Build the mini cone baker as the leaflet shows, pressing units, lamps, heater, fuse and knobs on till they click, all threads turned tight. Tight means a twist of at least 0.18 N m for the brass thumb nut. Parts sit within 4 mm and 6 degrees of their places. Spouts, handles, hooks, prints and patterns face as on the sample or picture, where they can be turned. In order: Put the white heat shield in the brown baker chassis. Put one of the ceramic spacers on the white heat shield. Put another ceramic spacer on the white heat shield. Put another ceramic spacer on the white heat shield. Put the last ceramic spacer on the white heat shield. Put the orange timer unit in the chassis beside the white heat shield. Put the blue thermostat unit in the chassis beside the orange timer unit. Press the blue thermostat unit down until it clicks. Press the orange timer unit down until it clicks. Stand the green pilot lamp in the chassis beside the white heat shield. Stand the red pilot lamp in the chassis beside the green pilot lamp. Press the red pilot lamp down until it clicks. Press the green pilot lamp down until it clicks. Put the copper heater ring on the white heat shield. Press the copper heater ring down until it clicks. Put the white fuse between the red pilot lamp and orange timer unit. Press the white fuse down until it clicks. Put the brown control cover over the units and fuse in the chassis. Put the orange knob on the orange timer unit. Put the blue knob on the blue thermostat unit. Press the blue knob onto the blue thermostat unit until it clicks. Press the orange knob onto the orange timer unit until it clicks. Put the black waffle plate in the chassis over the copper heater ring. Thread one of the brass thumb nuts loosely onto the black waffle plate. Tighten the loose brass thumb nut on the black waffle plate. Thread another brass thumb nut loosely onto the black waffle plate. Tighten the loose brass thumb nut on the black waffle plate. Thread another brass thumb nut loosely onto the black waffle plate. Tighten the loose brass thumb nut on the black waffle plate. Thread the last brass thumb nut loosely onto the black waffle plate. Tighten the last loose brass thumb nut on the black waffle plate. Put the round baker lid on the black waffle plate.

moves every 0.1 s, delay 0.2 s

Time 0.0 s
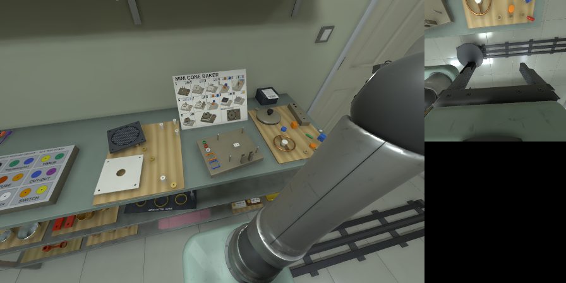C549 R621584340500600500598500521110e551520283

hold
R495501500500499500500
R488503499500498500500
R478505498500496500500
R469507498500494500497
R459510498500492500500
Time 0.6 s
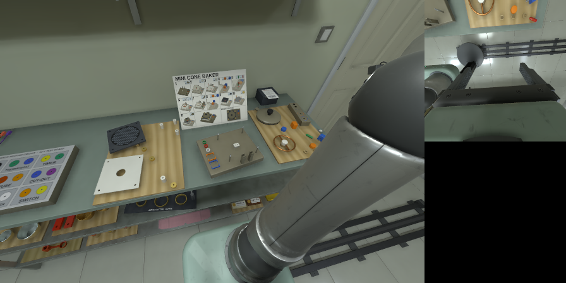C549 R617585340500600500597500524110e549520282

R452512498500490500500
R449512497500490500500
R448512497500490500497
R448512497500490501500
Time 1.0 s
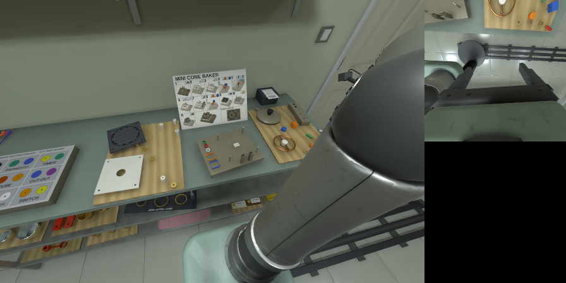C549 R596591339501600500593499538107e536517272

R448512497500490501500
R449512497500490500500
R449512496500490500500
R449512497500490501500
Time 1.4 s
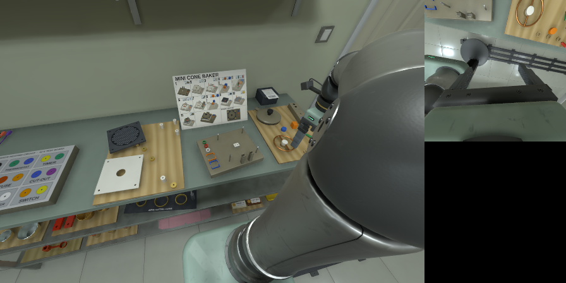C549 R575595337500600500587500550104e528516264

R448512497500490501496
R448512497500490500500e487503485
R449512497500490500500
R449513497500490501500
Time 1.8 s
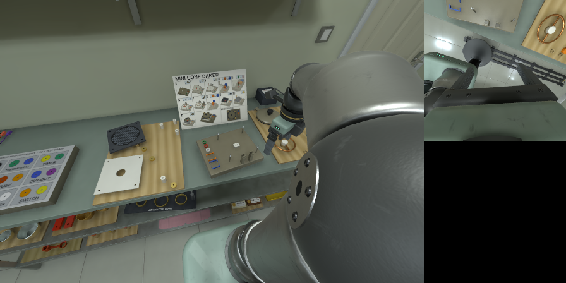C549 R552601336500600501578499563100e522517255

R449513497500490501500
R448512497500490500500
R448512497500490500496
R449512497500490501500
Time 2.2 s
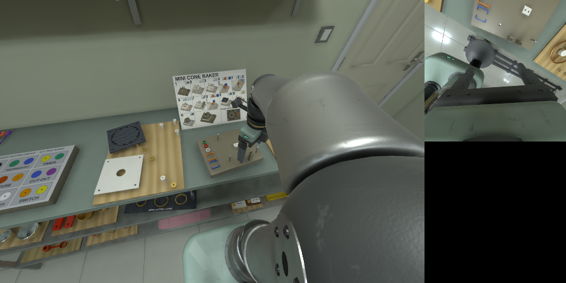C549 R529607335501600500567499574100e519518250

R449513498500490501495e501499506
R448513497500490501500
R448512497500490501500
R449512498500490501500
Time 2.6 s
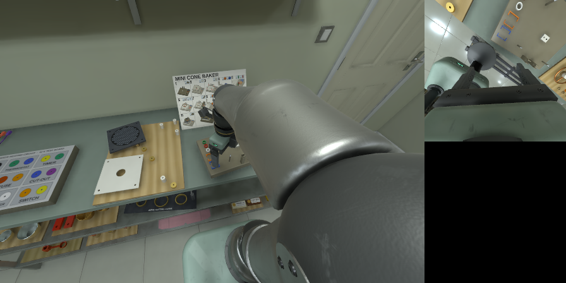C549 R506612333501600501555499584095e519518250

R449512498500490500497
R448512498500490500500
R448513497500490501500
R448513498500490501500
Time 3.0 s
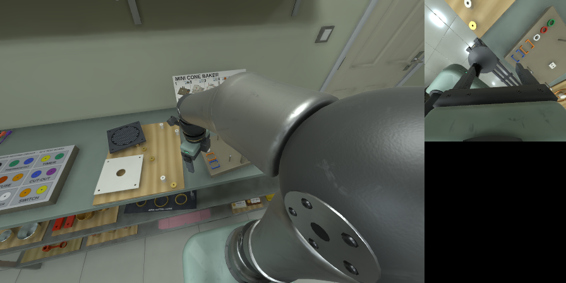C549 R483618332501600500541499591092e522517260

R448512498500490501497
R448512498500490501500
R448513497500490500500
R448513497500490500500
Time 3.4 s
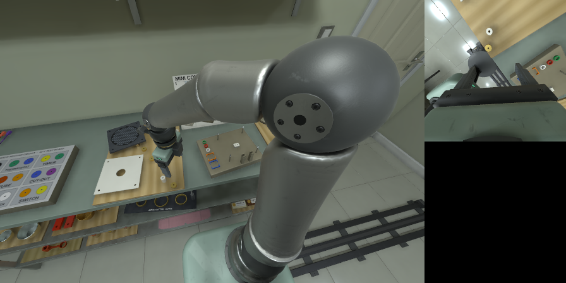C549 R460623331500600500527500596089e524518282

R448513497500490501500
R449512497500490501500e470523538
R449512498500490501496e467525533
R449513498500490501500e463526526
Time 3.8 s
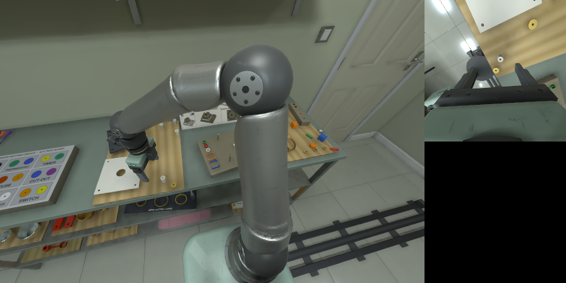C549 R437629329500600500511500599089e515526304

R448513497501489500500e461527521
R449512497501489500500
R449512497500490501500
R456515497500492501500
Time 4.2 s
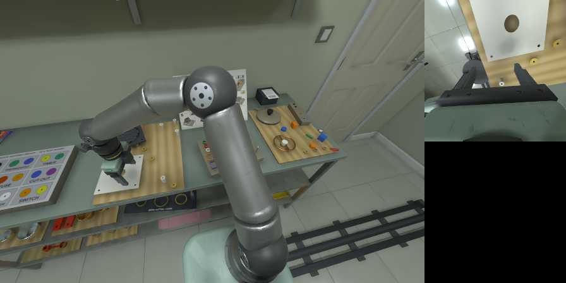C549 R414635328500600500495500600085e498538316

R467521498500494500497
R481521499500496500497
R493518500
R500511501
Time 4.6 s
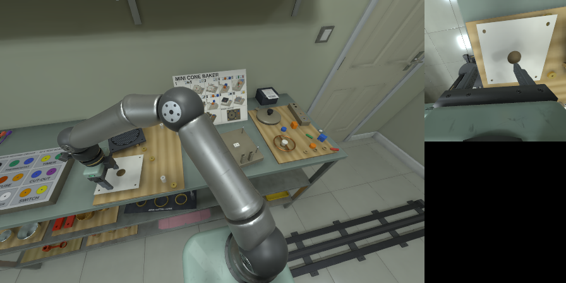C549 R397642327501600500484500599082e482551320

hold
R500500500
hold
hold
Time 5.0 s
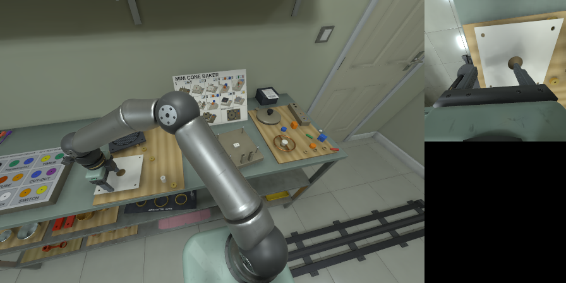C549 R396647327500600500483500599082e480554321

R500502500
R500505500
R501507500
R501507500
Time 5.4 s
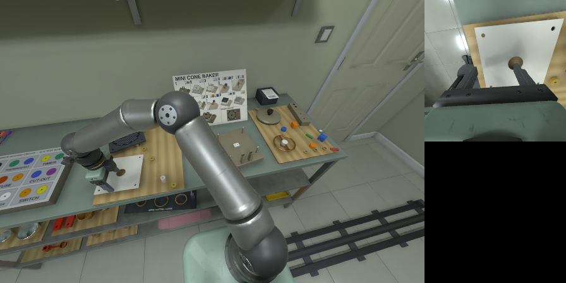C549 R396647327500600500483500599082e479553321

R501507500
R501508500
R501508500
R500507500
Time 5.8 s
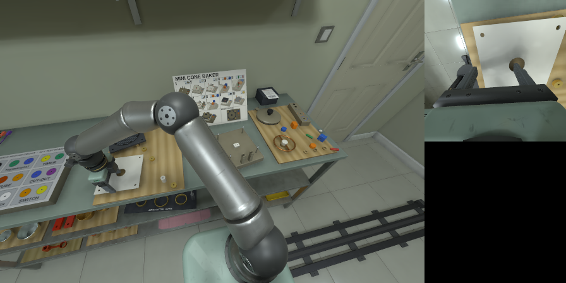C549 R397650327500600500483500599082e479554322

R500507500
R501507500
R501505500
hold
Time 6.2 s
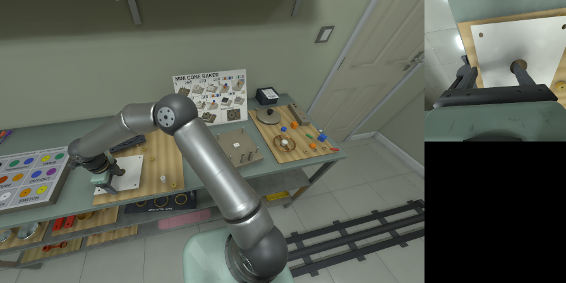C549 R397654327500600500483500599082e478556322

hold
R500500500501500501475
hold
R500500500500500500500
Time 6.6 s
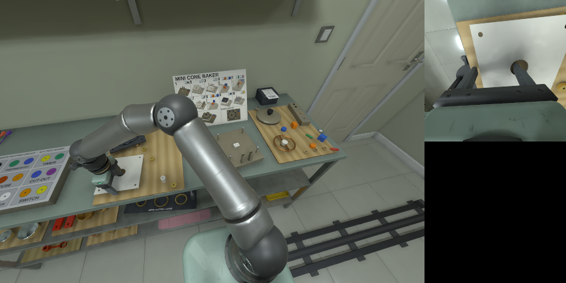C549 R397654327500600500483500599082e478556322

hold
hold
hold
R500492500
R502484500
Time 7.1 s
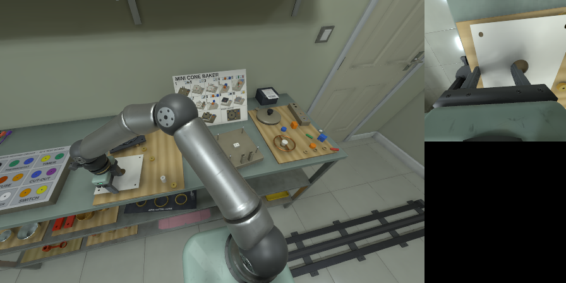C549 R397654327499600501483499599069e478556322

R510478504500503500500e514488500
R521477509500507500500
R534482514500511500500
R544490517500514500500
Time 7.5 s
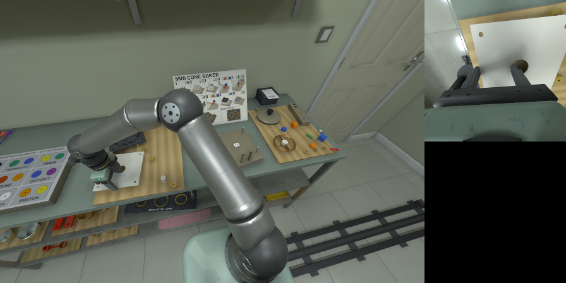C549 R400647328499600500486500599069e481553322

R549494519500516500500
R549493520500516499500
R549493519500516499500
R549494519500516500500e534482491
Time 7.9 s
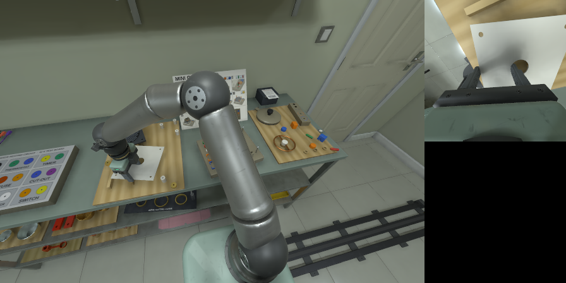C549 R419643336499600500509500600069e496542320

R549493519500516500500
R549493520500516499500
R549493520500516499500
R549493519500516500500
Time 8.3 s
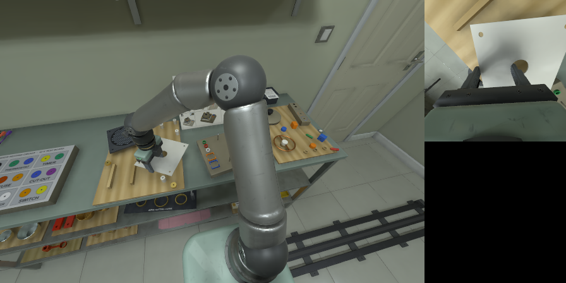C549 R441640344499600500533500594069e511534316

R549493519501516500500
R549494520501516499500
R548494520500516499500
R549494519500516500500
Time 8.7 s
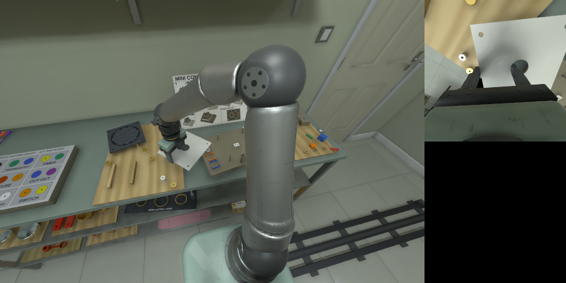C549 R463637353499600500555500583069e522527309

R549493519500515500500
R549493519500516499500e517496492
R549494520500516499500
R549493520500516500500
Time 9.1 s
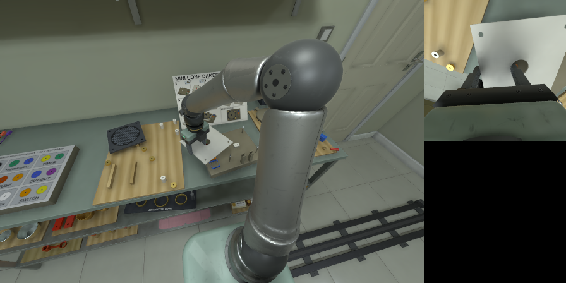C549 R488634363500600500576500565069e531524302

R548493519500516500500
R547495518500515499500
R540501516501513499500
R531507512501510500500
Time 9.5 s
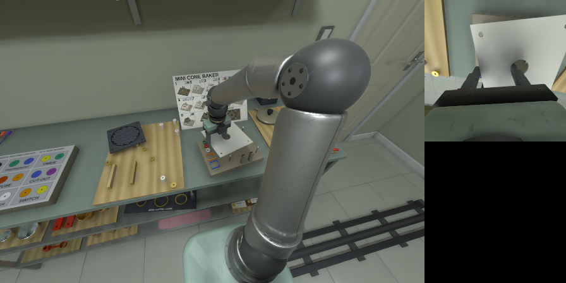C549 R507632370499600500588501547069e535523300

R517511507500506500500
R506513503
R500509500
R500502500
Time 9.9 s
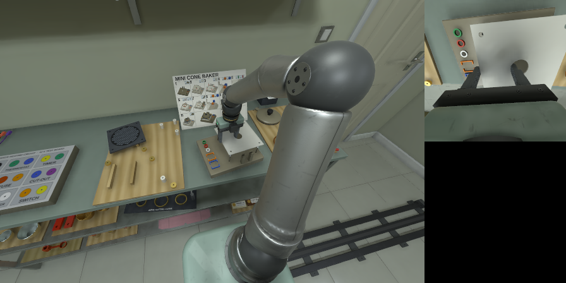C549 R518635375499600500594501535069e539525303

hold
hold
R500503499500500499500
R500506499
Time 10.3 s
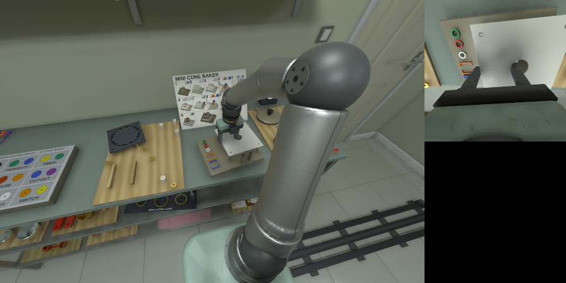C549 R518637375499600500594501535069e539525304

R499508499
R499507499
R500507500
R500506500
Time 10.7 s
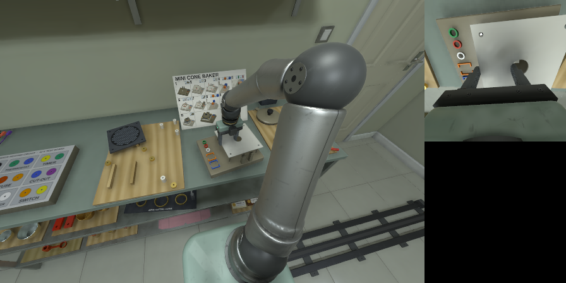C549 R518640374500600500594500535069e539526305

R500503500
R500500500501500499500
hold
hold
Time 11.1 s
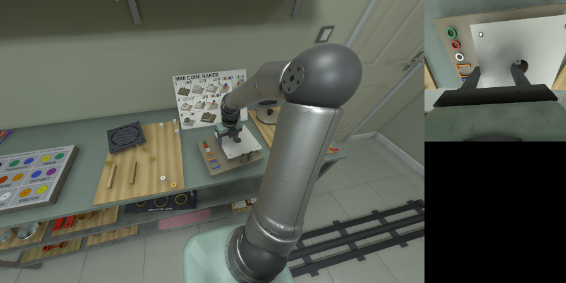C549 R518642374500600500594500535069e540527307

R501503501
R500506501
R500507500
R500507499
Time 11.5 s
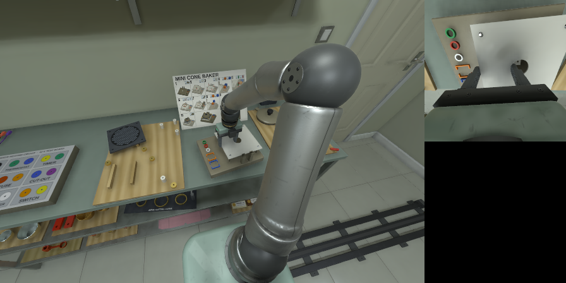C549 R518643374501600501594499535069e539527307

R500507499
R500507500
R500507500
R500507500
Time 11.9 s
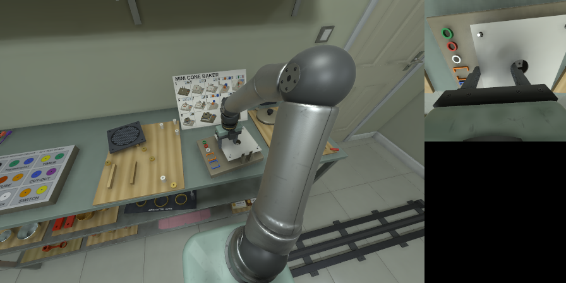C549 R518646374501600501594499535069e540528309

R500506500
R500506500500500500510
R500504500500500500509
hold
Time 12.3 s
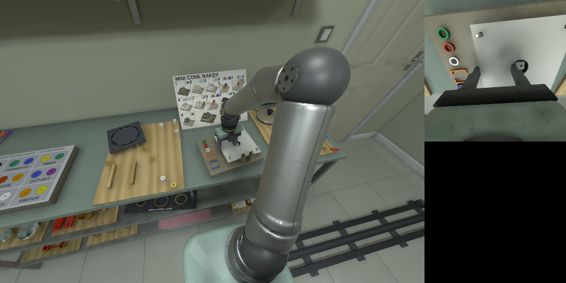C549 R518649374501600501593499535075e540529312

hold
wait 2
R500492500
R499484500
R495475502
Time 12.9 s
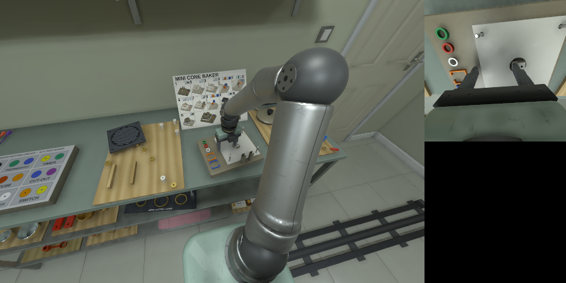C549 R518650374501600501593499535078e540529312

R488470506500499500493
R474475512500498500500
R462484518499498500490
R455495522499498500500e491513524
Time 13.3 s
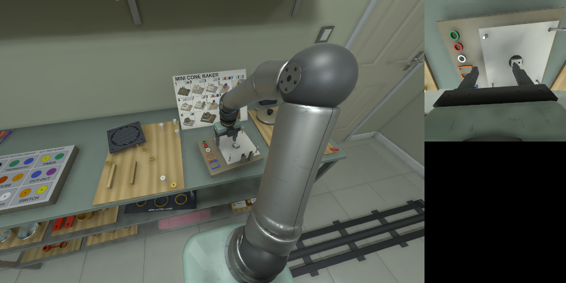C549 R514638376501600501593499536071e537527307

R454502522500498500495
R453505523500498501500
R453505523500498501494
R454505522501498500500
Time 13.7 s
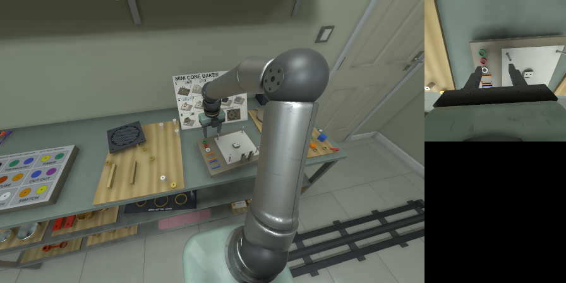C549 R494636386501600500592499539060e531533319

R453504522501498500495
R453504522500497500500
R454505523500497500494
R454505522
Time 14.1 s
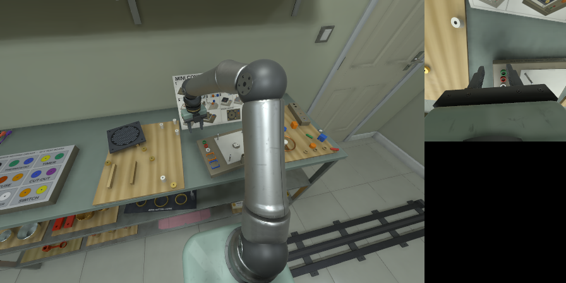C549 R476638394501600500591499542049e523540328

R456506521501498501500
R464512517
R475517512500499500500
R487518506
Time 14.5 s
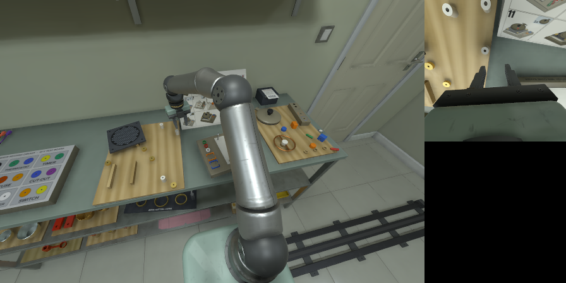C549 R456640404500600500589500545043e510553338

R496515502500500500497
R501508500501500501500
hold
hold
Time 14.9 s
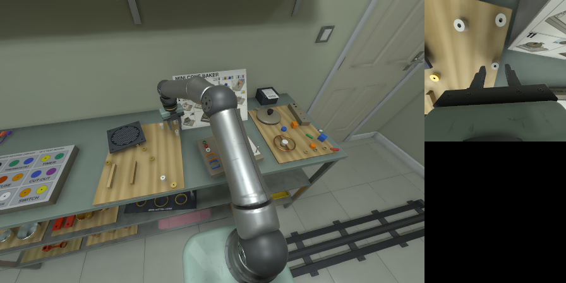C549 R449647408501600500589500546040e504562342

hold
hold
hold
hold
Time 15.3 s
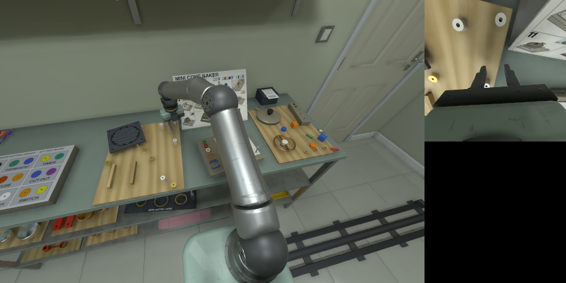C549 R449648407500600500589500546040e505561342

R500498493
R500496484
R501494474e508480489
R501493467e510477486
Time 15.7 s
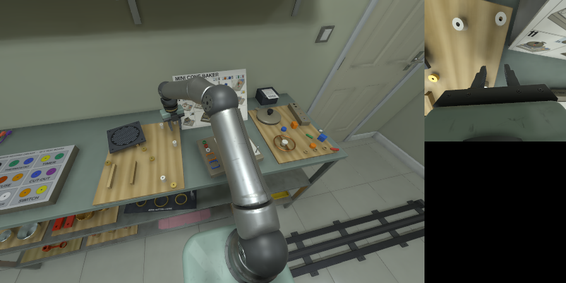C549 R449648406500600500589500546040e505560341

R500494465
R500497468
R500505480
R500511493
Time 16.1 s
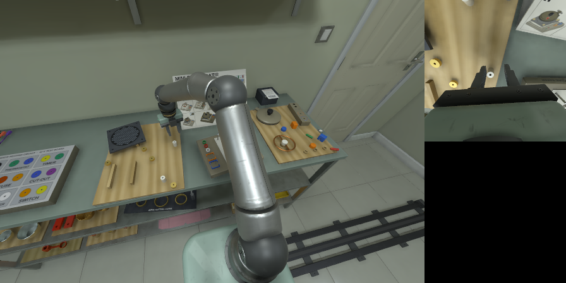C549 R449645393500600501589500546040e509550335

R500509500
hold
hold
hold
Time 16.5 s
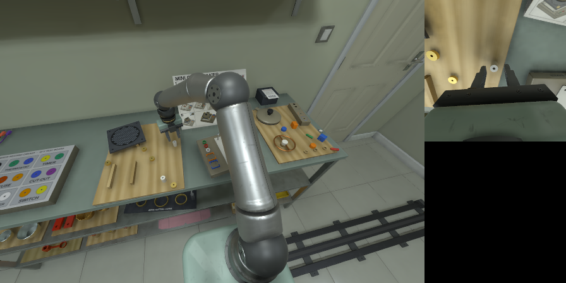C549 R449648388500600500589500546040e509548333

R500503497
R500507494
R500509495
R500510497
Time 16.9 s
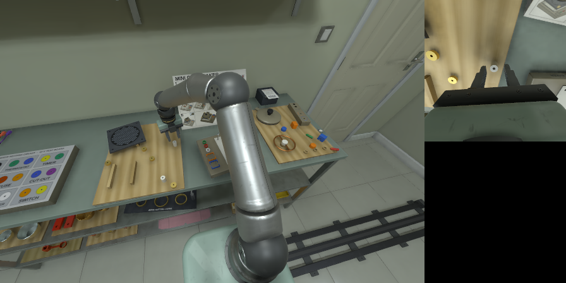C549 R449649387500600500589500546040e509548333

R500511498
R500512499
R500511500
R500509500
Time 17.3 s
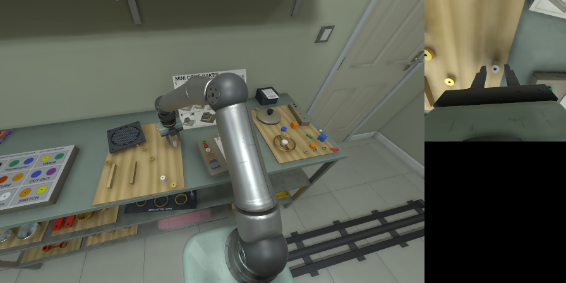C549 R449653386500600500589500546040e508549333

R500505500
hold
hold
R499500500500500500468
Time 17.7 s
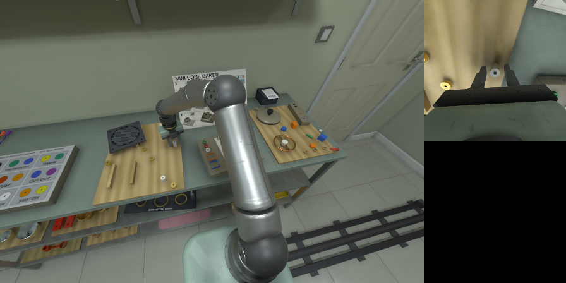C549 R449657386500600500589500546040e507551335

hold
R500500500
hold
hold
hold
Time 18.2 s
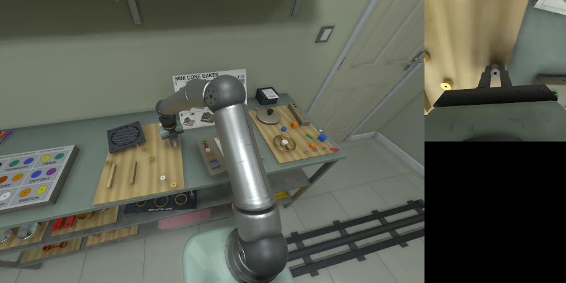C549 R449657386500600500589500546019e507551335

R500492500
R502484500
R510476500
R520474501499501500500
R535476503499502500500
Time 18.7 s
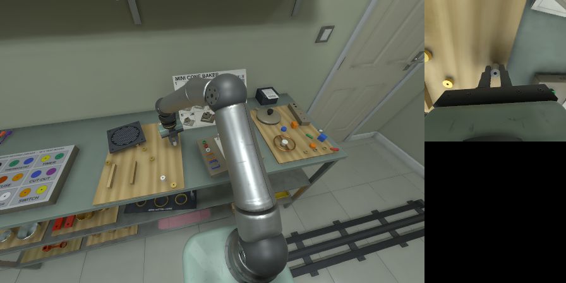C549 R449653386500600501589500546019e508549334

R546480504500503500500
R551482503500503500500
R551483503500503499500e529484486
R551483504500503499500
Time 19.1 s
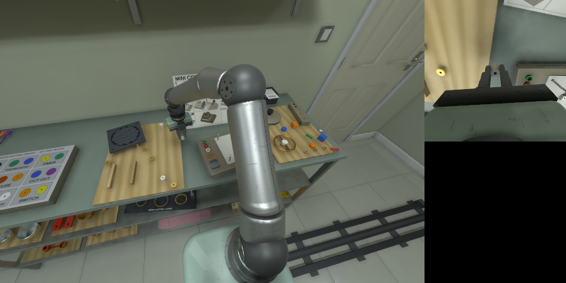C549 R463643387499600500590500543019e517541328

R551483504500503500500
R550482503499503500500
R549484503
R543491503500502500500
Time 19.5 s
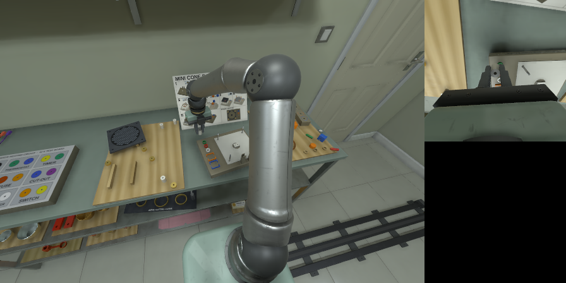C549 R486635388500600501592500539019e529534321

R534499502500502500500
R519508502
R507513501500501499500
R501509500
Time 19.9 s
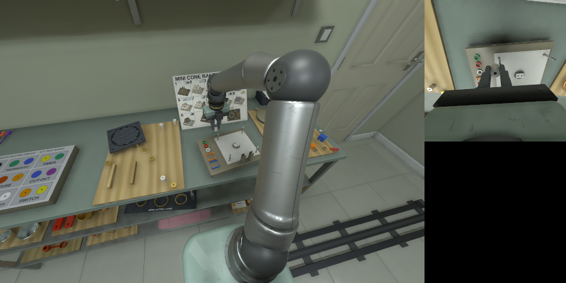C549 R505631390499600500593501536019e537531315

hold
R500500500
hold
hold
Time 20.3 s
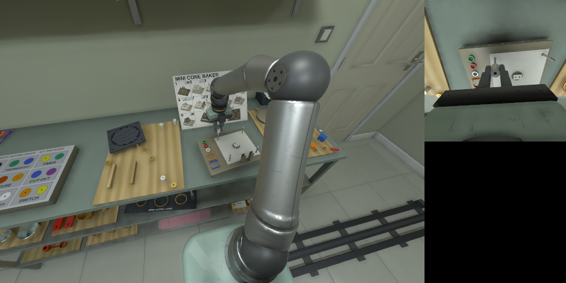C549 R507635390500600500593500535019e537532317

R500503500
R499506500
R499507500
R500507500
R500507500
R500506500
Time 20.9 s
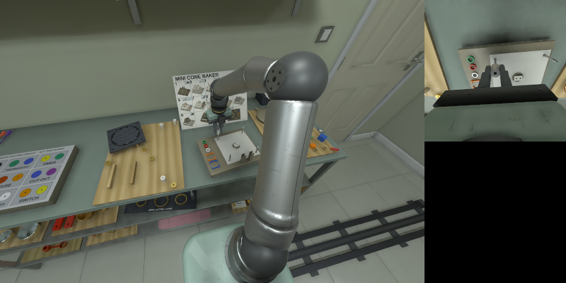C549 R507637390500600500593500536019e537533318

hold
hold
hold
R500504500
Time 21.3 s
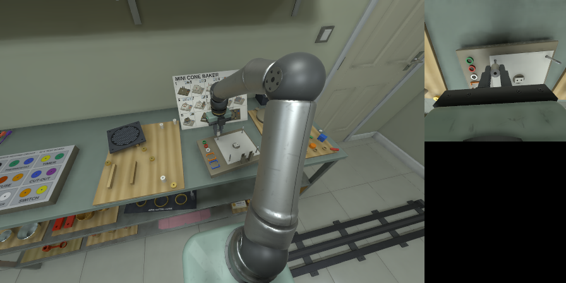C549 R507639390500600500593500536019e537533319

R500508500
R500510500
R500510500
R500509500
R500509500
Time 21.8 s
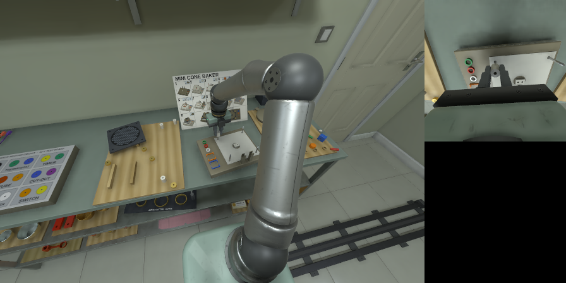C549 R507642390500600500593500535019e537534320

R500510500
R500510500
R500509500
R500507500500500500510
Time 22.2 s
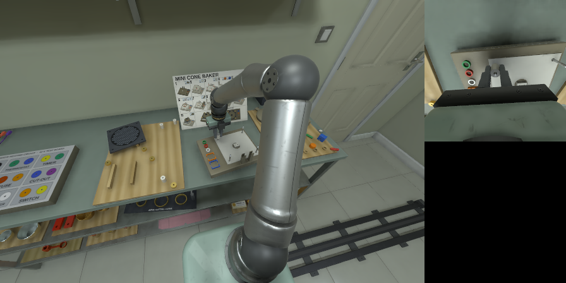C549 R507646390500600500593500536019e537536322

R500504500500500500509
hold
hold
hold
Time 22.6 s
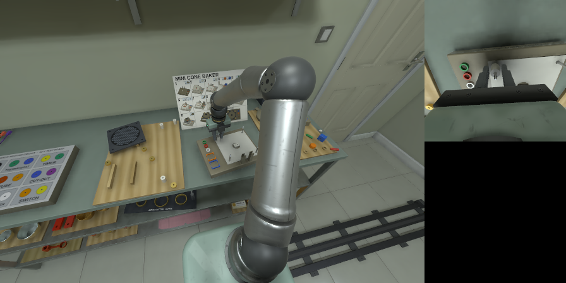C549 R507650390500600500593500536028e536537323

hold
R500493500
R500484500
R498474498
R495468495500499500500e502488483
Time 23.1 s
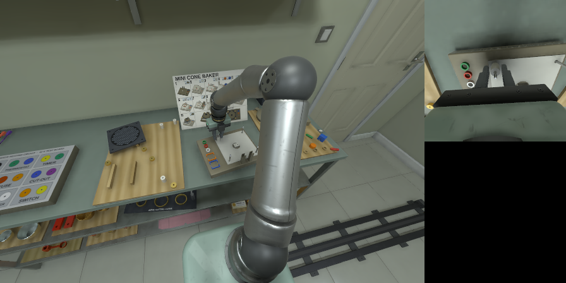C549 R507647390500600500593500536028e536536323

R485469486
R474475477500499500503
R465488469500498500500
R463500466500498500500
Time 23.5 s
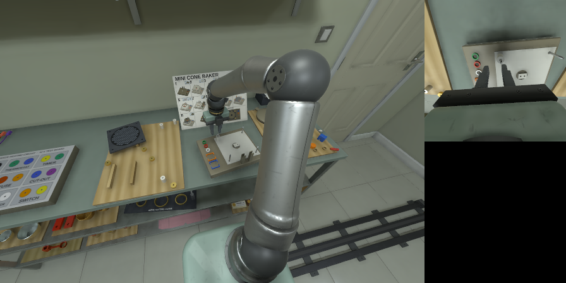C549 R502635385500600500593500536029e536531316

R462505466500498500500
R462506466500498500504
R462507465499498500500
R462506466499498501500
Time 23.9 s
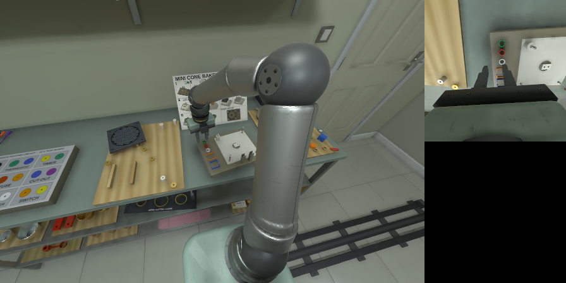C549 R483634369500600501592499540035e528526307

R462506466500498501500
R462506465500498500503
R462506465500498500500
R462506466500498500500
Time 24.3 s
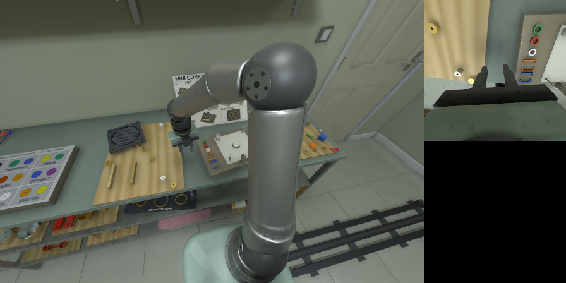C549 R468637355500600500591500542038e523525305

R462506466500498500500e484504503
R464507468499498500503
R472513474
R480519482500499501500
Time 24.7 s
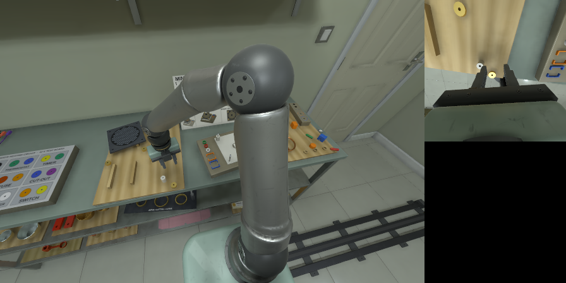C549 R452640340501600500589499545041e515526304

R490519491
R497515497
R500508500
hold
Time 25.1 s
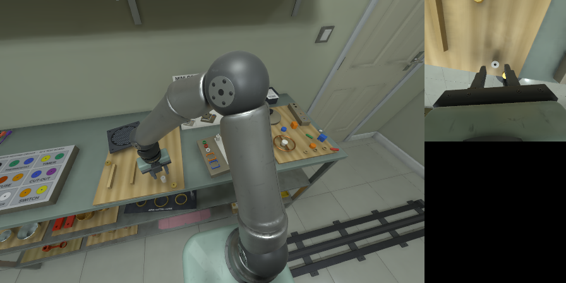C549 R444648333500600500589500546041e508530308

hold
R500503500
R500507500
R500508500
R500507500
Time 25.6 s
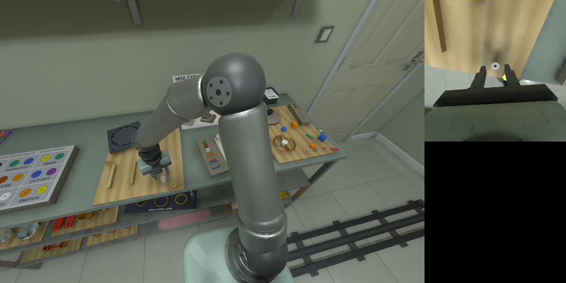C549 R444649333500600500589500546041e507530309

R500508500
R500508500
R500508500
R500508500
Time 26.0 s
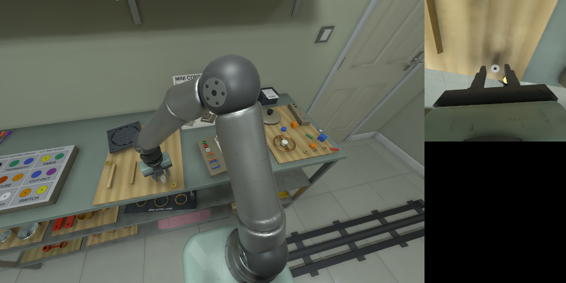C549 R444652333500600500589500546041e506531310

R500508500
R500507500
hold
hold
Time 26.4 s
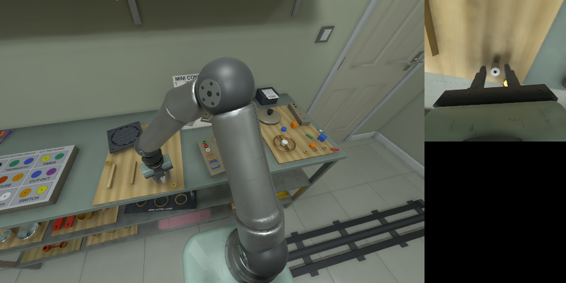C549 R444656333500600500589500546041e504533312

R500500500500500500467
hold
hold
hold
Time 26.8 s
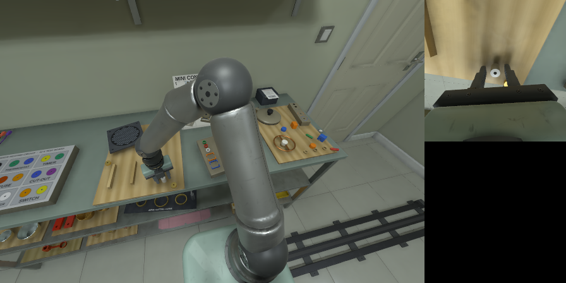C549 R444657333500600500589500546020e504533312

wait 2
R500493500
R502485500
R509478502
R518475506500501500500
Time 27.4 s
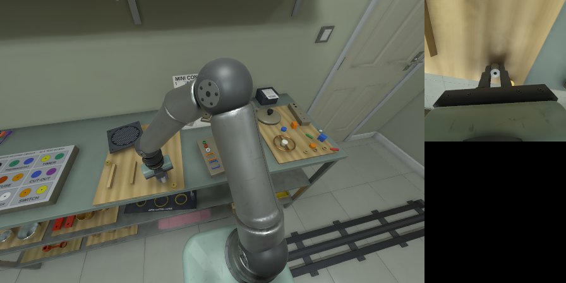C549 R444656333500600500589500546019e504533312

R532478510
R543484512500502500500
R548487514
R549488514500502499500
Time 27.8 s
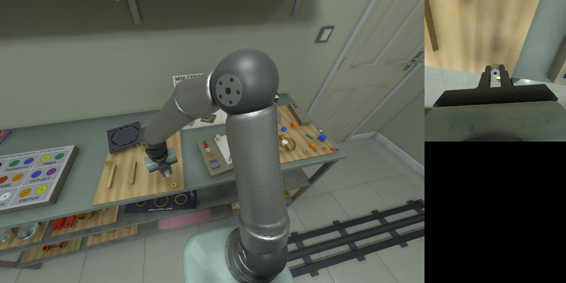C549 R453646336500600500589500545019e513527305

R548488514500502499500
R548487514500502500500
R549487514500502500500
R549487514500502499500
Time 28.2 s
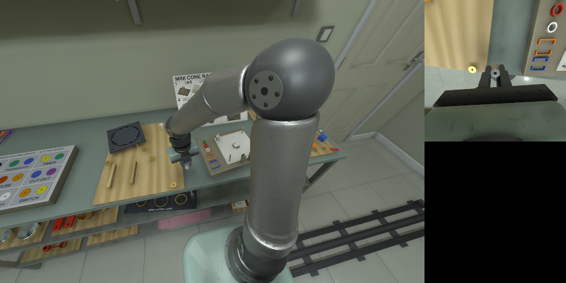C549 R477640343500600500591500542019e525521292

R548488515500502499500
R548488515500502500500
R548487514500503500500
R546488513
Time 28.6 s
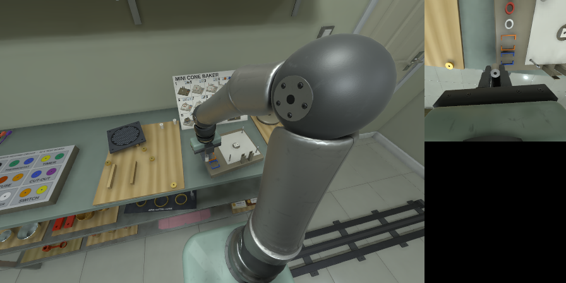C549 R498634349500600500592500539019e529518284

R539496512500502499500
R531504509
R517510505
R506512502
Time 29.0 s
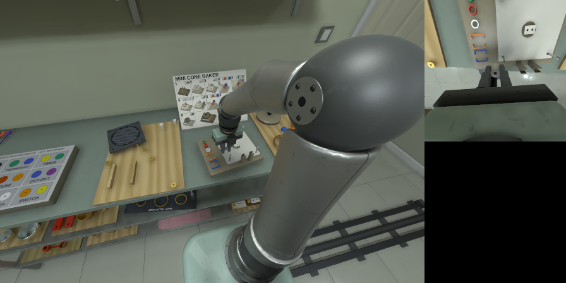C549 R515631354499600500593500536019e531518283

R500509500
hold
hold
hold
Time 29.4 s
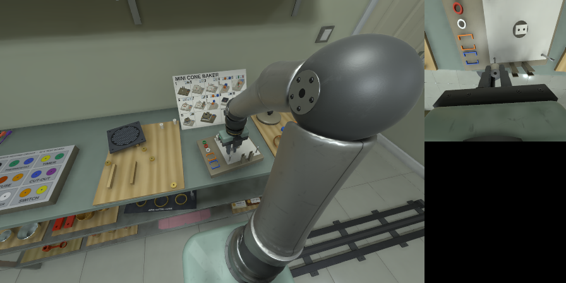C549 R520635355500600500593500536019e533519286

R500503500
R500506500
R500507501
R500506501e506502506
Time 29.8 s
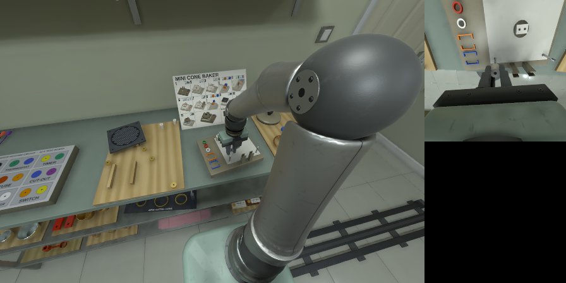C549 R520636355500600500593500536019e533519287

R500506500
R500506500
hold
R500501500
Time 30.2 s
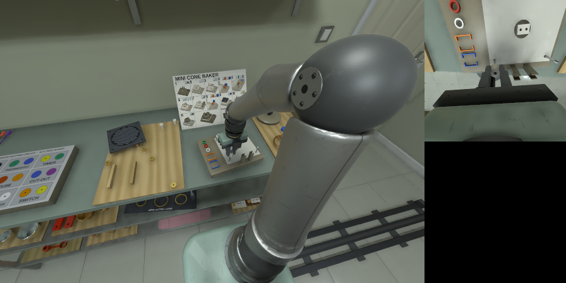C549 R520639355500600500593500536019e535520289

hold
hold
R500504500
R500508500
R500510500
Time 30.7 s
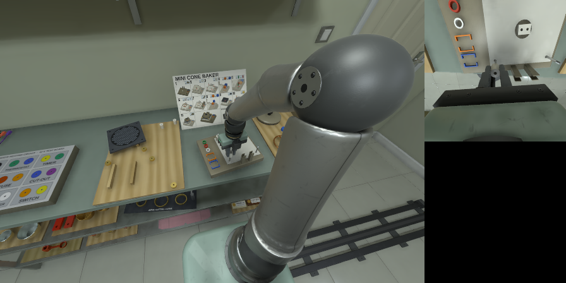C549 R520639355500600500593500536019e535520290

R500509500
R500509500
R500510500
R500510500
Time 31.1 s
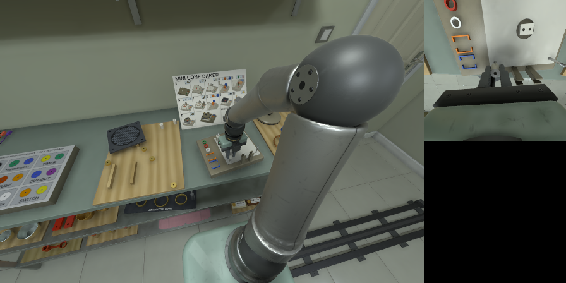C549 R520643356500600500593500536019e536521293

R500510500
R500509500
R500507500500500500510
R500504500500500500509
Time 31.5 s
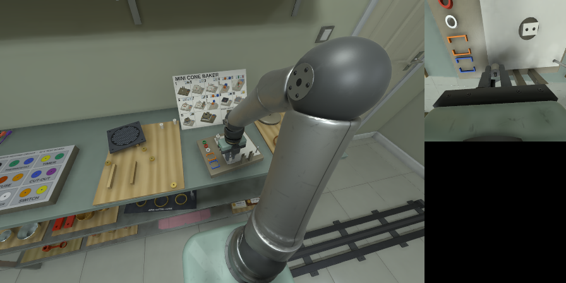C549 R520648355500600500593500536019e537522296

hold
hold
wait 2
R500493500
R500485500
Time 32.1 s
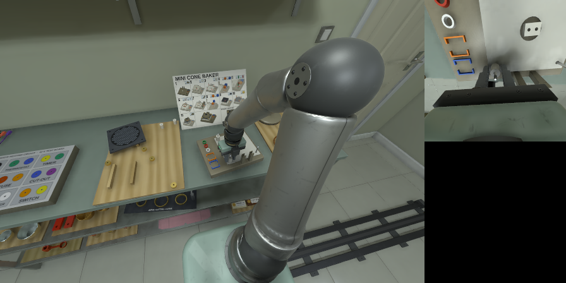C549 R520650355500600500593500536028e537523298

R497475502
R493470507501501500500
R483474517502503500500
R472481527502504501500
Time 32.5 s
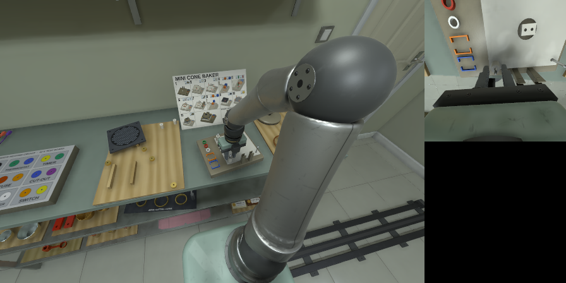C549 R519643356500600501593500536028e536521293

R465488534502505501500
R463493535503506500500
R463496536504506500500
R463496536504505501500
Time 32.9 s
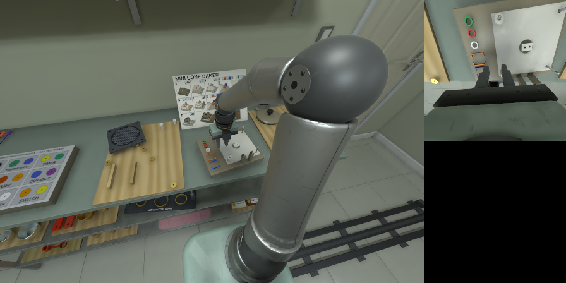C549 R508634367499600504595499530028e533522296

R463495536504505501500
R463495536504506501500
R463495535504506501500
R464495535504505501500
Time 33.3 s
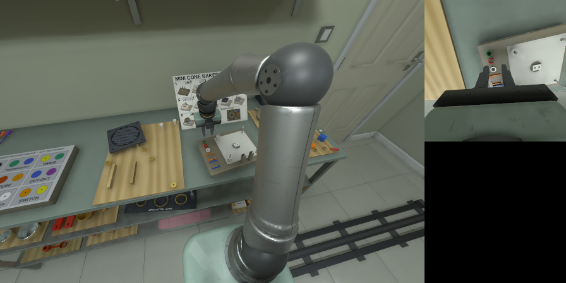C549 R492632383500600509598498522028e529527309

R463495536504505501500
R464496536504506501500e481521526
R463495535504506501500e479523525
R463495536504505501500e476525524
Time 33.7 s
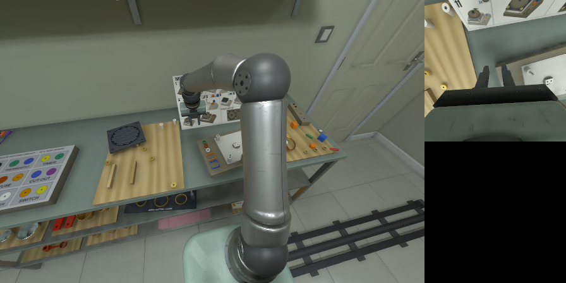C549 R476630398499599514599499513028e521535321

R463495536504505500500e473529523
R464496535504505500503
R464499535505505501500
R465505534504505501500
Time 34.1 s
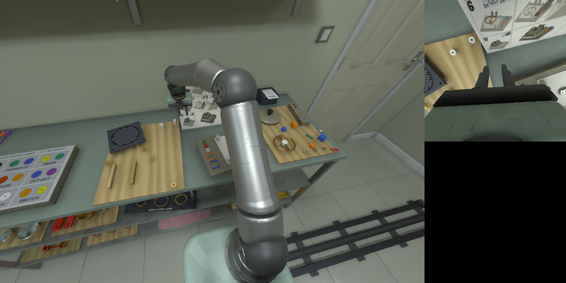C549 R459627414500598519600499505028e510547332

R472520528503504501500
R479534521503503501500
R490537512
R496534504501501500500
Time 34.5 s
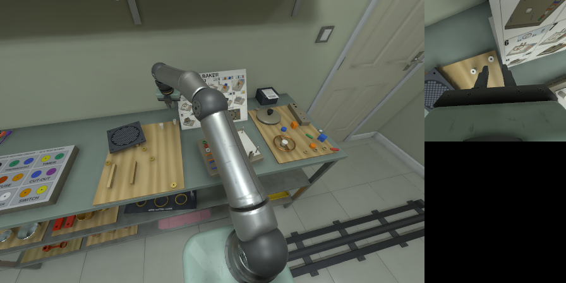C549 R445631428501597524600500497031e496565341

R500525500
R500516500
R501508500
hold
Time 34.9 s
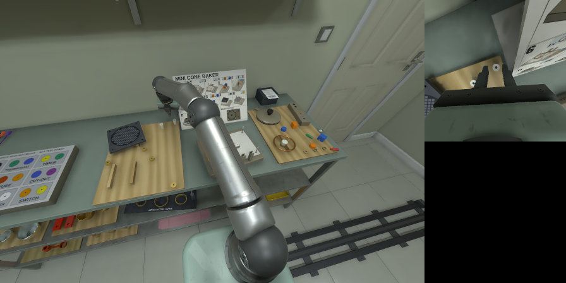C549 R442645431501597525600500495031e493573344

hold
hold
R499504500
R500507500
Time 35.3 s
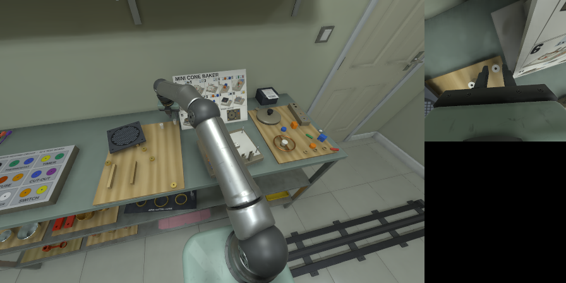C549 R442648431501597526600500495031e493573344

R500508500
R500507500
R500508499
R501509499
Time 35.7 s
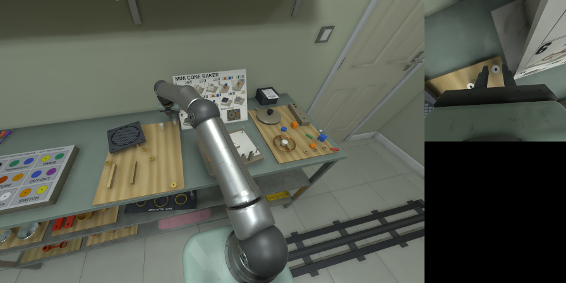C549 R442650431501597526600500495031e493574344

R501508500
R500508500
R500508499
R500507499
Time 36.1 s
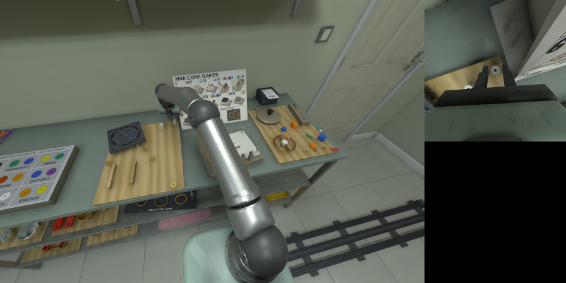C549 R442653431501597526600500495031e493575345

R500504500
hold
R500500500500500500478
hold
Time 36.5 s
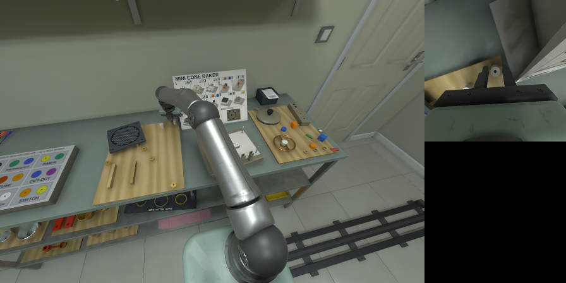C549 R442656431501597526600500495031e492576345

hold
hold
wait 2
R500492500
R500483500
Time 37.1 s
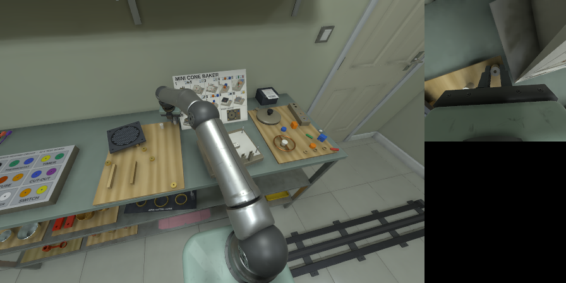C549 R442656431501597526600500495019e492576345

R500472500
R501463500
R503454499
R508451497
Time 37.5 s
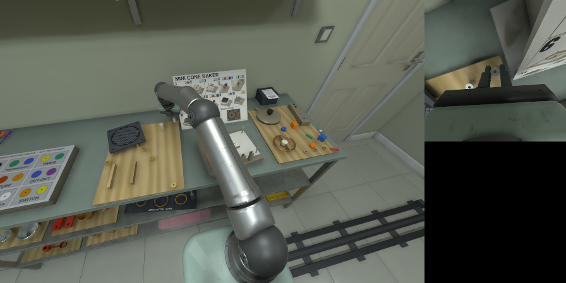C549 R442649431501597526600500495019e493573344

R523458494500501500500e521470491
R537470490
R547484488500501500500
R550496486500502500500
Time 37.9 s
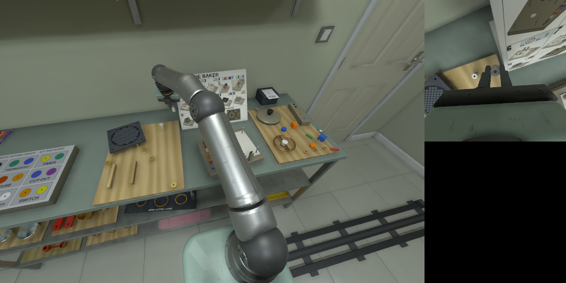C549 R447630429501597526600500495019e498563340

R552501486
R552501485499502500500
R552501485499502500500
R552501486
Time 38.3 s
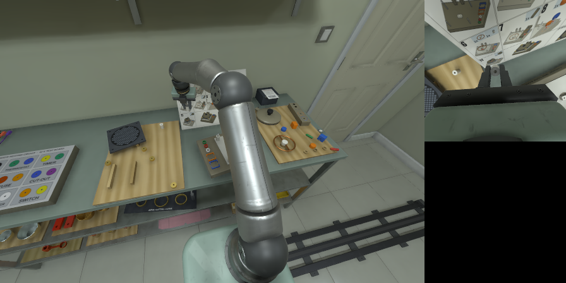C549 R469626424502596527600500493019e512547333

R552501486500502500500
R552501486
R552501486500502500500
R552502486e524489484
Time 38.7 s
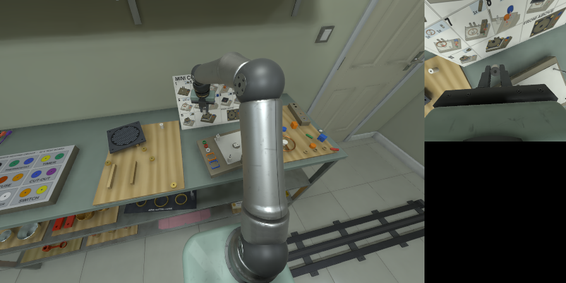C549 R492626417502597526599500490019e524537324

R551502486499502499500e523490484
R552501486
R551501486500501500500
R550502486500502500500
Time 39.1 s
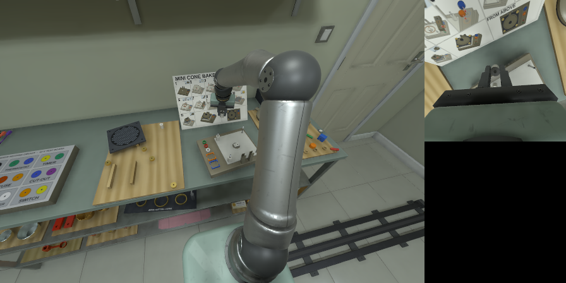C549 R515627411503597526599500487019e534532316

R543507488
R532512492500501500500
R518515496
R506515498
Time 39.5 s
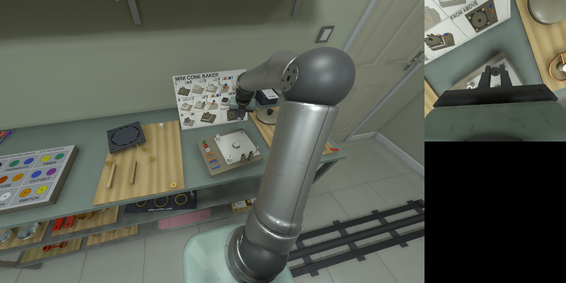C549 R536629405504597526599500485019e542529310

R501509499
R500502500
hold
hold
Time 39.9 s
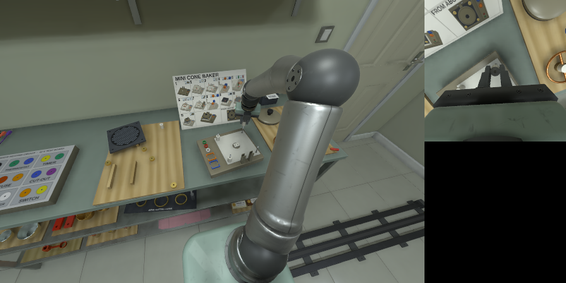C549 R541634403504597526599500485019e544530311

R500503500
R500506500
R500507500
R500507500
R500507500
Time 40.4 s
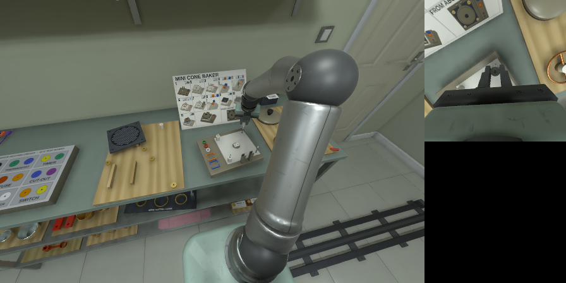C549 R541635403504597526599500485019e544530312

R500506500
hold
hold
R500500500
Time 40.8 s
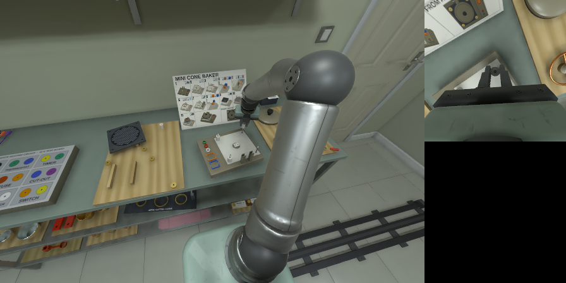C549 R541639403504597526599500485019e544531314

hold
R500501500
R500504500
R500507500
R500509500
R500510500
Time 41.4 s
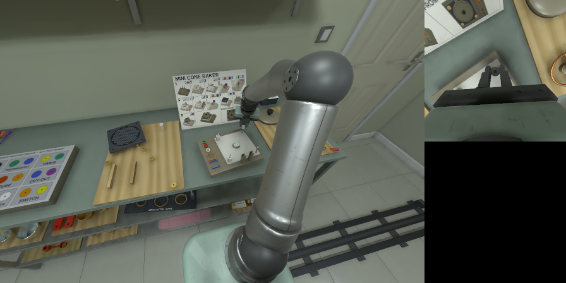C549 R541640403504597526599500485019e544532314

R500510500
R500510500
R500509500
R500509500
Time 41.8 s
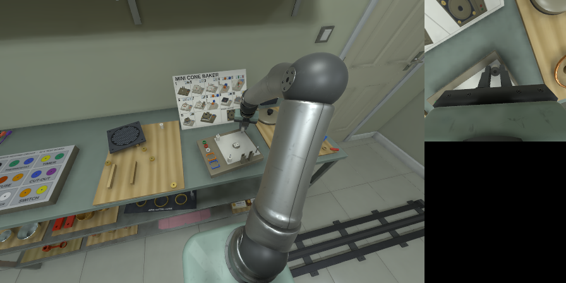C549 R541644403504597526599500484019e544533316

R500509500
R500508500500500500510
R500505500500500500509
hold
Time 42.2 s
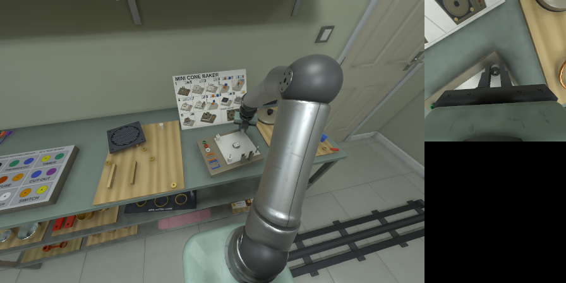C549 R541648403504597526599500485019e544534318

hold
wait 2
R500492500
R500484500
R498474500
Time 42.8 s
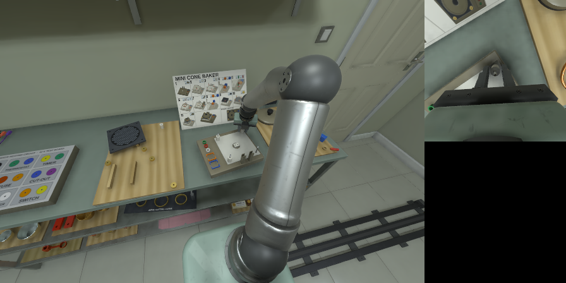C549 R541649403504597526599500485028e544534319

R493468501
R479468503
R465473505500499500503e489495494
R455487507
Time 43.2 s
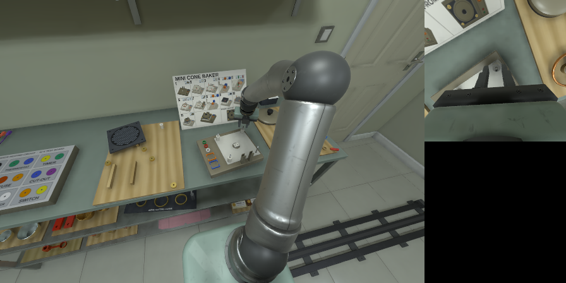C549 R539637404504596526599500485028e542530313

R451498508500499500500
R449504508500498500500
R449504507
R449504508500499500500
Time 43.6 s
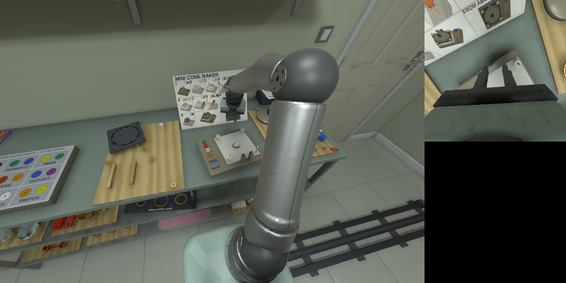C549 R521632407504597526599500486031e536530314

R448505508500498500503
R450505507
R450505507500499500504
R449505508500498500500
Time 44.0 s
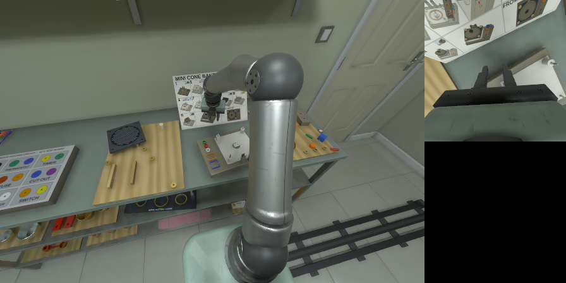C549 R499634410503597526599500488031e527534321

R449504508
R449504507e477518515
R449504508500499501500
R450504508500498501500
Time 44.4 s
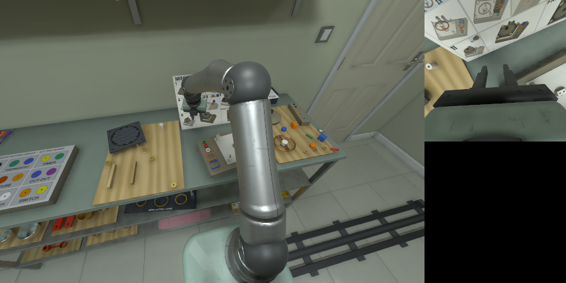C549 R476636413503597526600500491035e516541327

R449504507501498500504
R448505508501498500500
R449505508
R450505508500499500500
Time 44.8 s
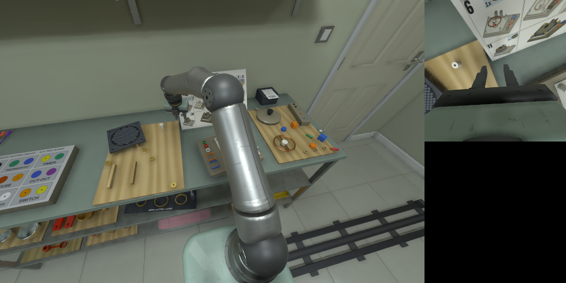C549 R450638417502597526600500493039e500554335

R452505507500498500500
R461512506
R473517504
R486518503
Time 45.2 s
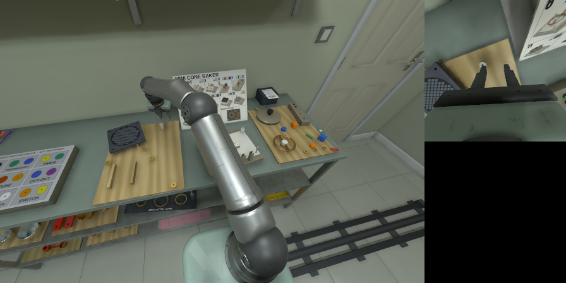C549 R431640420502597525600500495039e489566338

R496515501
R501508501
hold
R500500500
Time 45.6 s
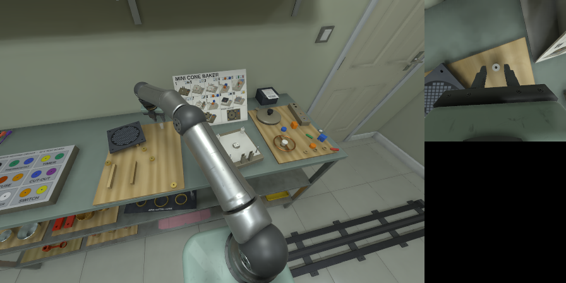C549 R424647421502597525600500495039e482576339

hold
hold
hold
R501503500
R501507500
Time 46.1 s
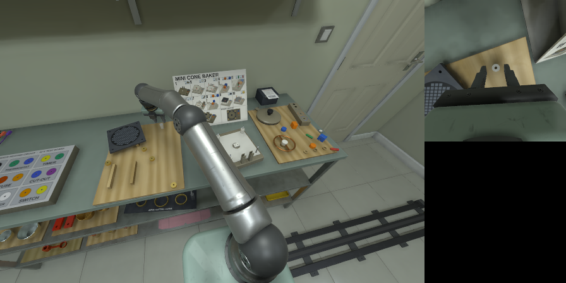C549 R424648421501597526600500495039e482576339

R500509500
R500508500
R500508500
R500508500
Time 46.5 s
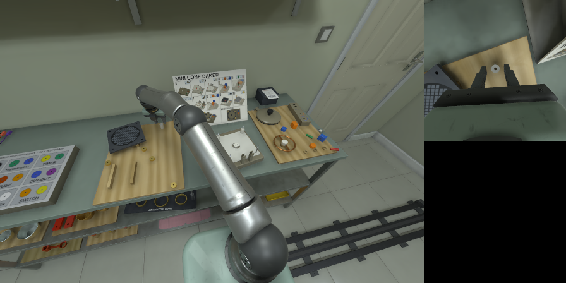C549 R424650421501597526600500495039e482576340

R500508500
R500507500
R500507500
R500507500
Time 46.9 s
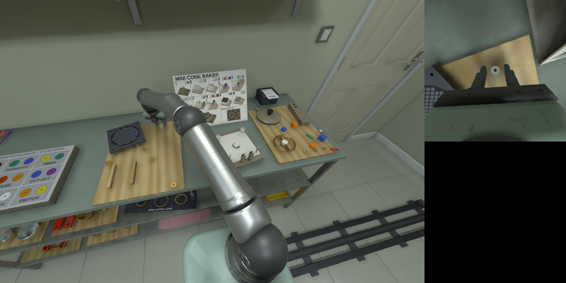C549 R424654421501597526600500495039e482577340

R500505500
hold
hold
R500500500500500500469
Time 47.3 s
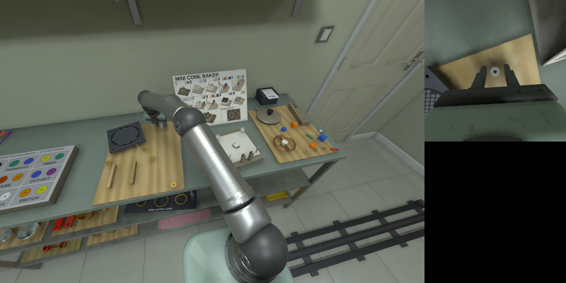C549 R424656421501597526600500495039e482578340

hold
hold
hold
hold
hold
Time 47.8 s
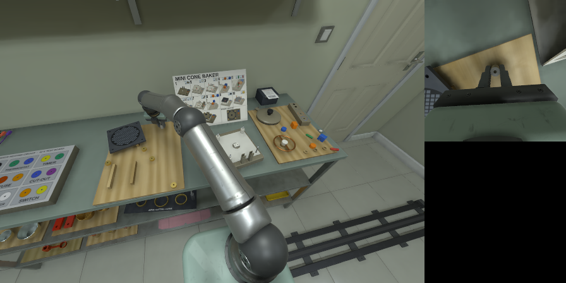C549 R424656421501597526600500495019e482578340

R500492500
R502484499
R510478496
R520476492
R534480486500501500500e530457492
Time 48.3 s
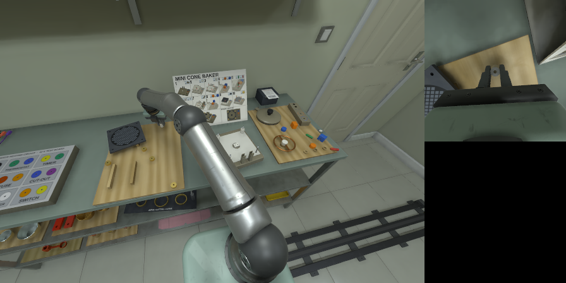C549 R425652421501597526600500495019e482577340

R545488482
R550491481500501500500
R549491480
R549491480499502500500
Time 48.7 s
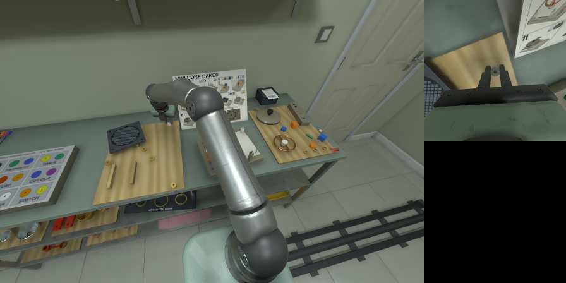C549 R441645414501596526600500494019e494559336

R549491480
R549491480499501499500
R549491480499501499500
R549492481500502500500
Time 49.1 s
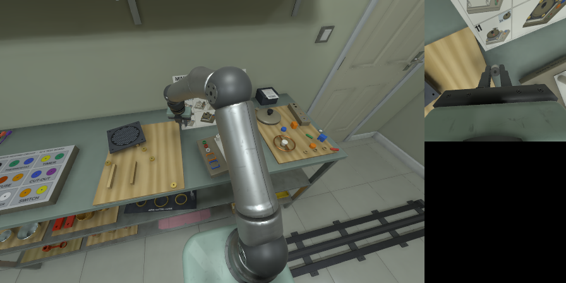C549 R463640406502596526600500492019e508543327

R549492481
R549491480499501500500
R549491480499501500500
R549491481
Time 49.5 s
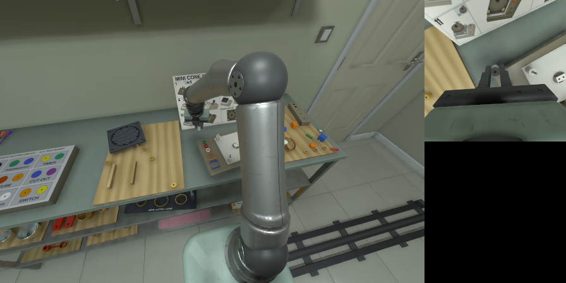C549 R485637397502596526600500491019e519532316

R549491481500502499500
R549491481
R549491481
R549491481499501500500
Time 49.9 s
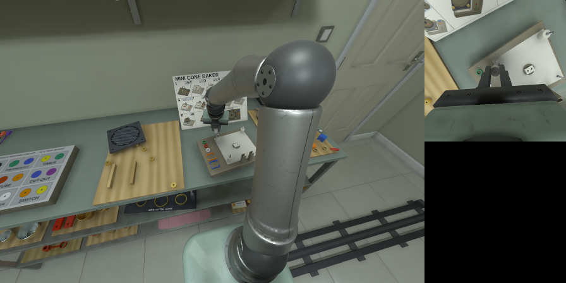C549 R509632387503596526599500488019e530523301

R549491480499502500500
R549491480
R549491481500501500500
R549492481500501500500
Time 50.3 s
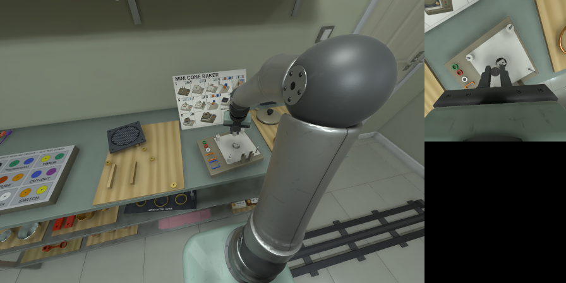C549 R529629379503597526599500487019e533520292

R547495481500501500500
R537506486
R525519490500501499500
R513521495
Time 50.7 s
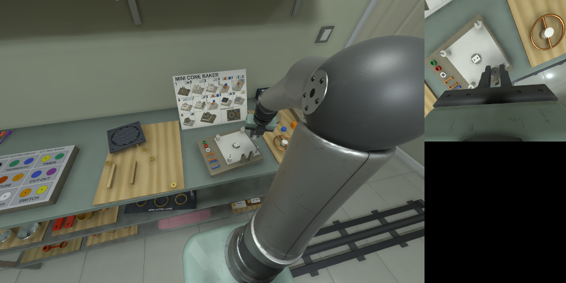C549 R549626371503597526599501485019e535518283

R504516498
R500509500
hold
hold
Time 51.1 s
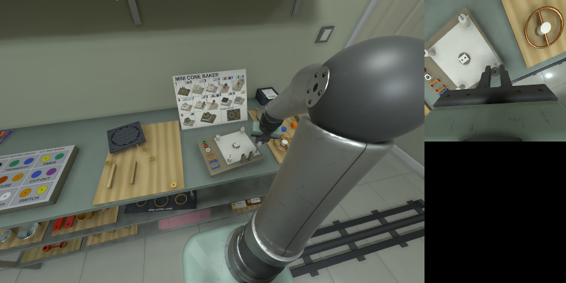C549 R554634369504597526599500485019e538519285

hold
R500504500
R500508500
R500510500
R500508500
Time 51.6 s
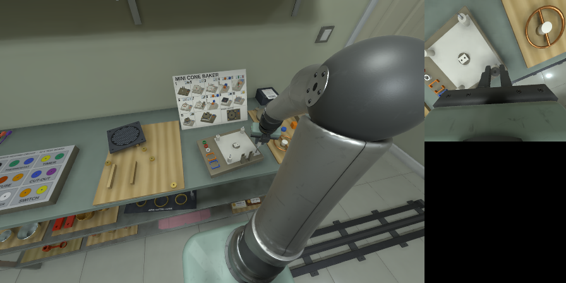C549 R554635369504596526599500485019e538519287

R500505500
hold
hold
hold
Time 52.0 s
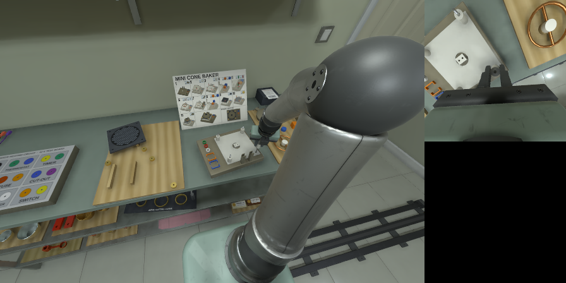C549 R554638369504597526599500485019e539520289

R500504500
R500508500e507502505
R500509500e507503506
R501510500
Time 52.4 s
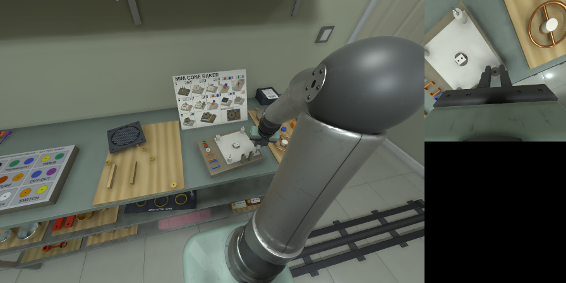C549 R554640369504596526599500485019e539520289

R500510500
R500510500
R500510500
R500510500
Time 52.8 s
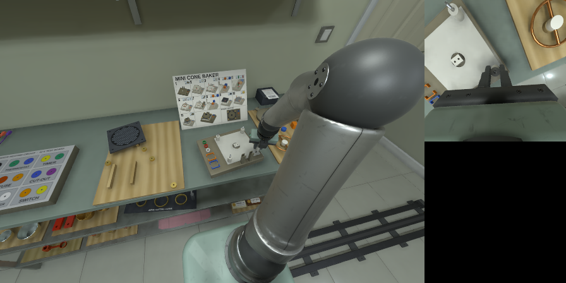C549 R554644369504597526599500485019e542521292

R500509500
R500507500500500500510
R500504500499500500509
hold
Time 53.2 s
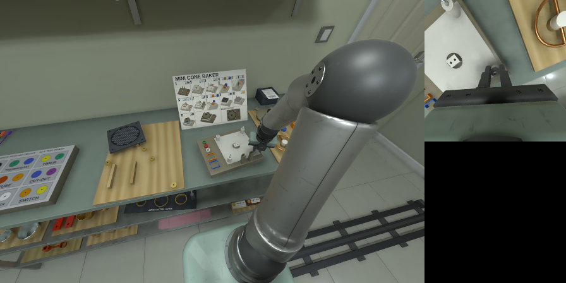C549 R554648369504596526599500485019e543522295

hold
hold
hold
R500495500
R500489500
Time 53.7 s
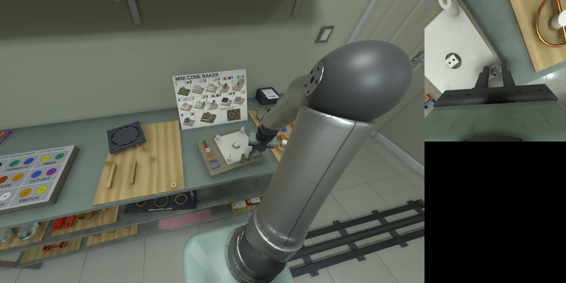C549 R554649369504597525599500485028e543523296

R500483500
R500478500
R500477500
R500478500
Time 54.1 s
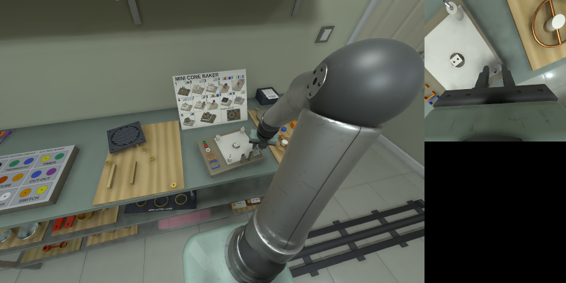C549 R554643369504597525599500485028e542521293

R500483500
R500489500
R500495500
R500498500
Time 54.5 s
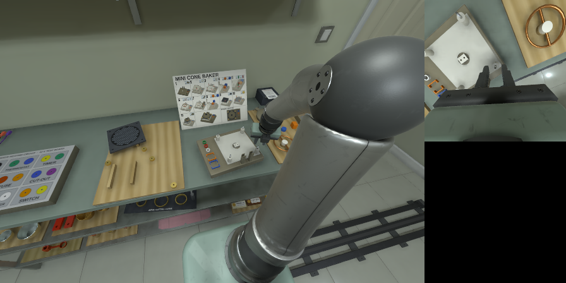C549 R554634369504597525599500485028e539519286

hold
hold
hold
B500495500
B500487500
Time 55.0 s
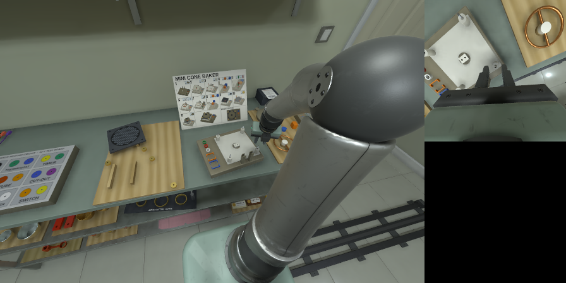C549 R554633369504597525599500485028e539519286

B500478500
B500470500
B500462500
B500455500
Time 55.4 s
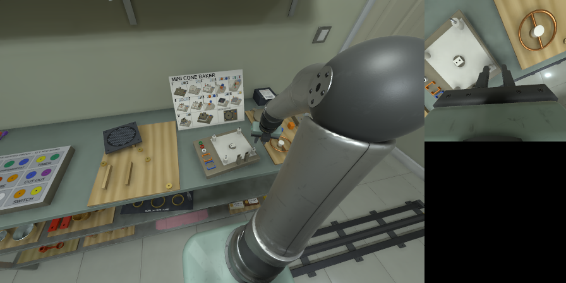C549 R554633369504597525599499485028e537519285

B500448499
B500443499
B500439500
B500435500
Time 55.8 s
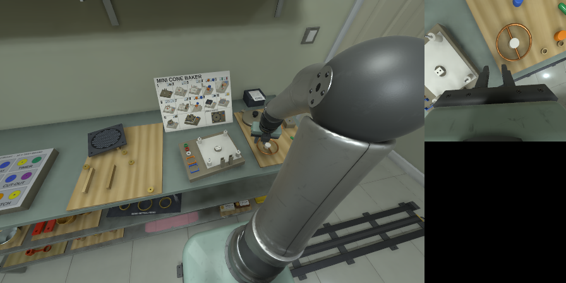C549 R554633369504597525599499485028e536519285

B500433500
B500432500
B500432500
B500433499
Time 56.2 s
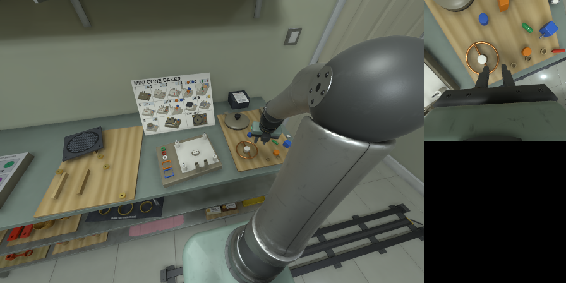C549 R554634369504597525599500485028e539519286

B500436499
B500439500
B501443500
B501449500
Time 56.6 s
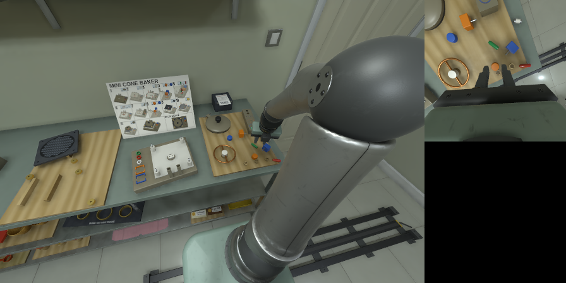C549 R554634369504597525599500485028e535519285

B500456500
B500463500
B500471500
B500480500
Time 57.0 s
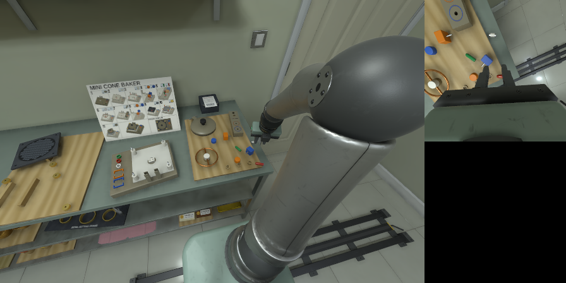C549 R554633369504597525599500485028e536519285

B500488500
hold
hold
hold
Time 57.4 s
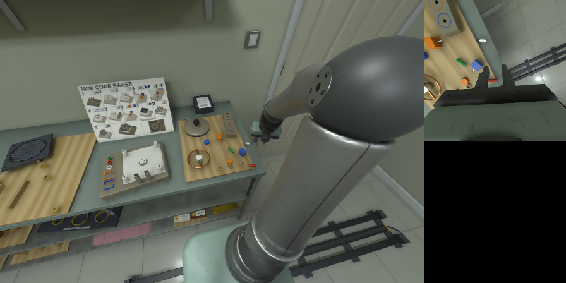C549 R554634369504597525599500485028e538519286

hold
hold
hold
R496501503501496501500
R492502506502491501503
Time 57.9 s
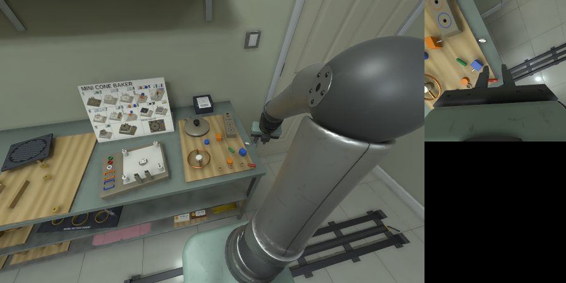C549 R554633369504597525599500485028e539519286

R487502510502485502500
R481503513503480503504
R477504515504475504500
R474504517505471505503
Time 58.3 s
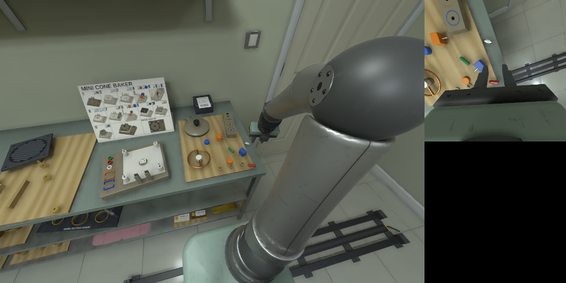C549 R551634372499596527600502498031e540520287

R472504518505470505500
R472505519505469505504
R472505518505469505500
R472505517506469506503
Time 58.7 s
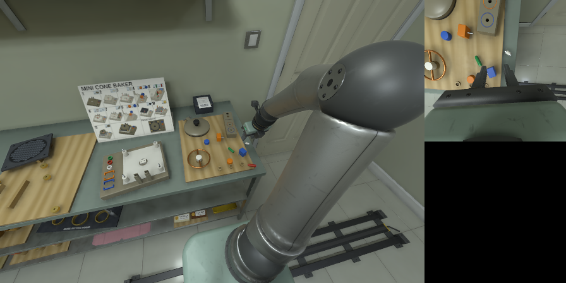C549 R540636379481594529592507539038e547522293

R471504516506469506500
R473504516505469505503e529523527
R473505516505469505500
R474505516505469505504
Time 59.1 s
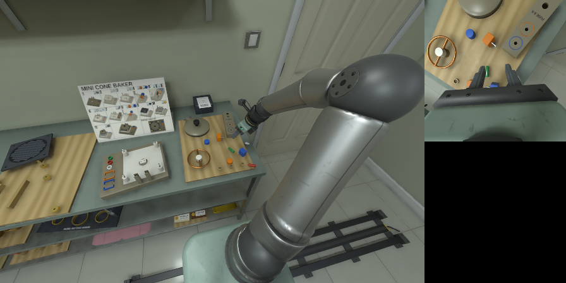C549 R527638387460589523563508577045e559529303

R474505515506470505500
R475506514505472505500
R480512511504478504500
R487519508503485502500
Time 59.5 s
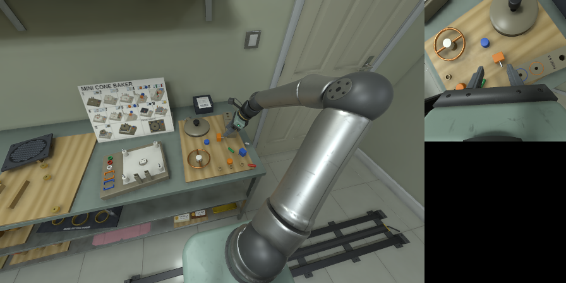C549 R515640394447584507520504598052e569542317

R494518504501492501500
R498514501
R500507500
hold
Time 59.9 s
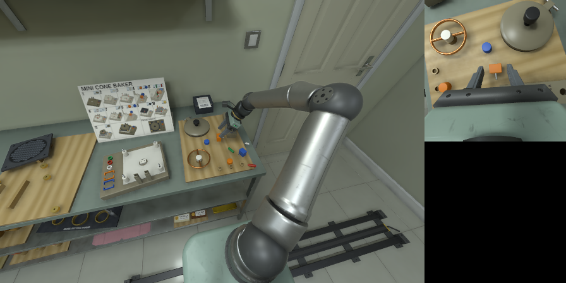C549 R509647397443582496494501600052e571552327

R500500500
hold
R500501500
R500504500
R500506499501499500500
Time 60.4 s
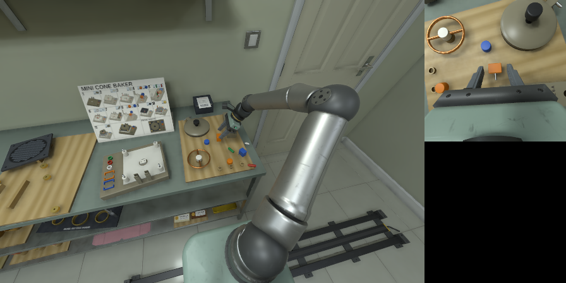C549 R509649397443582496494501600052e571553328

R500507499
R500508500500499500500
R500509500
R500508500
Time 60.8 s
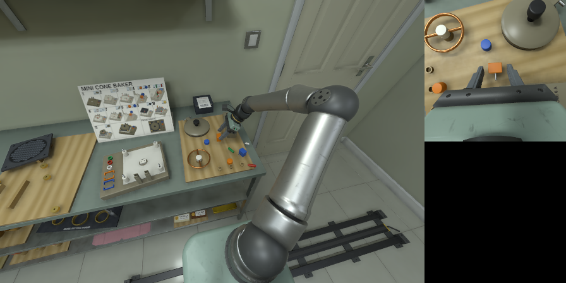C549 R509651397443582496494500600052e572554329

R500507499500499500500
R500508500
R500508500
R500507500
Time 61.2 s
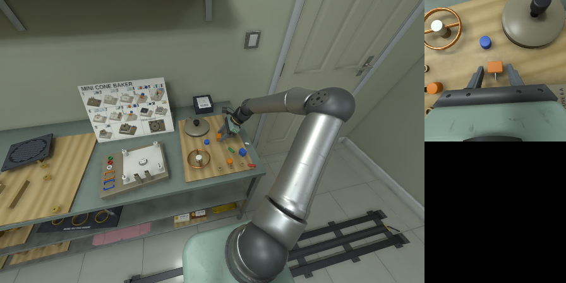C549 R509655397443582495492500600052e572557330

R500504499500499500500
hold
hold
R501500500500500500467
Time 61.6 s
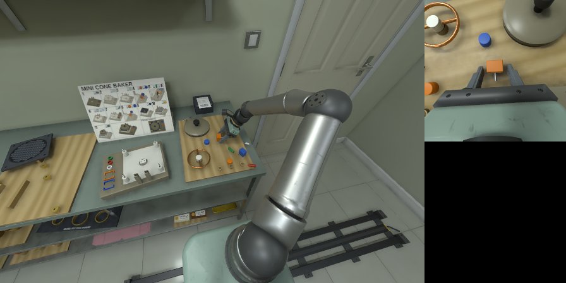C549 R509658397443582495491500600052e572558331

hold
R500500500
hold
hold
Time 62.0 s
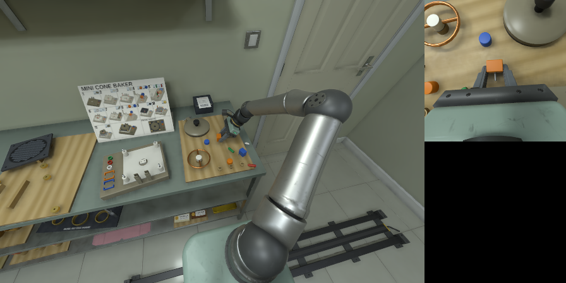C549 R509658397443582495491500600032e573558331

hold
R500492500
R498484500
R491480495503497498500
R480480490507493496500
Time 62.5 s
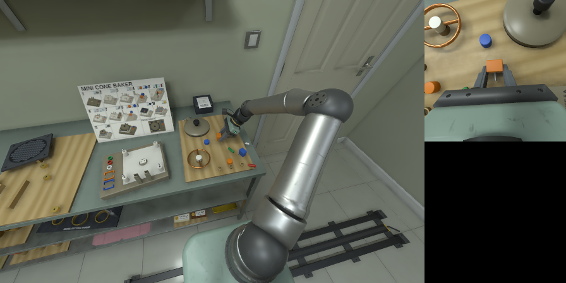C549 R509655397443582495491500600032e572558331

R468486484512489493500
R459494480515487491500
R455497477516485490500
R455497477516485490500
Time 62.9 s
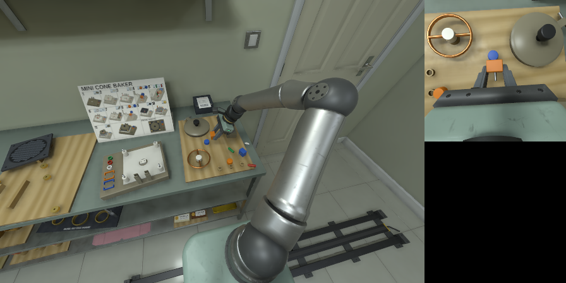C549 R498648391450587500478488597032e566549327

R455497478516485490500
R455497478516485490500
R454497478516485490500
R455496478516485490500
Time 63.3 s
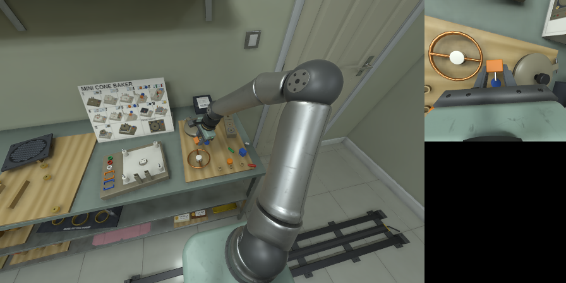C549 R478647381463592512454471584032e549538322

R455496479516485490500
R456496479515486490500e450490477
R456496479515486490500e457494479
R455495480515485491500e460497480
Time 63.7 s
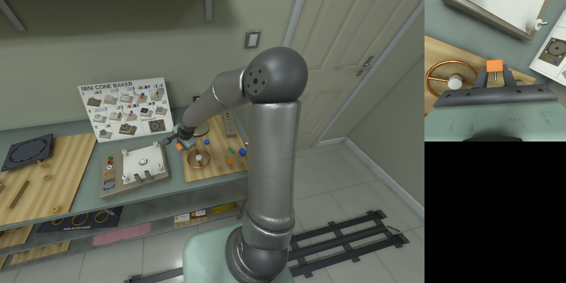C549 R458646372473592527431462562032e525530313

R454495479516485491500e459499478
R453495478516485490500
R453494478516485490500
R452495479517485490500
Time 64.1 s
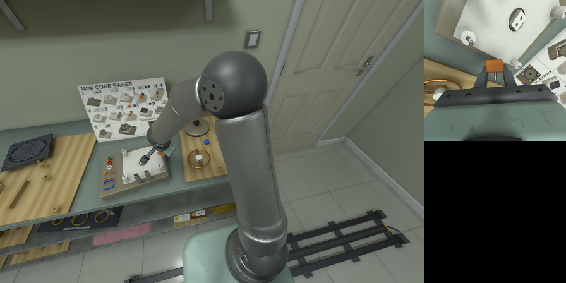C549 R436643362479587545413463532032e503528302

R452495478517485490500
R452494477516484490500
R452494478516484491500
R452494478516485491500
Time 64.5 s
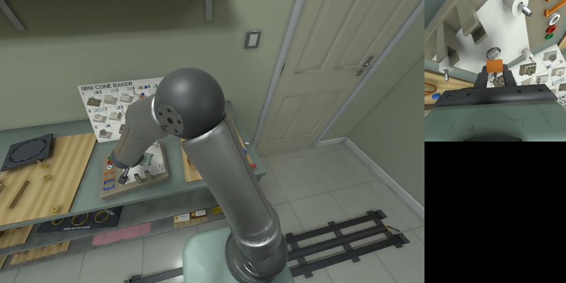C549 R417641353480578559404471505032e491531297

R452495477516485490500
R452495477516485490500
R459500481514487492500
R468506485511490494500
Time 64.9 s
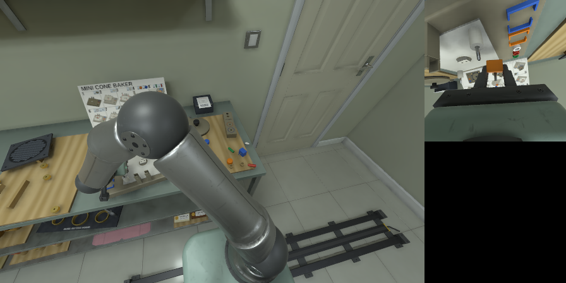C549 R396639343475566571403488477032e477537293

R480511491507493496500
R492514496
R499510500
hold
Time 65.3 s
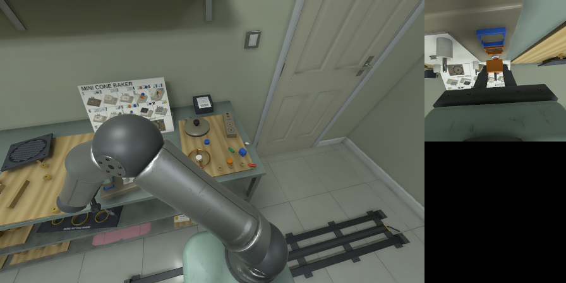C549 R384643338471557576407501464032e466546290

hold
hold
R500503500
R500506501
R499508501
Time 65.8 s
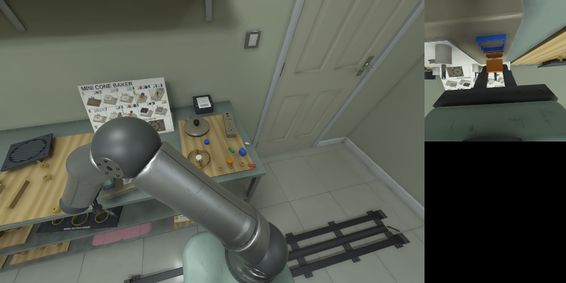C549 R384644338471558576407500464032e465546290

R500507501
R500507500
R500507500
hold
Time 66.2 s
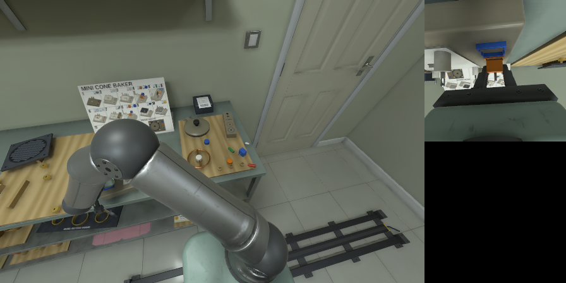C549 R384647338471558576407500464032e464548291

hold
hold
R500500500500500500510
R500500500500500500509
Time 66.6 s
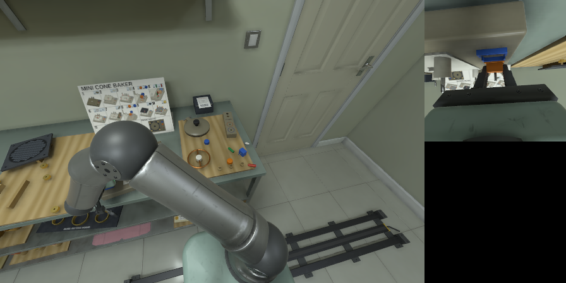C549 R383649338471558576407500464032e463549291

hold
hold
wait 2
R500493500
R501484500
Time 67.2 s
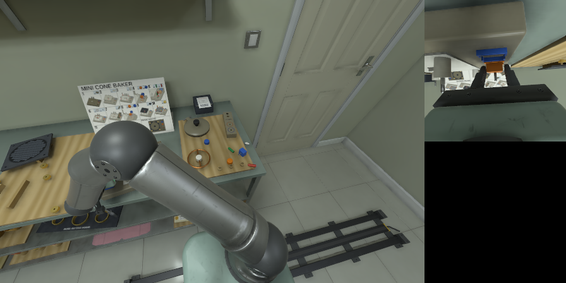C549 R383649338471558576407500464041e463549291

R504475501500501500500
R510471502500503500500
R526476506498506500500
R542486510497510501503
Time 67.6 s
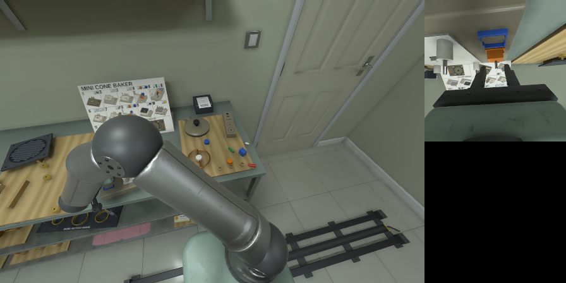C549 R386639339472558577406500466041e468543289

R550494513497513501500
R551499512497513501500
R552501512496513501500
R553501512496513501500
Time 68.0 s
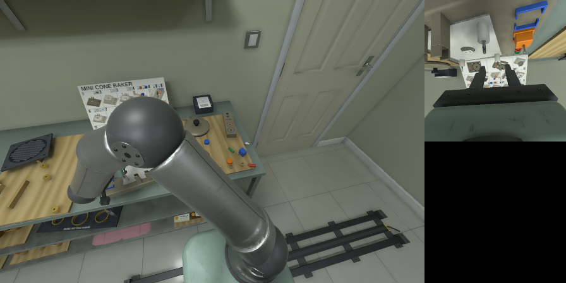C549 R403635343483560578402498480044e476537289

R553502512497513501500
R552502512497514500503
R552501512496514500500
R552501512496513501500
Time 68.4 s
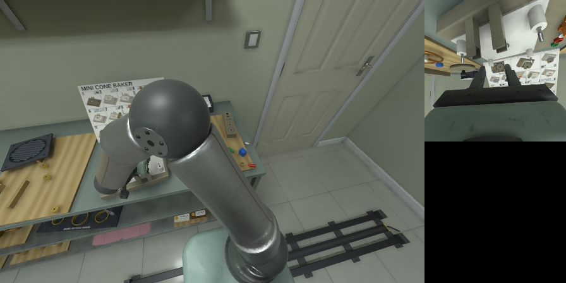C549 R427636348497564577400495500044e486531289

R552501511496513501500
R552501511496513501500
R552501511497513501500
R552501511497513501500
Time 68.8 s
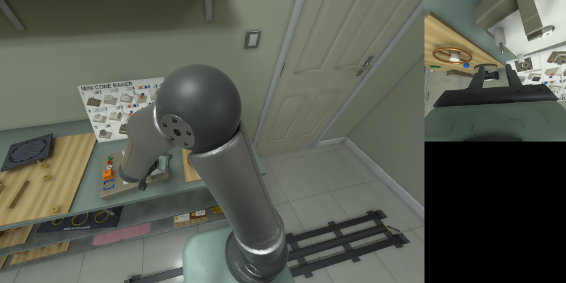C549 R450636353511569572402494520047e495526288

R551501511496513501500
R552501511496513501503
R552500510497513501500
R551501510497513500500
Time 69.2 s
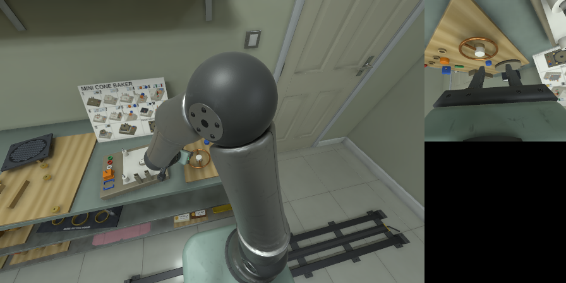C549 R473636358523573565408494539048e504523287

R551501511496513500500
R551501511496513501500
R552500510497513501500
R551501510497513501503
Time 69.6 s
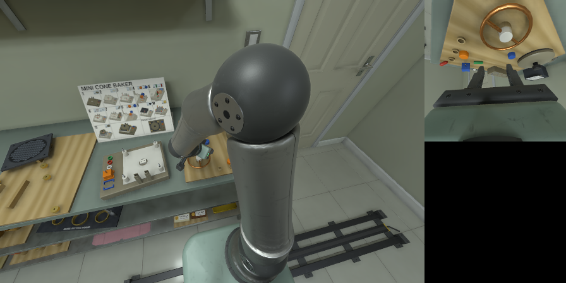C549 R496637363534577555418496557050e511521287

R550501510497513501500
R551501510497513501500
R550503510496513501500
R547507509496512501500
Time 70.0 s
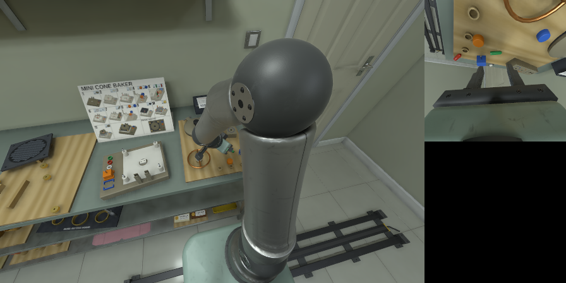C549 R519637367542580543431497572053e517520289

R534517506498509500500
R519524503499505500500
R507523502
R502516500
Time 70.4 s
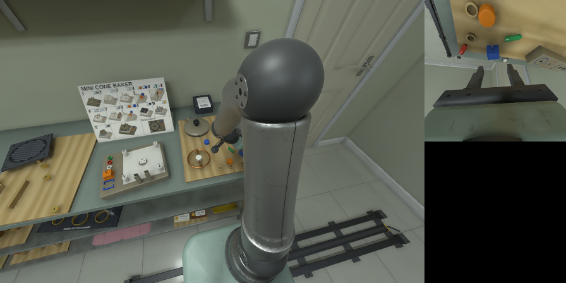C549 R536643370547582533443500582053e519522295

R500508499
R500502500
hold
hold
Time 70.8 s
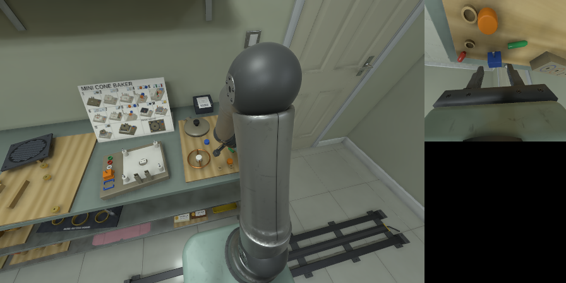C549 R537649370547582532444500583053e516525302

hold
R500504500
R499509500
R499511500
R500510499500499500500
R500510499
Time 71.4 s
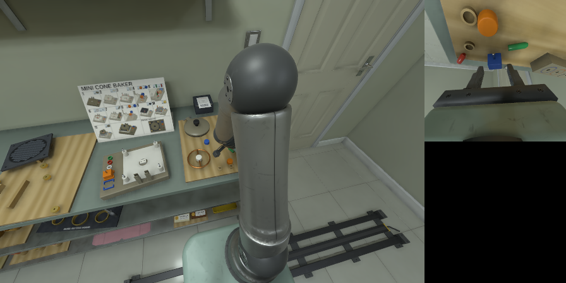C549 R537651370547582532444500583053e515526304

R500510499
R500510500
R500509500500499500500
hold
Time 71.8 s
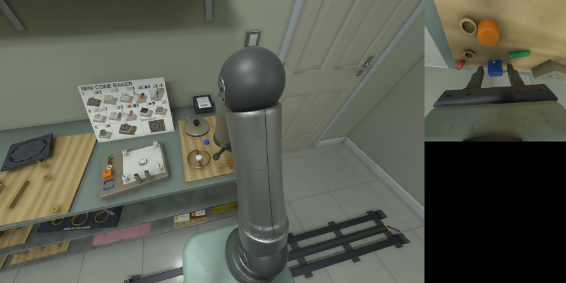C549 R537655370547582532443500582053e513528307

R500501499
hold
R500500500500500500467
hold
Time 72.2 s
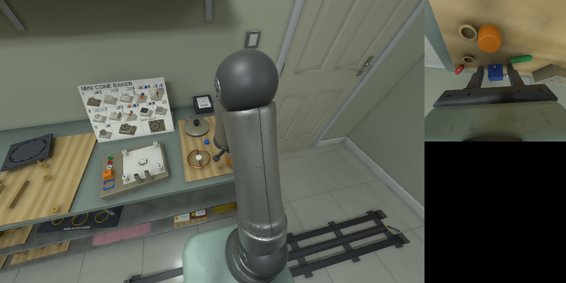C549 R537657370547582533442500582053e512529309

hold
hold
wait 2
R500493500
R499483500
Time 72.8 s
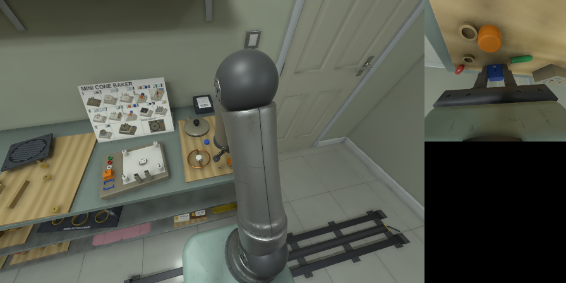C549 R537657370547582533442500582032e512529309

R497473499501501501500
R492467497501502503500
R480467493502506507500
R467473490503509510500
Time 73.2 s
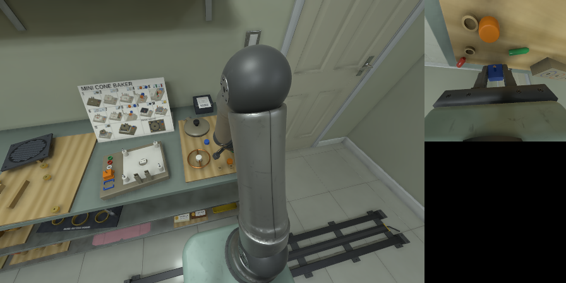C549 R536649370546582533443499582032e517524299

R459483488503510512500
R457492487504511514500
R457497487504512514500
R458497486504511514500
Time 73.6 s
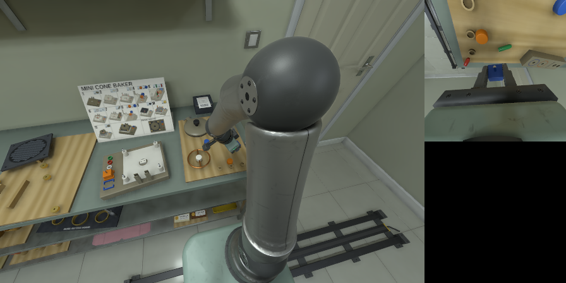C549 R524639366538587532453489588032e520520290

R457497487504511514500
R457496487504511514500
R457496488504511514500
R457496487504511514500
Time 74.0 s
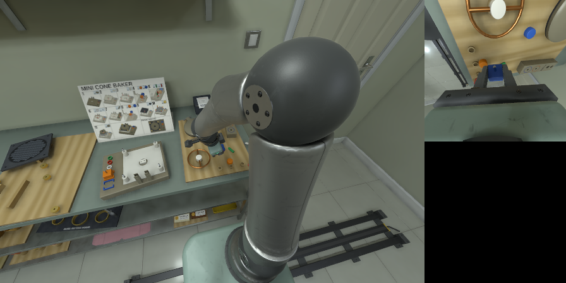C549 R505637360525591532474474593032e519519285

R457496487504511514500
R456496487504511514500
R457495488504511514500
R457495488504511514500
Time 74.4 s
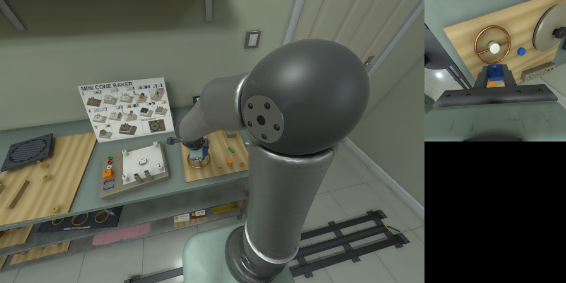C549 R485635354511593535496465594032e518518281

R457495488504511515500
R457495488504511514500
R458495488504511514500
R458496488504511514500
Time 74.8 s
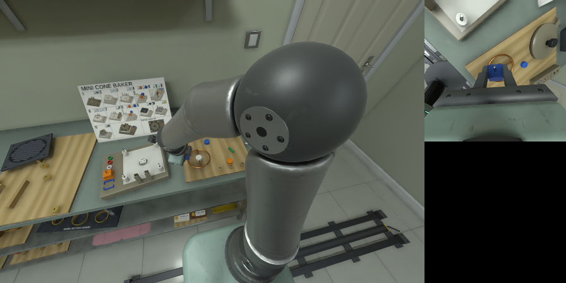C549 R466633349498591540520461590032e516518279

R458495488504512514500
R457494488504512514500
R458494488504511514500
R458494488504511515500
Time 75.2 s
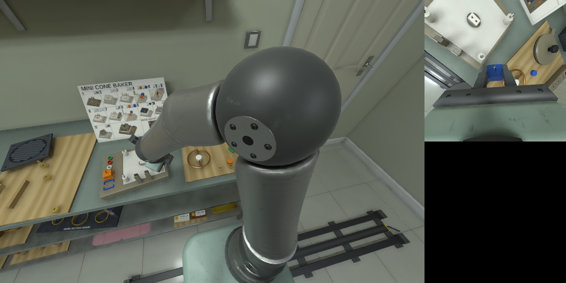C549 R447631343487587547544462582032e511519279

R458494488504512515500
R458494489504512514500
R458494489504511514500
R458494488504511514500
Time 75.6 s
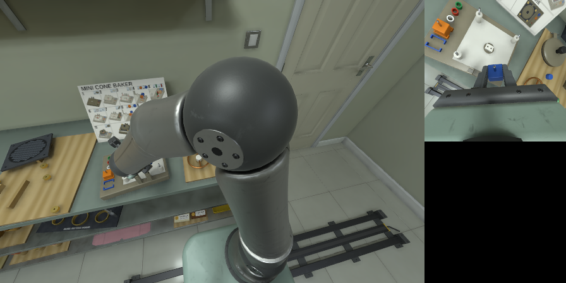C549 R428628338477580556564469570032e504521278

R459494488504512515500
R459494488505512515500
R459495488505511514500
R460499488504511514500
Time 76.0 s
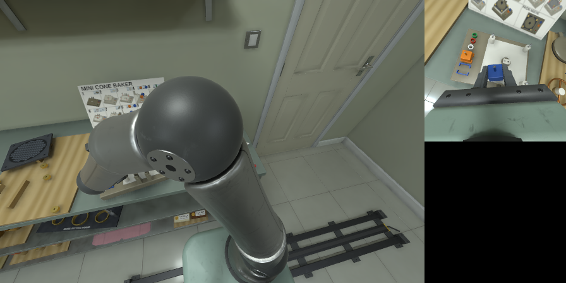C549 R410626333472571565581481556032e492525278

R464514490503510512500e463521492
R471529492503507510500
R483536495502504506500
R494535498501502503500
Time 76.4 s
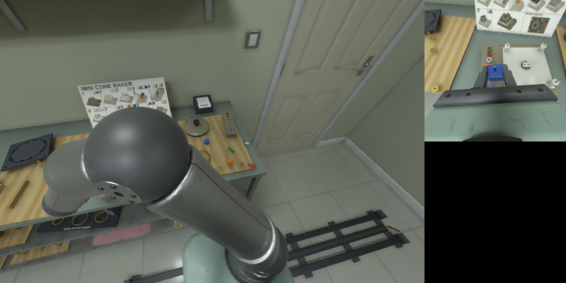C549 R391629328471560575592497539032e473535274

R500527500
R501518500
R501509500
hold
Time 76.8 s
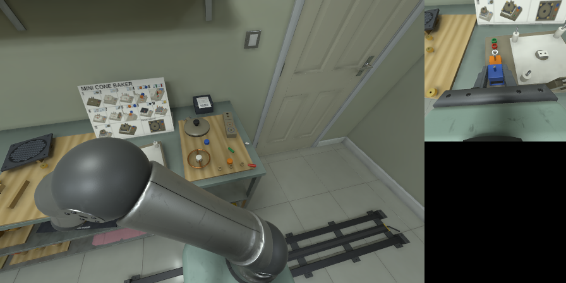C549 R388642327470557577593500536032e465542274

hold
hold
R499503500
R499506501501500500500
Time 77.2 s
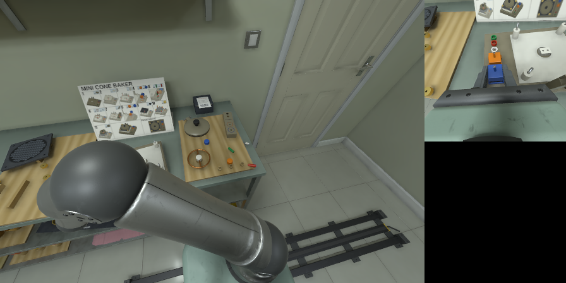C549 R388644327470557576593500536032e465542274

R499507501
R500507500
R501507500
R500506500
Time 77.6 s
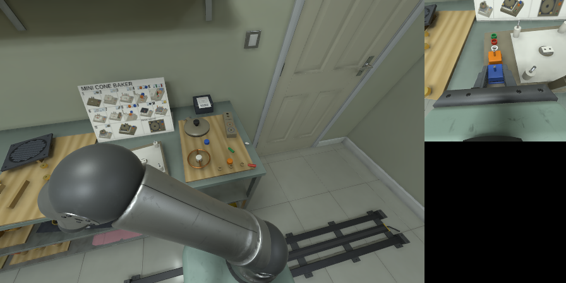C549 R388646327470557577593500536032e463544274

R500504500
hold
hold
R500501500500500500510
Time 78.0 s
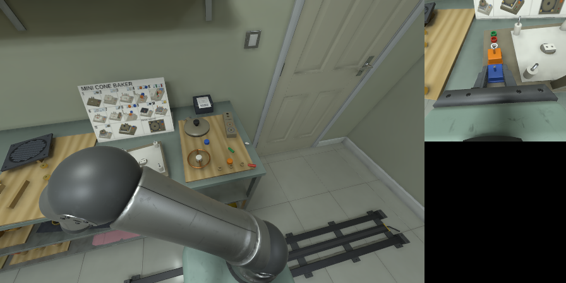C549 R388648327470556577593500536032e462545274

R500501500500500500509
hold
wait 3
R500493500
R500485500
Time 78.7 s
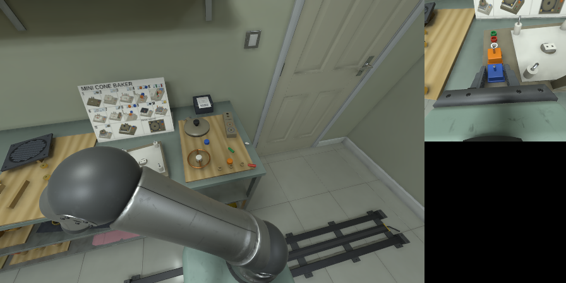C549 R388649327470556577593500536041e462545274

R501478500498500499500
R501477500495500497500
R500486500490500496500
R500499500485500494500
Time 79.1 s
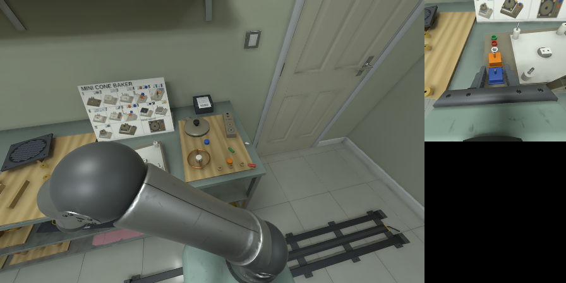C549 R388641327471558576593500536041e468540275

R500504500484500494500
R500504500484500494500
R500504499484500494500
R500504500483500493500
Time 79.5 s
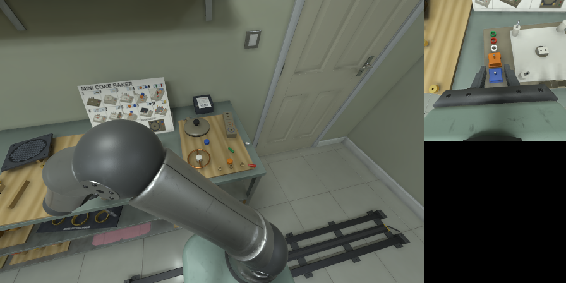C549 R388640327476573564593500536041e471538280

R500504499483499493500
R501504499484499494500
R501503498484500494500
R501503498484500494500
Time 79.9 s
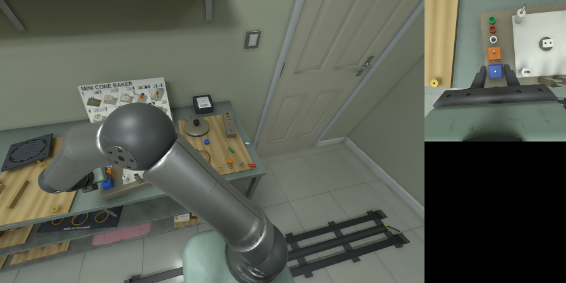C549 R388642327484589543593499537041e473540291

R500504499484500494500
R501502498484500494500
R501501498486500494500
R501501499488500495500
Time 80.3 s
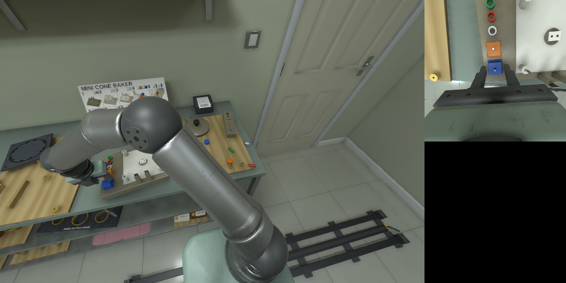C549 R388643326492598520593500537041e473545302

R500502499492500497500
R500501500495500498500
R500500500497500499500
hold
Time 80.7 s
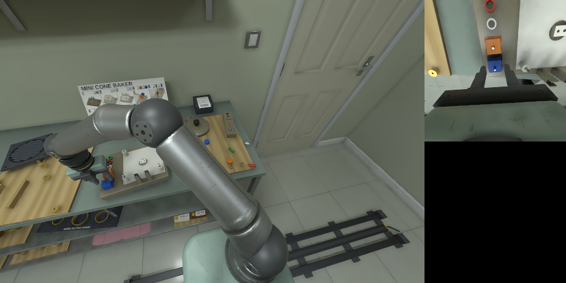C549 R389644325499600502593500537041e472550309

hold
R500500499500500500472
hold
hold
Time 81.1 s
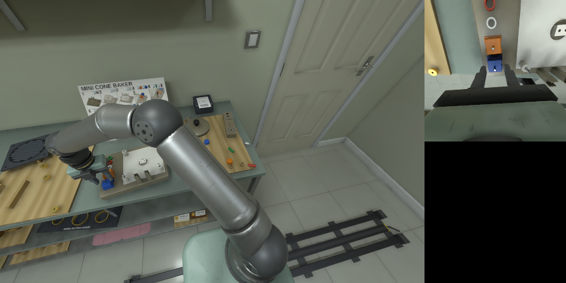C549 R389643325500600500593500537041e471551310

hold
R500501500
R500506500
R500511500
R500512500
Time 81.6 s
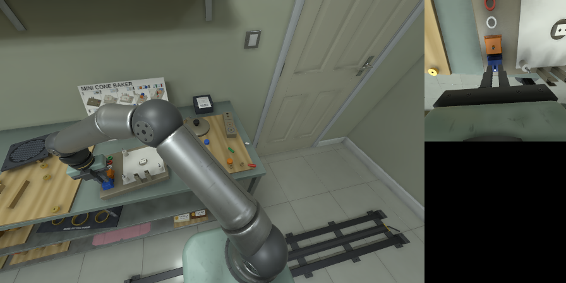C549 R389644325500600500593500537013e471551310

R500511500
R500513500
R500518500
R500523500
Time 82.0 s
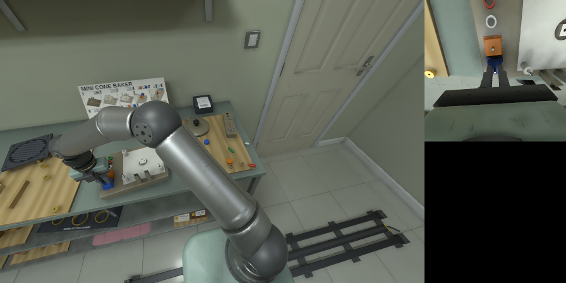C549 R388647325500600500593500537013e470553311

R500526500
R500527500
hold
R498502501500500500500
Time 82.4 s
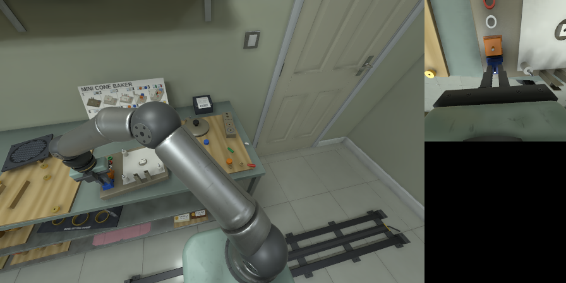C548 R388647326499600500593500537013e469553311

hold
hold
hold
hold
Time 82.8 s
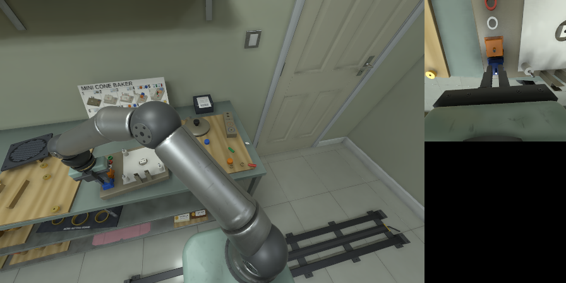C549 R388646325500600500593500537013e470553310

R500501500
R500500500
R500499500
R500494500
R499487501
R497483507
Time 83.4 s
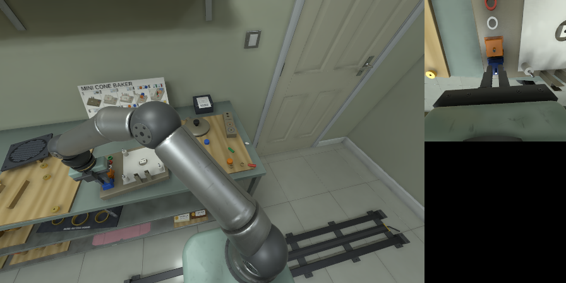C549 R388646325500600500593500537013e470553310

R496485513
R493494520
R491504524
R493509519
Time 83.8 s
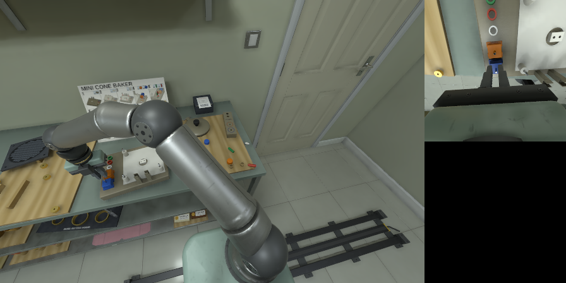C549 R386640331499600500593500537013e470553311

R497510510
R499512503
R499513501
R500513500
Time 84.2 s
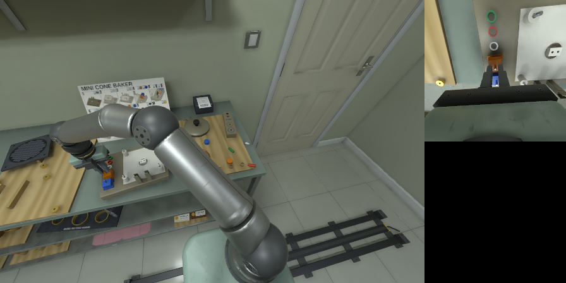C549 R384644336500600500593500537013e468558313

R500512500
R501515500
R501520500
R501524500
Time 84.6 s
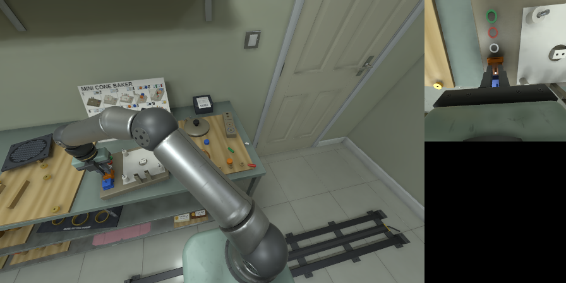C549 R384647336499600500593501537013e467559314

R501528500
R501529500
hold
hold
R498502501
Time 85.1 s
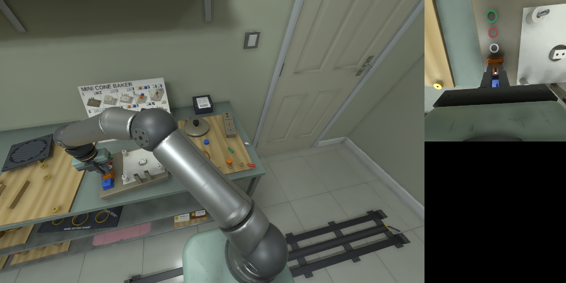C548 R383647337499600501593501537013e466560314

R498502501500500500500
hold
hold
hold
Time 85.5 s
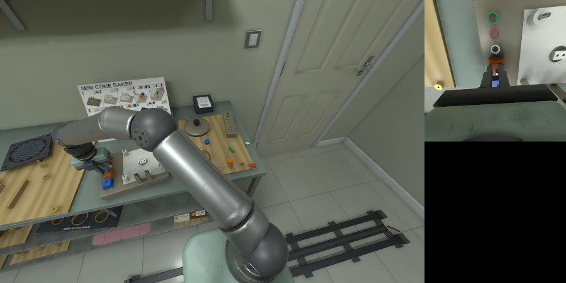C549 R383646337499600501593501537012e466559313

R500495500
R501487500
R505477501499500500500
R513473503498499499503
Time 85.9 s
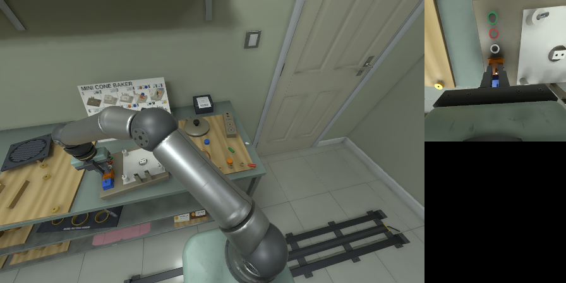C549 R384645337499600501593501537013e467559313

R528482508496498497500
R542495512494497496500
R549502514493497496500
R550503514493497496500
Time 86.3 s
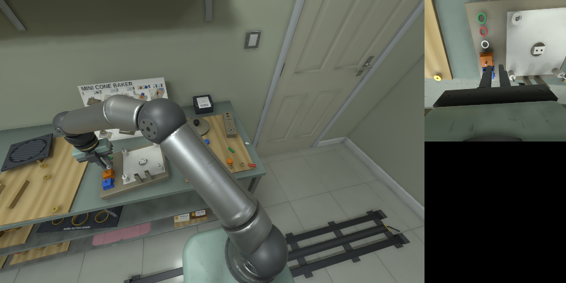C549 R395637340503600495592499539016e476551315

R550503514493497495500e529490515
R550503514492497495504
R550503514492497495500
R549503514493497495500
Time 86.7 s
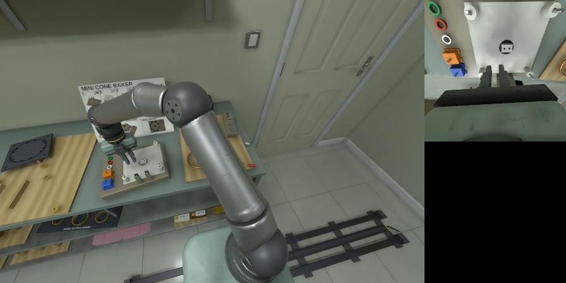C549 R415638345509599486590498543016e486547320

R549502514493497496500
R550502513493497496503
R551502514493497495500
R549502514493497495500
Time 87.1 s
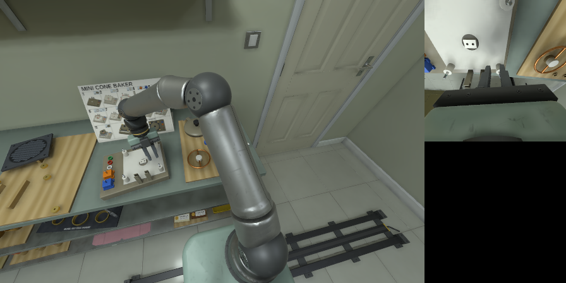C549 R440639352516595475588498548023e500544325

R549502514493497495500
R550503514493497495503e521502510
R550502515493497496500
R550502515493497496500
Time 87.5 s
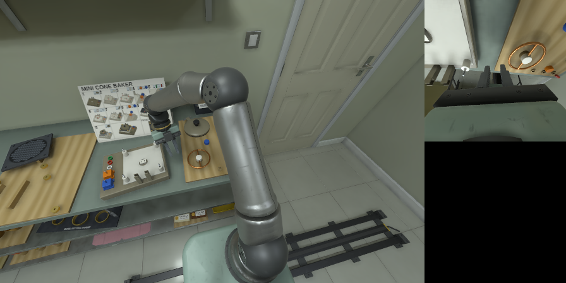C549 R459640357523591467585497552026e506543327

R549502514493496495500
R549502514493496495504
R550502514493497495500
R550502514493497495500
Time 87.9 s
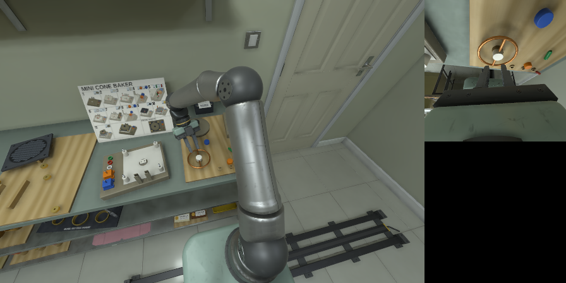C549 R481641364531586458582498557030e515544331

R550502514493497496500
R549502515493497496503e518510510
R549501515493497495500e518511511
R547503514493497495500
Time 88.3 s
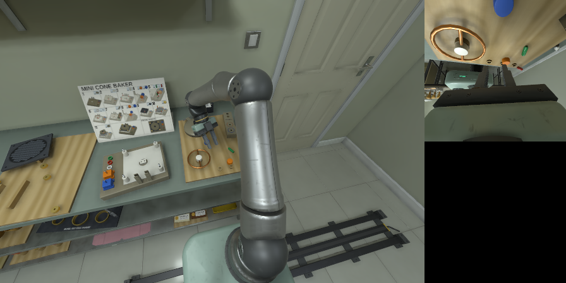C549 R504642370538578451580499560033e522547334

R537509511495497496500
R525517507497498498500
R513517504
R504514501
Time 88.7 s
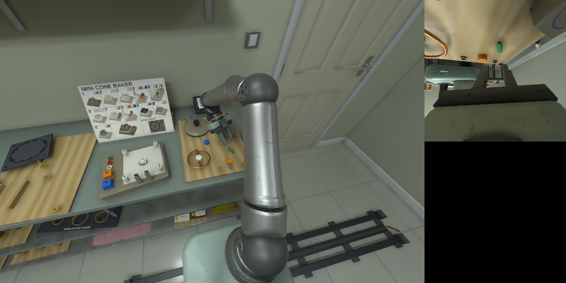C549 R522645375545571446577500564033e528552339

R500509500500500499500
hold
hold
hold
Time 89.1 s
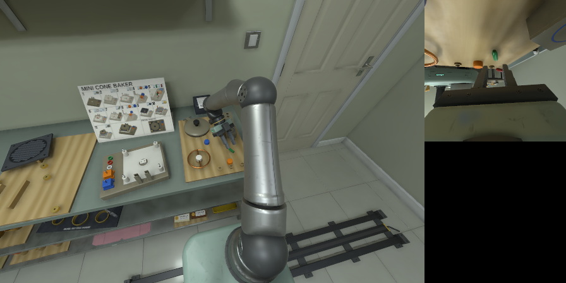C549 R524650376545570445577500564033e529555342

R499503500
R500506500
R500507501500499500500
R500507501
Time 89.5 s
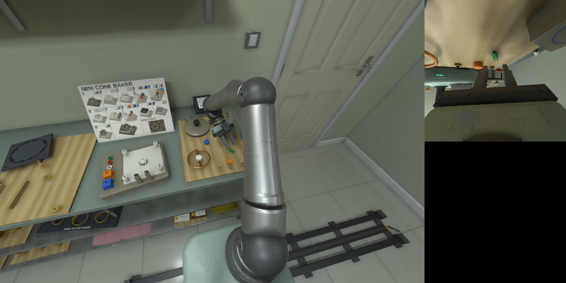C549 R524651376545570445577500564033e529556342

R500508500
R500508500
R500507501500499500500
R500507501
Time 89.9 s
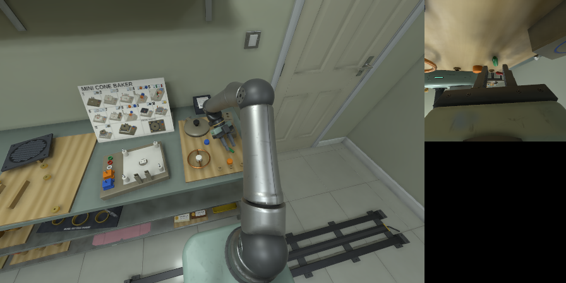C549 R524654376546570446576500564033e529557343

R501507500
R501506500501500500500
R500504500
hold
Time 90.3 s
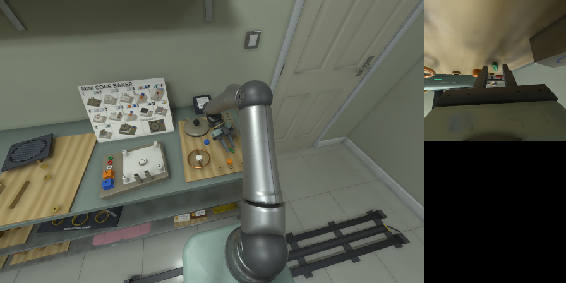C549 R524657376546570446576500565033e528559344

hold
R500500500500500500468
hold
hold
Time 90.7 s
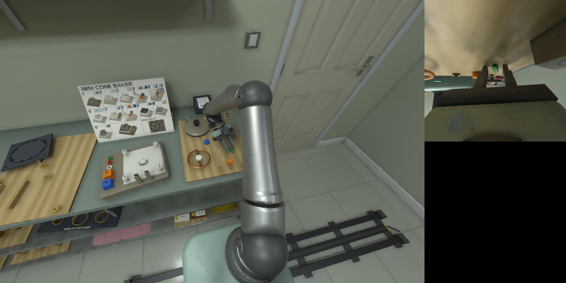C549 R524658376546571447576499565031e528559345

hold
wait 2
R500492500
R500484500
R500477500
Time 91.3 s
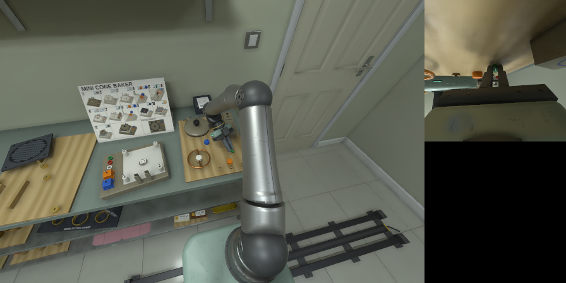C549 R524657376546571447576499565011e528559345

R500473500
R500476500
R500483500
R500492500
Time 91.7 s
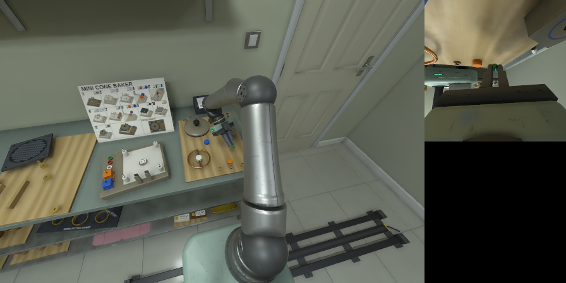C549 R524647376546571447576499565011e528554341

hold
hold
B500501500
B500508500
B500522500
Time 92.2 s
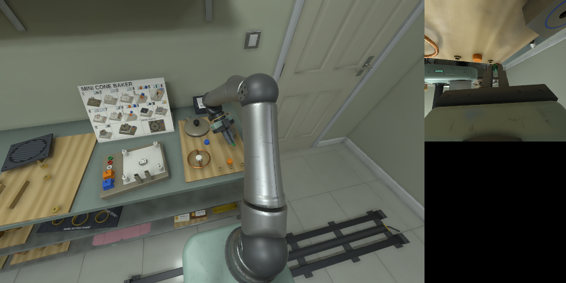C549 R524644376546571447576499565011e528552339

B500537500
B500548501
B500554501
B499555500
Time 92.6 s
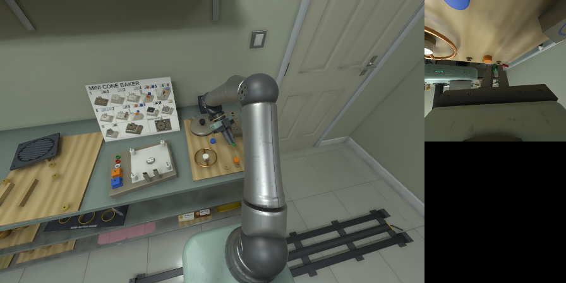C549 R524644376546571447576500565011e531552340

B499551500
B501542500
B501529500
B499514500
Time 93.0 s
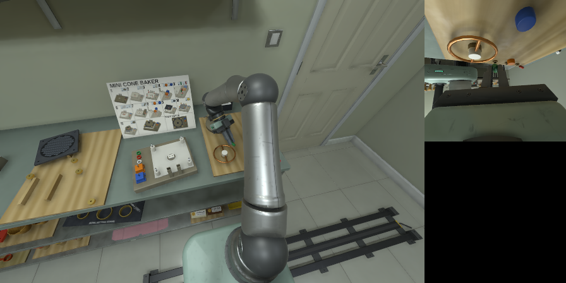C549 R524644376547571447576499565011e531552340

hold
hold
hold
hold
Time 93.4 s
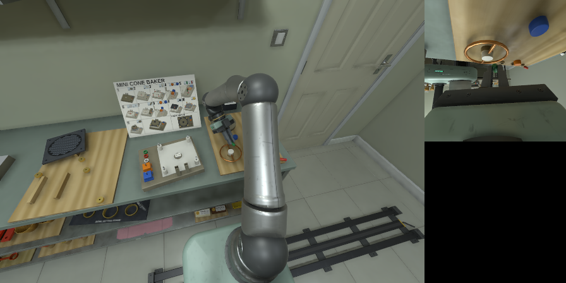C549 R524644376546571447576499565011e528552339

hold
R494500500501499502500
R487499499503499505500
R478498498506498507500
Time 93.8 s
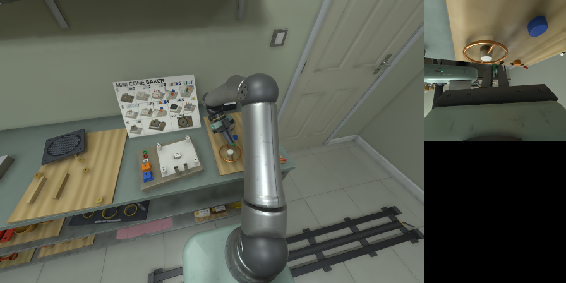C549 R524644376546571447576500565011e528552339

R471497498508497510500
R464497497509497513500
R460497497510497514500
R457496497511496514500
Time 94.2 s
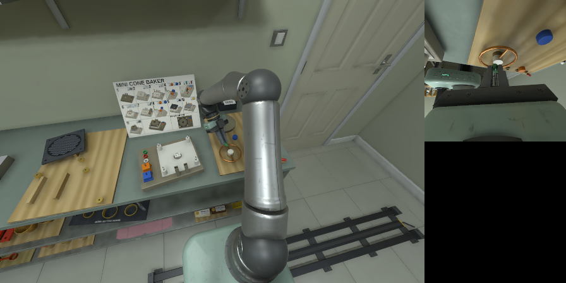C549 R511643375536583458573503569011e528546334

R456496497511496515500
R457496497511496515500
R458495498511496515500
R457494498510496515500e503490488
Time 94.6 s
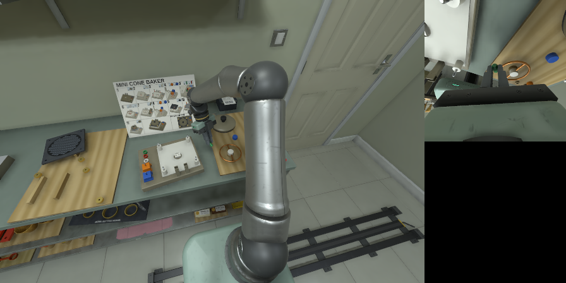C549 R491641374519595474567507574011e526539327

R457495498510496515500
R456495497511496515500
R456494496511496515500
R456493497511496515500
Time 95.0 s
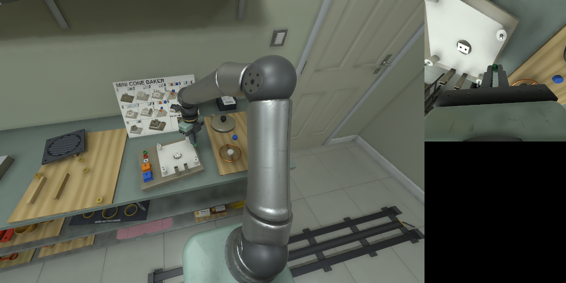C549 R475639373501599489561509579011e527536323

R457493498511496515500
R456493497511496515500
R456493497510496515500
R457493497510496515500
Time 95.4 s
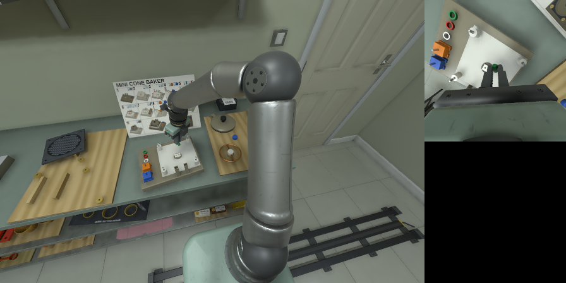C549 R455636372479598505554508584011e526532318

R457492496511496515500
R457492496511496515500
R457493497511496515500
R457498497511496514500
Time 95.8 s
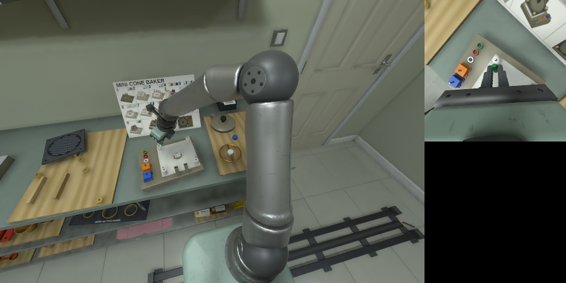C549 R436633370457588518548505588011e524532316

R460506496510496513500
R471520497507497510500
R484529499504499506500
R493526500502500503500
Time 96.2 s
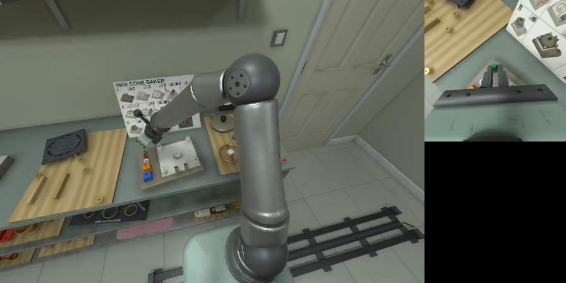C549 R417636369438573528541500591011e515535319

R499518500
R501509500
R500503500
hold
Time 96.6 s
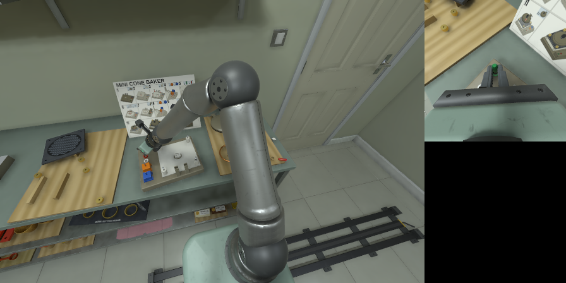C549 R415644369436571529541500591011e510538322

R501500500
hold
R500502499499500499500
R500504499499500498500
R500506500
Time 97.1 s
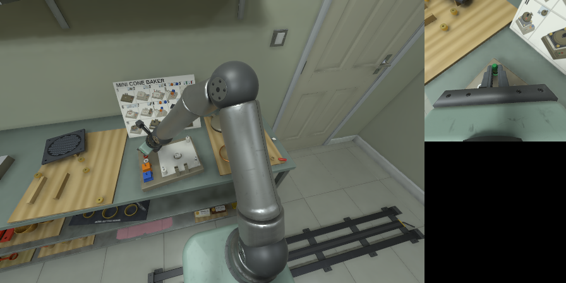C549 R415644369436571529541500591011e510538322

R501507500
R500508500
R500507500
R500505500
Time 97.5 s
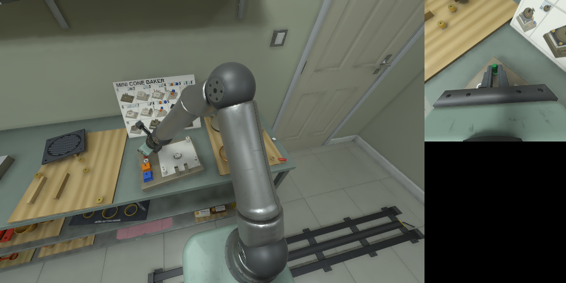C549 R415646369437572529541500591011e508539323

hold
R500502500
hold
R500502500499499499510
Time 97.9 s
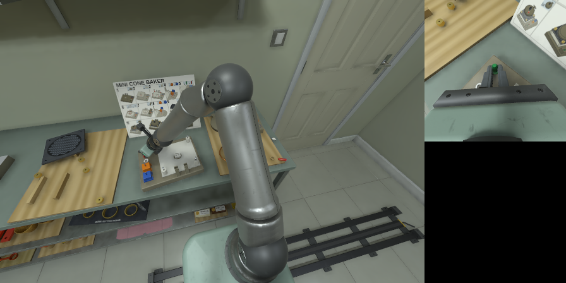C549 R415648369437572529541500591011e507540324

R500502500499499499509
R500501500500500500500
hold
hold
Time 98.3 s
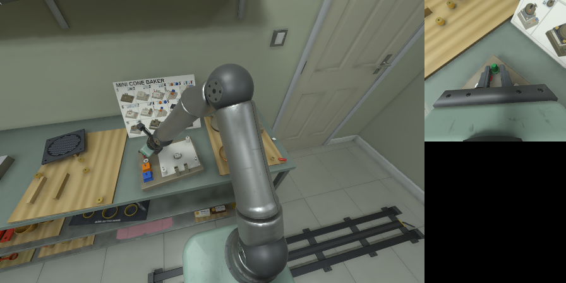C549 R415649368437572528540500591020e508540324

hold
hold
R500492500
R500483500
R503473500500500499500
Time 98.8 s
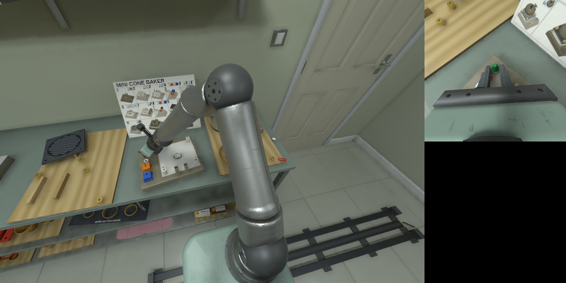C549 R415649368437572528541500591020e508540324

R510468500499500497500
R528475499498499493500
R545488499496498489503
R554498498495498487500
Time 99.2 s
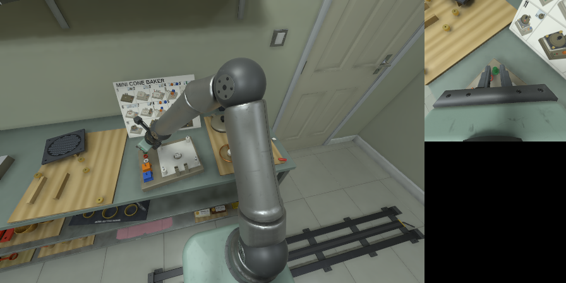C549 R417638368438574528541500591020e514535320

R556503498496498486500
R557505497496498486500
R557505497495498486500e523494490
R557505498495498485500e519495490
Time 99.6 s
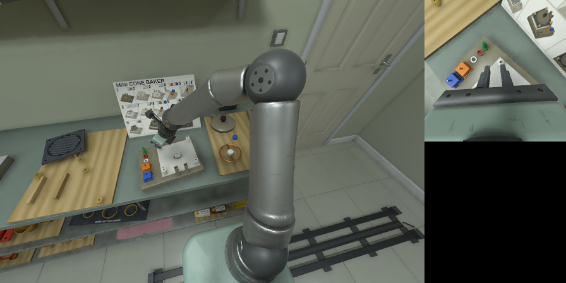C549 R439635368453585522538497593023e528531315

R557505498495498485503e514495489
R558505497495498485500e511494488
R558505498496498485500e509494488
R557504498496498485500
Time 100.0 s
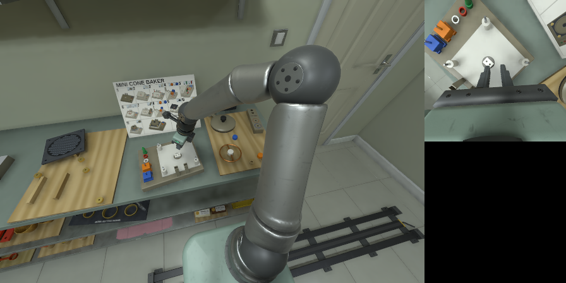C549 R468637366474596513534496594026e537527308

R558504498495498485500
R558504498495498486500
R558504498496498486503
R558503498496498485500
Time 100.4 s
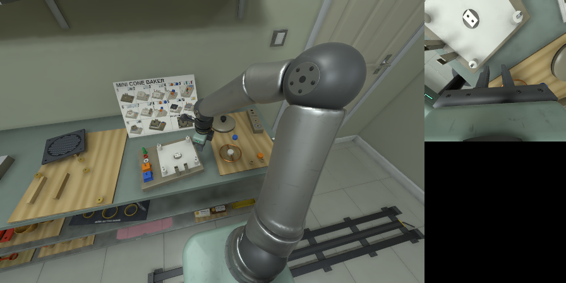C549 R490639365493599507531495595026e540526305

R557502498496499485500
R557502498496499485500
R558502498496498485500e507502501
R557502498496498485500e509503503
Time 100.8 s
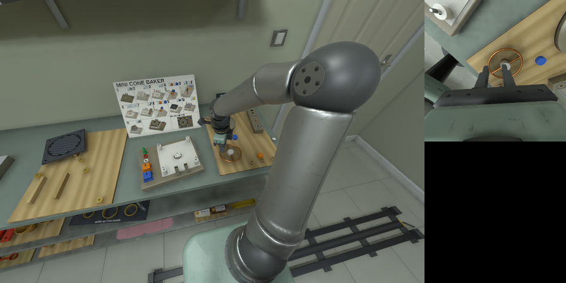C549 R516640364514599501527495596029e541525302

R557502498496498485500
R557502498496498486500
R557502499495498486503
R557501499495498485500
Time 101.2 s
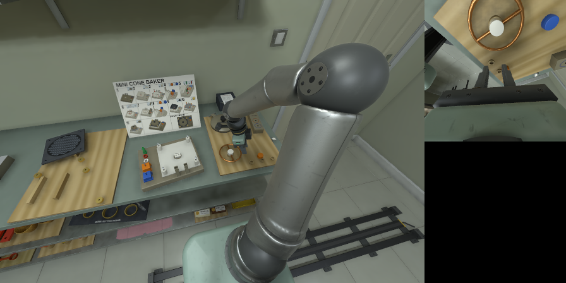C549 R544641363538592495523496597029e545526303

R557501499496498485500
R556501498496498485500
R554502499496498486500
R544508499497498488500e513511514
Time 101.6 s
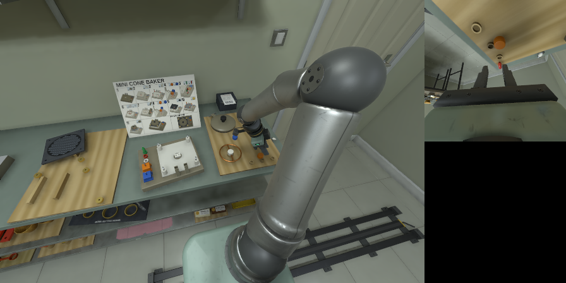C549 R567641362555583490520498598032e548528306

R532515499498499491500
R517518500
R504515501
R500509500
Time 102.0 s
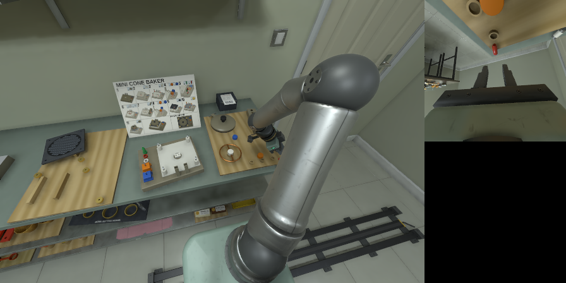C549 R586645361569572488518500598032e553532312

hold
hold
hold
R499503500500499500500
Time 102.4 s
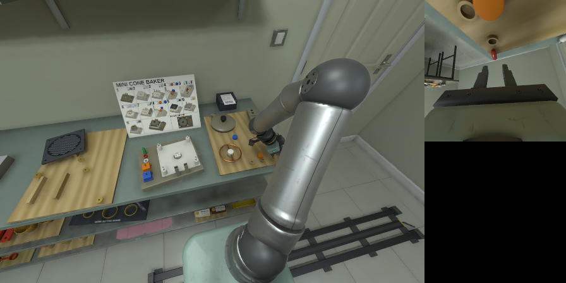C549 R587649361569571488518500598032e554535315

R499507500
R500508500
R500508500
R500508500
R500508500
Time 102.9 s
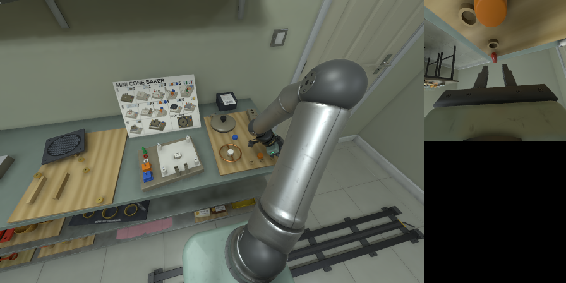C549 R587651361570571488517500599032e554536317

R500508500
R500508500
R500507500
R499506500
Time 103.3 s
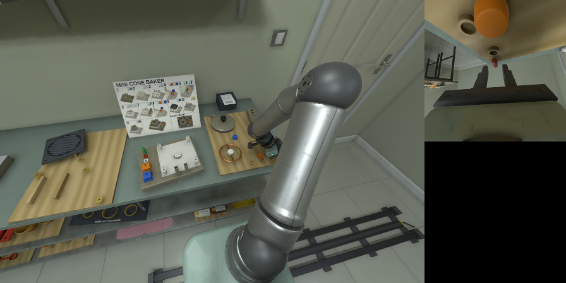C549 R587655361569571488517500599032e555538319

R499504500
R500502500
hold
R500500500500500500468
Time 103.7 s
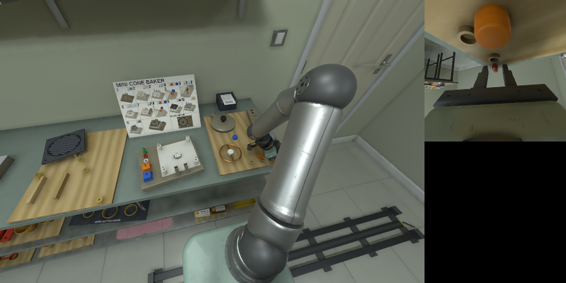C549 R587658361570571488517500599032e556539321

hold
hold
hold
hold
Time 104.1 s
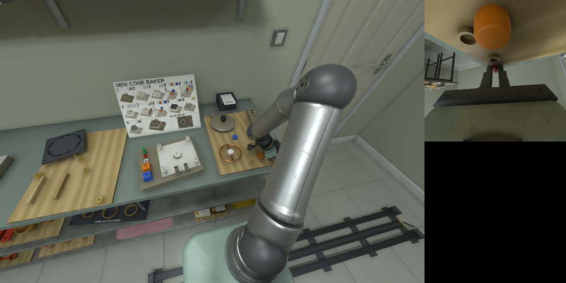C549 R587658361570571488517500599011e556539321

hold
R500493500
R499484500
R494476499500500501500
R485472500501500504500
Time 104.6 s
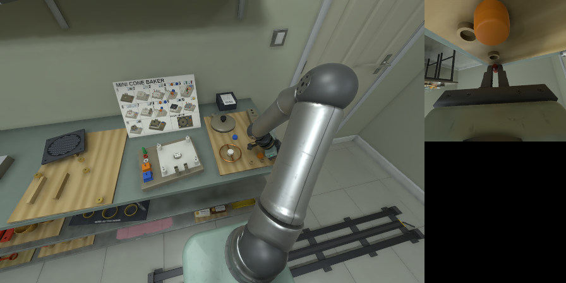C549 R587656361569571488517500599011e555539320

R469478500501500508500e492483478
R454489500502500512500
R448496500502500514500
R445499500502500515500
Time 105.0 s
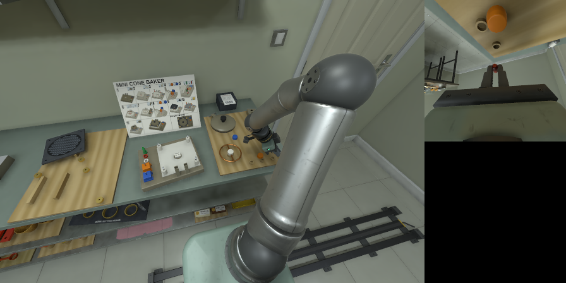C549 R577646361563577490516500599011e551532312

R444500500502500515500
R444500501502500515500
R444499500502500515500e497497494
R444500501502500516500
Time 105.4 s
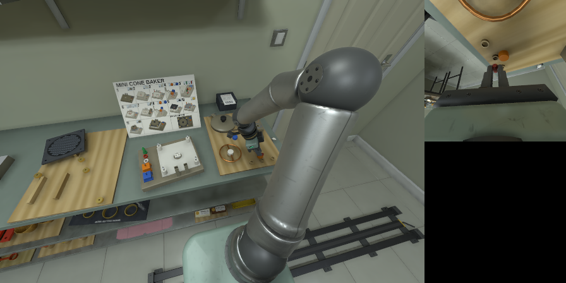C549 R553645361545589493516500599011e547528307

R445500500502500516500
R444499500503500515500
R444498500503500515500
R444498501502500515500
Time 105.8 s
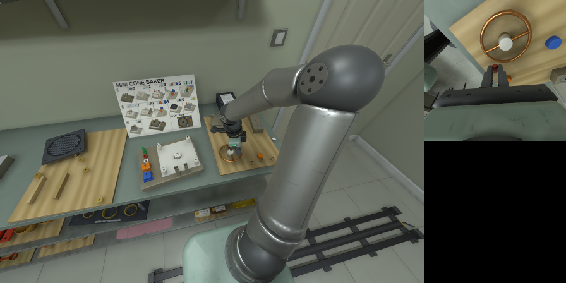C549 R528644362524597496516500599011e545526305

R444499501502500515500
R444498501502500516500e503504508
R444497501502500516500e504505510
R444498501502500515500e501506512
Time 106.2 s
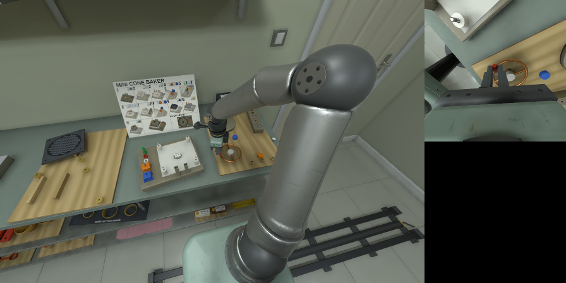C549 R500643362499600500516500599011e544527306

R444498500503500515500e499507513
R444497500503500515500
R444496500502500515500
R445496501502500515500
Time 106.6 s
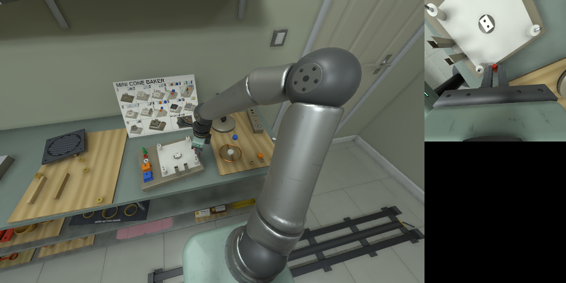C549 R479642362479598504516500599011e543529310

R445496501503500515500
R445496501503500515500
R445496500502500515500
R445496500502500515500
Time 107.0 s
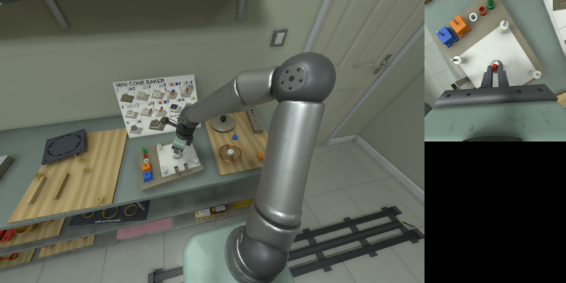C549 R454640362458591507516500599011e540533318

R445496501503500515500
R447496501503500515500
R457502500502500513500
R468509500501500509500
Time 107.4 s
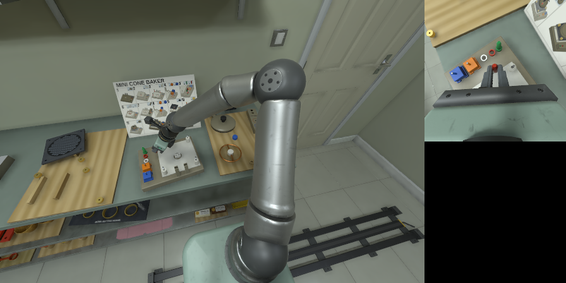C549 R429638362439579510516500599011e534539326

R482513501501500505500
R494513501
R500509500
hold
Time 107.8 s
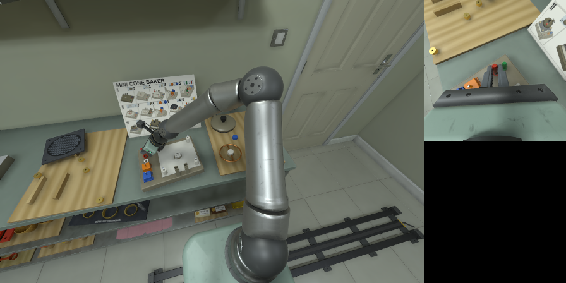C549 R417642362430571511516500599011e528546334

hold
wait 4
R501500501
hold
hold
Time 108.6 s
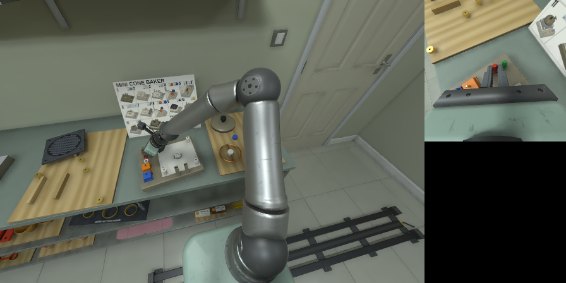C549 R418644362430571511516500599011e527547334

hold
R499503499
R499506499500500499500
R499507500
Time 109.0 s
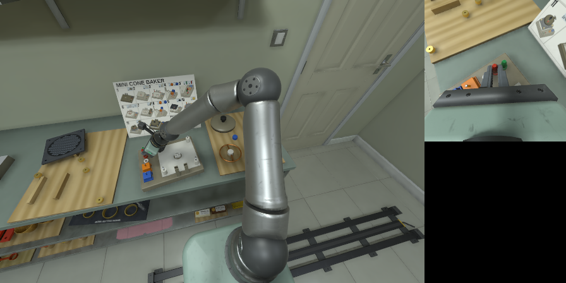C549 R418644363430571511516500599011e527547335

R500507501
R501507500
R500506499
R500504500
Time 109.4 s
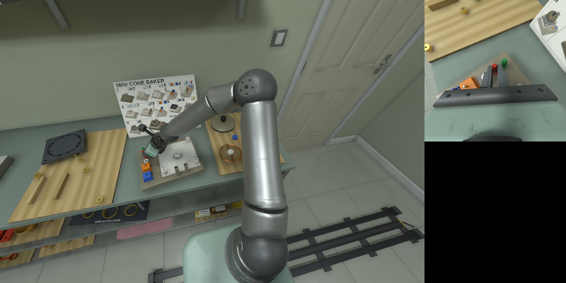C549 R417647362431572511516500599011e525548335

hold
hold
R500502500500500500510
R500502500500500500509
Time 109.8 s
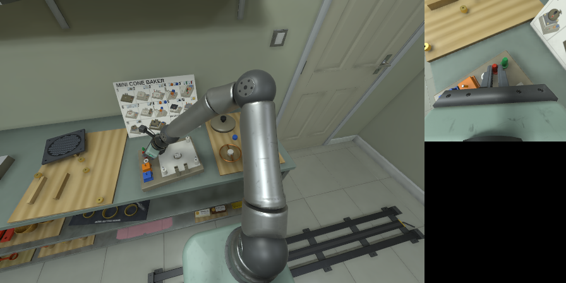C549 R417648362431571511515500599011e525548336

hold
hold
hold
hold
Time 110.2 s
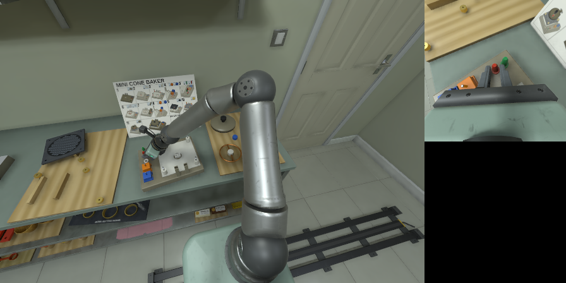C549 R417648362431571511515500599020e525549336

R500493500
R500485500
R500477500500500499500
R500474500499500496500
R500482500498500491500
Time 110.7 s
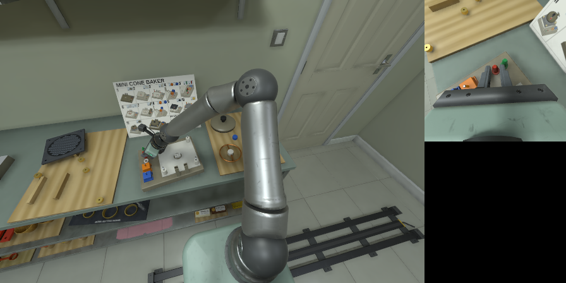C549 R417645362431571511515500599020e526547335

R499494500498500487500
R499501500498500484500
R499502500497500483500
R499502500497500483500
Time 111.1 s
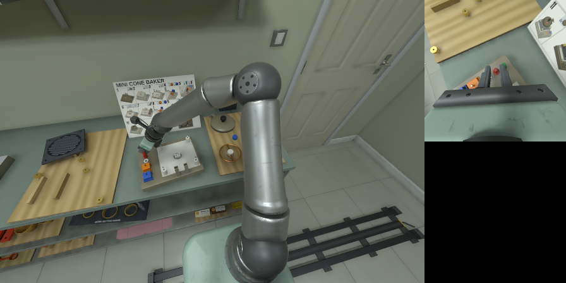C549 R417638362440579509516500599020e522541328

R500503500498500483500
R500503500498500483500
R500503500498501484500
R500502501498501484500
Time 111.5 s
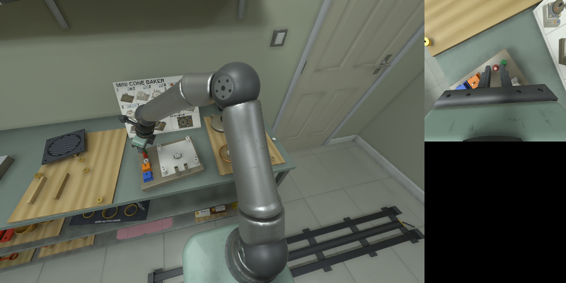C549 R417639362462592506515500599020e510540324

R500501500498500484500
R500502500498500486500
R501501500498500489500
R501500500499500492500
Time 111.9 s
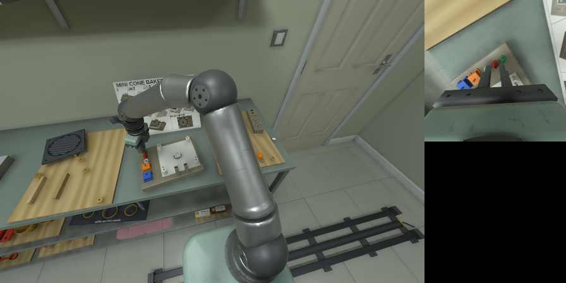C549 R417640362486599502516500599020e498543324

R500501500499500494500
hold
hold
R500499500
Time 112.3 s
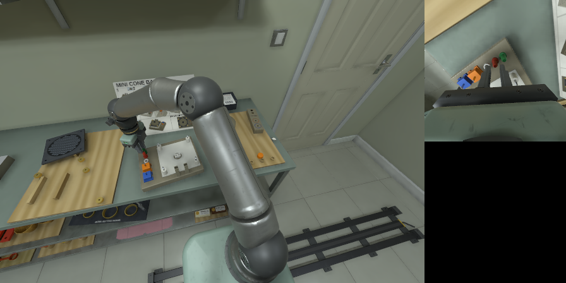C549 R417640362500600500516500599020e492547324

R500499500500500500480
R500500500
hold
hold
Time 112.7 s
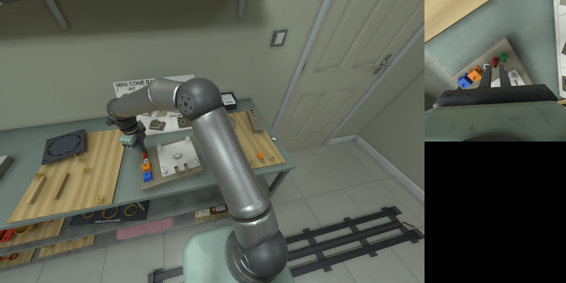C549 R417640362500600500516500599002e492547324

R500503500
R500508500
R500511500
R499511500
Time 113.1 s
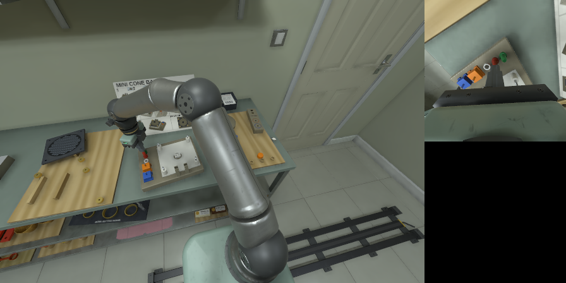C549 R417641362500600500516500599000e492548325

R500511500
R500516500
R500521500
R501525499
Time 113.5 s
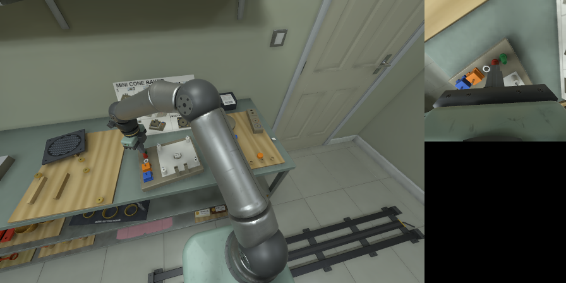C548 R417643363500600501516500599000e491549325

R501526499
hold
hold
R501521499
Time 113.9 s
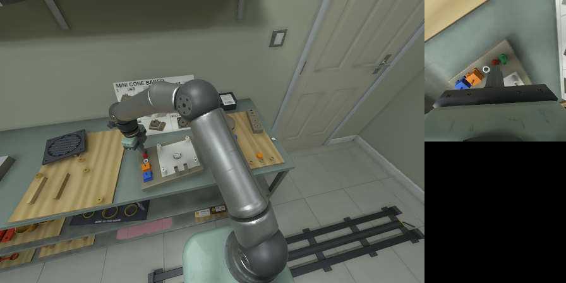C548 R416643363499600501516499599000e490549326

R501515499
R501505499
R500495501
R497491507
R494490514
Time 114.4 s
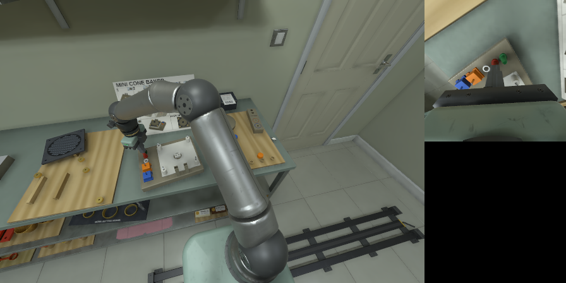C549 R417643362500600500516500599000e491548325

R495496515
R496500511
R498505505
R499511502
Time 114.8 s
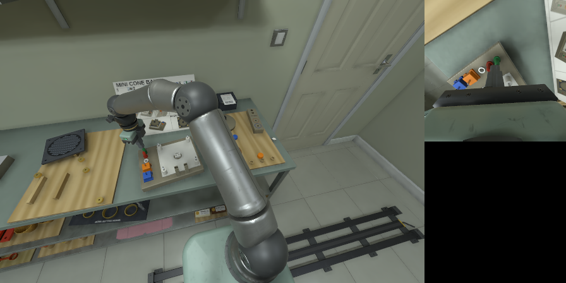C549 R415640368500600500516500599000e490551326

R500513501e501505505
R500512500
R501514500
R501519499
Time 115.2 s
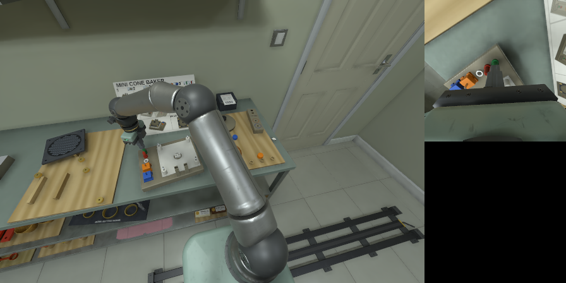C549 R415643369500600500516500599000e489553328

R501524499
R501527499
R501527500
hold
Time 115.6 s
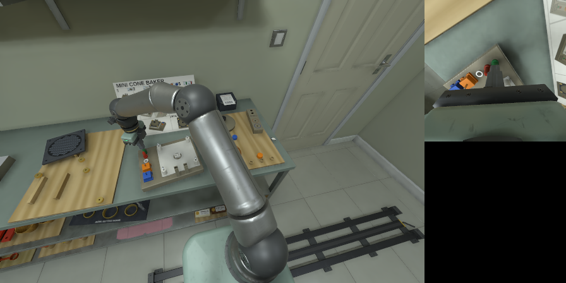C548 R414644369499600501516499599000e488553329

hold
R501520500
R501512500
R503498500
R508484500500502500510
R524480500500508500508
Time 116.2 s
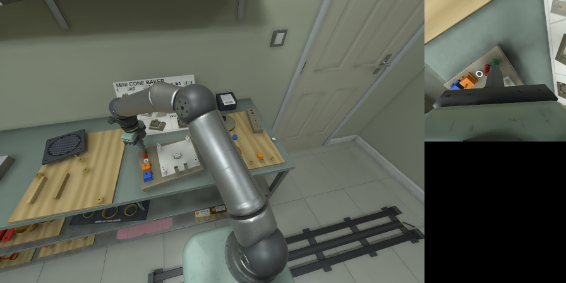C549 R414643369500600500516500599000e489553329

R541487500500513500507
R549497502500515500500
R551500501500516500505
R551502500500516500500
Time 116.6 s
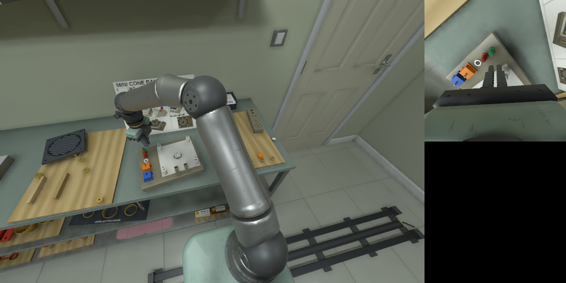C549 R428637369500600500530500596011e500543323

R551502500500516500506
R551501501500516500500
R551501501500516500505
R551502501499516499500
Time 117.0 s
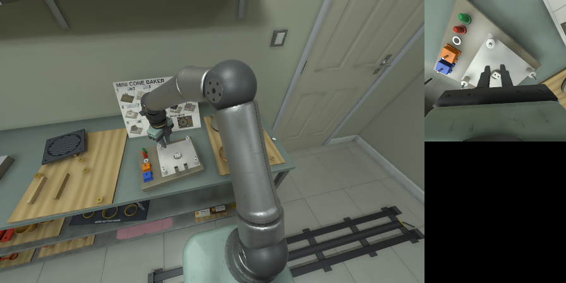C549 R448638369500600501550500587022e509536318

R551502501499516499505e522490488
R550502501500516500500
R551501501500516500506
R550501501500516500500
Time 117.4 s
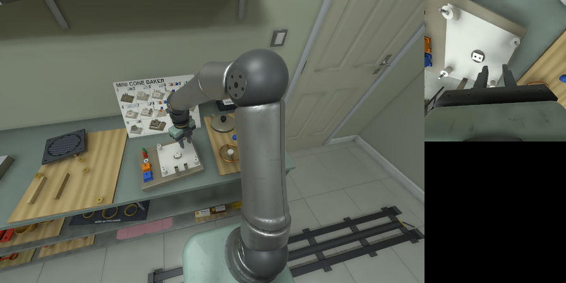C549 R470639369500600500569500572032e519529312

R551502501500516500505
R551502501500516499500
R551502501500516499505
R550502501500516500500
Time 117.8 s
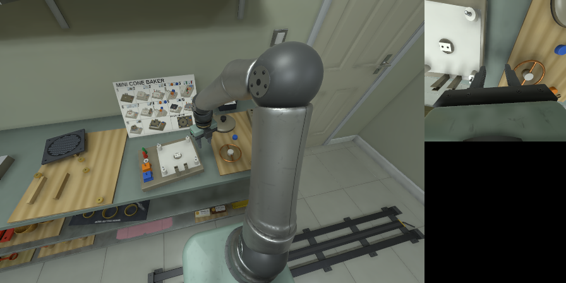C549 R496639370500600501587500550043e528525304

R548503501500515500500
R538509501500512500500
R526516500500508500500
R513518500500504499500
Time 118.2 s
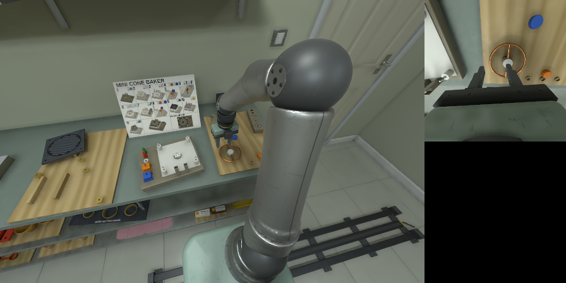C549 R515640370500600501595500530048e532524302

R504515500500501499503
R500508500
R500502500500500500500
hold
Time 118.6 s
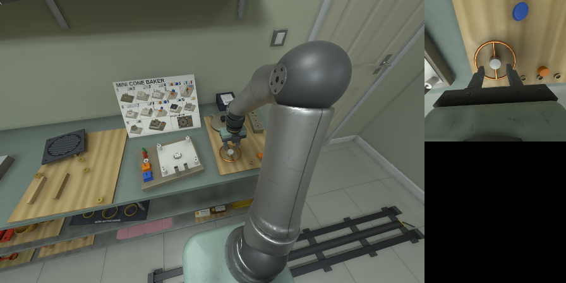C549 R522647370500600500597500523051e534526305

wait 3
R500504500
R500507500
R500508500
R500508500500501500500
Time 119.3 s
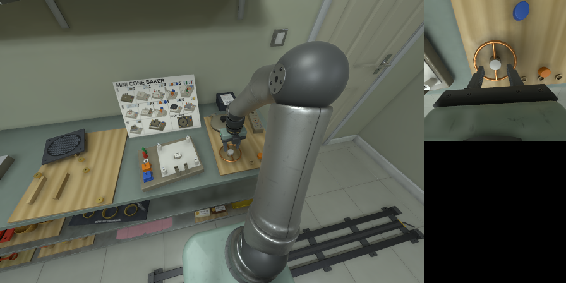C549 R522648370500600500597500523051e534526306

R500508501
R500508501
R500508500
R500508500
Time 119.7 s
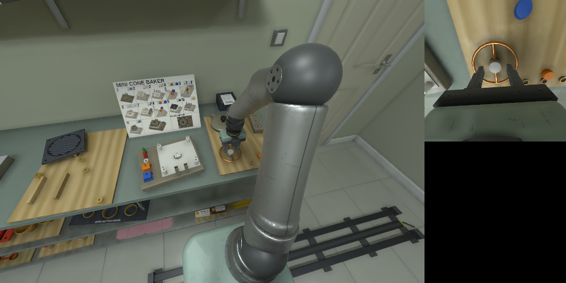C549 R522652370500600500598500522051e534527309

R500508500
R500507500
hold
R500501500
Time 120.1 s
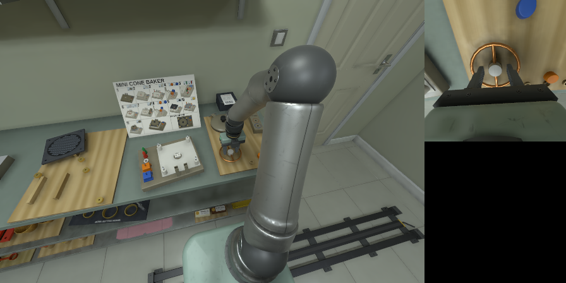C549 R522655370500600500598500522051e534529311

R500500500500500500465
hold
hold
hold
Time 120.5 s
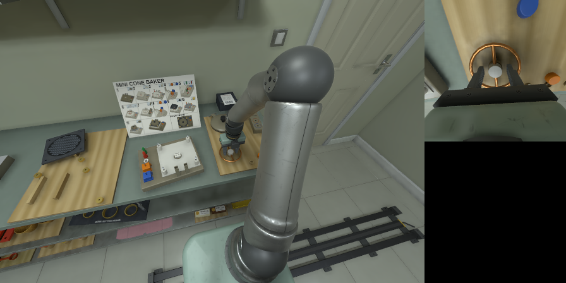C549 R522656370500600500598500522045e534529312

hold
hold
R500494500
R500486500
R498476500
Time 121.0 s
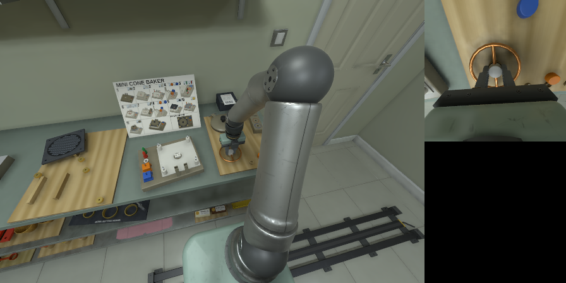C549 R522656370500600500598500522028e534529312

R493470499
R482468497500499500500
R470471496500498500500
R460481496500498500500
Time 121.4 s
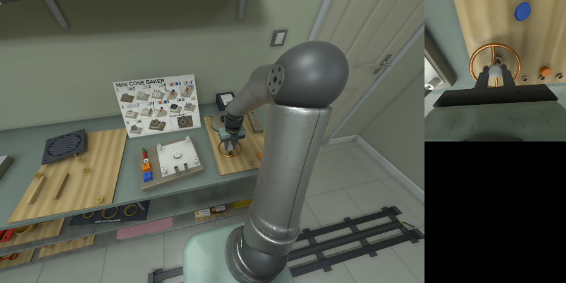C549 R520645370500600501598500522028e533525305

R453491495499497500500
R451496495499497500500
R452497495500497501500
R452497494500497501500
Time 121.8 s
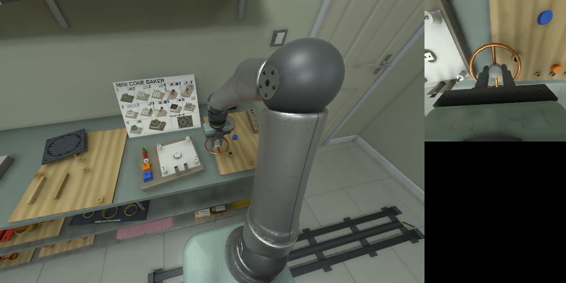C549 R502637368501600500597499526028e528523301

R452497494500497500500e488504509
R451497494500497500500
R452498495500497500500
R452500495500496500500
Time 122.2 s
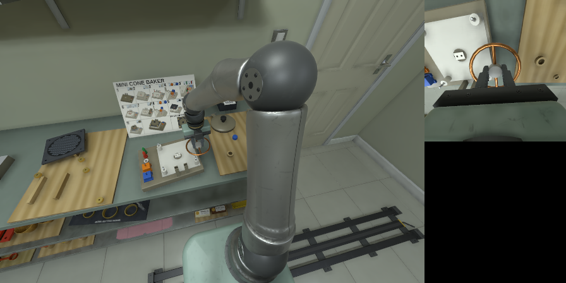C549 R480636365500600500595500530028e522525303

R456504495500497501500
R468513496500498501500
R480521498
R491520500
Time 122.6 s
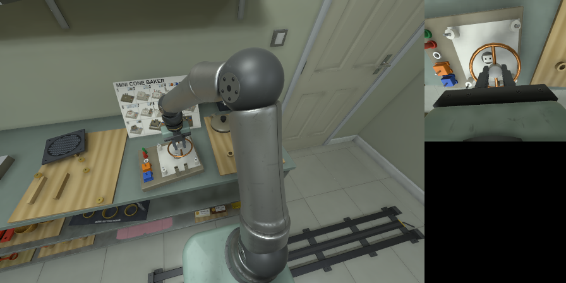C549 R460637363500600500594500535028e514528309

R498515499
R500507499
hold
hold
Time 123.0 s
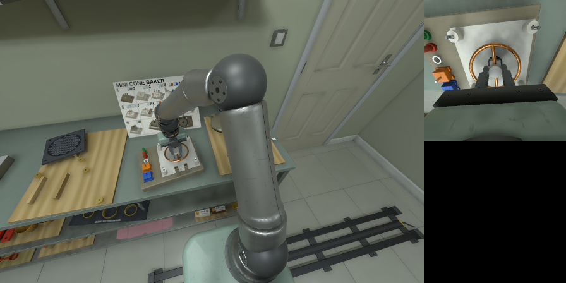C549 R457645363500600500594500535028e510532313

hold
R500503501500499500500
R500507501501499499500
R500508501
R500507500
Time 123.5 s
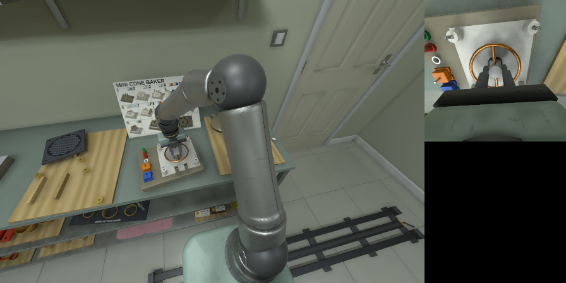C549 R457646363500600500593500536028e509533314

R500506500
R500506500
hold
hold
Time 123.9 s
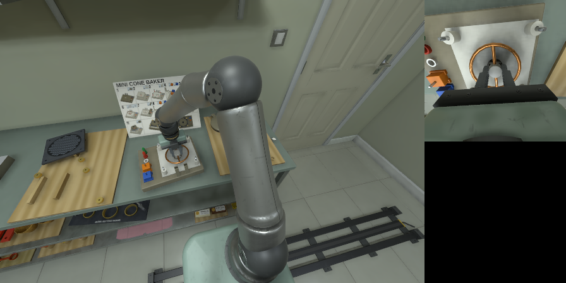C549 R457649363501600501593499536028e508534315

R500501500
hold
R500501500500500500510
R500501499500500500509
hold
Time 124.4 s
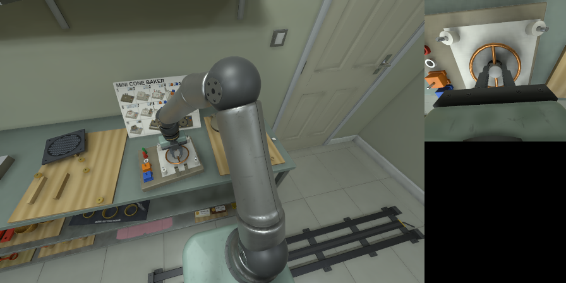C549 R457650363500600501593499536028e508534316

hold
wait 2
R500497500
R500494500
R500494500
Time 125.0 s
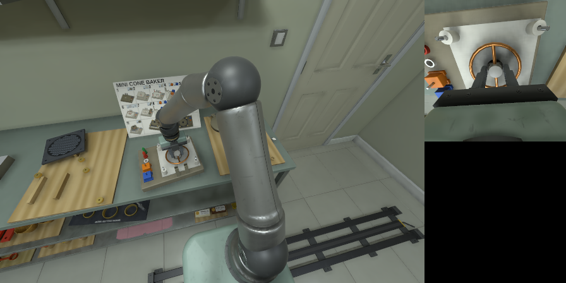C549 R457650363500600501593499536037e508534316

R500494501
R500494501
R500494500
R500494500
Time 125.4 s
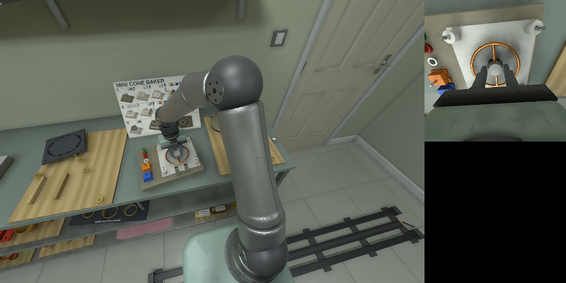C549 R457647363500600501593499536037e509533314

R500493500
R500493500
R500495500
R501497500
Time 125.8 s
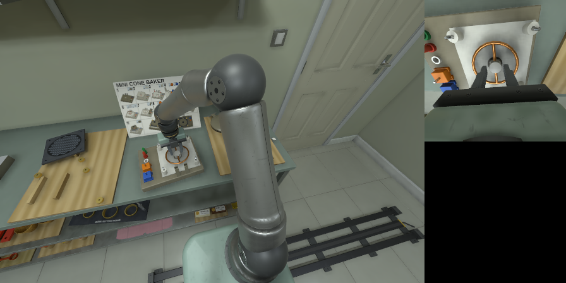C549 R457644363500600501593499536037e510532313

hold
R500500500
R500500500500500500463
R500500500
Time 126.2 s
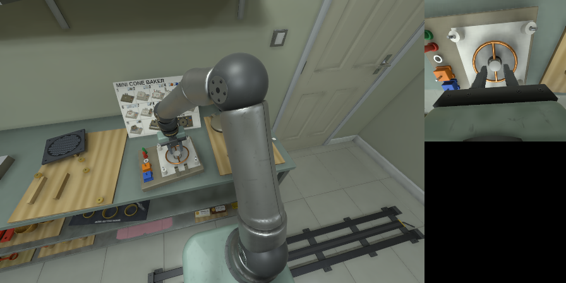C549 R457643363500600501593499536037e510531312

hold
hold
R500501500
R500505500
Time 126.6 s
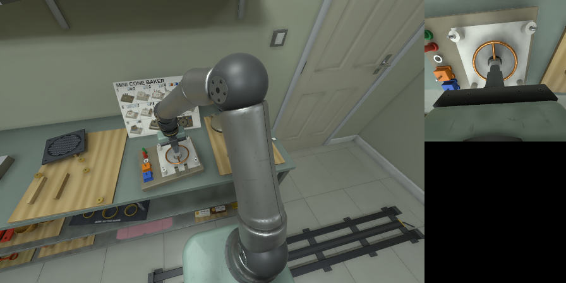C549 R457643363500600501593499536000e510531312

R500510500
R500511500
R500510500
R500512500
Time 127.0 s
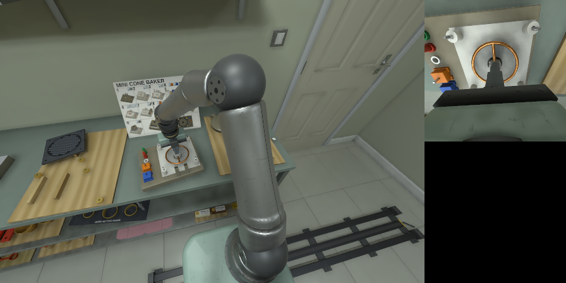C549 R457646363500600501593499536000e509532313

R500516500
R500520500
R500522501
R500523501
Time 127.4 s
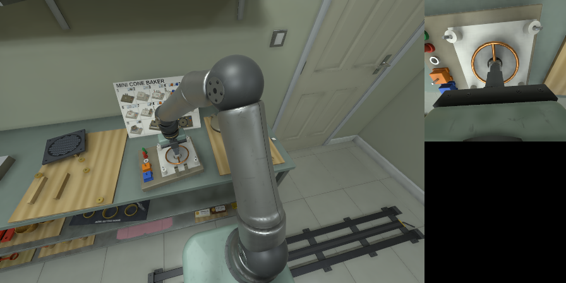C548 R456647363500600501593500536000e508533315

hold
R499502502500500500510
R499502502500500500505
hold
hold
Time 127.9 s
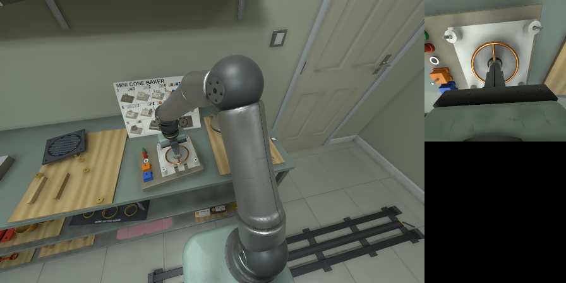C549 R457646363501600500593500536010e509533314

hold
R500501499
R500500500
R500498500
R501492500
R504486501500499500500
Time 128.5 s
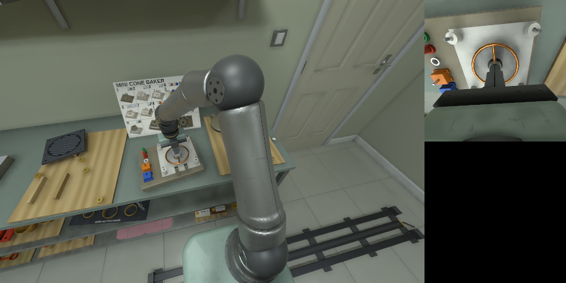C549 R456646363500600501593500536000e509533314

R516486505501497502500
R529490508503495503507
R540495511504492504500
R546500513504491505505
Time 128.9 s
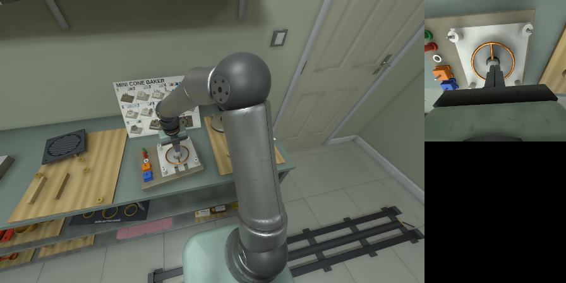C549 R460642364499600501592500538000e512530311

R549502514504491505500
R549502513505490504500
R549502514505490505500
R549503514504491505505
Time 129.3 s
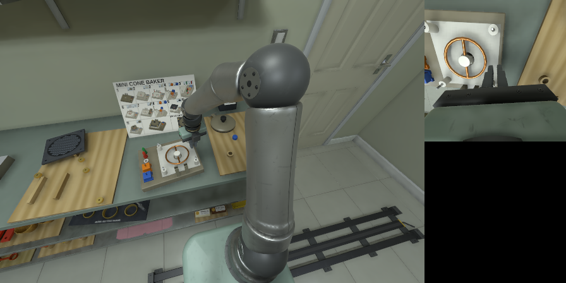C549 R479641370491599507587504550008e524526307

R549502514504491505500
R548502513504490505500
R549502513505490504500e536504501
R549502513505490504505e538506501
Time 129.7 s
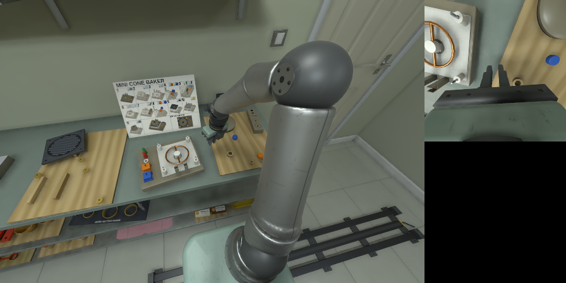C549 R501642376482598512578506562013e536525305

R549502513504491505500
R548502513504491505503
R549502513505490505500
R549501513505490505500
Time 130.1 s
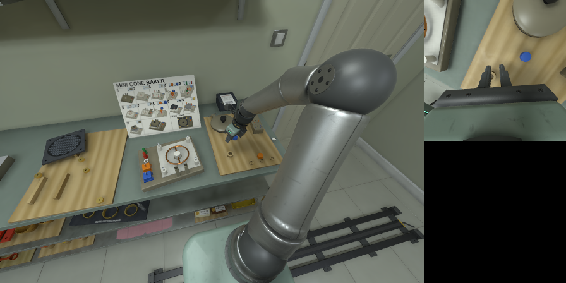C549 R522643382473595515568507573018e552528305

R549501514504491505500
R548502513504491505505
R549503512505491505500
R549502513505491505503
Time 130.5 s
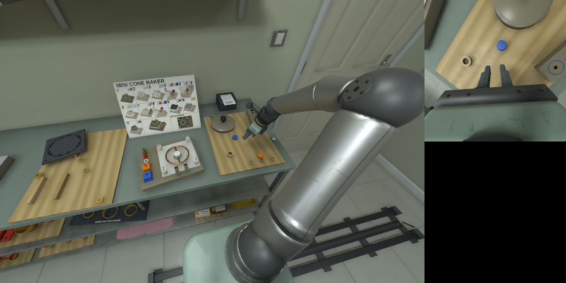C549 R544643387464592517556507583021e570535305

R548501513505490505500
R548502513504490505500
R549502512504491504500
R546504512504492504504
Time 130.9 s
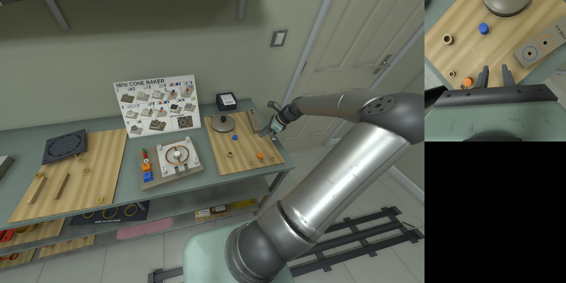C549 R566644393454587517542504591029e586546305

R536510509504494504500
R524517507503495503500
R512517504
R503514501
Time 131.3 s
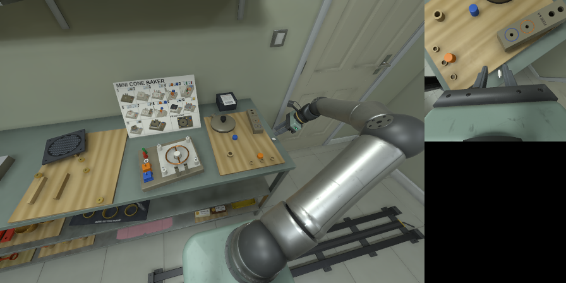C549 R587647398446582516529501596033e599563309

R499508500
hold
R500500500
hold
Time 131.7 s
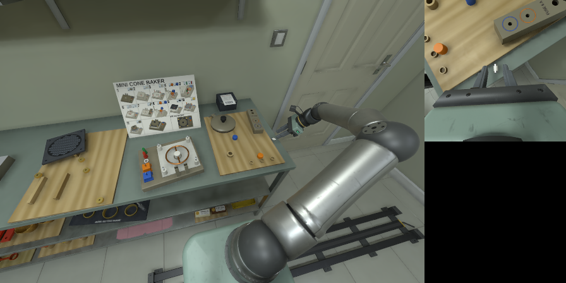C549 R589652399445582516528500596033e600566310

hold
hold
R499500500
hold
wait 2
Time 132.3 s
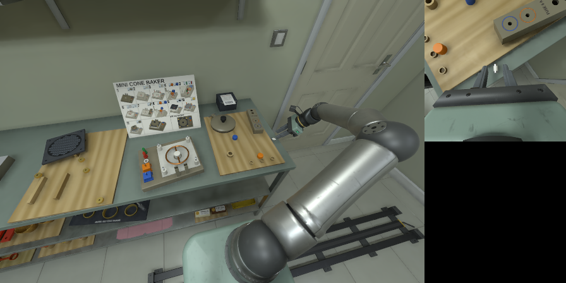C549 R588652399445582516528500596033e600566310

R500504500
R500509499
R500511500
R500511500
R500511500
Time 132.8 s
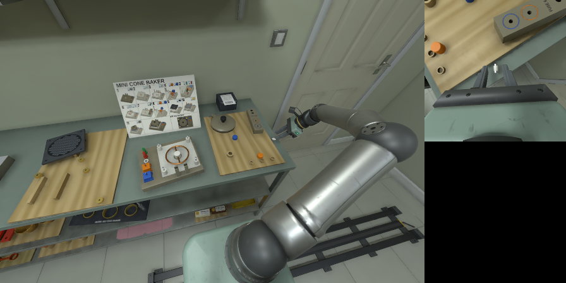C549 R588655398445582516528500596033e601567310

R499511500
R499510500
R500508500
R501505500
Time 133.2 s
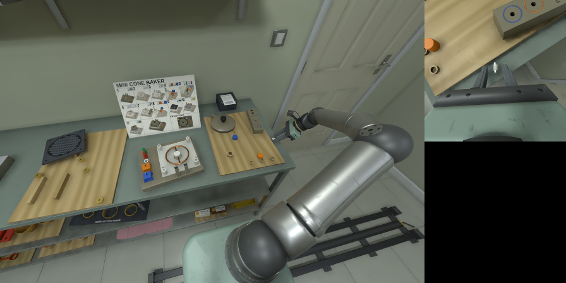C549 R588660398445582516528500596033e602570311

hold
hold
R500500500500500500467
hold
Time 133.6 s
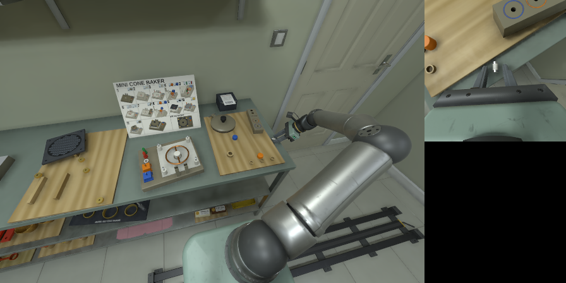C549 R588661398445582516528500596033e602570312

hold
hold
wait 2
R500492500
R498484500
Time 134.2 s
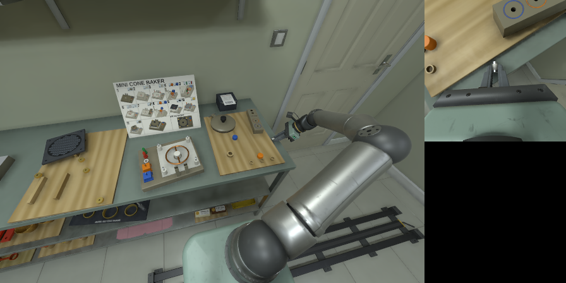C549 R588661398445582516528500596012e602570312

R490479497501498497500
R480479494501497494500
R466484491501496491500
R456491488502495489500
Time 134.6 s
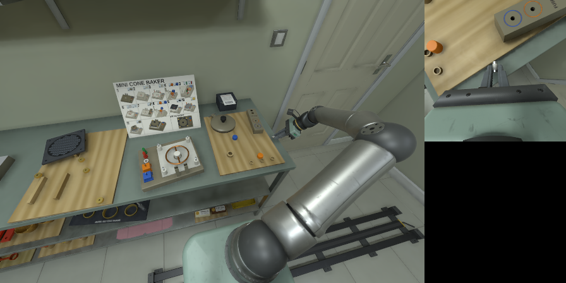C549 R585654398447583516526498596012e598562309

R452495487502494487500
R452495486502494487500
R452495487502494487500
R453494487502494487500
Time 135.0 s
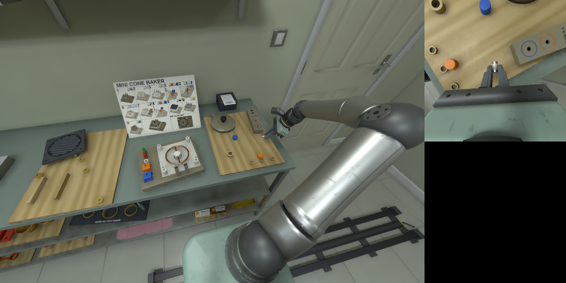C549 R569651393459590515519493598012e588550308

R452494487502494487500
R452494487502494487500
R453494487502494487500
R452494487502494487500
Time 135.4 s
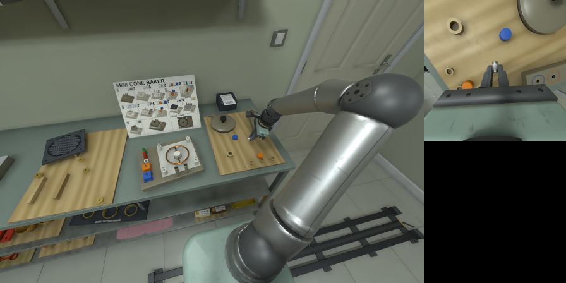C549 R547648387477596515508486599012e569536308

R452494487502494487500
R452493488502494486500
R452493488502494486500
R452493487502494487500
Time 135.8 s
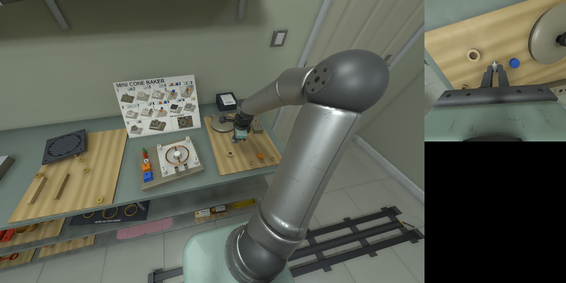C549 R526646382495598517496483598012e547528307

R453494487502494487500
R452493488503494487500e471502503
R451493488503494487500
R451493487502495487500
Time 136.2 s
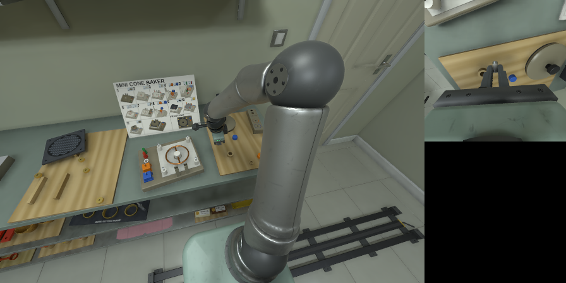C549 R505643376514597521483482597012e530525305

R451493488502495487500
R452493488502494487500
R452492488502494487500
R452492488503494487500
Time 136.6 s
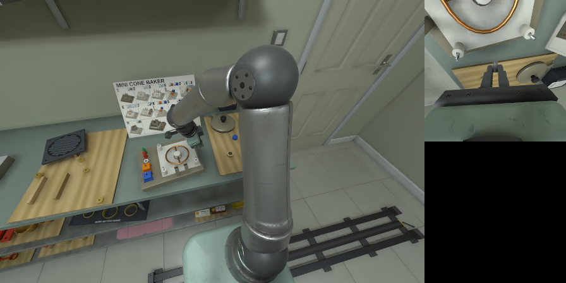C549 R483639371531591526471483594012e517528309

R452493488503494487500
R451493488502494487500
R451492488502494487500
R451492488502494487500
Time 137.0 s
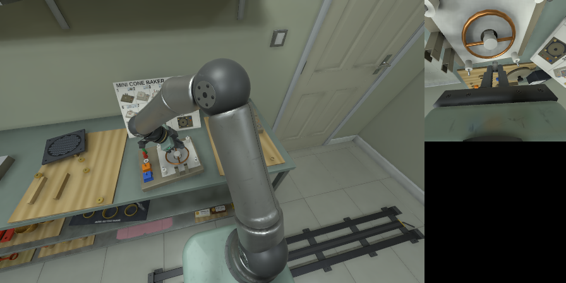C549 R462636365546582533459486590012e501535313

R451492488503494487500
R451493489503494487500e456532499
R452499489502494487500
R456509490502494488500
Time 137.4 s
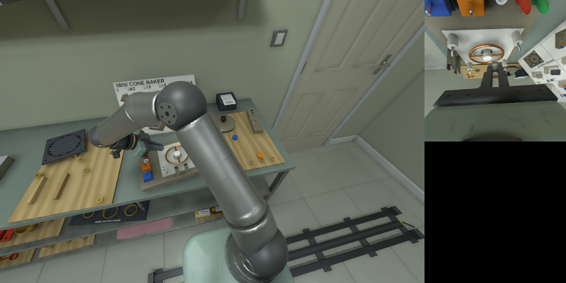C549 R440632360558571540449493586012e482546314

R469520492502496492500
R483528496501498496500
R494525500500499498500
R498518500
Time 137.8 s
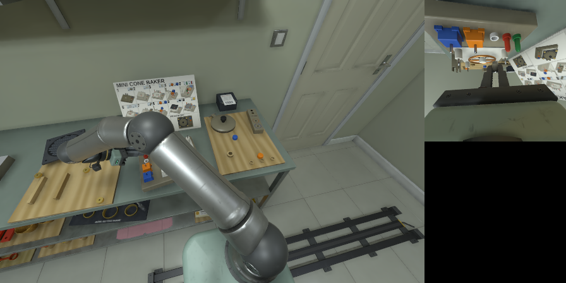C549 R422636356566559547442500582012e464562312

R500509500
R500503500
hold
hold
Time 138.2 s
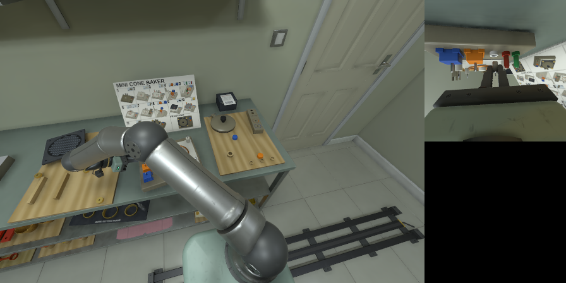C549 R420644355567557548441501581012e459568313

R501503500501500500500
R502507500
R501508500
R501508500
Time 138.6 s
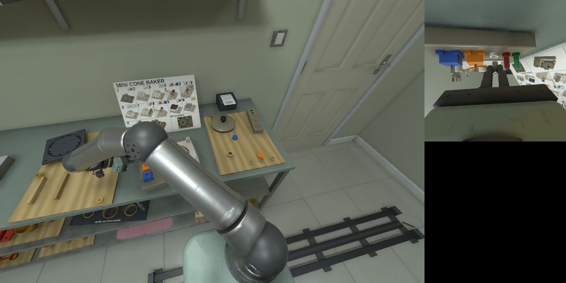C549 R420645355566557548441500581012e459568313

R500508500
R500507500
hold
R500501500
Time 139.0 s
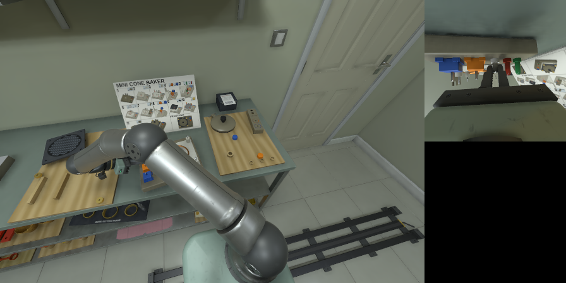C549 R420648355567557548441500581012e459570313

hold
hold
R500500500500500500510
R500500500500500500509
hold
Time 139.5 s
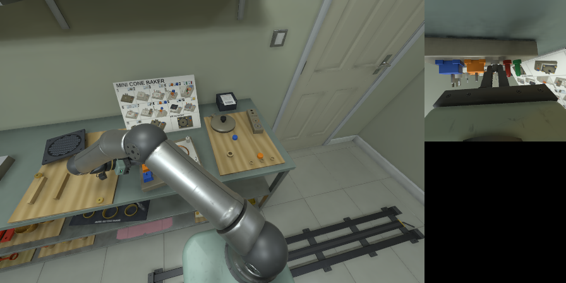C549 R420649355566557548441500581015e458571313

hold
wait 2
R500493500
R500485500
R500479500498500502500
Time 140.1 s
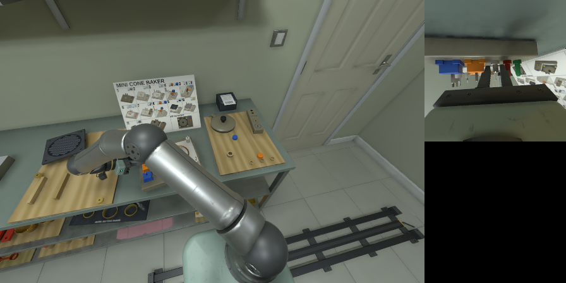C549 R420649355566557548441500581021e459571313

R500478500496500505500
R501487501494500509500e518482508
R501499501491500512500
R501504501490500513500
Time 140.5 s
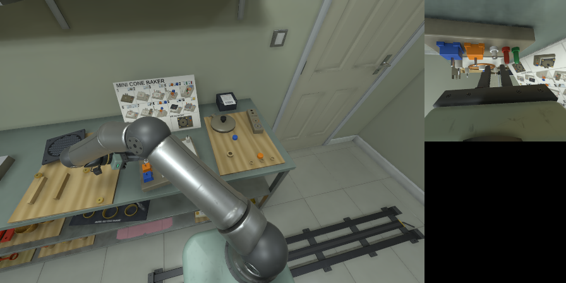C549 R420640355563563546441500581021e462565313

R500504500490500514500
R500504500490500514500
R500504500490500514500
R500503500489500514500
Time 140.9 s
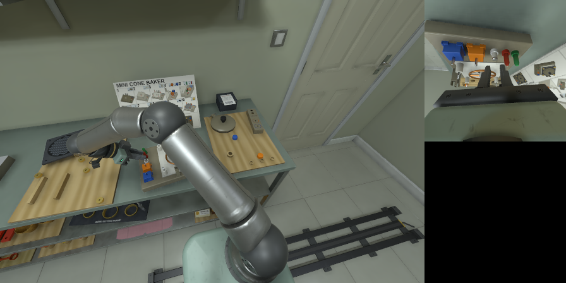C549 R420642356548580535441500581021e471558318

R500503500489500514500
R500502500490500514500
R499502499490500514500
R499502500490500514500
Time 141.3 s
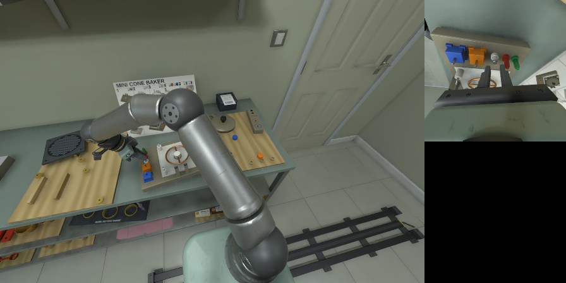C549 R420643355530593522441500581021e482553323

R500502500490500513500
R500501500491500512500
R500501500493500510500e520501512
R499501500495500507500
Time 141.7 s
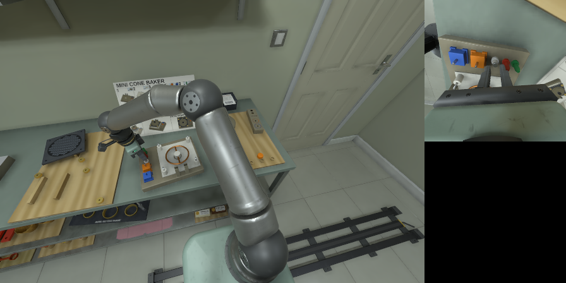C549 R420644355510599507441500581021e493550327

R500501500496500504500
R500500500498500502500
hold
hold
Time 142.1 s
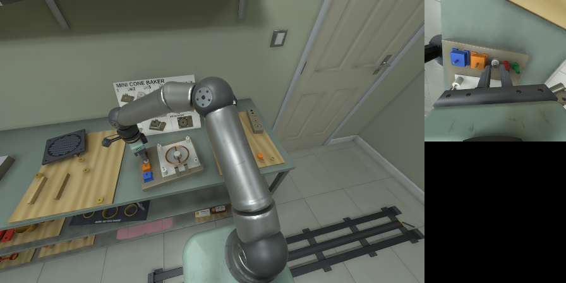C549 R420644355500600500441500581021e499550331

R500500500500500500480
hold
hold
hold
R500501500
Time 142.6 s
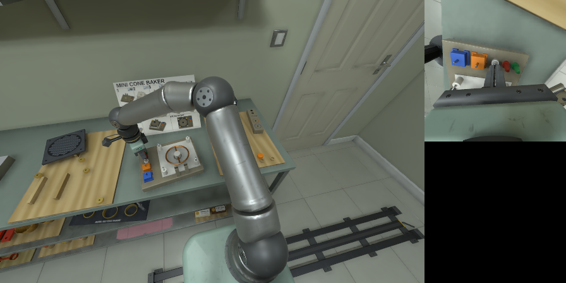C549 R420644355500600500441500581000e500550331

R500506500
R500511500
R500512500
R500511500
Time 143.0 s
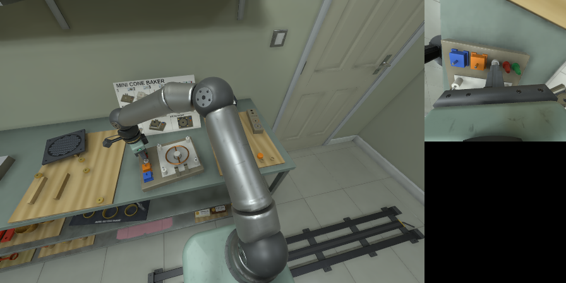C549 R420646355500600500441500581000e500551332

R500513500
R500517500
R500521500
R500525500
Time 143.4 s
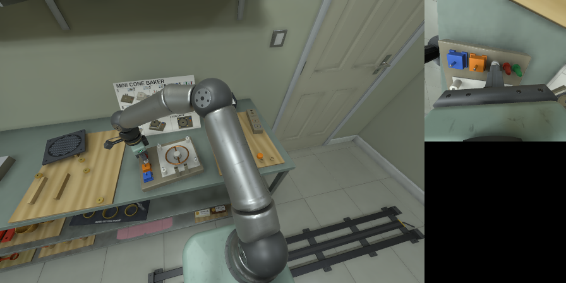C548 R419647356500600501441499581000e498552333

hold
R500526500
R498502502500500500510
R498502502500500500505
hold
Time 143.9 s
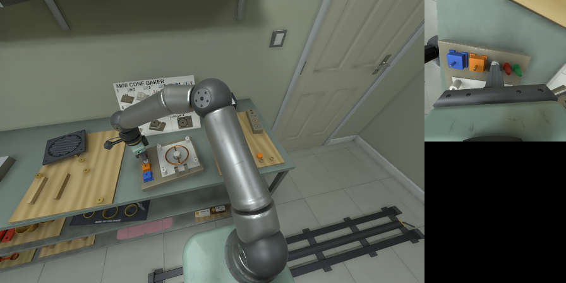C548 R419647356499600501441499581000e498552333

hold
hold
R500501500
hold
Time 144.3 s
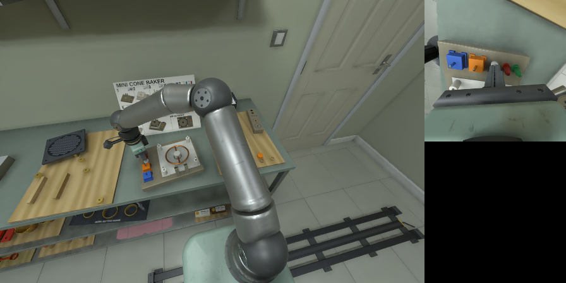C549 R419647356500600501441499581000e499551332

R500499500
R501492501
R503484502500501500506
R510478505500505500500
R520478511500509500507
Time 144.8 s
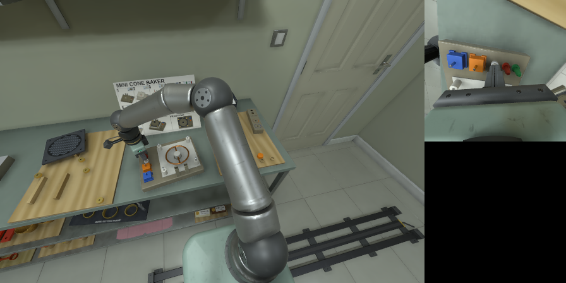C549 R420646355500600501441499581000e499550331

R532485517500513500500
R540494521500517500505
R543499524500518500500
R544500524499518500505e526492499
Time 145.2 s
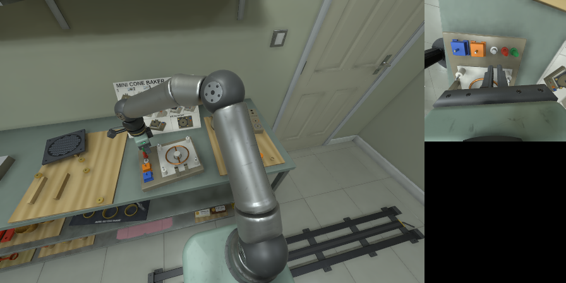C549 R428638360500600501452499588008e506545328

R544501523499518500500e525493499
R544501524500519500505e522493497
R543500523500519500500e520494496
R544500523500518500505e519495496
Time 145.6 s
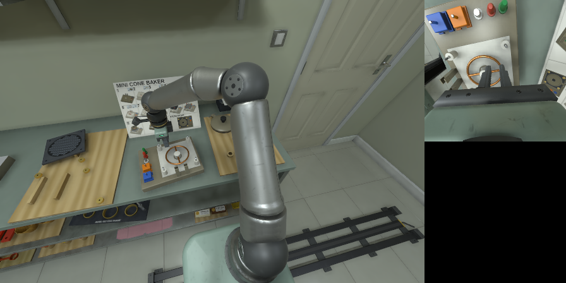C549 R448638370500600500478499598018e518540327

R544500524500518500500e518496497
R543500524500518500505e517498498
R543500524500518499500e516499499
R544500523500518499505
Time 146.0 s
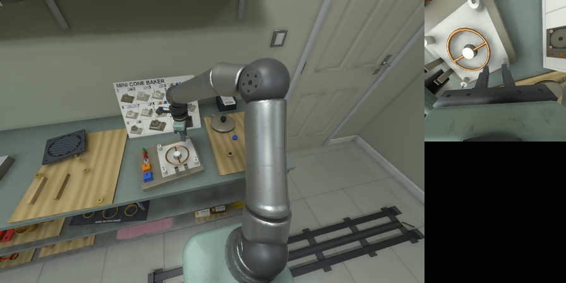C549 R467637381499600501507499600028e526538325

R544500523500518500500
R544500524500519500505
R543500524500519500500
R543501523500518500505
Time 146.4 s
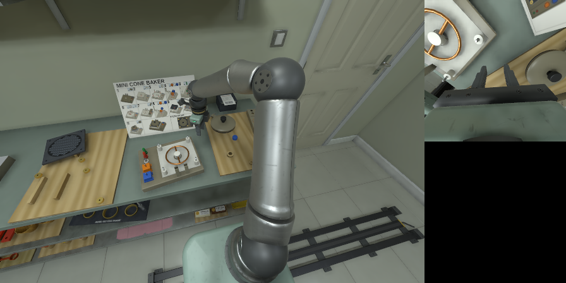C549 R487637391500600501534499594038e533538325

R544500523500518500500
R544500524500518500505
R543500524500518500500
R543501523500518500505
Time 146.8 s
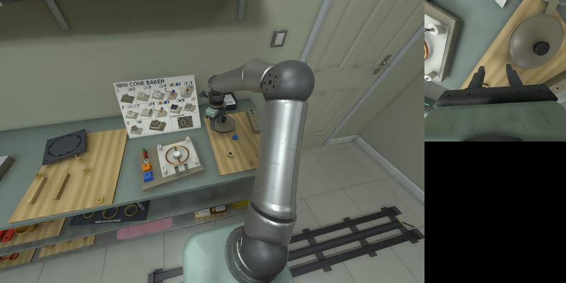C549 R506637402500600500560500580048e539540327

R543500523500518500500
R544500524500519500505e515514511
R544500524500519500500e515516512
R544500523500518500505e513517512
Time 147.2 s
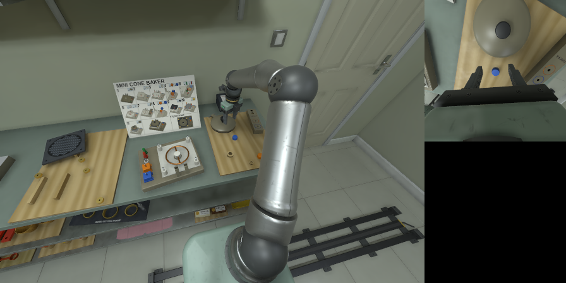C549 R526637412500600500580500560058e545544331

R543500523500518499500e511519513
R543501524500518499505
R543502524501518500500
R541505522501517500500
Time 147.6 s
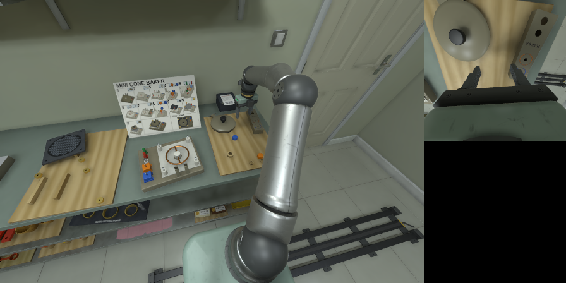C549 R545637423500600500594500535068e551552336

R531516517500513500500
R519526511500508500500
R509524505500504500500
R503517501
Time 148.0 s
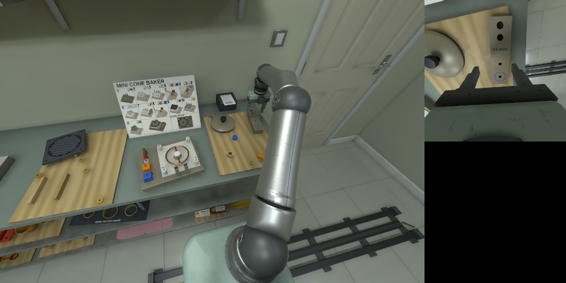C549 R562641432499600500599501511073e555564344

R500509500
hold
hold
R499504500
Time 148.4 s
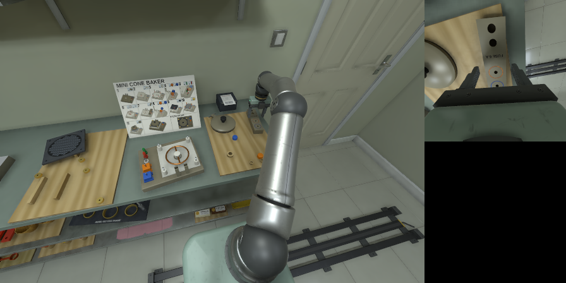C549 R565649433499600500600501508073e556569346

R499509500
R500511500
R500511500
R500511500
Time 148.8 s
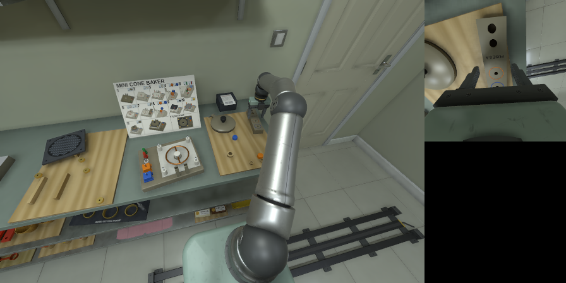C549 R565651433499600500600501508073e556569346

R500510500
R500509500
R500508500
R500505500
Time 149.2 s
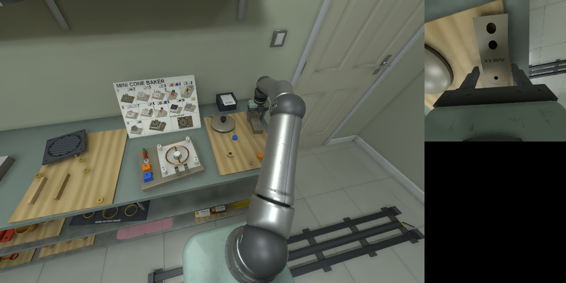C549 R565655433499600500600501508073e557571347

hold
R500500500
R500500500501500500468
hold
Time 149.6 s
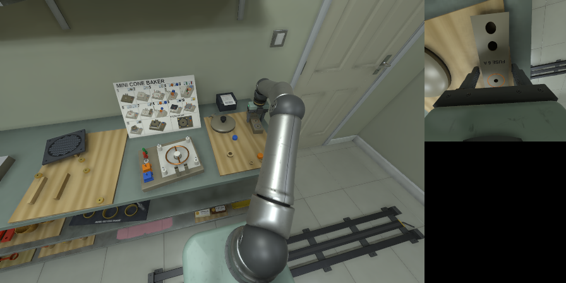C549 R565658433499600500600501508073e557572347

hold
hold
hold
hold
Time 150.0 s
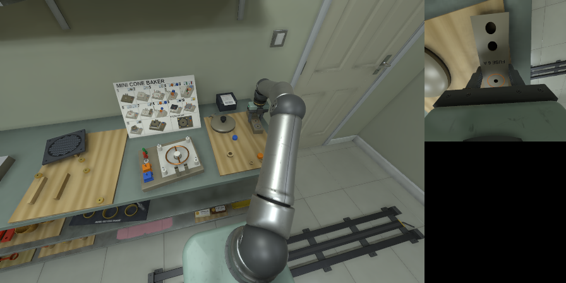C549 R565658433499600500600501508054e557571347

R500493500
R499484500
R495474497
R489470494
R476474486499499500500
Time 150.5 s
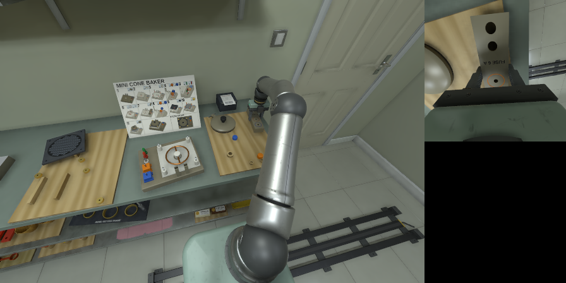C549 R564653433499600501600501508054e556570346

R463483478499497500500
R457490475500497499500e487469482
R457492474500498500500
R456494474500497500500
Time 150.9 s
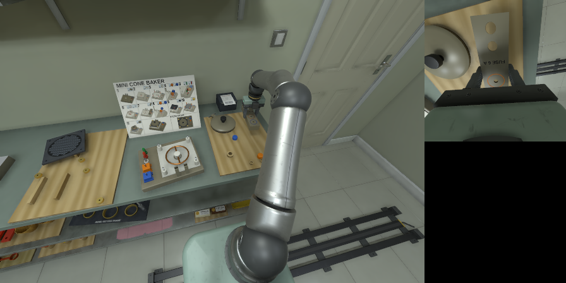C549 R552644426500600500599500510054e552558341

R456494474500497500500
R456494474499498500500
R457494474499498500500
R456494474500497500500
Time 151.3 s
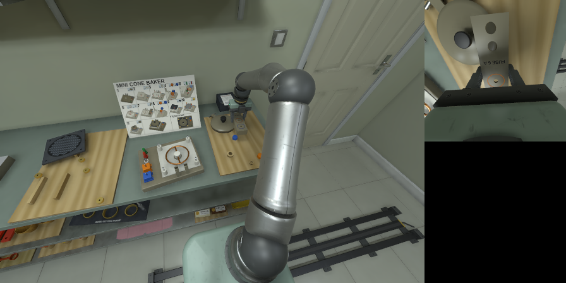C549 R532641414500600501599500514054e545547333

R456494474500497501500
R456494474500497501500
R456494474499497500500
R456494474
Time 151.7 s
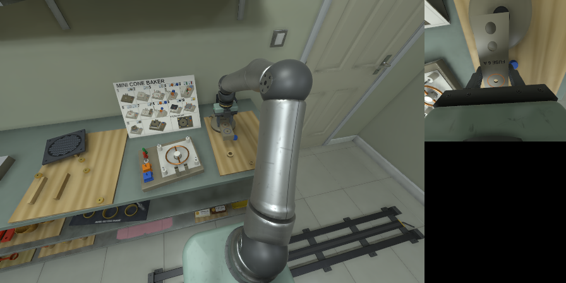C549 R513639403500600501598500518054e537539326

R456494475500498500500
R456494474500497500500
R456494474500497500500e487494491
R456494475500497500500
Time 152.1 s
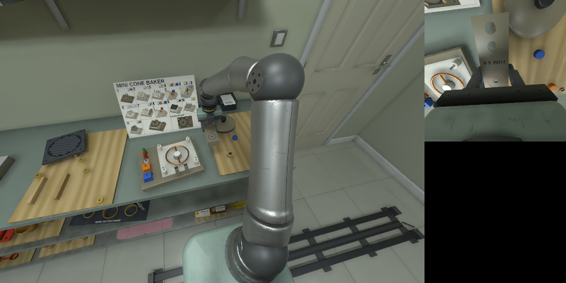C549 R493637391500600500598500522054e529534321

R456494474500497500500
R455494474500497500500
R456494474499498501500
R457494474499498501500
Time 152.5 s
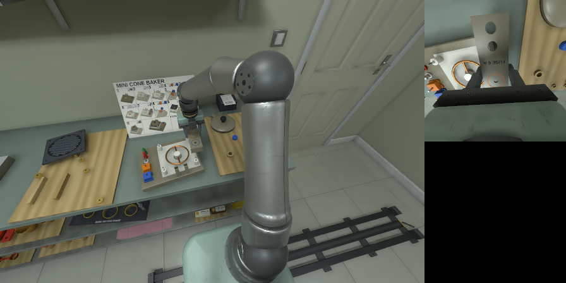C549 R473634380500600501597499526054e522532317

R457494474500497500500
R456494474500497500500
R456494475500497500500
R456494474500497500500
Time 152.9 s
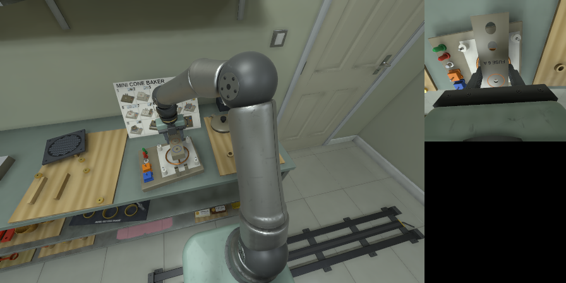C549 R454632368500600500595500530054e514531314

R456495474
R457496475500498500500
R459499476500497500500
R468510482e483510506
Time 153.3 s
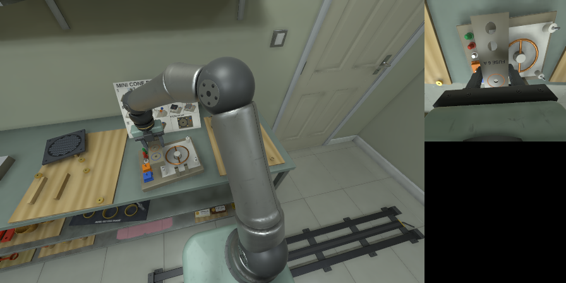C549 R432630355500600500594500534054e502534312

R480520488500499501500
R491520495
R497515498
R500507500
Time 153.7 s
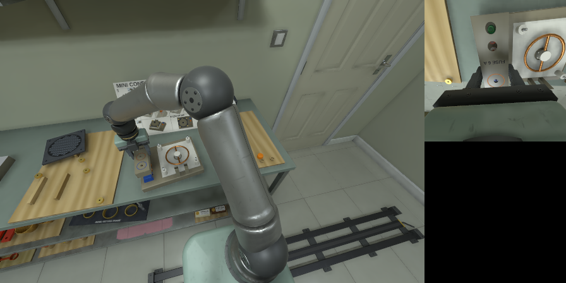C549 R422636349500600500593500536054e497537314

hold
hold
hold
R500505500
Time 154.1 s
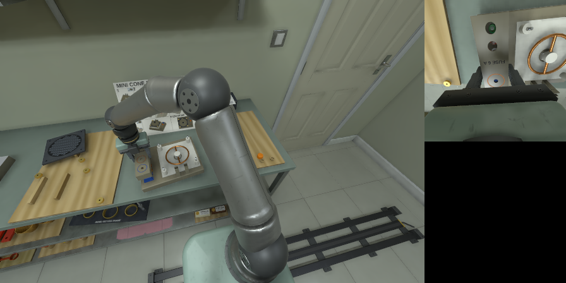C549 R422639350500600500593500536054e495539315

R501511501500499500500
R500516501
R500517500
R500514500
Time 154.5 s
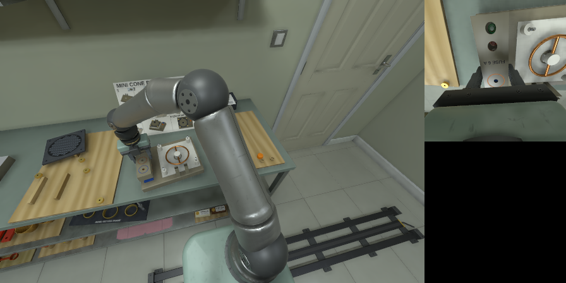C549 R422642350500600500593500537054e495539316

R500511500
R500509500
R500507500
hold
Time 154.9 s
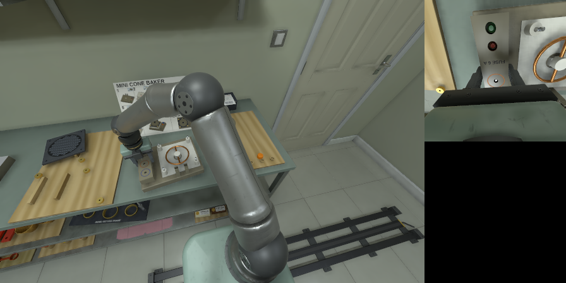C549 R422648350500600500593500536054e493542318

hold
R500500500
R500500500
hold
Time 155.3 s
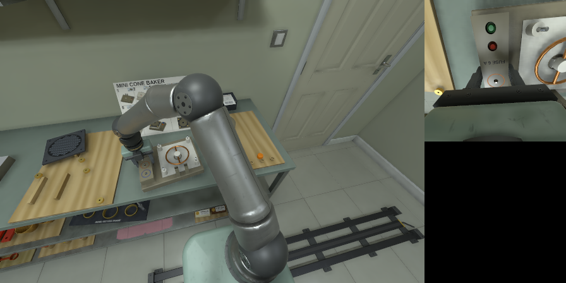C549 R422650350500600500593500537054e492543319

R500500500
R500502500
R500503500
R500503500500500500510
R500501500500500500509
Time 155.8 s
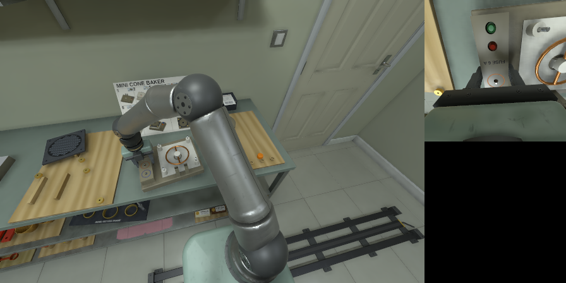C549 R422651350500600500593500537054e492543319

hold
hold
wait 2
R501493500
R501485500
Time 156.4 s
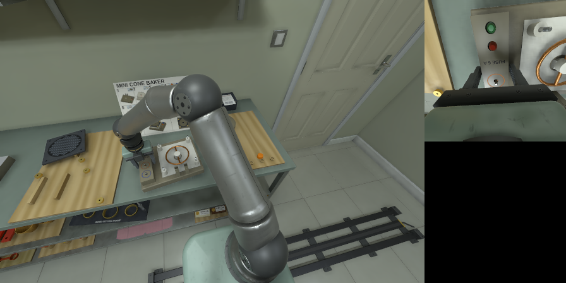C549 R422651350500600500593500537063e492543319

R503475500
R508470501
R524475503
R540485505500499500497
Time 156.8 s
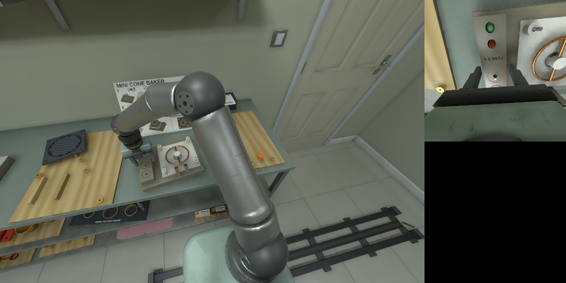C549 R423645350500600500593500537063e494540317

R548493506
R550498506500499500500
R550501507499499499500
R551502507499499499500e527490491
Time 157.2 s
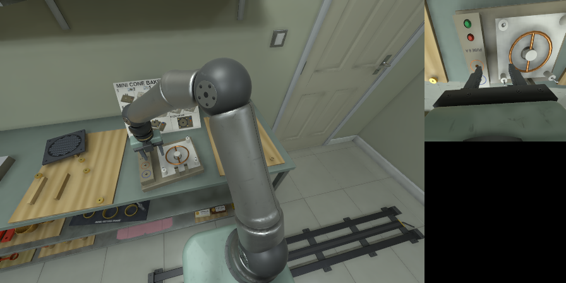C549 R438637352499600501593501537060e505532312

R550502506500499500500e526490489
R551501506500499500497
R550500507500498499500
R551501507500499499496
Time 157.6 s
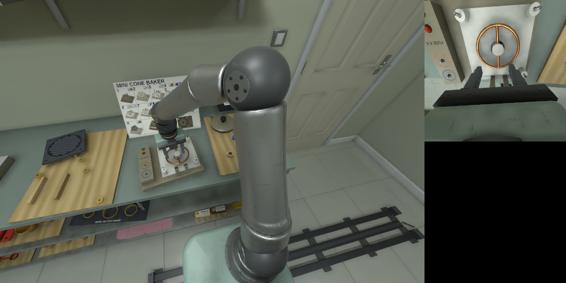C549 R460638355499600500592501539060e517527306

R550501506500499500500
R550501506
R551501507500499499500
R551501507500499499500
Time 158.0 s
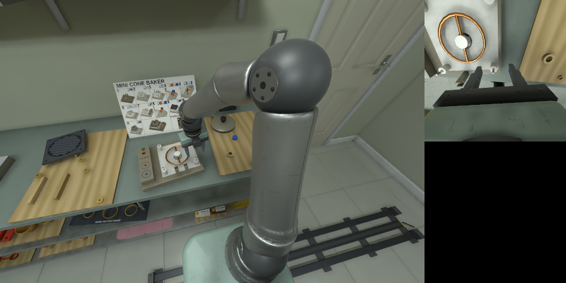C549 R483638357499600500591500541060e526523300

R550501506500499500500
R550501507500499500497
R550501507
R551502506500499499500
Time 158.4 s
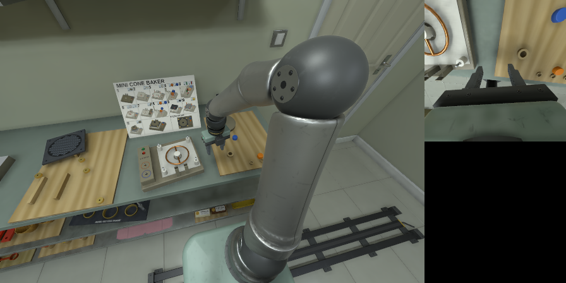C549 R505639360500600500591500542056e532522296

R551501506
R551501507500499500500
R550501507500498500500e519503503
R550501507500499499496
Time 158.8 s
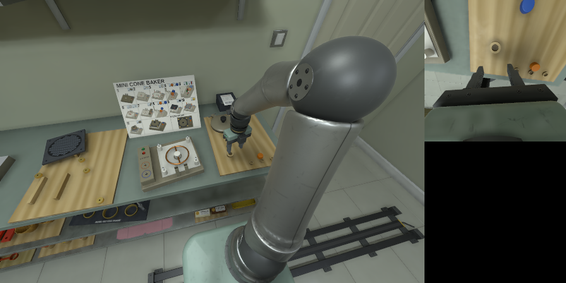C549 R528639363500600500590500544053e537522295

R550504506500499499500
R546509506
R533517504
R519524503
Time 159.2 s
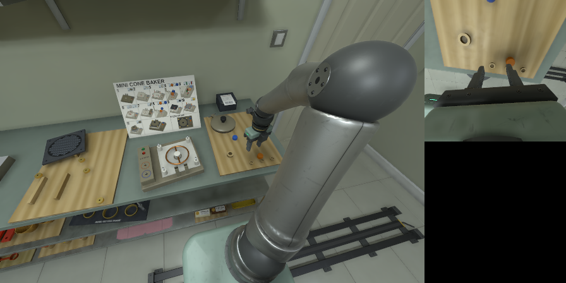C549 R550640366500600500589500546049e546523297

R508523501
R502516500
R499508500
hold
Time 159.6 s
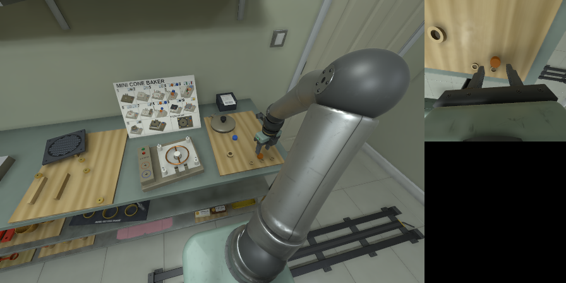C549 R561650367500600500589500546049e552528304

hold
hold
R500503500
R500507500
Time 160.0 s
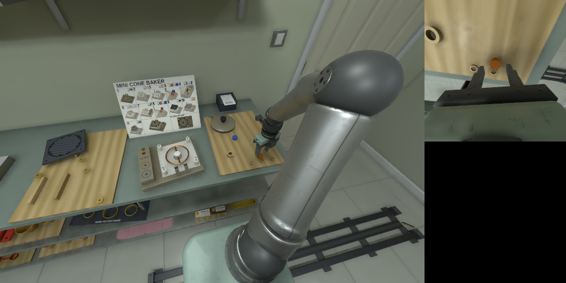C549 R560651367500600500589500546049e552528304

R500508500
R500508500
R500508500
R500508500
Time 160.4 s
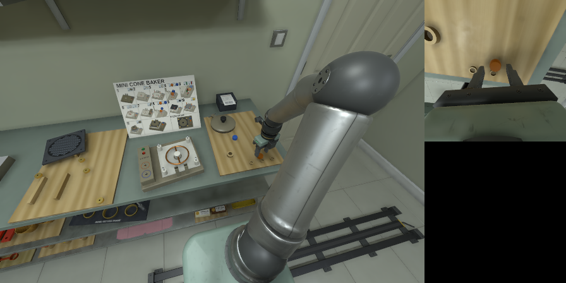C549 R560654367500600500589500546049e553529306

R500508500
R500508500
R500508500
R500507499
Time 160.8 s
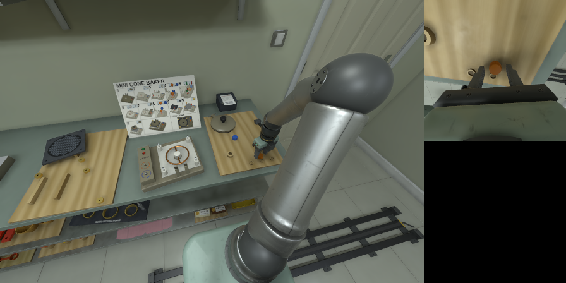C549 R560658367500600500589500546049e554530308

R500504500
hold
hold
R501500499500499500466
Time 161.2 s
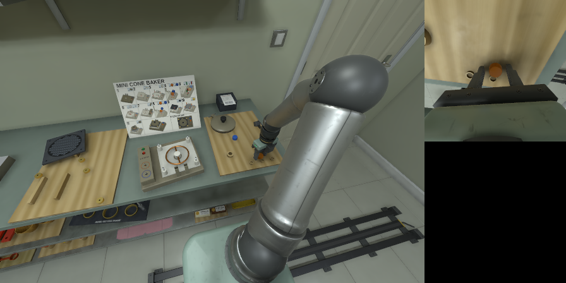C549 R560660367500600500589500546049e554531310

hold
R500500500
hold
hold
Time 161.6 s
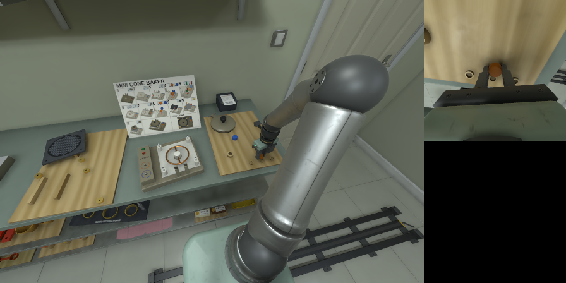C549 R561660367500600500589500547028e555531310

hold
R500493500
R499485500
R492478499
R482477497500501500500
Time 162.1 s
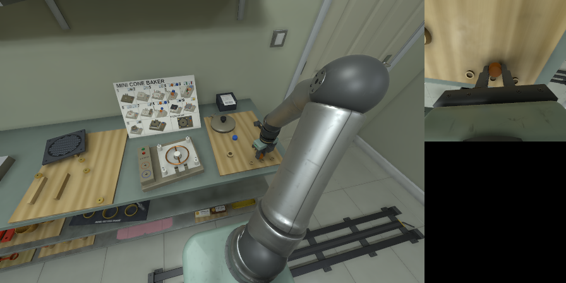C549 R561659367500600500589500547027e554531309

R468481494
R456487493500501500500
R451490493
R451491492500501501500
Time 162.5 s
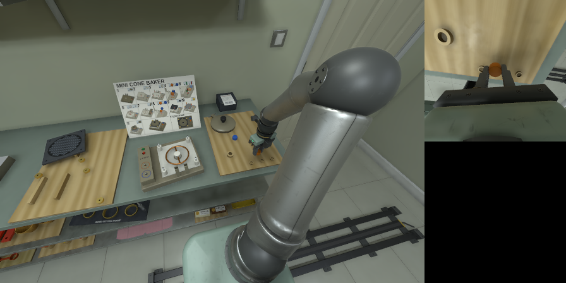C549 R553650366501600500589499546027e548526303

R451491492500502501500
R451491492
R451491492499501500500
R451491492
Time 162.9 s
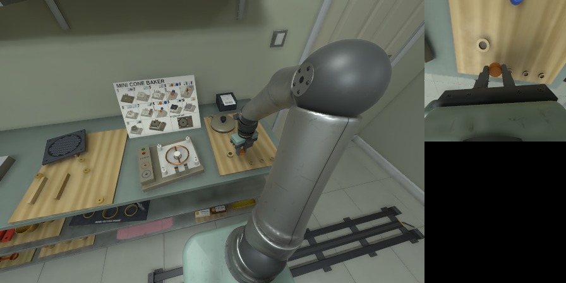C549 R531645363500600501590499544027e539523298

R450490493500501500500
R451490492
R451491492500501501500
R452491492e491501502
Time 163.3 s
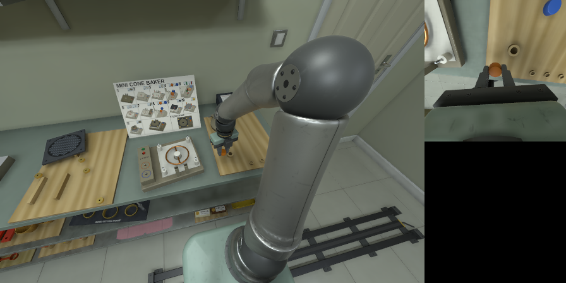C549 R509641359501600500591499542027e531522296

R451491492500501501500e491502504
R451491492500502500500
R450490492
R451490493
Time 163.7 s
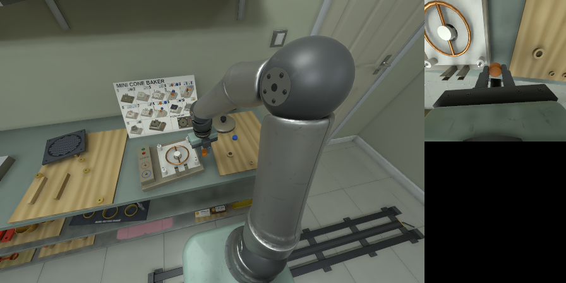C549 R487637355500600500591500541027e526522296

R451491493500501501500
R451491492
R451490491500501500500
R451490492500501500500
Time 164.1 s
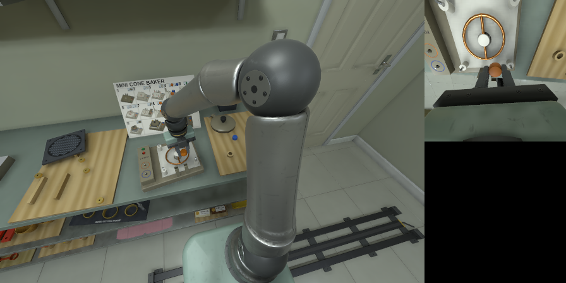C549 R465633352500600500592500539027e520524300

R451491493500501500500
R452493492500501500500
R453500492500501501500
R456510493500501501500
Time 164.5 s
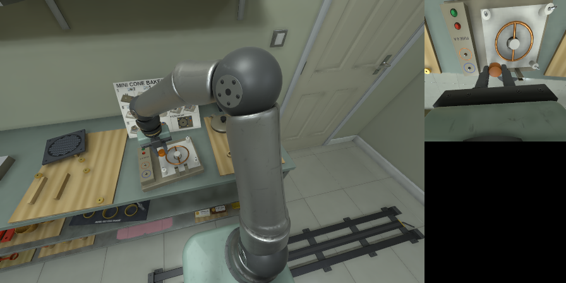C549 R443628348501600500593499538027e510527305

R470520496e479517516
R484527498e486514514
R494524499
R498517499
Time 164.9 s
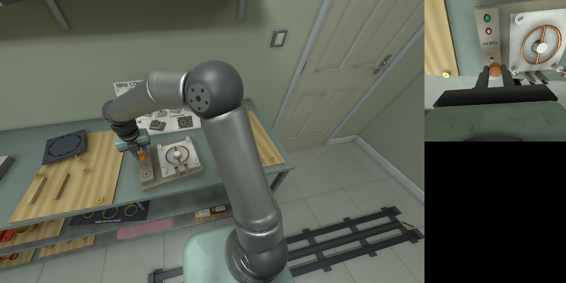C549 R426632346501600500593499536027e499534311

R501508500
hold
hold
hold
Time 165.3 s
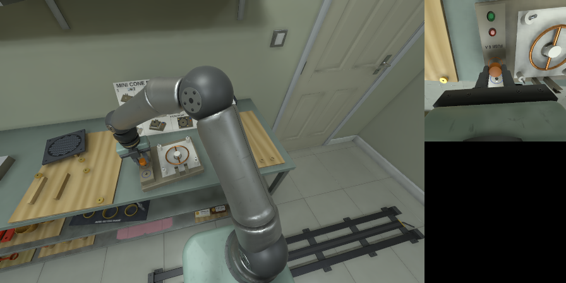C549 R424640345500600500593500537027e496537314

R500503500
R500506500
R500508500
R500507500
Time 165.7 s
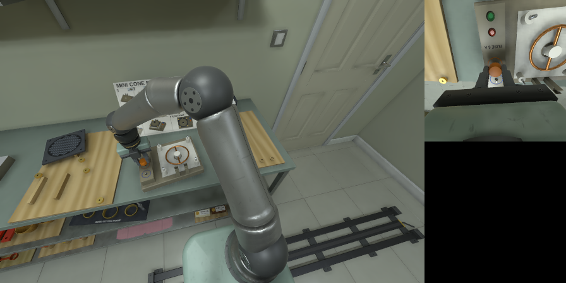C549 R424641345500600500593500537027e496537314

R500507500
R500506500
R500504500
hold
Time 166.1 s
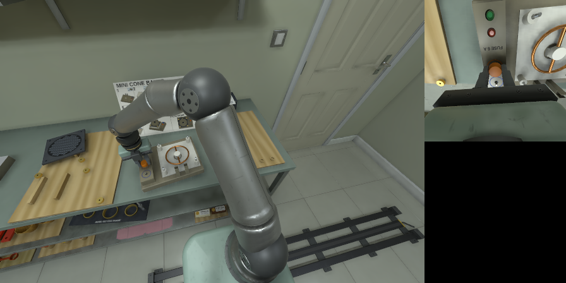C549 R424644345500600500593500537027e495538315

hold
R500500500500500500510
R500500500500500500509
hold
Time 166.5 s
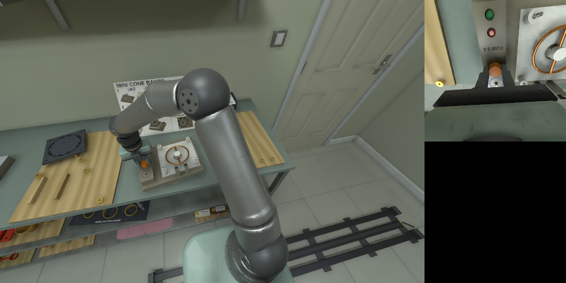C549 R424645345500600500593500537029e495539315

hold
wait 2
R500493500
R501486500
R507481503
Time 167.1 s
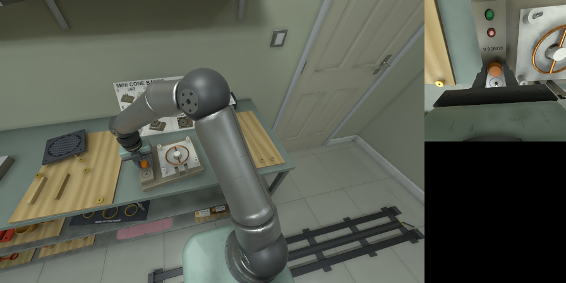C549 R424644345500600500593500537036e495539315

R516480509
R530488515
R540498520500499500503
R545503523500498500500
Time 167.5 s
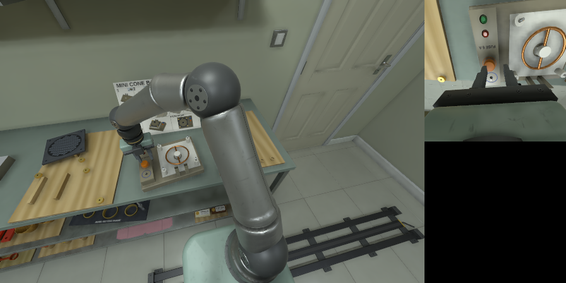C549 R429636348500600500593500537036e499535313

R545504523
R544503523500499500500e524496503
R544503523500499500500
R545504523500499499500
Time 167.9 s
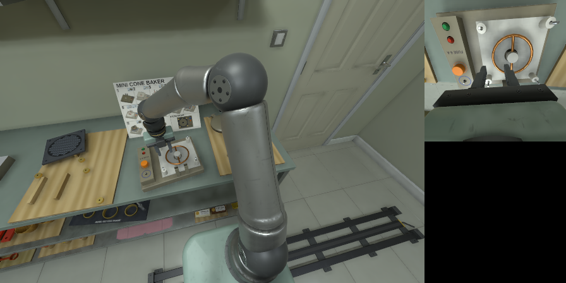C549 R451637359500600500592500539039e513531313

R545503522500498499504
R544503523
R545503523500499500500
R545504522500499500500
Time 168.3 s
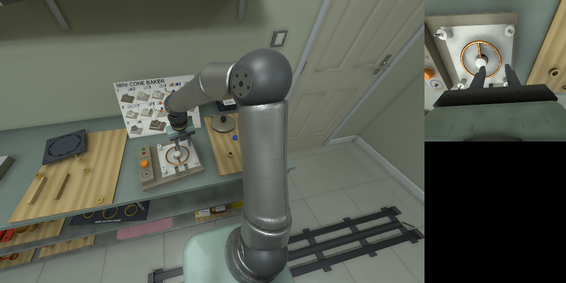C549 R469639368500600500591500541043e519530313

R545504522500499500500
R544504523500499500500
R544503523500499500503
R545503523500498499500e521505508
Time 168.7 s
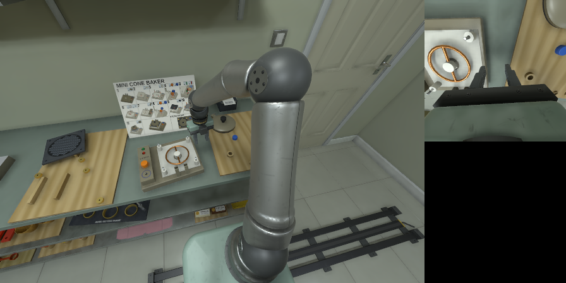C549 R488640378500600500591500542043e528530314

R545503523
R545504523500499500500
R544503523
R544503522501499500500
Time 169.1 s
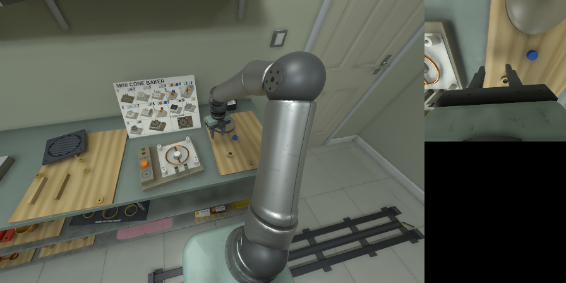C549 R508642388500600500590500544046e536533318

R542504521501498500503
R533511516
R522518512
R510518506
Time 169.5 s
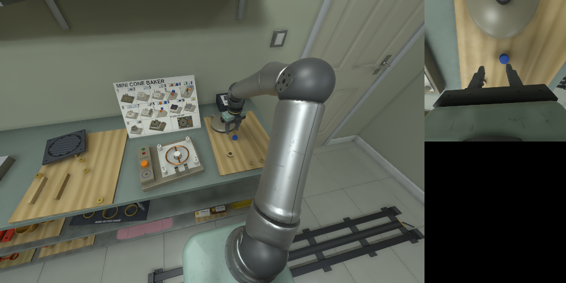C549 R527644397500600500589500546049e545537322

R503514501
R500508500
hold
hold
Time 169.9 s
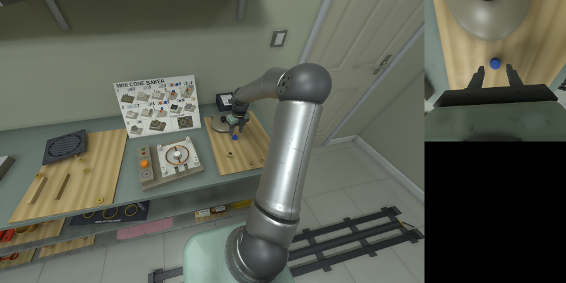C549 R531651400500600500589500546049e547541326

hold
R499503500
R500507500
R500508500
R500508500
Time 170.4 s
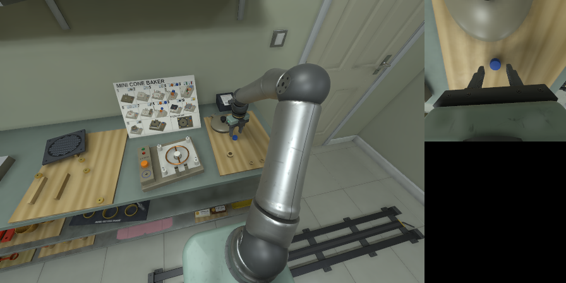C549 R531652400500600500589500546049e547541327

R500508500
R501508500
R500508500
R500508500
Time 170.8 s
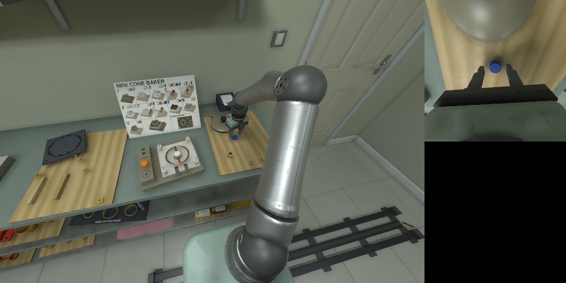C549 R531656400500600500589500546049e547543328

R500507500
R500506499
R500504499
hold
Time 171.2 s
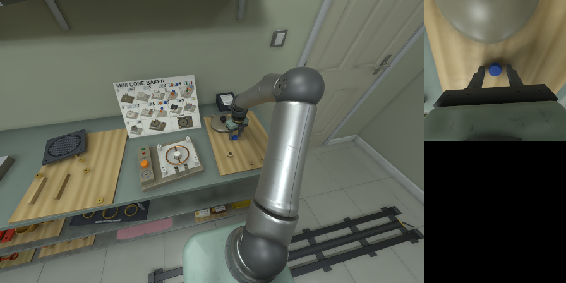C549 R531659400500600500589500546049e548544330

hold
R500500500500500500466
hold
hold
hold
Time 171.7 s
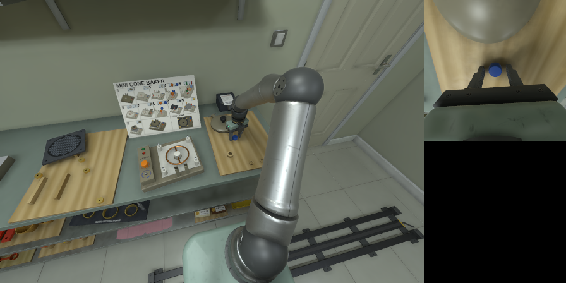C549 R531660399500600500589500546047e548545330

hold
hold
R500493500
R499485500e502495494
R493479496e499490490
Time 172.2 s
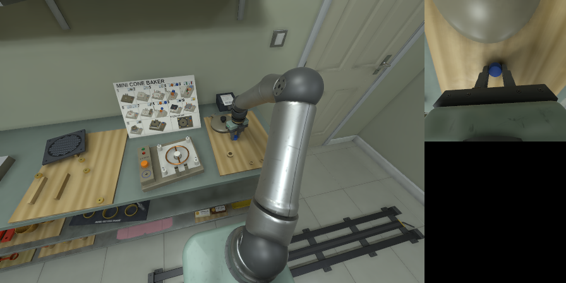C549 R531660399500600500589500546029e548545330

R485477490e493486487
R472482482499501500500e486485485
R462489476e482486486
R457493474500501500500e481487486
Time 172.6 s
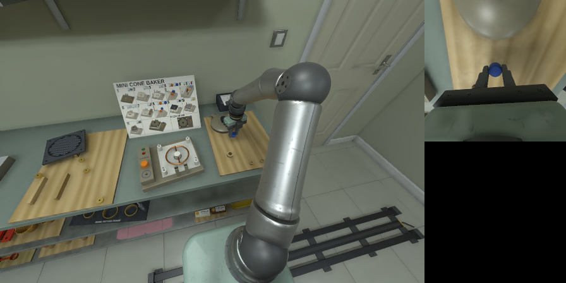C549 R526651396500600501589500546029e546540326

R457493473500501500500
R458493473500501500500
R458493473500502500500
R458493473
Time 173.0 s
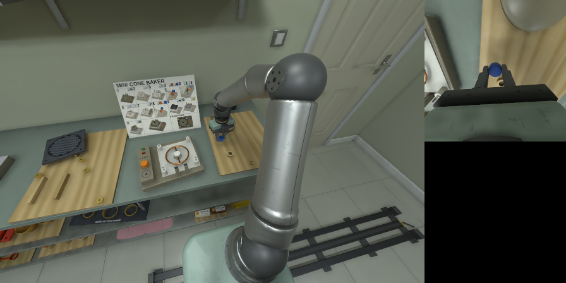C549 R508647385500600500590500544029e538534319

R458493473499501500500
R458492473
R457493473500501500500
R458493474500502500500
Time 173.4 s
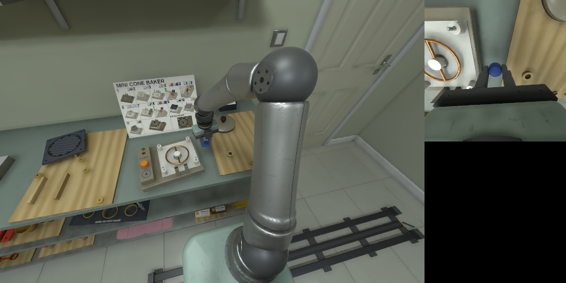C549 R489644373500600500591500542029e529530314

R458493473
R458492473
R457492473500501501500
R457493473500502501500e486500497
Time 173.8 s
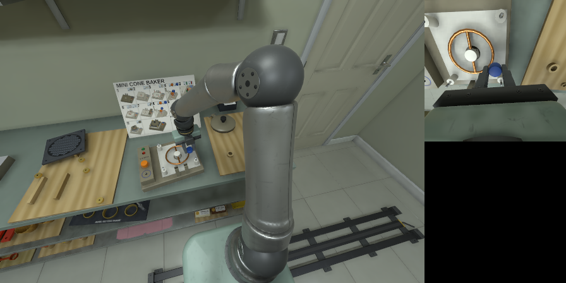C549 R470640361501600500591499540029e521528309

R458493473
R458493474500501500500
R458493474500501500500
R458493474500501500500
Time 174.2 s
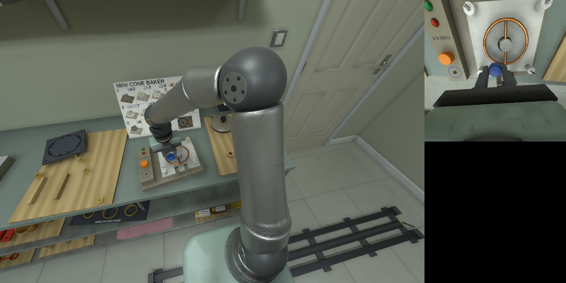C549 R451637349500600500592500539029e514527307

R460494475
R466501478499501500500
R475508484
R486512492500501501500
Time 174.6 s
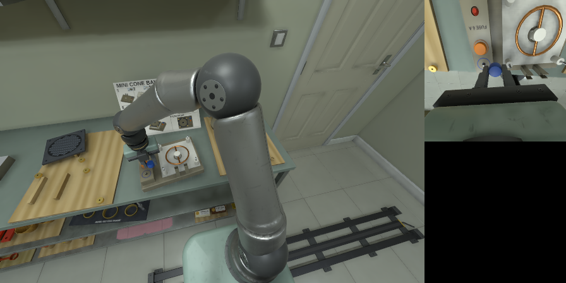C549 R433635338500600500593500537029e505529306

R495512497
R500508500
hold
hold
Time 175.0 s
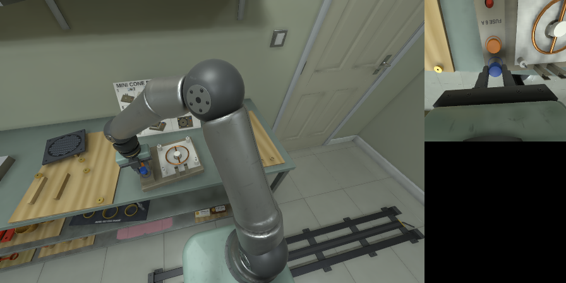C549 R428640334500600500593500536029e500532308

hold
R500503500
R500506500
R500508500
R500508500
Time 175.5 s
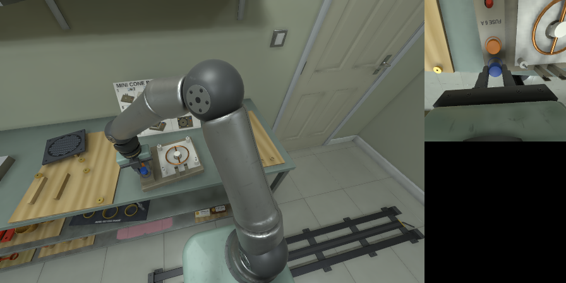C549 R428640334500600500593500536029e499532308

R500507500
R500507500
hold
R500501500501500500500
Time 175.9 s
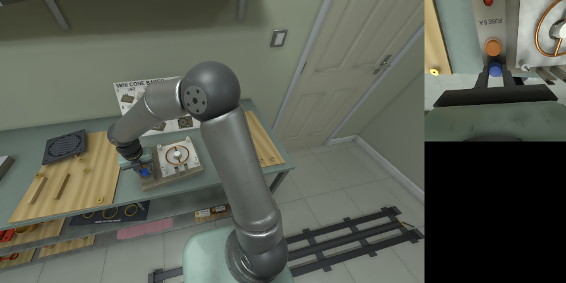C549 R428644334500600500593500536029e498533309

hold
hold
R500501500500500500510
R500501500500500500509
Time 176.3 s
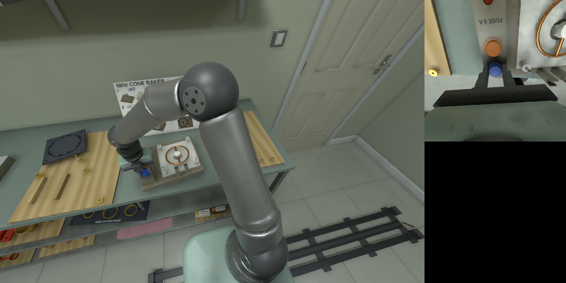C549 R428644334500600501593500536029e498533309

hold
hold
hold
hold
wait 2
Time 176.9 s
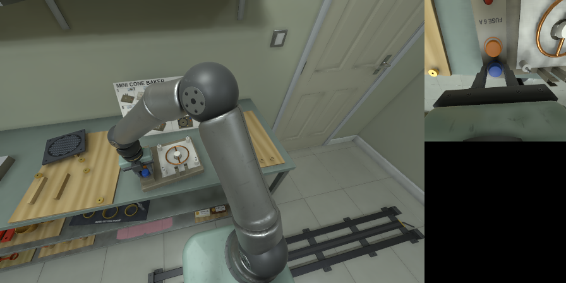C549 R428645334500600501593500536038e498533309

R500497500
R500494500
R500494500
R500494501
R500494500
R500494500
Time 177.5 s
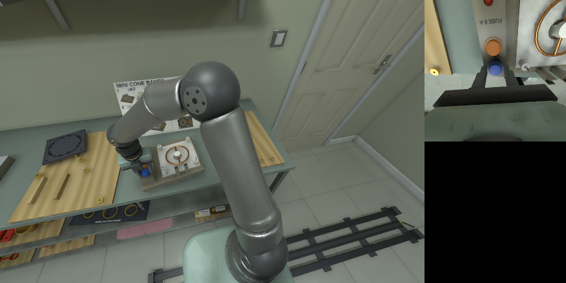C549 R428643334500600501593500536038e498533308

R500494500
R500494500
R500494500
R499494500
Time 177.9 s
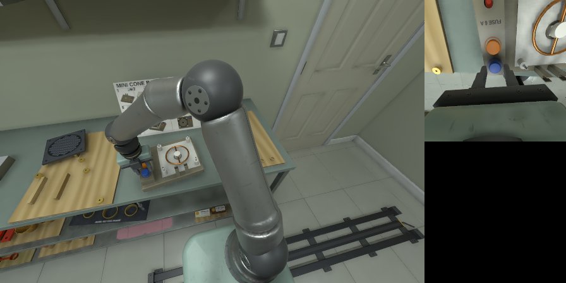C549 R428640334500600501593500536038e499532307

hold
R500499500
R500500500500500500462
hold
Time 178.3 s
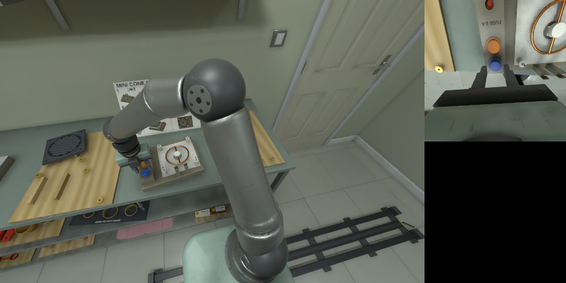C549 R428638334500600501593500536038e500531307

hold
hold
R500501500
R500505500
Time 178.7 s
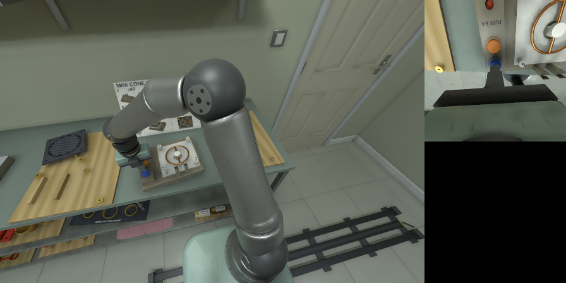C549 R428638334500600501593500536000e500531306

R501510500
R500511500
R500510500
R500511500
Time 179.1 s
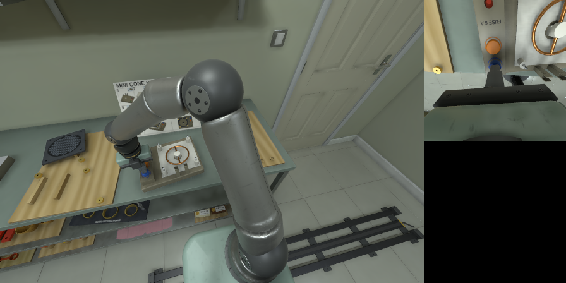C549 R428641334500600501593500536000e499532308

R499515500
R499519500
R500522500
R500523500
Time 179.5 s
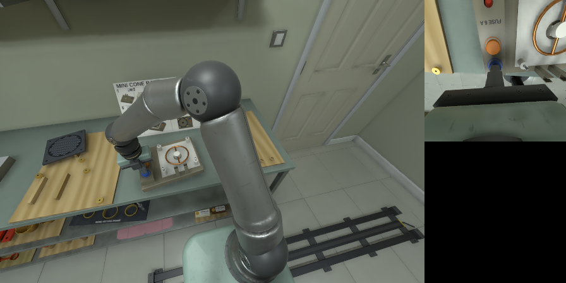C548 R427641335500600501593500536000e498533308

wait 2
R499517500e497506508
R499510501
R498499504
R496490509
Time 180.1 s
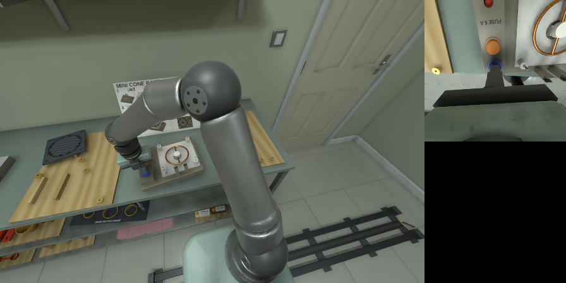C548 R428641335500600501593500536000e498533309

R493489519
R491494524
R492500521
R494501514500500500500
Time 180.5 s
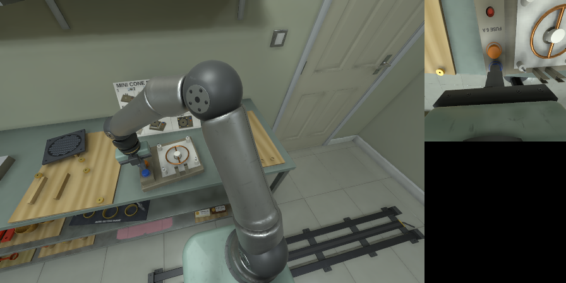C549 R426638339500600501593500536000e499533310

R497505507
R499510503
R500511500
R500511499
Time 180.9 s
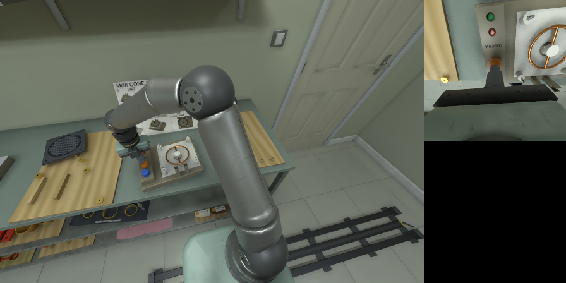C549 R424639345500600500593500536000e497537313

R500512500
R500516500
R500520500
R500524500
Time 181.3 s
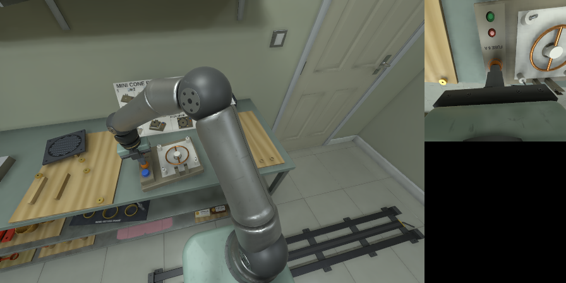C549 R423641346500600501593500536000e495538315

hold
hold
R501518500
R500511500
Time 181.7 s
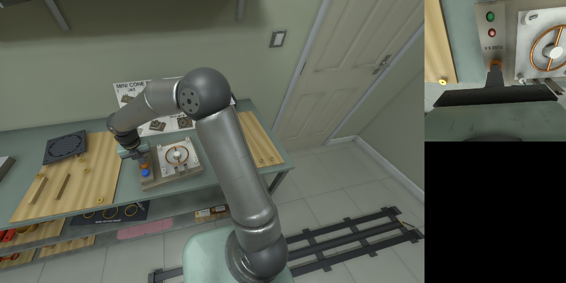C548 R423641346500600501593500536000e495538315

R500500500
R500489500
R500482500
R500484499
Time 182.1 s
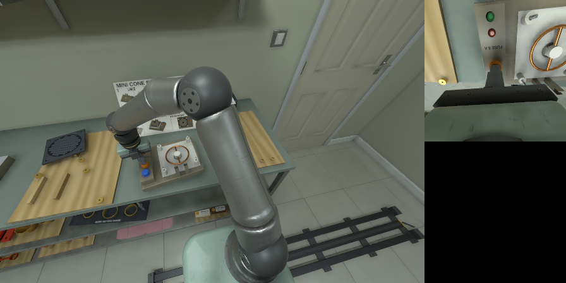C549 R424640345500600500593500536000e496537314

R500492500
hold
hold
hold
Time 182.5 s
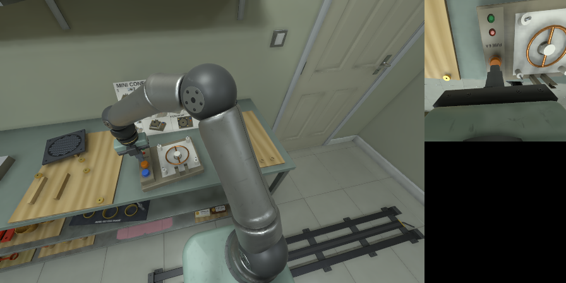C549 R424635345500600501593500536000e498535312

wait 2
B500507500
B500520500
B500535500
B500546501
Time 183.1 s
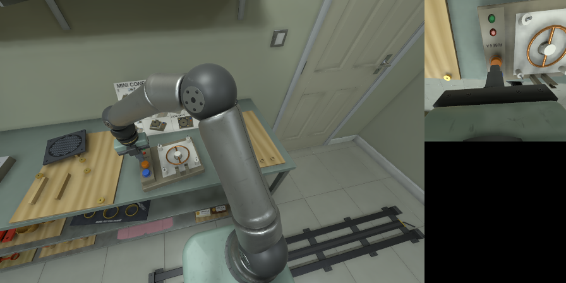C549 R424635345500600500593500536000e498535312

B500554501
B500559501
B500559501
B500556501
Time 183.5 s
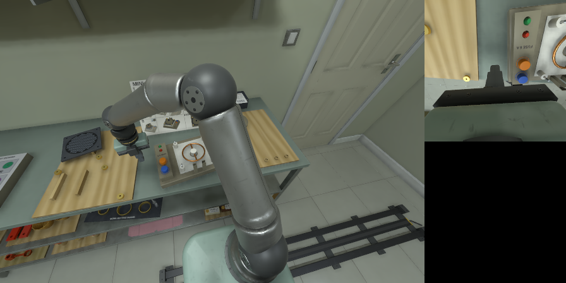C549 R424635345500600501593500536000e501535313

B500549501
B500540500
B500528500
B500514500
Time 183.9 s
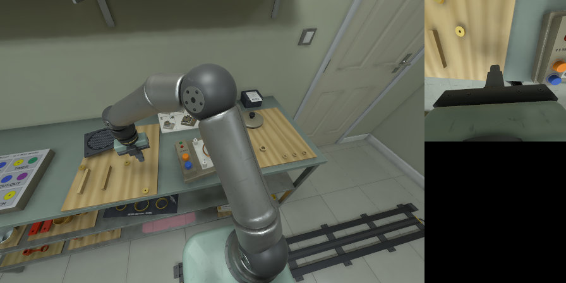C549 R424635345500600501593500536000e500535312

hold
hold
hold
hold
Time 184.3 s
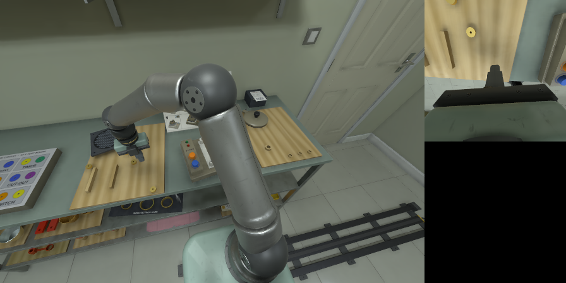C549 R424635345500600501593500536000e497535312

hold
R499493501499500501500
R496488504497500503500
R487492512493501510500
R478499521488501517522
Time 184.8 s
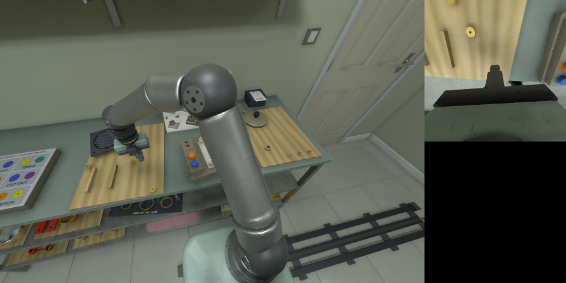C549 R424634345499600500593501536000e498535312

R471505530486502524500
R466507534486503529540
R464507538487504531540
R464507540489505532540
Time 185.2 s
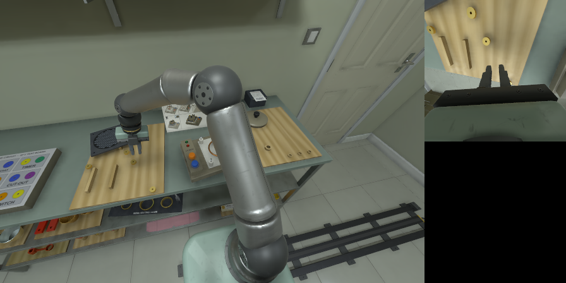C549 R415633354476596485590528532022e503541323

R464506542492508531528
R464505543494510530500
R465506544496512528500e516566536
R468507544498514526500e511566529
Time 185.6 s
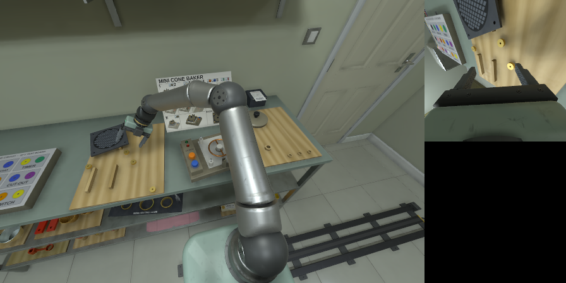C549 R399635371435571475569570518090e511562344

R473508538500513521500e505557519
R479511529500511515500e499547512
R488514517500507508500e499534507
R495514507500503503500e500520503
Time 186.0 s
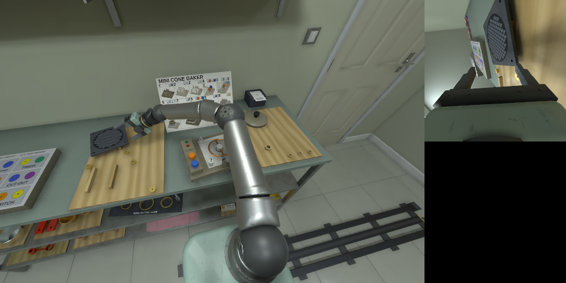C549 R386638389410541487541591505090e515588356

R498508502
R499503500
hold
hold
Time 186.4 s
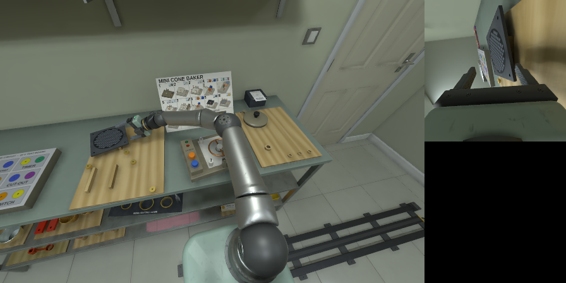C549 R382643394406535492535594502090e514598358

hold
hold
R501500500
hold
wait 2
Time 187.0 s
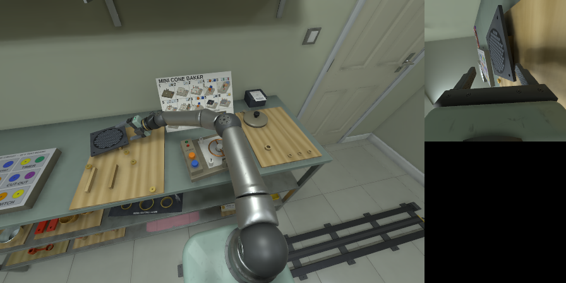C549 R383643394406535492535594502090e514598358

R499505500
R498510500
R494510499
R491507499
R488504499
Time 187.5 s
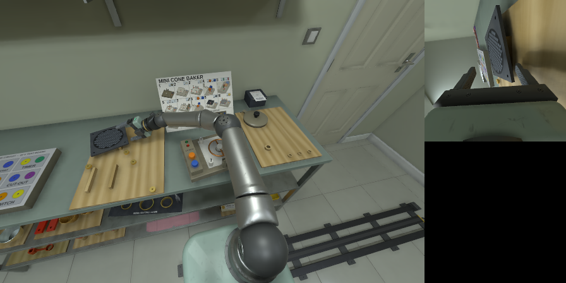C549 R382645394406535492535594502090e514599358

R487501499
R487500498
R489500499501501501482
R495500500500501502500
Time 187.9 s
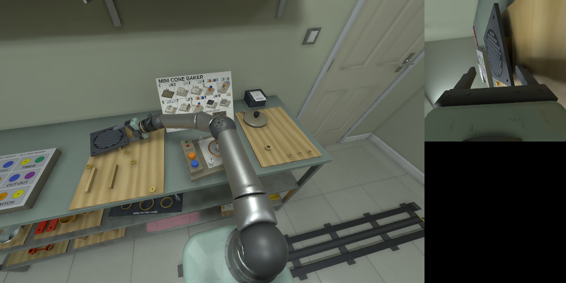C549 R377647394407535492535594502090e509601357

R500500500500500503464
R502499501500500503500
R503499500500500503482
R503499500500500503500
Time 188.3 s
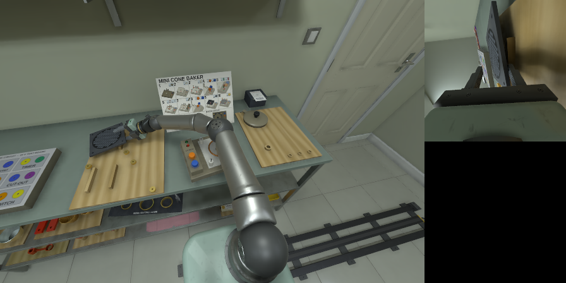C549 R375647393406532493532595503054e508604357

R503500501499500503482
R502499500500500503500
R502499500500500503482
R503499500500500503500
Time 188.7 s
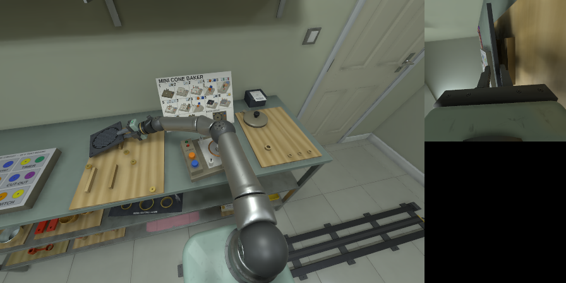C549 R376647394404528493528596502018e510607358

R504500501499500502500
R503499501499500501500
hold
hold
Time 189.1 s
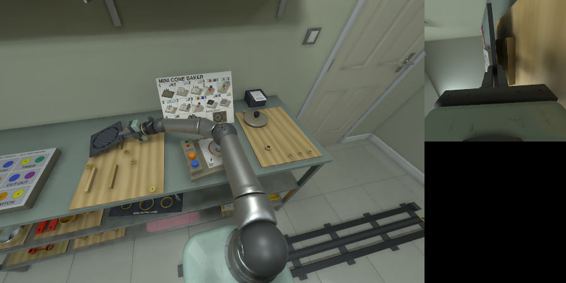C549 R377647393403524493524597502009e512611359

hold
R501493500
R501486500
R500475500
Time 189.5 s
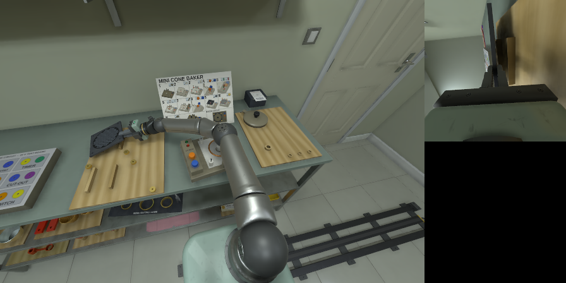C549 R377647394403524492524597502009e512611359

R499465499
R500457499500500505500
R501453499
R500451500
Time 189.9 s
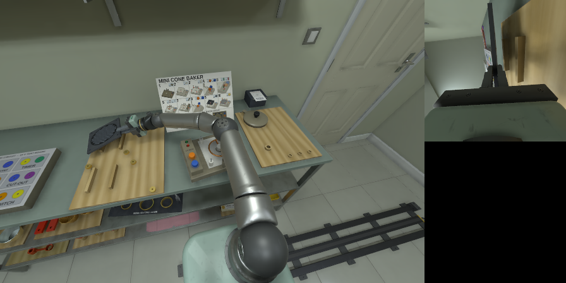C549 R377636394404526493526597502009e513599358

R499453499
R499459499
R500467500
R500475501
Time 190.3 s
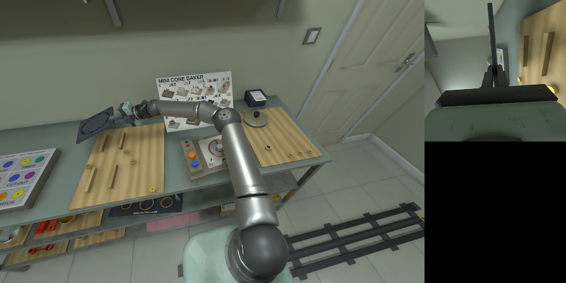C549 R377618393403525493525597502009e513589356

R500483500
R500491500
hold
hold
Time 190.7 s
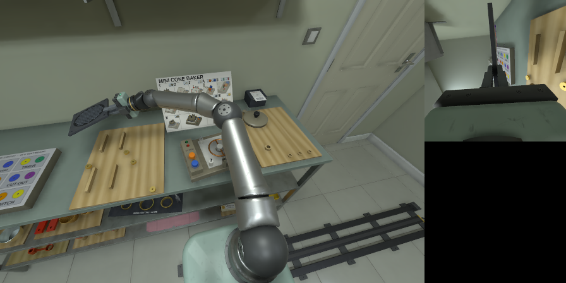C549 R377608393403525493525597502009e512582354

R501498500500500504500
hold
hold
hold
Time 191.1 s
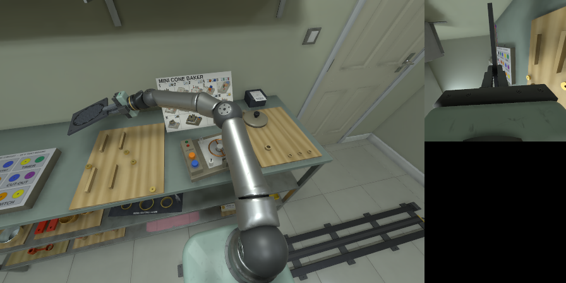C549 R377607393403524493524597502009e513582354

hold
R499497500
R499496500
hold
hold
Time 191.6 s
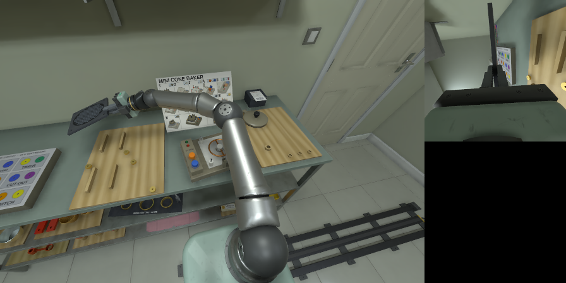C549 R377607394403524493524597502009e513583354

hold
B500497500
B500488500
B500476500
B500465500
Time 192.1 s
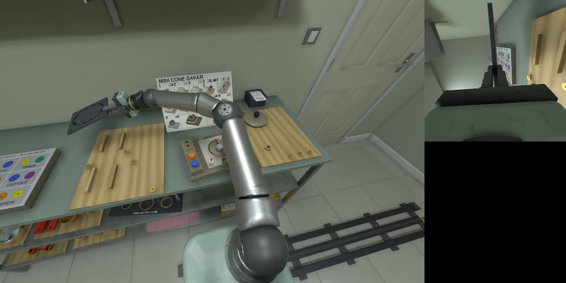C549 R377607394403524493524597502009e513582354

B500455500
B500447500
B500441500
B500438500
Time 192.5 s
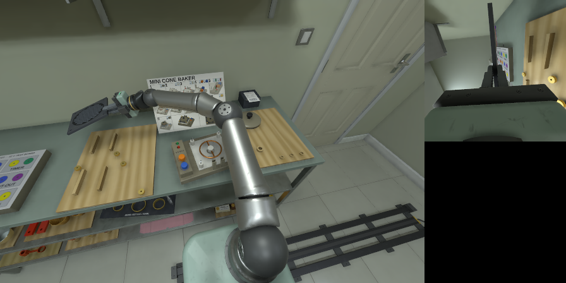C549 R377607394403524493524597502009e513582354

B500436500
B500437500
B500441500
B499447500
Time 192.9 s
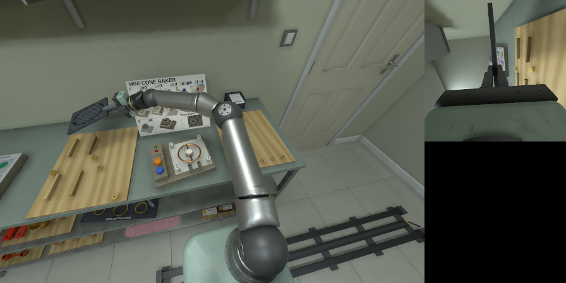C549 R377607394403524493524597502009e513582354

B499455500
B501465500
B501476500
B499487500
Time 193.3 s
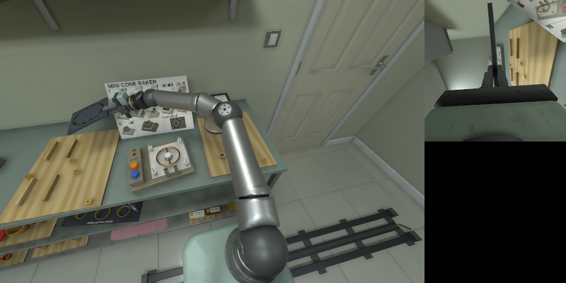C549 R377606394403524493524597502009e514582354

hold
R499498499
hold
hold
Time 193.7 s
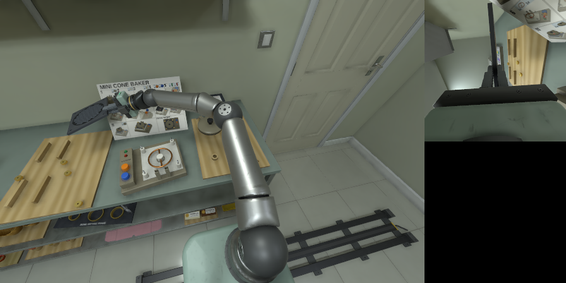C549 R377607393403524493524597502009e512582354

hold
hold
hold
R501492500
R501484499
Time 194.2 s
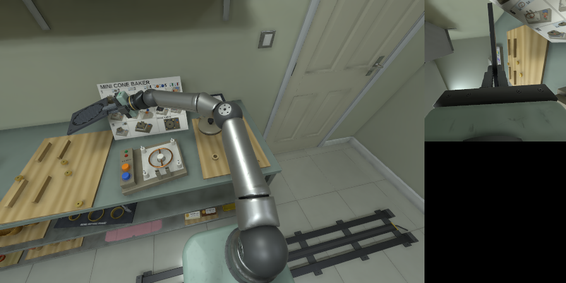C549 R377607393403524493524597502009e513582354

R503475496499503501500
R506473492499506497500
R514485484498512492500
R522504476496519487500
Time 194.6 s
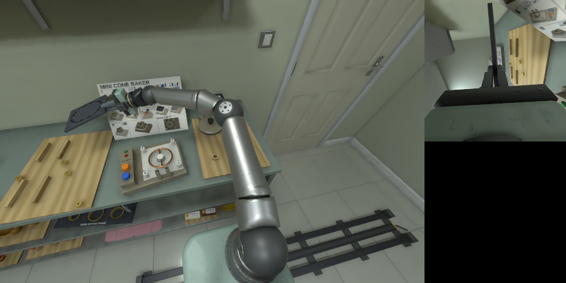C549 R378601393403525495525597500009e513577352

R527516472496524487500
R528517470498526489500
R528518471498527493500
R527516472499527497500
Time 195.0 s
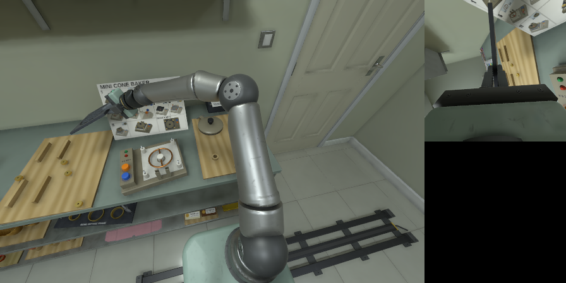C549 R387601384413545521542589486009e515548334

R528516471499528501500
R529515469500529504500e480483451
R530515468501529506500e483490463
R530514468503529507500e487497480
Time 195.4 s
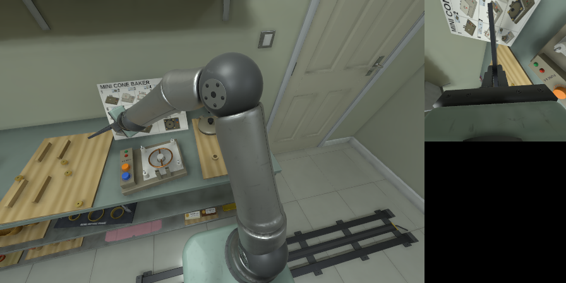C549 R400609372435553554539585464009e505528304

R533515469506528507500e485503490
R532515467510526507500
R531514466514524505500
R531513467519523503500
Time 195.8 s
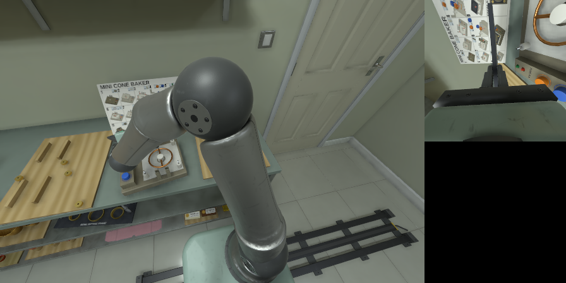C549 R416617358464546581512588455009e498526292

R527514469523519500500
R523517472526514497500
R516522480521509497500
R507527489512504498500
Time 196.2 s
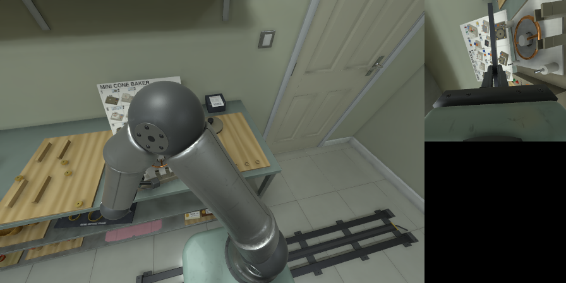C549 R430623344496522598495597478009e481534291

R502526496506501499500
R500519499
R500509499
hold
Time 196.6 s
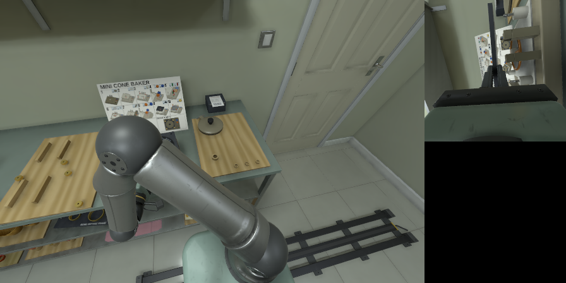C549 R435634338506503600497600497009e464549293

R500499500
hold
R500498500504500499500
R500498500504500498500
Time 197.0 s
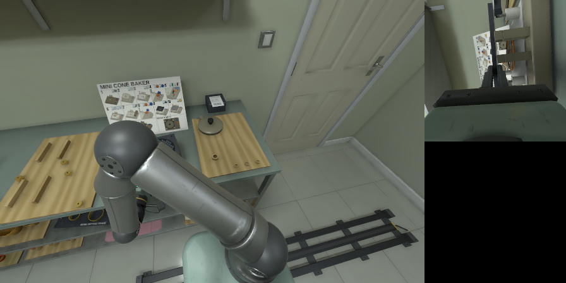C549 R435637338506503600497600498009e462551293

hold
R498501499504501500500e493505495
R497503498505502500500e489508492
R498505498e489508491
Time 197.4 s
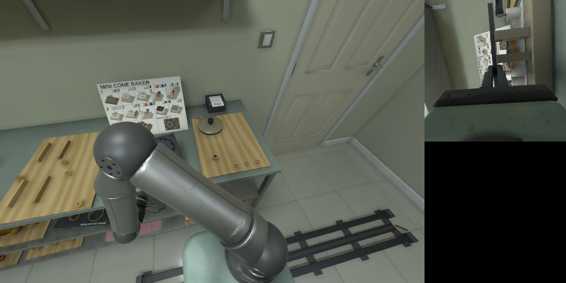C549 R434637338506501600499600499009e461552292

R500505500504500500500e491506492
R500506500
R500507500
hold
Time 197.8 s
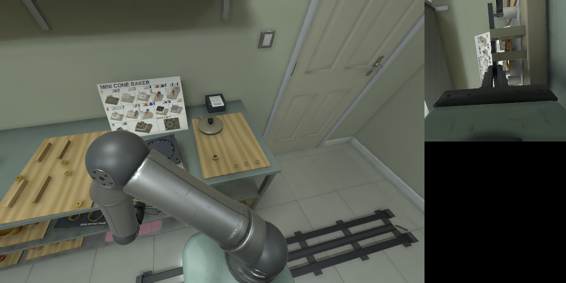C549 R434639337507498600499600502009e457555290

hold
R500505500
R500503500
R500501500
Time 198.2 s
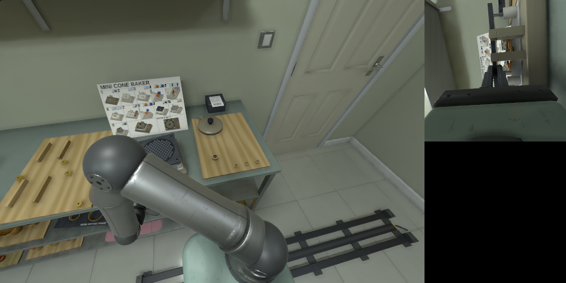C549 R433639338507495600499600505009e456556290

R500500500
R500498500
R500496500
R500494500
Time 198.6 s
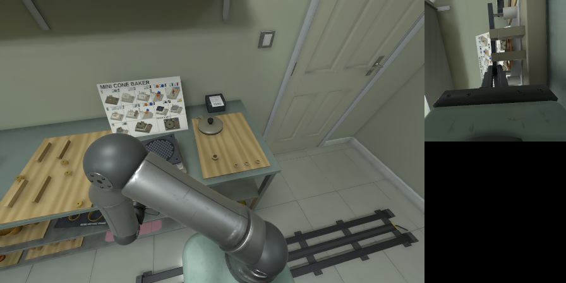C549 R434639337507497600499600503009e457555290

R500493500
R500493500
R500494500
hold
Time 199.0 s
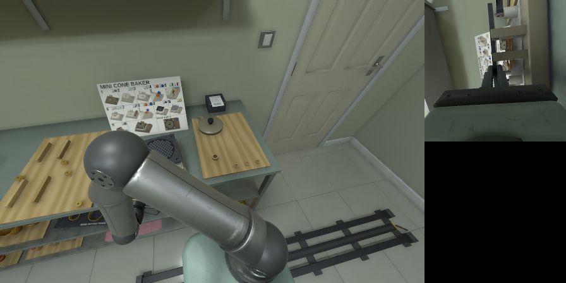C549 R434638337507499600498600501009e459553289

R500497500
hold
hold
R501501500504499499500
R502504500
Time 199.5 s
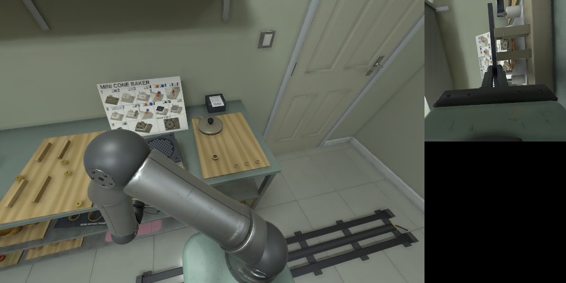C549 R434637337507499600498600501009e459552289

R501505499
R501504500503500499500
R500505500
R500506500
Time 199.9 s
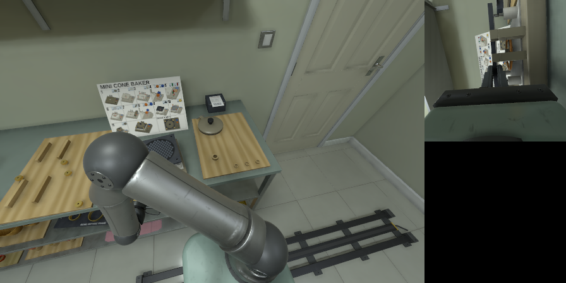C549 R434639337506498600499600502009e458554289

hold
hold
R500505500
R500503500
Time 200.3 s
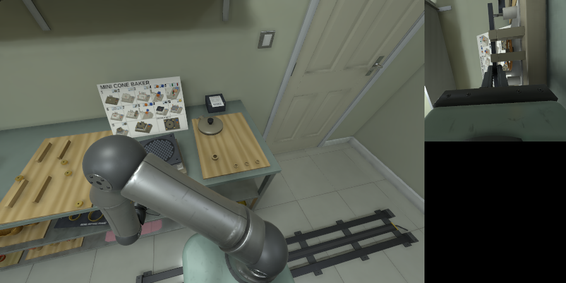C549 R434639337506495600498600505009e456556290

R500501500
R500499500
R500497500
R500495500
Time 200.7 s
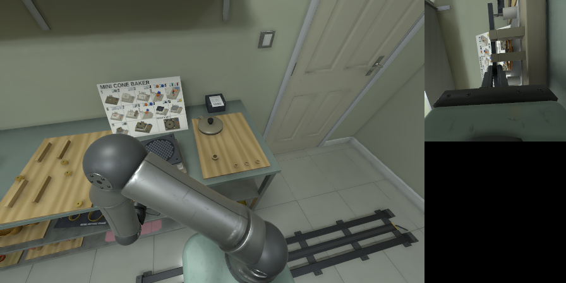C549 R434639337506497600499600503009e457555289

R500494500
R500493500
R500493500
R501494500
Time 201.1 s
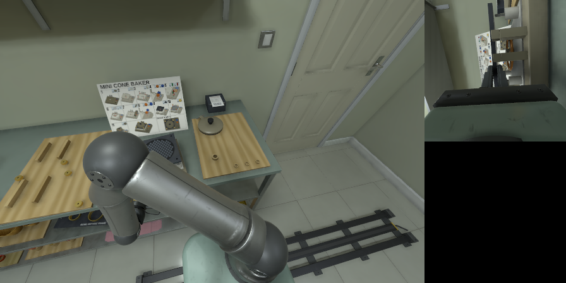C549 R434638337506498600500600502009e458554289

R501496500
R500497500
hold
hold
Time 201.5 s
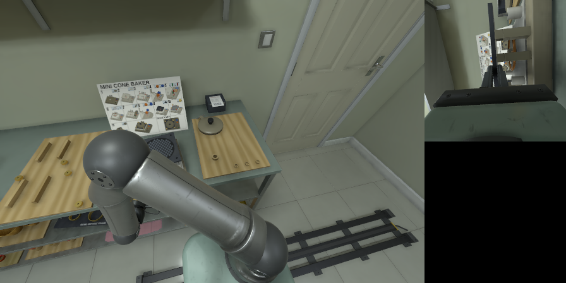C549 R434637337506498600499600502009e459553289

R501501500503499500500
R502504500
R501506500
R500505500502500500500
R500505500
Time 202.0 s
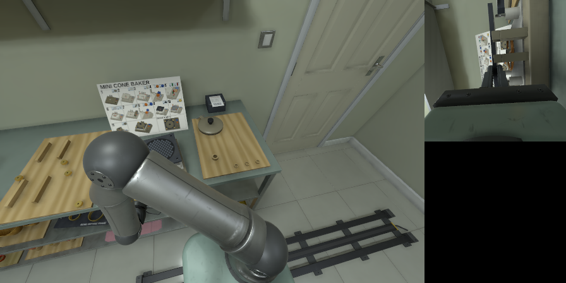C549 R435638337505498600499600502009e458553289

R501505500
R500502500503500500500
hold
hold
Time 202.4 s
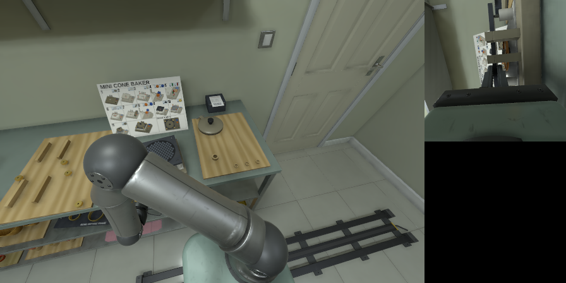C549 R435641337505499600499600501009e457556290

hold
R501499500
R501501500
R500502500
R500502500
R500502500
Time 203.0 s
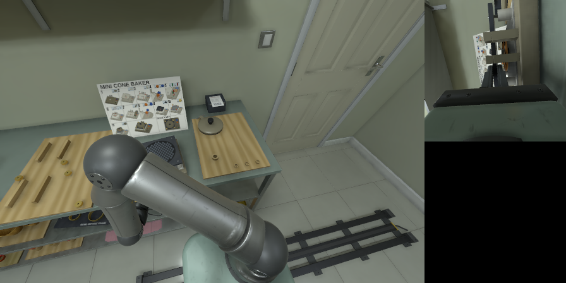C549 R435642337505499600499600502009e456556290

R500502500
R500502500
R500502500500500500512
R500501500
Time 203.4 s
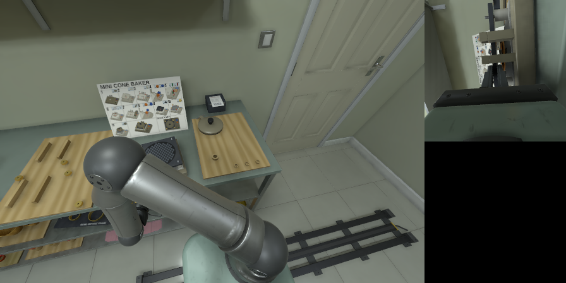C549 R435644337505498600499600502009e455558290

hold
hold
hold
hold
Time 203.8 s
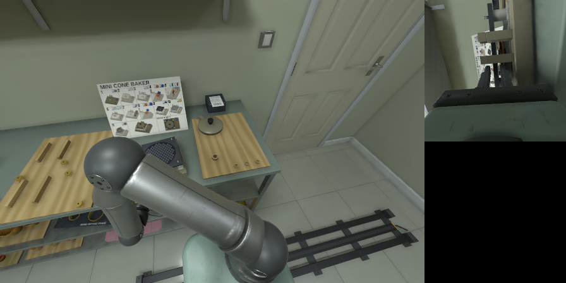C549 R434644337505499600499600501021e455558290

hold
hold
R500501500
R500502500
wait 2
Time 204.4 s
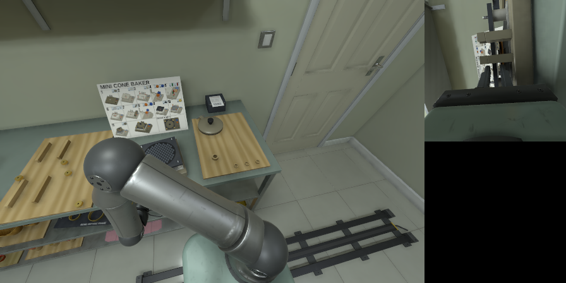C549 R434645337505498600499600502021e455559290

hold
R499500493e497499489
R499500485e495499479
R499499476e495499479
R499495475
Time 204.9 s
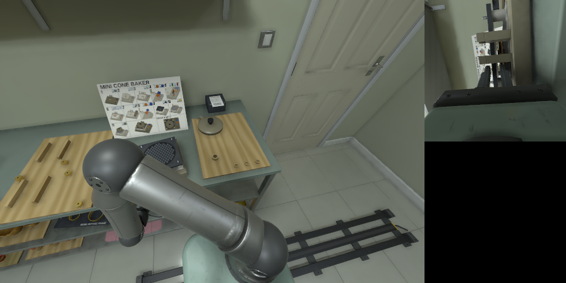C549 R434645336505498600499600502021e454559288

R497480483499499499500
R495467493497496497500
R488472497492488491500
R479484496487481484500
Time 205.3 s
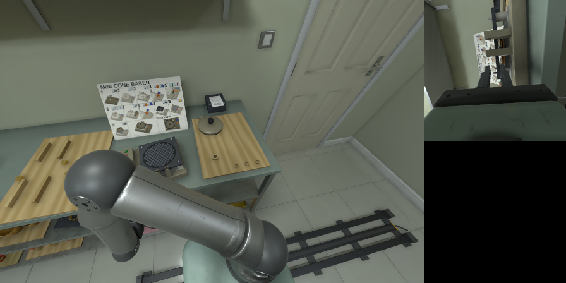C549 R434641327504499600499600501021e455555281

R475494495487477481500
R475501495488476480519
R475504494490475479500
R475503493492474479525
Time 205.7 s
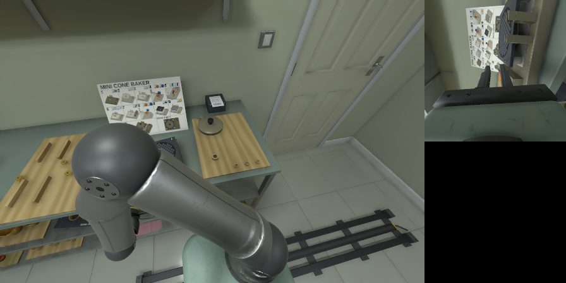C549 R425633325481516597521597488021e469540281

R476503493494474479500
R477503493497473480500
R477503493499472480500
R478503493500472481500
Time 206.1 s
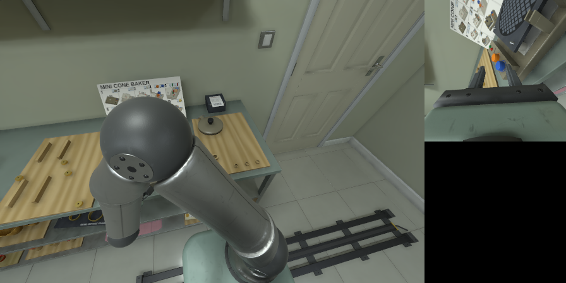C549 R414634322455538581556583491046e482531282

R478502493502471482500
R479502492503471482500
R480502492504471483500
R480502493505470485500
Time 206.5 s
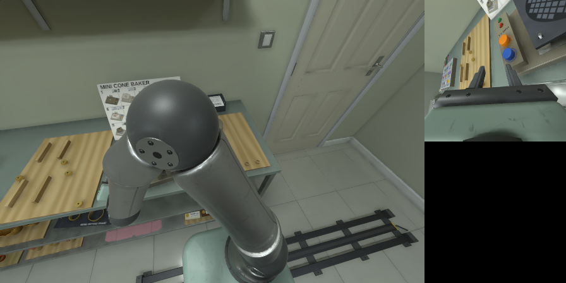C549 R404635319439554558575563521046e489527283

R481502493506470486500
R482502492507470486500
R483502492508470487500
R484502493509470488500
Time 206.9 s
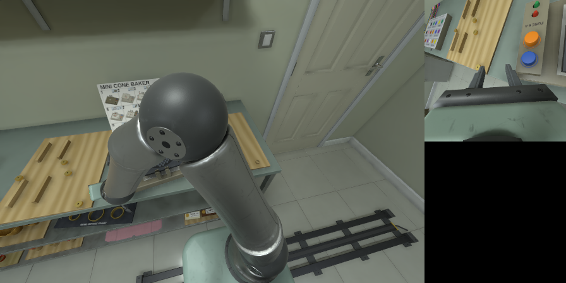C549 R396636316433566533569541559046e491527286

R484502494509469489500
R484501493509469490500
R485501495509470490500
R485501494509469490500
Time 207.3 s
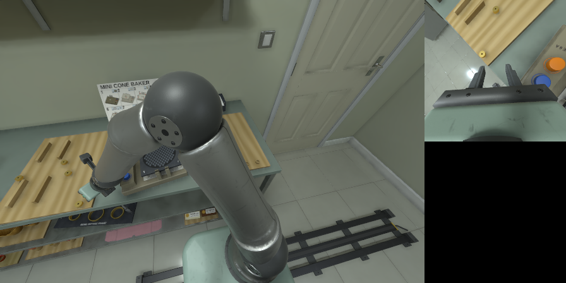C549 R388637313436576512539520590046e490530293

R486502494510469491500
R486502495510469492500
R486501495510469492500
R487502496510469492500
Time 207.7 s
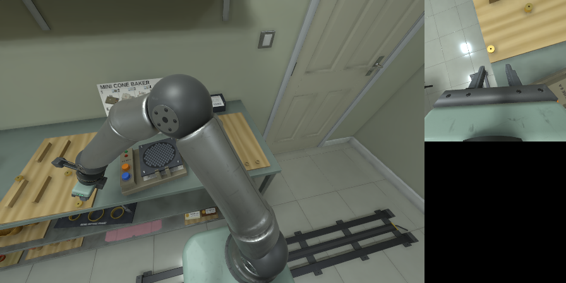C549 R382638310447584495495502600046e486536302

R487502495510469492500
R486501496510469492500e477520503
R487501497510469492500
R487501497510469492500
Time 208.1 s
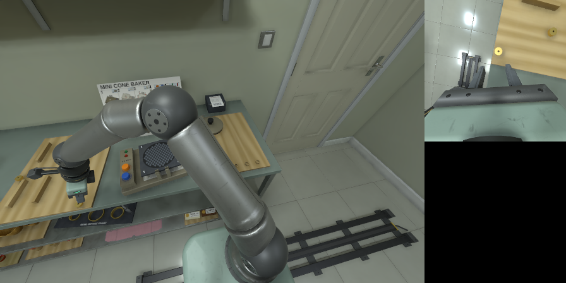C549 R376638308462592487449491585046e478544308

R487501498511470491500
R486502498511470491500
R485504498510470490500
R486508499510471490500
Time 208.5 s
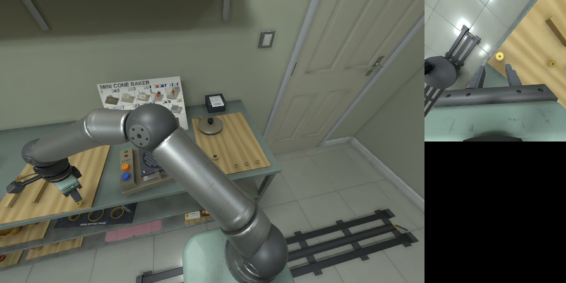C549 R370639307481598488414489550046e467554307

R489519499508478492500
R493528499505487495500
R497526500502494498500
R499517500
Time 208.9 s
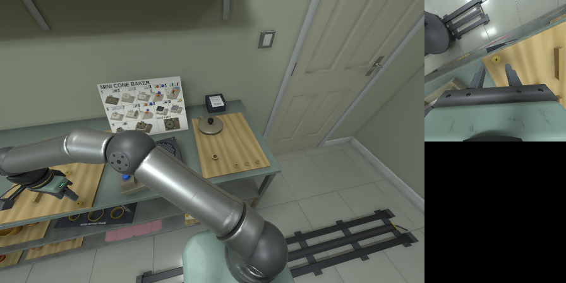C549 R364643307498600498401499510046e454568302

R500508500
R500503500
hold
hold
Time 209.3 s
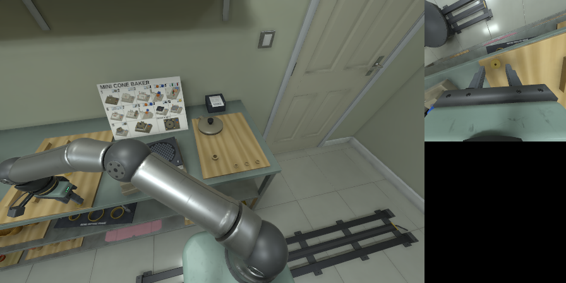C549 R363651307500600500400500505046e451572302

R500504500
R500507500
R500508500
R500507500
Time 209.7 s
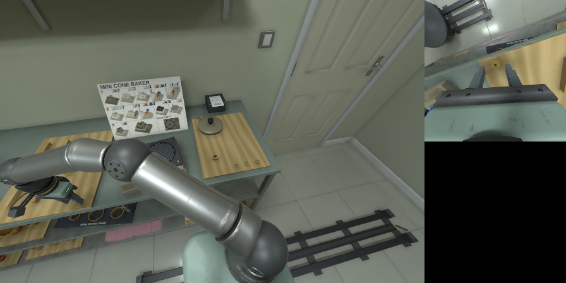C549 R363652307500600500400500505046e451572302

R499508500
R499508500
R500508500
R500508500
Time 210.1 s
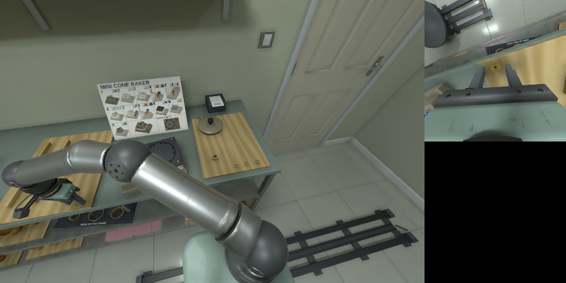C549 R363656307500600500400500505046e450574302

R500508500
R500506500
R500503500
hold
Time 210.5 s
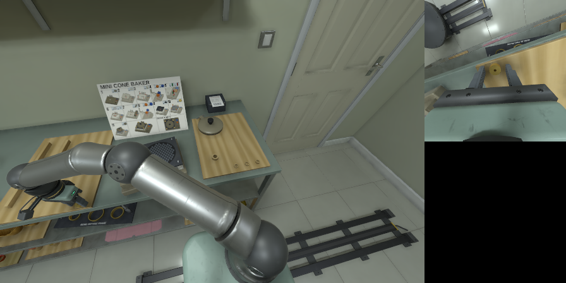C549 R363659307500600500400500505046e450575302

R500500500500500500474
R500500500
hold
hold
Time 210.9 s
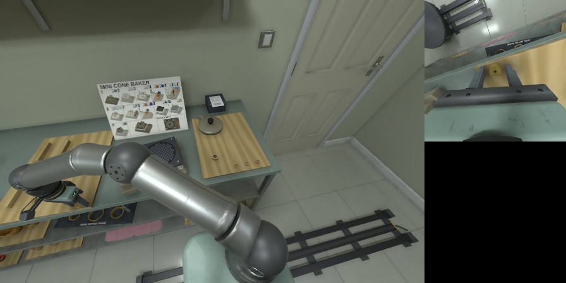C549 R363660307500600500400500505028e450576302

hold
R500500500500500500495
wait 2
R500493500
R501484500
R504475502500498500500
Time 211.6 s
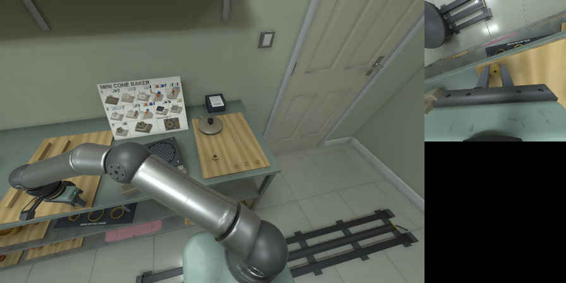C549 R363660307500600500400500505024e450576302

R511470504500495500500
R523472510500490500500
R535479516500486500500
R541485519500483500500
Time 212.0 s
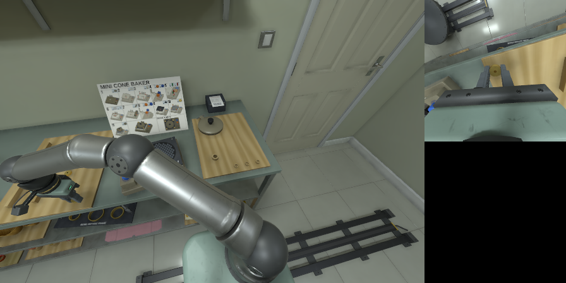C549 R367648308500600500400500499024e453569303

R542488519500482499500
R542489519500482499500
R542489519499482499500
R542489519499483500500
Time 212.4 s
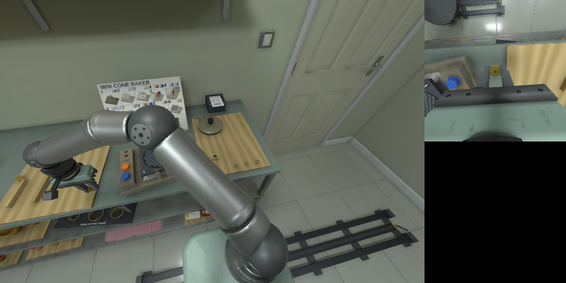C549 R385642316500600501404500473024e468555310

R542489519500483500500
R542489519500482500500
R542489519500482499500
R541490519500483499500
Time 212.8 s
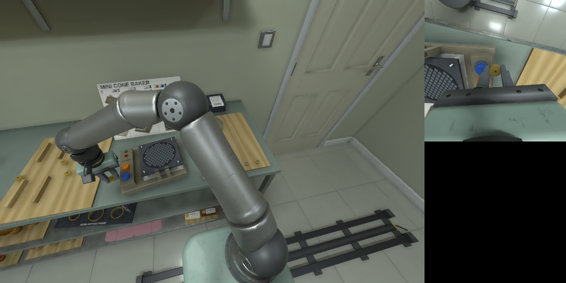C549 R403637325500600500414500449024e484545315

R540491518500483500500
R534497515500485500500
R526505512500489499500
R514511507500494499500
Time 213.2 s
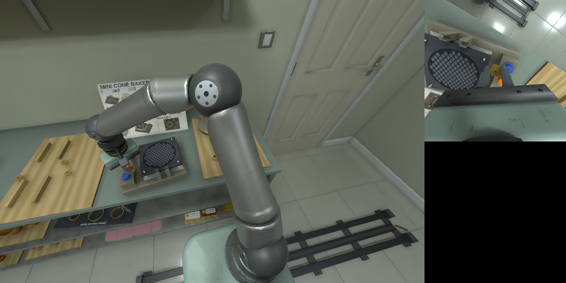C549 R421633333499600501431500428024e500537317

R505512503
R501508500
hold
hold
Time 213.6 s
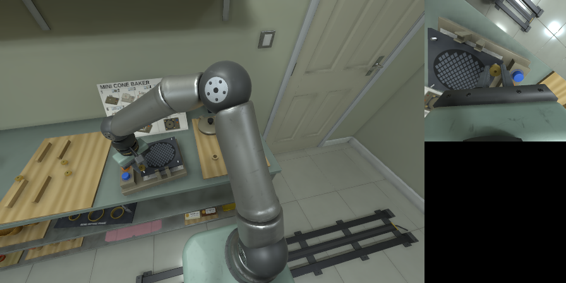C549 R427637335500600500437501423024e505537318

R499500500
hold
R500500500
R500502500
R499505500
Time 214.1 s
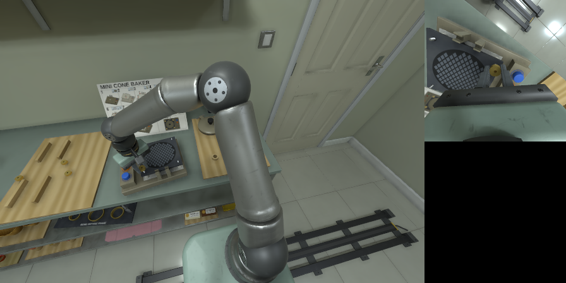C549 R427638335500600500437501423024e505537319

R499507500
R500507500
R500507500500500501500
R500507500
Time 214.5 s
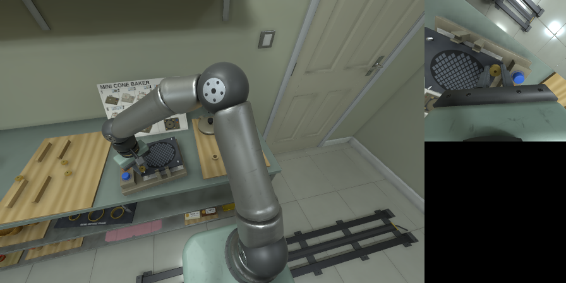C549 R426640335500600500437501423024e504538319

R500505500
hold
hold
R500502500500507500500
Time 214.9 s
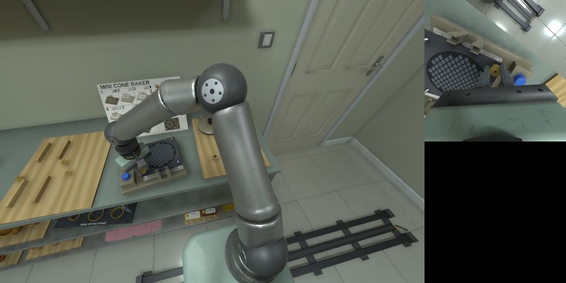C549 R426642335500600500437500423024e504538320

R500502500499516500500
R500502500499532500500
R500502500500547500500
R500502500500554500500
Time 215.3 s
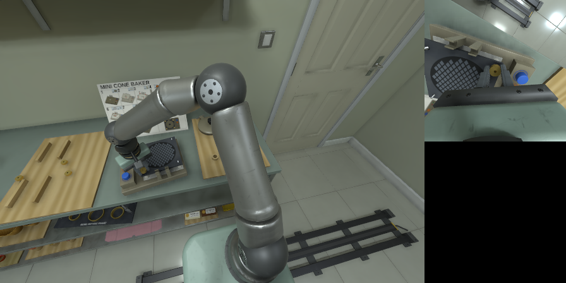C549 R426642335500600500424500435024e503538319

R500502500500555500500
R500502500500555500500
R501502500500555500500
R501502500500555500500
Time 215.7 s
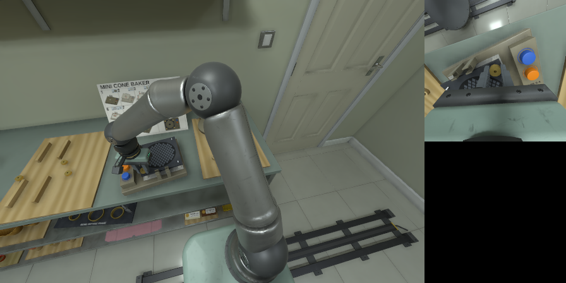C549 R426642335500600500400500510024e499535313

R501502500500555500500
R501502500500556500500
R501502499500556500500
R501502499500555500500
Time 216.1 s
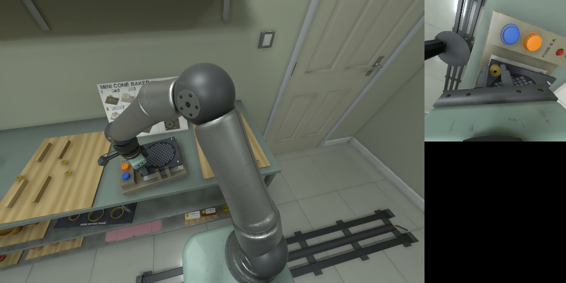C549 R426642335500600500440500580024e496533307

R501502499500555500500
R501502499500555500500
R501502499500555500500
R501502499500555500500
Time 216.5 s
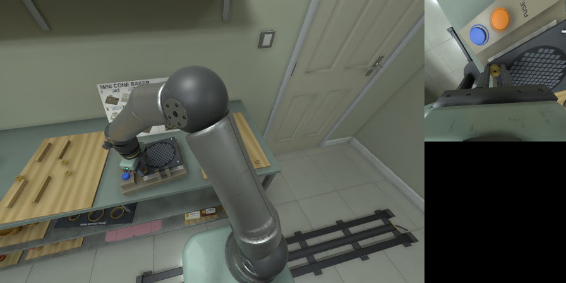C549 R426642335500600500520500598024e493532301

R500502499500556500500
R500502499500555500500
R500502499500555500500
R500502499500555500500
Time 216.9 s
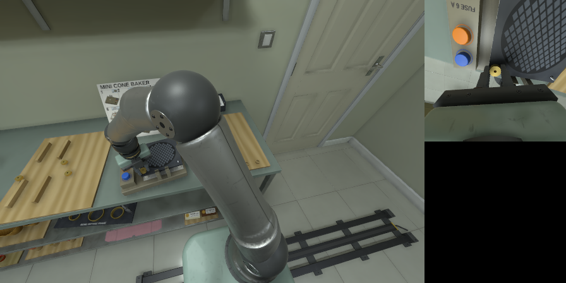C549 R426642335500600500591500542024e489531295

R500502499500555500500
R500502499500555500500
R500502499500555500500
R500502499500555500500
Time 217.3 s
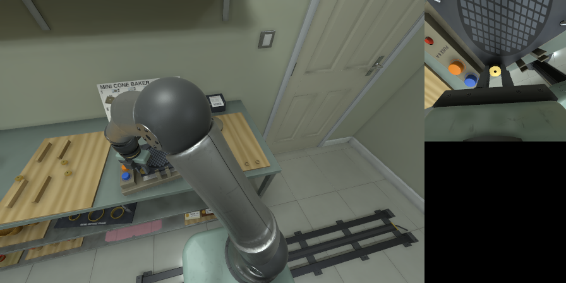C549 R426642335500600500596500471024e486531292

R499502499500555500500
R499502499500555500500
R499502499500555501500
R499502499500555500500
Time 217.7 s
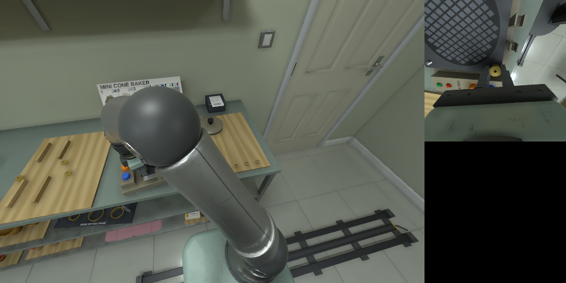C549 R426642335500600500543500410024e483532287

R499502500500553500500
R499501500500539500500
R499501500500523500500
R499501500500511500500
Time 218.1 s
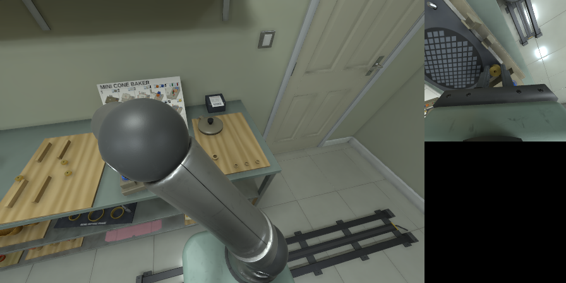C549 R426642335500600500462500407024e478533281

R499501500500504500500
hold
hold
R499501500500500500512
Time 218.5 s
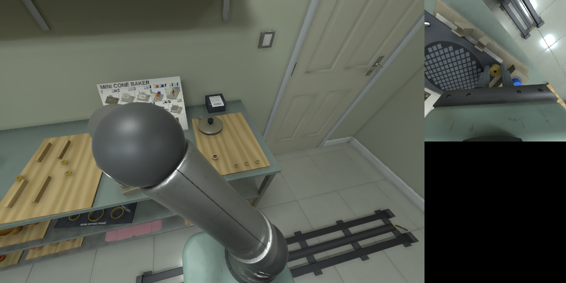C549 R426642335500600500453500412024e478533281

hold
hold
hold
R500501500500494500500
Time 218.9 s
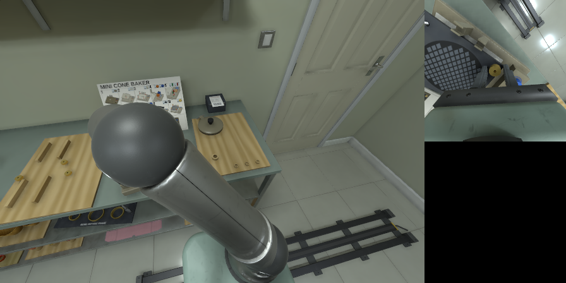C549 R426643335500600500453500412036e478533281

R500501500500482500500
R501500500500468500500
R501499499500455500500
R500500499500448500500
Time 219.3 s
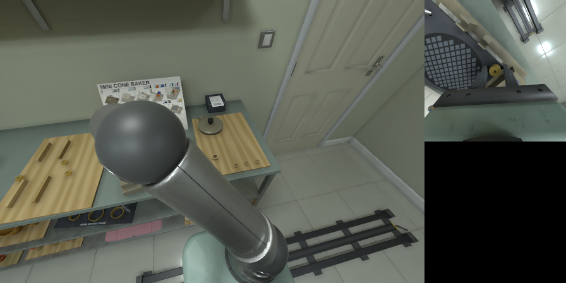C549 R426643335500600500471500404036e478533282

R500500500500446500500
R500500500500446500500
R500500500500446500500
R500500500500445500500
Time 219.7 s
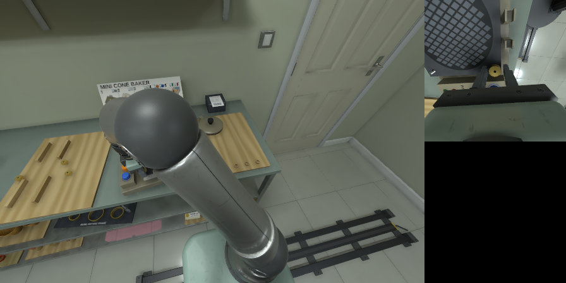C549 R426643335500600500547500412036e482532286

R500500500499445500500
R501500500499446500500
R500500500500446500500
R500500500500446500500
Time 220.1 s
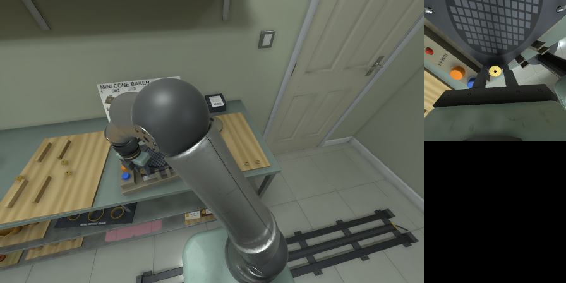C549 R426643335500600500597500476036e486531291

R500500500500445500500
R501500500500445500500
R501500500500446500500
R500500500500446500500
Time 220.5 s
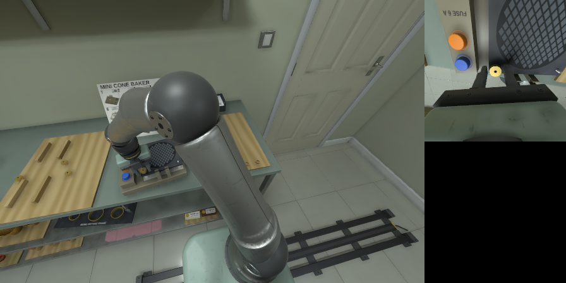C549 R427643335500600500583500556036e489531296

R500500500500446500500
R500500500500446500500
R500500501500446500500
R500500501500445500500
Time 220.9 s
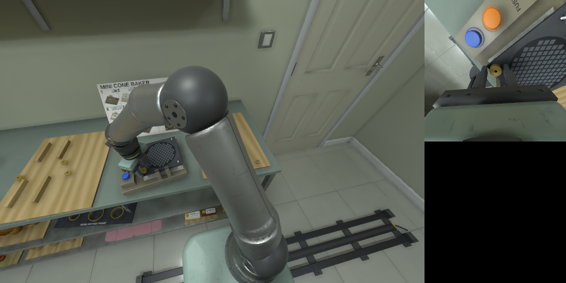C549 R427643335500600500514500599036e492532301

R500501500500445500500
R500501500500446500500
R500500500500446500500
R500500500500445500500
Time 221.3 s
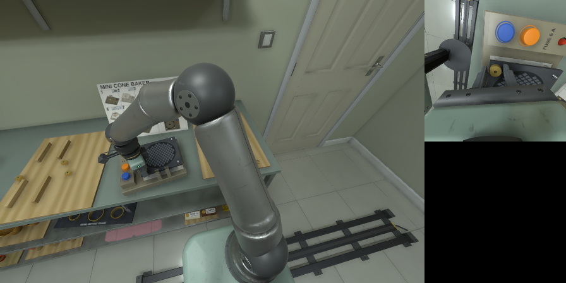C549 R427643335500600500428500570036e497533308

R500500500500446500500
R500500500500446500500
R500500500500445500500
R499500500500445500500
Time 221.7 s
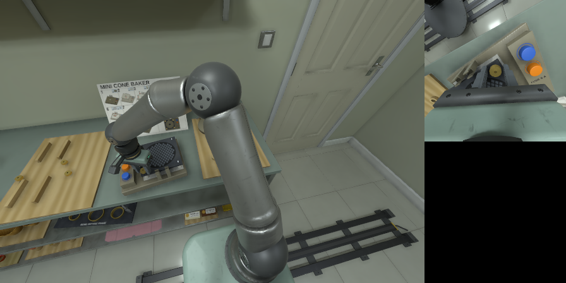C549 R427643335500600500400500504036e499535313

R499500500500446500500
R500500500500452500500
R500500500500463500500
R500501500500476500500
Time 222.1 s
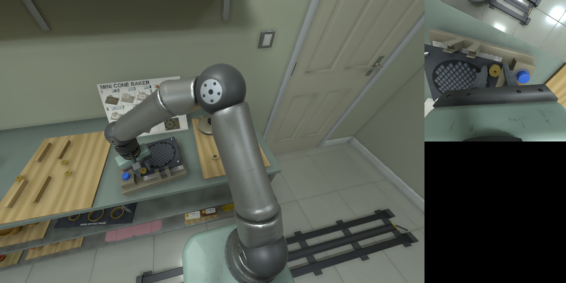C549 R426643335500600500429500429036e503539320

R500500500500490500500
R500500500500498500500
hold
R500500500500500500484
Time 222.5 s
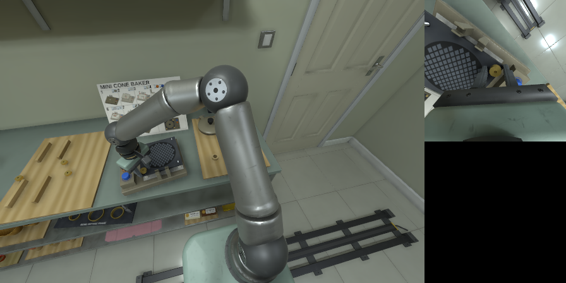C549 R426643335500600500453500412036e505541324

hold
hold
hold
R500500500500507500500
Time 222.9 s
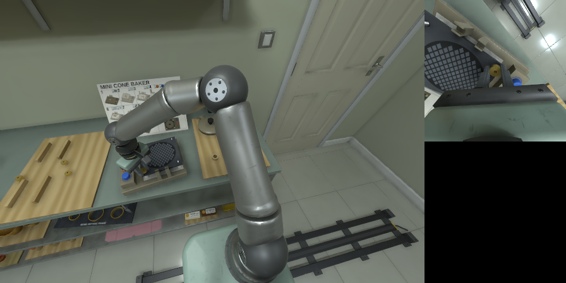C549 R426643335500600500453500412024e505541324

R500500500500518500495
R500500500500532500500
R500500500500545500500
R500500500500552500500
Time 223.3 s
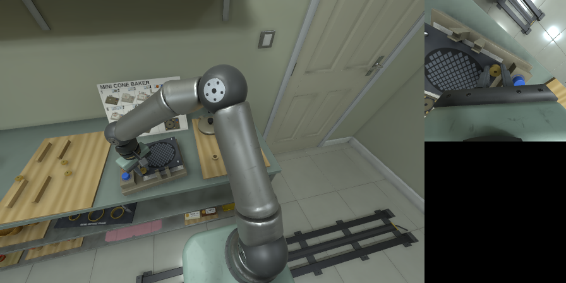C549 R426643335500600500437500422024e504540322

R500500500500554500500
R500500500500554500500
R501500500500554500500
R501500500500555500500
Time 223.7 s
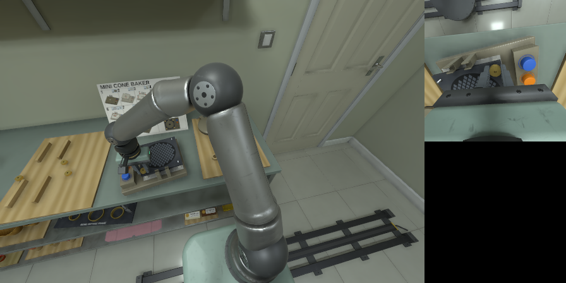C549 R426643335500600500401500490024e501536316

R501500500500555500500
R500500499500554500500
R500500499500554500500
R500500499500554500500
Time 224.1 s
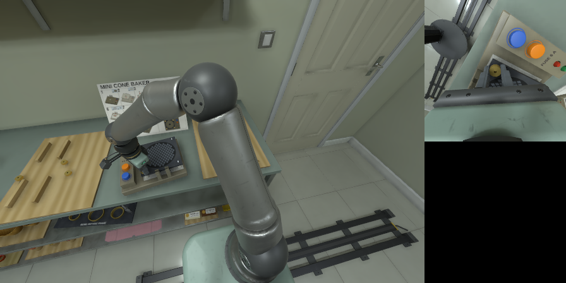C549 R427643335500600500426500567024e497534309

R501500499500555500500
R501500499500555500500
R500500499500554500500
R500500499500554500500
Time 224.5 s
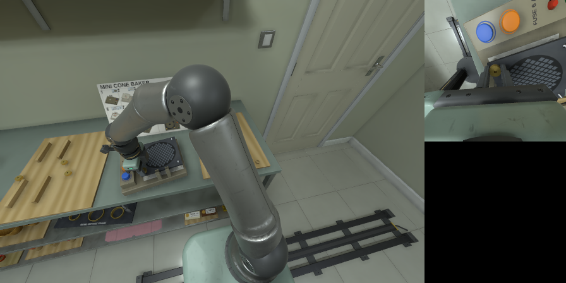C549 R427643335500600500501500600024e494532303

R500500499500554500500
R500500499500554500500
R500500499500554500500
R500500499500555500500
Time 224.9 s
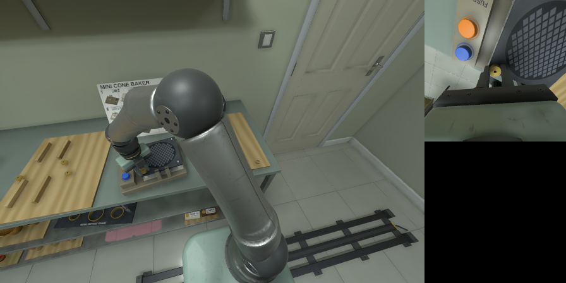C549 R427643335500600500581500559024e490531297

R500500499500555500500
R500500499500554500500
R500500499500554500500
R500500499500555500500
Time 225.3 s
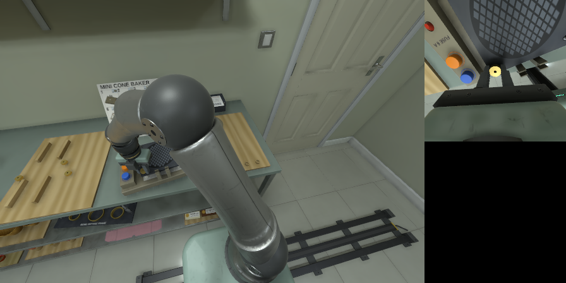C549 R427643335500600500599500490024e487531293

R500500499500554500500
R500500499500554500500
R500500499500555500500e490502486
R500500499500554500500
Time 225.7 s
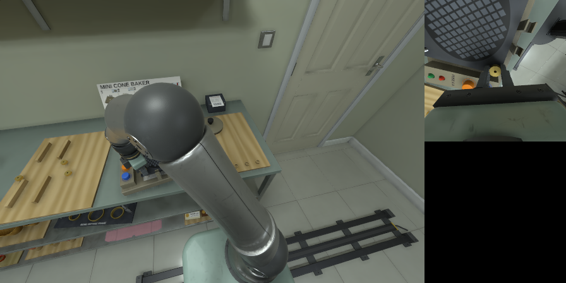C549 R426643335500600500550500414024e483532287

R500500500500554500500
R500500500500548500500
R500500500500538500500
R500500499500524500500
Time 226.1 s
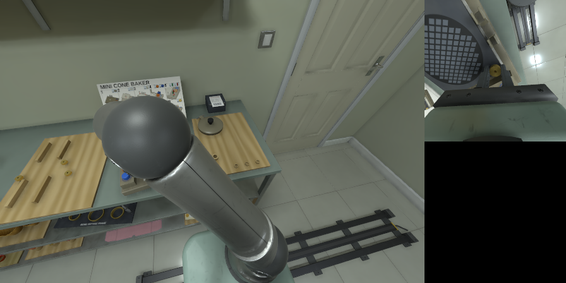C549 R426643335500600500481500402024e480533283

R500500499500510500500
hold
hold
R500500499500500500512
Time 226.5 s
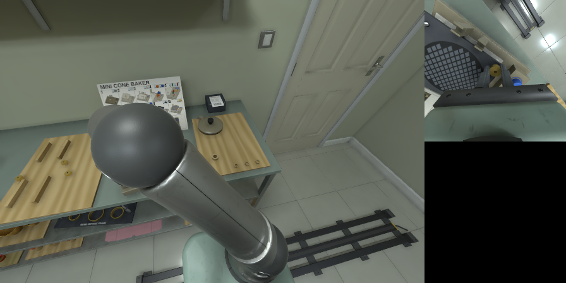C549 R426643335500600500453500412024e478533280

hold
R500500500
hold
R500500500500497500500
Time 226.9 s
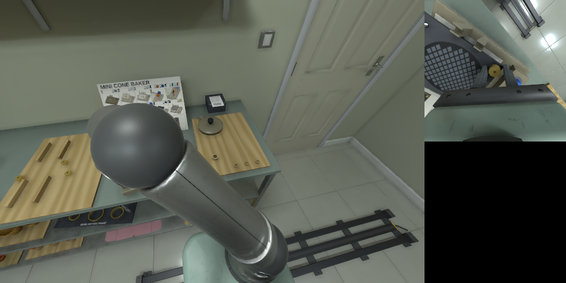C549 R426643335500600500452500412036e478533280

R500500500500488500500
R500500500500476500500
R500500500500461500500
R500500500500450500500
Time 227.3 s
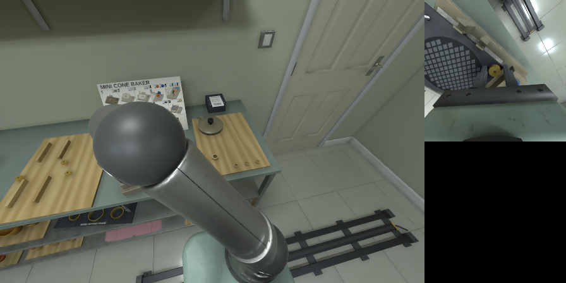C549 R426643335500600500465500407036e478533281

R500500500500447500500
R500500500499446500500
R500500499499445500500
R500500500500445500500
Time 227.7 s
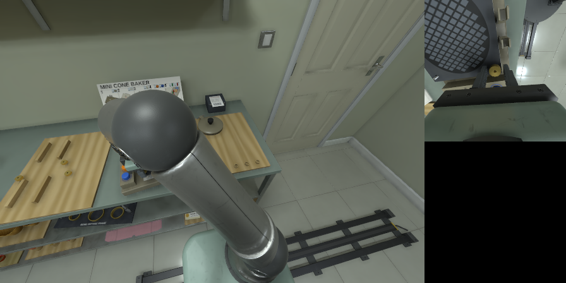C549 R426643335500600500537500407036e482532285

R500500500500446500500
R500500500500446500500
R501500500500446500500
R501500500500446500500
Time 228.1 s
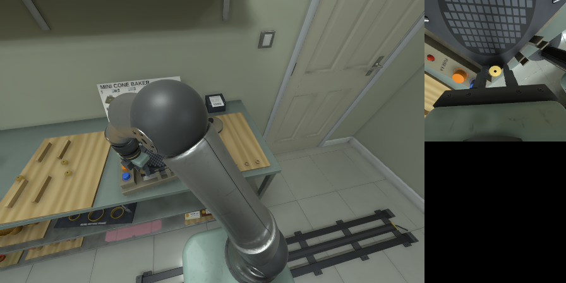C549 R426643335500600500594500466036e485532291

R500500500500445500500
R500500500500445500500
R501500500500446500500
R501500500500446500500
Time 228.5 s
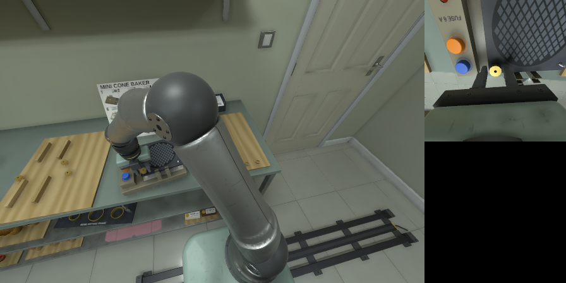C549 R426643335500600500588500547036e489531295

R500500500500445500500
R500500500500445500500
R500500501500446500500
R500500500500446500500
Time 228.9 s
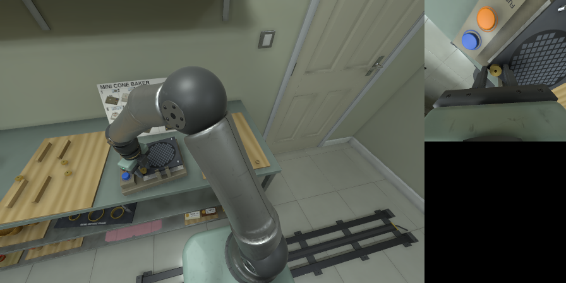C549 R427643335500600500514500599036e493532302

R500500500500446500500
R500500501500446500500
R500500501500446500500
R500500500500445500500
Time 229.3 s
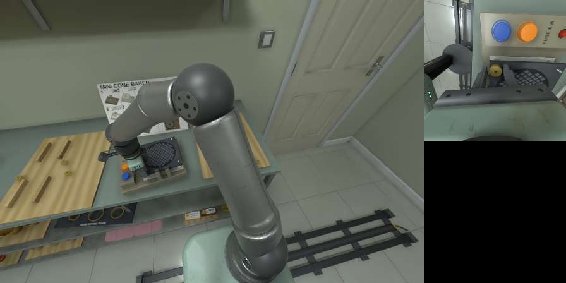C549 R427643335500600500436500577036e496533307

R500500500500445500500
R499500500500446500500
R499501500500446500500
R500500500500445500500
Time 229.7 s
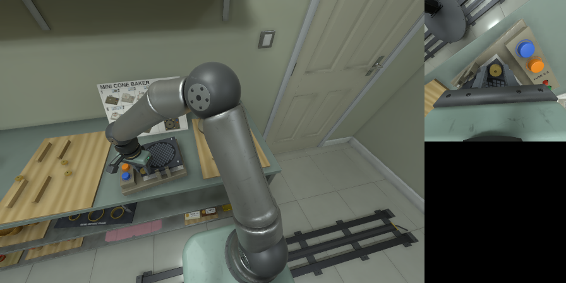C549 R427643335500600500401500514036e499535312

R500500500500446500500
R500500500500448500500e507507513
R500501500500457500500
R500500500500468500500
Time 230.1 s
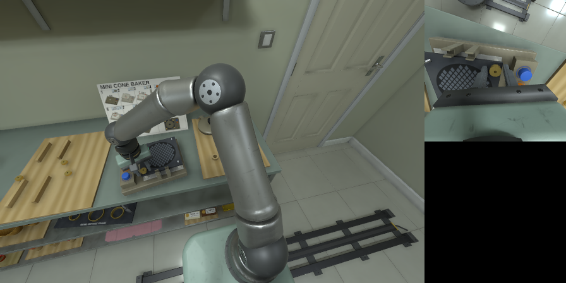C549 R426643335500600500423500437036e503538319

R500500500500483500500
hold
hold
R500500500500500500484
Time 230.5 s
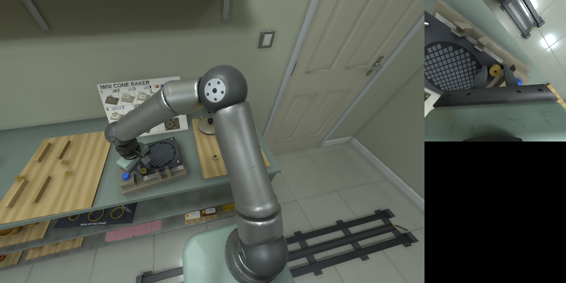C549 R426643335500600500453500412036e505540323

hold
hold
hold
R500500500500502500495
R500500500500512500500
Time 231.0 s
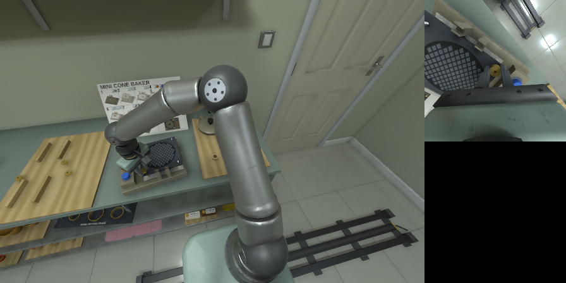C549 R426643335500600500453500412024e505540323

R500500500500525500500
R500500500500539500500
R500500500500549500500
R500500500500553500500
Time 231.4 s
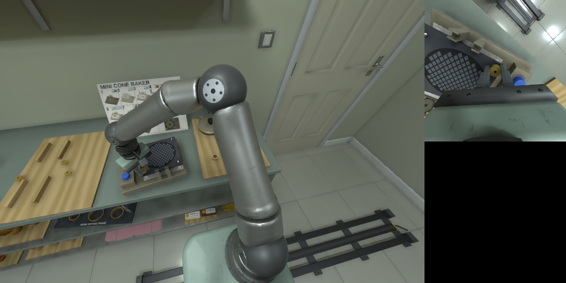C549 R426643335500600500431500428024e503539320

R500500500500554500500
R500500500500555500500
R501500500500555500500
R501500500500554500500
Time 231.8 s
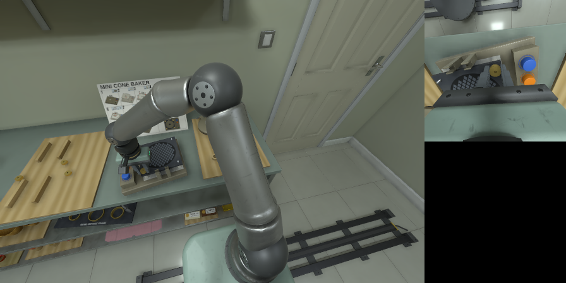C549 R426643335500600500401500490024e500536315

R501500500500554500500
R501500499500554500500
R501500499500555500500
R501500499500555500500
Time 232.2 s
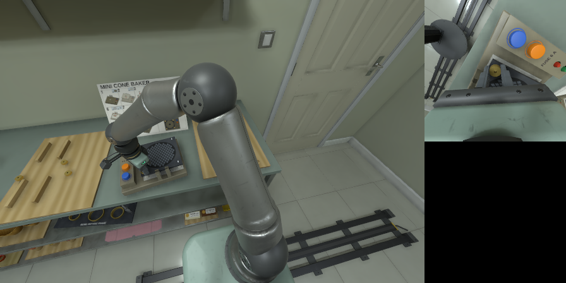C549 R427643335500600500426500567024e497534308

R501500499500554500500
R501500499500554500500
R500500499500554500500
R500500499500554500500
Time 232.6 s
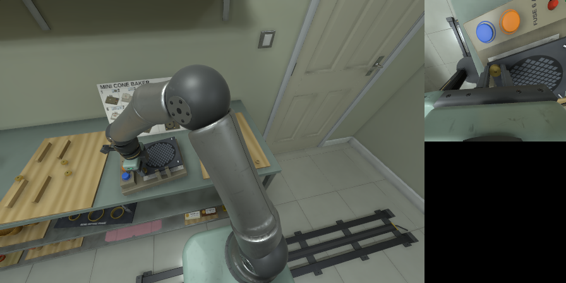C549 R427643335500600500500500600024e493532302

R500500499500555500500
R500500499500555500500
R500500499500554500500
R500500499500554500500
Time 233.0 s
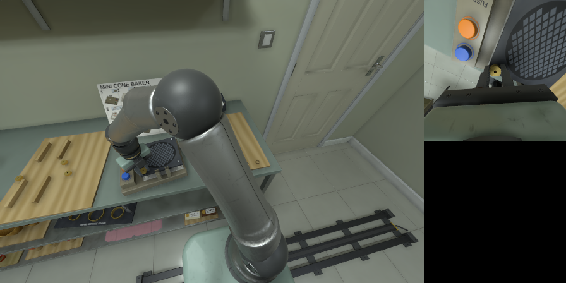C549 R427643335500600500581500559024e489531296

R500500499499554500500
R500500499499554500500
R500500499500555500500
R500500499500555500500
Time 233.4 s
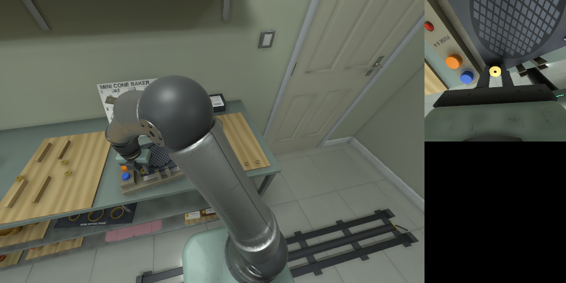C549 R427643335500600500600500490024e487531292

R500500499499554500500
R500500499500554500500
R500500499500554500500
R500500499500555500500
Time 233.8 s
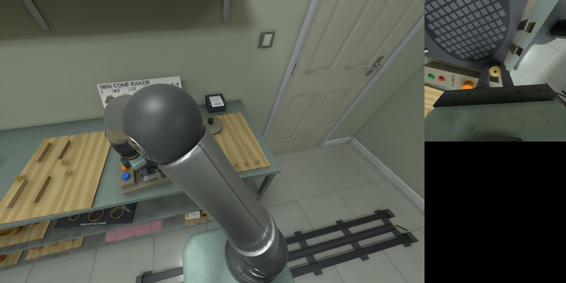C549 R426643335500600500551500414024e482532286

R500500500500553500500
R500500500500543500500
R500500500500531500500
R500500500500517500500
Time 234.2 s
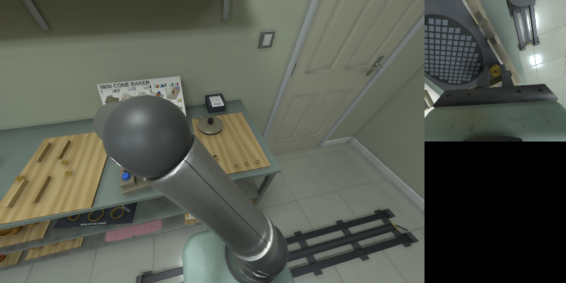C549 R426643335500600500481500402024e479533283

hold
hold
R500500500500500500512
hold
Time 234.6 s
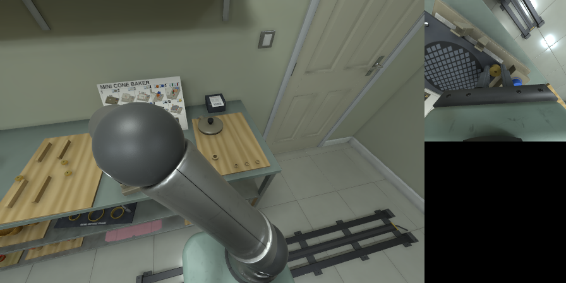C549 R426643335500600500453500412024e478533281

hold
R500500500
R500500500500498500500
R500500500500488500500
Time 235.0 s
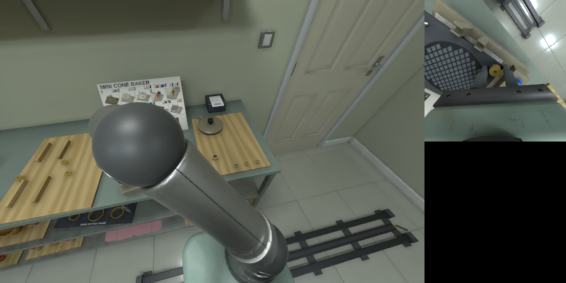C549 R426643335500600500453500412036e478533281

R500500500500475500500
R500500499500461500500
R500500500500451500500
R500500500500447501500
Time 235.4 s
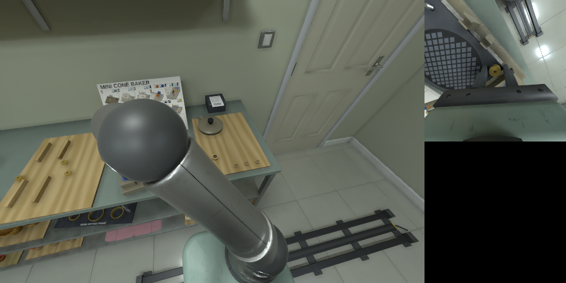C549 R426643335500600500478500402036e479533282

R500500500500446500500
R500500500500446500500
R500500500499445500500
R501499500500445500500
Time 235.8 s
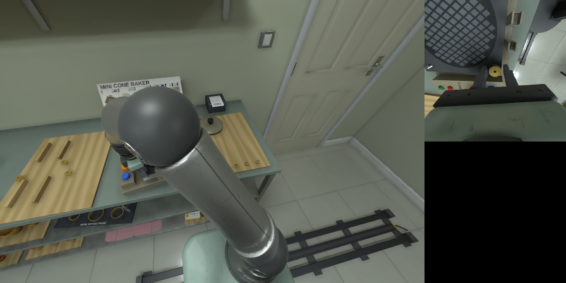C549 R426643335500600501556500417036e483532287

R500499499500446500500
R500500499500446500500
R500501501500446500500
R501500500500445500500
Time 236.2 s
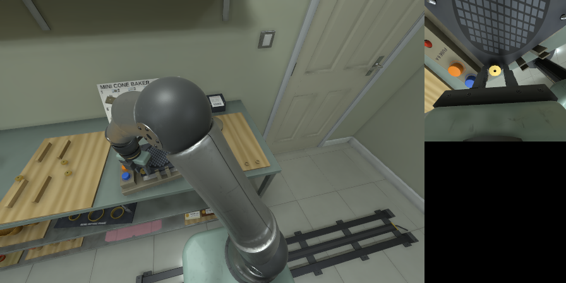C549 R426643335500600500599500486036e486531292

R500500500500445500500
R500500500500446500500
R500500500500446500500
R501500500500446500500
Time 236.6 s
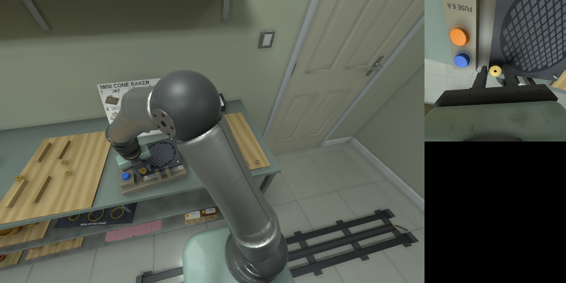C549 R427643335500600500576500564036e490531297

R501500500500445500500
R500500500500446500500
R499500501500446500500
R499500501500445500500
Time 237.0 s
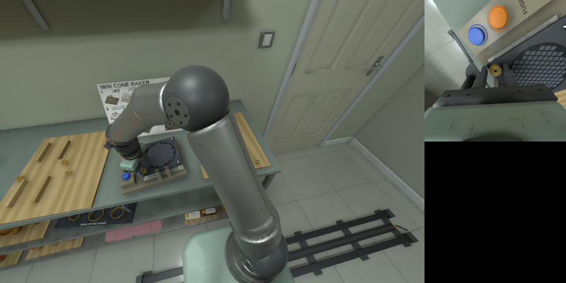C549 R427643335500600500504500600036e493532302

R500500500500446500500e506503509
R500500500500446500500
R500501500500446500500
R500501501500445500500
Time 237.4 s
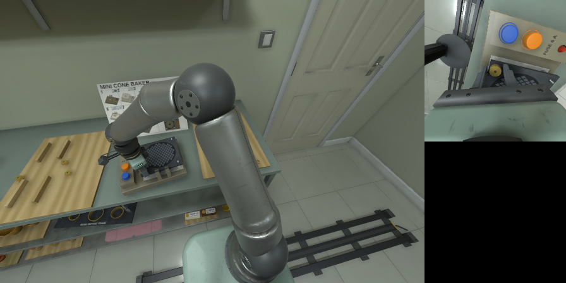C549 R427643335500600500429500570036e496533307

R500500500500445500500
R500500500500446500500
R500500500500446500500
R500500500500446501500
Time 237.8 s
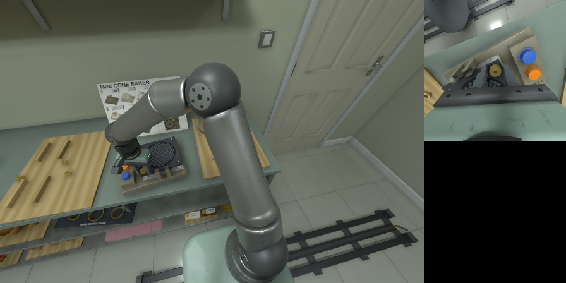C549 R427643335500600500401500483036e500536315

R500500500500448501500
R500500500500457500500
R499500500500469500500
R499500499500483500500
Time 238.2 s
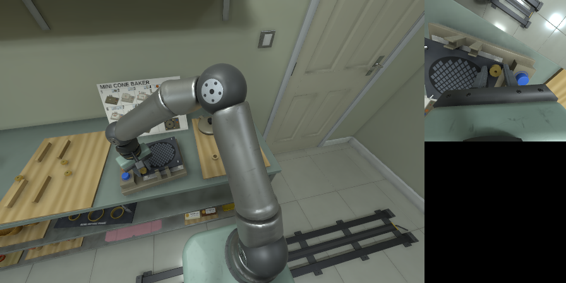C549 R426643335500600500435500424036e504539320

R500500500
hold
R500500500500500500484
R500500500
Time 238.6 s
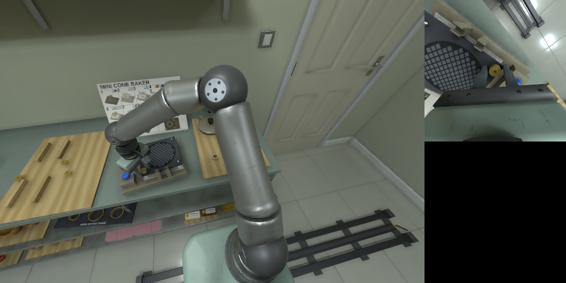C549 R426643335500600500453500412036e505540323

hold
hold
R500500500500502500500
R500500500500512500495
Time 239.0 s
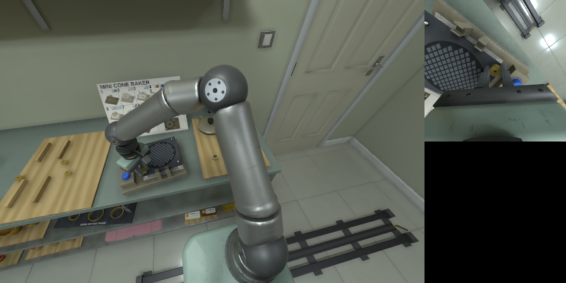C549 R426643335500600500453500412024e505540323

R500500500500525500500
R500500500500539500500
R500500500500549500500
R500500500500553500500
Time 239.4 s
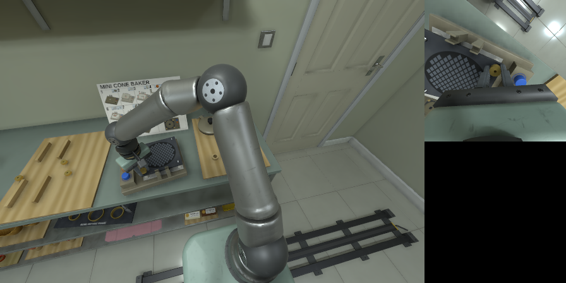C549 R426643335500600500431500427024e504539321

R501500500500554500500
R501500500500555500500
R501500499500555500500
R500500499500554500500
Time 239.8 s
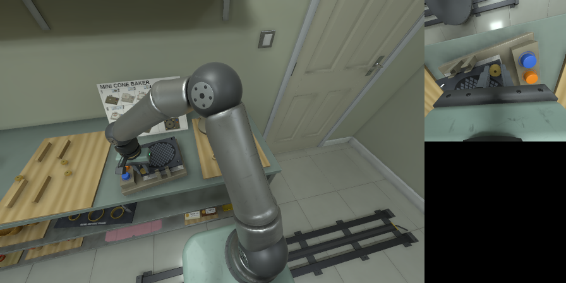C549 R427643335500600500400500500024e500536314

R500500499500554500500
R500500499500554500500
R500500499500554500500
R500500499500554500500
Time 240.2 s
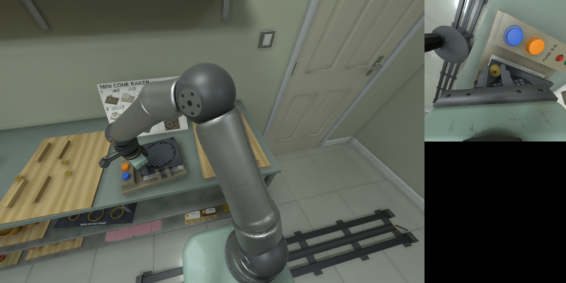C549 R427643335500600500433500574024e496533308

R500500499500555500500
R500500499500555500500
R500500499500554500500
R500500499500554500500
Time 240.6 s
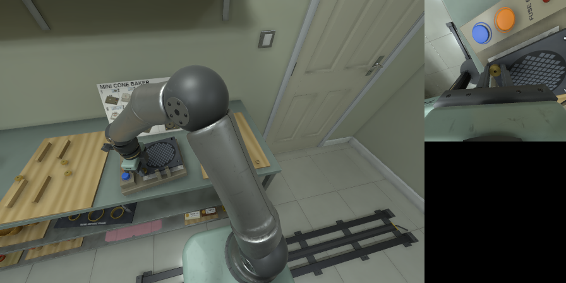C549 R427643335500600500511500599024e493532302

R500500499500554500500
R500500499500555500500
R500500499500555500500
R500500499500554500500
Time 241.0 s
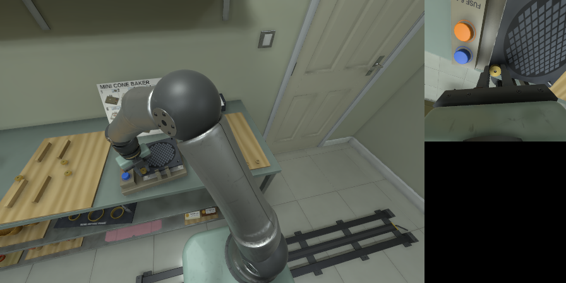C549 R427643335500600500581500559024e490531297

R500500499500554500500
R500500499500555500500
R500500499500555500500
R500500499500554500500
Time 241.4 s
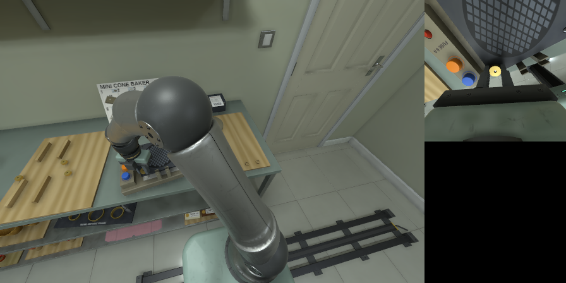C549 R426643335500600500598500480024e487531292

R500500499500554500500
R500500500500554500500
R500500500500555500500
R500500500500555500500
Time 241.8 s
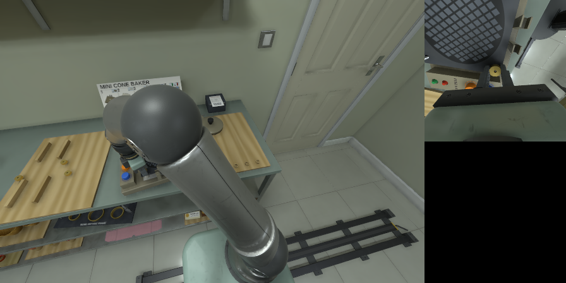C549 R426643335500600500551500414024e483532288

R500500500500552500500
R500500500500543500500
R500500500500532500500
R500500499500517500500
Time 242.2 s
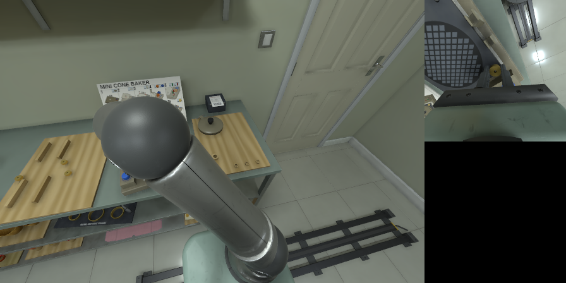C549 R426643335500600500473500404024e480533283

hold
hold
R500500499500500500512
hold
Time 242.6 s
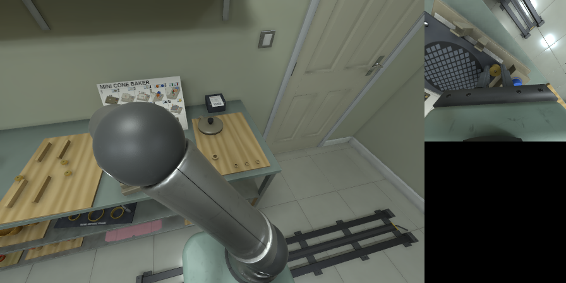C549 R426643335500600500453500412024e478533281

hold
hold
R500500501500497500500
R500500501500487500500
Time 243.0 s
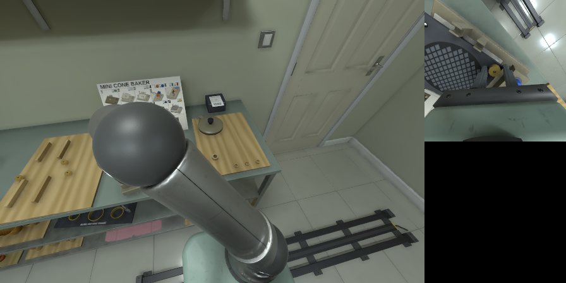C549 R426643335500600500453500412036e478533281

R500500500500475500500
R500500499500462500500
R500500500500451500500
R500500500500446500500
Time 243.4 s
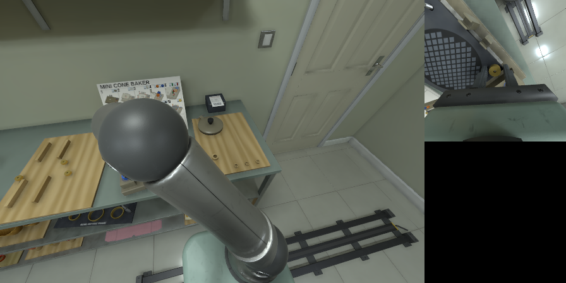C549 R426643335500600500478500402036e479533282

R500500500500446500500
R500500500500446500500
R500500500500446500500
R501500500500445500500
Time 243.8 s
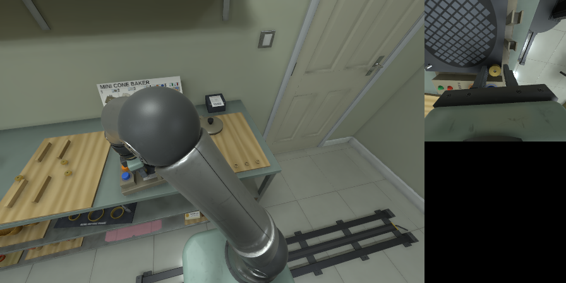C549 R426643335500600500556500417036e483532287

R501500500500445500500
R500500500500446500500
R500500500500446500500
R500500500500445500500
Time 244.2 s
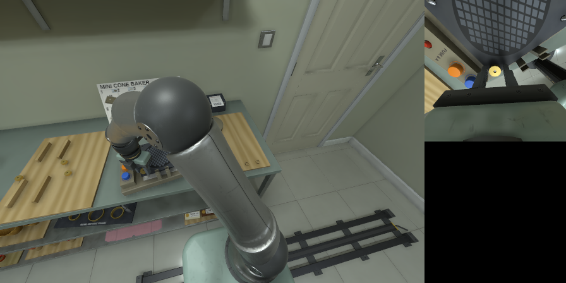C549 R427643335500600500600500497036e487531293

R500500500500446500500
R500500500500446500500
R501500500500446499500
R501500500500445499500
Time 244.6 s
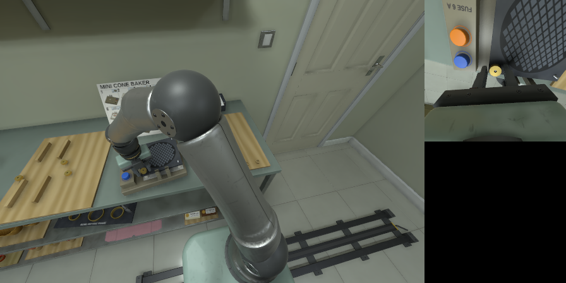C549 R427643335499600500577500564036e490531297

R500500500500445500500
R500500500500446500500e505501509
R500500500500446500500
R499500500500445500500
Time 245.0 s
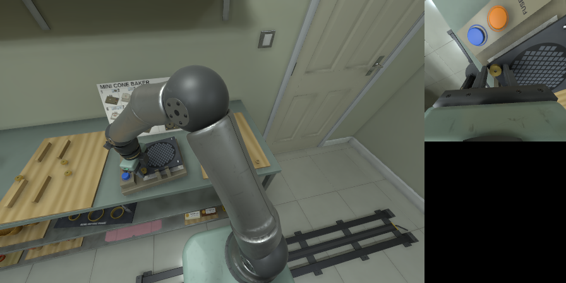C549 R427643335500600500504500600036e493532302

R500500501500445500500
R500500501500446500500
R500500500500446500500
R500500500500446500500
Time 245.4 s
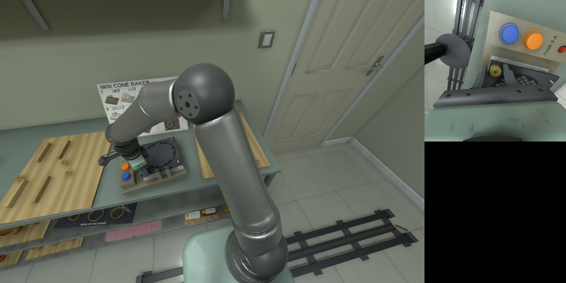C549 R427643335500600500428500570036e496533307

R500500500500446500500
R500501500500445500500
R500501500500445500500
R500500500500446500500
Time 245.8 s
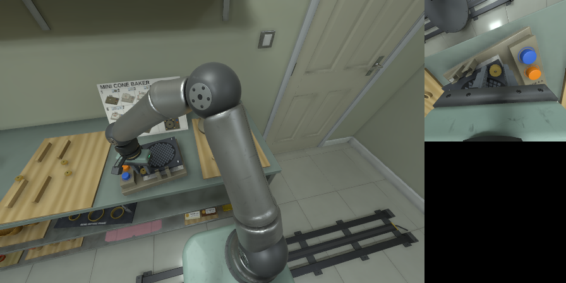C549 R427643335500600500400500494036e500535313

R499500500500448500500
R500500500500457500500
R500500500500469500500
R500500500500483500500
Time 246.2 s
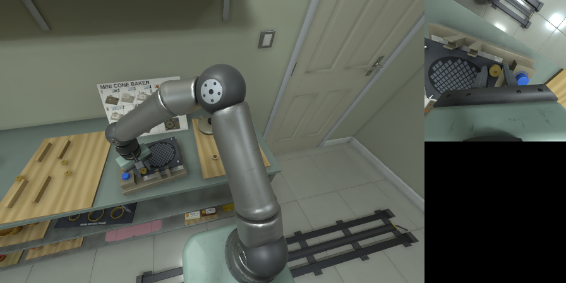C549 R426643335500600500435500424036e503539321

hold
hold
R500500500500500500484
hold
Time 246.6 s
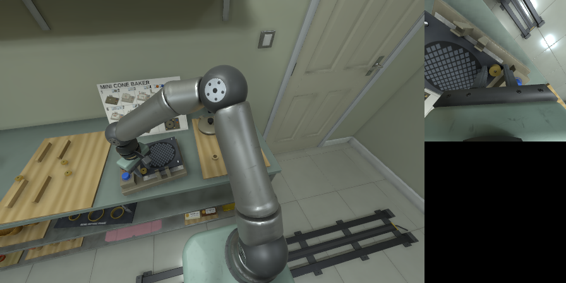C549 R426643335500600500453500412036e505541323

hold
hold
R500500500500502500495
R500500500500511500500
R500500500500522500500
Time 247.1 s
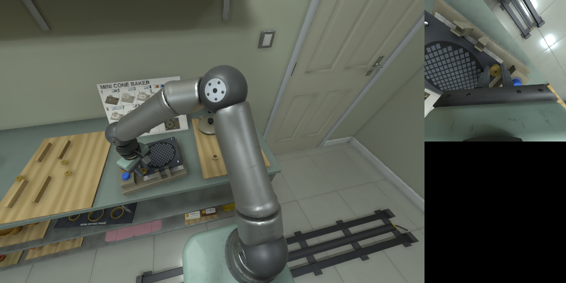C549 R426643335500600500453500412024e505541323

R500500500500537500500
R500500500500548500500
R500500500500553500500
R500500500500555500500
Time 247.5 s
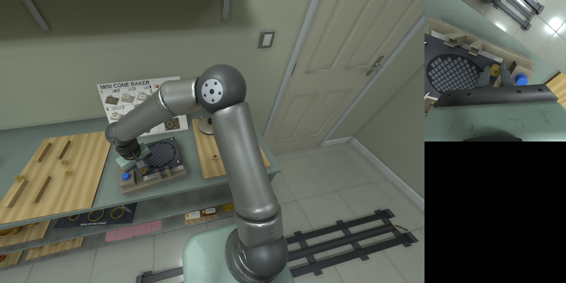C549 R426643335500600500427500432024e503539320

R500500500500554500500
R501500500500554500500
R501500500500555500500
R501500499500555500500
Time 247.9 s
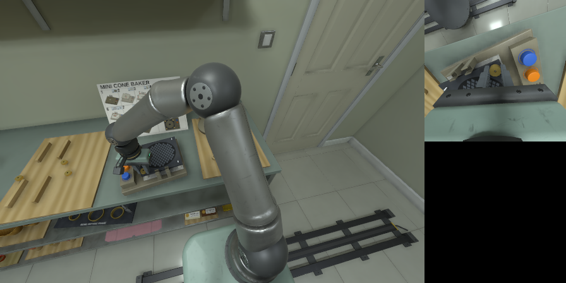C549 R426643335500600500400500508024e499535313

R500500499500554500500
R500500499500552500500
R500500499500541500500
R501500499500528500500
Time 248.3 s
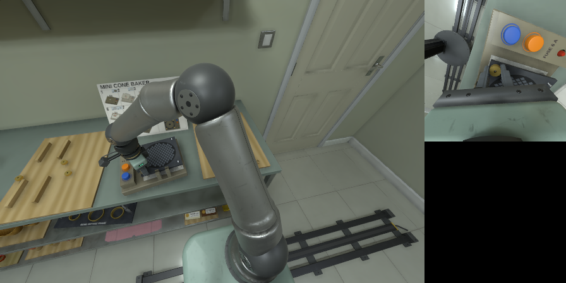C549 R427643335500600500439500579024e496533307

R501500499500515500500
hold
hold
R500500499500506500500
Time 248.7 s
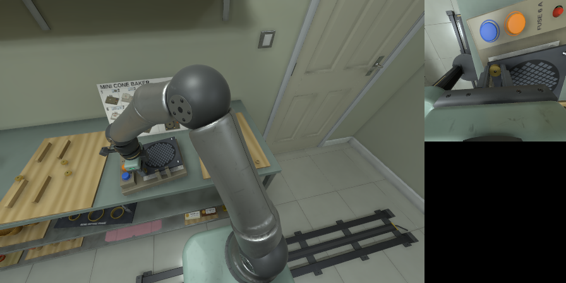C549 R427643335500600500481500598024e494532304

R500500499500515500500
R500500499500530500500
R500500499500543500500
R500500499500549500500
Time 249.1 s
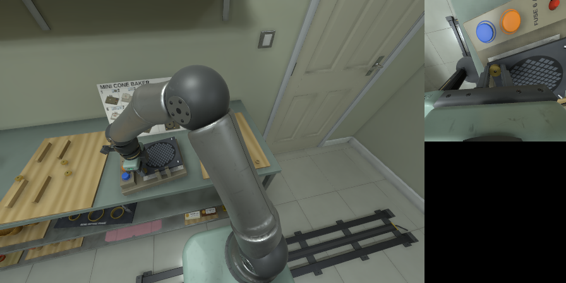C549 R427643335500600500493500600024e493532303

R500500499500551500500
R500500499500551500500
R500500499500551500500
R500500499500551500500
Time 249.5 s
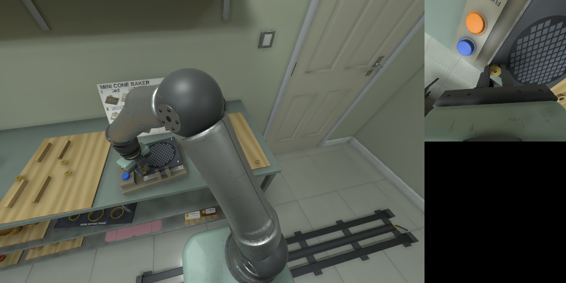C549 R427643335500600500560500580024e490532299

R500500499500548500500
R500500499500535500500
R500500499500521500500
R500500499500510500500
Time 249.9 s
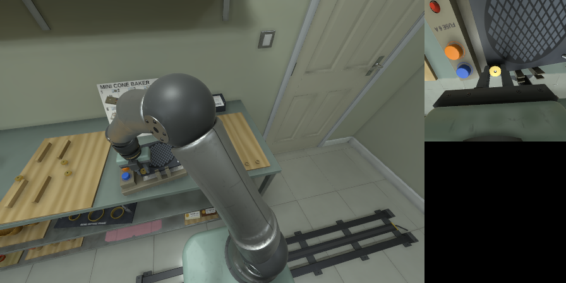C549 R427643335500600500599500516024e487531294

hold
hold
R500500499500506500500
R500500499500515500500
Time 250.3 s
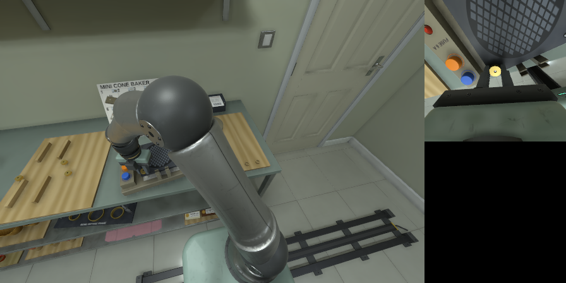C549 R426643335500600500600500496024e487531293

R500500499500530500500
R500500499500544500500
R500500499500550500500
R500500499500552500500
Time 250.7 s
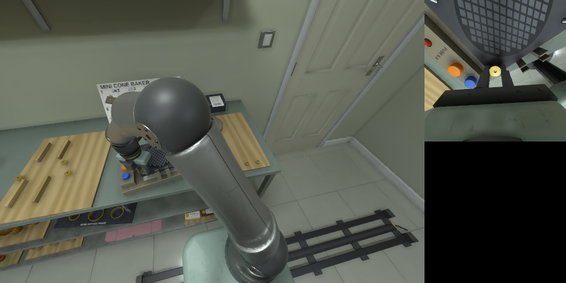C549 R426643335500600500596500471024e486531291

R500500499500552500500
R500500500499553500500
R500500500499554500500
R501500500500552500500
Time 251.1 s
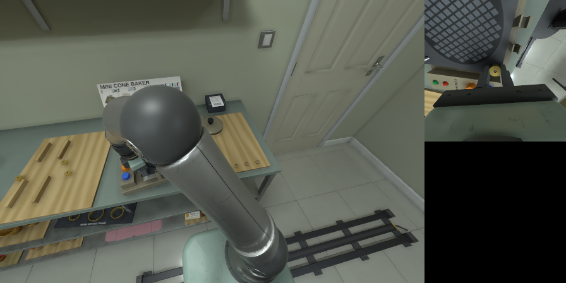C549 R426643335500600500550500413024e483532287

R501500500500539500500
R501500500500524500492
R500500499500511500500
hold
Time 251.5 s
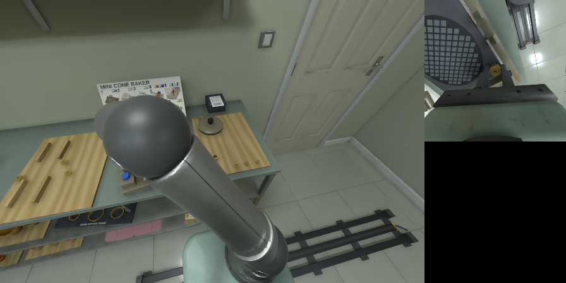C549 R426643335499600500483500401025e480533283

hold
R500500500500502500505
hold
hold
R500500499500501500512
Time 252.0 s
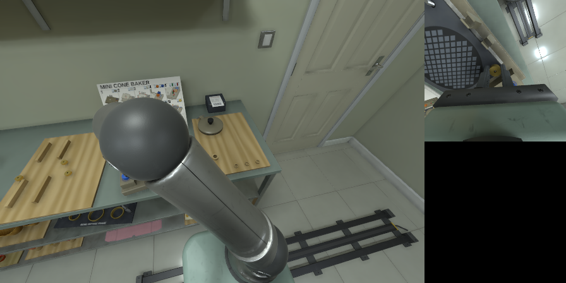C549 R426643335499600500474500403024e479533282

hold
hold
hold
hold
hold
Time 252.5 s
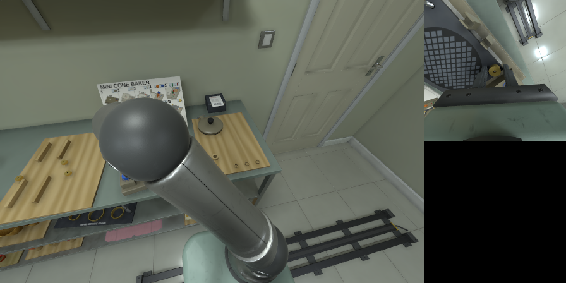C549 R426643335499600500474500404036e479533282

R500495501
R500490501
R500486500
R500484499
R500486500
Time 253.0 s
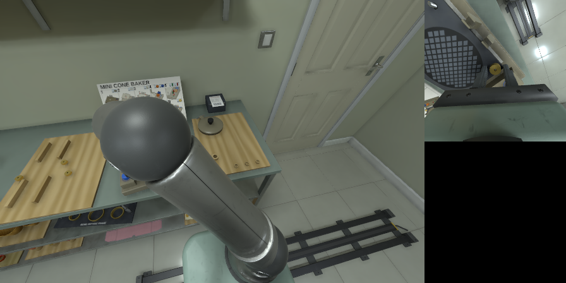C549 R426641335499600500473500404036e480532282

R500489500
hold
R500499500
hold
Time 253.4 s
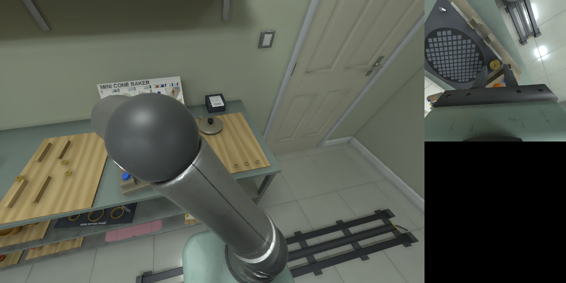C549 R426635335499600500473500404036e483530281

hold
B500503500
B500511500
B500523500
R499500500 B500535500
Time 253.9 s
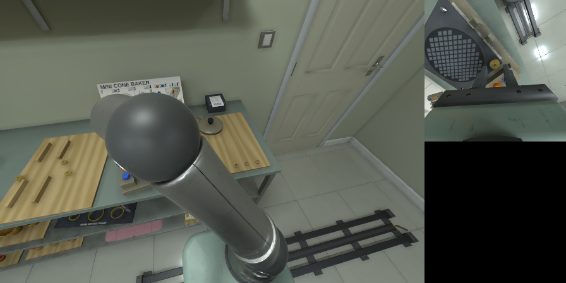C549 R426635335499600500473500404036e483530281

B501545500
B501553500
B500559500
B500562500
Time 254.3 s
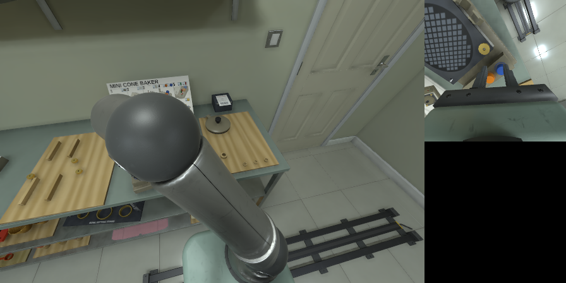C549 R426635335499600500474500404036e483530281

B500564500
B500563500
B500559500
B500553500
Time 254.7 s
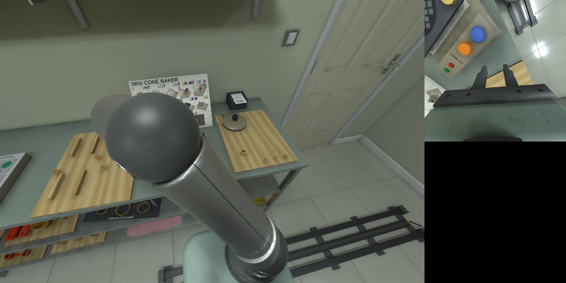C549 R426635335499600500473500404036e483530281

B500546500
B500537500
B500526500
B500514500
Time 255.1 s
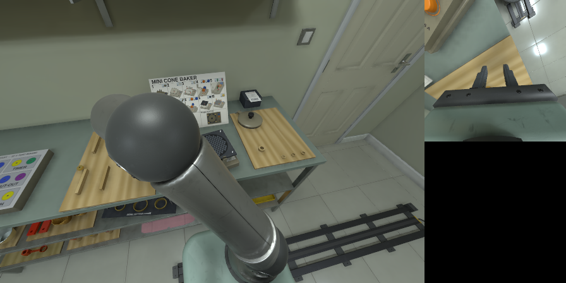C549 R426635335500600500473500404036e481530280

hold
hold
hold
hold
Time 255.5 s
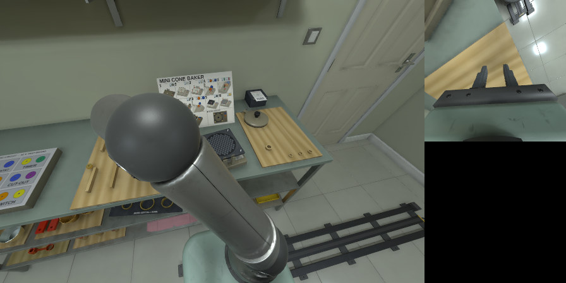C549 R426635335500600500473500404036e483530281

hold
R499500501500495500500
R497501503500489500500
R494502505500483500500
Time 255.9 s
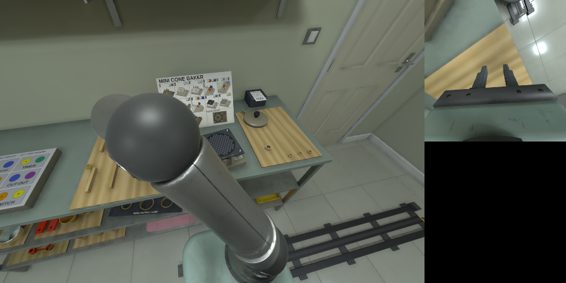C549 R426635335499600500475500403036e483530281

R492503506500476500500
R491503509500471500500
R490503509500467500503
R490504509500466500500
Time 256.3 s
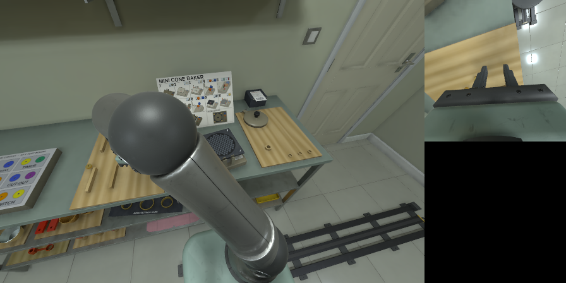C549 R424636338500600500505500400036e482531284

R490504510500466500500
R490504510500465500500
R489504510500465500500
R489503509500465501500
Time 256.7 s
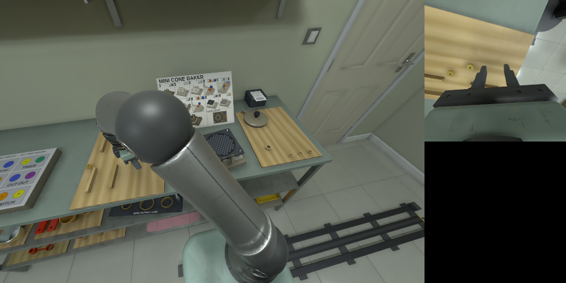C549 R419637342500600500554500416039e480534289

R489504509500465501503
R490504510501466500500
R490504510500466500500
R489503509500465500500
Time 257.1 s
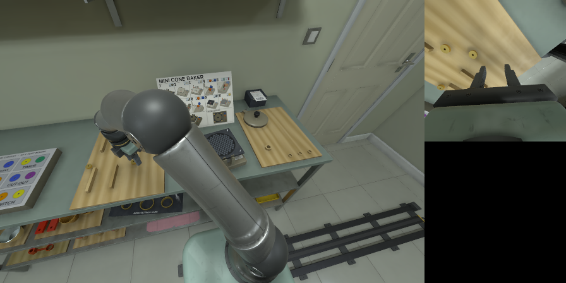C549 R414639347500600500592500462042e477539297

R490504509500465500500
R489504509500466500500
R490504510500466500503
R490503510500465500500
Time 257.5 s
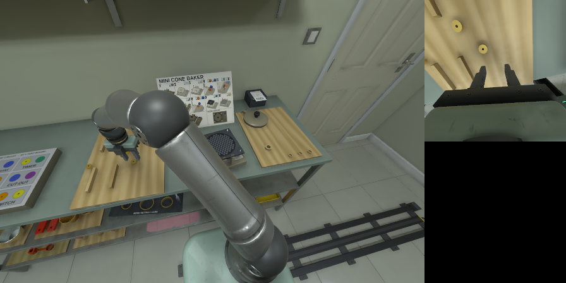C549 R410641350500600500600500508042e477542302

R490503509500465500500
R489504509500466500500
R490505509500467500500
R492511508500472501500
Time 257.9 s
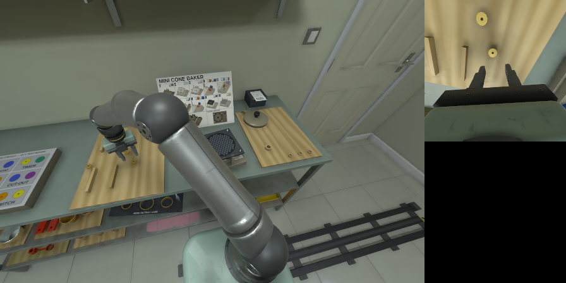C549 R405642355500600500582500557045e475547309

R494517507501479501500
R496518503501489500500
R498515500500497500500
R500509500
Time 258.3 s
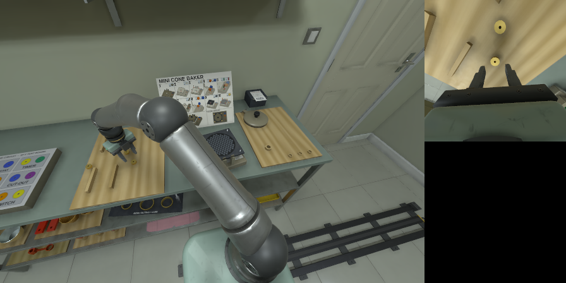C549 R402648358500600500555500584045e474553314

hold
hold
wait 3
R501500500
hold
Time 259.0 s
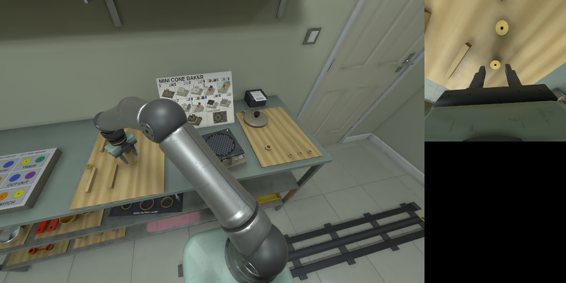C549 R402651358500600500554500584045e472554315

hold
hold
R500504500
R500508500
R500510500
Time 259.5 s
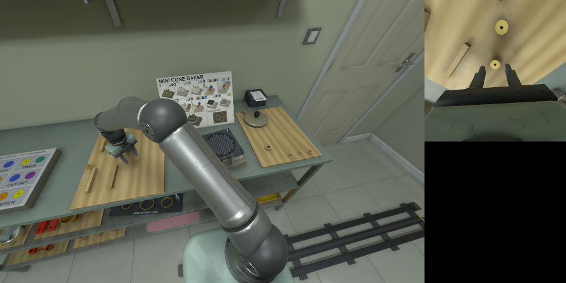C549 R402651358500600500554500584045e473554315

R500510500
R500511500
R500510500
R499509500
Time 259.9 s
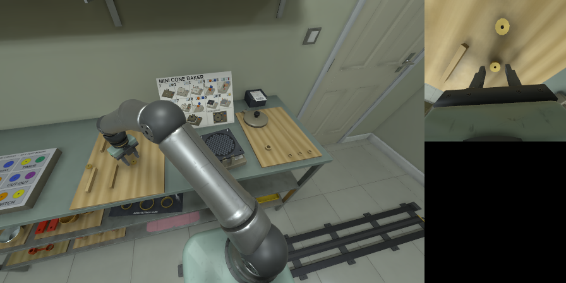C549 R402656358500600500554500584045e472556316

R499508500
R500505501
hold
R500500500
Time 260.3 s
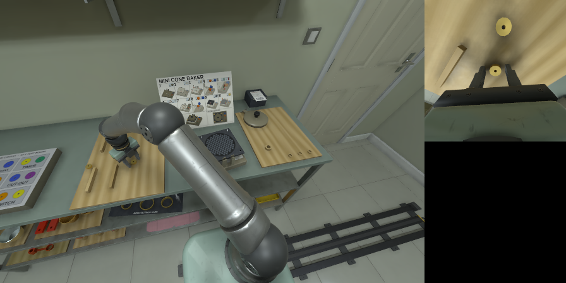C549 R402660358500600500554500584045e471558317

R500500500500500500475
hold
R500500500
hold
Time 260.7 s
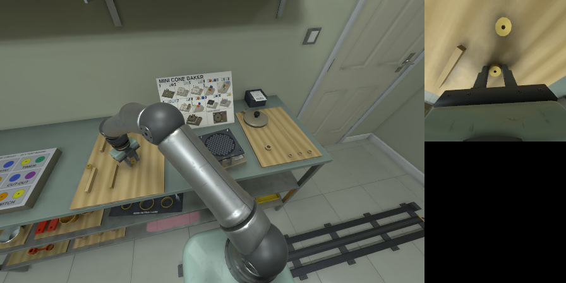C549 R402660358500600500554500584025e471558317

hold
R500500500500500500494
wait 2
R500493500
R501484500500499500500
R505473502500497500500
R512469504500494500500
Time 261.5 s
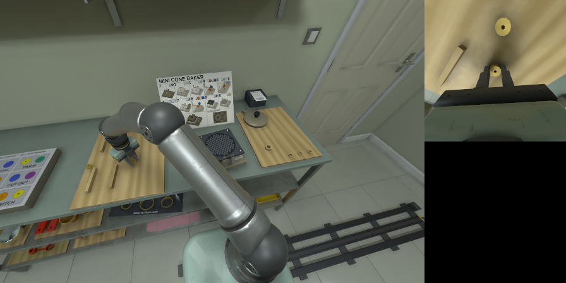C549 R402657358500600500554500584025e471557316

R524475508500489500500
R533486511500484500500
R537492513499482500500
R538494513499482499500
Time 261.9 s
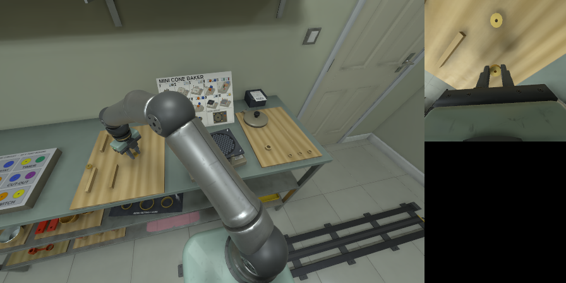C549 R410646361499600501543500590025e477550316

R538495513500482499500
R538495513500482500500
R538495513500482500500
R538495513500482500500
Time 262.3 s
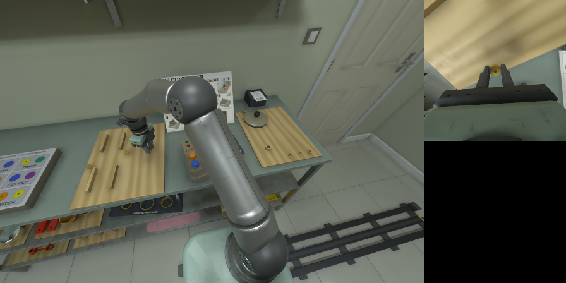C549 R427644366500600500516500599025e489544318

R537495513500481500500
R538494514500481499500
R538495513500482499500
R537495513500482500500
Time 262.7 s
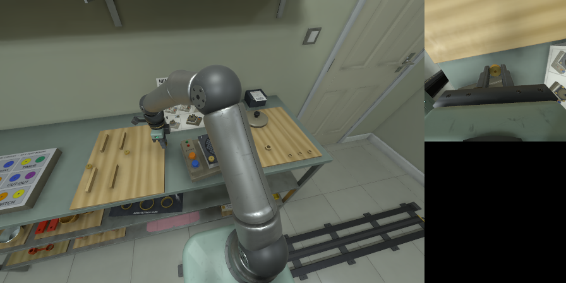C549 R446641373500600500483500599025e503538319

R537495513500482500500
R538495513500482500500
R538494513500482500500
R538495513500482500500
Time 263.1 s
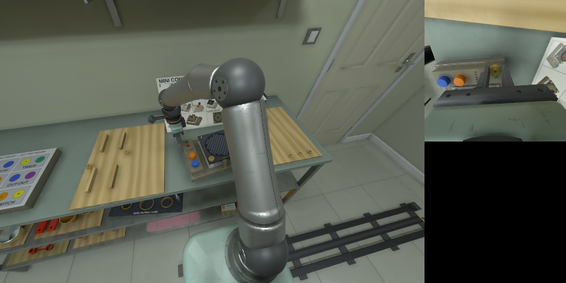C549 R460639378500600500460500592025e511536320

R537495513500481500500
R538494513500481500500
R538495513500482500500
R538495513500482499500
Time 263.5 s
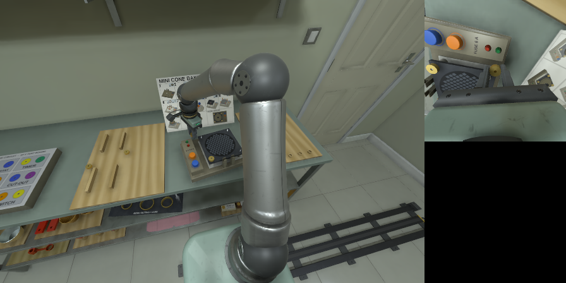C549 R477637384500600500436500577025e522534319

R538495513500482499500
R538495513500482500500
R537495513500481500500
R537495513500481500500
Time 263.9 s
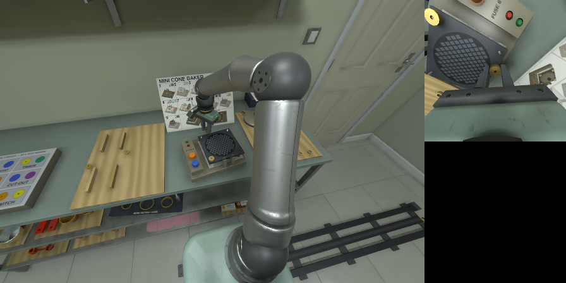C549 R494635390500600500417500556025e531533319

R538495513500482500500
R537496513500483500500
R531501511500485500500
R524508509500488500500
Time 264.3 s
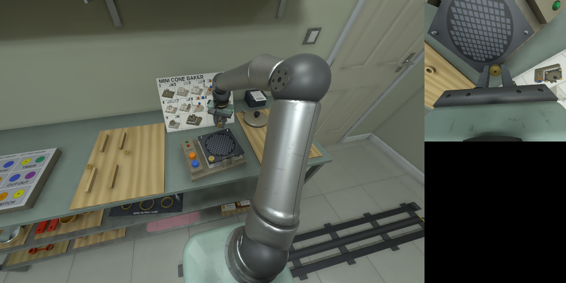C549 R511632395500600500405500531025e540534319

R514513505500493500500
R505513502
R500509500
hold
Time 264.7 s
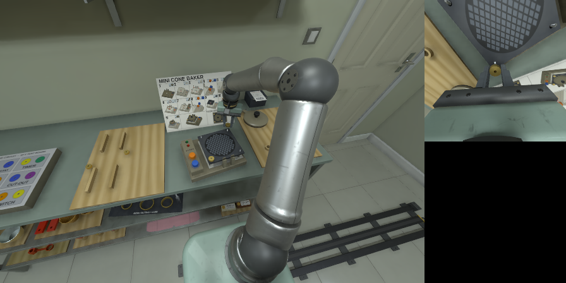C549 R520636398500600500401500516025e546537321

hold
hold
R500502499
R500505498
R500507499
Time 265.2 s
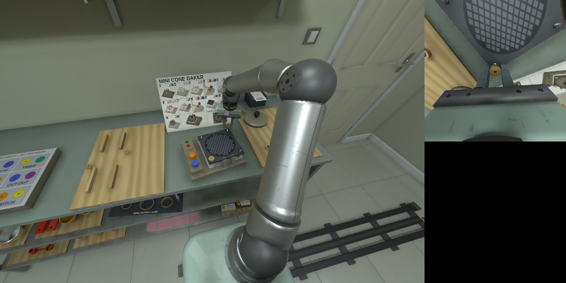C549 R519638398500600500401500516025e546537322

R500507500
R500506500
R500506500
hold
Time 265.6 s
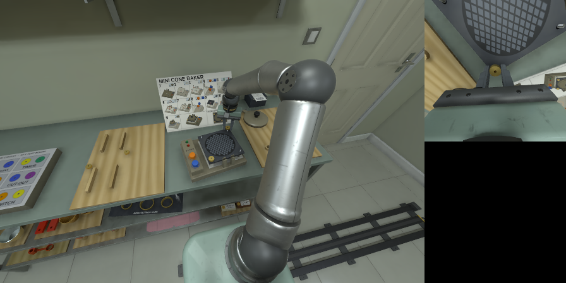C549 R520640398500600500401500516025e546538323

hold
R501501500500512500500
R500501500500525500500
R500501500500539500500
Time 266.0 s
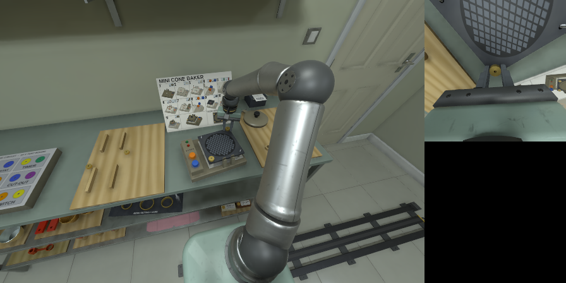C549 R519642398500600500401500516025e546539324

R500501500500550500500
R500501500500554500500
R501501500500554500500
R501501500500555500500
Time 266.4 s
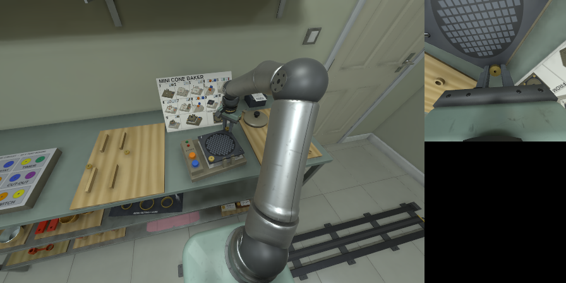C549 R519642398500600500432500574025e540537323

R501501500500555500500
R501501500500554500500
R501501500500554500500
R501501500500555500500
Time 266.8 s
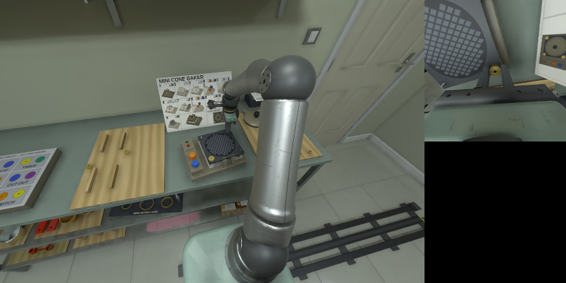C549 R519642398500600500509500600025e533535322

R501501500500555500500
R501501500499555500500
R501501500499554500500
R501501500500554500500
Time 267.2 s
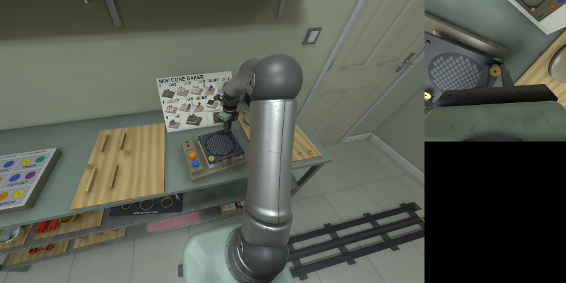C549 R519642398500600501580500560025e527535322

R501501500500555500500
R501501499500555500500
R501501499500554500500
R500501499500554501500
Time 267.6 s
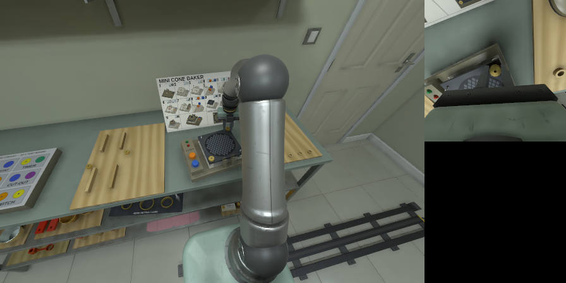C549 R520642398500600500600500491025e522535321

R500501499500554500500
R500501499500555500500
R500501499500555501500
R500501500500554500500
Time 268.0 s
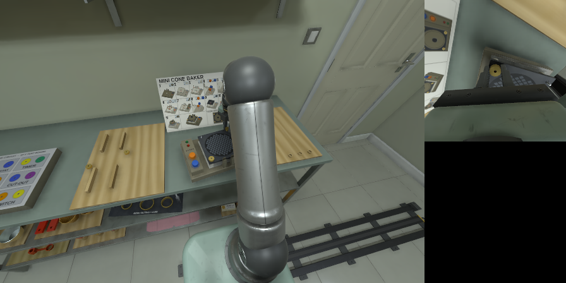C549 R520642398500600500560500420025e515536321

R500501500500554500500
R500501500500554500500
R500501500500554500500
R500501500500555500500
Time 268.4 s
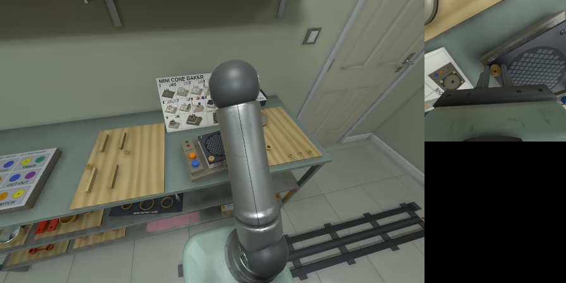C549 R520642398500600500481500402025e509537321

R500501500500555500500
R500501500500554500500
R500501500500552500500
R500501500500544500500
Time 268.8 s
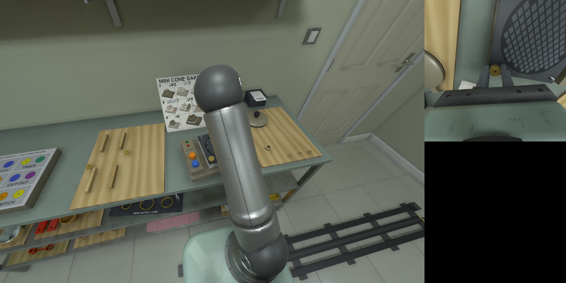C549 R520642398500600500414500448025e501540321

R500501500500532500500
R500501500500517500500
hold
hold
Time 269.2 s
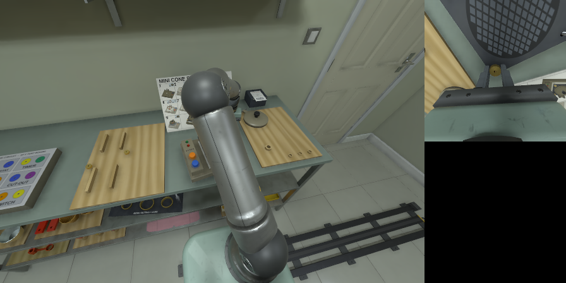C549 R520642398500600500401500515025e495543321

R500501500500500500511
hold
hold
hold
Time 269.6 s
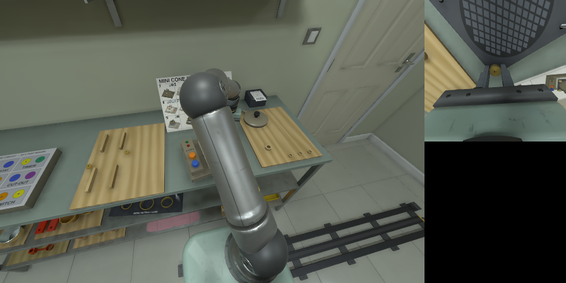C549 R520642398500600500401500517031e495543321

R500500500500497500500
R500500500500487500500
R500500500500476500500
R501499500500462500500
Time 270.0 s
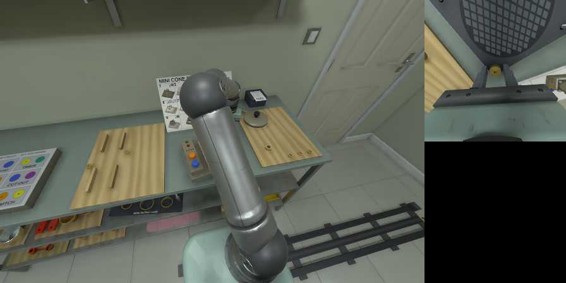C549 R520642398500600500401500515036e495543321

R500500500500451500500
R500500500500446500500
R500500500500445500500
R501500500500446500500
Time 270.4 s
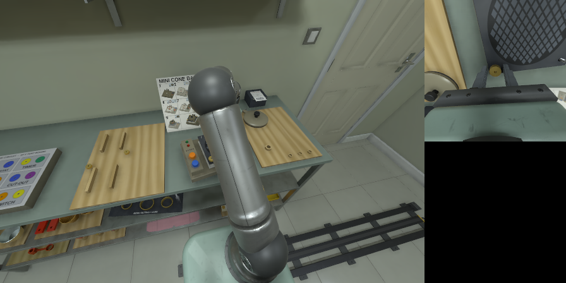C549 R520642398500600500408500461036e500540321

R501500501500446500500
R500500500500445500500
R500499500500445500500
R500500500500446500500
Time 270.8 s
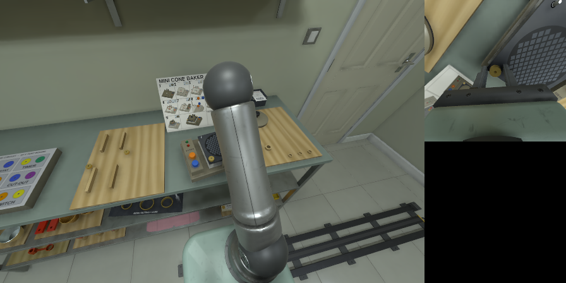C549 R520642398500600500467500406036e508538321

R499500501500446500500
R500500500500446500500
R500500500500445500500
R500500500500446500500
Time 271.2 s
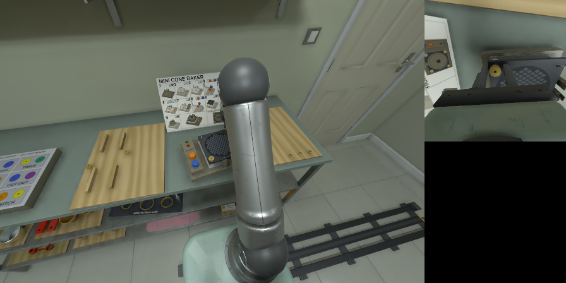C549 R520642398500600501557500418036e516536321

R500500500500446500500
R500500500500446500500
R500500500500446500500
R499500500500445500500
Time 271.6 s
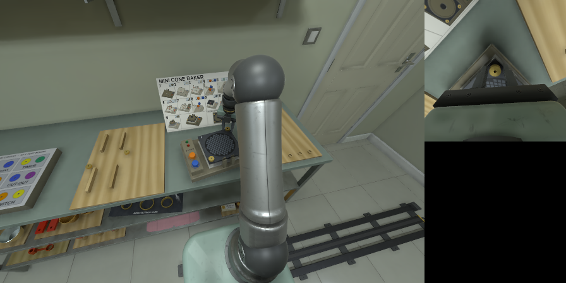C549 R520642398500600501597500477036e521535321

R500500500500445500500
R500500500500446499500
R500500500500446499500
R499500499500446500500
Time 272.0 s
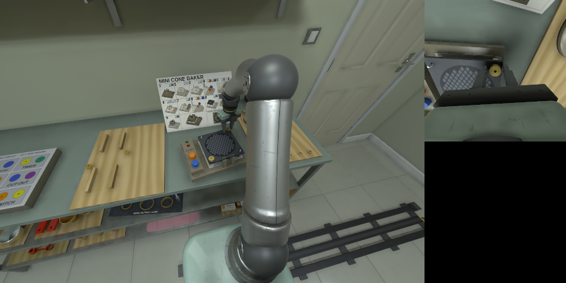C549 R520642398500600500582500557036e528535322

R500500500500446500500
R500501500500445500500
R500501500500445500500
R500500499500446500500
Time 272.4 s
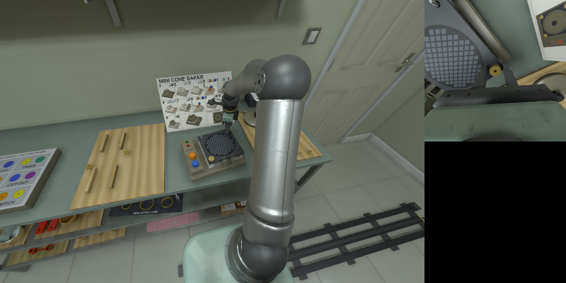C549 R519642398500600501513499599036e534536322

R500499499500446500500
R500500500500446500500
R501501500500448500500
R501500500500457500500
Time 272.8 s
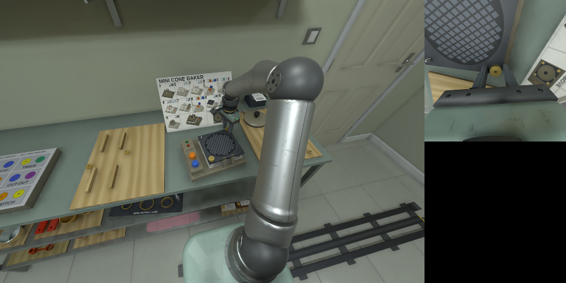C549 R519642398500600500435500576036e541537323

R500500500500468500500
R500500500500483500500
R500500500500495500500
hold
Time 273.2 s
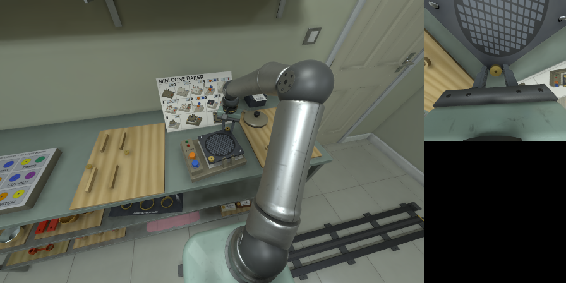C549 R520642398500600500402500520036e546539324

R500500500500500500484
hold
hold
hold
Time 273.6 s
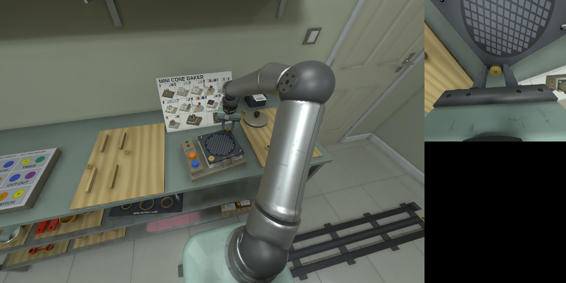C549 R520642398500600500401500516033e547539324

R500500500500503500500
R500500500500512500494
R500500500500524500500
R500500500500539500500
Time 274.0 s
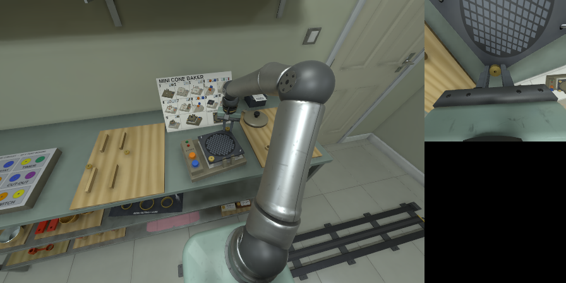C549 R520642398500600500402500517025e547539324

R500500500500549500500
R500500500500553500500
R500500500500554500500
R500500500500555500500
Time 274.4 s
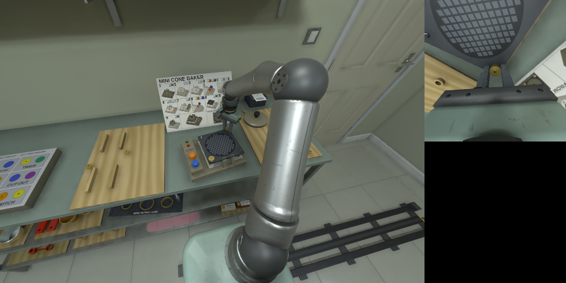C549 R519642398500600500425500566024e542537323

R501500500500555500500
R501500500500554500500
R501500500500554500500
R501500500500555500500
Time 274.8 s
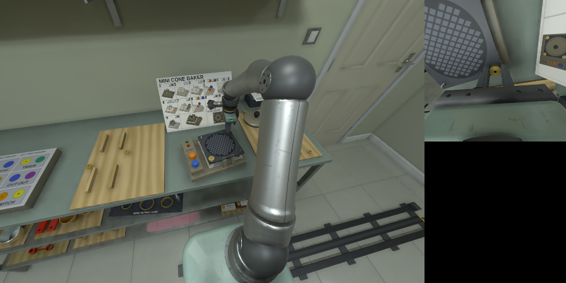C549 R519642398500600500509500600024e533536322

R501500500500555500500
R501500500500554500500
R501500500500554500500
R501500500500554500500
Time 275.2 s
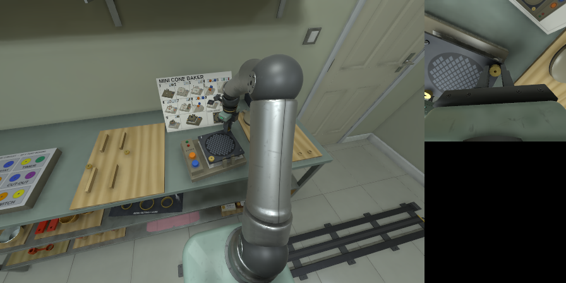C549 R520642398500600500574500568024e529535322

R500500500500555500500
R500500500500555500500
R500500500500554500500
R500500500500554500500
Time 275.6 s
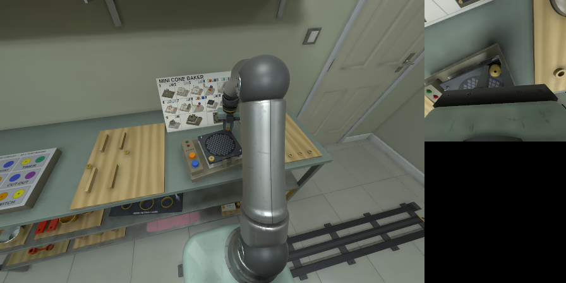C549 R520642398500600500600500491024e522535321

R500500500500554500500
R500500500500554500500
R500500500500555500500
R500500500500555500500
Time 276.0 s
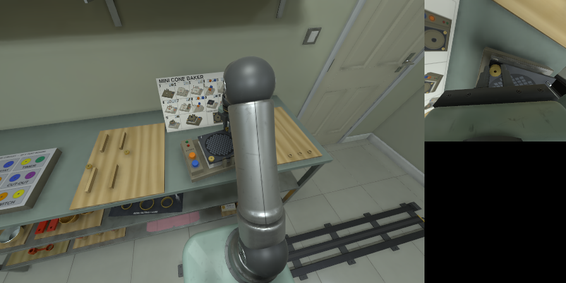C549 R520642398500600500560500420024e516536321

R500500500500554500500
R500500500500554500500
R500500500500555500500
R500500500500555500500
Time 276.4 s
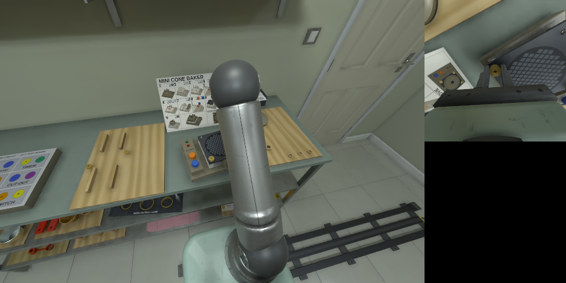C549 R520642398500600500481500402024e509537321

R500500500500554500500
R500500500500554500500
R500500500500553500500
R500500500500543500500
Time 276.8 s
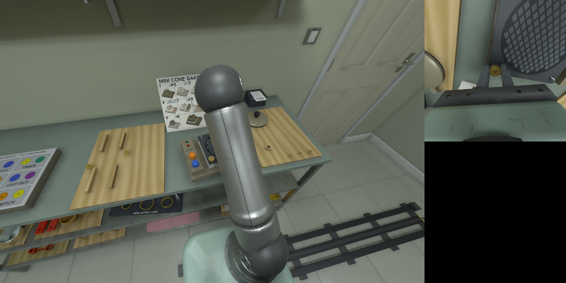C549 R520642398500600500414500448024e502540321

R500500500500531500500
R500500500500517500500
hold
hold
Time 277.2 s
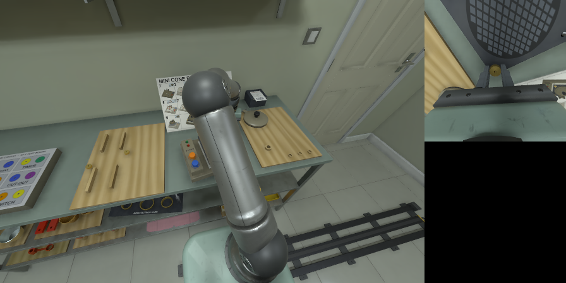C549 R520642398500600500401500511024e496542321

R500500500500500500511
hold
hold
hold
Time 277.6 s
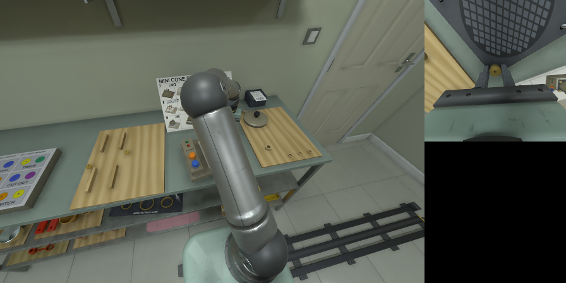C549 R520642398500600500401500516035e495543321

R500500500500498500500
R500500500500488500500
R500500500500475500500
R500500500500461500500
R501500500500451500500
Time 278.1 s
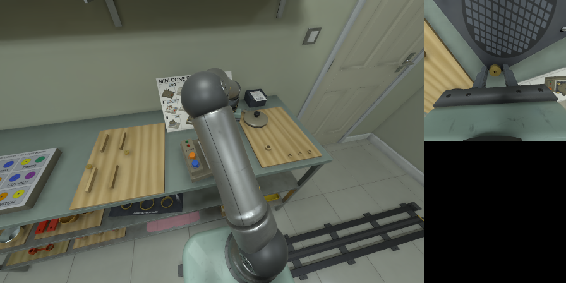C549 R520642398500600500400500503035e497542321

R501500500500447500500
R500500500500445500500
R500500500500445500500
R500500500500446500500
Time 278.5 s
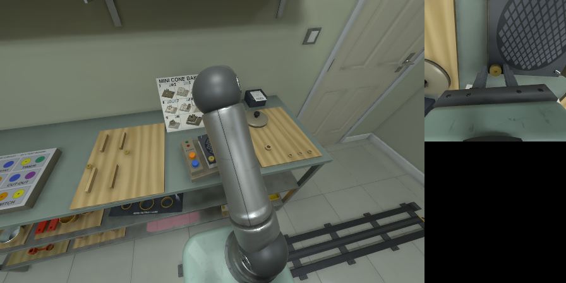C549 R520642398500600500418500443035e502539321

R500500500500446500500
R500500500500446501500
R500500500500446500500
R500500501500445500500
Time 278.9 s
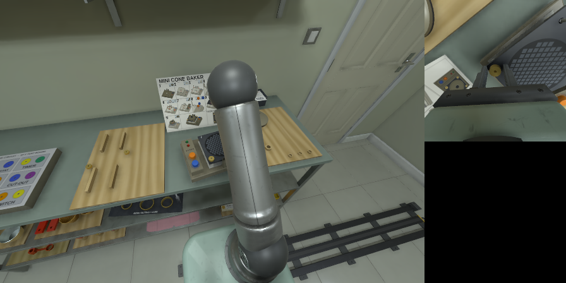C549 R520642398500600500498500400035e512537321

R499500500500445500500
R500500500500446500500
R500500500500446500500
R500500500500446500500
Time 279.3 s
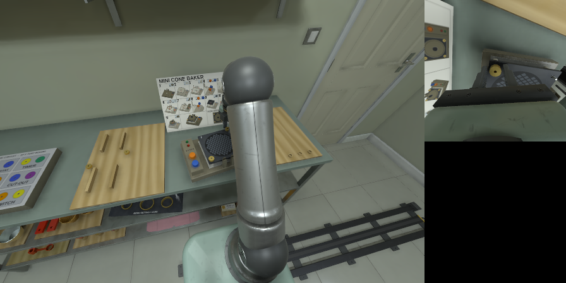C549 R520642398500600501573500432035e518536321

R500500500500445500500
R500500500500445500500
R500500500500446500500
R500500500500446500500
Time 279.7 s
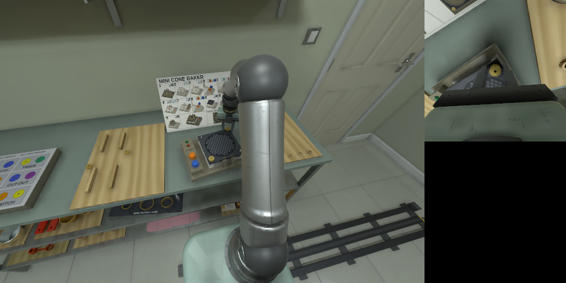C549 R520642398500600500600500508035e525535322

R500500500500445500500
R500500500500445500500
R500500500500446500500
R500500500500446500500
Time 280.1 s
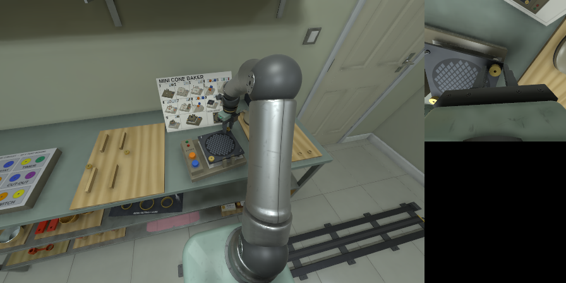C549 R520642398500600500568500573035e530535322

R500500499500446500500
R500500499501446500500
R500500500501445500500
R500500500500445500500
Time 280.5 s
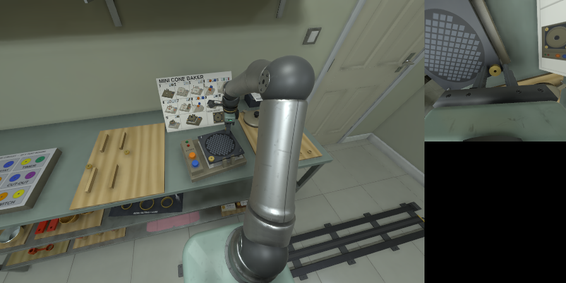C549 R520642398500600500492500600035e536536323

R500500500500446500500
R500500500500448500500
R500500500500457500500
R500500500500469500500
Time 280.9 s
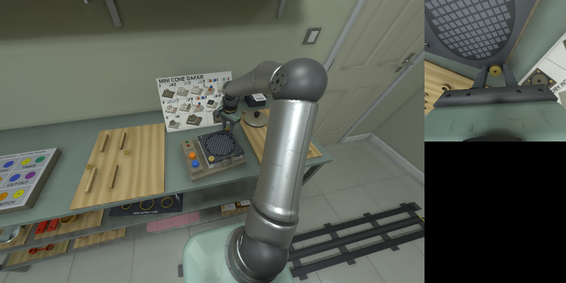C549 R520642398500600500415500553035e544538324

R500500500500483500500
hold
hold
R501500500500501500484
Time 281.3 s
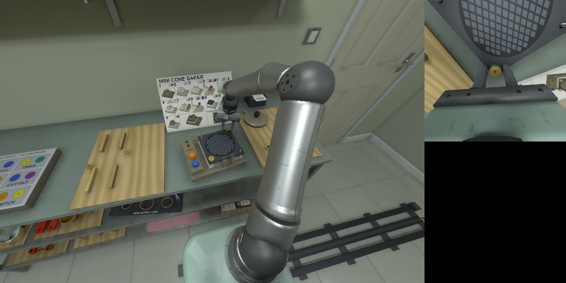C549 R519642398500600500401500516035e547539324

hold
hold
hold
R500500500500502500494
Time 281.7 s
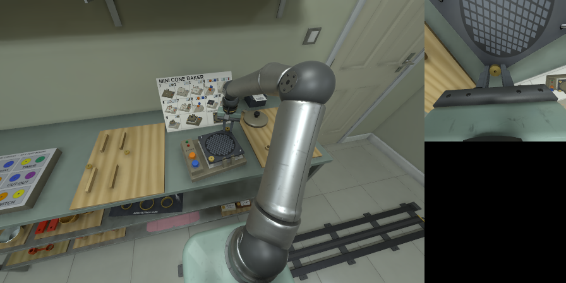C549 R520642398500600500401500516024e547539324

R500500500500512500500
R500500500500524500500
R500501500500538500500
R500501500500549500500
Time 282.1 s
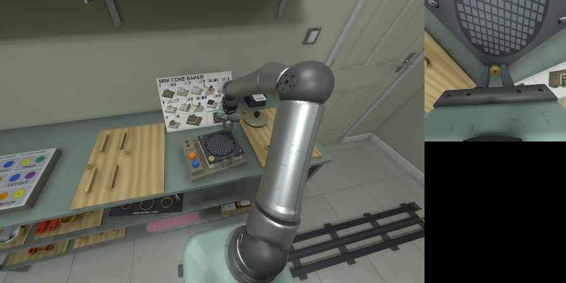C549 R520642398500600500404500529024e546539324

R500501500500554500500
R500500500500554500500
R500500500500554500500
R500501500500555500500
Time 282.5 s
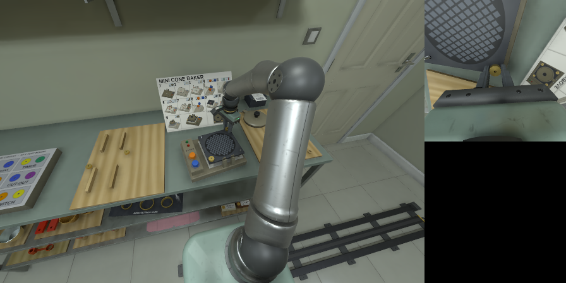C549 R519642398500600500449500586024e540537323

R500500500500555500500
R500500500500554500500
R500500500500554500500
R500500500500555500500
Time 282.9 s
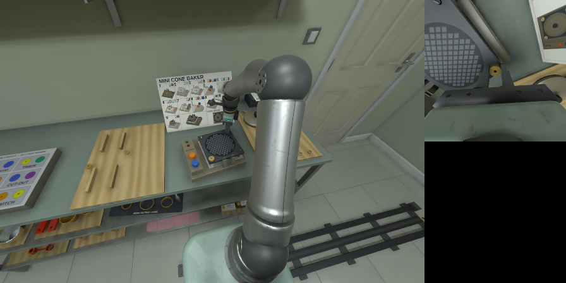C549 R519642398500600500530500595024e534536322

R500500500500555500500
R500500500500554500500
R500500500500554500500
R500500500500554500500
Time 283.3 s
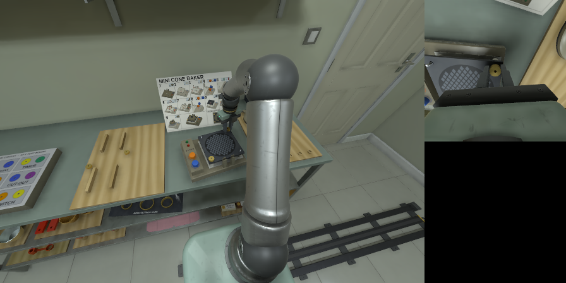C549 R520642398500600501591500542024e527535322

R500500500500554501500
R500500500500554501500
R500500500500555501500
R500500500500555501500
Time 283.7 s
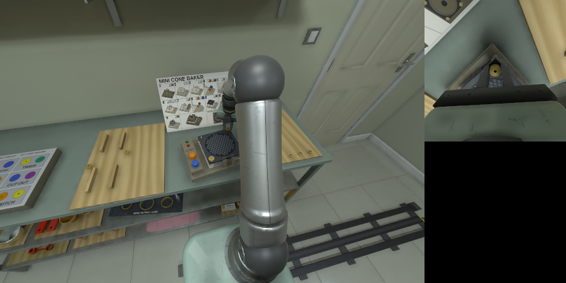C549 R520642398500600500592500461024e521535321

R500500500500554500500
R500500500500554500500
R500500500500554500500
R500500500500554500500
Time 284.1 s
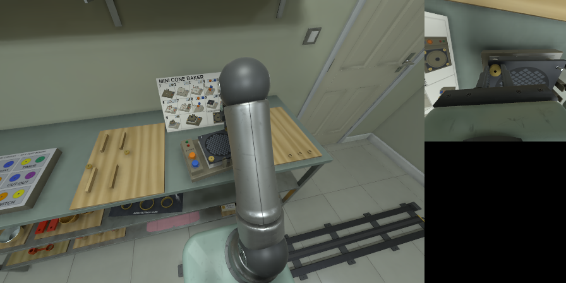C549 R520642398500600500523500403024e513537321

R500500500500555500500
R500500500500555500500
R500500500500554500500e480507500
R500500500500554500500
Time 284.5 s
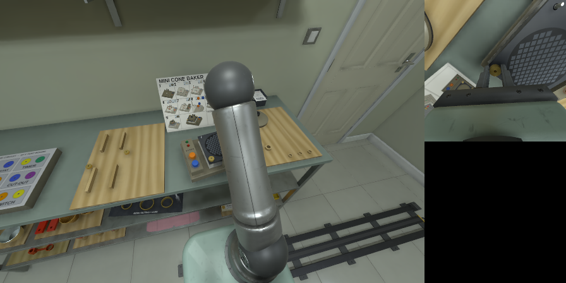C549 R520642398500600500451500413024e507538321

R500500500500555500500
R500500500500553500500
R500500500500543500500
R500500500500531500500
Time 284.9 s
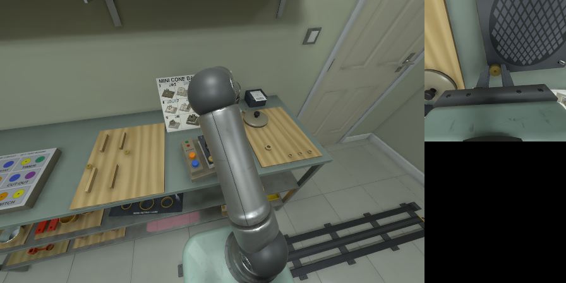C549 R520642398500600500403500477024e499541321

R500500500500517500500
hold
hold
R500500500500500500511
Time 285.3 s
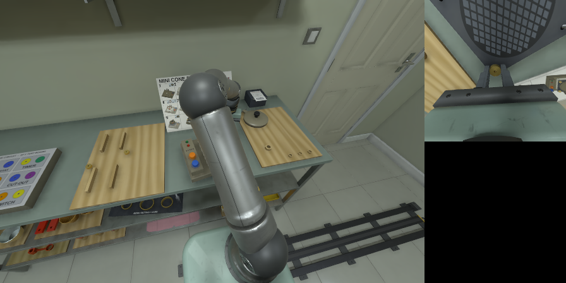C549 R520642398500600500401500516024e494543321

hold
hold
hold
R500500500500498500500
R500500500500488500500
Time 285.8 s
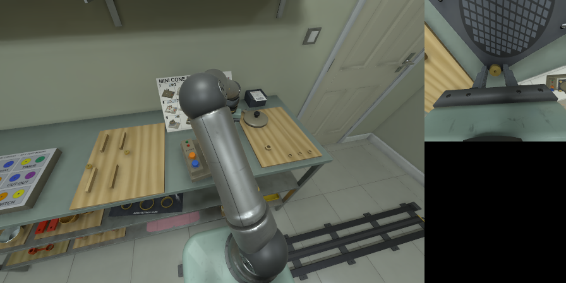C549 R520642398500600500401500516035e494543321

R500500500500475500500
R501500500500461500500
R500500500500451500500
R500500500500447500500
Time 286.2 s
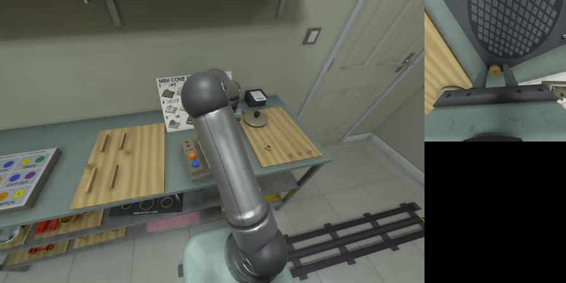C549 R520642398500600500400500497035e496542321

R500500500500445500500
R500500500500445500500
R501500500500446500500
R501500500500446500500
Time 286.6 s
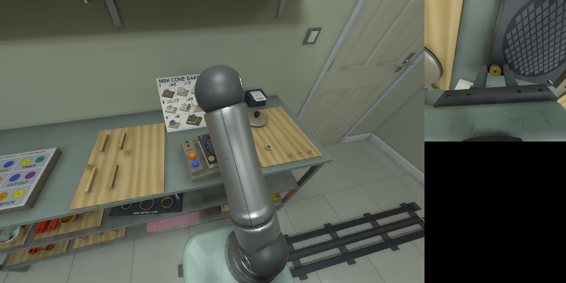C549 R520643398500600500432500427035e504539321

R500500500500446500500
R500500500500446500500
R500500500500445500500
R500499500500445500500
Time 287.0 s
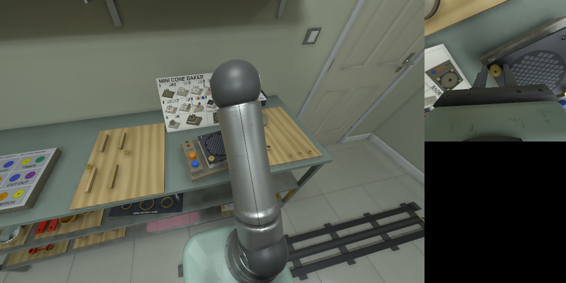C549 R520643398500600500508500400035e511537321

R499500500500446500500
R499500500500446500500
R500500500500446500500
R500500500500446500500
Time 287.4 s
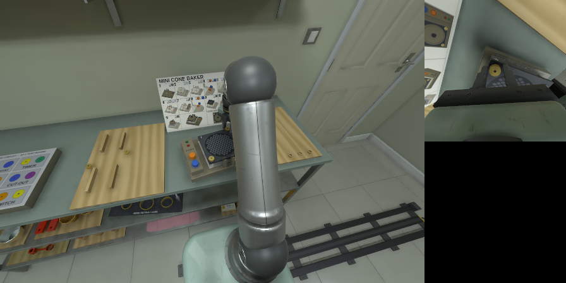C549 R520643398500600501586500448035e519535321

R500500501500446500500
R500500500500446500500
R500500500500445500500
R500500500500445500500
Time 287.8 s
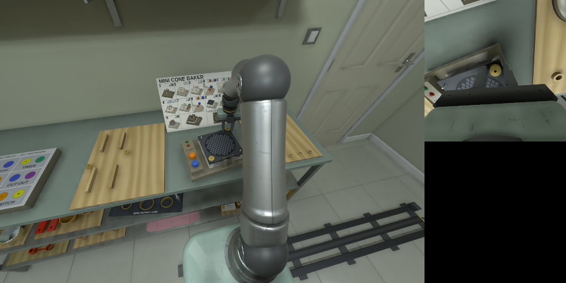C549 R520642398500600500598500518035e524535322

R500500500500446499500
R500500499500446500500
R500501499500446500500
R500501500500446500500
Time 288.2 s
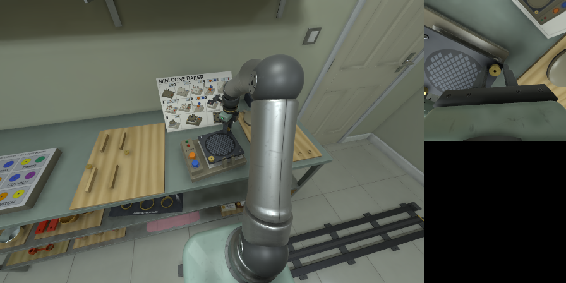C549 R520642398500600500552500585035e530535322

R499500500500445500500
R500500500500445500500
R501500500500446500500
R500500500500446500500
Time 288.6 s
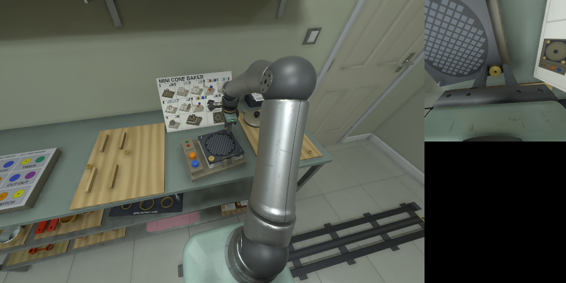C549 R519643398500600500471500596035e537536323

R500500500500447500500
R500500500500457500500
R500500500500469500500
R500500500500483500500
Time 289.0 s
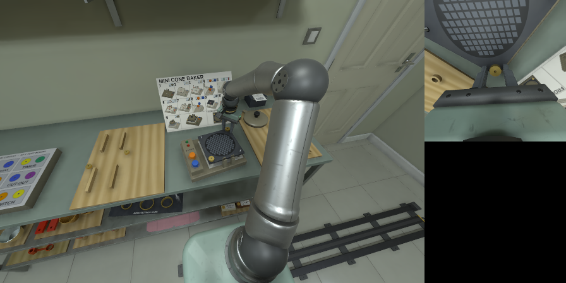C549 R520643398500600500407500537035e545538324

hold
hold
R500500500500500500485
hold
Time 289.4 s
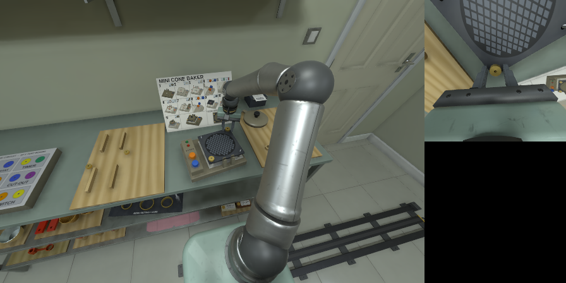C549 R520643398500600500401500516035e546539324

hold
hold
R500500500500503500500
R500500500500513500494
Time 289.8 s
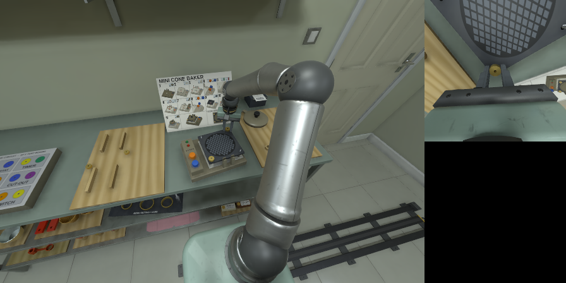C549 R520642398500600500401500515024e546539324

R500500500500524500500
R500500500500538500500
R500500500500549500500
R500500500500554500500
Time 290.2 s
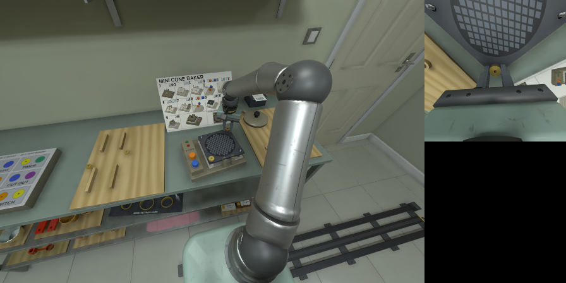C549 R520643398500600500406500534024e545538324

R500500500500555500500
R500500500500554500500
R500500500500554500500
R500500500500555500500
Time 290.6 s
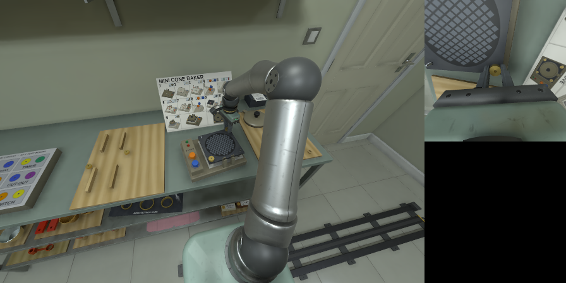C549 R520643398500600500459500591024e538537323

R500500500500555500500
R500500500500554500500
R500500500500554500500
R500500500500555500500
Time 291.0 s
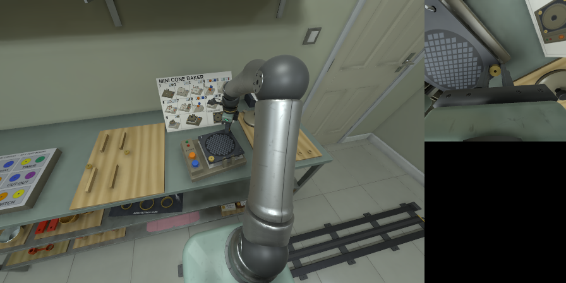C549 R520643398500600500540500592024e532536322

R500500500500555500500
R500500500500554500500
R500500500500554500500
R500500500500554500500
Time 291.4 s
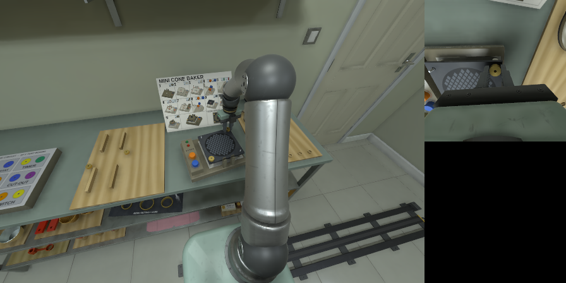C549 R520643398500600500595500532024e525535322

R500500500500555500500
R500500500500555500500
R500500500500554500500
R501500500500554500500
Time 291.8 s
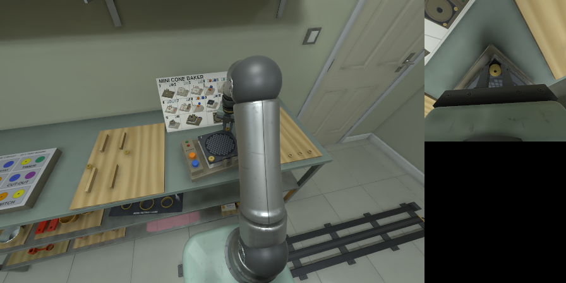C549 R520643398500600500582500442024e517536321

R501500500500555500500
R500500500500555500500
R500500500500554500500
R500500500500554500500
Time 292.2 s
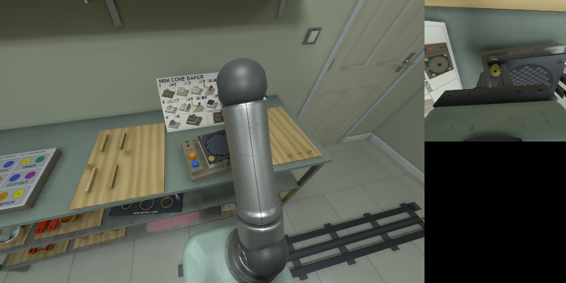C549 R520643398500600500522500403024e512537321

R500500500500554500500
R500500500500555500500
R500500500500555500500
R500500500500554500500
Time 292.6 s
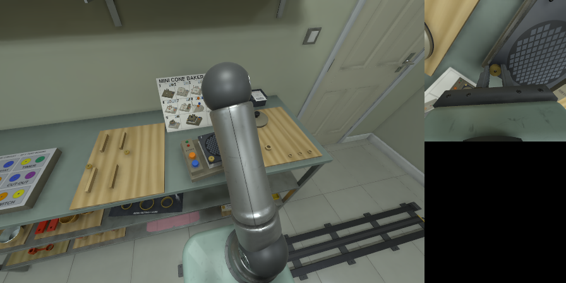C549 R520643398500600500443500418024e505538321

R500500500500552500500
R500500500500543501500
R500500500500532501500
R500500500500517500500
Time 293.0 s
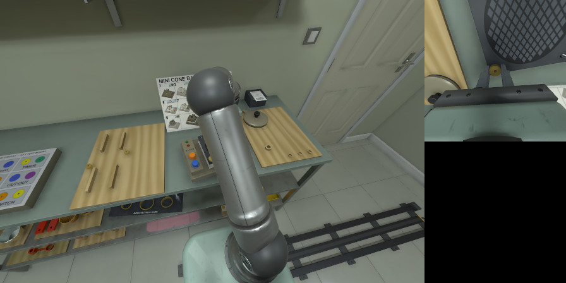C549 R520643398500600500401500486024e497542321

hold
hold
R500500500500500500511
hold
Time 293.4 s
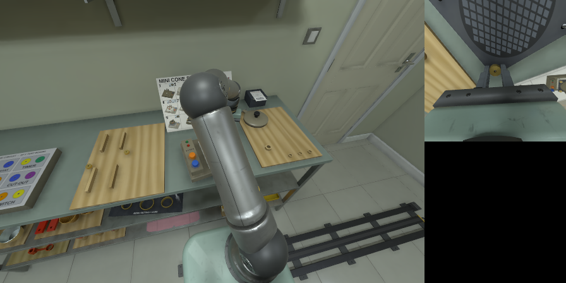C549 R520643398500600500401500516024e495543321

hold
hold
R500500500500498500500
R500500500500488500500
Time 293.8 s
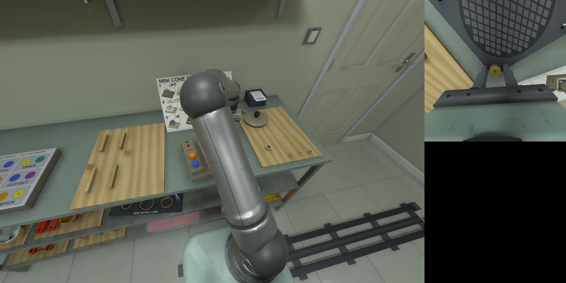C549 R520643398500600500401500516035e495543321

R500500500500475500500
R501500499500461500500
R500500499500451500500
R500500500500447500500
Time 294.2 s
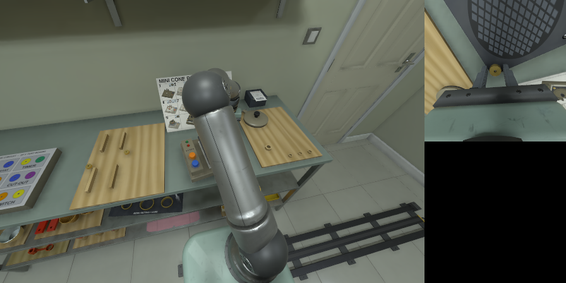C549 R520643398500600500400500497035e497542321

R500499500500446500500
R500499501500445500500
R500500501500445500500
R500501500500446500500
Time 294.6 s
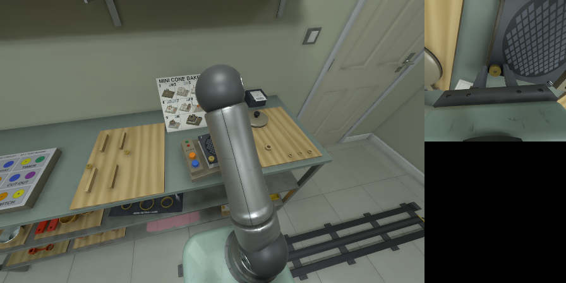C549 R520643398500600500440500420035e506538321

R500500500500446500500
R500500500500445500500
R500500500500446500500
R500499500500446500500
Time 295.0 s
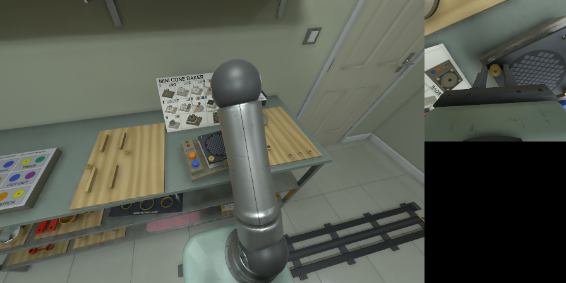C549 R520643398500600501509500400035e511537321

R500500500500446500500
R500500500500446500500
R500500500499445500500
R500500500500445500500
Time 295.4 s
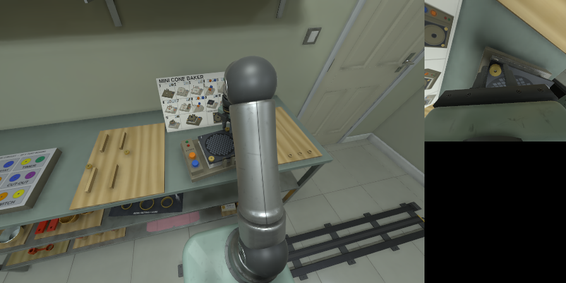C549 R520643398500600501585500448035e520535321

R500501500500446500500
R500500500500446500500
R500500500500445500500
R500500500500445500500
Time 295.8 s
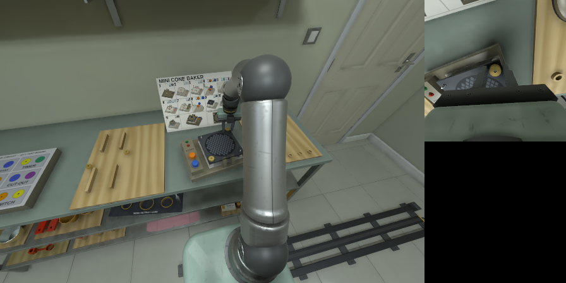C549 R520643398500600500598500518035e525535322

R500500500500446500500
R500500500500446500500
R500500499500446500500
R499500499500446500500
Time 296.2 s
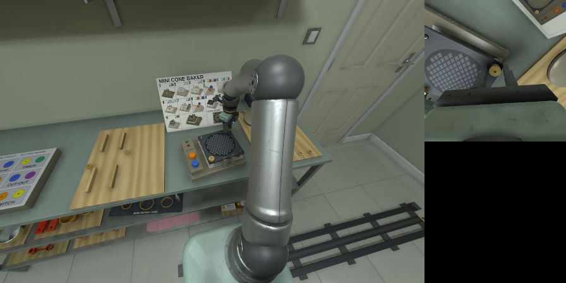C549 R520643398500600500552500585035e531536322

R500500500500446500500
R500500500500445500500
R500500500501445500500
R500500500501446500500
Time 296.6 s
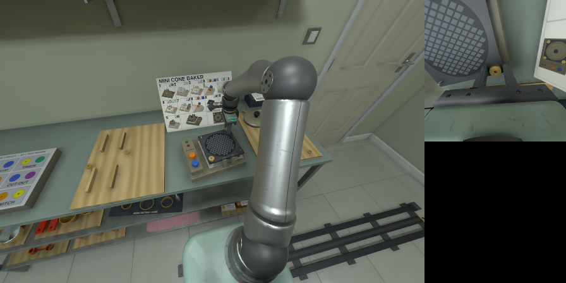C549 R520643398500600500472500596035e537537323

R501500500500448500500
R500501500500457500500
R500500500500468500500
R500500500500483500500
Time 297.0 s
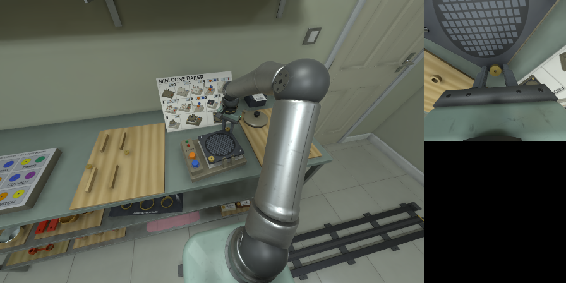C549 R520643398500600500410500544035e544538324

hold
hold
R500500500500500500485
hold
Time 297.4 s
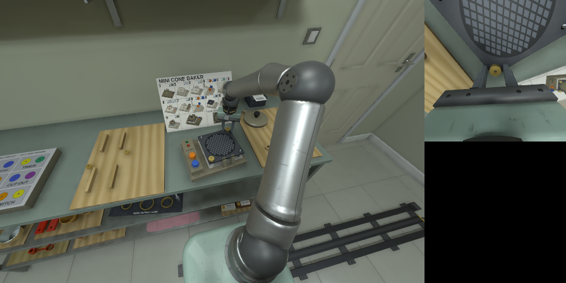C549 R520643398500600500401500516035e547539324

hold
hold
R500500500500502500500
R500500500500507500494
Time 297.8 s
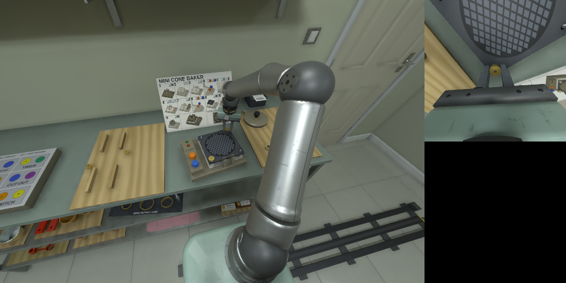C549 R520643398500600500401500516024e547539324

R500500500500515500500
R500500500500532500500
R500500500500546500500
R500500500500552500500
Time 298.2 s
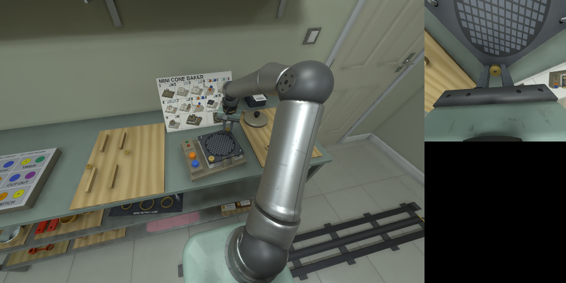C549 R520643398500600500404500527024e546539324

R500500500500553500500
R500500500500554500500
R500500500500554500500
R500500500500553500500
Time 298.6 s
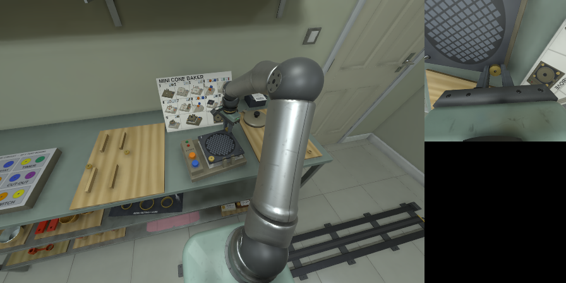C549 R520643398500600500458500591024e538536323

R500500500500553500500
R500500500500554500500
R500500500500554500500
R500500500500553500500
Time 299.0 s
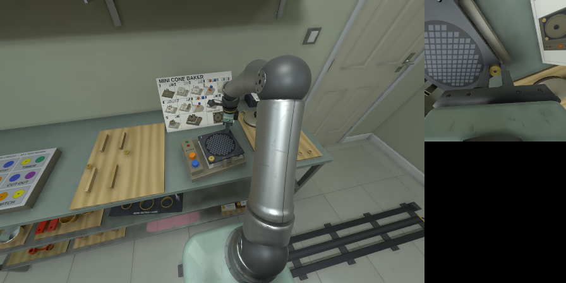C549 R520643398500600500528500596024e533536322

R500500500500553500500
R500500500500553500500
R500500500500554500500
R500500500500554500500
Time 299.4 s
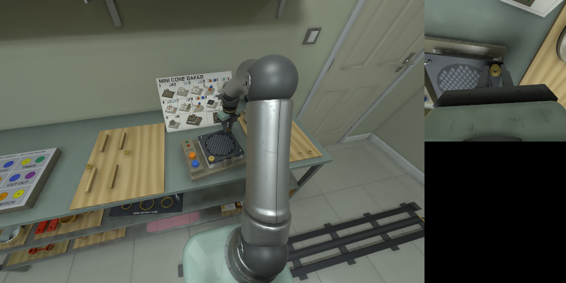C549 R520643398500600500593500536024e525535322

R500500500500553500500
R500500500500553500500
R500500500500554500500
R500499500500554500500
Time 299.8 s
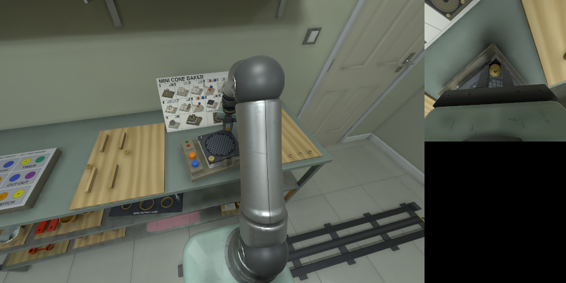C549 R520643398500600500594500466024e520536322

R500499500500553500500
R500499500500553500500
R500500500500554500500
R500500500500554500500
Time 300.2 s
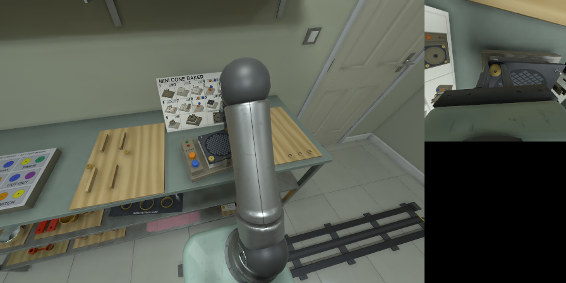C549 R520643398500600500539500408024e514536321

R500500500500554500500
R500500500500555500500
R500500500500556500500
R500500499500556500500
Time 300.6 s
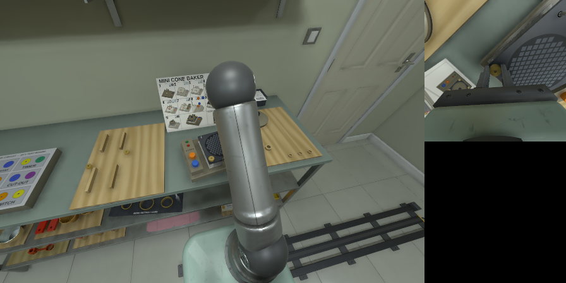C549 R520643398500600500461500408024e507538321

R500500499500553500500
R500500500500540500500
R500500500500525500500
R500500500500513500500
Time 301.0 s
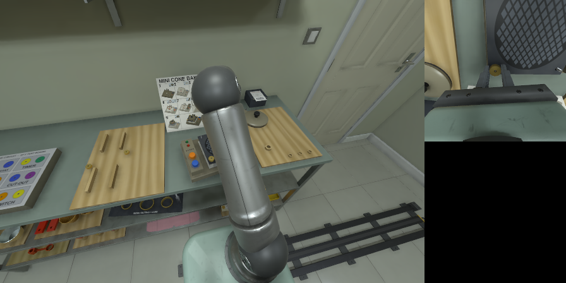C549 R520643398500600500407500464024e500540321

hold
hold
R500500500500502500511
hold
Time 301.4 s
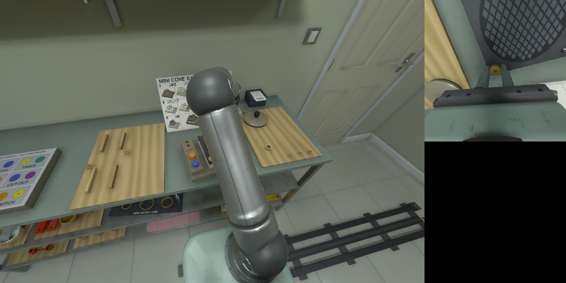C549 R520643398500600501401500485025e498541321

hold
hold
hold
hold
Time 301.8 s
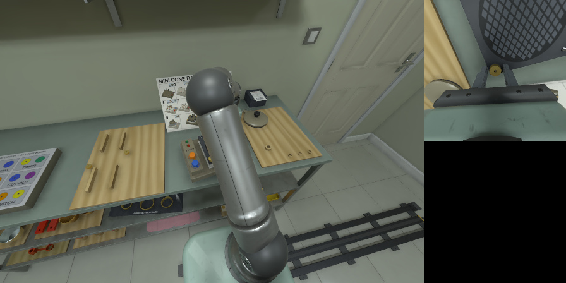C549 R520643398500600501401500486036e498541321

R500493500
R498485499500499500500
R490481498500494500500
R480482496499488500500
R466490494499480500500
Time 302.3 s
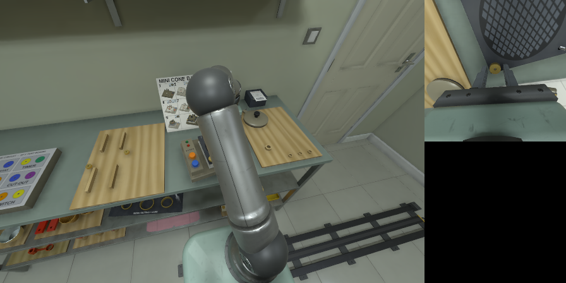C549 R519638398500600501401500485036e498539318

R455499491500474500500
R450504490500471500500
R450503491500471500503
R450503491500471500500
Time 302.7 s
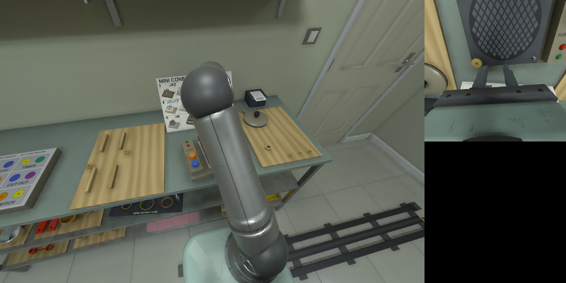C549 R505635395500600500409500459036e496537314

R451504491500471500500
R451504491500470500500
R450504491500470500500
R450503490500471500500
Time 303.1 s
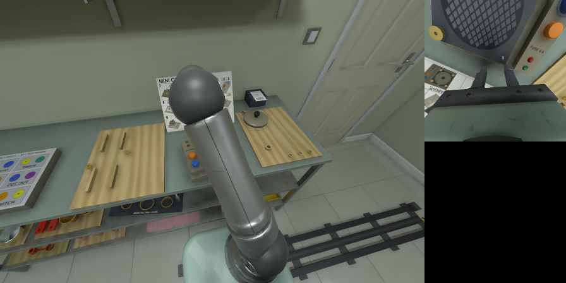C549 R483637391500600500436500423039e492537311

R450503490500471501503
R451504491500471501500
R450504491500471500500
R450503490500471500500
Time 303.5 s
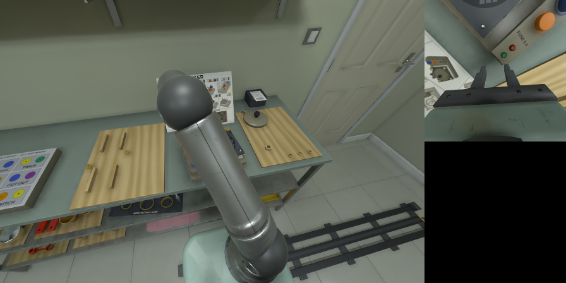C549 R461638387500600500477500403042e486540310

R451503490500471500500
R451503491500471500500
R450504491500471501503
R451504491500471501500
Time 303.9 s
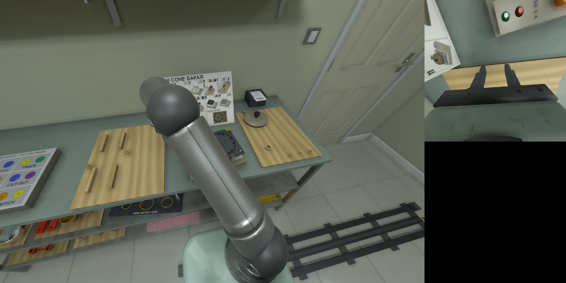C549 R439640383500600500522500403042e479545311

R451504491500471500500
R450504491500471500500
R450504491500471500500
R451503491500471501500
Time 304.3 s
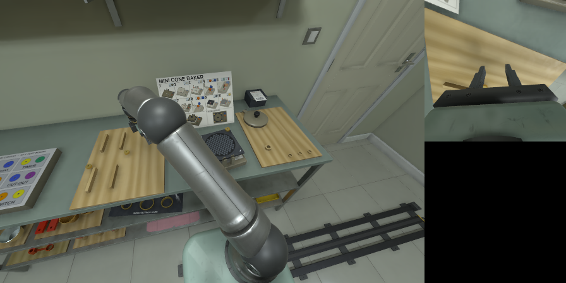C549 R417641379500600500563500422045e472553313

R453505491500473501500
R463511493500479500500
R474518495501485500500
R487518498500492501500
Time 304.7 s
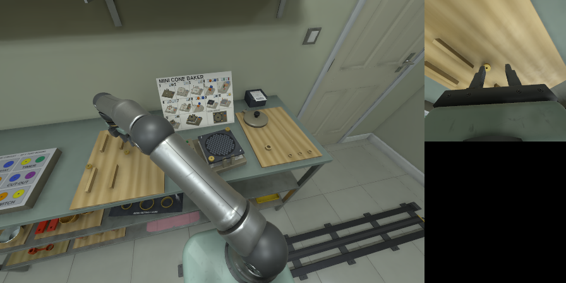C549 R395643375500600500590500456045e462568316

R496514500
R500508501
hold
hold
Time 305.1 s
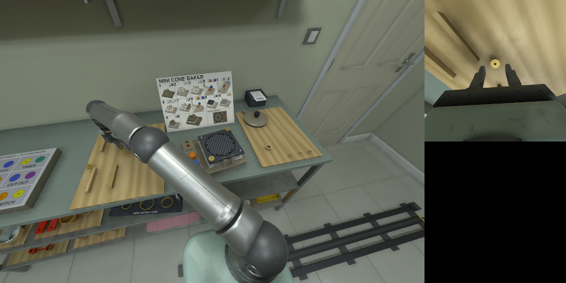C549 R388650373500600500595500470045e458578317

hold
R500504500
R500508500
R500511500
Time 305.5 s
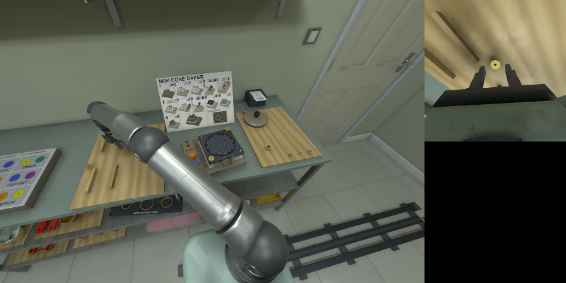C549 R388651373500600500595500470045e458578317

R500511500
R500511500
R500510500
R500509500
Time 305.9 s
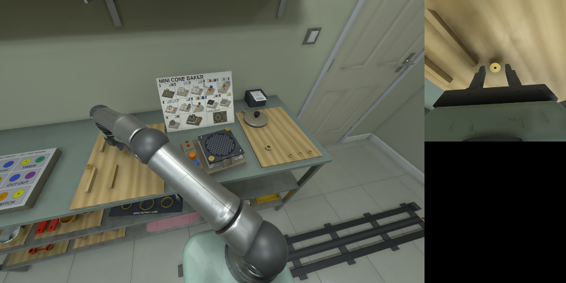C549 R388656373500600500595500470045e457579318

R500508500
R500505500
hold
R500500500500500500475
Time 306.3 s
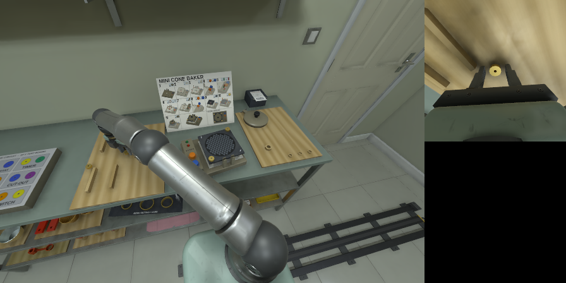C549 R388659373500600500595500470045e457581318

hold
hold
hold
hold
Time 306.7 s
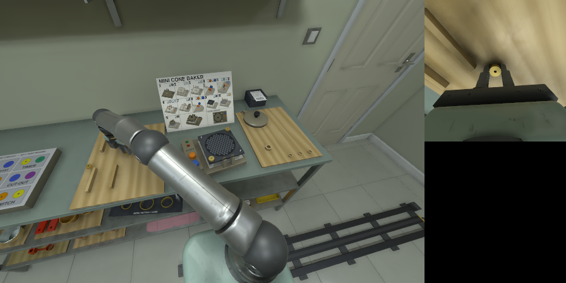C549 R388660373500600500595500470025e457581318

R500500500500500500493
R500500500500500500504
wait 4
R500493500
R501484500
R506475499500497500500
R513471499500492500500
R528475499500483500500
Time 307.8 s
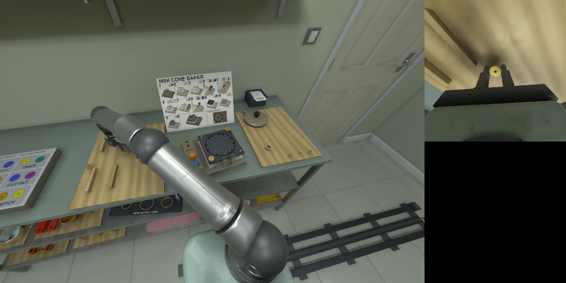C549 R388655373500600500595500470025e457579318

R542483498500475500500
R550489496500471500500
R551493496500469499500
R551494496500469499500e532465495
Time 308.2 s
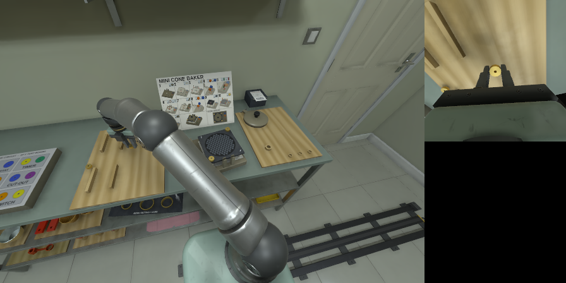C549 R405645372499600500600501505025e470557315

R551494497500469499500
R551494497500469499500
R551494497499469499500
R551494496499470500500
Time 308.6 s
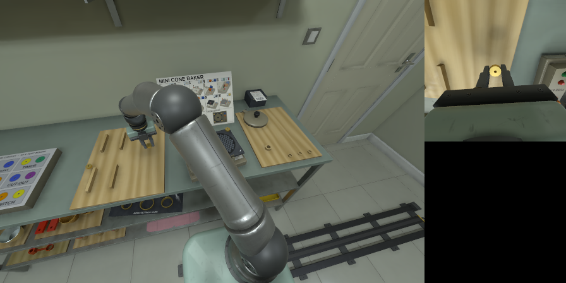C549 R428643371500600501586500551025e485543313

R551494496500470500500
R551494497500469500500
R551494497500469499500
R551494497500469499500
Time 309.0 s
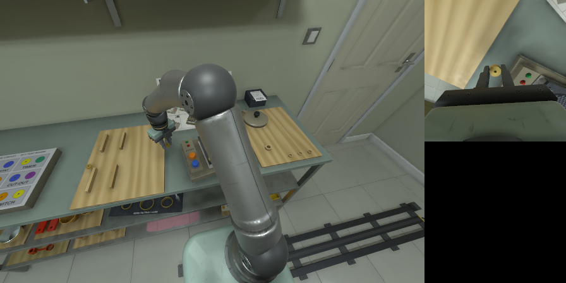C549 R451640369499600500554500584025e501533311

R550494497500469500500
R551495497499469500500
R551494497499469499500
R551494496500469499500
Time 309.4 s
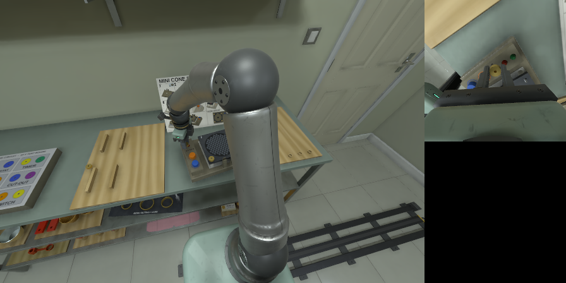C549 R471638368499600500515500599025e512528307

R551494496500469500500
R551494497500469500500
R551494497500469500500
R551494497500469499500
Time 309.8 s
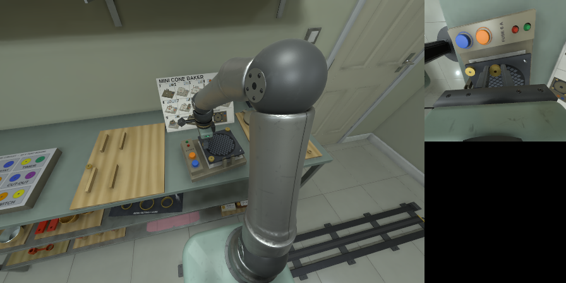C549 R493635366500600500468500595025e523524301

R551494497500469499500
R550495497500469500500
R548496497500470500500
R541502497500475499500
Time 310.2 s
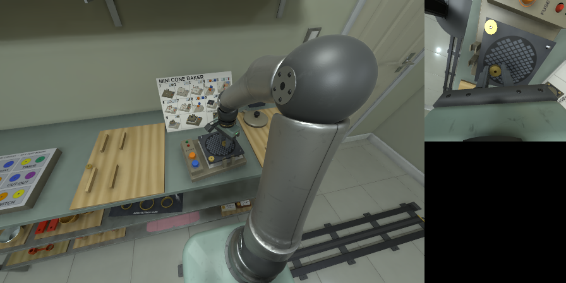C549 R516633365500600500429500570025e531521294

R531508498500481499500
R517512499500489500500
R505513500
R500508500
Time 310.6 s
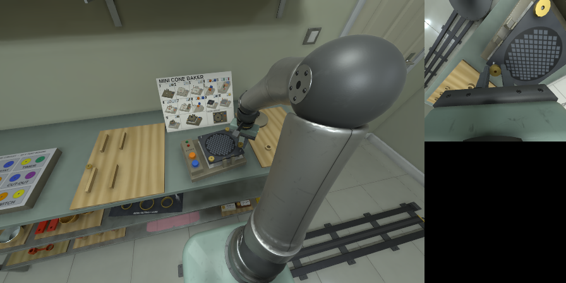C549 R532635364500600500409500542025e535520292

hold
R500500500
hold
hold
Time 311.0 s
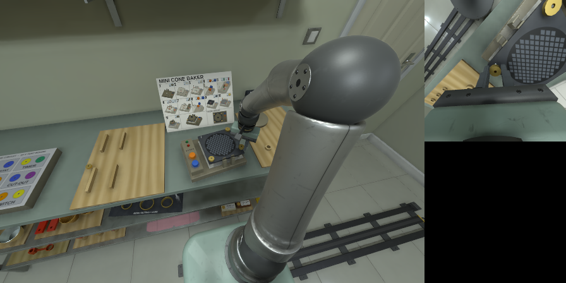C549 R533637364500600500409500541025e536521294

hold
R499503500
R499506500
R500507500
R500507500
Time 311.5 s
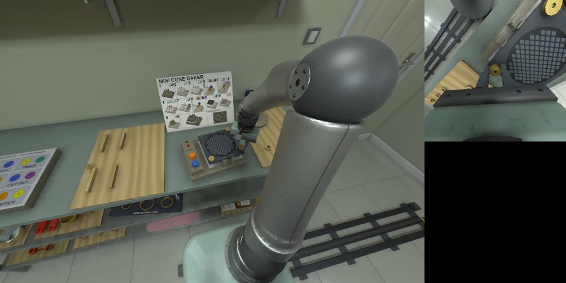C549 R533638364500600500409500541025e536521294

R500507500
R500507500
hold
hold
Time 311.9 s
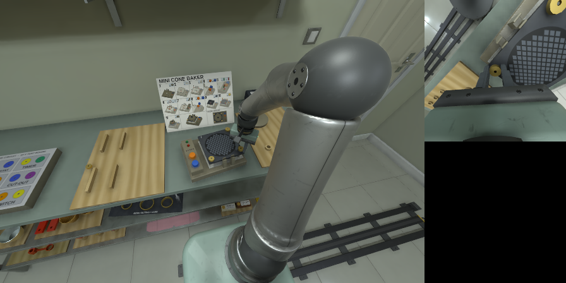C549 R532642364500600500409500541025e537522296

R500501500500507500500
R500501500500516500500
R500501500500531500500
R500501500500545500500
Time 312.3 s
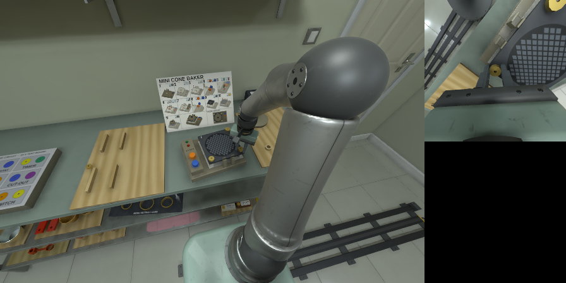C549 R532642364500600500414500551025e536522297

R500501501500552500500
R500501500500554500500
R500501500500553500500
R500501500500553500500
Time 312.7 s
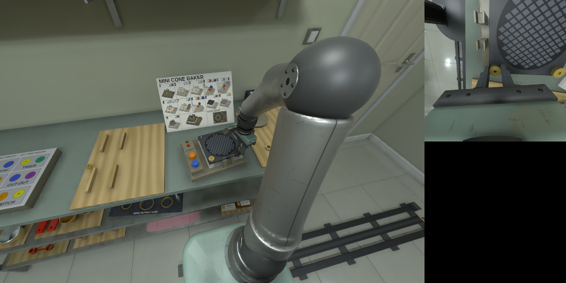C549 R532642364500600500461500592025e535522297

R500501500500553500500
R500501500500554500500
R500501500500554500500
R500501500500553500500
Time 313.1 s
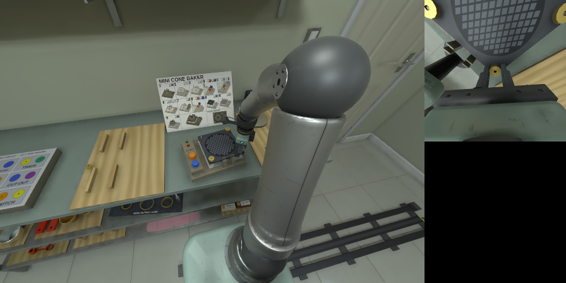C549 R532642364500600500549500587025e531522297

R500501500500553500500
R500501500500553500500
R500501500500553500500
R500501500500553500500
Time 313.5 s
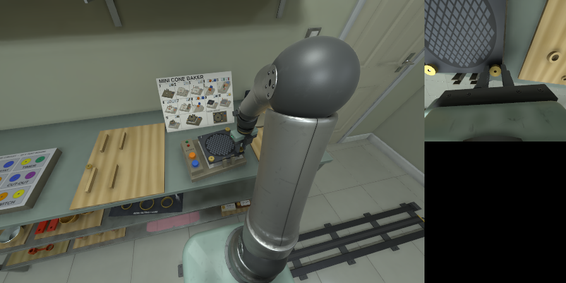C549 R532642364500600500594500535025e529522297

R500501500500553500500
R500501500500553500500
R500501500500554500500
R500501500500553500500
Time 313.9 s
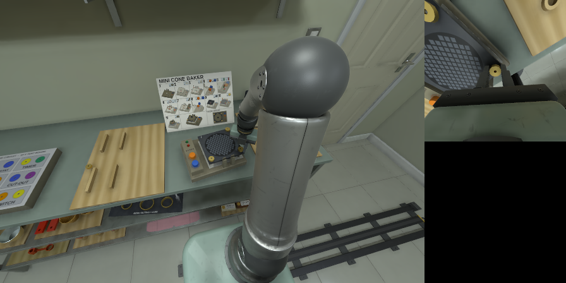C549 R533642364500600500590500456025e527522297

R500501500500553500500
R500501500500553500500
R499501500500553500500
R499501500500553500500
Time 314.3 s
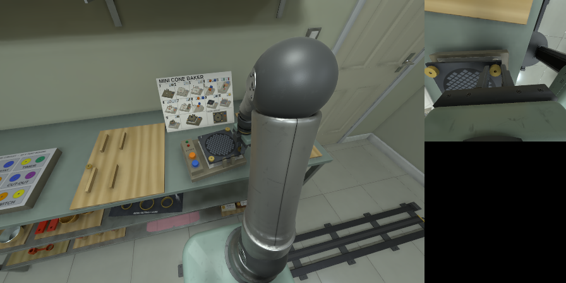C549 R533642364500600500530500405025e524522298

R499501500500553500500
R499501500500553500500
R499501500500553500500
R499501500500553500500
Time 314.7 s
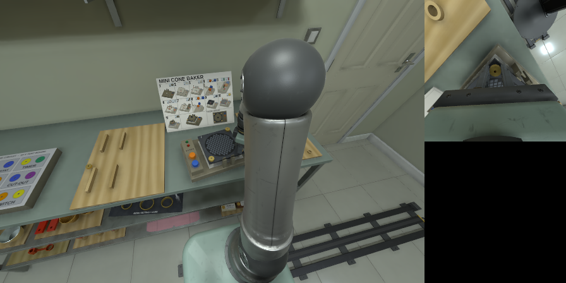C549 R533642364500600500452500412025e520523298

R499501500500553500500e485503502
R499501500500550500500
R499501500500537500500
R499501500500522500500
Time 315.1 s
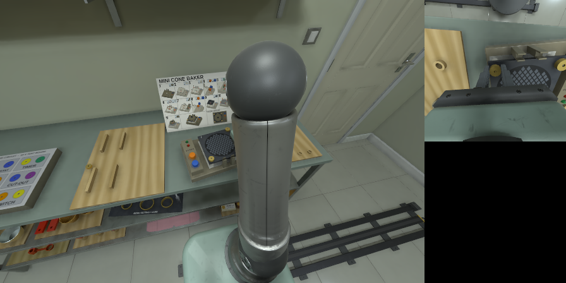C549 R533642364500600500404500474025e516523298

R500501500500510500500
R500501500500503500500
hold
hold
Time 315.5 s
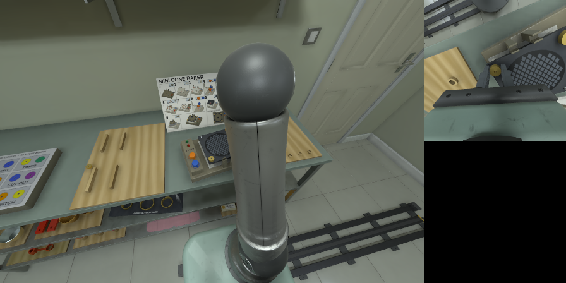C549 R533642364500600500400500503025e513524298

R500501500500499500510
hold
hold
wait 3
R499500500500496500500
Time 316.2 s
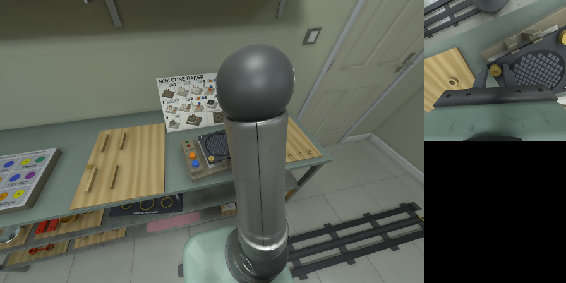C549 R533642364500600500400500503035e513524298

R500500500500490500500
R500500500500477500500
R500500500500461500500
R500500500500451500500
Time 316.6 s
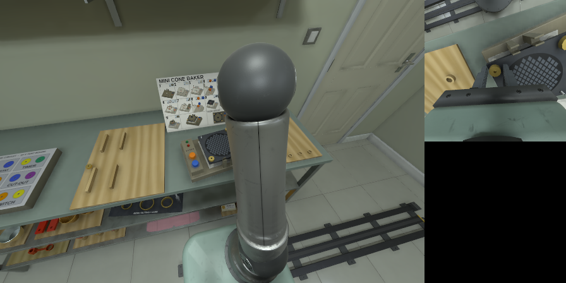C549 R533642364500600500400500491035e513524298

R501500500500448500500
R501500501500447500500
R500500501500447500500
R500500500500447500500
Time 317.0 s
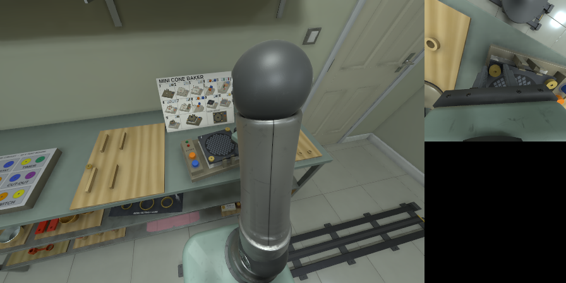C549 R533642364500600500433500426035e517523298

R500500500500447500500
R500500500500447500500
R500500500500448500500
R500500500500448500500
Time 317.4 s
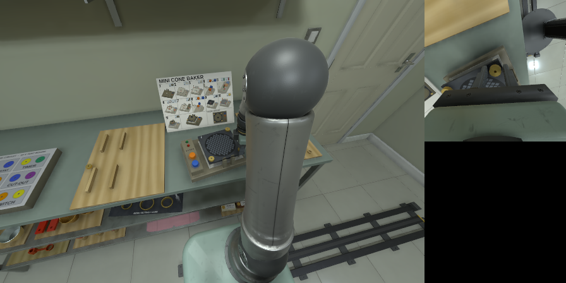C549 R533642364500600500508500400035e521523298

R500500500500447500500
R500500500499447500500
R500500500499447500500
R499500501500447500500
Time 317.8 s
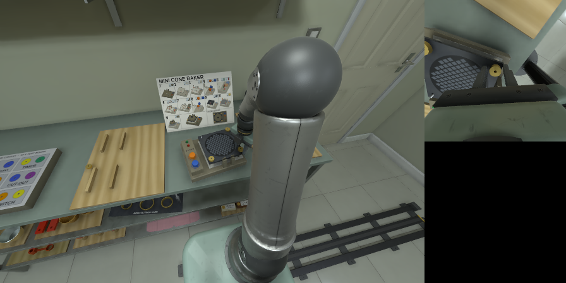C549 R533642364500600500577500437035e525522297

R500500500500447500500
R500500500500447500500
R500500500500448500500
R500500500500448500500
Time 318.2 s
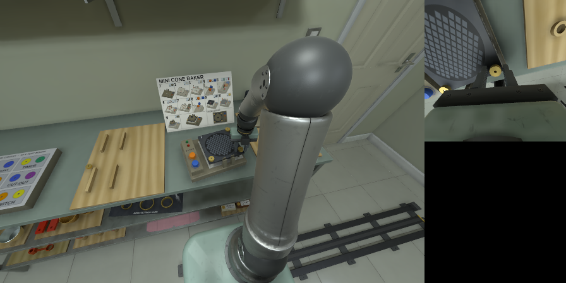C549 R533642364500600500599500513035e528522298

R499500500500447500500
R500500500500447500500
R500500499500447500500
R500500499500447500500
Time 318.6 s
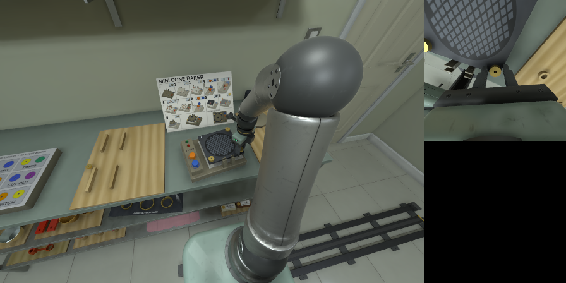C549 R532642364500600500559500580035e530522297

R500500500500447500500
R500500500500456500500
R500500500500471500500
R500500500500484500500
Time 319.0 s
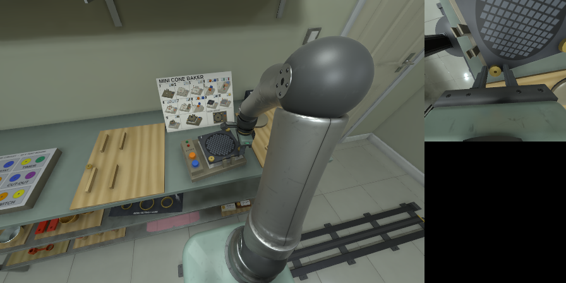C549 R532642364500600500484500599035e533522297

hold
R500500500
R500500500500500500485
hold
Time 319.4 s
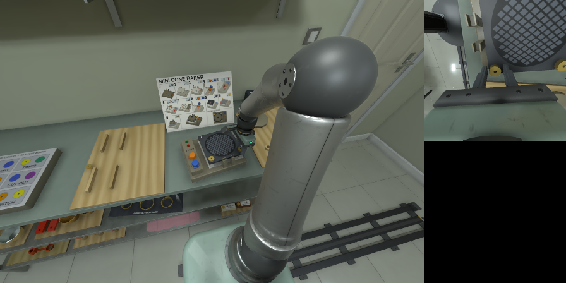C549 R532642364500600500464500593035e534522297

hold
hold
R500500500500502500500
R500500500500507500494
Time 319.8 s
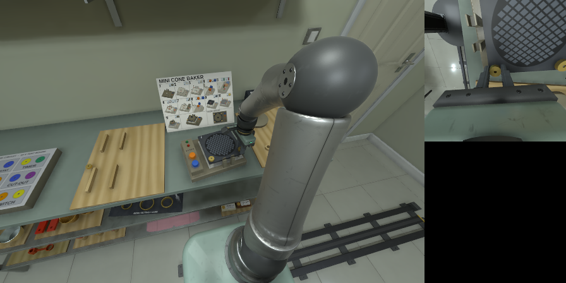C549 R532642364500600500464500593024e534522297

R500500500500515500500
R500500500500531500500
R500500500500546500500
R500500500500552500500
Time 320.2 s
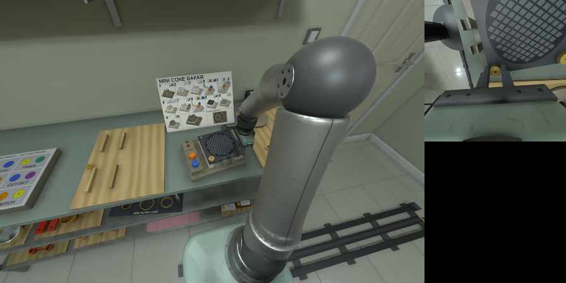C549 R532642364500600500481500598024e534522297

R500500500500553500500
R500500500500553500500
R500500500500552500500
R500500500500552500500
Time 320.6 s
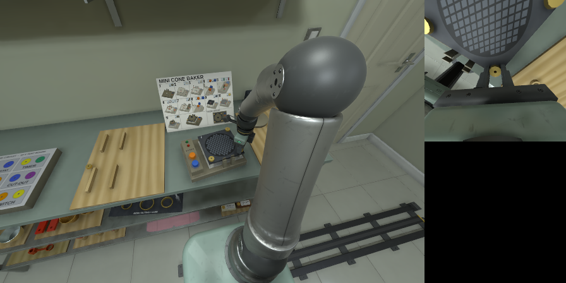C549 R532642364500600500557500582024e531522297

R500500500500553500500
R500500500500553500500
R500500500500553500500
R500500500500553500500
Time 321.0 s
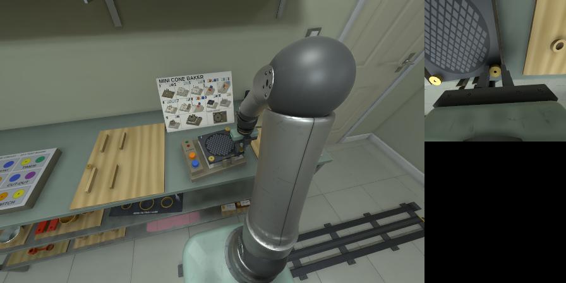C549 R533642364500600500600500506024e528522298

R500500500500553500500
R500500500500553500500
R500500500500553500500
R500500500500553500500
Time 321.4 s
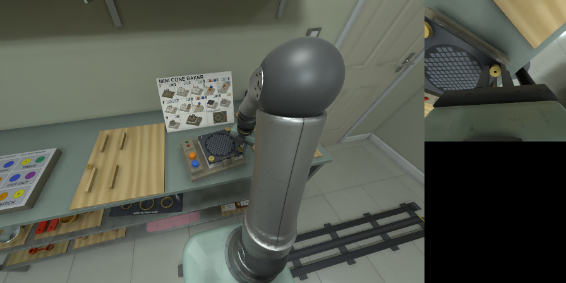C549 R533642364500600500580500439024e526522298

R500500500500552500500
R499500500500552500500
R499500500500553500500
R499500500500553500500
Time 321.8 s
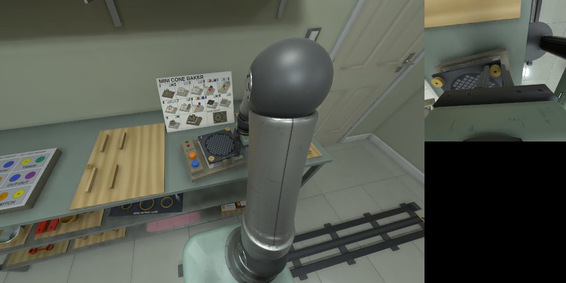C549 R533642364500600500511500401024e523522298

R499500500500553500500
R499500500500553500500
R499500500500553500500
R499500500500552500500
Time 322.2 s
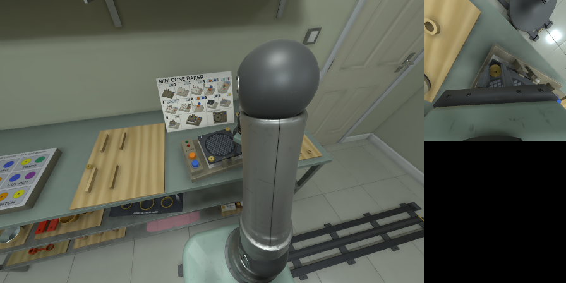C549 R533643364500600500435500424024e519523298

R499500500500550500500
R499500500500537500500
R499500500500522500500
R500500500500510500500
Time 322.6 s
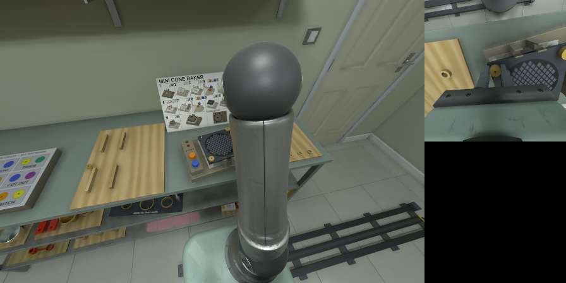C549 R533643364500600500401500489024e515524298

hold
hold
R500500500500500500511
hold
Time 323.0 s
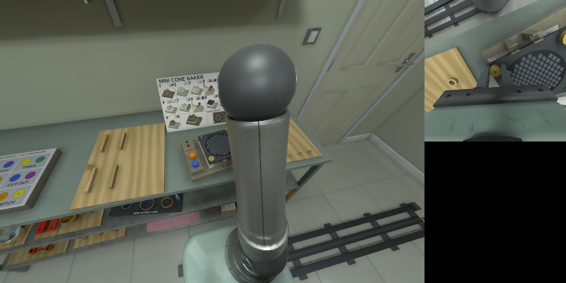C549 R533643364500600500400500503024e513524298

hold
R500500500
R500500500500499500500
R500500500500493500500
R500500500500484500500
R500500500500469500500
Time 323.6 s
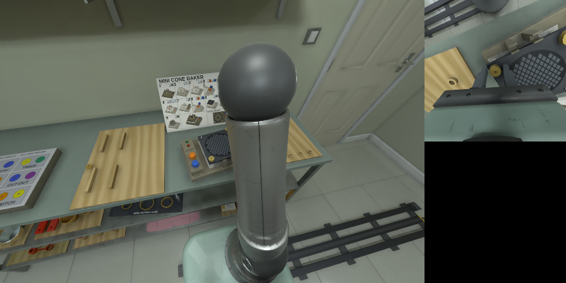C549 R533643364500600500400500502035e513524298

R500500500500455500500
R500500500500449500500
R500500500500447500500
R500500501500447500500
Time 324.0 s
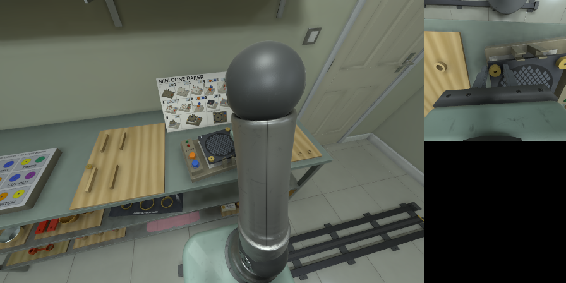C549 R533643364500600500409500458035e516523298

R501500501500447500500
R500500500500448500500
R500500500500448500500
R500500500500447500500
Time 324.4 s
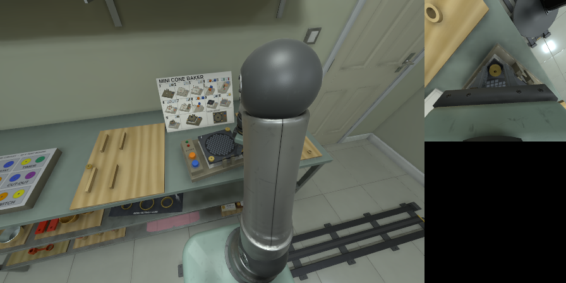C549 R533643364500600500477500403035e521523298

R500500500499447500500
R500500500499447500500
R500500501500447500500
R500500500500448500500
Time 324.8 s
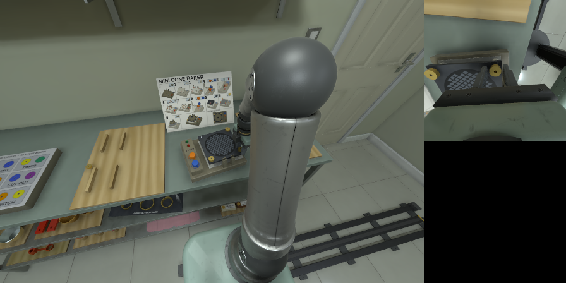C549 R533643364500600500546500411035e524522298

R500500500500448500500
R500500500500447500500
R500500500500447500500
R499500500500447500500
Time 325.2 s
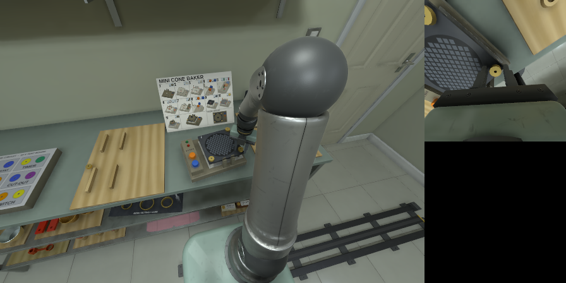C549 R533643364500600500596500472035e527522298

R499500500500448500500
R500500500500448500500
R500500500500447500500
R500500500500447500500
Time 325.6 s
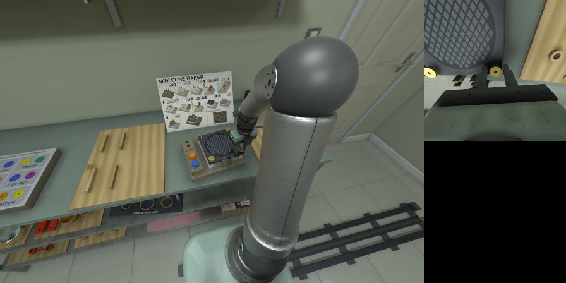C549 R532643364500600500587500549035e530522298

R500500499500447500500
R500500499500447500500
R500500500500448500500
R500500500500448500500
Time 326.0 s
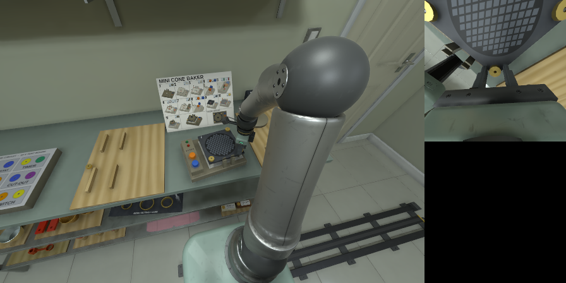C549 R532643364500600500524500597035e533522297

R500500500500450500500
R500500499500463500500
R500500500500478500500
R500500500500490500500
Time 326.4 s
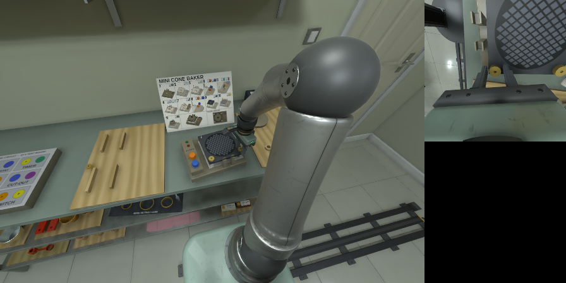C549 R532643364500600500448500585035e535522297

R500500500500497500500
hold
R500500500500500500485
hold
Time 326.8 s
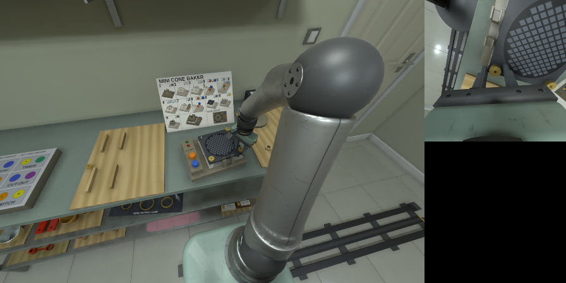C549 R532643364500600500431500573035e536522297

hold
hold
R500500500500502500494
R500500500500507500500
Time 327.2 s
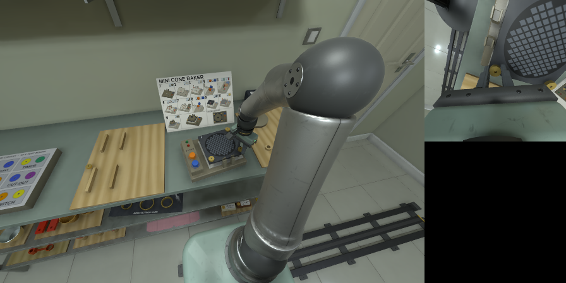C549 R532643364500600500431500572024e536522297

R500500500500515500500
R500500500500531500500
R500500500500546500500
R500500500500551500500
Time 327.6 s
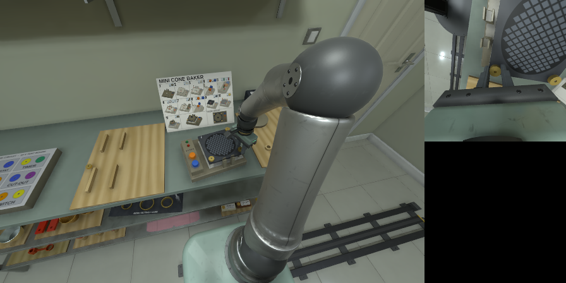C549 R532643364500600500445500584024e536522297

R500500500500552500500
R500500500500553500500
R500500500500553500500
R500500500500552500500
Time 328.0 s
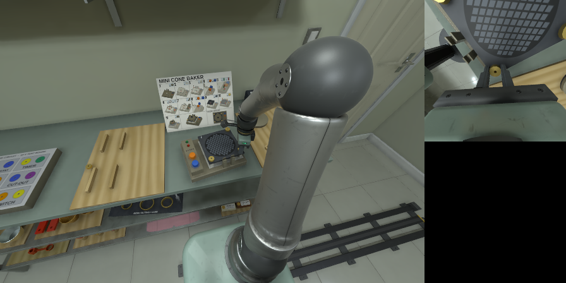C549 R532643364500600500520500598024e533522297

R500500500500552500500
R500500500500553500500
R500500500500553500500
R500500500500553500500
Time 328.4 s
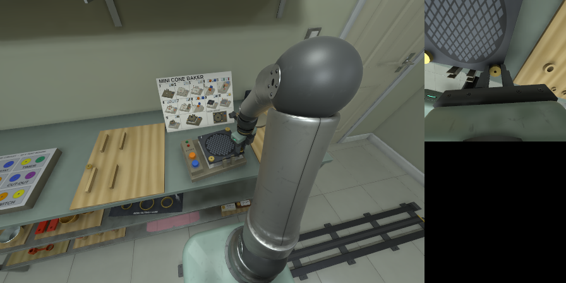C549 R532643364500600500585500553024e530522298

R500500500500553500500
R500500500500553500500
R500500500500552500500
R500500500500552500500
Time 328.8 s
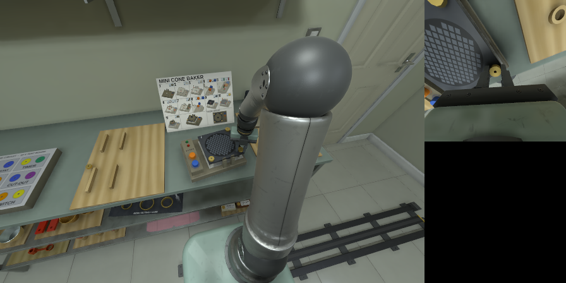C549 R533643364500600500597500475024e528522298

R500500500500553500500
R500500500500553500500
R500500500500553500500
R500500500500553500500
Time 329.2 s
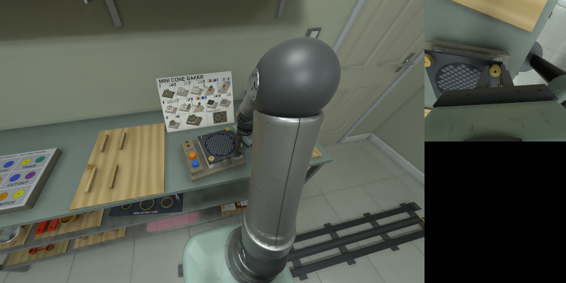C549 R533643364500600500549500413024e525522298

R500500500500553500500
R499500500500553500500
R499500500500552500500
R499500500500552500500
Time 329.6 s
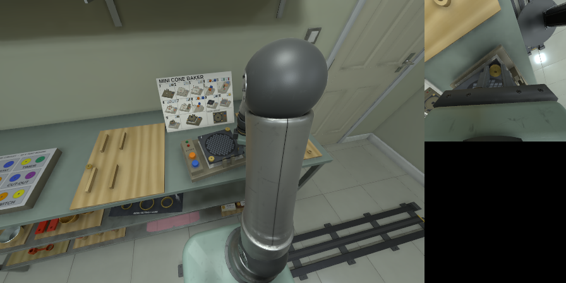C549 R533643364500600500470500405024e521523298

R499500500500553500500e487502500
R499500500500553500500
R499500500500550500500
R499500500500537500500
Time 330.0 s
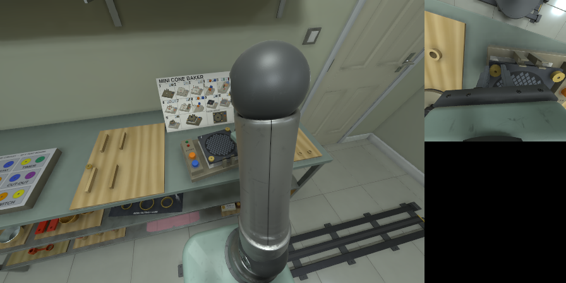C549 R533643364500600500407500464024e515524298

R499500500500522500500
R500500500500510500500
hold
hold
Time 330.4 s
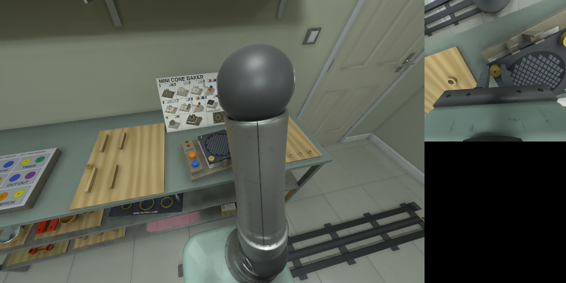C549 R533643364500600500400500503024e513524298

R500500500500500500511
hold
hold
hold
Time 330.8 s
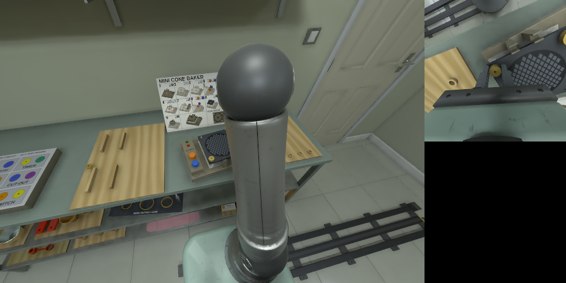C549 R533643364500600500400500503035e513524298

R500500500500499500500
R500500500500493500500
R500500500500484500500
R500500500500469500500
R500500500500455500500
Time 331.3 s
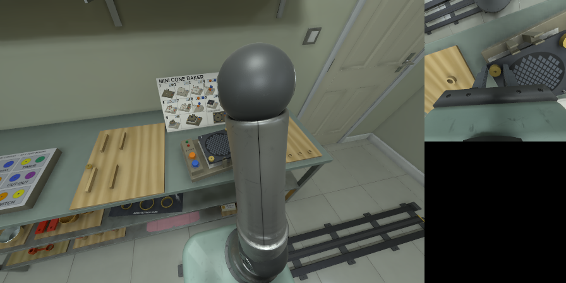C549 R533643364500600500400500491035e513524298

R500499500500449500500
R500499500500447500500
R500500500500447500500
R501501501500447500500
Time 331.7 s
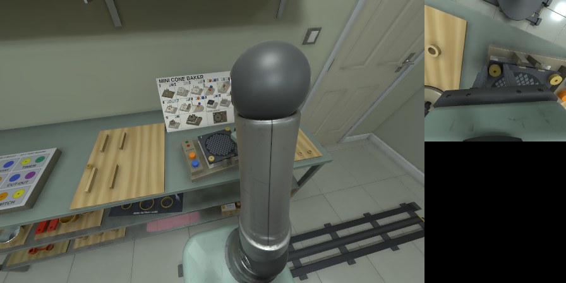C549 R533642364500600500425500433035e517523298

R500500501500447501500
R500499500500448500500
R500500500500448500500
R500501500500447500500
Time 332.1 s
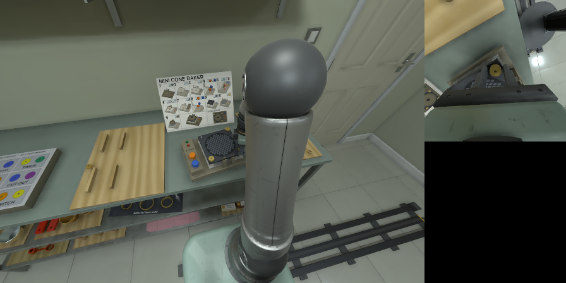C549 R533643364500600500497500400035e521523298

R500500500500447500500
R500499500500448500500
R500500500500447500500
R500500500500447500500
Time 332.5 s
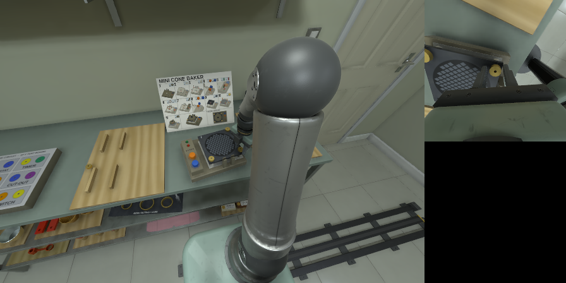C549 R533642364500600501570500429035e525522298

R499500500500448500500
R500500500500448499500
R500500500500447499500
R500500500500447500500
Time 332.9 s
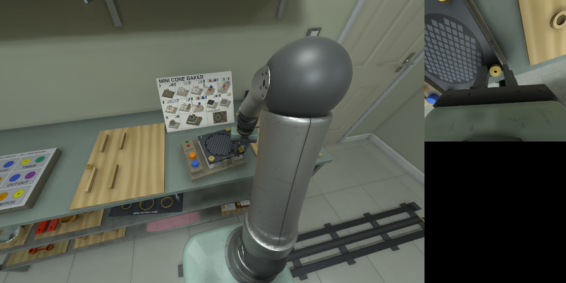C549 R532643364500600500600500501035e528522297

R500500500499447500500
R500500500500447500500
R500500500500448500500
R500500499500448500500
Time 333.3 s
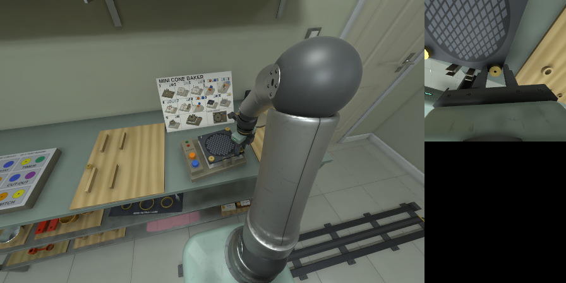C549 R532643364500600500568500574035e530522298

R500500500500447500500
R500500500500447500500
R500500500500448500500
R500500499500450500500
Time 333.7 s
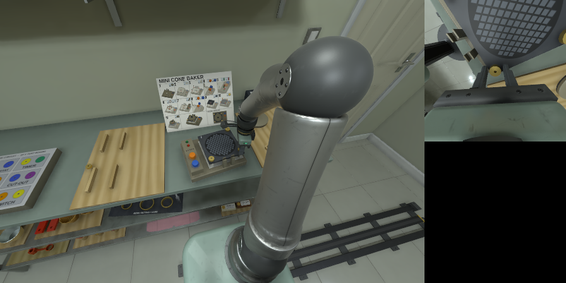C549 R532642364500600500494500600035e533522297

R500500499500463500500
R500500500500478500500
R500500501500490500500
hold
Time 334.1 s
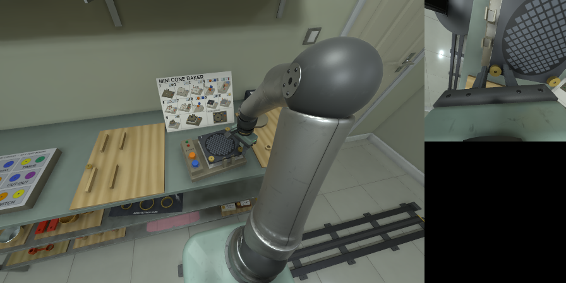C549 R532643364500600500435500576035e535522297

hold
R500500499500500500485
hold
R500500500
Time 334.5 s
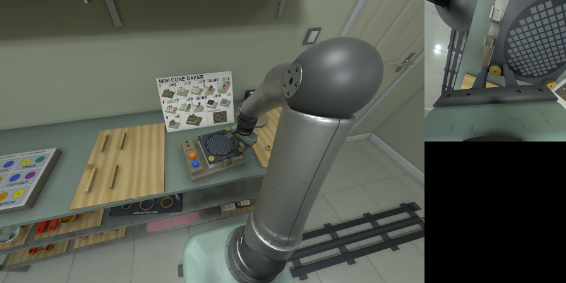C549 R532642364500600500431500573024e536522297

hold
R500500500500501500494
R500500500500507500500
R500500500500516500500
R500500500500531500500
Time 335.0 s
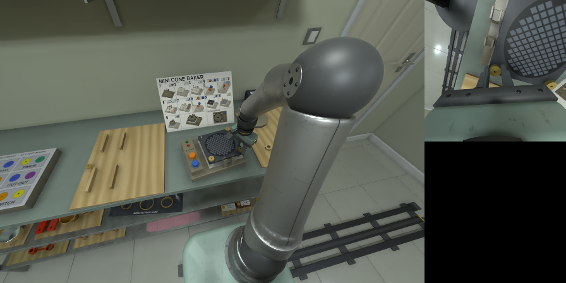C549 R532642364500600500434500576024e536522297

R500500500500545500500
R500500500500552500500
R500500500500553500500
R500500500500553500500
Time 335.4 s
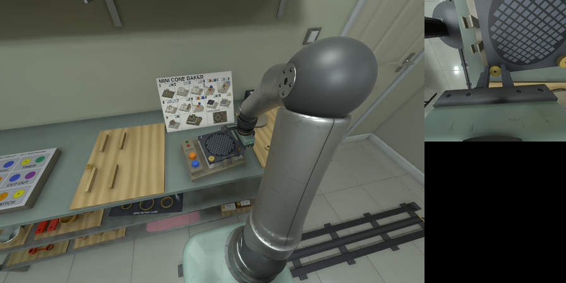C549 R532643364500600500480500598024e534522297

R500500500500552500500
R500500500500552500500
R500500500500553500500
R500500500500553500500
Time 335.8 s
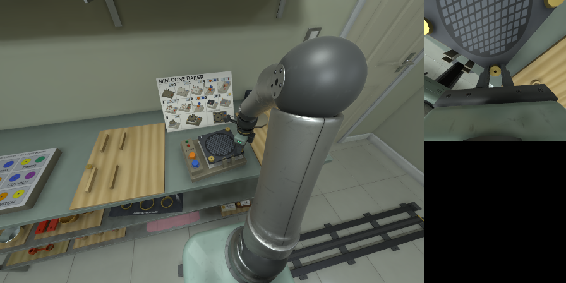C549 R532643364500600500557500582024e531522297

R500500500500553500500
R500500500500553500500
R500500500500553500500
R500500500500552500500
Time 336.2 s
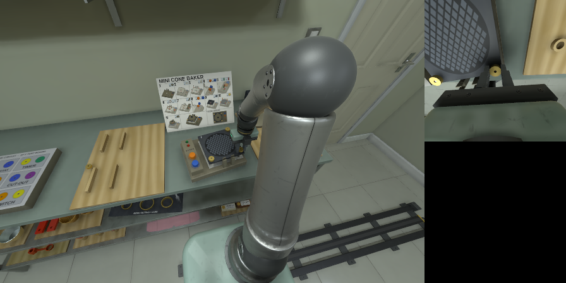C549 R533643364500600500599500515024e529522298

R500500500500552500500
R500500500500553500500
R500500500500553500500
R500500500500553500500
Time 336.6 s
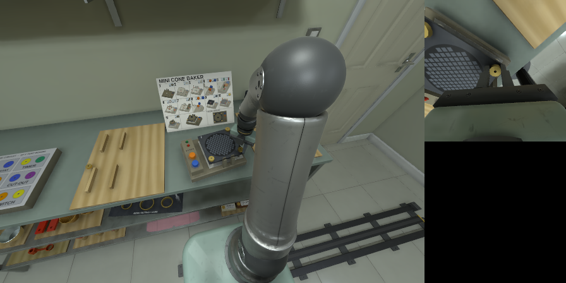C549 R533643364500600500579500439024e526522298

R500500500500553500500
R500500500500552500500
R500500500500552500500
R500500500500553500500
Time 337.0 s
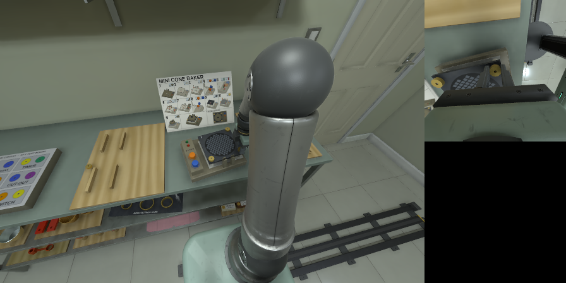C549 R533643364500600500511500401024e523522298

R500500500500553500500
R499500500500553500500
R499500500500553500500
R499500500500552500500
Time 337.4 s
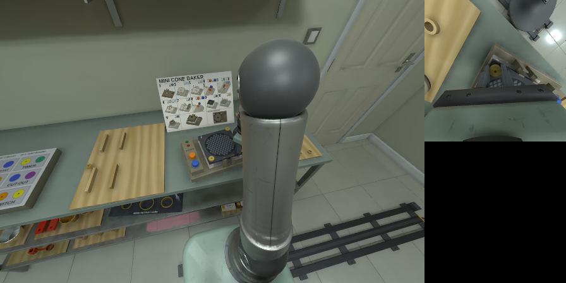C549 R533643364500600500435500424024e519523298

R499500500500550500500
R500500500500537500500
R500500500500522500500
R500500500500510500500
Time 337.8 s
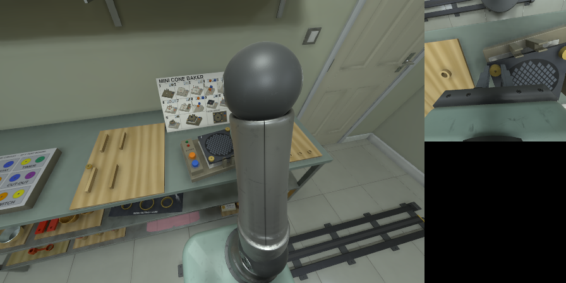C549 R533643364500600500401500489024e515524298

hold
hold
R499500500500500500511
hold
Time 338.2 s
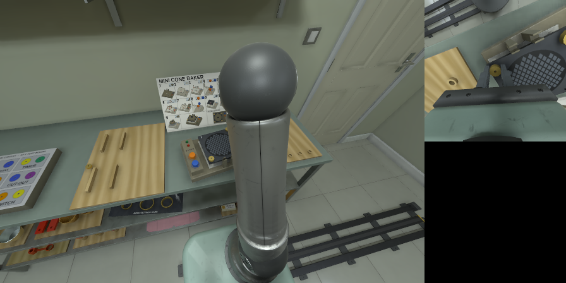C549 R533643364500600500400500503024e513524298

R500500500
hold
R500500500500499500500
R500500500500493500500
R500500500500484500500
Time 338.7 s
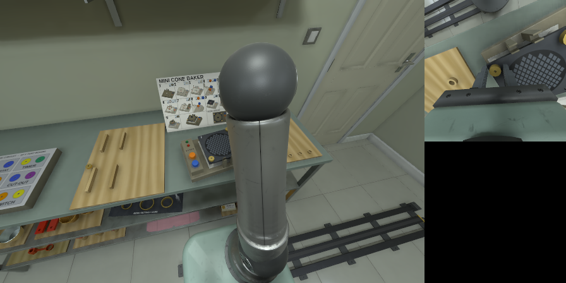C549 R532643364500600500400500502035e513524298

R500500500500469500500
R501500500500455500500
R501500500500449500500
R500500500500448500500
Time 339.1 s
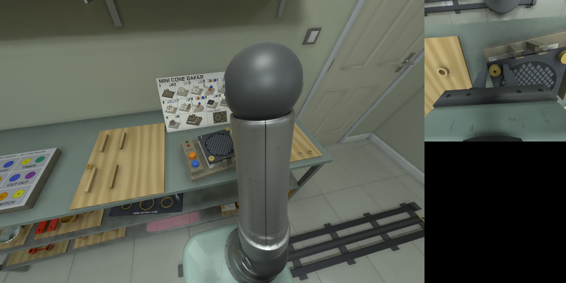C549 R532643364500600500405500467035e515524298

R500500500500447500500
R500500500500447500500
R500500500500447500500
R500500501500447500500
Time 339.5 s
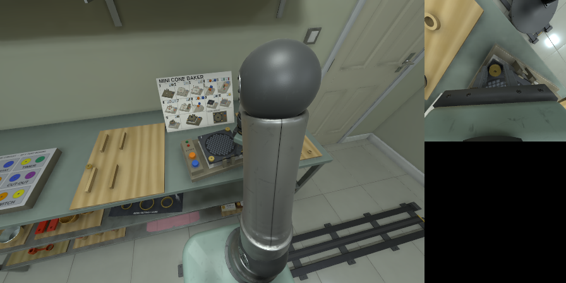C549 R533643364500600500458500409035e520523298

R500500501500447500500
R500500500499448500500
R500500500499448500500
R500500500500447500500
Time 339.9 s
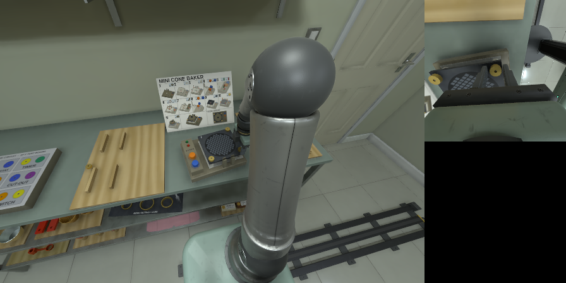C549 R533643364500600500546500411035e524522298

R500500500500447500500
R500500500500447500500
R500500500500447500500
R500500500500448500500
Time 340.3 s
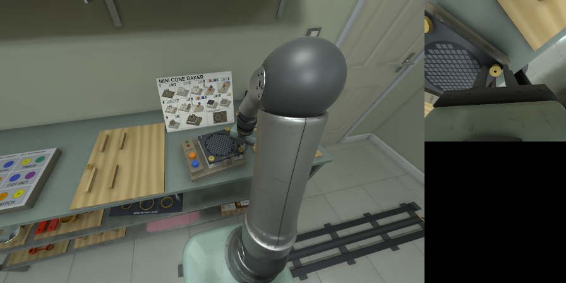C549 R533643364500600500593500462035e526522298

R499500500500448500500
R499500500500447500500
R500500500500447500500
R500500500500447500500
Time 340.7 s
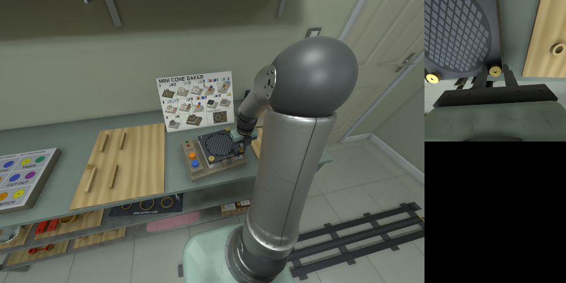C549 R532643364500600500591500540035e529522298

R500500500500447500500
R500500499500447500500
R500500499500448500500
R500500500500448500500
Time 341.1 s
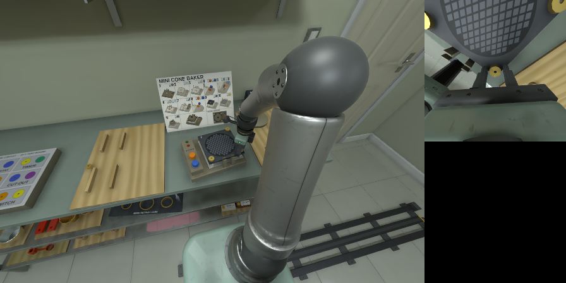C549 R532643364500600500524500597035e533522298

R500500500500447500500
R500500500500450500500
R500500500500463500500
R500500500500478500500
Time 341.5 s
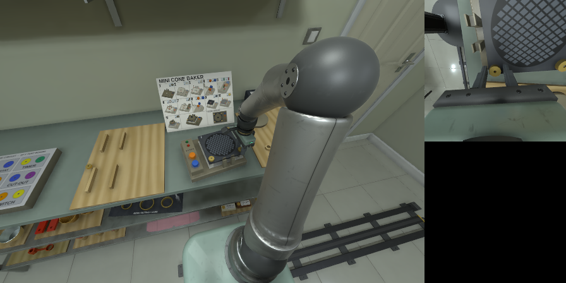C549 R532643364500600500455500589035e535522297

R500500500500490500500
hold
hold
R500500500500500500485
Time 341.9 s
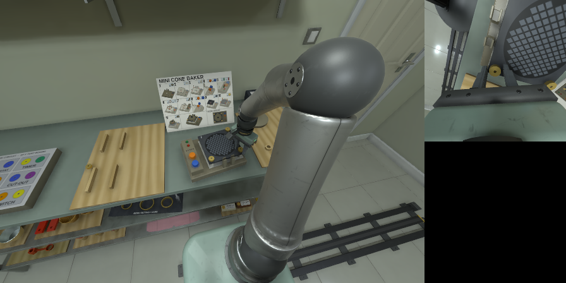C549 R532643364500600500431500573035e536522298

hold
hold
hold
R500500500500502500500
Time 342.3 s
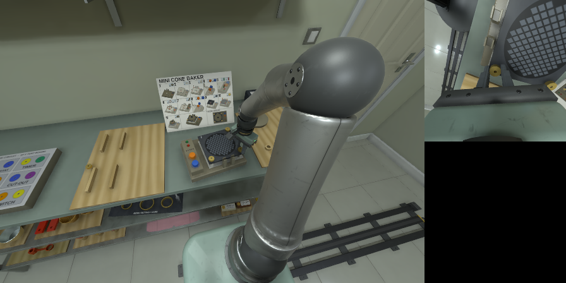C549 R532643364500600500431500572024e536522298

R500500500500507500495
R500500500500515500500
R500500500500531500500
R500500500500545500500
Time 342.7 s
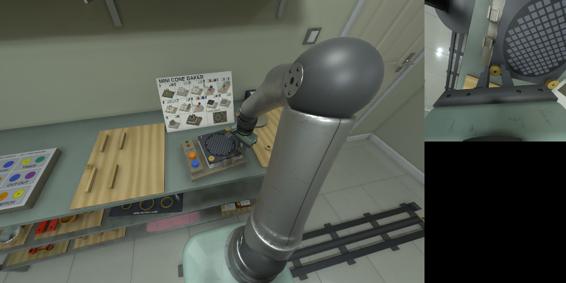C549 R532643364500600500437500578024e536522297

R500500500500551500500
R500500500500553500500
R500500500500553500500
R500500500500553500500
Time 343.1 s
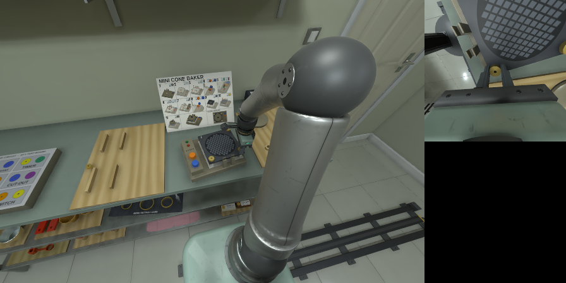C549 R532643364500600500500500600024e534522298

R500500500500553500500
R500500500500553500500
R500500500500552500500
R500500500500552500500
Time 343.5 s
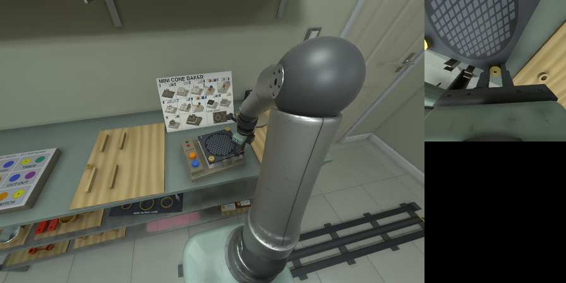C549 R532643364500600500573500569024e531522298

R500500500500553500500
R500500500500553500500
R500500500500553500500
R500500500499553500500
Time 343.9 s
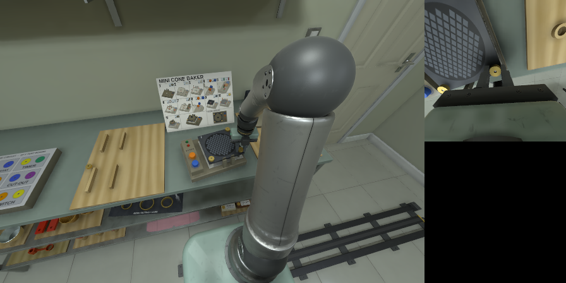C549 R533643364500600500600500495024e528522298

R500500500499552500500
R500500500500552500500
R500500500500553500500
R500500500500553500500
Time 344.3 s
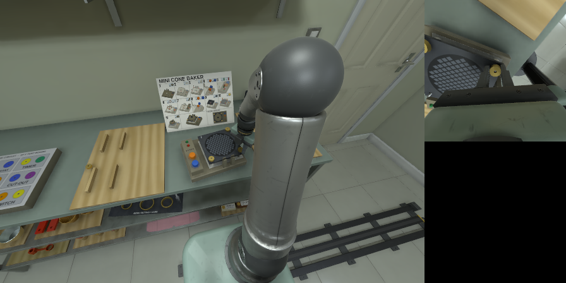C549 R533643364500600500566500425024e526522298

R500500500500553500500
R500500500500553500500
R499500500500553500500
R499500500500553500500
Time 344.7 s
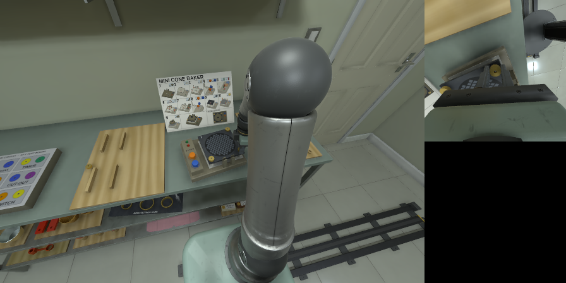C549 R533643364500600500490500400024e522523298

R499500500500552500500
R499500500500552500500e486502502
R499500500500553500500
R499500500500550500500
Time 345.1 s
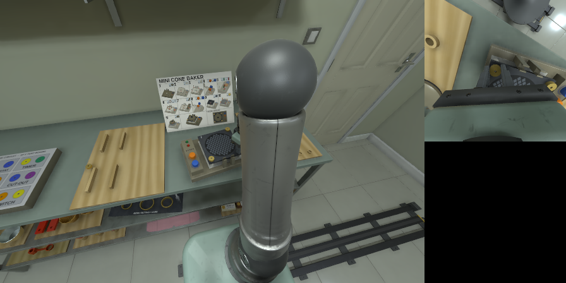C549 R533643364500600500421500438024e518523298

R499500500500537501500
R499500500500522501500
R500500500500510500500
hold
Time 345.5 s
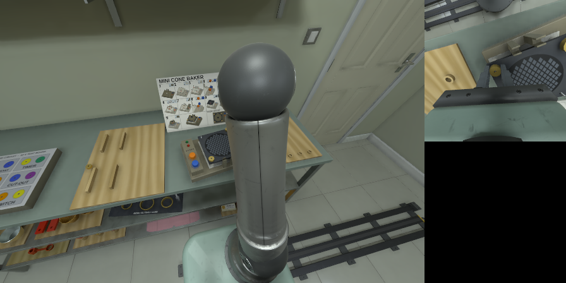C549 R533643364500600500400500498024e513524299

hold
R500500500500500500511
hold
hold
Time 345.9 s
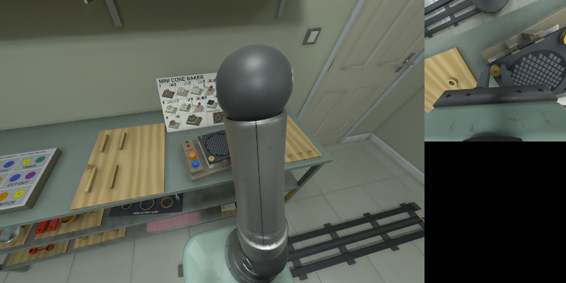C549 R533643364500600500400500503030e512524299

hold
R500500500500498500500
R500500500500493500500
R500500500500485500500
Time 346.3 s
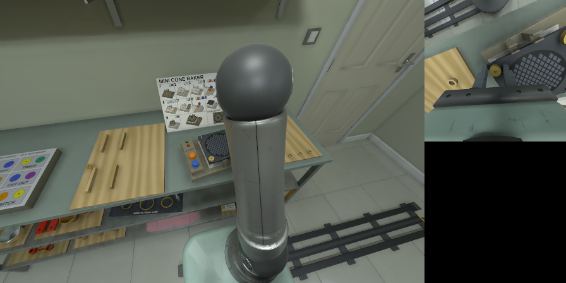C549 R533643364500600500400500502035e512524299

R500500500500469500500
R500500500500454500500
R500500500500448500500
R500500500500447500500
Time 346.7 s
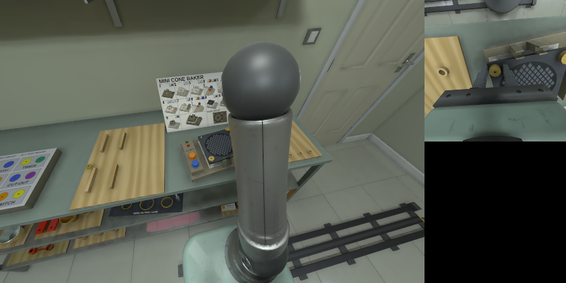C549 R533643364500600500405500467035e514524299

R501500500500447500500
R501500501500447500500
R500500501500448500500
R500499500500447500500
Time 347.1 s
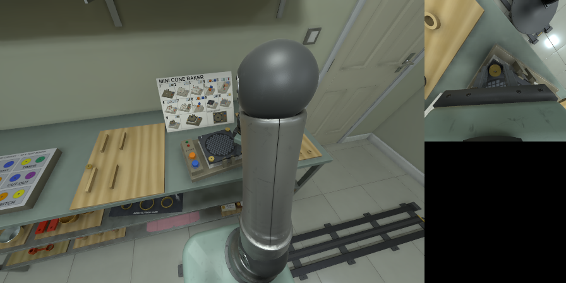C549 R533643364500600500459500409035e519523298

R500499500500447500500
R500500500499447500500
R499501500499447500500
R500500500500447500500
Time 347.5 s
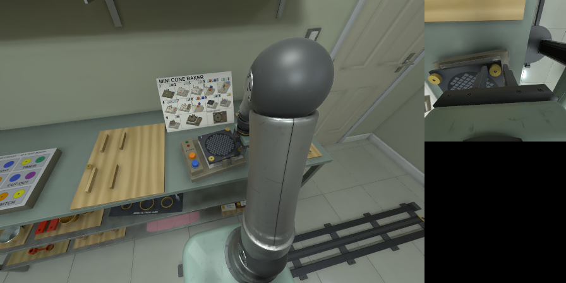C549 R533643364500600500537500407035e523522298

R500500500500448500500
R500500500500447500500
R500500500500447500500
R500500500500447500500
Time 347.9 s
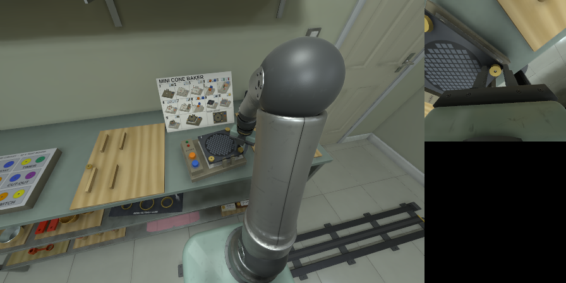C549 R533643364500600500593500463035e526522298

R499500500500447500500
R500500500500447500500
R500500500500447500500
R500500500500447500500
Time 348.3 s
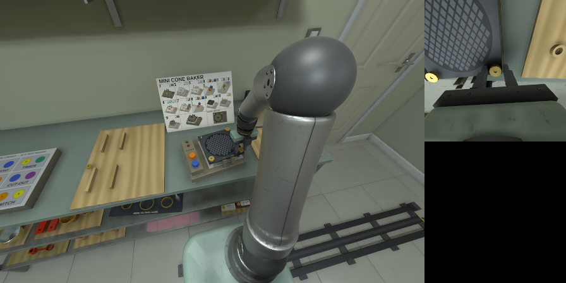C549 R532643364500600500591500542035e529522298

R499500500500447500500
R500500500500450500500
R500500500500463500500
R500500499500478500500
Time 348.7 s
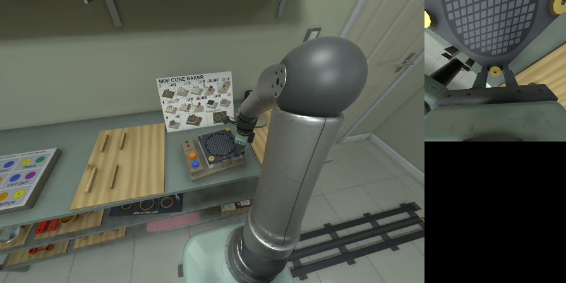C549 R532643364500600500532500595035e532522298

R500500499500490500500
R500500500
hold
R500500500500500500485
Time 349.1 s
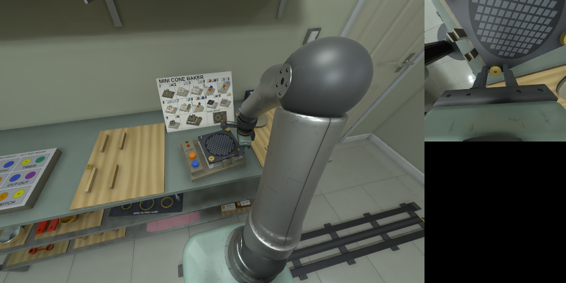C549 R532643364500600500503500600035e533522298

hold
hold
R500500500
R500500500500502500500
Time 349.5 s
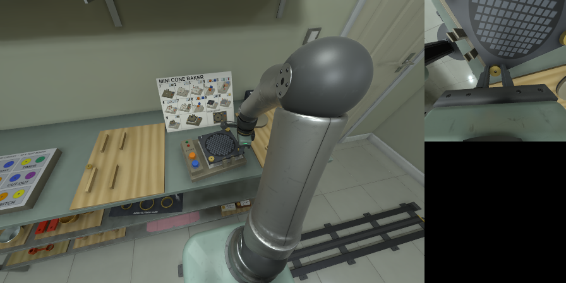C549 R532643364500600500503500600024e533522298

R500500500500508500495
R500500500500518500500
R500500500500533500500
R500500500500547500500
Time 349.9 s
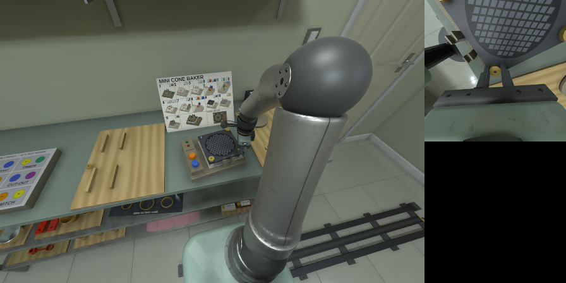C549 R532643364500600500512500599024e533522298

R500500500500553500500
R500500500500555500500
R500500500500555500500
R500500500500554500500
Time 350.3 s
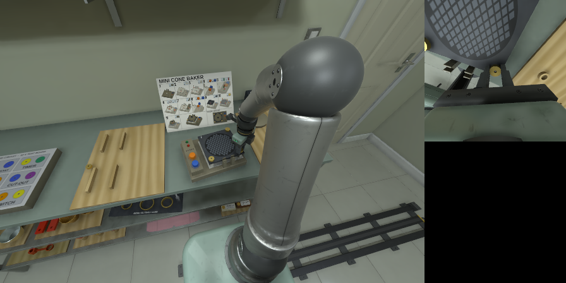C549 R532643364500600500581500559024e530522298

R500500500500554500500
R500500500500555500500
R500500500500555500500
R500500500500555500500
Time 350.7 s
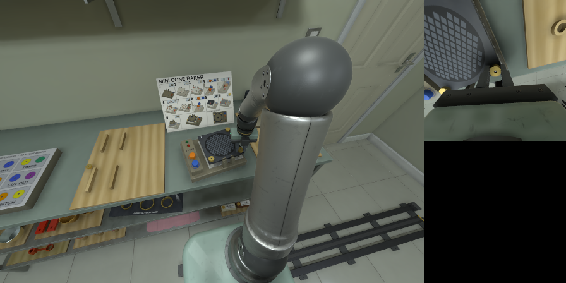C549 R533643364500600500600500490024e528522298

R500500500500554500500
R500500500500555500500
R500500500500556500500
R500500500500556500500
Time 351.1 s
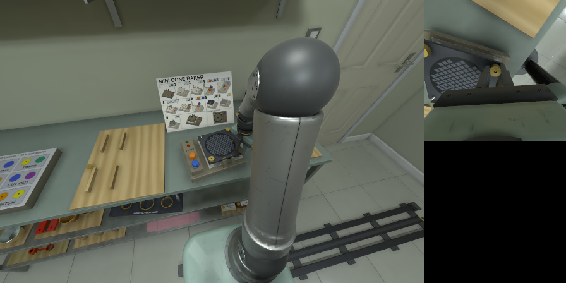C549 R533643364500600500552500415024e524523298

R499500500500557500500
R500500500500555500500
R500500500501542500500
R500500500501527500500
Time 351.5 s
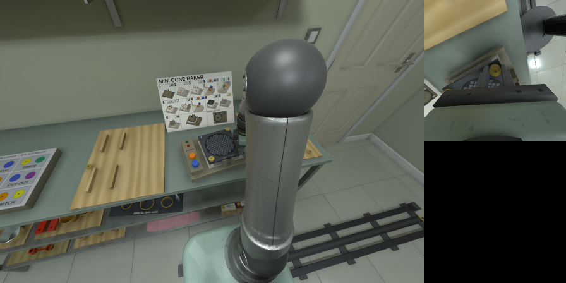C549 R533643364500600500483500401026e521523298

R500500500500514500500
R500500500500506500494
hold
hold
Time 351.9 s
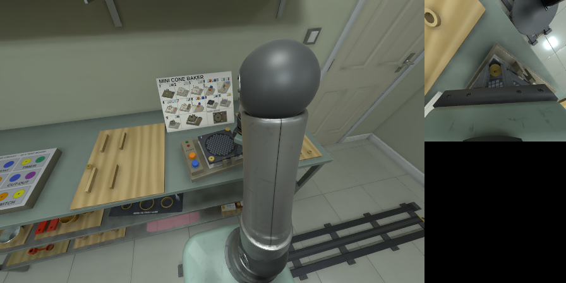C549 R533643364500600500452500412025e519523298

hold
hold
R500500500500502500511
hold
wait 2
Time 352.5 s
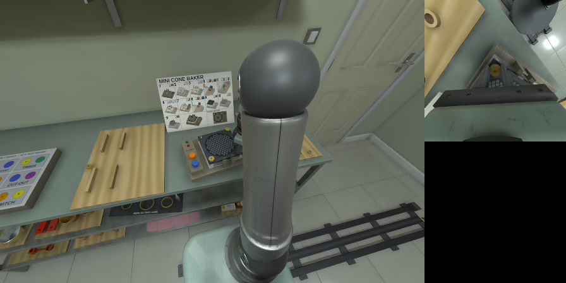C549 R533643364500600500451500413035e520523298

hold
hold
R500494500
R500487500
R500481500
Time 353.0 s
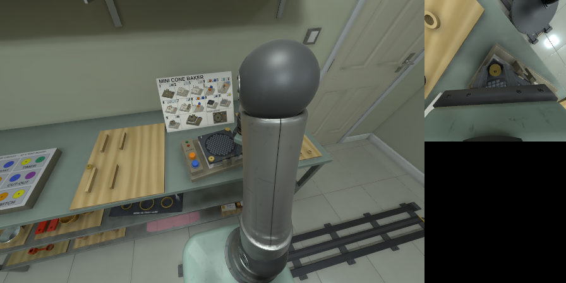C549 R533643364500600500450500413036e519523298

R500479499
R501481500
R501487500
R500494500
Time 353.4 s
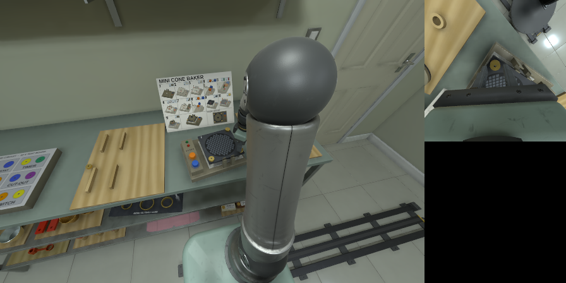C549 R533636364500600500450500413036e521521293

hold
hold
R500500500
B500508500
B500523500
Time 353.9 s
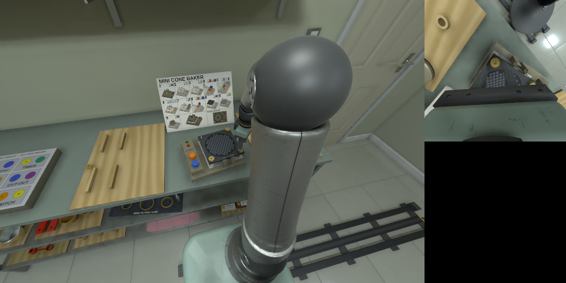C549 R533632364500600500450500413036e522520291

B501538500
B501549501
B500554501
B500553500
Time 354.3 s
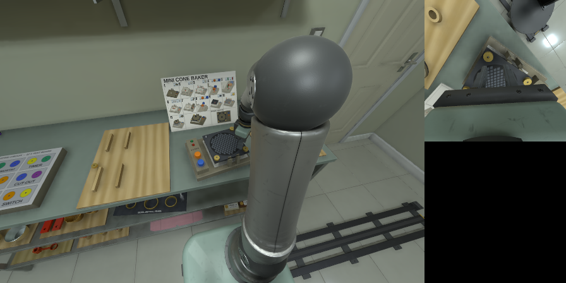C549 R533632364500600500450500413036e522520291

B500546500
B500534500
B500519500
hold
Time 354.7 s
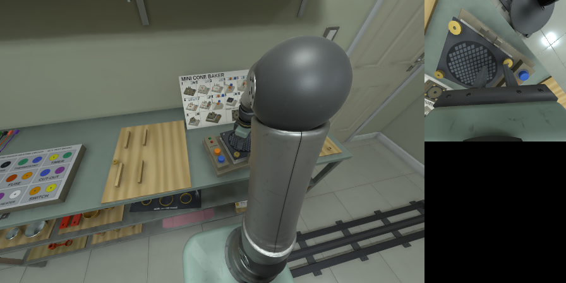C549 R533632364500600500450500413036e522520291

hold
hold
hold
hold
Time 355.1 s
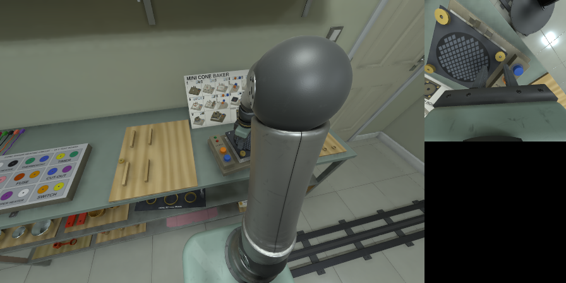C549 R533632364500600500450500413036e522520291

R493501500500496500500
R483501499500492500500
R473502499500487500500
R464503499500482500500
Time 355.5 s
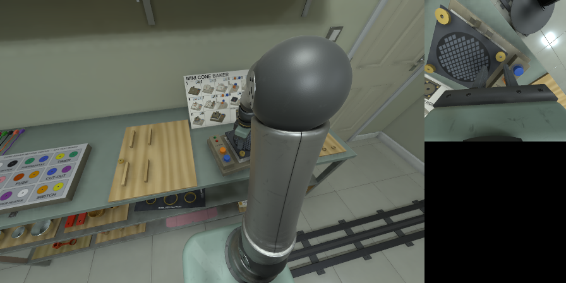C549 R531632364500600500452500412036e522520291

R455504499500478500500
R450504499500475500503
R448504499500474500500
R447504499500473500500
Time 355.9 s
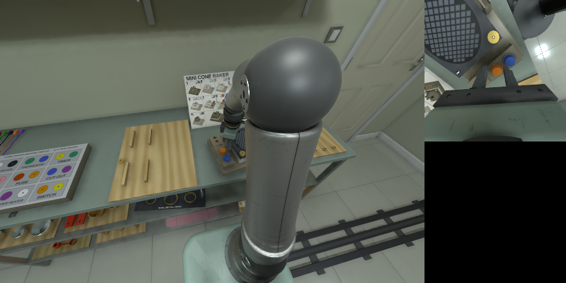C549 R516633363500600500477500403036e519520290

R447504498500473500500
R447504498500474500500
R447504499500474501500
R447504499500474501503
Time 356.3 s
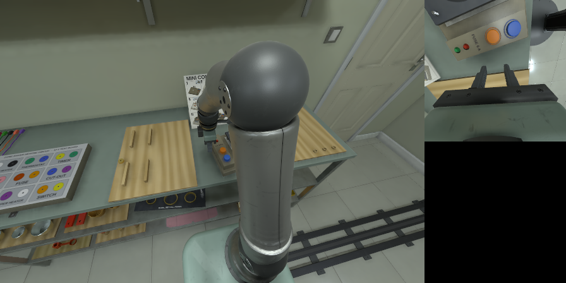C549 R493635363501600500518500402039e512522293

R447504499500474500500
R447504499500474500500
R448504499500474500500
R448504499500474501500
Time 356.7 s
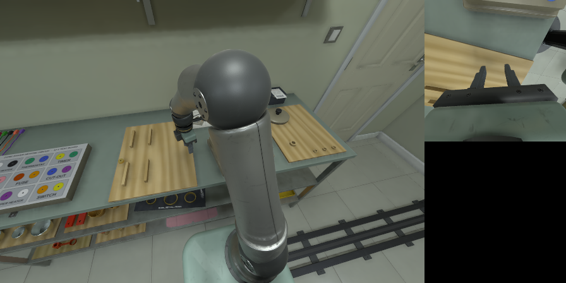C549 R469637362501600500555500416042e504526297

R447505498500473501500
R448505499500473500500
R448504499500474500500
R448504499500474500503
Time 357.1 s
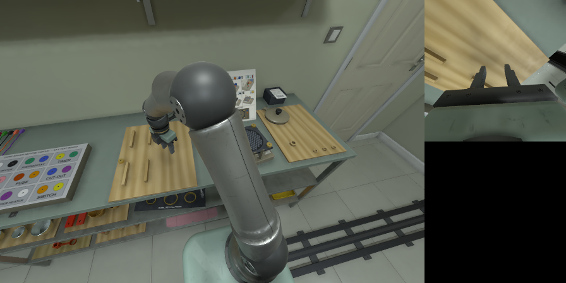C549 R446639361500600500584500446042e494532302

R447504498500474500500
R447504498500474501500
R447504498500474501500
R448505499500474500500
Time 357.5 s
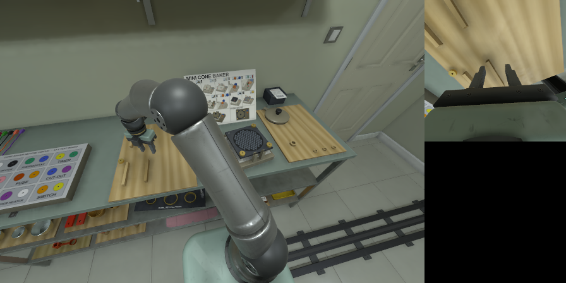C549 R419641361501600500599499488045e480544310

R448505499500474500500
R450506499500475501500
R459511499501480501500
R471517499501486500500
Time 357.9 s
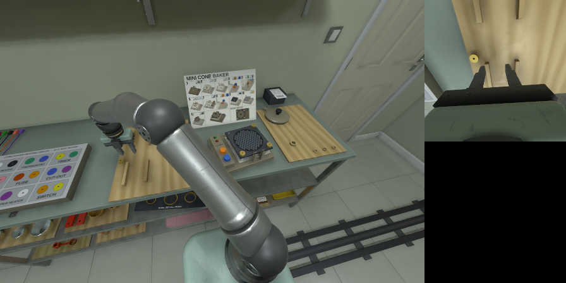C549 R399643360501600500597499524045e470555313

R485518500500492500500
R495515501
R500508501
hold
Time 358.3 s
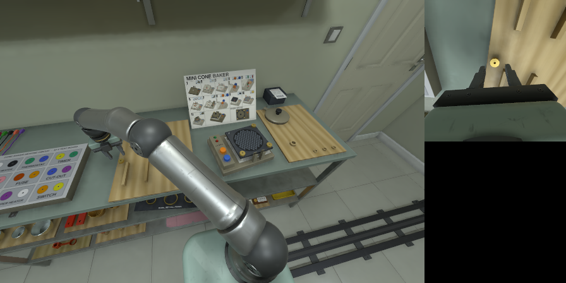C549 R386649360501600500589499546045e461569315

hold
hold
R500504500
R500507500
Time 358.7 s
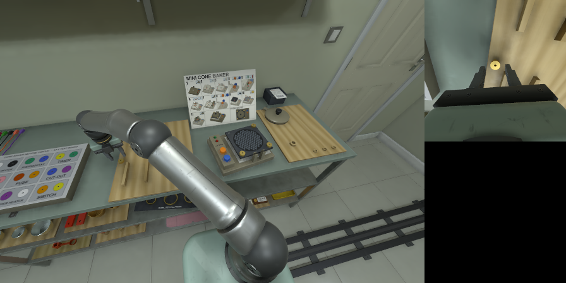C549 R385651360500600500589500546045e461570316

R500508499
R500508499
R500508500
R501508500
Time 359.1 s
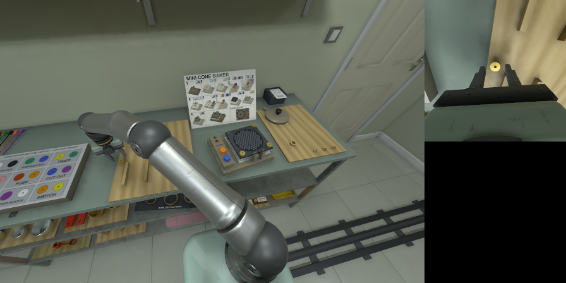C549 R385654360500600500589500545045e461570316

R501508500
R500508500
R500508500
R500507499
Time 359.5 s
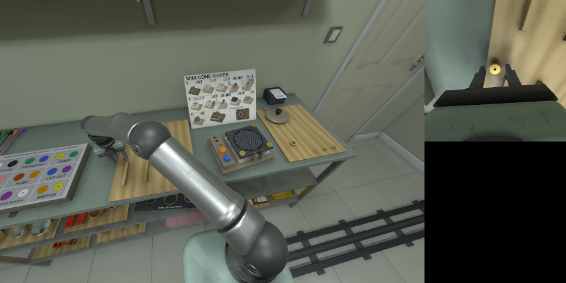C549 R386658360500600500589500545045e460571316

hold
hold
R500500500500500500475
hold
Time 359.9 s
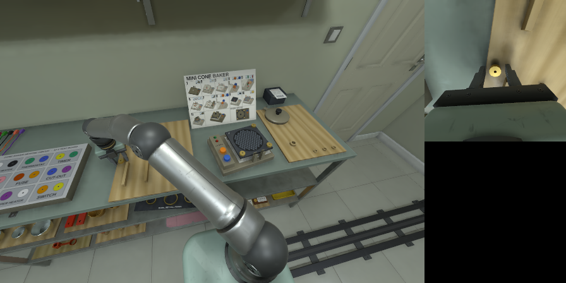C549 R386660360500600500589500545045e460572317

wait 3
R500500500500500500494
hold
hold
R500493500
R502484500500499500500
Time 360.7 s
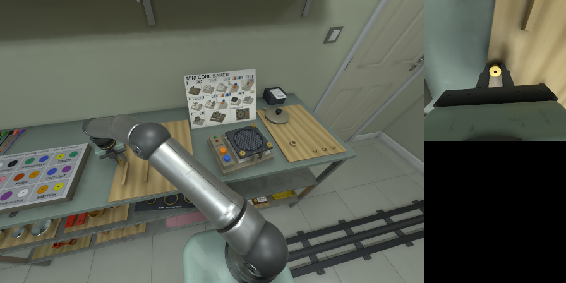C549 R386660360500600500589500545025e460573317

R510478502500495500500
R521477505500489500500
R534482509500482500500
R545489512500476500500
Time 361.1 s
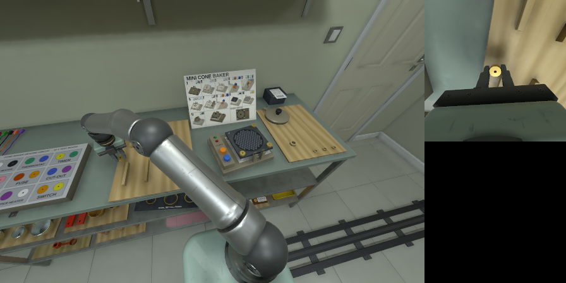C549 R389653360500600500586500550025e462568316

R550492512499473500500
R551492512499473500500
R551492512500473500500
R551492513500473499500
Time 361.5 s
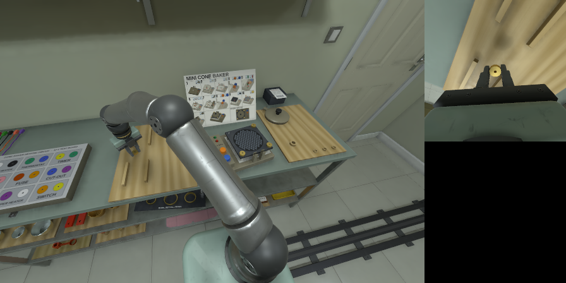C549 R411647366500600500558500581025e480552320

R550492513500473499500
R550493512500473500500
R551493512500473500500
R550492512500473499500
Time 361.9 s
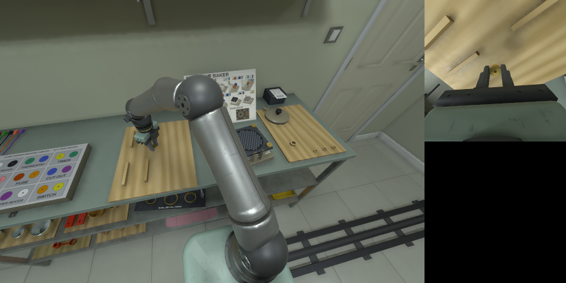C549 R431645371500600500525500597025e493544321

R550492513500473499500
R550492513500473500500
R550493513499473500500
R551493512499473499500
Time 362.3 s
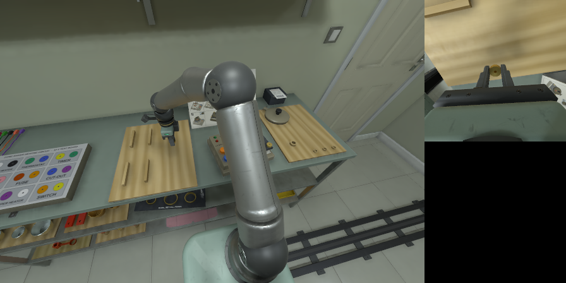C549 R456641377500600501479499598025e512537321

R551492512500473500500
R550492512500473500500
R550493513500473500500
R550493513500473500500
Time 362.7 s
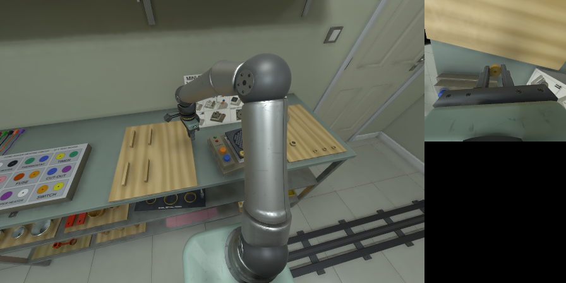C549 R476638382500600500446500584025e523534320

R550492512500473500500
R550492512500473499500
R550493513500473499500e530502497
R549494513500474500500
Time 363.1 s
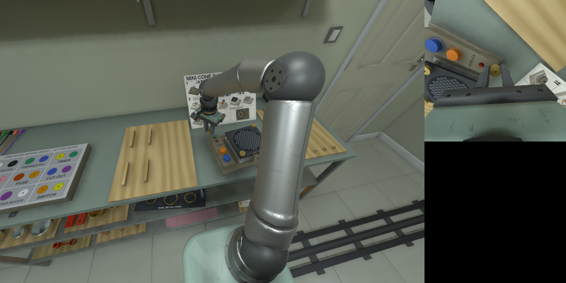C549 R498634387500600500416500555025e536533318

R542500510500478500500
R531507507500483500500
R517512505500490500500
R506513502
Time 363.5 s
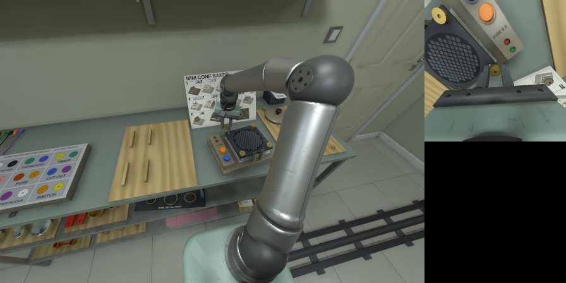C549 R518633392500600500402500522025e548534317

R500508500
hold
hold
R500504500
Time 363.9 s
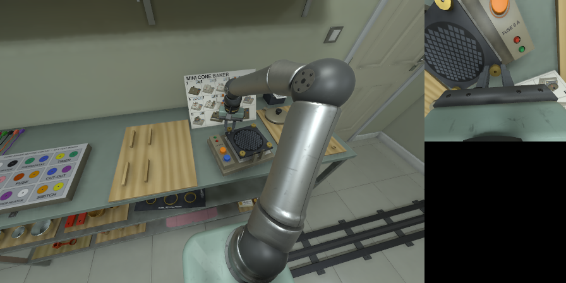C549 R521637393500600500401500516025e551536319

R501507499
R501508499
R500507500
R499507500
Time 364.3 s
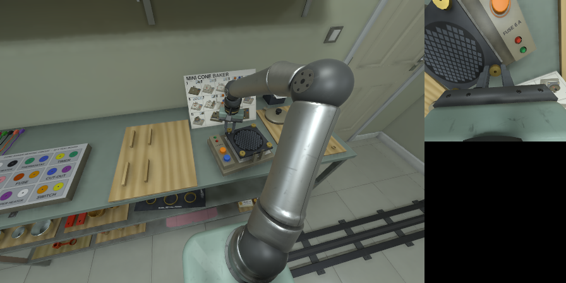C549 R521640392500600500401500516025e551536319

R500506500
R500503500
hold
hold
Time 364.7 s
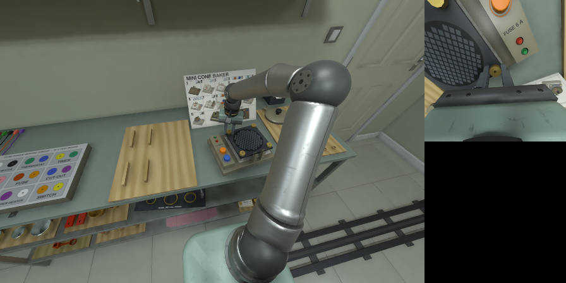C549 R521642393500600500401500516025e551537320

R500501500500507500500
R500501500500517500500
R500502500500532500500
R500502500500547500500
R500502500500554500500
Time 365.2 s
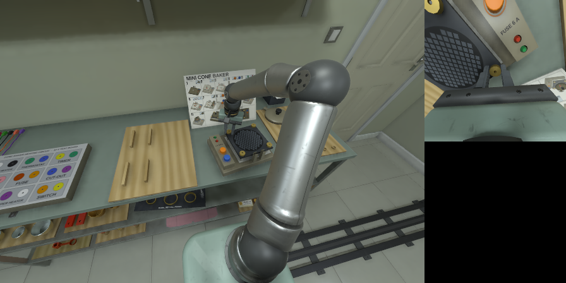C549 R521642393500600500404500528025e550537320

R500501500500555500500
R501502500500555500500
R501502500500555500500
R501501499500555500500
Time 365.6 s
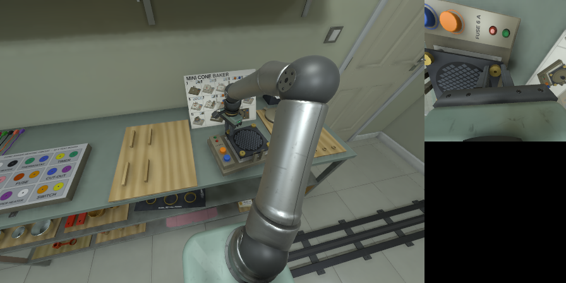C549 R521642393500600500450500586025e543535319

R501501499500555500500
R501501499500555500500
R501501499500555500500
R501501499500555500500
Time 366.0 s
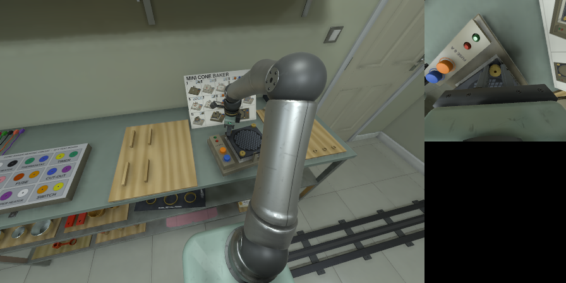C549 R521642393500600500530500595025e536533319

R501501499500555500500
R501501499500555500500
R500501499500555500500
R500501499500555500500
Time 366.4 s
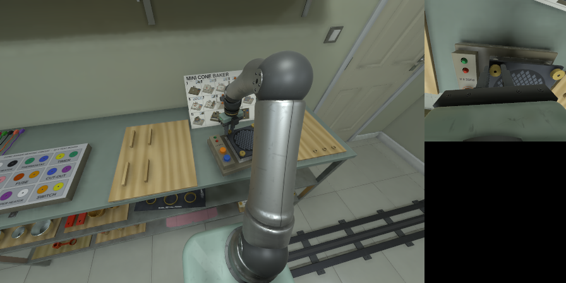C549 R521642393500600500591500542025e530533318

R500501499500555500500
R500501499500555501500
R500501499500555501500
R500501499500555500500
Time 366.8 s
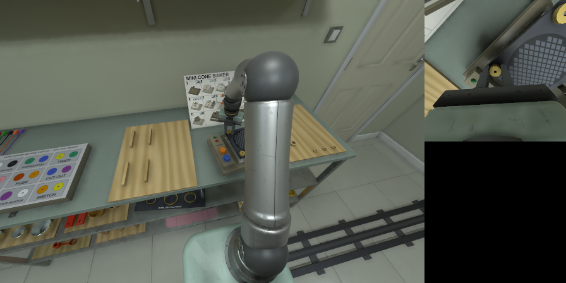C549 R521642393500600500592500460025e524533318

R500501499500555501500
R499501499500555501500
R499501499500554500500
R499501499500555500500
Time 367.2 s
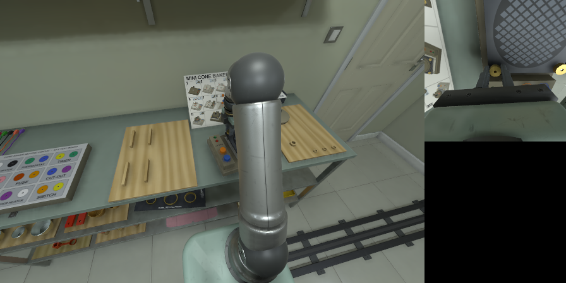C549 R521642393500600500522500402025e516533317

R499501499500555500500
R499501499500554500500
R499501500500554500500
R500501500500554500500
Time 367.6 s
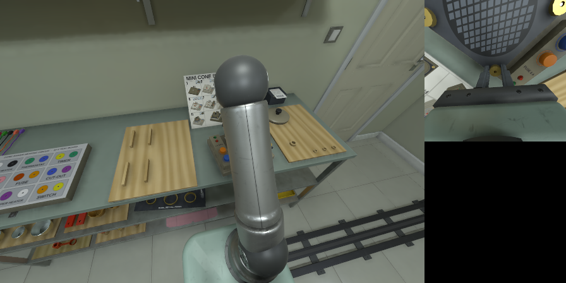C549 R521642393500600500451500413025e511534317

R500501500500552500500
R500501500500539500500
R500501500500523500500
R500501500500510500500
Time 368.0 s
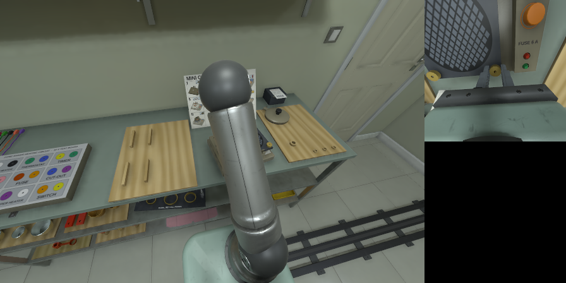C549 R521642392500600500403500476025e504536317

hold
hold
R500501500500500500511
hold
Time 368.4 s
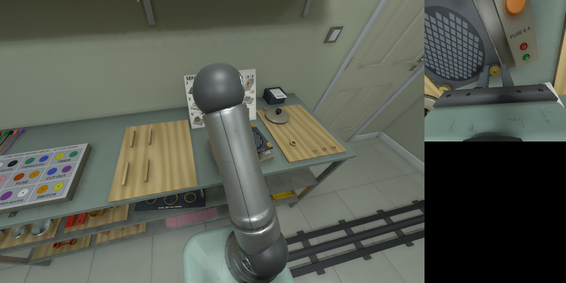C549 R521642393500600500400500497025e502537317

hold
hold
R500500500500497500500
R500500500500487500500
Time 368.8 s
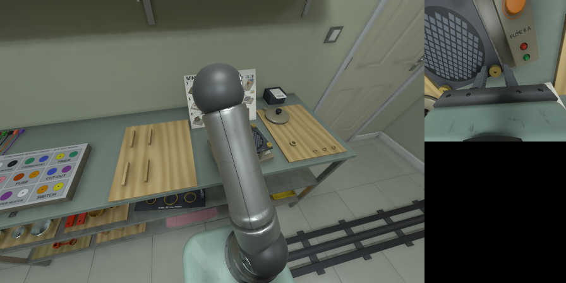C549 R521643392500600500400500497036e502537317

R500500500500475500500
R500500500500462500500
R500500500500451500500
R500500500501446500500
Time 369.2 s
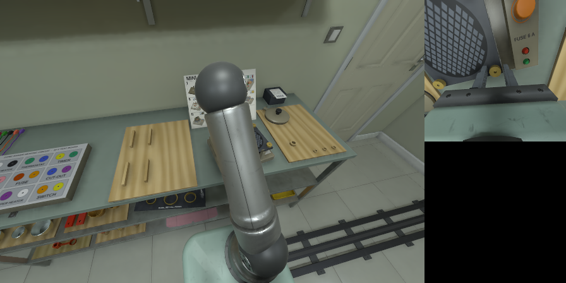C549 R521643392500600500403500477036e504536317

R500500500500446500500
R500500500500446500500
R500500501500445500500
R501499500500446500500
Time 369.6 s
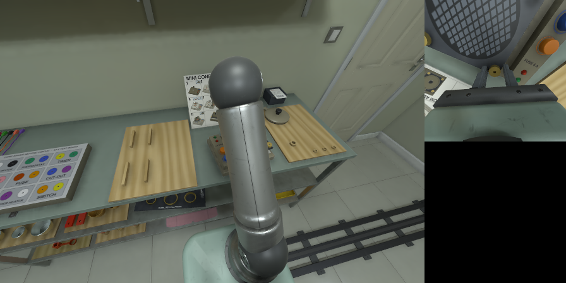C549 R521643392500600500447500415036e510534317

R500500500500446500500
R500500500500445500500
R500500500500445500500
R500500500500446500500
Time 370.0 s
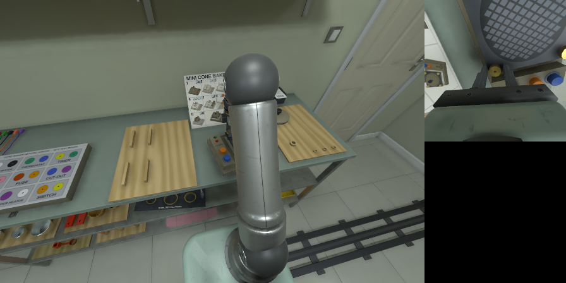C549 R521643393500600501527501404036e517533317

R500500500500446500500
R500500500500446500500
R500500500500446500500
R500500500500446500500e517500502
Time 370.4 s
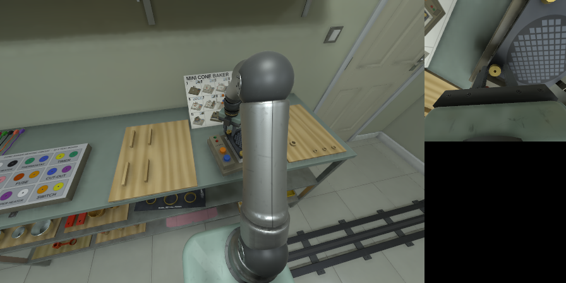C549 R521643393500600501594500466036e525532318

R500500500500445499500
R500501500500445499500
R499501500500446500500
R500500500500446500500
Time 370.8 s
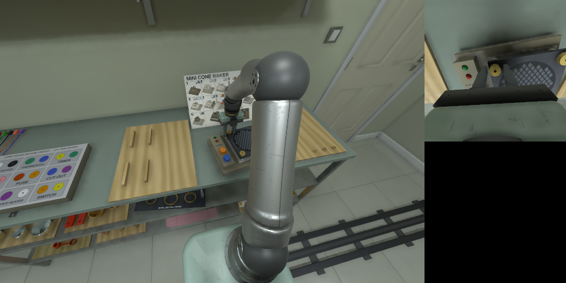C549 R521643393500600501593500537036e530533318

R500499500500446500500
R500500500500445500500
R500500500500445500500
R500500499500446500500
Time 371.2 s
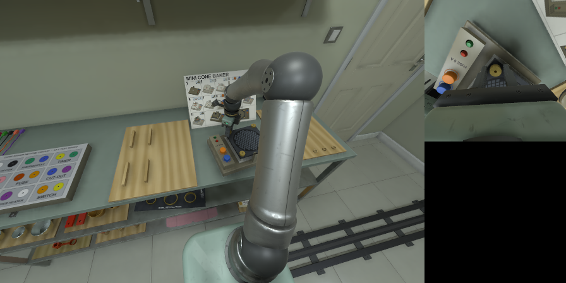C549 R521643393500600501535500594036e536533319

R500500499500446500500
R500501500500446500500
R500501500500446500500
R500500500500445500500
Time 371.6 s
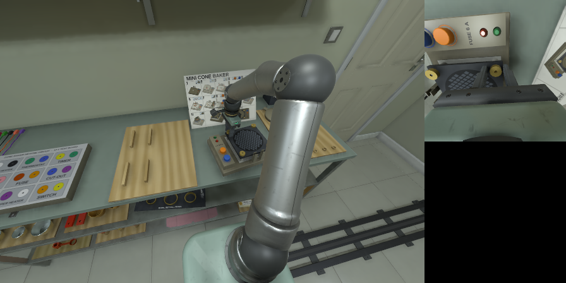C549 R521643392500600500454500589036e543535319

R500500500500447500500
R500500500500457500500
R500500500500469500500
R500500500500483500500
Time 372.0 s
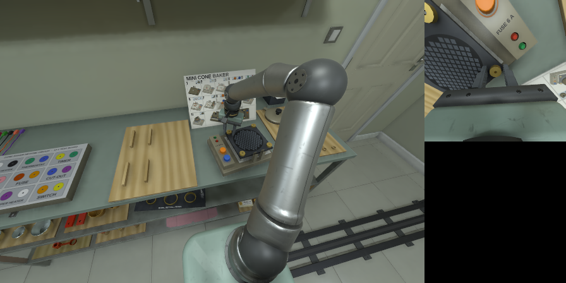C549 R521643392500600500403500526036e550537321

hold
hold
R501500500500501500484
hold
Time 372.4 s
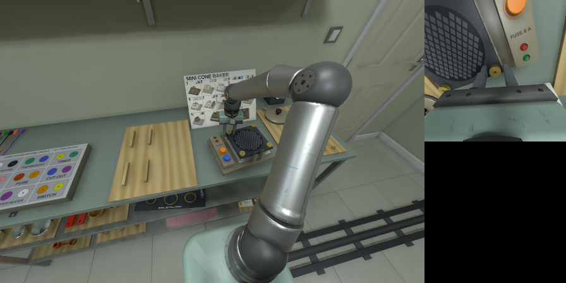C549 R521643392500600500400500496036e552538321

R500500500
hold
R500500500500502500494
R500500500500512500500
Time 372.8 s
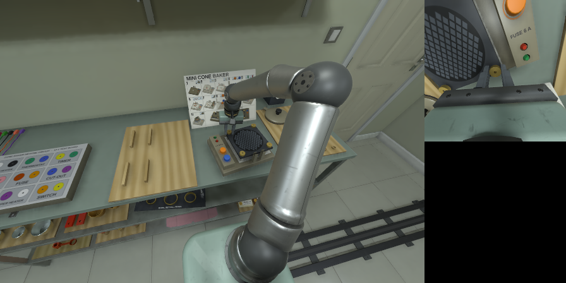C549 R521643392500600500400500497025e552538321

R500500500500524500500
R500500500500538500500
R500500500500549500500
R500500500500554500500
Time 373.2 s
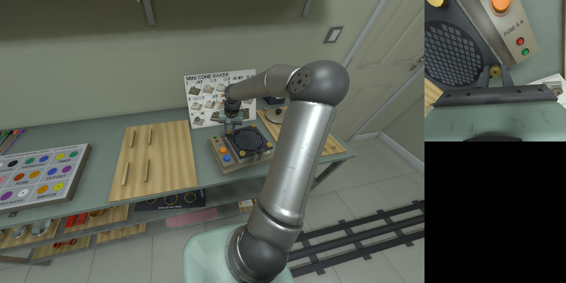C549 R521643392500600500403500523025e551537321

R500500500500555500500
R501500500500554500500
R501500500500554500500
R501500500500555500500
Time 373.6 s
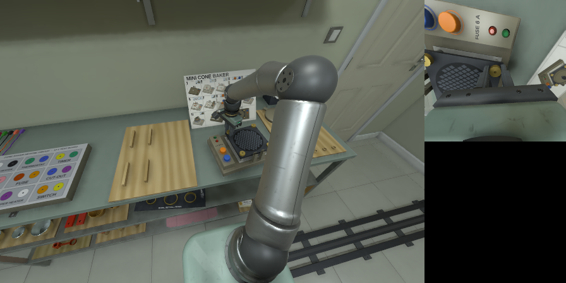C549 R521643393500600500460500592025e542535320

R501500499500555500500
R501500499500554500500
R501500499500554500500
R501500499500555500500
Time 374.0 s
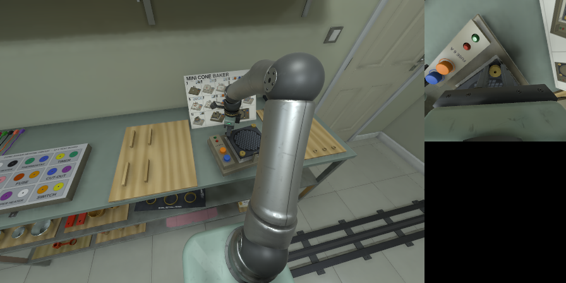C549 R521643393500600500531500595025e537534319

R501500499500555500500
R501500499500554500500
R501500498500554500500
R500500498500554500500
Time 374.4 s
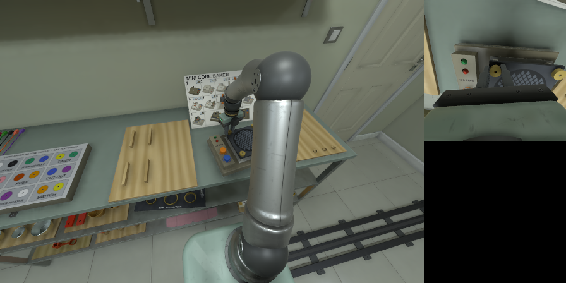C549 R521643393500600500595500531025e529533318

R500500498500555500500
R500500498499555500500
R500500498499554500500
R500500498500554500500
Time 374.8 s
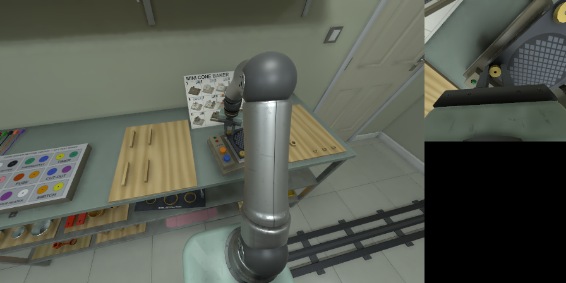C549 R521643393500600501591500459025e524533318

R499500499500554501500e490501499
R499500499500555501500
R499500499500554501500
R499500499500554501500
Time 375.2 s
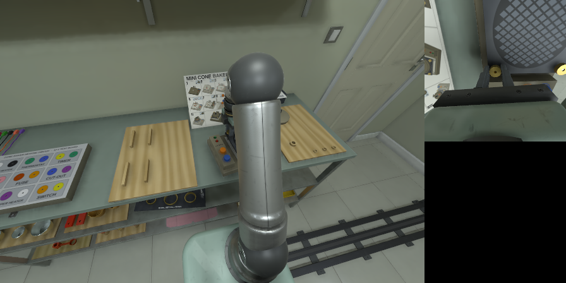C549 R521643393500600500531500405025e518533318

R499500499500554500500
R499500499500555500500
R499500500500554501500
R499500500500554500500
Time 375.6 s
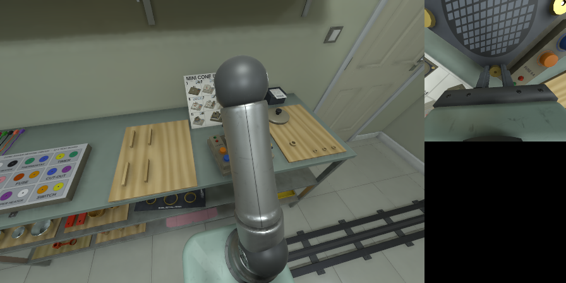C549 R521643392500600500450500413025e512534317

R499500500500553500500
R499500500500543500500
R500499500500531500500
R500499500500517500500
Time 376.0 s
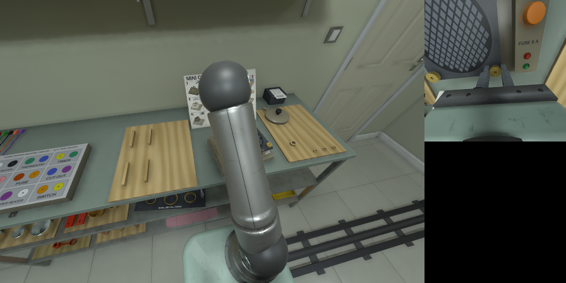C549 R521643392500600500403500476025e505536317

hold
hold
hold
hold
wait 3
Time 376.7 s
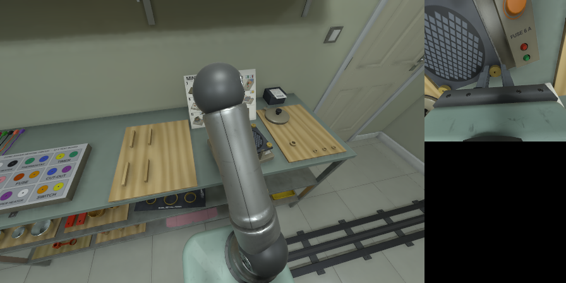C549 R521643392500600500400500497025e502537317

R500499500500500500511
hold
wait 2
R500500500500494500500
R500500500500482500500
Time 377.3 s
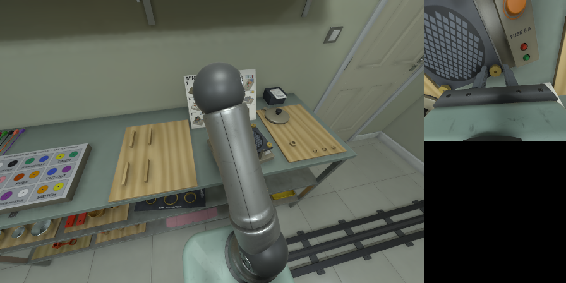C549 R521643392500600500400500497036e502537317

R500500500500468500500
R500500500500456500500
R500500500500448500500
R500500500500446500500
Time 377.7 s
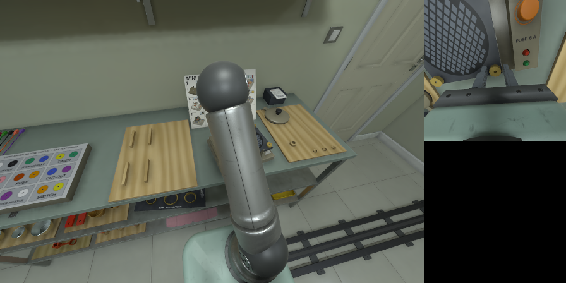C549 R521643392500600500405500470036e505536317

R500500500500446500500
R500500500500445500500
R500500500500445500500
R500500500500446500500
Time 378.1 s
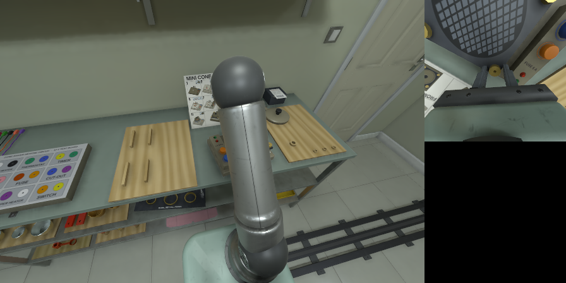C549 R521643392500600500466500406036e513534317

R500500500500446500500
R501500500500445500500
R500500500500445500500
R500500500500446500500
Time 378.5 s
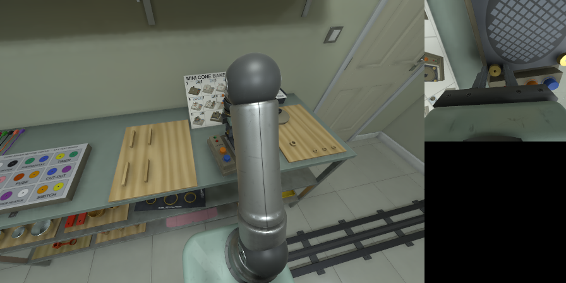C549 R521643393500600501537500407036e518533317

R500500500500446500500
R500500500500446500500
R500500500500446500500
R500500500500445500500
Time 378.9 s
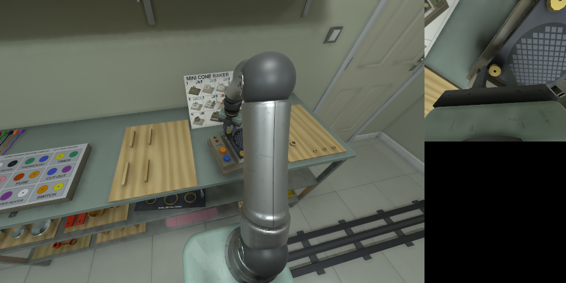C549 R521643392500600501597500476036e526532318

R500500500500445499500
R500500500500446499500
R500500500500446500500
R500500500500446500500
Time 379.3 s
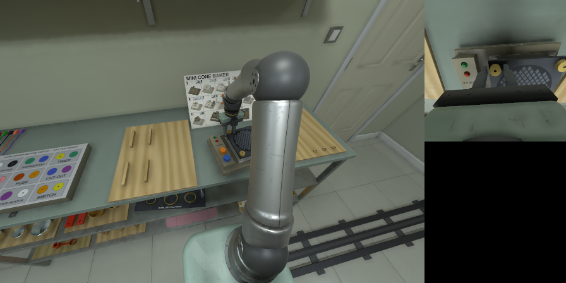C549 R521643393500600500583500556036e531533318

R500500500500446500500e518502502
R500500500500446500500
R501500500500446500500
R500500499500445500500
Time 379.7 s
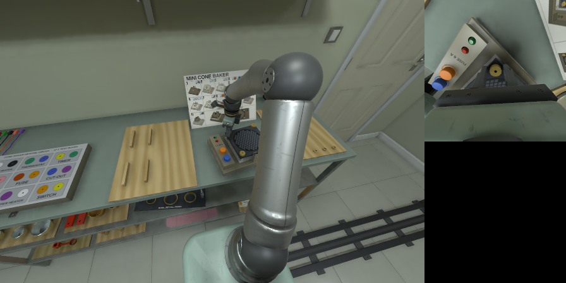C549 R521643393500600500515500599036e539534319

R500500500500445500500
R500500500500446500500
R500500500500446500500
R500500500500445500500
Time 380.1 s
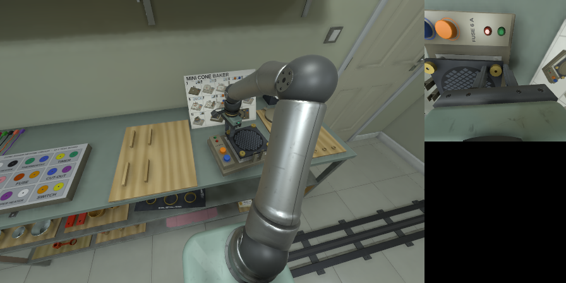C549 R521643392500600500445500583036e544535320

R500500500500452500500
R500501500500463500500
R500500500500476500500
R500500500500489500500
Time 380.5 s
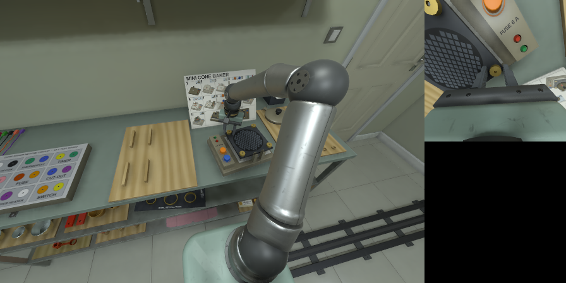C549 R521643392500600500401500512036e552538321

hold
hold
R500500500500501500484
hold
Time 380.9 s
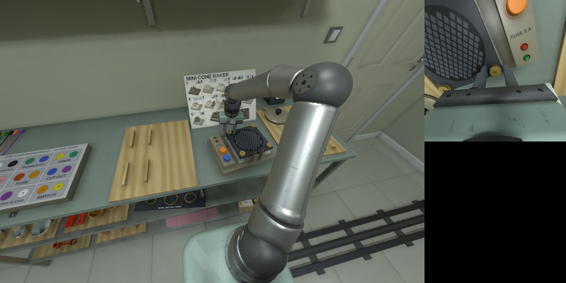C549 R521643392500600500400500496036e553538321

hold
hold
R500500500500507500494
R500500500500518500500
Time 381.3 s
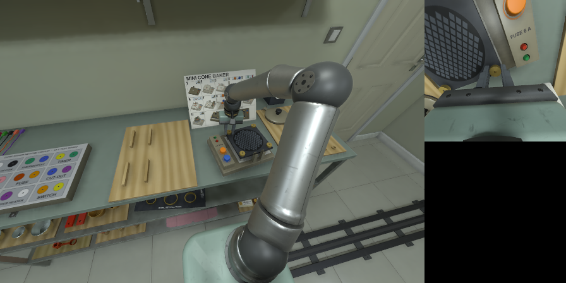C549 R521643392500600500400500497025e553538321

R500500500500531500500
R500500500500544500500
R500500500500552500500
R501500500500555500500
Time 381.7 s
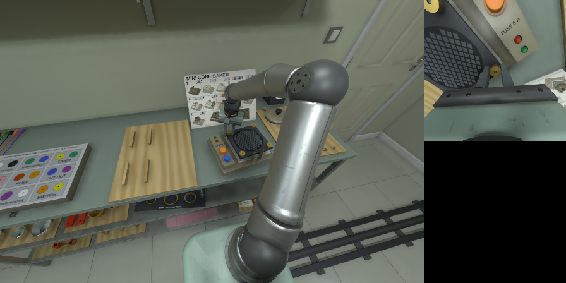C549 R521643392500600500405500532025e550537321

R501500500500555500500
R501500500500554500500
R501500500500554500500
R501500500500555500500
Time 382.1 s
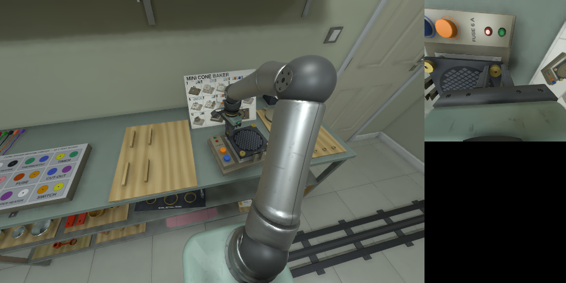C549 R521643393500600500460500592025e543535320

R501500499500554500500
R501500499500554500500
R501500499500555500500
R501500499500555500500
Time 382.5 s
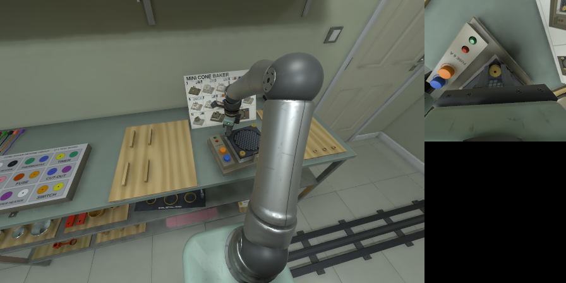C549 R521643393499600500541500591025e536533319

R501500499500554500500
R501500498500554500500
R501500498499555500500
R500500498499555500500
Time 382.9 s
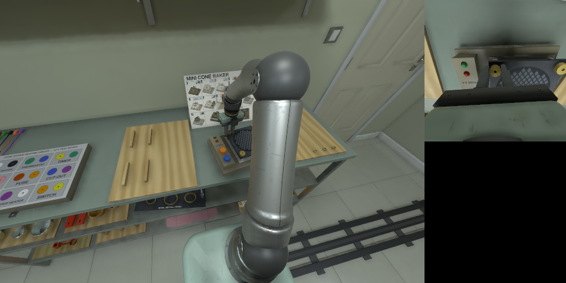C549 R521643393500600501595500531025e530533318

R500500498499554500500
R500500498499554500500
R500500498499554501500
R500500498500554501500
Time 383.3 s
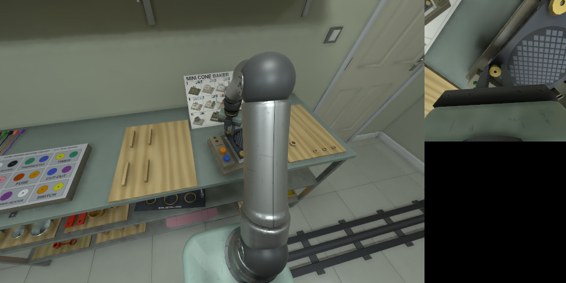C549 R521643393500600501587500450025e523533318

R499500499500555501500
R499500499500555501500
R499500499500554501500
R499500499500554500500
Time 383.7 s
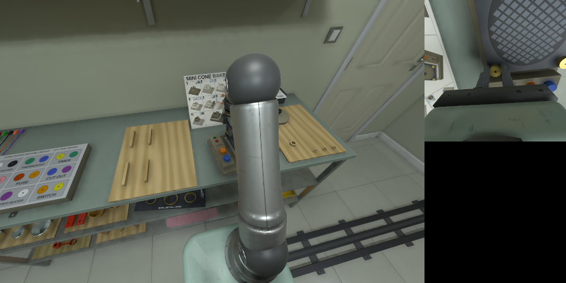C549 R521643393500600500521500402025e517533318

R499500499500554500500
R499500500500555500500e488503499
R499500500500555500500
R499500500500554500500
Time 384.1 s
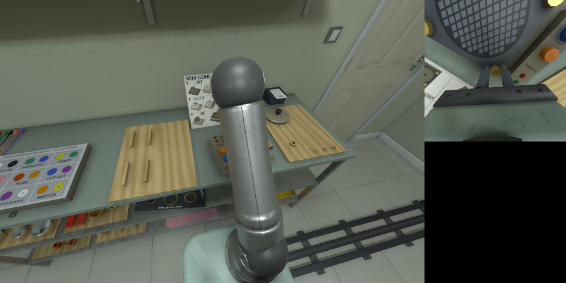C549 R521643392500600500442500419025e511534317

R499500500500548500500
R500500500500538500500
R500500500500524500500
R500500500500510500500
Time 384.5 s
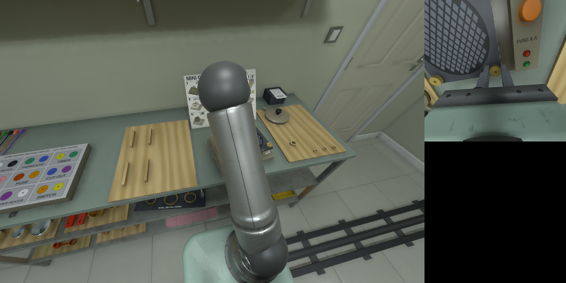C549 R521643392500600500402500482025e504536317

hold
hold
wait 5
R500501500500500500511
hold
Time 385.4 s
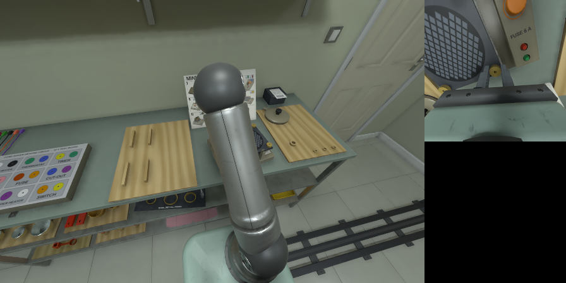C549 R521643392500600500400500497025e503537317

hold
hold
R500500500500494500500
R500500500500482500500
R500499500500468500500
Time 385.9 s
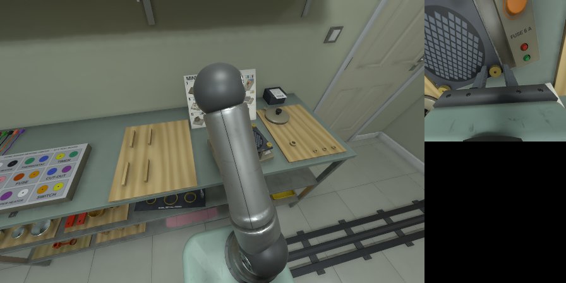C549 R521643392500600500400500497036e502537317

R500500500500455500500
R500500500500448500500
R500500500500446500500
R500500500500446500500
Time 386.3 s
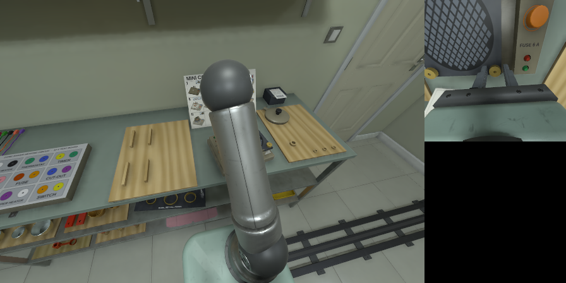C549 R521643392500600500412500452036e507536317

R500500500500446500500
R500499500500446500500
R500500500500446500500
R500500500500445500500
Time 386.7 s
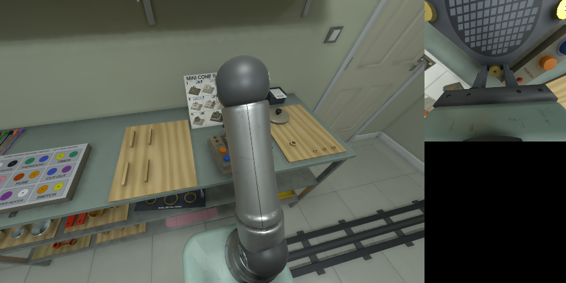C549 R521643392500600501476501403036e513534317

R500500500500445500500
R500500500500446500500
R500500500499446500500
R500500500499446500500
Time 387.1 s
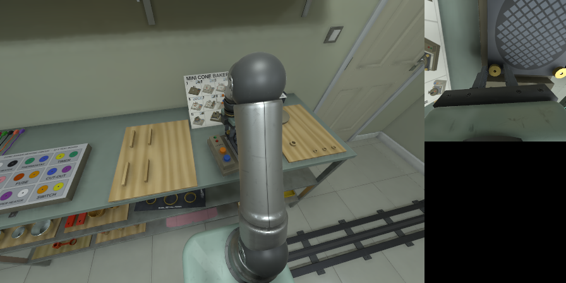C549 R521643392500600501556501417036e520533318

R500500500500446500500
R500500500500445500500
R500500500500445500500
R500500501500446500500
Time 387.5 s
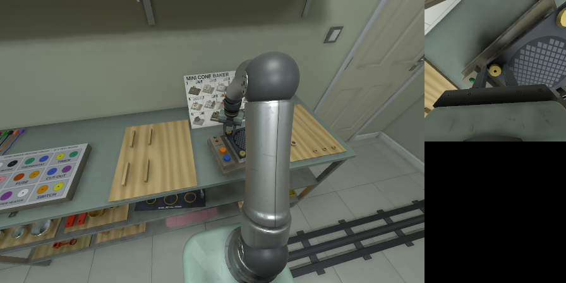C549 R521643392500600500600500496036e527533318

R500500500500446500500
R500500500500446500500
R500500500500446500500
R500500500500446500500
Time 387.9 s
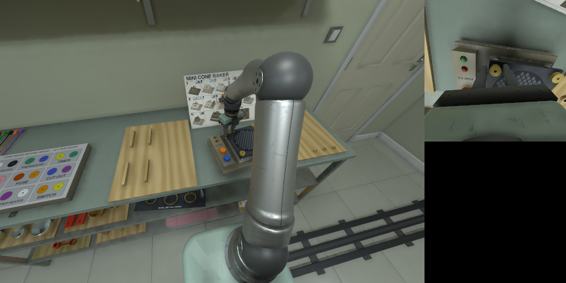C549 R521643393500600500577500564036e532533319

R500500500500445500500
R501500500500445500500
R500500500500446500500
R500500500500446500500
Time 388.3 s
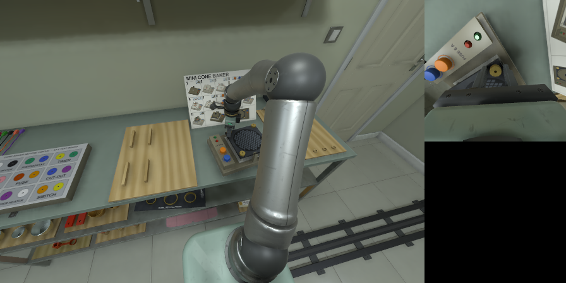C549 R521643393500600500504500600036e538534319

R500500500500445500500e520505502
R500501500500445500500
R501501500500446500500
R500500500500452500500
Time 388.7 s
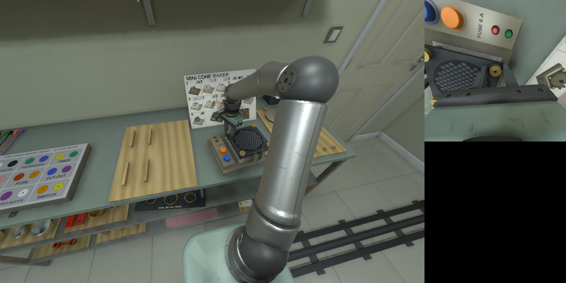C549 R521643393500600500428500570036e546536320

R500500500500462500500
R500500500500476500500
R500500499500490501500
R500500500
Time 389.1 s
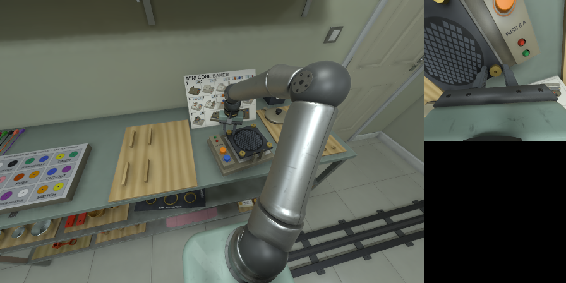C549 R521643393500600500400500501036e553538321

hold
R499500500500500500484
hold
hold
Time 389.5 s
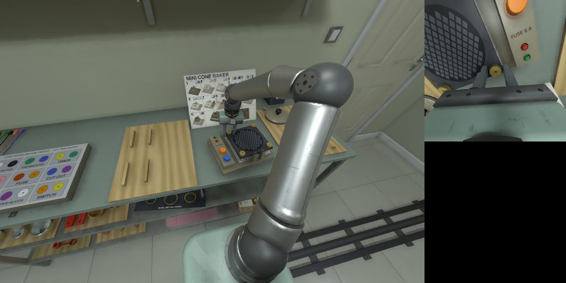C549 R521643393500600500400500497036e553538321

hold
R500500500500507500494
R500500500500518500500
R500500500500532500500
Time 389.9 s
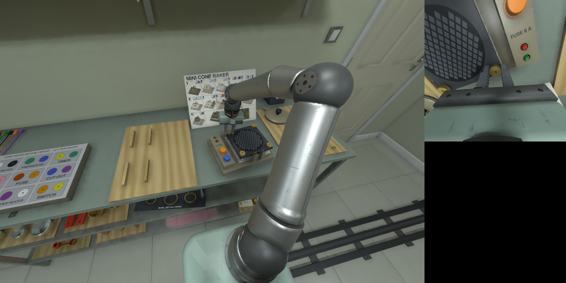C549 R521643392499600500400499498025e553538321

R500500500500545500500
R500500500500552500500
R500500500500554500500
R501500500500555500500
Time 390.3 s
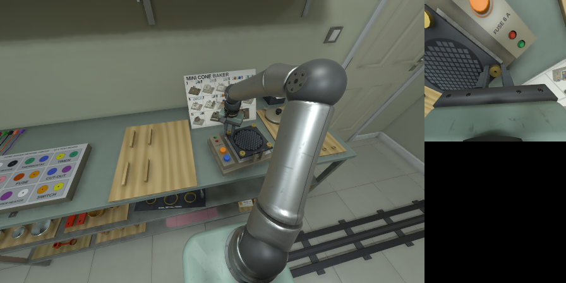C549 R521643393500600500414499551025e549537320

R501500500500555500500
R501500499500554500500
R501500499500554500500
R501500499500555500500
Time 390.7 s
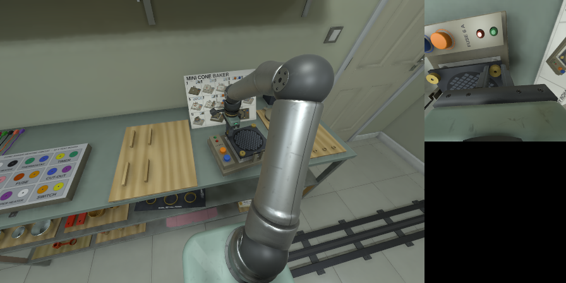C549 R521643393500600501480499598025e541534320

R501500499500555500500
R501500499500554500500
R501500499500554500500
R501500499500554500500
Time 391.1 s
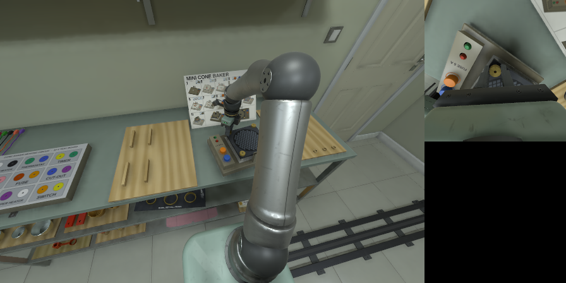C549 R521643393500600501559500581025e535533319

R500500499500554500500
R500500499500555500500
R500500499500555501500
R500500499500554501500
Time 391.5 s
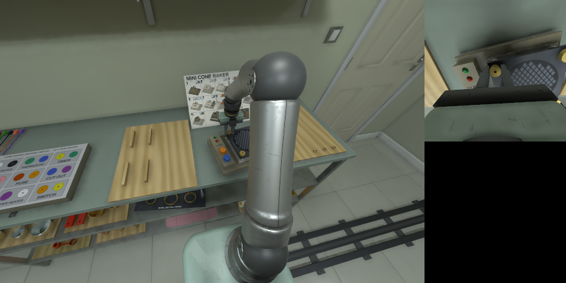C549 R521643393500600501599500510025e528533318

R500500499500554501500
R500500499500554501500
R500500499500555501500
R500500499500555501500
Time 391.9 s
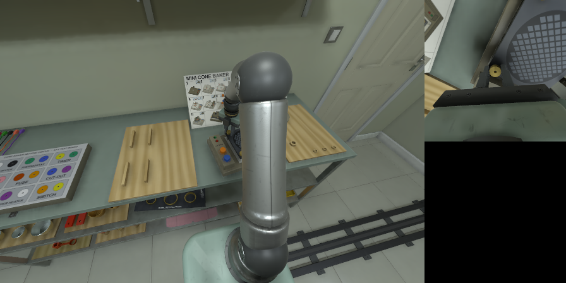C549 R521643393500600501574500433025e522533318

R500500499500554501500
R500500499500554501500
R499500499500554500500
R500500499500554500500
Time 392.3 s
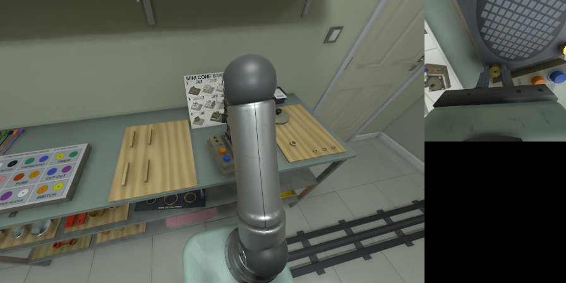C549 R521643393500600500500500400025e516534318

R500500499500555500500
R500500499500555500500
R500500500500554500500
R500500500500548500500
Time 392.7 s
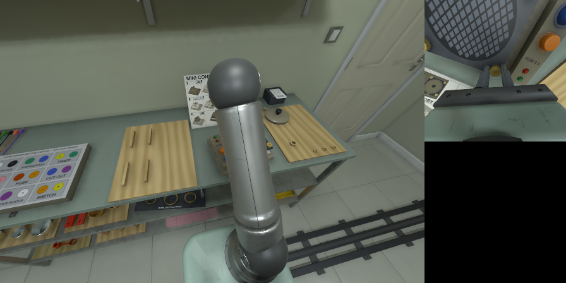C549 R521643392500600500426500433025e509535317

R500500500500538500500
R500500500500524500500
R500500500500510500500e501500500
hold
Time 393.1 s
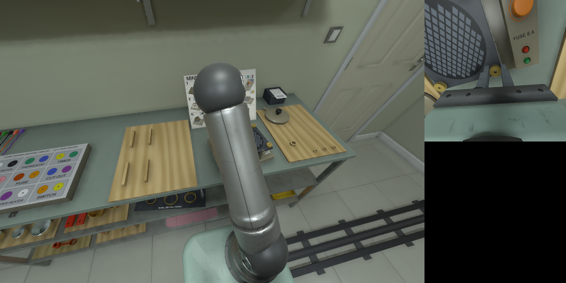C549 R521643393500600500400500492025e503537317

hold
R500500500500500500511
hold
hold
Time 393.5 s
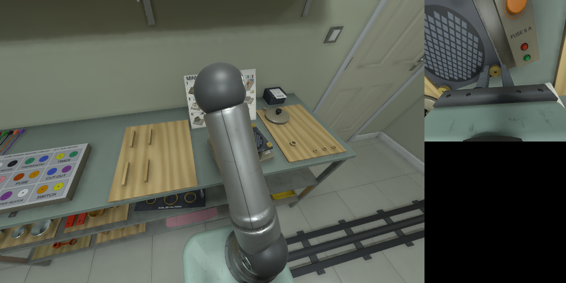C549 R521643393500600500400500497025e503537317

hold
R500500500500498500500
R500500500500488500500
R500500500500475500500
R500500500500461500500
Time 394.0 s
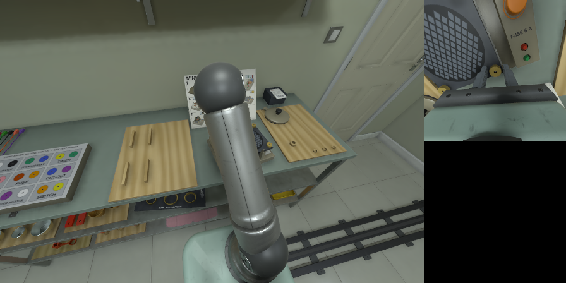C549 R521643393500600500400500496036e503537317

R500500500500451500500
R500499500500447500500
R500499500500445500500
R500500500500445500500
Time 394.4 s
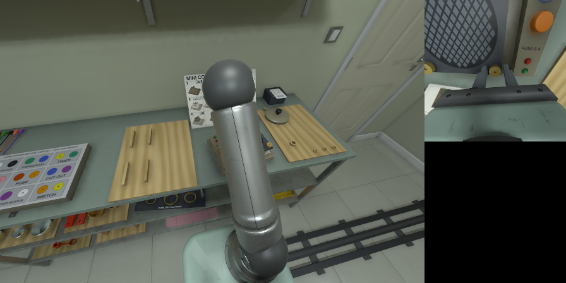C549 R521643393500600500417500444036e508535317

R500500500500446500500
R500500500500446500500
R500500500500446500500
R501500500500446500500
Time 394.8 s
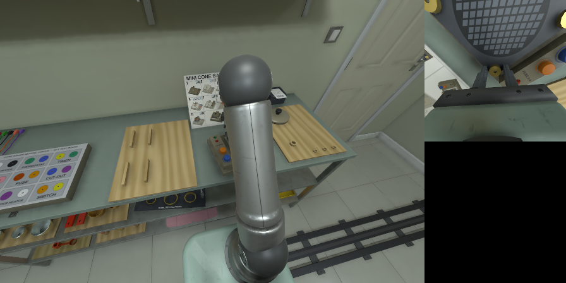C549 R521643393500600500486500401036e514534318

R500500500500445500500
R500500500500445500500
R500500500500446500500
R500500500500446500500
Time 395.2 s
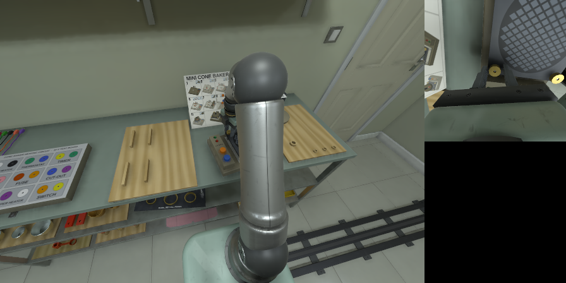C549 R521643393500600500572500431036e522533318

R500500500500446500500
R500500500500446500500
R500500500500445500500
R500500500500445500500
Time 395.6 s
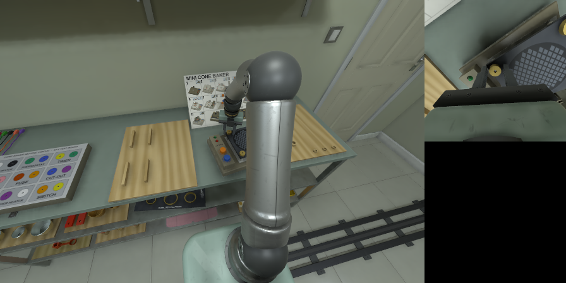C549 R521643393500600500600500496036e527533318

R500500500500446500500
R500500500500446500500
R500500500500446500500
R500500500500446500500
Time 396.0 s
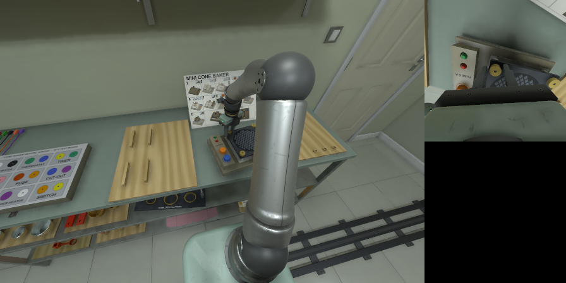C549 R521643393500600500570500572036e533533319

R500500500500446500500
R500500500500446500500
R500500500500445500500
R500500500501445500500
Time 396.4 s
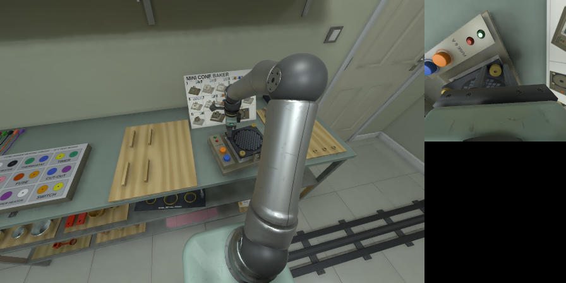C549 R521643393500600500494500600036e539534319

R500501500500446500500e520505502
R500501499500446500500
R501500500500447500500
R500500500500457500500
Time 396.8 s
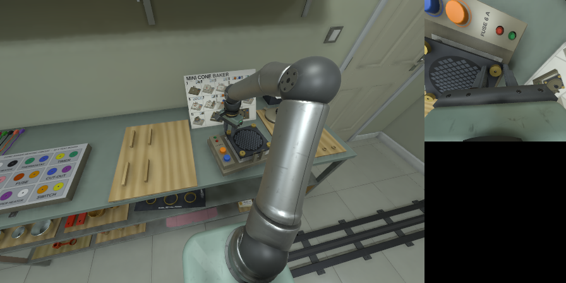C549 R521643393500600500422500562036e547536320

R500500500500469500500
R500500500500483500500
hold
hold
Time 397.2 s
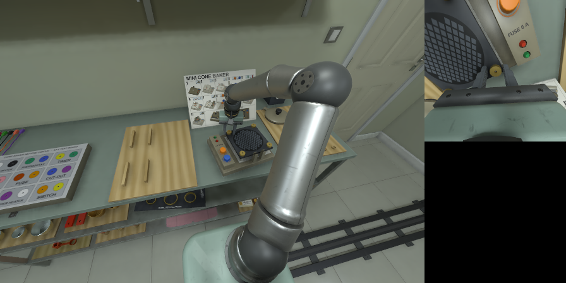C549 R521643392500600500400500501036e553538321

R500500500500500500484
hold
hold
hold
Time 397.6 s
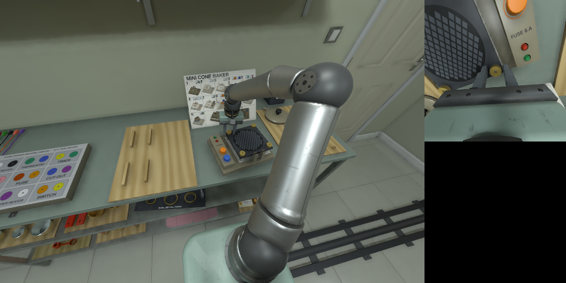C549 R521643392500600500400500497025e553538321

R500500500500502500494
R500500500500510500500
R500500500500520500500
R500500500500535500500
R500500500500548500500
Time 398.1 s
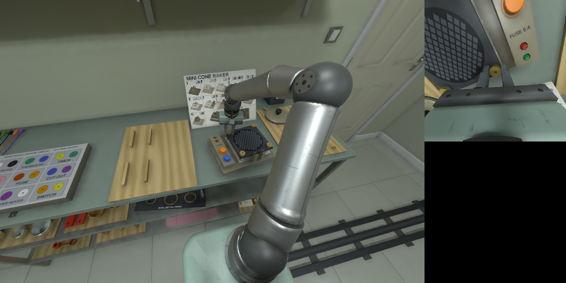C549 R521643392500600500400500503025e553538321

R500500500500553500500
R501500500500554500500
R501500500500555500500
R501500500500555500500
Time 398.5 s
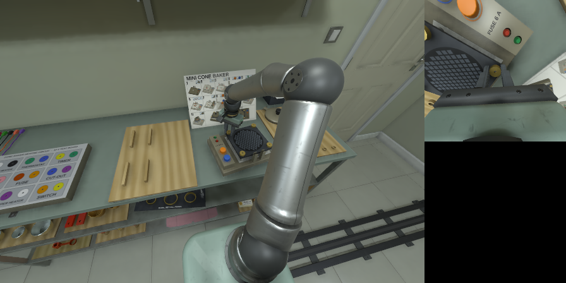C549 R521643393500600500423500564025e546536320

R501500500500554500500
R501500499500554500500
R501500499500555500500
R501500499500555500500
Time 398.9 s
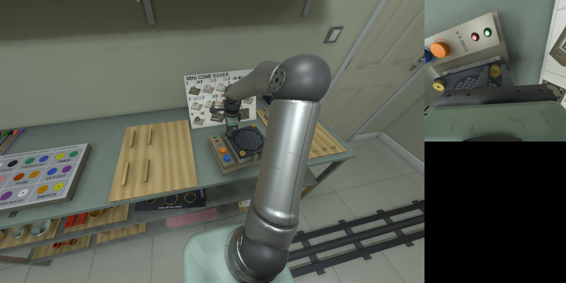C549 R521643393500600500495500600025e539534320

R501500499500554500500
R501500499500554500500
R501500499500554500500
R501500499500555500500
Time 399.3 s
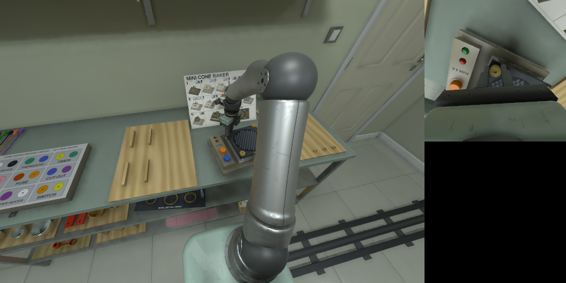C549 R521643393500600500571500570025e533533319

R500500498500555500500
R500500498500554500500
R500500498500554500500
R500500498499554500500
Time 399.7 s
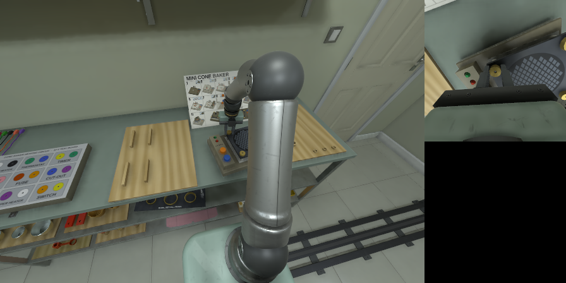C549 R521643393500600501600500494025e526533318

R500500498499554501500
R500500499500554501500
R499500499500554500500
R499500499500555500500
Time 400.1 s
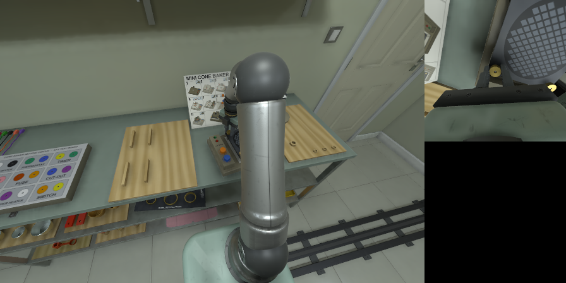C549 R521643393500600500563500422025e520533318

R499499499500555501500
R499499499500554501500
R500500499500555500500
R500500499500555500500
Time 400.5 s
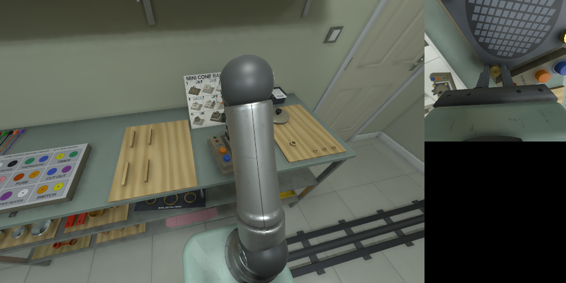C549 R521643393500600500485500401024e514534318

R500500499500556500500
R500500499499555500500
R500500499499543500500
R500500499500529500500
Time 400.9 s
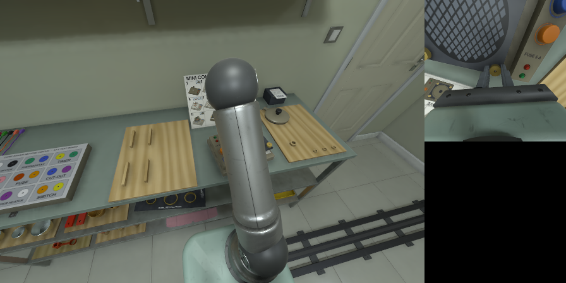C549 R521643393500600501418500443025e507535317

R500500499500516500492
R500500500500507500504
hold
hold
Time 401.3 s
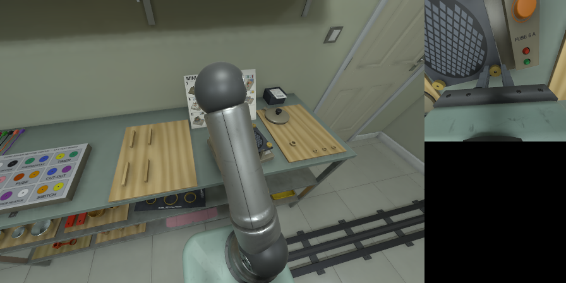C549 R521643392500600501401500485025e503537317

hold
hold
R500500500500500500511
hold
hold
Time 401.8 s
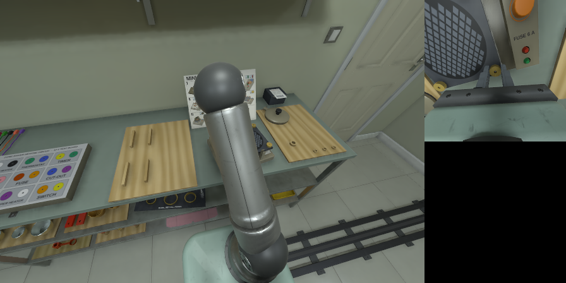C549 R521643393500600501401500487025e503537317

hold
R500500500500495500500
R500500500500487500500
R500500500500474500500
R500500500500458500500
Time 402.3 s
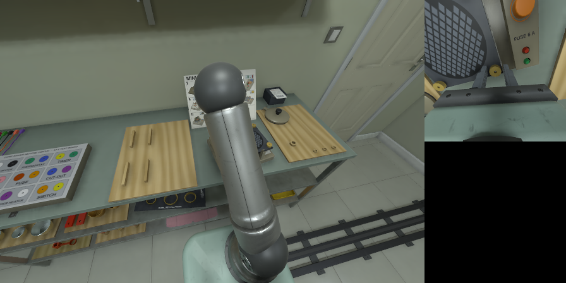C549 R521643392500600501401500484036e503537317

R500500500500448500500
R500499500500446500500
R500499500500446500500
R500500500500445500500
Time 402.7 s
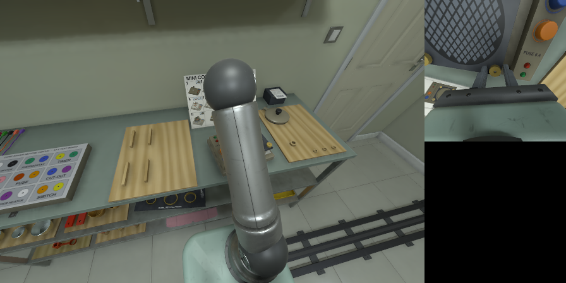C549 R521643392500600500426500432036e508535318

R500500500500453500500
R500500500500467500500
R500500500500481500500
hold
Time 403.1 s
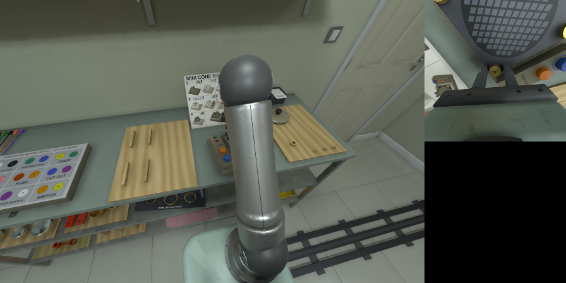C549 R521643392500600500496500400036e514534318

R500500500500499500500
hold
R500500500500500500484
hold
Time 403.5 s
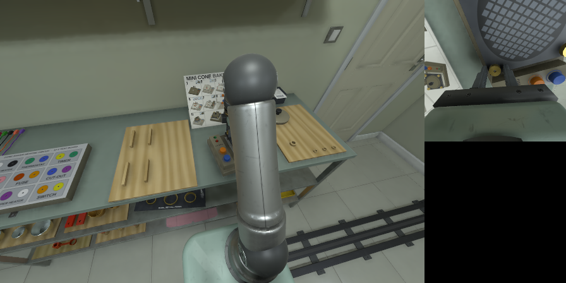C549 R521643393500600500513500401036e516534318

hold
hold
R501500499500512500494
R501500499500534500500e495501500
R500500499500537500500
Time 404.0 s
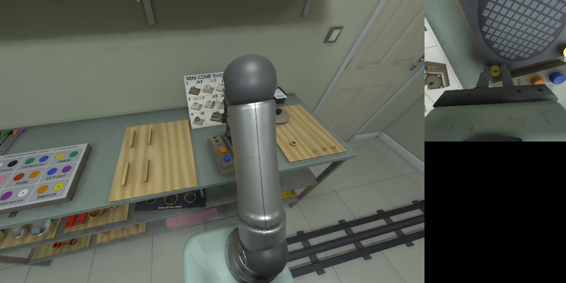C549 R521643393500600500514500401025e516534318

R500500499500520500500
hold
hold
R501500499499503500510
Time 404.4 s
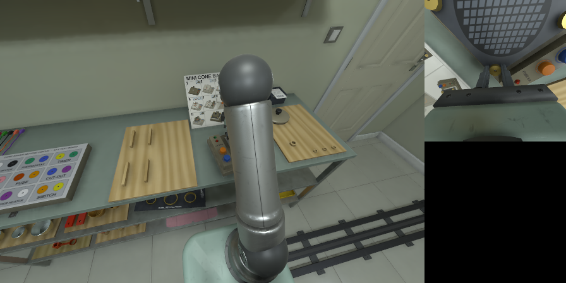C549 R521643393500600501477501403025e514534317

hold
R500500500500503500500
hold
hold
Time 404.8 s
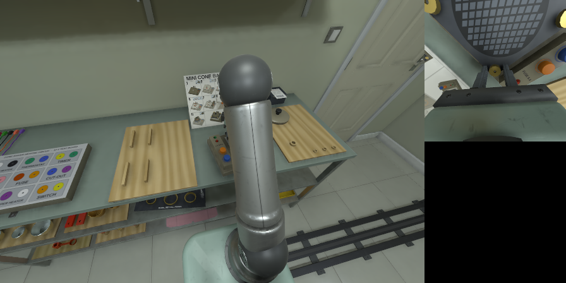C549 R521643392500600500475500403035e514534318

R500500500500500500500
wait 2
R500495500
R500490500
R500486500
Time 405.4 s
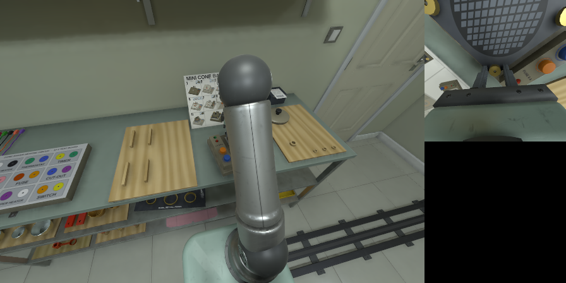C549 R521643392500600500473500404035e514534318

R500484500
R500485500
R500490500
R500495500
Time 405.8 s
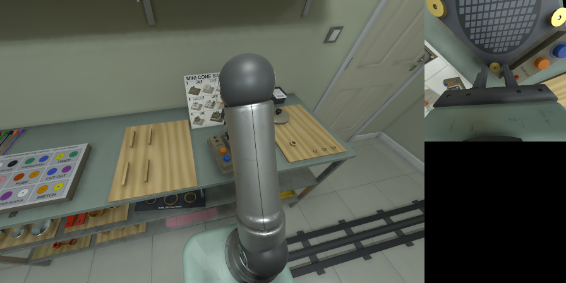C549 R521638392500600500473500404035e514532315

hold
hold
hold
B500497500
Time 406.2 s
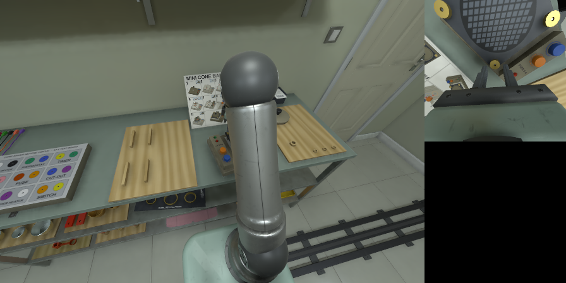C549 R521635392500600500473500404035e514531314

B500488500
B500476500
B500463500
B500453500
B500446500
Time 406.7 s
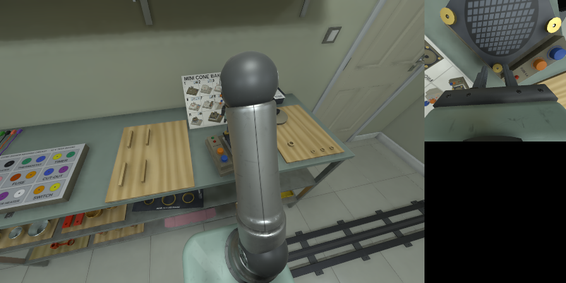C549 R521635392500600500473500404035e515531314

B499441500
B499438500
B500438500
B500441500
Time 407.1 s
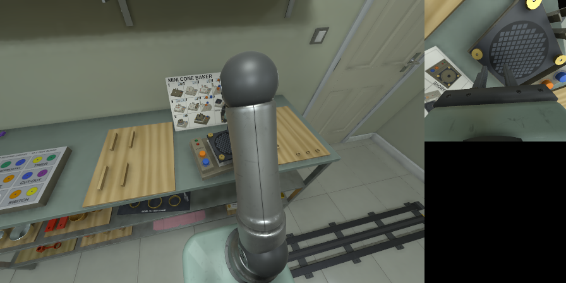C549 R521635392500600500473500404035e515531314

B500446500
B500454500
B500464500
B500476500
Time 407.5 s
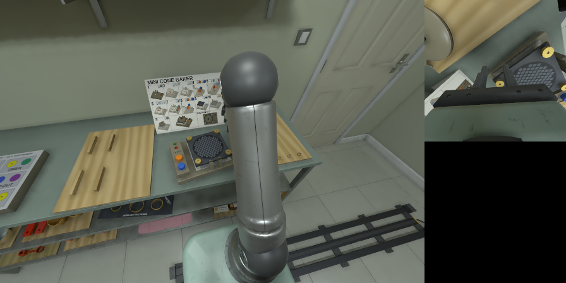C549 R521635392500600500473500404035e514531314

B500488500
hold
hold
hold
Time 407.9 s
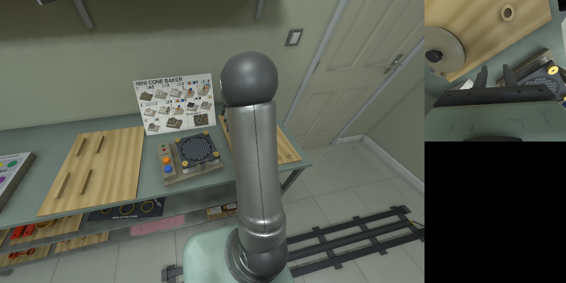C549 R521635392500600500473500404035e514531314

hold
hold
R500500501500500500503
R503500506
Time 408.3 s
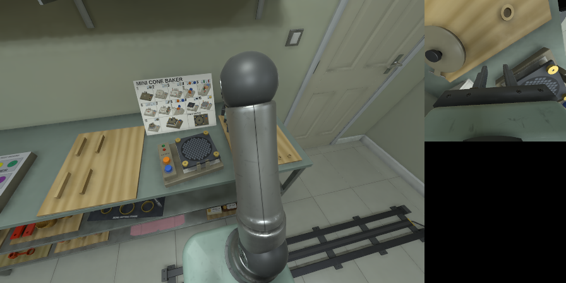C549 R521635392500600500473500404035e514531314

R506500512500501500500
R509500520
R512500527500501500507
R516501535500502500500
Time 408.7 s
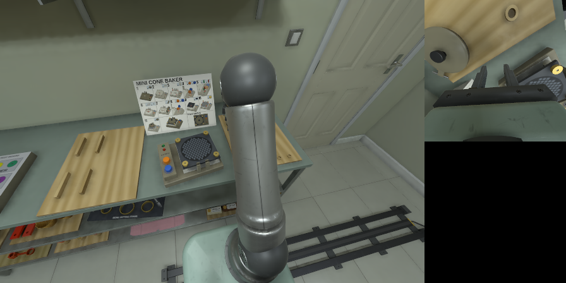C549 R523635396500600500473500404038e515533316

R518501540500502500504
R519501543500502500500
R519501544500503500505
R519501543
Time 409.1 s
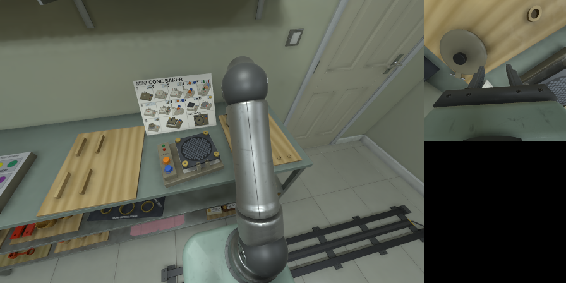C549 R530635412500600500470500405049e516541327

R518502540501502500500
R514509531501502500500
R508516520
R504517510
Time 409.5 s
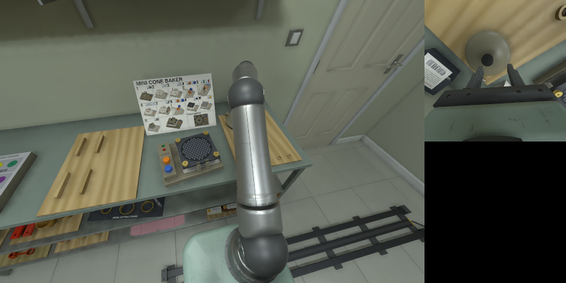C549 R539637431500600500466499406054e523560344

R501513503
R500507500
hold
hold
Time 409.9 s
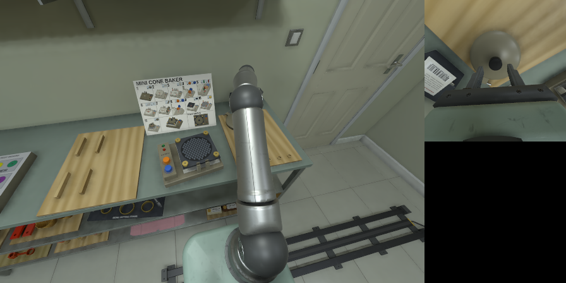C549 R540642434500600500466500406054e524564347

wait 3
R499500500
R498500500
hold
hold
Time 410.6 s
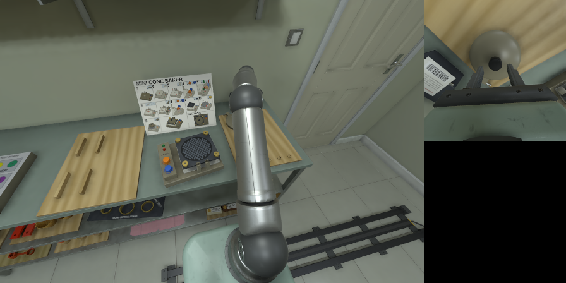C549 R540642434500600500466500406054e524564347

hold
R500504500
R501508500500501499500
R501511500
R500511499
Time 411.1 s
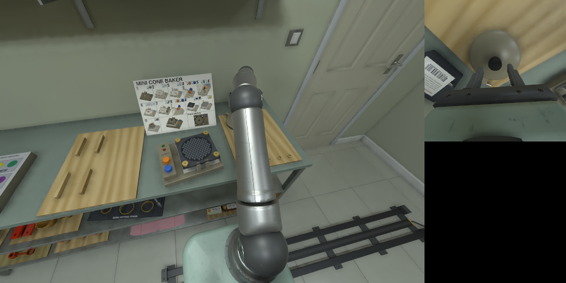C549 R539644434500600500466500406054e524564347

R500511499
R500510500499500500500
R501510500
R501509500500501499500
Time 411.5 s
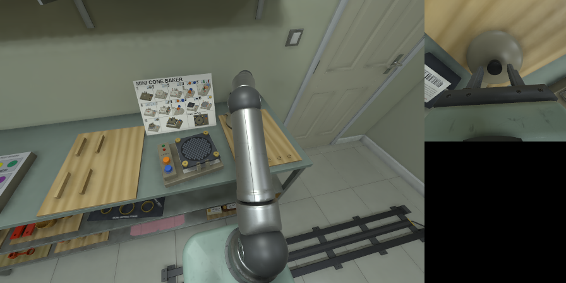C549 R540648434501600500465500406054e523565348

R500505500
hold
hold
R501500500500500500468
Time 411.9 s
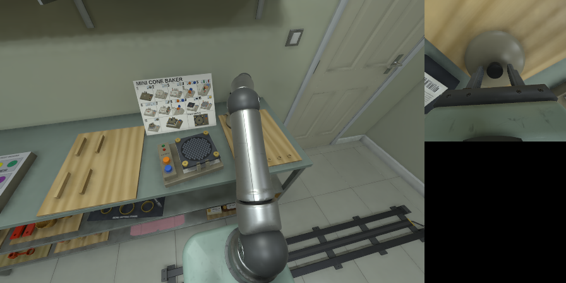C549 R540651434502600499465500406054e523567349

R500500500
hold
hold
hold
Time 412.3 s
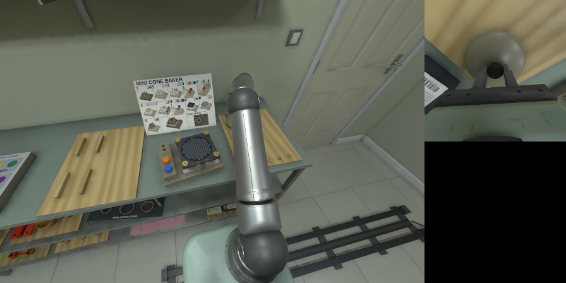C549 R540651434502600499465500406035e523567349

hold
R500492500
R500483499500499500500
R498469498500497500500
R495459495500494500500
R487459487501484500500
R481465478501473500500
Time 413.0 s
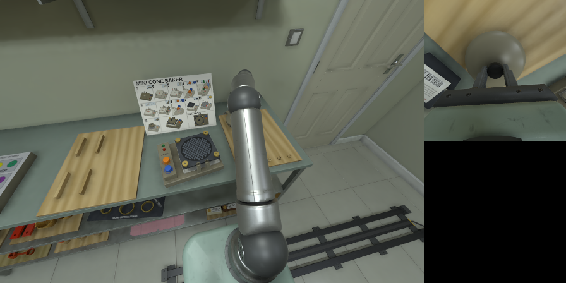C549 R539645433502600499467499406035e523564347

R476476473500468501500
R475486472499467501500
R475491472499466500500
R474490472500466500500
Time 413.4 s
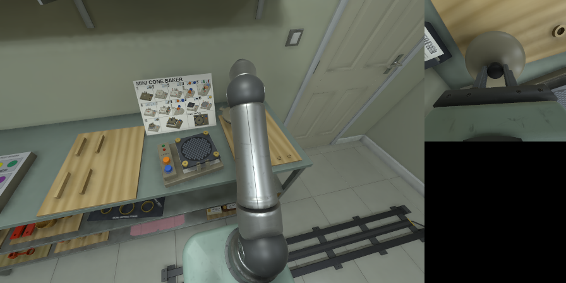C549 R532631425501600500502500400035e520551338

R474490472500466500500
R474490471499466500500
R474490471499466501500
R475490472499466501500
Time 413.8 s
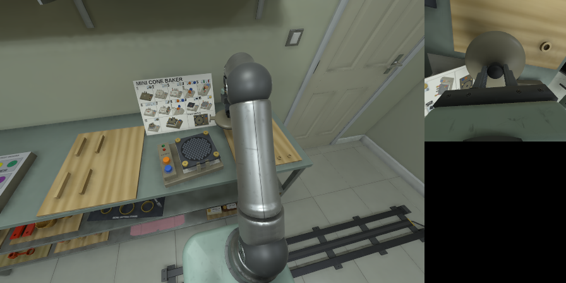C549 R520629412502600501553500415035e518540326

R475490472500466500500
R474491472500466500500
R474490472499466500500
R475490472499467500500
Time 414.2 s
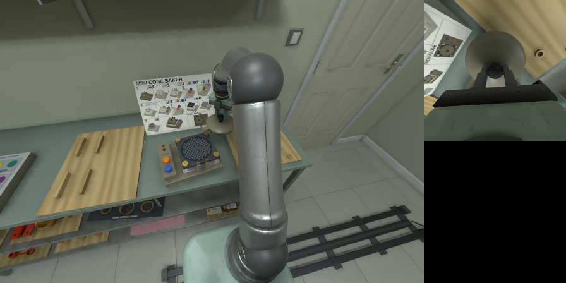C549 R509625400501600501589499454035e518532316

R475490471500466501500
R475490471499466501500
R475491472499466500500
R474491472500466500500
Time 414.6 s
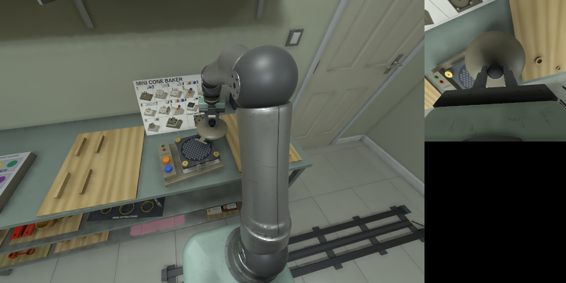C549 R498622387501600501600499505035e519527307

R474491471500467500500
R476493473499468500500
R481506479499474500500
R487517485500482500500
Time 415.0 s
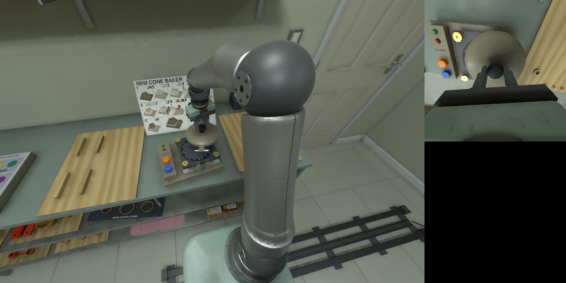C549 R486619375500600501584499555035e519523299

R493519492500491500500
R498513497500497500500
R500506499
hold
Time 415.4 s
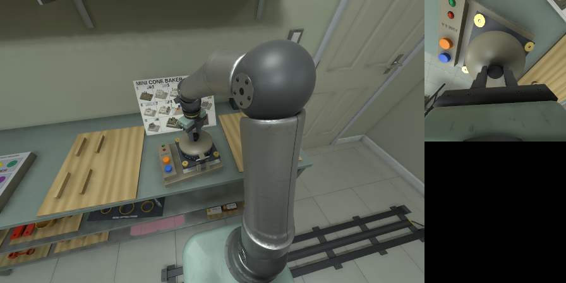C549 R480626368500600500564500577035e518523298

hold
hold
hold
R501499500500501501500
R501502501501501502500
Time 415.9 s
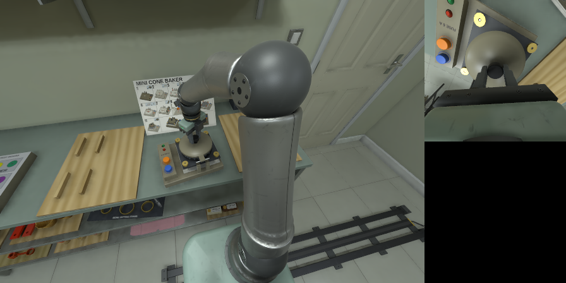C549 R480628368500600500564499577035e518524299

R501505501
R500505500
R499505499
R500504499
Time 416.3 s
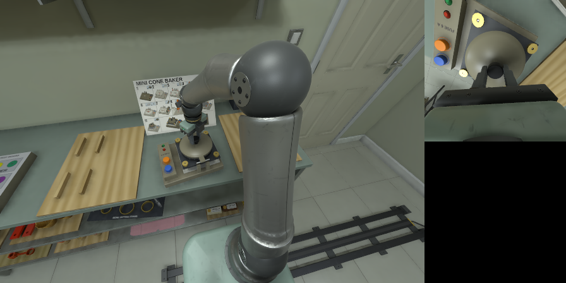C549 R480630368499600501564500577035e518524300

R500501500
hold
hold
hold
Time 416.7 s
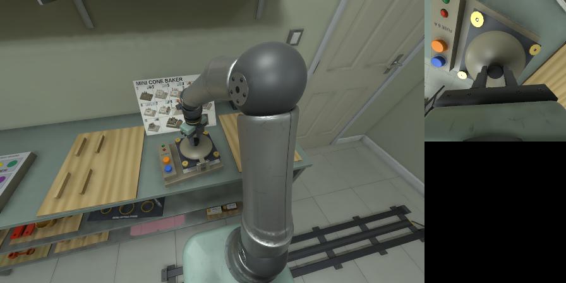C549 R480633368499600501564500577035e518524301

R500499499
R500501499
R500501500
R500503500500500500510
R500502500500500500509
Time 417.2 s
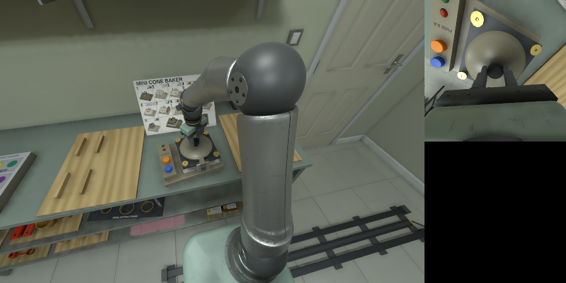C549 R480634368499600501564500577035e517525301

hold
hold
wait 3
R501494500
R501486500
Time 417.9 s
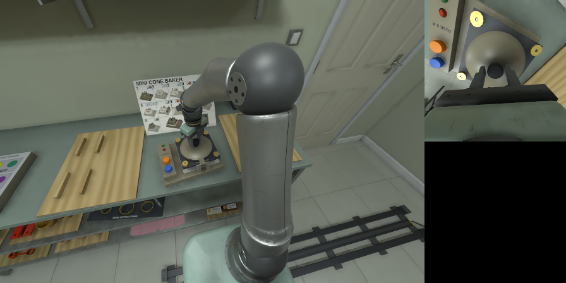C549 R480634368499600501564500577044e517525302

R500476498
R500468496500500500510
R502463489
R504460481500500500514
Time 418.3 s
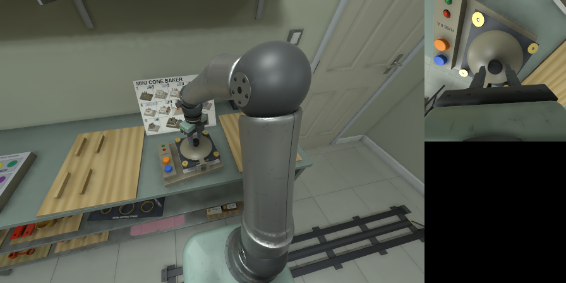C549 R480628368499600501564500577044e518523299

R506461474
R507466470500500500509
R506472472
R505476477500500500503
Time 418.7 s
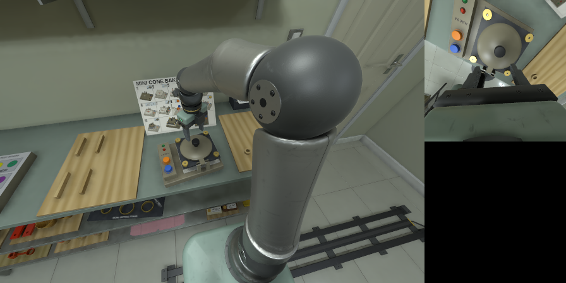C549 R482611360499600502564500577068e522519285

R503483484
R502489490
R501495495
hold
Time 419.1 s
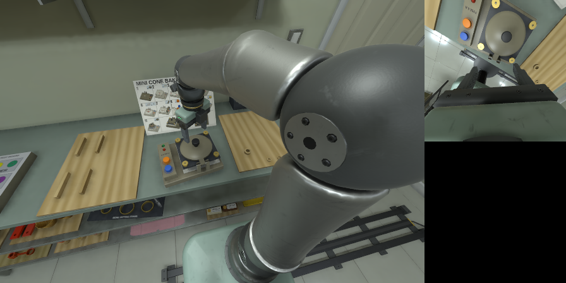C549 R484600349498600502564499577080e526517271

hold
hold
hold
hold
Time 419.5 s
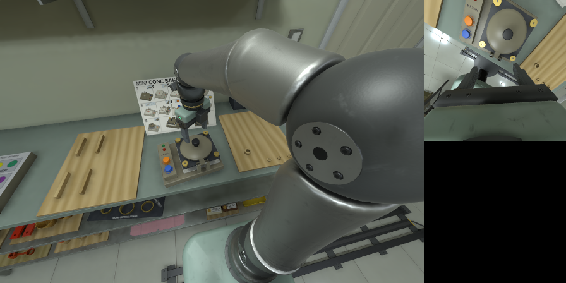C549 R484599348498600502564500577080e526517270

hold
hold
hold
hold
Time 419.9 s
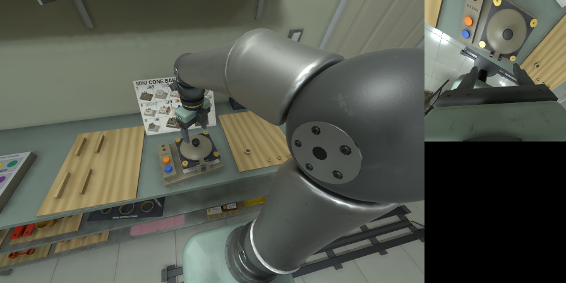C549 R484599348498600502564500577080e526517270

hold
hold
hold
hold
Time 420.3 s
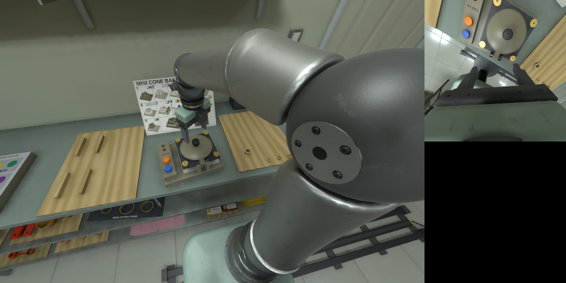C549 R484599348498600502564500577080e526517270

done
